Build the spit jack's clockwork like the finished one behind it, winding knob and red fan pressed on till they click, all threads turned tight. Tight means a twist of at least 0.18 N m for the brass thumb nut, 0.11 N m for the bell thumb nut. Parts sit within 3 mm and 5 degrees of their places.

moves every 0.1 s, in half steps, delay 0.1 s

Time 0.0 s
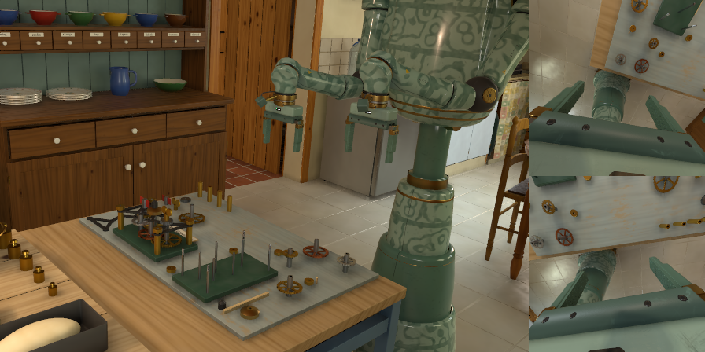C517 R522605665500600500426500567110e584558701 L574590600501600500426500567110e643548616

hold
R510500502e504502510
R524500503e514504519
R545498506e526508533
R563498509e535508549
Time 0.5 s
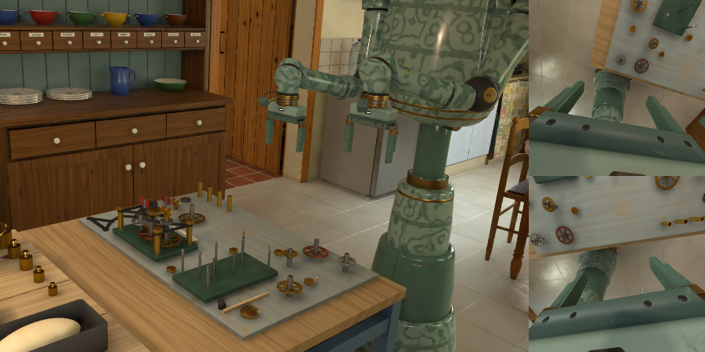C517 R525605666500600500426500567110e585559703 L574590600501600500426500567110e643548616

R565500507e534506548
R552502505e526502539 L501498502
R532502504e514502525
R513500502
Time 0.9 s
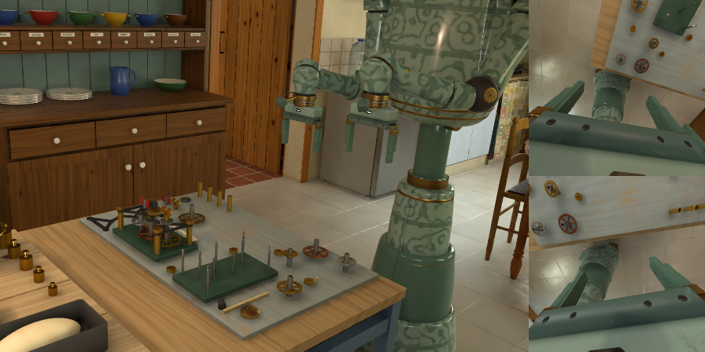C517 R537605667500600500426500567110e592560712 L574590600501600500426500567110e643548616

hold
hold
hold
Re492500507
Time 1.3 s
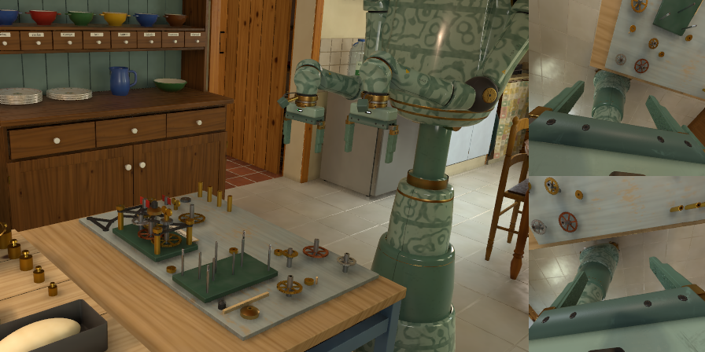C517 R537605667500600500426500567110e592560713 L574590600501600500426500567110e643548616

Re485500516
hold
hold
hold
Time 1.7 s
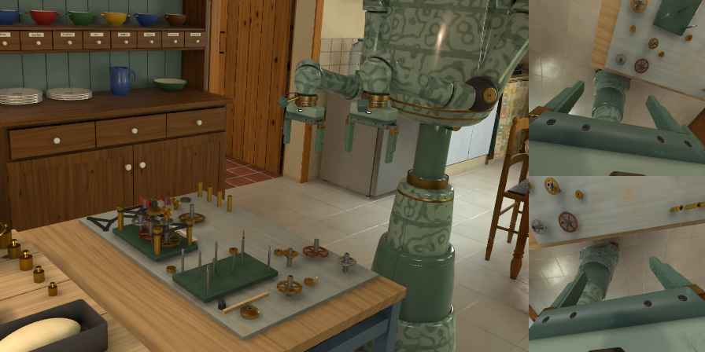C517 R537605667500600500426500567110e590560715 L574590600501600500426500567110e643548616

hold
B500500498
B501499492
B503497484
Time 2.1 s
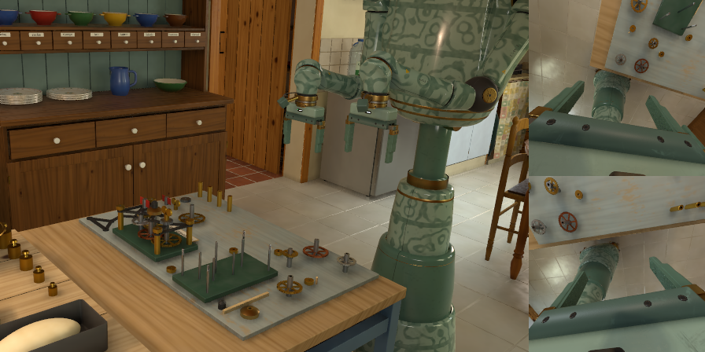C517 R537605667500600500426500568110e591560715 L574590600501600500426500568110e643548616

B504496476
B505494468
B506493460
B507492453
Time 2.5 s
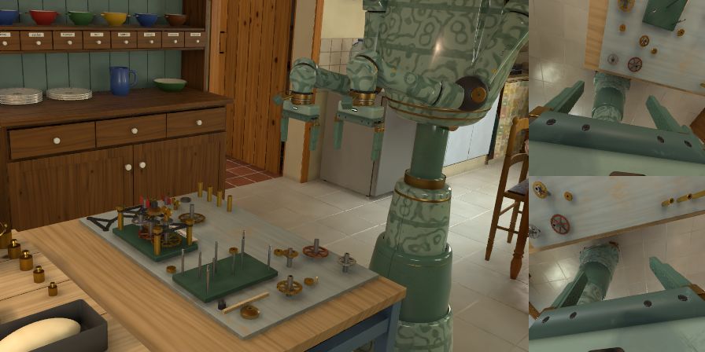C517 R534605675500600500432500573110e591560718 L565590605501600500432500573110e636548616

B508491446
B509490440
B510489434
B510487429
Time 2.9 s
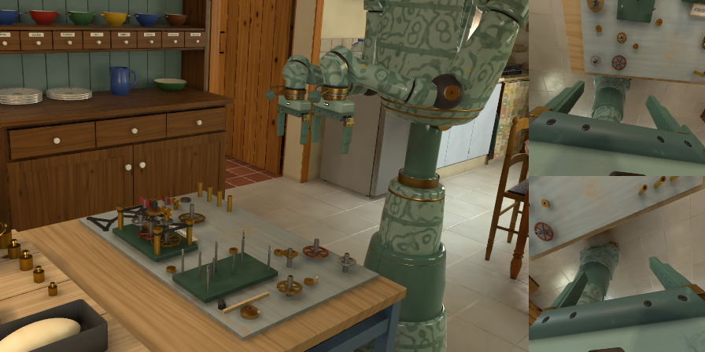C517 R529605693500600499445500583110e592560725 L549590619501600500445500583110e622548617

B511486425
B511486422
B512486418
B512485416
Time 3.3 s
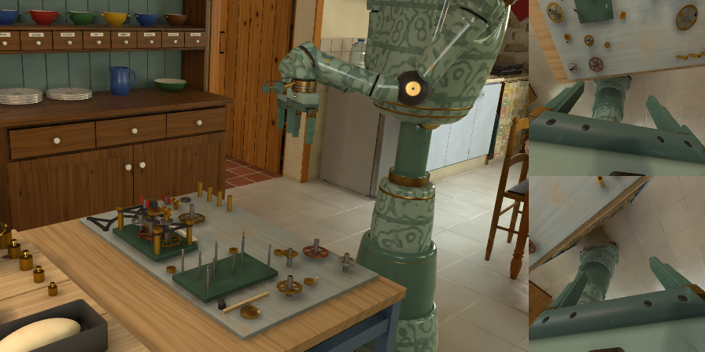C517 R528605718500600499465501593110e596560735 L530590641501600500464500593110e601548623

B513485415
B512485414
B512485414
B512485416
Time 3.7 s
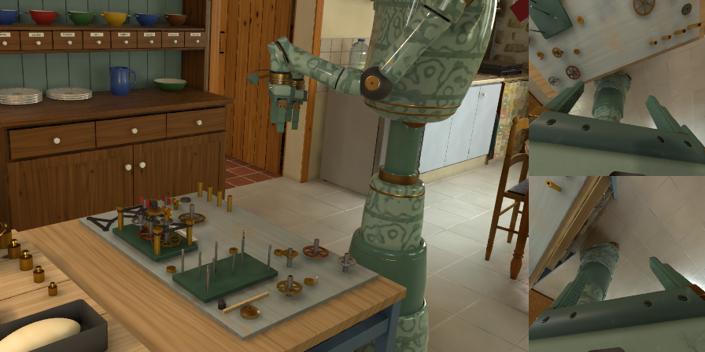C517 R532605745500600499489501599110e603560745 L516590670501600500489500599110e580548635

B512485418
B512486420
B511487423
B511488427
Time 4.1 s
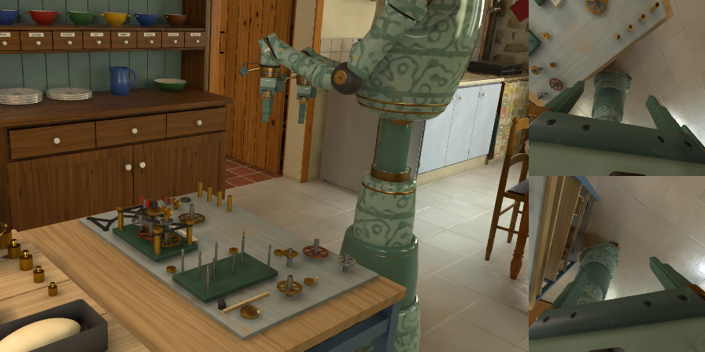C517 R543605769500600499513501599110e612560752 L509590701501600500513500599110e563548651

B510488432
B509489438
B508490444
B508491450
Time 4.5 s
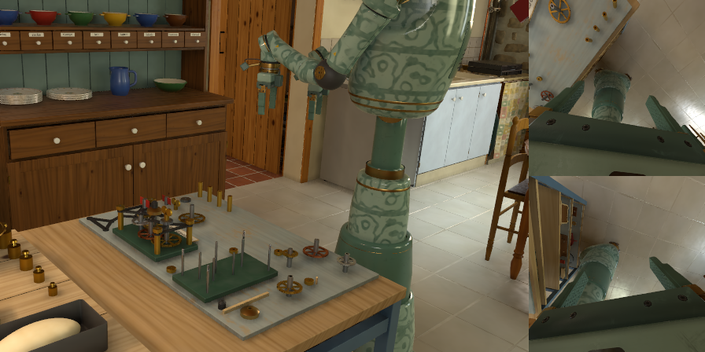C517 R556605786500600499532501595110e621560756 L509590726501600499532500595110e553548667

B507493457
B505494465
B504495473
B503497481
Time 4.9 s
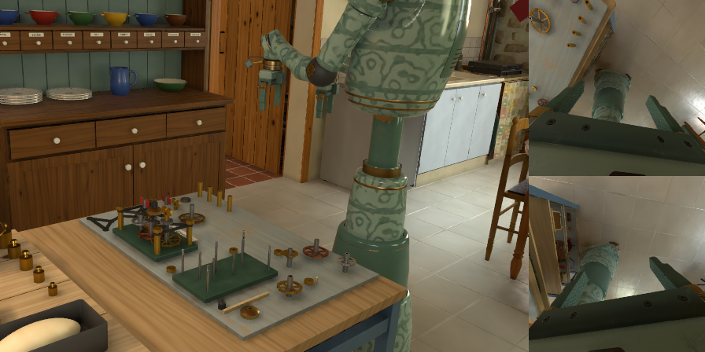C517 R566605796500600500543501590110e627560758 L512590741500600499543500590110e548548679

B502498489
hold
B505499500
B511499500
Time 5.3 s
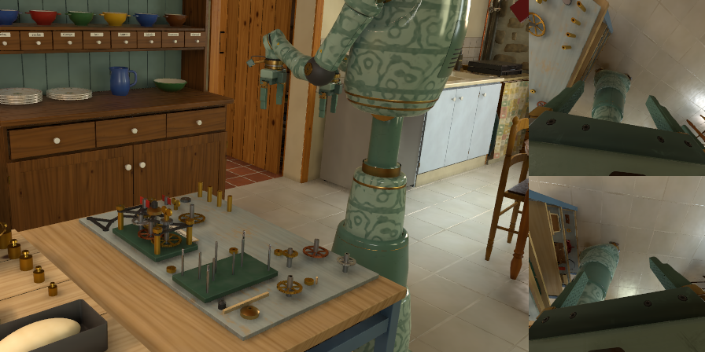C517 R568605798500600500546501589110e628560759 L513590745500600499546500589110e546548682

B517498500
B521496500
B526495500
B528495499
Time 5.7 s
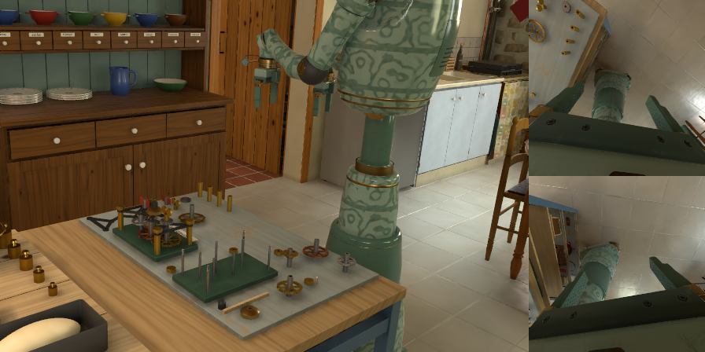C517 R562605802500600500546500589110e623560762 L507590749500600500546500589110e541548686

B529496499
B528496500
B527496500
B523496500
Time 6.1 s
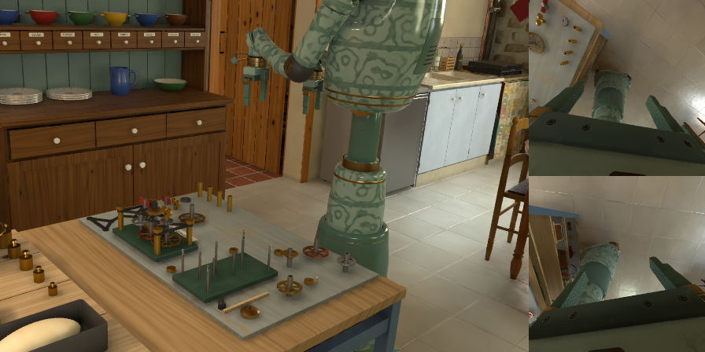C517 R552605809500600500546500589110e613560770 L497590756500600499546500589110e531548693

B518496500
B513497500
hold
hold
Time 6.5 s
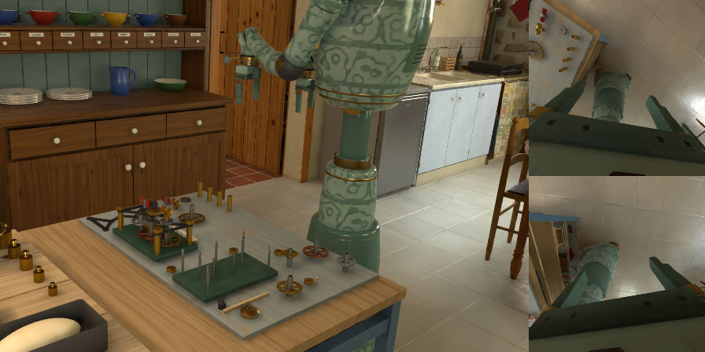C517 R546605814500600500546501589110e607560775 L491590761501600499546500589110e525548698

hold
hold
hold
hold
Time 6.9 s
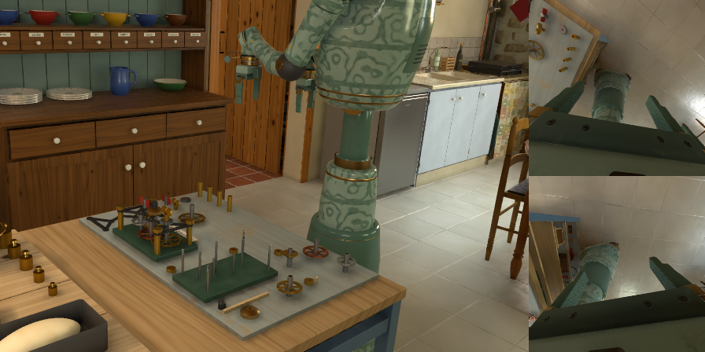C517 R547605813500600500546500589110e607560775 L491590761500600500546500589110e525548698

hold
R502506499e500506500 L502506499e500506500
R502516499e500518500 L502516499e500518500
R500528500e500530500 L500528500e500530500
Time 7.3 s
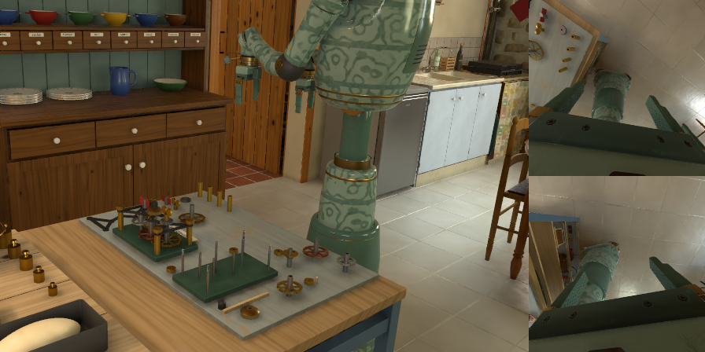C517 R547606814500600500546501589110e607560775 L491591761500600500546500589110e525548698

R500536500e500538500 L500536500e500538500
R500544500e499542498 L500544500e499542498
R500554500e498544494 L500554500e497544497
R500552500e498544494 L500552500e499544498
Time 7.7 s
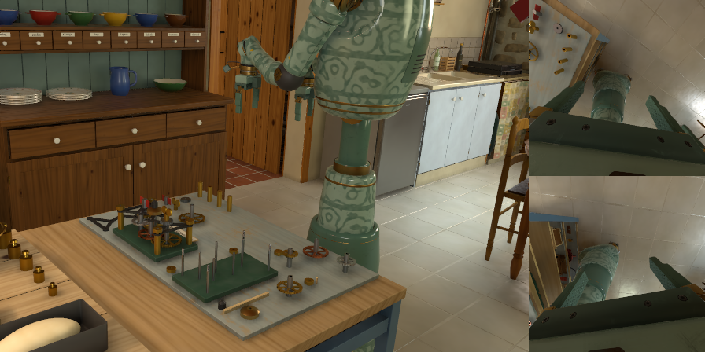C517 R547614814500600500546501589110e607568774 L491600761500600499546500589110e524556698

R502544499e499542498 L500544500e500544500
R502540499e500542500 L500540500e500544500
R500542500e500542500 L502542499e500544500
R500542500e500542500 L502540499e500544500
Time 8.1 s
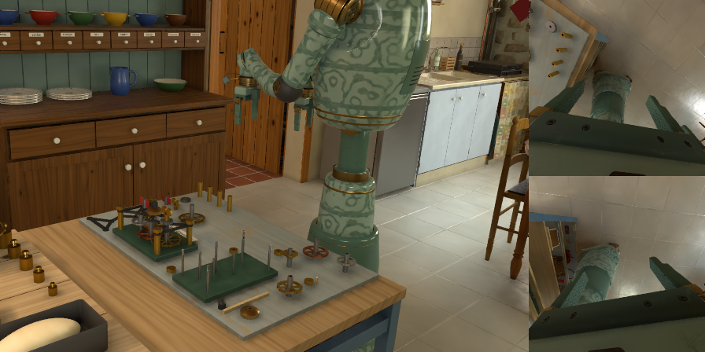C517 R547624814500600500546501589110e606577774 L491610761500600499546500589110e524565698

R500542500e500542500 L500542500e500544500
R502540499e500542500 L500540500e501544502
R502542499e500542500 L500542500e500544500
R500540500e498542501 L503540500e500544500
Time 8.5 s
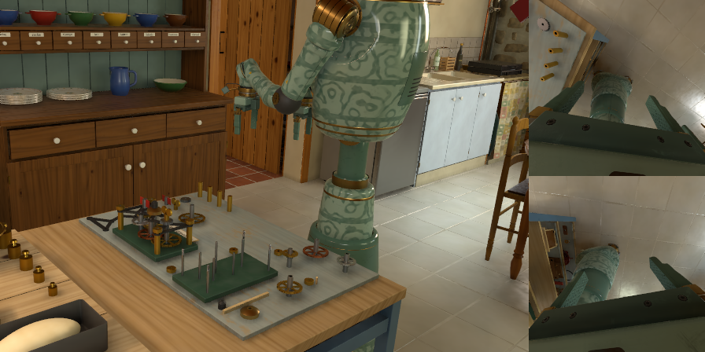C517 R547633814500600500546501589110e606586774 L491619761500600500546500589110e524574698

R500540500e498542501 L502542499e500544500
R500542500e500542500 L500542500e500544500
R502542499e500542500 L500542500e498544501
R502540499e500542500 L500540500e498544501
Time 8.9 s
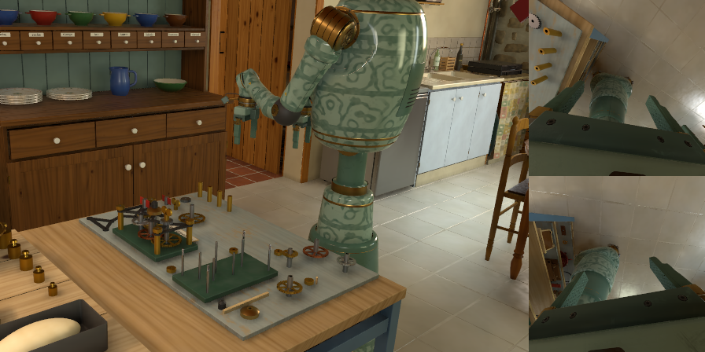C517 R547642814500600500546500589110e606595774 L491628761500600499546500589110e524584698

R499538498e500542503 L500540500e501544502
R500540500e498542501 L500540500e501544502
R500542500e498542501 L502540499e500544500
R500542500e500542500 L502542499e500544500
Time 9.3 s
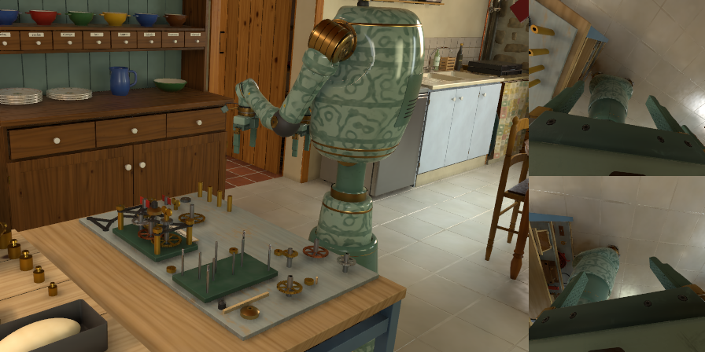C517 R547651814500600500546500589110e606604774 L491637761500600500546500589110e524593698

R500538500e500542500 L500540500e501544502
R500532500e501542504 L500532500e501544504
R500524500e502538509 L500522500e502540506
R502512499e502522506 L500512500e503524503
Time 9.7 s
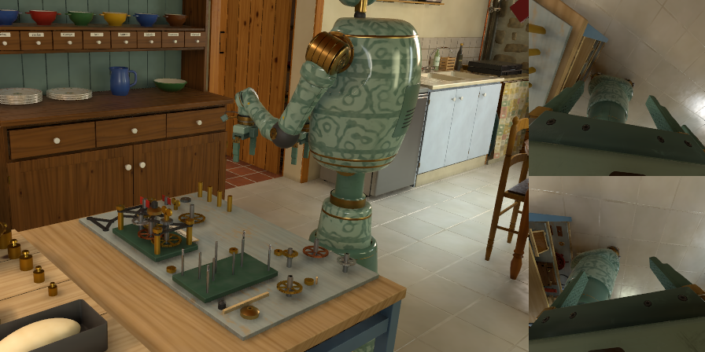C517 R546659814500600500546500589110e606612774 L491644761500600500546500589110e524603698

hold
hold
hold
hold
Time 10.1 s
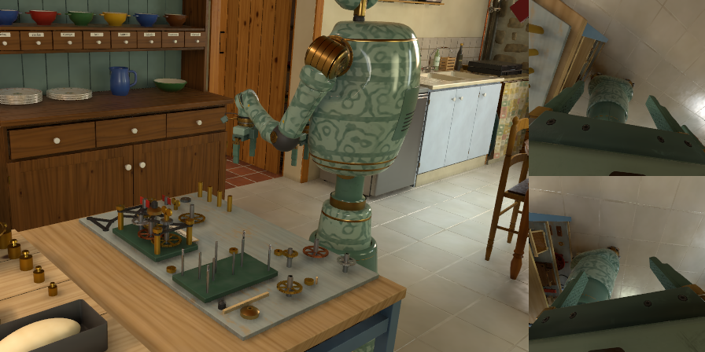C517 R547659814499600500546500589110e607615775 L491645761500600500546500589110e525605699

L492500478500500500496
R500500500 L482502455500500500487
L471504427
L464504410500500500491
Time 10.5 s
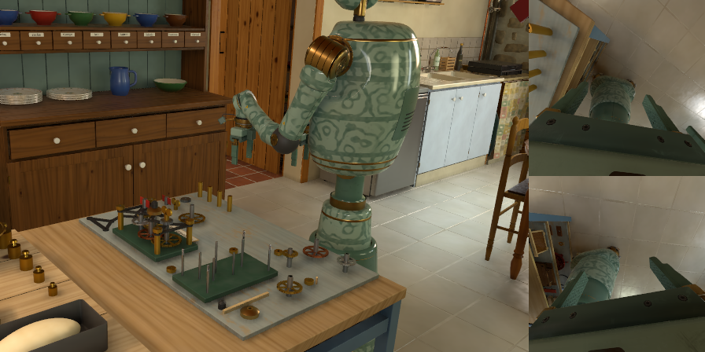C517 R547660814500600500546501589110e607615775 L489645755500600500546500589097e525607696

L460504399
L460504399500500500491e492514427
L460504399
L459504398497500500491
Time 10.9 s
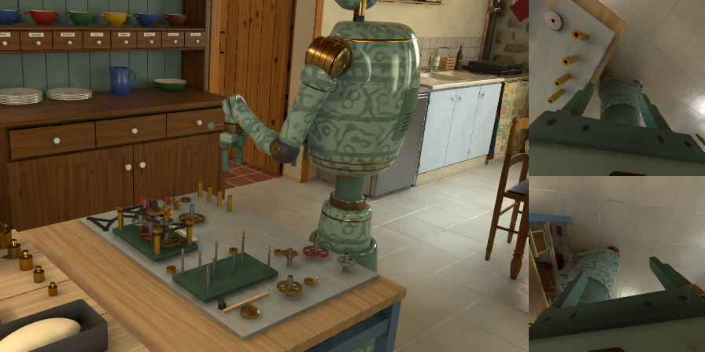C517 R547660814499600500546501589110e607615775 L480646734500600500546500589079e525610682

L459504401
L459504401500500500491
L460504399
L460504399500500500492
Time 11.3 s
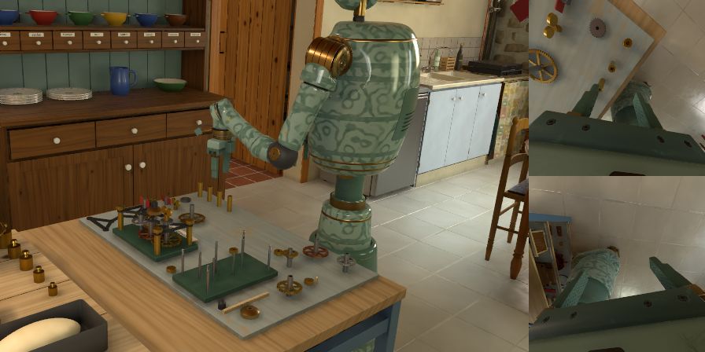C517 R547660814499600500546501589110e607615775 L472647713500600500546500589061e523611667

L459504398
L459504401498500501491
L460504399
L460504399500498500491
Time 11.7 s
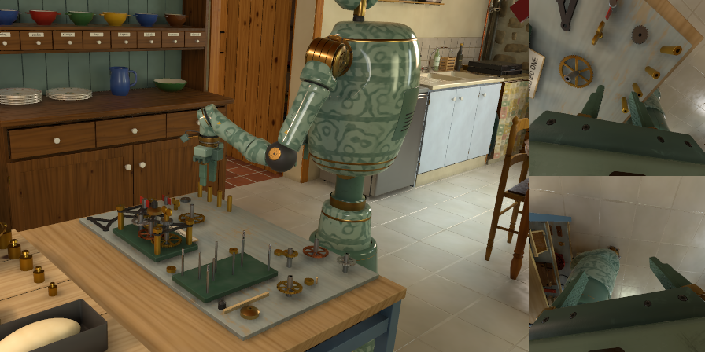C517 R547660814500600500546501589110e607615775 L463648692500600500546500589044e521608652

L460504399e496482453
L462508408498500501500e497484463
L476516439e500490479
L488522471
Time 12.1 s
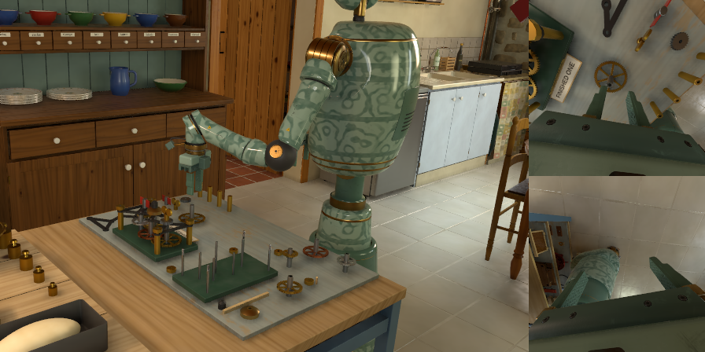C517 R547660814500600500546500589110e607615775 L455649672500600500545500589035e520604642

L496518493
L499508498
hold
hold
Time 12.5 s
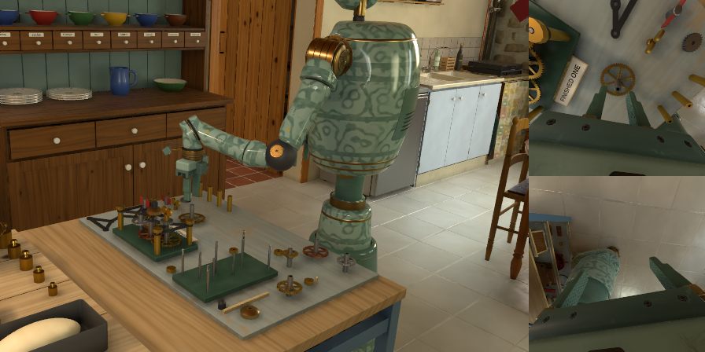C517 R547660814500600500546500589110e607615775 L454652669500600500545500589035e520604641

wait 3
L503510500
L504520502
L505530503
L504534502
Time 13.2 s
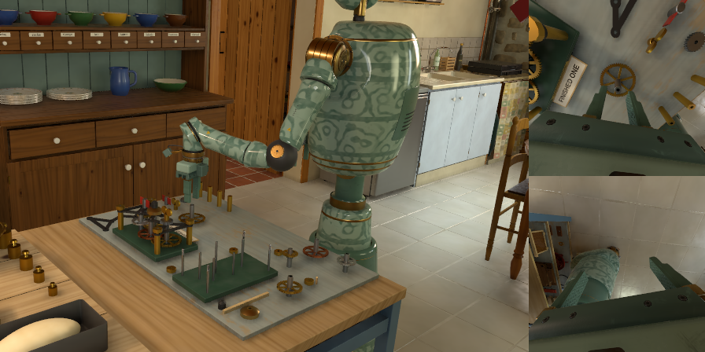C517 R547660814500600500546500589110e607615775 L455655670500600500545500589035e521604641

L503530500
L500520500500500500500
L500510500
hold
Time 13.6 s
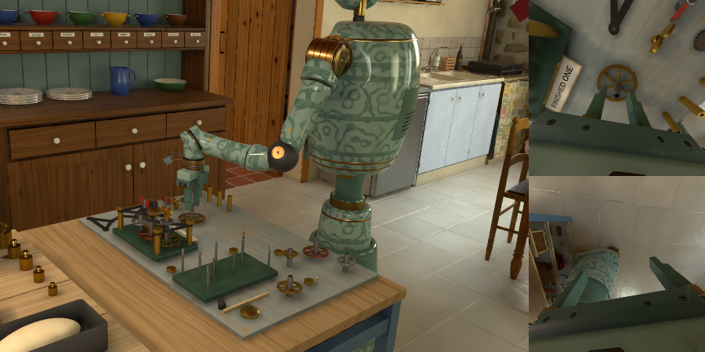C517 R547660814500600500546500589110e607615775 L455661670500600500545500589035e522605642

hold
L502500499500500500465
hold
L500500500
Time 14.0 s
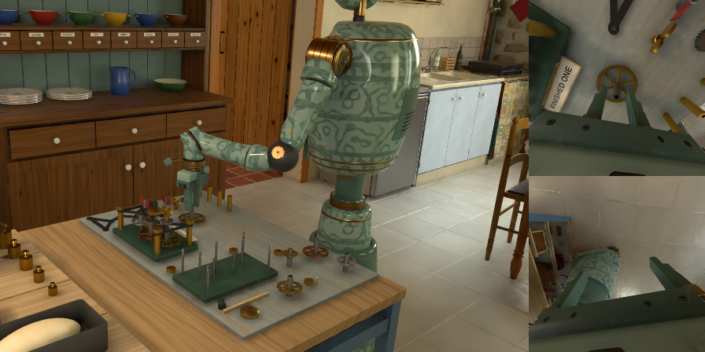C517 R547660814500600500546500589110e607615775 L455661670500600500545500589020e522605642

hold
hold
hold
L500478500
L503456497
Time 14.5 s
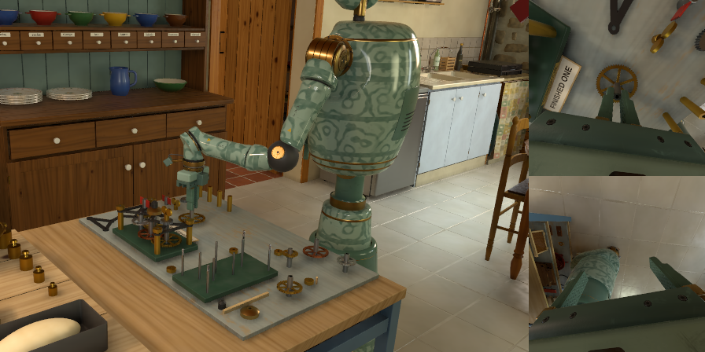C517 R547660814500600500546500589110e607615775 L455661670500600500545500589012e522605642

L511436480
L523432459500498500500
L536444434e531486447
L544464417500498497500e547484441
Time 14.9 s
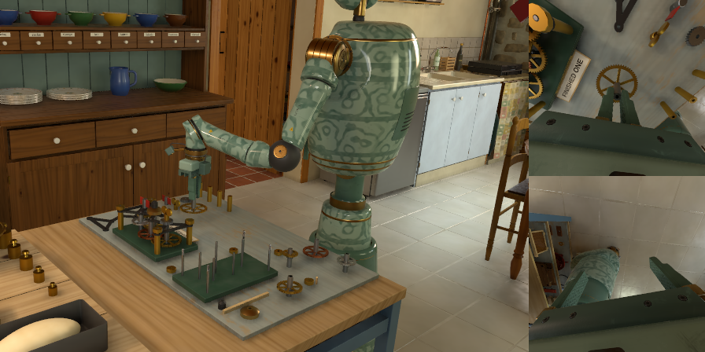C517 R547660814500600500546501589110e607615775 L457650666499600500545501589012e523603637

L547474408499496498500e555480439
L547474408e558476442
L547474408499498498500e559476449
L549476407499498498500e560476456
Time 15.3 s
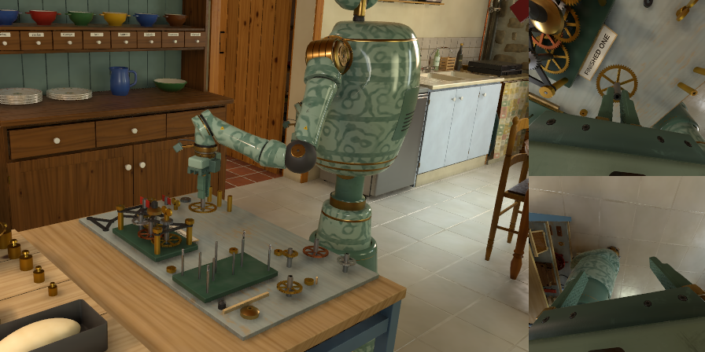C517 R547660814500600500546501589110e607615775 L467643648500600500543501590012e534599624

L549476407500496500500e562476462
L547474408e560478469
L547474408499496498500e556478475
L550476408e554480480
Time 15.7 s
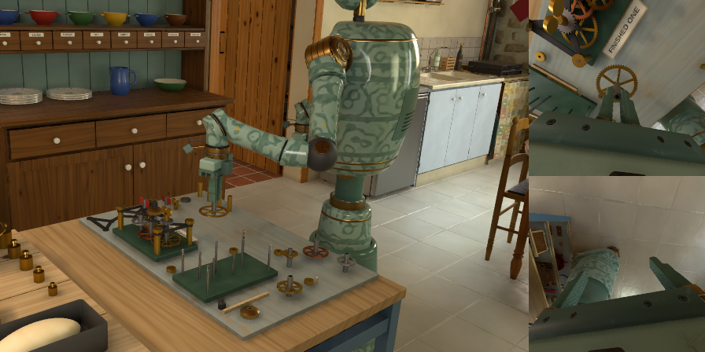C517 R547660814500600500546501589110e607615775 L477638629500600500541500591012e547595617

L550476408499498498500e551480485
L549478407500496500500e546482489
L547482408e542486493
L549488407497496500500e536492498
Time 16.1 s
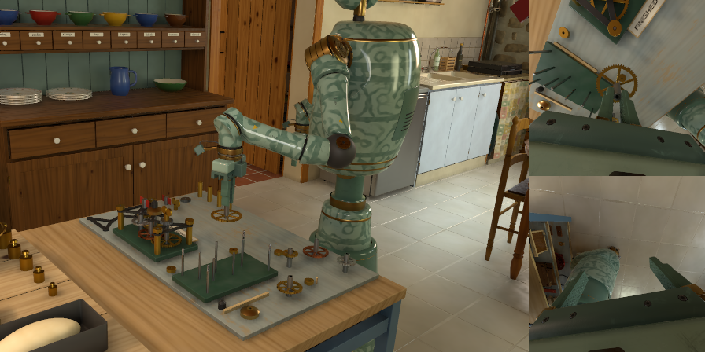C517 R547659814500600500546500589110e607615775 L487633610500600500540500592012e558591613

L549494407e528496502
L546500412499498498500e521500506
L532512443
L515520474
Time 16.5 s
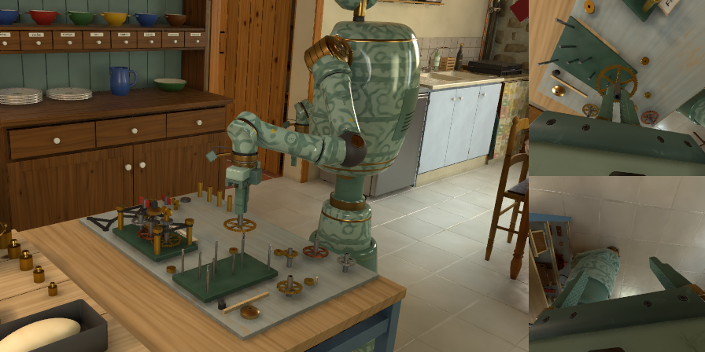C517 R547660814500600500546501589110e607615775 L497631591500600500538500593012e564590614

L502518493
L500510500
L500502500
hold
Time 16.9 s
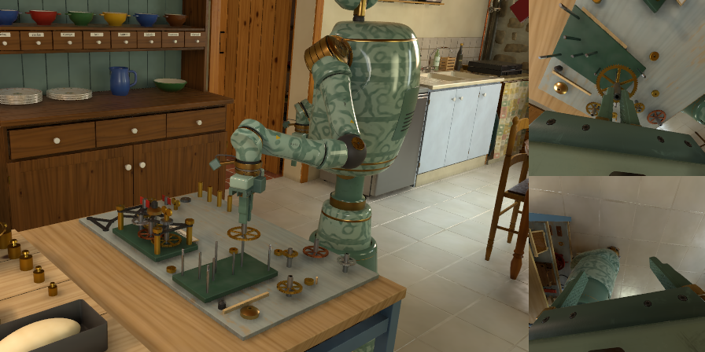C517 R547660814500600500546500589110e607615775 L499635587501600500538500593012e564592616

hold
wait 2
L500502500
L497506500500502500500
L497508500
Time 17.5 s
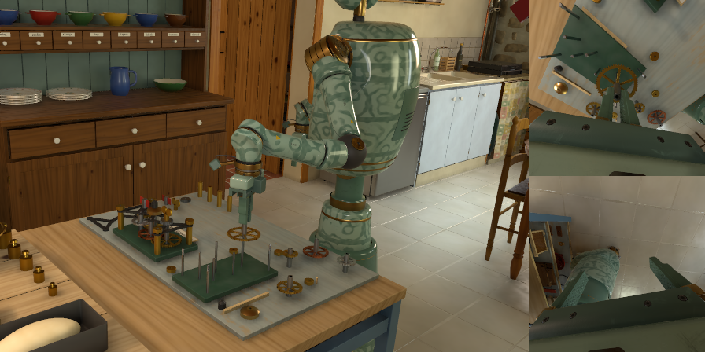C517 R547660814500600500546500589110e607615775 L499635587500600499538500593012e564592616

L499508498
L502510499
L500510500
hold
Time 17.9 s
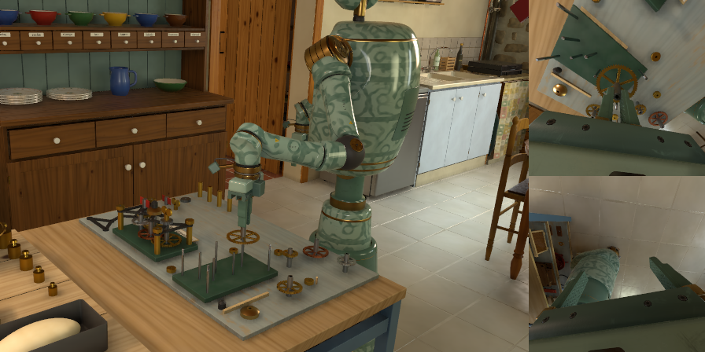C517 R547660814500600500546500589110e607615775 L498637587501600500538500592012e563593616

hold
hold
hold
L500512500
L500530500
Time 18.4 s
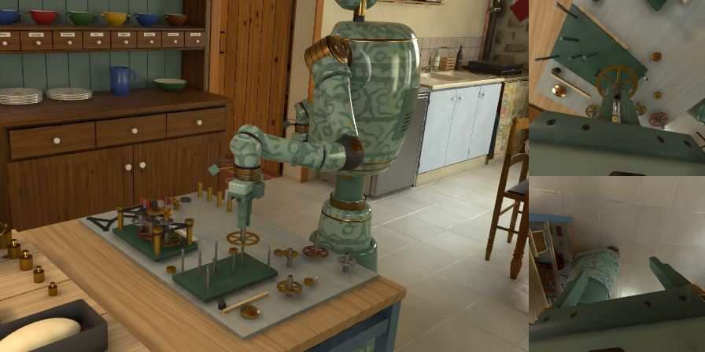C517 R547660814500600500546500589110e607615775 L498638587501600500538500592012e563593617

L500548500
L501560502e488526529
L500564500e488526529
L500558500
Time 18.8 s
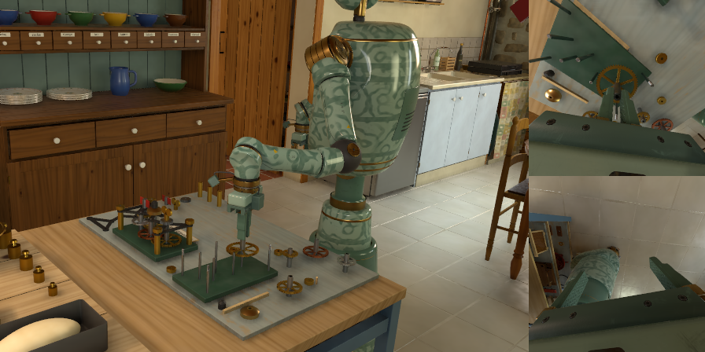C517 R547660814500600500546500589110e607615775 L498647587501600500538500592012e562597621

L500538500
L500518500
L500506500
hold
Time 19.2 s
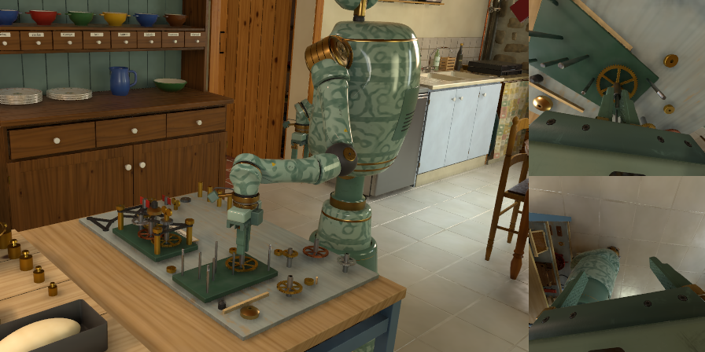C517 R547660814500600500546500589110e607615775 L498656587501600500538500592012e560600624

hold
L500502500
L500502500500500500513
hold
hold
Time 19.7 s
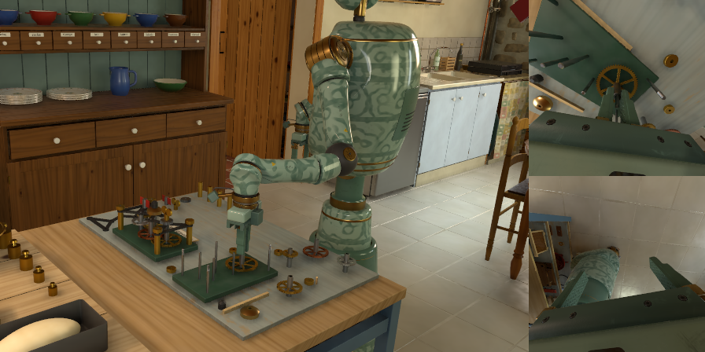C517 R547660814500600500546501589110e607615775 L498656587501600500538500592012e560600624

L501498502
L501494502
L500476500
L500454503500500500504
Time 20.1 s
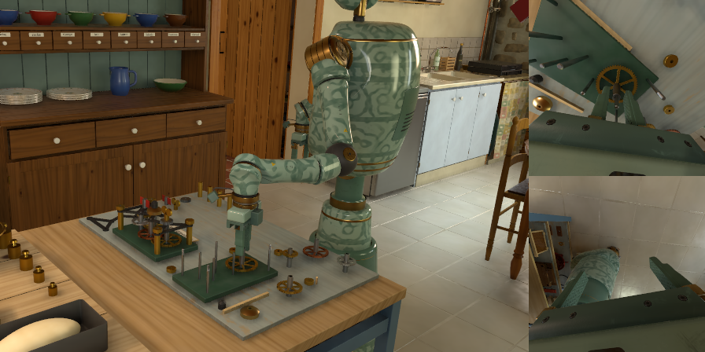C517 R547660814500600500546500589110e607615775 L498656587501600499538500592025e560600624

L499434517
L496428538500500500507
L491452569e513496499
L486484594502502499500e509510516
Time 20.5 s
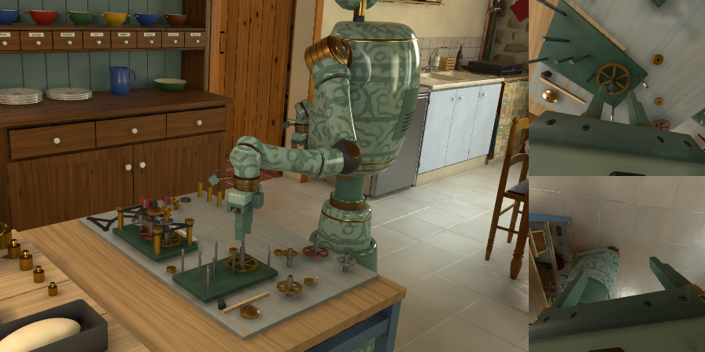C517 R547660814500600500546500589110e607615775 L498644591500600499538501592036e563597621

L484502607e504516523
L485508611503502500500e504516523
L485508611503504500500e498518523
L485508611e491518523
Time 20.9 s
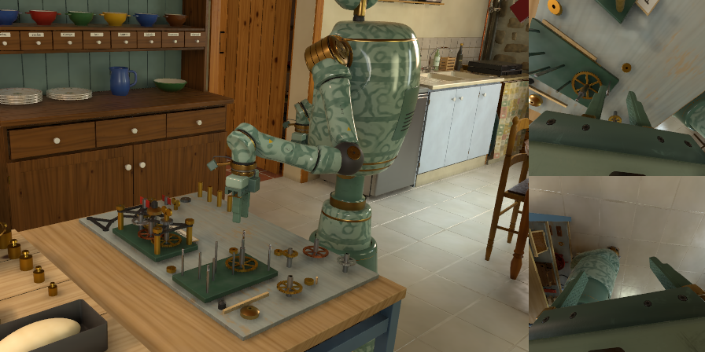C517 R547660814500600500546500589110e607615775 L495642611500600499540501592036e565599625

L484508612e486518523
L485508611500502500500e481520524
L484508609e477522528
L484508609503502500500e472522532
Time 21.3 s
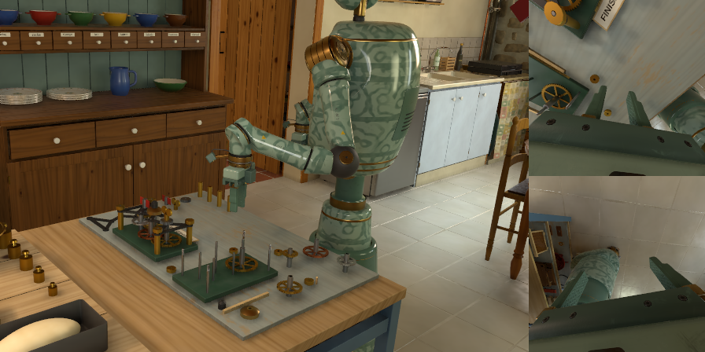C517 R547660814500600500546500589110e607615775 L492644634500600499541501591036e562603630

L485506608503502500500e468524536
L485506608503504500500e466524543
L485506608e463524548
L485508608500502500500e462524554
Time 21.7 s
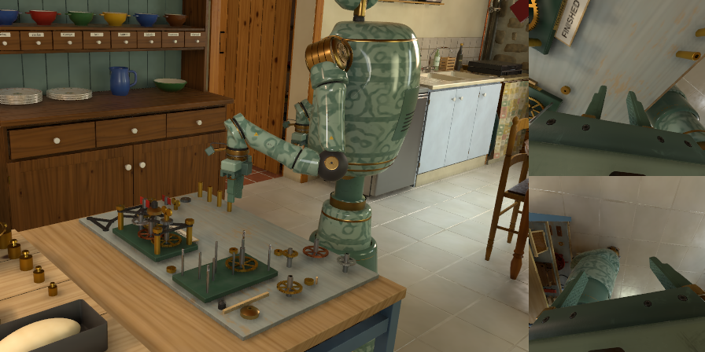C517 R547660814500600500546500589110e607615775 L488646657500600499543500590036e555608638

L485508608500502500500e463524561
L484506607e464520566
L484508607503502500500e467516569
L487512601
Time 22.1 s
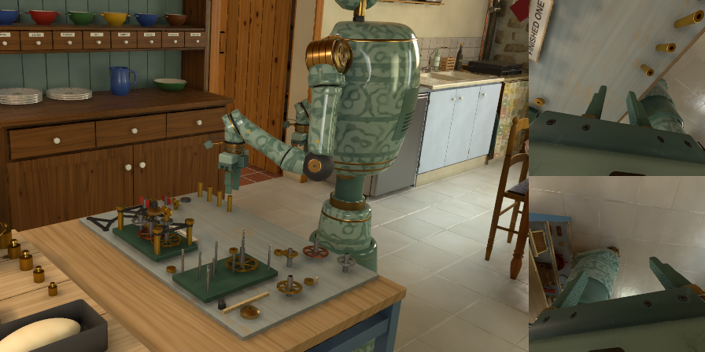C517 R547660814500600500546500589110e607615775 L485647680500600499544501590036e547613650

L493518568501502502500
L497522530
L498516507
L500508500
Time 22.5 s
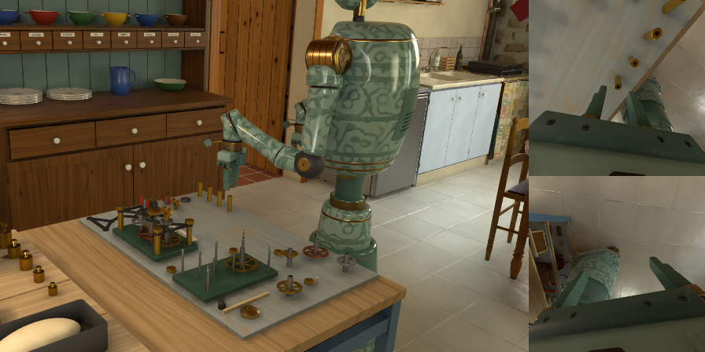C517 R547660814500600500546501589110e607615775 L483651695500600499545501589036e543614659

L500502500
hold
hold
hold
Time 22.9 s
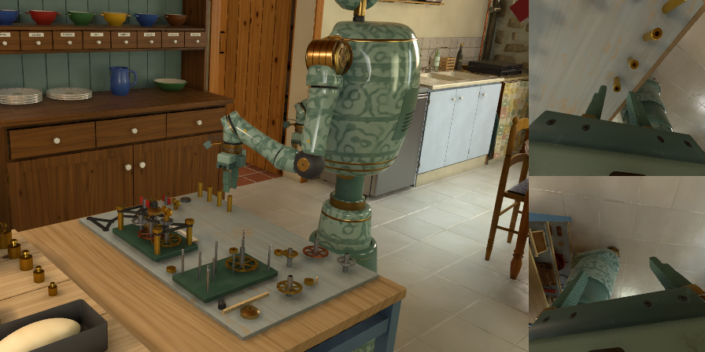C517 R547660814500600500546501589110e607615775 L483652695500600500545500589036e543614658

hold
L500510500
L503520500
L503530500
L503536500
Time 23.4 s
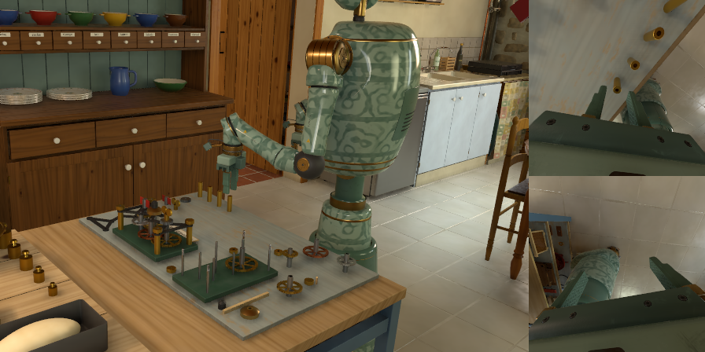C517 R547660814500600500546501589110e607615775 L483654695500600500545501589036e543614657

L502530499
L502520499
L500512500
hold
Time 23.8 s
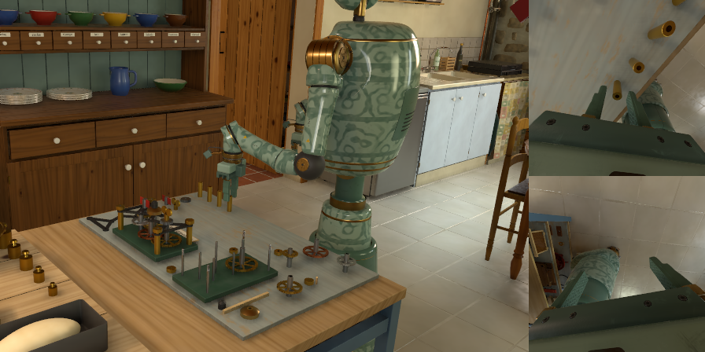C517 R547660814500600500546500589110e607615775 L483661695500600500545501589036e543614654

hold
hold
L501500502500500500464
hold
hold
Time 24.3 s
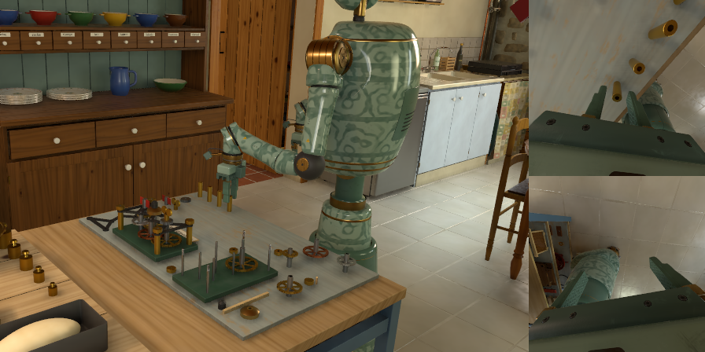C517 R547660814500600500546500589110e607615775 L483662695500600500545501589025e542614654

hold
hold
hold
L500476500
L500452494
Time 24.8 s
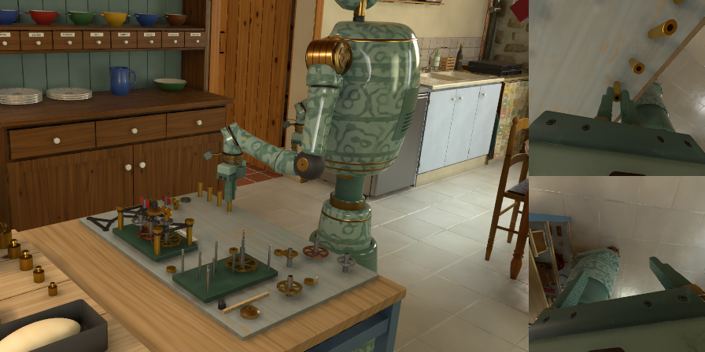C517 R547660814500600500546500589110e607615775 L483661695500600500545500589014e542614654

L509436471
L518436442
L524452415
L530472397
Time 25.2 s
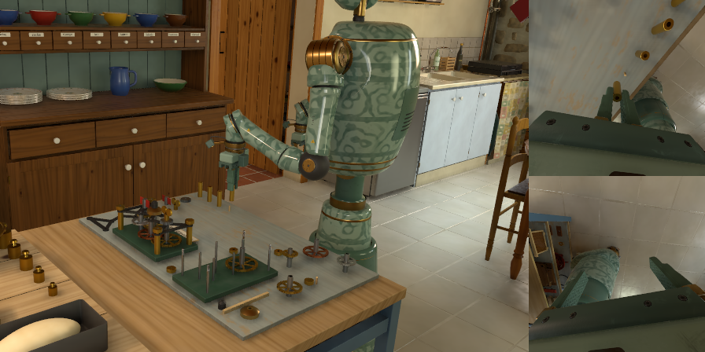C517 R547660814500600500546501589110e607615775 L486648687499600500545500589014e546614654

L532482390
L532484390
L533484392e552468438
L533482392e553468448
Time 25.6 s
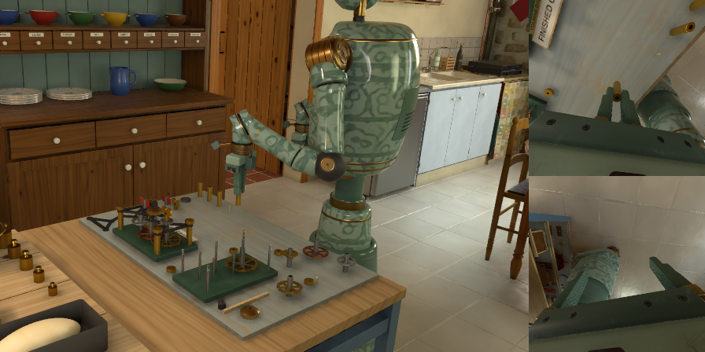C517 R547660814500600500546501589110e607615775 L492644664499600500545500589014e556609640

L531482393e553468457
L530482392499500498500e549466462
L530482392e547468469
L533482392e546470476
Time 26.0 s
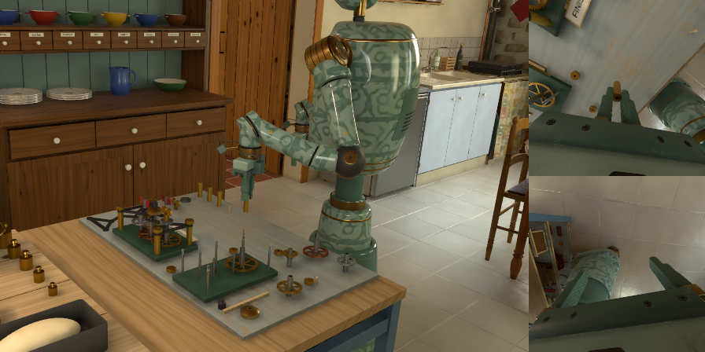C517 R547660814500600500546500589110e607615775 L499640642500600500545500589014e567602630

L533484392e540472481
L533482392e532474482
L531482393500500500500e525476483
L531482393e518480484
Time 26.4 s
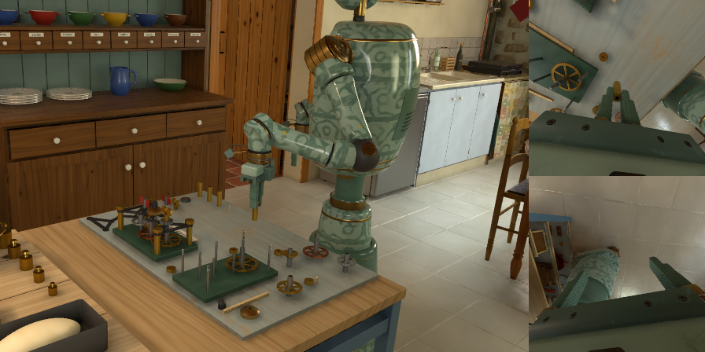C517 R547660814500600500546501589110e607615775 L506637619500600501545499589014e576596626

L530482392e511480482
L530484392e505482482
L531488393e498486483
L530494400e491492487
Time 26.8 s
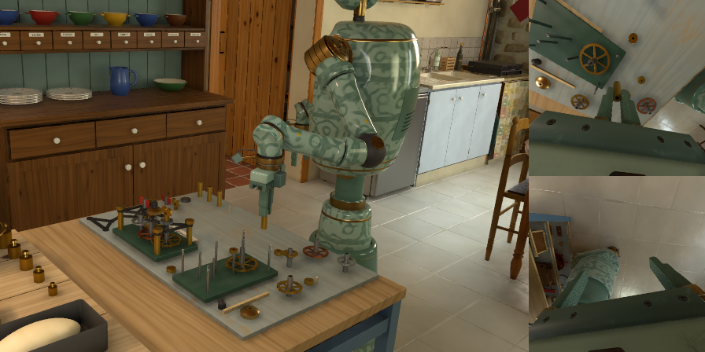C517 R547660814500600500546500589110e607615775 L512633596500600501545499589014e578592622

L520508432
L509520468
L502520490
hold
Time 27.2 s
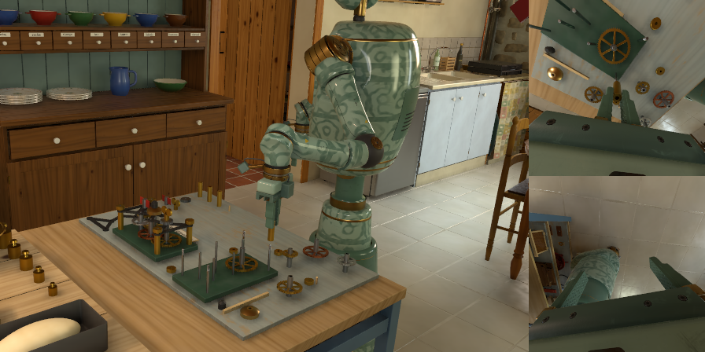C517 R547660814500600500546500589110e607615775 L516636584500600501545499589014e577592621

L500502500
hold
L500500500
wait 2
L498502501
L498504501
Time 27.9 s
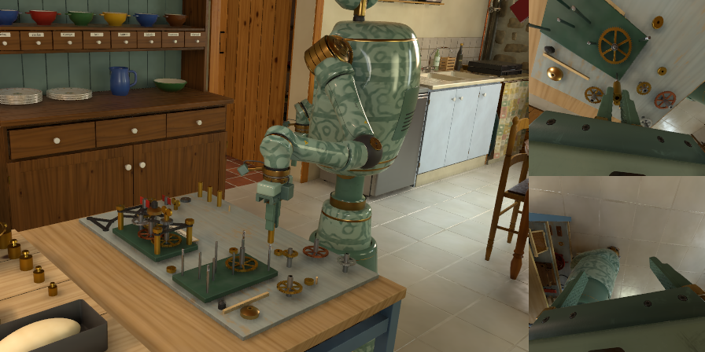C517 R547660814500600500546500589110e607615775 L516636583500600501545499589014e576593622

L500508500499500498500
L500508500
L500510500
L501508502
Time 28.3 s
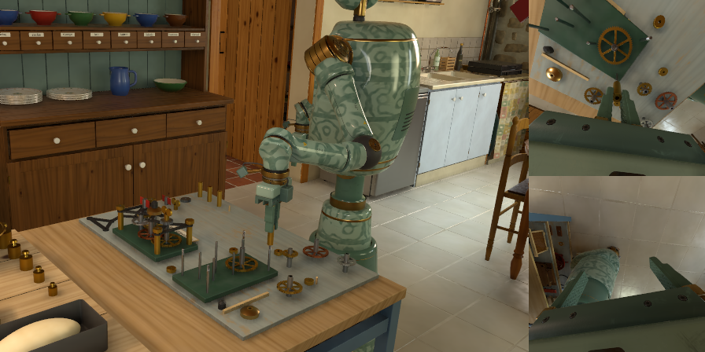C517 R547660814500600500546500589110e607615775 L516638584501600500545499589014e575593622

L500506500
L500502500
hold
hold
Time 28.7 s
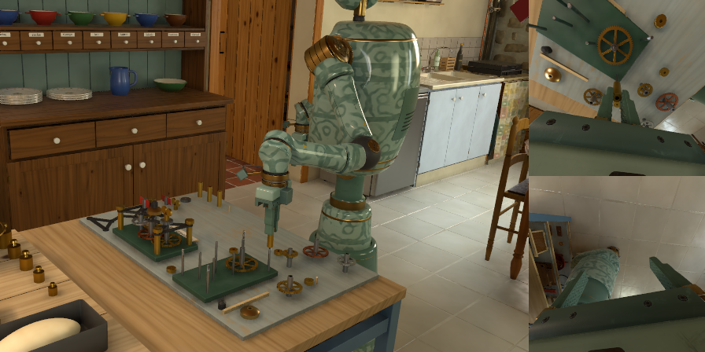C517 R547660814500600500546500589110e607615775 L516639584501600500545499589014e575594623

L500512500
L500528500e490518516
L500546500e484526524
L500556500e484526527
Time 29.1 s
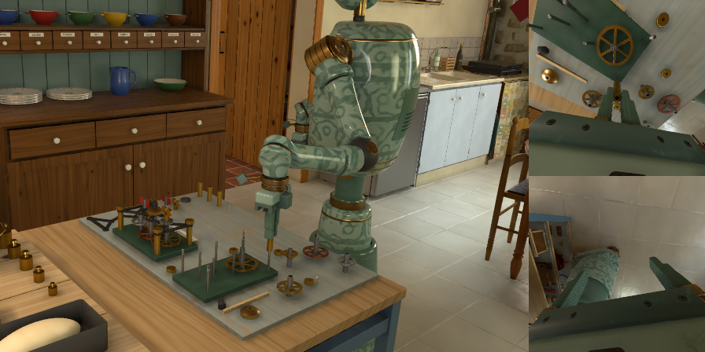C517 R547660814500600500546501589110e607615775 L516643584501600500545499589014e574596625

L500558500
L500552500
L500536500
L500518500
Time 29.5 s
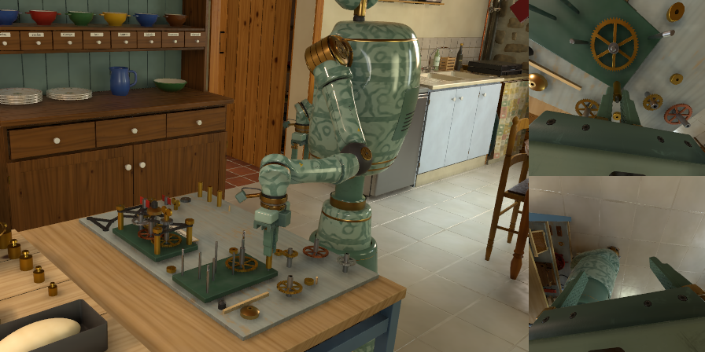C517 R547660814500600500546500589110e607615775 L516655584501600501545499589014e571600629

L500506500
hold
hold
L500500500
L500500500500500500514
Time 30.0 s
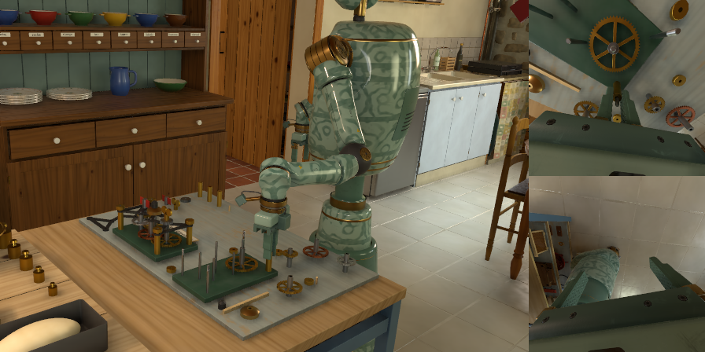C517 R547660814500600500546501589110e607615775 L516656584501600500545500589014e571601630

hold
hold
hold
L500494500
L500476500
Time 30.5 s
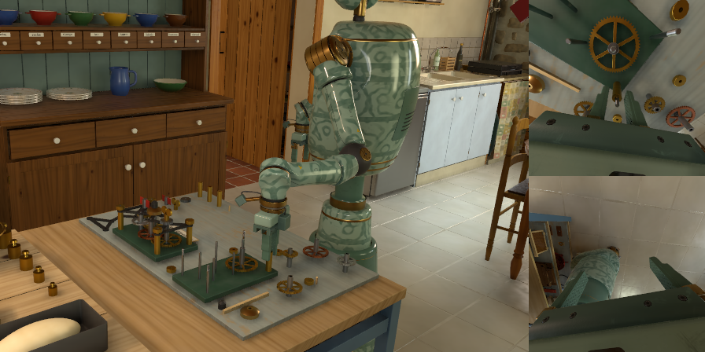C517 R547660814500600500546500589110e607615775 L516656584501600500545500589028e571601630

L498454504
L491436523e511490491
L481434548500500500505
L472458577
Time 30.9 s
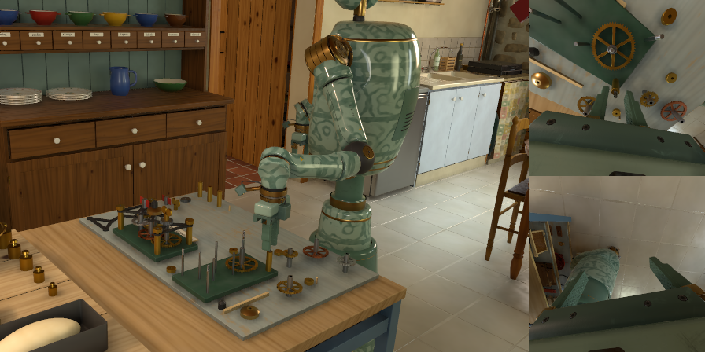C517 R547660814500600500546500589110e607615775 L515648585501600500545500589028e573599628

L463484598503500500503
L459500608e494516521
L457502609e486520523
L458504611e482520521
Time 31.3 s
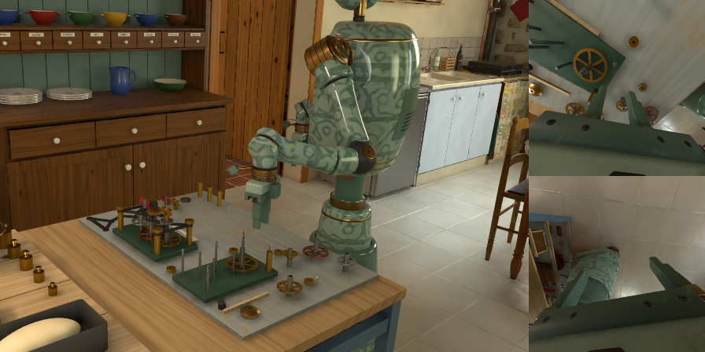C517 R547660814500600500546500589110e607615775 L508643604500600500545500589036e574600630

L460504609e476518518
L460504609e469520519
L457504609e463522522
L459506608500500500500e457524524
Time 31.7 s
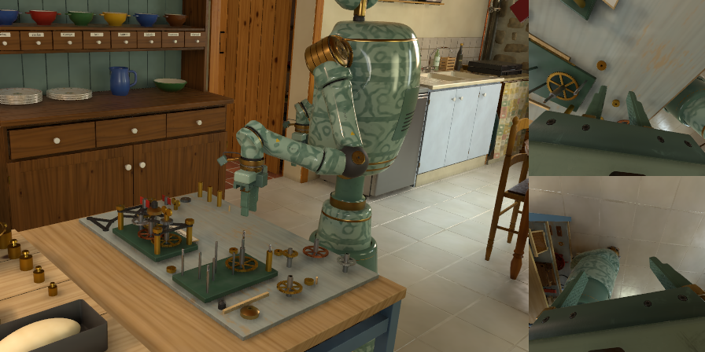C517 R547660814500600500546500589110e607615775 L499643627500600500545500589036e569604635

L457506609e451516511
L459506608e445510500
L460504606e440510507
L459506608e433508508
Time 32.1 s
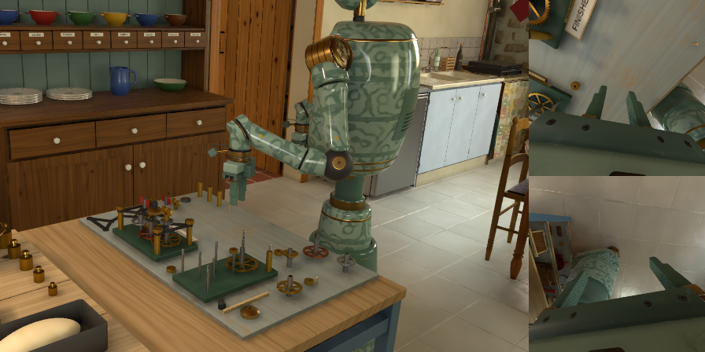C517 R547660814500600500546500589110e607615775 L490645649501600499545501589036e559608637

L459506608e429510522
L459506608e432516544
L459504608e436520564
L459504608e441516573
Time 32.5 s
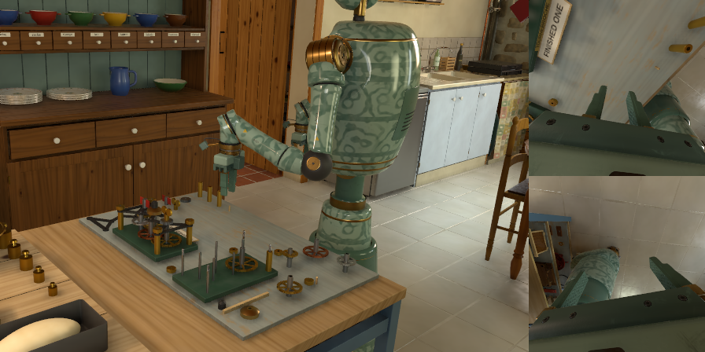C517 R547660814500600500546500589110e607615775 L481646672501600499545501589036e544610643

L460504606e445510577
L460504606e446504579
L459504608
L459506608
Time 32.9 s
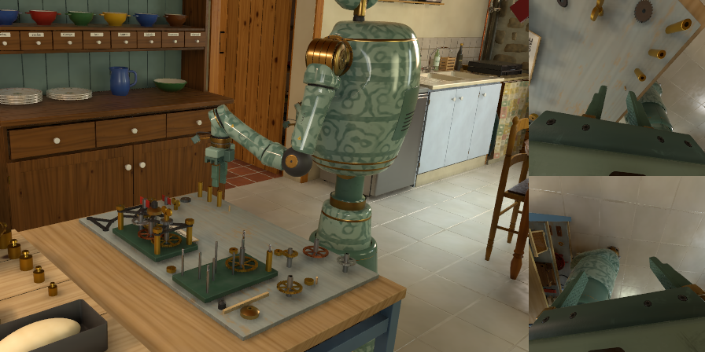C517 R547660814500600500546500589110e607615775 L473647694501600499545500589036e532613659

L462510599
L474518568
L488522532
L497518508501500502500
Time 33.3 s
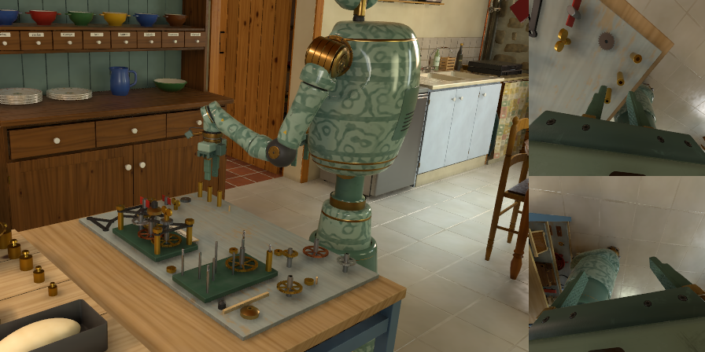C517 R547660814500600500546500589110e607615775 L465650714501600499545501589036e521610672

L500510503
hold
hold
hold
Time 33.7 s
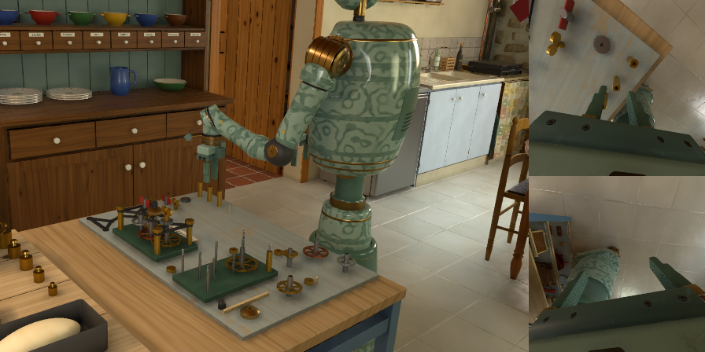C517 R547660814500600500546500589110e607615775 L464653715500600499545501589036e520610672

hold
hold
L502510499
L500520497
L500530497
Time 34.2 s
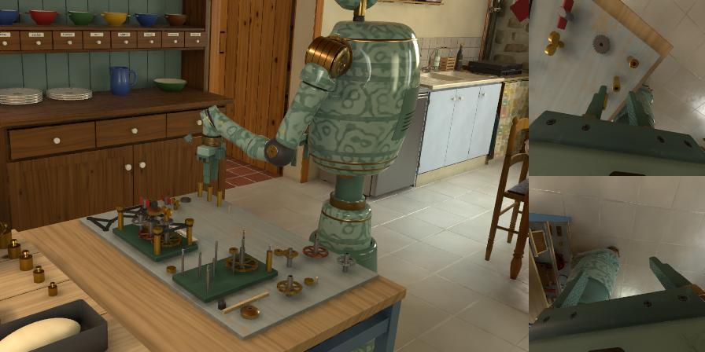C517 R547660814500600500546501589110e607615775 L465654715500600499545500589036e521610672

L499534498
L500530500
L500520500
L502512499
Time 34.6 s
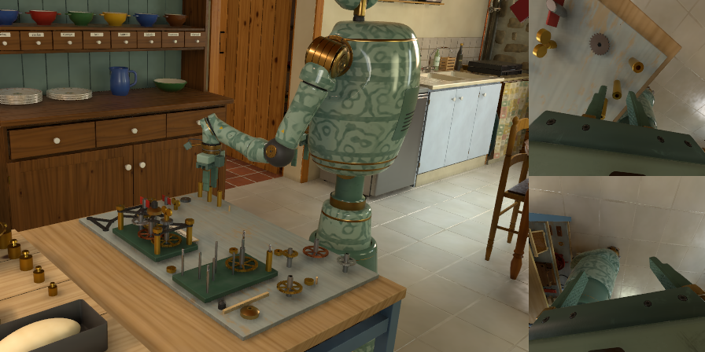C517 R547660814500600500546500589110e607615775 L464660715500600499545501589036e520610670

hold
L501502502
hold
L500500500500500500464
hold
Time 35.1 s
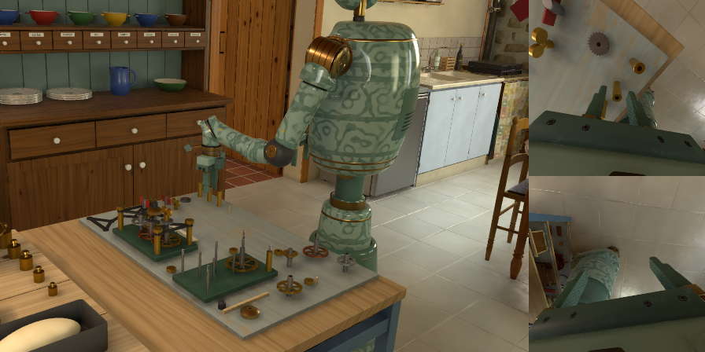C517 R547660814500600500546500589110e607615775 L465662715500600499545501589036e520610669

hold
hold
hold
hold
L500476500
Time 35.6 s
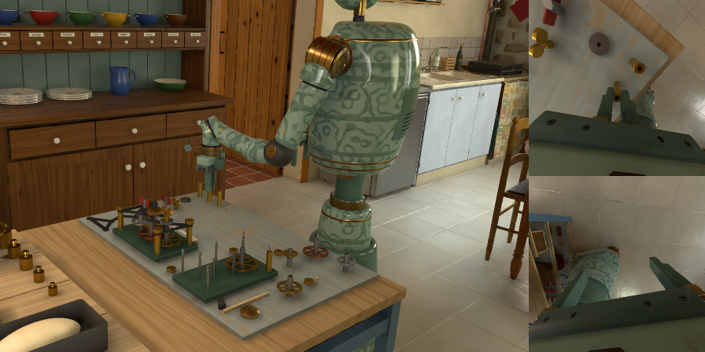C517 R547660814500600500546500589110e607615775 L464662715500600499545501589014e520610669

L502450499
L503424492
L509410477
L515424447
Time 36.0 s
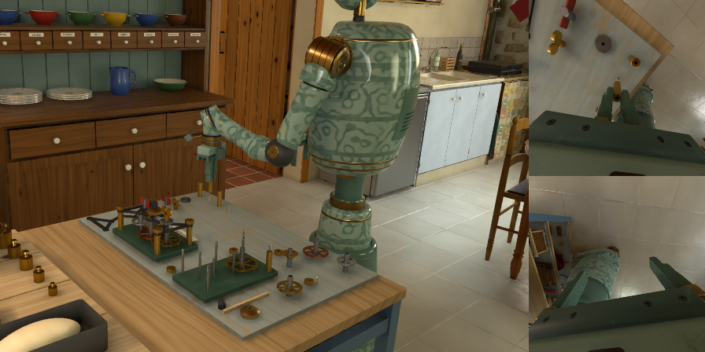C517 R547660814500600500546500589110e607615775 L465650714500600500545500589014e521610671

L524452418e529510464
L528476401e518502408
L530486394e508488366
L531492393e506472352
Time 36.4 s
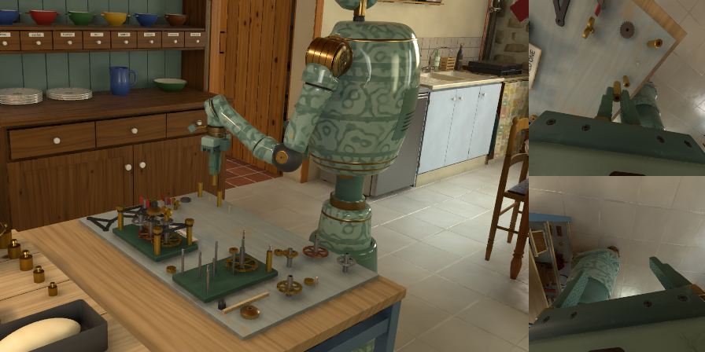C517 R547660814500600500546501589110e607615775 L470641697499600500545501589014e526612664

L533492395e510456350
L533490395e518442357
L533488395e532442379
L531490396
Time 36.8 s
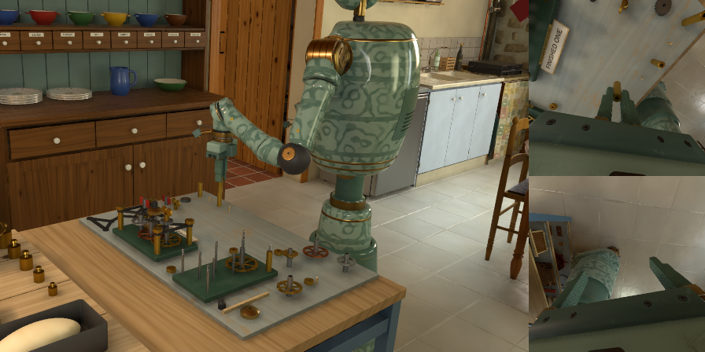C517 R547660814500600500546501589110e607615775 L477639675500600499545501589014e529604634

L530490397
L531490396e573476455
L530490394e574482470
L531490393e572484479
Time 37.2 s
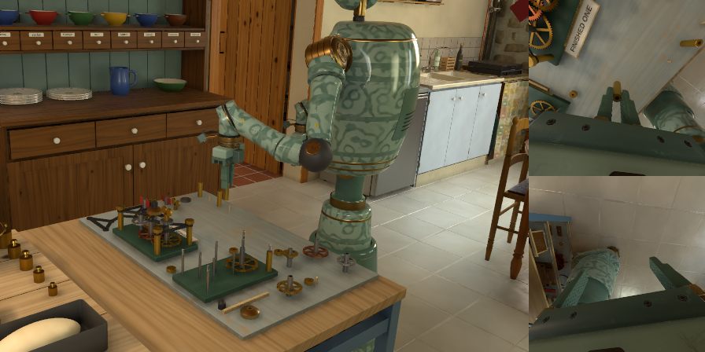C517 R547660814500600500546501589110e607615775 L483636653500600500545500589014e543596619

L531490396e569484485
L531490396497500500500e563486490
L531490396e556488497
L533492395e550488499
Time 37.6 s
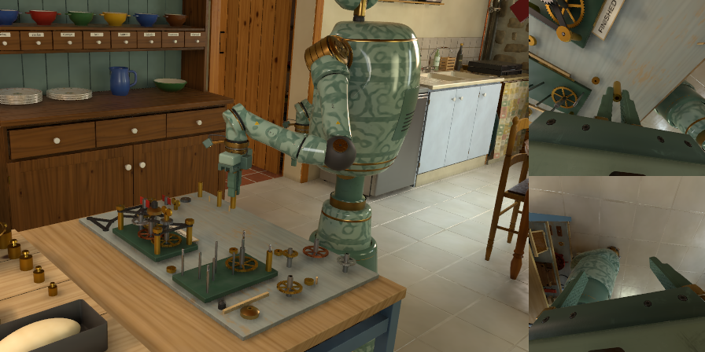C517 R547660814500600500546501589110e607615775 L490634631500600500546500589014e557593616

L531492393e541490501
L533496395e532494504
L529500403e524498506
L522512433
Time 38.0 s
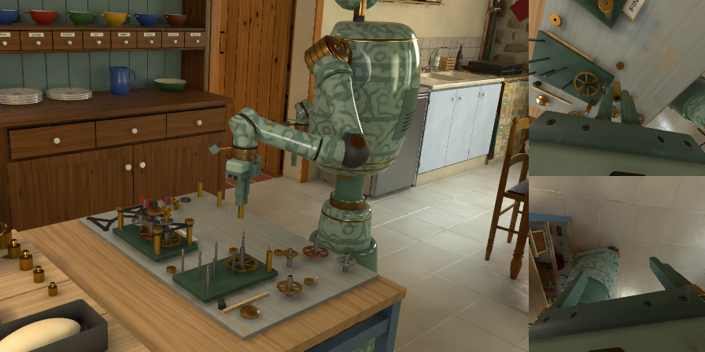C517 R547660814500600500546501589110e607615775 L496633609500600500546500589014e566591616

L509522468
L503520492
L502510499
L502504499
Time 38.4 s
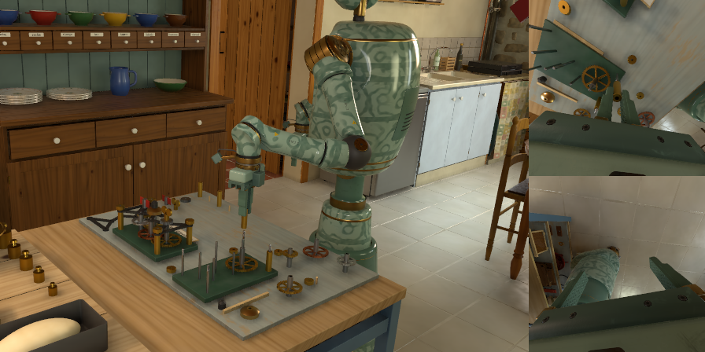C517 R547660814500600500546500589110e607615775 L498636603500600499546501589014e568593618

hold
hold
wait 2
L500502500
L500504500
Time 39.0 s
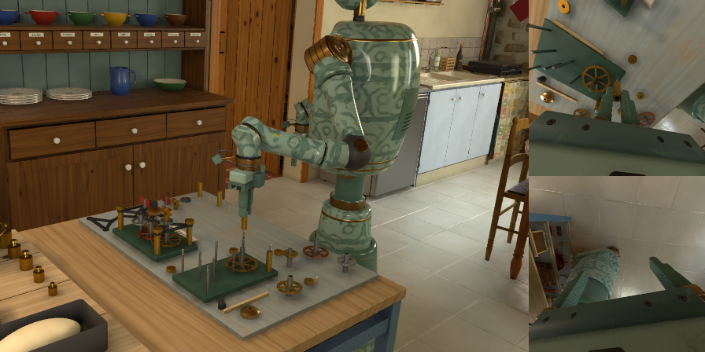C517 R547660814500600500546500589110e607615775 L498636603500600499545501589014e568593618

L500506500
L501508502
L500510500499502498500
L500510500
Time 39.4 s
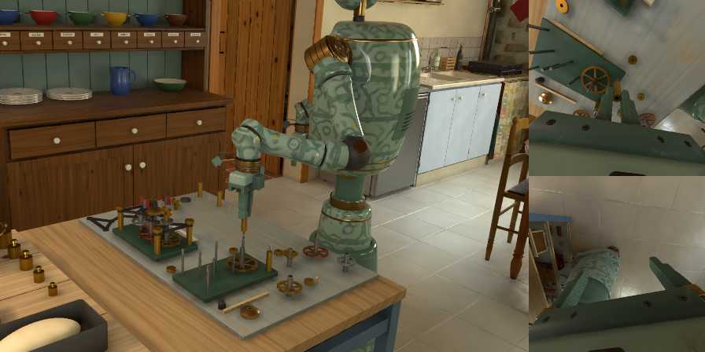C517 R547660814500600500546500589110e607615775 L498638603500600499546501589014e568594619

L500506500500500500500
hold
hold
hold
L500512500
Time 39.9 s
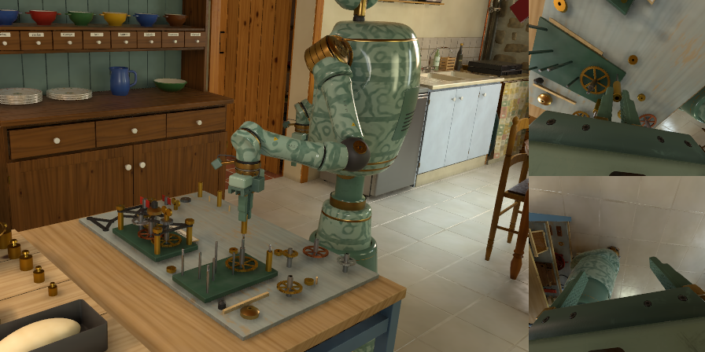C517 R547660814500600500546500589110e607615775 L498639603501600499546501589014e568594620

L500528500e494520521
L500546500e494528532
L500556500e494526532
L500558500e494522529
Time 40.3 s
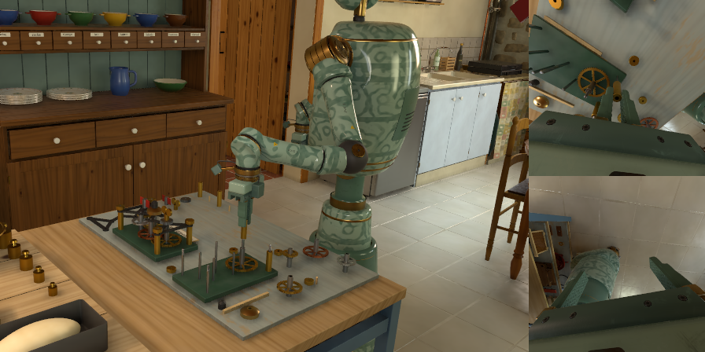C517 R547660814500600500546501589110e607615775 L498645603501600499546500589014e567598624

L500552500
L500536500
L500518500
L500506500
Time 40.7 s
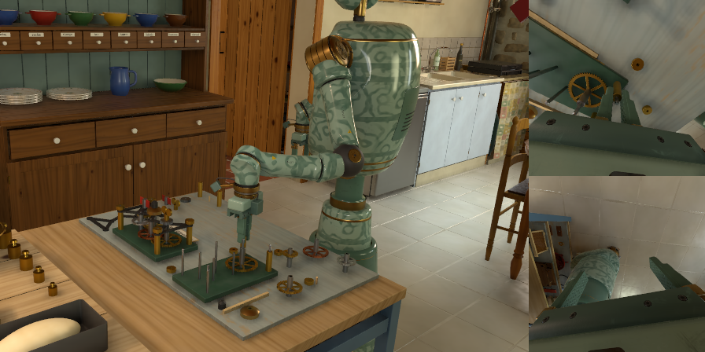C517 R547660814500600500546500589110e607615775 L498656603501600499546500589014e566601629

hold
hold
hold
L499500498
L499500498500500500514
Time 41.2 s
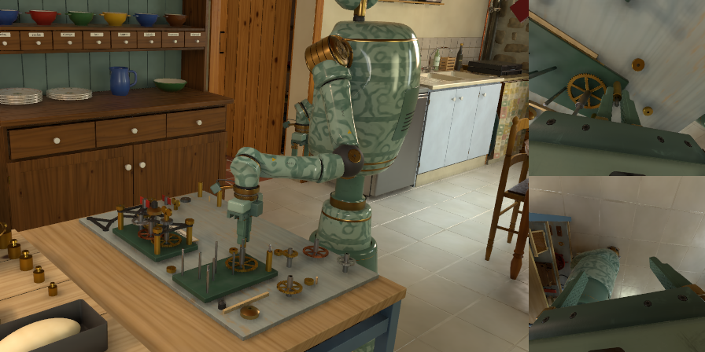C517 R547660814500600500546501589110e607615775 L498656603501600499546500589014e566602629

hold
hold
hold
L503494500
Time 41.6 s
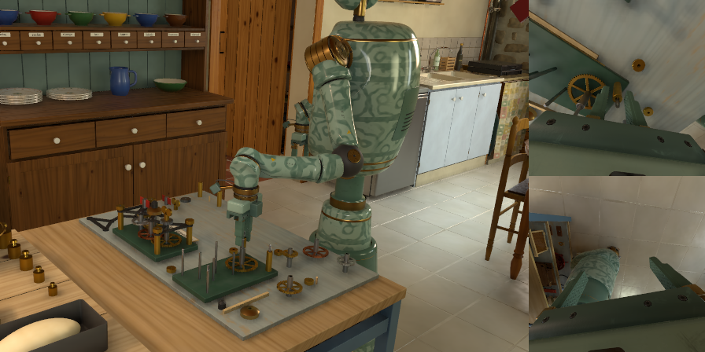C517 R547660814500600500546500589110e607615775 L498657603501600499546500589028e565602629

L503476500
L503456500
L514440504499494498503
L530436511499488496506e528480484
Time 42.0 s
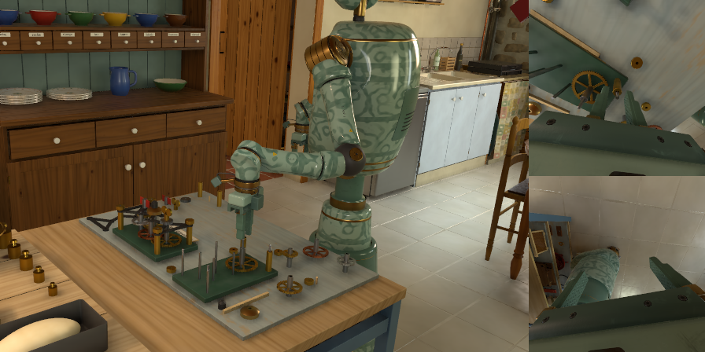C517 R547660814500600500546500589110e607615775 L499650603501600499546501589028e566600627

L557456517499478493500
L579486524501470492500
L590504527499466490500
L593510528501464489500e568490539
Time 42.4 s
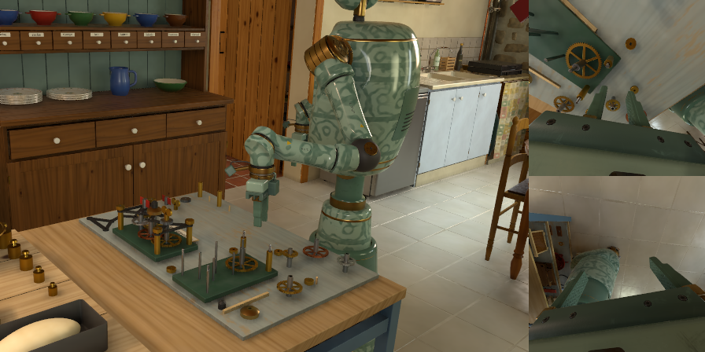C517 R547660814500600500546500589110e607615775 L511643607505600498530500596034e576596626

L593512528501464489500
L592514529501464489500
L592514529501466489500
L592512529501466489500e557486554
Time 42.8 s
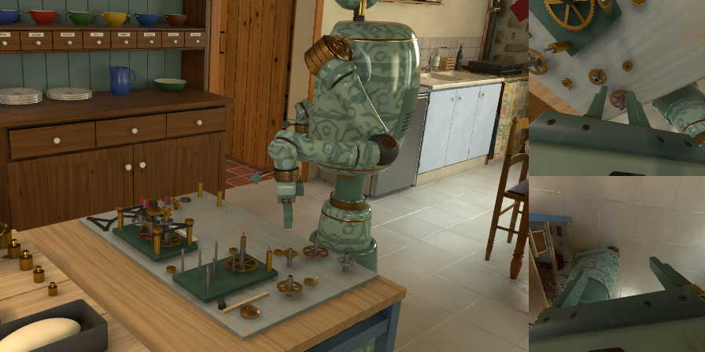C517 R547660814500600500546500589110e607615775 L531646613513599500504499600034e590594635

L587514527501464489500e550488557
L580518525501466489500e543488555
L553522518501480492500
L525524507
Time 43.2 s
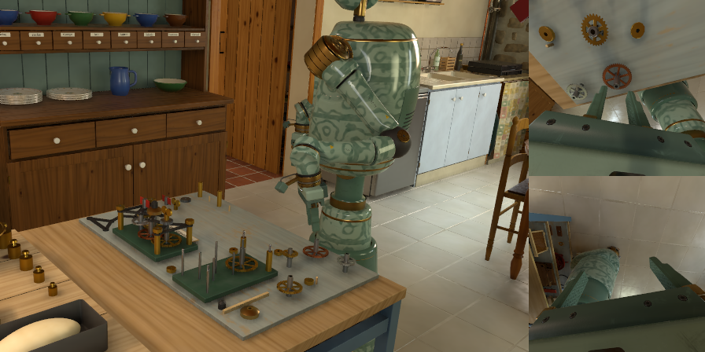C517 R547660814499600500546501589110e607615775 L548649618520598505479500598034e601591647

L507518502
L503508500500500500500
L500502500
hold
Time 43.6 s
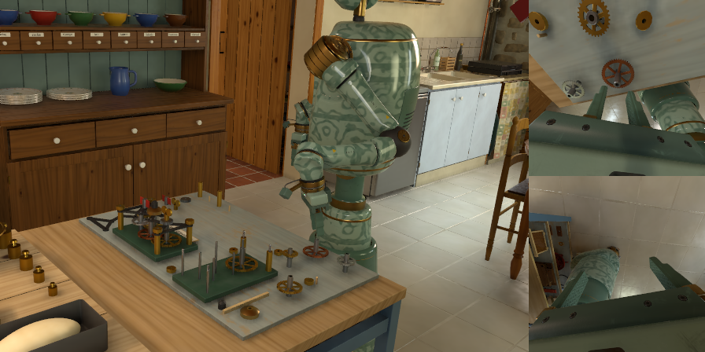C517 R547660814500600500546500589110e607615775 L550652619521598505478500598034e602591650

hold
hold
L500500500
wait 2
L500508500
L502520499
L502530499
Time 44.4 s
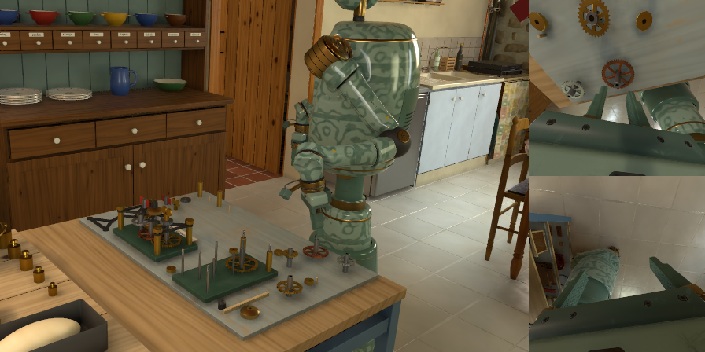C517 R547660814500600500546500589110e607615775 L550653619521598505478500598034e602591650

L500534500
L500530500
L500520500e492510512
L500512500
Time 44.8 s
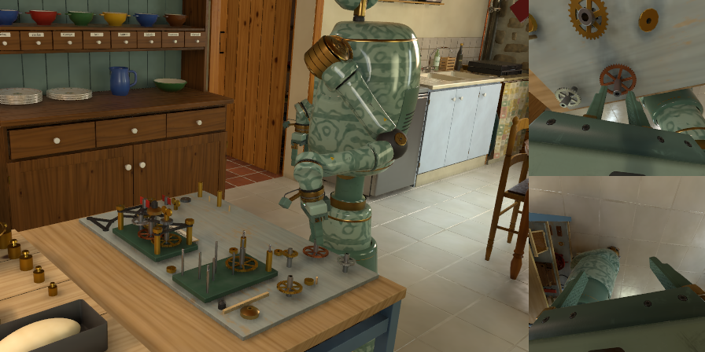C517 R547660814500600500546500589110e607615775 L550659619521598505478500598034e600593652

hold
hold
hold
L502500499500498500466
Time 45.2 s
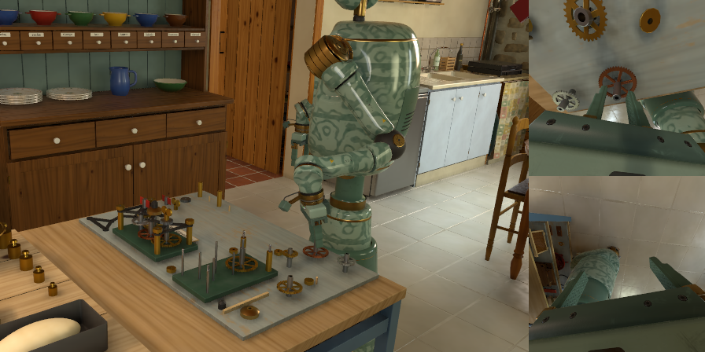C517 R547660814500600500546500589110e607615775 L550661619521598505478500598034e599594653

hold
L500500500500500500500
hold
hold
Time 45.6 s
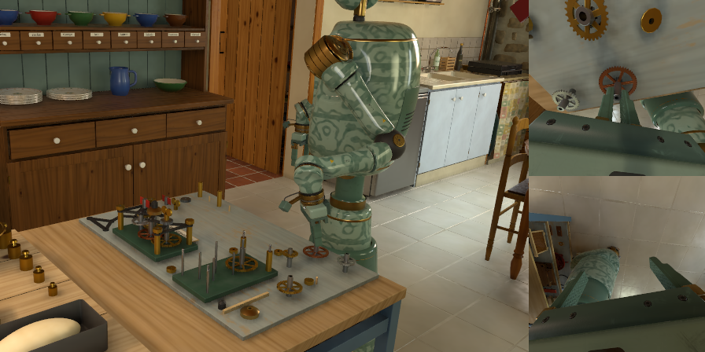C517 R547660814500600500546500589110e607615775 L550661619521598505478500598012e599594653

hold
L500478500
L499454498
L487432488500504500500
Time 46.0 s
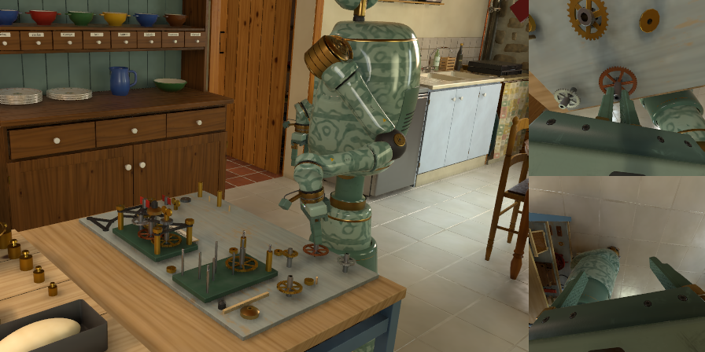C517 R547660814500600500546500589110e607615775 L550658619521598505478500598012e600594653

L470422478500508500500
L450430461500512500500e478478411
L434444449500516500500e457482399
L425454441500518500500e442482397
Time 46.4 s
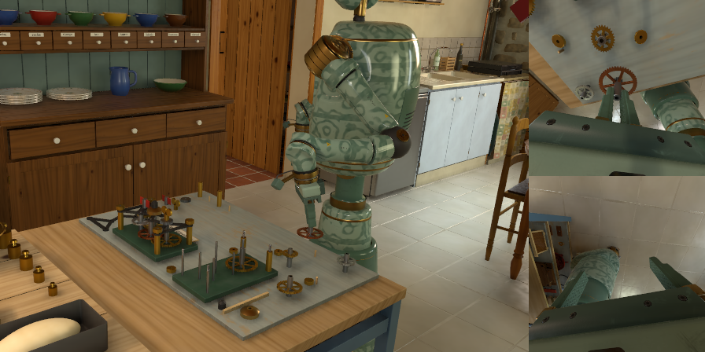C517 R547660814500600500546501589110e607615775 L543644613521598503484500599012e599589641

L423460439500520500500e436480405
L422464441500520500500e431480417
L422466441498518501500e427482428
L421470439498518501500e425486441
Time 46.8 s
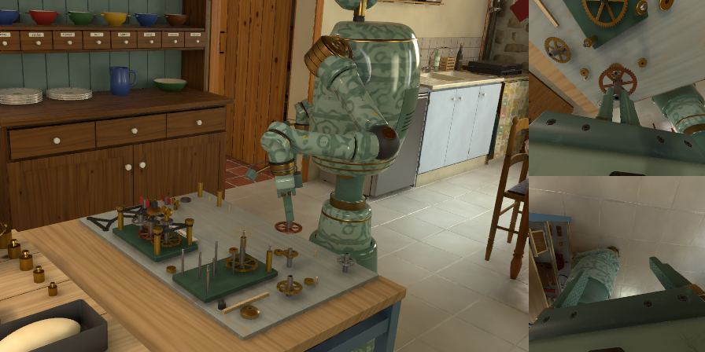C517 R547659814500600500546500589110e607615775 L526636600521598501499500600012e586585620

L421474439498520501500e421490452
L419478438498520501500e416494462
L418484436498520501500e413498470
L418486436498522501500
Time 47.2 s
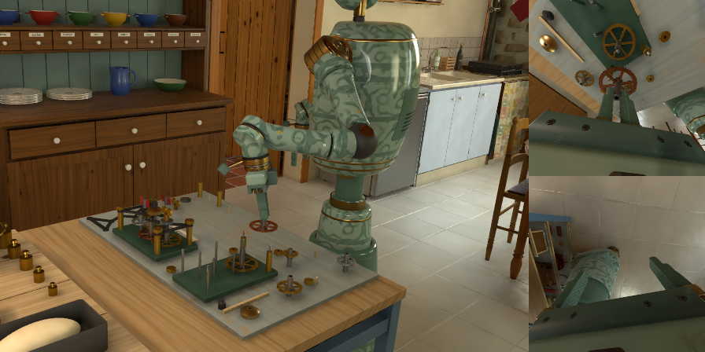C517 R547660814500600500546500589110e607615775 L509631587521598498512500599012e569582609

L423492439498520501500e418486476
L442516455497516500500e437496491
L465540472497510500500
L484544488
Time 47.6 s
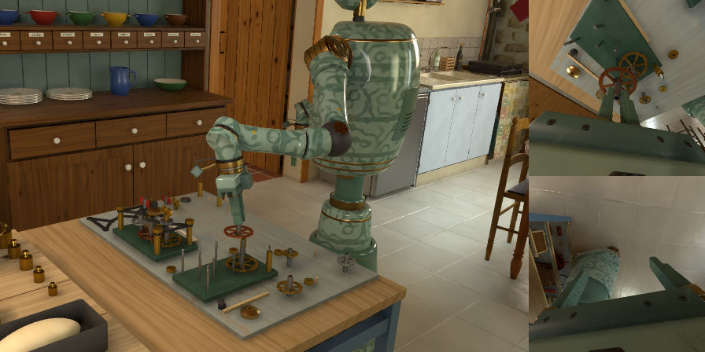C517 R546660814500600500546500589110e607615775 L495632576521598495525500597012e552581605

L497534497
L504522502
L501510502
hold
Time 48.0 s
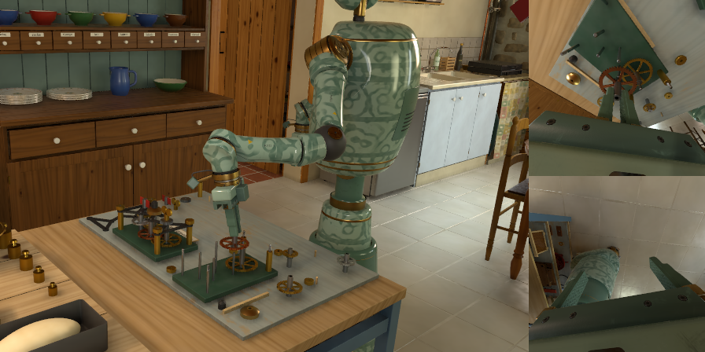C517 R547660814500600500546500589110e607615775 L494638575521598494526500597012e549584607

L500500500
hold
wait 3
L501502502500502500500
L501506502500504500500
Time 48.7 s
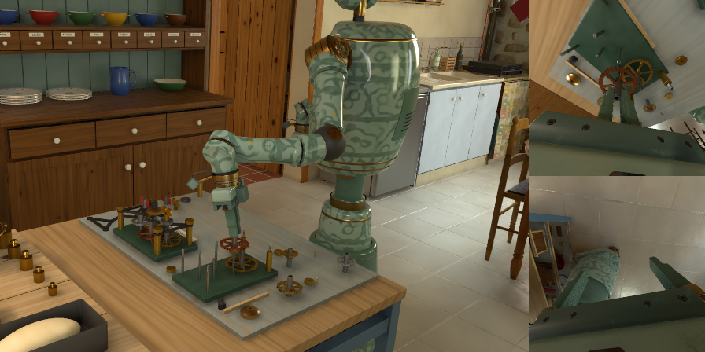C517 R547660814500600500546500589110e607615775 L494639575521598494526500597012e549584607

L501508502500504500500
L501508502
L500508500
L500508500
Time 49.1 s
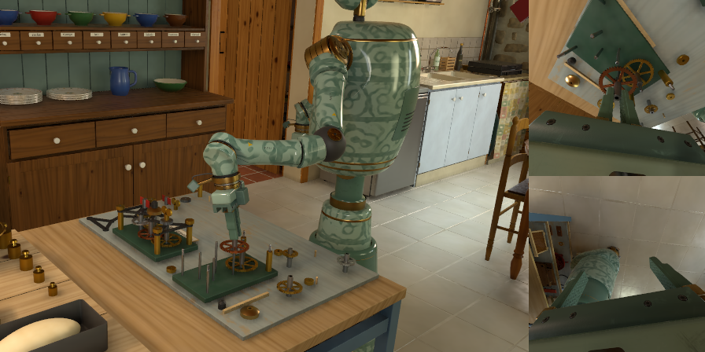C517 R547660814500600500546500589110e607615775 L494640575521598494528500596012e549585608

L500506500
hold
hold
hold
L500510500
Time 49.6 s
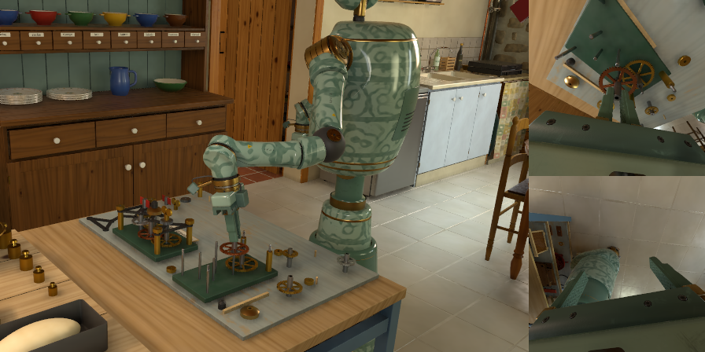C517 R547660814500600500546500589110e607615775 L494642575521598494528500596012e549586608

L500524500
L500538500
L501548502
L501548502
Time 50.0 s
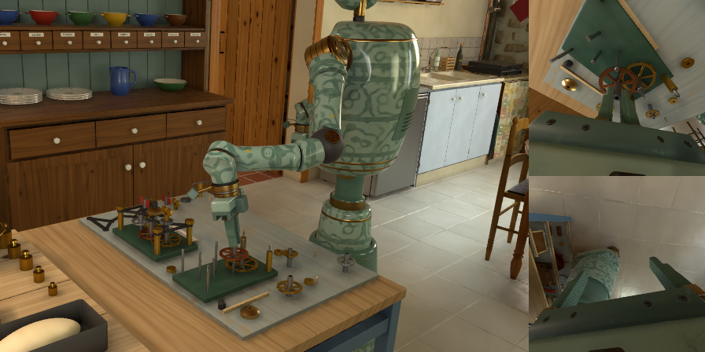C517 R547660814500600500546500589110e607615775 L494647575521598494528500596012e548587610

L500542500
L500528500
L500514500
L500504500
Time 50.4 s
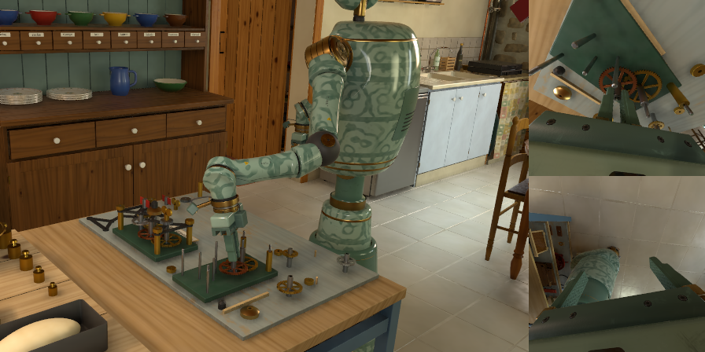C517 R547660814500600500546500589110e607615775 L494656575521598494528500596012e546590612

hold
hold
hold
L500500500500500500513
hold
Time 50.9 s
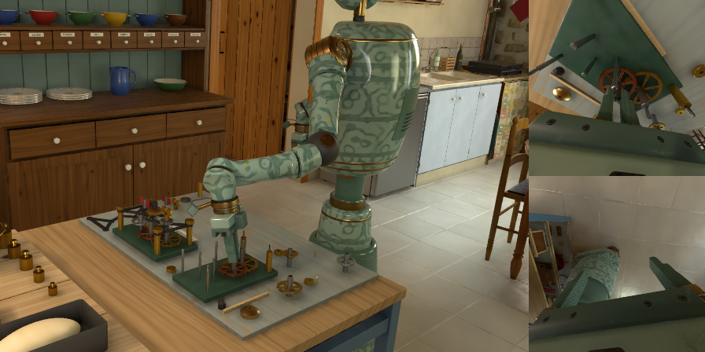C517 R547660814500600500546500589110e607615775 L494656575521598494528500596012e546590612

hold
hold
L501494502
L501476502
L503452500e513494494
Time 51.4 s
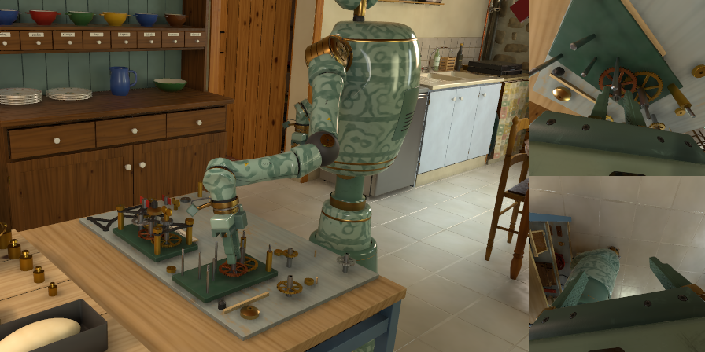C517 R547660814500600500546500589110e607615775 L494656575521598494528500596025e546590612

L512428495500500503500e525488489
L526420490501500504503e539482484
L557452477504500507500e560492498
L585496466506500513503
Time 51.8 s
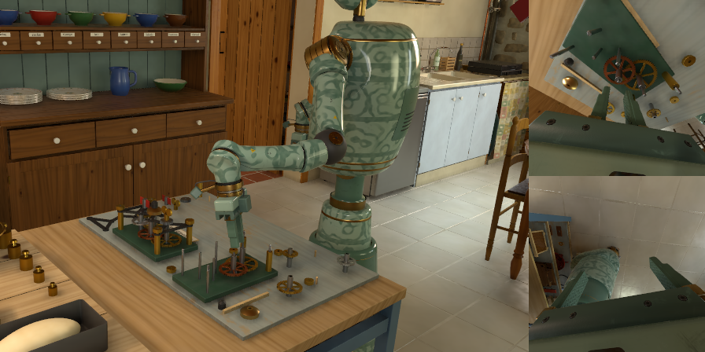C517 R546660814500600500546500589110e607615775 L496643574519598493528501596028e551587610

L599522461506502516500
L601526460506502516503
L599528461505500514500
L592530465505500514500
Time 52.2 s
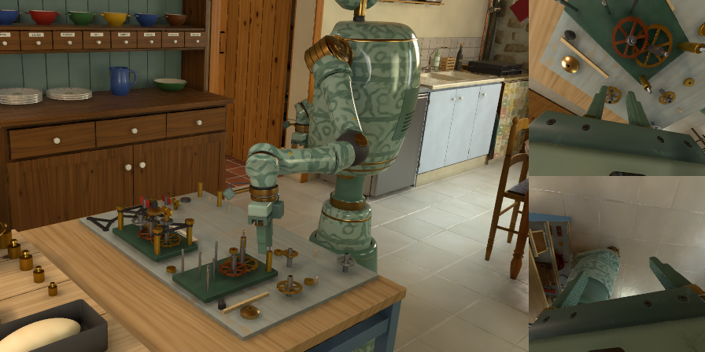C517 R547660814499600500546501589110e607615775 L515645567508600498529500596034e567589614

L563530477
L529528488501500504500
L507520496
hold
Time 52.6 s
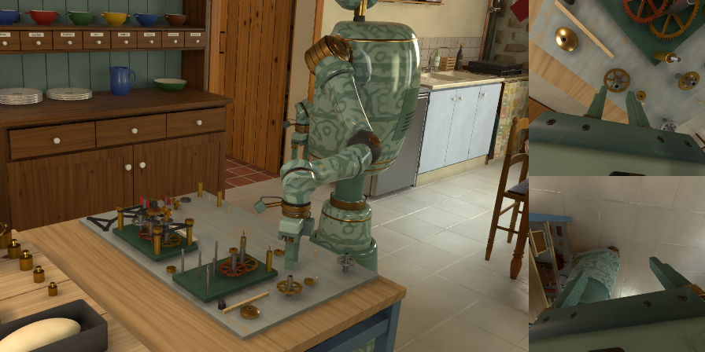C517 R547660814499600500546501589110e607615775 L529651561501600501529499596034e574590617

L500502500
hold
hold
hold
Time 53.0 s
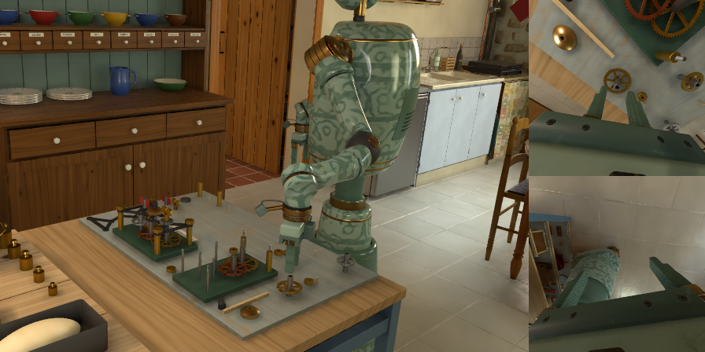C517 R547660814500600500546500589110e607615775 L529652561500600501529499596034e573590618

hold
L501508502e495510507
L500520503
L500532503
L500534500
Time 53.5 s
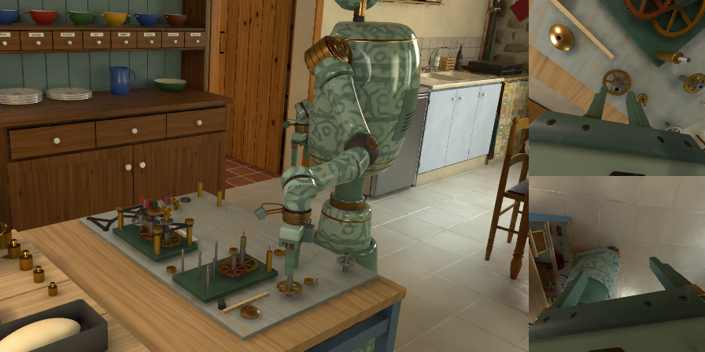C517 R547660814500600500546501589110e607615775 L529655562500600501529499596034e572592619

L500530500
L498520501
L500510500
L500504500
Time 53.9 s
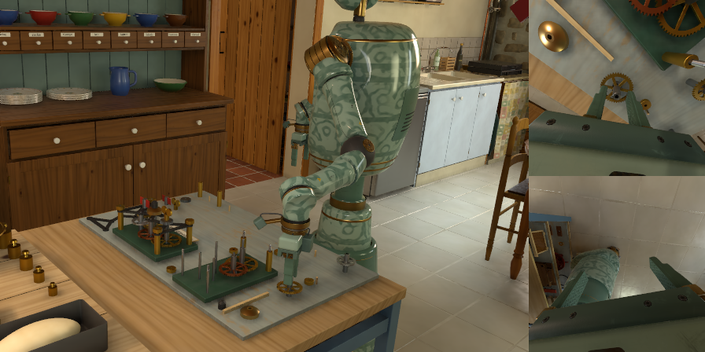C517 R547660814500600500546500589110e607615775 L529661562501600501529499596034e570593619

hold
L500500500
L500500500498500501466
hold
hold
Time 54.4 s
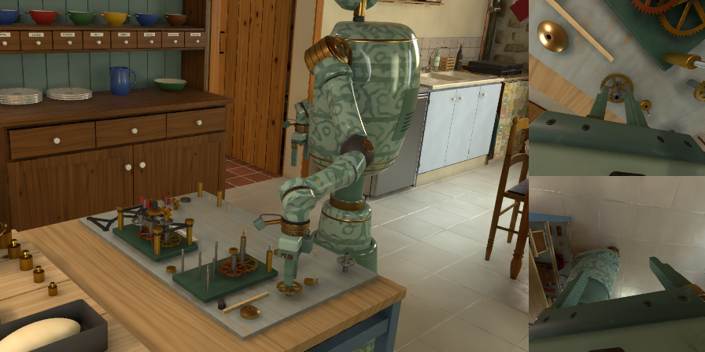C517 R547660814500600500546500589110e607615775 L529661562500600500529500596013e570593619

hold
hold
hold
L500476500
L498452501
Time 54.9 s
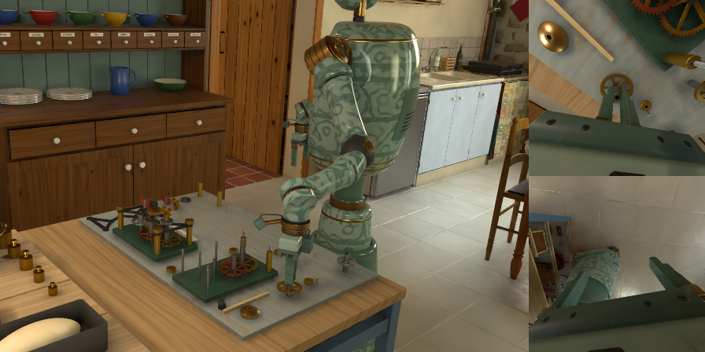C517 R547660814500600500546500589110e607615775 L529661562500600500529500596012e570593620

L481430506502496499500
L458420513502488499500
L432426519500482500500e479488479
L416440525500476500500e463492479
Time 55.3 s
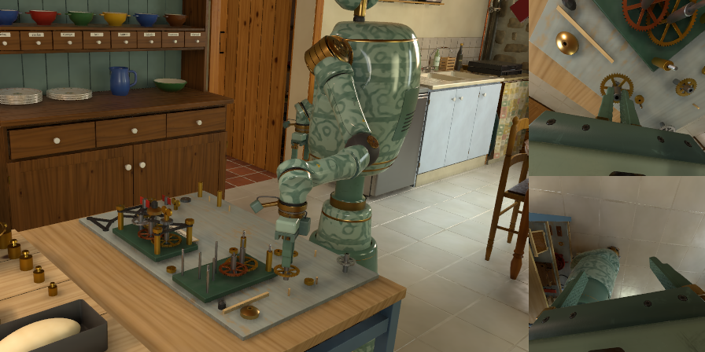C517 R547660814499600500546500589110e607615775 L525648563500600500525500597012e573590617

L407444528500474500500
L406446529500474500500
L406448529501474502500
L406452529501474502500
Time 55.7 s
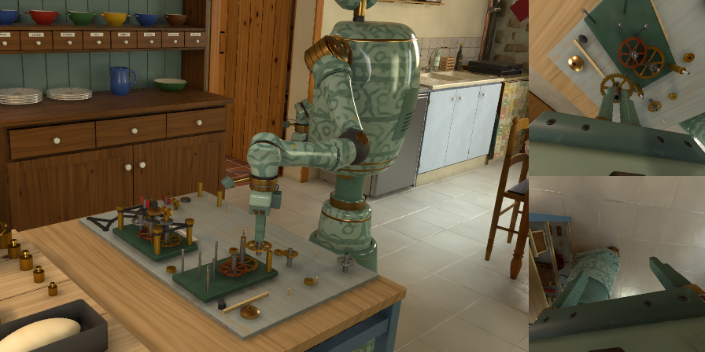C517 R547660814500600500546500589110e607615775 L506636568501600499508501600012e564587611

L404466530501472502500e432482477
L406484529501472502500
L435504520500482500500
L470518508498492501500
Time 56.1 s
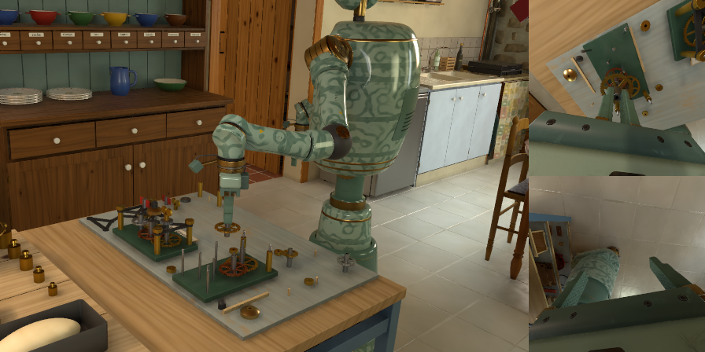C517 R547660814500600500546500589110e607615775 L486629574500600500488500599012e550583606

L493518504
hold
L500502500
hold
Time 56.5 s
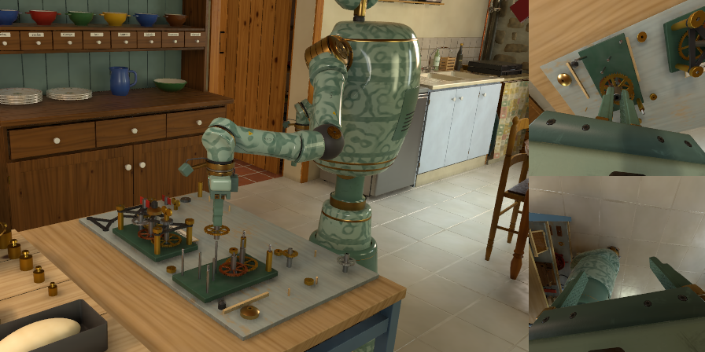C517 R547660814500600500546500589110e607615775 L482632576500600499484501599012e547584607

hold
hold
L501498502
hold
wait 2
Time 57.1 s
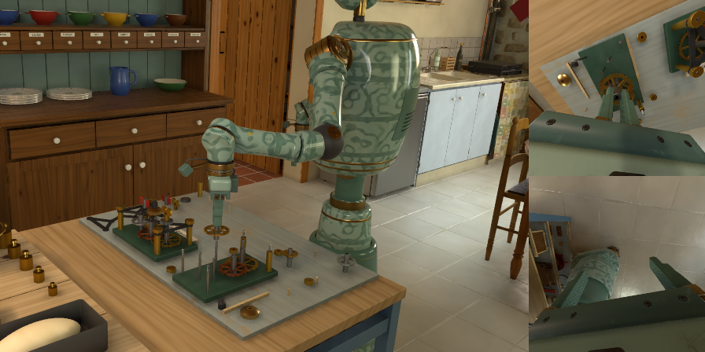C517 R547660814500600500546500589110e607615775 L482633576500600499484501599012e547584607

L500502500502500499500
L500504500
L500506500
L500508500500502500500
L503508500
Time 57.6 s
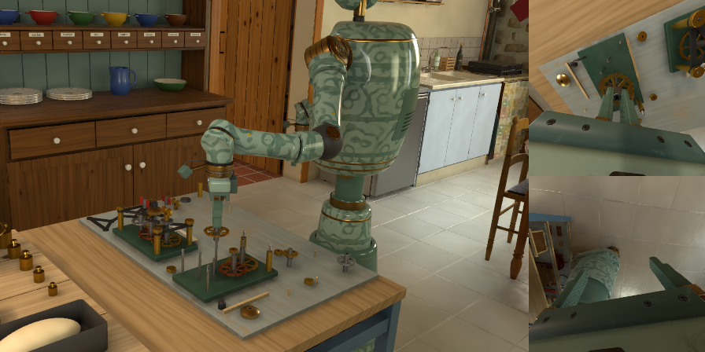C517 R547660814500600500546500589110e607615775 L482634576500600500484500599012e547584607

L501508502
L500506500
hold
hold
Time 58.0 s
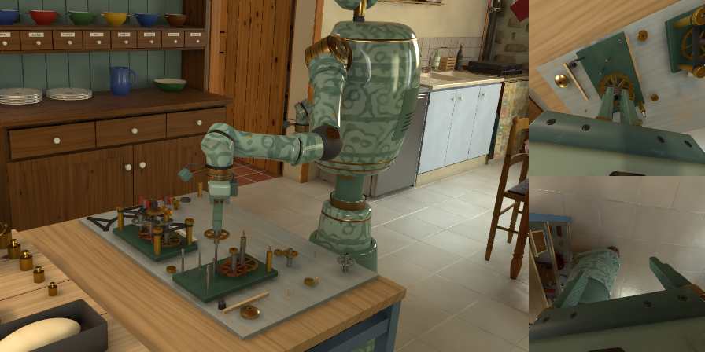C517 R547660814500600500546500589110e607615775 L482635576501600500485500599012e547585607

hold
hold
L500510500
L500524500
L501540502
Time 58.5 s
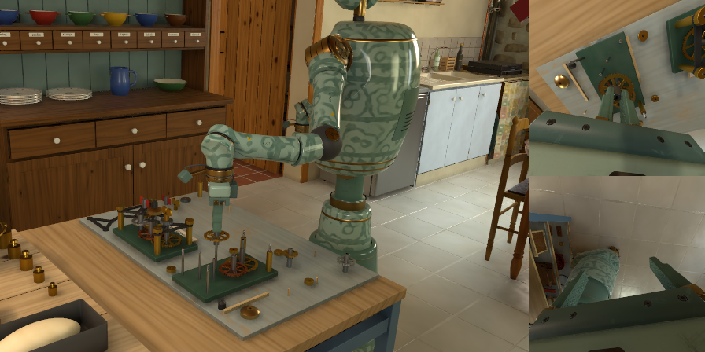C517 R547660814500600500546500589110e607615775 L482637576501600500485500599012e546585608

L501550502
L500556500
L500556500
L500550500
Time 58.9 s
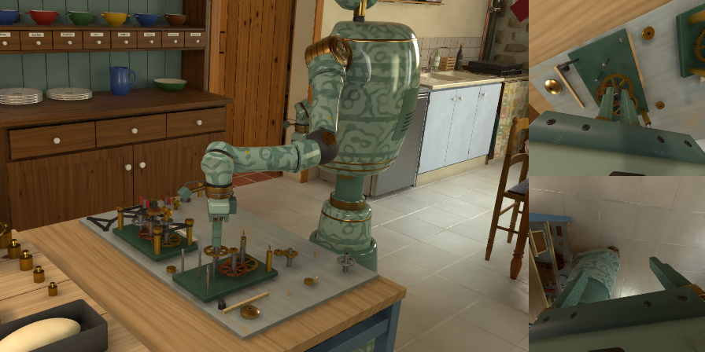C517 R547660814500600500546501589110e607615775 L482648576501600500485500599012e545588610

L500542500
L500528500
L500514500
hold
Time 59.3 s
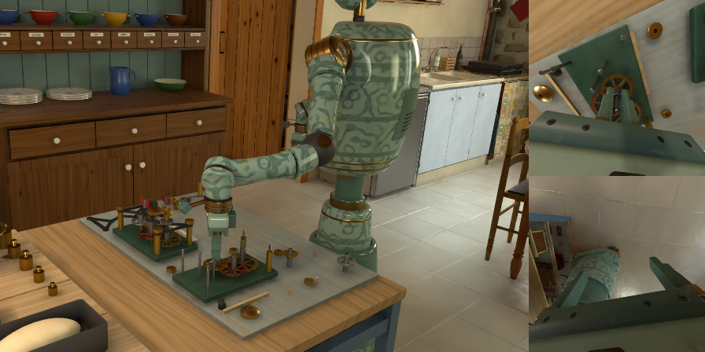C517 R547660814500600500546500589110e607615775 L482656576501600500485500599012e543590613

hold
hold
L500502500501500502513
hold
L500500500500500500500
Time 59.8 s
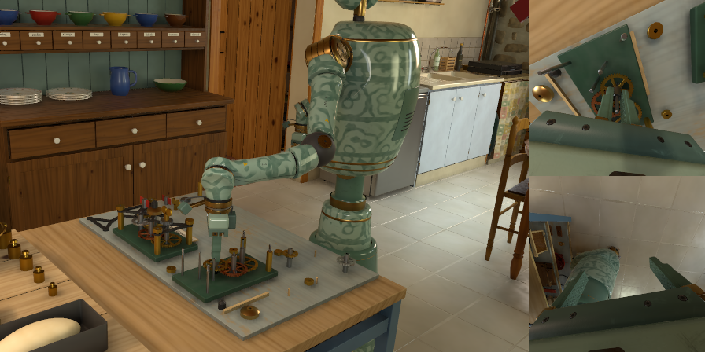C517 R547660814500600500546500589110e607615775 L482656576500600500485500599025e543590613

hold
L500486500
L500464500e506498498
L507438502
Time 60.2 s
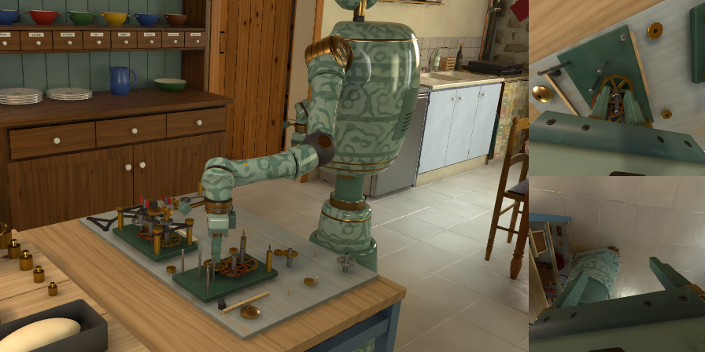C517 R547660814500600500546500589110e607615775 L482656576500600500485500599025e543590613

L518414505
L545424512500498497509
L581460520502498493500
L607492526502496490500
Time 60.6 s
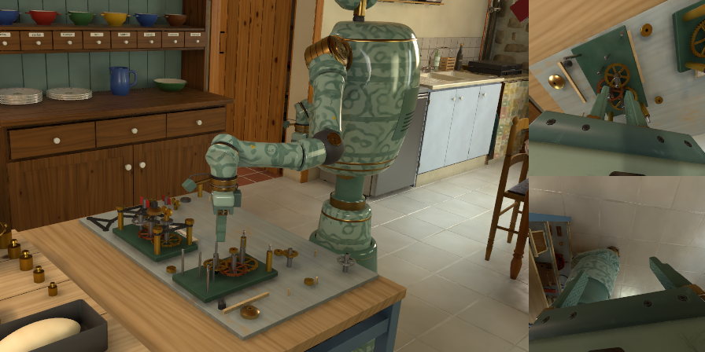C517 R547660814500600500546500589110e607615775 L486641577500600500485500599034e550588610

L616506529502496490500e598504524
L616510529503496492500e594504532
L616512529503498492500e591500537
L616514529502498490500e589496542
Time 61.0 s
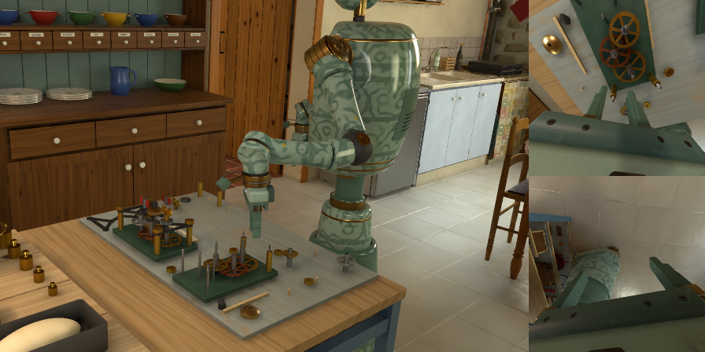C517 R547660814500600500546500589110e607615775 L509640583506600501482500598034e570588614

L616514529502496490500e585494546
L614514528502496490500e582492551
L613514529503498492500e576490556
L613514529503498492500e571488563
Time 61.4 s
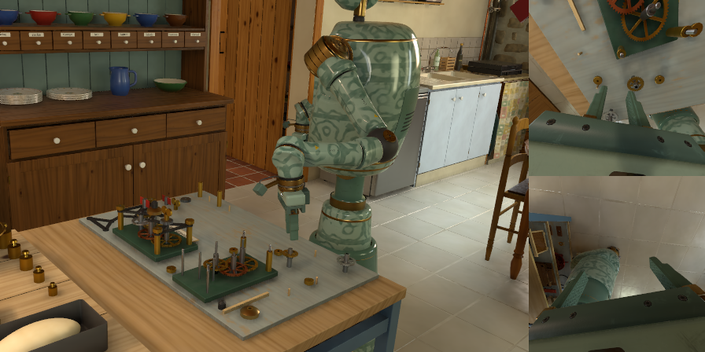C517 R547660814500600500546500589110e607615775 L533643589512599502480500598034e588587624

L613514529502496490500e565488565
L613516529502496490500e558488569
L613518529502498490500e552488572
L589520523502498493500
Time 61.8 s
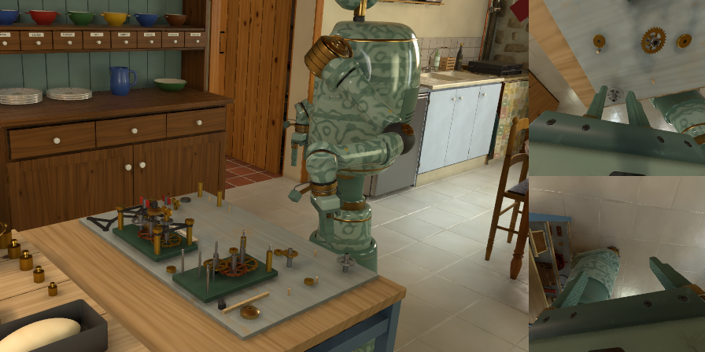C517 R547660814500600500546500589110e607615775 L556646595518598504478500598034e602585639

L552526513
L520524504
L504514502
L500506500
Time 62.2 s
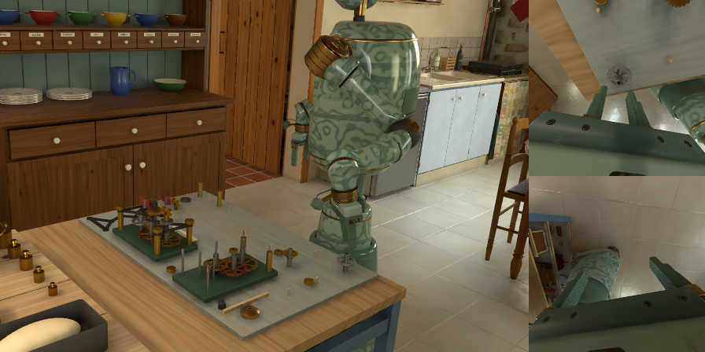C517 R547660814500600500546501589110e607615775 L569651598521598505477500597034e607585647

hold
hold
hold
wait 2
L498508501
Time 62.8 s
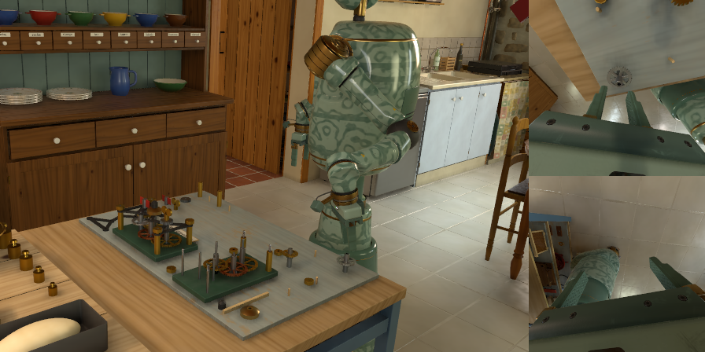C517 R547660814500600500546500589110e607615775 L569652598521598505478500597034e606585648

L498520501
L497530503
L498534501
L498530501
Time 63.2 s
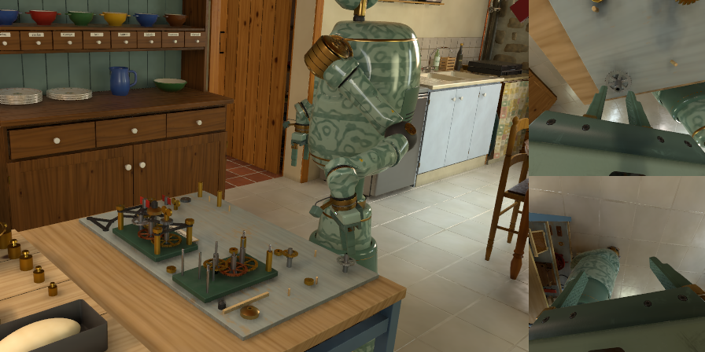C517 R547660814500600500546500589110e607615775 L569656598521598505478500597034e605587648

L500522500
L500512500
hold
hold
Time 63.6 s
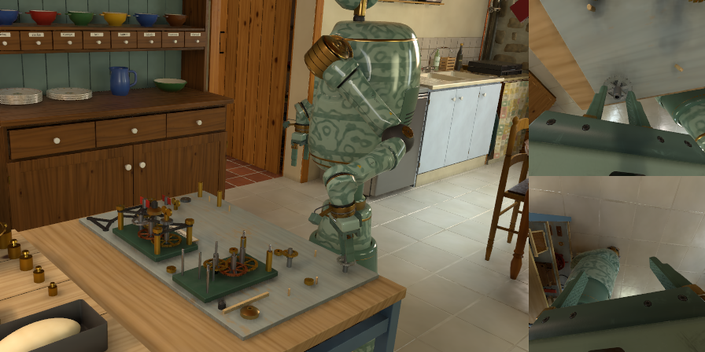C517 R547660814500600500546500589110e607615775 L569661598521598505478500597034e603589649

L500500500500500500466
hold
hold
hold
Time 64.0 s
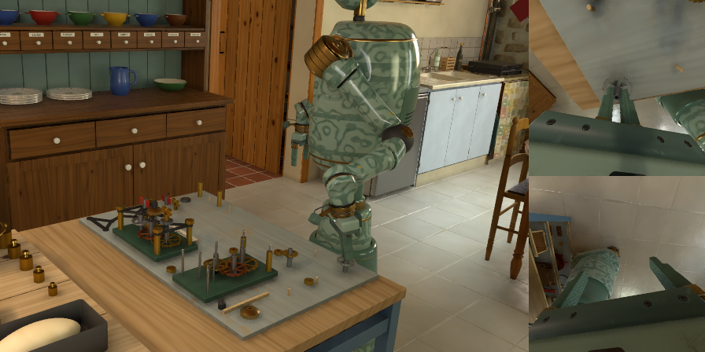C517 R547660814500600500546500589110e607615775 L569661598521598505478500597013e603589649

hold
hold
L501478502e505496503
L497452500e512486495
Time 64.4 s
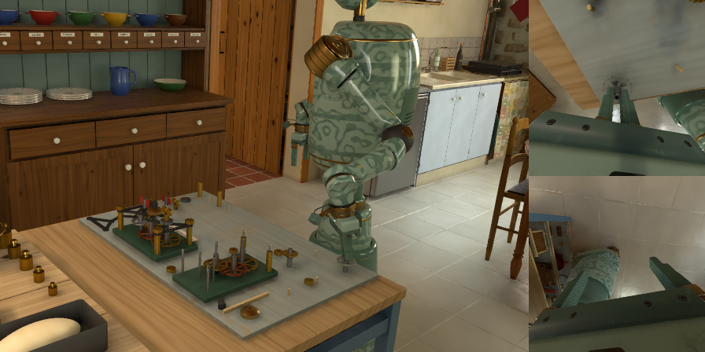C517 R547660814500600500546500589110e607615775 L569660599521598505478500597012e603589649

L477432491500496500500e509478471
L453426483500492500500e498474443
L428436472502488499500e479478421
L412452466502486499500
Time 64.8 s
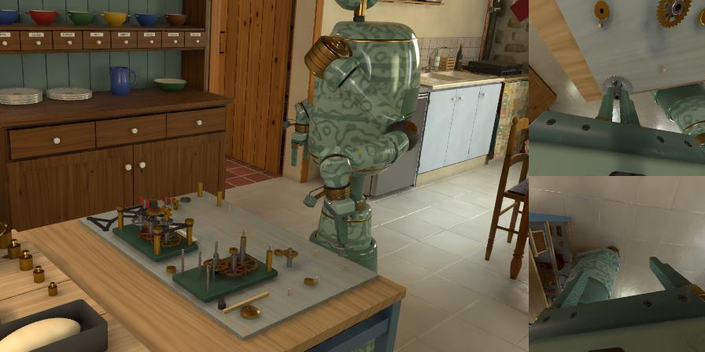C517 R547660814499600500546501589110e607615775 L562646596521598505474500597012e605585643

L402460463500486500500
L402462463500486500500
L402462463500484500500e434478415
L402462463500484500500
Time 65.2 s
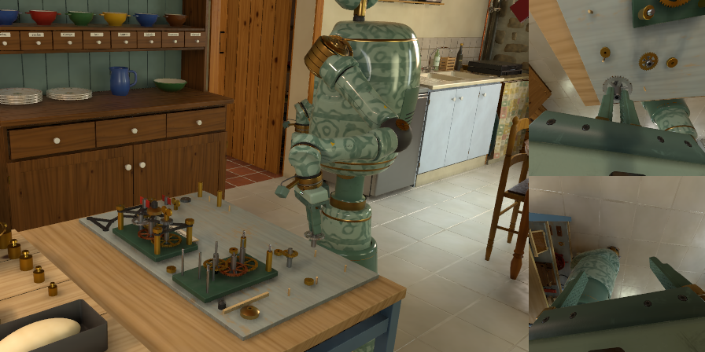C517 R547660814500600500546501589110e607615775 L542638588521597508464500593012e595580623

L399466463500484503500
L399472463498484501500
L399478463498484501500e408484450
L396482463500484500500e402490461
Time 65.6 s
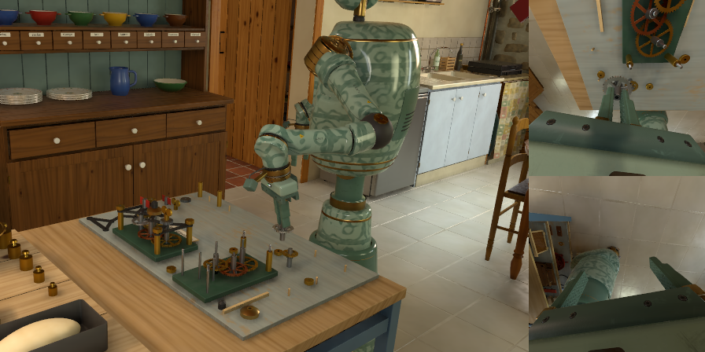C517 R547660814500600500546500589110e607615775 L521632580520597510453500588012e578575607

L396486463501484502500
L398488462498484501500
L398490462498484501500
L399496463498486501500
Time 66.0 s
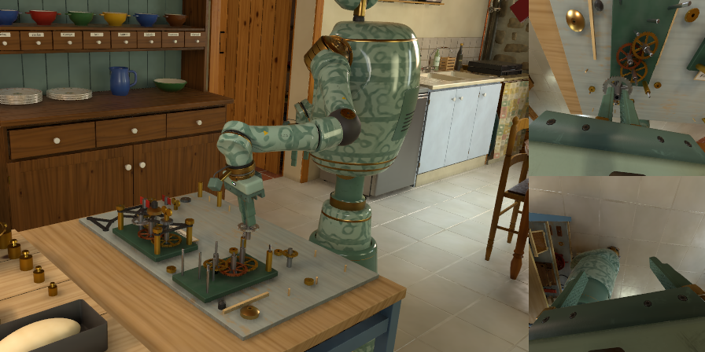C517 R547660814500600500546500589110e607615775 L499629572518597513443500582012e556572600

L411518468498488501500
L434542476498490501500
L466544485
L489536494
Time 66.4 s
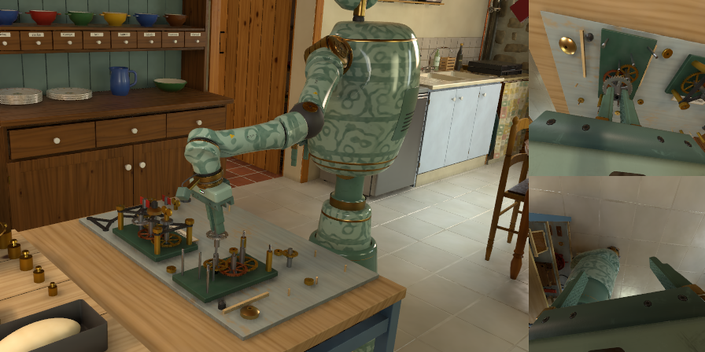C517 R546660814500600500546500589110e607615775 L482634566517597515436500576012e533569600

L502522499
L503512500
hold
hold
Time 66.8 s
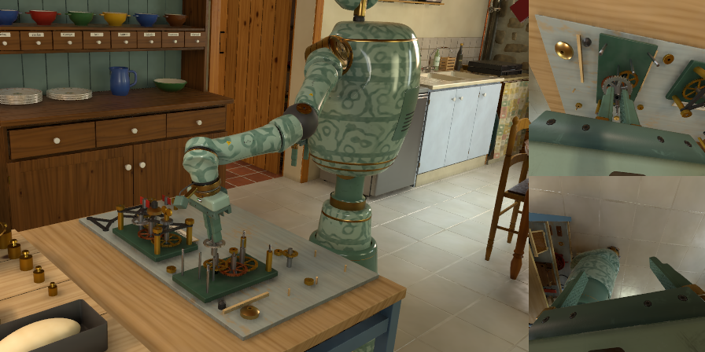C517 R547660814500600500546500589110e607615775 L482638566517598514436500577012e529570601

L501500502
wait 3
L500502500500498500500
L502504499500494500500
L502506499
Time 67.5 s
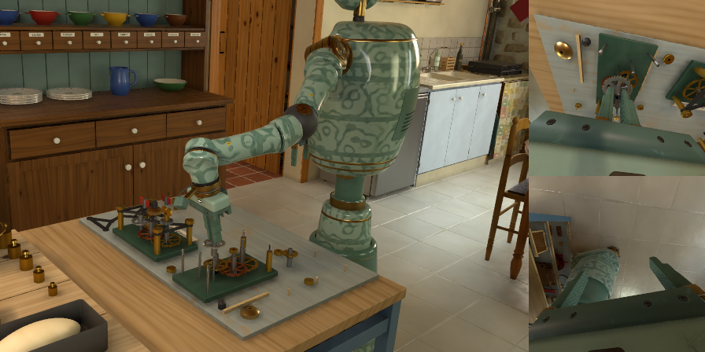C517 R547660814500600500546500589110e607615775 L482639566517598514435500576012e529571602

L500508500
L501510502
L500508500
L500504500
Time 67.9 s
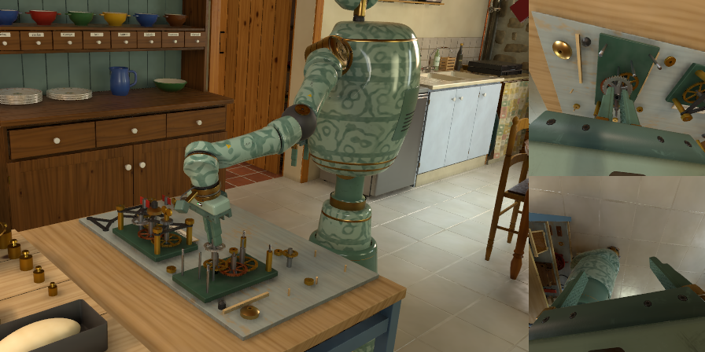C517 R547660814500600500546500589110e607615775 L482641566517598515434500575012e528571602

hold
hold
L501512502
L501524502
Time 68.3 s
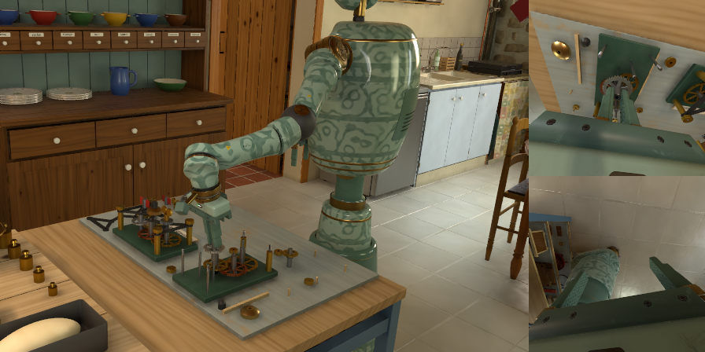C517 R547660814500600500546500589110e607615775 L482641566516598515434500575012e528571602

L500540500
L500548500
L498550501
L497542500
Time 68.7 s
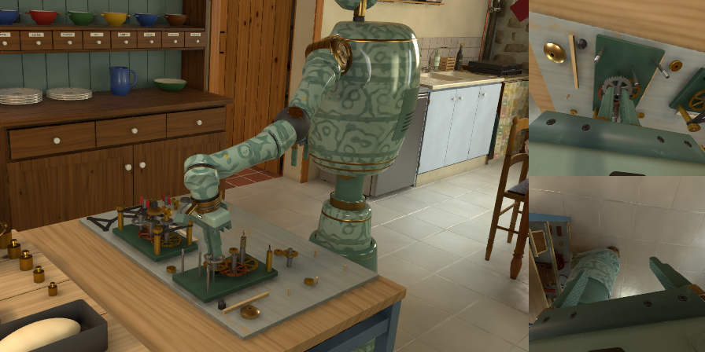C517 R547660814500600500546500589110e607615775 L482649566517597515434500575012e523574605

L499528498
L500514500
hold
hold
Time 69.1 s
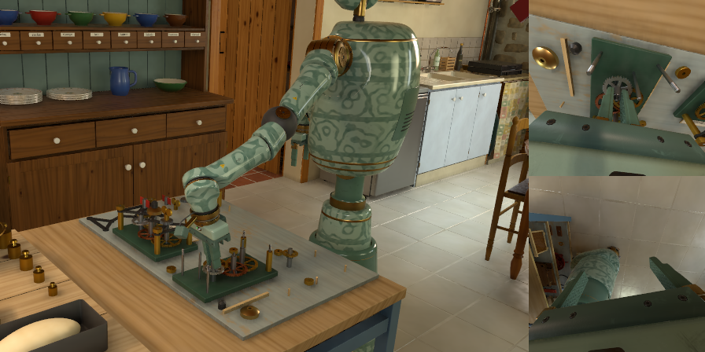C517 R547660814500600500546500589110e607615775 L482656566517597515434500575012e516574609

hold
L500500500
L500500500500500500513
hold
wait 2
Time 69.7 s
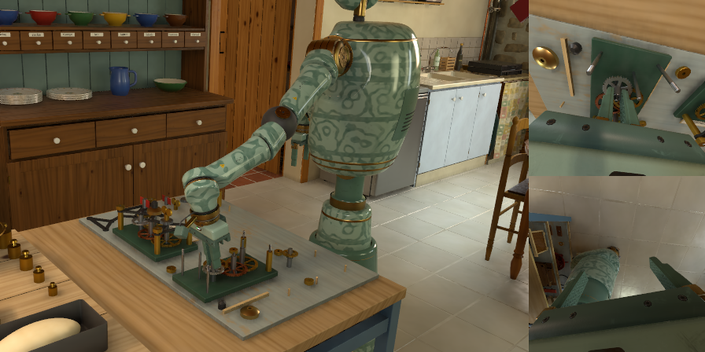C517 R547660814500600500546501589110e607615775 L482656566517597515434500575012e516574609

hold
hold
L500494500
L500476500
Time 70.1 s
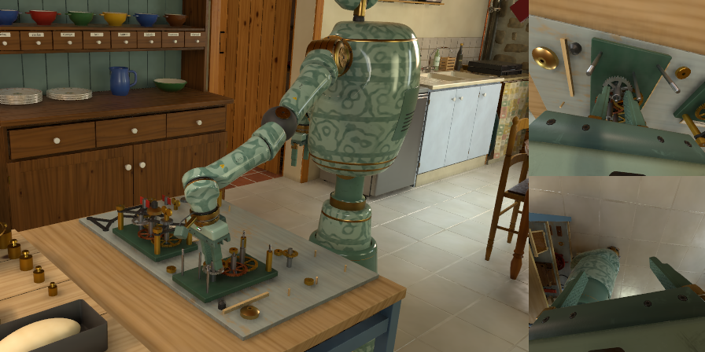C517 R547660814500600500546500589110e607615775 L482656566517597515434500575025e516574609

L501454502
L511428506
L524416516498500501508
L551440535497500505500e625506476
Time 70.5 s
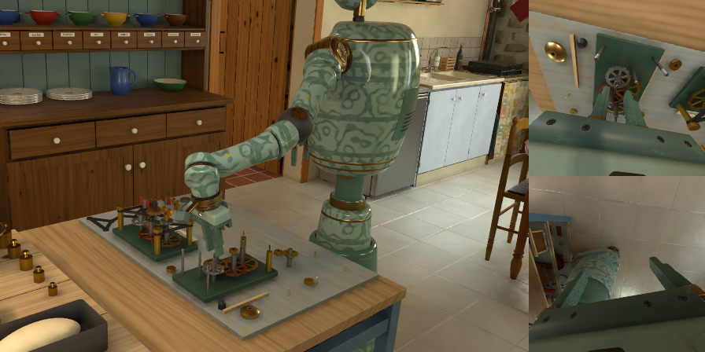C517 R547660814500600500546500589110e607615775 L483645567516598514434500575028e526573604

L576476553494498508500
L591498562494498508500
L592504563494498508500
L589510563494498508500
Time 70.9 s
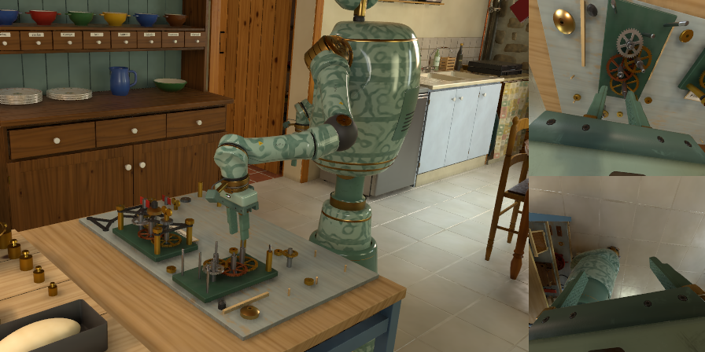C517 R547660814500600500546500589110e607615775 L499640578511599509434501575033e554576602

L589512563494498508500e614520549
L591514564495498507500e609526564
L588518564495498507500e599542586
L584528562494498508500e588546601
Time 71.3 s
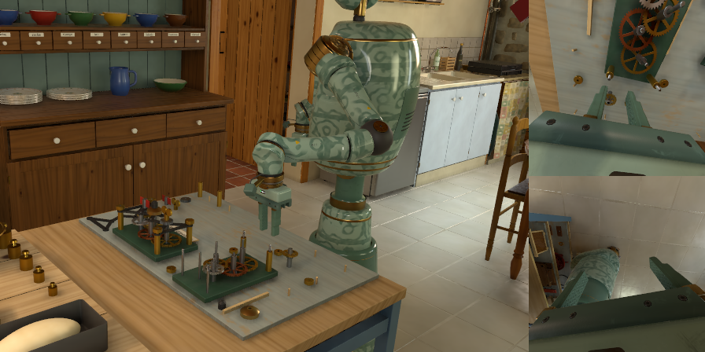C517 R547660814500600500546500589110e607615775 L517642591505600503433501574033e579580612

L577538558494498508500e575534602
L551538538e546522571
L523532517
L505522503
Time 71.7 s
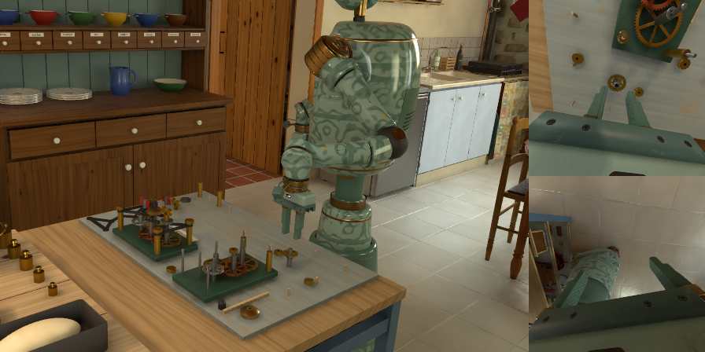C517 R547660814499600500546501589110e607615775 L530649600500600500432500573033e595587631

L500512500
L501504502
hold
hold
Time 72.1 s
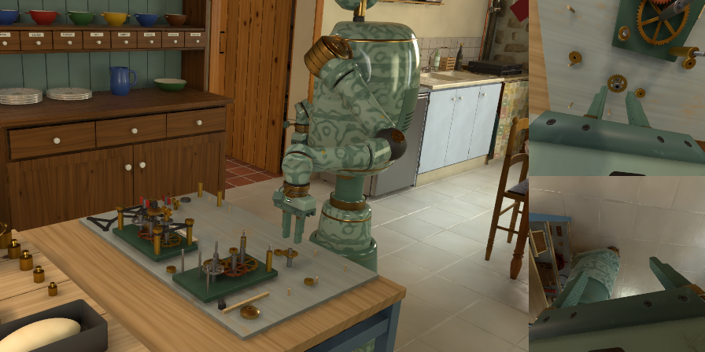C517 R547660814500600500546500589110e607615775 L531651601501600500432500573033e595589633

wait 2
L500508500
L500518500
L498530501
L498536501
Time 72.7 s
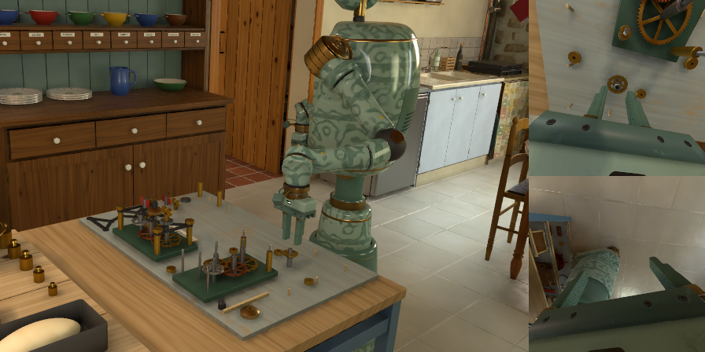C517 R547660814500600500546500589110e607615775 L531653601501600500432500573033e594589633

L500532500
L500520500
L500510500
L500504500
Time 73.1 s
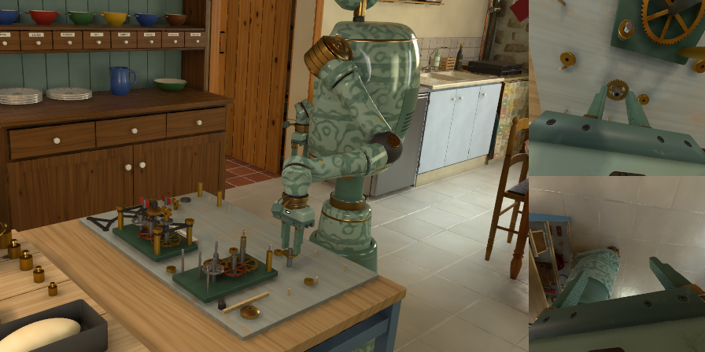C517 R547660814500600500546500589110e607615775 L531659601501600500432500573033e592592635

hold
hold
L500500500500500500467
hold
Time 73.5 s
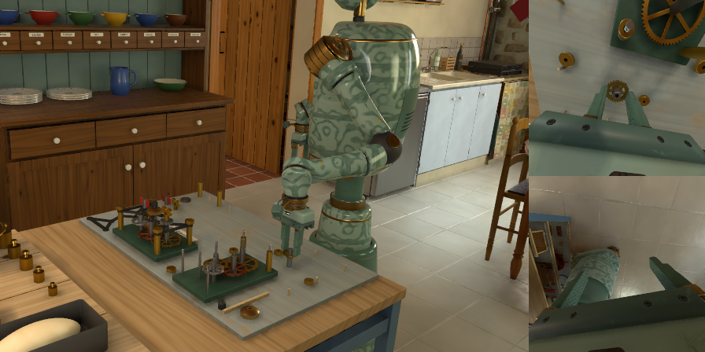C517 R547660814500600500546500589110e607615775 L531660601501600500432500573033e592592635

hold
hold
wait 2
L500478500
L499452498e509484489
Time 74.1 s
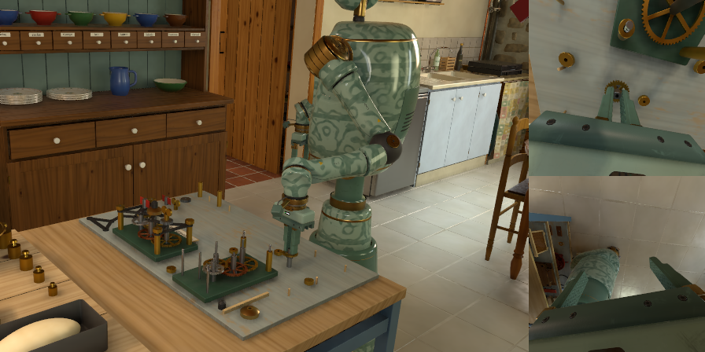C517 R547660814500600500546500589110e607615775 L531660601501600500432500573013e592592635

L488424492500502500500
L473410484500506500500
L455410473500512500500
L440420465500516500500e457464423
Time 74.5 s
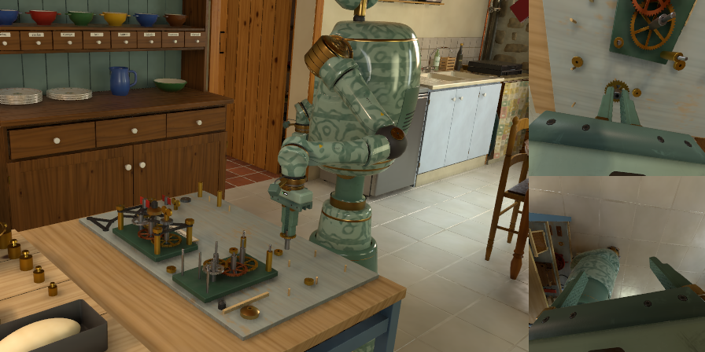C517 R547660814500600500546501589110e607615775 L527644598501600500434501575013e593587629

L426434458500520500500e434488436
L420446453500522500500e420496442
L413464449500524500500e412492444
L409478447500524500500e407490451
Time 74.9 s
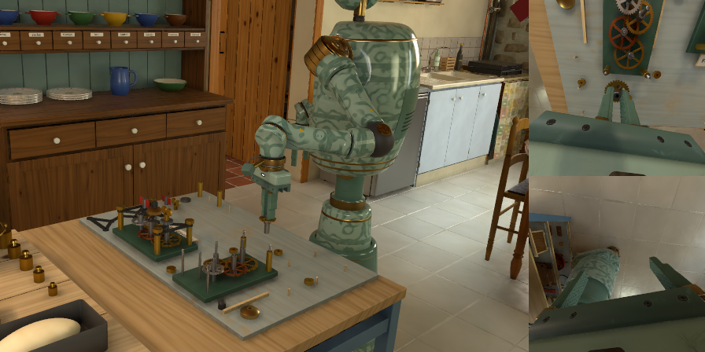C517 R547660814500600500546500589110e607615775 L511631589501600500446500584013e581582614

L407484445498524501500e402492461
L407488445498524501500
L406492444498526501500
L406498447498526501500
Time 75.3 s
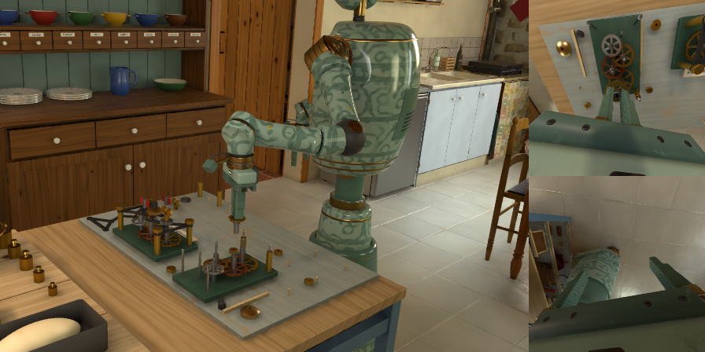C517 R547660814500600500546500589110e607615775 L492628578501600501462500592013e561580605

L411514450498524501500
L422530454498522501500
L452534470
L481530487
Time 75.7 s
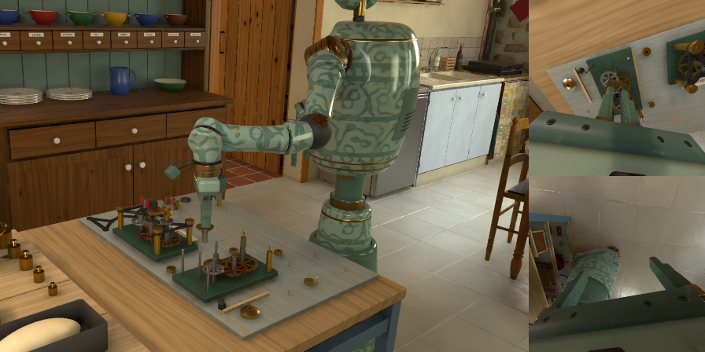C517 R546660814500600500546500589110e607615775 L474632568501600501478499597013e538576603

L499520498
L503510500
hold
L500502500
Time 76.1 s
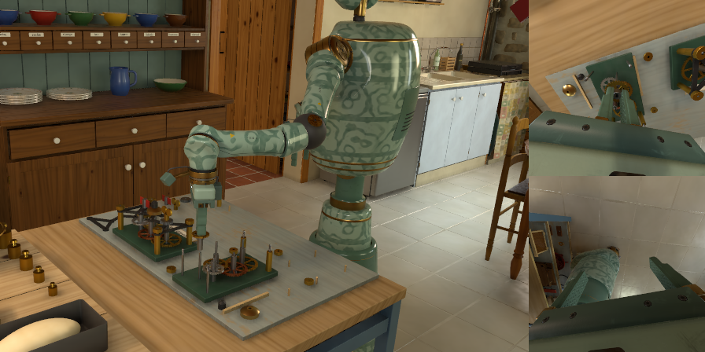C517 R547660814500600500546500589110e607615775 L473635567501600500478500598013e535577604

L500500500500502500500
L501500502
hold
hold
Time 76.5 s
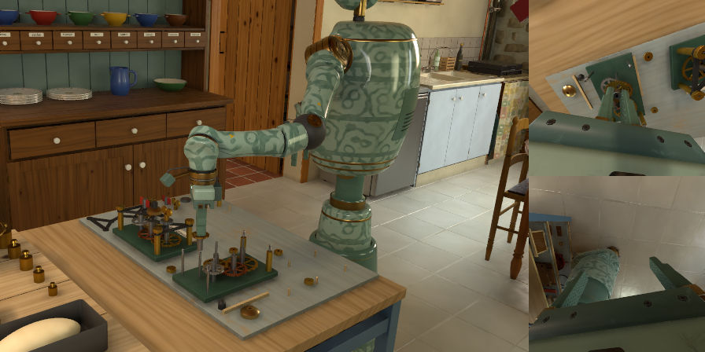C517 R547660814500600500546500589110e607615775 L473636567501600500479500598013e535577604

hold
L500502500500502500500
L500504500
L500506500500502500500
L500508500
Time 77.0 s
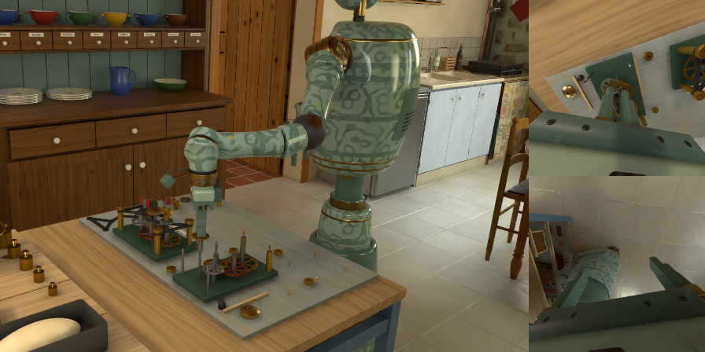C517 R547660814500600500546500589110e607615775 L473636567501600500480500598013e535577604

L500510500
L500508500
L500506500
hold
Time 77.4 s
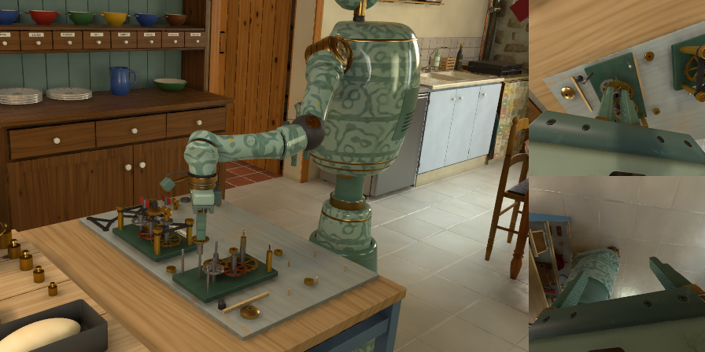C517 R547660814500600500546500589110e607615775 L473638567501600500480500598013e534578604

hold
hold
L500512500
L500526500
L500544500
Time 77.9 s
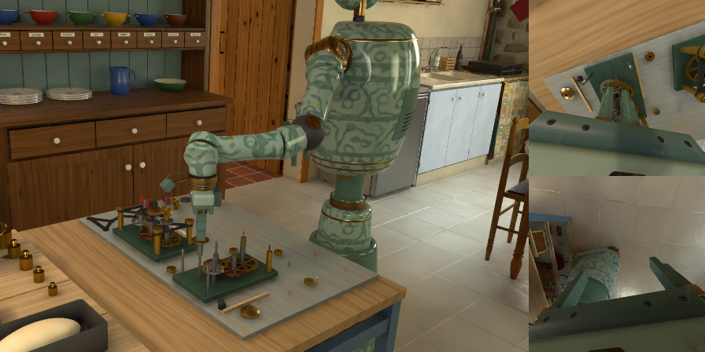C517 R547660814500600500546500589110e607615775 L473640567501600500480500598013e534578605

L500556500
L501558502
L498552501
L500536500
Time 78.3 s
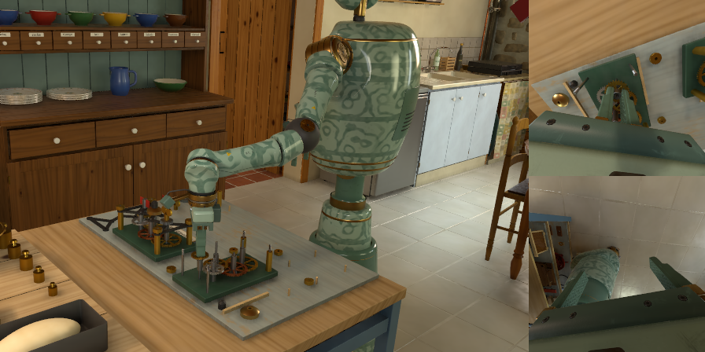C517 R547660814499600500546501589110e607615775 L473650567501600500480500598013e531581607

L500518500
hold
hold
hold
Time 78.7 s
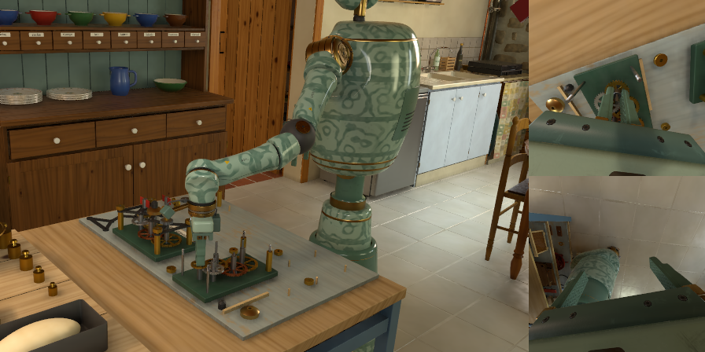C517 R547660814499600500546501589110e607615775 L473655567501600500480500598013e529582609

hold
L500500500500500500512
hold
hold
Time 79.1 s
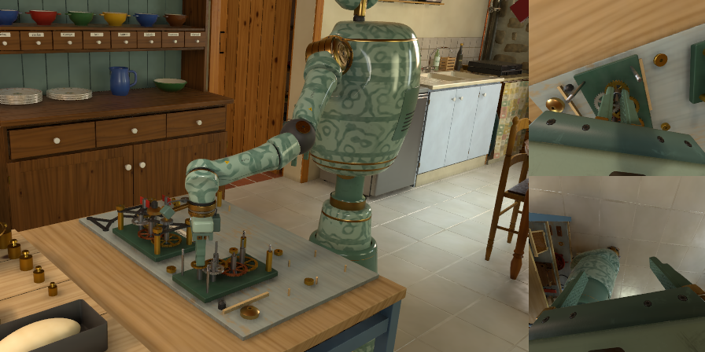C517 R547660814500600500546500589110e607615775 L473655567501600500480500598025e529582609

L500498500
L501494502
L500474500
L500452503
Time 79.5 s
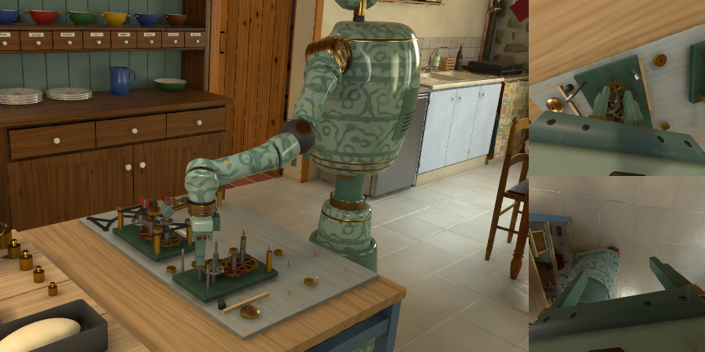C517 R547660814500600500546500589110e607615775 L473655567501600500480500598025e529582608

L500428516499500498503
L503420537500500497509
L504446571e539508496
L502480599502500496500e533520508
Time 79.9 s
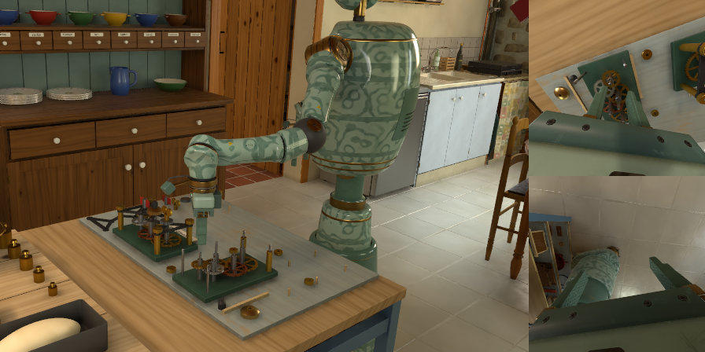C517 R547660814500600500546500589110e607615775 L473640572502600500480501598034e535580605

L504500614502498493500e528522510
L503504616503498495500
L502508618503500495500
L503510619503500495503
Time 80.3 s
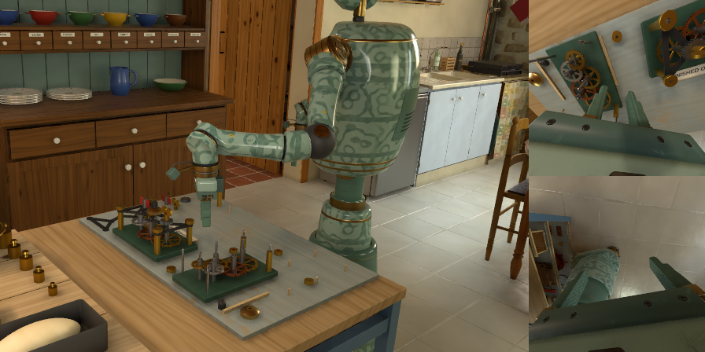C517 R547660814500600500546500589110e607615775 L473640595505600500480501598034e542584607

L502510618503500495500e494508508
L503508616503498495500e487508509
L502508618503498495500e479508510
L502508618503500495500e471508509
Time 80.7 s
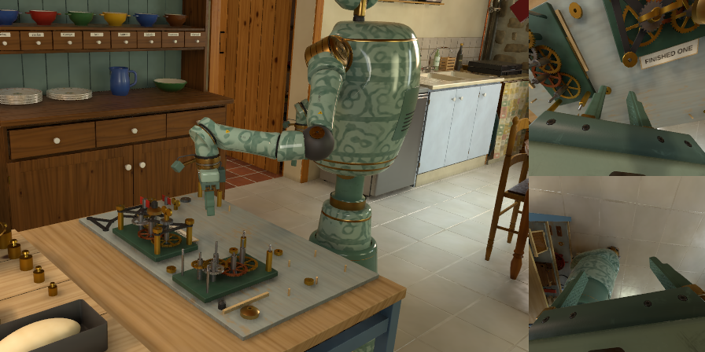C517 R547660814500600500546500589110e607615775 L474642619509600500479501598037e541585608

L502508618503500495500e464508513
L502508618503500495500e458510518
L502508618503498495500e454514527
L503510616503498495500e452520534
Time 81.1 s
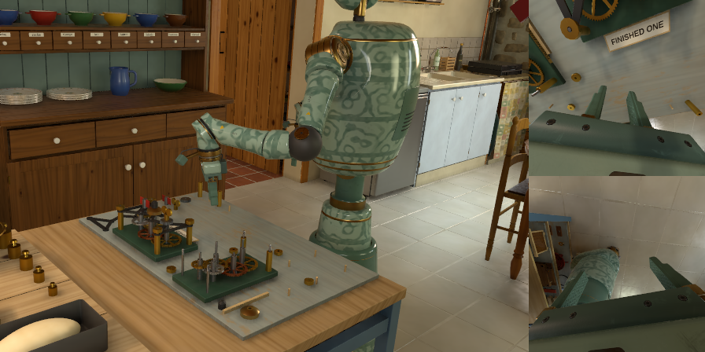C517 R547660814500600500546500589110e607615775 L474644644512599501479501598037e534587611

L502508618e450524541
L502508618505500496500e450528549
L502506618503500495500e451530559
L502508618503500495500e454532569
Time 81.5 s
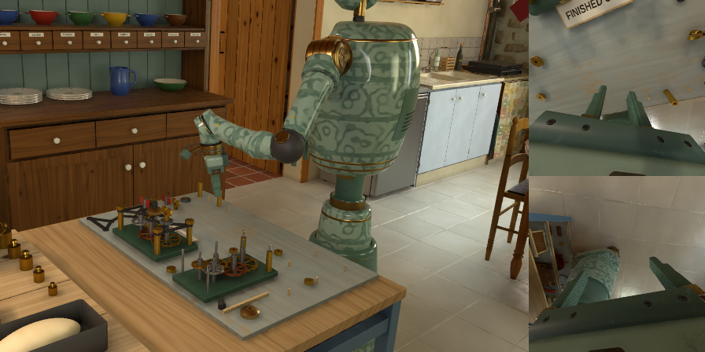C517 R547660814500600500546500589110e607615775 L475646668516599503478501598037e523591619

L502508618503498495500e458532576
L503508616e462530581
L502508615502500496500e466528586
L503510606502500496500e471524586
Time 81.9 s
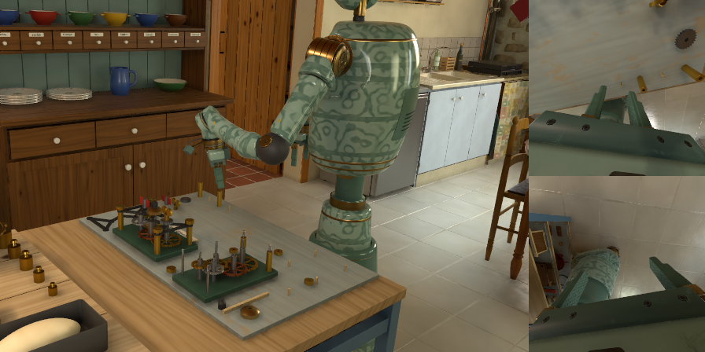C517 R547660814500600500546500589110e607615775 L475648692519598503478501597037e514598635

L502518572
L500522534
L501518510
L500510503
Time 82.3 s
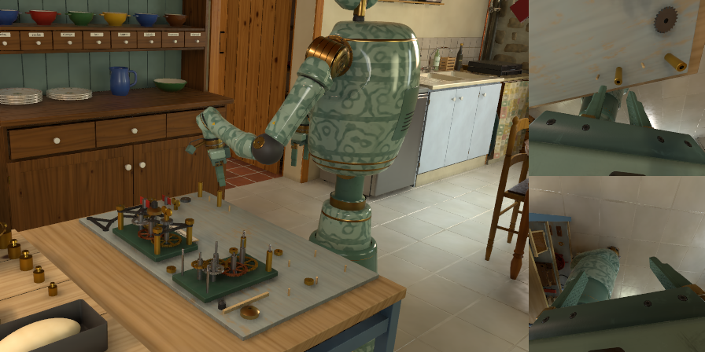C517 R547660814500600500546500589110e607615775 L475651705521598504478501598037e511602648

hold
hold
hold
hold
hold
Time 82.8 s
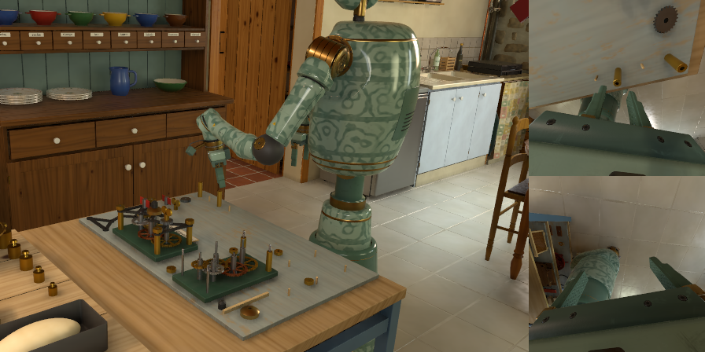C517 R547660814500600500546500589110e607615775 L475652706520598504478500597037e511603649

L499508498
L497520497
L499530498
L499536498
L500532497500500500500
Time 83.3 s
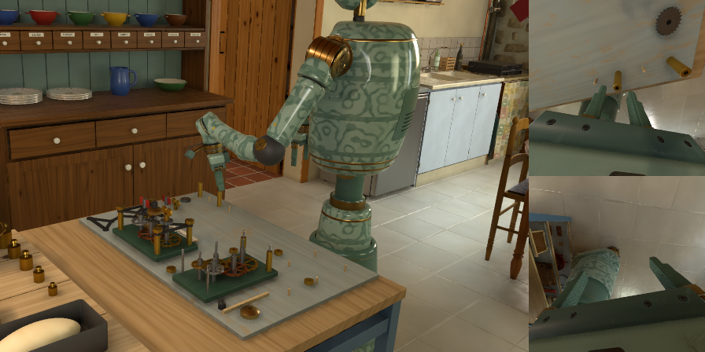C517 R547660814500600500546500589110e607615775 L475656705521598504478500597037e512603650

L500522497
L500510500
L500504500
hold
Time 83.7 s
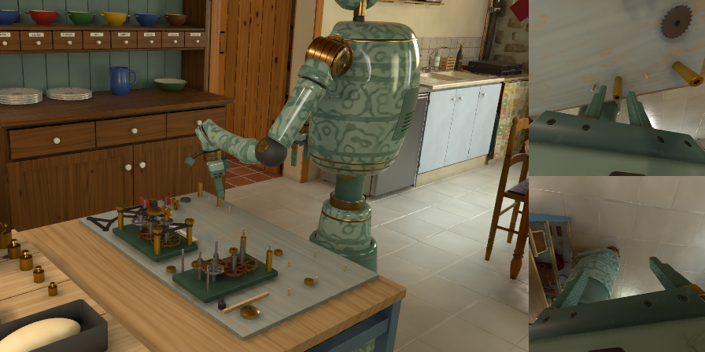C517 R547660814500600500546500589110e607615775 L475661705521598504478500597037e514605651

hold
L500498500500500500463
hold
hold
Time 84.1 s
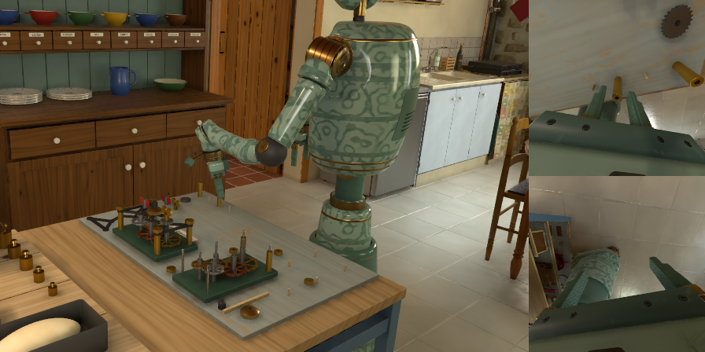C517 R547660814500600500546500589110e607615775 L475661705521598504478500597028e514605651

L500500500
hold
hold
L500478500
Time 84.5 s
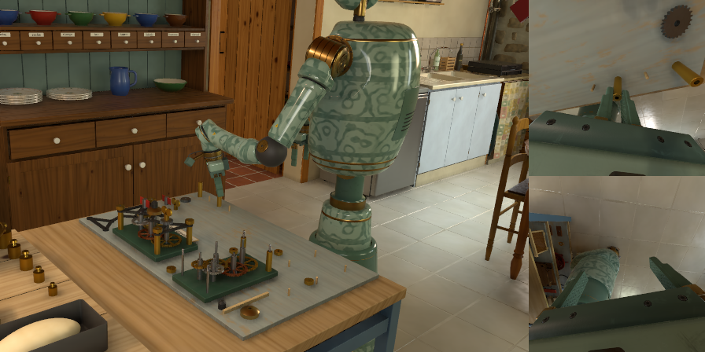C517 R547660814500600500546500589110e607615775 L474661705521598504478500598014e514605651

L502454496e492492488
L502438475500508500500e488484468
L503436449500518500500e485474447
L504452419500528497500e495468430
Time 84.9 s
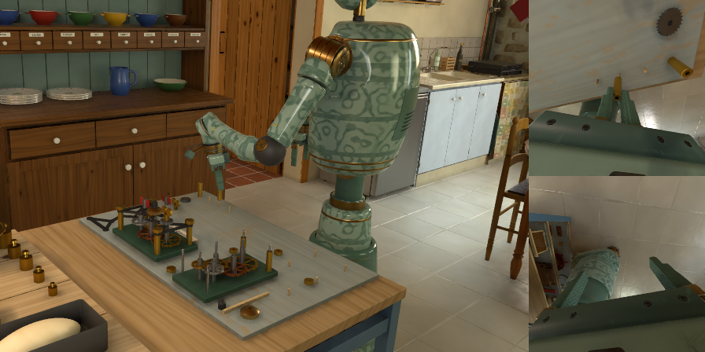C517 R547660814500600500546501589110e607615775 L475653703520598504480500598014e512603648

L504470401500536497500e508466424
L503480391499538498500e518468423
L503482388500538500500
L506482388500538500500
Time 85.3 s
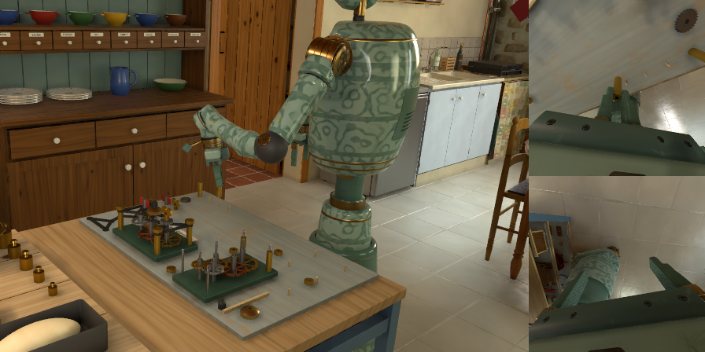C517 R547660814500600500546501589110e607615775 L475646684521598500503500600014e514596632

L506482388497540500500e533464434
L505482390497540500500e536468444
L503482391499538498500e540470449
L503482391500538500500e544474453
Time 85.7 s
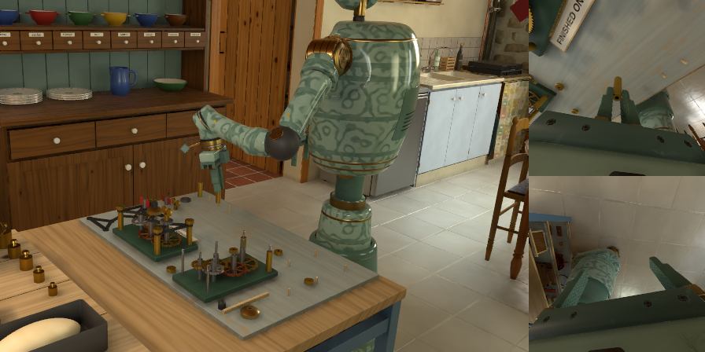C517 R547660814500600500546501589110e607615775 L476642661520598494531500595014e521589618

L503482388498540501500e548480461
L505482390497540500500e549486471
L505482390497538500500e548492479
L503482388497538500500e548498488
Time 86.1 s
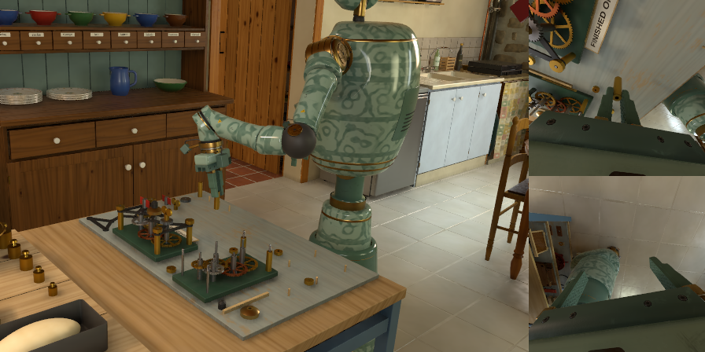C517 R547660814500600500546501589110e607615775 L477638638518598489556499583014e531585610

L503482388497538500500e546504495
L505482390499538498500e541510501
L505484390500538500500
L505484390498538501500
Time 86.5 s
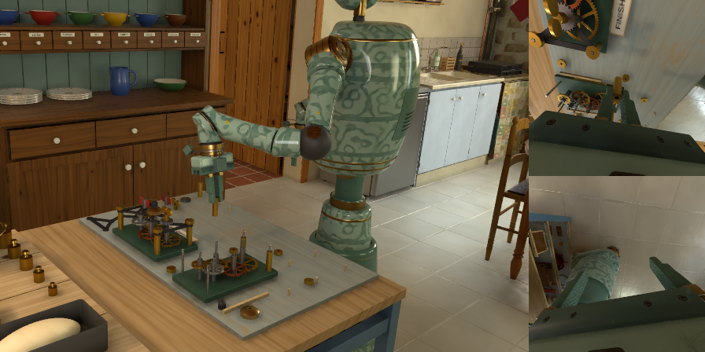C517 R547660814500600500546501589110e607615775 L478634615514598485577499564014e540585609

L505484390497538500500
L503482391497538500500
L503484391497538500500
L505488390498538501500e498502501
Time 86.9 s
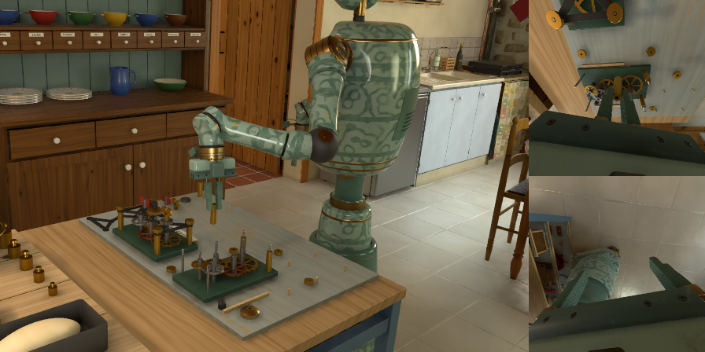C517 R547660814500600500546501589110e607615775 L478630593509598482592499540014e545587609

L505492390498540501500
L505500393498538501500
L505508393497538500500
L505516393497538500500
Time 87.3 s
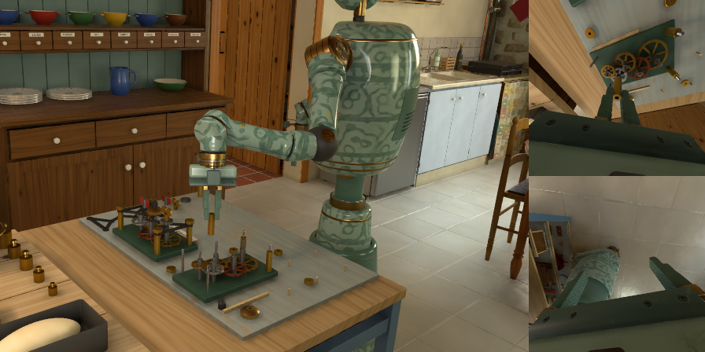C517 R547660814500600500546501589110e607615775 L479629570503598481599499513014e543585608

L504524401498536501500
L503528436498524501500
L502526472
L501520492497502500500
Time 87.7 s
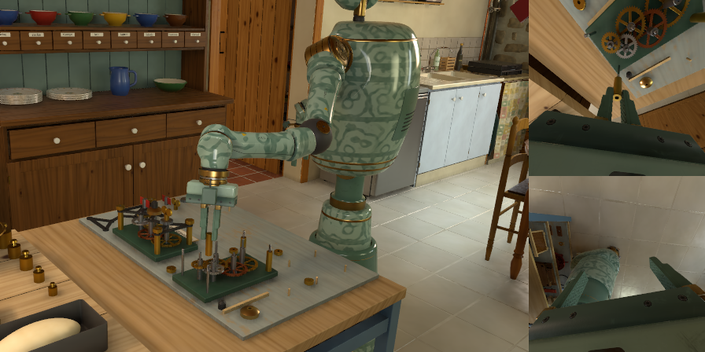C517 R547660814500600500546500589110e607615775 L479633551498598481599500489014e539580605

L502510496
L502504499
hold
hold
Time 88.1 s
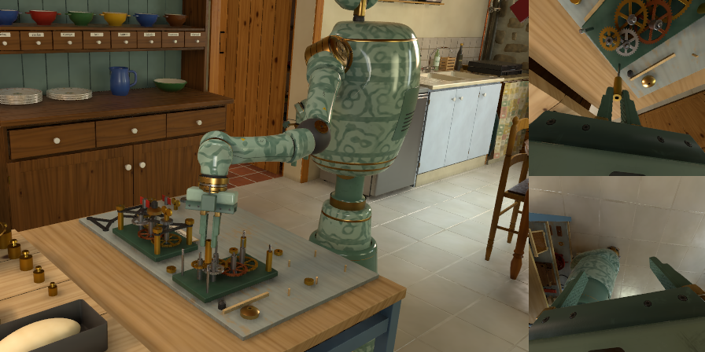C517 R547660814500600500546500589110e607615775 L479636550498598479599499488014e538580605

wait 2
L500502500
L502504499
L502506499
L501508502
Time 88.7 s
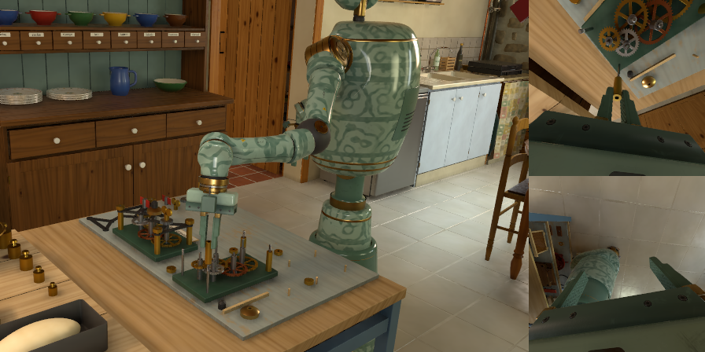C517 R547660814500600500546500589110e607615775 L480637550498598479599499488014e538580605

L501510502
L500510500
hold
hold
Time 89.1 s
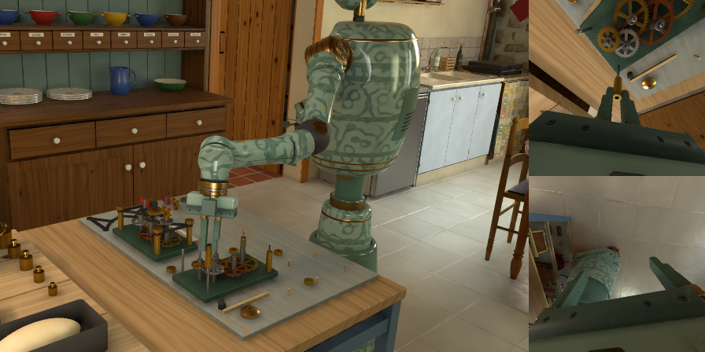C517 R547660814500600500546500589110e607615775 L480639550498598479599499488014e538581605

hold
hold
L501512502
L501528502
L500546500
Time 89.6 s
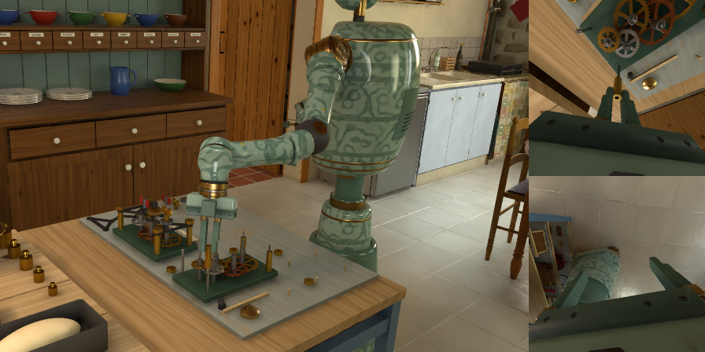C517 R547660814500600500546500589110e607615775 L480640550498598479599499488014e538581606

L500558500
L498560501
L500552500
L500534500
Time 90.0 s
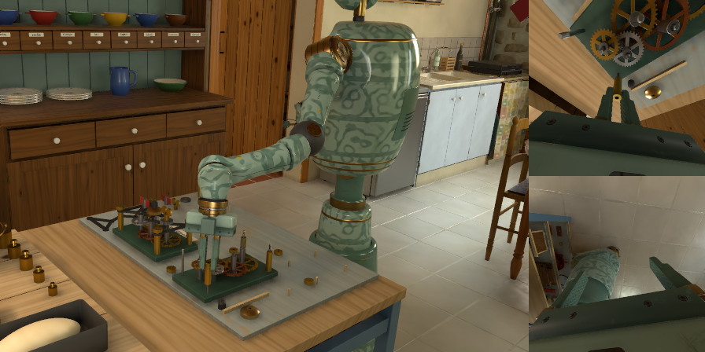C517 R547660814500600500546500589110e607615775 L480651550498598480599499488014e534583608

L500516500
L501504502
L501502502
hold
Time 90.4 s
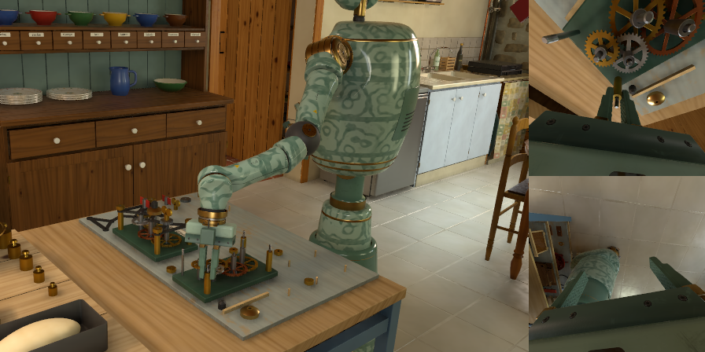C517 R547660814500600500546500589110e607615775 L480656550498598479599499488014e532583609

hold
L500500500
L500500500502500499514
L500498500
hold
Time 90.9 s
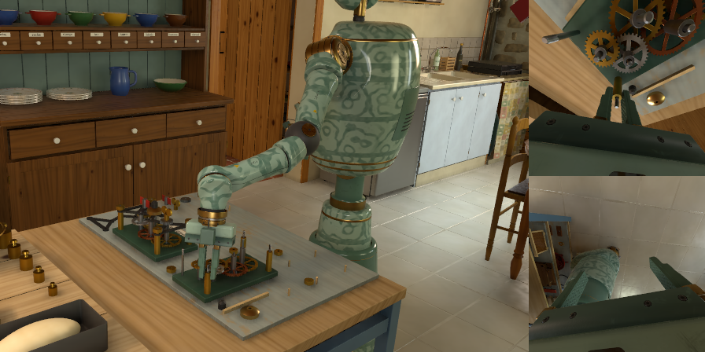C517 R547660814500600500546500589110e607615775 L480656550499598480599499488028e532583609

hold
L501496502
L503476500
L500454503501500502504
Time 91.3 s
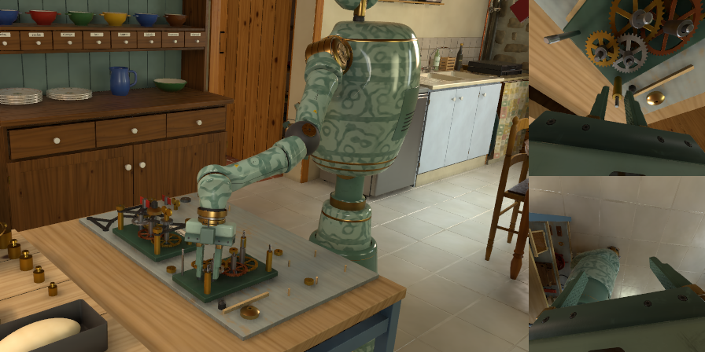C517 R547660814500600500546500589110e607615775 L480655550499598480599499488028e532583608

L497432521
L494424548503500500504
L492442579504500499500e535522509
L487470601509500498500
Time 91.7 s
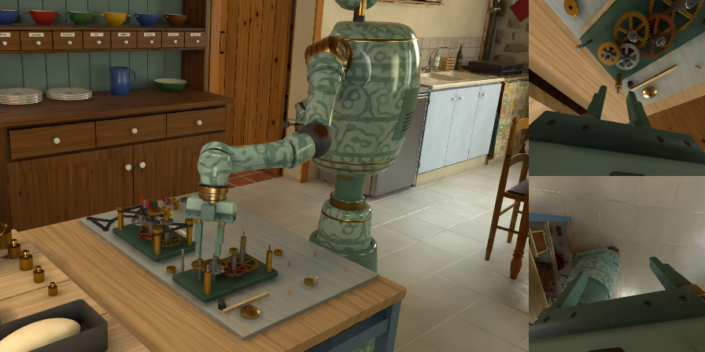C517 R547660814500600500546500589110e607615775 L479641557498598481599500488036e539583607

L485490614509500498500
L485498617509500498500
L486502618510500499500
L485506617511500498500e501524523
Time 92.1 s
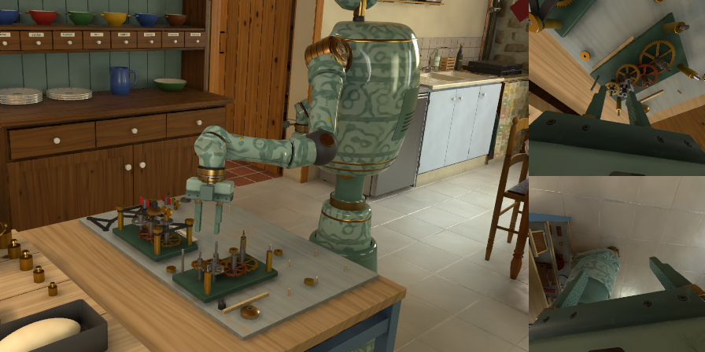C517 R547660814500600500546500589110e607615775 L476639580499599485599499488036e544589611

L483508618511500498500e496522522
L483508618510500499500e493520522
L485508619510500499500e490518519
L485508619510500499500e485516519
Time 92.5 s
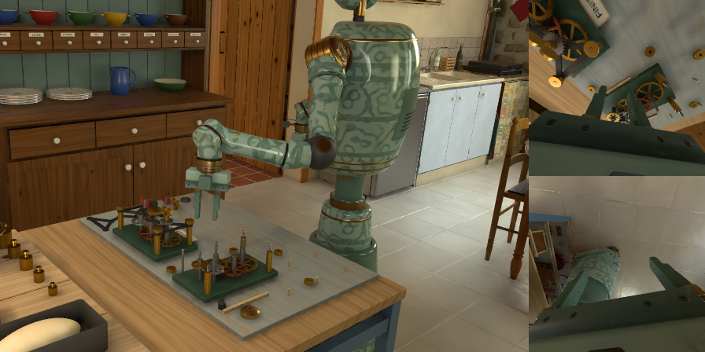C517 R547660814500600500546500589110e607615775 L472640604499600491599500488036e544594616

L483508618509500498500e480516520
L483508618509500498500e474516522
L485508617510500499500e471516525
L486508618510502499500e470516529
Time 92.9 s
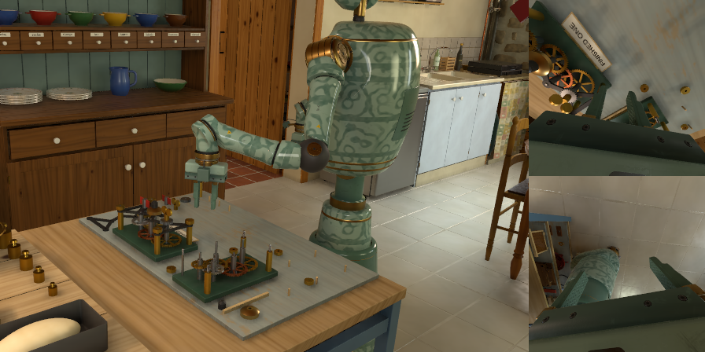C517 R547660814500600500546500589110e607615775 L469642625500600496599499488036e540597620

L486508618510500499500e465518533
L485506617510500499500e463520537
L485506617510500499500e462520544
L485506617510500499500e461520550
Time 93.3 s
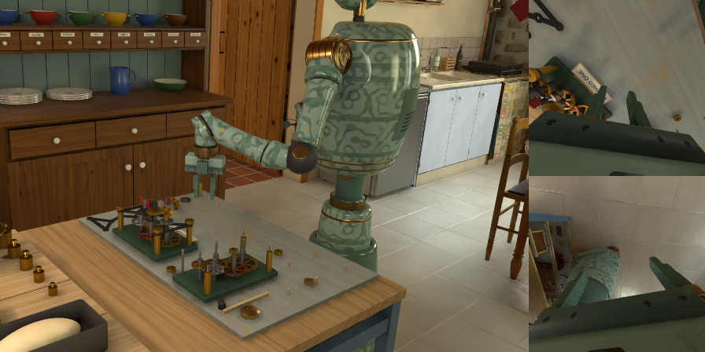C517 R547660814500600500546500589110e607615775 L466644652501600503599500488036e534601626

L485506617510500499500e462520557
L485506617510500499500e464520563
L485506614510500499500e466518567
L485506614508500501500e467516571
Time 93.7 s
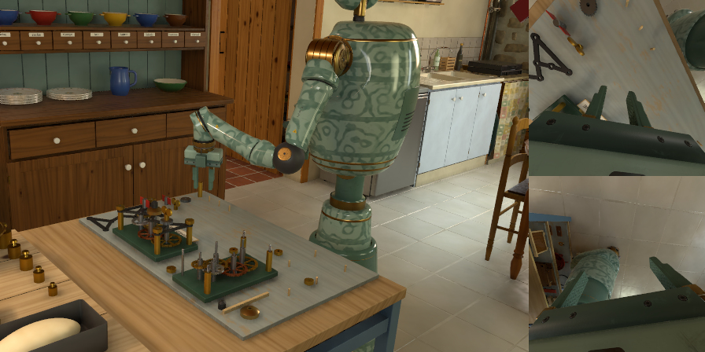C517 R547660814500600500546500589110e607615775 L462645677502600509599499488036e525605638

L486506615507500499500e469512574
L486506615509500498500e470508579
L485506614510500499500e473506579
L485506614508500501500
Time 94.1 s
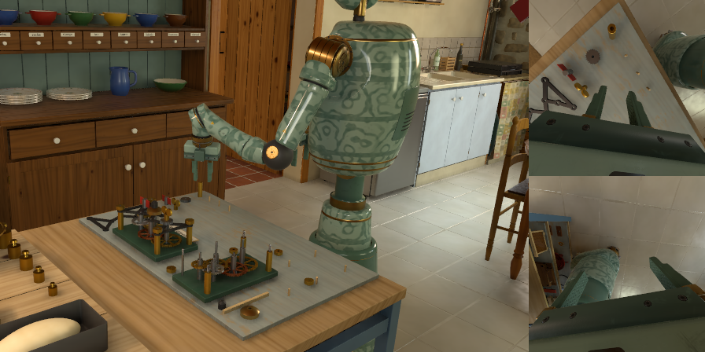C517 R547660814500600500546500589110e607615775 L459647701503599514599499488036e518607654

L487508612508500501500
L487510607508500501500
L491516572
L496522532
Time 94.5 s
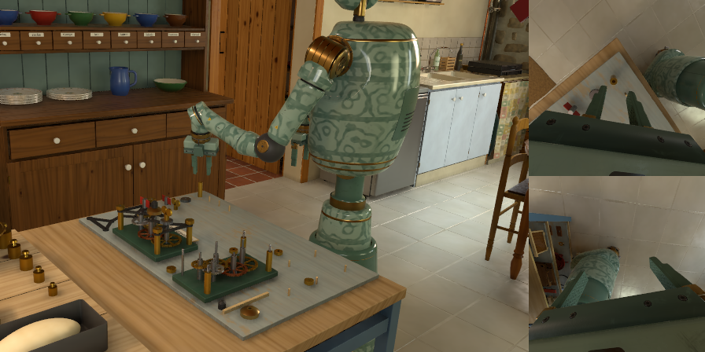C517 R547660814500600500546500589110e607615775 L456649724503598520599499488036e513607670

L499518508503500500500
L500510500
hold
hold
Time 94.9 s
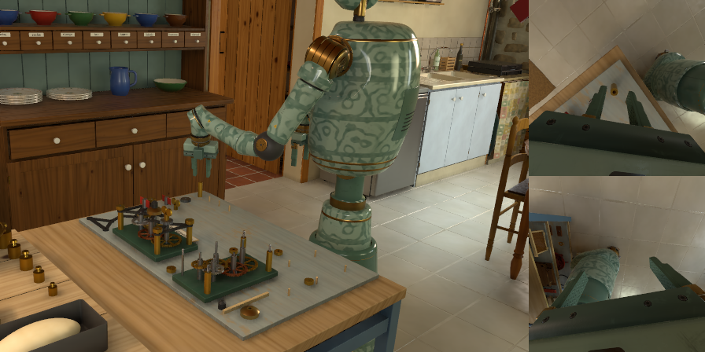C517 R547660814500600500546500589110e607615775 L456652726503598521599499488036e512606673

L500500500
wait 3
L499508498
L496518495
L496530495
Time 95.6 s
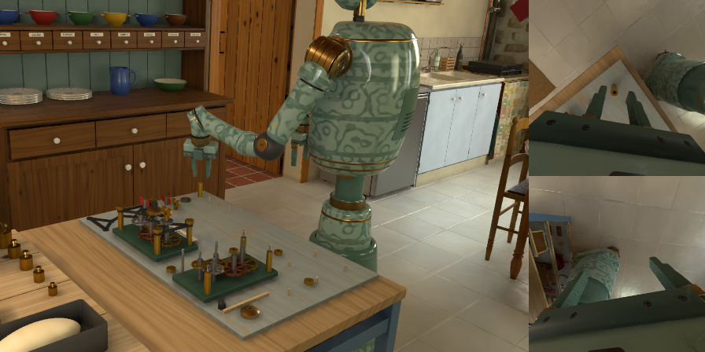C517 R547660814500600500546500589110e607615775 L456653726503598521599499488036e512606672

L497536497
L499530498
L500520500
L500512500
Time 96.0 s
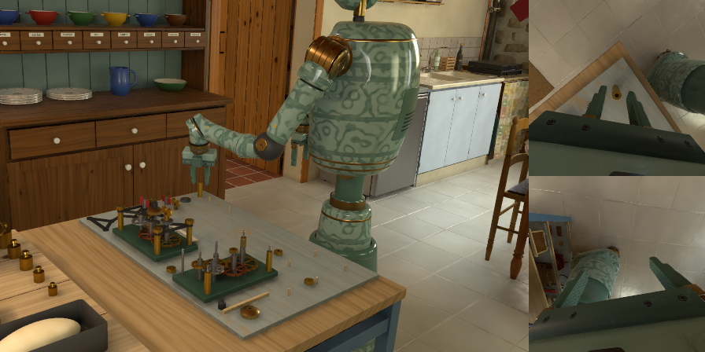C517 R547660814500600500546500589110e607615775 L455660726504598521599499488036e512606672

hold
hold
hold
L502500499500500500464
hold
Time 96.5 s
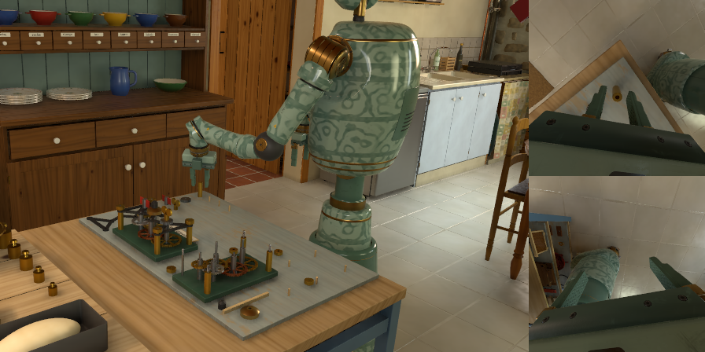C517 R547660814500600500546500589110e607615775 L455661726503598521599499488036e512606672

hold
hold
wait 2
L500476500
L502452496500498500500
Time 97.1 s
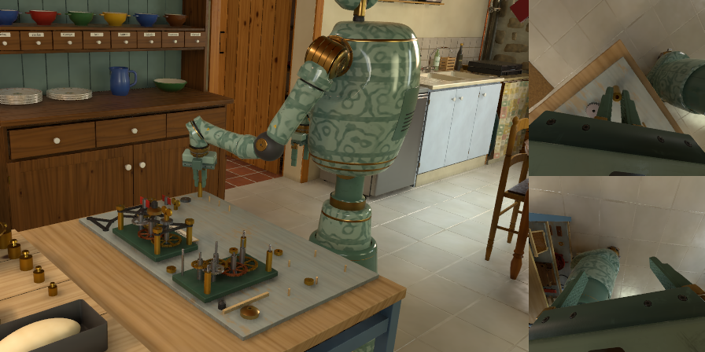C517 R547660814500600500546500589110e607615775 L455661726503598521599499488015e512606672

L500436476500492500500e506504489
L501432449500484500500e513506475
L503444421500476500500
L505462403499470498500
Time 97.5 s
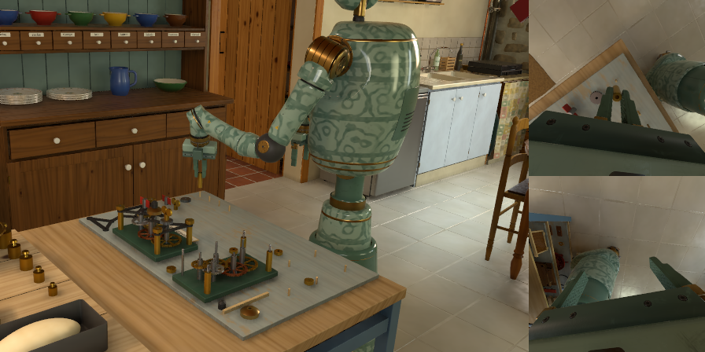C517 R547660814500600500546501589110e607615775 L455650720501598521600500494015e514607669

L505474393499466498500
L503474391499464498500e530504437
L503474391500464500500e530500440
L505474393500464500500e528496438
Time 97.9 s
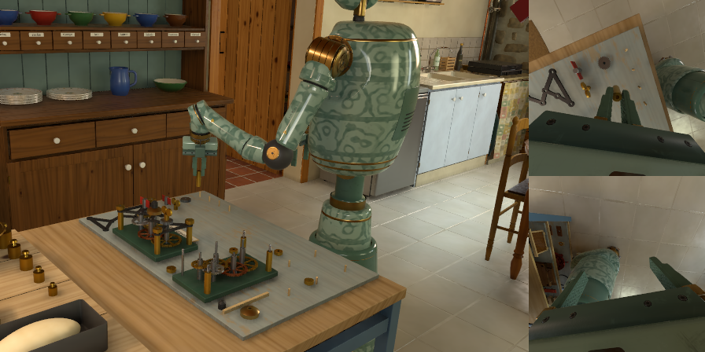C517 R547660814500600500546501589110e607615775 L456643699497598521599500517015e519608656

L505474393499466498500e526492438
L503474391499466498500e524488439
L503474391499466498500e525484441
L503472391500464500500e525482444
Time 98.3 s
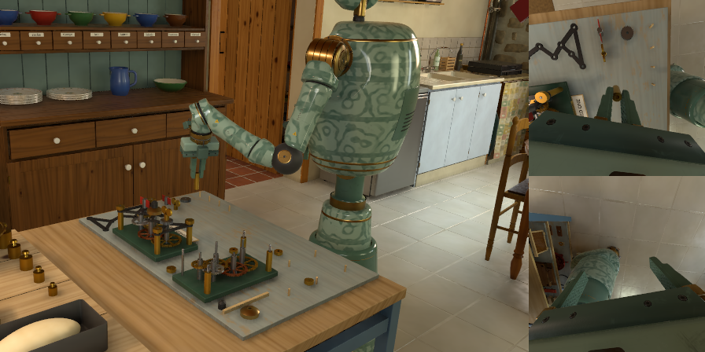C517 R547660814500600500546501589110e607615775 L457637677492598519591500541015e525607643

L503472391500464500500e525482446
L506474391500466500500e523482451
L505474393499466498500e522480455
L505474393499466498500e517478459
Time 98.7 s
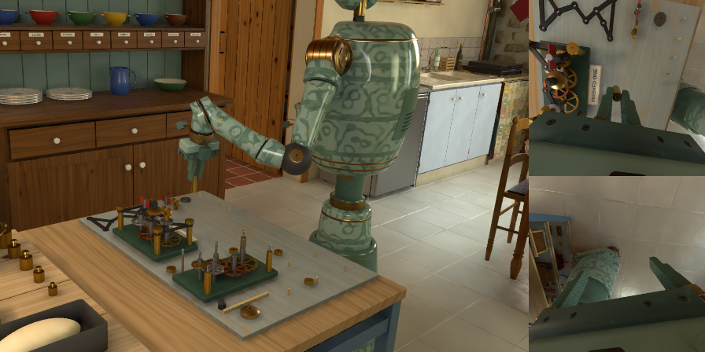C517 R547660814500600500546501589110e607615775 L458632654487598517578500563015e531603632

L505472393499466498500e515478463
L505474390500464500500e515480466
L503480391500464500500e512482471
L503486391497464500500e507486478
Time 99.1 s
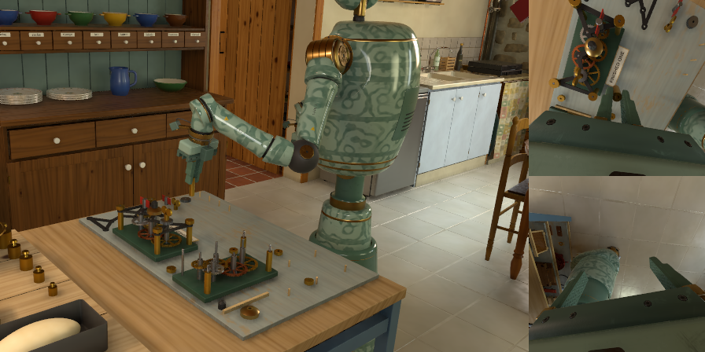C517 R547660814500600500546501589110e607615775 L459626631484598513559499581015e535599624

L505496390497466500500e502490487
L505506390500466500500e498494494
L505514390500464500500e492496497
L505520390497464500500e488494495
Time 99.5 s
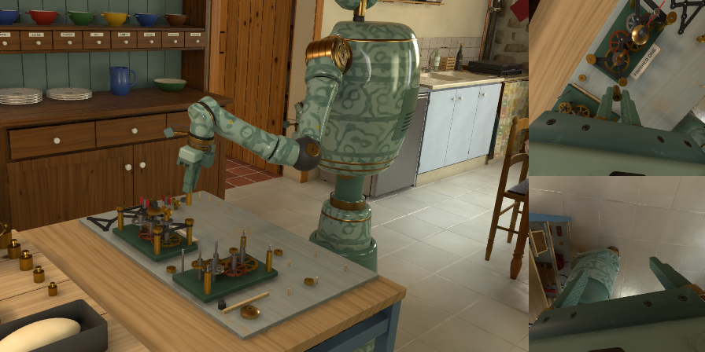C517 R547660814500600500546500589110e607615775 L460625608481598509537499593015e535596620

L506522391497464500500e485488492
L506522391497464500500e481482487
L505522393497464500500
L505526400497468500500
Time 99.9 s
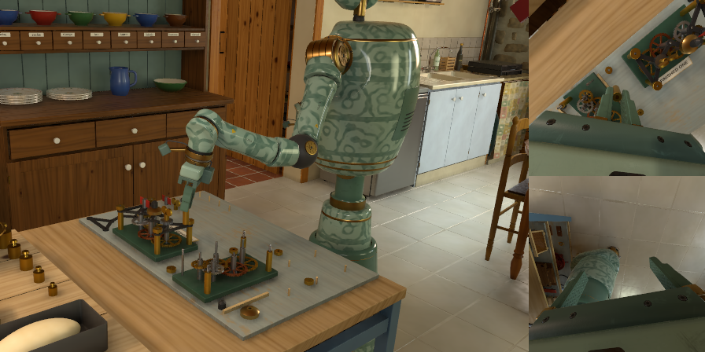C517 R547660814500600500546500589110e607615775 L461629585480598504511499599015e532594618

L503526434497478500500
L501526470
L501518492
L502510499
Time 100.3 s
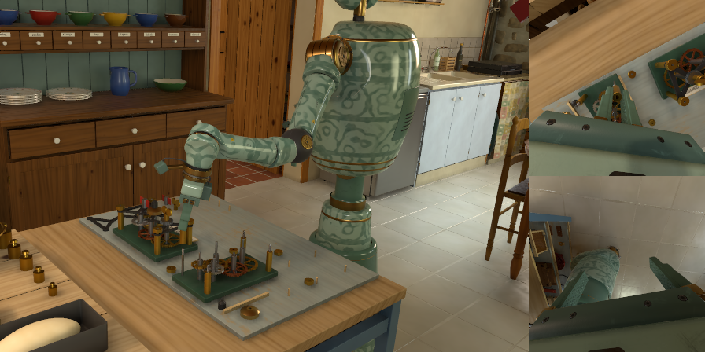C517 R547660814500600500546500589110e607615775 L461635570480598500495499600015e528589615

L500504500500500500500
hold
hold
hold
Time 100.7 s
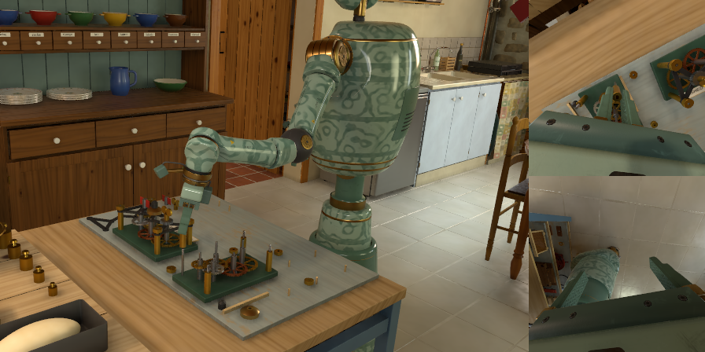C517 R547660814500600500546500589110e607615775 L461636570480598499495500600015e528590615

hold
L501502502
L501504502
L500506500
L502508499
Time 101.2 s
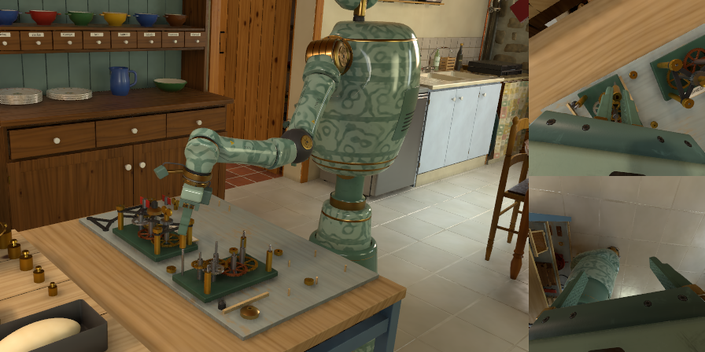C517 R547660814500600500546500589110e607615775 L461637570480598499495500600015e528590615

L502508499
L501510502
hold
L500502500
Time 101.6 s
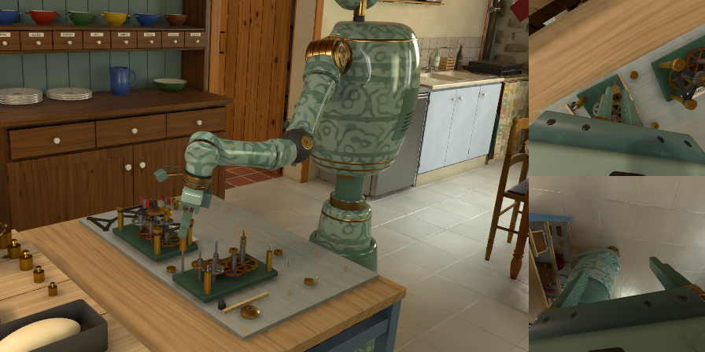C517 R547660814500600500546500589110e607615775 L462639570480598499495500600015e528590616

hold
hold
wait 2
L500512500
L500528500
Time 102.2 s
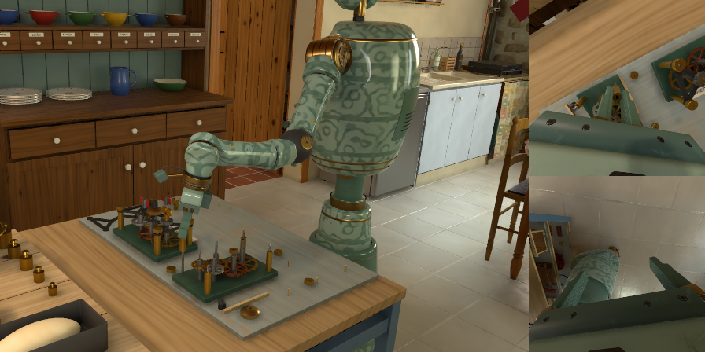C517 R547660814500600500546500589110e607615775 L462639570480598499495500600015e528590616

L500546500
L500556500
L500560500
L500554500
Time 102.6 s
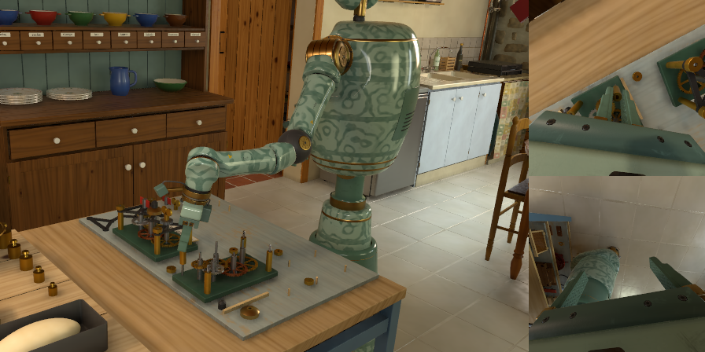C517 R547660814499600500546501589110e607615775 L462649570480598499495500600015e528591617

L500538500
L500518500
hold
hold
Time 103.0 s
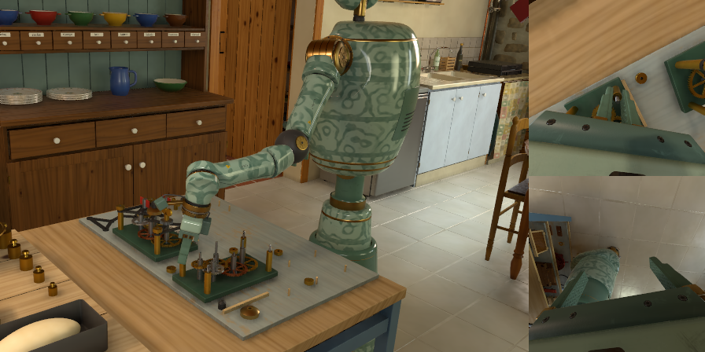C517 R547660814500600500546501589110e607615775 L462656570480598499495500600015e526591618

hold
L500500500500500500513
hold
hold
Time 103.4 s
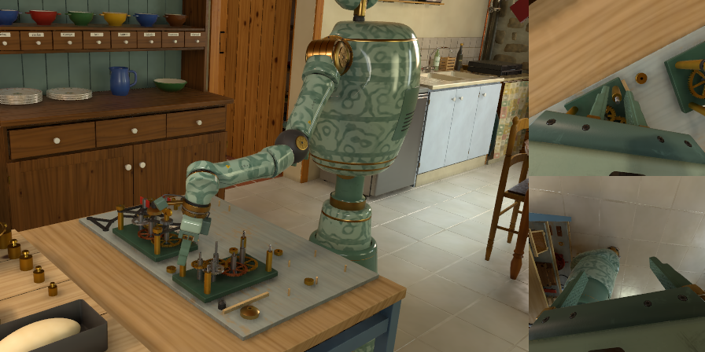C517 R547660814500600500546500589110e607615775 L462656570480598499495500600028e526591618

L502500499
L502488499
L500466500
L500440500
L501414502
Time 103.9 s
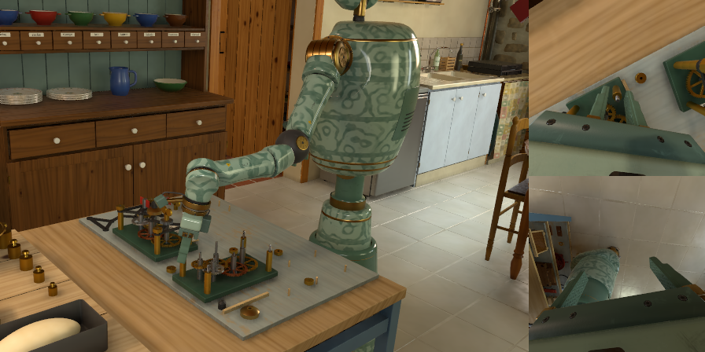C517 R547660814500600500546500589110e607615775 L462653570480598499495500600028e527591617

L500410500
L500426500
L500452500
L500478500
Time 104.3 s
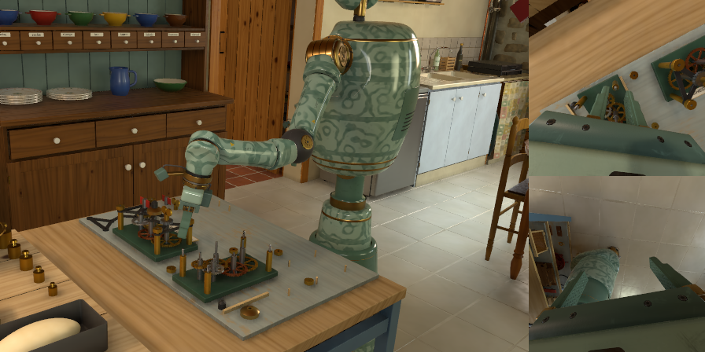C517 R547660814500600500546500589110e607615775 L462637570480598499495500600028e529590615

hold
hold
hold
B503499500
B509497500
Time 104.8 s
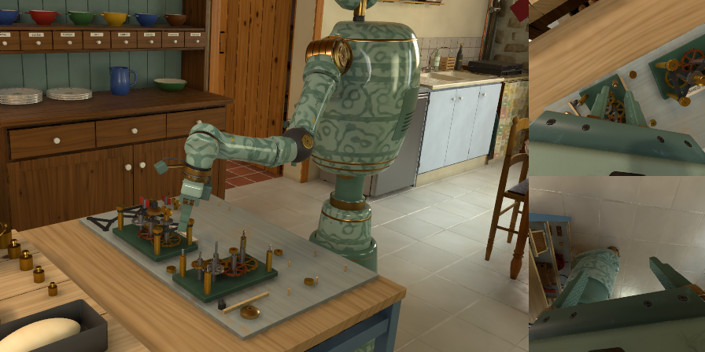C517 R547660814500600500546500589110e607615775 L461634570480598499495500600028e529589615

B515494500
B521492500
B526490500
B530489500
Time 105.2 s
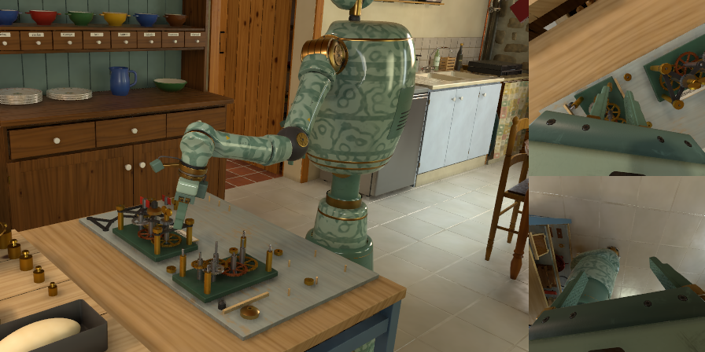C517 R543660818499600500546500589110e603615779 L457634574480598499495500600028e525589619

B533488500
B535487500
B536487500
B536487500
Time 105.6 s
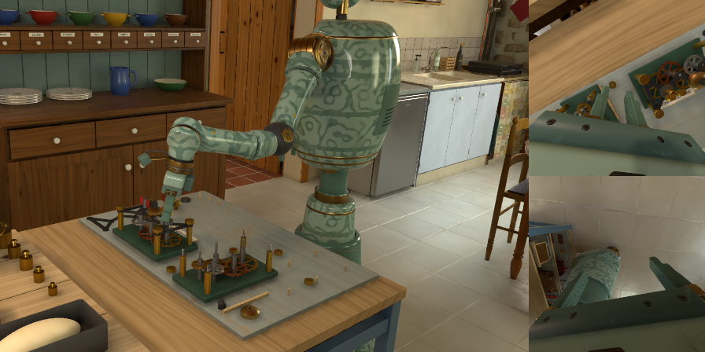C517 R533660829500600500546500589110e593615790 L448634585480598499495500600028e515589630

B535487500
B532488500
B528489500
B524491500
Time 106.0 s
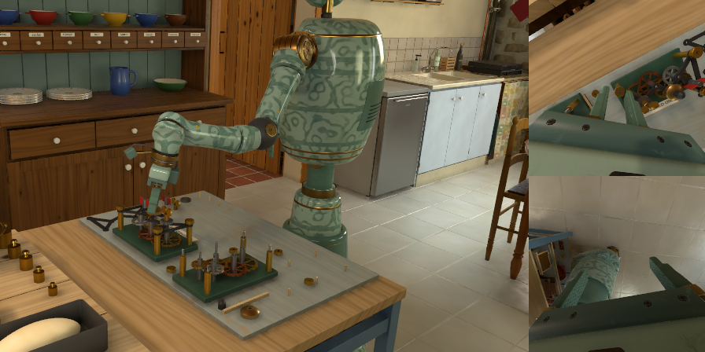C517 R522660840500600500546501589110e582615801 L437634596480598499495500600028e504589641

B519493500
B513496500
hold
hold
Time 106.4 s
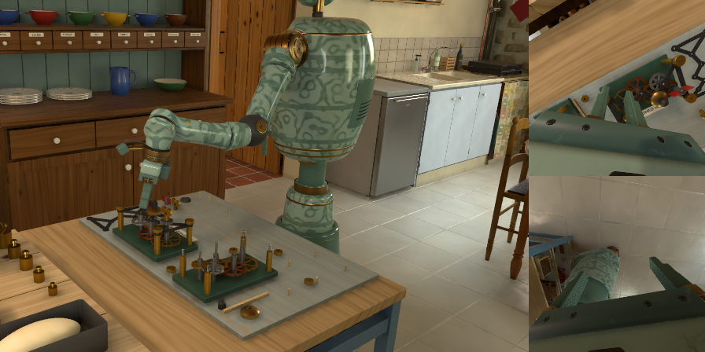C517 R516660847500600500546501589110e576615808 L431634603480598499495500600028e498589648

hold
hold
hold
hold
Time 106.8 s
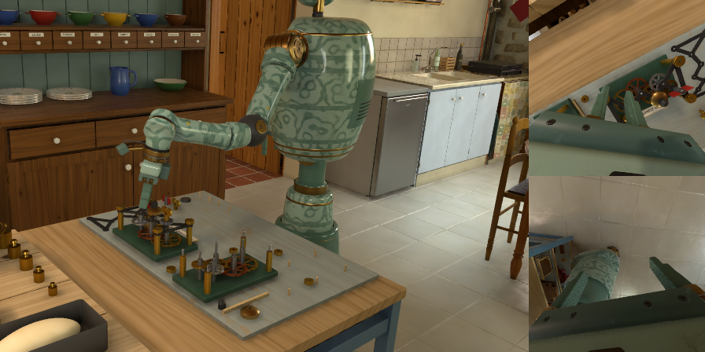C517 R516659847499600500546500589110e576615808 L431634603480598499495500600028e498589648

hold
L493500519
L484500543500502497500
L473500569499504493500
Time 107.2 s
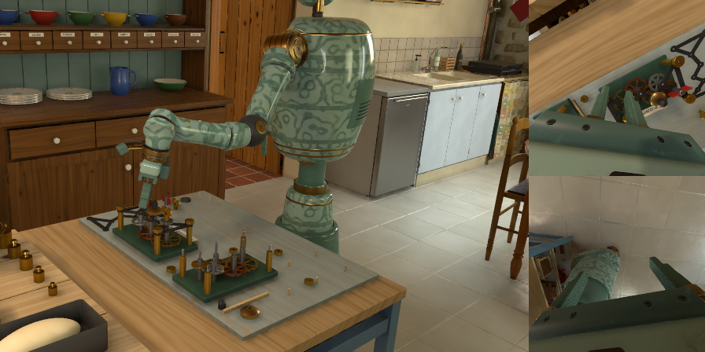C517 R516660847500600500546500589110e576615808 L431634603480598499495500600028e498590648

L467500587501504492503
L464500595501504492500
L464500595501504492500
L462500597502504490500
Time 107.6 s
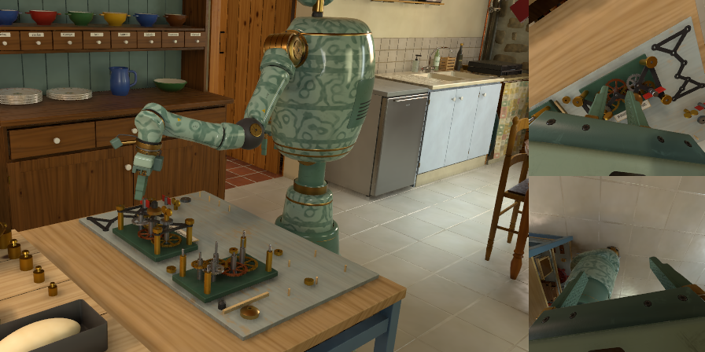C517 R516660847500600500546500589110e576615808 L424634621485599499498501600031e495593653

L463502598502504490500
L464504595501504492500e462510538
L465510594501504492500
L465524591501502492500
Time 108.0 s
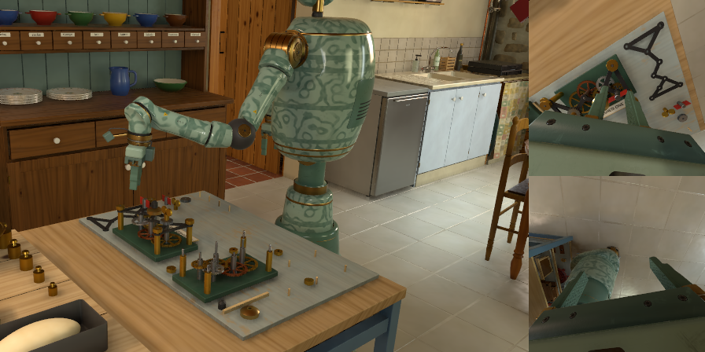C517 R516660847500600500546500589110e576615808 L416635641492600499500501600031e489595660

L467544584502502493500
L471562573500504494500
L477574562502504496500
L481582554502502496500
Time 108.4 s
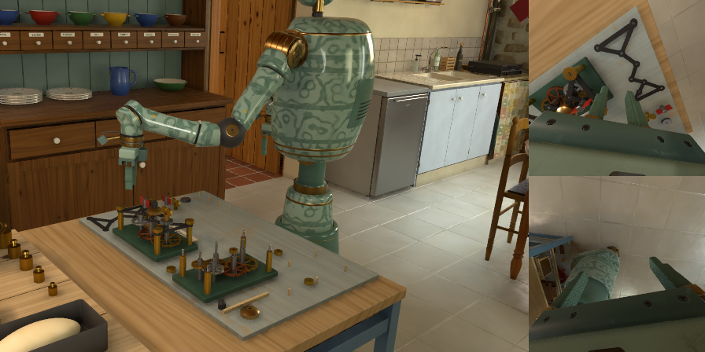C517 R516660847500600500546500589110e576615808 L409644659498600500502500600031e481597668

L483582547500502497500
L488562529
L496538511
L501520502
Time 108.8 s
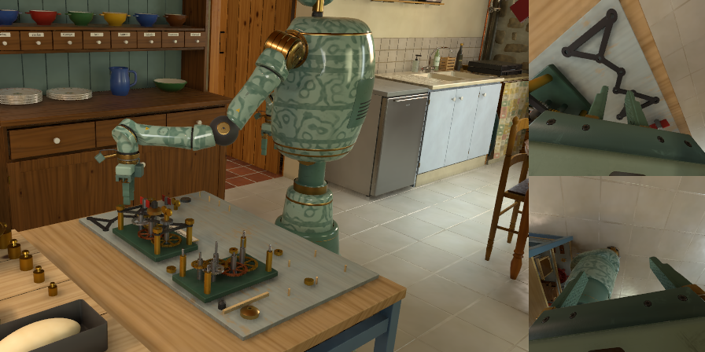C517 R516660847500600500546500589110e576615808 L405659668501600500504500600031e476597675

L500510500
hold
L500500500
hold
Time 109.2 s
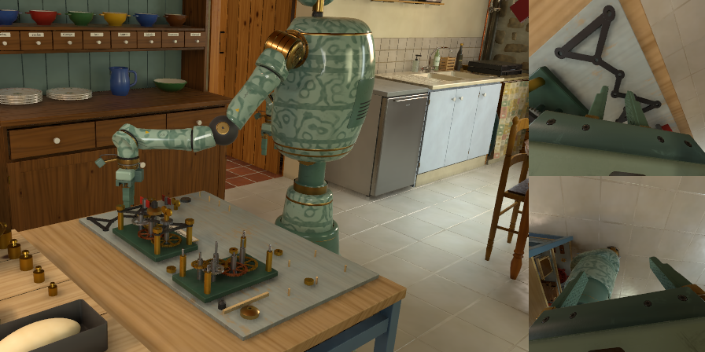C517 R516660847500600500546500589110e576615808 L405662669501600500504500600031e476597675

hold
hold
L500508500
L500520500
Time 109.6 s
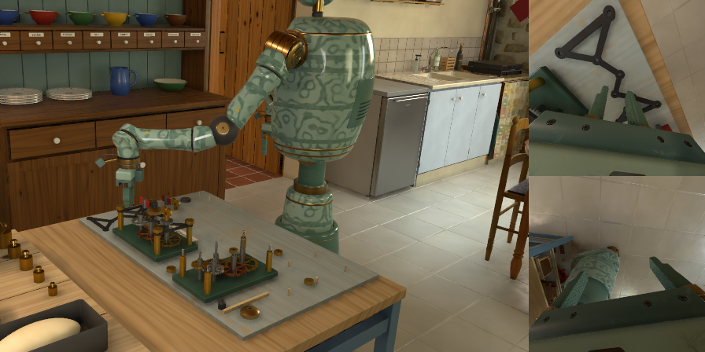C517 R516660847500600500546500589110e576615808 L405662669500600500504500600031e476597675

L500530500502500499500
L500534500
L500528500
L500520500
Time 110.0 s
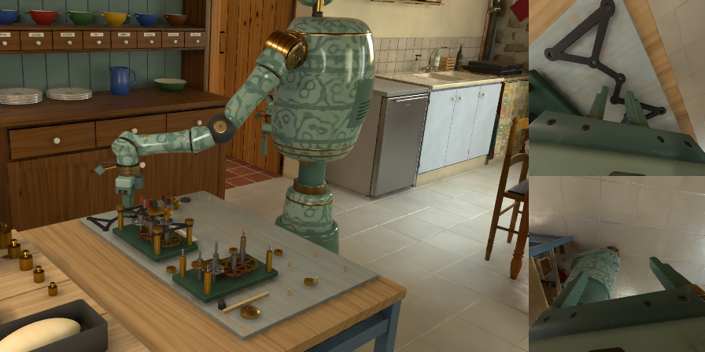C517 R516660847500600500546500589110e576615808 L405669669501600500504500600031e475596676

L500510500
L500506500
hold
hold
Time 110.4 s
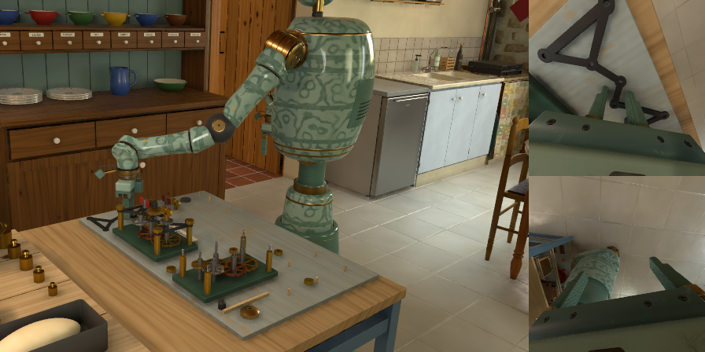C517 R516660847500600500546500589110e576615808 L405671669501600500504500600031e473596677

hold
L503498500500500500469
hold
hold
L500500500
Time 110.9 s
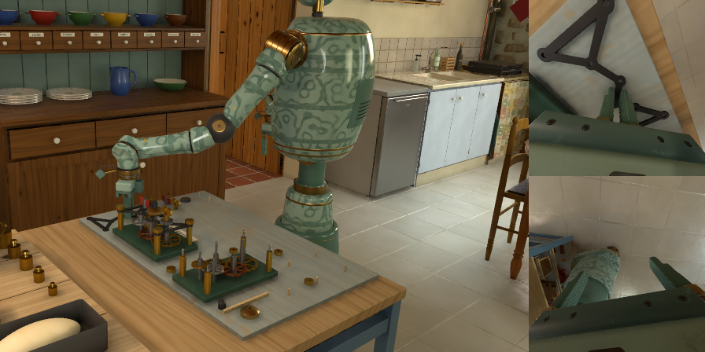C517 R516660847500600500546500589110e576615808 L405671669501600500504500600010e474596677

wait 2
L500476500
L500448500
L499416498
L500392500
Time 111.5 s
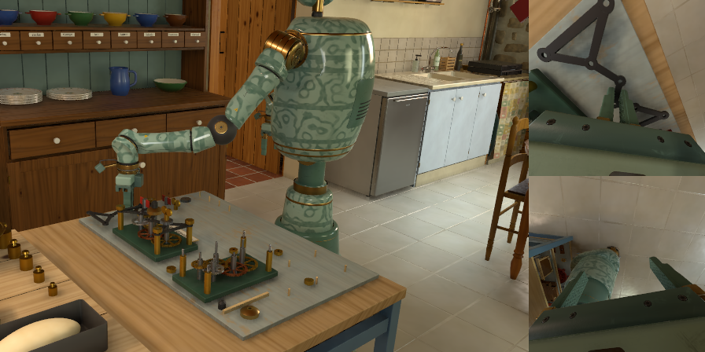C517 R516660847500600500546500589110e576615808 L405664669501600500504500600010e475597676

L500380500
L502384499499498498500
L509402489499492498500
L517426480500484500500
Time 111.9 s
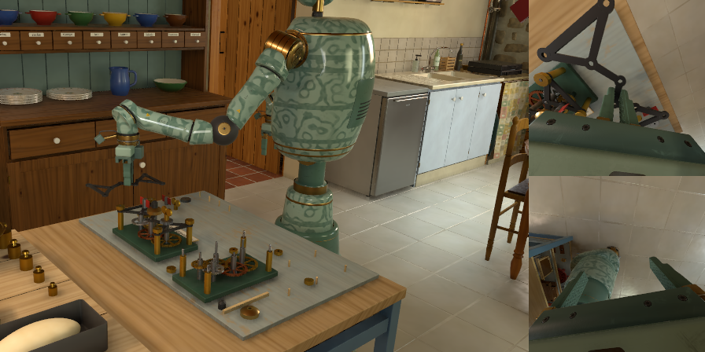C517 R516660847500600500546500589110e576615808 L405641669501600500503500600010e476597675

L525456471500472500500
L531480462500464500500
L535494458500462500500
L535498458500460500500e523514499
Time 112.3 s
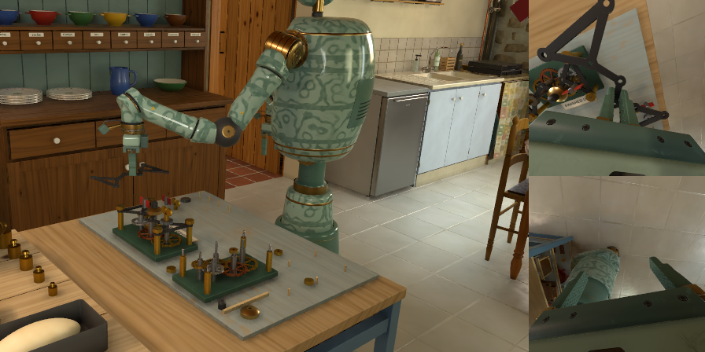C517 R516660847500600500546500589110e576615808 L411634662500600500482500598010e479598674

L537498460499460498500
L537498460499460498500
L537498457500462500500e530504474
L537498457500462500500e539496453
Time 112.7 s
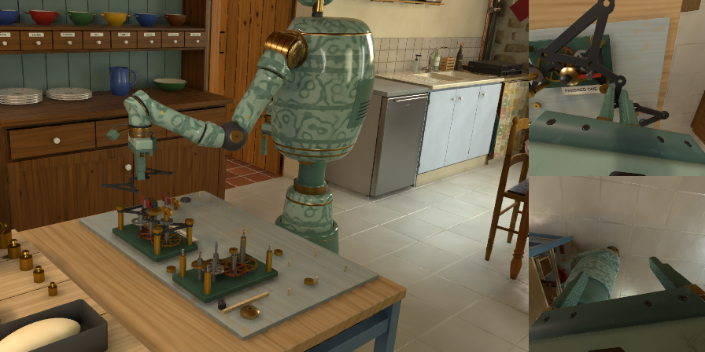C517 R516660847500600500546500589110e576615808 L418634654501600500454500589010e483601673

L537498457500462500500e544488441
L537498460500460500500e545482439
L537496460500460500500e545478439
L537496460500462500500e540484452
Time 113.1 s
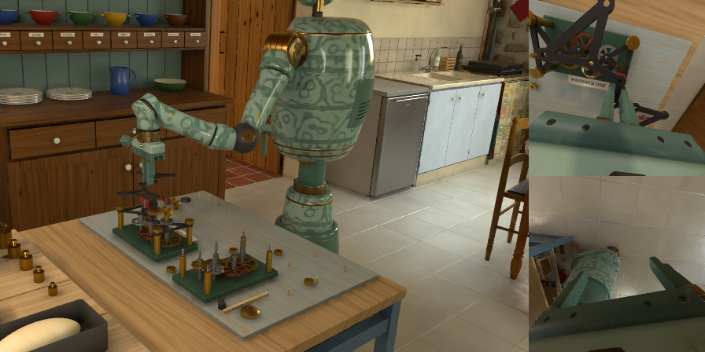C517 R516660847500600500546500589110e576615808 L426634645500600500430500572010e492599662

L537498460500462500500
L537498460500462500500
L535498458500462500500
L535498458499460498500
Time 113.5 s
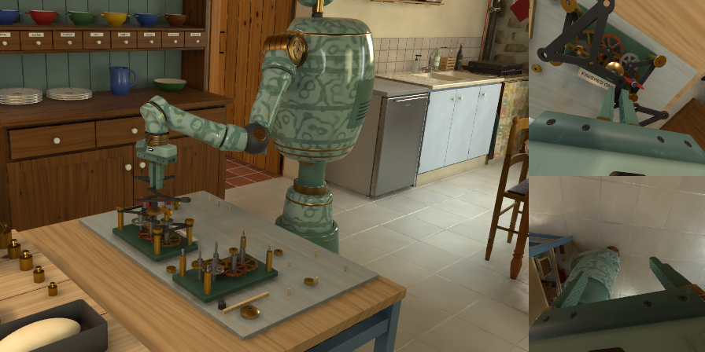C517 R516660847500600500546500589110e576615808 L434633636500600501413500549010e500597655

L537498460499460498500
L537498460500462500500e521502497
L538498459500462500500e520502499
L535498458499462498500e519500497
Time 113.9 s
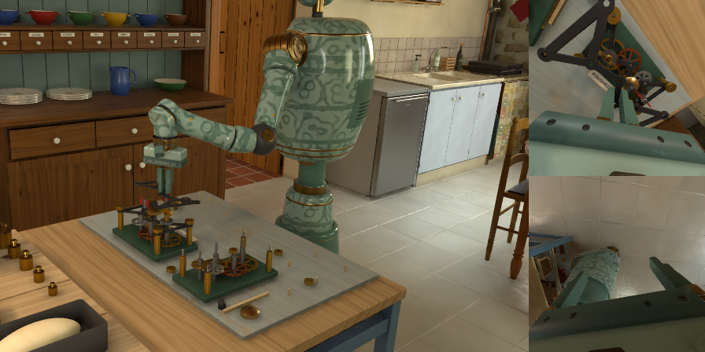C517 R516660847500600500546500589110e576615808 L441633627500600501402500522010e506597654

L535498458499460498500
L537498460500460500500
L537498460500462500500
L537498460499462498500
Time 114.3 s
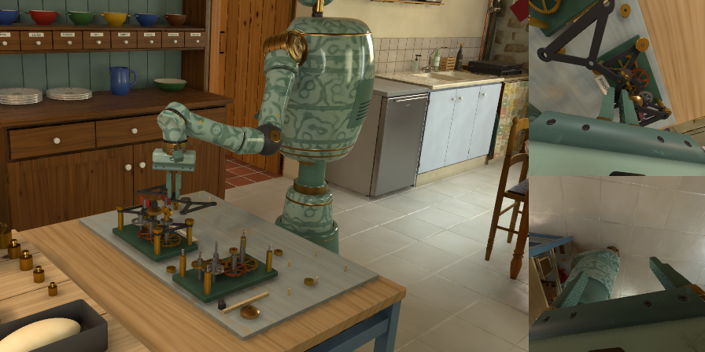C517 R516660847500600500546500589110e576615808 L449634619500600501400500493010e510597653

L535498458499462498500
L535498458498460501500e511500498
L537496460498460501500e510500499
L537498460499462498500
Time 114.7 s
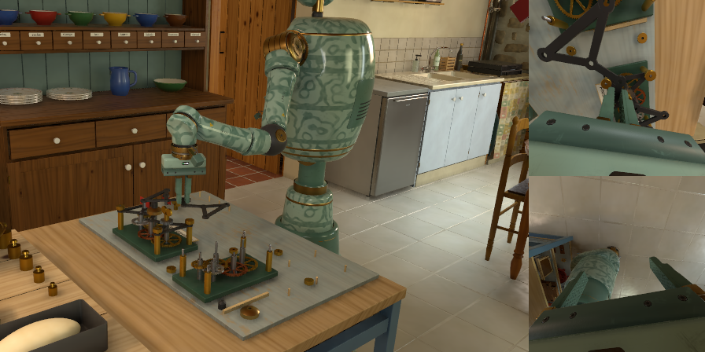C517 R516660847500600500546500589110e576615808 L457633610500600500407500464010e513596651

L538498459499462498500
L535498458500462500500
L537498460500460500500
L537498460497460500500
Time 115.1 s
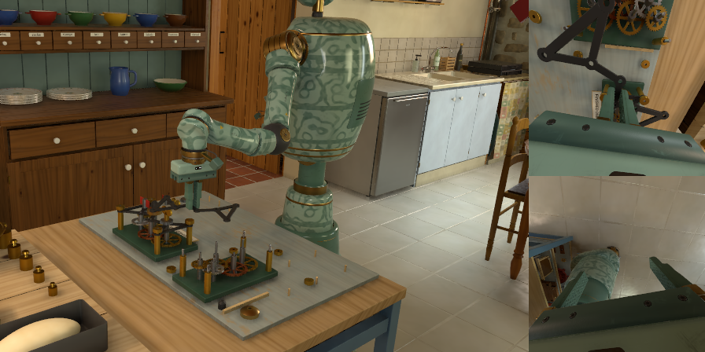C517 R516660847500600500546500589110e576615808 L464634601500600500421501439010e515595650

L537498460497462500500
L535500458500462500500
L535502458500460500500
L535504458499460498500e493496495
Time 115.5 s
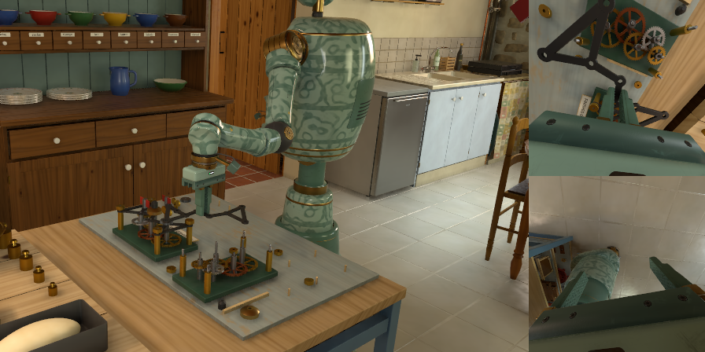C517 R516660847500600500546501589110e576615808 L472634593500600500441500419010e517593648

L538504459499462498500e492496497
L537506460499462498500
L537508460497462500500
L535508458498462501500
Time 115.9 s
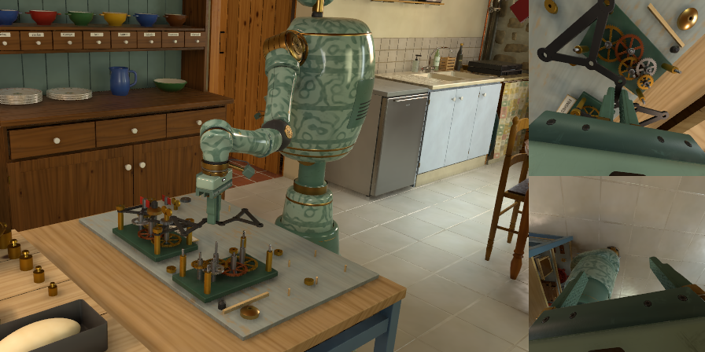C517 R516660847500600500546500589110e576615808 L480636584501600500467500406010e516591646

L535510461498460501500
L531512465499462498500
L521518476499476498500
L511522488
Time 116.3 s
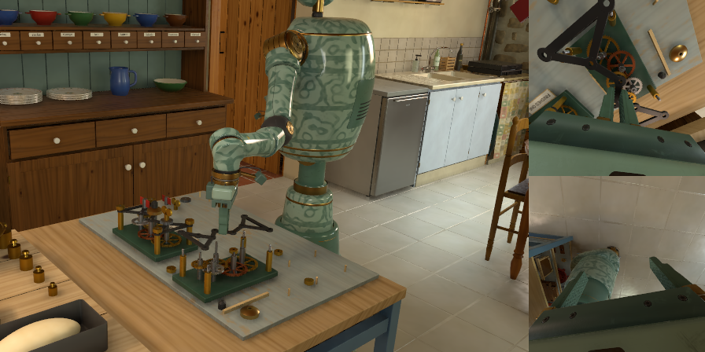C517 R516660847500600500546500589110e576615808 L487639576501600500494500400010e516588643

L505516496
L502506499500500500500
L500500500
hold
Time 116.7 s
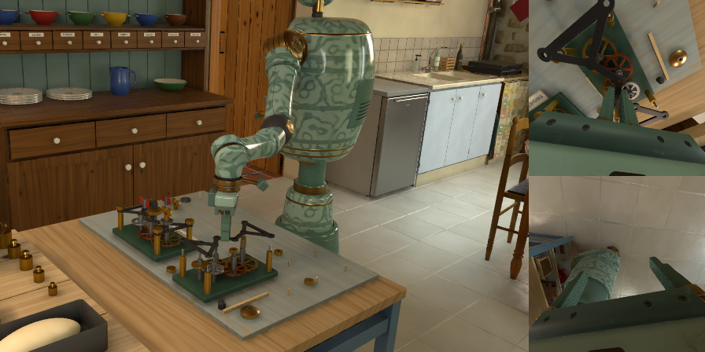C517 R516660847500600500546500589110e576615808 L488642575501600499496499400010e516587642

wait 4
L500500500
L500504503
L500506503
L501508502
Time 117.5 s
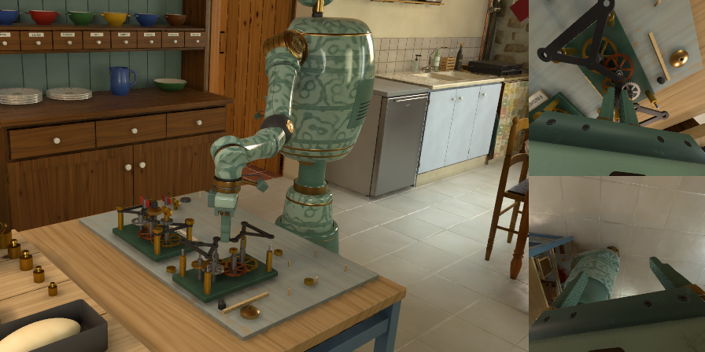C517 R516660847500600500546500589110e576615808 L487643575501600499496499400010e516587642

L500508500
L500508500
hold
hold
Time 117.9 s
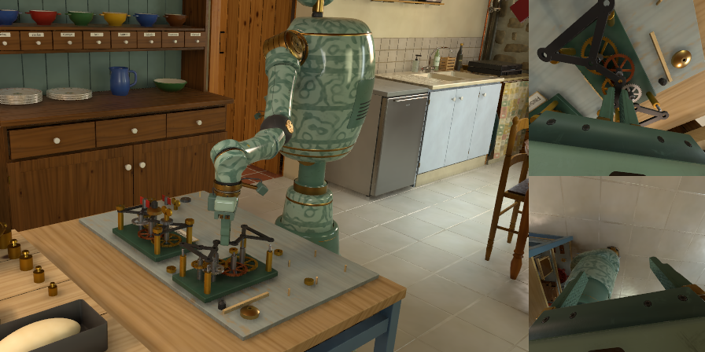C517 R516660847500600500546500589110e576615808 L487645575501600499496499400010e516587642

hold
hold
L500502500
L500506500
L500504500
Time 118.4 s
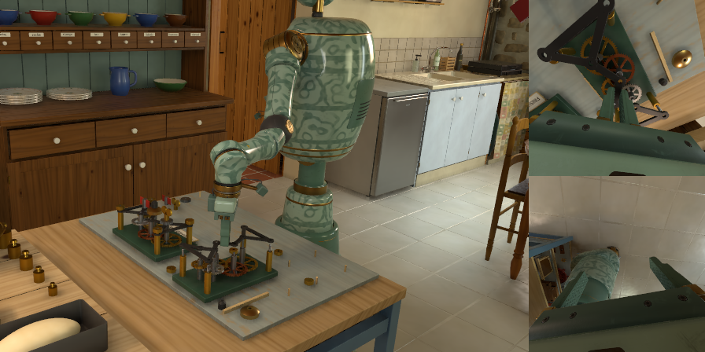C517 R516660847500600500546500589110e576615808 L487646575501600499496499400010e516587642

hold
hold
L500498500
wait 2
L501502502
L501506502
L500510500
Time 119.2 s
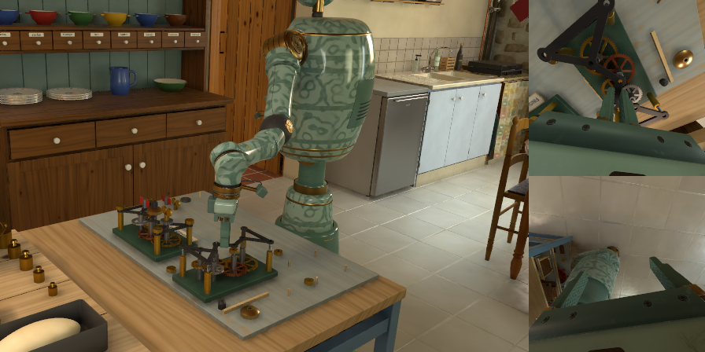C517 R516660847500600500546500589110e576615808 L487646575501600499496499400010e516587642

L500508500
hold
hold
hold
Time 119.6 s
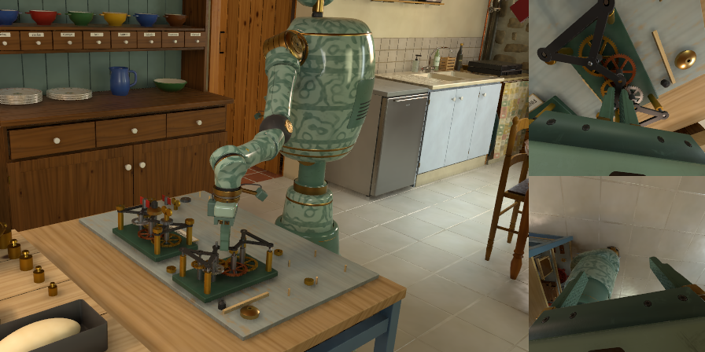C517 R516660847500600500546500589110e576615808 L487648575501600499496499400010e515587642

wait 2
L501508502
L501516502
L500516500
L500510500
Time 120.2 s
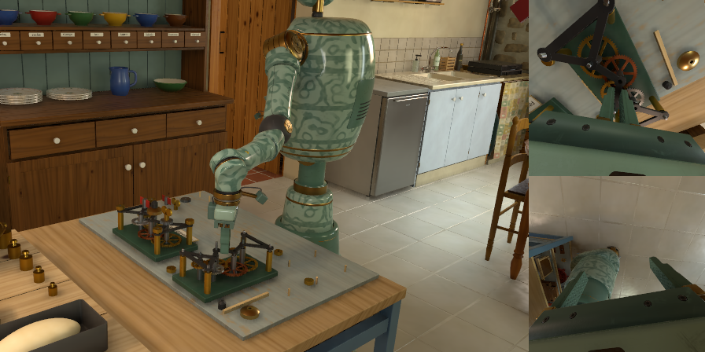C517 R516660847500600500546500589110e576615808 L488651576501600499496500400010e515587642

L500504500
hold
hold
L502500499500500500512
hold
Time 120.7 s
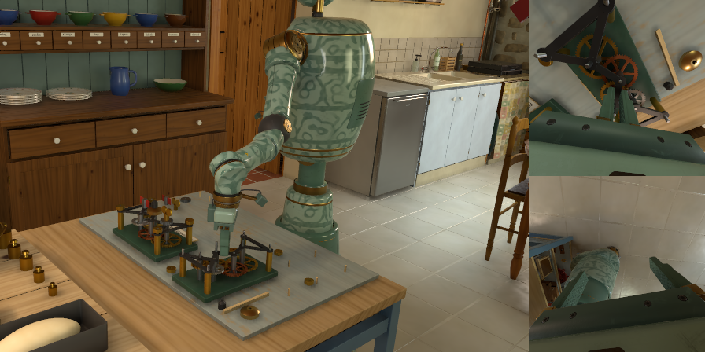C517 R516660847500600500546500589110e576615808 L487652576500600500496500400010e514586642

hold
hold
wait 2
L498476501
L500452503500500500505
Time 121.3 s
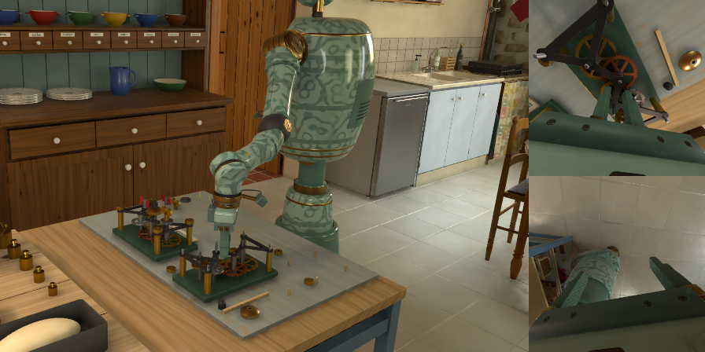C517 R516660847500600500546500589110e576615808 L488652575501600499496500400022e514586642

L502438514500508500500
L505440530502516499512
L505462549502526499500
L507486563502534499500
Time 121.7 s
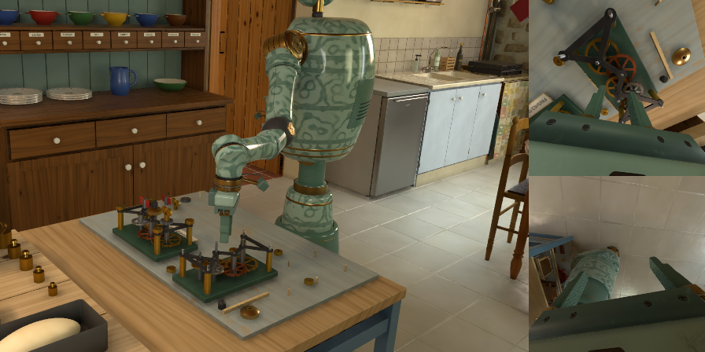C517 R516660847500600500546500589110e576615808 L488641578500600499490499400039e517589645

L508502570502538499500
L508506570503540500500e537536545
L508508570503540500500e537530545
L509510572503540500503
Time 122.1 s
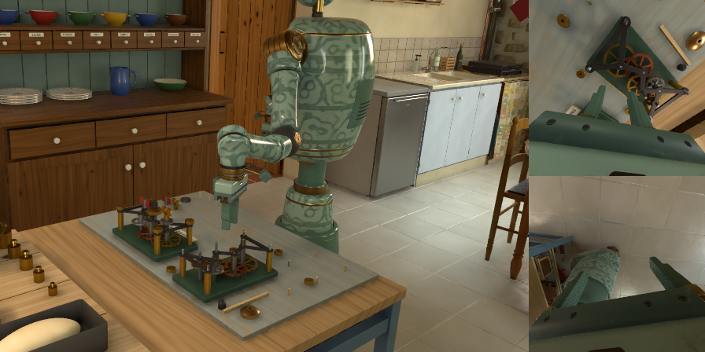C517 R516660847500600500546500589110e576615808 L489639592501600499465499406039e524598654

L506512571503540500500
L506514571502540499500
L508518570502540499500
L508524564503536500500
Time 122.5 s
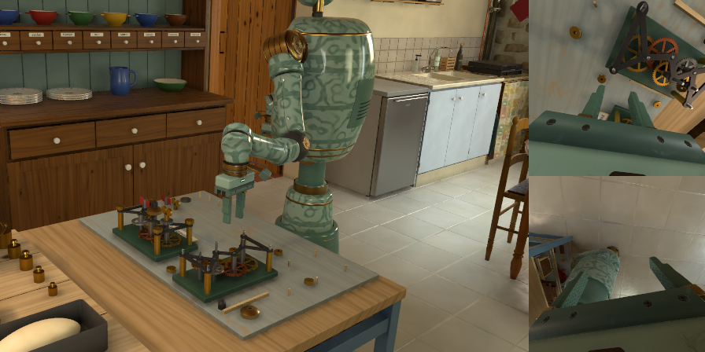C517 R516660847500600500546500589110e576615808 L491642606501600499440500420042e531604664

L504528541503524500500
L500530518
L501522504
L501510502
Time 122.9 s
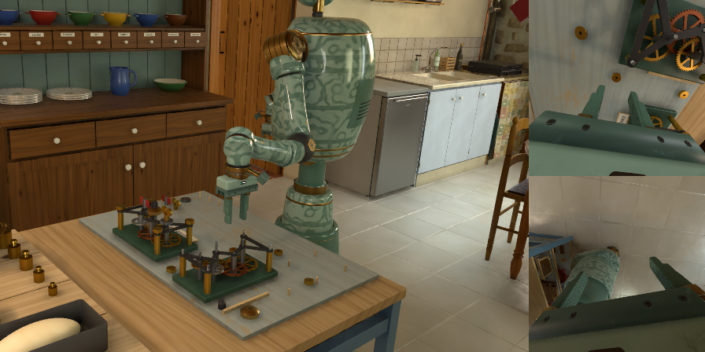C517 R516660847500600500546500589110e576615808 L492647615501600500427500432042e535606671

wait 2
L500500500
hold
L500500500
hold
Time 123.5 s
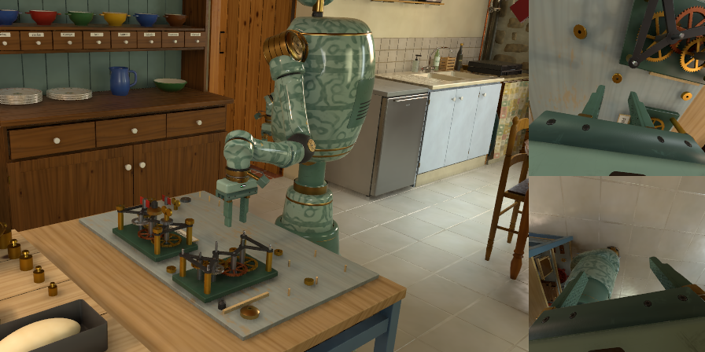C517 R516660847500600500546500589110e576615808 L492648616501600500427501432042e535606671

hold
L500510500
L500524500
L500538500
L498548501
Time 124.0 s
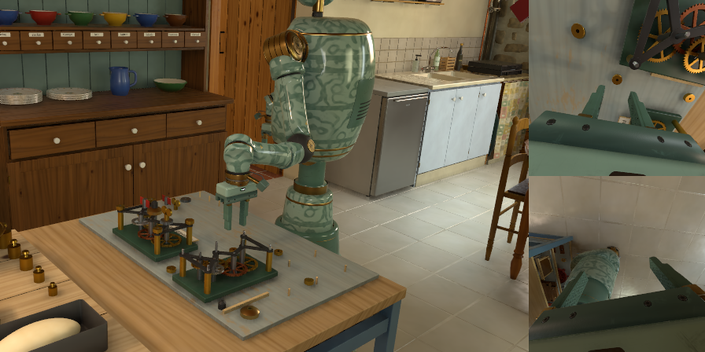C517 R516660847500600500546500589110e576615808 L492652616501600500427501432042e535607672

L498552501
L498552501
L500550500
L500546500
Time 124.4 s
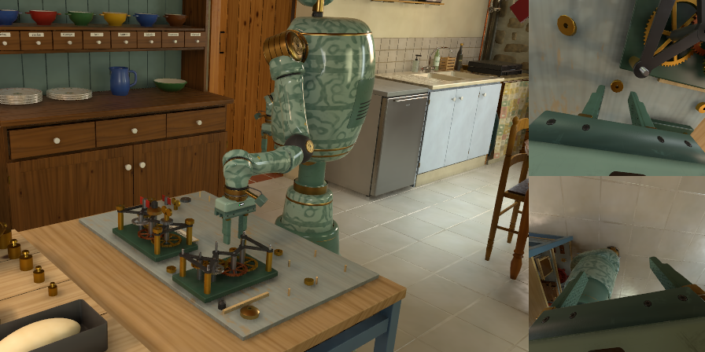C517 R516660847500600500546501589110e576615808 L491663616501600500427501432042e535607673

L500536500
L499524498
L500512500
L500504500
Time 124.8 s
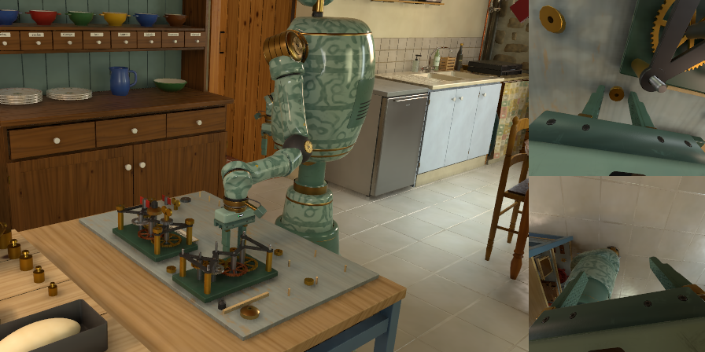C517 R516660847500600500546500589110e576615808 L491670616501600500427501432042e534608673

hold
L500500500
L500500500500500500460
L500500500500500500460
L500500500500500500475
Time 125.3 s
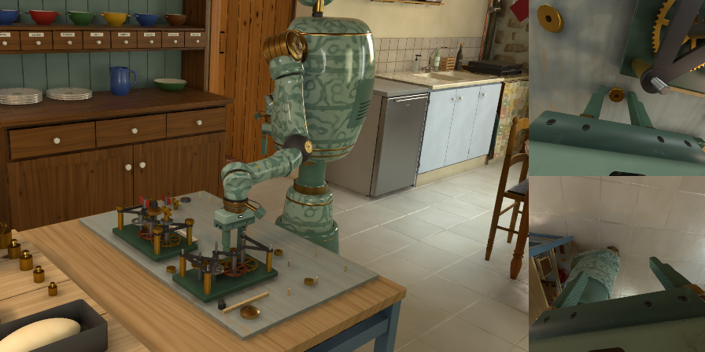C517 R516660847500600500546500589110e576615808 L491670616501600500427501432025e534608673

hold
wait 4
L500478500
L502452499
L505426496500498500500
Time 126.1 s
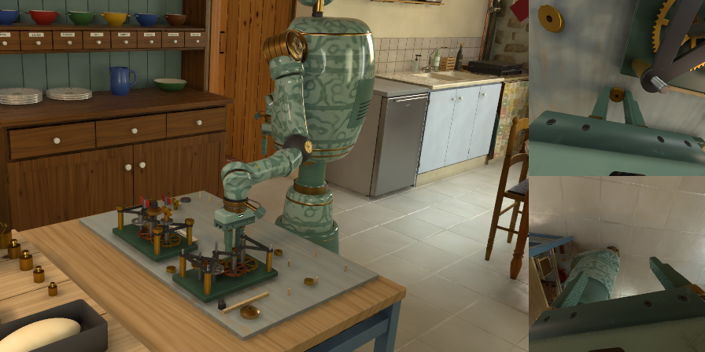C517 R516660847500600500546500589110e576615808 L491669616501600500427501432025e534608673

L505408490500496500500
L508400482500494500500
L513404473502490499500
L524434455502482499500
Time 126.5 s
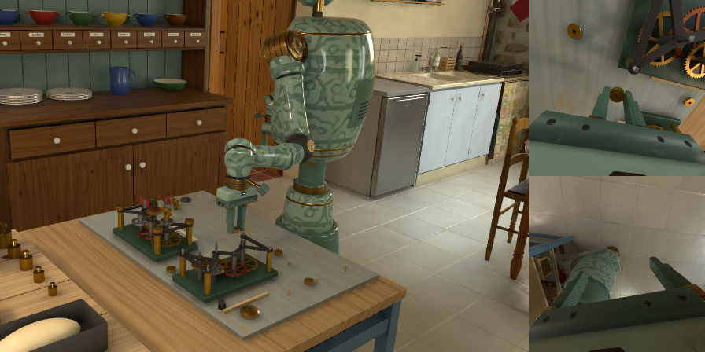C517 R516660847500600500546500589110e576615808 L492651614500600499429500430025e535607671

L532468440500474500500e491482463
L526498454500480500500
L512516477
L502516493
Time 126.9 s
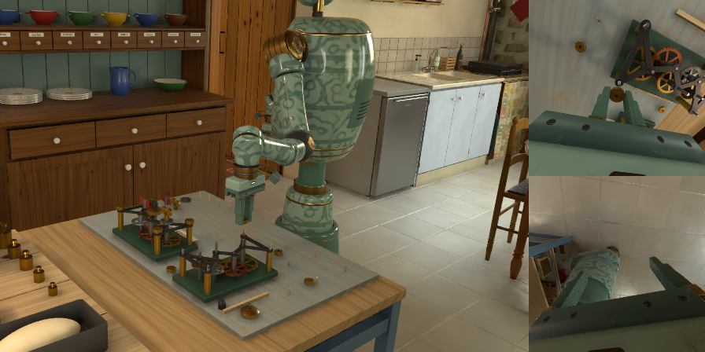C517 R516659847499600500546500589110e576615808 L498643604501600501439501421025e534603664

L500508500
L500502500
hold
hold
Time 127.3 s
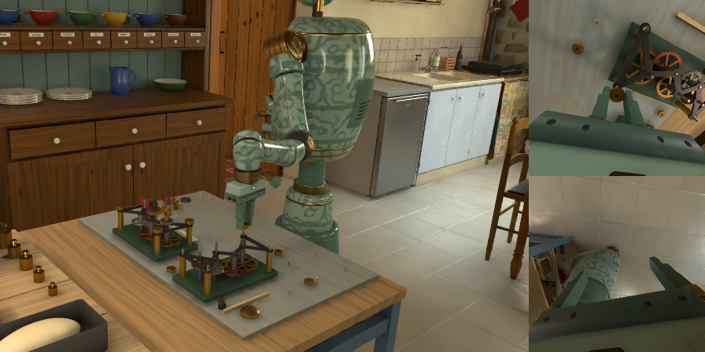C517 R516660847500600500546500589110e576615808 L498645603501600500440501420025e534603665

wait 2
L500502500
L500506500
L500508500
L500508500
L500510500
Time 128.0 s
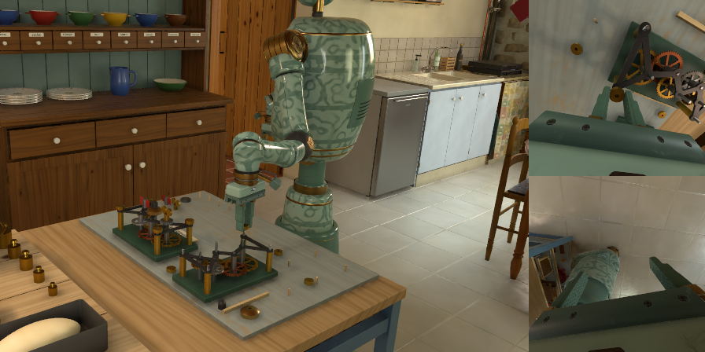C517 R516660847500600500546500589110e576615808 L498646603501600500439501420025e533603665

L501510502
hold
hold
L500500500
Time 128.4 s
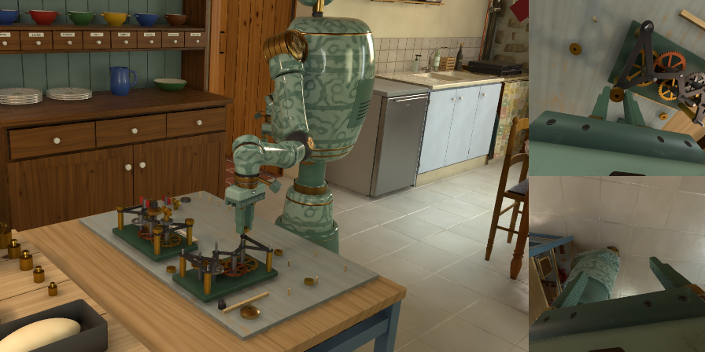C517 R516660847500600500546500589110e576615808 L498648603501600500439501420025e534604665

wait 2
L500502500
L502506499
L500508500
L500508500501506502500
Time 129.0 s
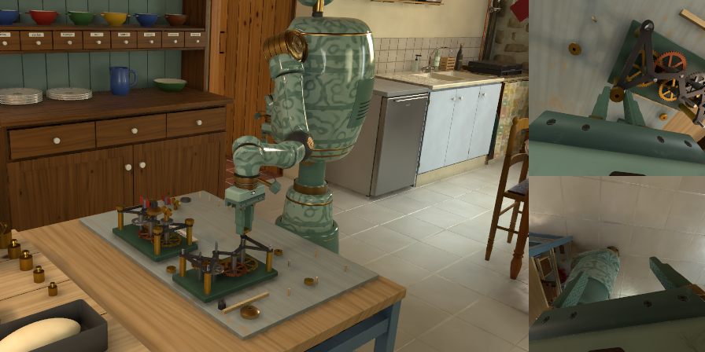C517 R516660847500600500546500589110e576615808 L498649603501600500440501420025e534604665

L500504500500544500500
L500504500500586500500
L500504500500606500500
L500504500500610500500e524486487
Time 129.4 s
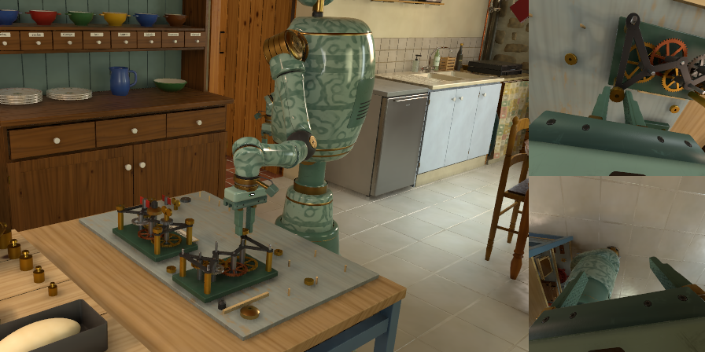C517 R516660847500600500546501589110e576615808 L498649603501600500418501442024e536602664

L500504500500612500500
L500504500500612500500
L500504500501612502500e518484487
L500504500502612499500
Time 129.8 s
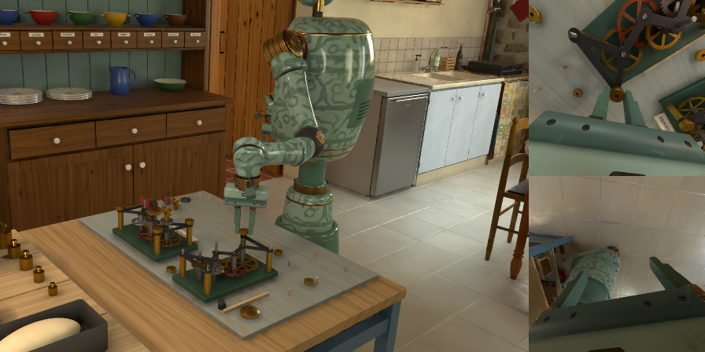C517 R516660847500600500546501589110e576615808 L498649603501600500402501518024e542599661

L500504500500612500500
L500504500500612500500e512488489
L500504500500612500500
L499504498500612500500
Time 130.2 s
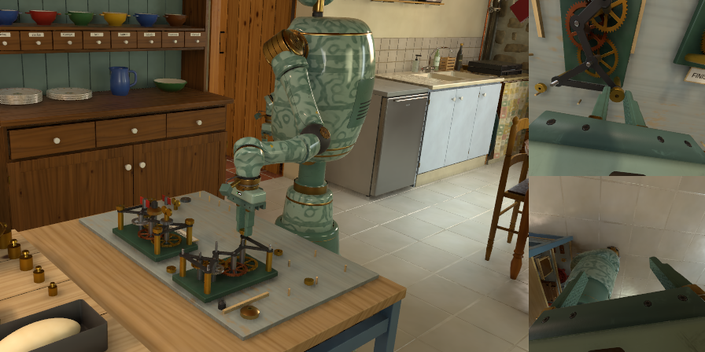C517 R516660847500600500546501589110e576615808 L498650603500600500437500577024e545595658

L499504498502612499500e508488491
L499504498500612500500
L500504500500610500500
L500504500500612500500e506490492
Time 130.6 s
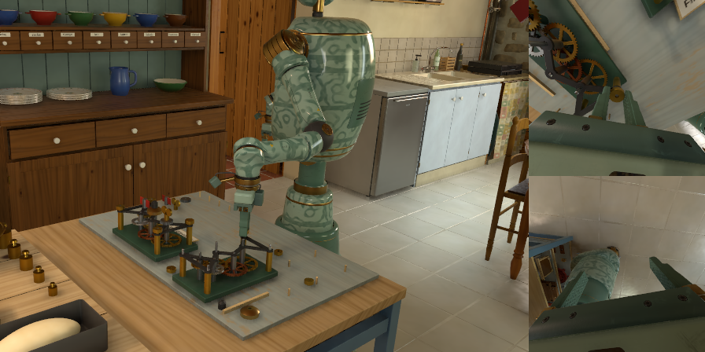C517 R516660847500600500546501589110e576615808 L498650603500600500522500598024e547593656

L500504500500612500500
L498504501500612500500
L498504501500612500500e505492493
L498504501500612500500
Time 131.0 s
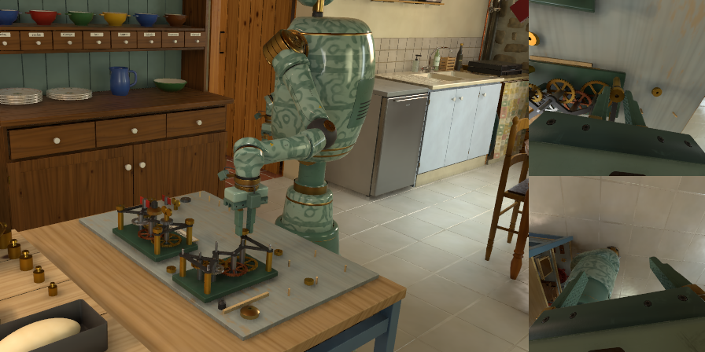C517 R516660847500600500546501589110e576615808 L498650603501600500585499552024e549590654

L498504501500612500500e503494495
L500504500500612500500
L500504500500612500500e503494495
L500504500500612500500
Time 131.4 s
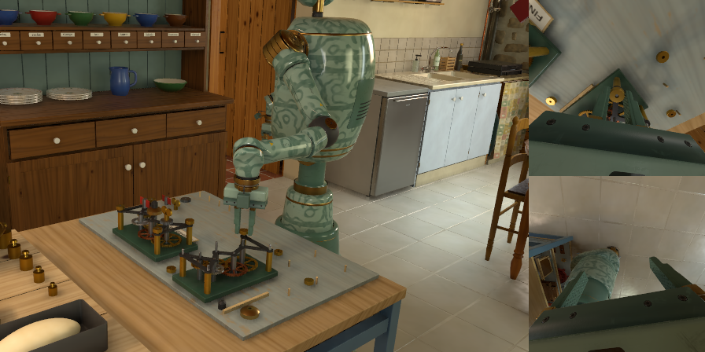C517 R516660847500600500546501589110e576615808 L498650603501600500597499475024e550588652

L500504500500610500500
L500504500500604500500e502494496
L500504500500568500500
hold
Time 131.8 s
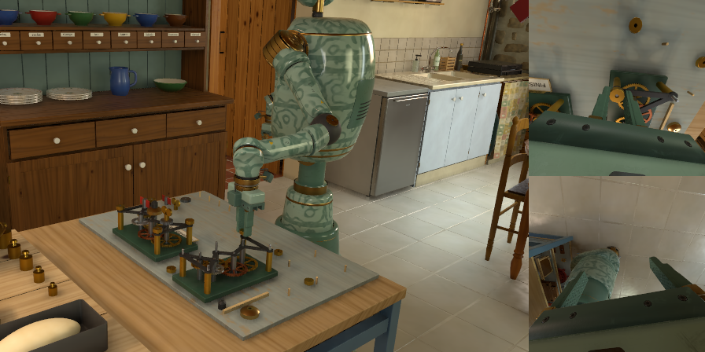C517 R516660847499600500546501589110e576615808 L498650603501600500551500414024e551586651

hold
hold
L500504500500500500510
L500504500500500500509
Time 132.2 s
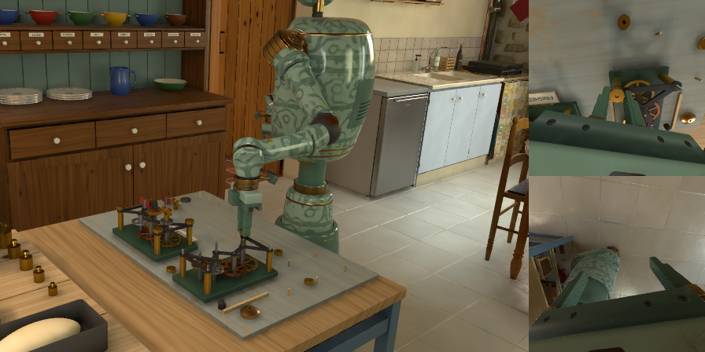C517 R516660847500600500546501589110e576615808 L498650603501600500541500409024e551586651

hold
hold
L501498502500476500500
L500498500500434500500
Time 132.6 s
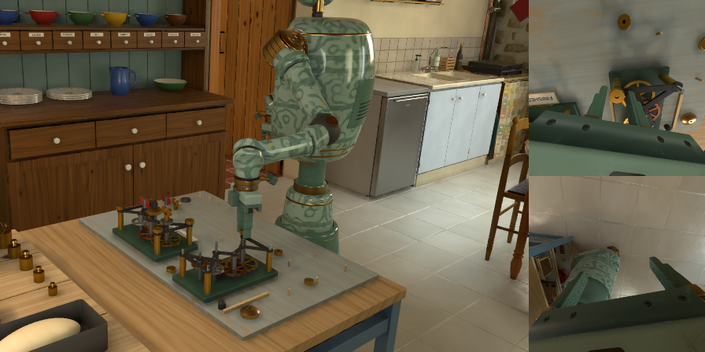C517 R516660847500600500546500589110e576615808 L498650603501600500542500409033e551586651

L500498500500402500500e495510507
L500500500500392500500
L500500500500390500500
L500498500500390500500e494510505
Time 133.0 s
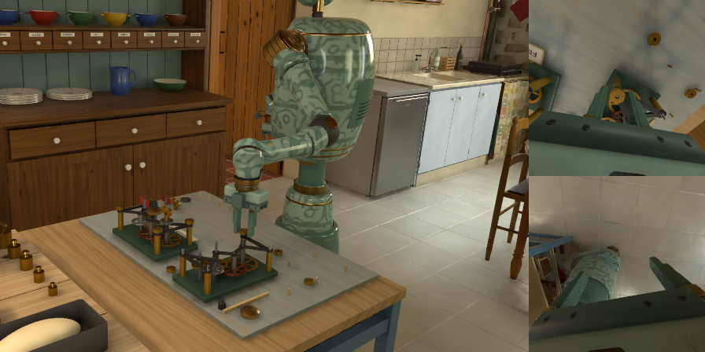C517 R516660847500600500546500589110e576615808 L498650603501600500590500457033e550588652

L500498500500388500500
L500500500500390500500e492512509
L500500500500390500500
L501500502502390499500
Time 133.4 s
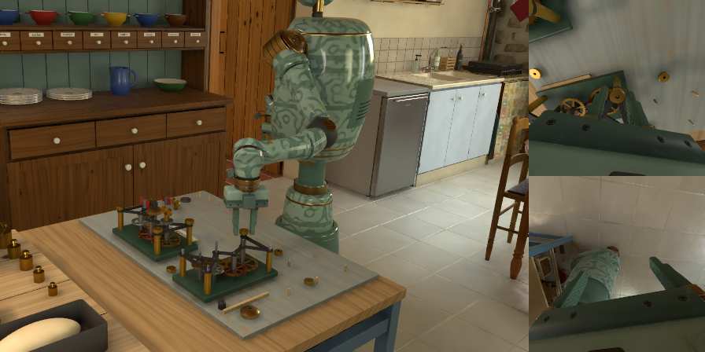C517 R516659847500600500546500589110e576615808 L498650603500600500593500536033e549589654

L500498500502388499500e491512508
L500498500500390500500
L500500500499390498500
L500500500500390500500e491514508
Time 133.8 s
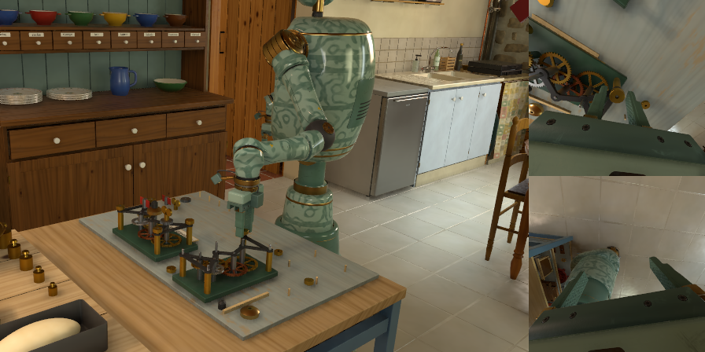C517 R516660847500600500546500589110e576615808 L498650603500600500539500592033e548592655

L500498500500388500500
L501500502500390500500e488514511
L500498500500390500500
L500500500500390500500e485514510
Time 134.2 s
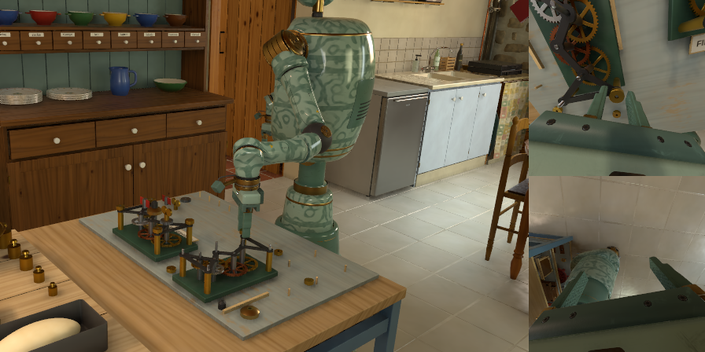C517 R516659847500600500546500589110e576615808 L498650603500600500461500592033e546594657

L500500500500390500500
L500500500500388500500
L500498500500390500500e482516513
L500498500500390500500
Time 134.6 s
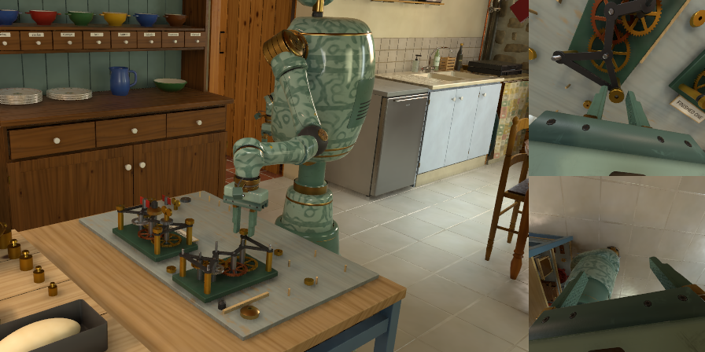C517 R516660847500600500546500589110e576615808 L498650603501600500406501535033e543597659

L501500502502390499500
L501500502502388499500e478518514
L500500500500390500500
L500498500500390500500
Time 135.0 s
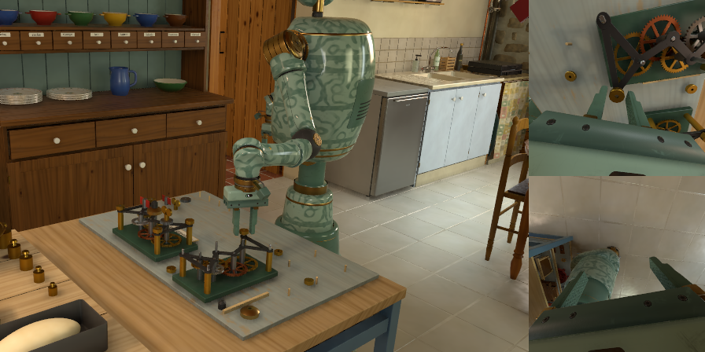C517 R516660847500600500546500589110e576615808 L498650603501600501410501457033e539601662

L502498499499414498500
L500500500500456500500
L500500500500488500500
hold
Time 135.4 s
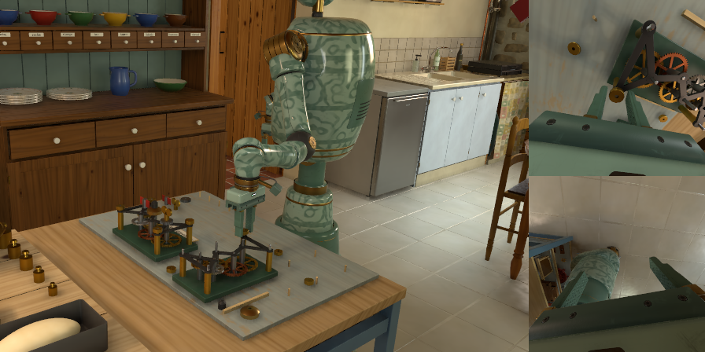C517 R516660847500600500546500589110e576615808 L498650603500600501441501419033e535603664

L500500500500500500467
hold
hold
hold
L500498500500524500500
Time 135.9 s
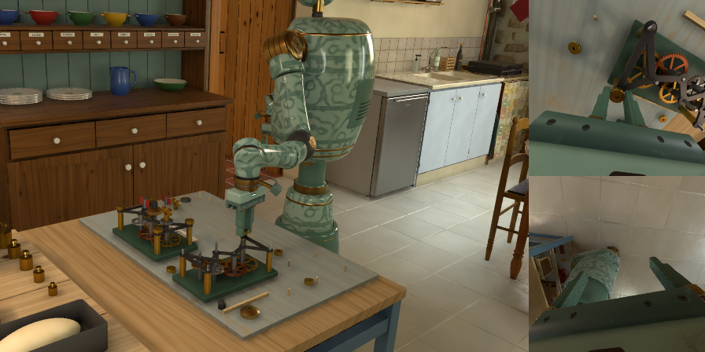C517 R516660847500600500546500589110e576615808 L498650603501600501442501419024e535603664

L500498500500566500500e513492494
L500498500498596501500
L500498500500606500500
L500498500500608500500
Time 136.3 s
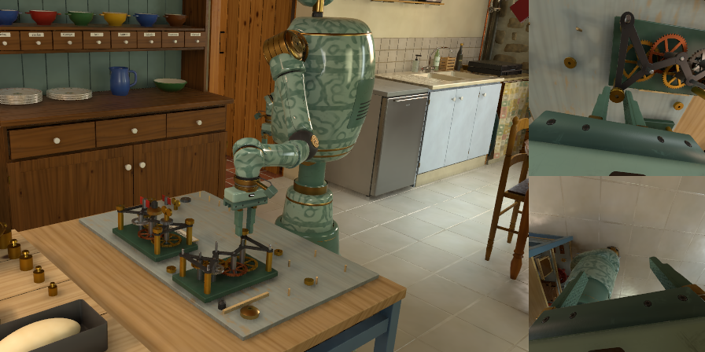C517 R516660847500600500546500589110e576615808 L498650603501600500414501448024e538602663

L500498500500608500500e519486489
L500498500500608500500
L500498500500608500500
L500498500500608500500
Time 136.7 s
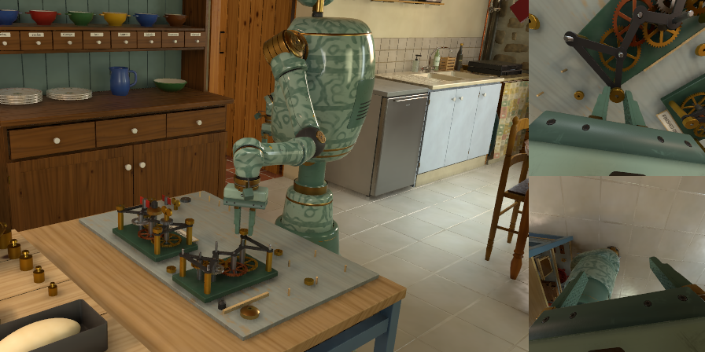C517 R516660847500600500546501589110e576615808 L498650603501600500403501524024e542598660

L500498500500606500500e511488491
L500498500500608500500
L500500500500608500500
L500500500500608500500e509488489
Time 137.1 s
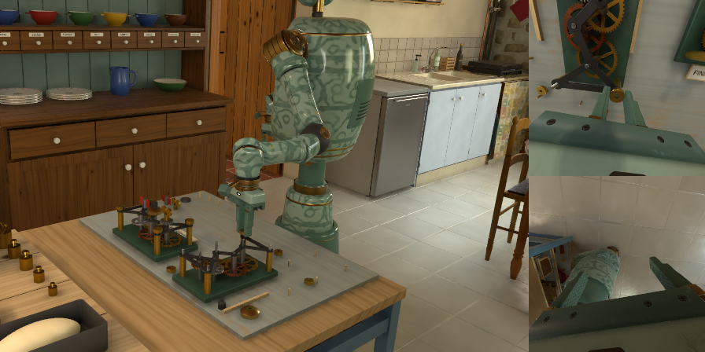C517 R516660847500600500546500589110e576615808 L498650603501600500448500585024e545595658

L500498500500608500500
L500498500500608500500
L500498500500606500500e506490492
L500498500500606500500
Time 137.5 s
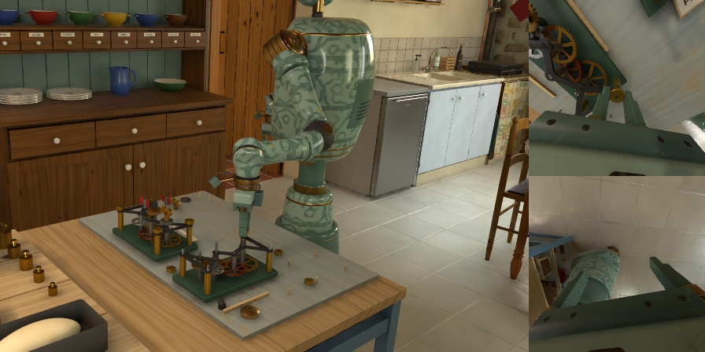C517 R516660847500600500546500589110e576615808 L498650603501600500524500597024e548592655

L500498500500608500500
L500498500500608500500e503490492
L500498500500608500500
L500498500500608500500
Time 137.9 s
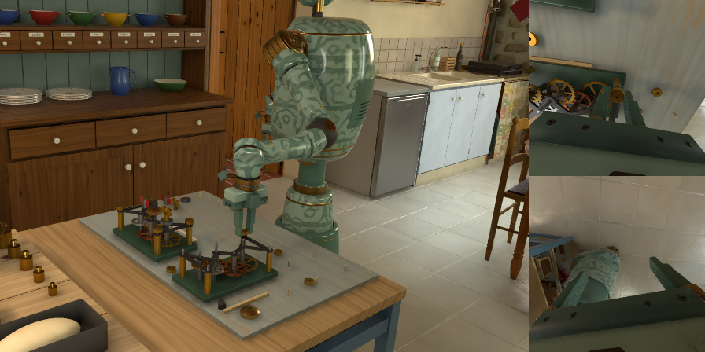C517 R516660847500600500546500589110e576615808 L498650603500600500585500553024e549590654

L500498500500608500500e503492492
L500498500500608500500
L500498500500608500500
L500498500500606500500e500494494
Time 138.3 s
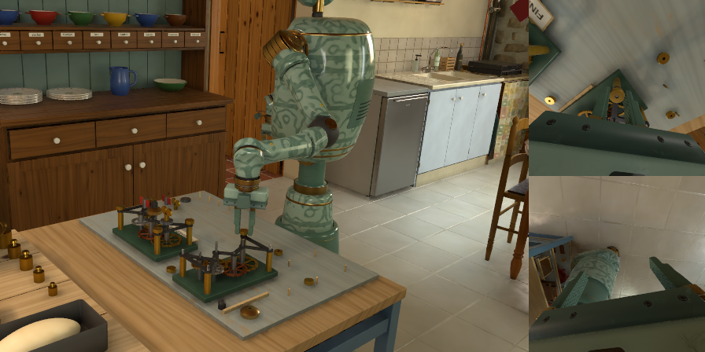C517 R516660847500600500546500589110e576615808 L498650603500600500597500477024e550588653

L500500500500606500500
L500500500500584500500
L500498500500544500500
hold
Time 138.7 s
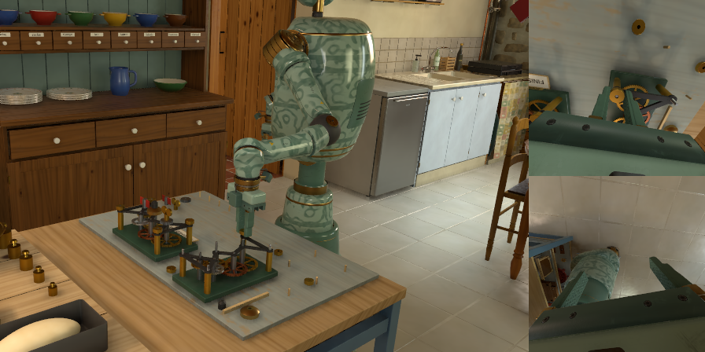C517 R516660847500600500546500589110e576615808 L498650603500600500558500419024e551586651

hold
hold
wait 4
L500496500500500500510
L500496500500500500509
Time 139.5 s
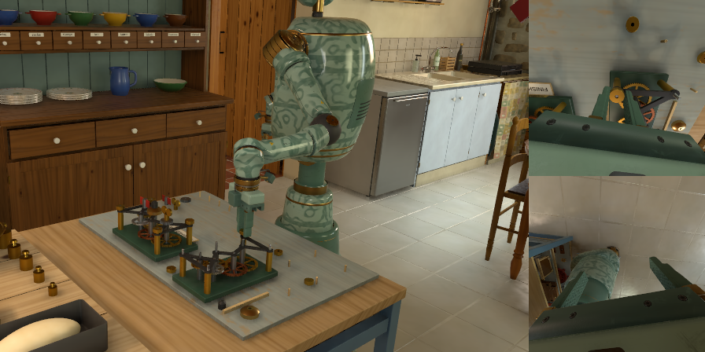C517 R516660847500600500546500589110e576615808 L498650603500600500554500416024e551586651

hold
hold
L500500500500476500500
L500500500500432500500e497508505
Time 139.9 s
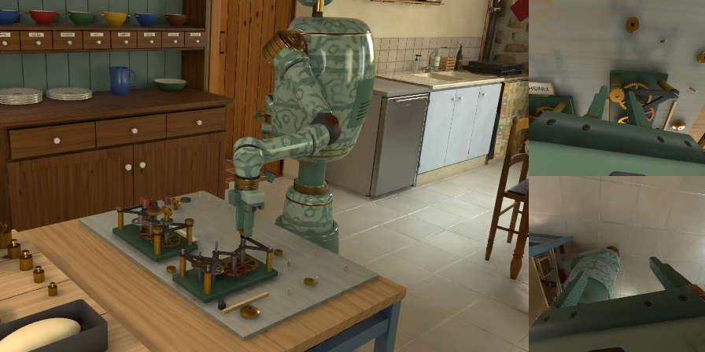C517 R516660847500600500546500589110e576615808 L498649603500600500554500416033e551586651

L500500500500402500500
L501500502500392500500e494512508
L500500500500390500500
L500500500502388499500
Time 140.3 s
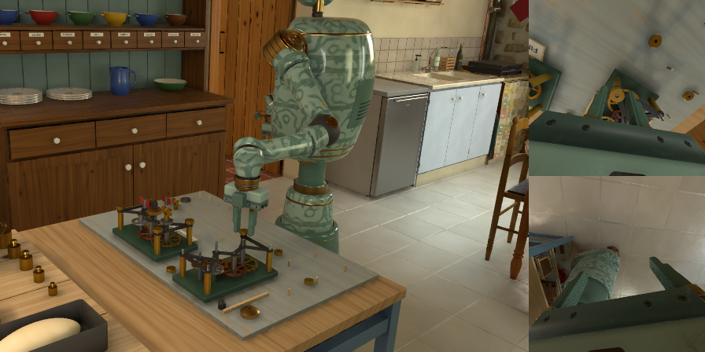C517 R516660847500600500546500589110e576615808 L498650603500600500592500461033e550587652

L500500500502388499500e491510505
L500500500499390498500
L500500500499390498500
L500498500500390500500e492512507
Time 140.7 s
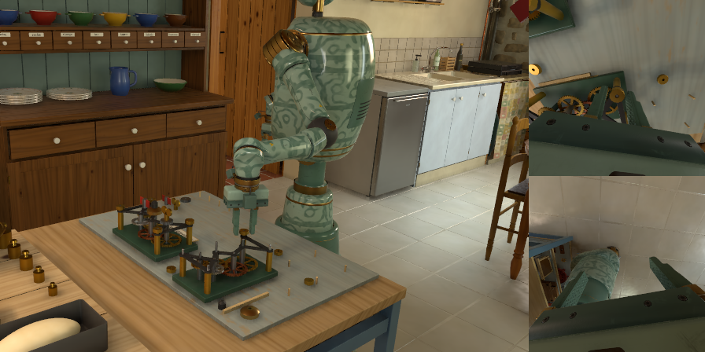C517 R516660847500600500546500589110e576615808 L498650603501600500592499540033e549589654

L500498500500390500500
L500500500500390500500
L500500500500390500500e489512509
L501500502500390500500
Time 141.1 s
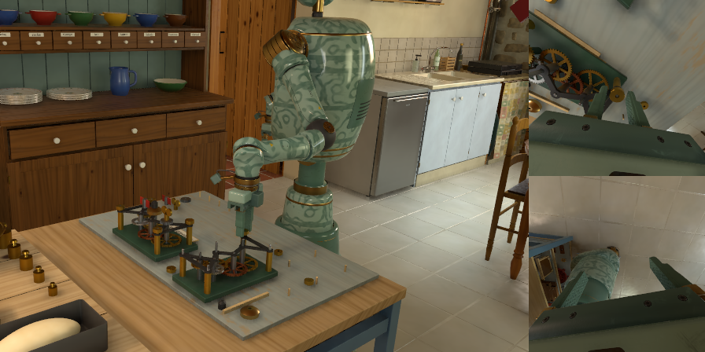C517 R516660847500600500546500589110e576615808 L498650603501600500535500594033e548591655

L501500502500390500500
L500500500500388500500e488514508
L500500500500388500500
L500500500500390500500e485516510
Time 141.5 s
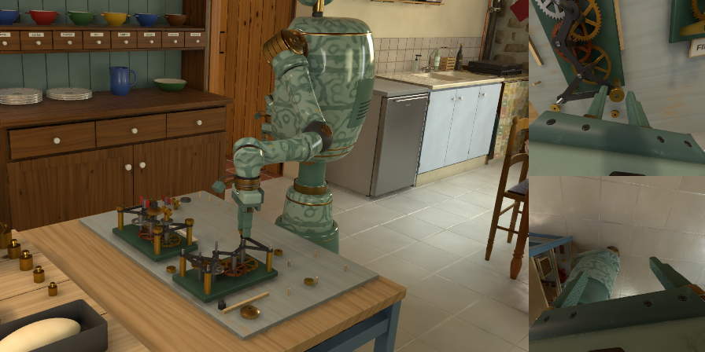C517 R516660847500600500546501589110e576615808 L498650603500600500456500590033e546594657

L500498500500390500500
L500498500500390500500
L500500500500390500500e481516511
L500500500500388500500
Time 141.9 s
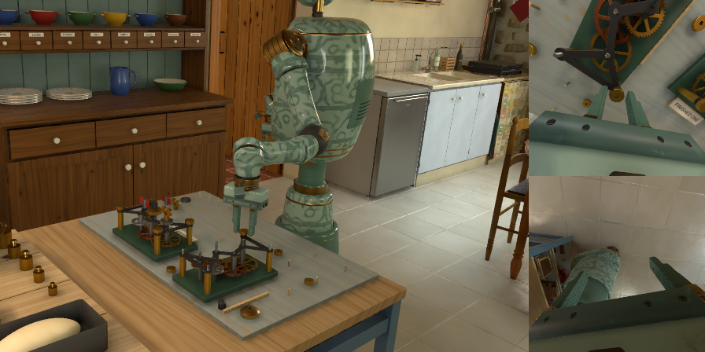C517 R516660847500600500546500589110e576615808 L498650603501600500405501531033e543597659

L500500500500388500500
L500500500500390500500e478518514
L501500502500390500500
L501500502500390500500
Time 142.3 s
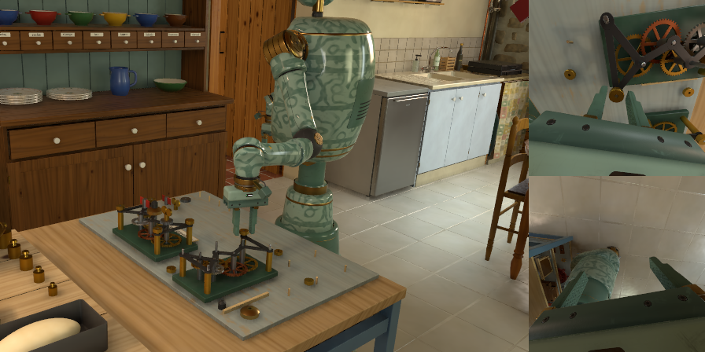C517 R516660847500600500546501589110e576615808 L498650603500600500412500453033e539601662

L500498500500414500500
L500500500500456500500
hold
L500500500
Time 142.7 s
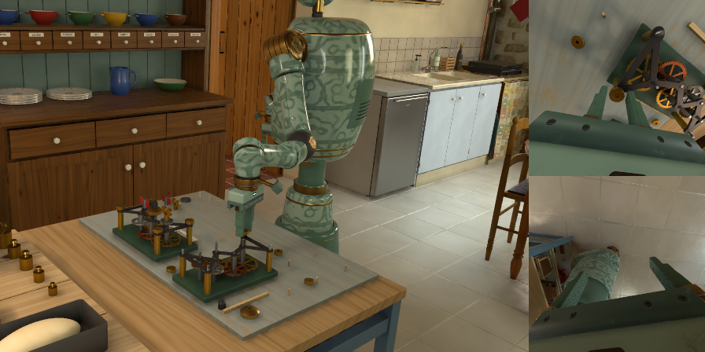C517 R516660847500600500546500589110e576615808 L498650603500600500454500411033e535603664

L500498500500502500467
hold
L500500500500500500500
hold
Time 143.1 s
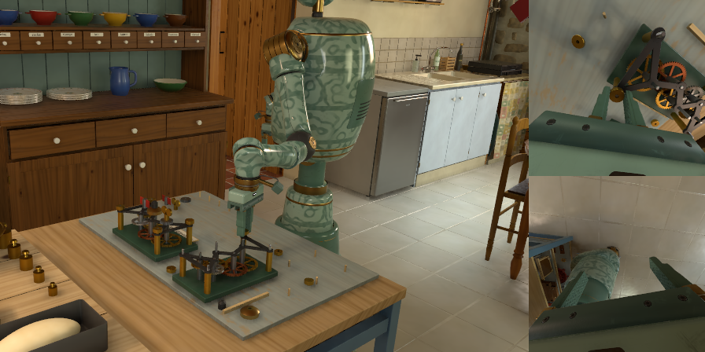C517 R516660847500600500546500589110e576615808 L498650603501600500454500411025e535603664

L500500500500524500500
L500500500500566500500
L500500500500598500500e521486487
L500500500500610500500
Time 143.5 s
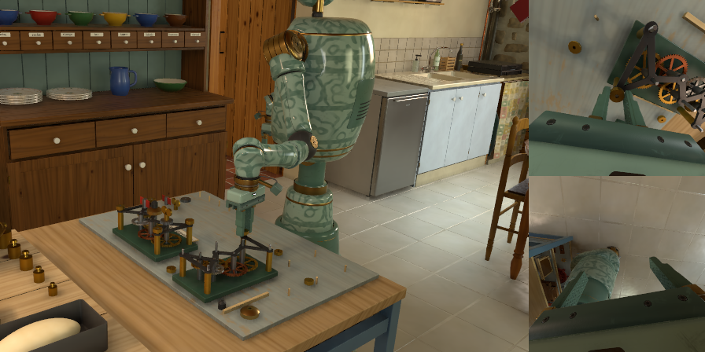C517 R516660847500600500546500589110e576615808 L498650603501600500436500423024e537602663

L500500500500610500500
L500500500500610500500e518484487
L500500500500610500500
L500500500500610500500
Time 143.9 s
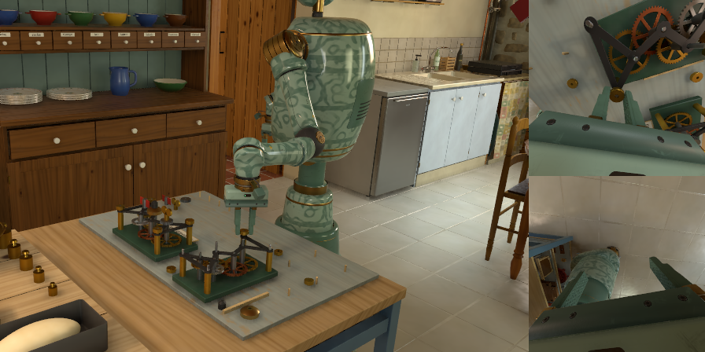C517 R516660847500600500546501589110e576615808 L498650603501600500400501492024e541599661

L500500500500610500500e514486488
L500500500500612500500
L500500500500612500500
L500500500500610500500e509488489
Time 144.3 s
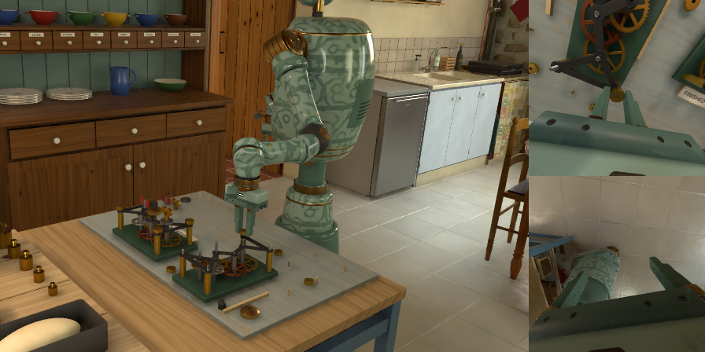C517 R516660847500600500546501589110e576615808 L498650603501600500425500567024e545595658

L500500500500610500500
L500500500500610500500e508490491
L500500500500610500500
L500500500500610500500e506490492
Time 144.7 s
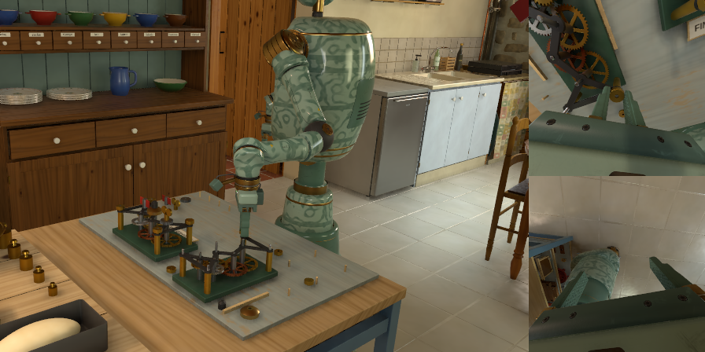C517 R516660847500600500546501589110e576615808 L498650603500600500496500600024e547593656

L500500500500610500500
L500500500500610500500e505490493
L500500500500612500500
L500500500500612500500e505492493
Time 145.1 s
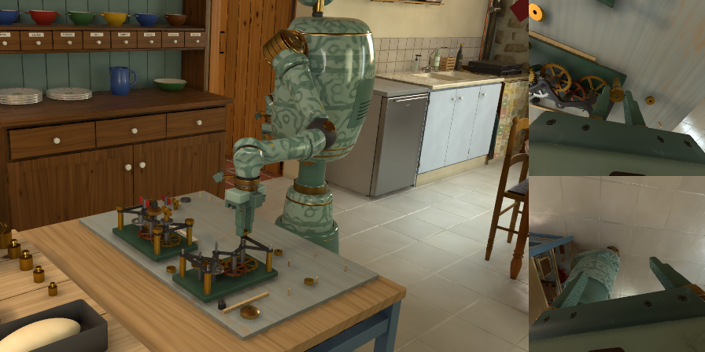C517 R516660847500600500546500589110e576615808 L498650603500600500569500572024e549590654

L500500500500610500500
L500500500500610500500
L500500500500610500500e503492495
L500500500500610500500
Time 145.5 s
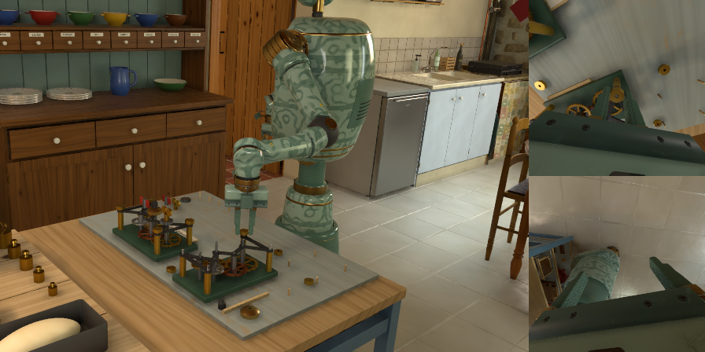C517 R516660847500600500546501589110e576615808 L498650603501600500600499500024e550588653

L500500500500610500500
L500500500500610500500e503494495
L500500500500588500500
L500500500500544500500
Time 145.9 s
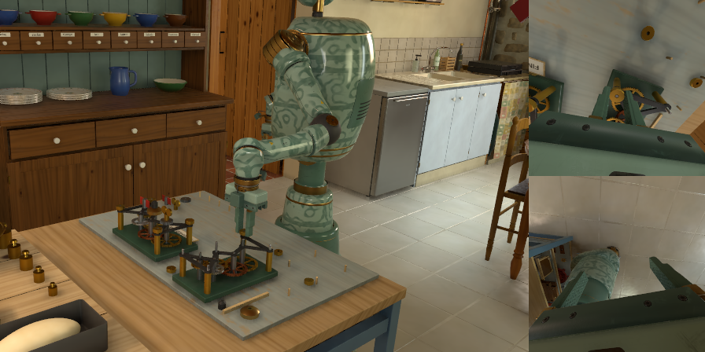C517 R516660847500600500546501589110e576615808 L498650603501600500570500428024e551586651

L500500500500512500500
hold
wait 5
L500502500500500500510
L500502500500500500509
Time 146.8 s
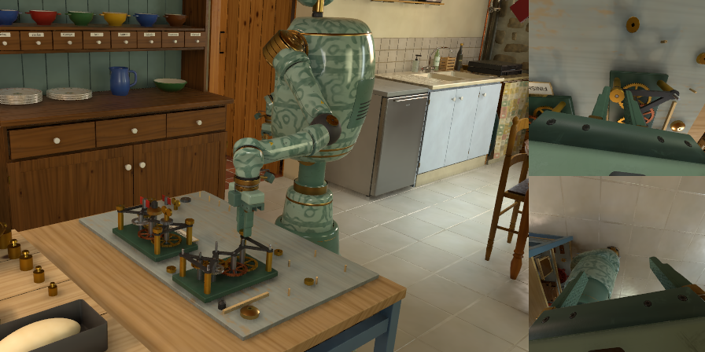C517 R516660847500600500546500589110e576615808 L498650603501600500554500416024e551586651

hold
hold
L500498500500476500500
L500498500500434500500e497506505
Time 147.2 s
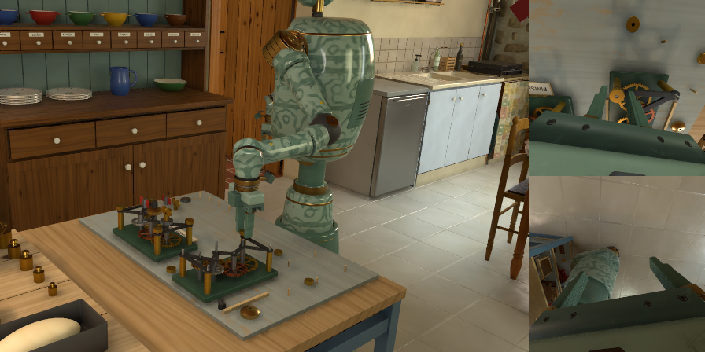C517 R516660847500600500546500589110e576615808 L498650603501600500554500416033e551586651

L500498500500402500500
L500500500500390500500
L500500500500390500500e495512507
L500500500500390500500
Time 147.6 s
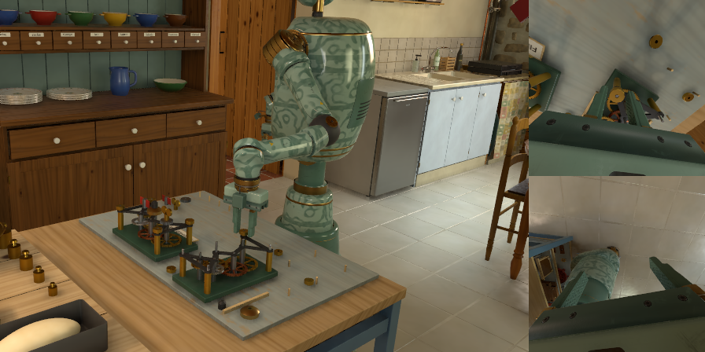C517 R516660847500600500546500589110e576615808 L498650603500600500593500463033e550587652

L500500500500388500500e494512508
L500498500500388500500
L500500500502390499500e491510508
L500500500502390499500
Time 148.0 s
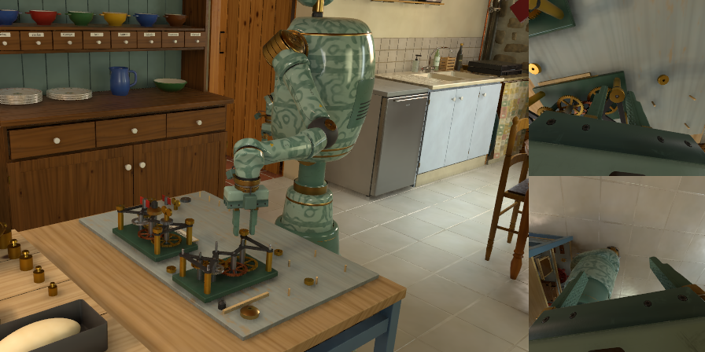C517 R516660847500600500546500589110e576615808 L498650603500600500591500541033e549589654

L500500500500390500500
L501500502499390498500e492514509
L501498502500390500500
L498498501500390500500
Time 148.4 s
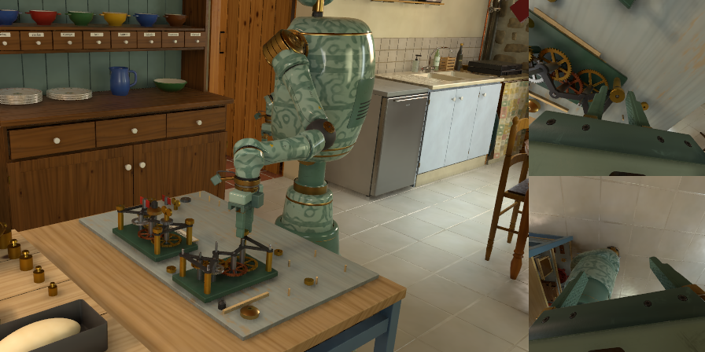C517 R516660847500600500546501589110e576615808 L498650603500600500534500594033e548592655

L500500500502388499500e488512508
L500500500502388499500
L500500500500390500500e486516512
L500500500500390500500
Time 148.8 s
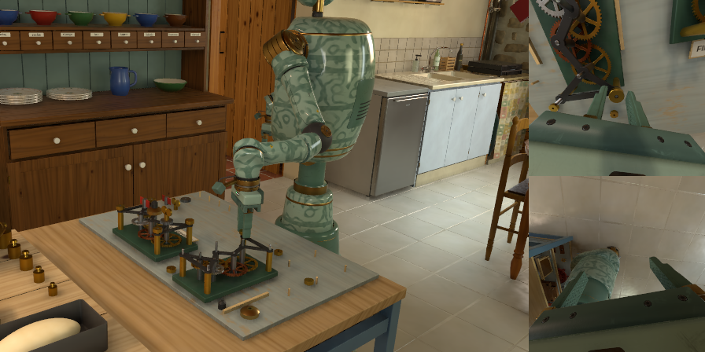C517 R516660847500600500546500589110e576615808 L498650603501600501455500589033e546594657

L500500500500390500500
L500498500500390500500e484516512
L500498500500390500500
L500500500500390500500
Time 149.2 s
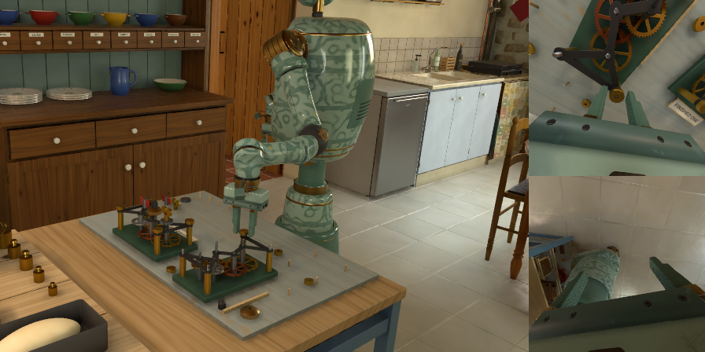C517 R516660847500600500546500589110e576615808 L498650603500600500405500530033e543597659

L500500500499388498500e478518514
L500500500500388500500
L498500501500390500500
L501500502500390500500
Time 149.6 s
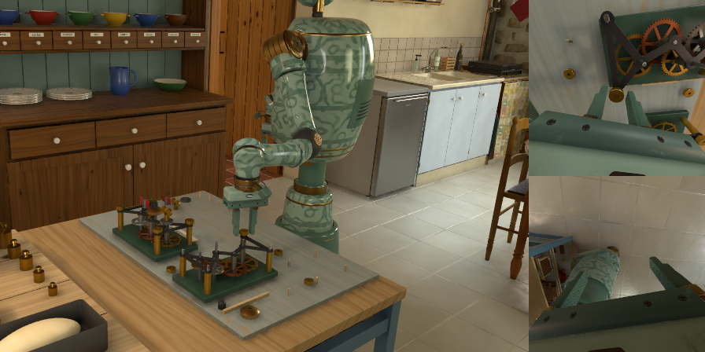C517 R516660847500600500546500589110e576615808 L498650603500600500412500452033e539601662

L500500500500414500500e473514515
L500500500500456500500
hold
hold
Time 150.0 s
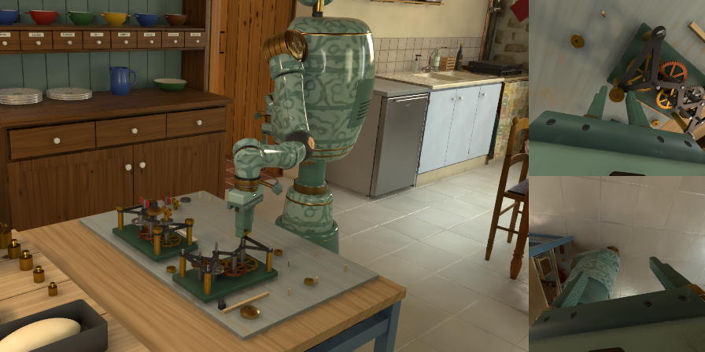C517 R516660847500600500546500589110e576615808 L498650603500600500454500411033e534604665

L500498500500502500467
hold
L500500500
hold
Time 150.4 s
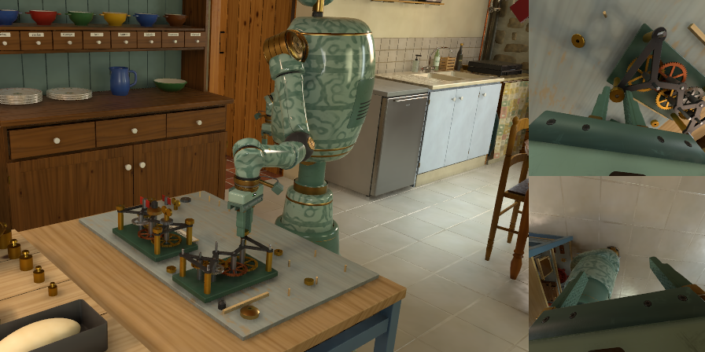C517 R516660847500600500546500589110e576615808 L498650603500600500454500411025e534604665

L500500500500524500500
L500500500500566500500
L500500500500598500500
L500500500500608500500
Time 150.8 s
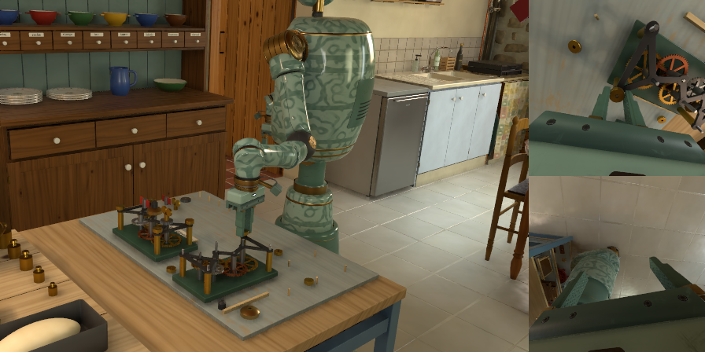C517 R516660847500600500546501589110e576615808 L498650603500600500436500423024e536602664

L500500500500610500500e522484486
L500500500500612500500
L500500500500612500500
L500500500500610500500e516486488
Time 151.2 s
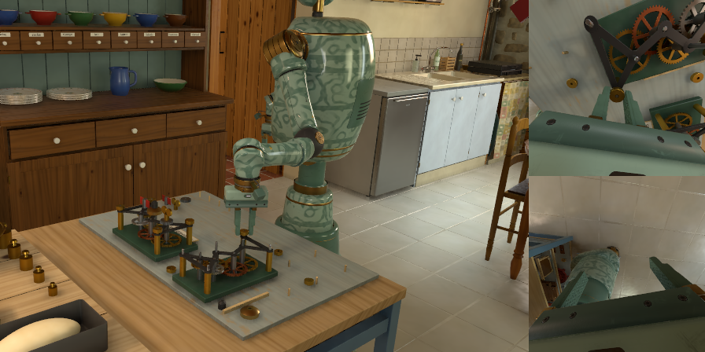C517 R516660847500600500546501589110e576615808 L498650603501600500400501492024e541599661

L499500498500610500500
L499500498500610500500
L499500498500612500500e512488489
L499500498500612500500
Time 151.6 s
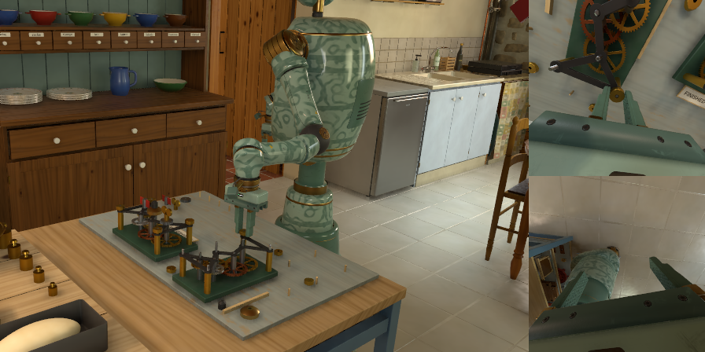C517 R516660847499600500546501589110e576615808 L498650603501600500425500566024e545595658

L500500500500610500500
L500500500500610500500e508488493
L500500500500610500500
L498500501500612500500
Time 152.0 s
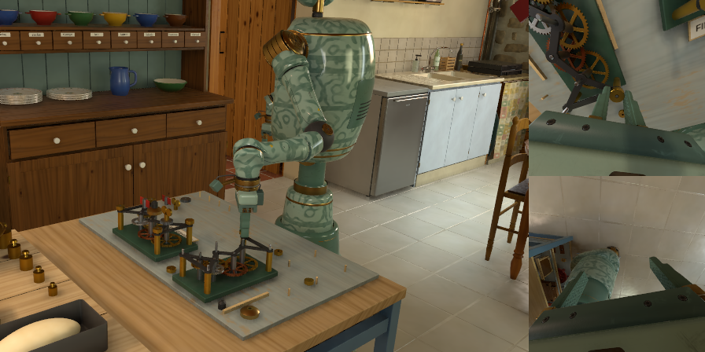C517 R516660847500600500546500589110e576615808 L498650603501600500496500600024e547593656

L498500501501612502500e506490492
L498500501500610500500
L498500501500610500500
L498500501500612500500e505492493
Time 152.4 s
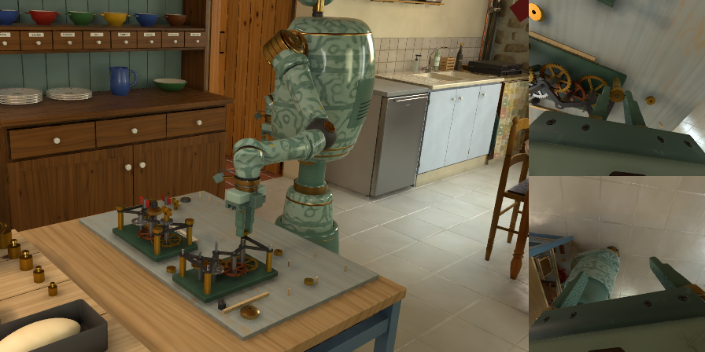C517 R516660847500600500546500589110e576615808 L498650603501600500569500572024e549590654

L500500500500612500500
L500500500500610500500
L500500500500610500500e503492495
L498500501502610499500
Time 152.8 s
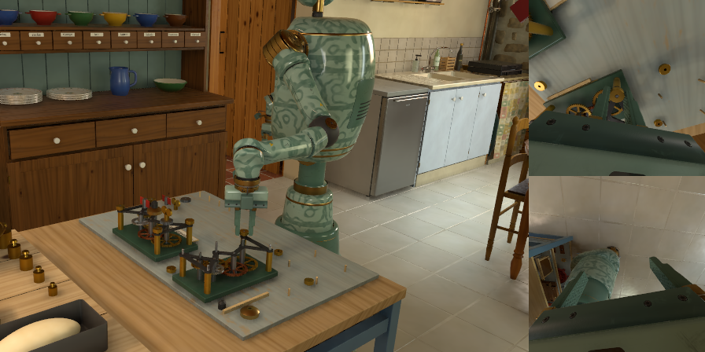C517 R516660847500600500546501589110e576615808 L498650603501600500600499500024e550588653

L498500501500612500500e502494496
L500500500500612500500
L500500500500586500500
L500500500500544500500
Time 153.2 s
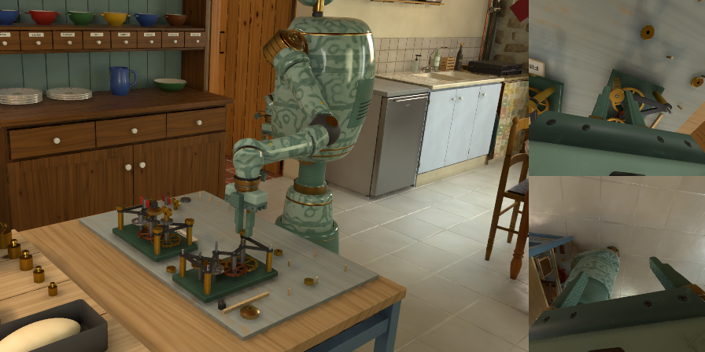C517 R516660847500600500546500589110e576615808 L498650603501600500569500428024e551586651

hold
hold
hold
L500500500500500500510
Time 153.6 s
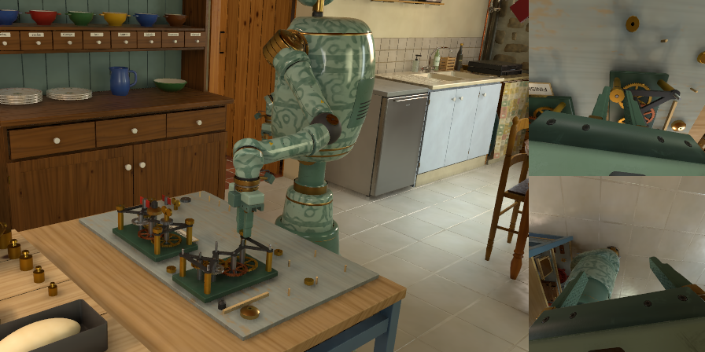C517 R516660847500600500546500589110e576615808 L498650603501600500554500416024e551585651

L500500500500500500509
hold
hold
L500498500500476500500e497508503
L500498500500432500500
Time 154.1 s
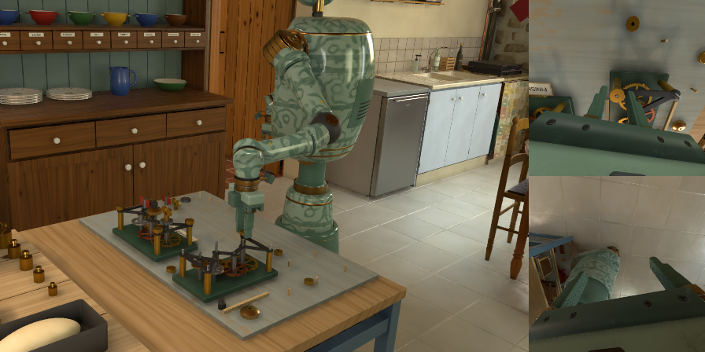C517 R516660847500600500546500589110e576615808 L498650603501600500554500416033e551585651

L501500502500400500500
L500500500500390500500e495508507
L500500500500390500500
L500500500500390500500e494512508
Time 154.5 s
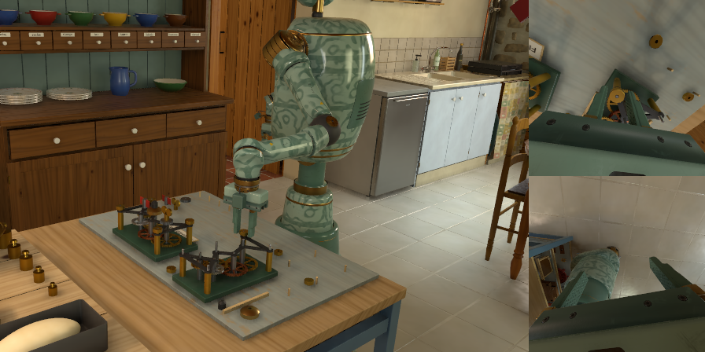C517 R516660847500600500546500589110e576615808 L498650603500600500593500462033e551587652

L500500500500390500500
L500498500500390500500e492512507
L500498500500390500500
L500500500500388500500
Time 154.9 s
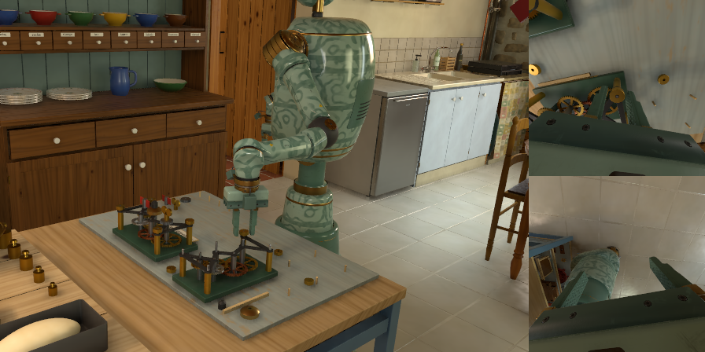C517 R516660847500600500546500589110e576615808 L498650603500600500592500540033e549589653

L500500500502388499500e491512508
L500500500502390499500
L500500500500390500500
L501500502500390500500e491512511
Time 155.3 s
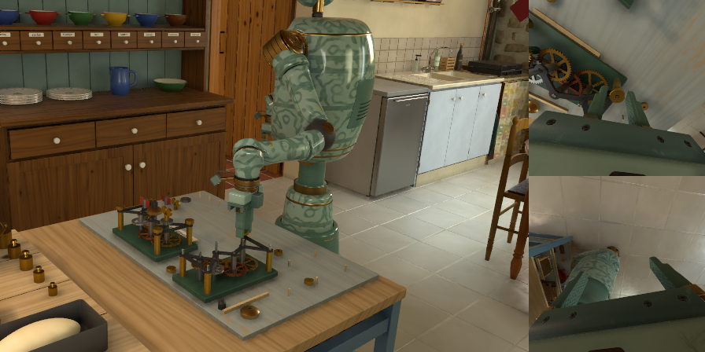C517 R516660847500600500546500589110e576615808 L498650603501600501534499594033e548592655

L501498502500390500500
L500500500500388500500e488516511
L499500498500390500500
L500500500500390500500e485516510
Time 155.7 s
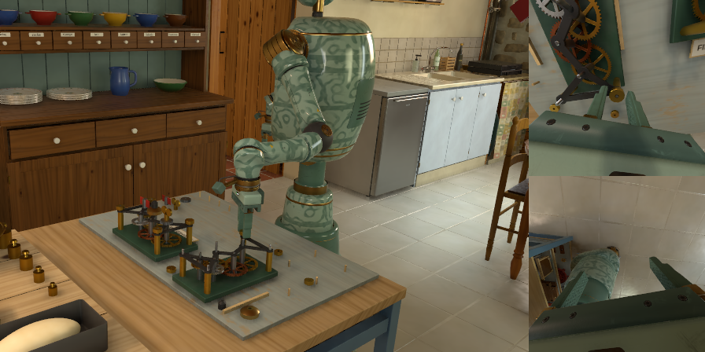C517 R516660847500600500546501589110e576615808 L498650603500600500456500590033e546594657

L500498500500390500500
L500500500500388500500
L500500500502388499500e482516513
L501500502502390499500
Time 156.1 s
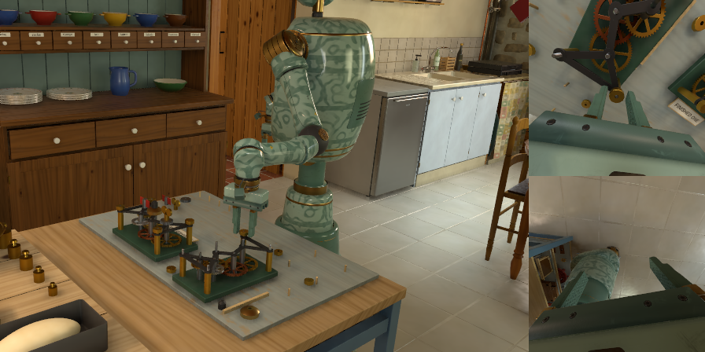C517 R516660847500600500546500589110e576615808 L498650603500600500405500530033e543597659

L500500500500390500500
L500498500499390498500e478518517
L500498500500390500500
L500500500500390500500
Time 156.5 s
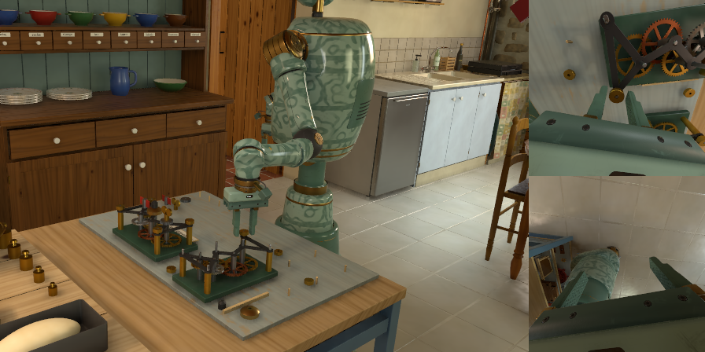C517 R516660847500600500546500589110e576615808 L498650603501600500412501452033e539601662

L500500500500414500500
L501500502499456498500
hold
hold
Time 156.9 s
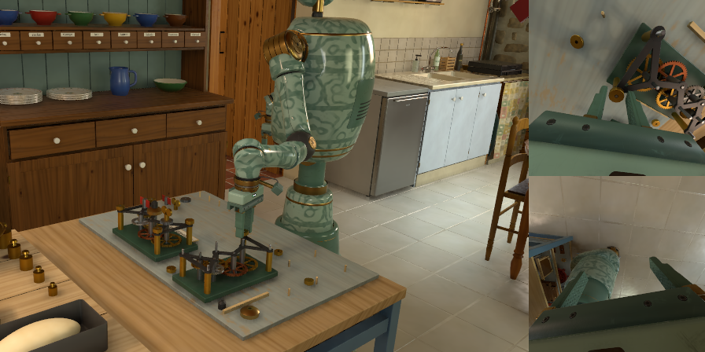C517 R516660847500600500546500589110e576615808 L498650603500600500454500411033e535603665

L500500500500500500467
hold
hold
hold
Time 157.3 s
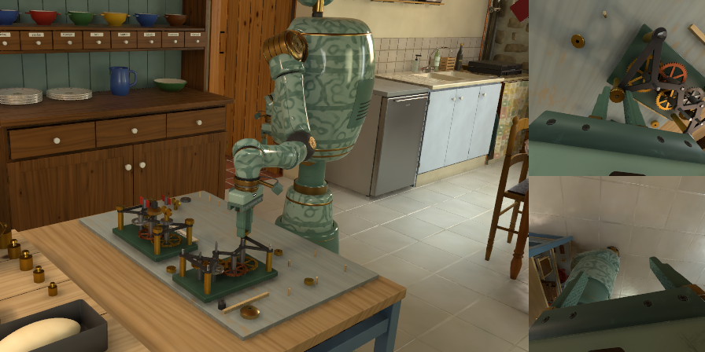C517 R516660847500600500546500589110e576615808 L498650603501600500454500411024e535603665

L500498500500524500500
L500498500500566500500
L500498500500598500500e521486487
L500498500500608500500
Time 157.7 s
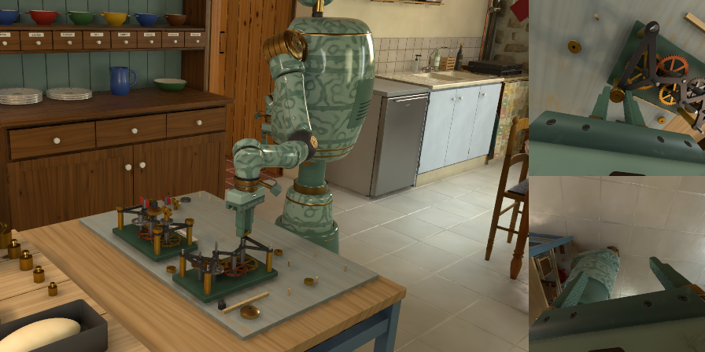C517 R516660847500600500546500589110e576615808 L498650603501600500437500423024e537602664

L500498500500608500500
L500498500500608500500
L500498500500608500500e515486487
L500498500500608500500
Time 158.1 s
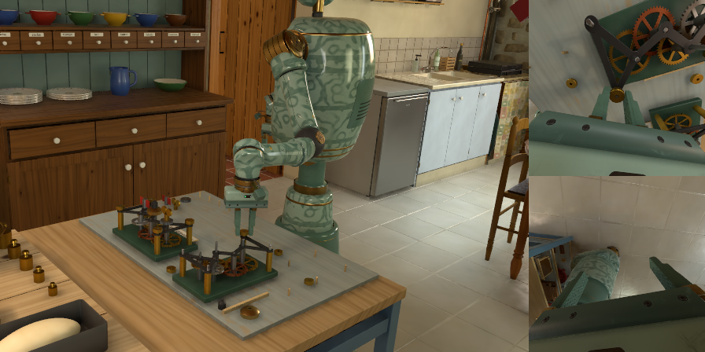C517 R516660847500600500546500589110e576615808 L498650603500600500400500490024e542599661

L500498500500608500500
L500498500500608500500e512484487
L500498500500610500500
L500498500500610500500
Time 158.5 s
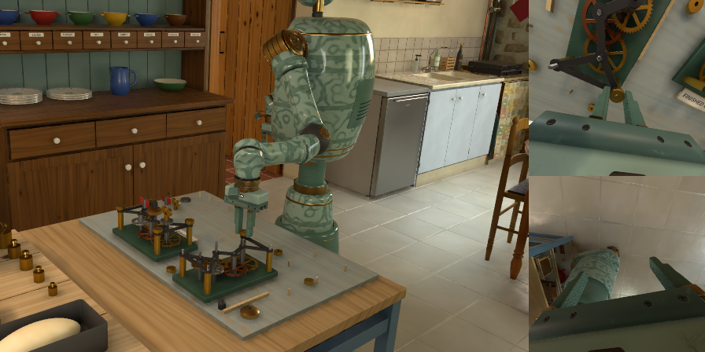C517 R516660847500600500546500589110e576615808 L498650603500600500423500564024e545595658

L500498500500608500500e509488489
L500498500500608500500
L500498500500608500500
L500498500500610500500e505490490
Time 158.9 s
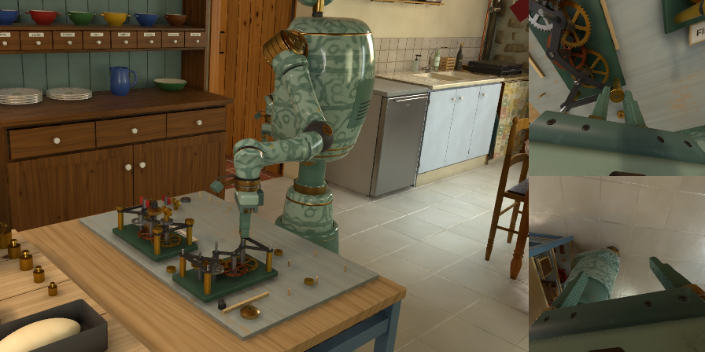C517 R516660847500600500546500589110e576615808 L498651603500600500491500600024e547593656

L500498500500608500500
L500498500500608500500
L500498500500608500500e505490493
L500498500500610500500
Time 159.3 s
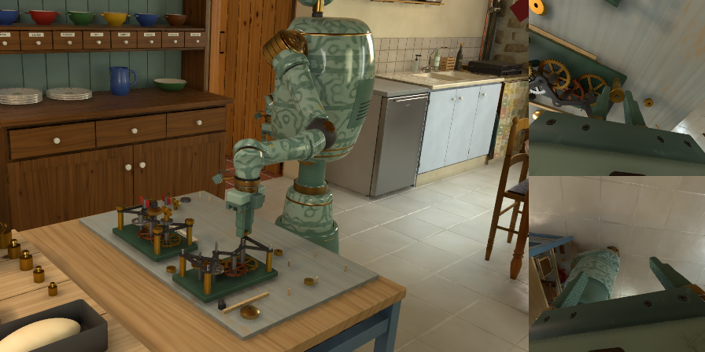C517 R516660847500600500546500589110e576615808 L498651603500600500564499577024e549590654

L500498500500610500500
L500498500500608500500e505492493
L500498500500608500500
L500498500500608500500
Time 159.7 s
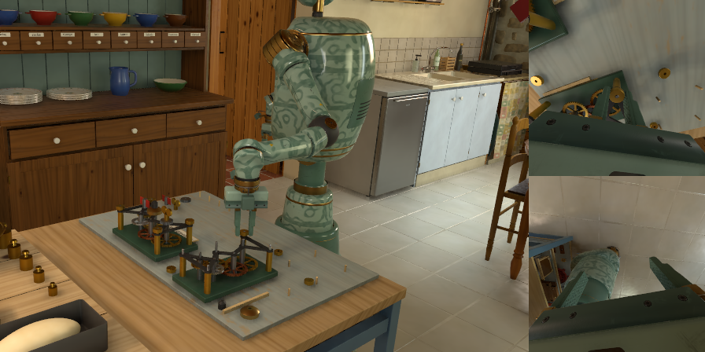C517 R516660847500600500546501589110e576615808 L498651603501600500600499508024e550588653

L500498500500586500500
L500498500500544500500
L500498500500514500500
hold
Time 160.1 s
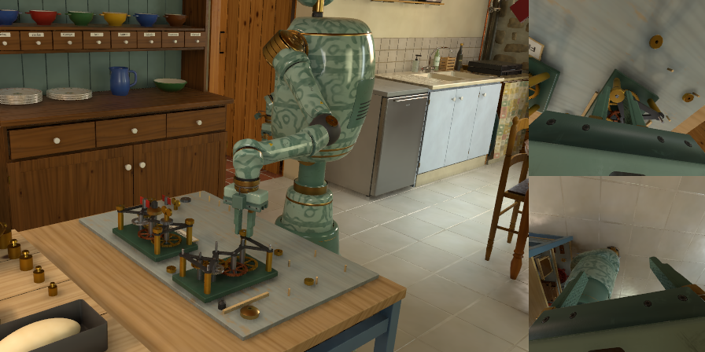C517 R516660847500600500546500589110e576615808 L498651603501600500588499453024e551586651

hold
L500498500500502500510
L500498500500502500509
hold
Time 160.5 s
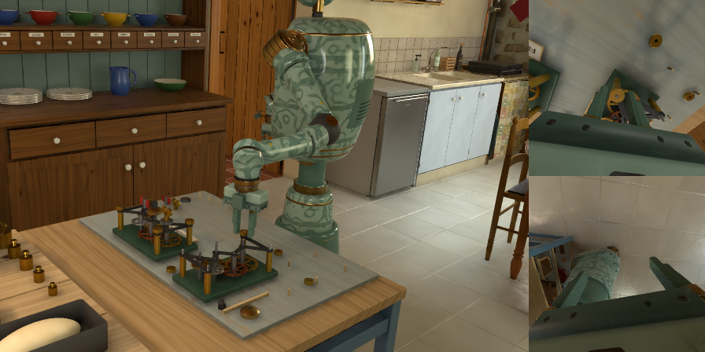C517 R516660847500600500546500589110e576615808 L498650603501600500588499452034e551586651

hold
L500488503e503502503
L500466506
L487458527500494500517
L469466562500484500500
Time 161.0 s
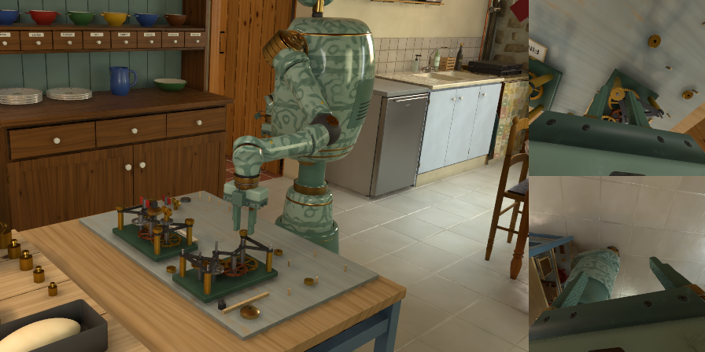C517 R516660847500600500546500589110e576615808 L498647603501600500587500451033e551586651

L457486591500478500500
L452502600500476500500e502516517
L449512603500476500500e490526519
L449514603503476500500e483528517
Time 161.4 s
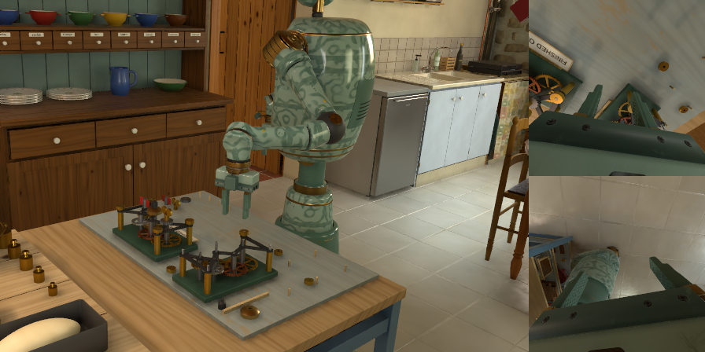C517 R516660847500600500546500589110e576615808 L490643619501600499593499464050e554586653

L449516603503476500500e478526514
L449516603501474502500e472528514
L449516603500474500500e466532516
L449514603500476500500e459536517
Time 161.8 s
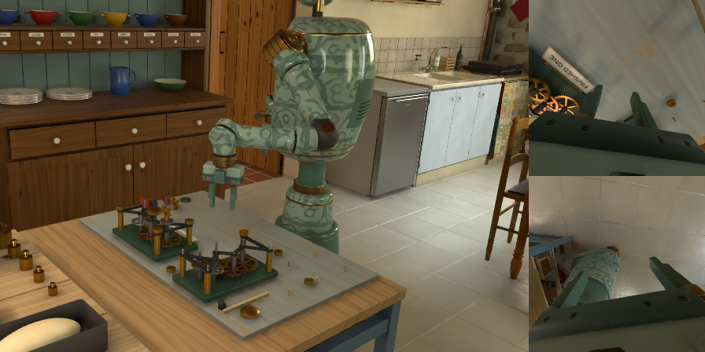C517 R516660847500600500546500589110e576615808 L479647641501600500598499481050e550591656

L449514603502476499500e455536521
L450516601503476500500e451538526
L450514601501476502500e447540533
L450514601500476500500e445542540
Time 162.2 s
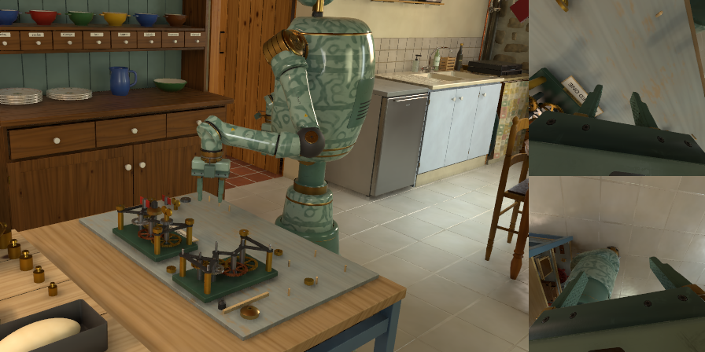C517 R516659847500600500546500589110e576615808 L468650663501600500600499499050e540599661

L450514601500476500500e440540550
L450516601501474502500e442538558
L449516603501474502500e442536567
L450514601502476499500e441532573
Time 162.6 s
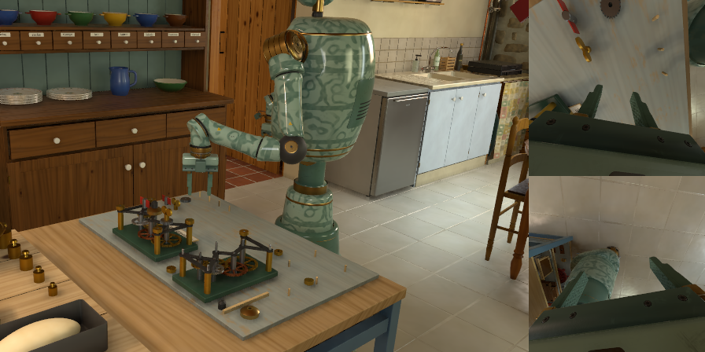C517 R516660847500600500546500589110e576615808 L458654684501600499599500517050e528608671

L450516601502476499500e442526577
L450518601500476500500
L460520582501480502500
L478524545501490502500
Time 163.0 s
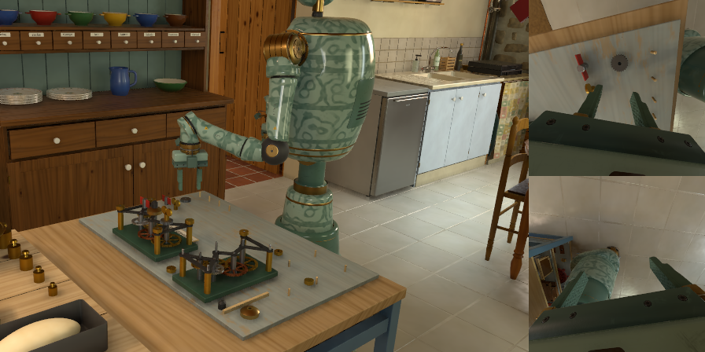C517 R516660847500600500546500589110e576615808 L447657705501600500594499534050e515613687

L493522517501496502500
L500514503
L500506500
L500502500
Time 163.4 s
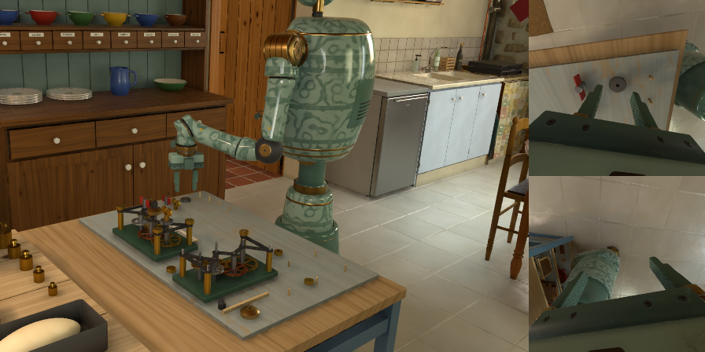C517 R516660847500600500546500589110e576615808 L444662712501600500592499539050e512614690

hold
hold
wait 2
L501508502
L501520502
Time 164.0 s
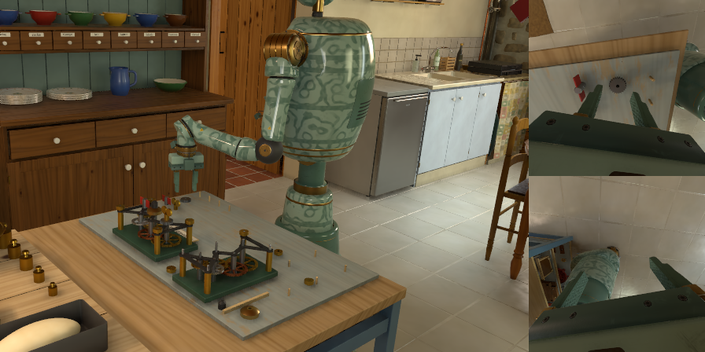C517 R516660847500600500546500589110e576615808 L444662712500600500592500539050e512614690

L503530500
L503536500
L500530500
L500520500
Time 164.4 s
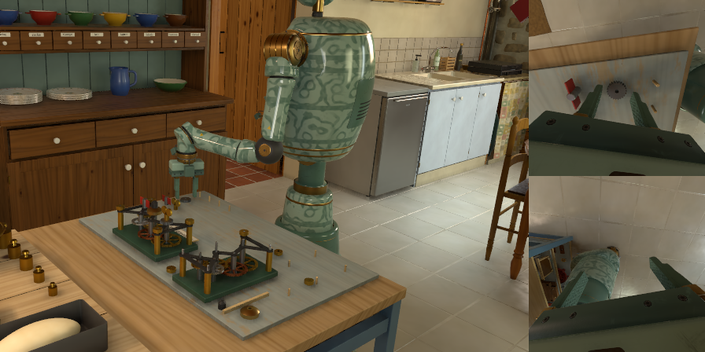C517 R516660847500600500546500589110e576615808 L444669712501600500592499539050e512614688

L500510500
L501504502
hold
hold
L500500500500500500460
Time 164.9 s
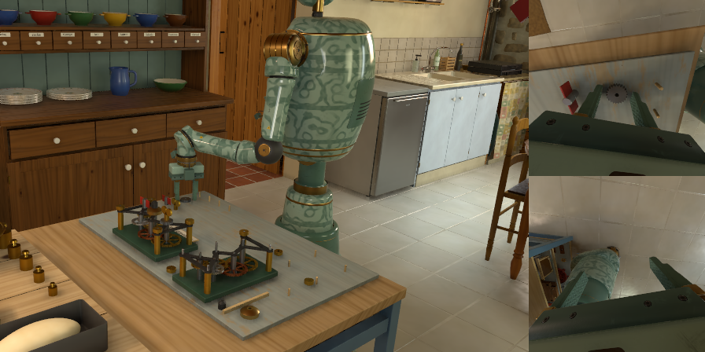C517 R516660847500600500546500589110e576615808 L444671712501600500592499539050e512613688

L500500500500500500460
L500500500500500500460
L500500500500500500490
L500500500500500500490
L500500500500500500490
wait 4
L500476500
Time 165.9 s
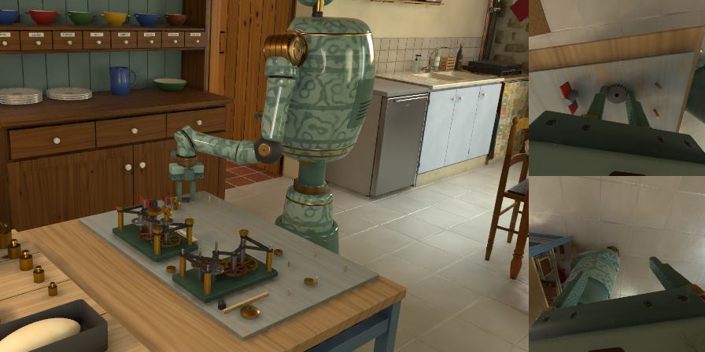C517 R516660847500600500546500589110e576615808 L444671712501600500592499539033e512613688

L503452495
L512438474
L523438448
L532452421499498498500
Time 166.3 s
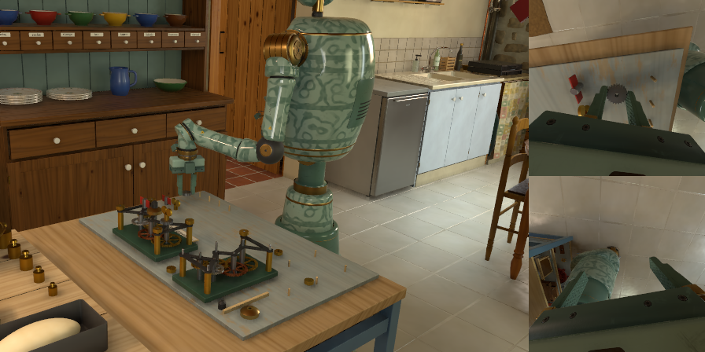C517 R516660847500600500546501589110e576615808 L445663710500600500592500539033e514614688

L539472405e547490456
L544482398500498500500e550484448
L544484398500498500500e552480444
L544484398e549476447
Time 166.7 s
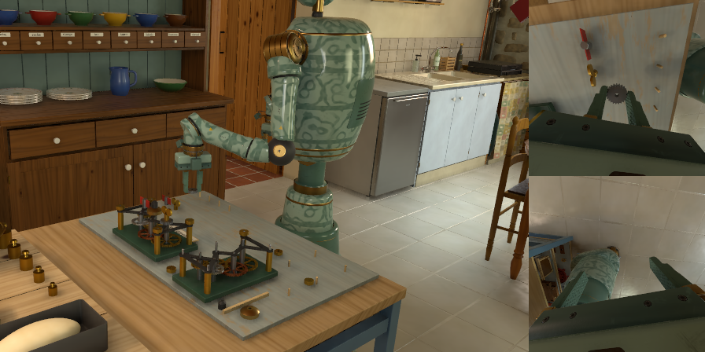C517 R516660847500600500546501589110e576615808 L453655692500600500592499540033e523611679

L543484397499498498500e547472451
L544482398499496498500e546470455
L542482399e545470461
L542484399e544470465
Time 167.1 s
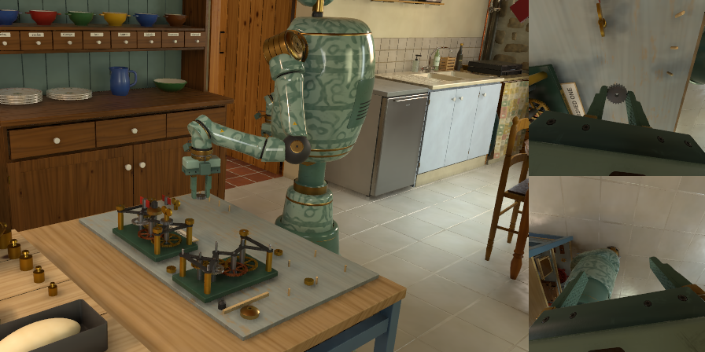C517 R516660847500600500546500589110e576615808 L462652670501600500591499542033e533606669

L542484399500498500500e539470469
L545482400e536470471
L545482400497498500500e531472475
L542484399497496500500e524474476
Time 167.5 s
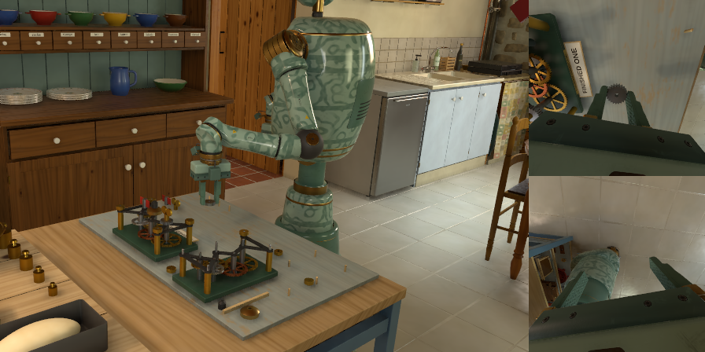C517 R516660847500600500546501589110e576615808 L471648649501600501590499543033e542599662

L542484399e520474477
L542482399500498500500e514476477
L544482398500498500500e509476477
L545484400e503478476
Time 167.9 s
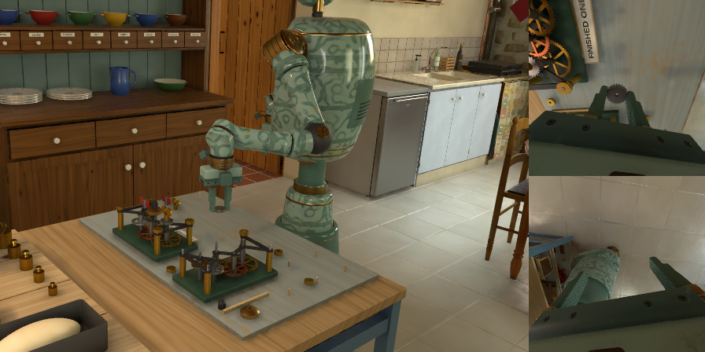C517 R516660847500600500546501589110e576615808 L481645628501600501590499545033e546594657

L545484400497498500500e499478474
L542486399497498500500e493478474
L542488399499496498500e485478471
L542492399
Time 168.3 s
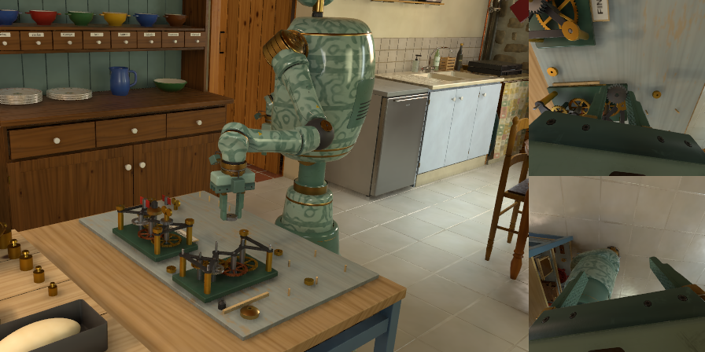C517 R516660847500600500546501589110e576615808 L490642607500600501589499546033e546589651

L540498406
L529510435
L513520470497498500500
L505518490
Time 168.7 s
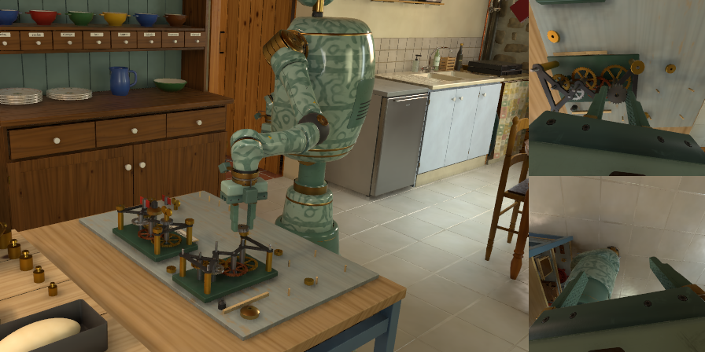C517 R516660847500600500546500589110e576615808 L498641588501600501588499547033e541585645

L502510499
L500504500
hold
hold
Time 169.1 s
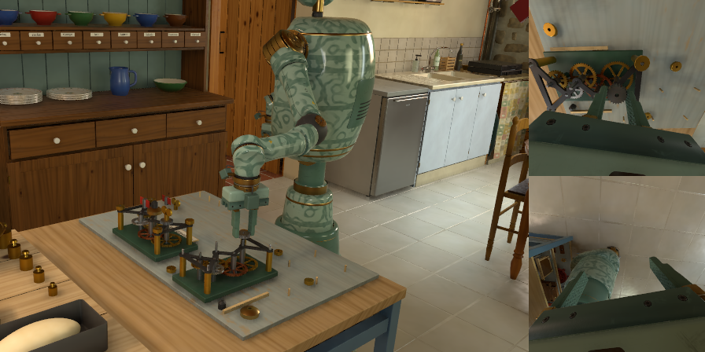C517 R516660847500600500546500589110e576615808 L498644587501600500588499548033e540585646

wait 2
L500502500
L500504500
L500508500
L500508500
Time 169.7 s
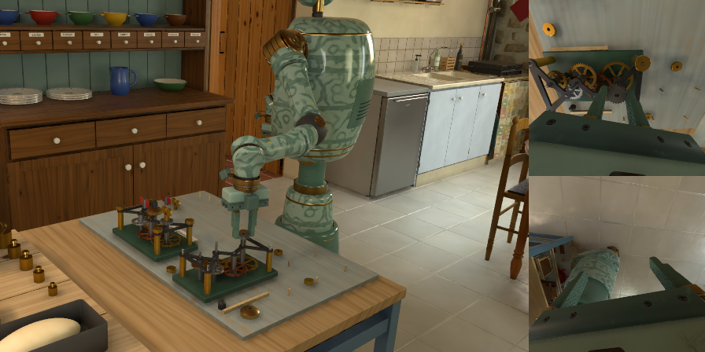C517 R516660847500600500546500589110e576615808 L498645587501600500588499548033e540586646

L500510500
L500510500
hold
hold
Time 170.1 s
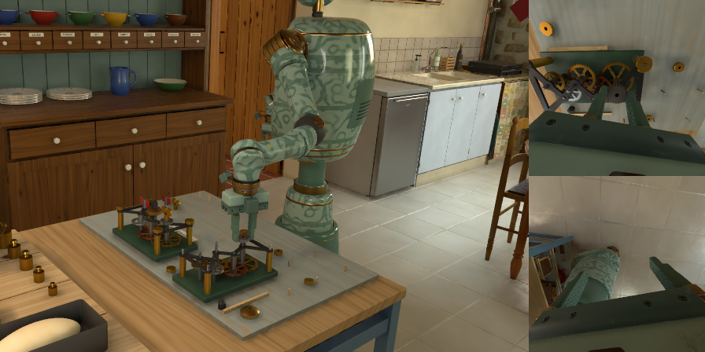C517 R516660847500600500546500589110e576615808 L498647587501600500588499548033e539586646

hold
L500508500
L500518500
L498518501
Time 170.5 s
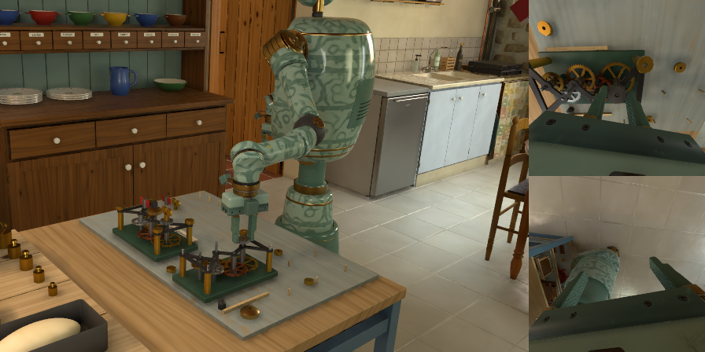C517 R516660847500600500546500589110e576615808 L498648587501600500588499548033e539586646

L498512501
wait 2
L500500500
hold
L500500500500500500510
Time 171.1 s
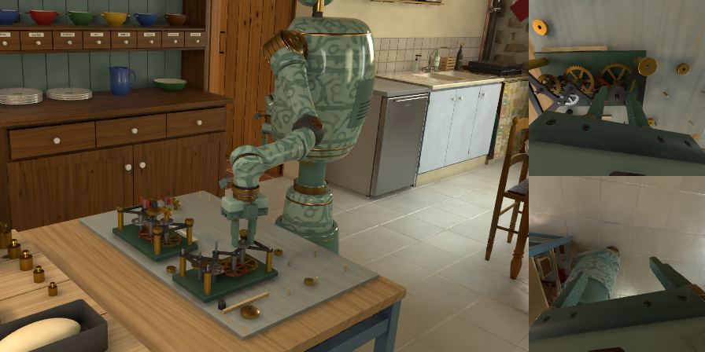C517 R516660847500600500546500589110e576615808 L498651587501600500588499548033e538587646

L500500500500500500509
hold
hold
L501496502
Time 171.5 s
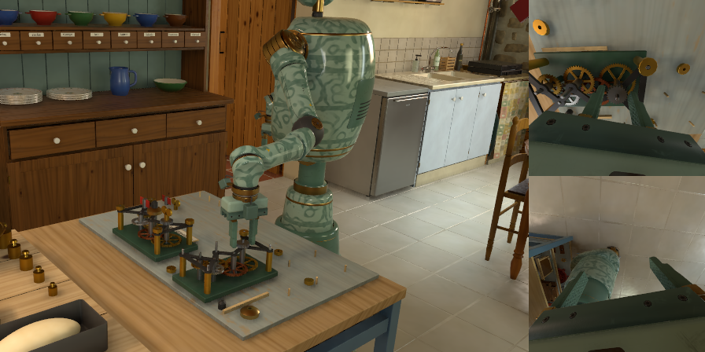C517 R516660847500600500546500589110e576615808 L498651587501600500588499548042e538587646

L501480502
L500462500
L500452500e509490495
L500454500
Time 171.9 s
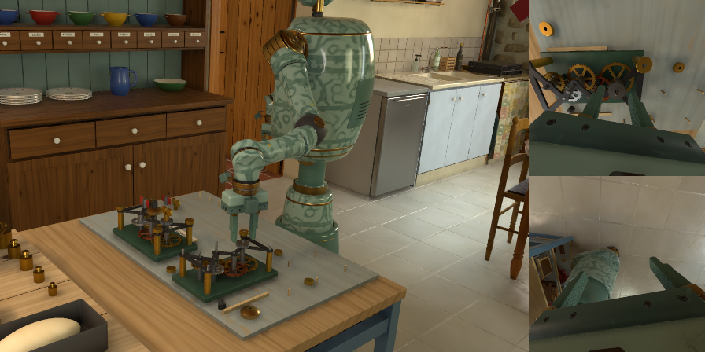C517 R516660847500600500546500589110e576615808 L498646587501600500588499548042e540586646

L500472500
hold
hold
hold
B498501500
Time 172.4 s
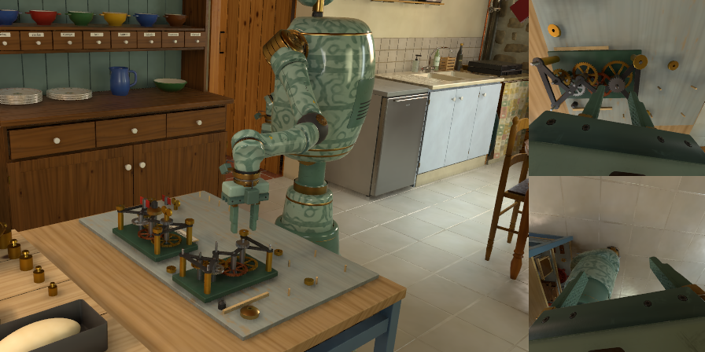C517 R516660847500600500546500589110e576615808 L498641587501600500588499548042e541585645

B493503500
B484505500
B476508501
B469511501
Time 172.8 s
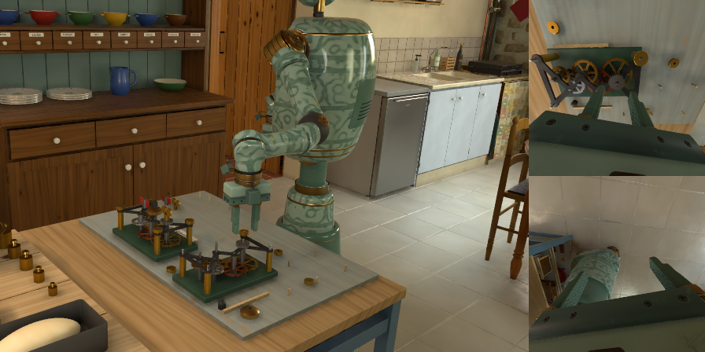C517 R518660845500600499546501589110e578615805 L500641585501600500588499548042e543585643

B463514501
B458516500
B454516501
B453516501
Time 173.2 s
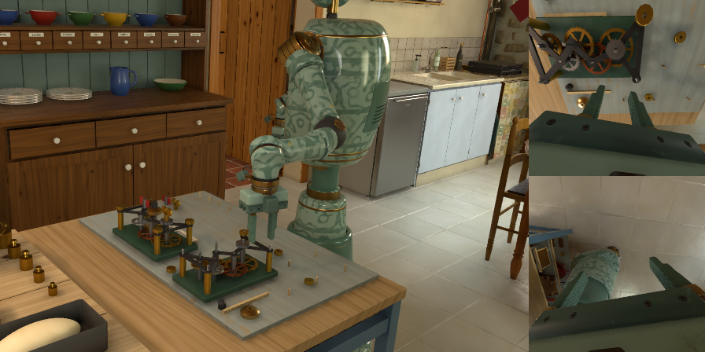C517 R529660833500600500546501589110e589615794 L511641573501600500588499548042e554585631

B453517501
B455517501
B458515501
B463513501
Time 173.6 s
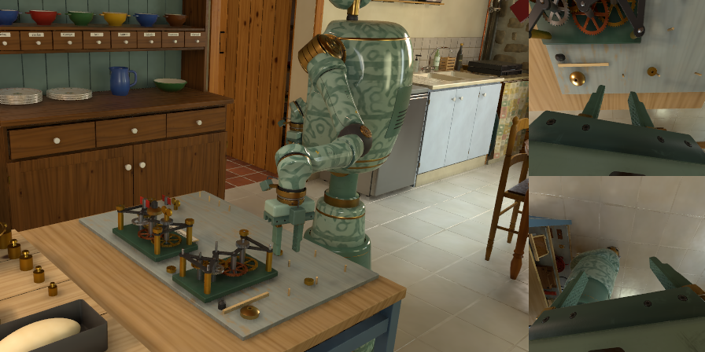C517 R543660817499600500545500589110e603615778 L527641557501600500588499548042e569585616

B469511500
B476509500
B484506500
B492503500
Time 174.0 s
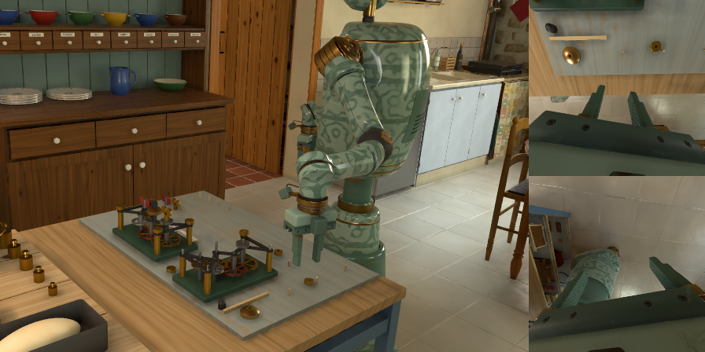C517 R553659807499600500545500589110e613615768 L537641547501600500588499548042e579585605

hold
hold
hold
hold
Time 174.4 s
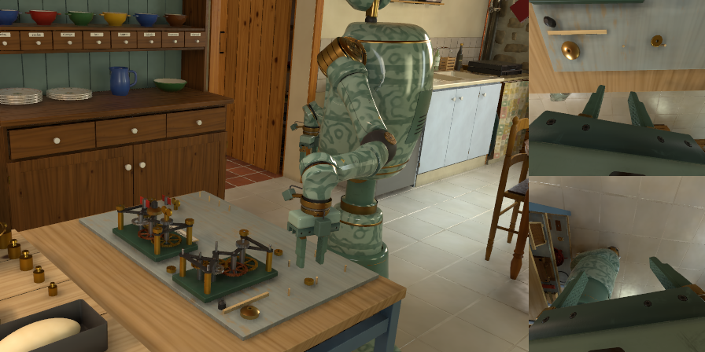C517 R554660805500600500545501589110e614615766 L538641545501600500588499548042e580585604

L497500521499500498500
L491500548496498498500
L486502578495498497500
L482504598495498497500
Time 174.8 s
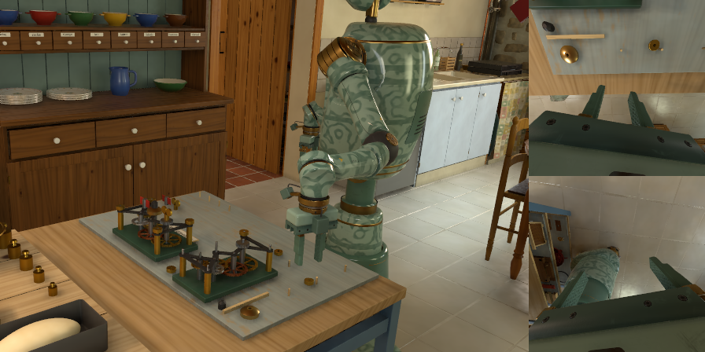C517 R554659805500600500545500589110e614615766 L537641550502600499587499549042e583586606

L480504608493496495500e535524546
L478506609493496495500e527524543
L478508609493496495500e521520540
L480510611493496495500e516520537
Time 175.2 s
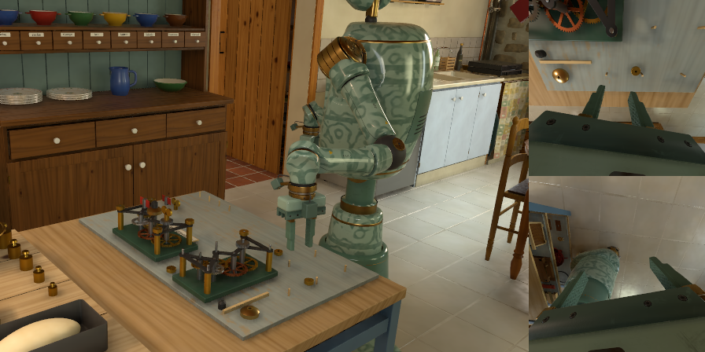C517 R554660805500600500545500589110e614615766 L533642571505600493586500551042e590591615

L480518608495496497500e509524537
L480528605496498495500e500528540
L480538602495498494500e491532545
L480546599493496495500e488534550
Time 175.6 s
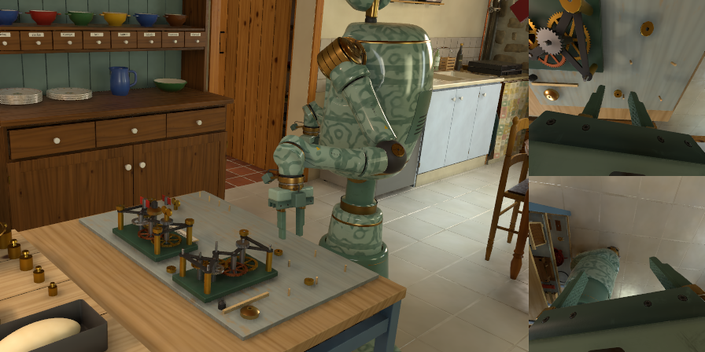C517 R554660805500600500545500589110e614615767 L529645593508599488585500553042e592596623

L481552596495496497500e486536554
L483554587495498497500
L489546557
L495534525
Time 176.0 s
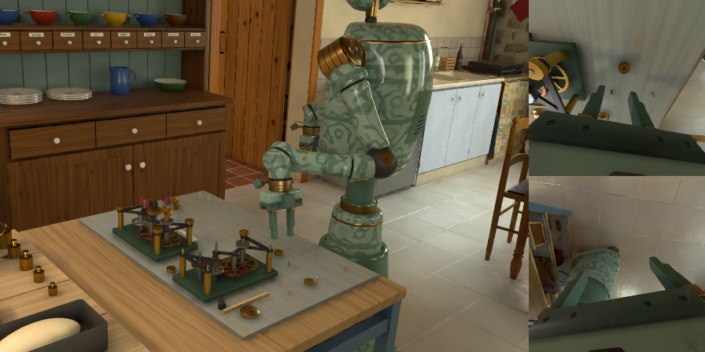C517 R554660805500600500545500589110e614615766 L525656613512598483584500554042e589603634

L500520506
L501510502
hold
hold
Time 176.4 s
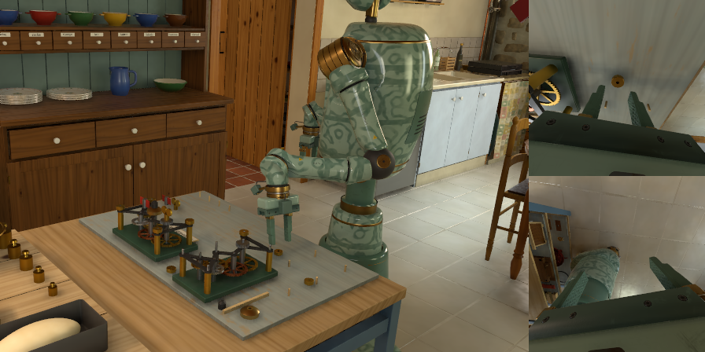C517 R554660805500600500545500589110e614615766 L524661617512598482584500554042e589604636

hold
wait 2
L499508498
L497520500
L497530500
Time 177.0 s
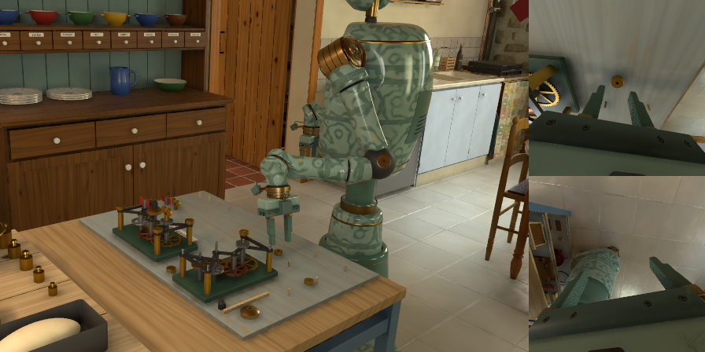C517 R554660805500600500545500589110e614615767 L524662617512598483584500554042e589604635

L500536500
L500530500
L500520500500500500500
L500510500
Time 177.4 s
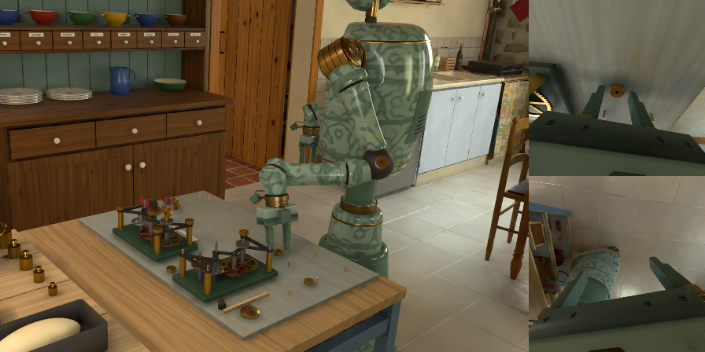C517 R554660805500600500545500589110e614615767 L524669617512598483584499554042e588604635

hold
L500502500
L500500500500500500460
L500500500500500500460
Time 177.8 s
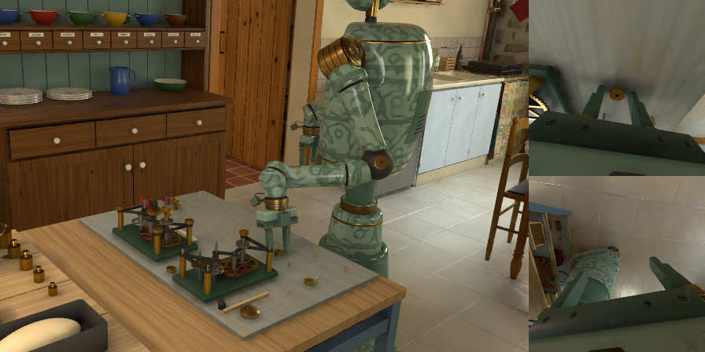C517 R554660805500600500545500589110e614615766 L524670617512598483584499554042e588604635

L500498500500500500463
hold
L500500500
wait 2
L500478500
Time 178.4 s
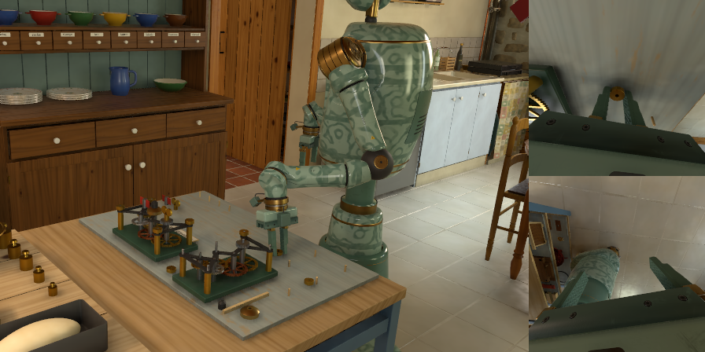C517 R554660805500600500545500589110e614615766 L524670617512598482584499554024e588604635

L499454498
L493430485500502500500
L481418469500504500500
L467420450500506497500e461506473
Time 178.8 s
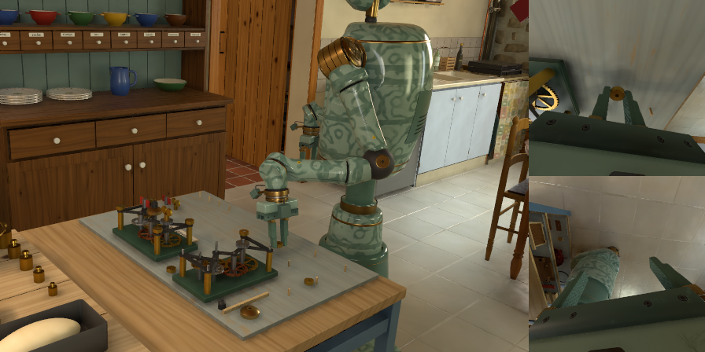C517 R554660805500600500545500589110e614615766 L523662616512598482584500554024e588604634

L456430435500510497500e447504461
L451436429500512500500e444494451
L451440426498510501500e446486444
L449456420500512500500e443482444
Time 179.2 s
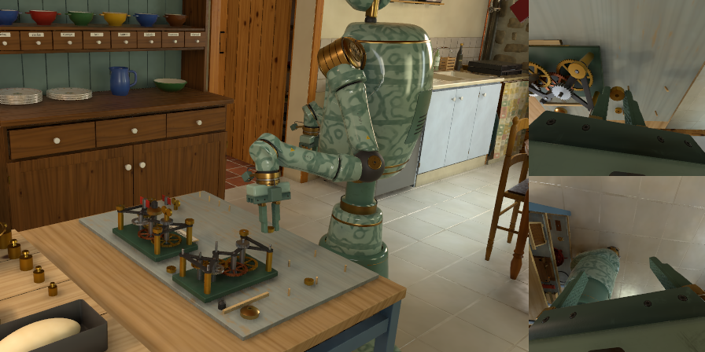C517 R554660805500600500545500589110e614615767 L515646603511598482588499548024e579604626

L445474415500512500500e440482449
L441486411498512501500e438480456
L441494411498514501500e439478460
L441500411498514501500e437474462
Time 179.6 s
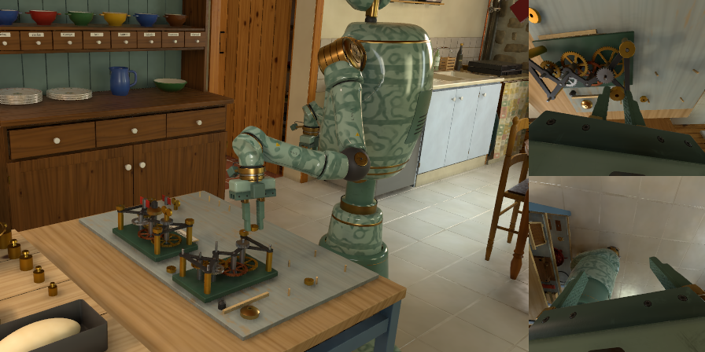C517 R554660805500600500545500589110e614615766 L503640586510598482591498541024e566600615

L441502411498514501500e437470462
L441504411498514501500
L441504411497514503500
L441506411497514503500
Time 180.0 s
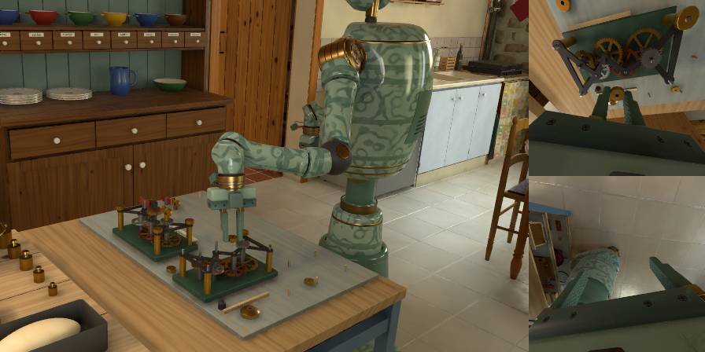C517 R554660805500600500545500589110e614615766 L491640567508598482595498531024e552593607

L446510417497514500500
L464516444
L484520472497504503500
L498518491497502503500
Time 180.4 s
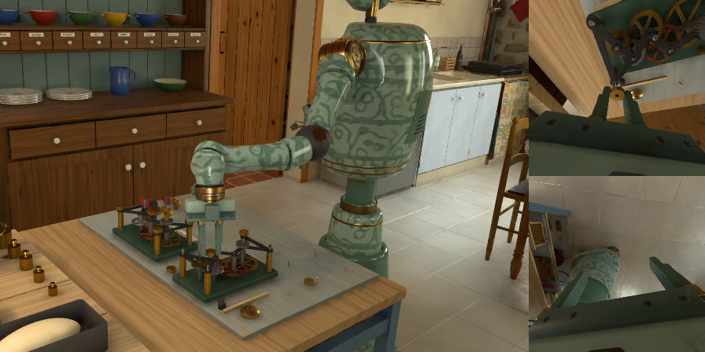C517 R554660805500600500545500589110e614615767 L480643551507598481597497524024e537583601

L500510497
hold
hold
hold
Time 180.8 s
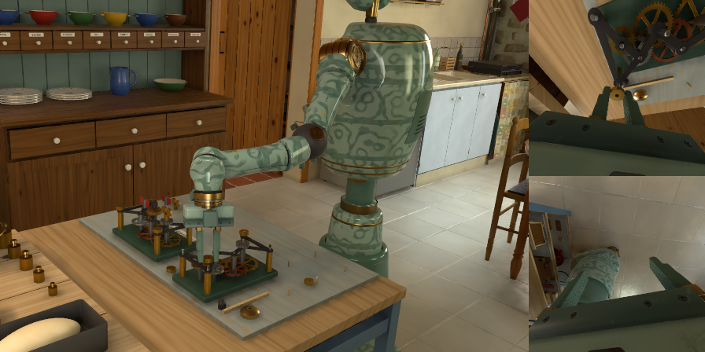C517 R554660805500600500545500589110e614615767 L480645550506598480597499523024e536583601

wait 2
L501502502
L503506500
L503508500
L500508500
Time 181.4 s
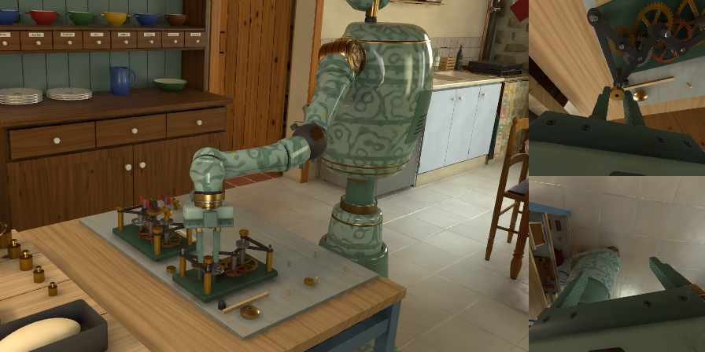C517 R554660805500600500545500589110e614615767 L480646550506598480597499523024e536583602

L500510500
L500510500
hold
hold
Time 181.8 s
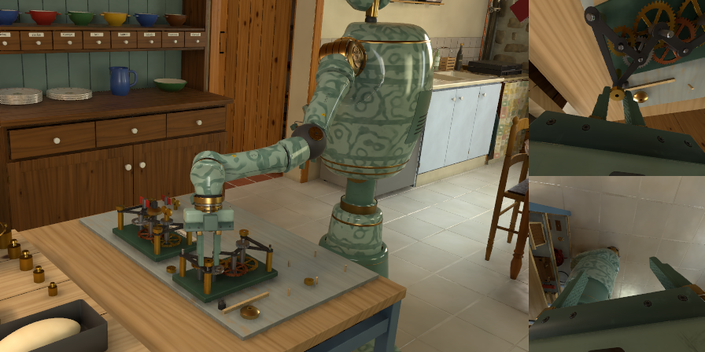C517 R554660805500600500545500589110e614615767 L480648550506598480597499523024e535583602

hold
hold
hold
L500502500
L500506500
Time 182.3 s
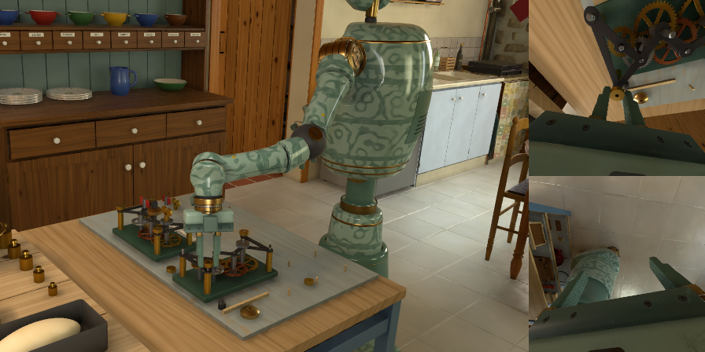C517 R554660805500600500545500589110e614615767 L480648550506598480597499523024e535583602

L500508500
L500508500
hold
hold
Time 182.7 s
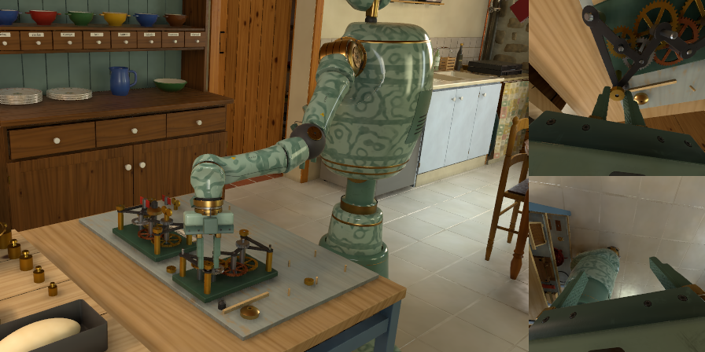C517 R554660805499600500545501589110e614615767 L480649550506598480597499523024e535583602

hold
L500504500500500500518
hold
L500504500
hold
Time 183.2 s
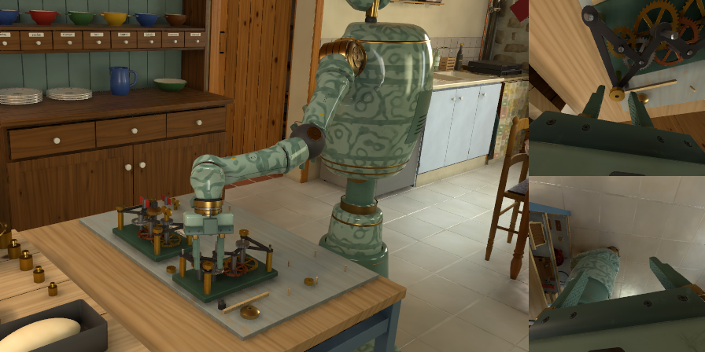C517 R554660805500600500545500589110e614615766 L480650550506598480597499523042e535583602

L501498502503500500500
L501498502510500502500
L498498501517500504500
L498496501524500506500
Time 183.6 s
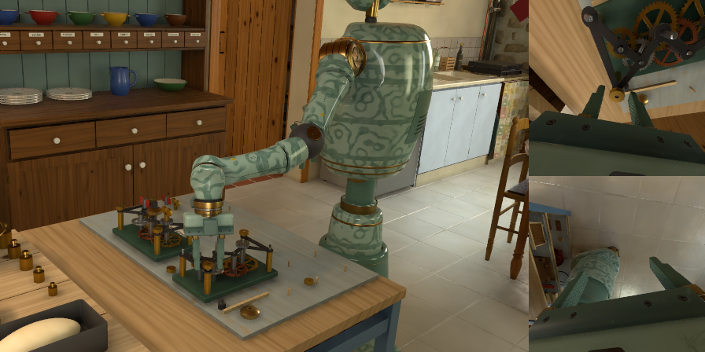C517 R554660805500600500545500589110e614615767 L480650550505598483597499523042e534583602

L500496503524500506500
L500498503518500505500
L500500503511478504500
L501500502504438502500
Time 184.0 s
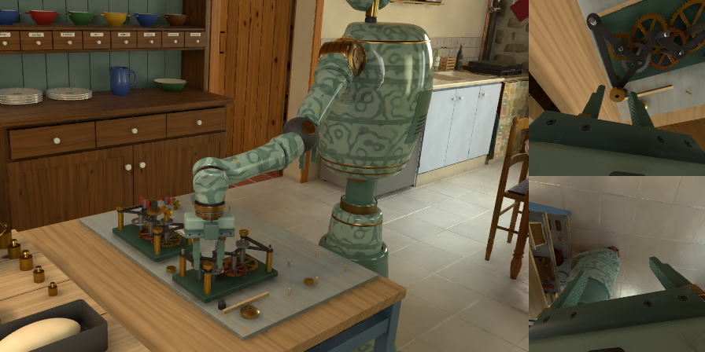C517 R554660805500600500545500589110e614615767 L480650550501600498597499523042e529578601

L500500500500406500500
L500500500500396500500
L500500500500396500500
L501500502500396500500
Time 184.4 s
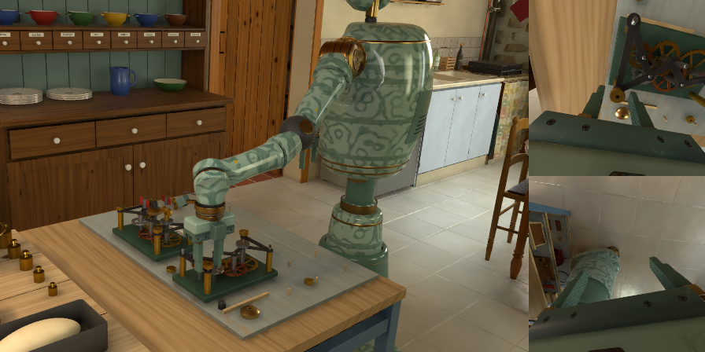C517 R554660805500600500545500589110e614615767 L480650550501600500569499572042e528578602

L503498500499396498500
L502498499499396498500
L500498500500396500500
L500500500500394500500
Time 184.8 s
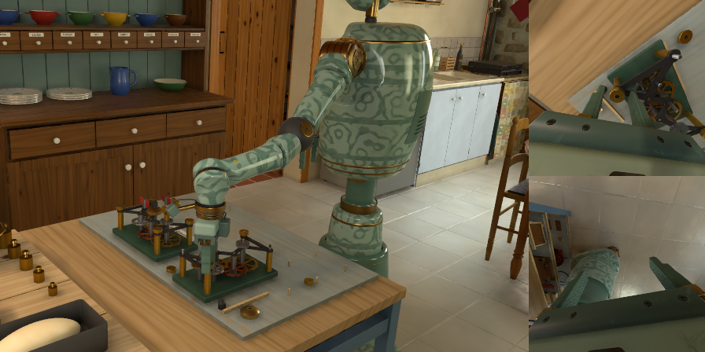C517 R554660805500600500545500589110e614615767 L480650550501600500501500600042e527579603

L500500500500394500500
L501500502500396500500
L501500502500396500500
L500498500500396500500
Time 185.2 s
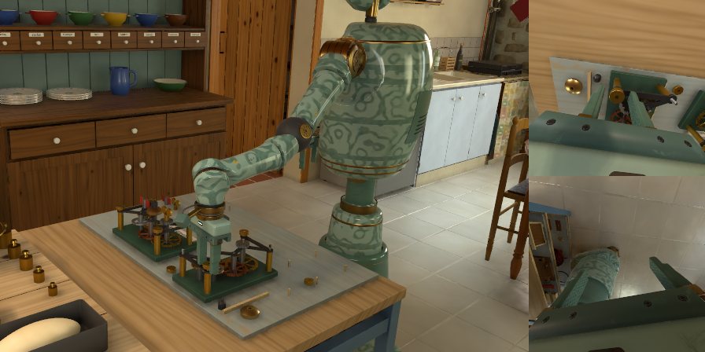C517 R554660805500600500545500589110e614615767 L480650551501600500431500573042e526580604

L500498500500396500500
L500500500500396500500
L500500500500396500500
L500498500499396498500
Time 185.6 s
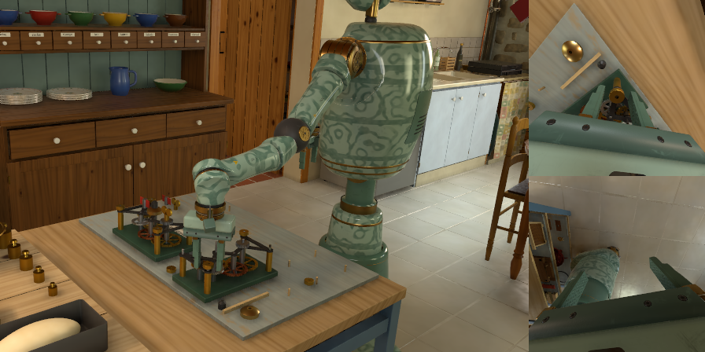C517 R554660805500600500545500589110e614615767 L480650551501600500400501505042e525580605

L501498502499396498500
L500500500500396500500
L500500500500394500500
L500498500499396498500
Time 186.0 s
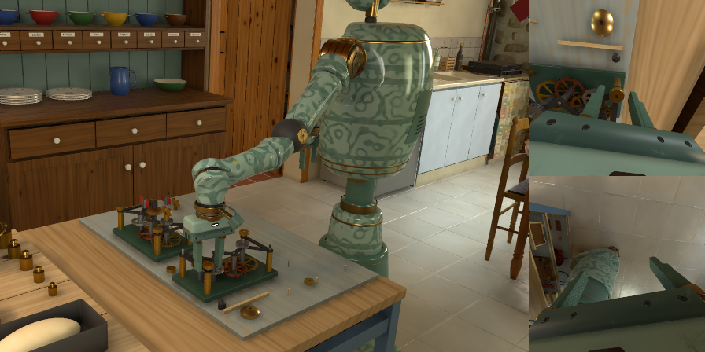C517 R554660805500600500545500589110e614615767 L480650551501600501424501435042e523581606

L500500500497418500500
L500500500498458501500
hold
hold
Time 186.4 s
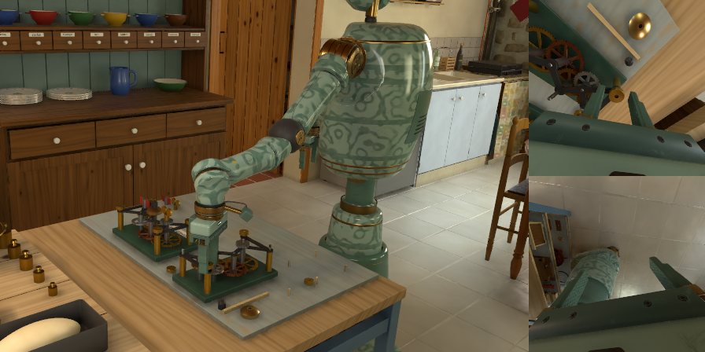C517 R554660805500600500545500589110e614615767 L480650551501600500471500404042e522582608

L500498500500502500460
L500498500500502500460
L502498499500500500463
hold
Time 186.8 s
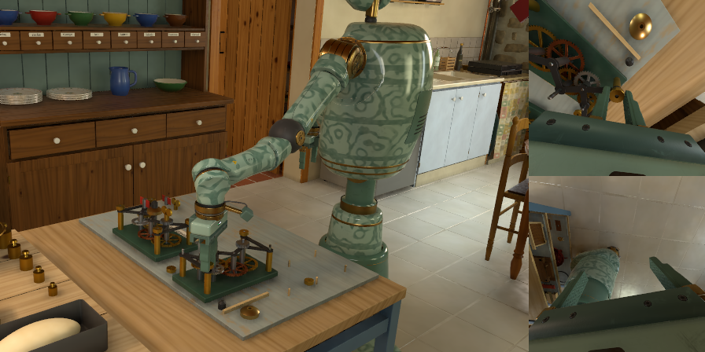C517 R554660805500600500545500589110e614615767 L480650551501600500471500404024e522582608

L502498499500524500500
L500500500500568500500
L502500499500600500500
L502500499500610500500
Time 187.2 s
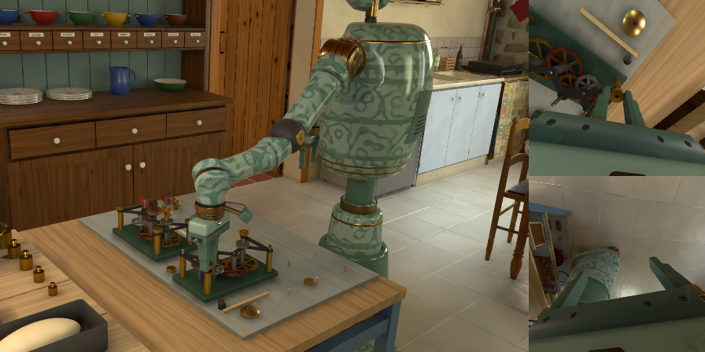C517 R554660805500600500545500589110e614615767 L480650551501600500451501413024e522582607

L502500499500612500500
L502500499500612500500
L500500497500612500500
L499500498500612500500
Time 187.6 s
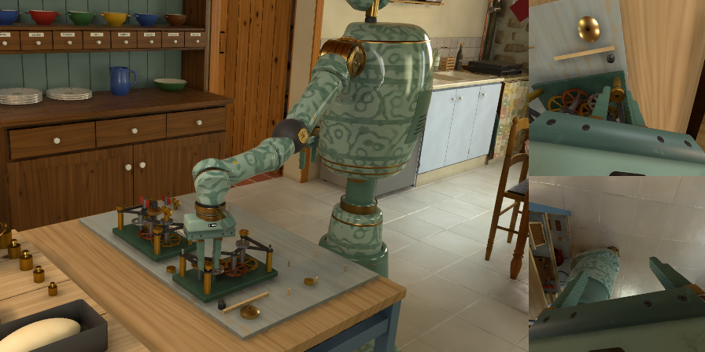C517 R554660805500600500545501589110e614615767 L480650551501600500403501475024e524581606

L499500498500612500500
L500500497500612500500
L500500497500612500500
L499500498500612500500
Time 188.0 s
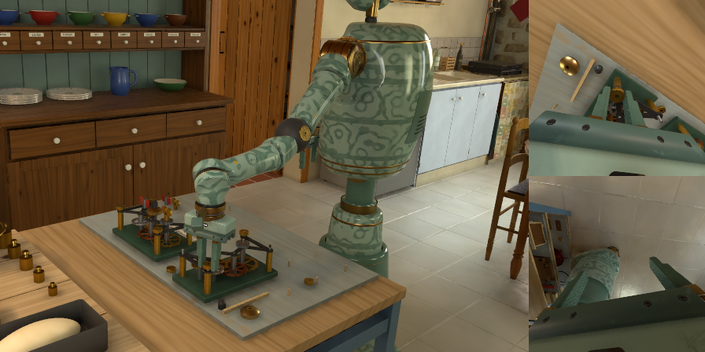C517 R554660805500600500545501589110e614615767 L480650551501600500415501553024e525580605

L499500498500612500500
L499500498500612500500
L499500498500612500500
L499500498500612500500
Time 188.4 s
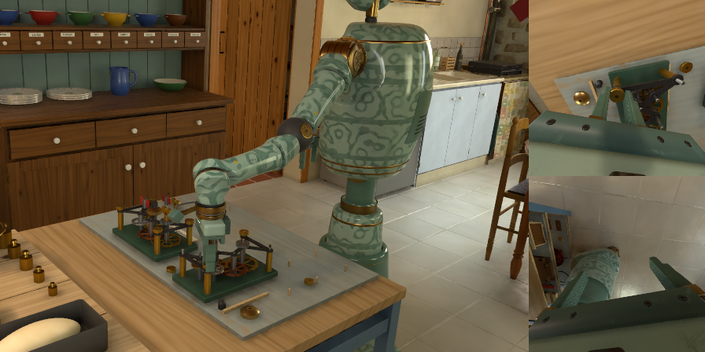C517 R554660805500600500545501589110e614615767 L480650551501600500480500598024e527580603

L499500498502612499500
L500500500502612499500
L500500500501612502500
L500500500501612502500
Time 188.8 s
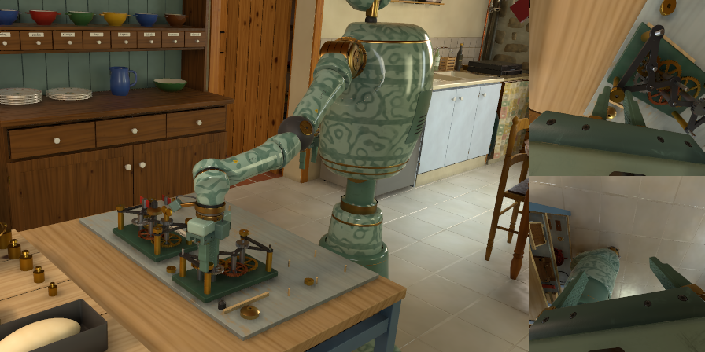C517 R554660805500600500545501589110e614615767 L480650551501600500557499582024e527578602

L500500500500612500500
L500500500500612500500
L500500500500612500500
L500500500500612500500
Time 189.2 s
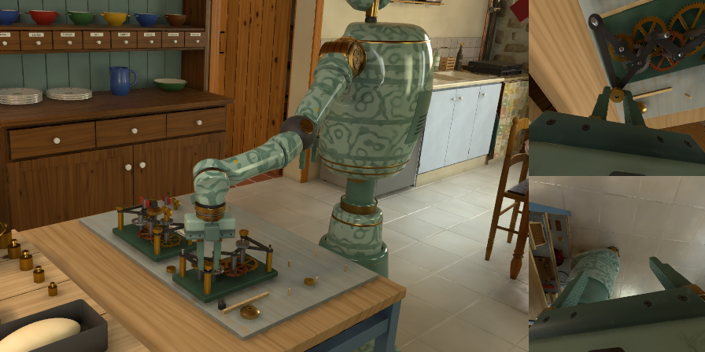C517 R554660805500600500545500589110e614615767 L480650551501600500599499515024e528578601

L500500500502610499500
L500500500500610500500
L500500500500588500500
L500500500500546500500
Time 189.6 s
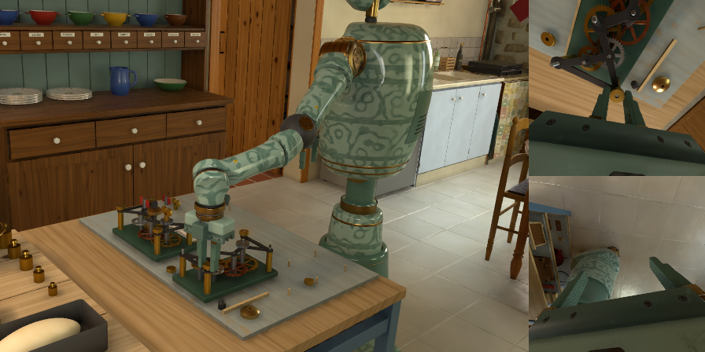C517 R554660805500600500545500589110e614615767 L480650551501600500579499439024e528577600

hold
hold
L500500500500500500510
L500500500500500500509
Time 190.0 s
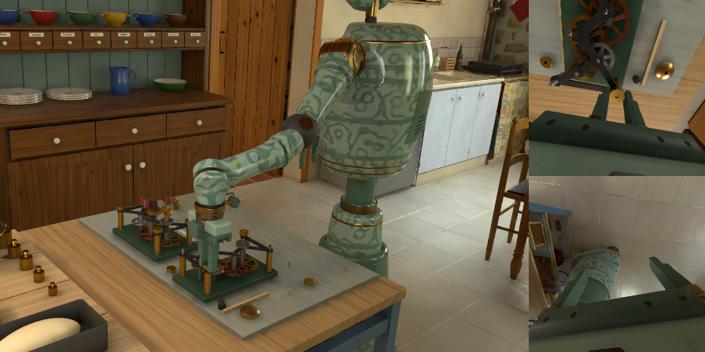C517 R554660805500600500545500589110e614615767 L480650551501600500565499424024e529577600

hold
hold
L501498502500492500500
L500498500500454500500
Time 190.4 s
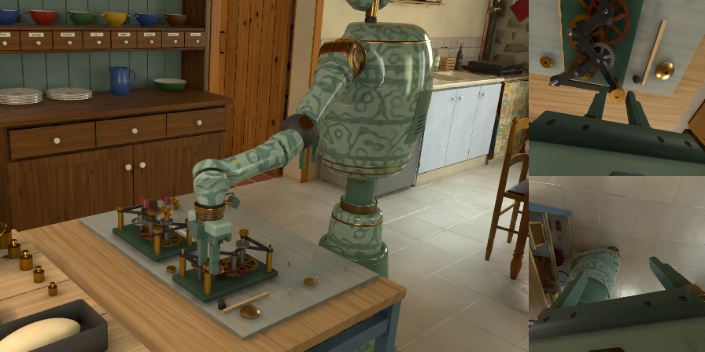C517 R554660805500600500545500589110e614615767 L480650551501600500565499424033e528577600

L500500500500414500500
L500498500500394500500
L501500502500390500500
L500498500500390500500
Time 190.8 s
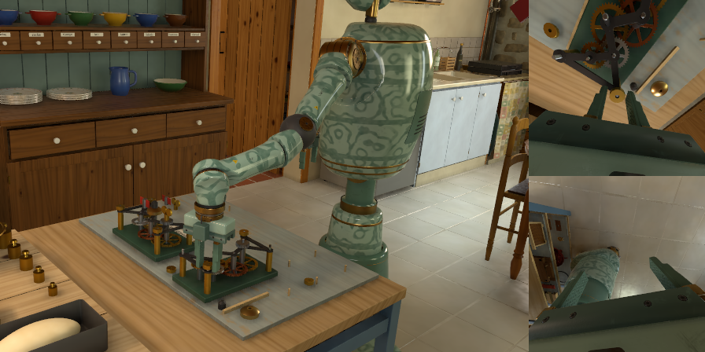C517 R554660805500600500545500589110e614615767 L480650551501600500594499466033e528577601

L500498500500390500500
L500498500499390498500
L501500502499388498500
L501500502500388500500
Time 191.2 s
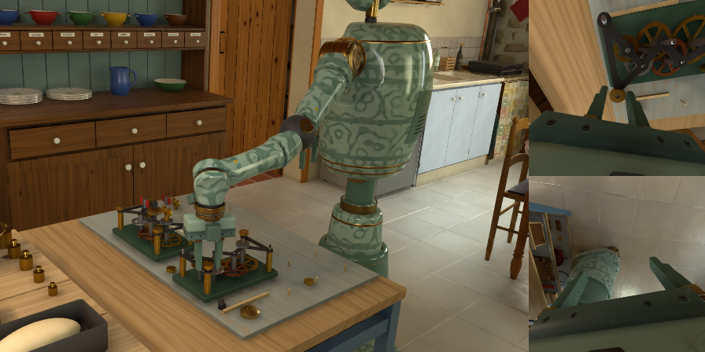C517 R554660805500600500545500589110e614615767 L480650551501600500594499535033e528578601

L500500500500390500500
L502500499500390500500
L502498499500390500500
L501498502500390500500
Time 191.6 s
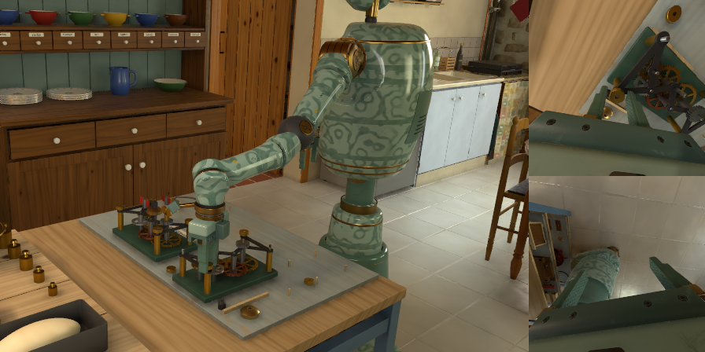C517 R554660805500600500545500589110e614615767 L480650550501600500530499595033e527578602

L498498501500388500500
L500500500499390498500
L500500500499390498500
L501500502500390500500
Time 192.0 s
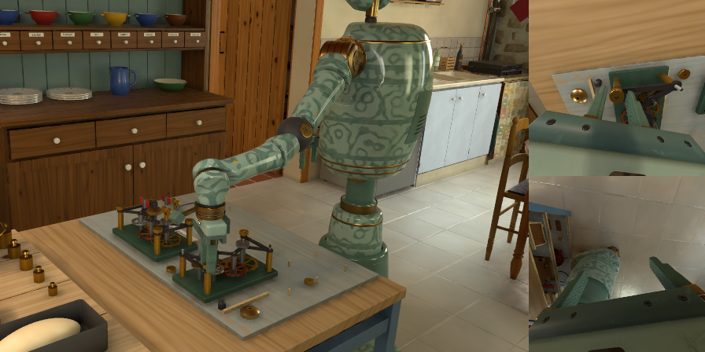C517 R554660805500600500545500589110e614615767 L480650550501600500452500588033e526579603

L501500502500390500500
L500500500500390500500
L500498500500388500500
L500498500500388500500
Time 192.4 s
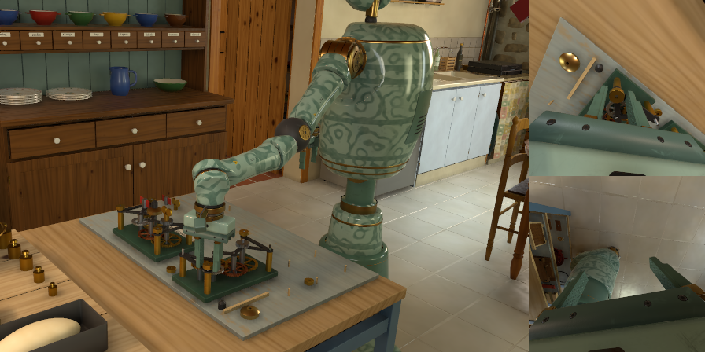C517 R554660805500600500545500589110e614615767 L480650551501600500404501527033e525580604

L500498500500390500500
L502500499499390498500
L500500500499390498500
L500500500498390501500
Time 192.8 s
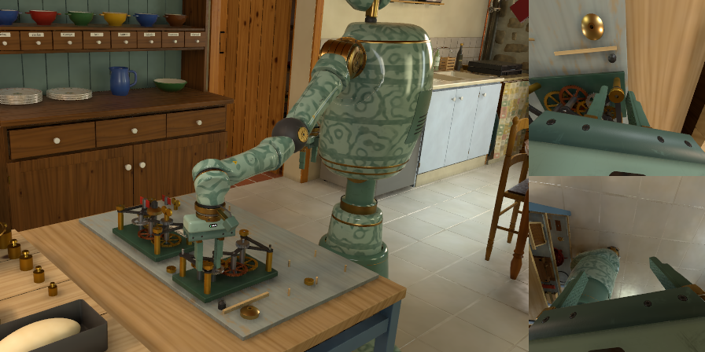C517 R554660805500600500545500589110e614615767 L480650551501600501414501449033e523580606

L500500500498396501500
L501500502500434500500
L500498500
L500498500499496498500
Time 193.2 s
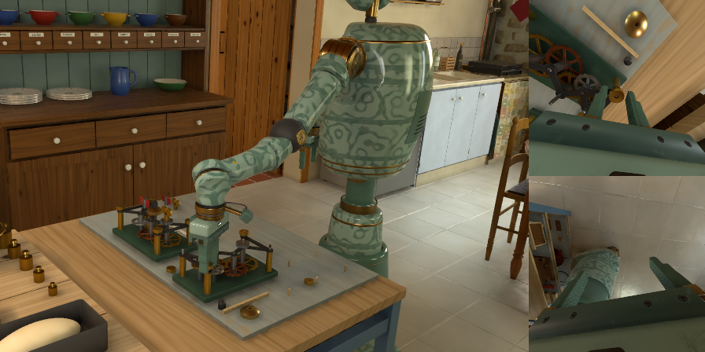C517 R554660805500600500545500589110e614615767 L480650551501600500466501406033e522581607

L500498500499500498467
hold
hold
hold
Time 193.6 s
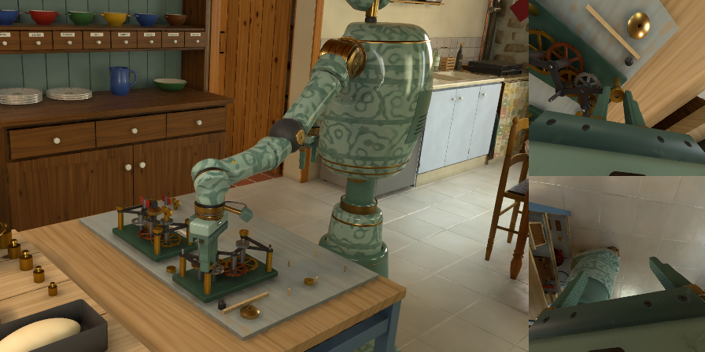C517 R554660805500600500545500589110e614615767 L480650551501600500467500406024e522581607

L502500499500508500500
L502500499500544500500
L502500499500586500500
L502500499501608502500
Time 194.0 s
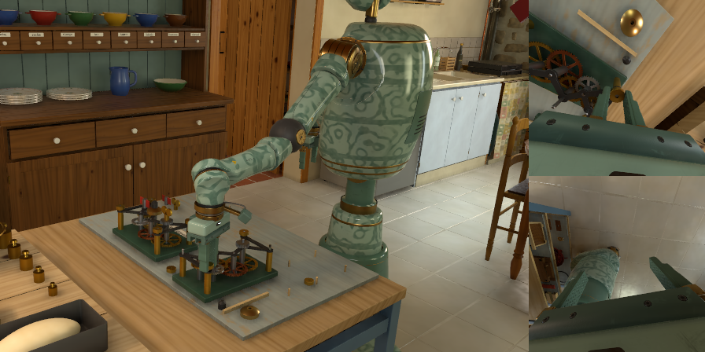C517 R554660805500600500545500589110e614615767 L480650551501600500448501415024e522581607

L502500499501612502500
L500500500500612500500
L499500498500612500500
L499500498500612500500
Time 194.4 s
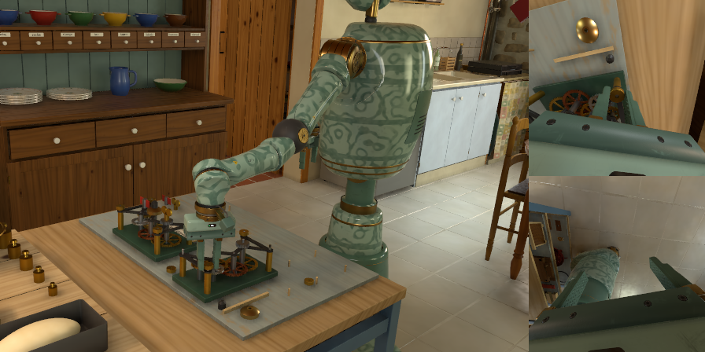C517 R554660805500600500545500589110e614615767 L480650551501600500402501478024e524581606

L500500497500610500500
L500500497500612500500
L500500497500612500500
L499500498500612500500
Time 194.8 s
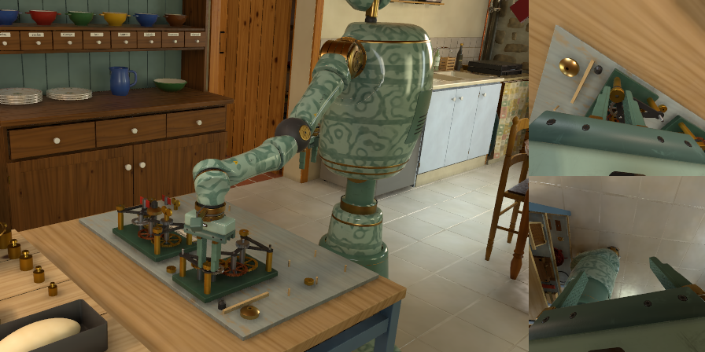C517 R554660805500600500545501589110e614615767 L480650551501600500417501555024e525580604

L499500498500612500500
L499500498500612500500
L499500498500612500500
L499500498500612500500
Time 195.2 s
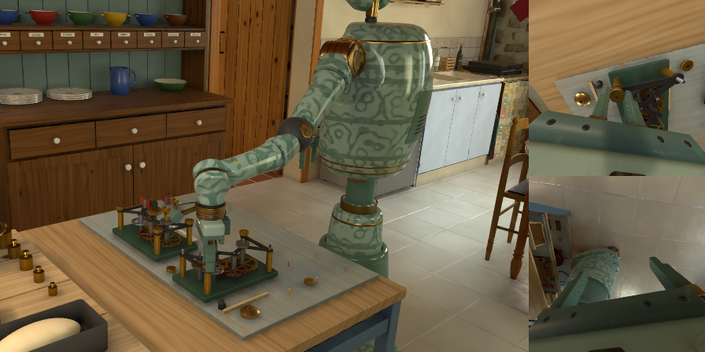C517 R554660805500600500545501589110e614615767 L480650551501600500482500598024e526579603

L499500498500612500500
L499500498500612500500
L500500500502612499500
L500500500502612499500
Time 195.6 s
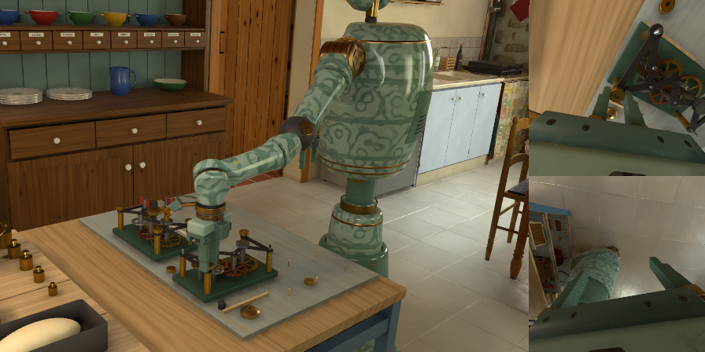C517 R554660805500600500545501589110e614615767 L480650551501600500559500581024e527579602

L500500500502610499500
L500500500500610500500
L500500500500610500500
L500500500502612499500
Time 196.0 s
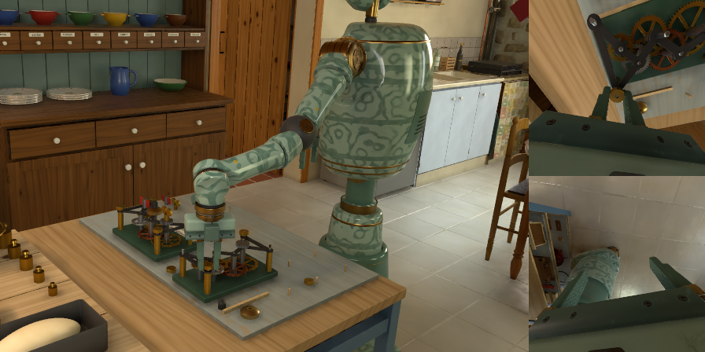C517 R554660805500600500545500589110e614615767 L480650550501600500599499513024e528578601

L500500500502612499500
L500500500502612499500
L500500500500604500500
L500500500500566500500
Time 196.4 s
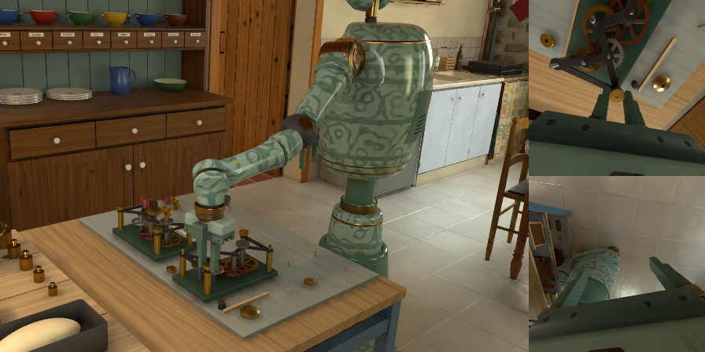C517 R554660805500600500545500589110e614615767 L480650551501600500578499437024e528577600

hold
L500500500500504500500
hold
hold
L500500500500500500510
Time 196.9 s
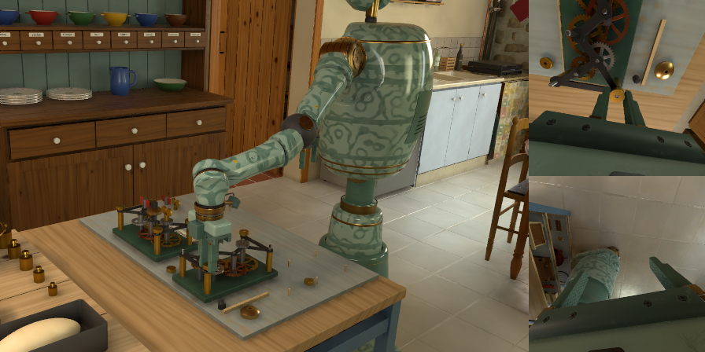C517 R554660805500600500545500589110e614615767 L480650551501600500564499423024e528576600

L500500500500500500509
L500498500500492500500
L501498502500454500500
L501498502500414500500
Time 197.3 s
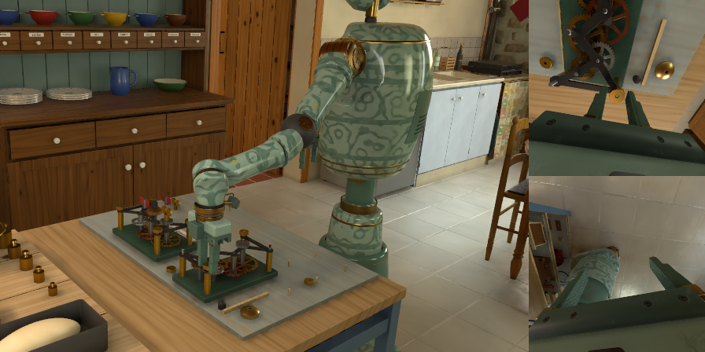C517 R554660805500600500545500589110e614615767 L480650550501600500566499425033e528576600

L502500499500394500500
L502500499500390500500
L500500500500390500500
L498498501500390500500
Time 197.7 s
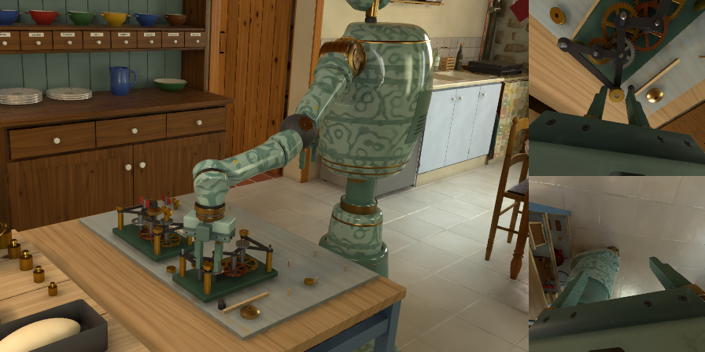C517 R554660805500600500545500589110e614615767 L480650550501600500599499484033e528577601

L500498500499390498500
L500500500499390498500
L501500502500388500500
L501498502500388500500
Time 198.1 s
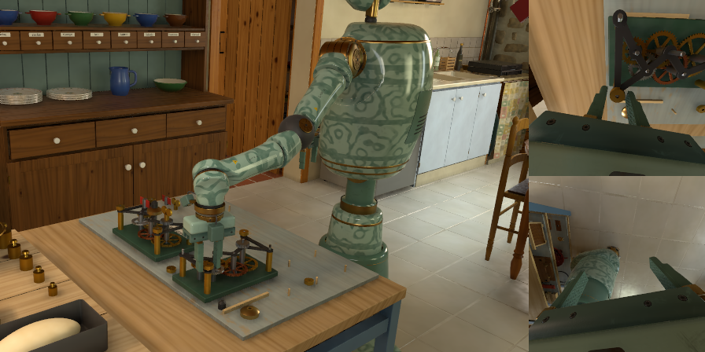C517 R554660805500600500545500589110e614615767 L480650550501600500580499560033e527578601

L500498500500390500500
L500500500499390498500
L501500502500390500500
L501500502500390500500
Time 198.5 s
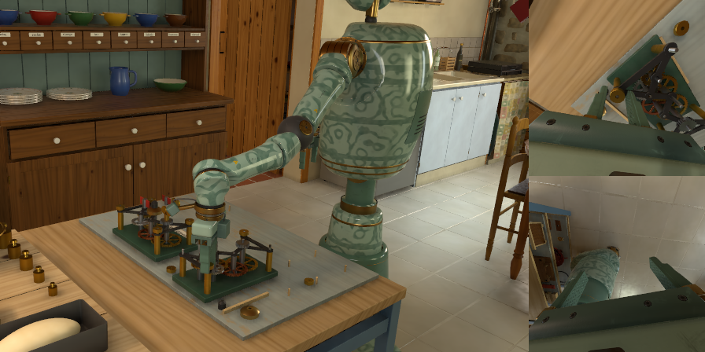C517 R554660805500600500545500589110e614615767 L480650550501600500512500599033e527578602

L502498499500390500500
L500498500500388500500
L500500500500390500500
L500500500499390498500
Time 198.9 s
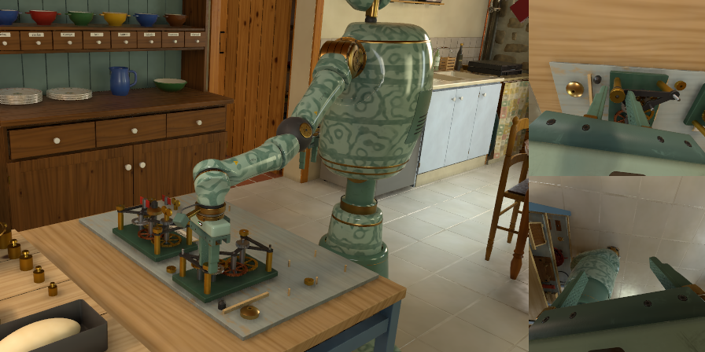C517 R554660805500600500545500589110e614615767 L480650550501600500436500577033e526579603

L501500502499390498500
L500498500500390500500
L500500500500390500500
L500498500500388500500
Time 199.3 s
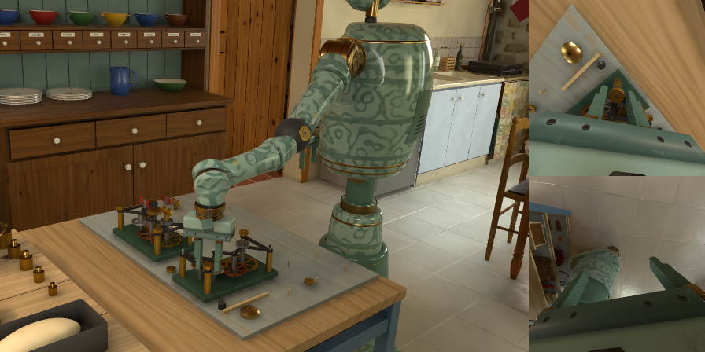C517 R554660805500600500545500589110e614615767 L480650551501600500400501508033e525580605

L500500500500388500500
L500498500497390500500
L500498500499390498500
L500500500500398500500
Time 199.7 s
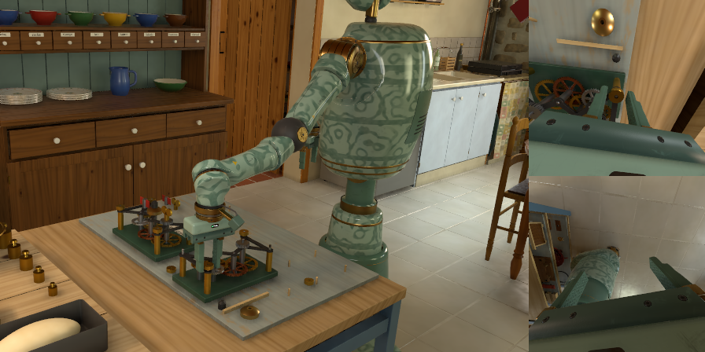C517 R554660805500600500545500589110e614615767 L480650551501600500425501433033e523581606

L500500500500434500500
hold
hold
L500498500498500501467
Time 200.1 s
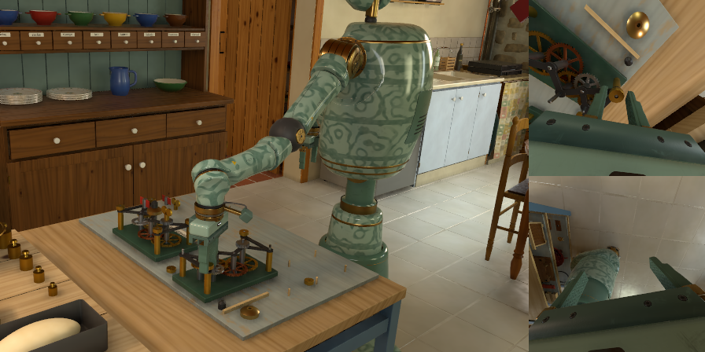C517 R554660805500600500545500589110e614615767 L480650551501600500466501406033e522581607

hold
L500500500500500500500
hold
L500500500500508500500
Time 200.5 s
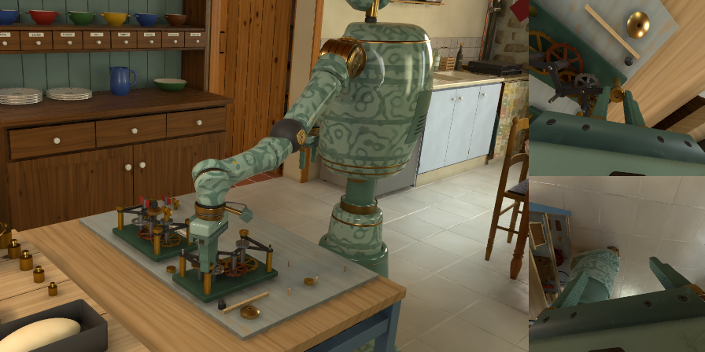C517 R554660805500600500545501589110e614615767 L480650551501600500466501406024e522581607

L500500500500544500500
L500500500500586500500
L502500499500606500500
L502500499500610500500
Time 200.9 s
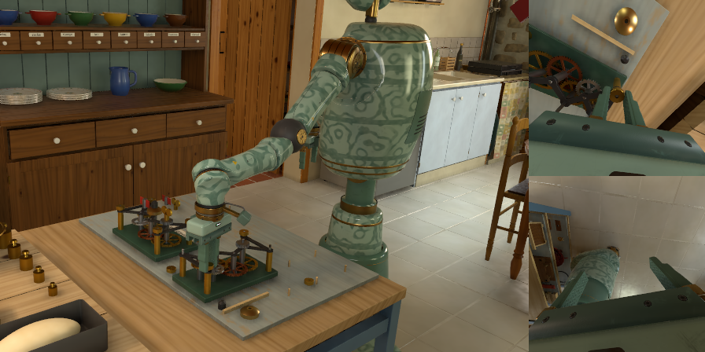C517 R554660805500600500545500589110e614615767 L480650551501600500439501421024e523581607

L500500500500610500500
L500500500500610500500
L500500500500610500500
L500500500500612500500
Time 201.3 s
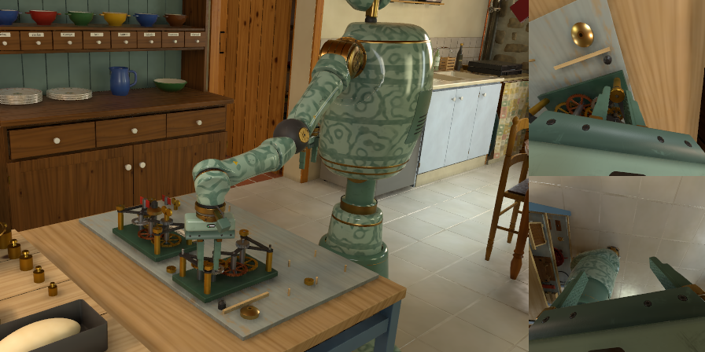C517 R554660805500600500545500589110e614615767 L480650551501600500401501489024e525581605

L499500498500612500500
L499500498502610499500
L499500498502610499500
L499500498500610500500
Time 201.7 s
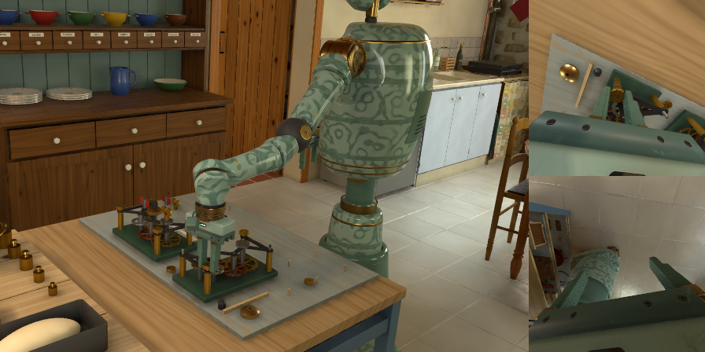C517 R554660805499600500545501589110e614615767 L480650551501600500423501564024e526580604

L500500500500610500500
L500500500501610502500
L500500500501612502500
L500500500500612500500
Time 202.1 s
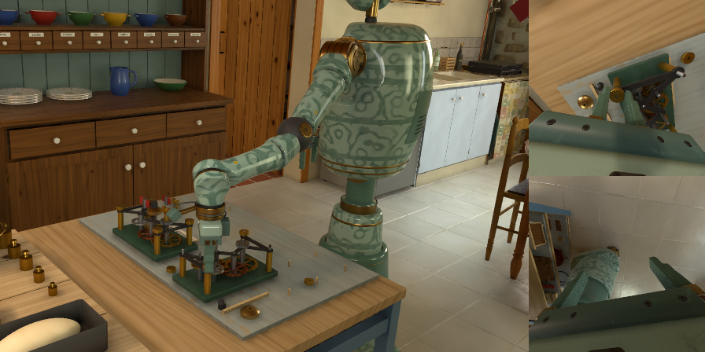C517 R554660805500600500545500589110e614615767 L480650551501600500493500600024e527579603

L500500500500610500500
L500500500500610500500
L500500500500610500500
L500500500502610499500
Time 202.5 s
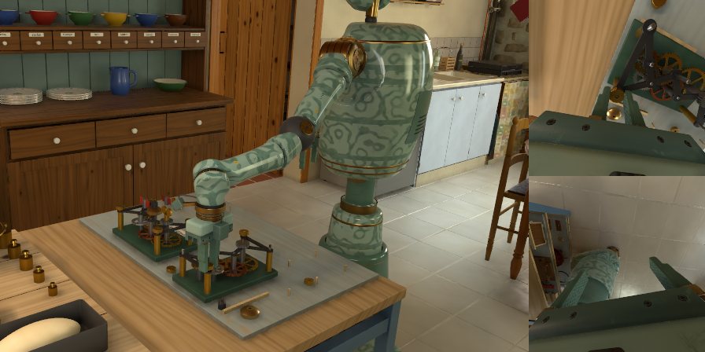C517 R554660805500600500545500589110e614615767 L480650551501600500567499574024e528578602

L500500500502612499500
L500500500500612500500
L500500500500610500500
L500500500502610499500
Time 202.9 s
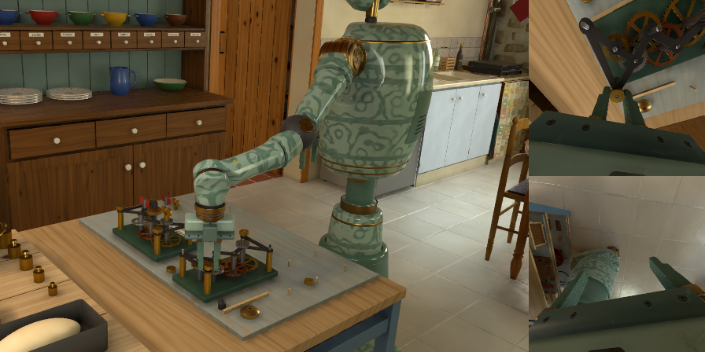C517 R554660805500600500545500589110e614615767 L480650551501600500600499503024e528577601

L500500500502612499500
L500500500500604500500
L500500500500566500500
L500500500500526500500
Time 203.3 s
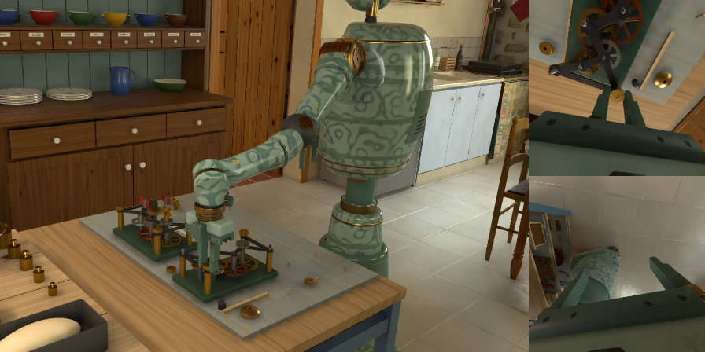C517 R554660805500600500545500589110e614615767 L480650551501600500572499431024e528577600

hold
hold
L500500500500500500510
L500500500500500500509
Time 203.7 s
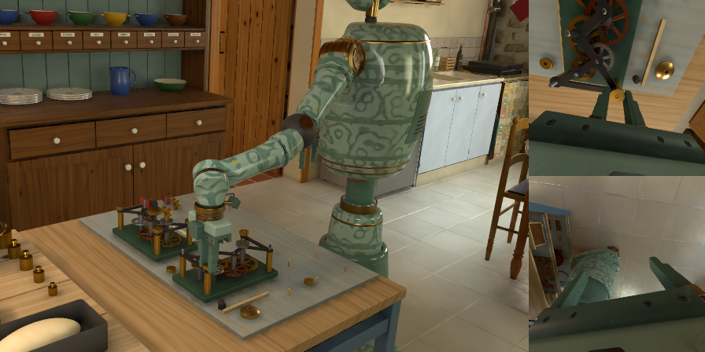C517 R554660805500600500545500589110e614615767 L480650551501600500564499423024e528576600

hold
hold
L500498500500492500500
L500498500500454500500
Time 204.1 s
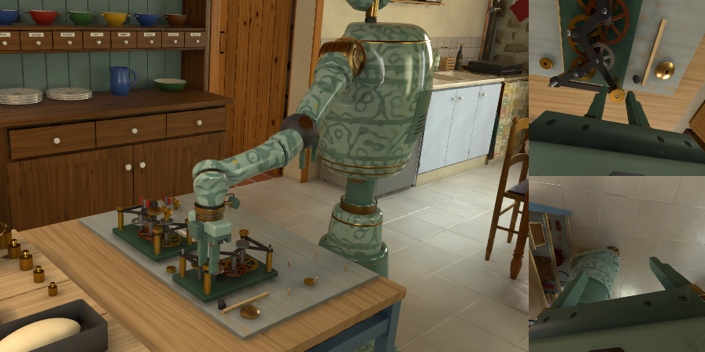C517 R554660805500600500545500589110e614615767 L480650551501600500564499423033e528576600

L500500500500414500500
L503500500500394500500
L501500502500390500500
L500498500500390500500
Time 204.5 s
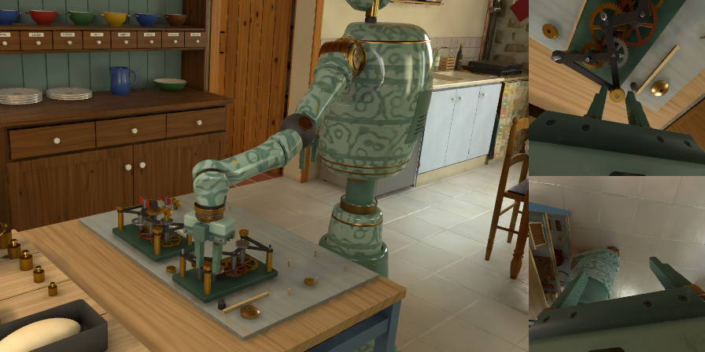C517 R554660805500600500545500589110e614615767 L480650550501600500594499465033e528577600

L500498500499390498500
L500498500499388498500
L500500500500388500500
L500500500500390500500
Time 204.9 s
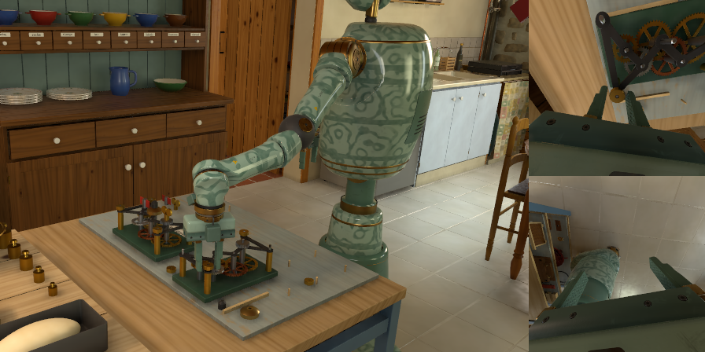C517 R554660805500600500545500589110e614615767 L480650551501600500590499543033e527577601

L501500502500390500500
L501498502499390498500
L502498499499390498500
L500500500500390500500
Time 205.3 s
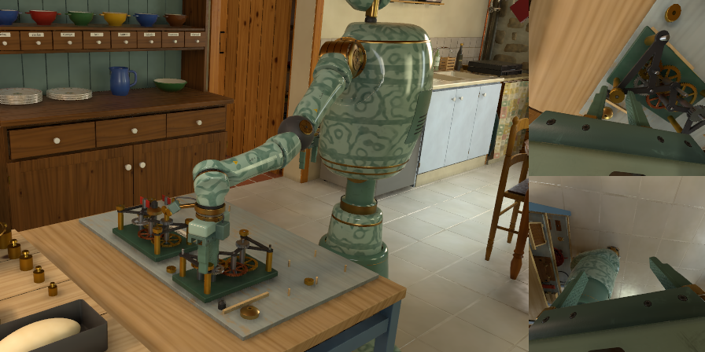C517 R554660805500600500545500589110e614615767 L480650551501600500532499595033e527578602

L500500500500388500500
L501500502500388500500
L501498502500390500500
L500498500500390500500
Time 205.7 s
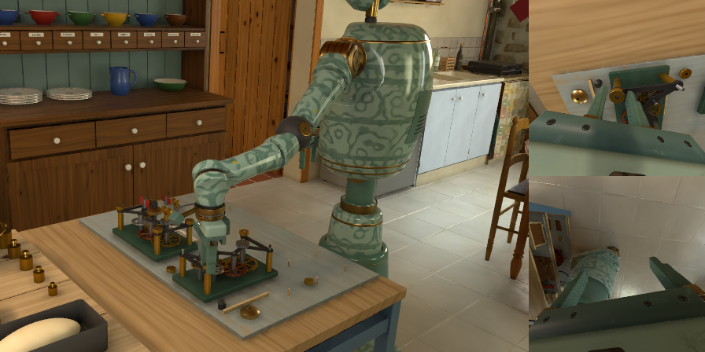C517 R554660805500600500545500589110e614615767 L480650551501600501453500588033e526579603

L500498500499390498500
L500500500499390498500
L500500500500390500500
L500500500498388501500
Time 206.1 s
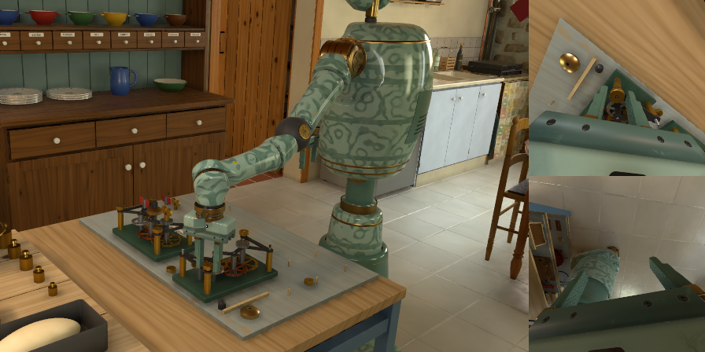C517 R554660805500600500545500589110e614615767 L480650551501600500404501528033e525580604

L501500502500388500500
L500498500500390500500
L500498500499390498500
L500500500499390498500
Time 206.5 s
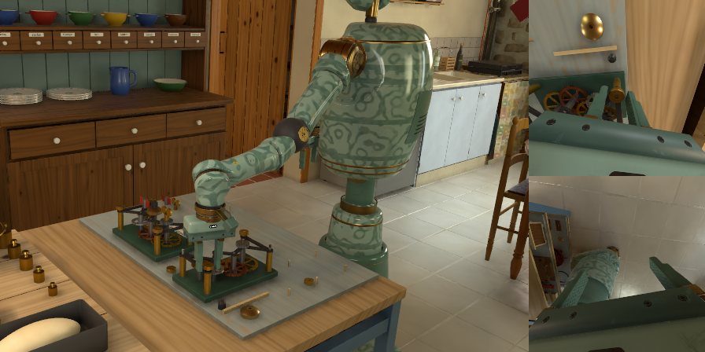C517 R554660805500600500545500589110e614615767 L480650551501600501414501450033e524580605

L500500500500398500500
L500500500498434501500
L501500502500474500500
hold
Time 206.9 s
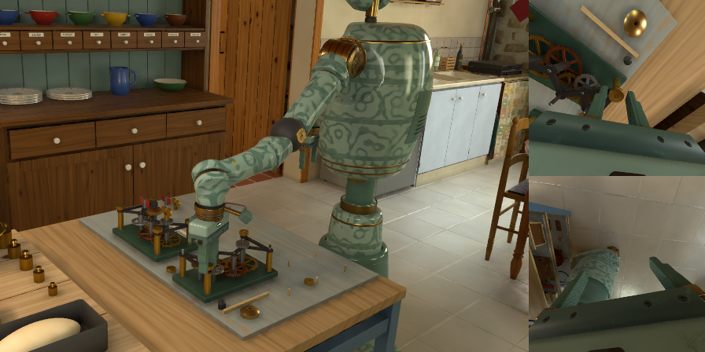C517 R554660805500600500545500589110e614615767 L480650551501600500464500407033e522581607

L500498500500500500467
hold
hold
hold
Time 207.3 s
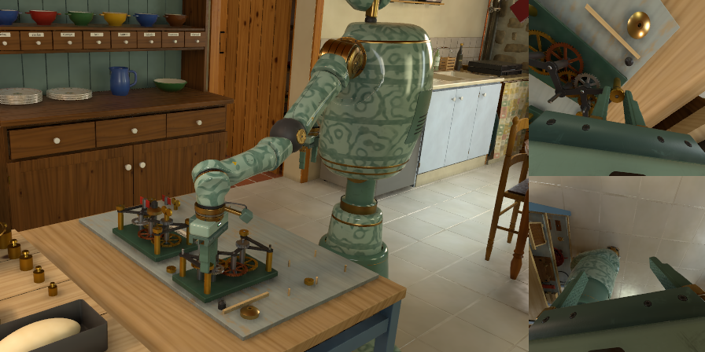C517 R554660805500600500545500589110e614615767 L480650551501600501466501406024e522581607

L502498499500508500500
L500498500500546500500
L500498500500586500500
L500498500500606500500
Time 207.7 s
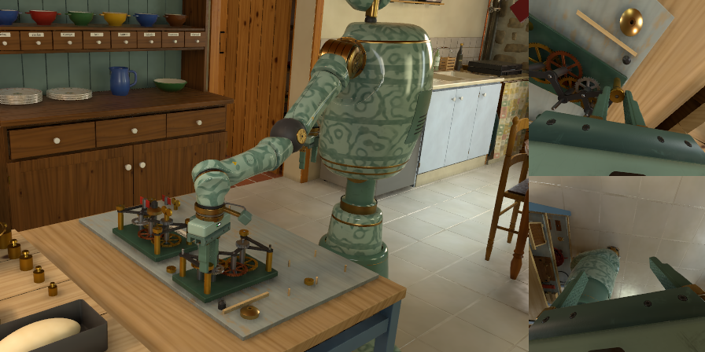C517 R554660805500600500545500589110e614615767 L480650551501600500446501416024e523581607

L502498499500610500500
L502498499500610500500
L500498500500610500500
L500500500500610500500
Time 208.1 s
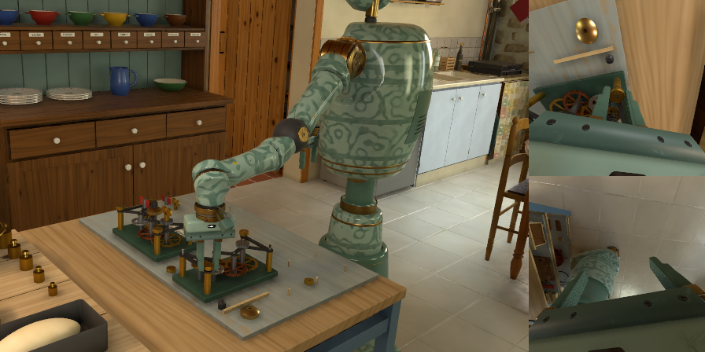C517 R554660805500600500545500589110e614615767 L480650551501600500402501479024e524581605

L499500498501610502500
L499500498501610502500
L499498498500612500500
L499498498500612500500
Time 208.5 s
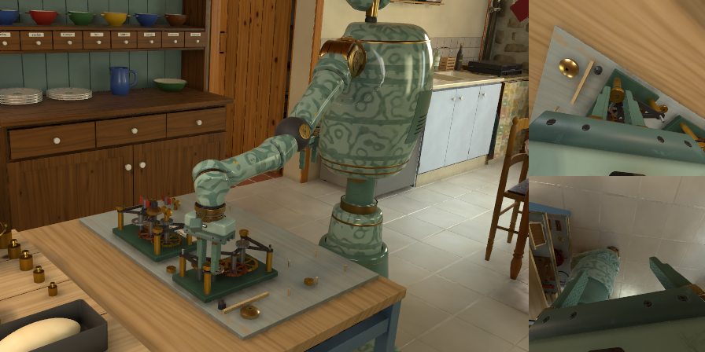C517 R554660805500600500545501589110e614615767 L480650551501600500417501556024e525580604

L499500498500610500500
L500500500500610500500
L500500500501610502500
L500500500501610502500
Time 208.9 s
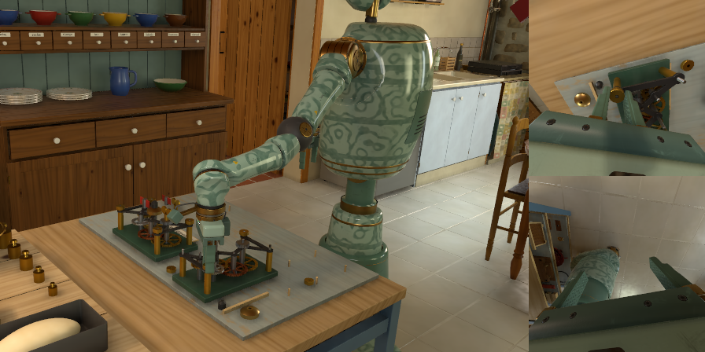C517 R554660805500600500545500589110e614615767 L480651551501600500483500599024e526579603

L500498500500610500500
L500500500500610500500
L500500500500612500500
L500500500502612499500
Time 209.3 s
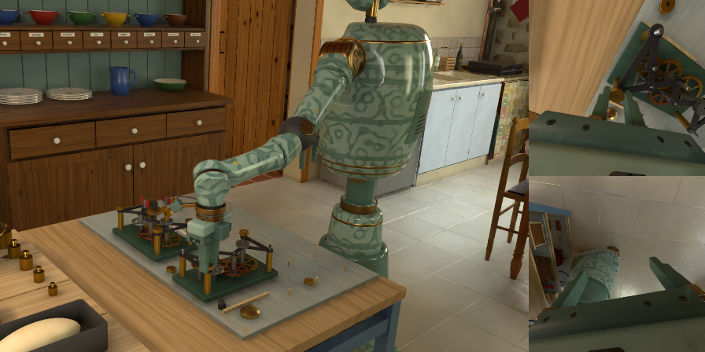C517 R554660805500600500545500589110e614615767 L480651551501600500559500581024e528579602

L500498500502610499500
L500498500500610500500
L500498500500610500500
L500500500500610500500
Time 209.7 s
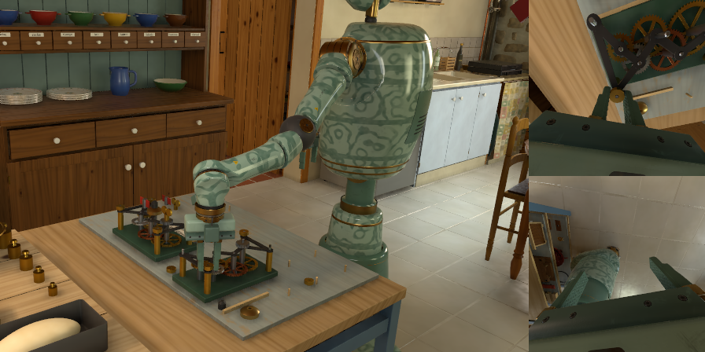C517 R554660805500600500545500589110e614615767 L480651551501600500599499513024e528578601

L500500500500610500500
L500500500500610500500
L500498500502604499500
L500498500502566499500
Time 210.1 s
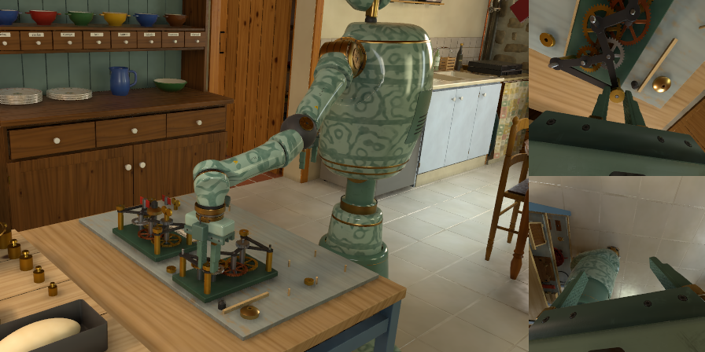C517 R554660805500600500545500589110e614615767 L480651551501600500579499438024e528577600

L500498500500526500500
hold
hold
L500498500500500500510
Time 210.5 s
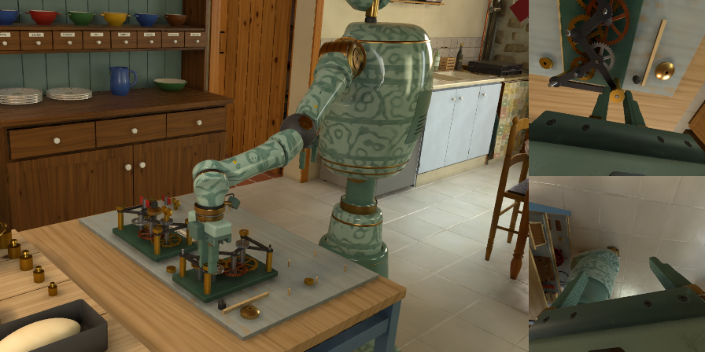C517 R554660805500600500545500589110e614615767 L480651551501600500565499424024e528576600

L500498500500500500509
hold
hold
L500500500500492500500
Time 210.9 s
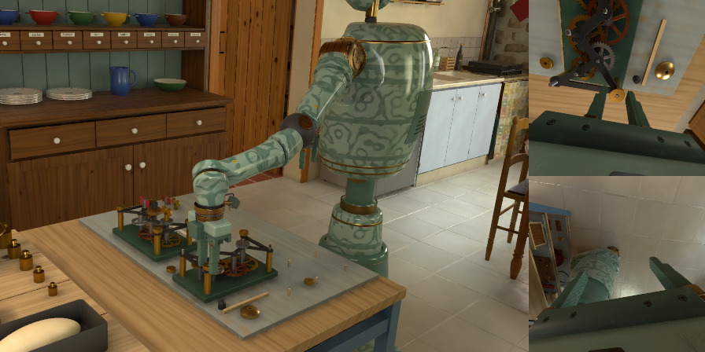C517 R554660805500600500545500589110e614615767 L480650551501600500565499424033e528576600

L500500500500454500500
L500500500500414500500
L503500500500394500500
L501500502500390500500
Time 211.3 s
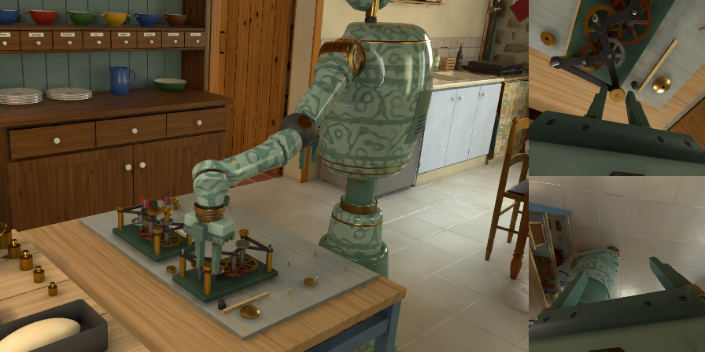C517 R554660805500600500545500589110e614615767 L480651550501600500590499456033e527576600

L500500500499390498500
L500498500499390498500
L500498500500390500500
L501500502500388500500
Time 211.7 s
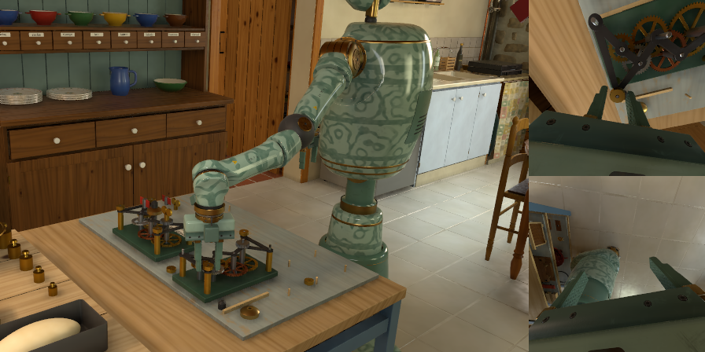C517 R554660805500600500545500589110e614615767 L480651551501600500594499534033e527577601

L500500500499388498500
L500498500499390498500
L500498500500390500500
L501500502500390500500
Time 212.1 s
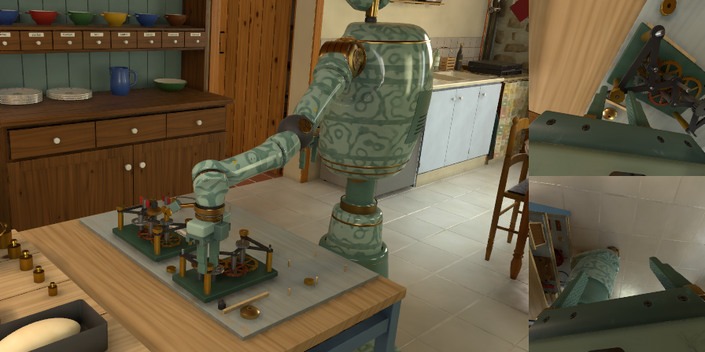C517 R554660805500600500545500589110e614615767 L480651551501600500541499591033e527578602

L501500502500390500500
L500498500499390498500
L500498500499388498500
L500498500500388500500
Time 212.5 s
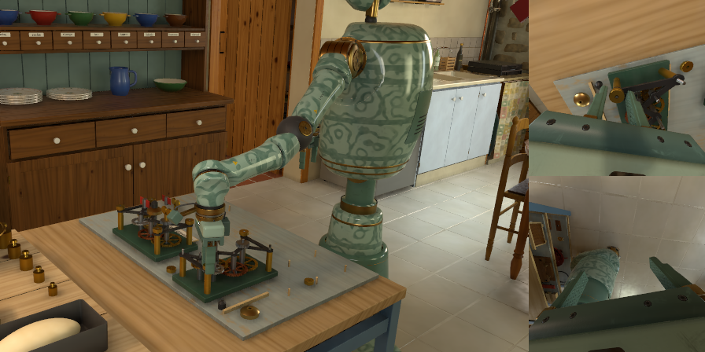C517 R554660805500600500545500589110e614615767 L480650551501600500462500593033e526579603

L500500500498390501500
L500500500500390500500
L500500500500390500500
L500498500500390500500
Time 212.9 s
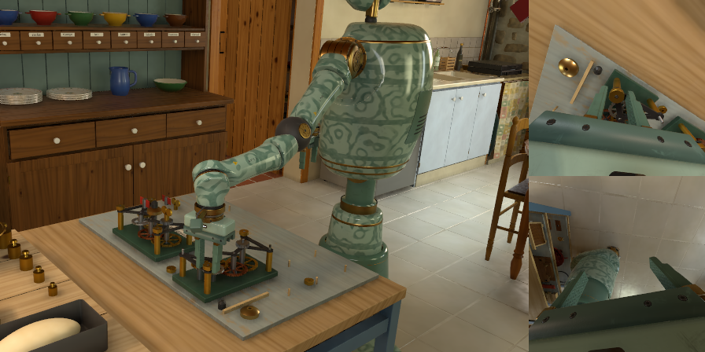C517 R554660805500600500545500589110e614615767 L480651551501600501407501537033e525579604

L501500502499390498500
L503500500499390498500
L500500500500388500500
L500498500498390501500
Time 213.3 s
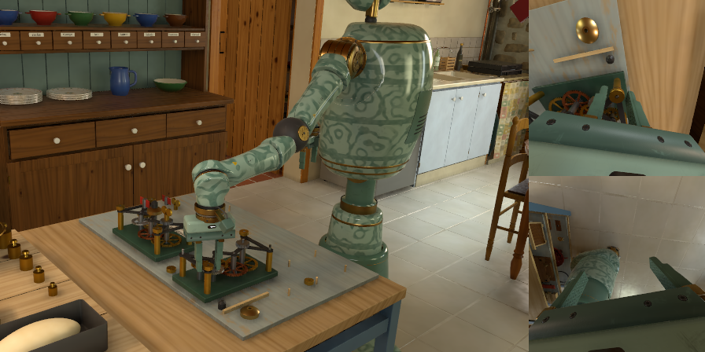C517 R554660805500600500545500589110e614615767 L480651551501600500409501459033e524580605

L500498500498390501500
L500500500500396500500
L500500500500434500500
L500498500499476498500
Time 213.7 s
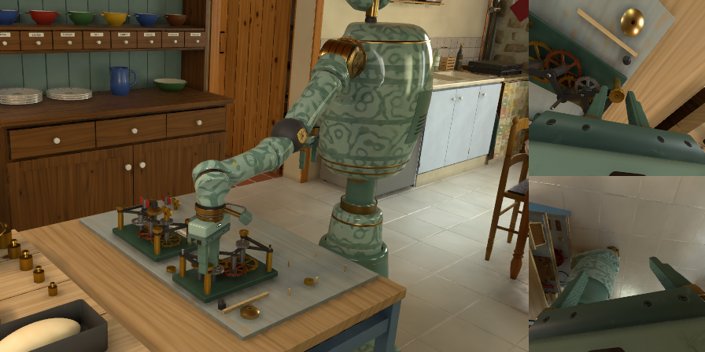C517 R554660805500600500545500589110e614615767 L480651551501600500462501407033e523581606

hold
L502498499500500500467
hold
hold
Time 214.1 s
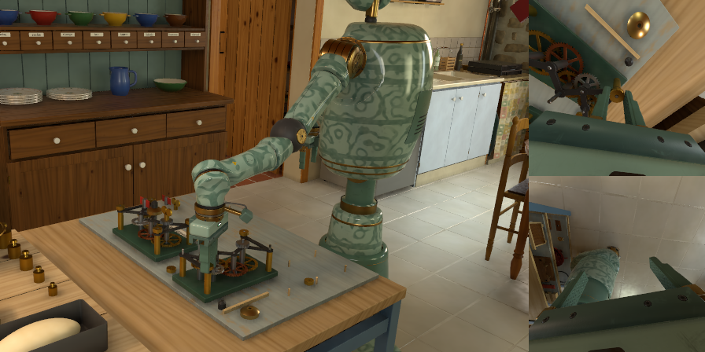C517 R554660805500600500545500589110e614615767 L480651551501600500467500406024e523581607

hold
L500500500500508500500
L500500500500542500500
L500500500500580500500
L500500500500600500500
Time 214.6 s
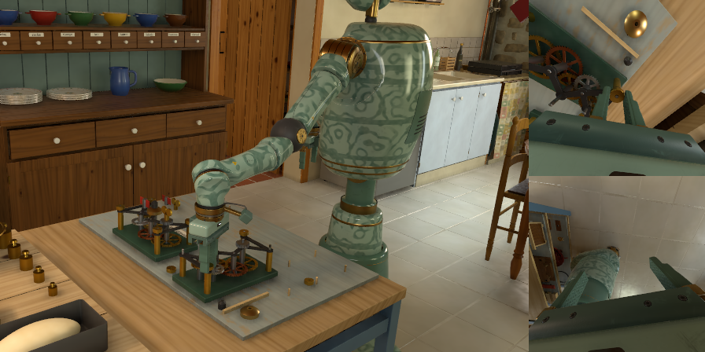C517 R554660805500600500545500589110e614615767 L480651551501600500455501411024e523581607

L500500500500604500500
L500500500500604500500
L500500500500602500500
L500500500500602500500
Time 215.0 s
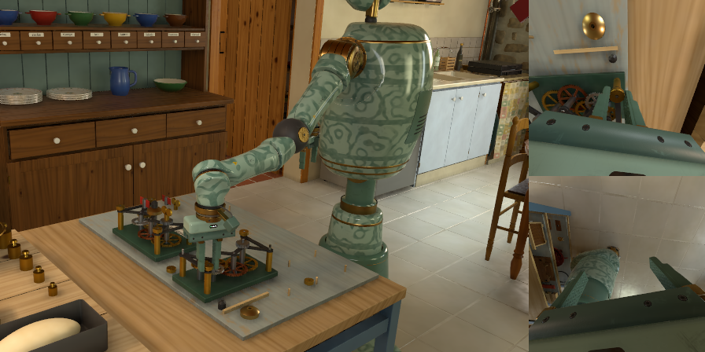C517 R554660805500600500545500589110e614615767 L480651551501600500407501464024e524581605

L500500500500604500500
L500500500502604499500
L500500500502604499500
L500500500500604500500
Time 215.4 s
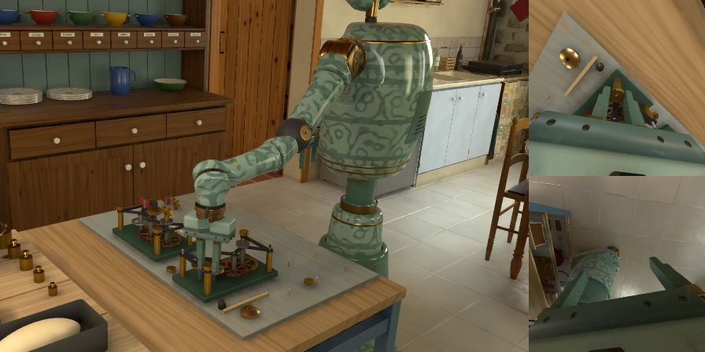C517 R554660805500600500545501589110e614615767 L480651551501600500407501538024e525580604

L500500500500604500500
L500500500500604500500
L500500500500602500500
L500500500502602499500
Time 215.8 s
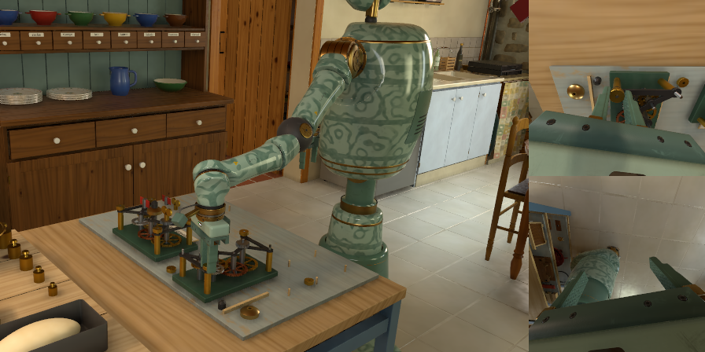C517 R554660805500600500545500589110e614615767 L480651551501600500458501591024e527579603

L500500500502604499500
L500500500500604500500
L500500500501604502500
L500500500503604500500
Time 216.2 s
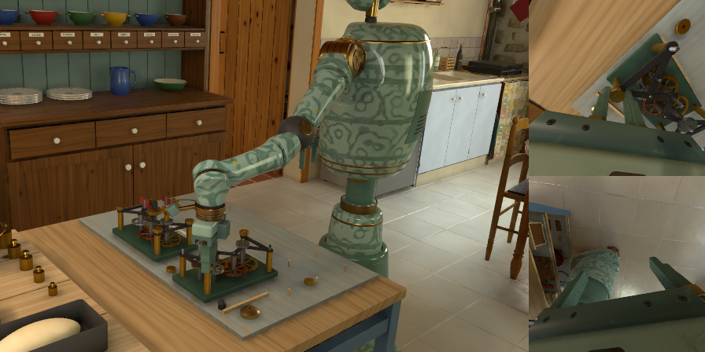C517 R554660805500600500545500589110e614615767 L480651551501600500532500595024e527579602

L500500500500604500500
L500500500500604500500
L500500500500604500500
L500500500500604500500
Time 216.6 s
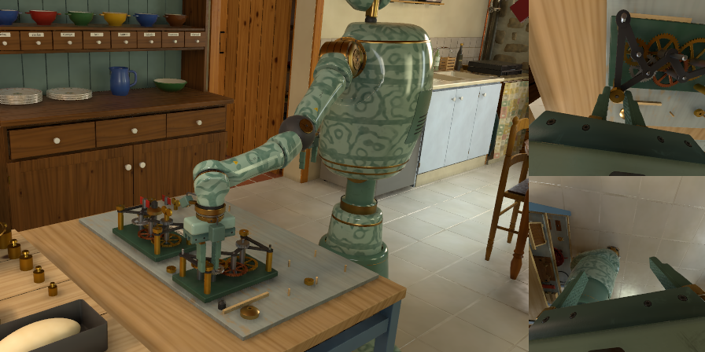C517 R554660805500600500545500589110e614615767 L480651551501600500588499548024e528578601

L500500500500598500500
L500500500500564500500
hold
hold
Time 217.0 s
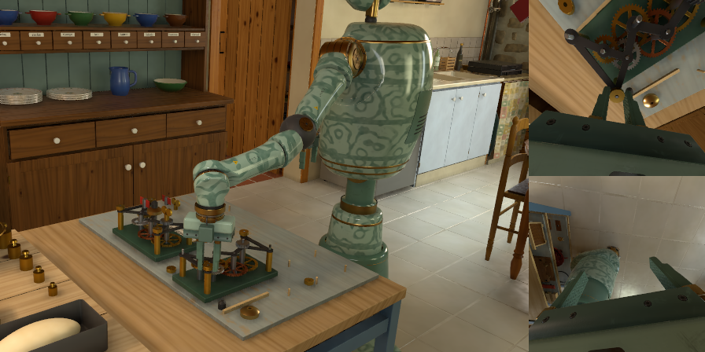C517 R554660805500600500545500589110e614615767 L480651551501600500599499487024e528577601

hold
L500500500500504500510
L500500500500502500509
L500500500500502500500
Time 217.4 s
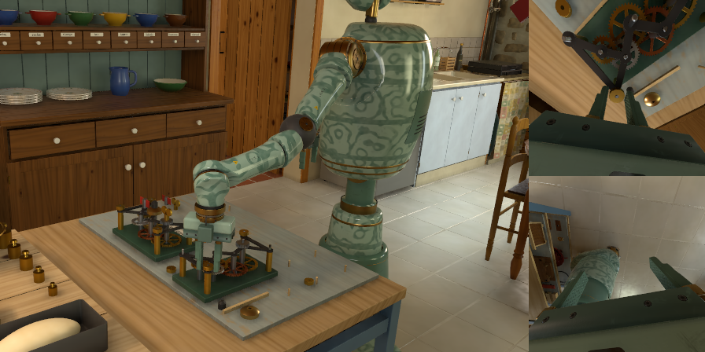C517 R554660805500600500545500589110e614615767 L480651551501600500599499485034e528577601

hold
L502486499
L504466499
L516460491494496500511
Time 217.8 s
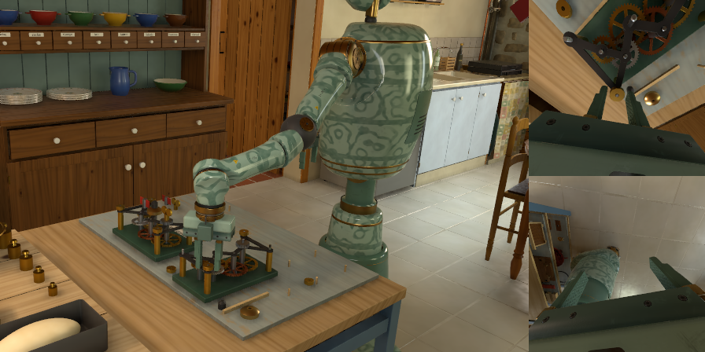C517 R554660805500600500545500589110e614615767 L480649550501600500599499484033e528577600

L538466477483492502500
L558478466473486502514
L569490461470484502500
L571508460470484502500
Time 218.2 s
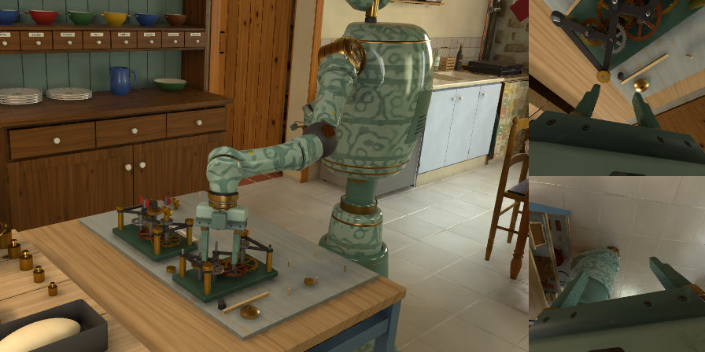C517 R554660805500600500545500589110e614615767 L488643545500599486600499491058e542580598

L566528461470484502500
L559550464472486501500
L552574471476488500500
L538574480483492499500
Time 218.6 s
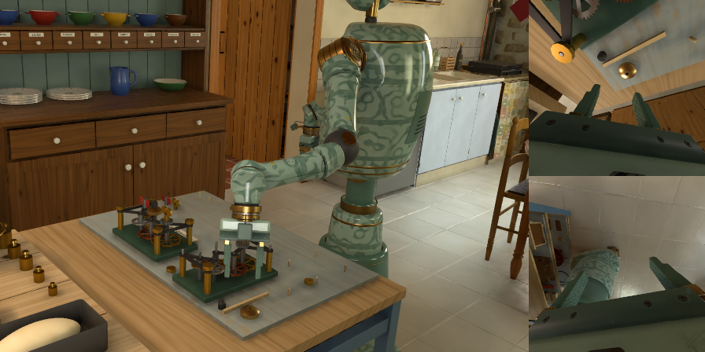C517 R554660805500600500545500589110e614615767 L502650537502594466600499502058e556585600

L519554491492496499500
L506530498
L500514500
L500504500
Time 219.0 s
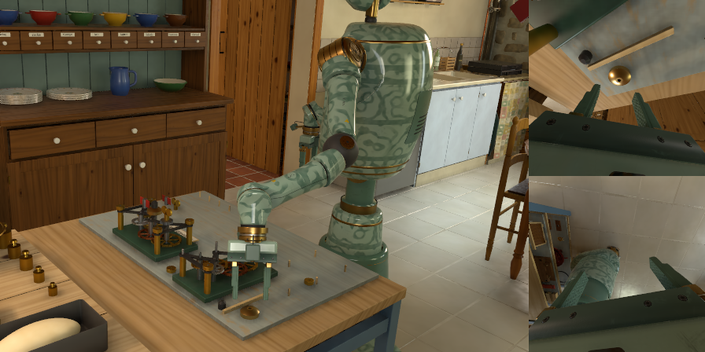C517 R554660805500600500545500589110e614615767 L506660535503592461600499505058e556588602

hold
hold
L500500500
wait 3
L501508502500494500500
L501518502500488500500
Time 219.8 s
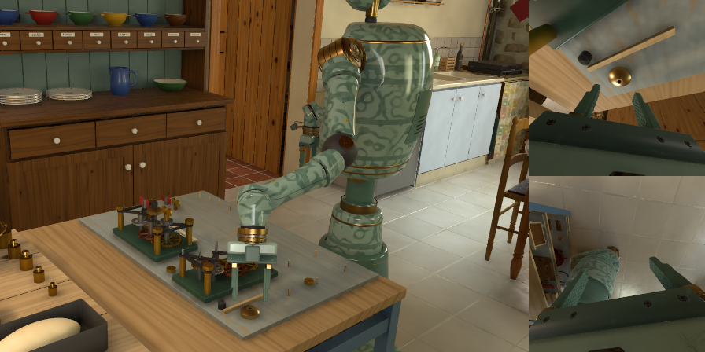C517 R554660805500600500545500589110e614615767 L505661535503592461600499505058e556588602

L501528502500488500500
L503534500500490500500
L501532502
L501522502
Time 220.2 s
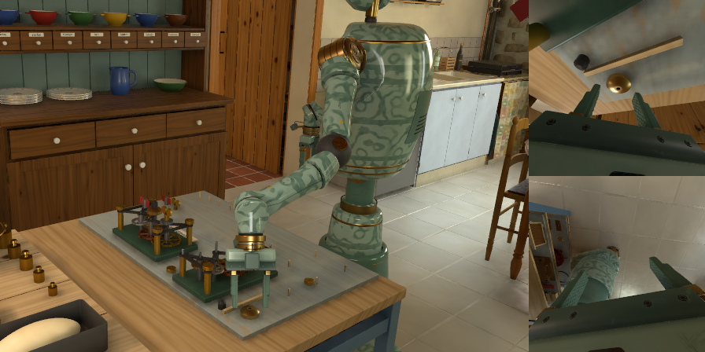C517 R554660805500600500545500589110e614615767 L506666536506592462599499513058e551589603

L500512500
hold
hold
hold
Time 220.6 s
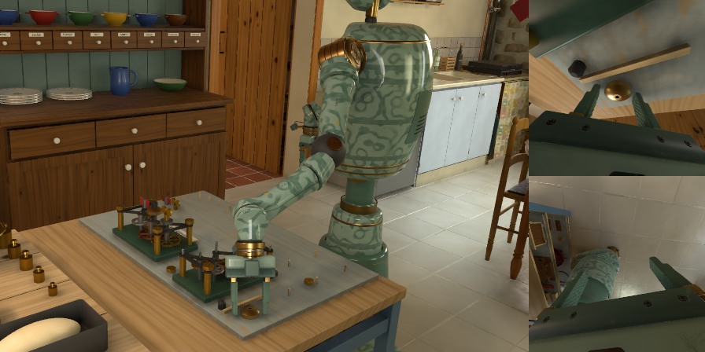C517 R554660805500600500545500589110e614615767 L506670536506592462599499514058e549589604

L501500502500500500460
L501500502500500500460
L500500500500500500460
L500500500500500500490
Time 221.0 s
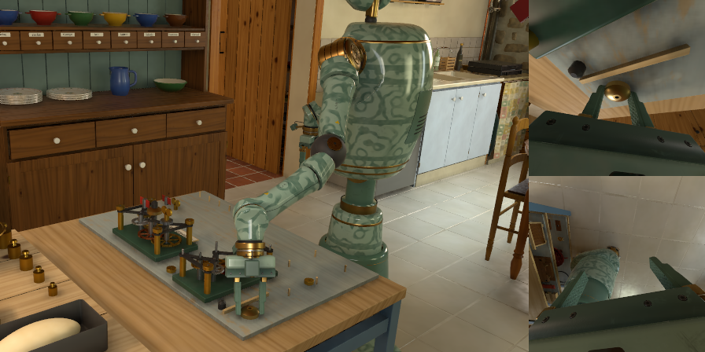C517 R554660805500600500545500589110e614615767 L506670536507592461599499514042e549589604

L500500500500500500490
L500500500500500500490
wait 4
L500478500
L500454503e530502498
L492430515
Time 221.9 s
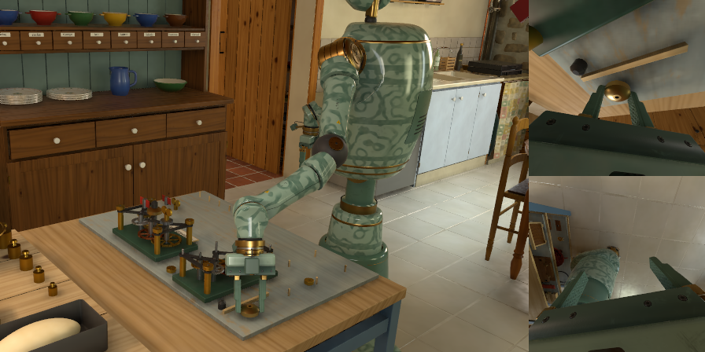C517 R554660805500600500545500589110e614615767 L506667536506592461599499514042e550589603

L482420531500502500500
L468424552
L460438570500504500500
L454444578500504500500
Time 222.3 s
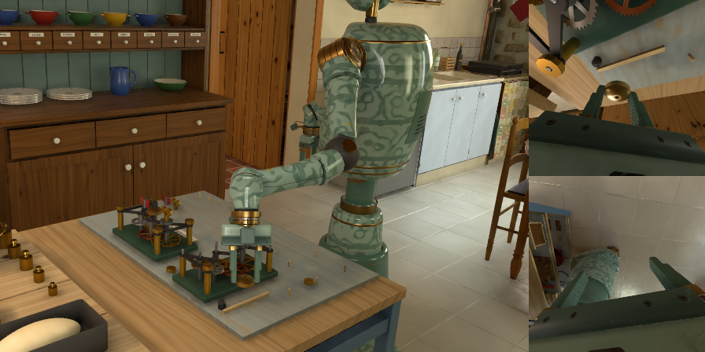C517 R554660805500600500545500589110e614615767 L501652544506592461599499512042e557590604

L454446578502504499500
L454448578502504499500
L451452580502506499500e471522525
L449468584500506500500
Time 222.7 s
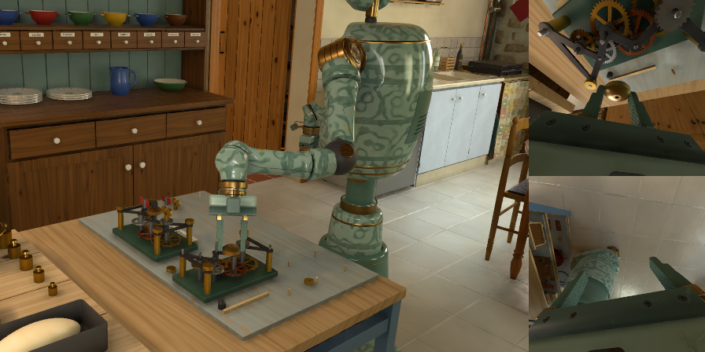C517 R554660805500600500545500589110e614615767 L491641560504592461600499509042e557594607

L449488582500506500500
L465508557
L484518527
L497518508
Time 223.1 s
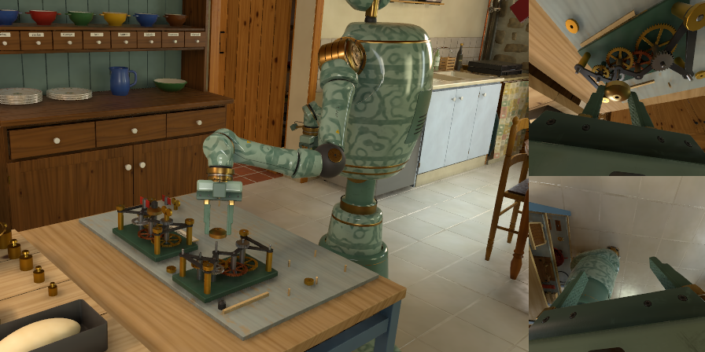C517 R554660805500600500545500589110e614615766 L483639574503592460600499505042e551598612

L498510501
hold
hold
hold
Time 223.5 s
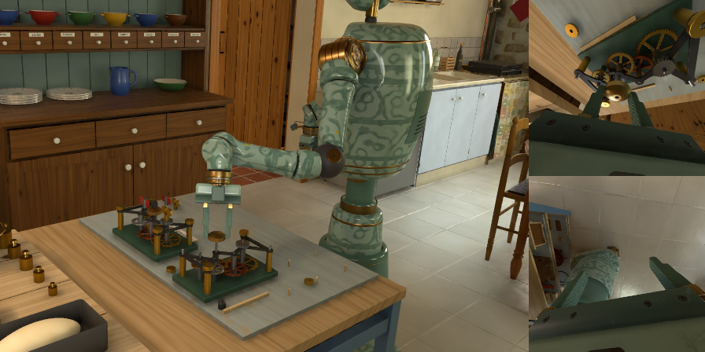C517 R554660805500600500545500589110e614615766 L482641574503592461600499505042e550598613

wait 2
L501502502
L501506502
L501508502
L500508500
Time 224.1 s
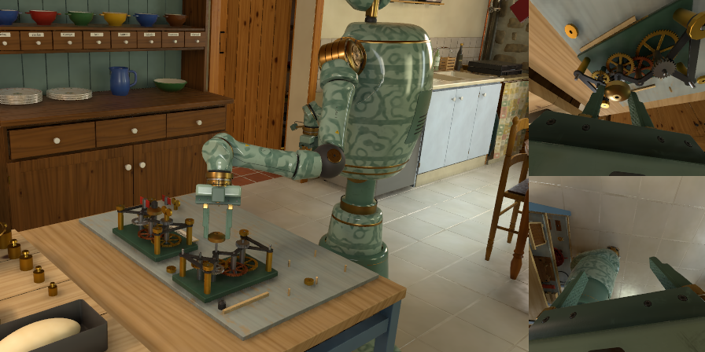C517 R554660805500600500545500589110e614615767 L482642574503592461600499506042e550598613

L500508500
L500508500
L502506499
hold
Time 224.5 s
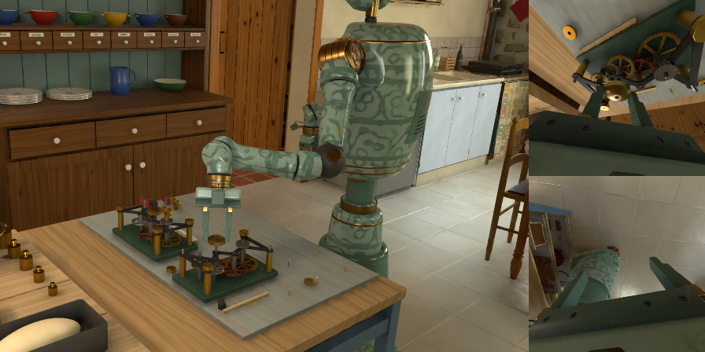C517 R554660805500600500545500589110e614615767 L482644574503592461600499505042e551598613

hold
hold
L500508500
L500516500
L500522500
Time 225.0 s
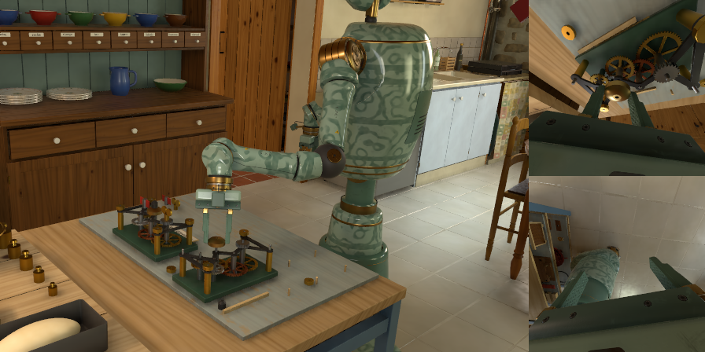C517 R554660805500600500545500589110e614615767 L482646574503592461600499506042e551598613

L501524502
L501518502
L500510500
hold
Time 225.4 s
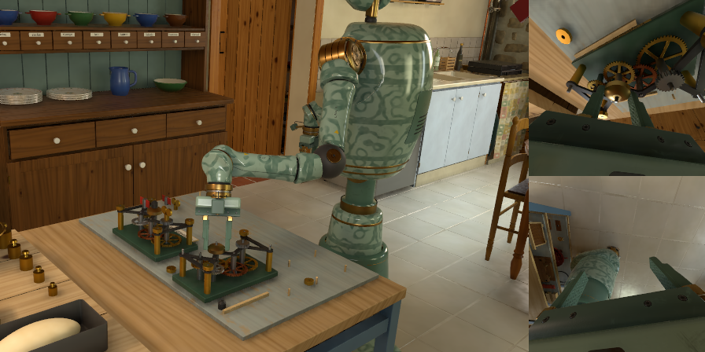C517 R554660805500600500545500589110e614615767 L482650574503592461600499505042e551598613

hold
hold
L500502500500500500510
L500502500500500500509
L500500500
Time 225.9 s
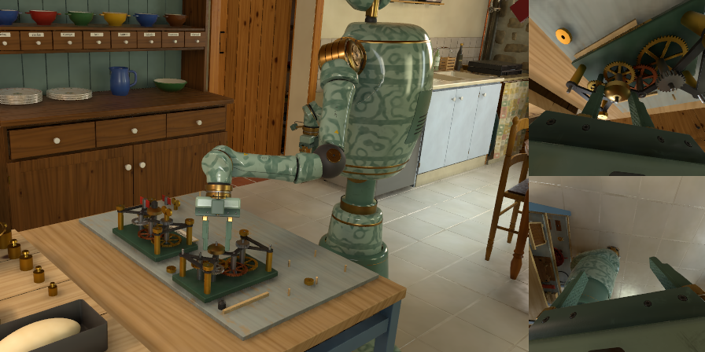C517 R554660805500600500545500589110e614615766 L482650574503592461600499505052e551598613

hold
L501486502
L500466500
L508452501501496502497
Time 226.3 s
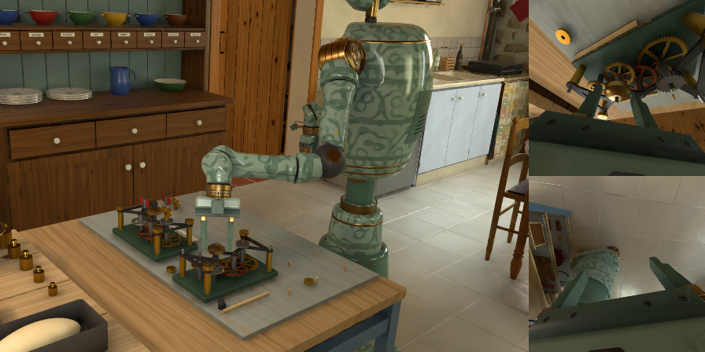C517 R554660805500600500545500589110e614615766 L482649574503592461600499505051e551598613

L521446500503488500500
L538458501506478500496
L547478502508468501500
L555496502510464502500
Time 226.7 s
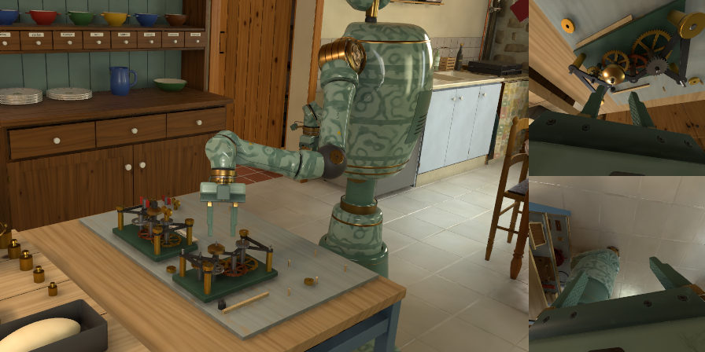C517 R554660805500600500545500589110e614615766 L486639575505593463599500513044e552599614

L556502504510464502500
L556504504508464503500e512524535
L555506502510464505500e510522536
L555506502508464506497
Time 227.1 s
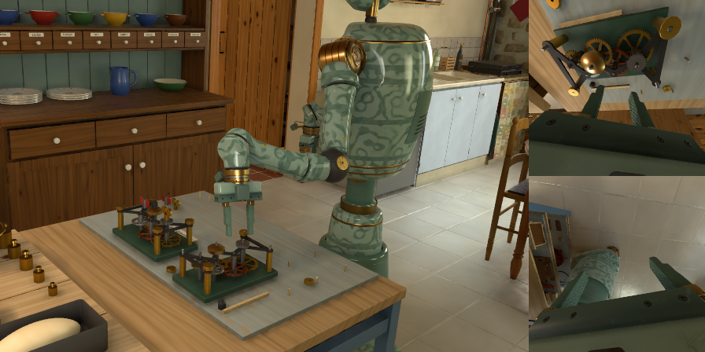C517 R554660805500600500545500589110e614615767 L498639575512595472592500538044e555604621

L555506502508464506500
L555506502508464506500
L555506502508464506500
L554506504508464506500
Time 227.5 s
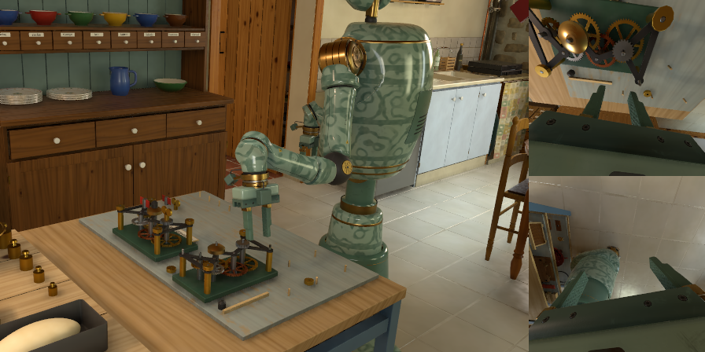C517 R554660805500600500545500589110e614615766 L509640576513597481579502561041e558608628

L554506504508464506500
L554508504508464506500
L551512503507464505500
L549518502508464506500
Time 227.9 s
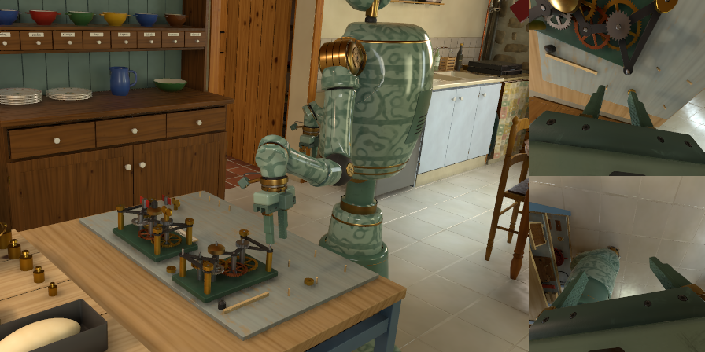C517 R554660805500600500545500589110e614615766 L521642577511599490560501580041e560610634

L552524502507464508500
L554532501504464507500
L554542501502466509500
L554548501504466510500
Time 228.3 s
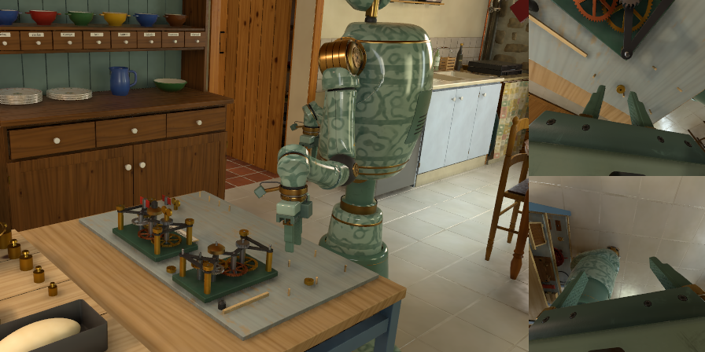C517 R554660805500600500545500589110e614615766 L532647577508600497537500593041e565611638

L549552502504464510500
L537548500501472507500
L520540501
L508526501
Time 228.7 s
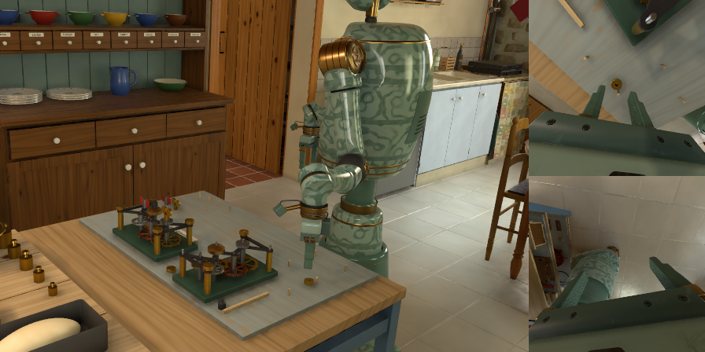C517 R554660805500600500545501589110e614615767 L541658577501600500514500599041e573611642

L503512500500500500500
L500504500
hold
L500500500
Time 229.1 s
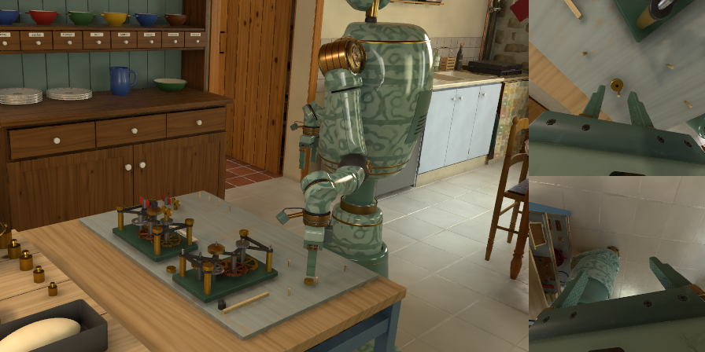C517 R554660805500600500545500589110e614615767 L543661577501600500512500599041e574611642

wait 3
L500508500
L498520501
L497530500
L499536498
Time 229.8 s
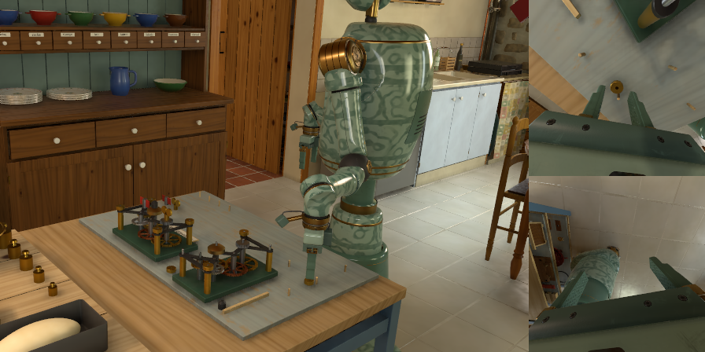C517 R554660805500600500545500589110e614615767 L542664578501600500512500599041e574611642

L500530500
L500520500
L500510500e494502502
L500506500
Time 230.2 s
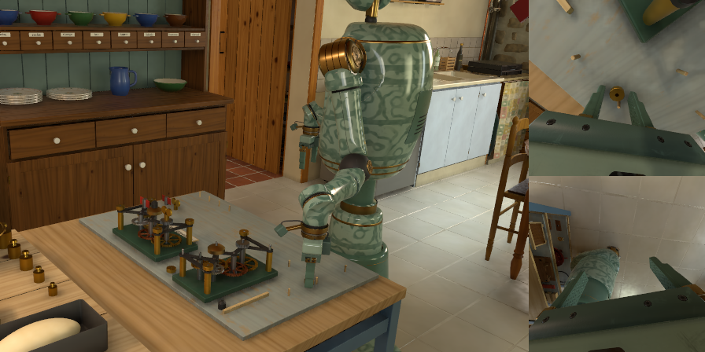C517 R554660805500600500545500589110e614615767 L542670577501600500512500599041e574611642

hold
hold
hold
L500498500500500500460
hold
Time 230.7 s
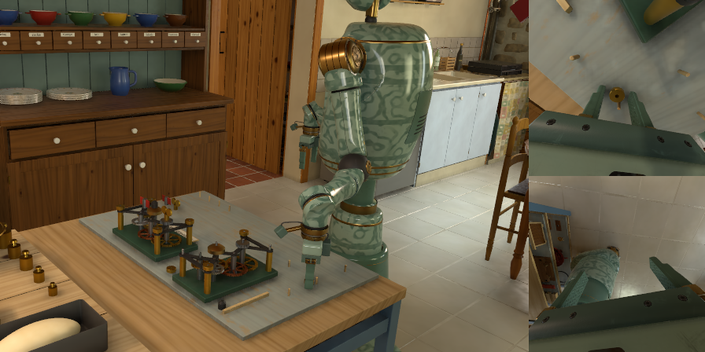C517 R554660805500600500545500589110e614615767 L542670577501600500512500599041e574611642

hold
hold
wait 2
L500480500
L498458501
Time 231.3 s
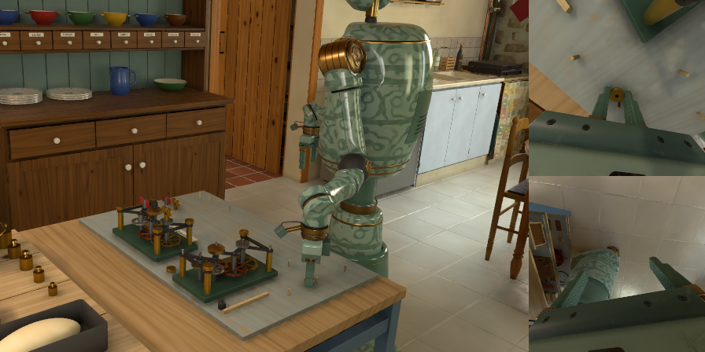C517 R554660805500600500545500589110e614615766 L542670577501600500512500599024e574611642

L490434504500496500500
L477420507500490500500
L457422508502484499500e440510502
L440430513502478499500
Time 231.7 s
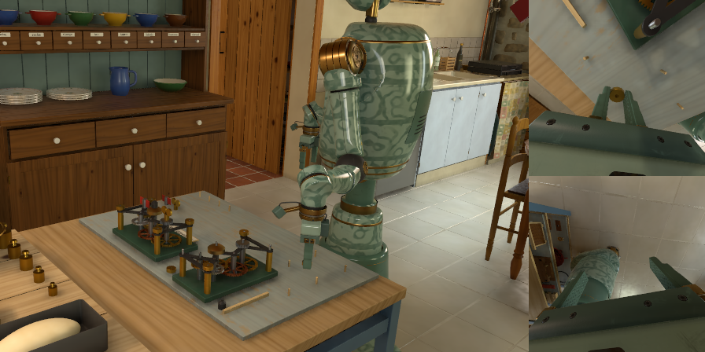C517 R554660805499600500545500589110e614615766 L539656578501600499508501600024e571612643

L429436516502474499500
L428440518500472500500
L427460516500470500500
L429484516500470500500
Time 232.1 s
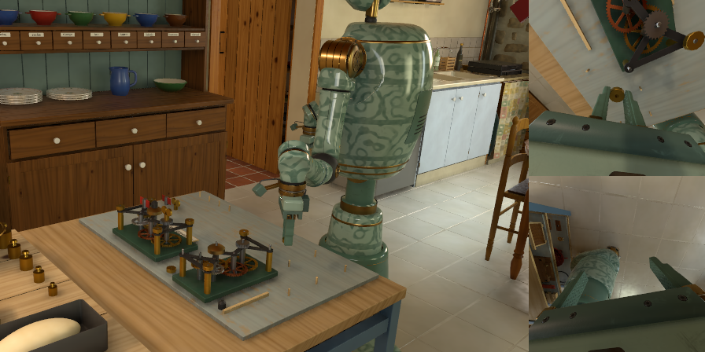C517 R554660805500600500545500589110e614615766 L524643582500600500489500599024e551613645

L451506511500482500500
L478518506501494502500
L496516501
hold
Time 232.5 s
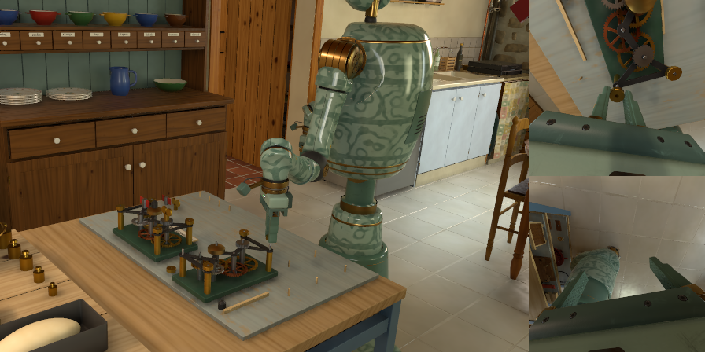C517 R554660805500600500545500589110e614615766 L516644584501600500478500597024e544612646

L500502500
hold
hold
hold
hold
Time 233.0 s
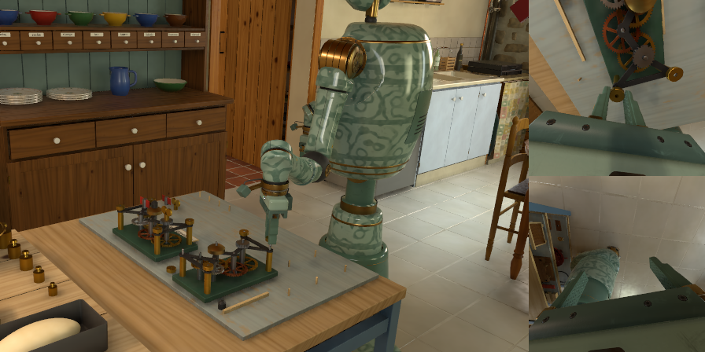C517 R554660805500600500545500589110e614615767 L516645584500600500478500598024e545613646

L501502502
L501506502
L500508500
L500508500
L500508500
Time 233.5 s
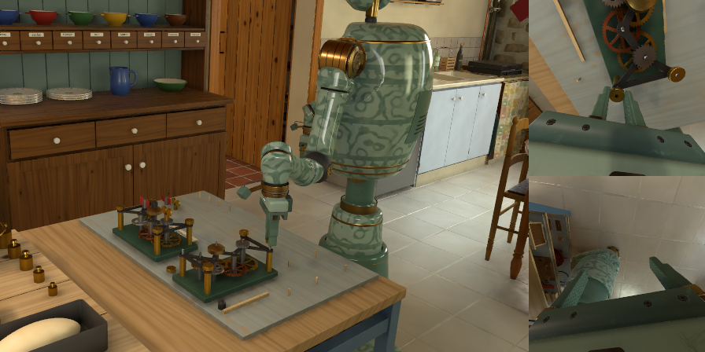C517 R554660805500600500545500589110e614615767 L516646584500600500478500598024e546613645

L500510500
hold
hold
hold
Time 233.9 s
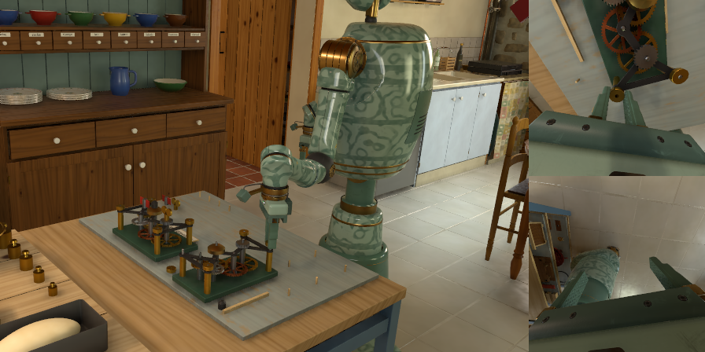C517 R554660805500600500545500589110e614615767 L516648584500600500478500598024e548613645

hold
L500502500
L500506500
L500508500
L500508500499506498500
L500504500499542498500
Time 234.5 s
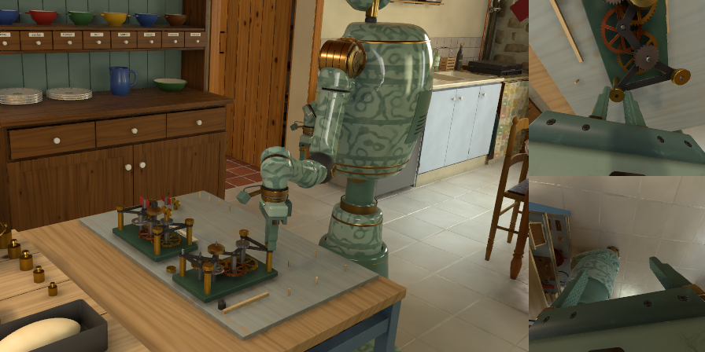C517 R554660805500600500545500589110e614615767 L516649584501600500478500598024e549613645

L500504500500582500500
L500504500500602500500
L500504500500606500500
L500504500500606500500
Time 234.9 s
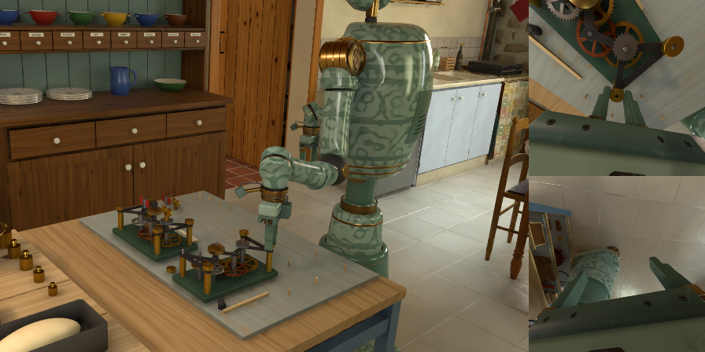C517 R554660805500600500545501589110e614615767 L516649584501600500534500594024e557612640

L500504500500606500500e547482462
L500504500500606500500
L500504500500606500500e535482467
L500504500502606499500
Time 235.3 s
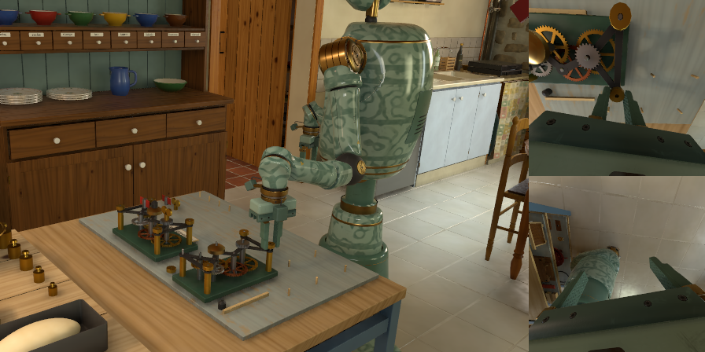C517 R554660805500600500545501589110e614615766 L516650584501600500590500544024e568608632

L501504502502608499500e526482472
L501504502500608500500
L501504502500606500500e520482477
L501504502502606499500
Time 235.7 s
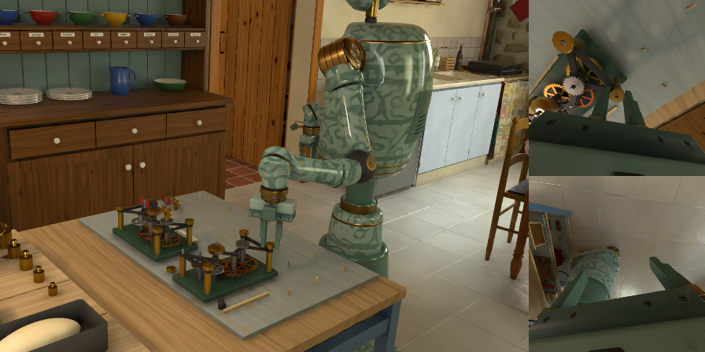C517 R554660805500600500545500589110e614615767 L516650584500600499595499469024e574604625

L501504502502606499500e516484478
L501504502502606499500
L501504502502600499500e512486484
L503504500500564500500
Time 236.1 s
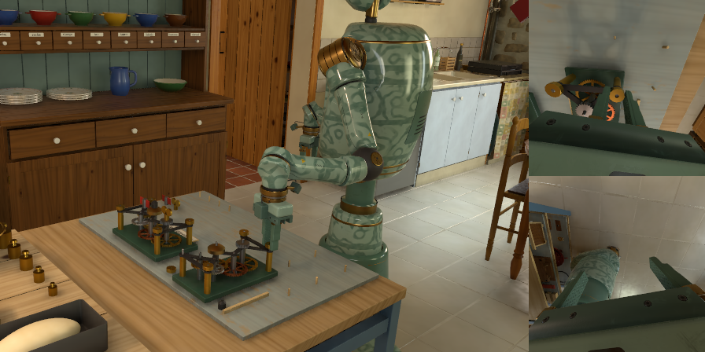C517 R554660805500600500545501589110e614615767 L516650584501600500548499412024e577601620

L503504500500526500500
hold
hold
L503504500502500499510
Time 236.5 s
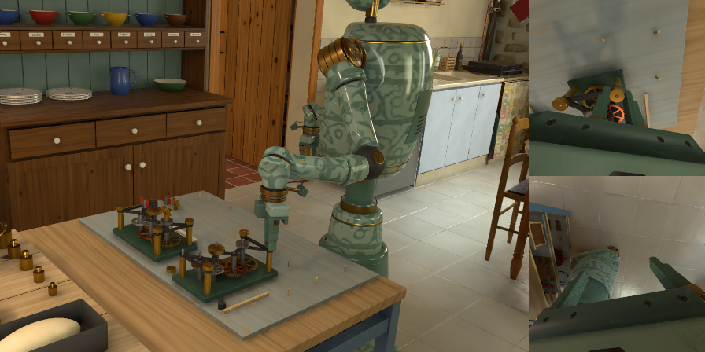C517 R554660805500600500545501589110e614615767 L516650584500600500530500405024e578599619

L503504500502500499509
L500502500
hold
L500498500500492500500
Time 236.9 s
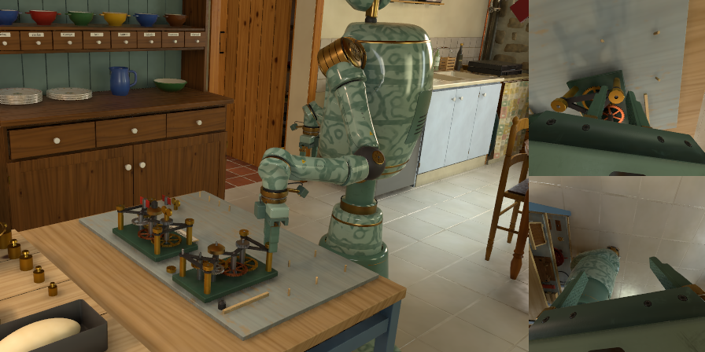C517 R554660805500600500545500589110e614615767 L516650584501600500530500405033e578600619

L500500500500456500500e494508511
L500500500500416500500
L501500502499394498500e486518520
L500498500499390498500
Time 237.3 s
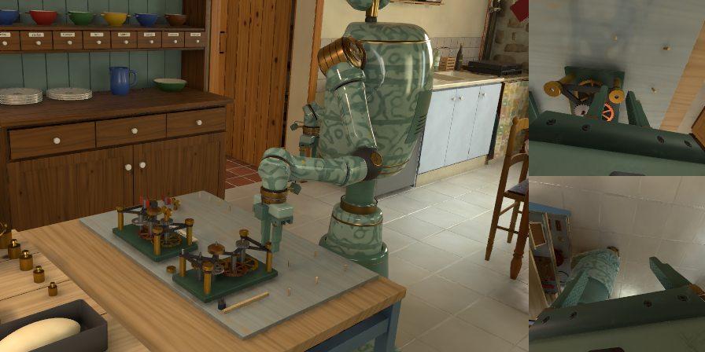C517 R554660805500600500545500589110e614615766 L516650584501600500565500424033e577601621

L500498500500388500500e480520526
L500498500500388500500
L501500502500390500500e475520529
L500500500499390498500
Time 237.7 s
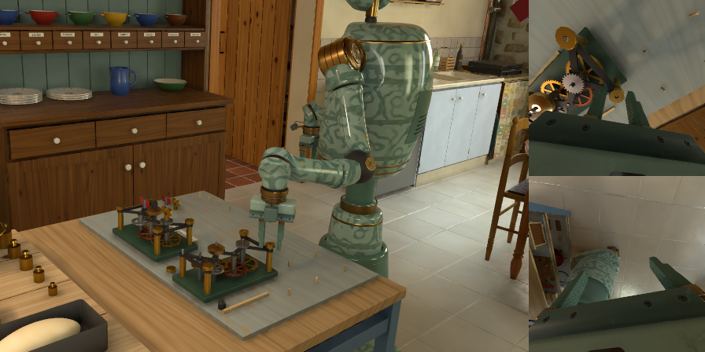C517 R554660805500600500545500589110e614615767 L516650584501600500600499495033e573605626

L500500500499390498500e469520532
L500498500499390498500
L500498500500390500500e459520535
L500500500500390500500
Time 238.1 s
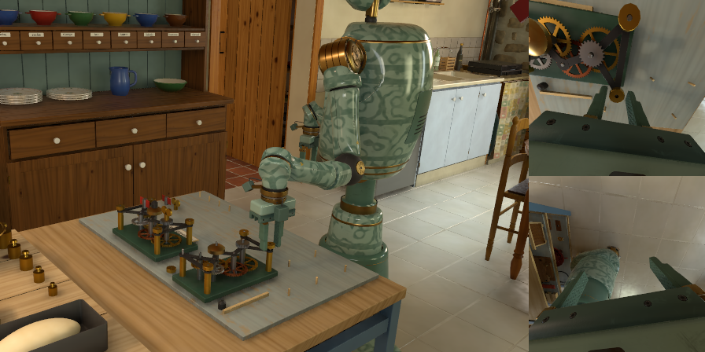C517 R554660805500600500545500589110e614615766 L516650584501600500573499568033e567609632

L500500500500390500500
L500500500499390498500e443514541
L500500500499390498500
L500500500500390500500
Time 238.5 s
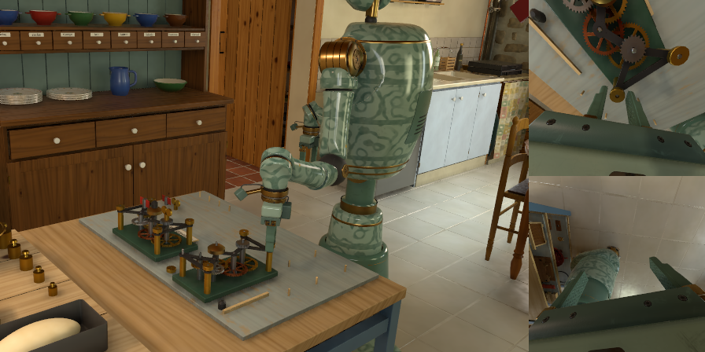C517 R554660805499600500545500589110e614615767 L516650584501600500501500600033e557612640

L500498500500390500500
L500498500499390498500
L500498500499390498500
L500498500500390500500
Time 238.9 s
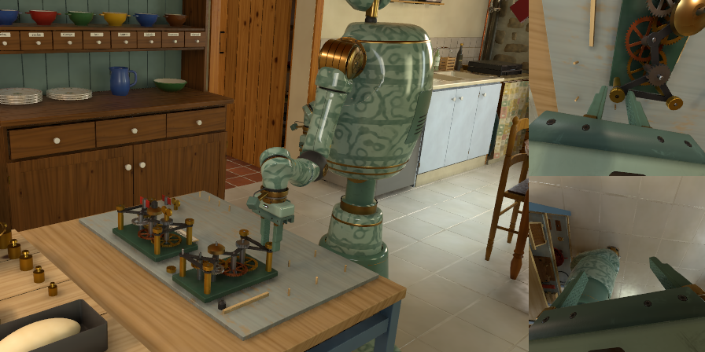C517 R554660805500600500545500589110e614615767 L516650584501600500429500570033e543613648

L500498500500390500500e443486520
L502500499499390498500
L502500499499390498500
L500500500500390500500e447480515
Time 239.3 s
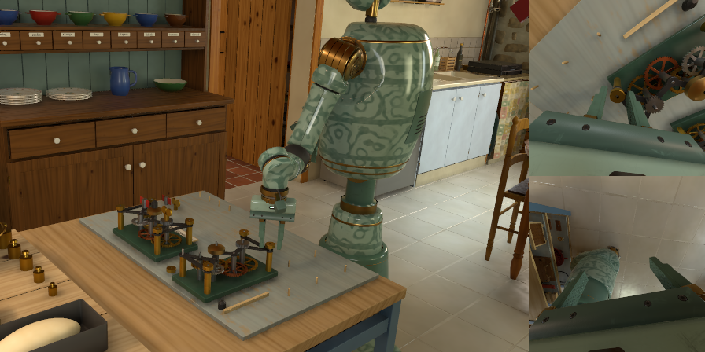C517 R554660805500600500545500589110e614615766 L516650584501600500400501497033e531610653

L498498501500392500500
L500498500500398500500
L500498500499436498500
L500500500499476498500
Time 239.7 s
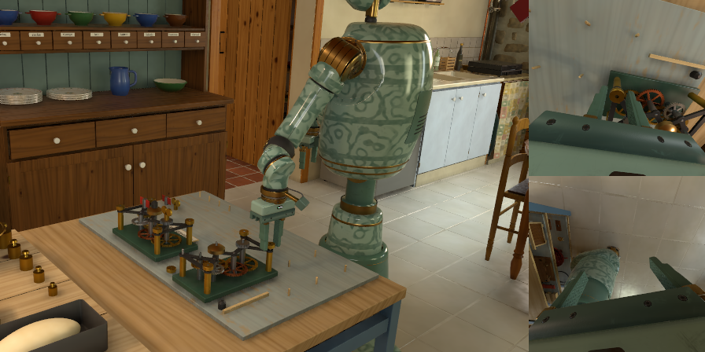C517 R554660805500600500545500589110e614615766 L516650584500600500429500429033e519605655

hold
L503498500500500500467
hold
L500500500
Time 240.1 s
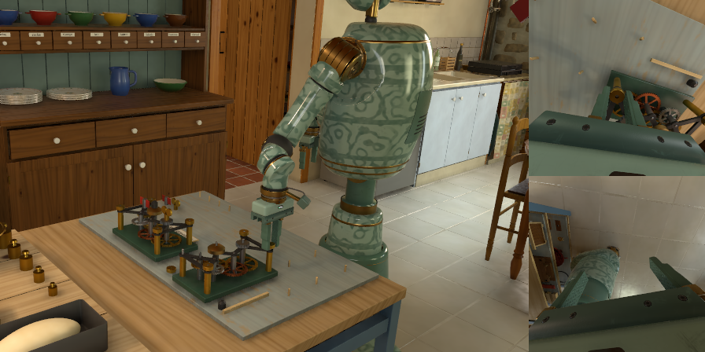C517 R554660805500600500545500589110e614615766 L516650584501600500433500426025e518604656

L501500502500502500500
L500500500500508500500
L500500500500542500500e526514496
L500500500500582500500
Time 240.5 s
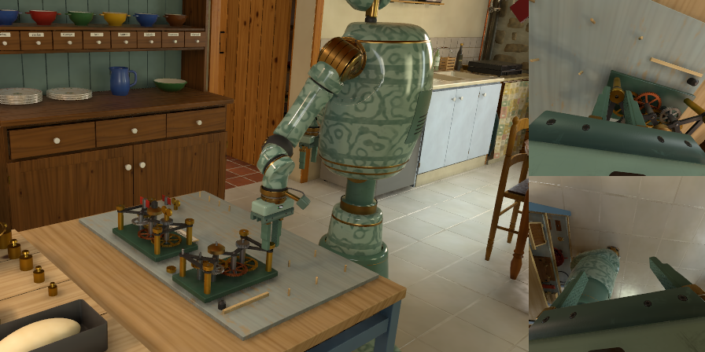C517 R554660805500600500545500589110e614615766 L516650584501600500429500430024e518604656

L500500500500602500500
L500500500500604500500e555522487
L500500500500604500500
L503500500500606500500
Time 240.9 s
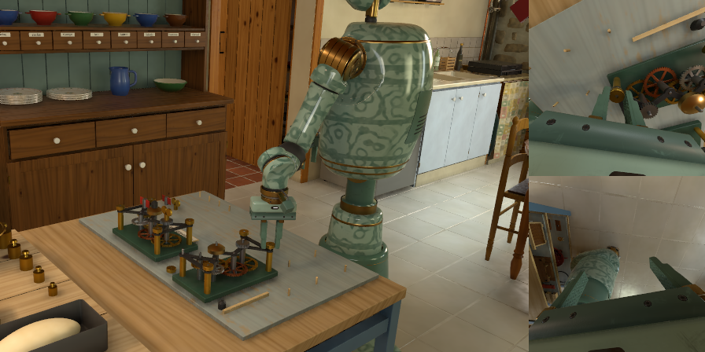C517 R554660805500600500545500589110e614615767 L516650584500600500400500494024e527609654

L502500499499606498500e558516481
L502500499499604498500
L502500499500604500500
L502500499500604500500e564508470
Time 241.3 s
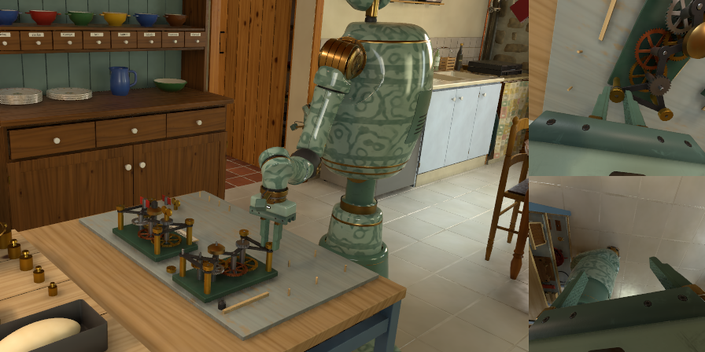C517 R554660805500600500545500589110e614615766 L516650584500600500424500565024e539612650

L502500499499604498500
L502500499500606500500
L502500499500606500500
L502500499500604500500
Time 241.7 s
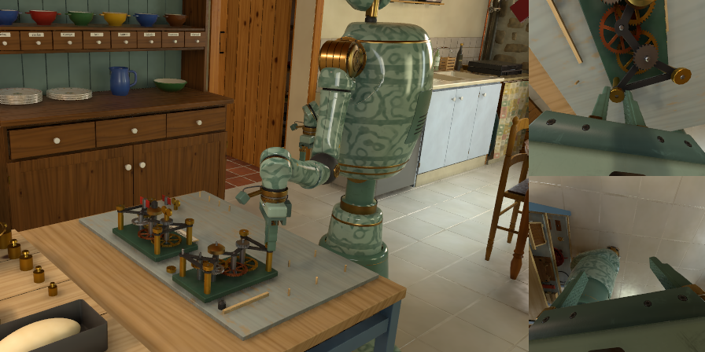C517 R554660805500600500545500589110e614615766 L516650584501600501490500599024e551613643

L502500499500604500500
L502500499500604500500
L502500499500604500500
L502500499500606500500e539482466
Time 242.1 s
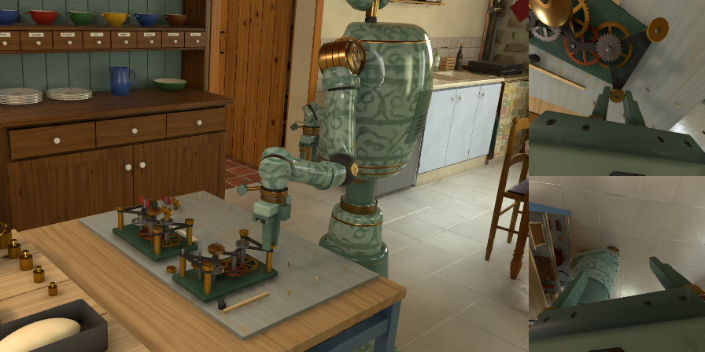C517 R554660805500600500545501589110e614615766 L516650584501600500561499579024e563610635

L502500499500606500500
L502500499500604500500e529482472
L502500499500604500500
L502500499500604500500e523482475
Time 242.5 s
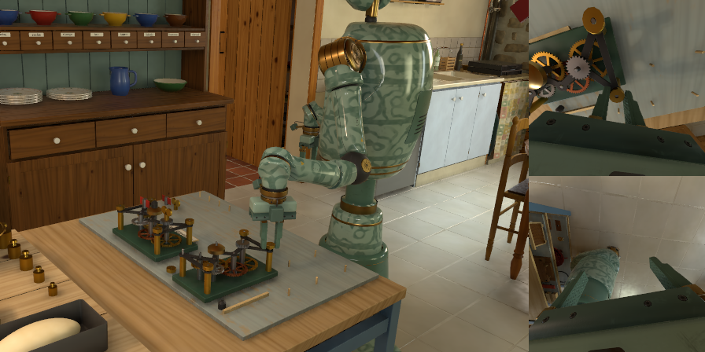C517 R554660805500600500545501589110e614615766 L516650584501600500599499515024e571606628

L502500499500604500500
L502500499500604500500e517484477
L502500499500606500500
L502500499500604500500e514484480
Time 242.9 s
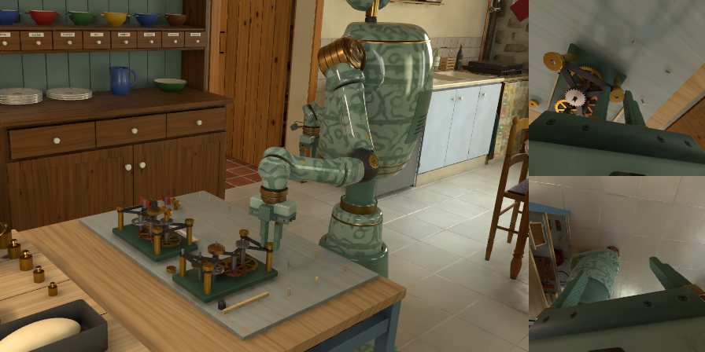C517 R554660805500600500545501589110e614615766 L516650584501600500582499443024e576603623

L502500499500604500500
L500500500500598500500e510486484
L500500500500562500500
L500500500500524500500
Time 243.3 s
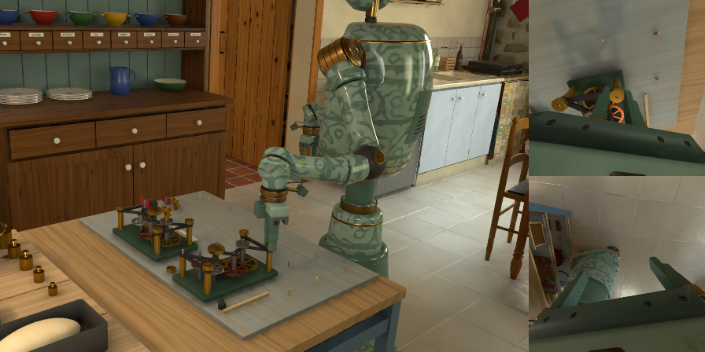C517 R554660805500600500545500589110e614615767 L516650584501600500525500403024e579599619

hold
hold
L502498499500498500510
L502498499500500500509
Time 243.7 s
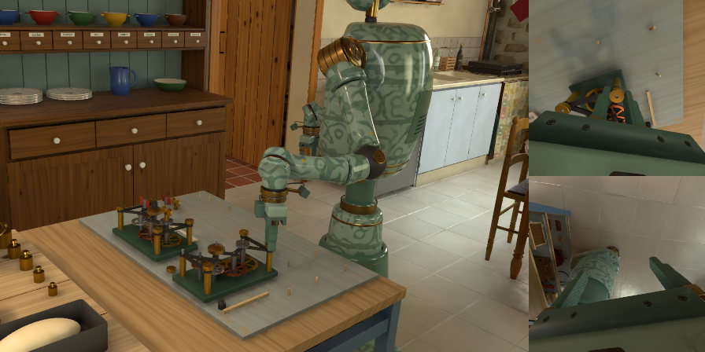C517 R554660805500600500545500589110e614615767 L516650584501600500520500402024e579599619

L500500500500500500500
hold
L500500500500492500500
L500498500500454500500e494508508
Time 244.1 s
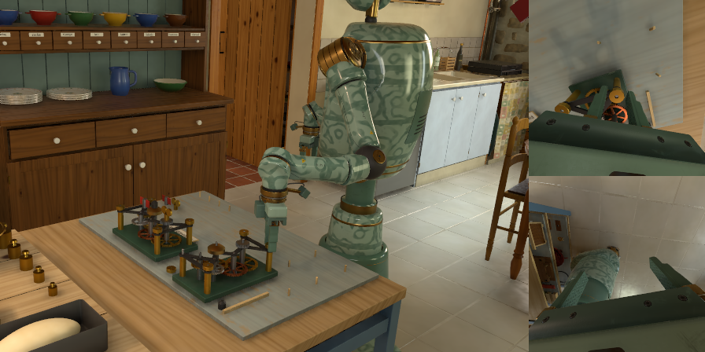C517 R554660805500600500545500589110e614615767 L516650584501600500521500402033e579599619

L500498500500414500500
L500500500500394500500e486518520
L500500500500390500500
L500500500500390500500e481518524
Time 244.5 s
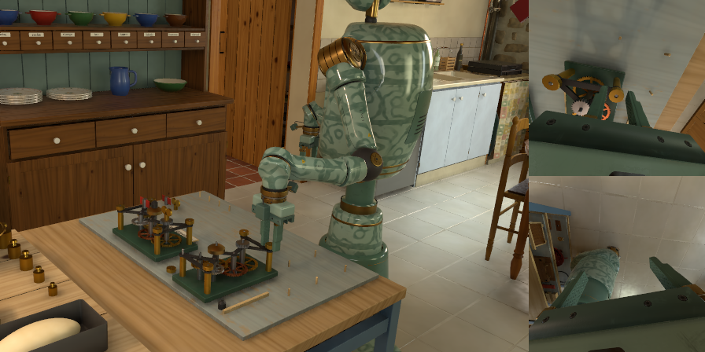C517 R554660805500600500545500589110e614615767 L516650584501600500573500432033e577601621

L501500502499390498500
L501500502499390498500e478520527
L500498500500390500500
L500498500500390500500e471520531
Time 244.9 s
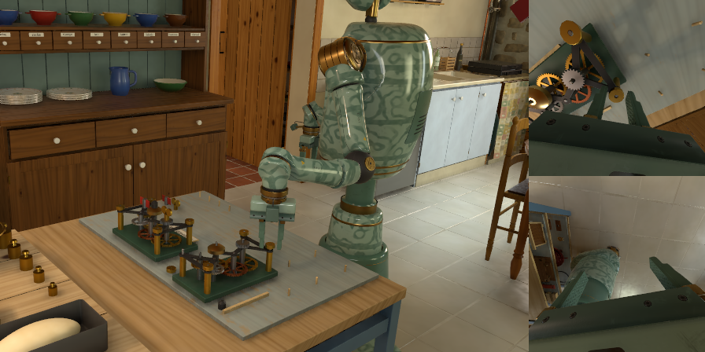C517 R554660805500600500545501589110e614615766 L516650584501600500600499505033e573605626

L500500500500390500500
L500500500500388500500e464520534
L500500500499390498500
L500500500499390498500e453518538
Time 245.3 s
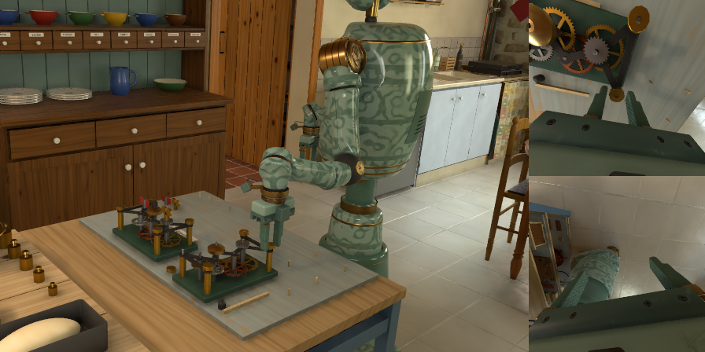C517 R554660805500600500545501589110e614615766 L516650584500600500572500569033e567609633

L500500500500390500500
L500500500500390500500
L500500500500390500500
L500498500499390498500
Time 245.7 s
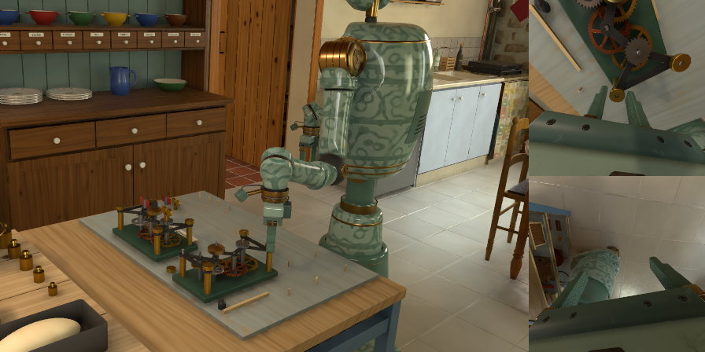C517 R554660805500600500545500589110e614615766 L516650584500600500491500600033e557612641

L500498500499390498500
L500500500500390500500
L500500500500390500500
L500500500500390500500
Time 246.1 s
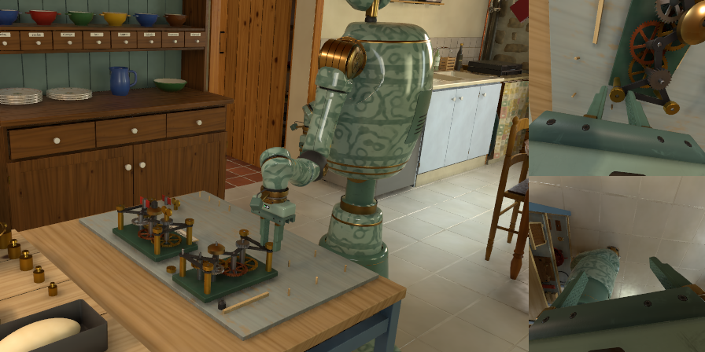C517 R554660805500600500545500589110e614615766 L516650584500600500421500562033e544613648

L500498500499390498500
L500498500499390498500e444484517
L500498500500390500500
L502500499500392500500
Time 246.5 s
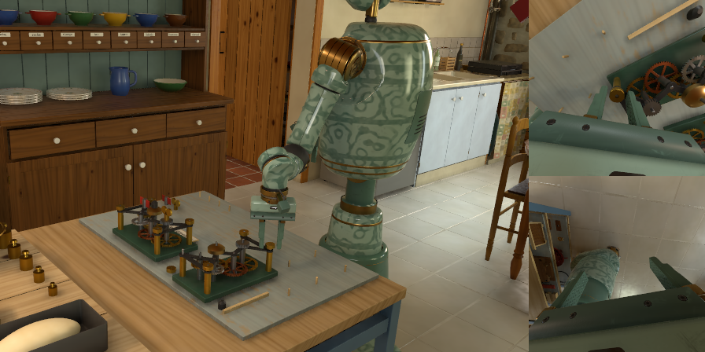C517 R554660805500600500545501589110e614615766 L516650584501600500401501486033e530610653

L500500500500398500500e454480508
L500500500499436498500
L501498502499476498500
hold
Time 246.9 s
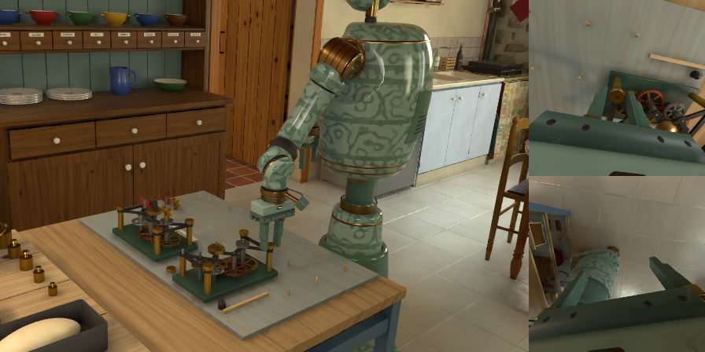C517 R554660805500600500545500589110e614615766 L516650584501600500425500433033e521606655

L500500500500500500467
hold
hold
hold
L503500500502508499500
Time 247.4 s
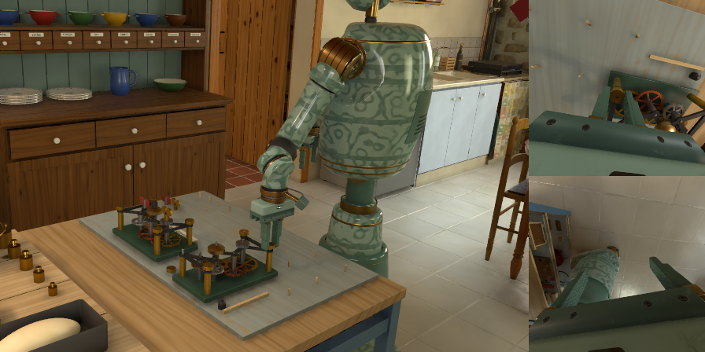C517 R554660805500600500545500589110e614615767 L516650584500600500426500433024e521606655

L502500499502546499500
L502500499500586500500
L502500499500608500500e555522487
L502500499500612500500
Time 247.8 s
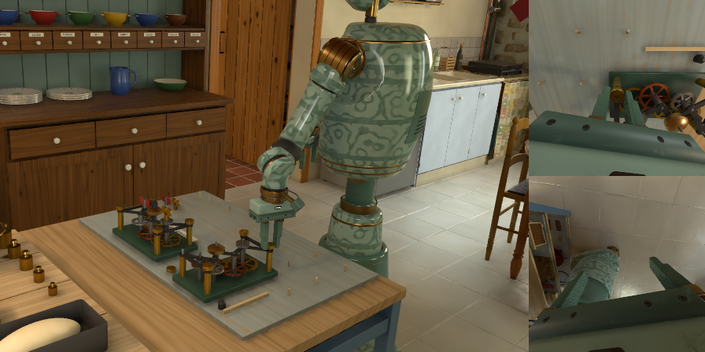C517 R554660805500600500545500589110e614615767 L516650584500600500409500459024e524608654

L502500499500612500500e564520482
L502500499499612498500
L502500499499612498500
L502500499500612500500
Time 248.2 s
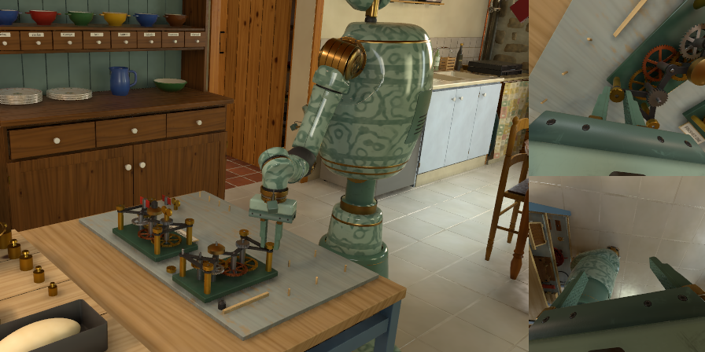C517 R554660805500600500545500589110e614615766 L516650584500600500407500537024e537612651

L502500499500612500500e572506467
L502500499500614500500
L502500499500612500500
L502500499500612500500
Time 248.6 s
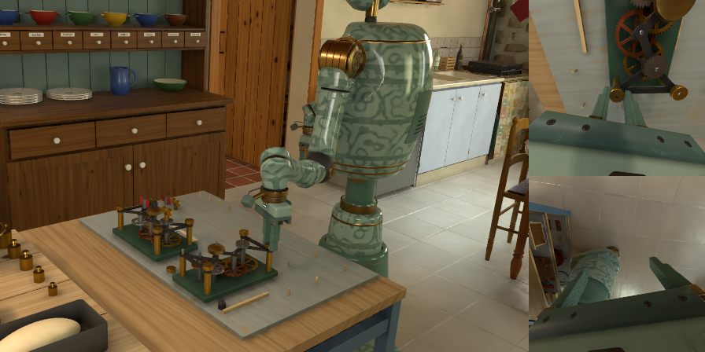C517 R554660805500600500545500589110e614615766 L516650584501600501453500588024e550613644

L502500499500612500500
L500500500500612500500
L500500500500612500500e551484461
L500500500500612500500
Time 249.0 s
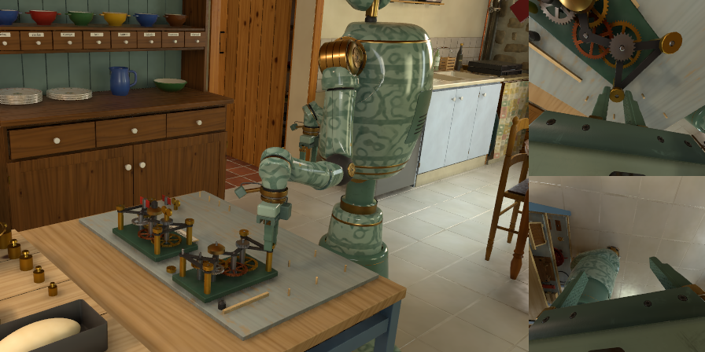C517 R554660805500600500545501589110e614615766 L516650584501600500541499591024e563611636

L500500500500612500500e539480466
L502500499500612500500
L502500499500612500500e528480471
L500500500500612500500
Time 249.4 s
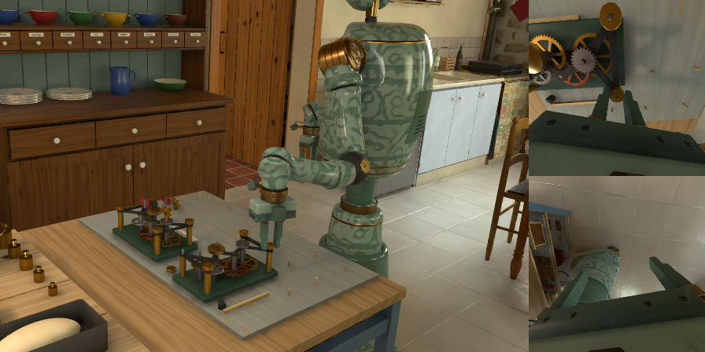C517 R554660805500600500545501589110e614615766 L516650584501600500594499534024e571606628

L500500500500612500500e521482476
L500500500502610499500
L500500500502610499500e516484478
L502500499500610500500
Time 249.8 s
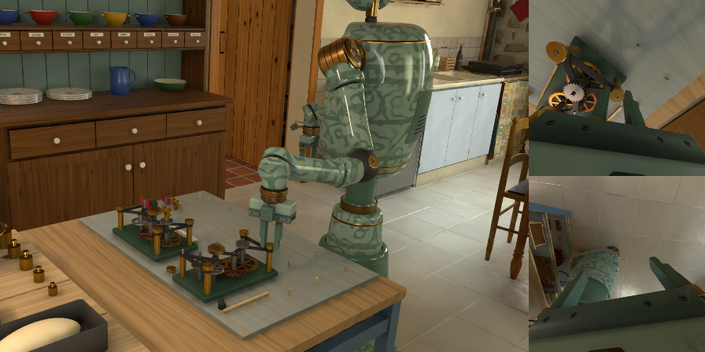C517 R554660805500600500545501589110e614615766 L516650584501600500589499455024e576602623

L502500499500612500500e514484483
L502500499500604500500
L500500500500566500500
hold
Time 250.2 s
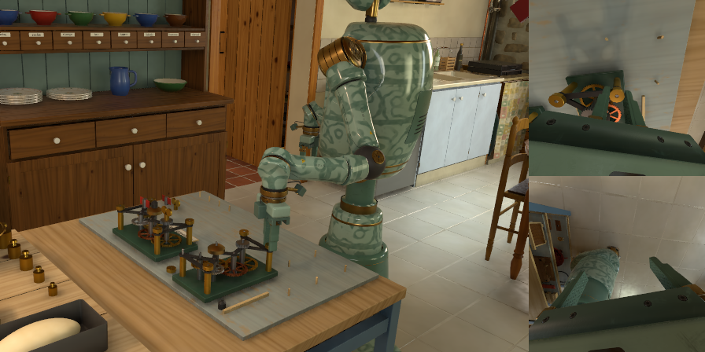C517 R554660805500600500545500589110e614615766 L516650584501600500531499405024e579599619

hold
hold
L502500499500500500510
L502500499500500500509
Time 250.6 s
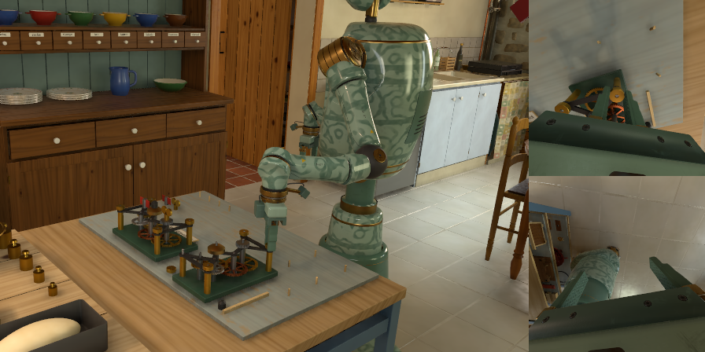C517 R554660805500600500545500589110e614615766 L516650584501600500521500402024e579598618

hold
hold
L501498502500476500500e495508507
L501498502500434500500
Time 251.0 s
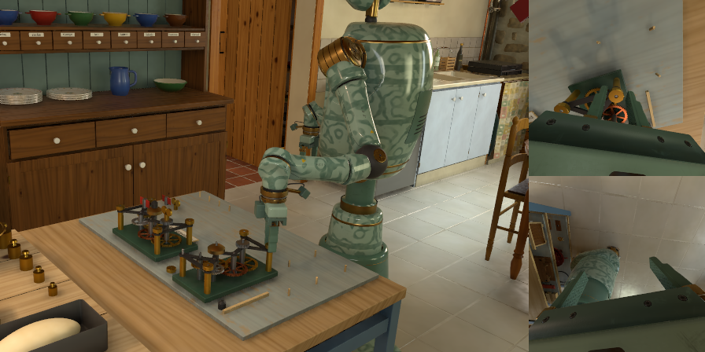C517 R554660805500600500545500589110e614615766 L516650583501600500522500402033e579598618

L498500501500402500500e487516519
L498500501500390500500
L500500500500390500500e483518523
L502500499500390500500
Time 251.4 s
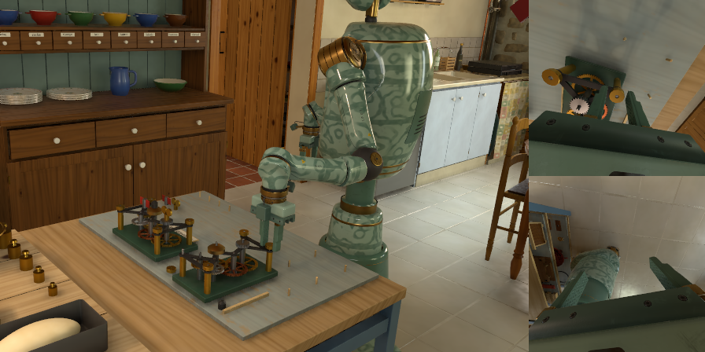C517 R554660805500600500545500589110e614615766 L516650584501600500579499439033e577601621

L500500500500390500500e480520526
L500500500499388498500
L500500500499388498500e474520528
L500500500500390500500
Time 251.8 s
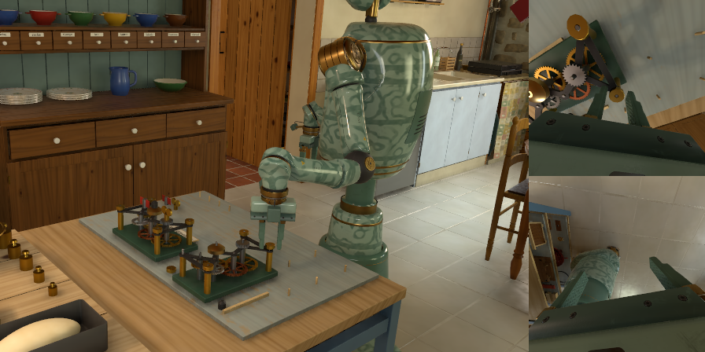C517 R554660805500600500545500589110e614615766 L516650584501600500599499515033e573605626

L500500500500390500500e467520532
L500498500500390500500
L500500500500390500500e458520537
L500500500499390498500
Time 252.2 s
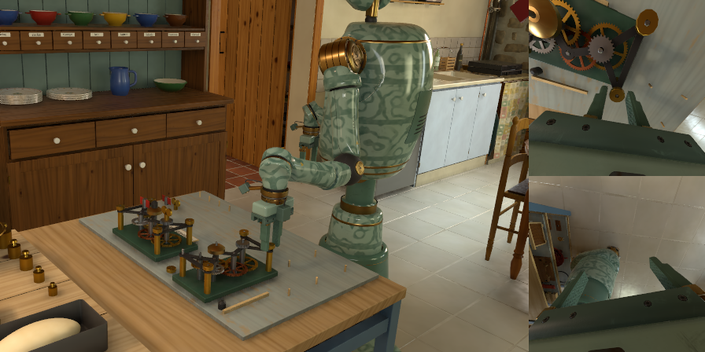C517 R554660805500600500545500589110e614615766 L516650584500600500558500582033e567609633

L500500500499390498500
L500498500500390500500
L501500502500390500500
L501500502500390500500
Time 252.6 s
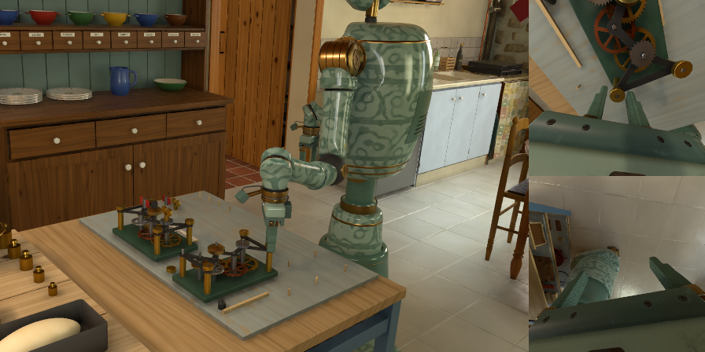C517 R554660805500600500545500589110e614615766 L516650584500600500481500598033e557612641

L500498500500390500500
L500498500499390498500
L500500500499390498500
L500500500500390500500
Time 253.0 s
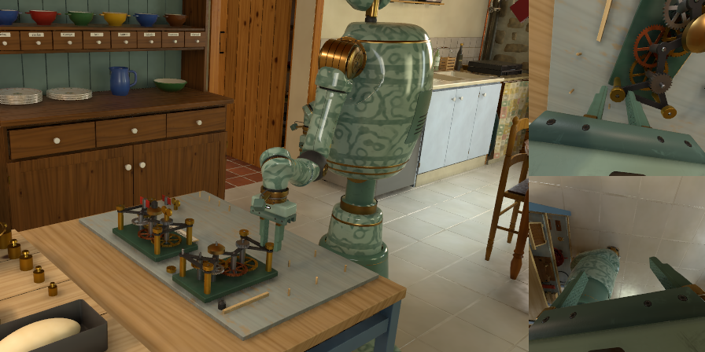C517 R554660805500600500545500589110e614615766 L516650584501600500416501554033e543613648

L500498500500390500500
L499498498500390500500e444484517
L499500498499390498500
L500500500499390498500
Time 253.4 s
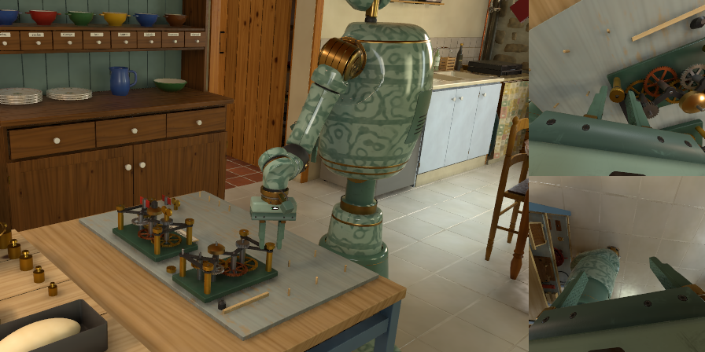C517 R554660805500600500545500589110e614615766 L516650584500600500403500476033e530610653

L501498502500416500500
L500498500500458500500
hold
hold
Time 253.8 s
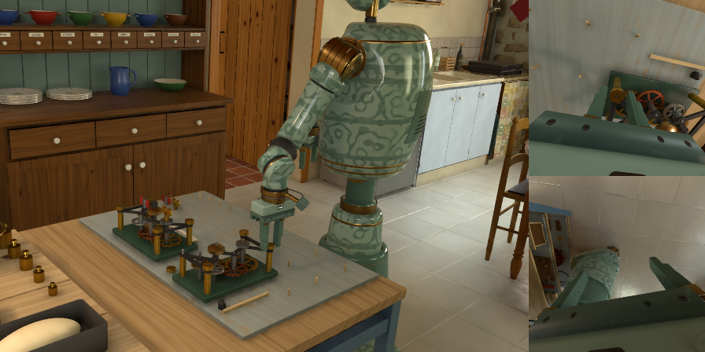C517 R554660805500600500545500589110e614615766 L516650584500600500426500433033e521606655

L500500500500502500467
hold
hold
hold
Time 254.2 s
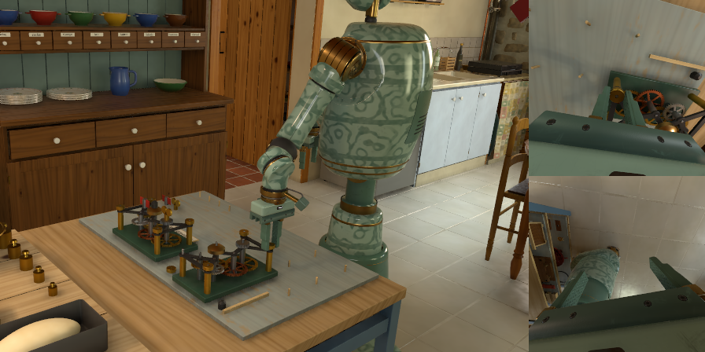C517 R554660805500600500545500589110e614615766 L516650584501600500425500434024e521606655

L500500500500524500500e519510497
L500500500500566500500
L502500499500598500500
L502500499500610500500e559520486
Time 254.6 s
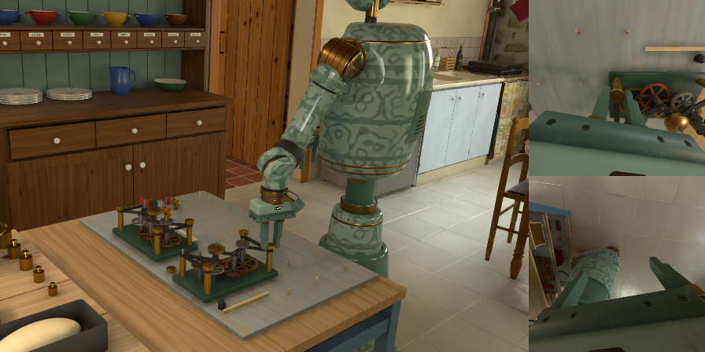C517 R554660805500600500545500589110e614615767 L516650584500600500409500459024e525608654

L502500499500612500500
L502500499500612500500
L502500499499612498500e567516476
L502500499499612498500
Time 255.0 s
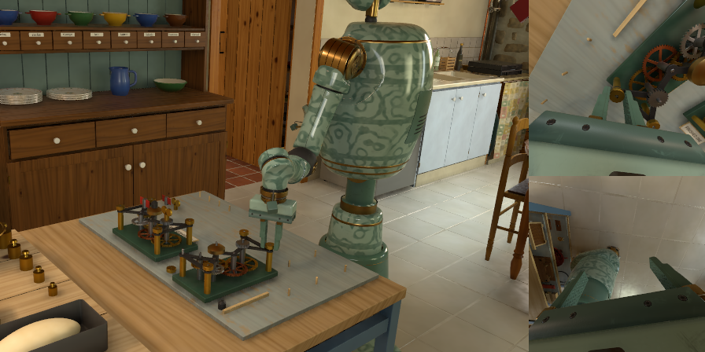C517 R554660805500600500545500589110e614615766 L516650584501600501407500538024e536611651

L502500499500612500500
L502500499500612500500
L502500499500612500500
L502500499500612500500
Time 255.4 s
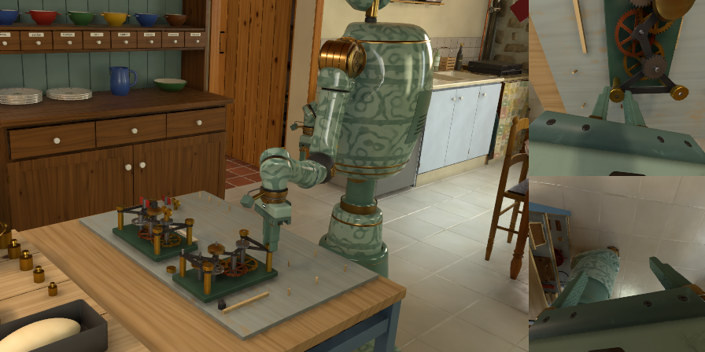C517 R554660805500600500545500589110e614615767 L516650584501600500463500593024e549613645

L502500499500612500500
L502500499500612500500
L502500499500610500500
L502500499500612500500
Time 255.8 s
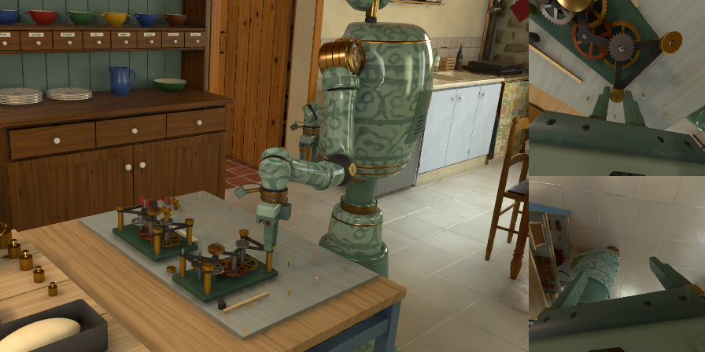C517 R554660805500600500545501589110e614615767 L516650584501600500542500591024e562611636

L502500499500612500500e538480464
L502500499500612500500
L502500499500610500500e528480471
L502500499500612500500
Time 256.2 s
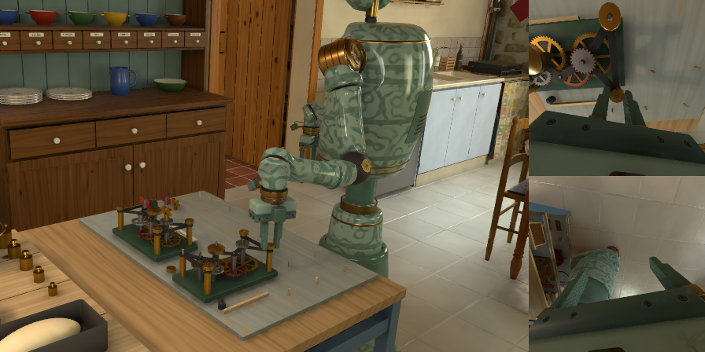C517 R554660805500600500545501589110e614615767 L516650584501600500594499533024e571607629

L502500499500612500500e522480473
L502500499500612500500
L502500499500612500500e516482478
L502500499500610500500
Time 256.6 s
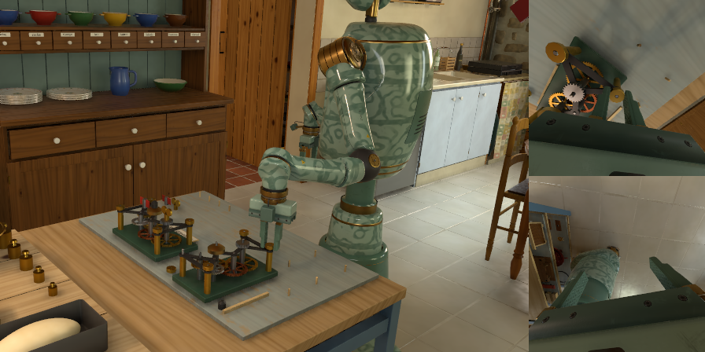C517 R554660805500600500545501589110e614615766 L516650584501600500589499454024e576602623

L502500499500610500500e511484480
L502500499502610499500
L500500500500588500500e508488485
L500500500500544500500
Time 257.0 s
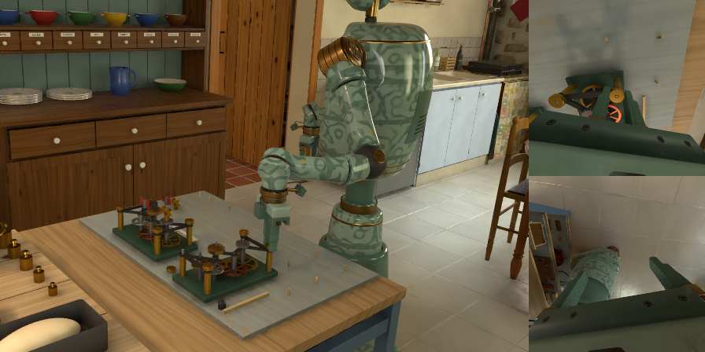C517 R554660805500600500545501589110e614615766 L516650584501600500530500405024e579599618

L500500500500512500500
hold
hold
L502500499500500500510
L502500499500500500509
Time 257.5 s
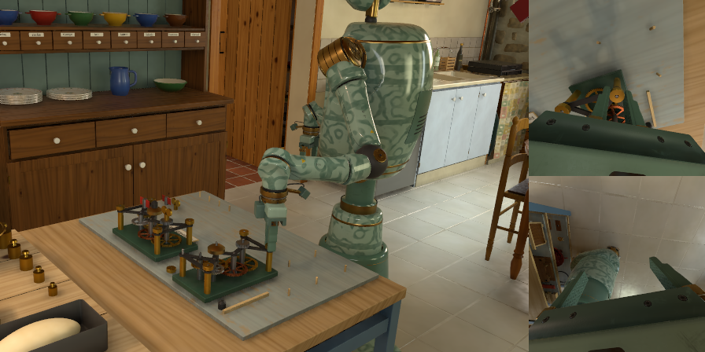C517 R554660805500600500545500589110e614615766 L516650584501600500520500402024e579598617

hold
hold
L498498501500476500500
L498498501500434500500e492512512
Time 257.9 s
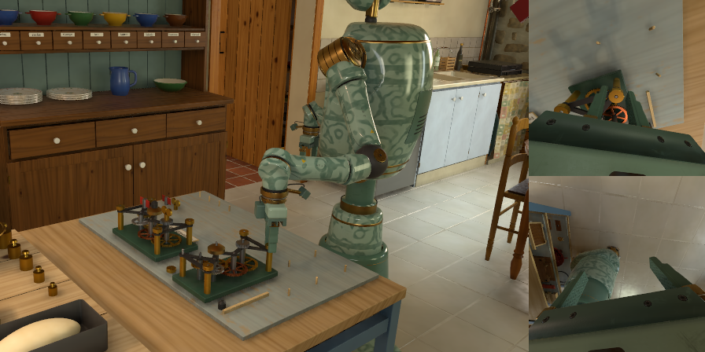C517 R554660805500600500545500589110e614615766 L516650584501600500521500402033e579598617

L500498500500402500500
L500500500500390500500e487518522
L501500502499388498500
L500500500499388498500e481520524
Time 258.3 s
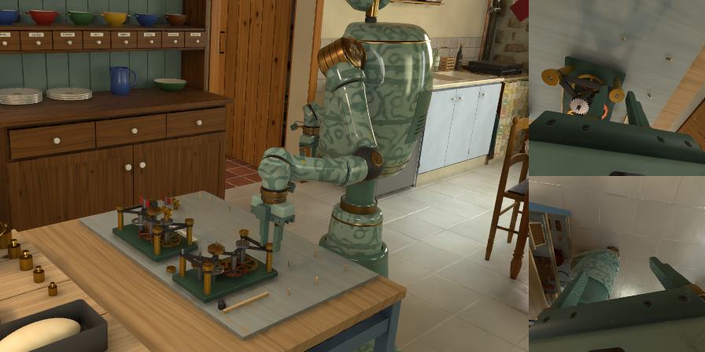C517 R554660805500600500545500589110e614615767 L516650584501600500579500439033e578601620

L502500499500390500500
L500500500500390500500e478520527
L500500500500390500500
L500500500500390500500e472520529
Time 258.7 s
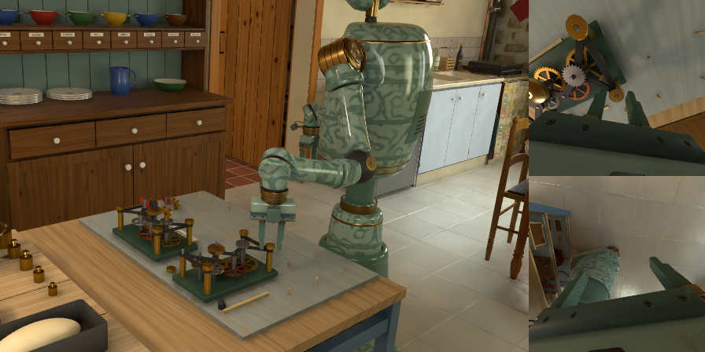C517 R554660805500600500545500589110e614615766 L516650584501600500599499514033e574604625

L501500502499390498500
L500498500499390498500e465520533
L500498500500388500500
L500500500500388500500
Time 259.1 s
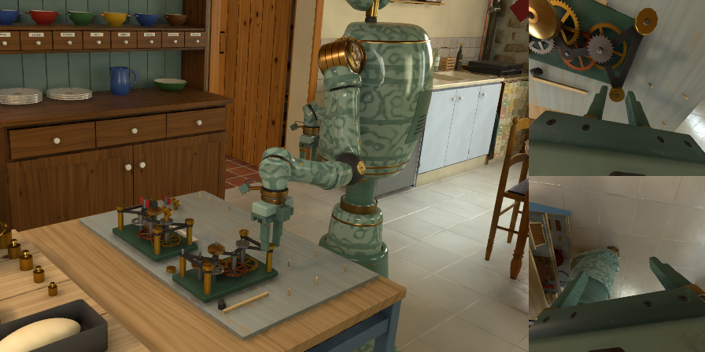C517 R554660805500600500545500589110e614615766 L516650584501600500558500581033e568609632

L500500500499390498500e451516538
L500500500500390500500
L500500500500390500500
L500500500500390500500
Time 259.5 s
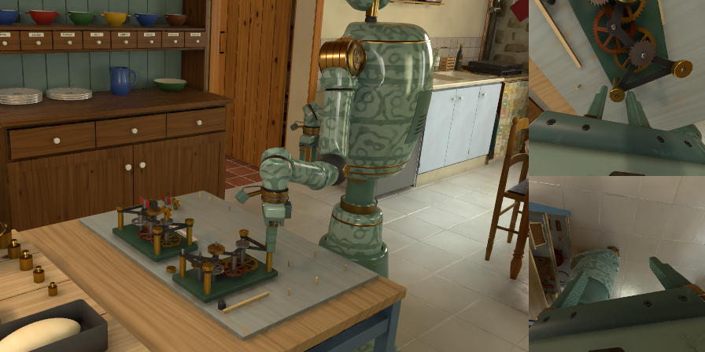C517 R554660805500600500545500589110e614615766 L516650584500600500481500598033e558612640

L500500500499390498500
L500500500499390498500
L500498500500390500500
L500498500500390500500
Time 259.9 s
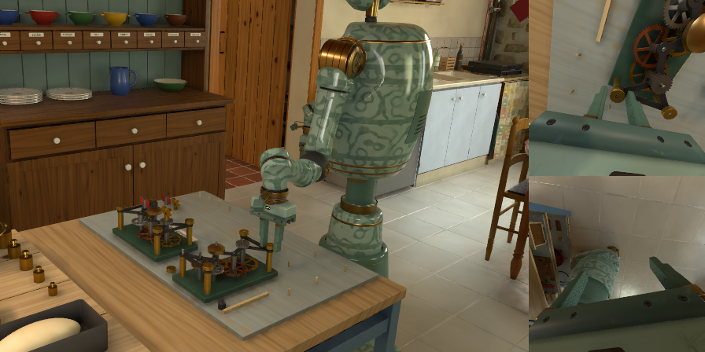C517 R554660805500600500545500589110e614615766 L516650584500600500416500555033e545613647

L500498500499390498500
L500500500499392498500e445486519
L500500500500392500500
L500500500500390500500e448480513
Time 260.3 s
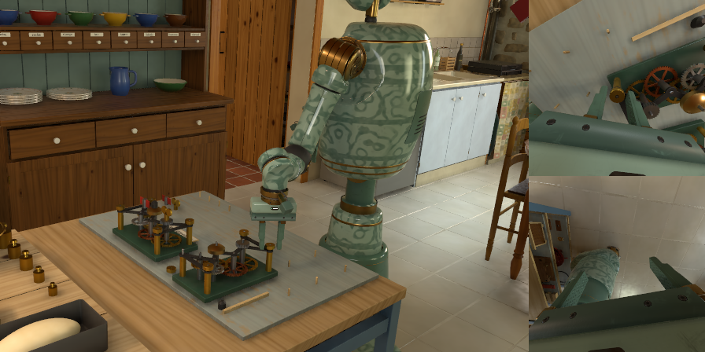C517 R554660805500600500545500589110e614615766 L516650584501600500403501478033e532610653

L500498500500414500500
L500498500499458498500
L500498500499490498500
hold
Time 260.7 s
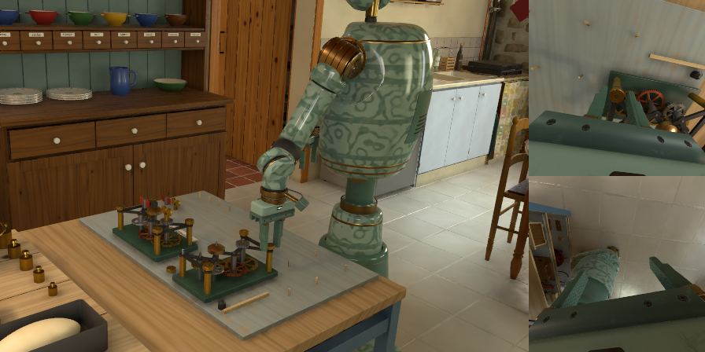C517 R554660805500600500545500589110e614615766 L516650584501600500425500434033e523607655

L500500500500500500467
hold
hold
hold
L500500500500526500500
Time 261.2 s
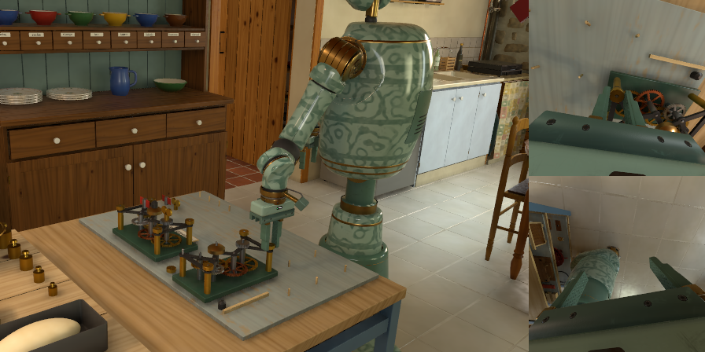C517 R554660805500600500545500589110e614615766 L516650584501600500425500434024e523607655

L502500499500568500500
L502500499500598500500e552522487
L502500499500608500500
L502500499500612500500
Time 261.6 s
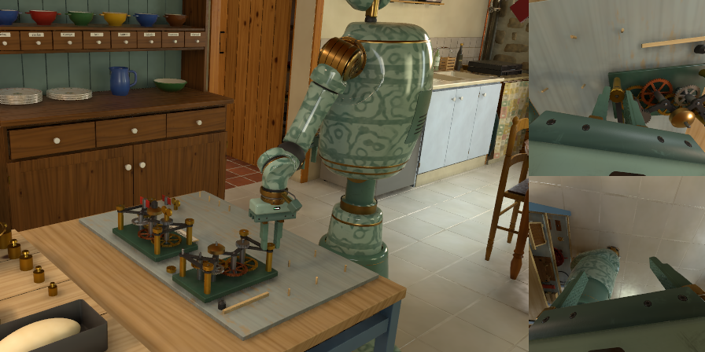C517 R554660805500600500545500589110e614615766 L516650584501600500405500469024e529609654

L502500499500612500500e564514476
L502500499500612500500
L502500499500612500500
L502500499500612500500e569506466
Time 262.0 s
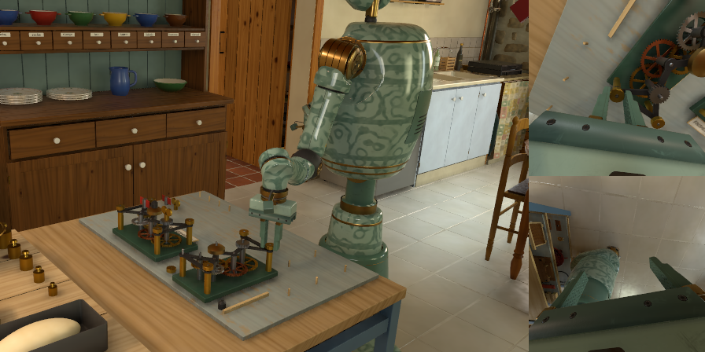C517 R554660805500600500545500589110e614615766 L516650584500600500412500547024e541612649

L502500499500612500500
L502500499500612500500
L502500499500612500500
L502500499500612500500
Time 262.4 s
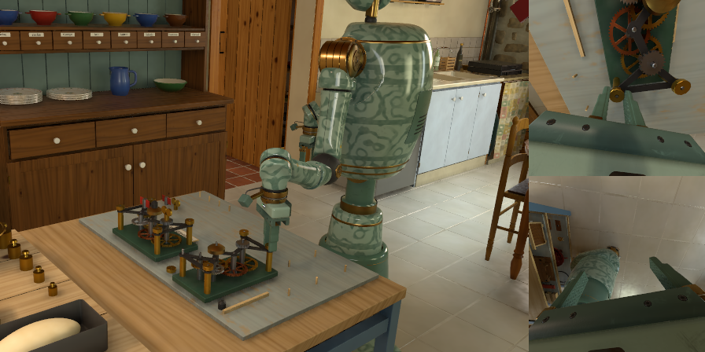C517 R554660805500600500545500589110e614615767 L516650584501600501473500596024e554613642

L502500499500610500500
L502500499500610500500
L502500499500612500500e541480465
L502500499500612500500
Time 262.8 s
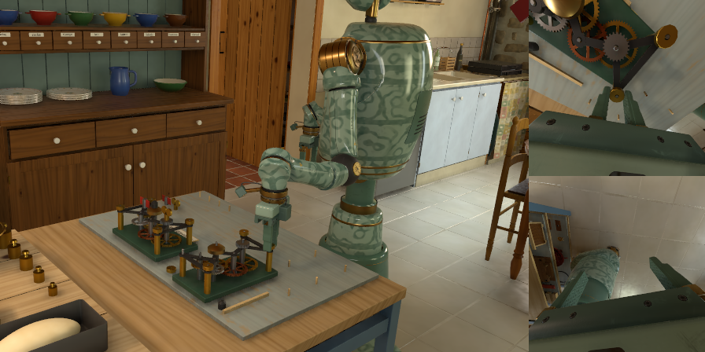C517 R554660805500600500545501589110e614615767 L516650584501600500550499586024e566609633

L500500500500612500500e532480470
L500500500500612500500
L502500499500612500500e525482473
L502500499500610500500
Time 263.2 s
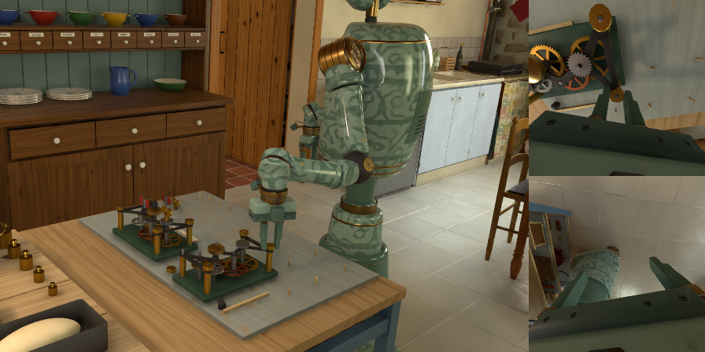C517 R554660805500600500545501589110e614615766 L516650584501600500597499523024e573605626

L502500499500610500500e517482477
L502500499500610500500
L502500499502610499500e514482480
L500500500502610499500
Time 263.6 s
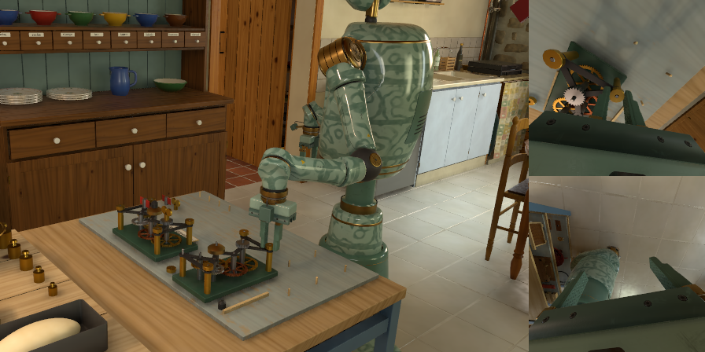C517 R554660805500600500545500589110e614615766 L516650584501600500584499446024e577601621

L500500500500610500500e511484482
L500500500500586500500
L502500499500544500500
hold
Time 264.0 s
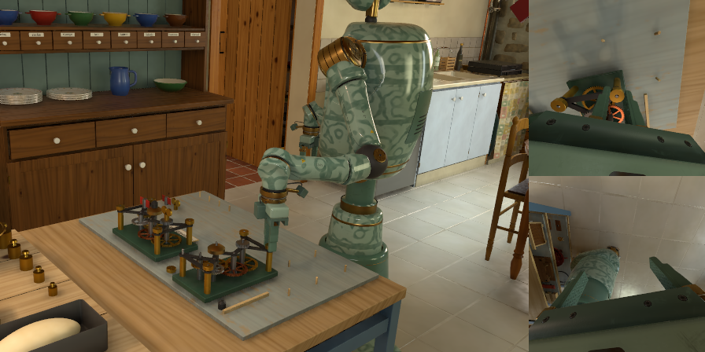C517 R554660805500600500545501589110e614615766 L516650584501600500525500403024e579598617

L500500500500502500500
hold
hold
L500500500500500500510
L500500500500500500509
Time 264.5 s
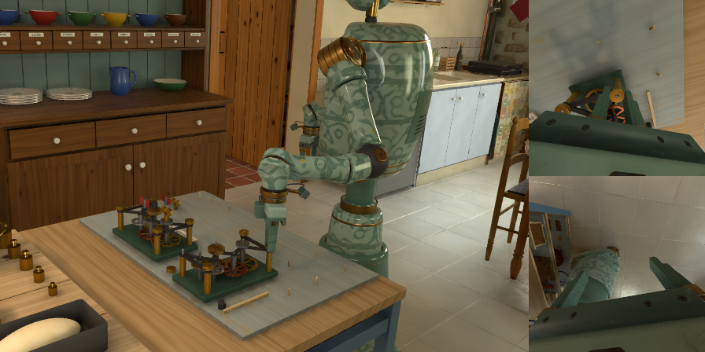C517 R554660805500600500545500589110e614615766 L516650584501600500520500402024e580597617

hold
hold
L500498500500476500500
L500498500500434500500e492512512
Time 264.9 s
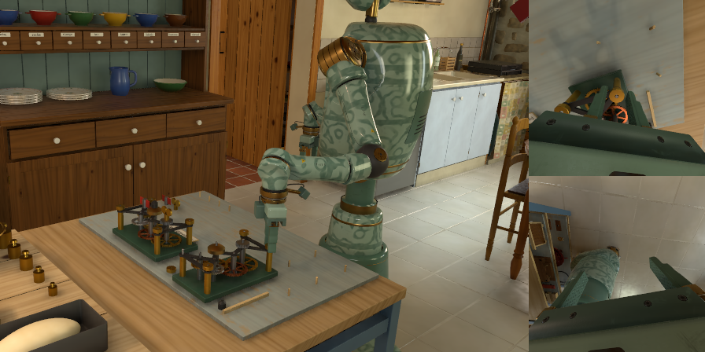C517 R554660805500600500545500589110e614615766 L516650584501600500521500402033e580597617

L500500500500404500500
L501500502500394500500e487518522
L503500500500392500500
L502500499500392500500e484520522
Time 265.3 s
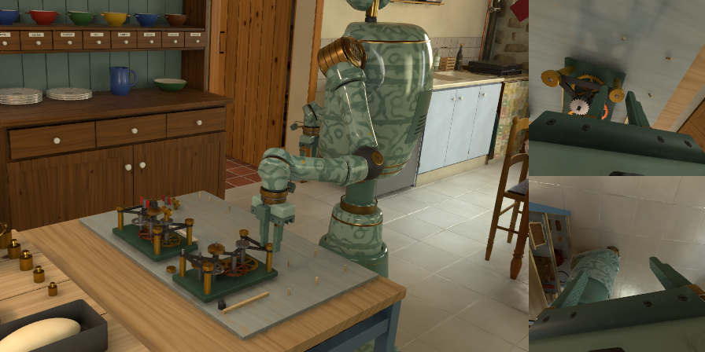C517 R554660805500600500545500589110e614615766 L516650584501600500578500437033e578600620

L500500500499392498500
L498500501499392498500e480520526
L500498500500392500500
L500500500500392500500e474520528
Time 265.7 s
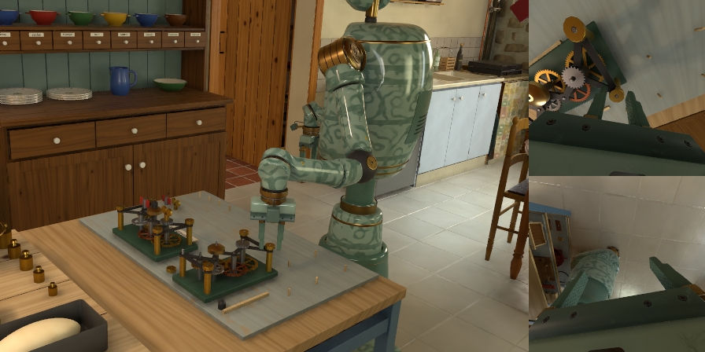C517 R554660805500600500545500589110e614615767 L516650584501600500599499511033e575604625

L500500500500392500500
L500500500500392500500e469520532
L500498500499394498500
L500500500499392498500e459518535
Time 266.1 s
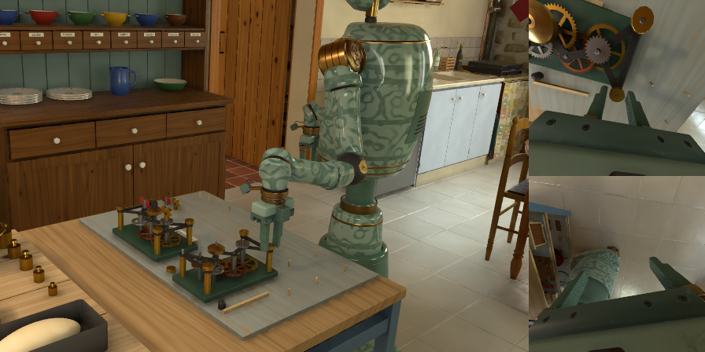C517 R554660805500600500545500589110e614615766 L516650584500600500562500578033e569608631

L500500500500392500500
L500500500500392500500
L501500502500416500500
L501500502500458500500
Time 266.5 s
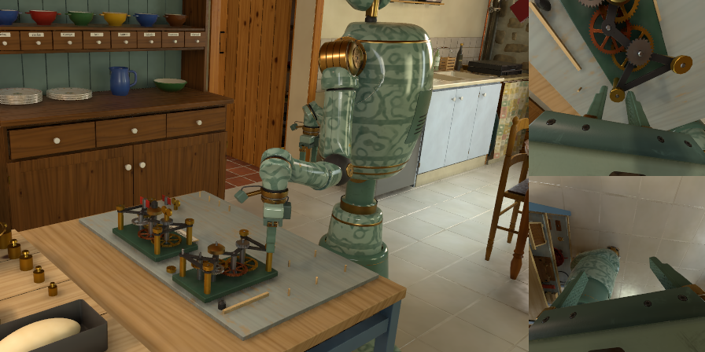C517 R554660805500600500545500589110e614615766 L516650584500600500490500600033e560611638

hold
hold
L500500500500502500467
hold
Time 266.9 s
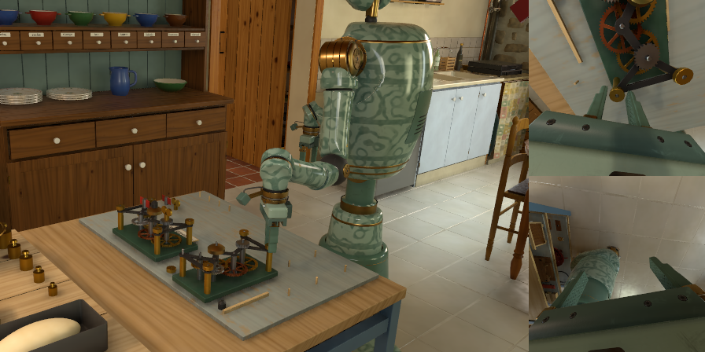C517 R554660805500600500545500589110e614615766 L516650584500600500480500598033e558612640

hold
hold
L500498500500520500500
L500498500500558500500
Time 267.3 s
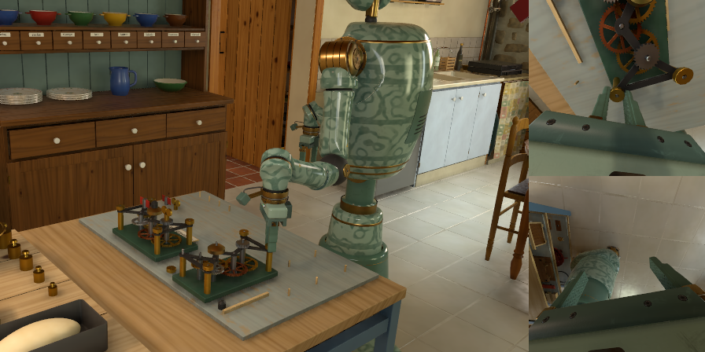C517 R554660805500600500545500589110e614615766 L516651584500600500482500598024e558612640

L500498500500586500500e535490470
L500498500500596500500
L500498500500596500500
L500498500500596500500
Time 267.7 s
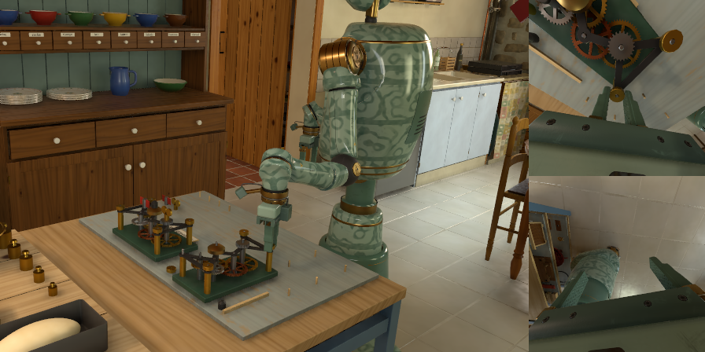C517 R554660805500600500545500589110e614615767 L516651584501600500541499591024e565610635

L500498500500596500500e527484474
L500498500500596500500
L501498502500574500500
L501498502500538500500
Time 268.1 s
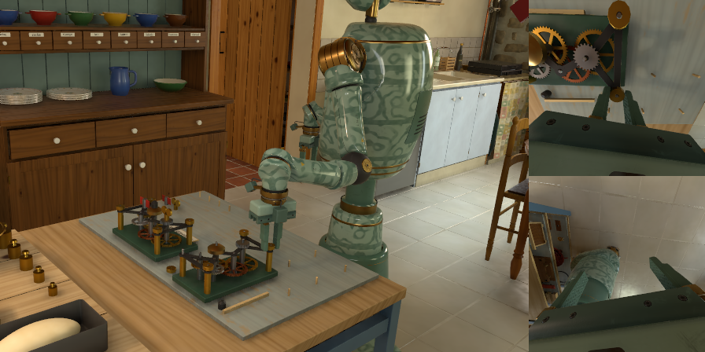C517 R554660805500600500545500589110e614615767 L516651584501600500589499545024e571606628

hold
hold
L501498502500502500510
L501498502500502500509
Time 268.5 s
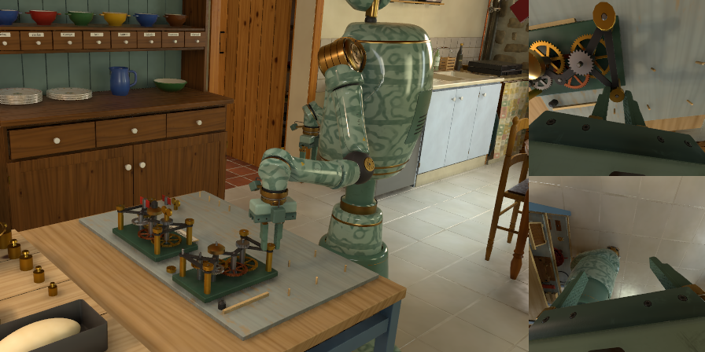C517 R554660805500600500545500589110e614615767 L516651584501600500593499537025e573605627

hold
L500500500
L500496500
L498478501
L492458509500500500497e496496493
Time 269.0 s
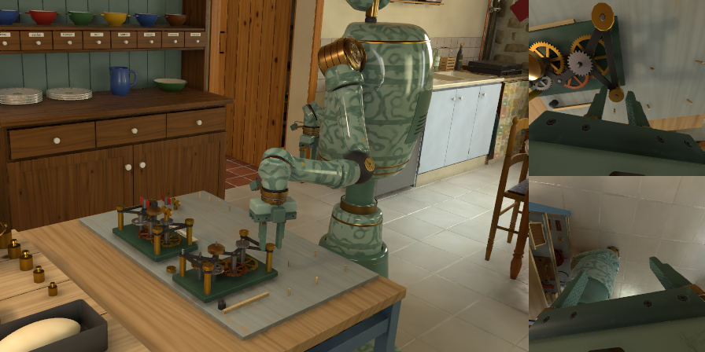C517 R554660805500600500545500589110e614615767 L516650584501600500593499536033e573605627

L472460538500496500500e486502499
L450472570500492500496e483502496
L436486588500490500500e487494482
L434496592502490499500e480490477
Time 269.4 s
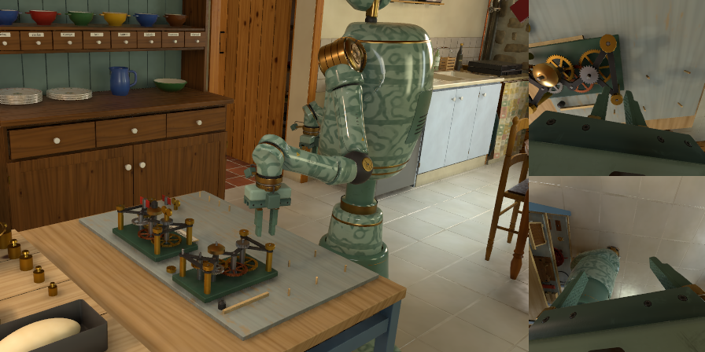C517 R554660805500600500545500589110e614615766 L510643591500600500592500538026e571605626

L435502593502490499500e467500489
L435502593500492500500
L433504593501492502500e451500492
L433508593503490500497e445500495
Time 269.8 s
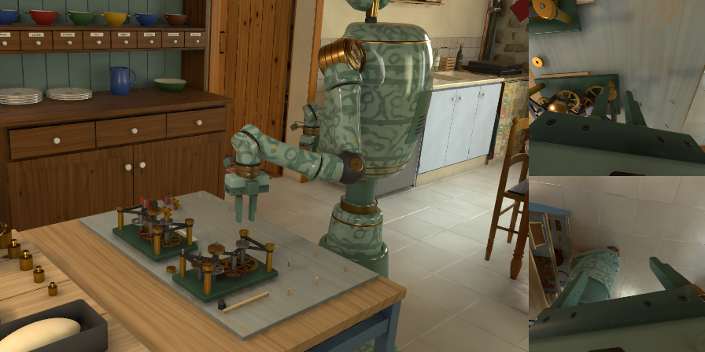C517 R554660805500600500545500589110e614615766 L497643611501600499590499544026e565605623

L436512591503490500500e438508514
L434512592501490502500e434516534
L433510593501490502500e432516544
L435512593500492500500e431514549
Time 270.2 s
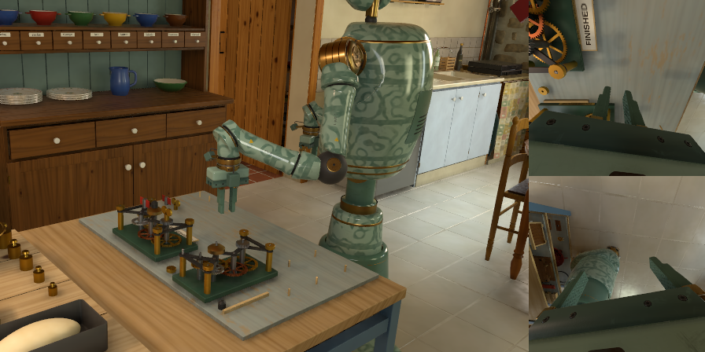C517 R554660805500600500545500589110e614615766 L483645630501600500586499551023e552606626

L435512593500492500500e433510553
L434510592501490502500e434506558
L434510592501490502500e435502562
L437512592501492502500
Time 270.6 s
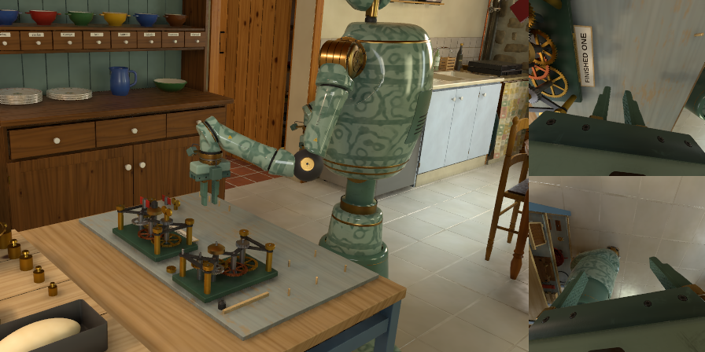C517 R554660805500600500545500589110e614615766 L469648649501600499583499556023e537608637

L435512593501492502500
L435512593501490502500
L434510592501490502500
L434512592501490502500
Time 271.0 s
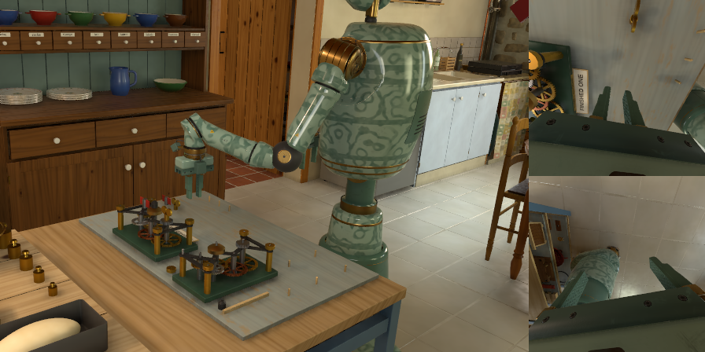C517 R554660805500600500545500589110e614615766 L455651669501600500579499562023e523606650

L436514591501492502500
L440516587501492502500
L461520558
L481524527500498503500
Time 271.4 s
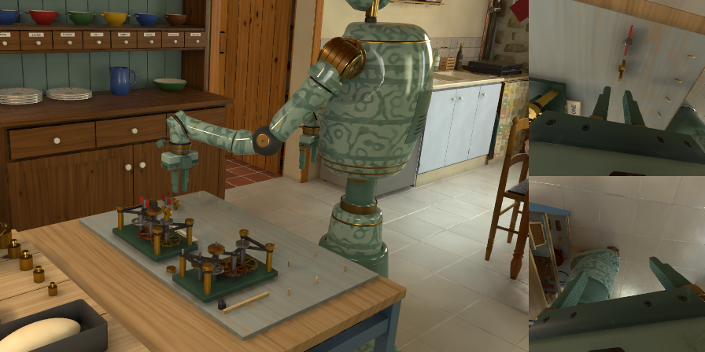C517 R554660805500600500545500589110e614615766 L441654687502600500574499567023e509598663

L497520508
L500510503
hold
L500502500
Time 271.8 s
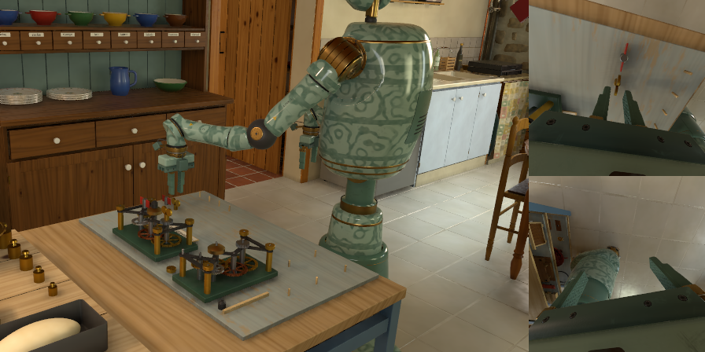C517 R554660805500600500545500589110e614615766 L439657691501600499574500568023e506596666

hold
hold
hold
L502510499502498499500
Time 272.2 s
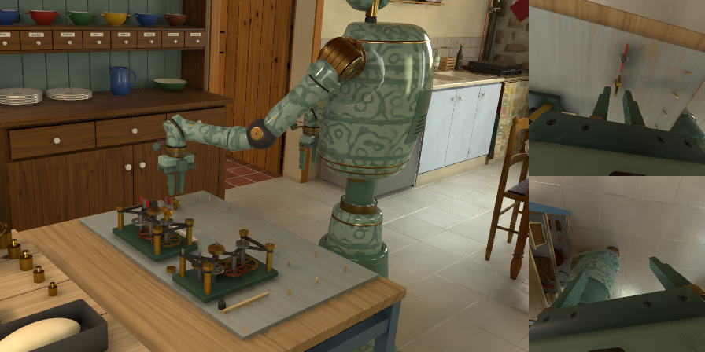C517 R554660805500600500545500589110e614615766 L439657691500600500574500568023e506596666

L502520499
L501530502
L501534502
L501530502
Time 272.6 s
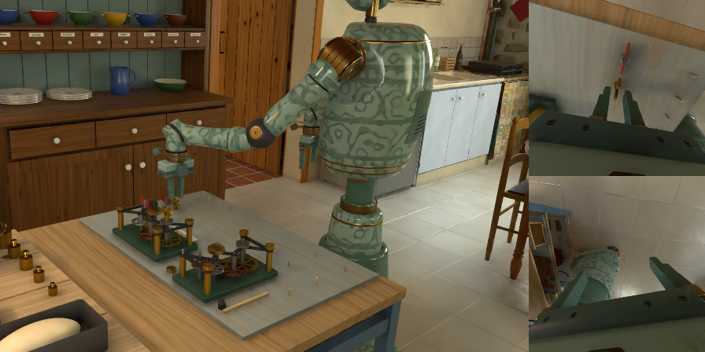C517 R554660805500600500545500589110e614615766 L439663691501600500573499568023e505595666

L500520500
L500510500
L500504500
hold
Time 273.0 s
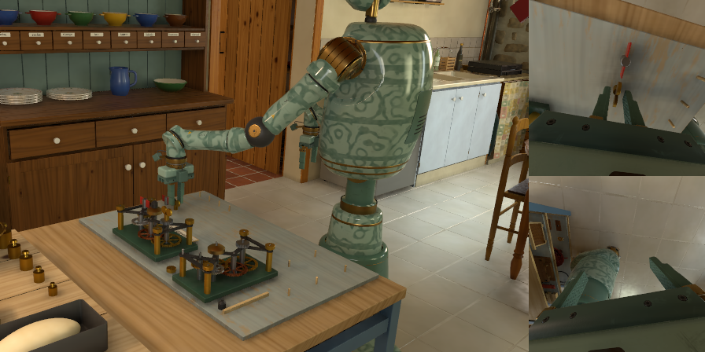C517 R554660805500600500545500589110e614615766 L439666691501600500573499568023e504594667

hold
L502500499500500500477
hold
hold
hold
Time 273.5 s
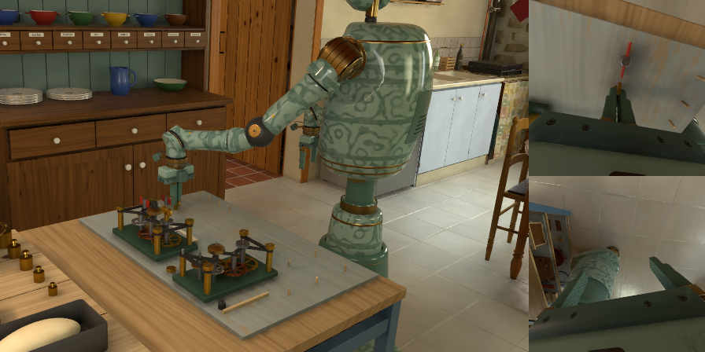C517 R554660805500600500545500589110e614615766 L439667691501600500573499568004e504594667

hold
hold
L500476500
L503452497500498500500
L513436481500490500500
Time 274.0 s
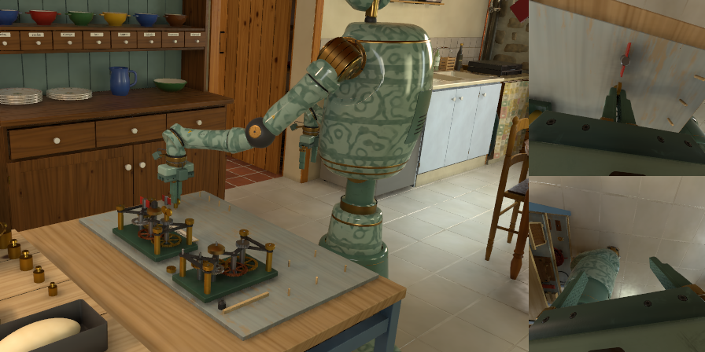C517 R554660805500600500545500589110e614615766 L439663691501600500573499568004e505595667

L526434456500482500500
L537450430499472498500
L549470413499464498500
L553480406499460498500
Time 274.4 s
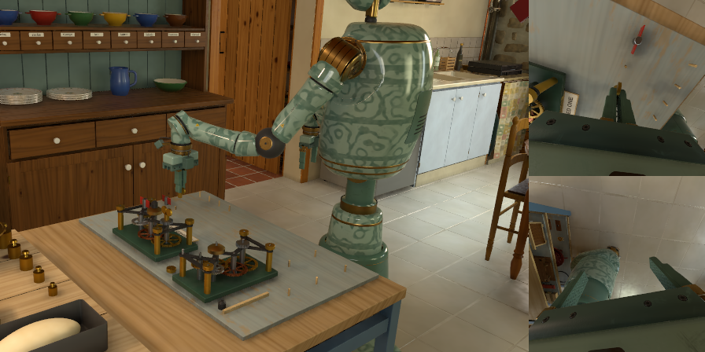C517 R554660805500600500545501589110e614615766 L445652681500600500562499579004e512601661

L555482405499460498500
L555482405499460498500
L555482405499458498500
L555482405499458498500
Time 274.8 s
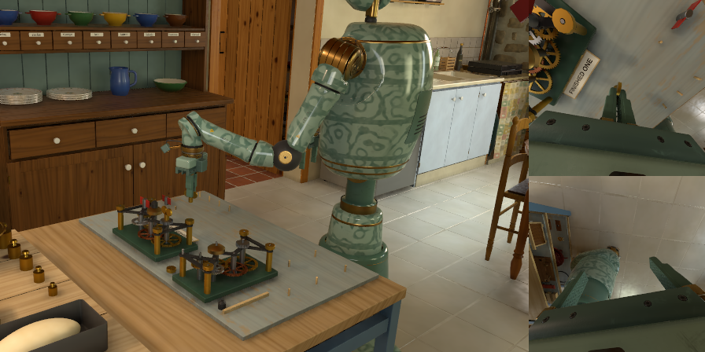C517 R554660805500600500545501589110e614615766 L456648661500600500537500593004e525608654

L553482406499460498500
L555482407500460497500
L553482406500460497500
L555484405499458498500
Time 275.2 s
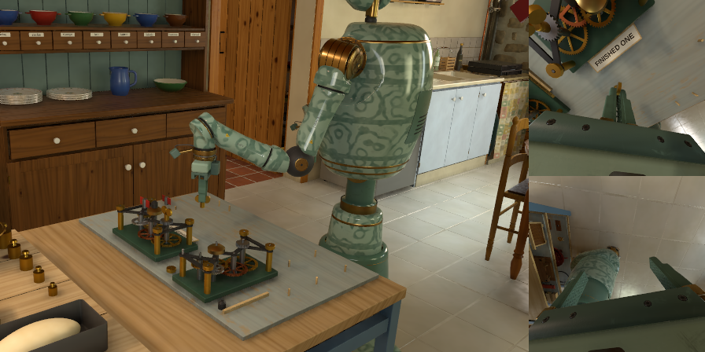C517 R554660805500600500545501589110e614615766 L467644642500600501508499600004e534611652

L555484405499458498500
L553482406499460498500e499502520
L552480404499460498500e468494546
L553482406499460498500e452486545
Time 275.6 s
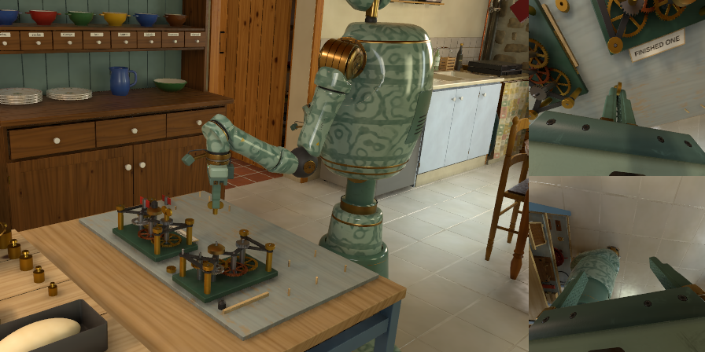C517 R554660805500600500545500589110e614615766 L478640621500600500479500598004e537612654

L557484410499460498500e453484519
L556486409499460498500e461486492
L555488407499460498500e462484475
L553492409499460498500e467482465
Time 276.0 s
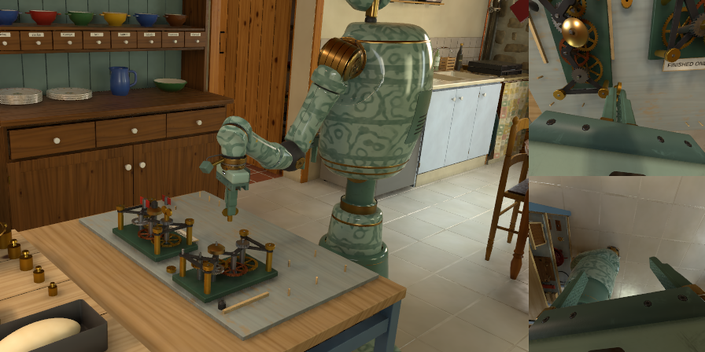C517 R554660805500600500545501589110e614615766 L490637602500600500452500588004e527609659

L548500415499462498500e473482460
L532512443499474498500e491492471
L516520473500488500500
L506518492
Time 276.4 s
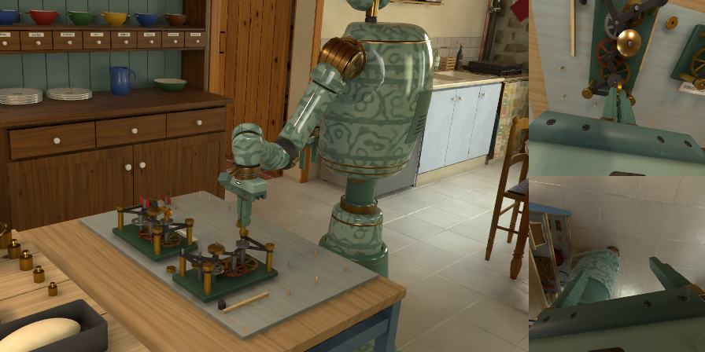C517 R554660805500600500545500589110e614615766 L498638588501600500433500575004e522606652

hold
L500502500
L499500498
hold
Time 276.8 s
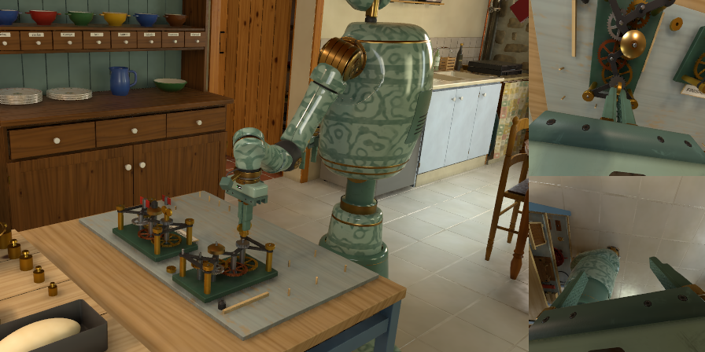C517 R554660805500600500545500589110e614615766 L498640587500600500433500574004e524607651

L500500500
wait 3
L500502500
L498504501
L498506501
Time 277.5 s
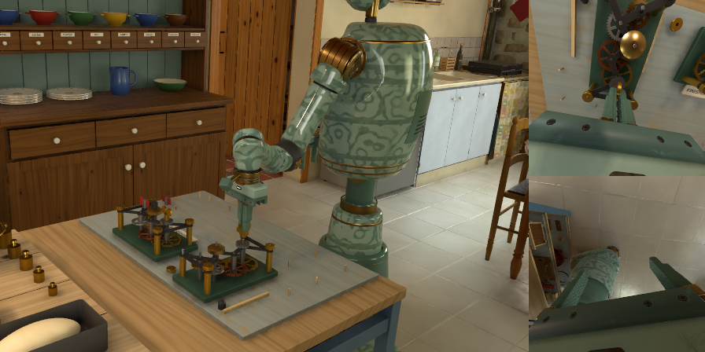C517 R554660805500600500545500589110e614615766 L498640587500600500433500574004e524607650

L501508502
L501510502
L500510500
hold
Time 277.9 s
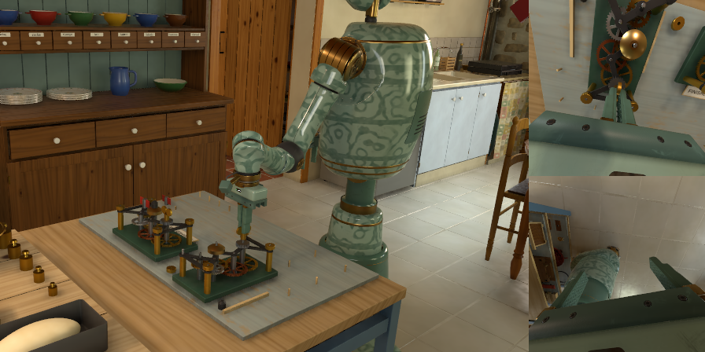C517 R554660805500600500545500589110e614615766 L498642587500600500433500574004e526608650

L500504500
hold
hold
L500502500
L502508499
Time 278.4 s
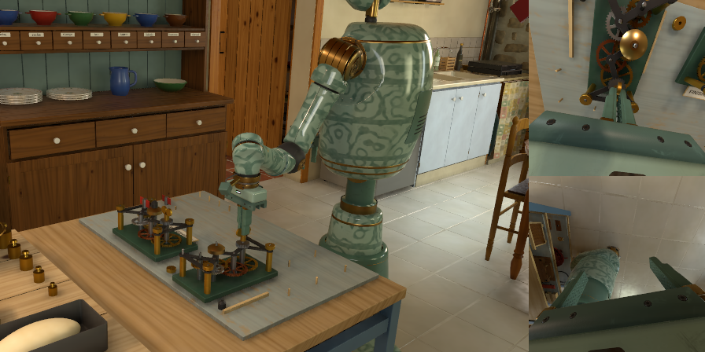C517 R554660805500600500545500589110e614615766 L498643587500600500433500574004e527608650

L503514500
L501516502
L501522502
L500524500
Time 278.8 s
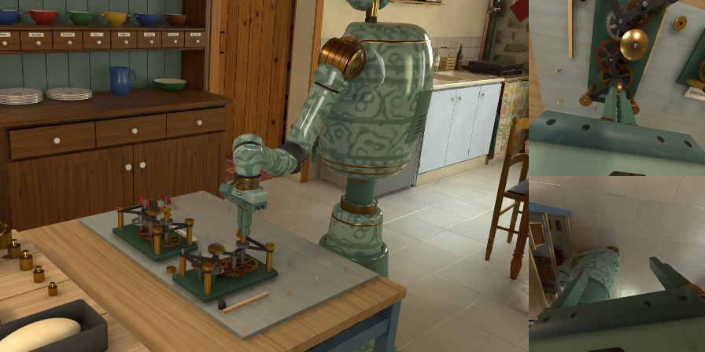C517 R554660806499600500545501589110e614615766 L498644587500600500433500574004e528609650

L501524502
hold
hold
L501512502
L501502502
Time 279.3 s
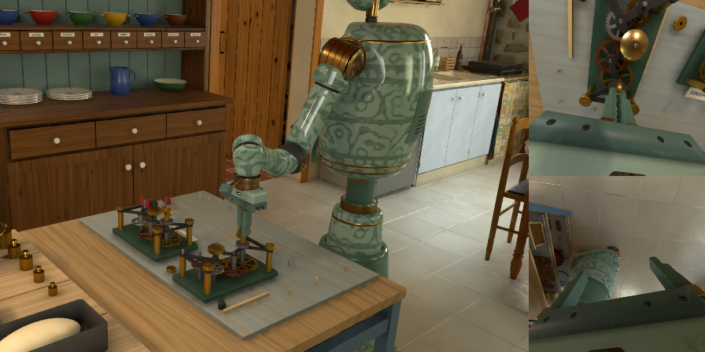C517 R554660806499600499545501589110e614615766 L498644587500600500433500574004e528609649

L501498502
L501496502
hold
hold
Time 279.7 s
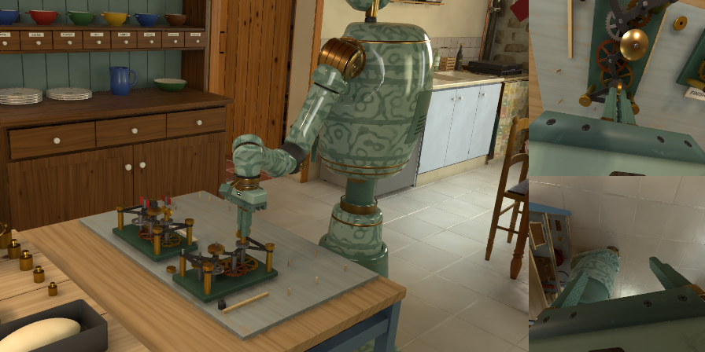C517 R554659805500600500545500589110e614615766 L498644587500600500433500574004e528609650

hold
L501498502500500500514
hold
hold
hold
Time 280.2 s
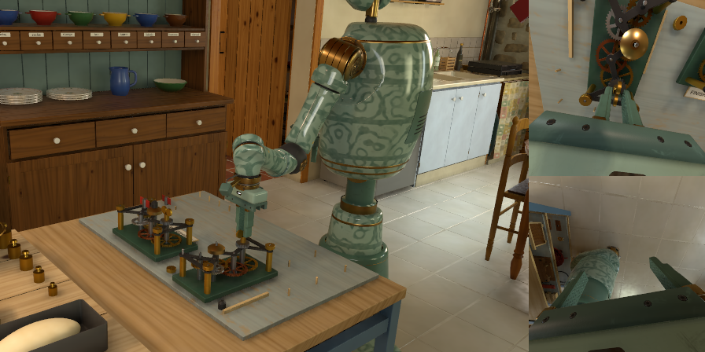C517 R554660805500600500545500589110e614615766 L498644587500600500433500574018e528609650

L499498498
L502482499
L500460500
L500436500
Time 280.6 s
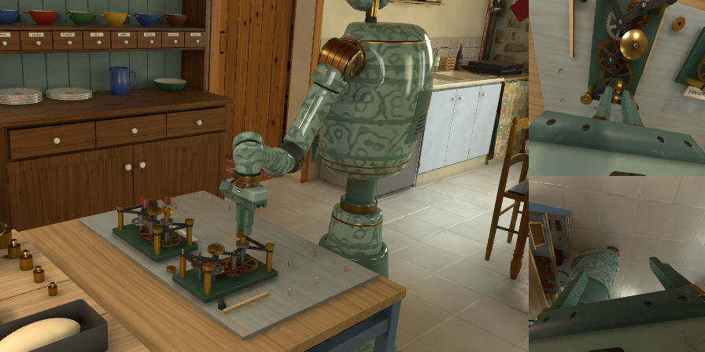C517 R554660805500600500545500589110e614615766 L498641587500600500433500574018e527608650

L500418500e410450515
L500410500e397434516
L500408500e402424509
L500406500e415420503
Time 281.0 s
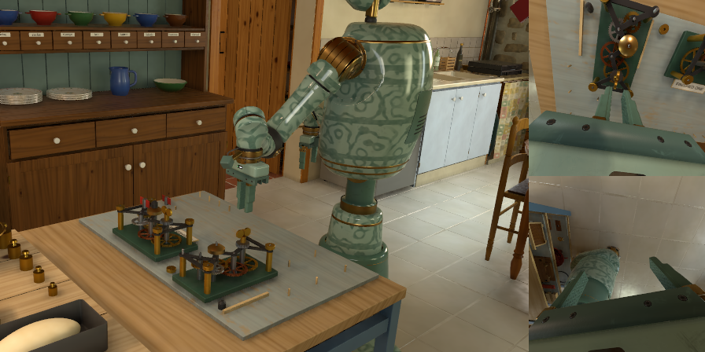C517 R554660805500600500545500589110e614615766 L498624587499600500433500574018e510599653

L501410502e426420498
L503426500e446434496
L503448500e465452496
L500470500
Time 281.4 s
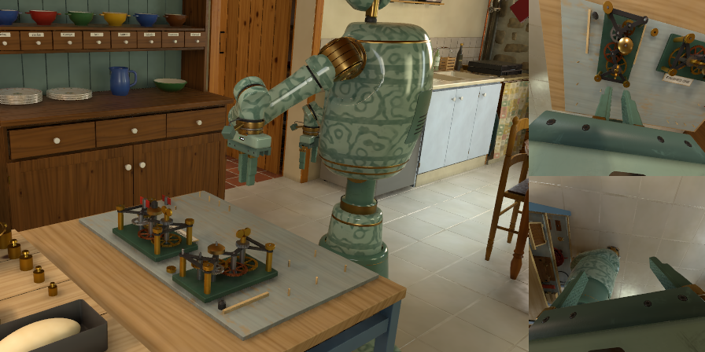C517 R554660805500600500545500589110e614615766 L498607587500600500433500574018e494583653

hold
hold
hold
B497501500
B488504499
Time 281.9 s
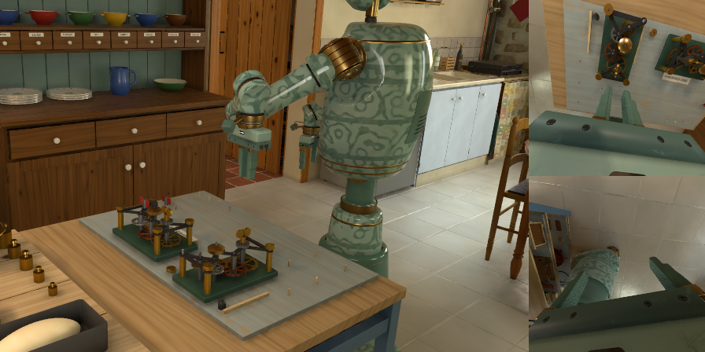C517 R554660805500600500545500589110e614615766 L498605587500600500433500574018e492580653

L503500497 B478507499
B475508499
B482505500
hold
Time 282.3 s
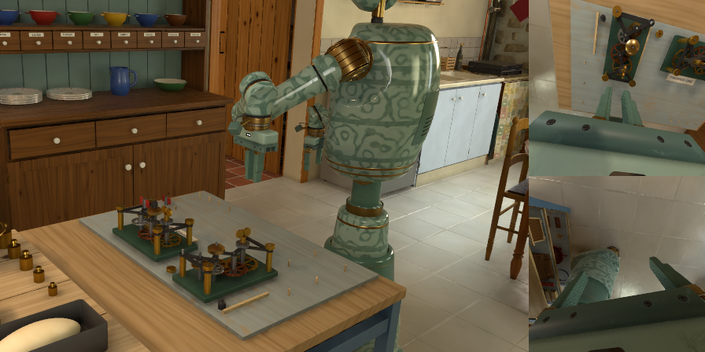C517 R560659800500600500545500589110e620615761 L504605582500600500433500574018e498580648

hold
hold
hold
hold
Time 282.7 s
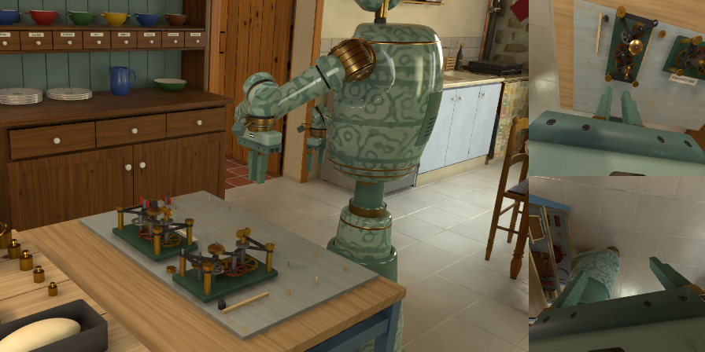C517 R561660799500600499545501589110e621615760 L504605581500600500433500574018e499580647

hold
hold
hold
R502508499e500508500 L502508499e493500504
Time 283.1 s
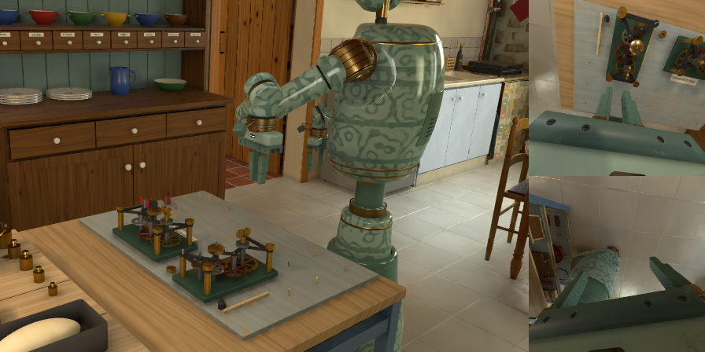C517 R561660799500600500545500589110e621615760 L505605581500600500433500574018e499580646

R502522499e500522500 L502522499e485504507
R500538500e500536500 L498536501e479512510
R500548500e496542495 L498546501e479520510
R500554500e495544491 L500554500e482526510
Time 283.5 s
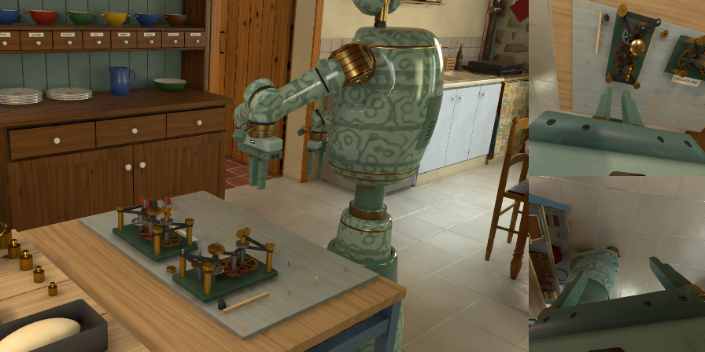C517 R561664799500600500545501589110e621619760 L505610581500600500433500574018e497581648

R502548499e496542495 L502548499e482528507
R501542502e498542501 L502540499499500498500e483526504
R501542502e498542501 L501540502e483526504
R500542500e498542501 L500542503e484526503
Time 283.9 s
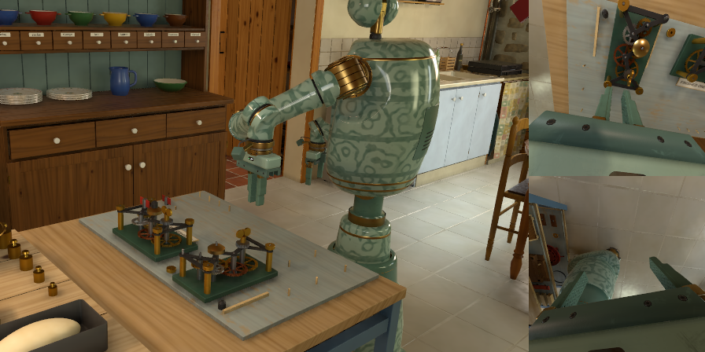C517 R561675799500600500545501589110e621628758 L505620581500600500433501574018e493586649

R502540499e498542501 L500540500e483526502
R502540499e498542501 L502540499e482524500
R500540500e498542501 L500540500e479520500
R498534501e500542506 L500534500e477514498
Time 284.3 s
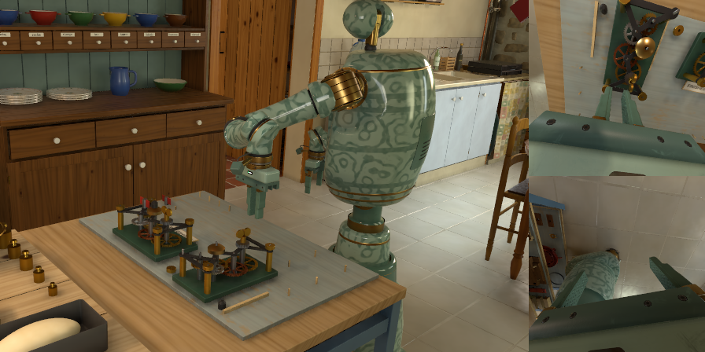C517 R562684799500600500545500589110e621637758 L505629581501600500433501574018e489592649

R498520501e502536509 L500522500e479500497
L503508500501500502500e485490498
Le494490500
L502498499500500500500
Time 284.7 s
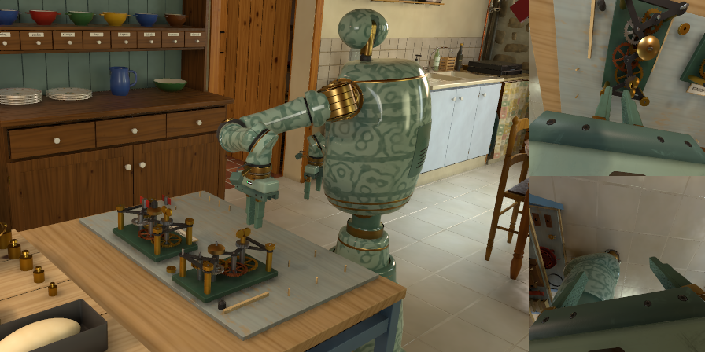C517 R561688799500600500545500589110e621644760 L505634581500600500433500574018e485593649

hold
hold
L487502501500492500504
L474502501500484500512
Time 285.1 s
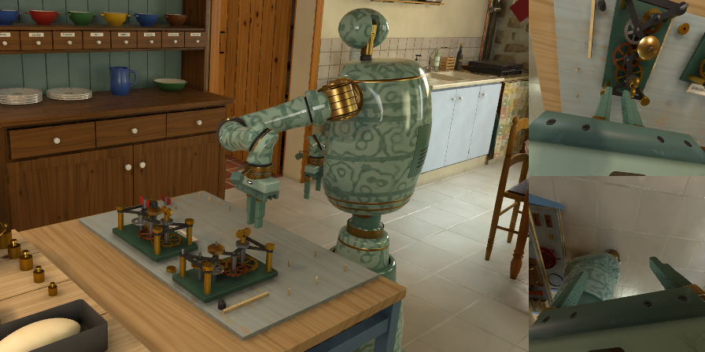C517 R561688799500600500545500589110e621644759 L505634581500600500433500574018e485592649

L456502501500474500500
L443500502500468500508
L439502503500464500500
L439502503500464500504
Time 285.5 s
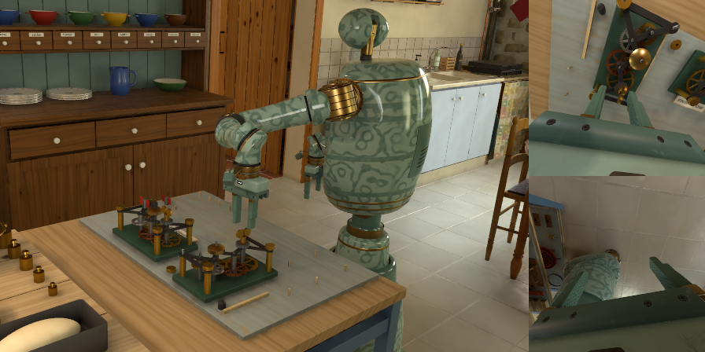C517 R561688799500600500545500589110e621644759 L496634581500600500421500562038e483589651

L438504501500464500500
L438506501500464500500
L438512501498464501500
L439516503498464501500
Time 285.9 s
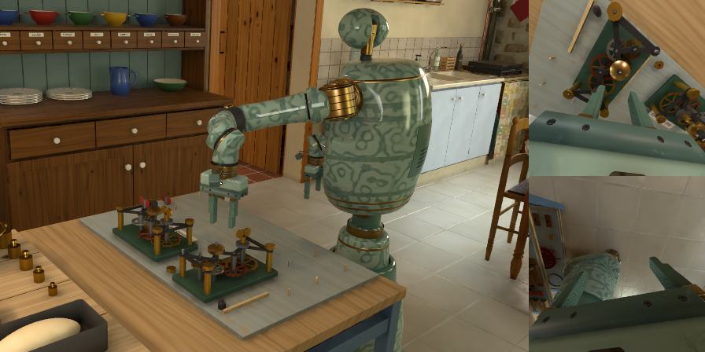C517 R561688799500600500545500589110e621644759 L483635581501600500408501539042e482584653

L439518503500464500500
L440518502500462500500
L439518500500462500500
L438518501498464501500
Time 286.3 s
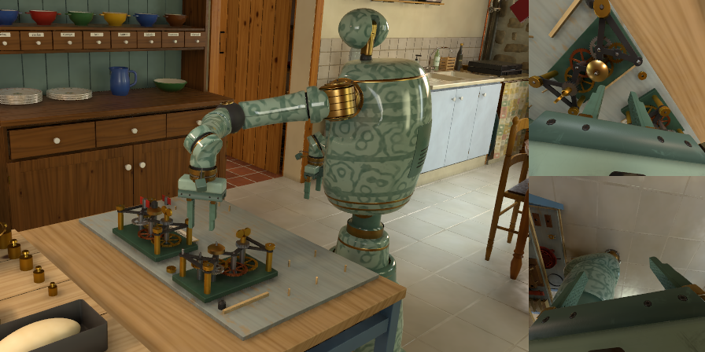C517 R561688799500600500545500589110e621644759 L470639582501600500401501513042e482582653

L438520501498464501500
L442526503498466501500
L453540501501472502500
L469556501501480502500
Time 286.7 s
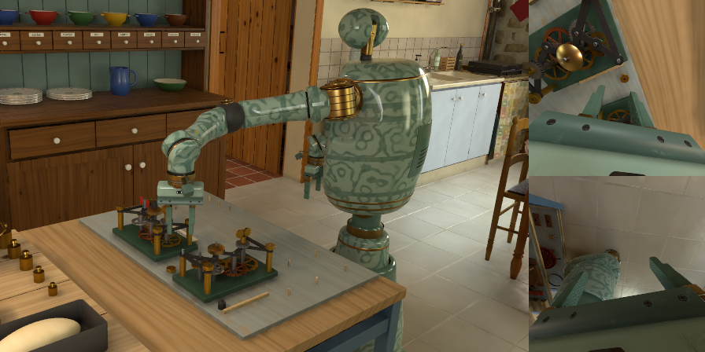C517 R561688799500600500545501589110e621644759 L457644582501600500401501487042e482581650

L486564499
L497564500498498501500
L500552500
L502536499
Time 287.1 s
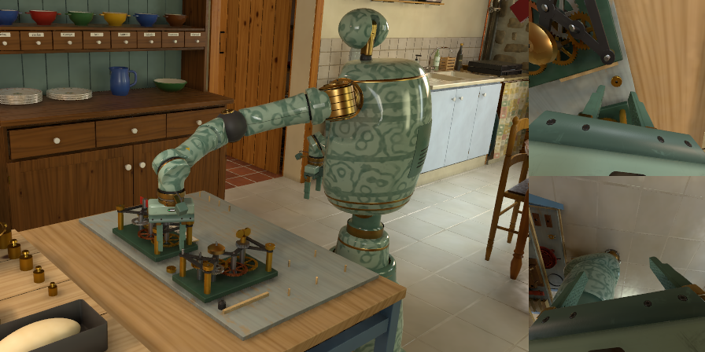C517 R561688799500600500545501589110e621644759 L453656582501600500403501478042e484587646

L502518499
L502508499
hold
hold
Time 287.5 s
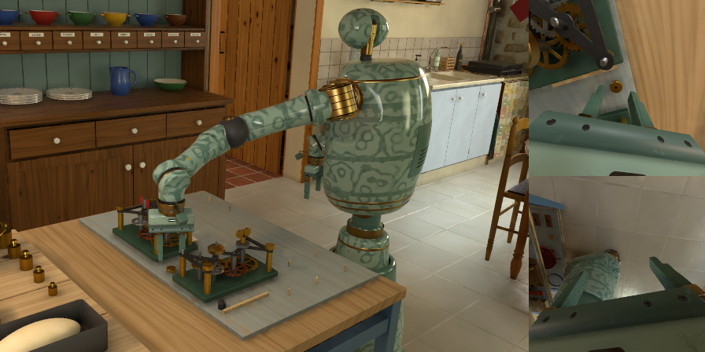C517 R561688799500600500545500589110e621644759 L453662582501600500403501478042e485590645

hold
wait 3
L501508502
L503520503
L503530503
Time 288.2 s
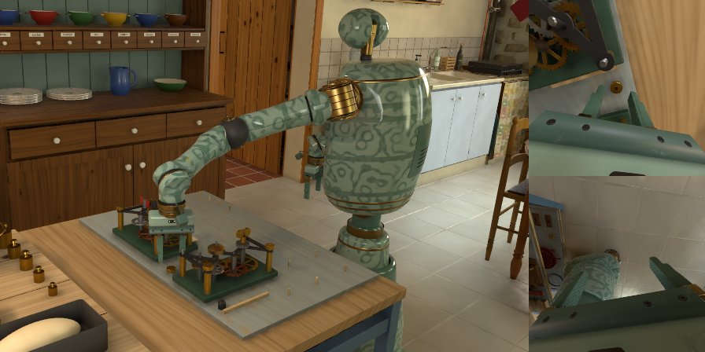C517 R561688799500600500545500589110e621644759 L453663582501600500402501478042e485591645

L501534502
L501530502
L500520500
L500510500
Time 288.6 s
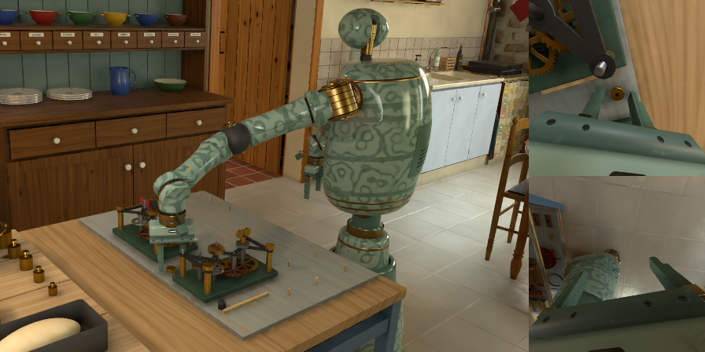C517 R561688799500600500545500589110e621644759 L453670583501600500402501478042e487595643

L500504500
hold
hold
L500500500500500500460
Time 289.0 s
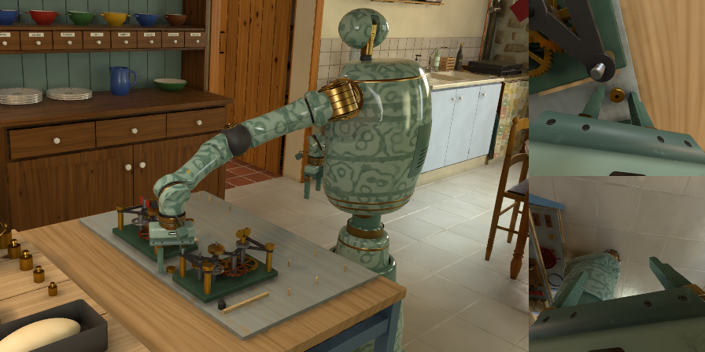C517 R561688799500600500545500589110e621644759 L453671583501600500403501478042e487595643

L500500500500500500460
L500498500500500500473
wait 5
L503498500
hold
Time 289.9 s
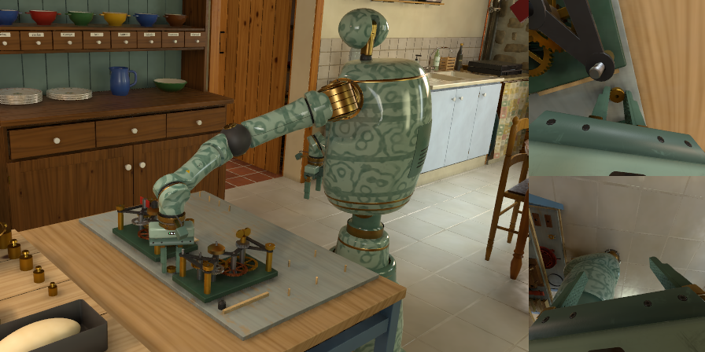C517 R561688799500600500545500589110e621644759 L453671583501600500402501478024e487595643

hold
hold
L500478500
L502454499
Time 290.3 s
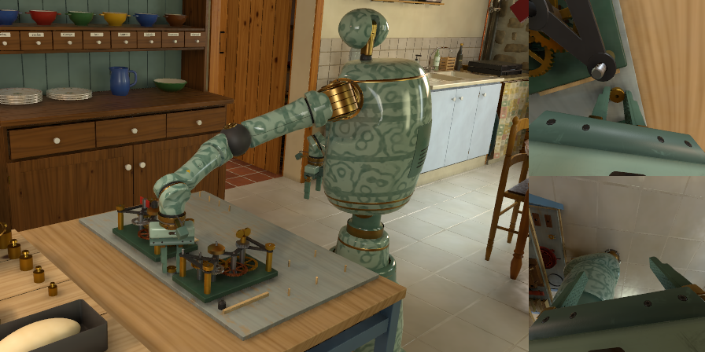C517 R561688799500600500545500589110e621644759 L453670583501600500402501478024e487595643

L505426496500498500500
L508406491500496500500
L512400484500494500500
L520406474500490500500
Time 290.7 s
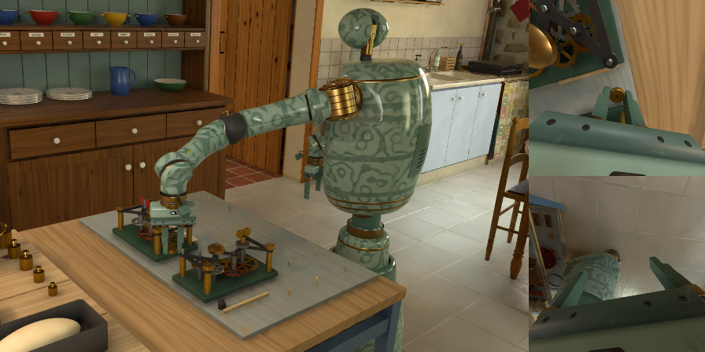C517 R561688799500600500545500589110e621644759 L454654581500600500403500476024e484587646

L533434455502480499500
L542466442502474499500
L532498454500482500500
L516516478500492500500
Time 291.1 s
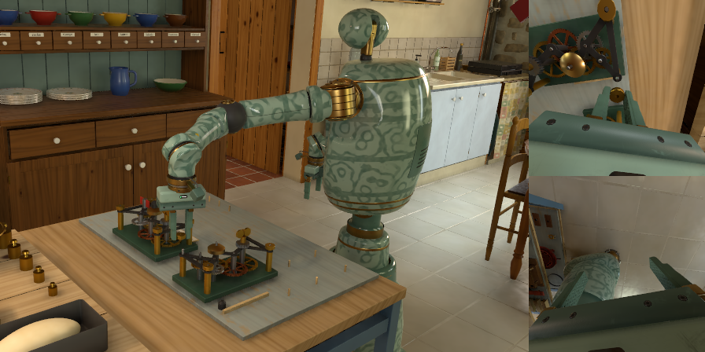C517 R561688799500600500545500589110e621644759 L461642572500600500407501463024e483579641

L506516495
L503508497
hold
L500500500
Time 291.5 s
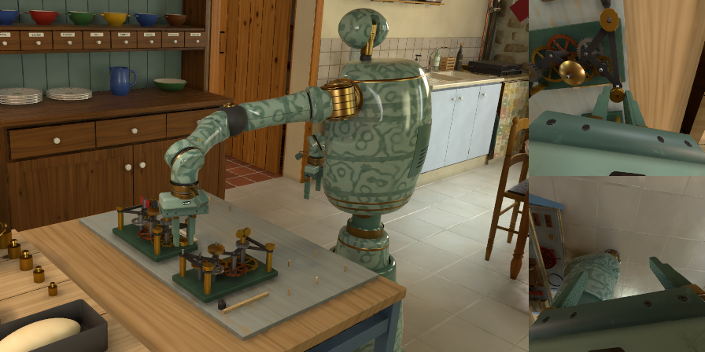C517 R561688799500600500545500589110e621644759 L462645570501600500408501461024e484580638

hold
hold
hold
L500502500
L499504498498500501500
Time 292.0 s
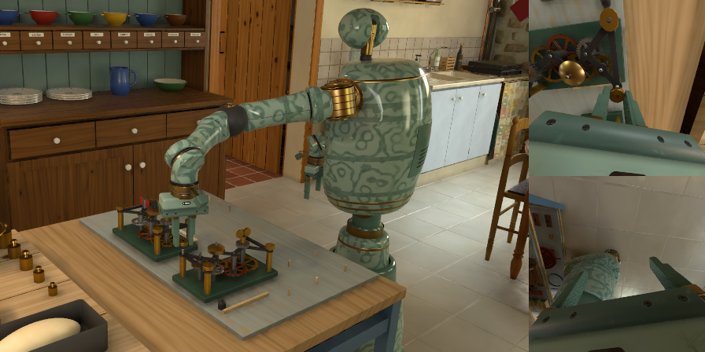C517 R561688799500600500545500589110e621644759 L462645570501600500408501461024e484580638

L499506498
L500508500
L501510502
L503510500
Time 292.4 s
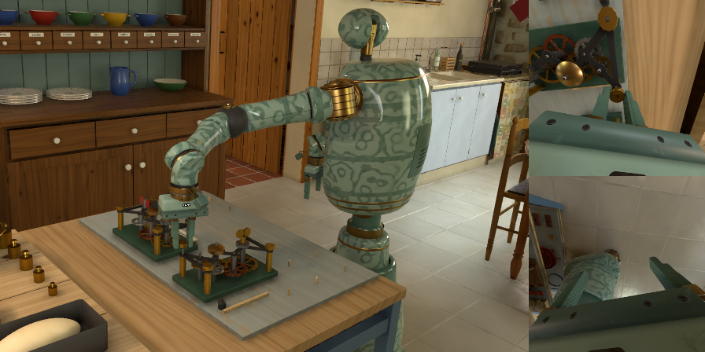C517 R561688799500600500545500589110e621644759 L461647570500600500408500461024e484581638

L502506499
hold
hold
L500500500
L500494500
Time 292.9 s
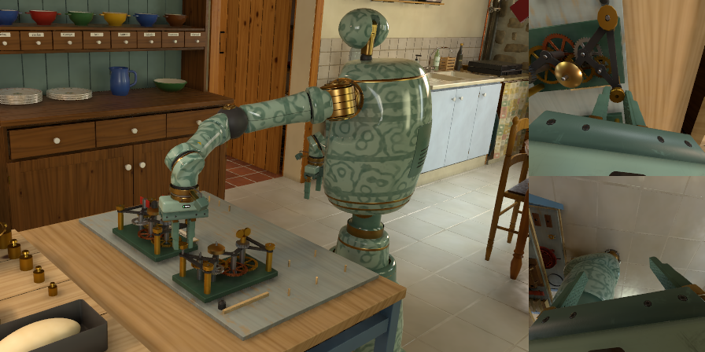C517 R561689799500600500545501589110e621644759 L462647570500600500408500461024e484582638

L502490499
L503486500
hold
L500494500
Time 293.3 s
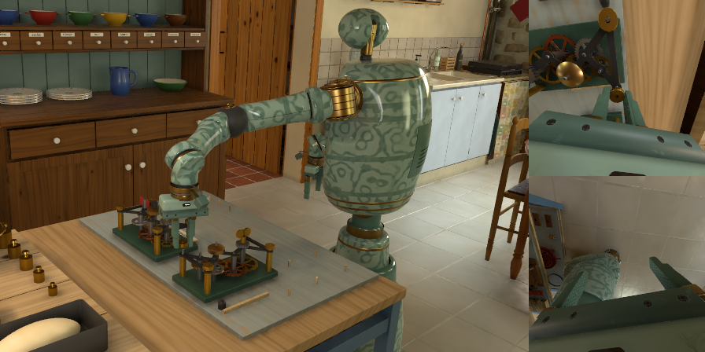C517 R561688799500600500545500589110e621644759 L462646570500600500408500461024e484581639

hold
hold
hold
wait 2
L500502500
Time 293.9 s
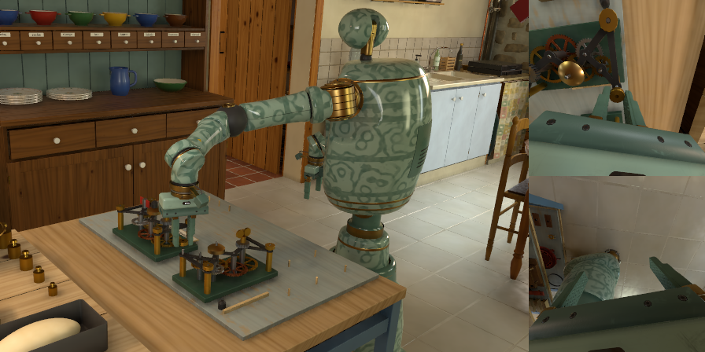C517 R561688799500600500545500589110e621644759 L462645570500600500408500461024e484580639

L502506499
L502508499
L502508499
L501510502
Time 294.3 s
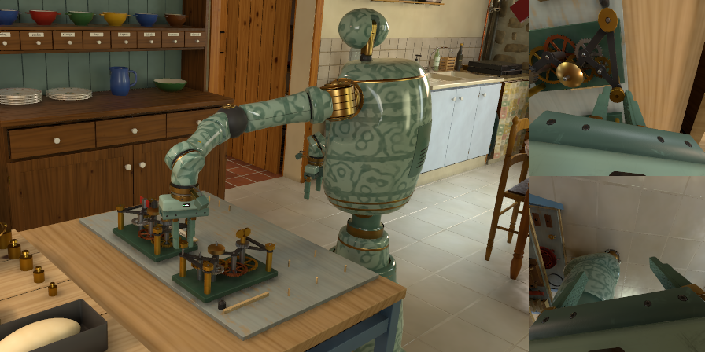C517 R561688799500600500545500589110e621644759 L462646570500600500408500461024e484581638

L501510502
L500506500
hold
hold
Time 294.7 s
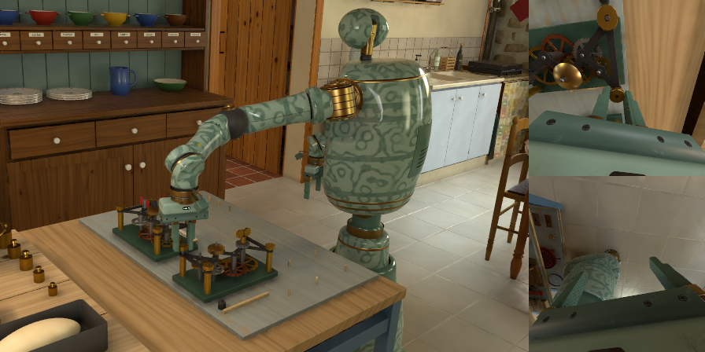C517 R561688799500600500545500589110e621644759 L462648570500600500408500461024e484582638

hold
L501502502
L501506502
L500508500
L500508500500508500500
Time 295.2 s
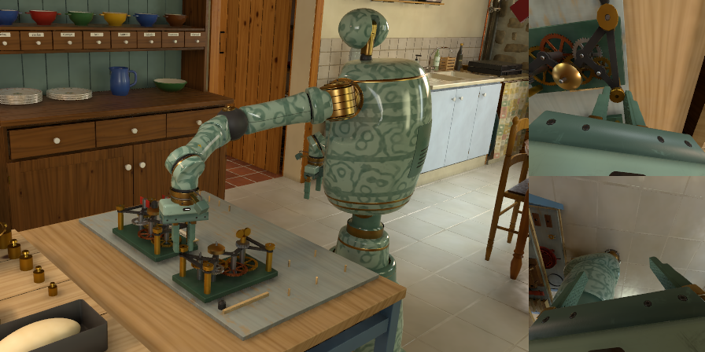C517 R561688799500600500545500589110e621644759 L462649570500600500408500461024e484583638

L500504500500546500500
L500502500500586500500
L500502500500606500500
L500502500499612498500
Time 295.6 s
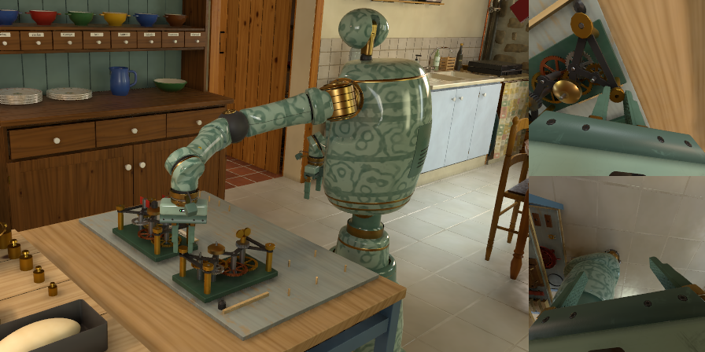C517 R561689799500600500545500589110e621644759 L462650570500600500400500491024e485585638

L500502500499614498500
L500502500500614500500e511534501
L500502500500612500500
L500502500499612498500
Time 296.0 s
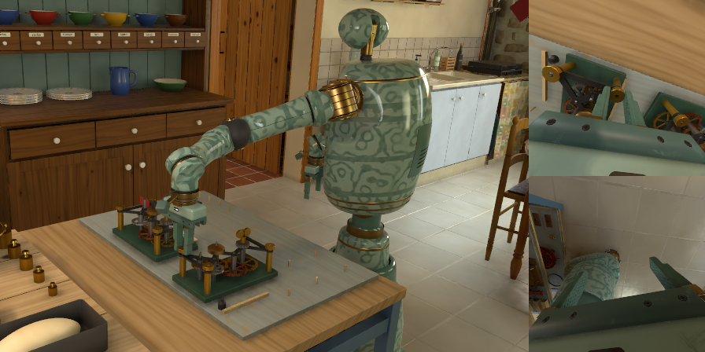C517 R561689799500600500545500589110e621644759 L462650570500600500432500573024e486590638

L500502500499612498500
L500502500500614500500
L500502500500614500500
L500502500497612500500
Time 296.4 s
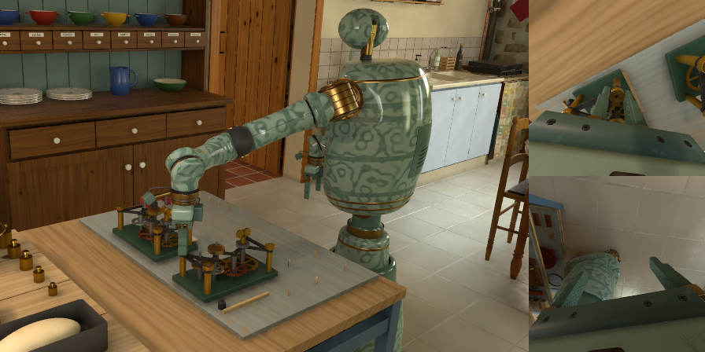C517 R561688799500600500545500589110e621644760 L462650570500600500506500600024e489596637

L500502500497612500500
L498502501500612500500
L498502501500612500500
L500502500500612500500
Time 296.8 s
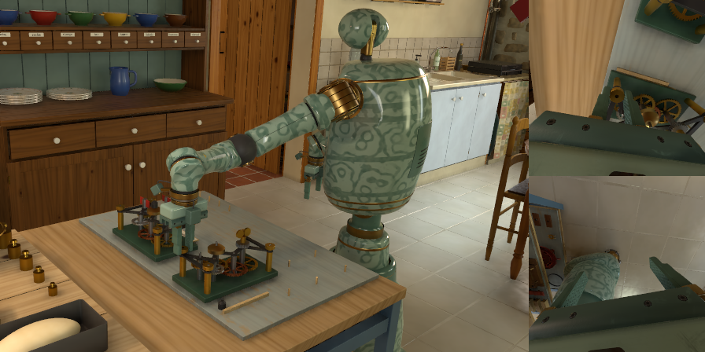C517 R561688799500600500545500589110e621644760 L462650570500600500576500565024e491601636

L500502500500614500500
L498502501498614501500
L498502501498612501500
L498502501500604500500
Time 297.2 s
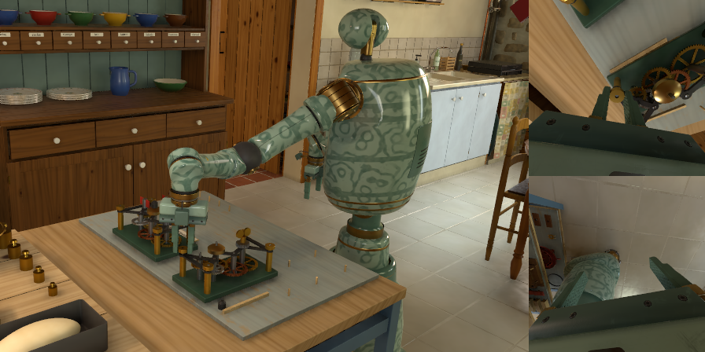C517 R561688799500600500545500589110e621644760 L462650570500600500599500490024e495606633

L501502502500568500500
hold
L501502502500506500500
hold
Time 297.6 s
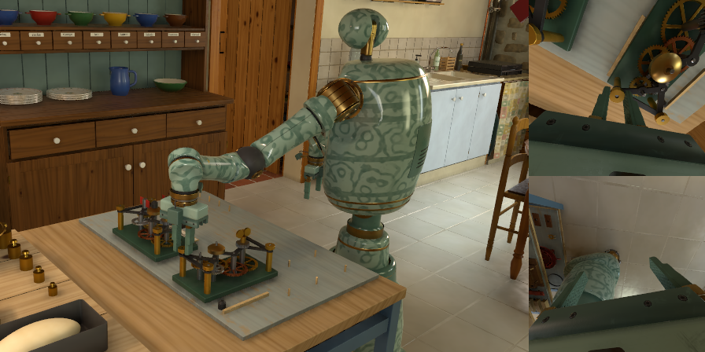C517 R561688799500600500545500589110e621644760 L462650570500600500588500452024e498608631

hold
L500502503500500500510
L500502503500500500509
hold
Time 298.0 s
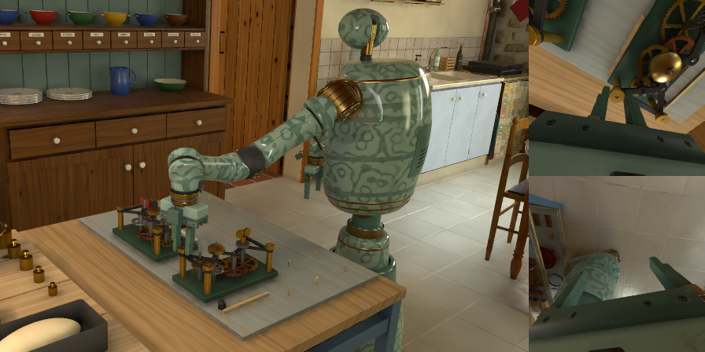C517 R561688799500600500545500589110e621644759 L462650570500600500587500451034e498608631

L502500499
L502500499500492500500
L500498500500456500500
L500498500500416500500
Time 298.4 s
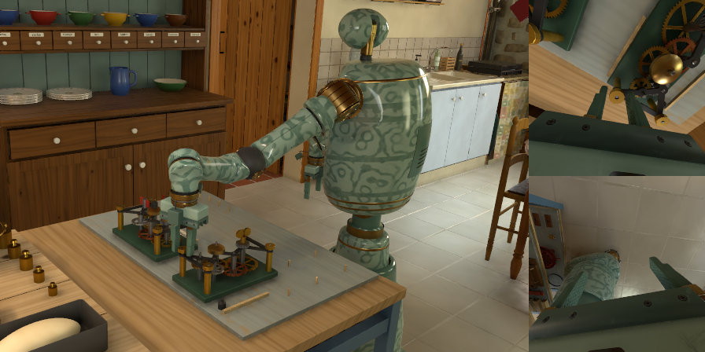C517 R561688799500600500545500589110e621644760 L462650570500600500590500456033e498609631

L500498500500396500500
L500498500500394500500
L500498500500394500500
L501498502500392500500
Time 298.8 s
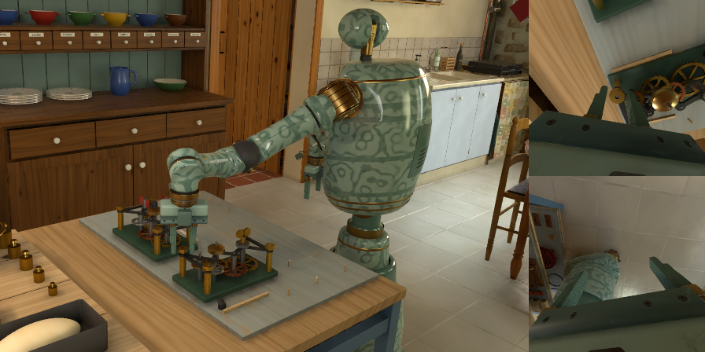C517 R561688799500600500545500589110e621644760 L462650570500600500596500528033e494605634

L501498502500392500500
L500498500500392500500
L502498499500394500500
L502498499500394500500
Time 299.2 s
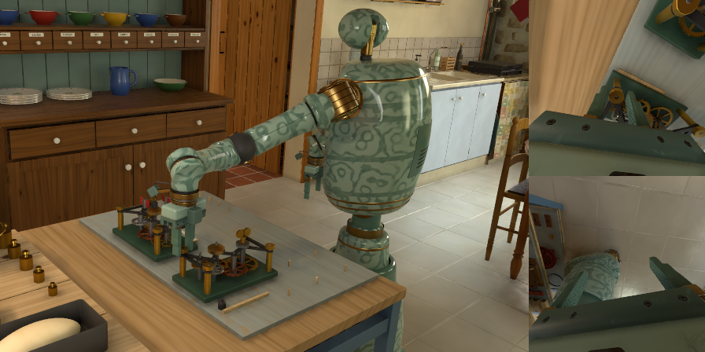C517 R561688799500600500545500589110e621644760 L462650570500600499547501588033e491600637

L500498500500392500500
L500498500500392500500
L500498500500394500500
L503500500502394499500
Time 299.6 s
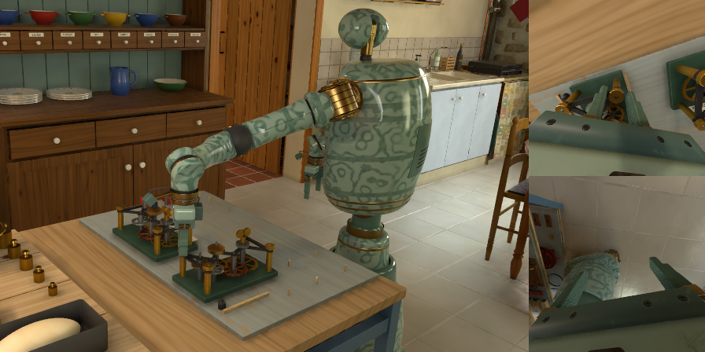C517 R561688799500600500545500589110e621644760 L462650570500600499471501596033e488595638

L503498500500392500500
L500498500500392500500
L498498501500392500500
L500498500500392500500
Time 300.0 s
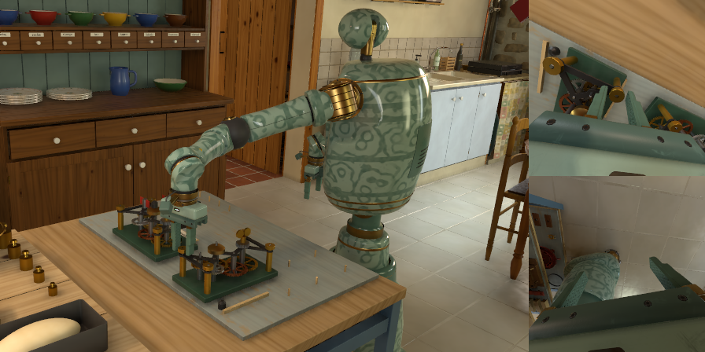C517 R561689799500600500545500589110e621644759 L462650570501600499412501548033e486589638

L500498500500392500500
L500498500500394500500
L500498500500394500500
L503498500498392501500
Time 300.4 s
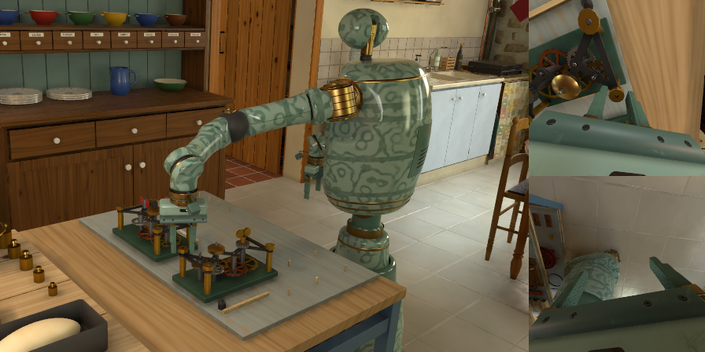C517 R561688799500600500545500589110e621644760 L462650570501600500404501472033e485584638

L502498499498392501500
L500500500500400500500
L500500500500436500500
hold
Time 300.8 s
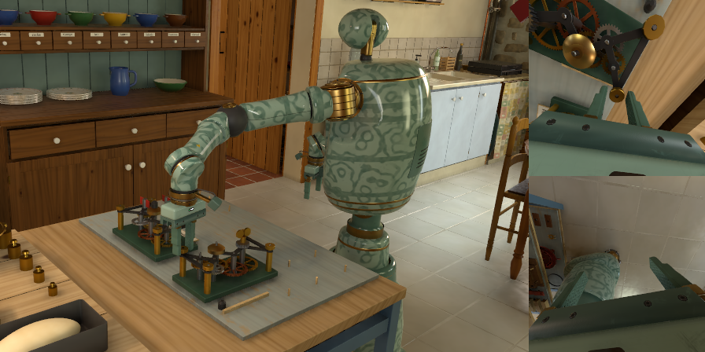C517 R561688799500600500545500589110e621644760 L462650570501600500448500415033e484580637

hold
L501498502500500500467
hold
hold
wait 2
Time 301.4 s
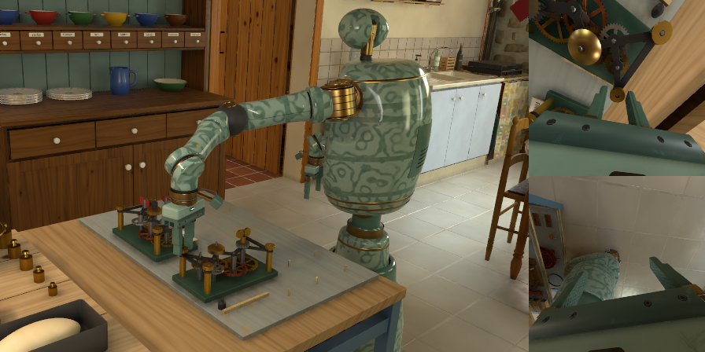C517 R561688799500600500545500589110e621644760 L462649570501600500452500412033e484580638

hold
hold
hold
L501500502500508500500
L500500500500542500500
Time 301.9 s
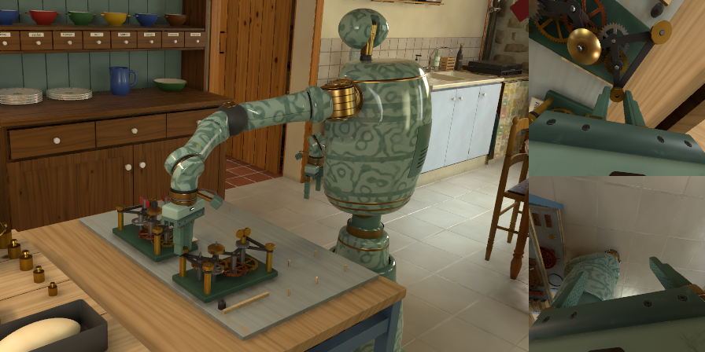C517 R561688799500600500545500589110e621644759 L462649570500600500452500412024e484580638

L500500500500580500500
L500500500500600500500
L500500500500604500500
L500500500500604500500
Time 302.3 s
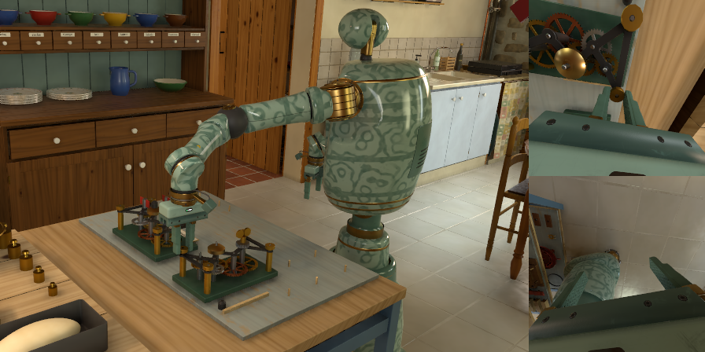C517 R561688799500600500545500589110e621644760 L462650570500600500417500445024e484582638

L500500500500604500500
L500500500500604500500
L500500500500604500500
L500500500500602500500
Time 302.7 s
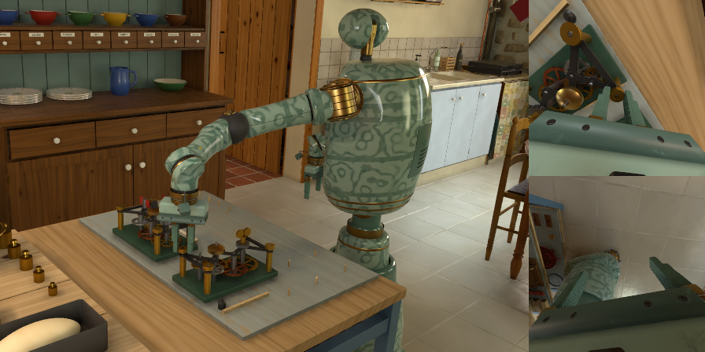C517 R561688799500600500545500589110e621644760 L462650570500600500401500517024e485586638

L500500500499604498500
L500500500499604498500
L500500500500604500500e511530498
L500500500500604500500
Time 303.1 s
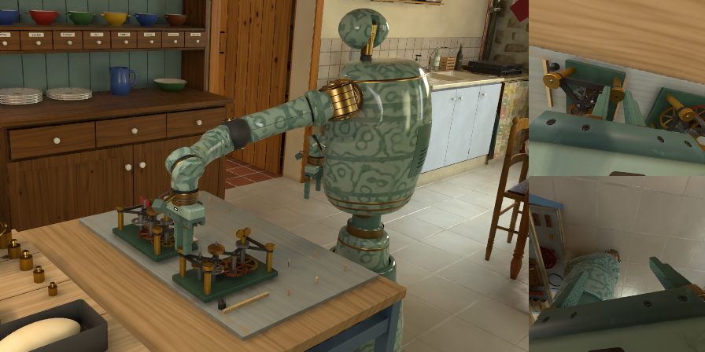C517 R561688799500600500545500589110e621644760 L462650570500600500440501580024e486591638

L500500500499604498500
L500500500499602498500
L498500501500602500500
L498500501500604500500
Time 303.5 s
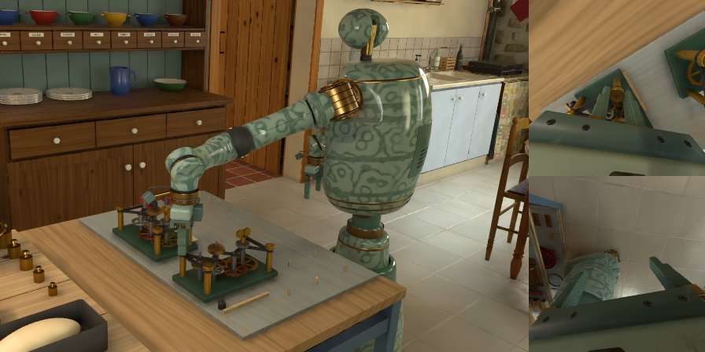C517 R561688799500600500545500589110e621644760 L462650570501600500511500599024e489596637

L500500500498604501500
L500500500500604500500
L498500501500604500500
L498500501498604501500
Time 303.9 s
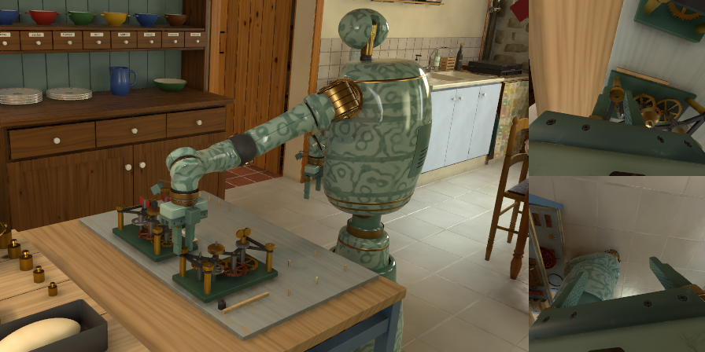C517 R561688799500600500545500589110e621644760 L462650570500600500576500565024e492601636

L498500501500604500500
L500500503500602500500
L501500502500602500500
L501500502500604500500
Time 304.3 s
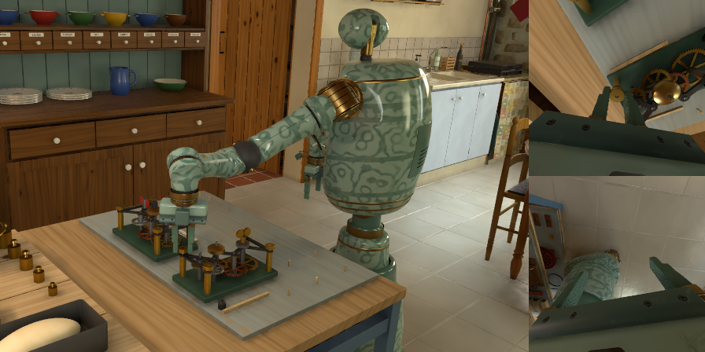C517 R561688799500600500545500589110e621644760 L462650570500600500600500495024e495606633

L501500502500604500500
L501500502500602500500
L501500502500596500500
L501500502500562500500
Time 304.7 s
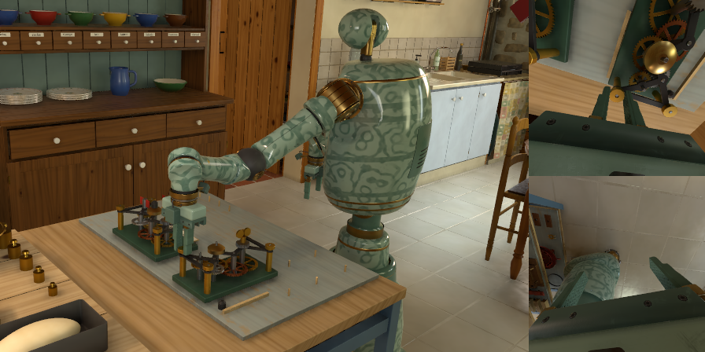C517 R561688799500600500545500589110e621644760 L462650570500600500569500428024e499610630

hold
L501500502500504500500
hold
hold
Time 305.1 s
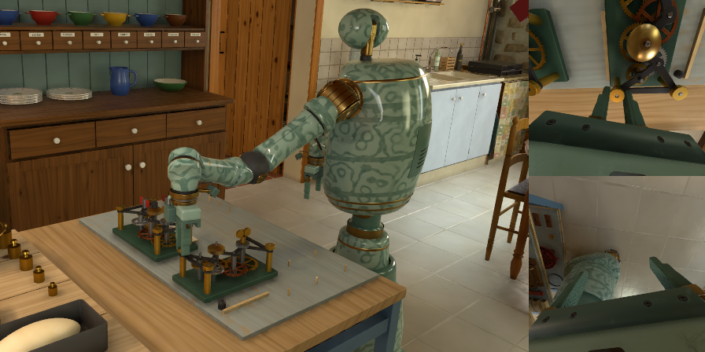C517 R561688799500600500545500589110e621644760 L462650570500600500546500411024e501611629

L501500502500498500510
L501500502500498500509
hold
hold
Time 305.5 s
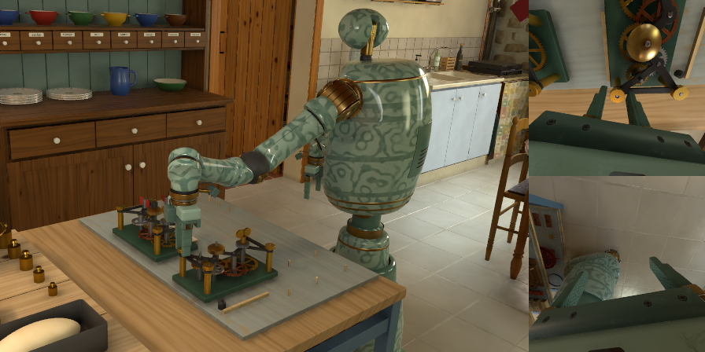C517 R561688799500600500545500589110e621644760 L462650570500600500546500411033e501611629

L500498500500490500500
L500498500500454500500
L500500500500414500500
L500500500500394500500
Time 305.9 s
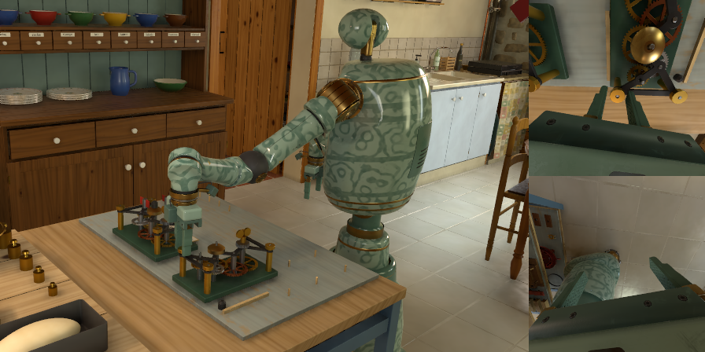C517 R561688799500600500545500589110e621644760 L462650570500600500558500418033e500610630

L502498499500390500500
L502498499500390500500
L500498500500390500500
L500498500500390500500
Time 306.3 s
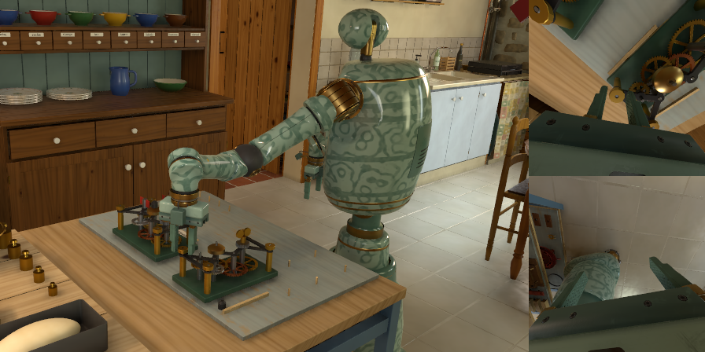C517 R561688799500600500545500589110e621644760 L462650570500600500599500483033e496606633

L500498500500390500500
L501500502500390500500
L501500502499390498500
L500498500499390498500
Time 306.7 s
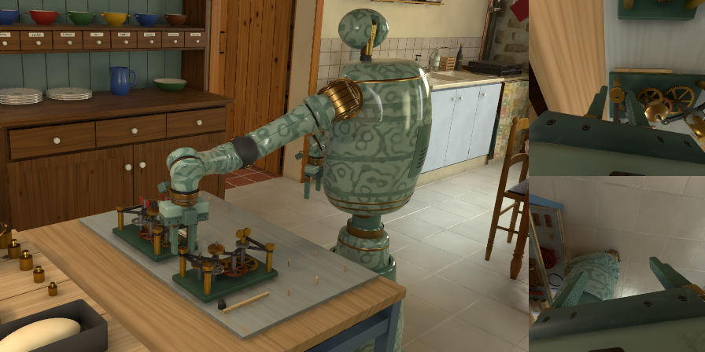C517 R561688799500600500545500589110e621644760 L462650570500600500580500560033e492602636

L502498499500390500500
L502498499500390500500
L502498499500390500500
L500498500500390500500
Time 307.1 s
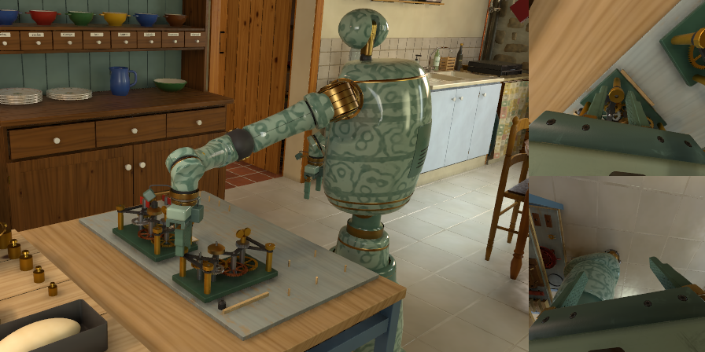C517 R561688799500600500545500589110e621644760 L462650570500600499512501599033e489597637

L500498500500390500500
L500500500500390500500
L501500502500390500500
L501498502500390500500
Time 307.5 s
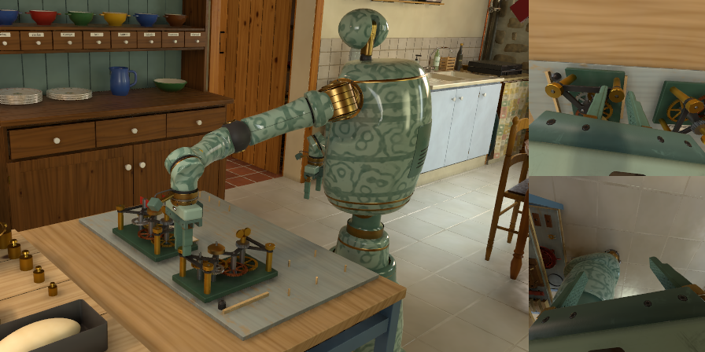C517 R561688799500600500545500589110e621644760 L462650570501600499437501578033e487591638

L500498500500390500500
L500500500500390500500
L500498500500390500500
L500498500498390501500
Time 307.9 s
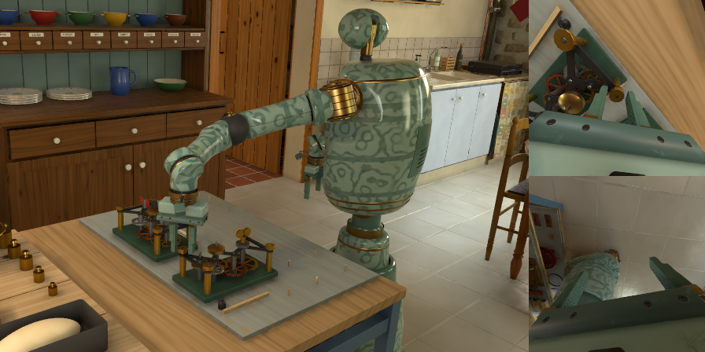C517 R561688799500600500545500589110e621644760 L462650570501600500400501509033e485586638

L500498500498390501500
L501500502500390500500
L502498499500396500500
L502498499500434500500
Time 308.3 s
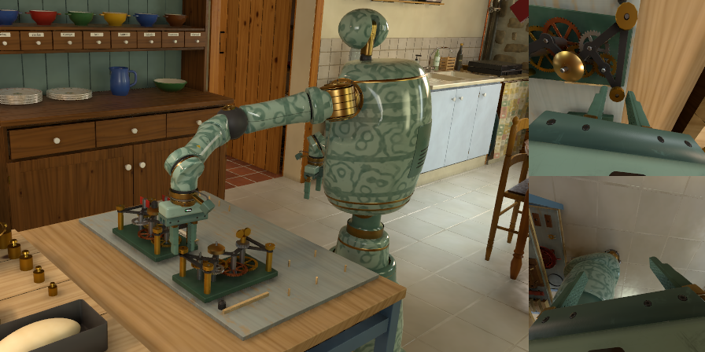C517 R561689799500600500545500589110e621644760 L462650570501600500425500434033e484581638

hold
L501500502500496500500
L500500500500500500467
L500500500
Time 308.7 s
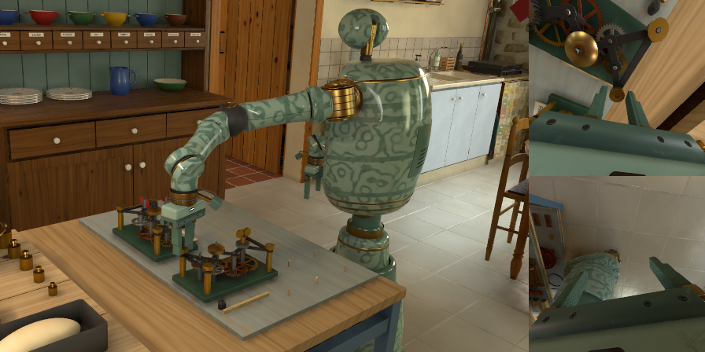C517 R561688799500600500545500589110e621644760 L462650570501600500447500415033e484580637

hold
hold
L501500502500508500500
L501500502500542500500
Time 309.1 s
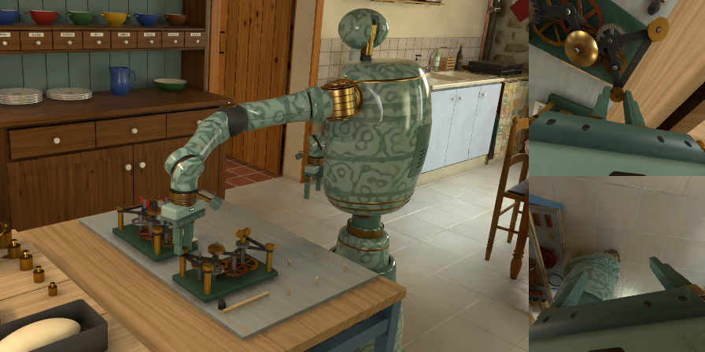C517 R561688799500600500545500589110e621644760 L462650570501600500447500415024e484580637

L501500502500580500500
L500500500500600500500
L500500500500606500500
L500500500500606500500
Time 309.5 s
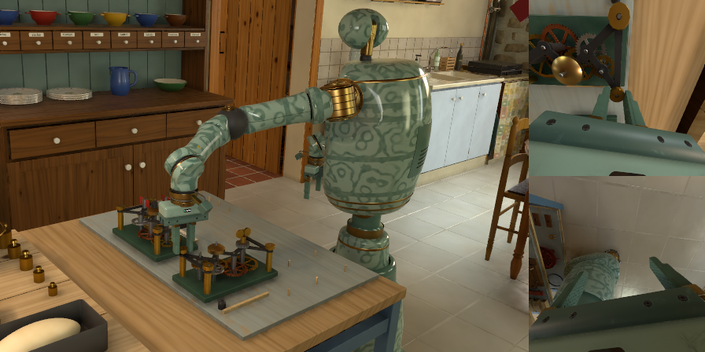C517 R561688799500600500545500589110e621644760 L462650570501600500409501458024e484582638

L500500500500606500500
L500500500500604500500
L500500500500604500500
L500500500500604500500
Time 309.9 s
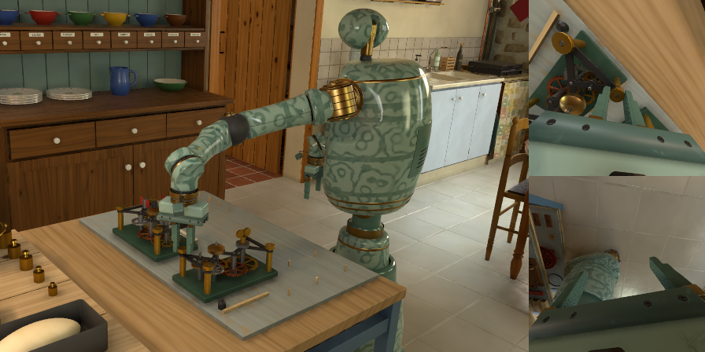C517 R561688799500600500545500589110e621644760 L462650570501600500405501532024e485587638

L500500500500606500500
L500500500500606500500
L500500500500604500500
L500500500500604500500
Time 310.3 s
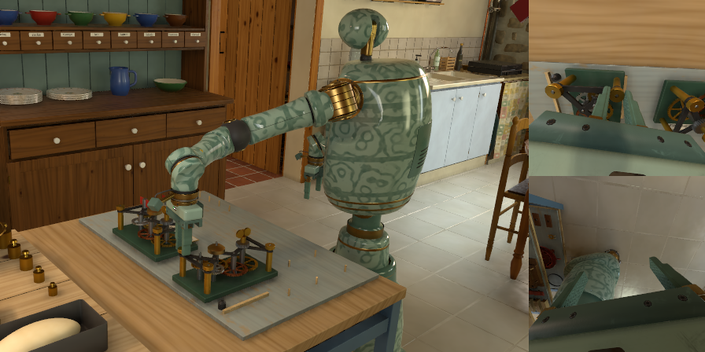C517 R561688799500600500545500589110e621644760 L462650570500600500454500589024e487591638

L500500500500606500500
L500500500500604500500
L500500500500604500500e516530494
L500500500500604500500
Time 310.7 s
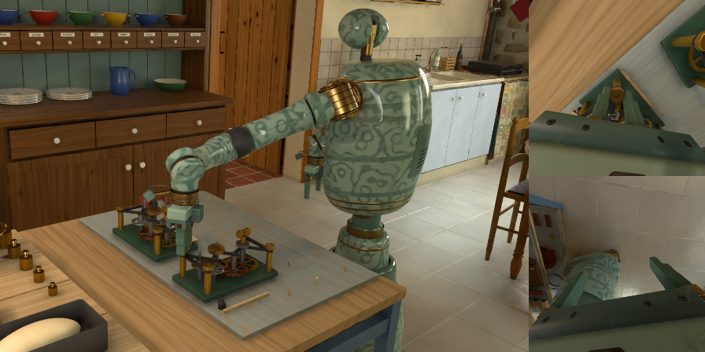C517 R561688799500600500545500589110e621644760 L462650570500600500528500596024e489596637

L500500500498604501500
L498500501498606501500
L498500501498606501500
L498500501498604501500
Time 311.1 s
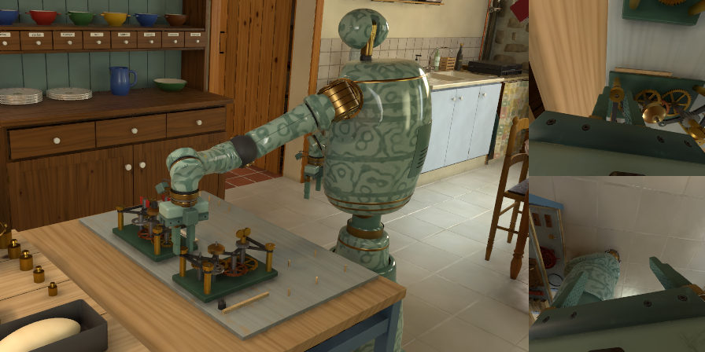C517 R561688799500600500545500589110e621644760 L462650570500600500587500549024e492602635

L500500500498604501500
L501500502498604501500
L501500502498604501500
L501500502500604500500
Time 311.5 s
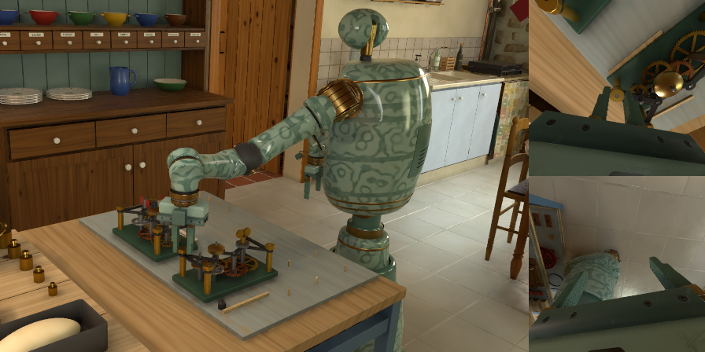C517 R561688799500600500545500589110e621644760 L462650570500600500597500476024e495606633

L501500502500604500500
L501500502500604500500
L501500502500598500500
L501500502500562500500
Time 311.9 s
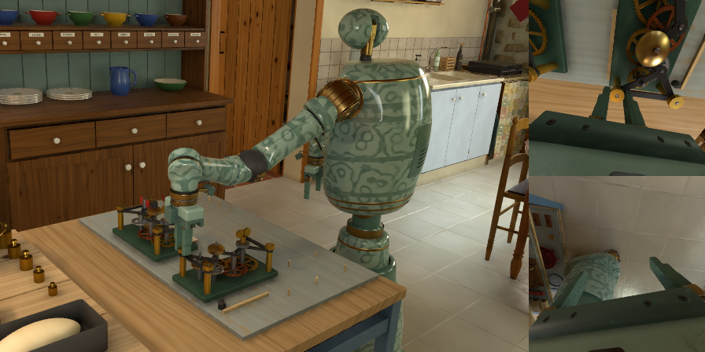C517 R561688799500600500545500589110e621644760 L462650570500600500553500416024e499610630

L501500502500524500500
hold
hold
L501500502500498500510
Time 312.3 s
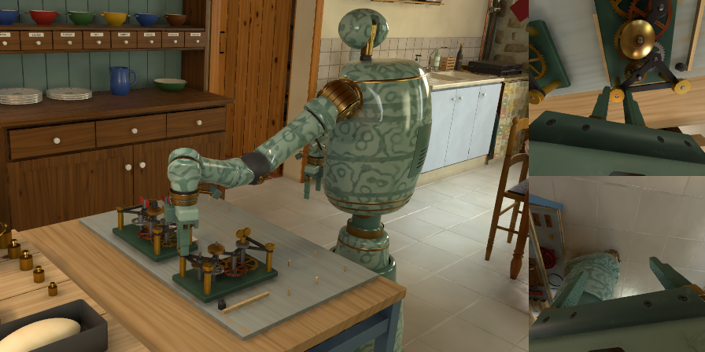C517 R561688799500600500545500589110e621644760 L462650570500600500536500407024e501611628

L501500502500498500509
hold
hold
L500498500500492500500
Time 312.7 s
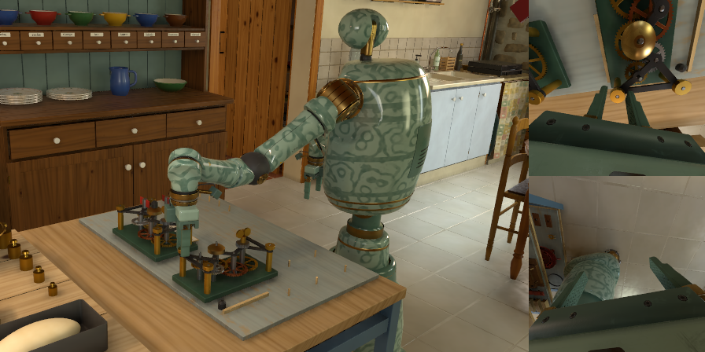C517 R561689799500600500545500589110e621644760 L462650570500600500536500407033e501611629

L500498500500456500500
L500500500500418500500
L500500500500400500500
L500498500500396500500
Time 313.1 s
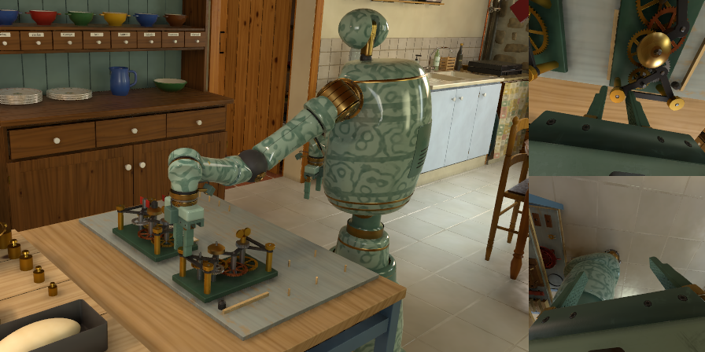C517 R561688799500600500545500589110e621644760 L462650570500600500562500422033e499610630

L502498499500394500500
L502498499499394498500
L502498499499394498500
L500498500500396500500
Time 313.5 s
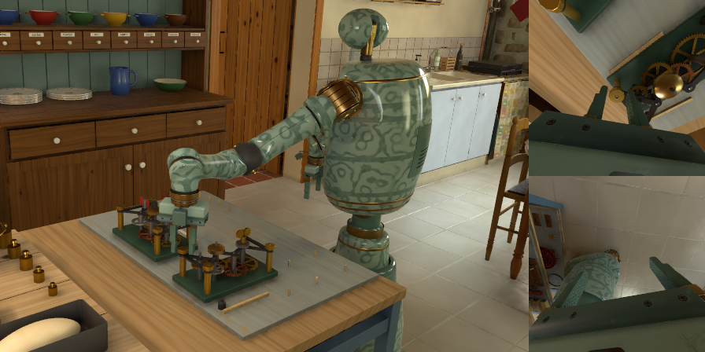C517 R561688799500600500545500589110e621644760 L462650570500600500600500497033e496606633

L500500500500396500500
L501500502500396500500
L501500502500396500500
L500498500500396500500
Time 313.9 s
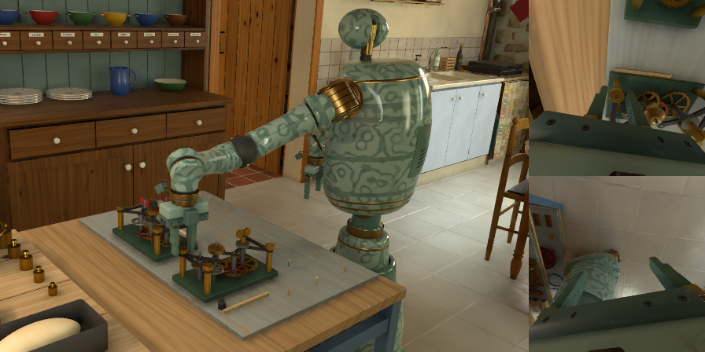C517 R561688799500600500545500589110e621644760 L462650570500600500574500567033e492602636

L500498500500394500500
L502498499500394500500
L500498500500396500500
L500498500500396500500
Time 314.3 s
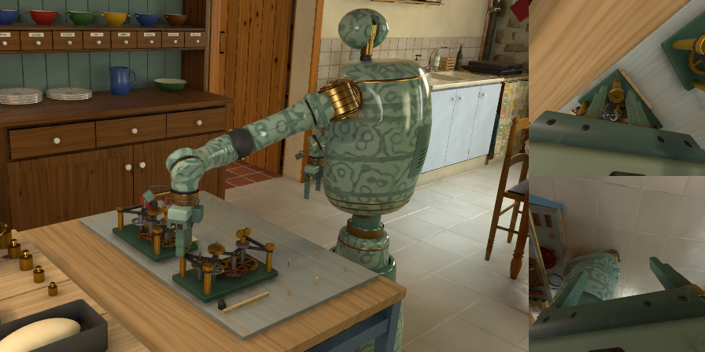C517 R561688799500600500545500589110e621644760 L462650570500600500507500600033e489597637

L500498500500396500500
L502500499500394500500
L503500500500394500500
L501498502500396500500
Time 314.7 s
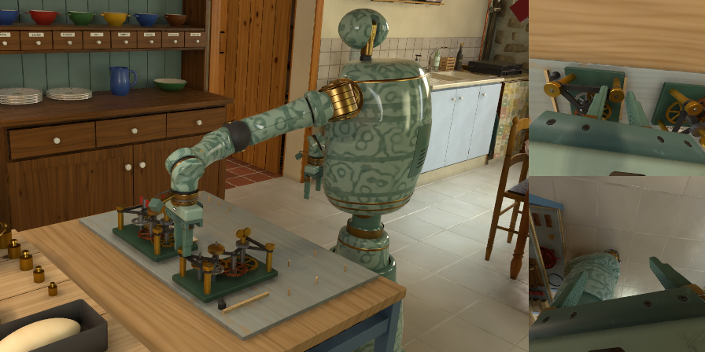C517 R561688799500600500545500589110e621644760 L462650570500600499435501576033e487592638

L501498502500396500500
L500498500500394500500
L500498500500394500500
L500500500501396502500
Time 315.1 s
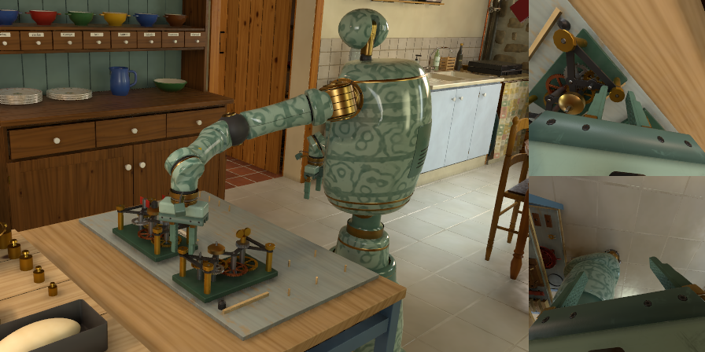C517 R561688799500600500545500589110e621644760 L462650570501600499401501510033e485587638

L500500500500396500500
L500498500500394500500
L500498500500394500500
L500498500500396500500
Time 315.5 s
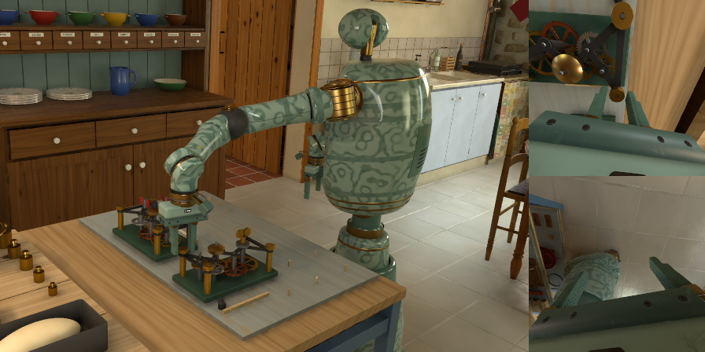C517 R561688799500600500545500589110e621644760 L462650570501600500421500438033e484582638

L500498500500396500500
L500500500500402500500
L500500500498436501500
hold
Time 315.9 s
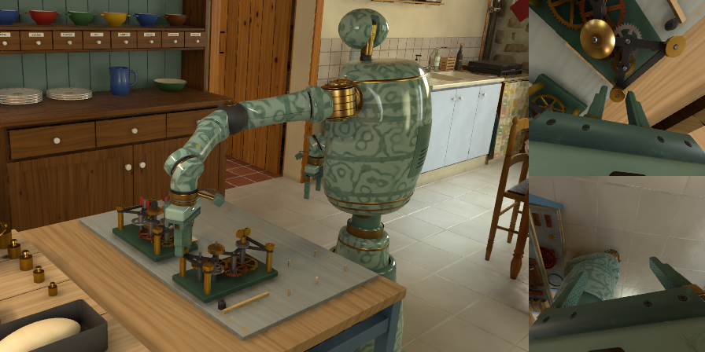C517 R561688799500600500545500589110e621644760 L462650570501600500481500402033e484578637

hold
L502498499500500500467
hold
hold
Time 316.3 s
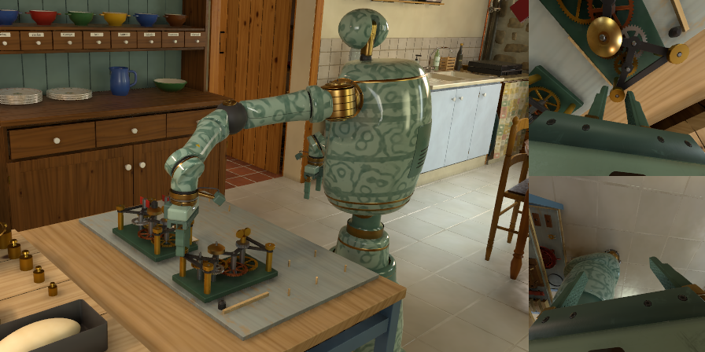C517 R561688799500600500545500589110e621644760 L462650570500600500486500401024e483578637

hold
L501498502500508500500
L501498502500544500500
L501498502500582500500
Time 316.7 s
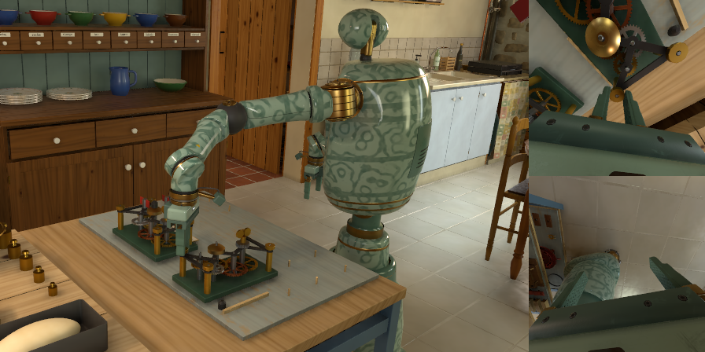C517 R561688799500600500545500589110e621644760 L462650570500600500480500402024e483578637

L501500502500602500500
L501500502500606500500
L500500500500606500500
L500500500500606500500
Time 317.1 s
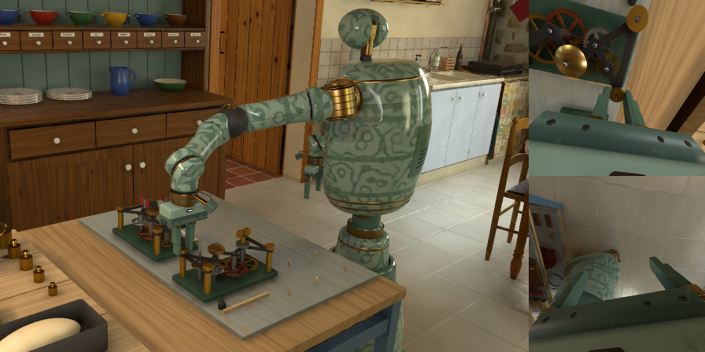C517 R561688799500600500545500589110e621644760 L462650570500600500420500440024e484581638

L500500500499606498500
L500500500499606498500
L500500500499604498500
L500500500500606500500
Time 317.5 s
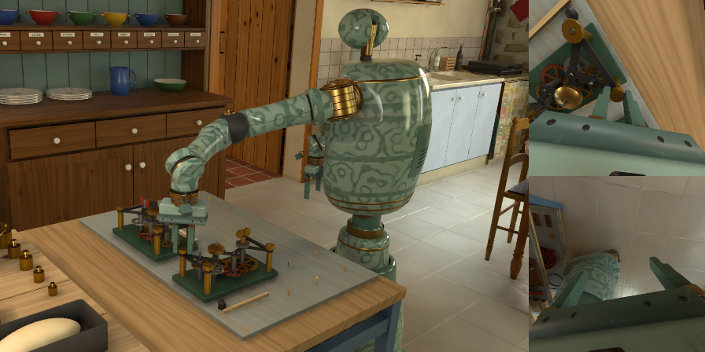C517 R561688799500600500545500589110e621644760 L462650570500600500401500513024e485585638

L500500500500606500500
L500500500499606498500
L500500500499606498500
L500500500499606498500
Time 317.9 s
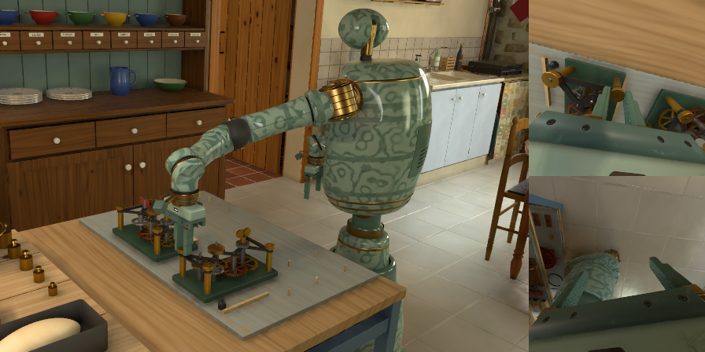C517 R561688799500600500545500589110e621644760 L462650570500600500438500578024e486590638

L500500500499606498500
L500500500499606498500
L500500500499606498500
L500500500500606500500
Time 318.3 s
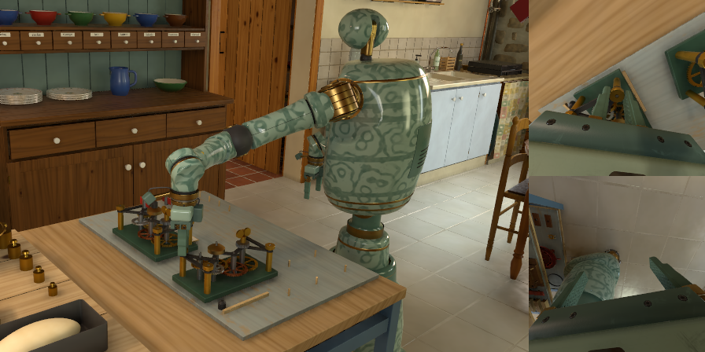C517 R561688799500600500545500589110e621644760 L462650570500600500510500599024e488595638

L500500500498606501500
L498500501498604501500
L498500501500604500500
L498500501500606500500
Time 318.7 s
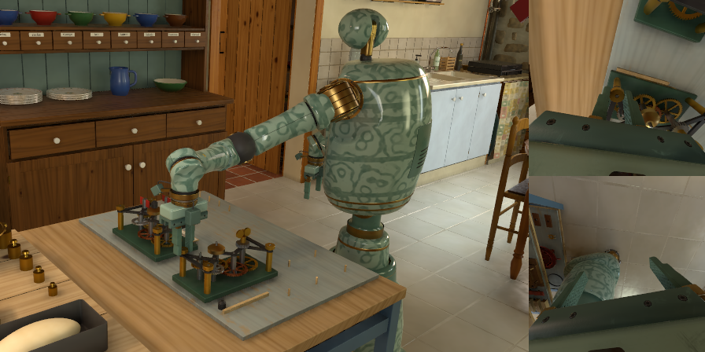C517 R561688799500600500545500589110e621644760 L462650570500600500576500565024e491600636

L500500500498606501500
L500500500498606501500
L501500502500606500500
L500500503500604500500
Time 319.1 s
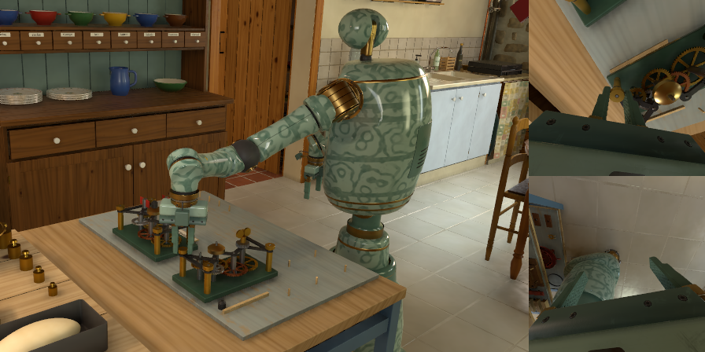C517 R561688799500600500545500589110e621644760 L462650570500600500600500493024e494604634

L500500503500604500500
L501500502500606500500
L501500502500606500500
L501500502500598500500e528522478
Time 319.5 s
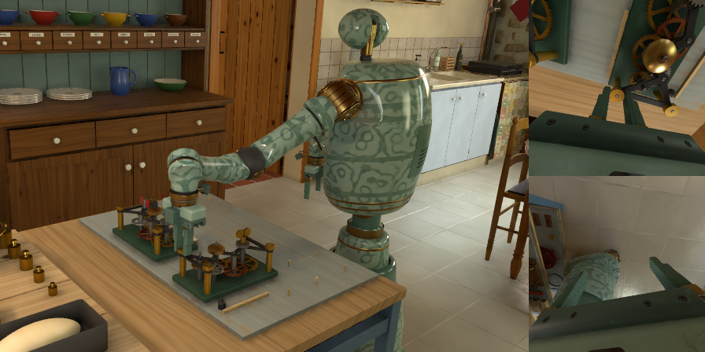C517 R561688799500600500545500589110e621644760 L462650570500600500566500425024e498609631

L501500502500562500500
L501500502500524500500
hold
hold
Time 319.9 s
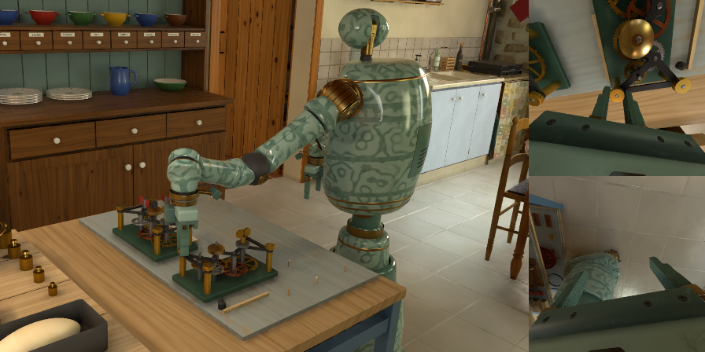C517 R561688799500600500545500589110e621644759 L462650570500600500534500406024e502611628

L501500502500498500510
L501500502500498500509
hold
hold
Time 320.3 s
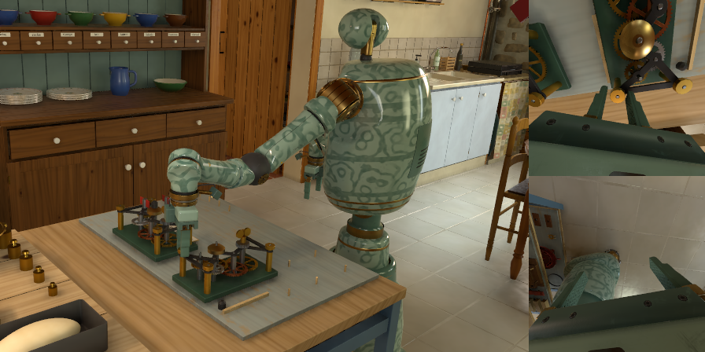C517 R561689799500600500545500589110e621644759 L462651570501600500534500406033e502611628

L500498500500492500500
L500498500500456500500
L500498500500418500500
L502500499500398500500
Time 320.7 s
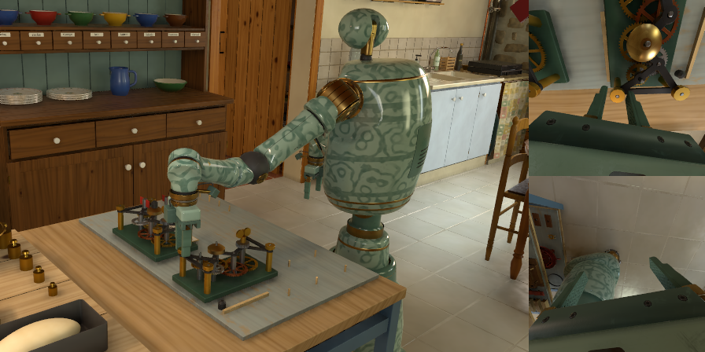C517 R561688799500600500545500589110e621644759 L462650570500600500553500415033e501611629

L500500500498396501500
L500498500498396501500
L500498500500396500500
L502498499500394500500
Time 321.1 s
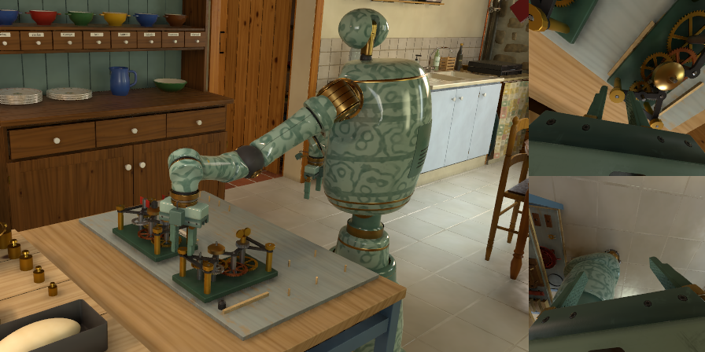C517 R561688799500600500545500589110e621644759 L462650570500600500597500475033e497608632

L500500500500394500500
L500498500500396500500
L501498502500396500500
L503498500500396500500
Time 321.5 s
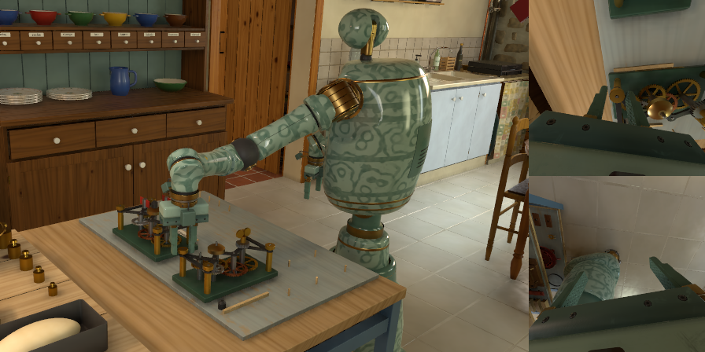C517 R561688799500600500545500589110e621644759 L462650570500600499587501549033e493604635

L500500500500396500500
L500498500502394499500
L500498500502394499500
L502498499500396500500
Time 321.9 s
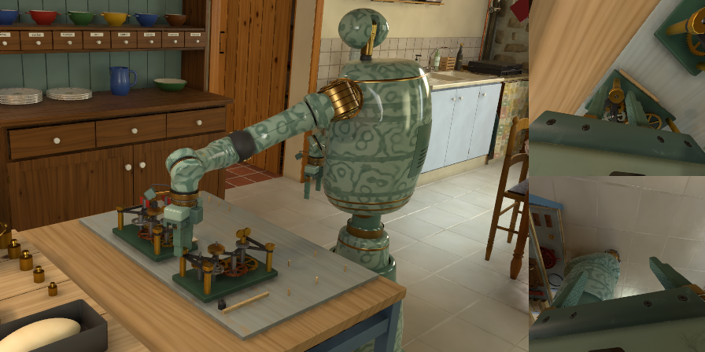C517 R561688799500600500545500589110e621644759 L462650570500600500528500596033e490599637

L500500500500396500500
L500498500500396500500
L500498500500394500500
L503500500500394500500
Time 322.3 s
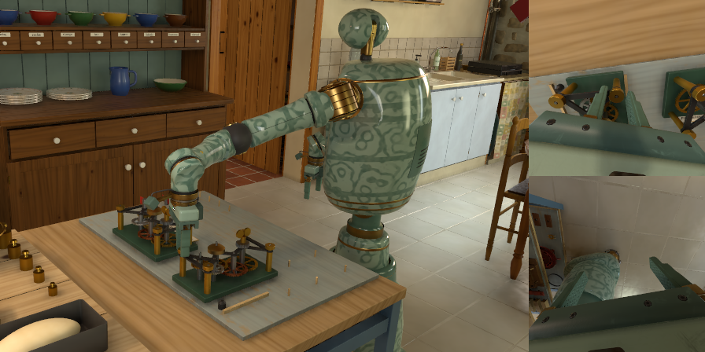C517 R561688799500600500545500589110e621644759 L462650570500600500454501589033e487593638

L501500502500396500500
L500498500500396500500
L500498500500394500500
L500498500500394500500
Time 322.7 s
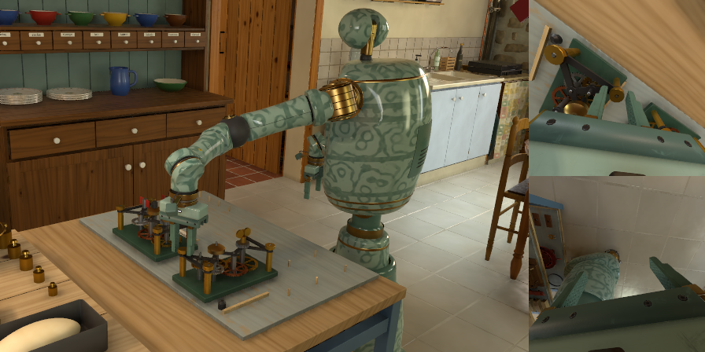C517 R561688799500600500545500589110e621644759 L462650570501600500405501531033e486588638

L500498500500396500500
L500498500500396500500
L503500500500394500500
L502500499500394500500
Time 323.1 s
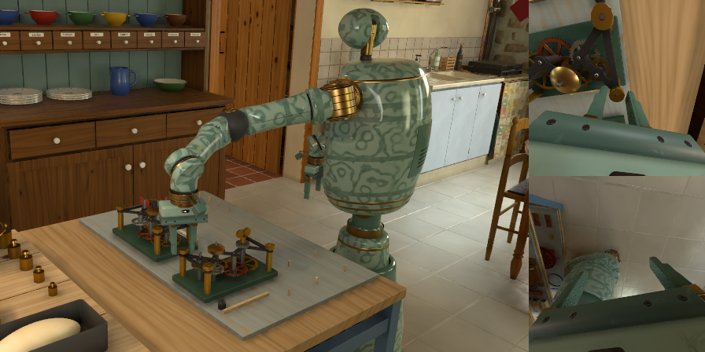C517 R561688799500600500545500589110e621644759 L462650570501600500410501457033e484584638

L500498500500396500500
L500498500500396500500
L500498500498402501500
L500498500498436501500
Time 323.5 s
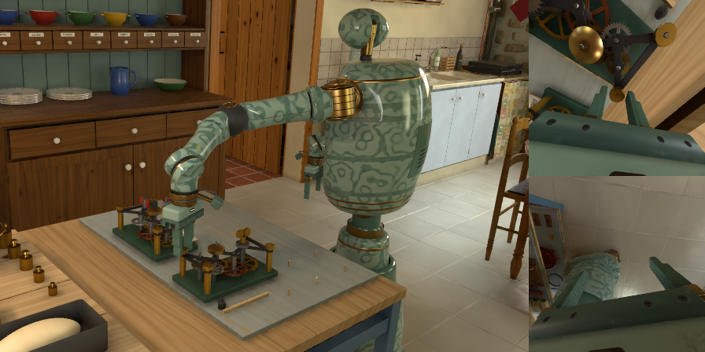C517 R561688799500600500545500589110e621644759 L462650570500600500464500407033e484579637

L501500502500476500500
hold
L500500500500500500467
L500498500
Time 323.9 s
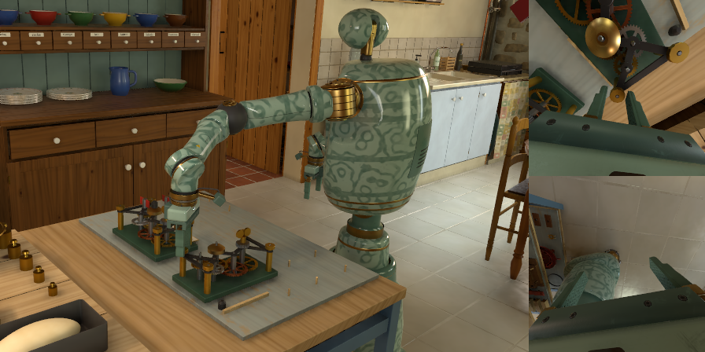C517 R561688799500600500545500589110e621644759 L462650570500600500483500401032e484578637

hold
hold
L500498500500508500500
L500498500500544500500
L500498500500582500500
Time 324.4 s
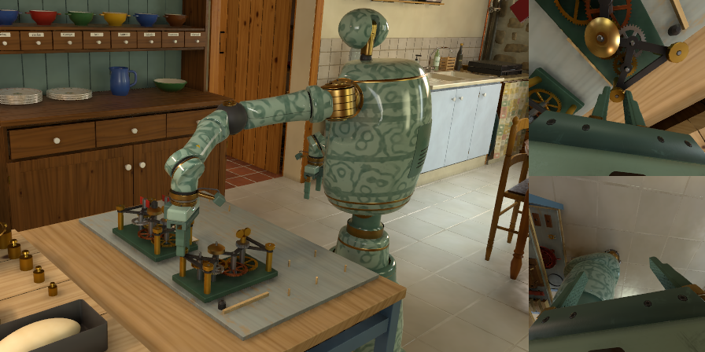C517 R561688799500600500545500589110e621644759 L462650570500600500481500402024e484578637

L500498500500602500500
L500498500500606500500
L500498500500608500500
L500498500499608498500
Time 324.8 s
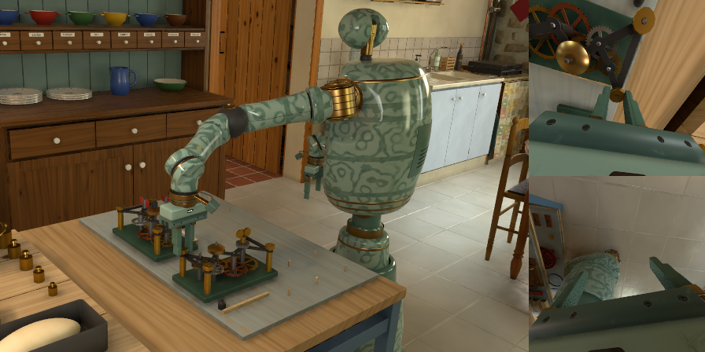C517 R561688799500600500545500589110e621644759 L462650570500600500424500434024e484582638

L500498500499606498500
L500498500500606500500
L500498500500606500500
L500498500500606500500
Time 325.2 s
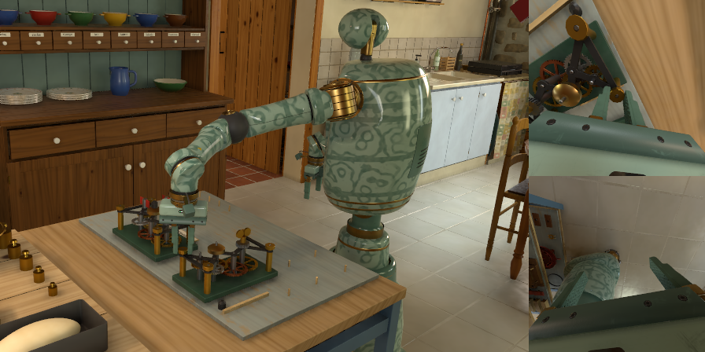C517 R561688799500600500545500589110e621644759 L462650570500600500400500506024e485586638

L500498500499606498500
L500498500499608498500
L500498500500608500500
L500498500500606500500
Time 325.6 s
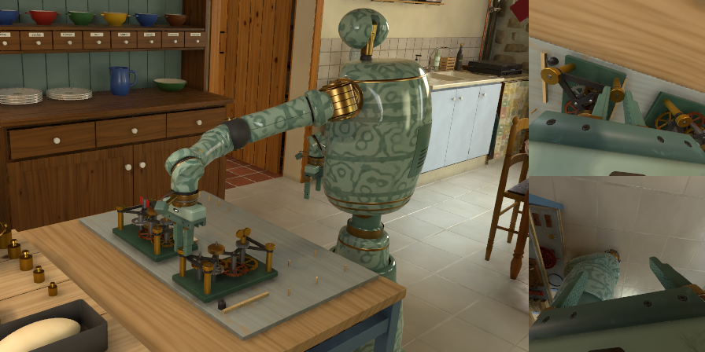C517 R561688799500600500545500589110e621644759 L462650570500600500433500575024e486590638

L500498500499606498500
L500498500499606498500e514532495
L500498500500606500500
L500498500498606501500
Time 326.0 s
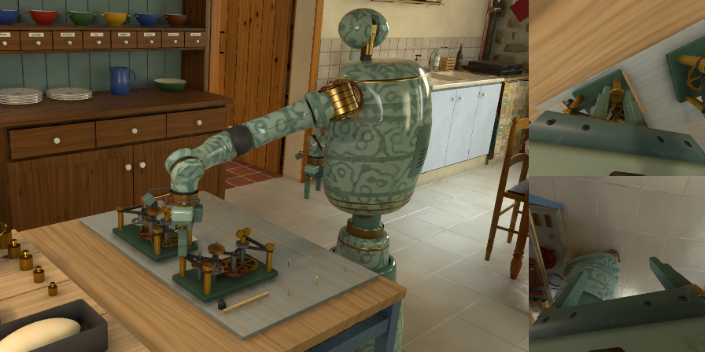C517 R561688799500600500545500589110e621644759 L462650570501600500505500600024e489596637

L500498500498608501500
L500498500498608501500
L500498500498606501500
L500498500500606500500
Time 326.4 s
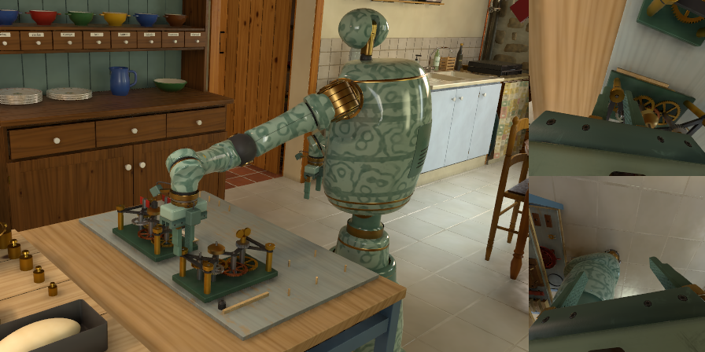C517 R561688799500600500545500589110e621644759 L462651570500600500574500567024e492601636

L500498500498606501500
L500498500498606501500
L500498500500606500500
L500498500500600500500
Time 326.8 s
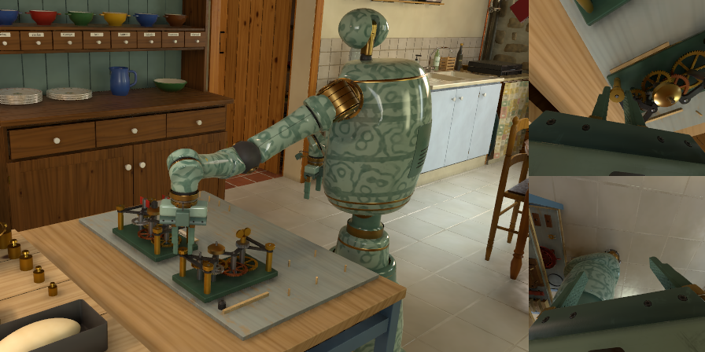C517 R561688799500600500545500589110e621644759 L462651570500600500600500497024e495606633

L500498500498564501500
hold
L501498502500506500500
hold
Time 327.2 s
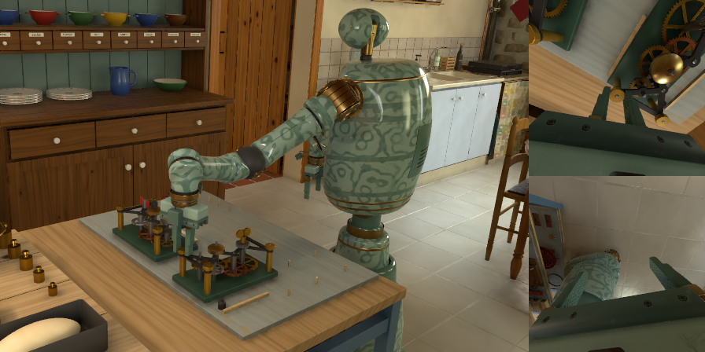C517 R561688799500600500545500589110e621644759 L462651570500600500588500452024e498608632

L501498502500502500510
L501498502500502500509
hold
L500500500
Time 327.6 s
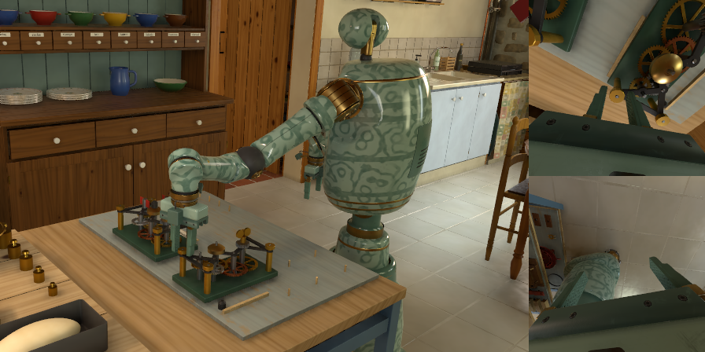C517 R561689799500600500545500589110e621644759 L462650570500600500588500452033e498608632

L500496497
L503476497
L506458495500498500500
L512460489503486500500
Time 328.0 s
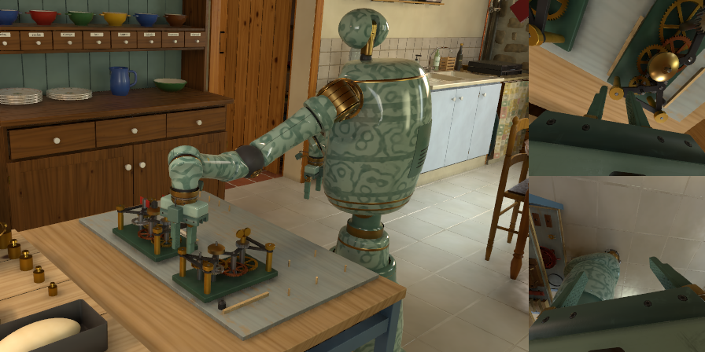C517 R561688799500600500545500589110e621644759 L462647570500600500587500452033e497608632

L518472484506472500500
L521486479507464502500
L524494476506462500500
L524496476506462500500
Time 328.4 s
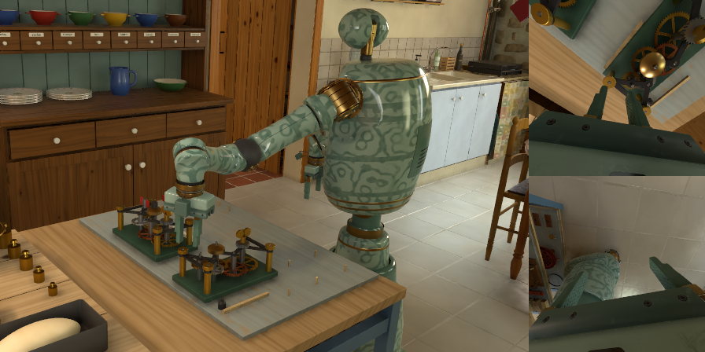C517 R561689799500600500545500589110e621644759 L466642566499600503595502470033e495603630

L524496476506462500500
L526498475505460503500
L526498475504460502500
L526498475506462500500
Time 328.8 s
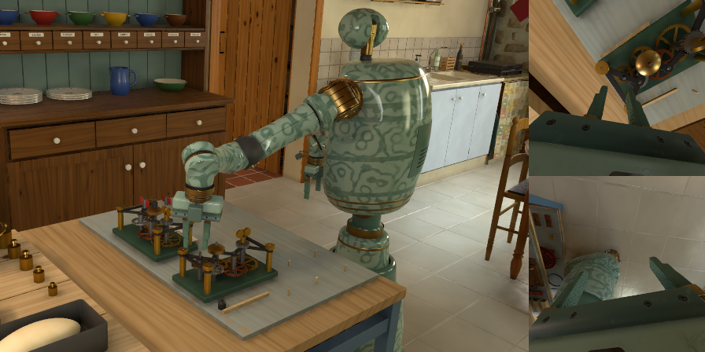C517 R561688799500600500545500589110e621644759 L471642561496600507600504499033e495600626

L526496475506462500500
L526498475507462502500
L526498475507462502500
L525498473506462500500
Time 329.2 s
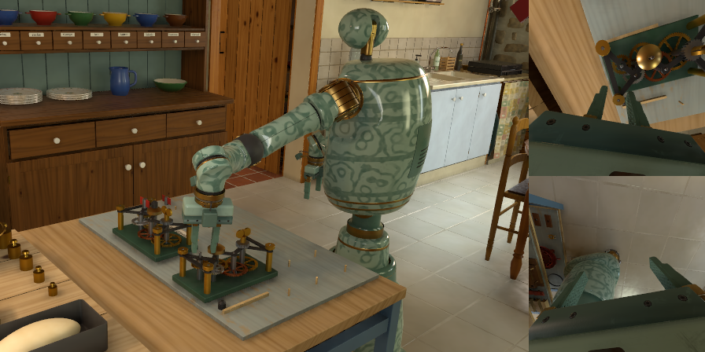C517 R561688799500600500545500589110e621644759 L476642556493599510596504527033e496597621

L525496473506462500500
L525496473506462500500
L526498475506460500500
L526498475504460502500
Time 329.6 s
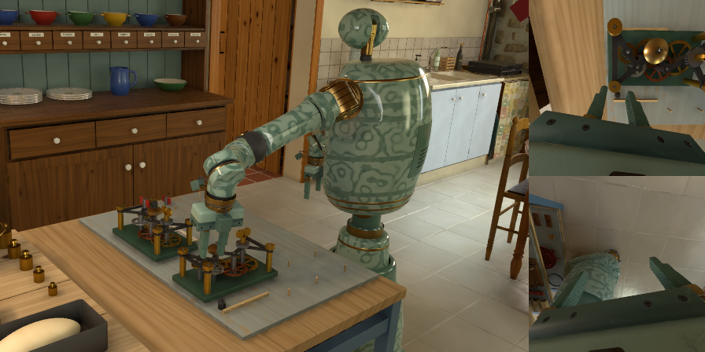C517 R561688799500600500545500589110e621644759 L481641550489599512585503553033e498594615

L525498473504462502500
L521500476506462500500
L521504479506464500500
L515512487504476502500
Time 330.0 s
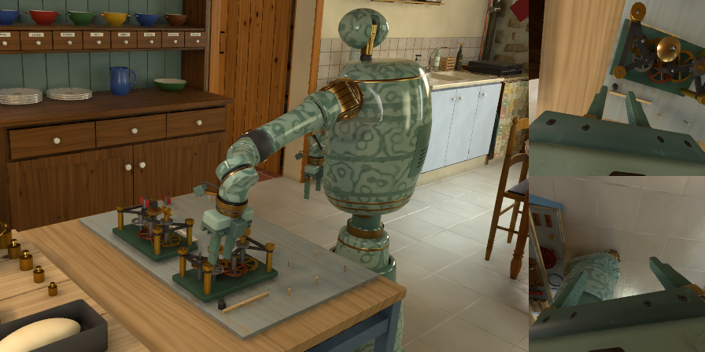C517 R561688799500600500545500589110e621644759 L486642545485598512566501575033e501591611

L511518491
L505516496500498500500
L500508497
L500502500
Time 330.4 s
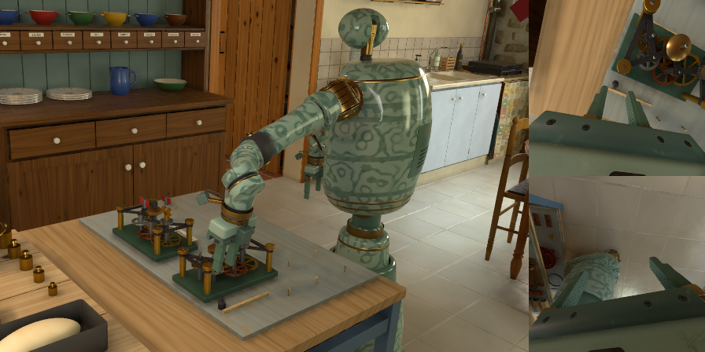C517 R561688799500600500545500589110e621644759 L488645543483598512560500580033e503592609

hold
hold
hold
L500500500
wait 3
L501512502
L501526502
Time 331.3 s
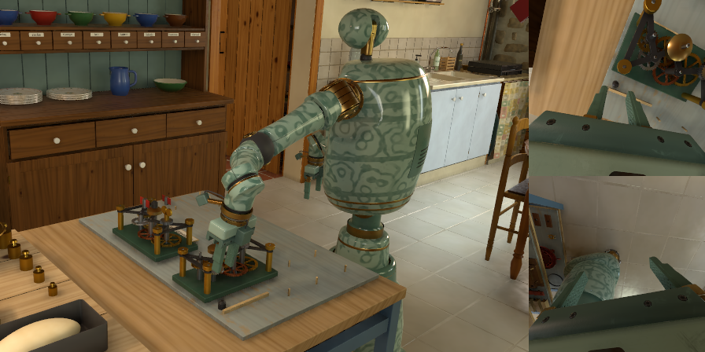C517 R561688799500600500545500589110e621644759 L488645543484598512560500580033e503592609

L500542500
L502554499
L503560500
L503560500
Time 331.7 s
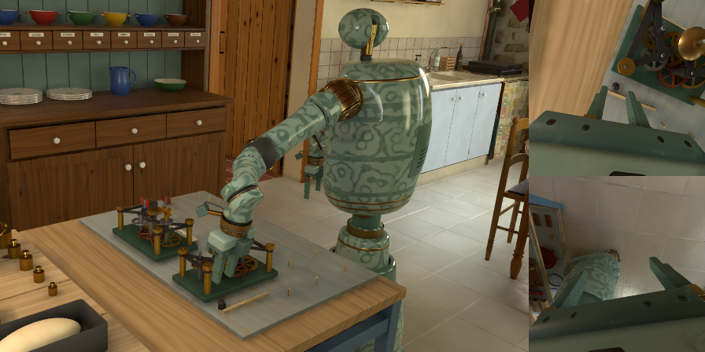C517 R561688799500600500545501589110e621644759 L488653543484598512560500580033e505596608

L502558499
L502554499
L501542502
L501528502500500500500
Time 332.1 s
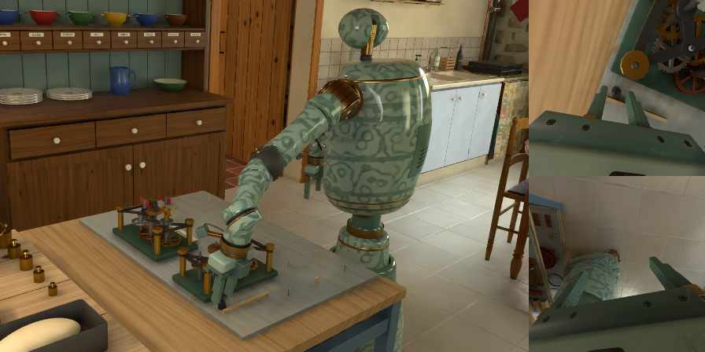C517 R561688799500600500545501589110e621644759 L489666543484598512560500580033e511602607

L500514500
hold
L500500500
L500500500500500500467
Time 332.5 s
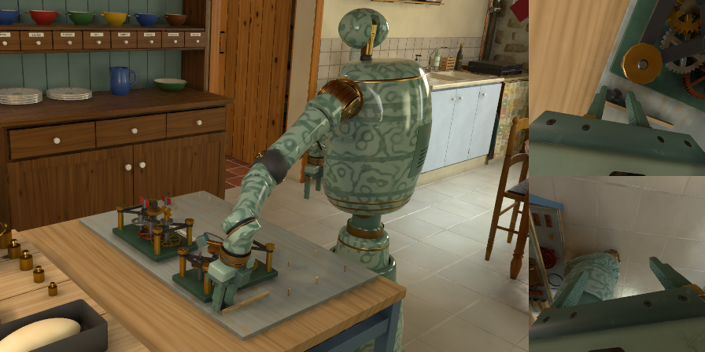C517 R561688799500600500545500589110e621644759 L489670543484598512560500580033e512603606

hold
hold
L500498500
hold
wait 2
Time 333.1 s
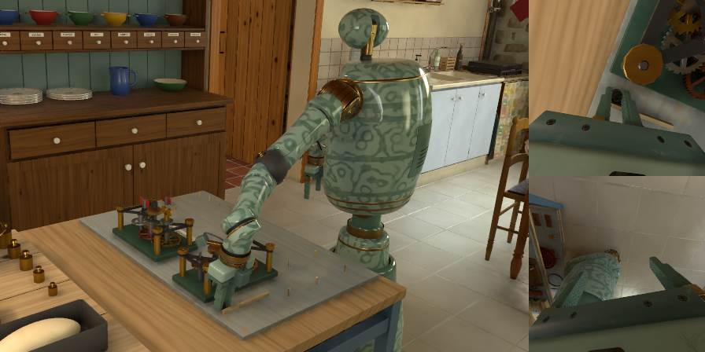C517 R561688799500600500545500589110e621644759 L489670543484598512560500580018e513603606

L500480500
L500456500
L501428504
L499412508
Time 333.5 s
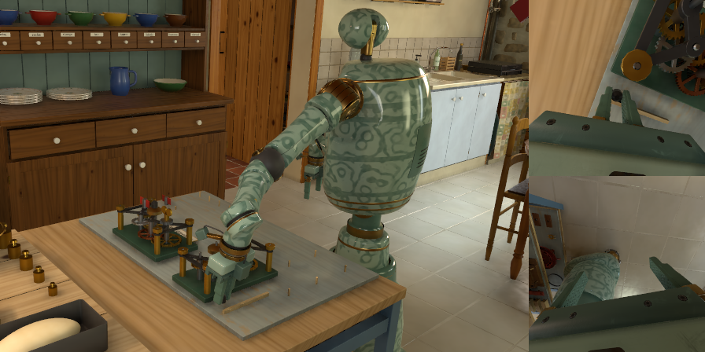C517 R561688799500600500545500589110e621644759 L488664543484598512560500580018e510602607

L496404517
L495408528
L491424550
L487442570
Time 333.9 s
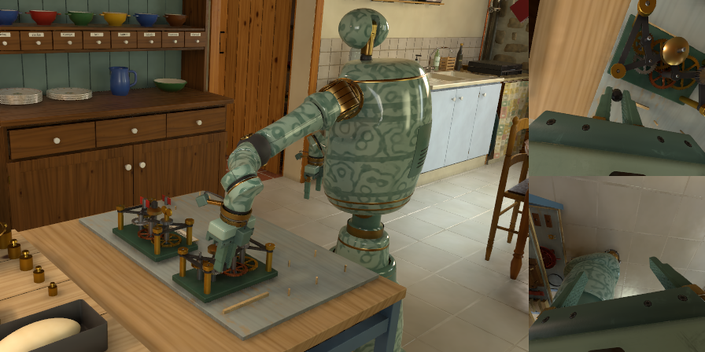C517 R561688799500600500545500589110e621644759 L487645547483598512560501580018e501594612

L483462587
L481478594
L479492598
L481502591
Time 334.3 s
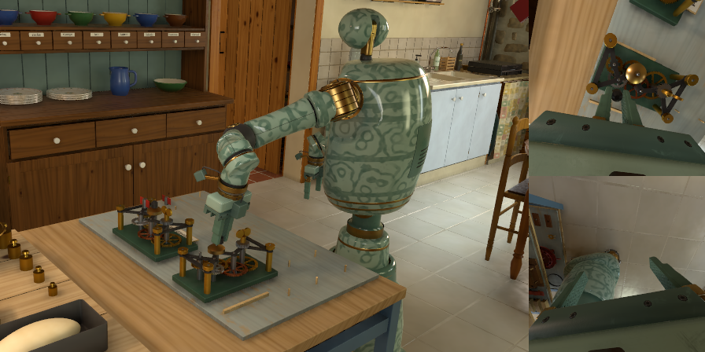C517 R561688799500600500545500589110e621644759 L484638565483598511560501580018e490592628

L489512560
L495520528
L499518508
L498510501
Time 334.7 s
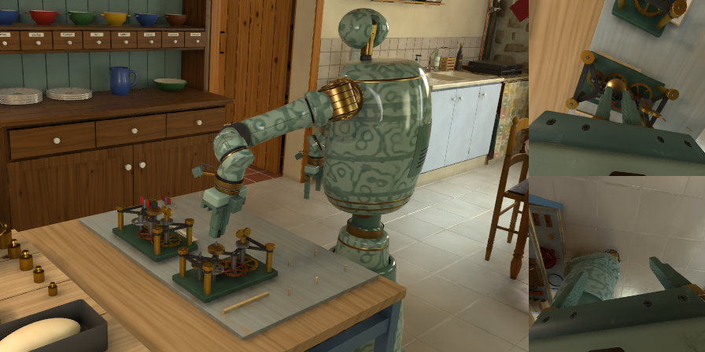C517 R561688799500600500545500589110e621644759 L481640576484598512560500580018e487594641

L500502500
hold
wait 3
L500502500
L502506499
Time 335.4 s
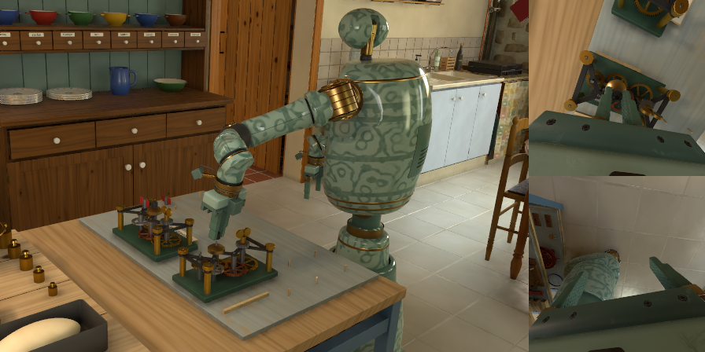C517 R561688799500600500545500589110e621644759 L481641576484598512560500580018e487594641

L502508499
L502508499
L500510500
L501510502
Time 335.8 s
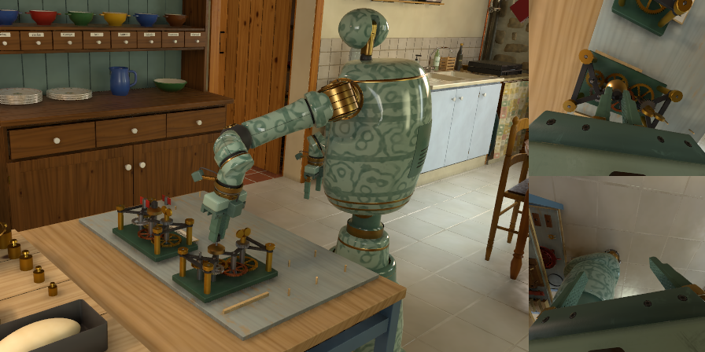C517 R561688799500600500545500589110e621644759 L481643576484598512560500580018e487595641

L501506502
hold
hold
hold
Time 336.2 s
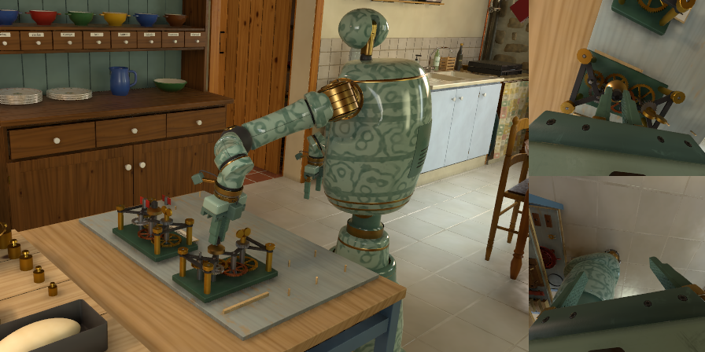C517 R561688799500600500545500589110e621644759 L481644576484598512560500580018e488596641

L500502500
L500504500
L500504500
hold
hold
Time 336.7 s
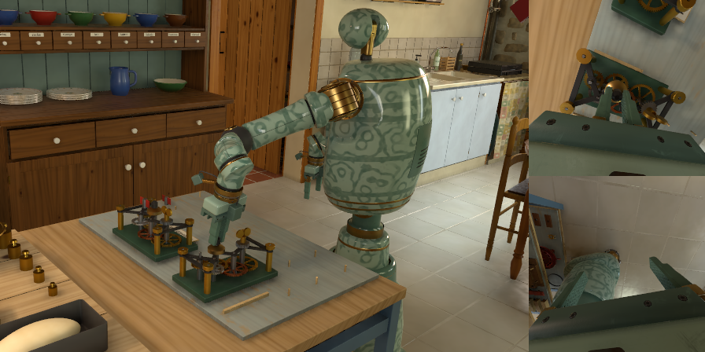C517 R561688799500600500545501589110e621644759 L481645576484598513560500580018e488597641

L500502500499500498516
hold
L500502500500500500500
hold
L502498499499500498500
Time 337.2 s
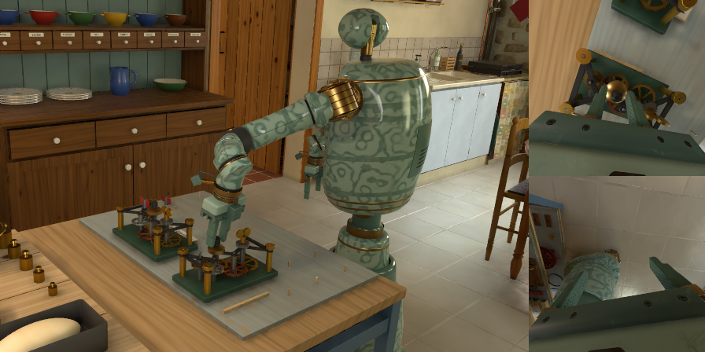C517 R561689799500600500545500589110e621644759 L481645576485598512560500580034e488597641

L502498499493500492500
L502498499488500486500
L503498500484500482500
L503498500486500481500
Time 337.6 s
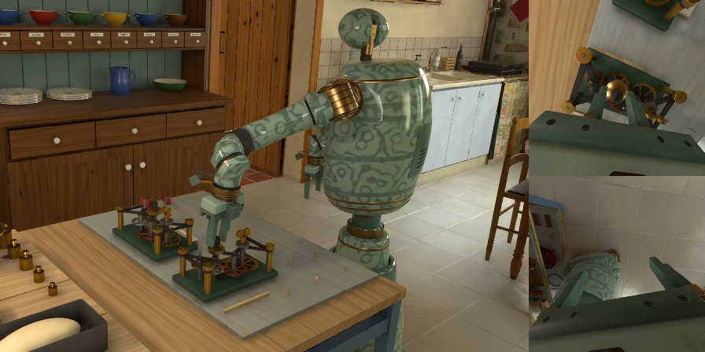C517 R561688799500600500545500589110e621644759 L481645576489599508560500580034e489599643

L500498500490500485500
L502500499495478491500
L502500499497440497500
L500500500500412500500
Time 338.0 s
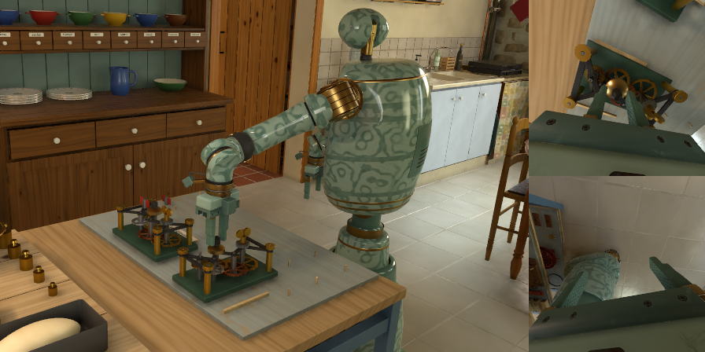C517 R561688799500600500545500589110e621644759 L482645576500600500556500583034e489602647

L500500500500400500500
L502498499500400500500
L502498499500400500500
L501498502499400498500
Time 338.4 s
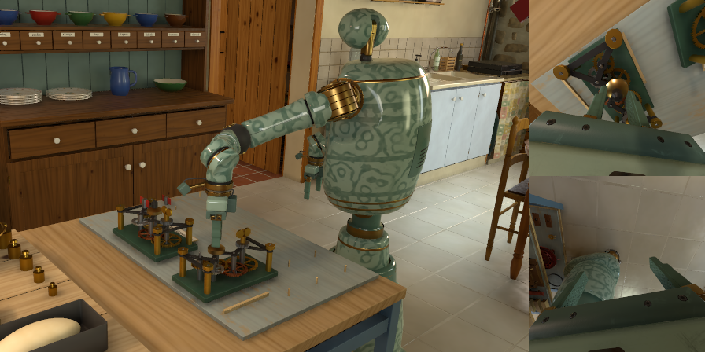C517 R561688799500600500545500589110e621644759 L482645576500600500491500600034e486596648

L501500502499400498500
L500500500500400500500
L500498500500400500500
L500498500500400500500
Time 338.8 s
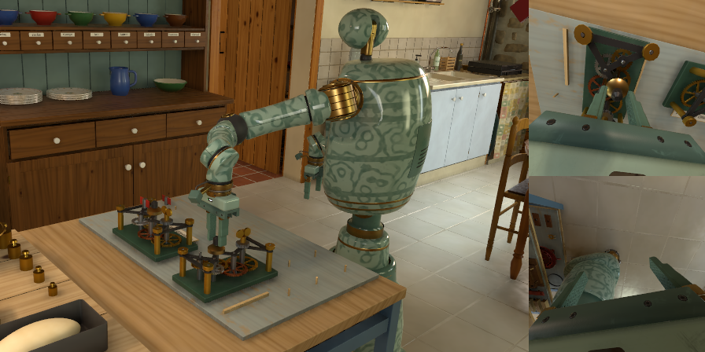C517 R561689799500600500545500589110e621644759 L482645576501600500427501568034e484589648

L500500500500400500500
L500500500500400500500e495476497
L500498500500400500500
L500498500500400500500
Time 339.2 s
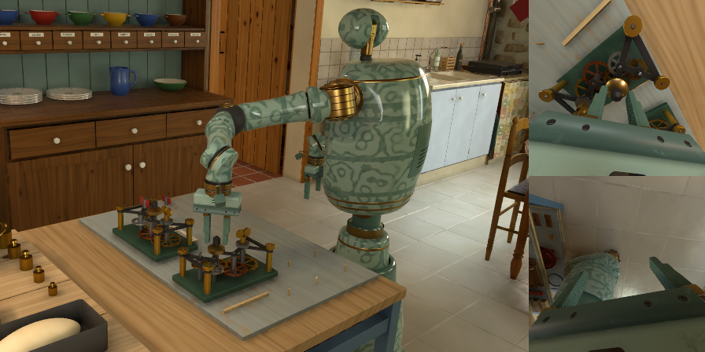C517 R561689799500600500545501589110e621644759 L482645576501600500400501501034e482582648

L502498499500400500500
L502500499500400500500
L501500502500400500500
L501498502500400500500
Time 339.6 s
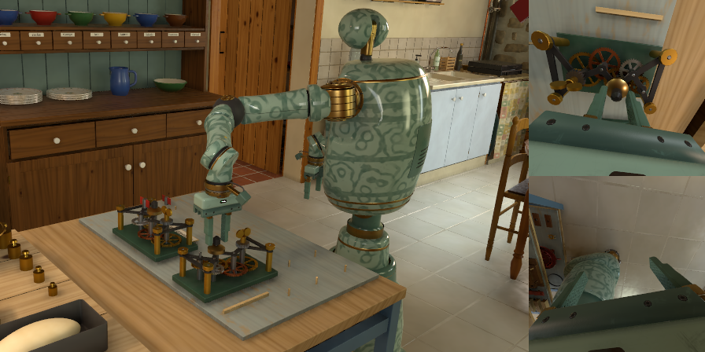C517 R561688799500600500545500589110e621644760 L482645576501600501425501434034e481576646

L500498500499400498500
L500498500499422498500
L500498500500460500500
hold
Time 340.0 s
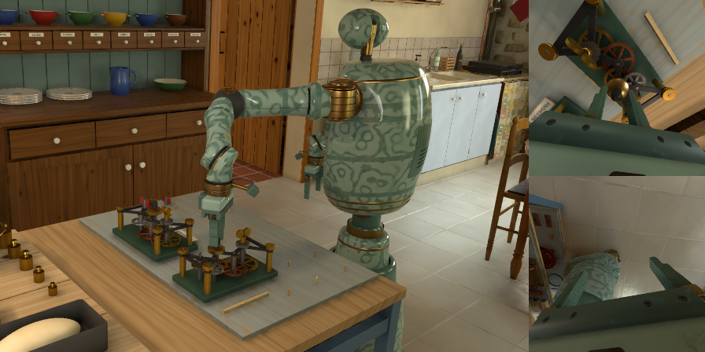C517 R561688799500600500545500589110e621644760 L482645576501600500483501402034e481570645

hold
L500500500500502500466
hold
hold
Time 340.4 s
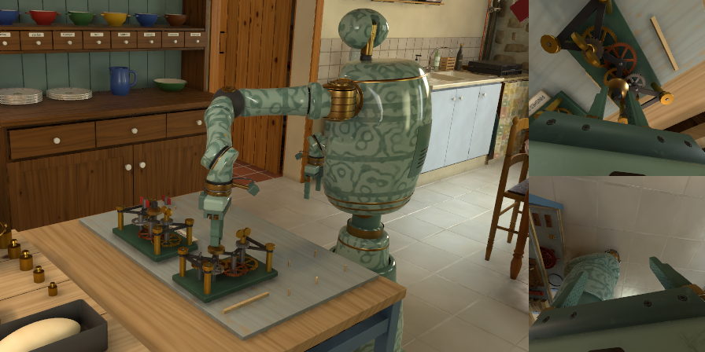C517 R561688799500600500545500589110e621644760 L482645576500600501487501401018e481570645

hold
L502500499500524500500
L502500499500566500500
L502500499500596500500e502534511
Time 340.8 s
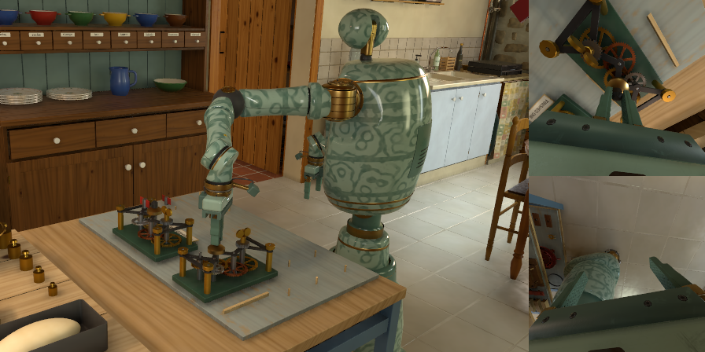C517 R561689799500600500545500589110e621644760 L482645576500600501475501403018e481570645

L502500499500608500500
L502500499500610500500
L502500499500610500500
L502500499500610500500
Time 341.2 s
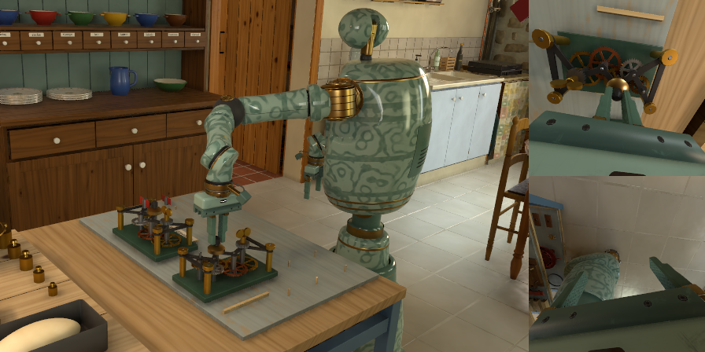C517 R561689799500600500545500589110e621644759 L482645576501600501414501448018e481577647

L502500499500610500500
L502500499500610500500
L502500499500610500500
L502500499500610500500
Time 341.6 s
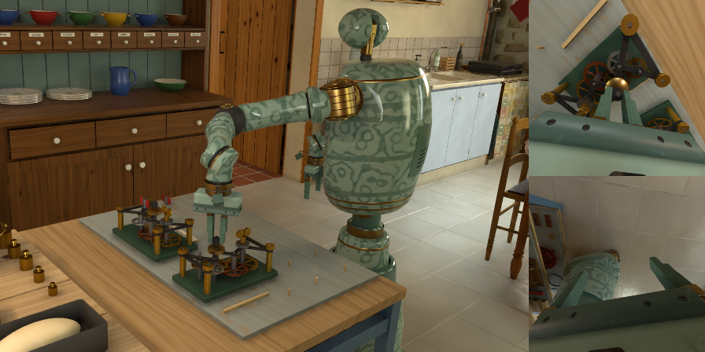C517 R561688799500600500545500589110e621644759 L482645576501600500403501525018e482583648

L502500499500610500500
L500500500500610500500e513542502
L500500500500610500500
L500500500500610500500
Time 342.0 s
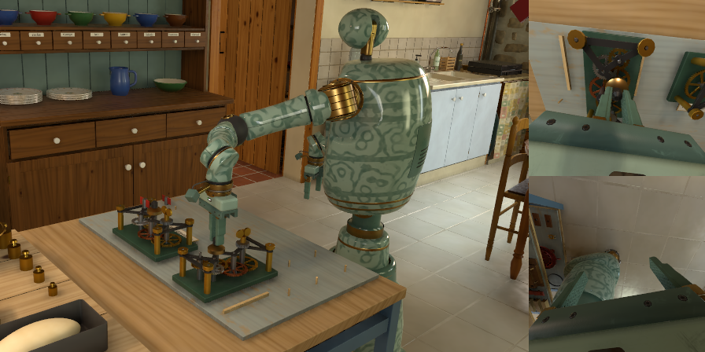C517 R561688799500600500545500589110e621644759 L482645576501600500451500587018e484590648

L500500500500610500500
L500500500500610500500
L500500500500610500500
L500500500500608500500
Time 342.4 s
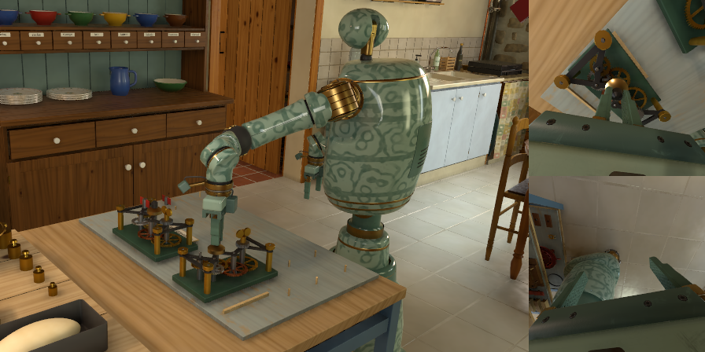C517 R561688799500600500545500589110e621644759 L482645576501600500529500596018e487598648

L500500500500608500500
L500500500500610500500
L500500500500610500500
L500500500500610500500
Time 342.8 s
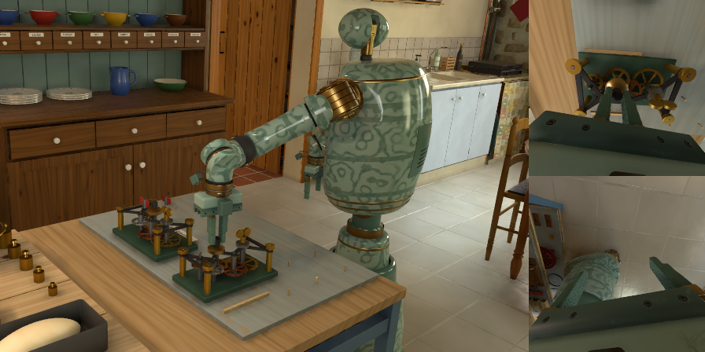C517 R561688799500600500545500589110e621644759 L482645576500600500589500546018e491604646

L500500500500610500500
L500500500500608500500
L500500500500608500500
L500500500498586501500
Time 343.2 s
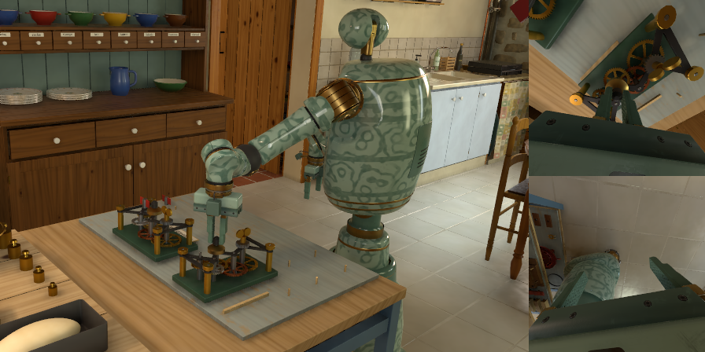C517 R561688799500600500545500589110e621644759 L482645576501600500595500469018e495610644

L500500500498544501500
hold
hold
L500500500500498500510
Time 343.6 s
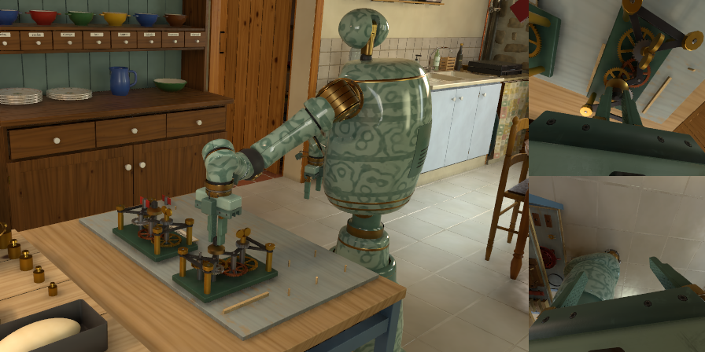C517 R561688799500600500545500589110e621644759 L482645576500600500582500442018e497613643

hold
hold
hold
L502500499500492500500
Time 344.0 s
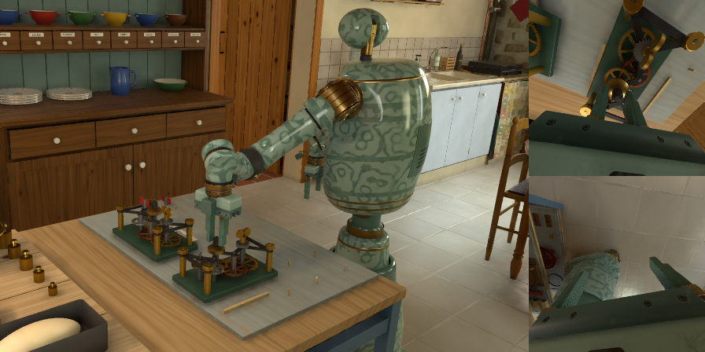C517 R561689799500600500545500589110e621644759 L482645576500600500582500443028e497613643

L500500500500456500500
L500498500500418500500
L501498502500398500500e484480509
L503498500500392500500
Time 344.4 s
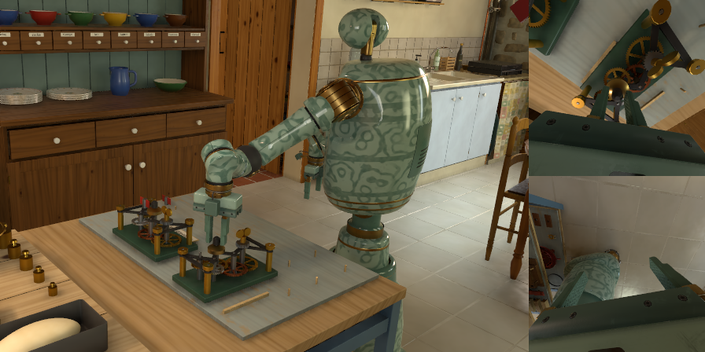C517 R561688799500600500545500589110e621644759 L482645576500600500598500479028e496611644

L500500500500392500500
L500500500500392500500
L500498500500392500500
L502498499499392498500
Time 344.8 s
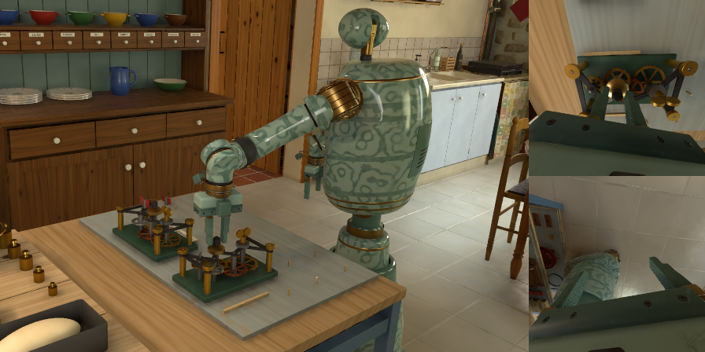C517 R561689799500600500545500589110e621644759 L482645576500600500583500555028e492606646

L502498499499394498500
L500500500500394500500
L500500500500394500500
L501498502500392500500
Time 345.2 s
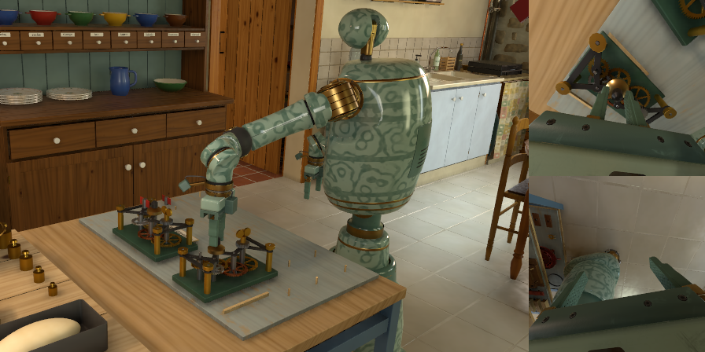C517 R561689799500600500545500589110e621644759 L482645576500600500520500598028e488599647

L501498502500392500500
L500498500500392500500
L500500500500394500500
L500500500500394500500e492472499
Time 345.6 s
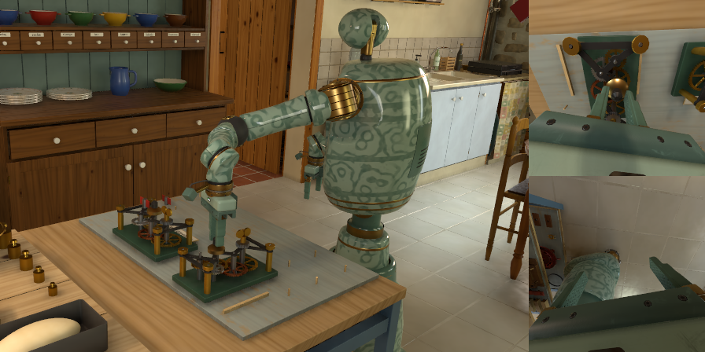C517 R561688799500600500545500589110e621644759 L482645576500600500445501583028e485591648

L500498500500392500500
L500498500500392500500
L503500500500392500500
L502498499500394500500
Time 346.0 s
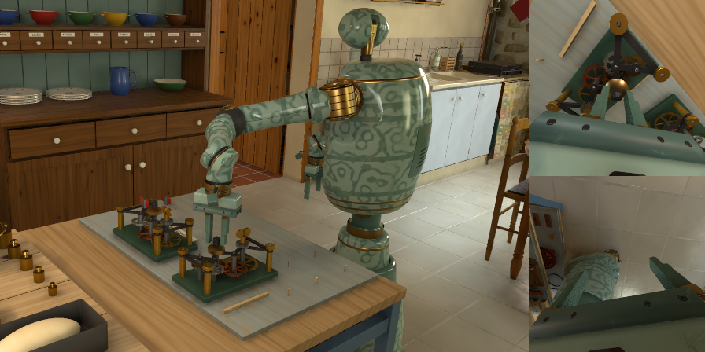C517 R561688799500600500545500589110e621643759 L482645576501600500402501520028e483584648

L500498500500394500500
L500498500500392500500
L501500502500392500500
L500500500500400500500e497480497
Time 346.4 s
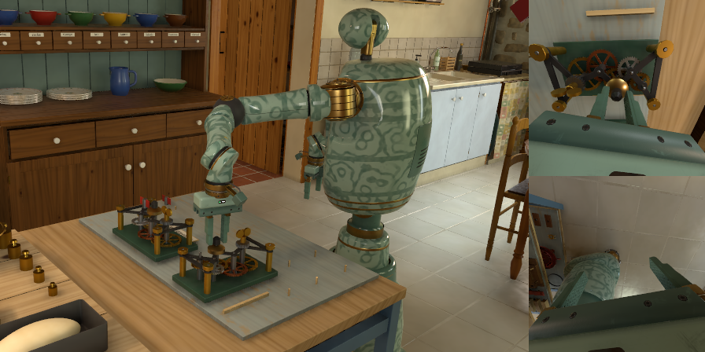C517 R561689799500600500545500589110e621643759 L482645576501600500416501445028e481577647

L500498500500436500500
hold
L502498499500496500500
L502500499500500500472
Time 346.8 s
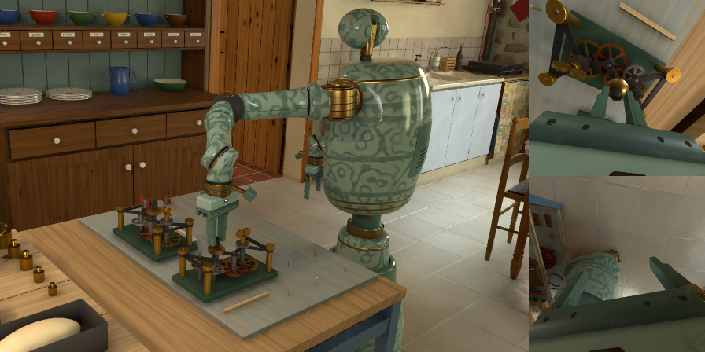C517 R561688799500600500545500589110e621644759 L482645576500600500443500418028e481574646

hold
hold
hold
L500500500500508500500
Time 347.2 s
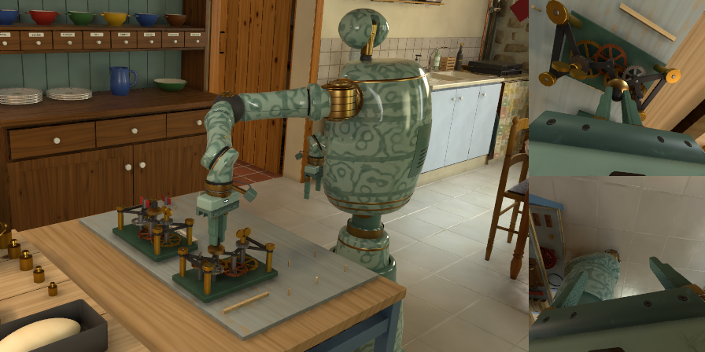C517 R561688799500600500545500589110e621644760 L482645576501600500443501418018e481574646

L500500500500544500500
L500500500500582500500
L500500500500602500500
L500500500500606500500
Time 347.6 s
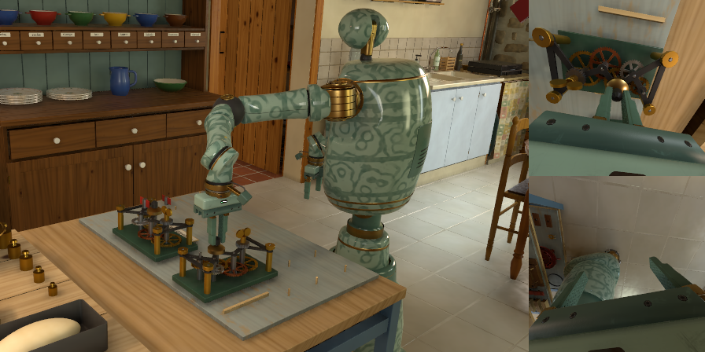C517 R561688799500600500545500589110e621644759 L482645576501600500416501446018e481576647

L500500500500608500500
L500500500500608500500
L500500500500606500500e508538506
L500500500500606500500
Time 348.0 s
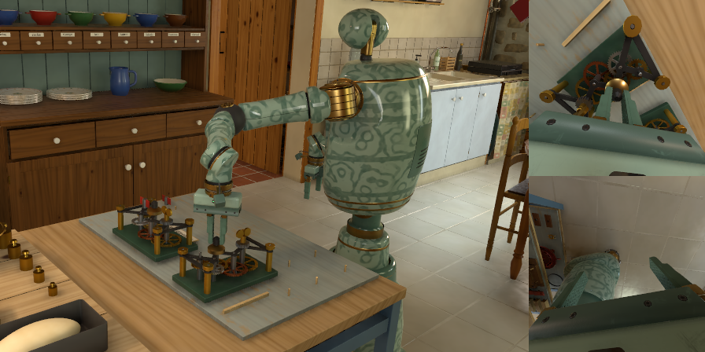C517 R561688799500600500545500589110e621644759 L482645576501600500402501521018e482582648

L500500500500606500500
L500500500500606500500
L500500500500606500500
L502500499500608500500
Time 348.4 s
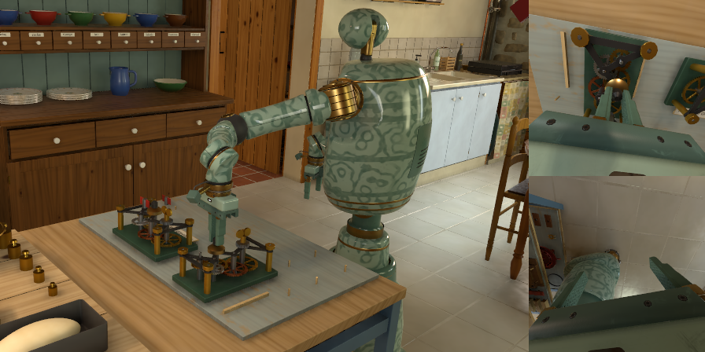C517 R561688799500600500545500589110e621644759 L482645576501600500445501583018e484590648

L502500499500608500500
L502500499500606500500
L502500499500606500500
L502500499500606500500e519540494
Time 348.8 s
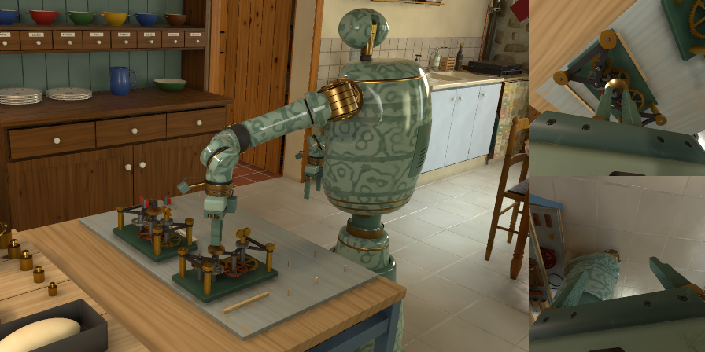C517 R561688799500600500545500589110e621644759 L482645576500600500520500598018e487596648

L502500499500606500500
L502500499500606500500
L502500499498606501500
L502500499498606501500
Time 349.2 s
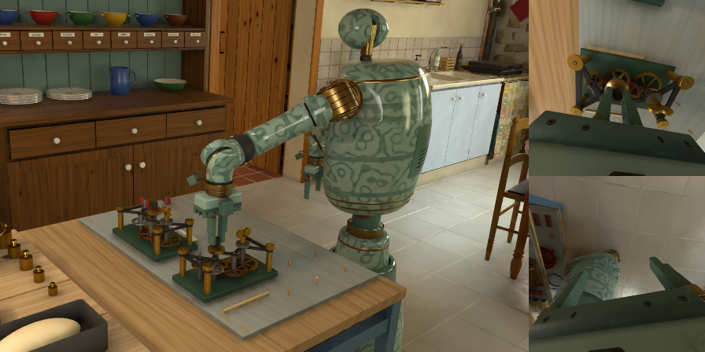C517 R561688799500600500545500589110e621644760 L482645576500600500583500556018e490604646

L502500499498606501500
L500500497498606501500
L500500497498606501500
L500500497498606501500
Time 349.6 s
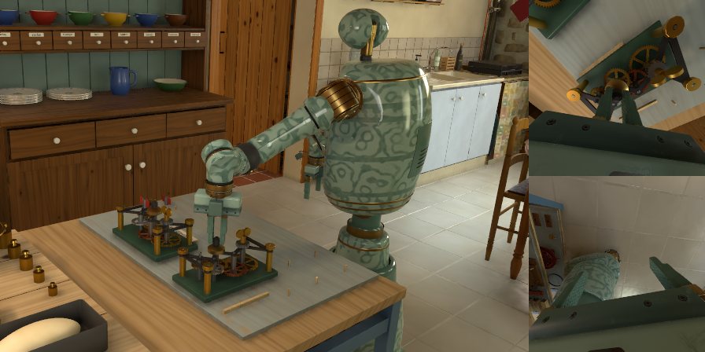C517 R561688799500600500545500589110e621644760 L482645576500600501598500482018e494609644

L500500497498608501500
L499500498498600501500
L499500498498564501500
hold
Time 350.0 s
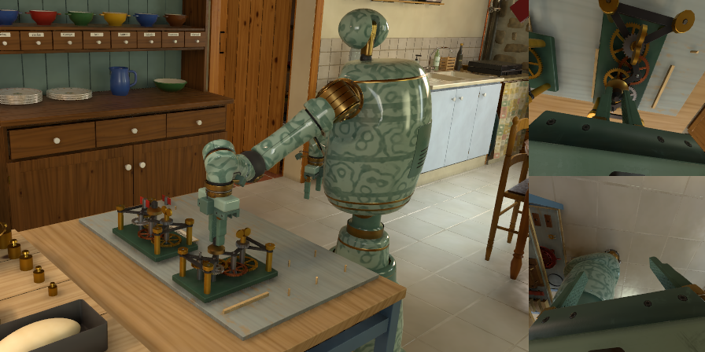C517 R561688799500600500545500589110e621644760 L482645576501600501561500421018e498614642

hold
hold
L499500498500498500510
hold
hold
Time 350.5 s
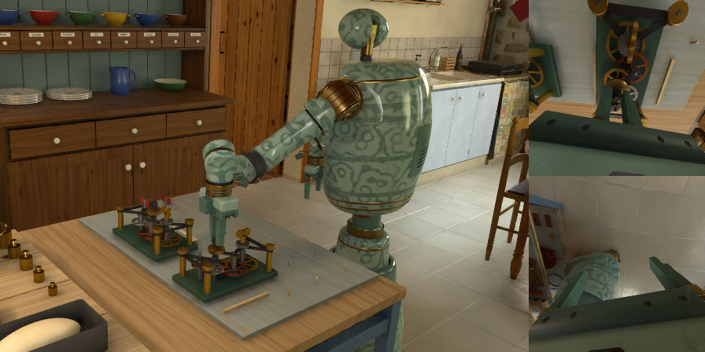C517 R561688799500600500545500589110e621644760 L482645576501600501558500418026e499615641

hold
L503498500498476501500
L501500502500434500500
L500500500500402500500
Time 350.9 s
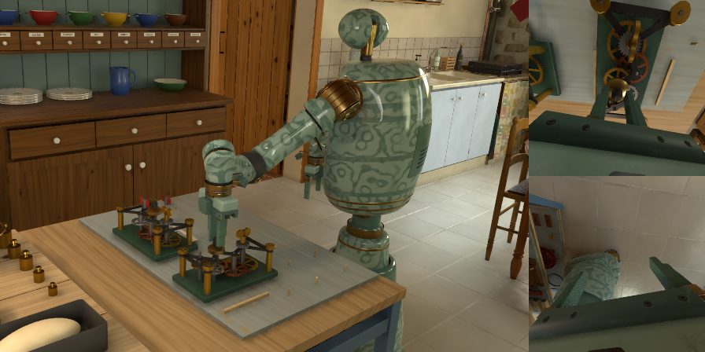C517 R561688799500600500545500589110e621644760 L482645576500600500563500422028e499615641

L500498500500390500500
L500498500500388500500
L500498500500390500500
L502498499499390498500
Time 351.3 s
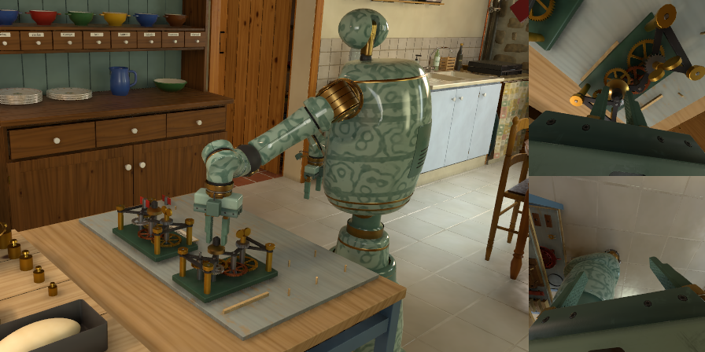C517 R561688799500600500545500589110e621644760 L482645576500600500599500487028e494610644

L502500499499390498500
L500500500500390500500
L500498500500390500500
L500498500500392500500
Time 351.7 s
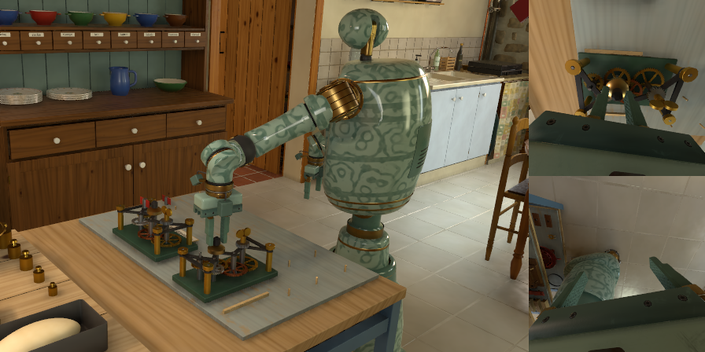C517 R561688799500600500545500589110e621644760 L482645576500600500578500562028e490604646

L500500500500392500500
L503498500500390500500e488472505
L503498500500390500500
L500498500500390500500
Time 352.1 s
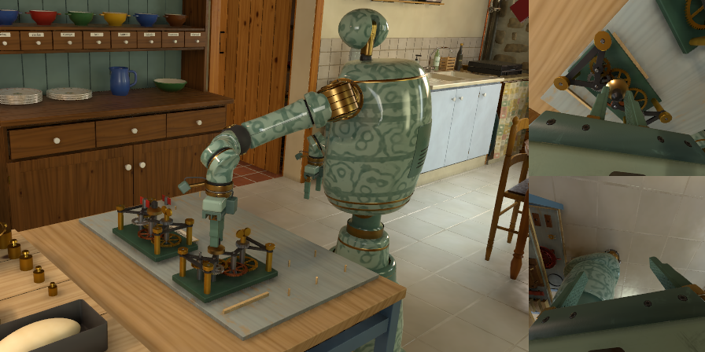C517 R561688799500600500545500589110e621644759 L482645576500600500510500600028e487597648

L500500500502390499500
L500498500502390499500
L500500500500390500500
L500498500499390498500
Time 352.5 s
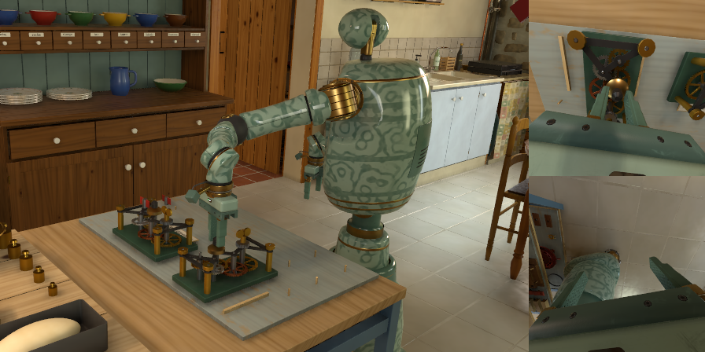C517 R561689799500600500545500589110e621643759 L482645576501600500435500576028e484589648

L500498500500390500500
L500498500500390500500
L500500500500390500500
L500500500500390500500e496474498
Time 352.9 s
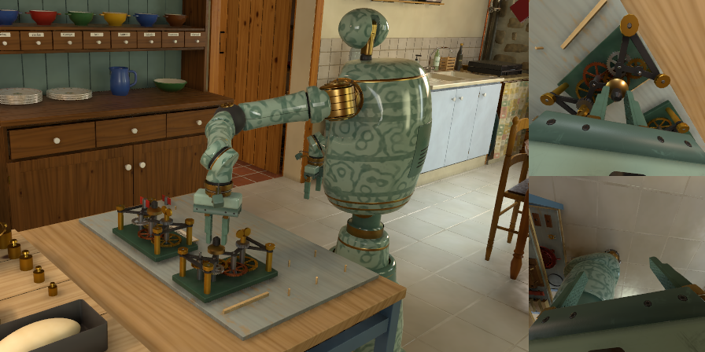C517 R561688799500600500545500589110e621643759 L482645576501600500400501506028e482581647

L500498500500390500500
L501498502500390500500
L501498502500390500500
L500500500500414500500
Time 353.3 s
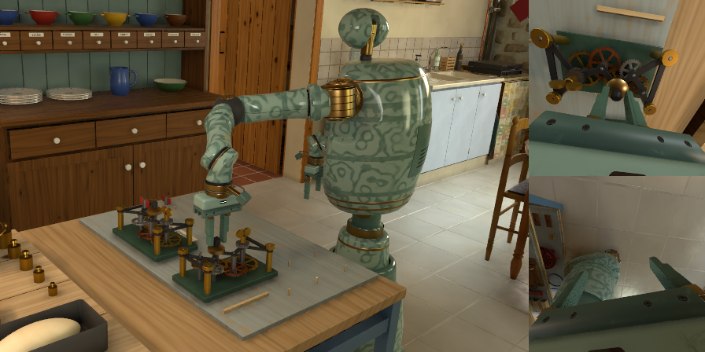C517 R561688799500600500545500589110e621644759 L482645576500600501427501432028e481575646

L500500500500456500500
hold
hold
L502498499500500500472
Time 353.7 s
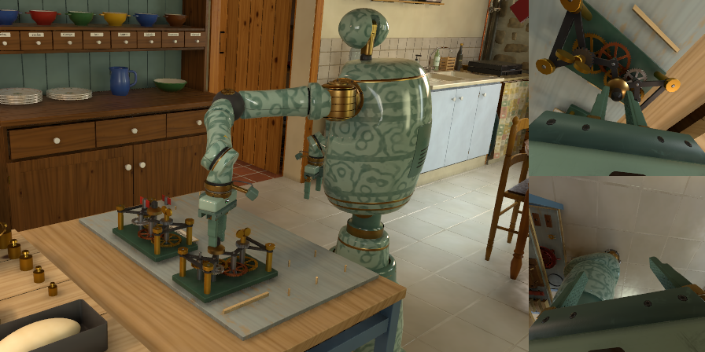C517 R561688799500600500545500589110e621644759 L482645576500600501459501409028e481572645

hold
hold
hold
L500498500500524500500
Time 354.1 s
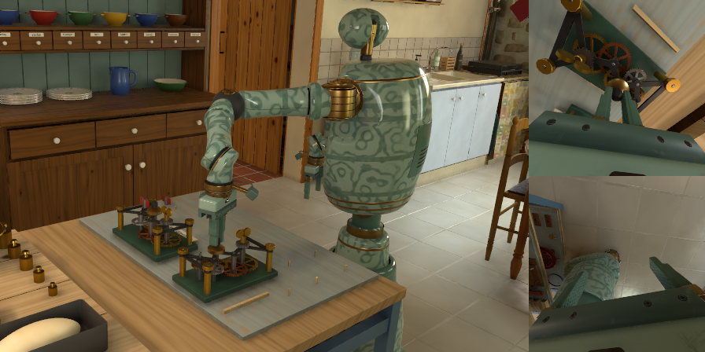C517 R561689799500600500545500589110e621644759 L482645576500600501459501409018e481572645

L500498500500564500500
L500498500500594500500
L502498499500604500500e502534509
L502498499500604500500
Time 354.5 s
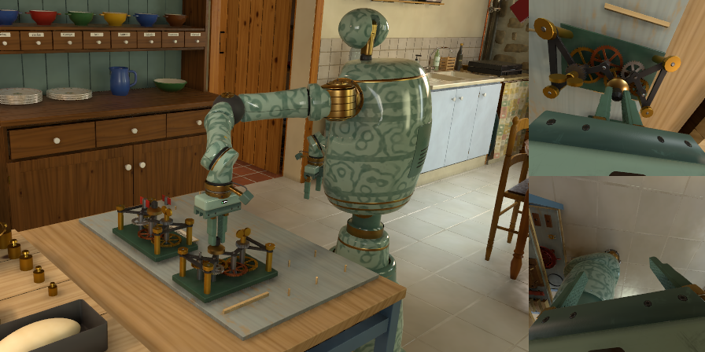C517 R561688799500600500545500589110e621644759 L482645576501600501421501439018e481574646

L502498499500604500500
L502498499498604501500
L502498499498606501500
L502500499500604500500
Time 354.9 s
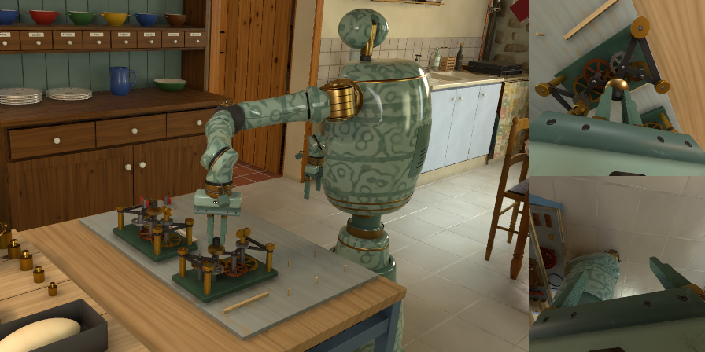C517 R561688799500600500545500589110e621644760 L482645576500600500401500510018e482581647

L502500499500604500500
L502500499500604500500
L500500500498604501500
L500500500498604501500e514542501
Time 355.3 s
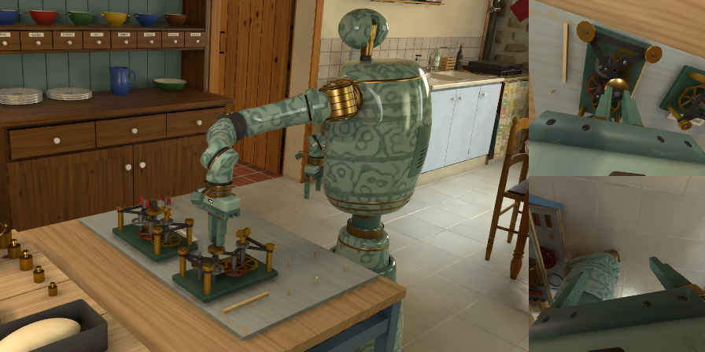C517 R561688799500600500545500589110e621644760 L482645576501600500435500576018e483588648

L500500500500606500500
L500500500499606498500
L500500500497604500500
L500500500498604501500
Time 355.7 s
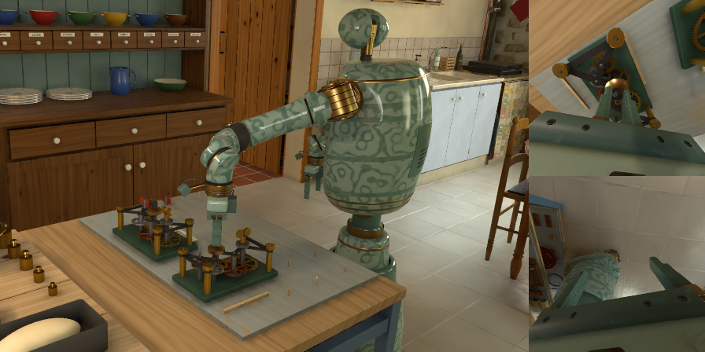C517 R561688799500600500545500589110e621644759 L482645576501600500506500600018e486595648

L500500500500604500500
L500500500500604500500
L500500500500604500500
L500500500500604500500
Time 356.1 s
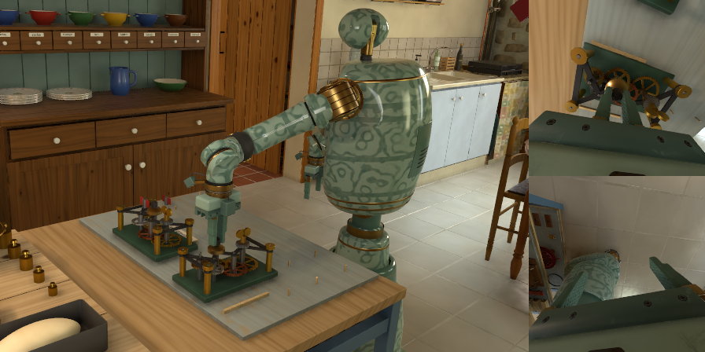C517 R561688799500600500545500589110e621644759 L482645576500600500573500568018e489602647

L500500500498604501500
L500500500498604501500
L500500500498604501500
L500500500500604500500
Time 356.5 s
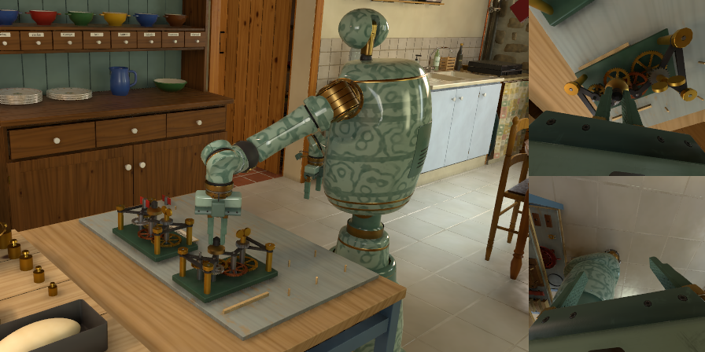C517 R561688799500600500545500589110e621644759 L482645576500600500600500498018e493608645

L500500500500604500500
L500500500500604500500
L500500500498604501500
L500500500498582501500
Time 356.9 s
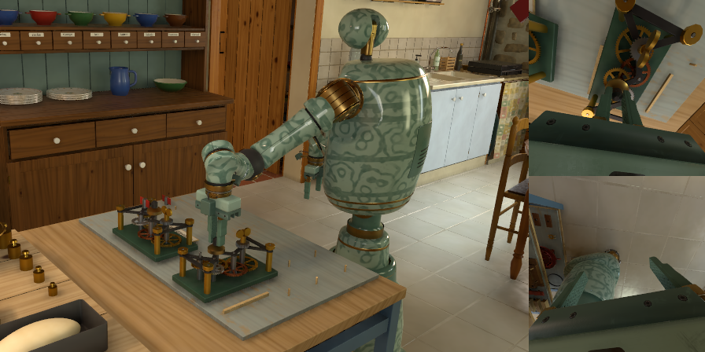C517 R561688799500600500545500589110e621644759 L482645576501600501571500430018e497613642

L500500500500540500500
L500500500500510500500
hold
hold
L500500500500500500510
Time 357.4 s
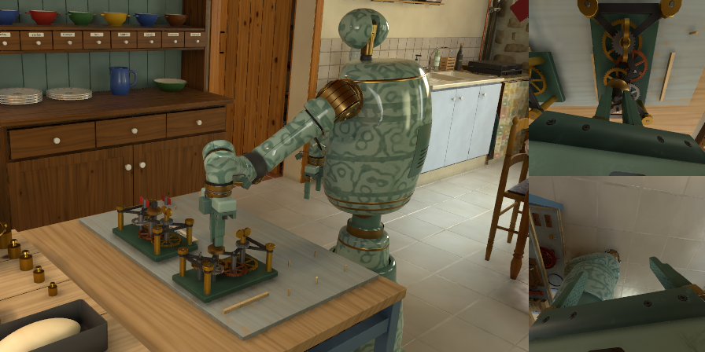C517 R561688799500600500545500589110e621644759 L482645576501600500549500413018e500615641

L500500500500500500509
hold
hold
L502498499500476500500
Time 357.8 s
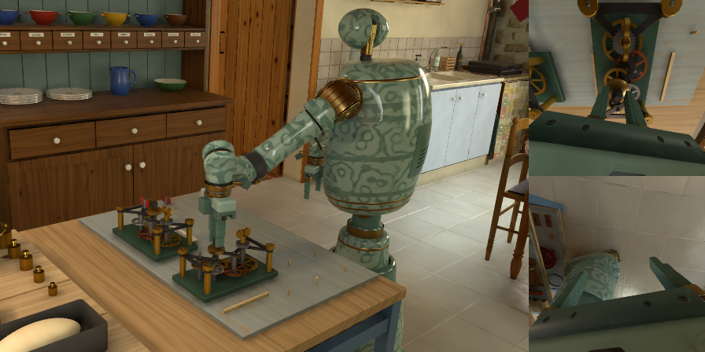C517 R561689799500600500545500589110e621644759 L482646576501600500549500413027e500615641

L500498500500432500500
L500498500500402500500
L501500502500392500500
L500500500500390500500
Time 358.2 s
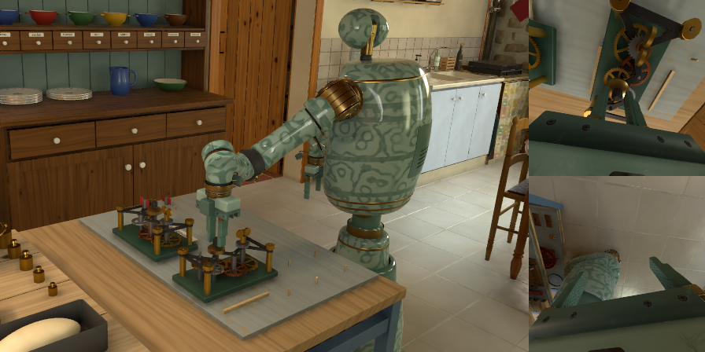C517 R561688799500600500545500589110e621644759 L482645576500600500580500440027e497613642

L500498500500388500500
L502498499499390498500
L503498500499390498500
L500498500500390500500
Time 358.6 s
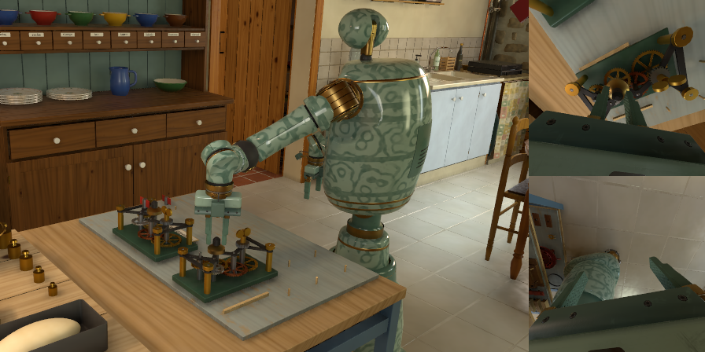C517 R561688799500600500545500589110e621644759 L482645576500600500599500516027e493607645

L500500500500390500500
L500500500500390500500e485474507
L500498500500390500500
L500498500500390500500
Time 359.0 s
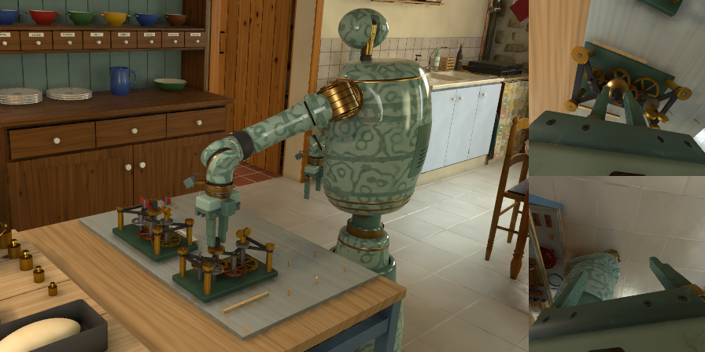C517 R561688799500600500545500589110e621644759 L482646576500600500557500582027e489601647

L500498500500390500500
L501498502499392498500
L503500500500390500500
L500500500500390500500
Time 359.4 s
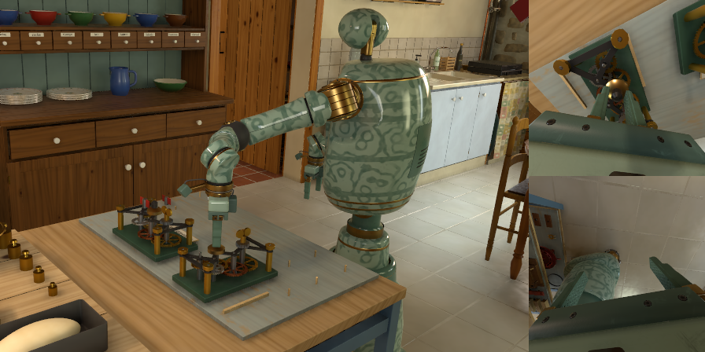C517 R561688799500600500545500589110e621644759 L482645576500600499480501598027e485594648

L500498500500390500500
L500498500500390500500
L501500502500390500500
L500500500500390500500e493472495
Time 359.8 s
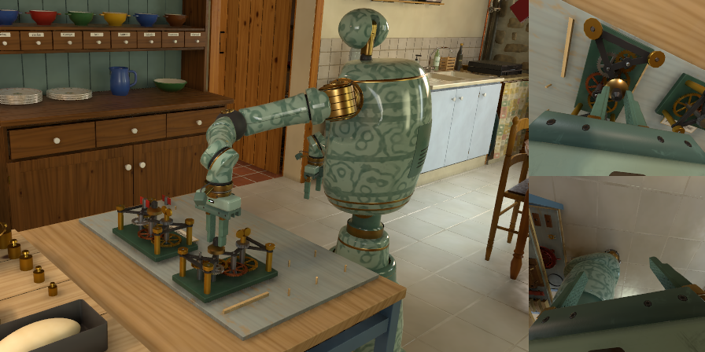C517 R561688799500600500545500589110e621644759 L482645576501600500415501553027e483586648

L502498499500390500500
L502498499500390500500
L500498500500390500500
L500500500500390500500
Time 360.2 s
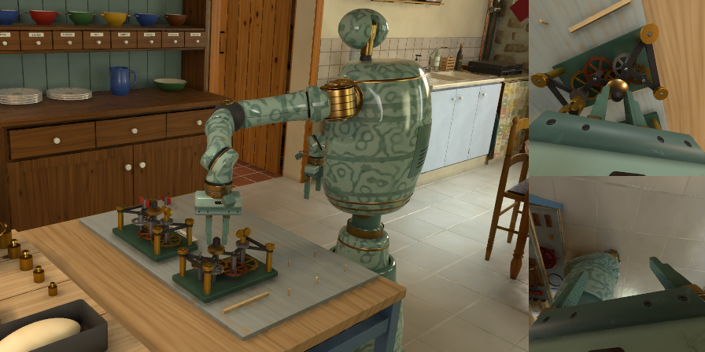C517 R561688799500600500545500589110e621644760 L482645576501600500403501476027e482579647

L500498500500390500500
L500498500500414500500
L500498500500456500500
L500500500
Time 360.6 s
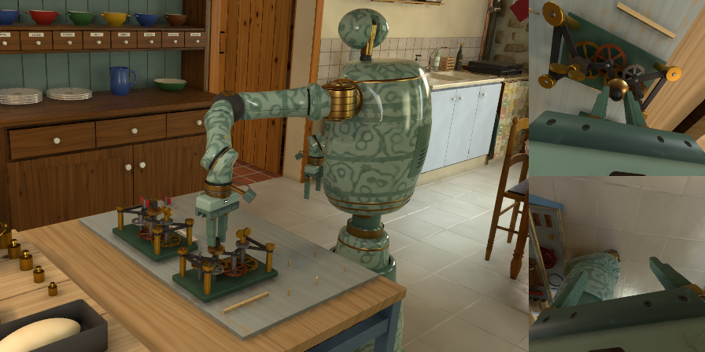C517 R561688799500600500545500589110e621644760 L482645576501600501445501417027e481573646

hold
L500500500500502500473
hold
hold
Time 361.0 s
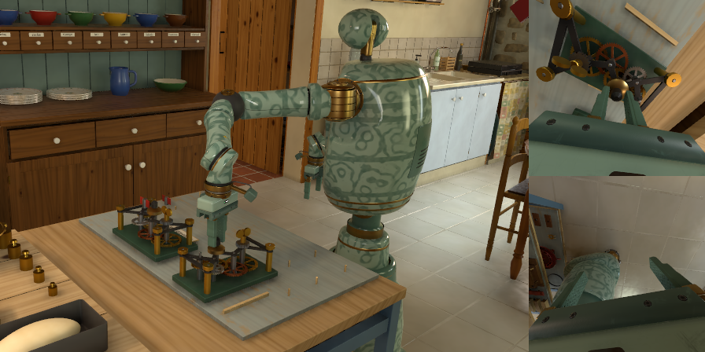C517 R561688799500600500545500589110e621644760 L482645576501600500449501414027e481572646

hold
L501498502
hold
hold
hold
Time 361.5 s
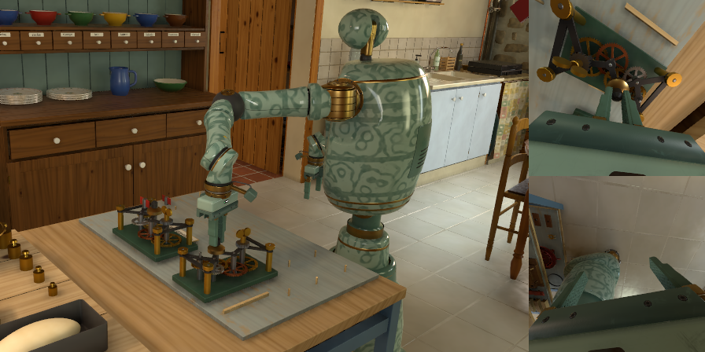C517 R561688799500600500545500589110e621644760 L482645576501600501449501414018e481572646

L500498500498524501500
L500498500498566501500
L500498500500598500500e502530506
L502498499500610500500
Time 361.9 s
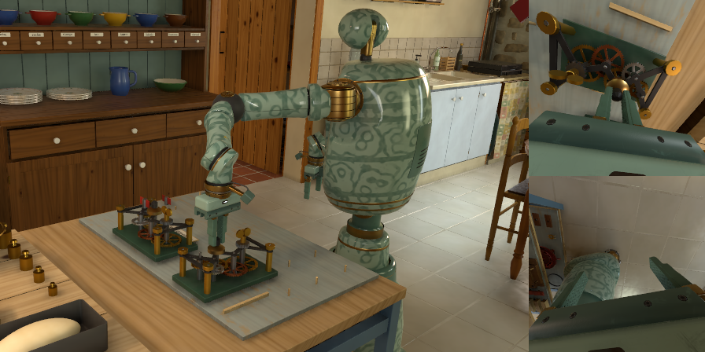C517 R561688799500600500545500589110e621644760 L482645576501600500425501434018e481574646

L502498499500610500500
L502498499500610500500
L500498500500612500500
L500498500500612500500
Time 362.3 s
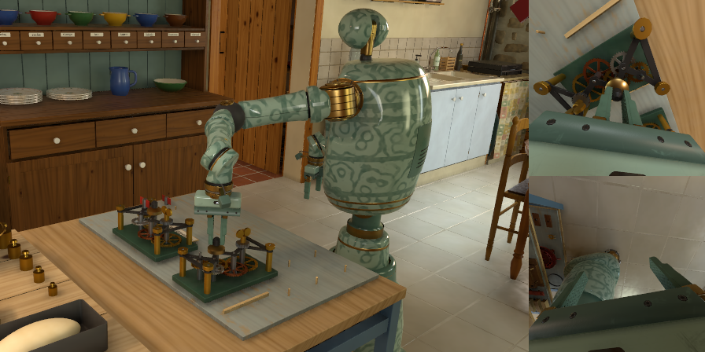C517 R561688799500600500545500589110e621644760 L482645576501600500400501508018e482580647

L500498500500610500500e510542505
L500498500500610500500
L502498499498612501500
L502498499498612501500
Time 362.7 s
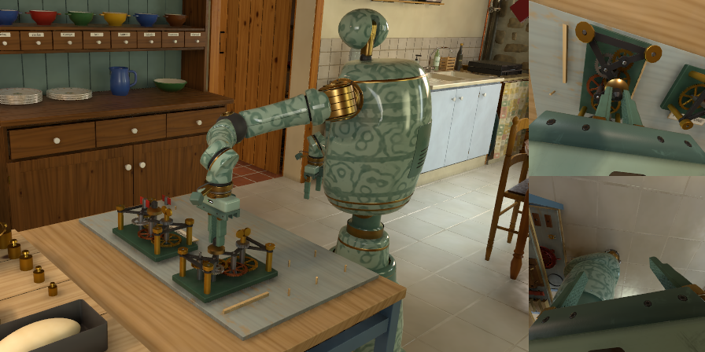C517 R561688799500600500545500589110e621644760 L482646576501600500437500578018e484588648

L500498500500610500500
L500498500499610498500
L500498500498610501500
L500498500498610501500
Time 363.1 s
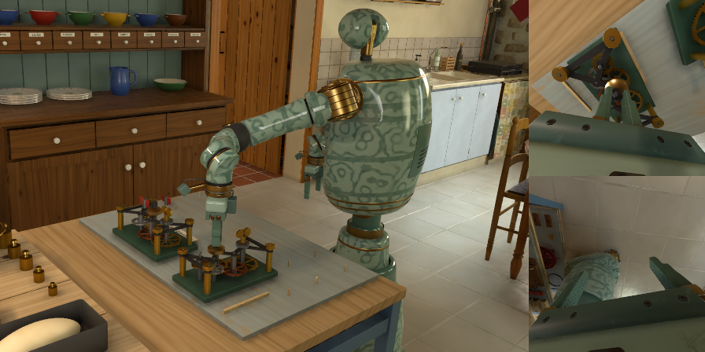C517 R561688799500600500545500589110e621644760 L482646576501600500513500599018e486595648

L500498500498610501500
L500498500500612500500
L500498500497612500500
L500498500498610501500
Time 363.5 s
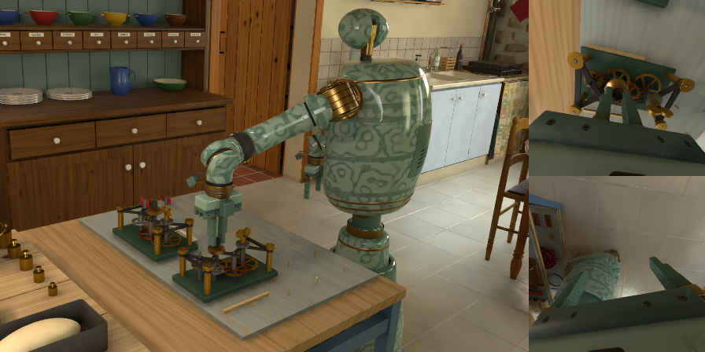C517 R561688799500600500545500589110e621644760 L482646576500600500581500559018e490602647

L500500500500610500500
L500500500500610500500
L500500500500610500500
L500500500498610501500
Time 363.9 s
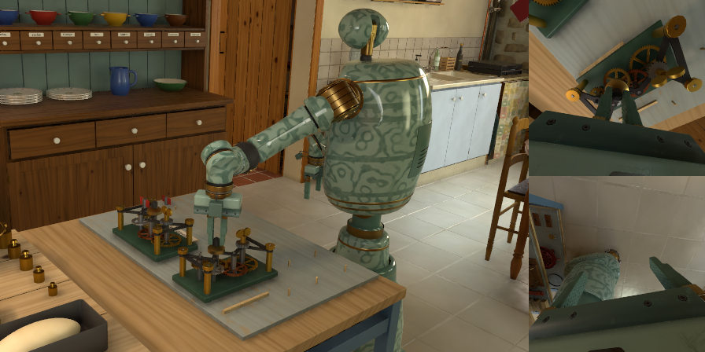C517 R561688799500600500545500589110e621644760 L482646576500600501598500483018e494609645

L500500500498610501500
L500500500498610501500
L500500500500586500500
L500500500500544500500
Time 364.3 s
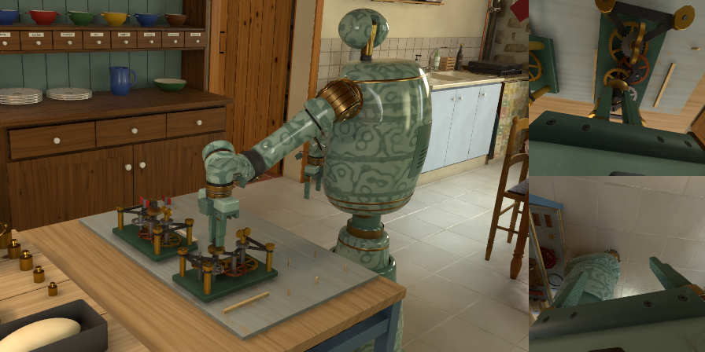C517 R561688799500600500545500589110e621644760 L482646576500600500557500418018e498614642

hold
hold
L500500500500498500510
L500500500500498500509
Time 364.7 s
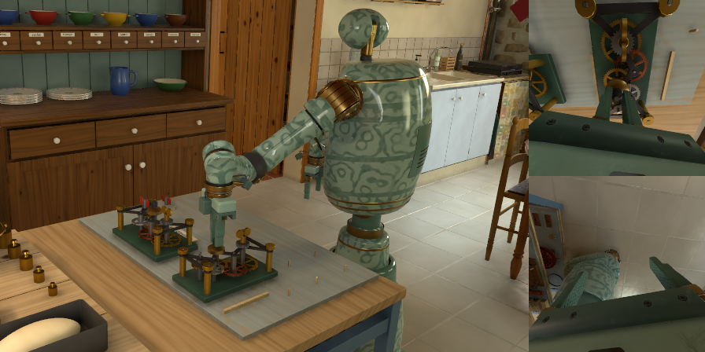C517 R561688799500600500545500589110e621644760 L482646576500600501547500412019e499615641

hold
hold
L502498499500490500500
L502498499500454500500
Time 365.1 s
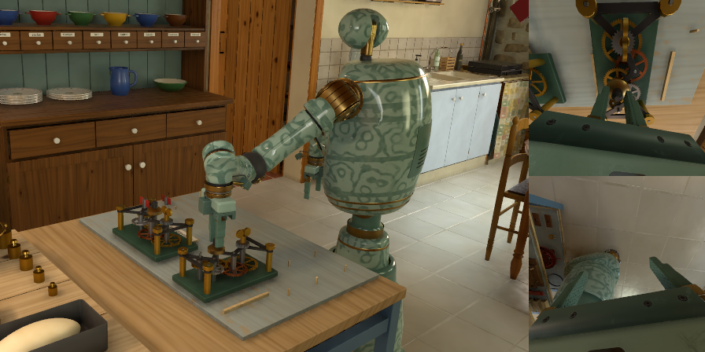C517 R561688799500600500545500589110e621644760 L482646576500600501548500412027e499615641

L500498500500414500500
L500500500500394500500
L500500500499390498500
L500498500499390498500
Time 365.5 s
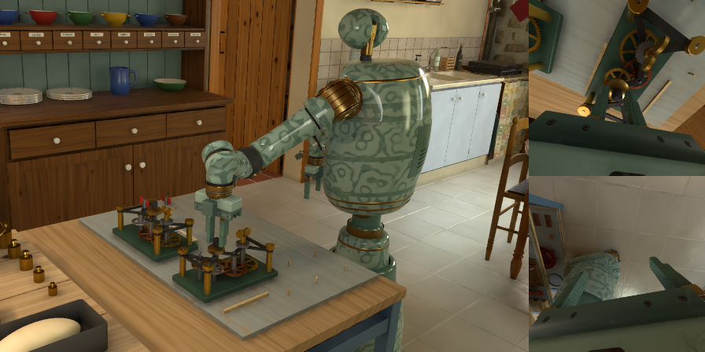C517 R561689799500600500545500589110e621644760 L482646576500600501590500456027e496612643

L500498500500390500500
L501498502500390500500
L503498500499390498500e485476510
L500500500499390498500
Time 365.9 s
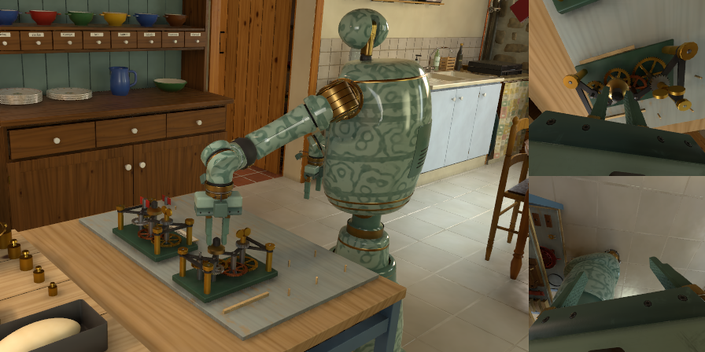C517 R561688799500600500545500589110e621644760 L482646576500600500594500534027e492606646

L500500500500390500500
L500500500500390500500
L502498499500390500500
L502498499500390500500
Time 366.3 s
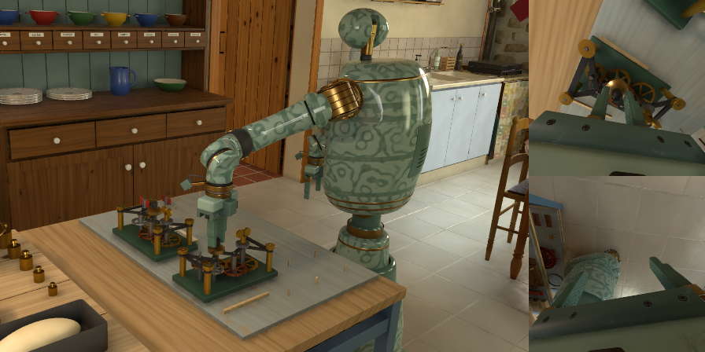C517 R561689799500600500545500589110e621644759 L482646576500600500540500592027e488600647

L500498500500390500500
L501498502499392498500
L500498500499390498500
L500500500500390500500
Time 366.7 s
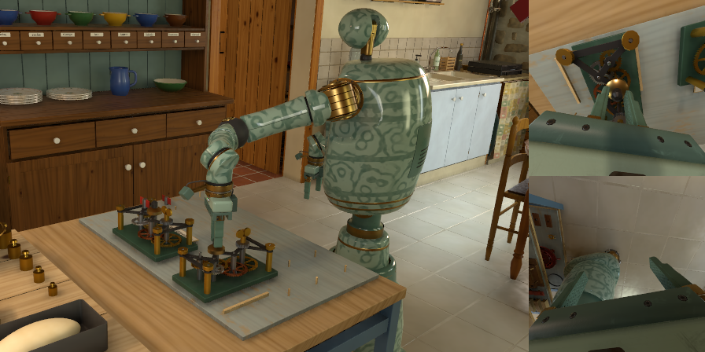C517 R561688799500600500545500589110e621644759 L482646576501600499462501593027e485592648

L500500500500390500500
L501498502500390500500e492470497
L501498502500390500500
L502498499500390500500
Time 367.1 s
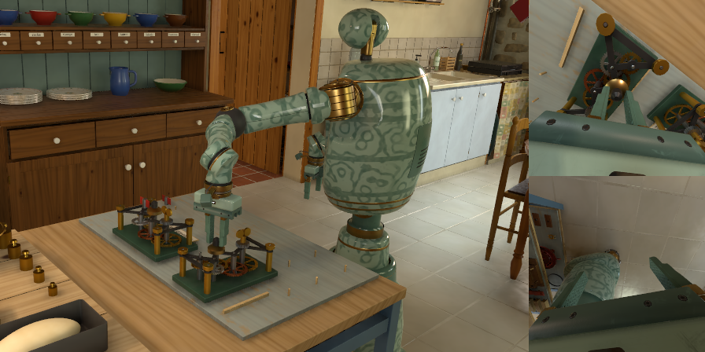C517 R561689799500600500545500589110e621644759 L482646576501600500407501537027e483585648

L500500500500390500500
L500500500500390500500
L500498500500390500500
L500498500500390500500
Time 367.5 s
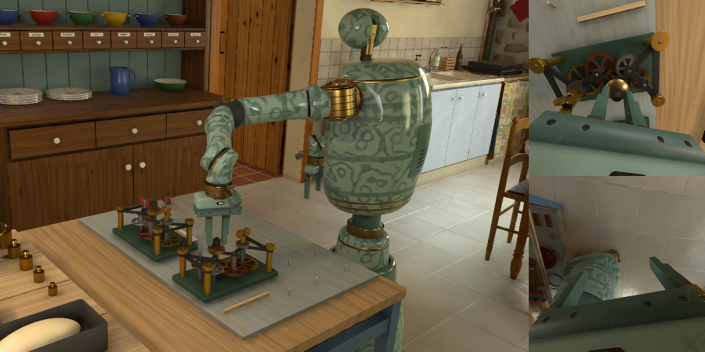C517 R561688799500600500545500589110e621644759 L482646576501600500409501458027e481578647

L500498500500398500500
L500500500500434500500
hold
hold
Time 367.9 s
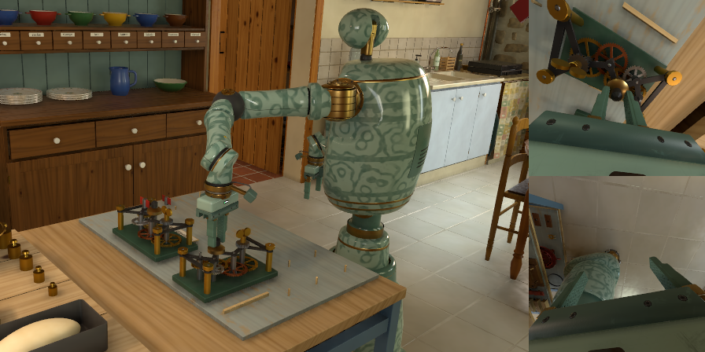C517 R561688799500600500545500589110e621644759 L482646576500600501448501415027e481572645

L500498500500500500473
hold
hold
hold
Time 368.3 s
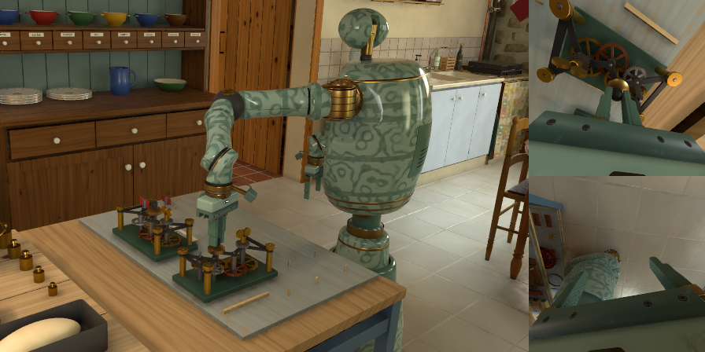C517 R561688799500600500545500589110e621644759 L482646576501600501448501414018e481572645

L502498499498508501500
L502498499498544501500
L502498499500582500500e502530509
L502498499500602500500
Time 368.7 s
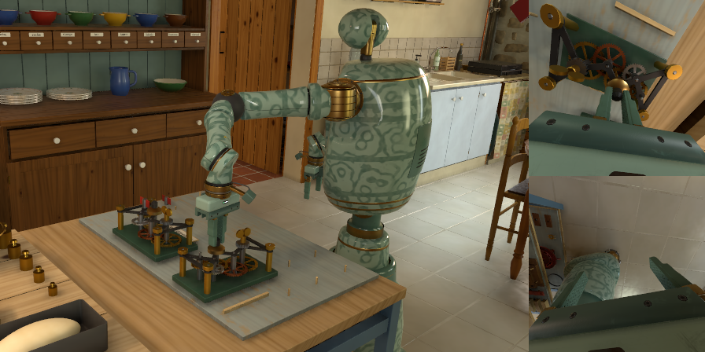C517 R561688799500600500545500589110e621644759 L482646576500600501432501427018e481573646

L502498499498608501500
L502500499498608501500
L502500499500608500500
L502500499499606498500
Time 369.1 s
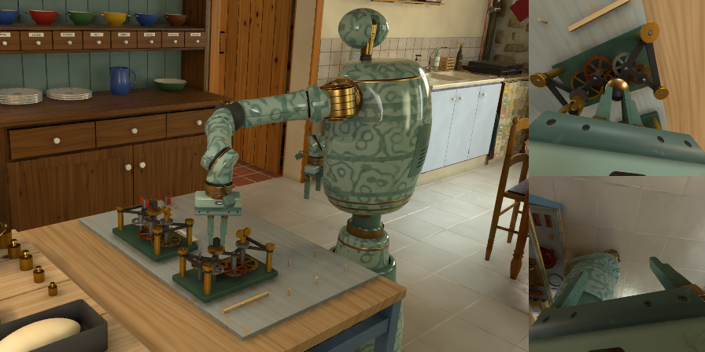C517 R561688799500600500545500589110e621644759 L482646576500600501400500496018e482580647

L502500499497606500500
L502500499500608500500
L500500500500608500500
L499500498500606500500
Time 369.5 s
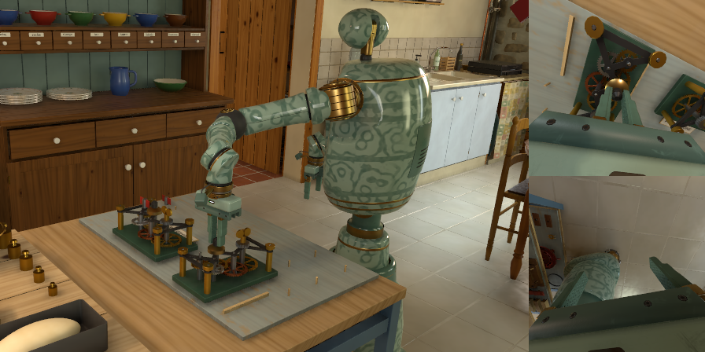C517 R561689799500600500545500589110e621644759 L482646576501600500426500567018e483586648

L499500498500606500500
L499500498498606501500
L499500498498608501500e516542500
L500500500498608501500
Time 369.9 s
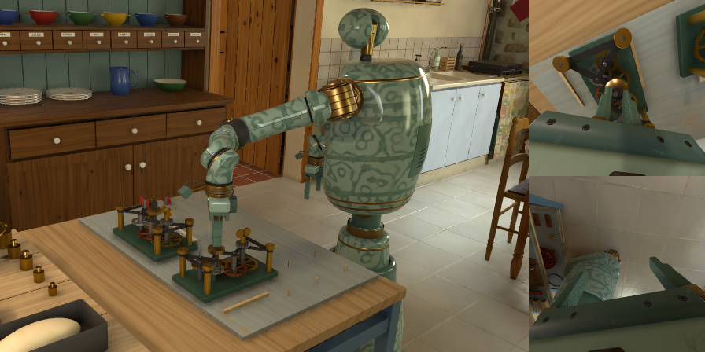C517 R561688799500600500545500589110e621644759 L482646576500600500494500600018e485593648

L500500500498606501500
L500500500499606498500
L500500500497608500500
L500500500498608501500
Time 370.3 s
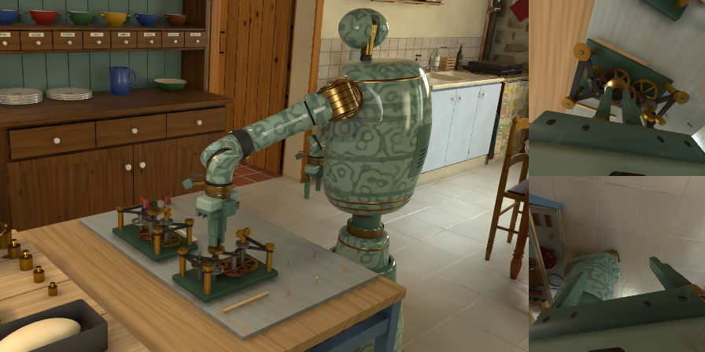C517 R561688799500600500545500589110e621644759 L482646576501600500566500575018e489600647

L500500500500606500500
L500500500500606500500
L500500500500606500500
L500500500500606500500
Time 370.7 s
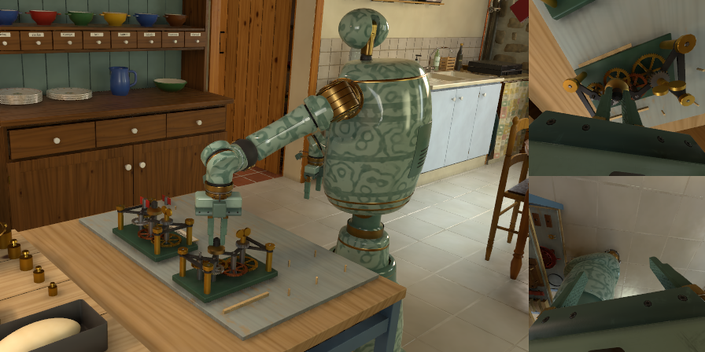C517 R561688799500600500545500589110e621644759 L482646576500600500600500506018e492607645

L500500500500600500500
L500500500498564501500
hold
L500500500500506500500
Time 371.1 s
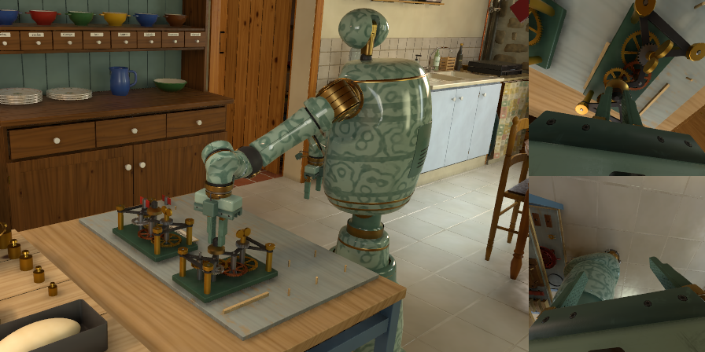C517 R561688799500600500545500589110e621644759 L482646576500600500588500452018e496612643

hold
L500500500500502500510
L500500500500500500509
hold
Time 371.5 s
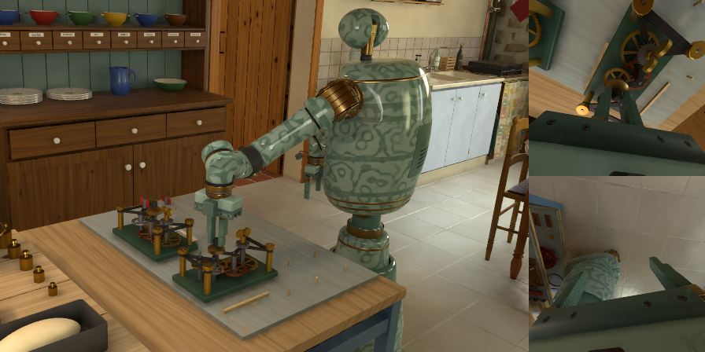C517 R561688799500600500545500589110e621644759 L482646576500600500587500451028e496612643

hold
L500494500
L500476500
L498458507500498500500
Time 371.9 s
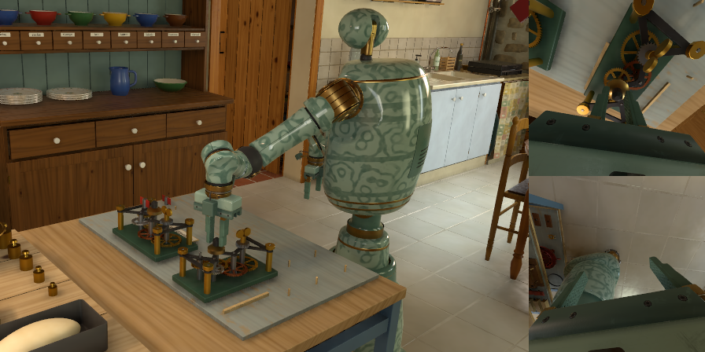C517 R561688799500600500545500589110e621644759 L482645576500600500587500451027e496612643

L486452536500490500500
L473458569500480500503
L463474591500474500500
L459488599500472500500
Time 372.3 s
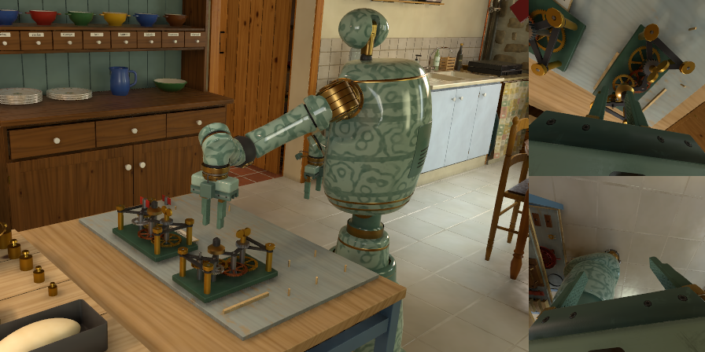C517 R561688799500600500545500589110e621644759 L478636585500600500592500460030e491606650

L459494602502472499500
L460494601502472499500
L458494601500472500500
L458494601500472500503
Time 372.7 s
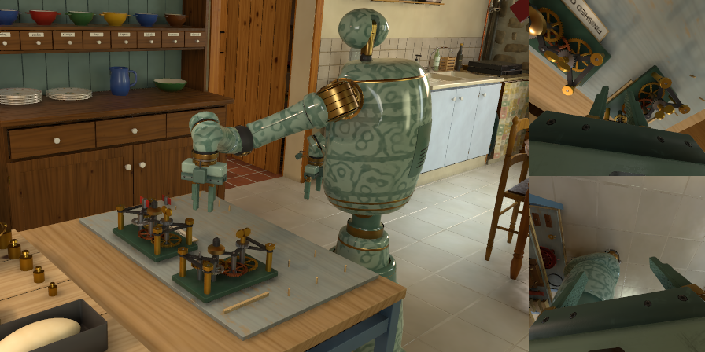C517 R561688799500600500545500589110e621644759 L469635607500600499598500480030e490603670

L459500602503472500500
L460506601503472500500
L459514599500472500500
L461520598500472500500
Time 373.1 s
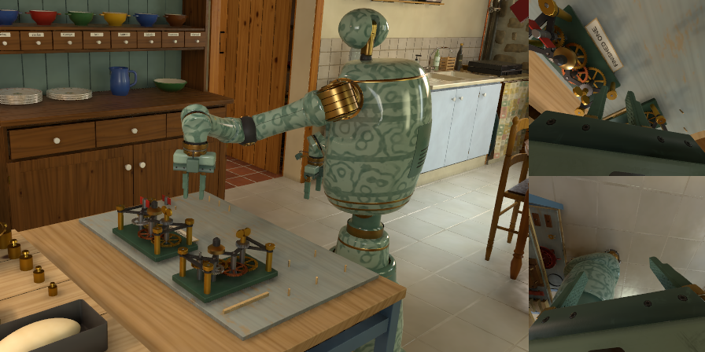C517 R561688799500600500545500589110e621644759 L460635628500600500600500501033e494599687

L461524598500472500500
L459526596500472500500
L459526599501472502500
L459526599501472502500
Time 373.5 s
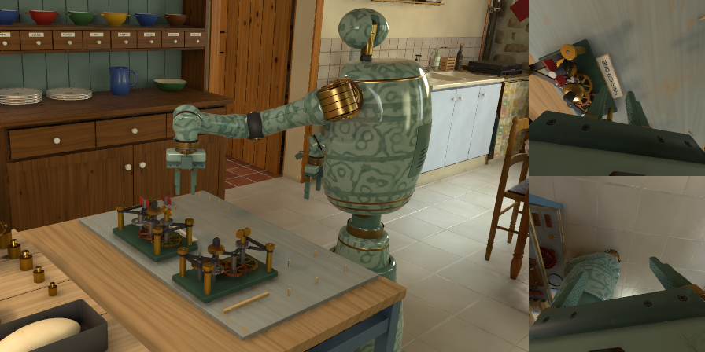C517 R561688799500600500545500589110e621644759 L451641649500600499598500521033e500598699

L461524598501472502500
L461524598500472500500
L461524598500472500500
L459526596501472502500
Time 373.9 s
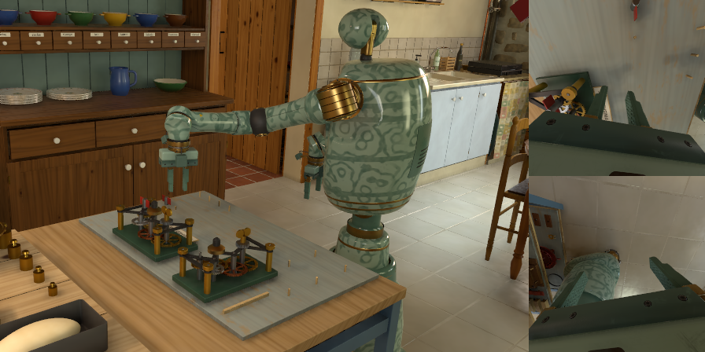C517 R561688799500600500545500589110e621644759 L442646670501600499591500541033e504596706

L458526598501472502500
L459524596501472502500
L459526596501472502500
L464530590501474502500
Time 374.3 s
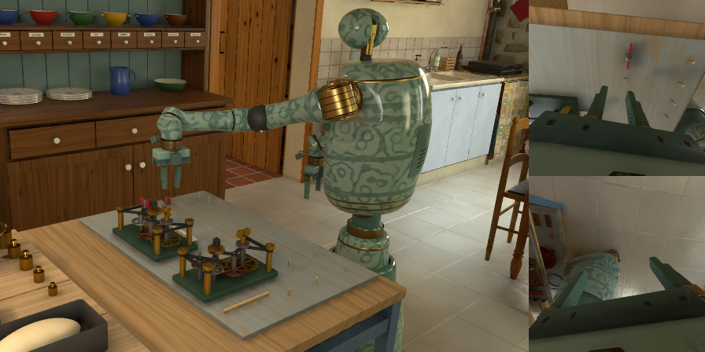C517 R561689799500600500545500589110e621644759 L434652690500600499581500559033e504593708

L476530561503482500500
L488526526
L495518504
L499510498
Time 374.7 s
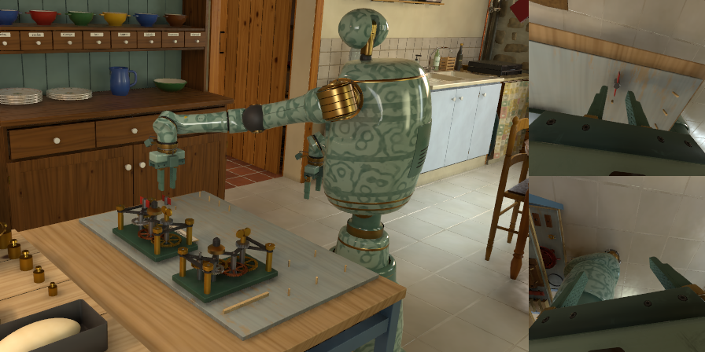C517 R561689799500600500545500589110e621644759 L429658701501600500574500567033e501592704

L500502500500500500500
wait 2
L502500499
L502500499
hold
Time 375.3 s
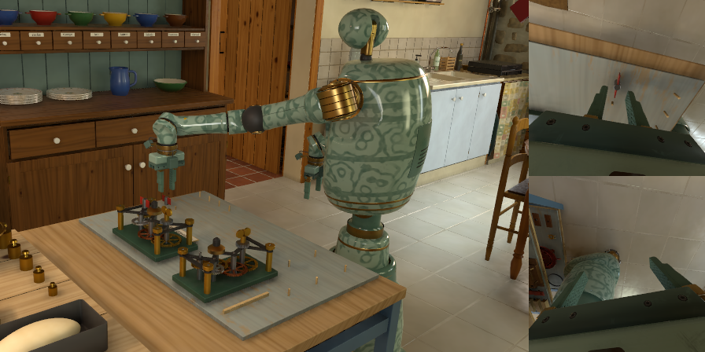C517 R561689799500600500545500589110e621644759 L429659701501600500574500567033e501593703

hold
L500508500
L500518500500498500500
L502530499
L502536499
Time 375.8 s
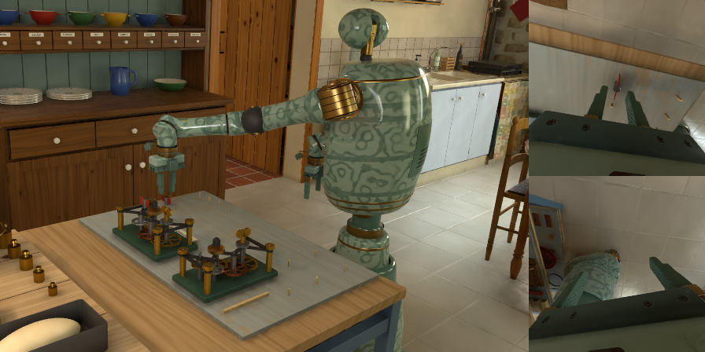C517 R561689799500600500545500589110e621644759 L429661701501600500574500568033e500594703

L502532499
L500520500
L500510500
L500504500
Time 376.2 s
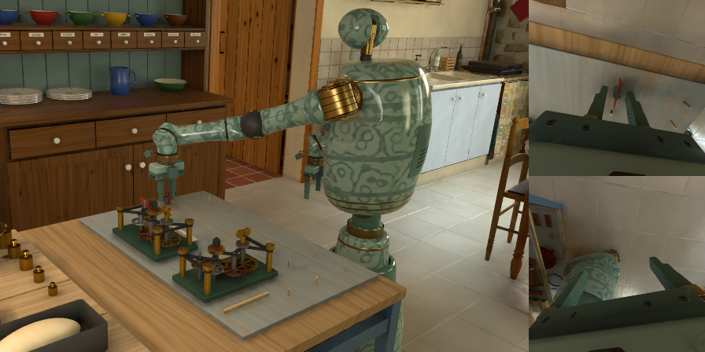C517 R561688799500600500545500589110e621644759 L429667701501600500574500568033e500597700

hold
hold
L502500499500498500467
hold
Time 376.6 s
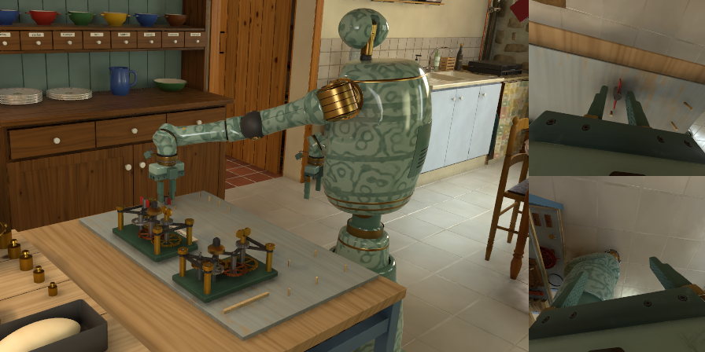C517 R561689799500600500545500589110e621644759 L429668701501600500574500568032e500597700

hold
hold
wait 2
L501476502
L502452496
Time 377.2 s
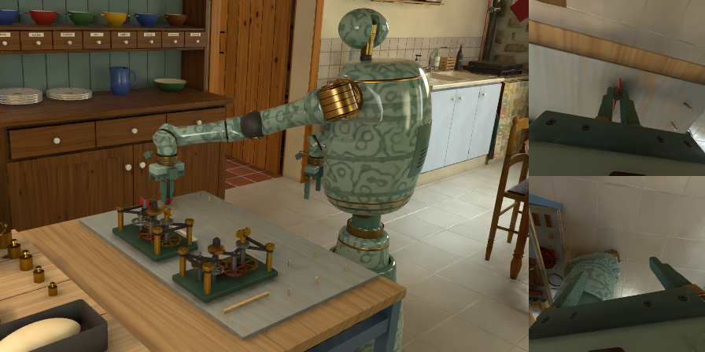C517 R561689799500600500545500589110e621644759 L430668701501600500573500568013e500597700

L509430477500492500500
L516426451500484500500
L525436425500476500500
L530452407499470498500
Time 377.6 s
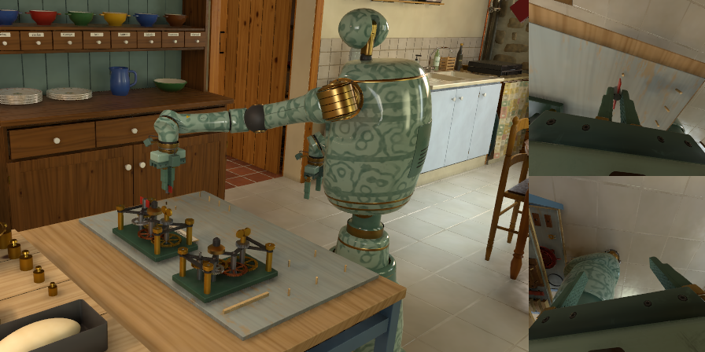C517 R561689799500600500545500589110e621644759 L431655696500600500569500572013e502593706

L533462397499466498500
L534464396499466498500
L534462396499466498500
L534460399499466498500
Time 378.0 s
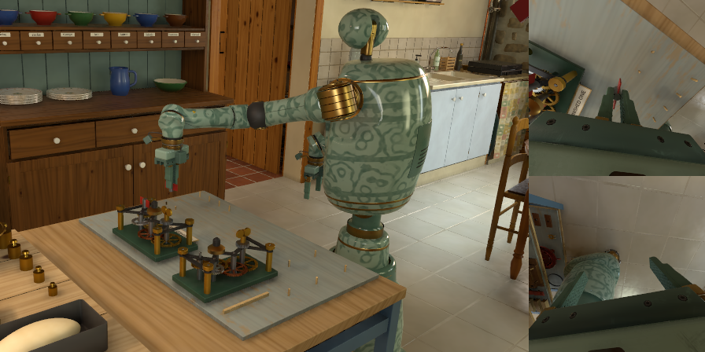C517 R561689799500600500545500589110e621644759 L438645674500600500548500587013e503590707

L533462397499464498500
L533462397499466498500
L534462396499466498500
L533462397500466500500
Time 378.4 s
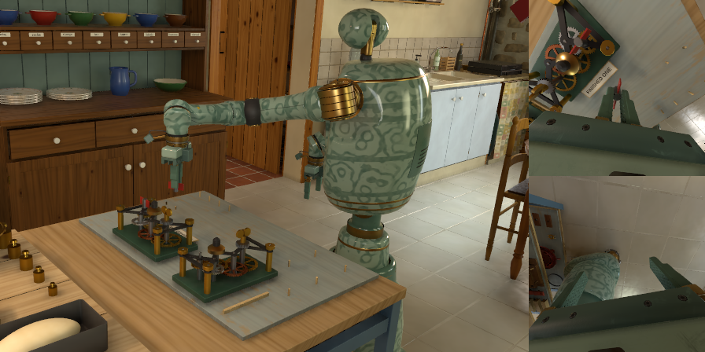C517 R561689799500600500545501589110e621644759 L445637653501600500525500597013e498587703

L533464397500466500500
L533468397499466498500
L534480396497464500500
L536492395498464501500
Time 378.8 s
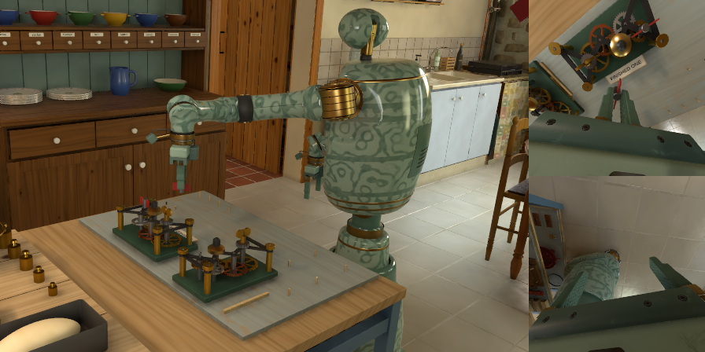C517 R561689799500600500545501589110e621644759 L452630631501600500500500600013e491583694

L536500392500464500500
L534502393500466500500
L534502393499466498500
L534504393497464500500
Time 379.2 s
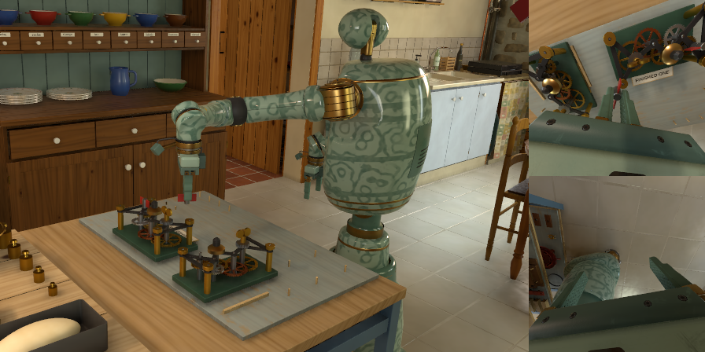C517 R561688799500600500545501589110e621644759 L459630608501600500475500597013e484582678

L534506393498464501500
L536506395498464501500
L536504395500466500500
L534510396500466500500
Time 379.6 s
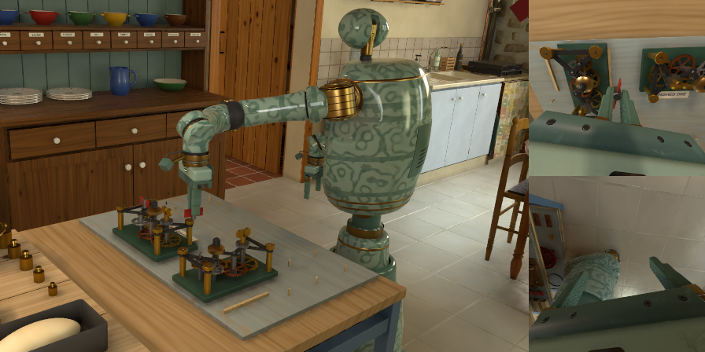C517 R561688799500600500545501589110e621644759 L467632586501600500450500587013e481582659

L529528406498468501500
L525544422497474500500
L516544454497484500500
L505534485
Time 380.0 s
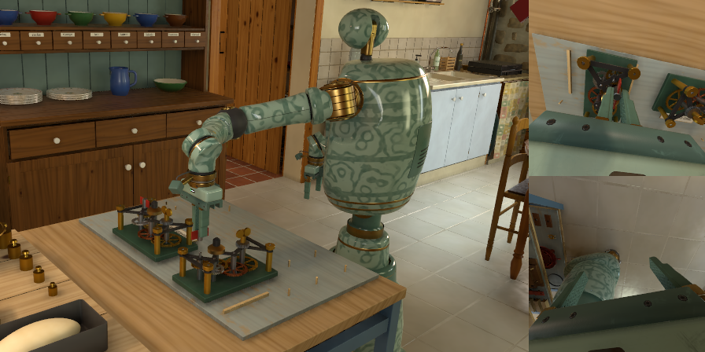C517 R561688799500600500545501589110e621644759 L473638568501600500433501574013e484583640

L500520500
L500510503
hold
hold
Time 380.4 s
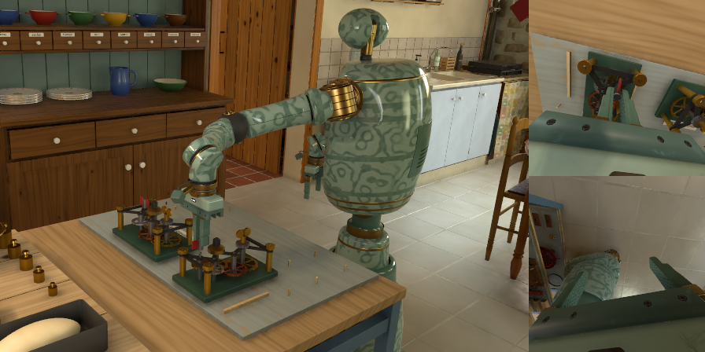C517 R561688799500600500545500589110e621644759 L473642567501600499432501573013e485586639

hold
hold
L500500500
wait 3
L500502500
L500504500
L500506500
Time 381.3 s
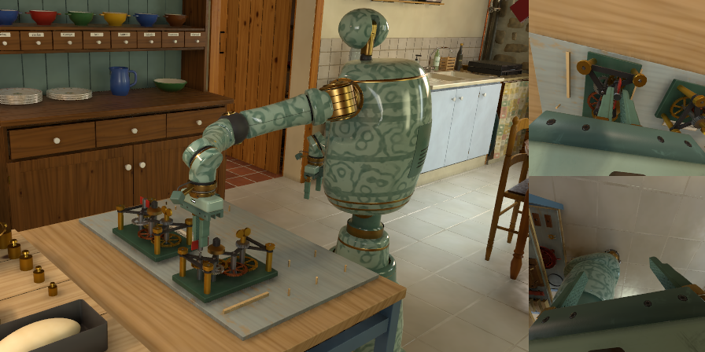C517 R561688799500600500545500589110e621644759 L473643567501600499432501574013e485586639

L500508500
L500510500
L503510500
hold
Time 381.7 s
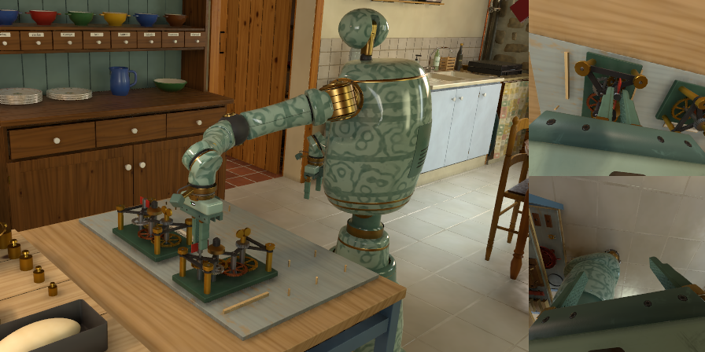C517 R561688799500600500545501589110e621644759 L473645567501600499432501574013e485587638

L500504500
hold
hold
L500502500
L500508500
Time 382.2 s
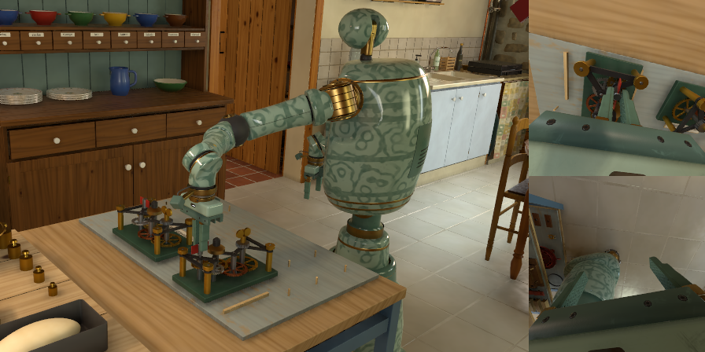C517 R561688799500600500545500589110e621644759 L473646567501600499432501574013e485588639

L502514499
L502518499
L500516500
L500520500
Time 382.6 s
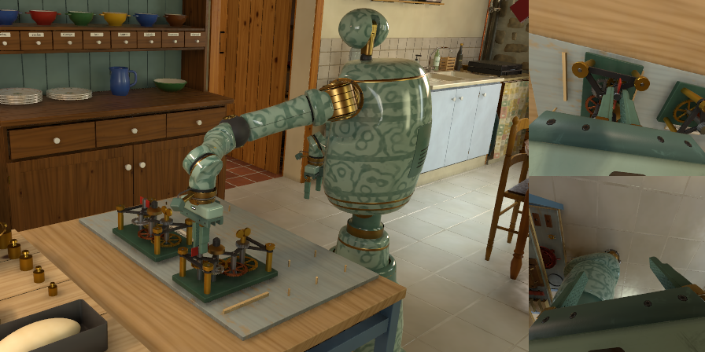C517 R561689799499600500545501589110e621644759 L473647567500600499432501574013e486589638

hold
L500520500
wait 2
L500510500
L500500500
L500498500
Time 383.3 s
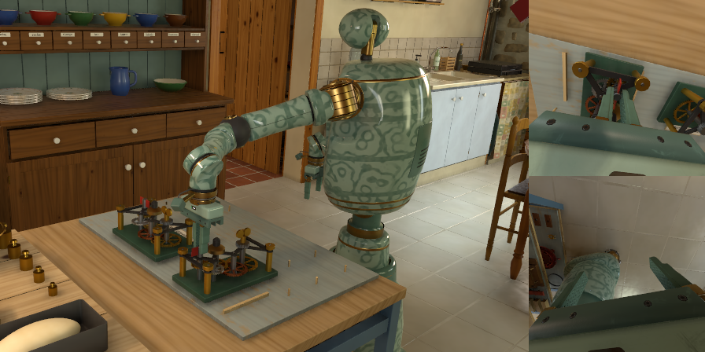C517 R561689799499600500545501589110e621644759 L473647567500600499432501573013e486589638

L500496500
hold
L502496499
hold
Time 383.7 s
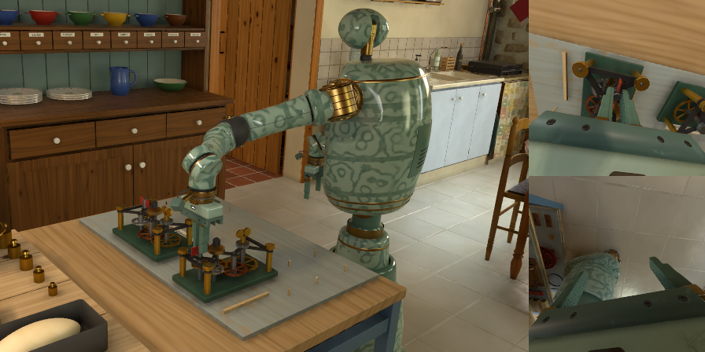C517 R561688799500600500545500589110e621644759 L473647567501600499432501574013e486588638

hold
L500498500500500500511
hold
hold
hold
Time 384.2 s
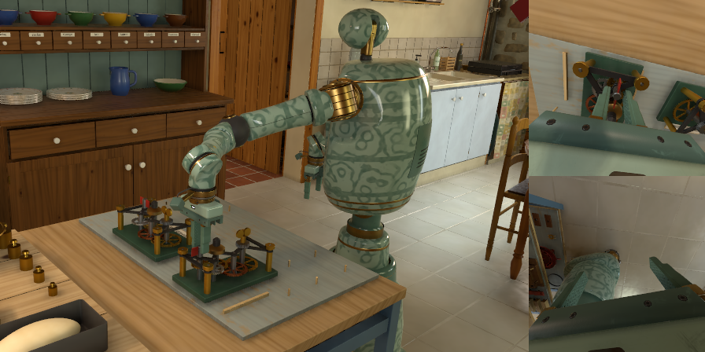C517 R561688799500600500545500589110e621644759 L473647567501600500432501574024e486588638

hold
L500492500
L500484500
L500478500
L500480500501500502500
L502488499
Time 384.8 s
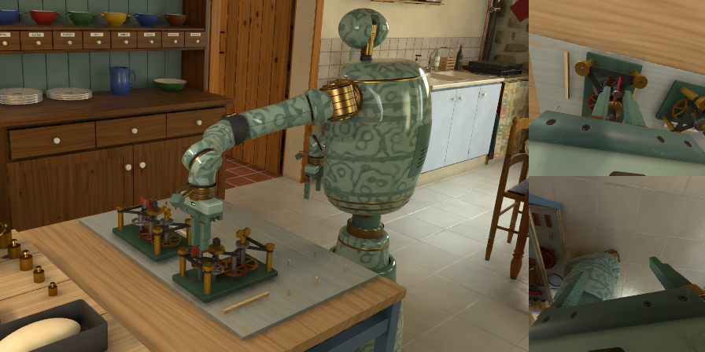C517 R561688799500600500545500589110e621644759 L473644567501600499432501574024e485587638

hold
L500498500
L500498500500500500476
hold
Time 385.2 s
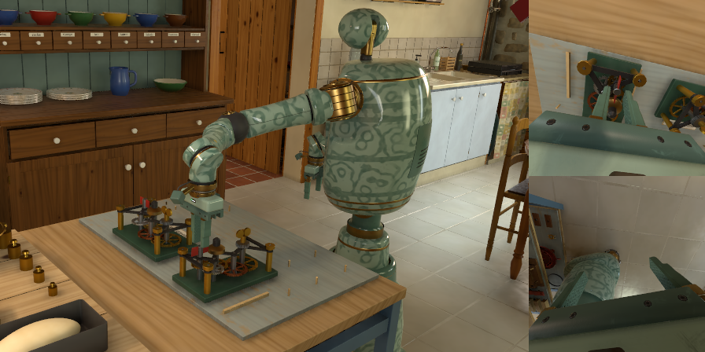C517 R561688799500600500545500589110e621644759 L473642567500600500432500574024e485586638

L500500500
hold
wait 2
L500502500
L500506500
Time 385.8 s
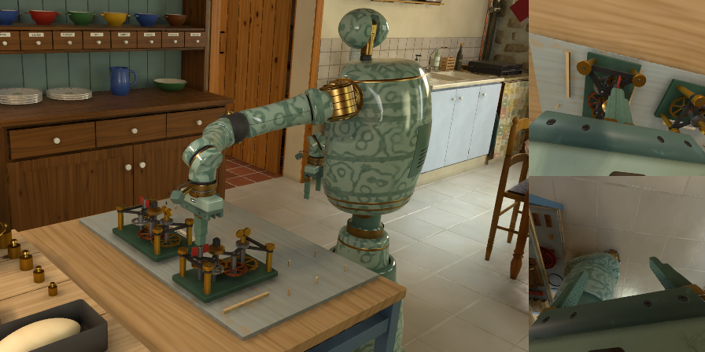C517 R561688799500600500545500589110e621644759 L473642567501600500432500574000e485586638

L501508502
L503506500
hold
hold
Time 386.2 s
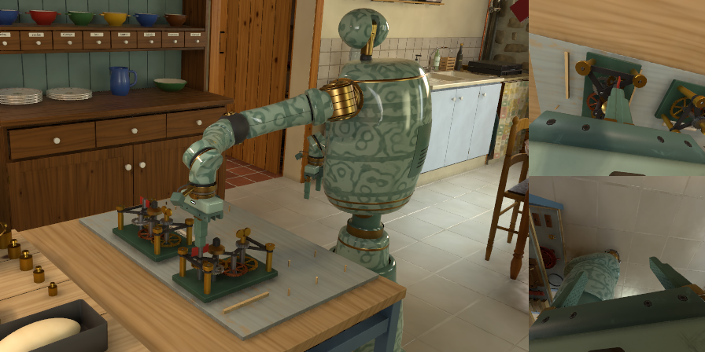C517 R561688799500600500545501589110e621644759 L473644567500600500432500574000e485586638

L500506500
L500510500
L500516500
L500520500
L500524500
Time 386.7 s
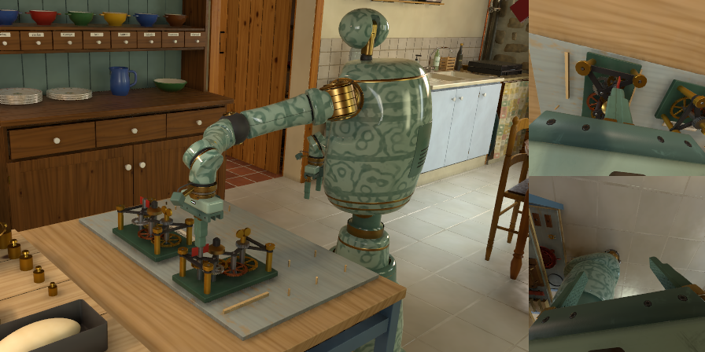C517 R561689799499600500545501589110e621644759 L473644567500600500432500574000e485586638

L500526500
L500526500
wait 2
L502518499
L502508499
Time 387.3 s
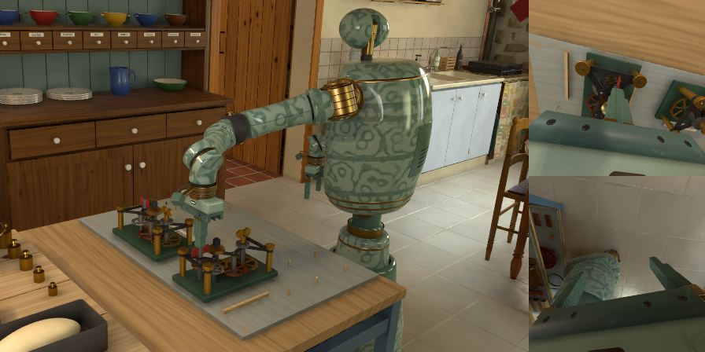C517 R561689799499600499545501589110e621644759 L472644567500600499432500574000e485587638

L502500499
L502492499500500500524
L503490500
hold
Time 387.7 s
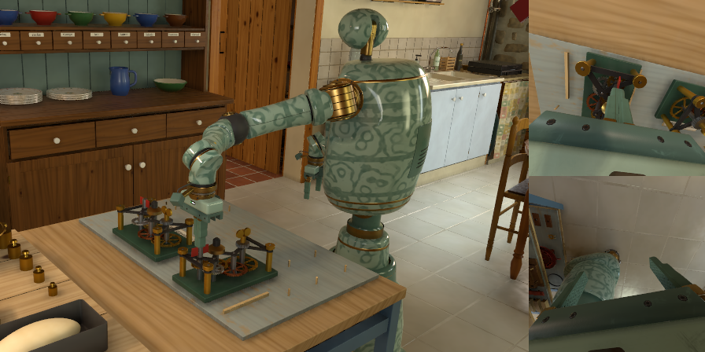C517 R561688799500600500545500589110e621644759 L473643567500600500432500574012e485586638

hold
hold
L500508500
L500516500
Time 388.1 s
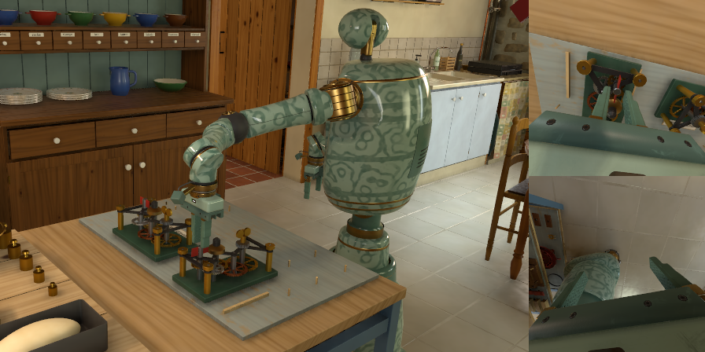C517 R561688799500600500545500589110e621644760 L473643567500600500432500574024e485586638

L500522500
L501520502
L501512502
hold
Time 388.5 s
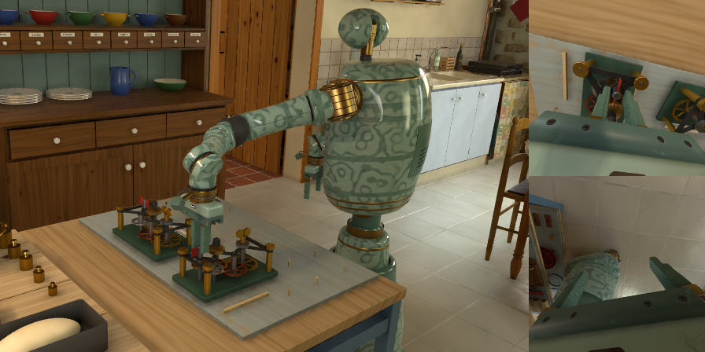C517 R561688799500600500545500589110e621644759 L473647567500600500432500574024e486588638

hold
L502500499500500500476
hold
hold
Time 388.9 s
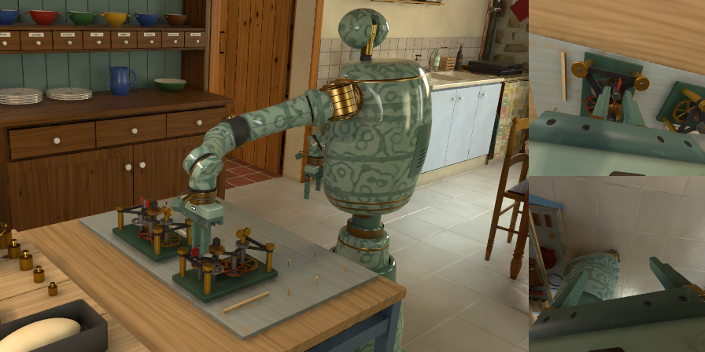C517 R561688799500600500545500589110e621644759 L473647567500600500432500574013e486588638

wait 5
L500498500
L500496500
hold
hold
hold
L500498500500500500512
hold
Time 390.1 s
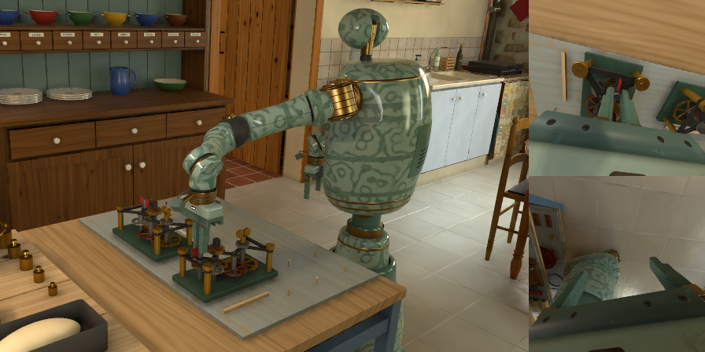C517 R561688799500600500545500589110e621644759 L473647567500600500432500574015e486588638

hold
hold
L502496499
L503478500
L503454503500500500506
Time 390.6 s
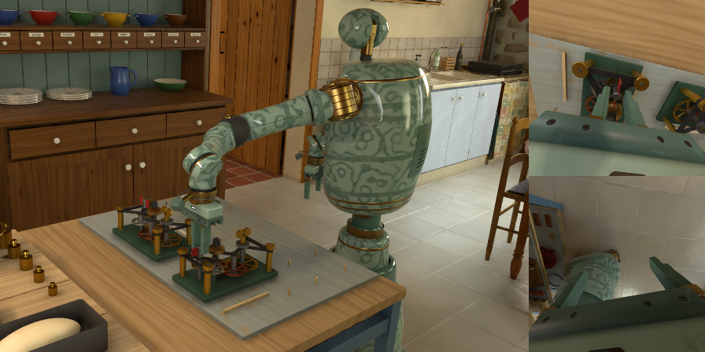C517 R561688799500600500545500589110e621644759 L473646567500600500432500574024e486588638

L512430514
L527416525500500500520
L548424543e485472547
L564440558500500500516e489486557
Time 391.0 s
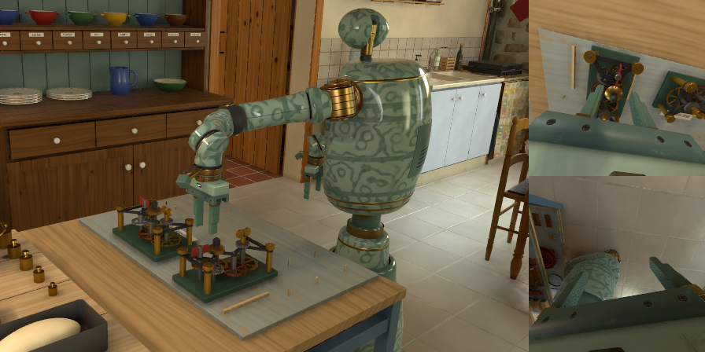C517 R561688799500600500545500589110e621644759 L476631570500600500432500573046e483581642

L571450566
L569454564502500499508
L559462555
L543472540
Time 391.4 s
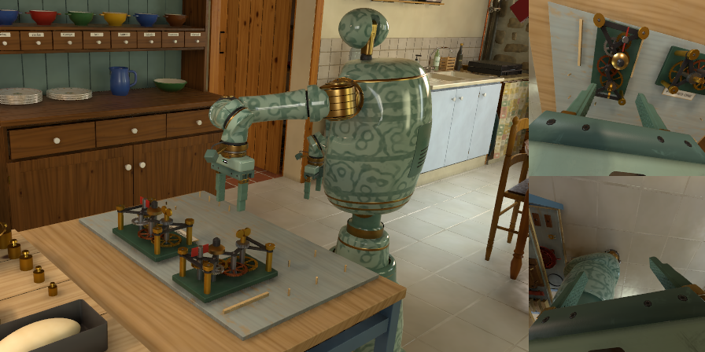C517 R561689799500600500545500589110e621643759 L490621584499600499432500573070e481578654

L524486521
hold
hold
hold
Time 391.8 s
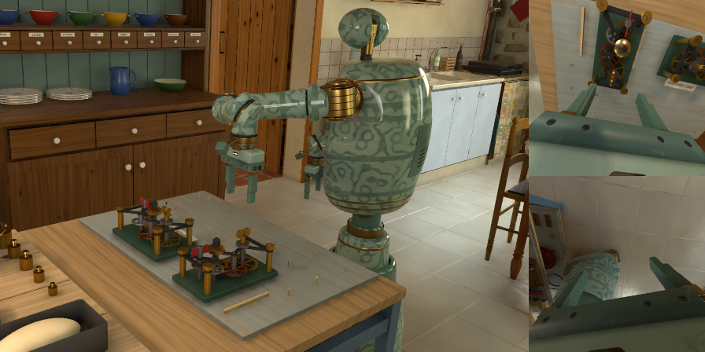C517 R561688799500600500545500589110e621643759 L494618588500600500432500574070e481576658

hold
hold
hold
hold
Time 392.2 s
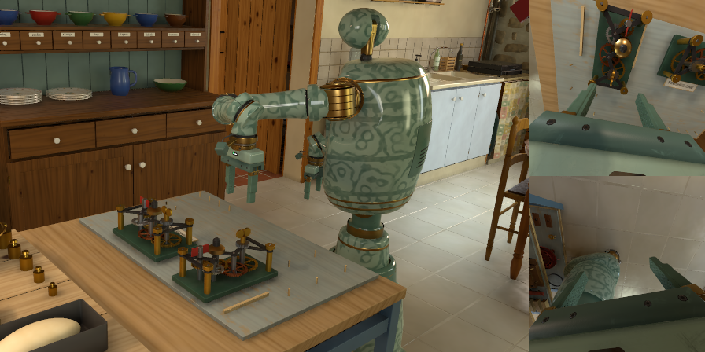C517 R561688799500600500545500589110e621643759 L495618588500600500432500574070e481576657

hold
hold
hold
hold
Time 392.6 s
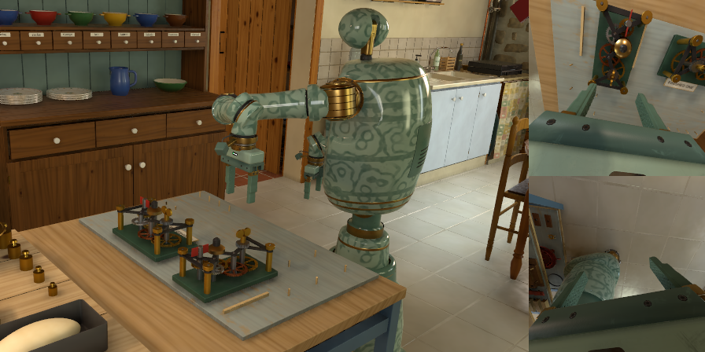C517 R561688799500600500545500589110e621643759 L494618588500600500432500574070e481576657

done
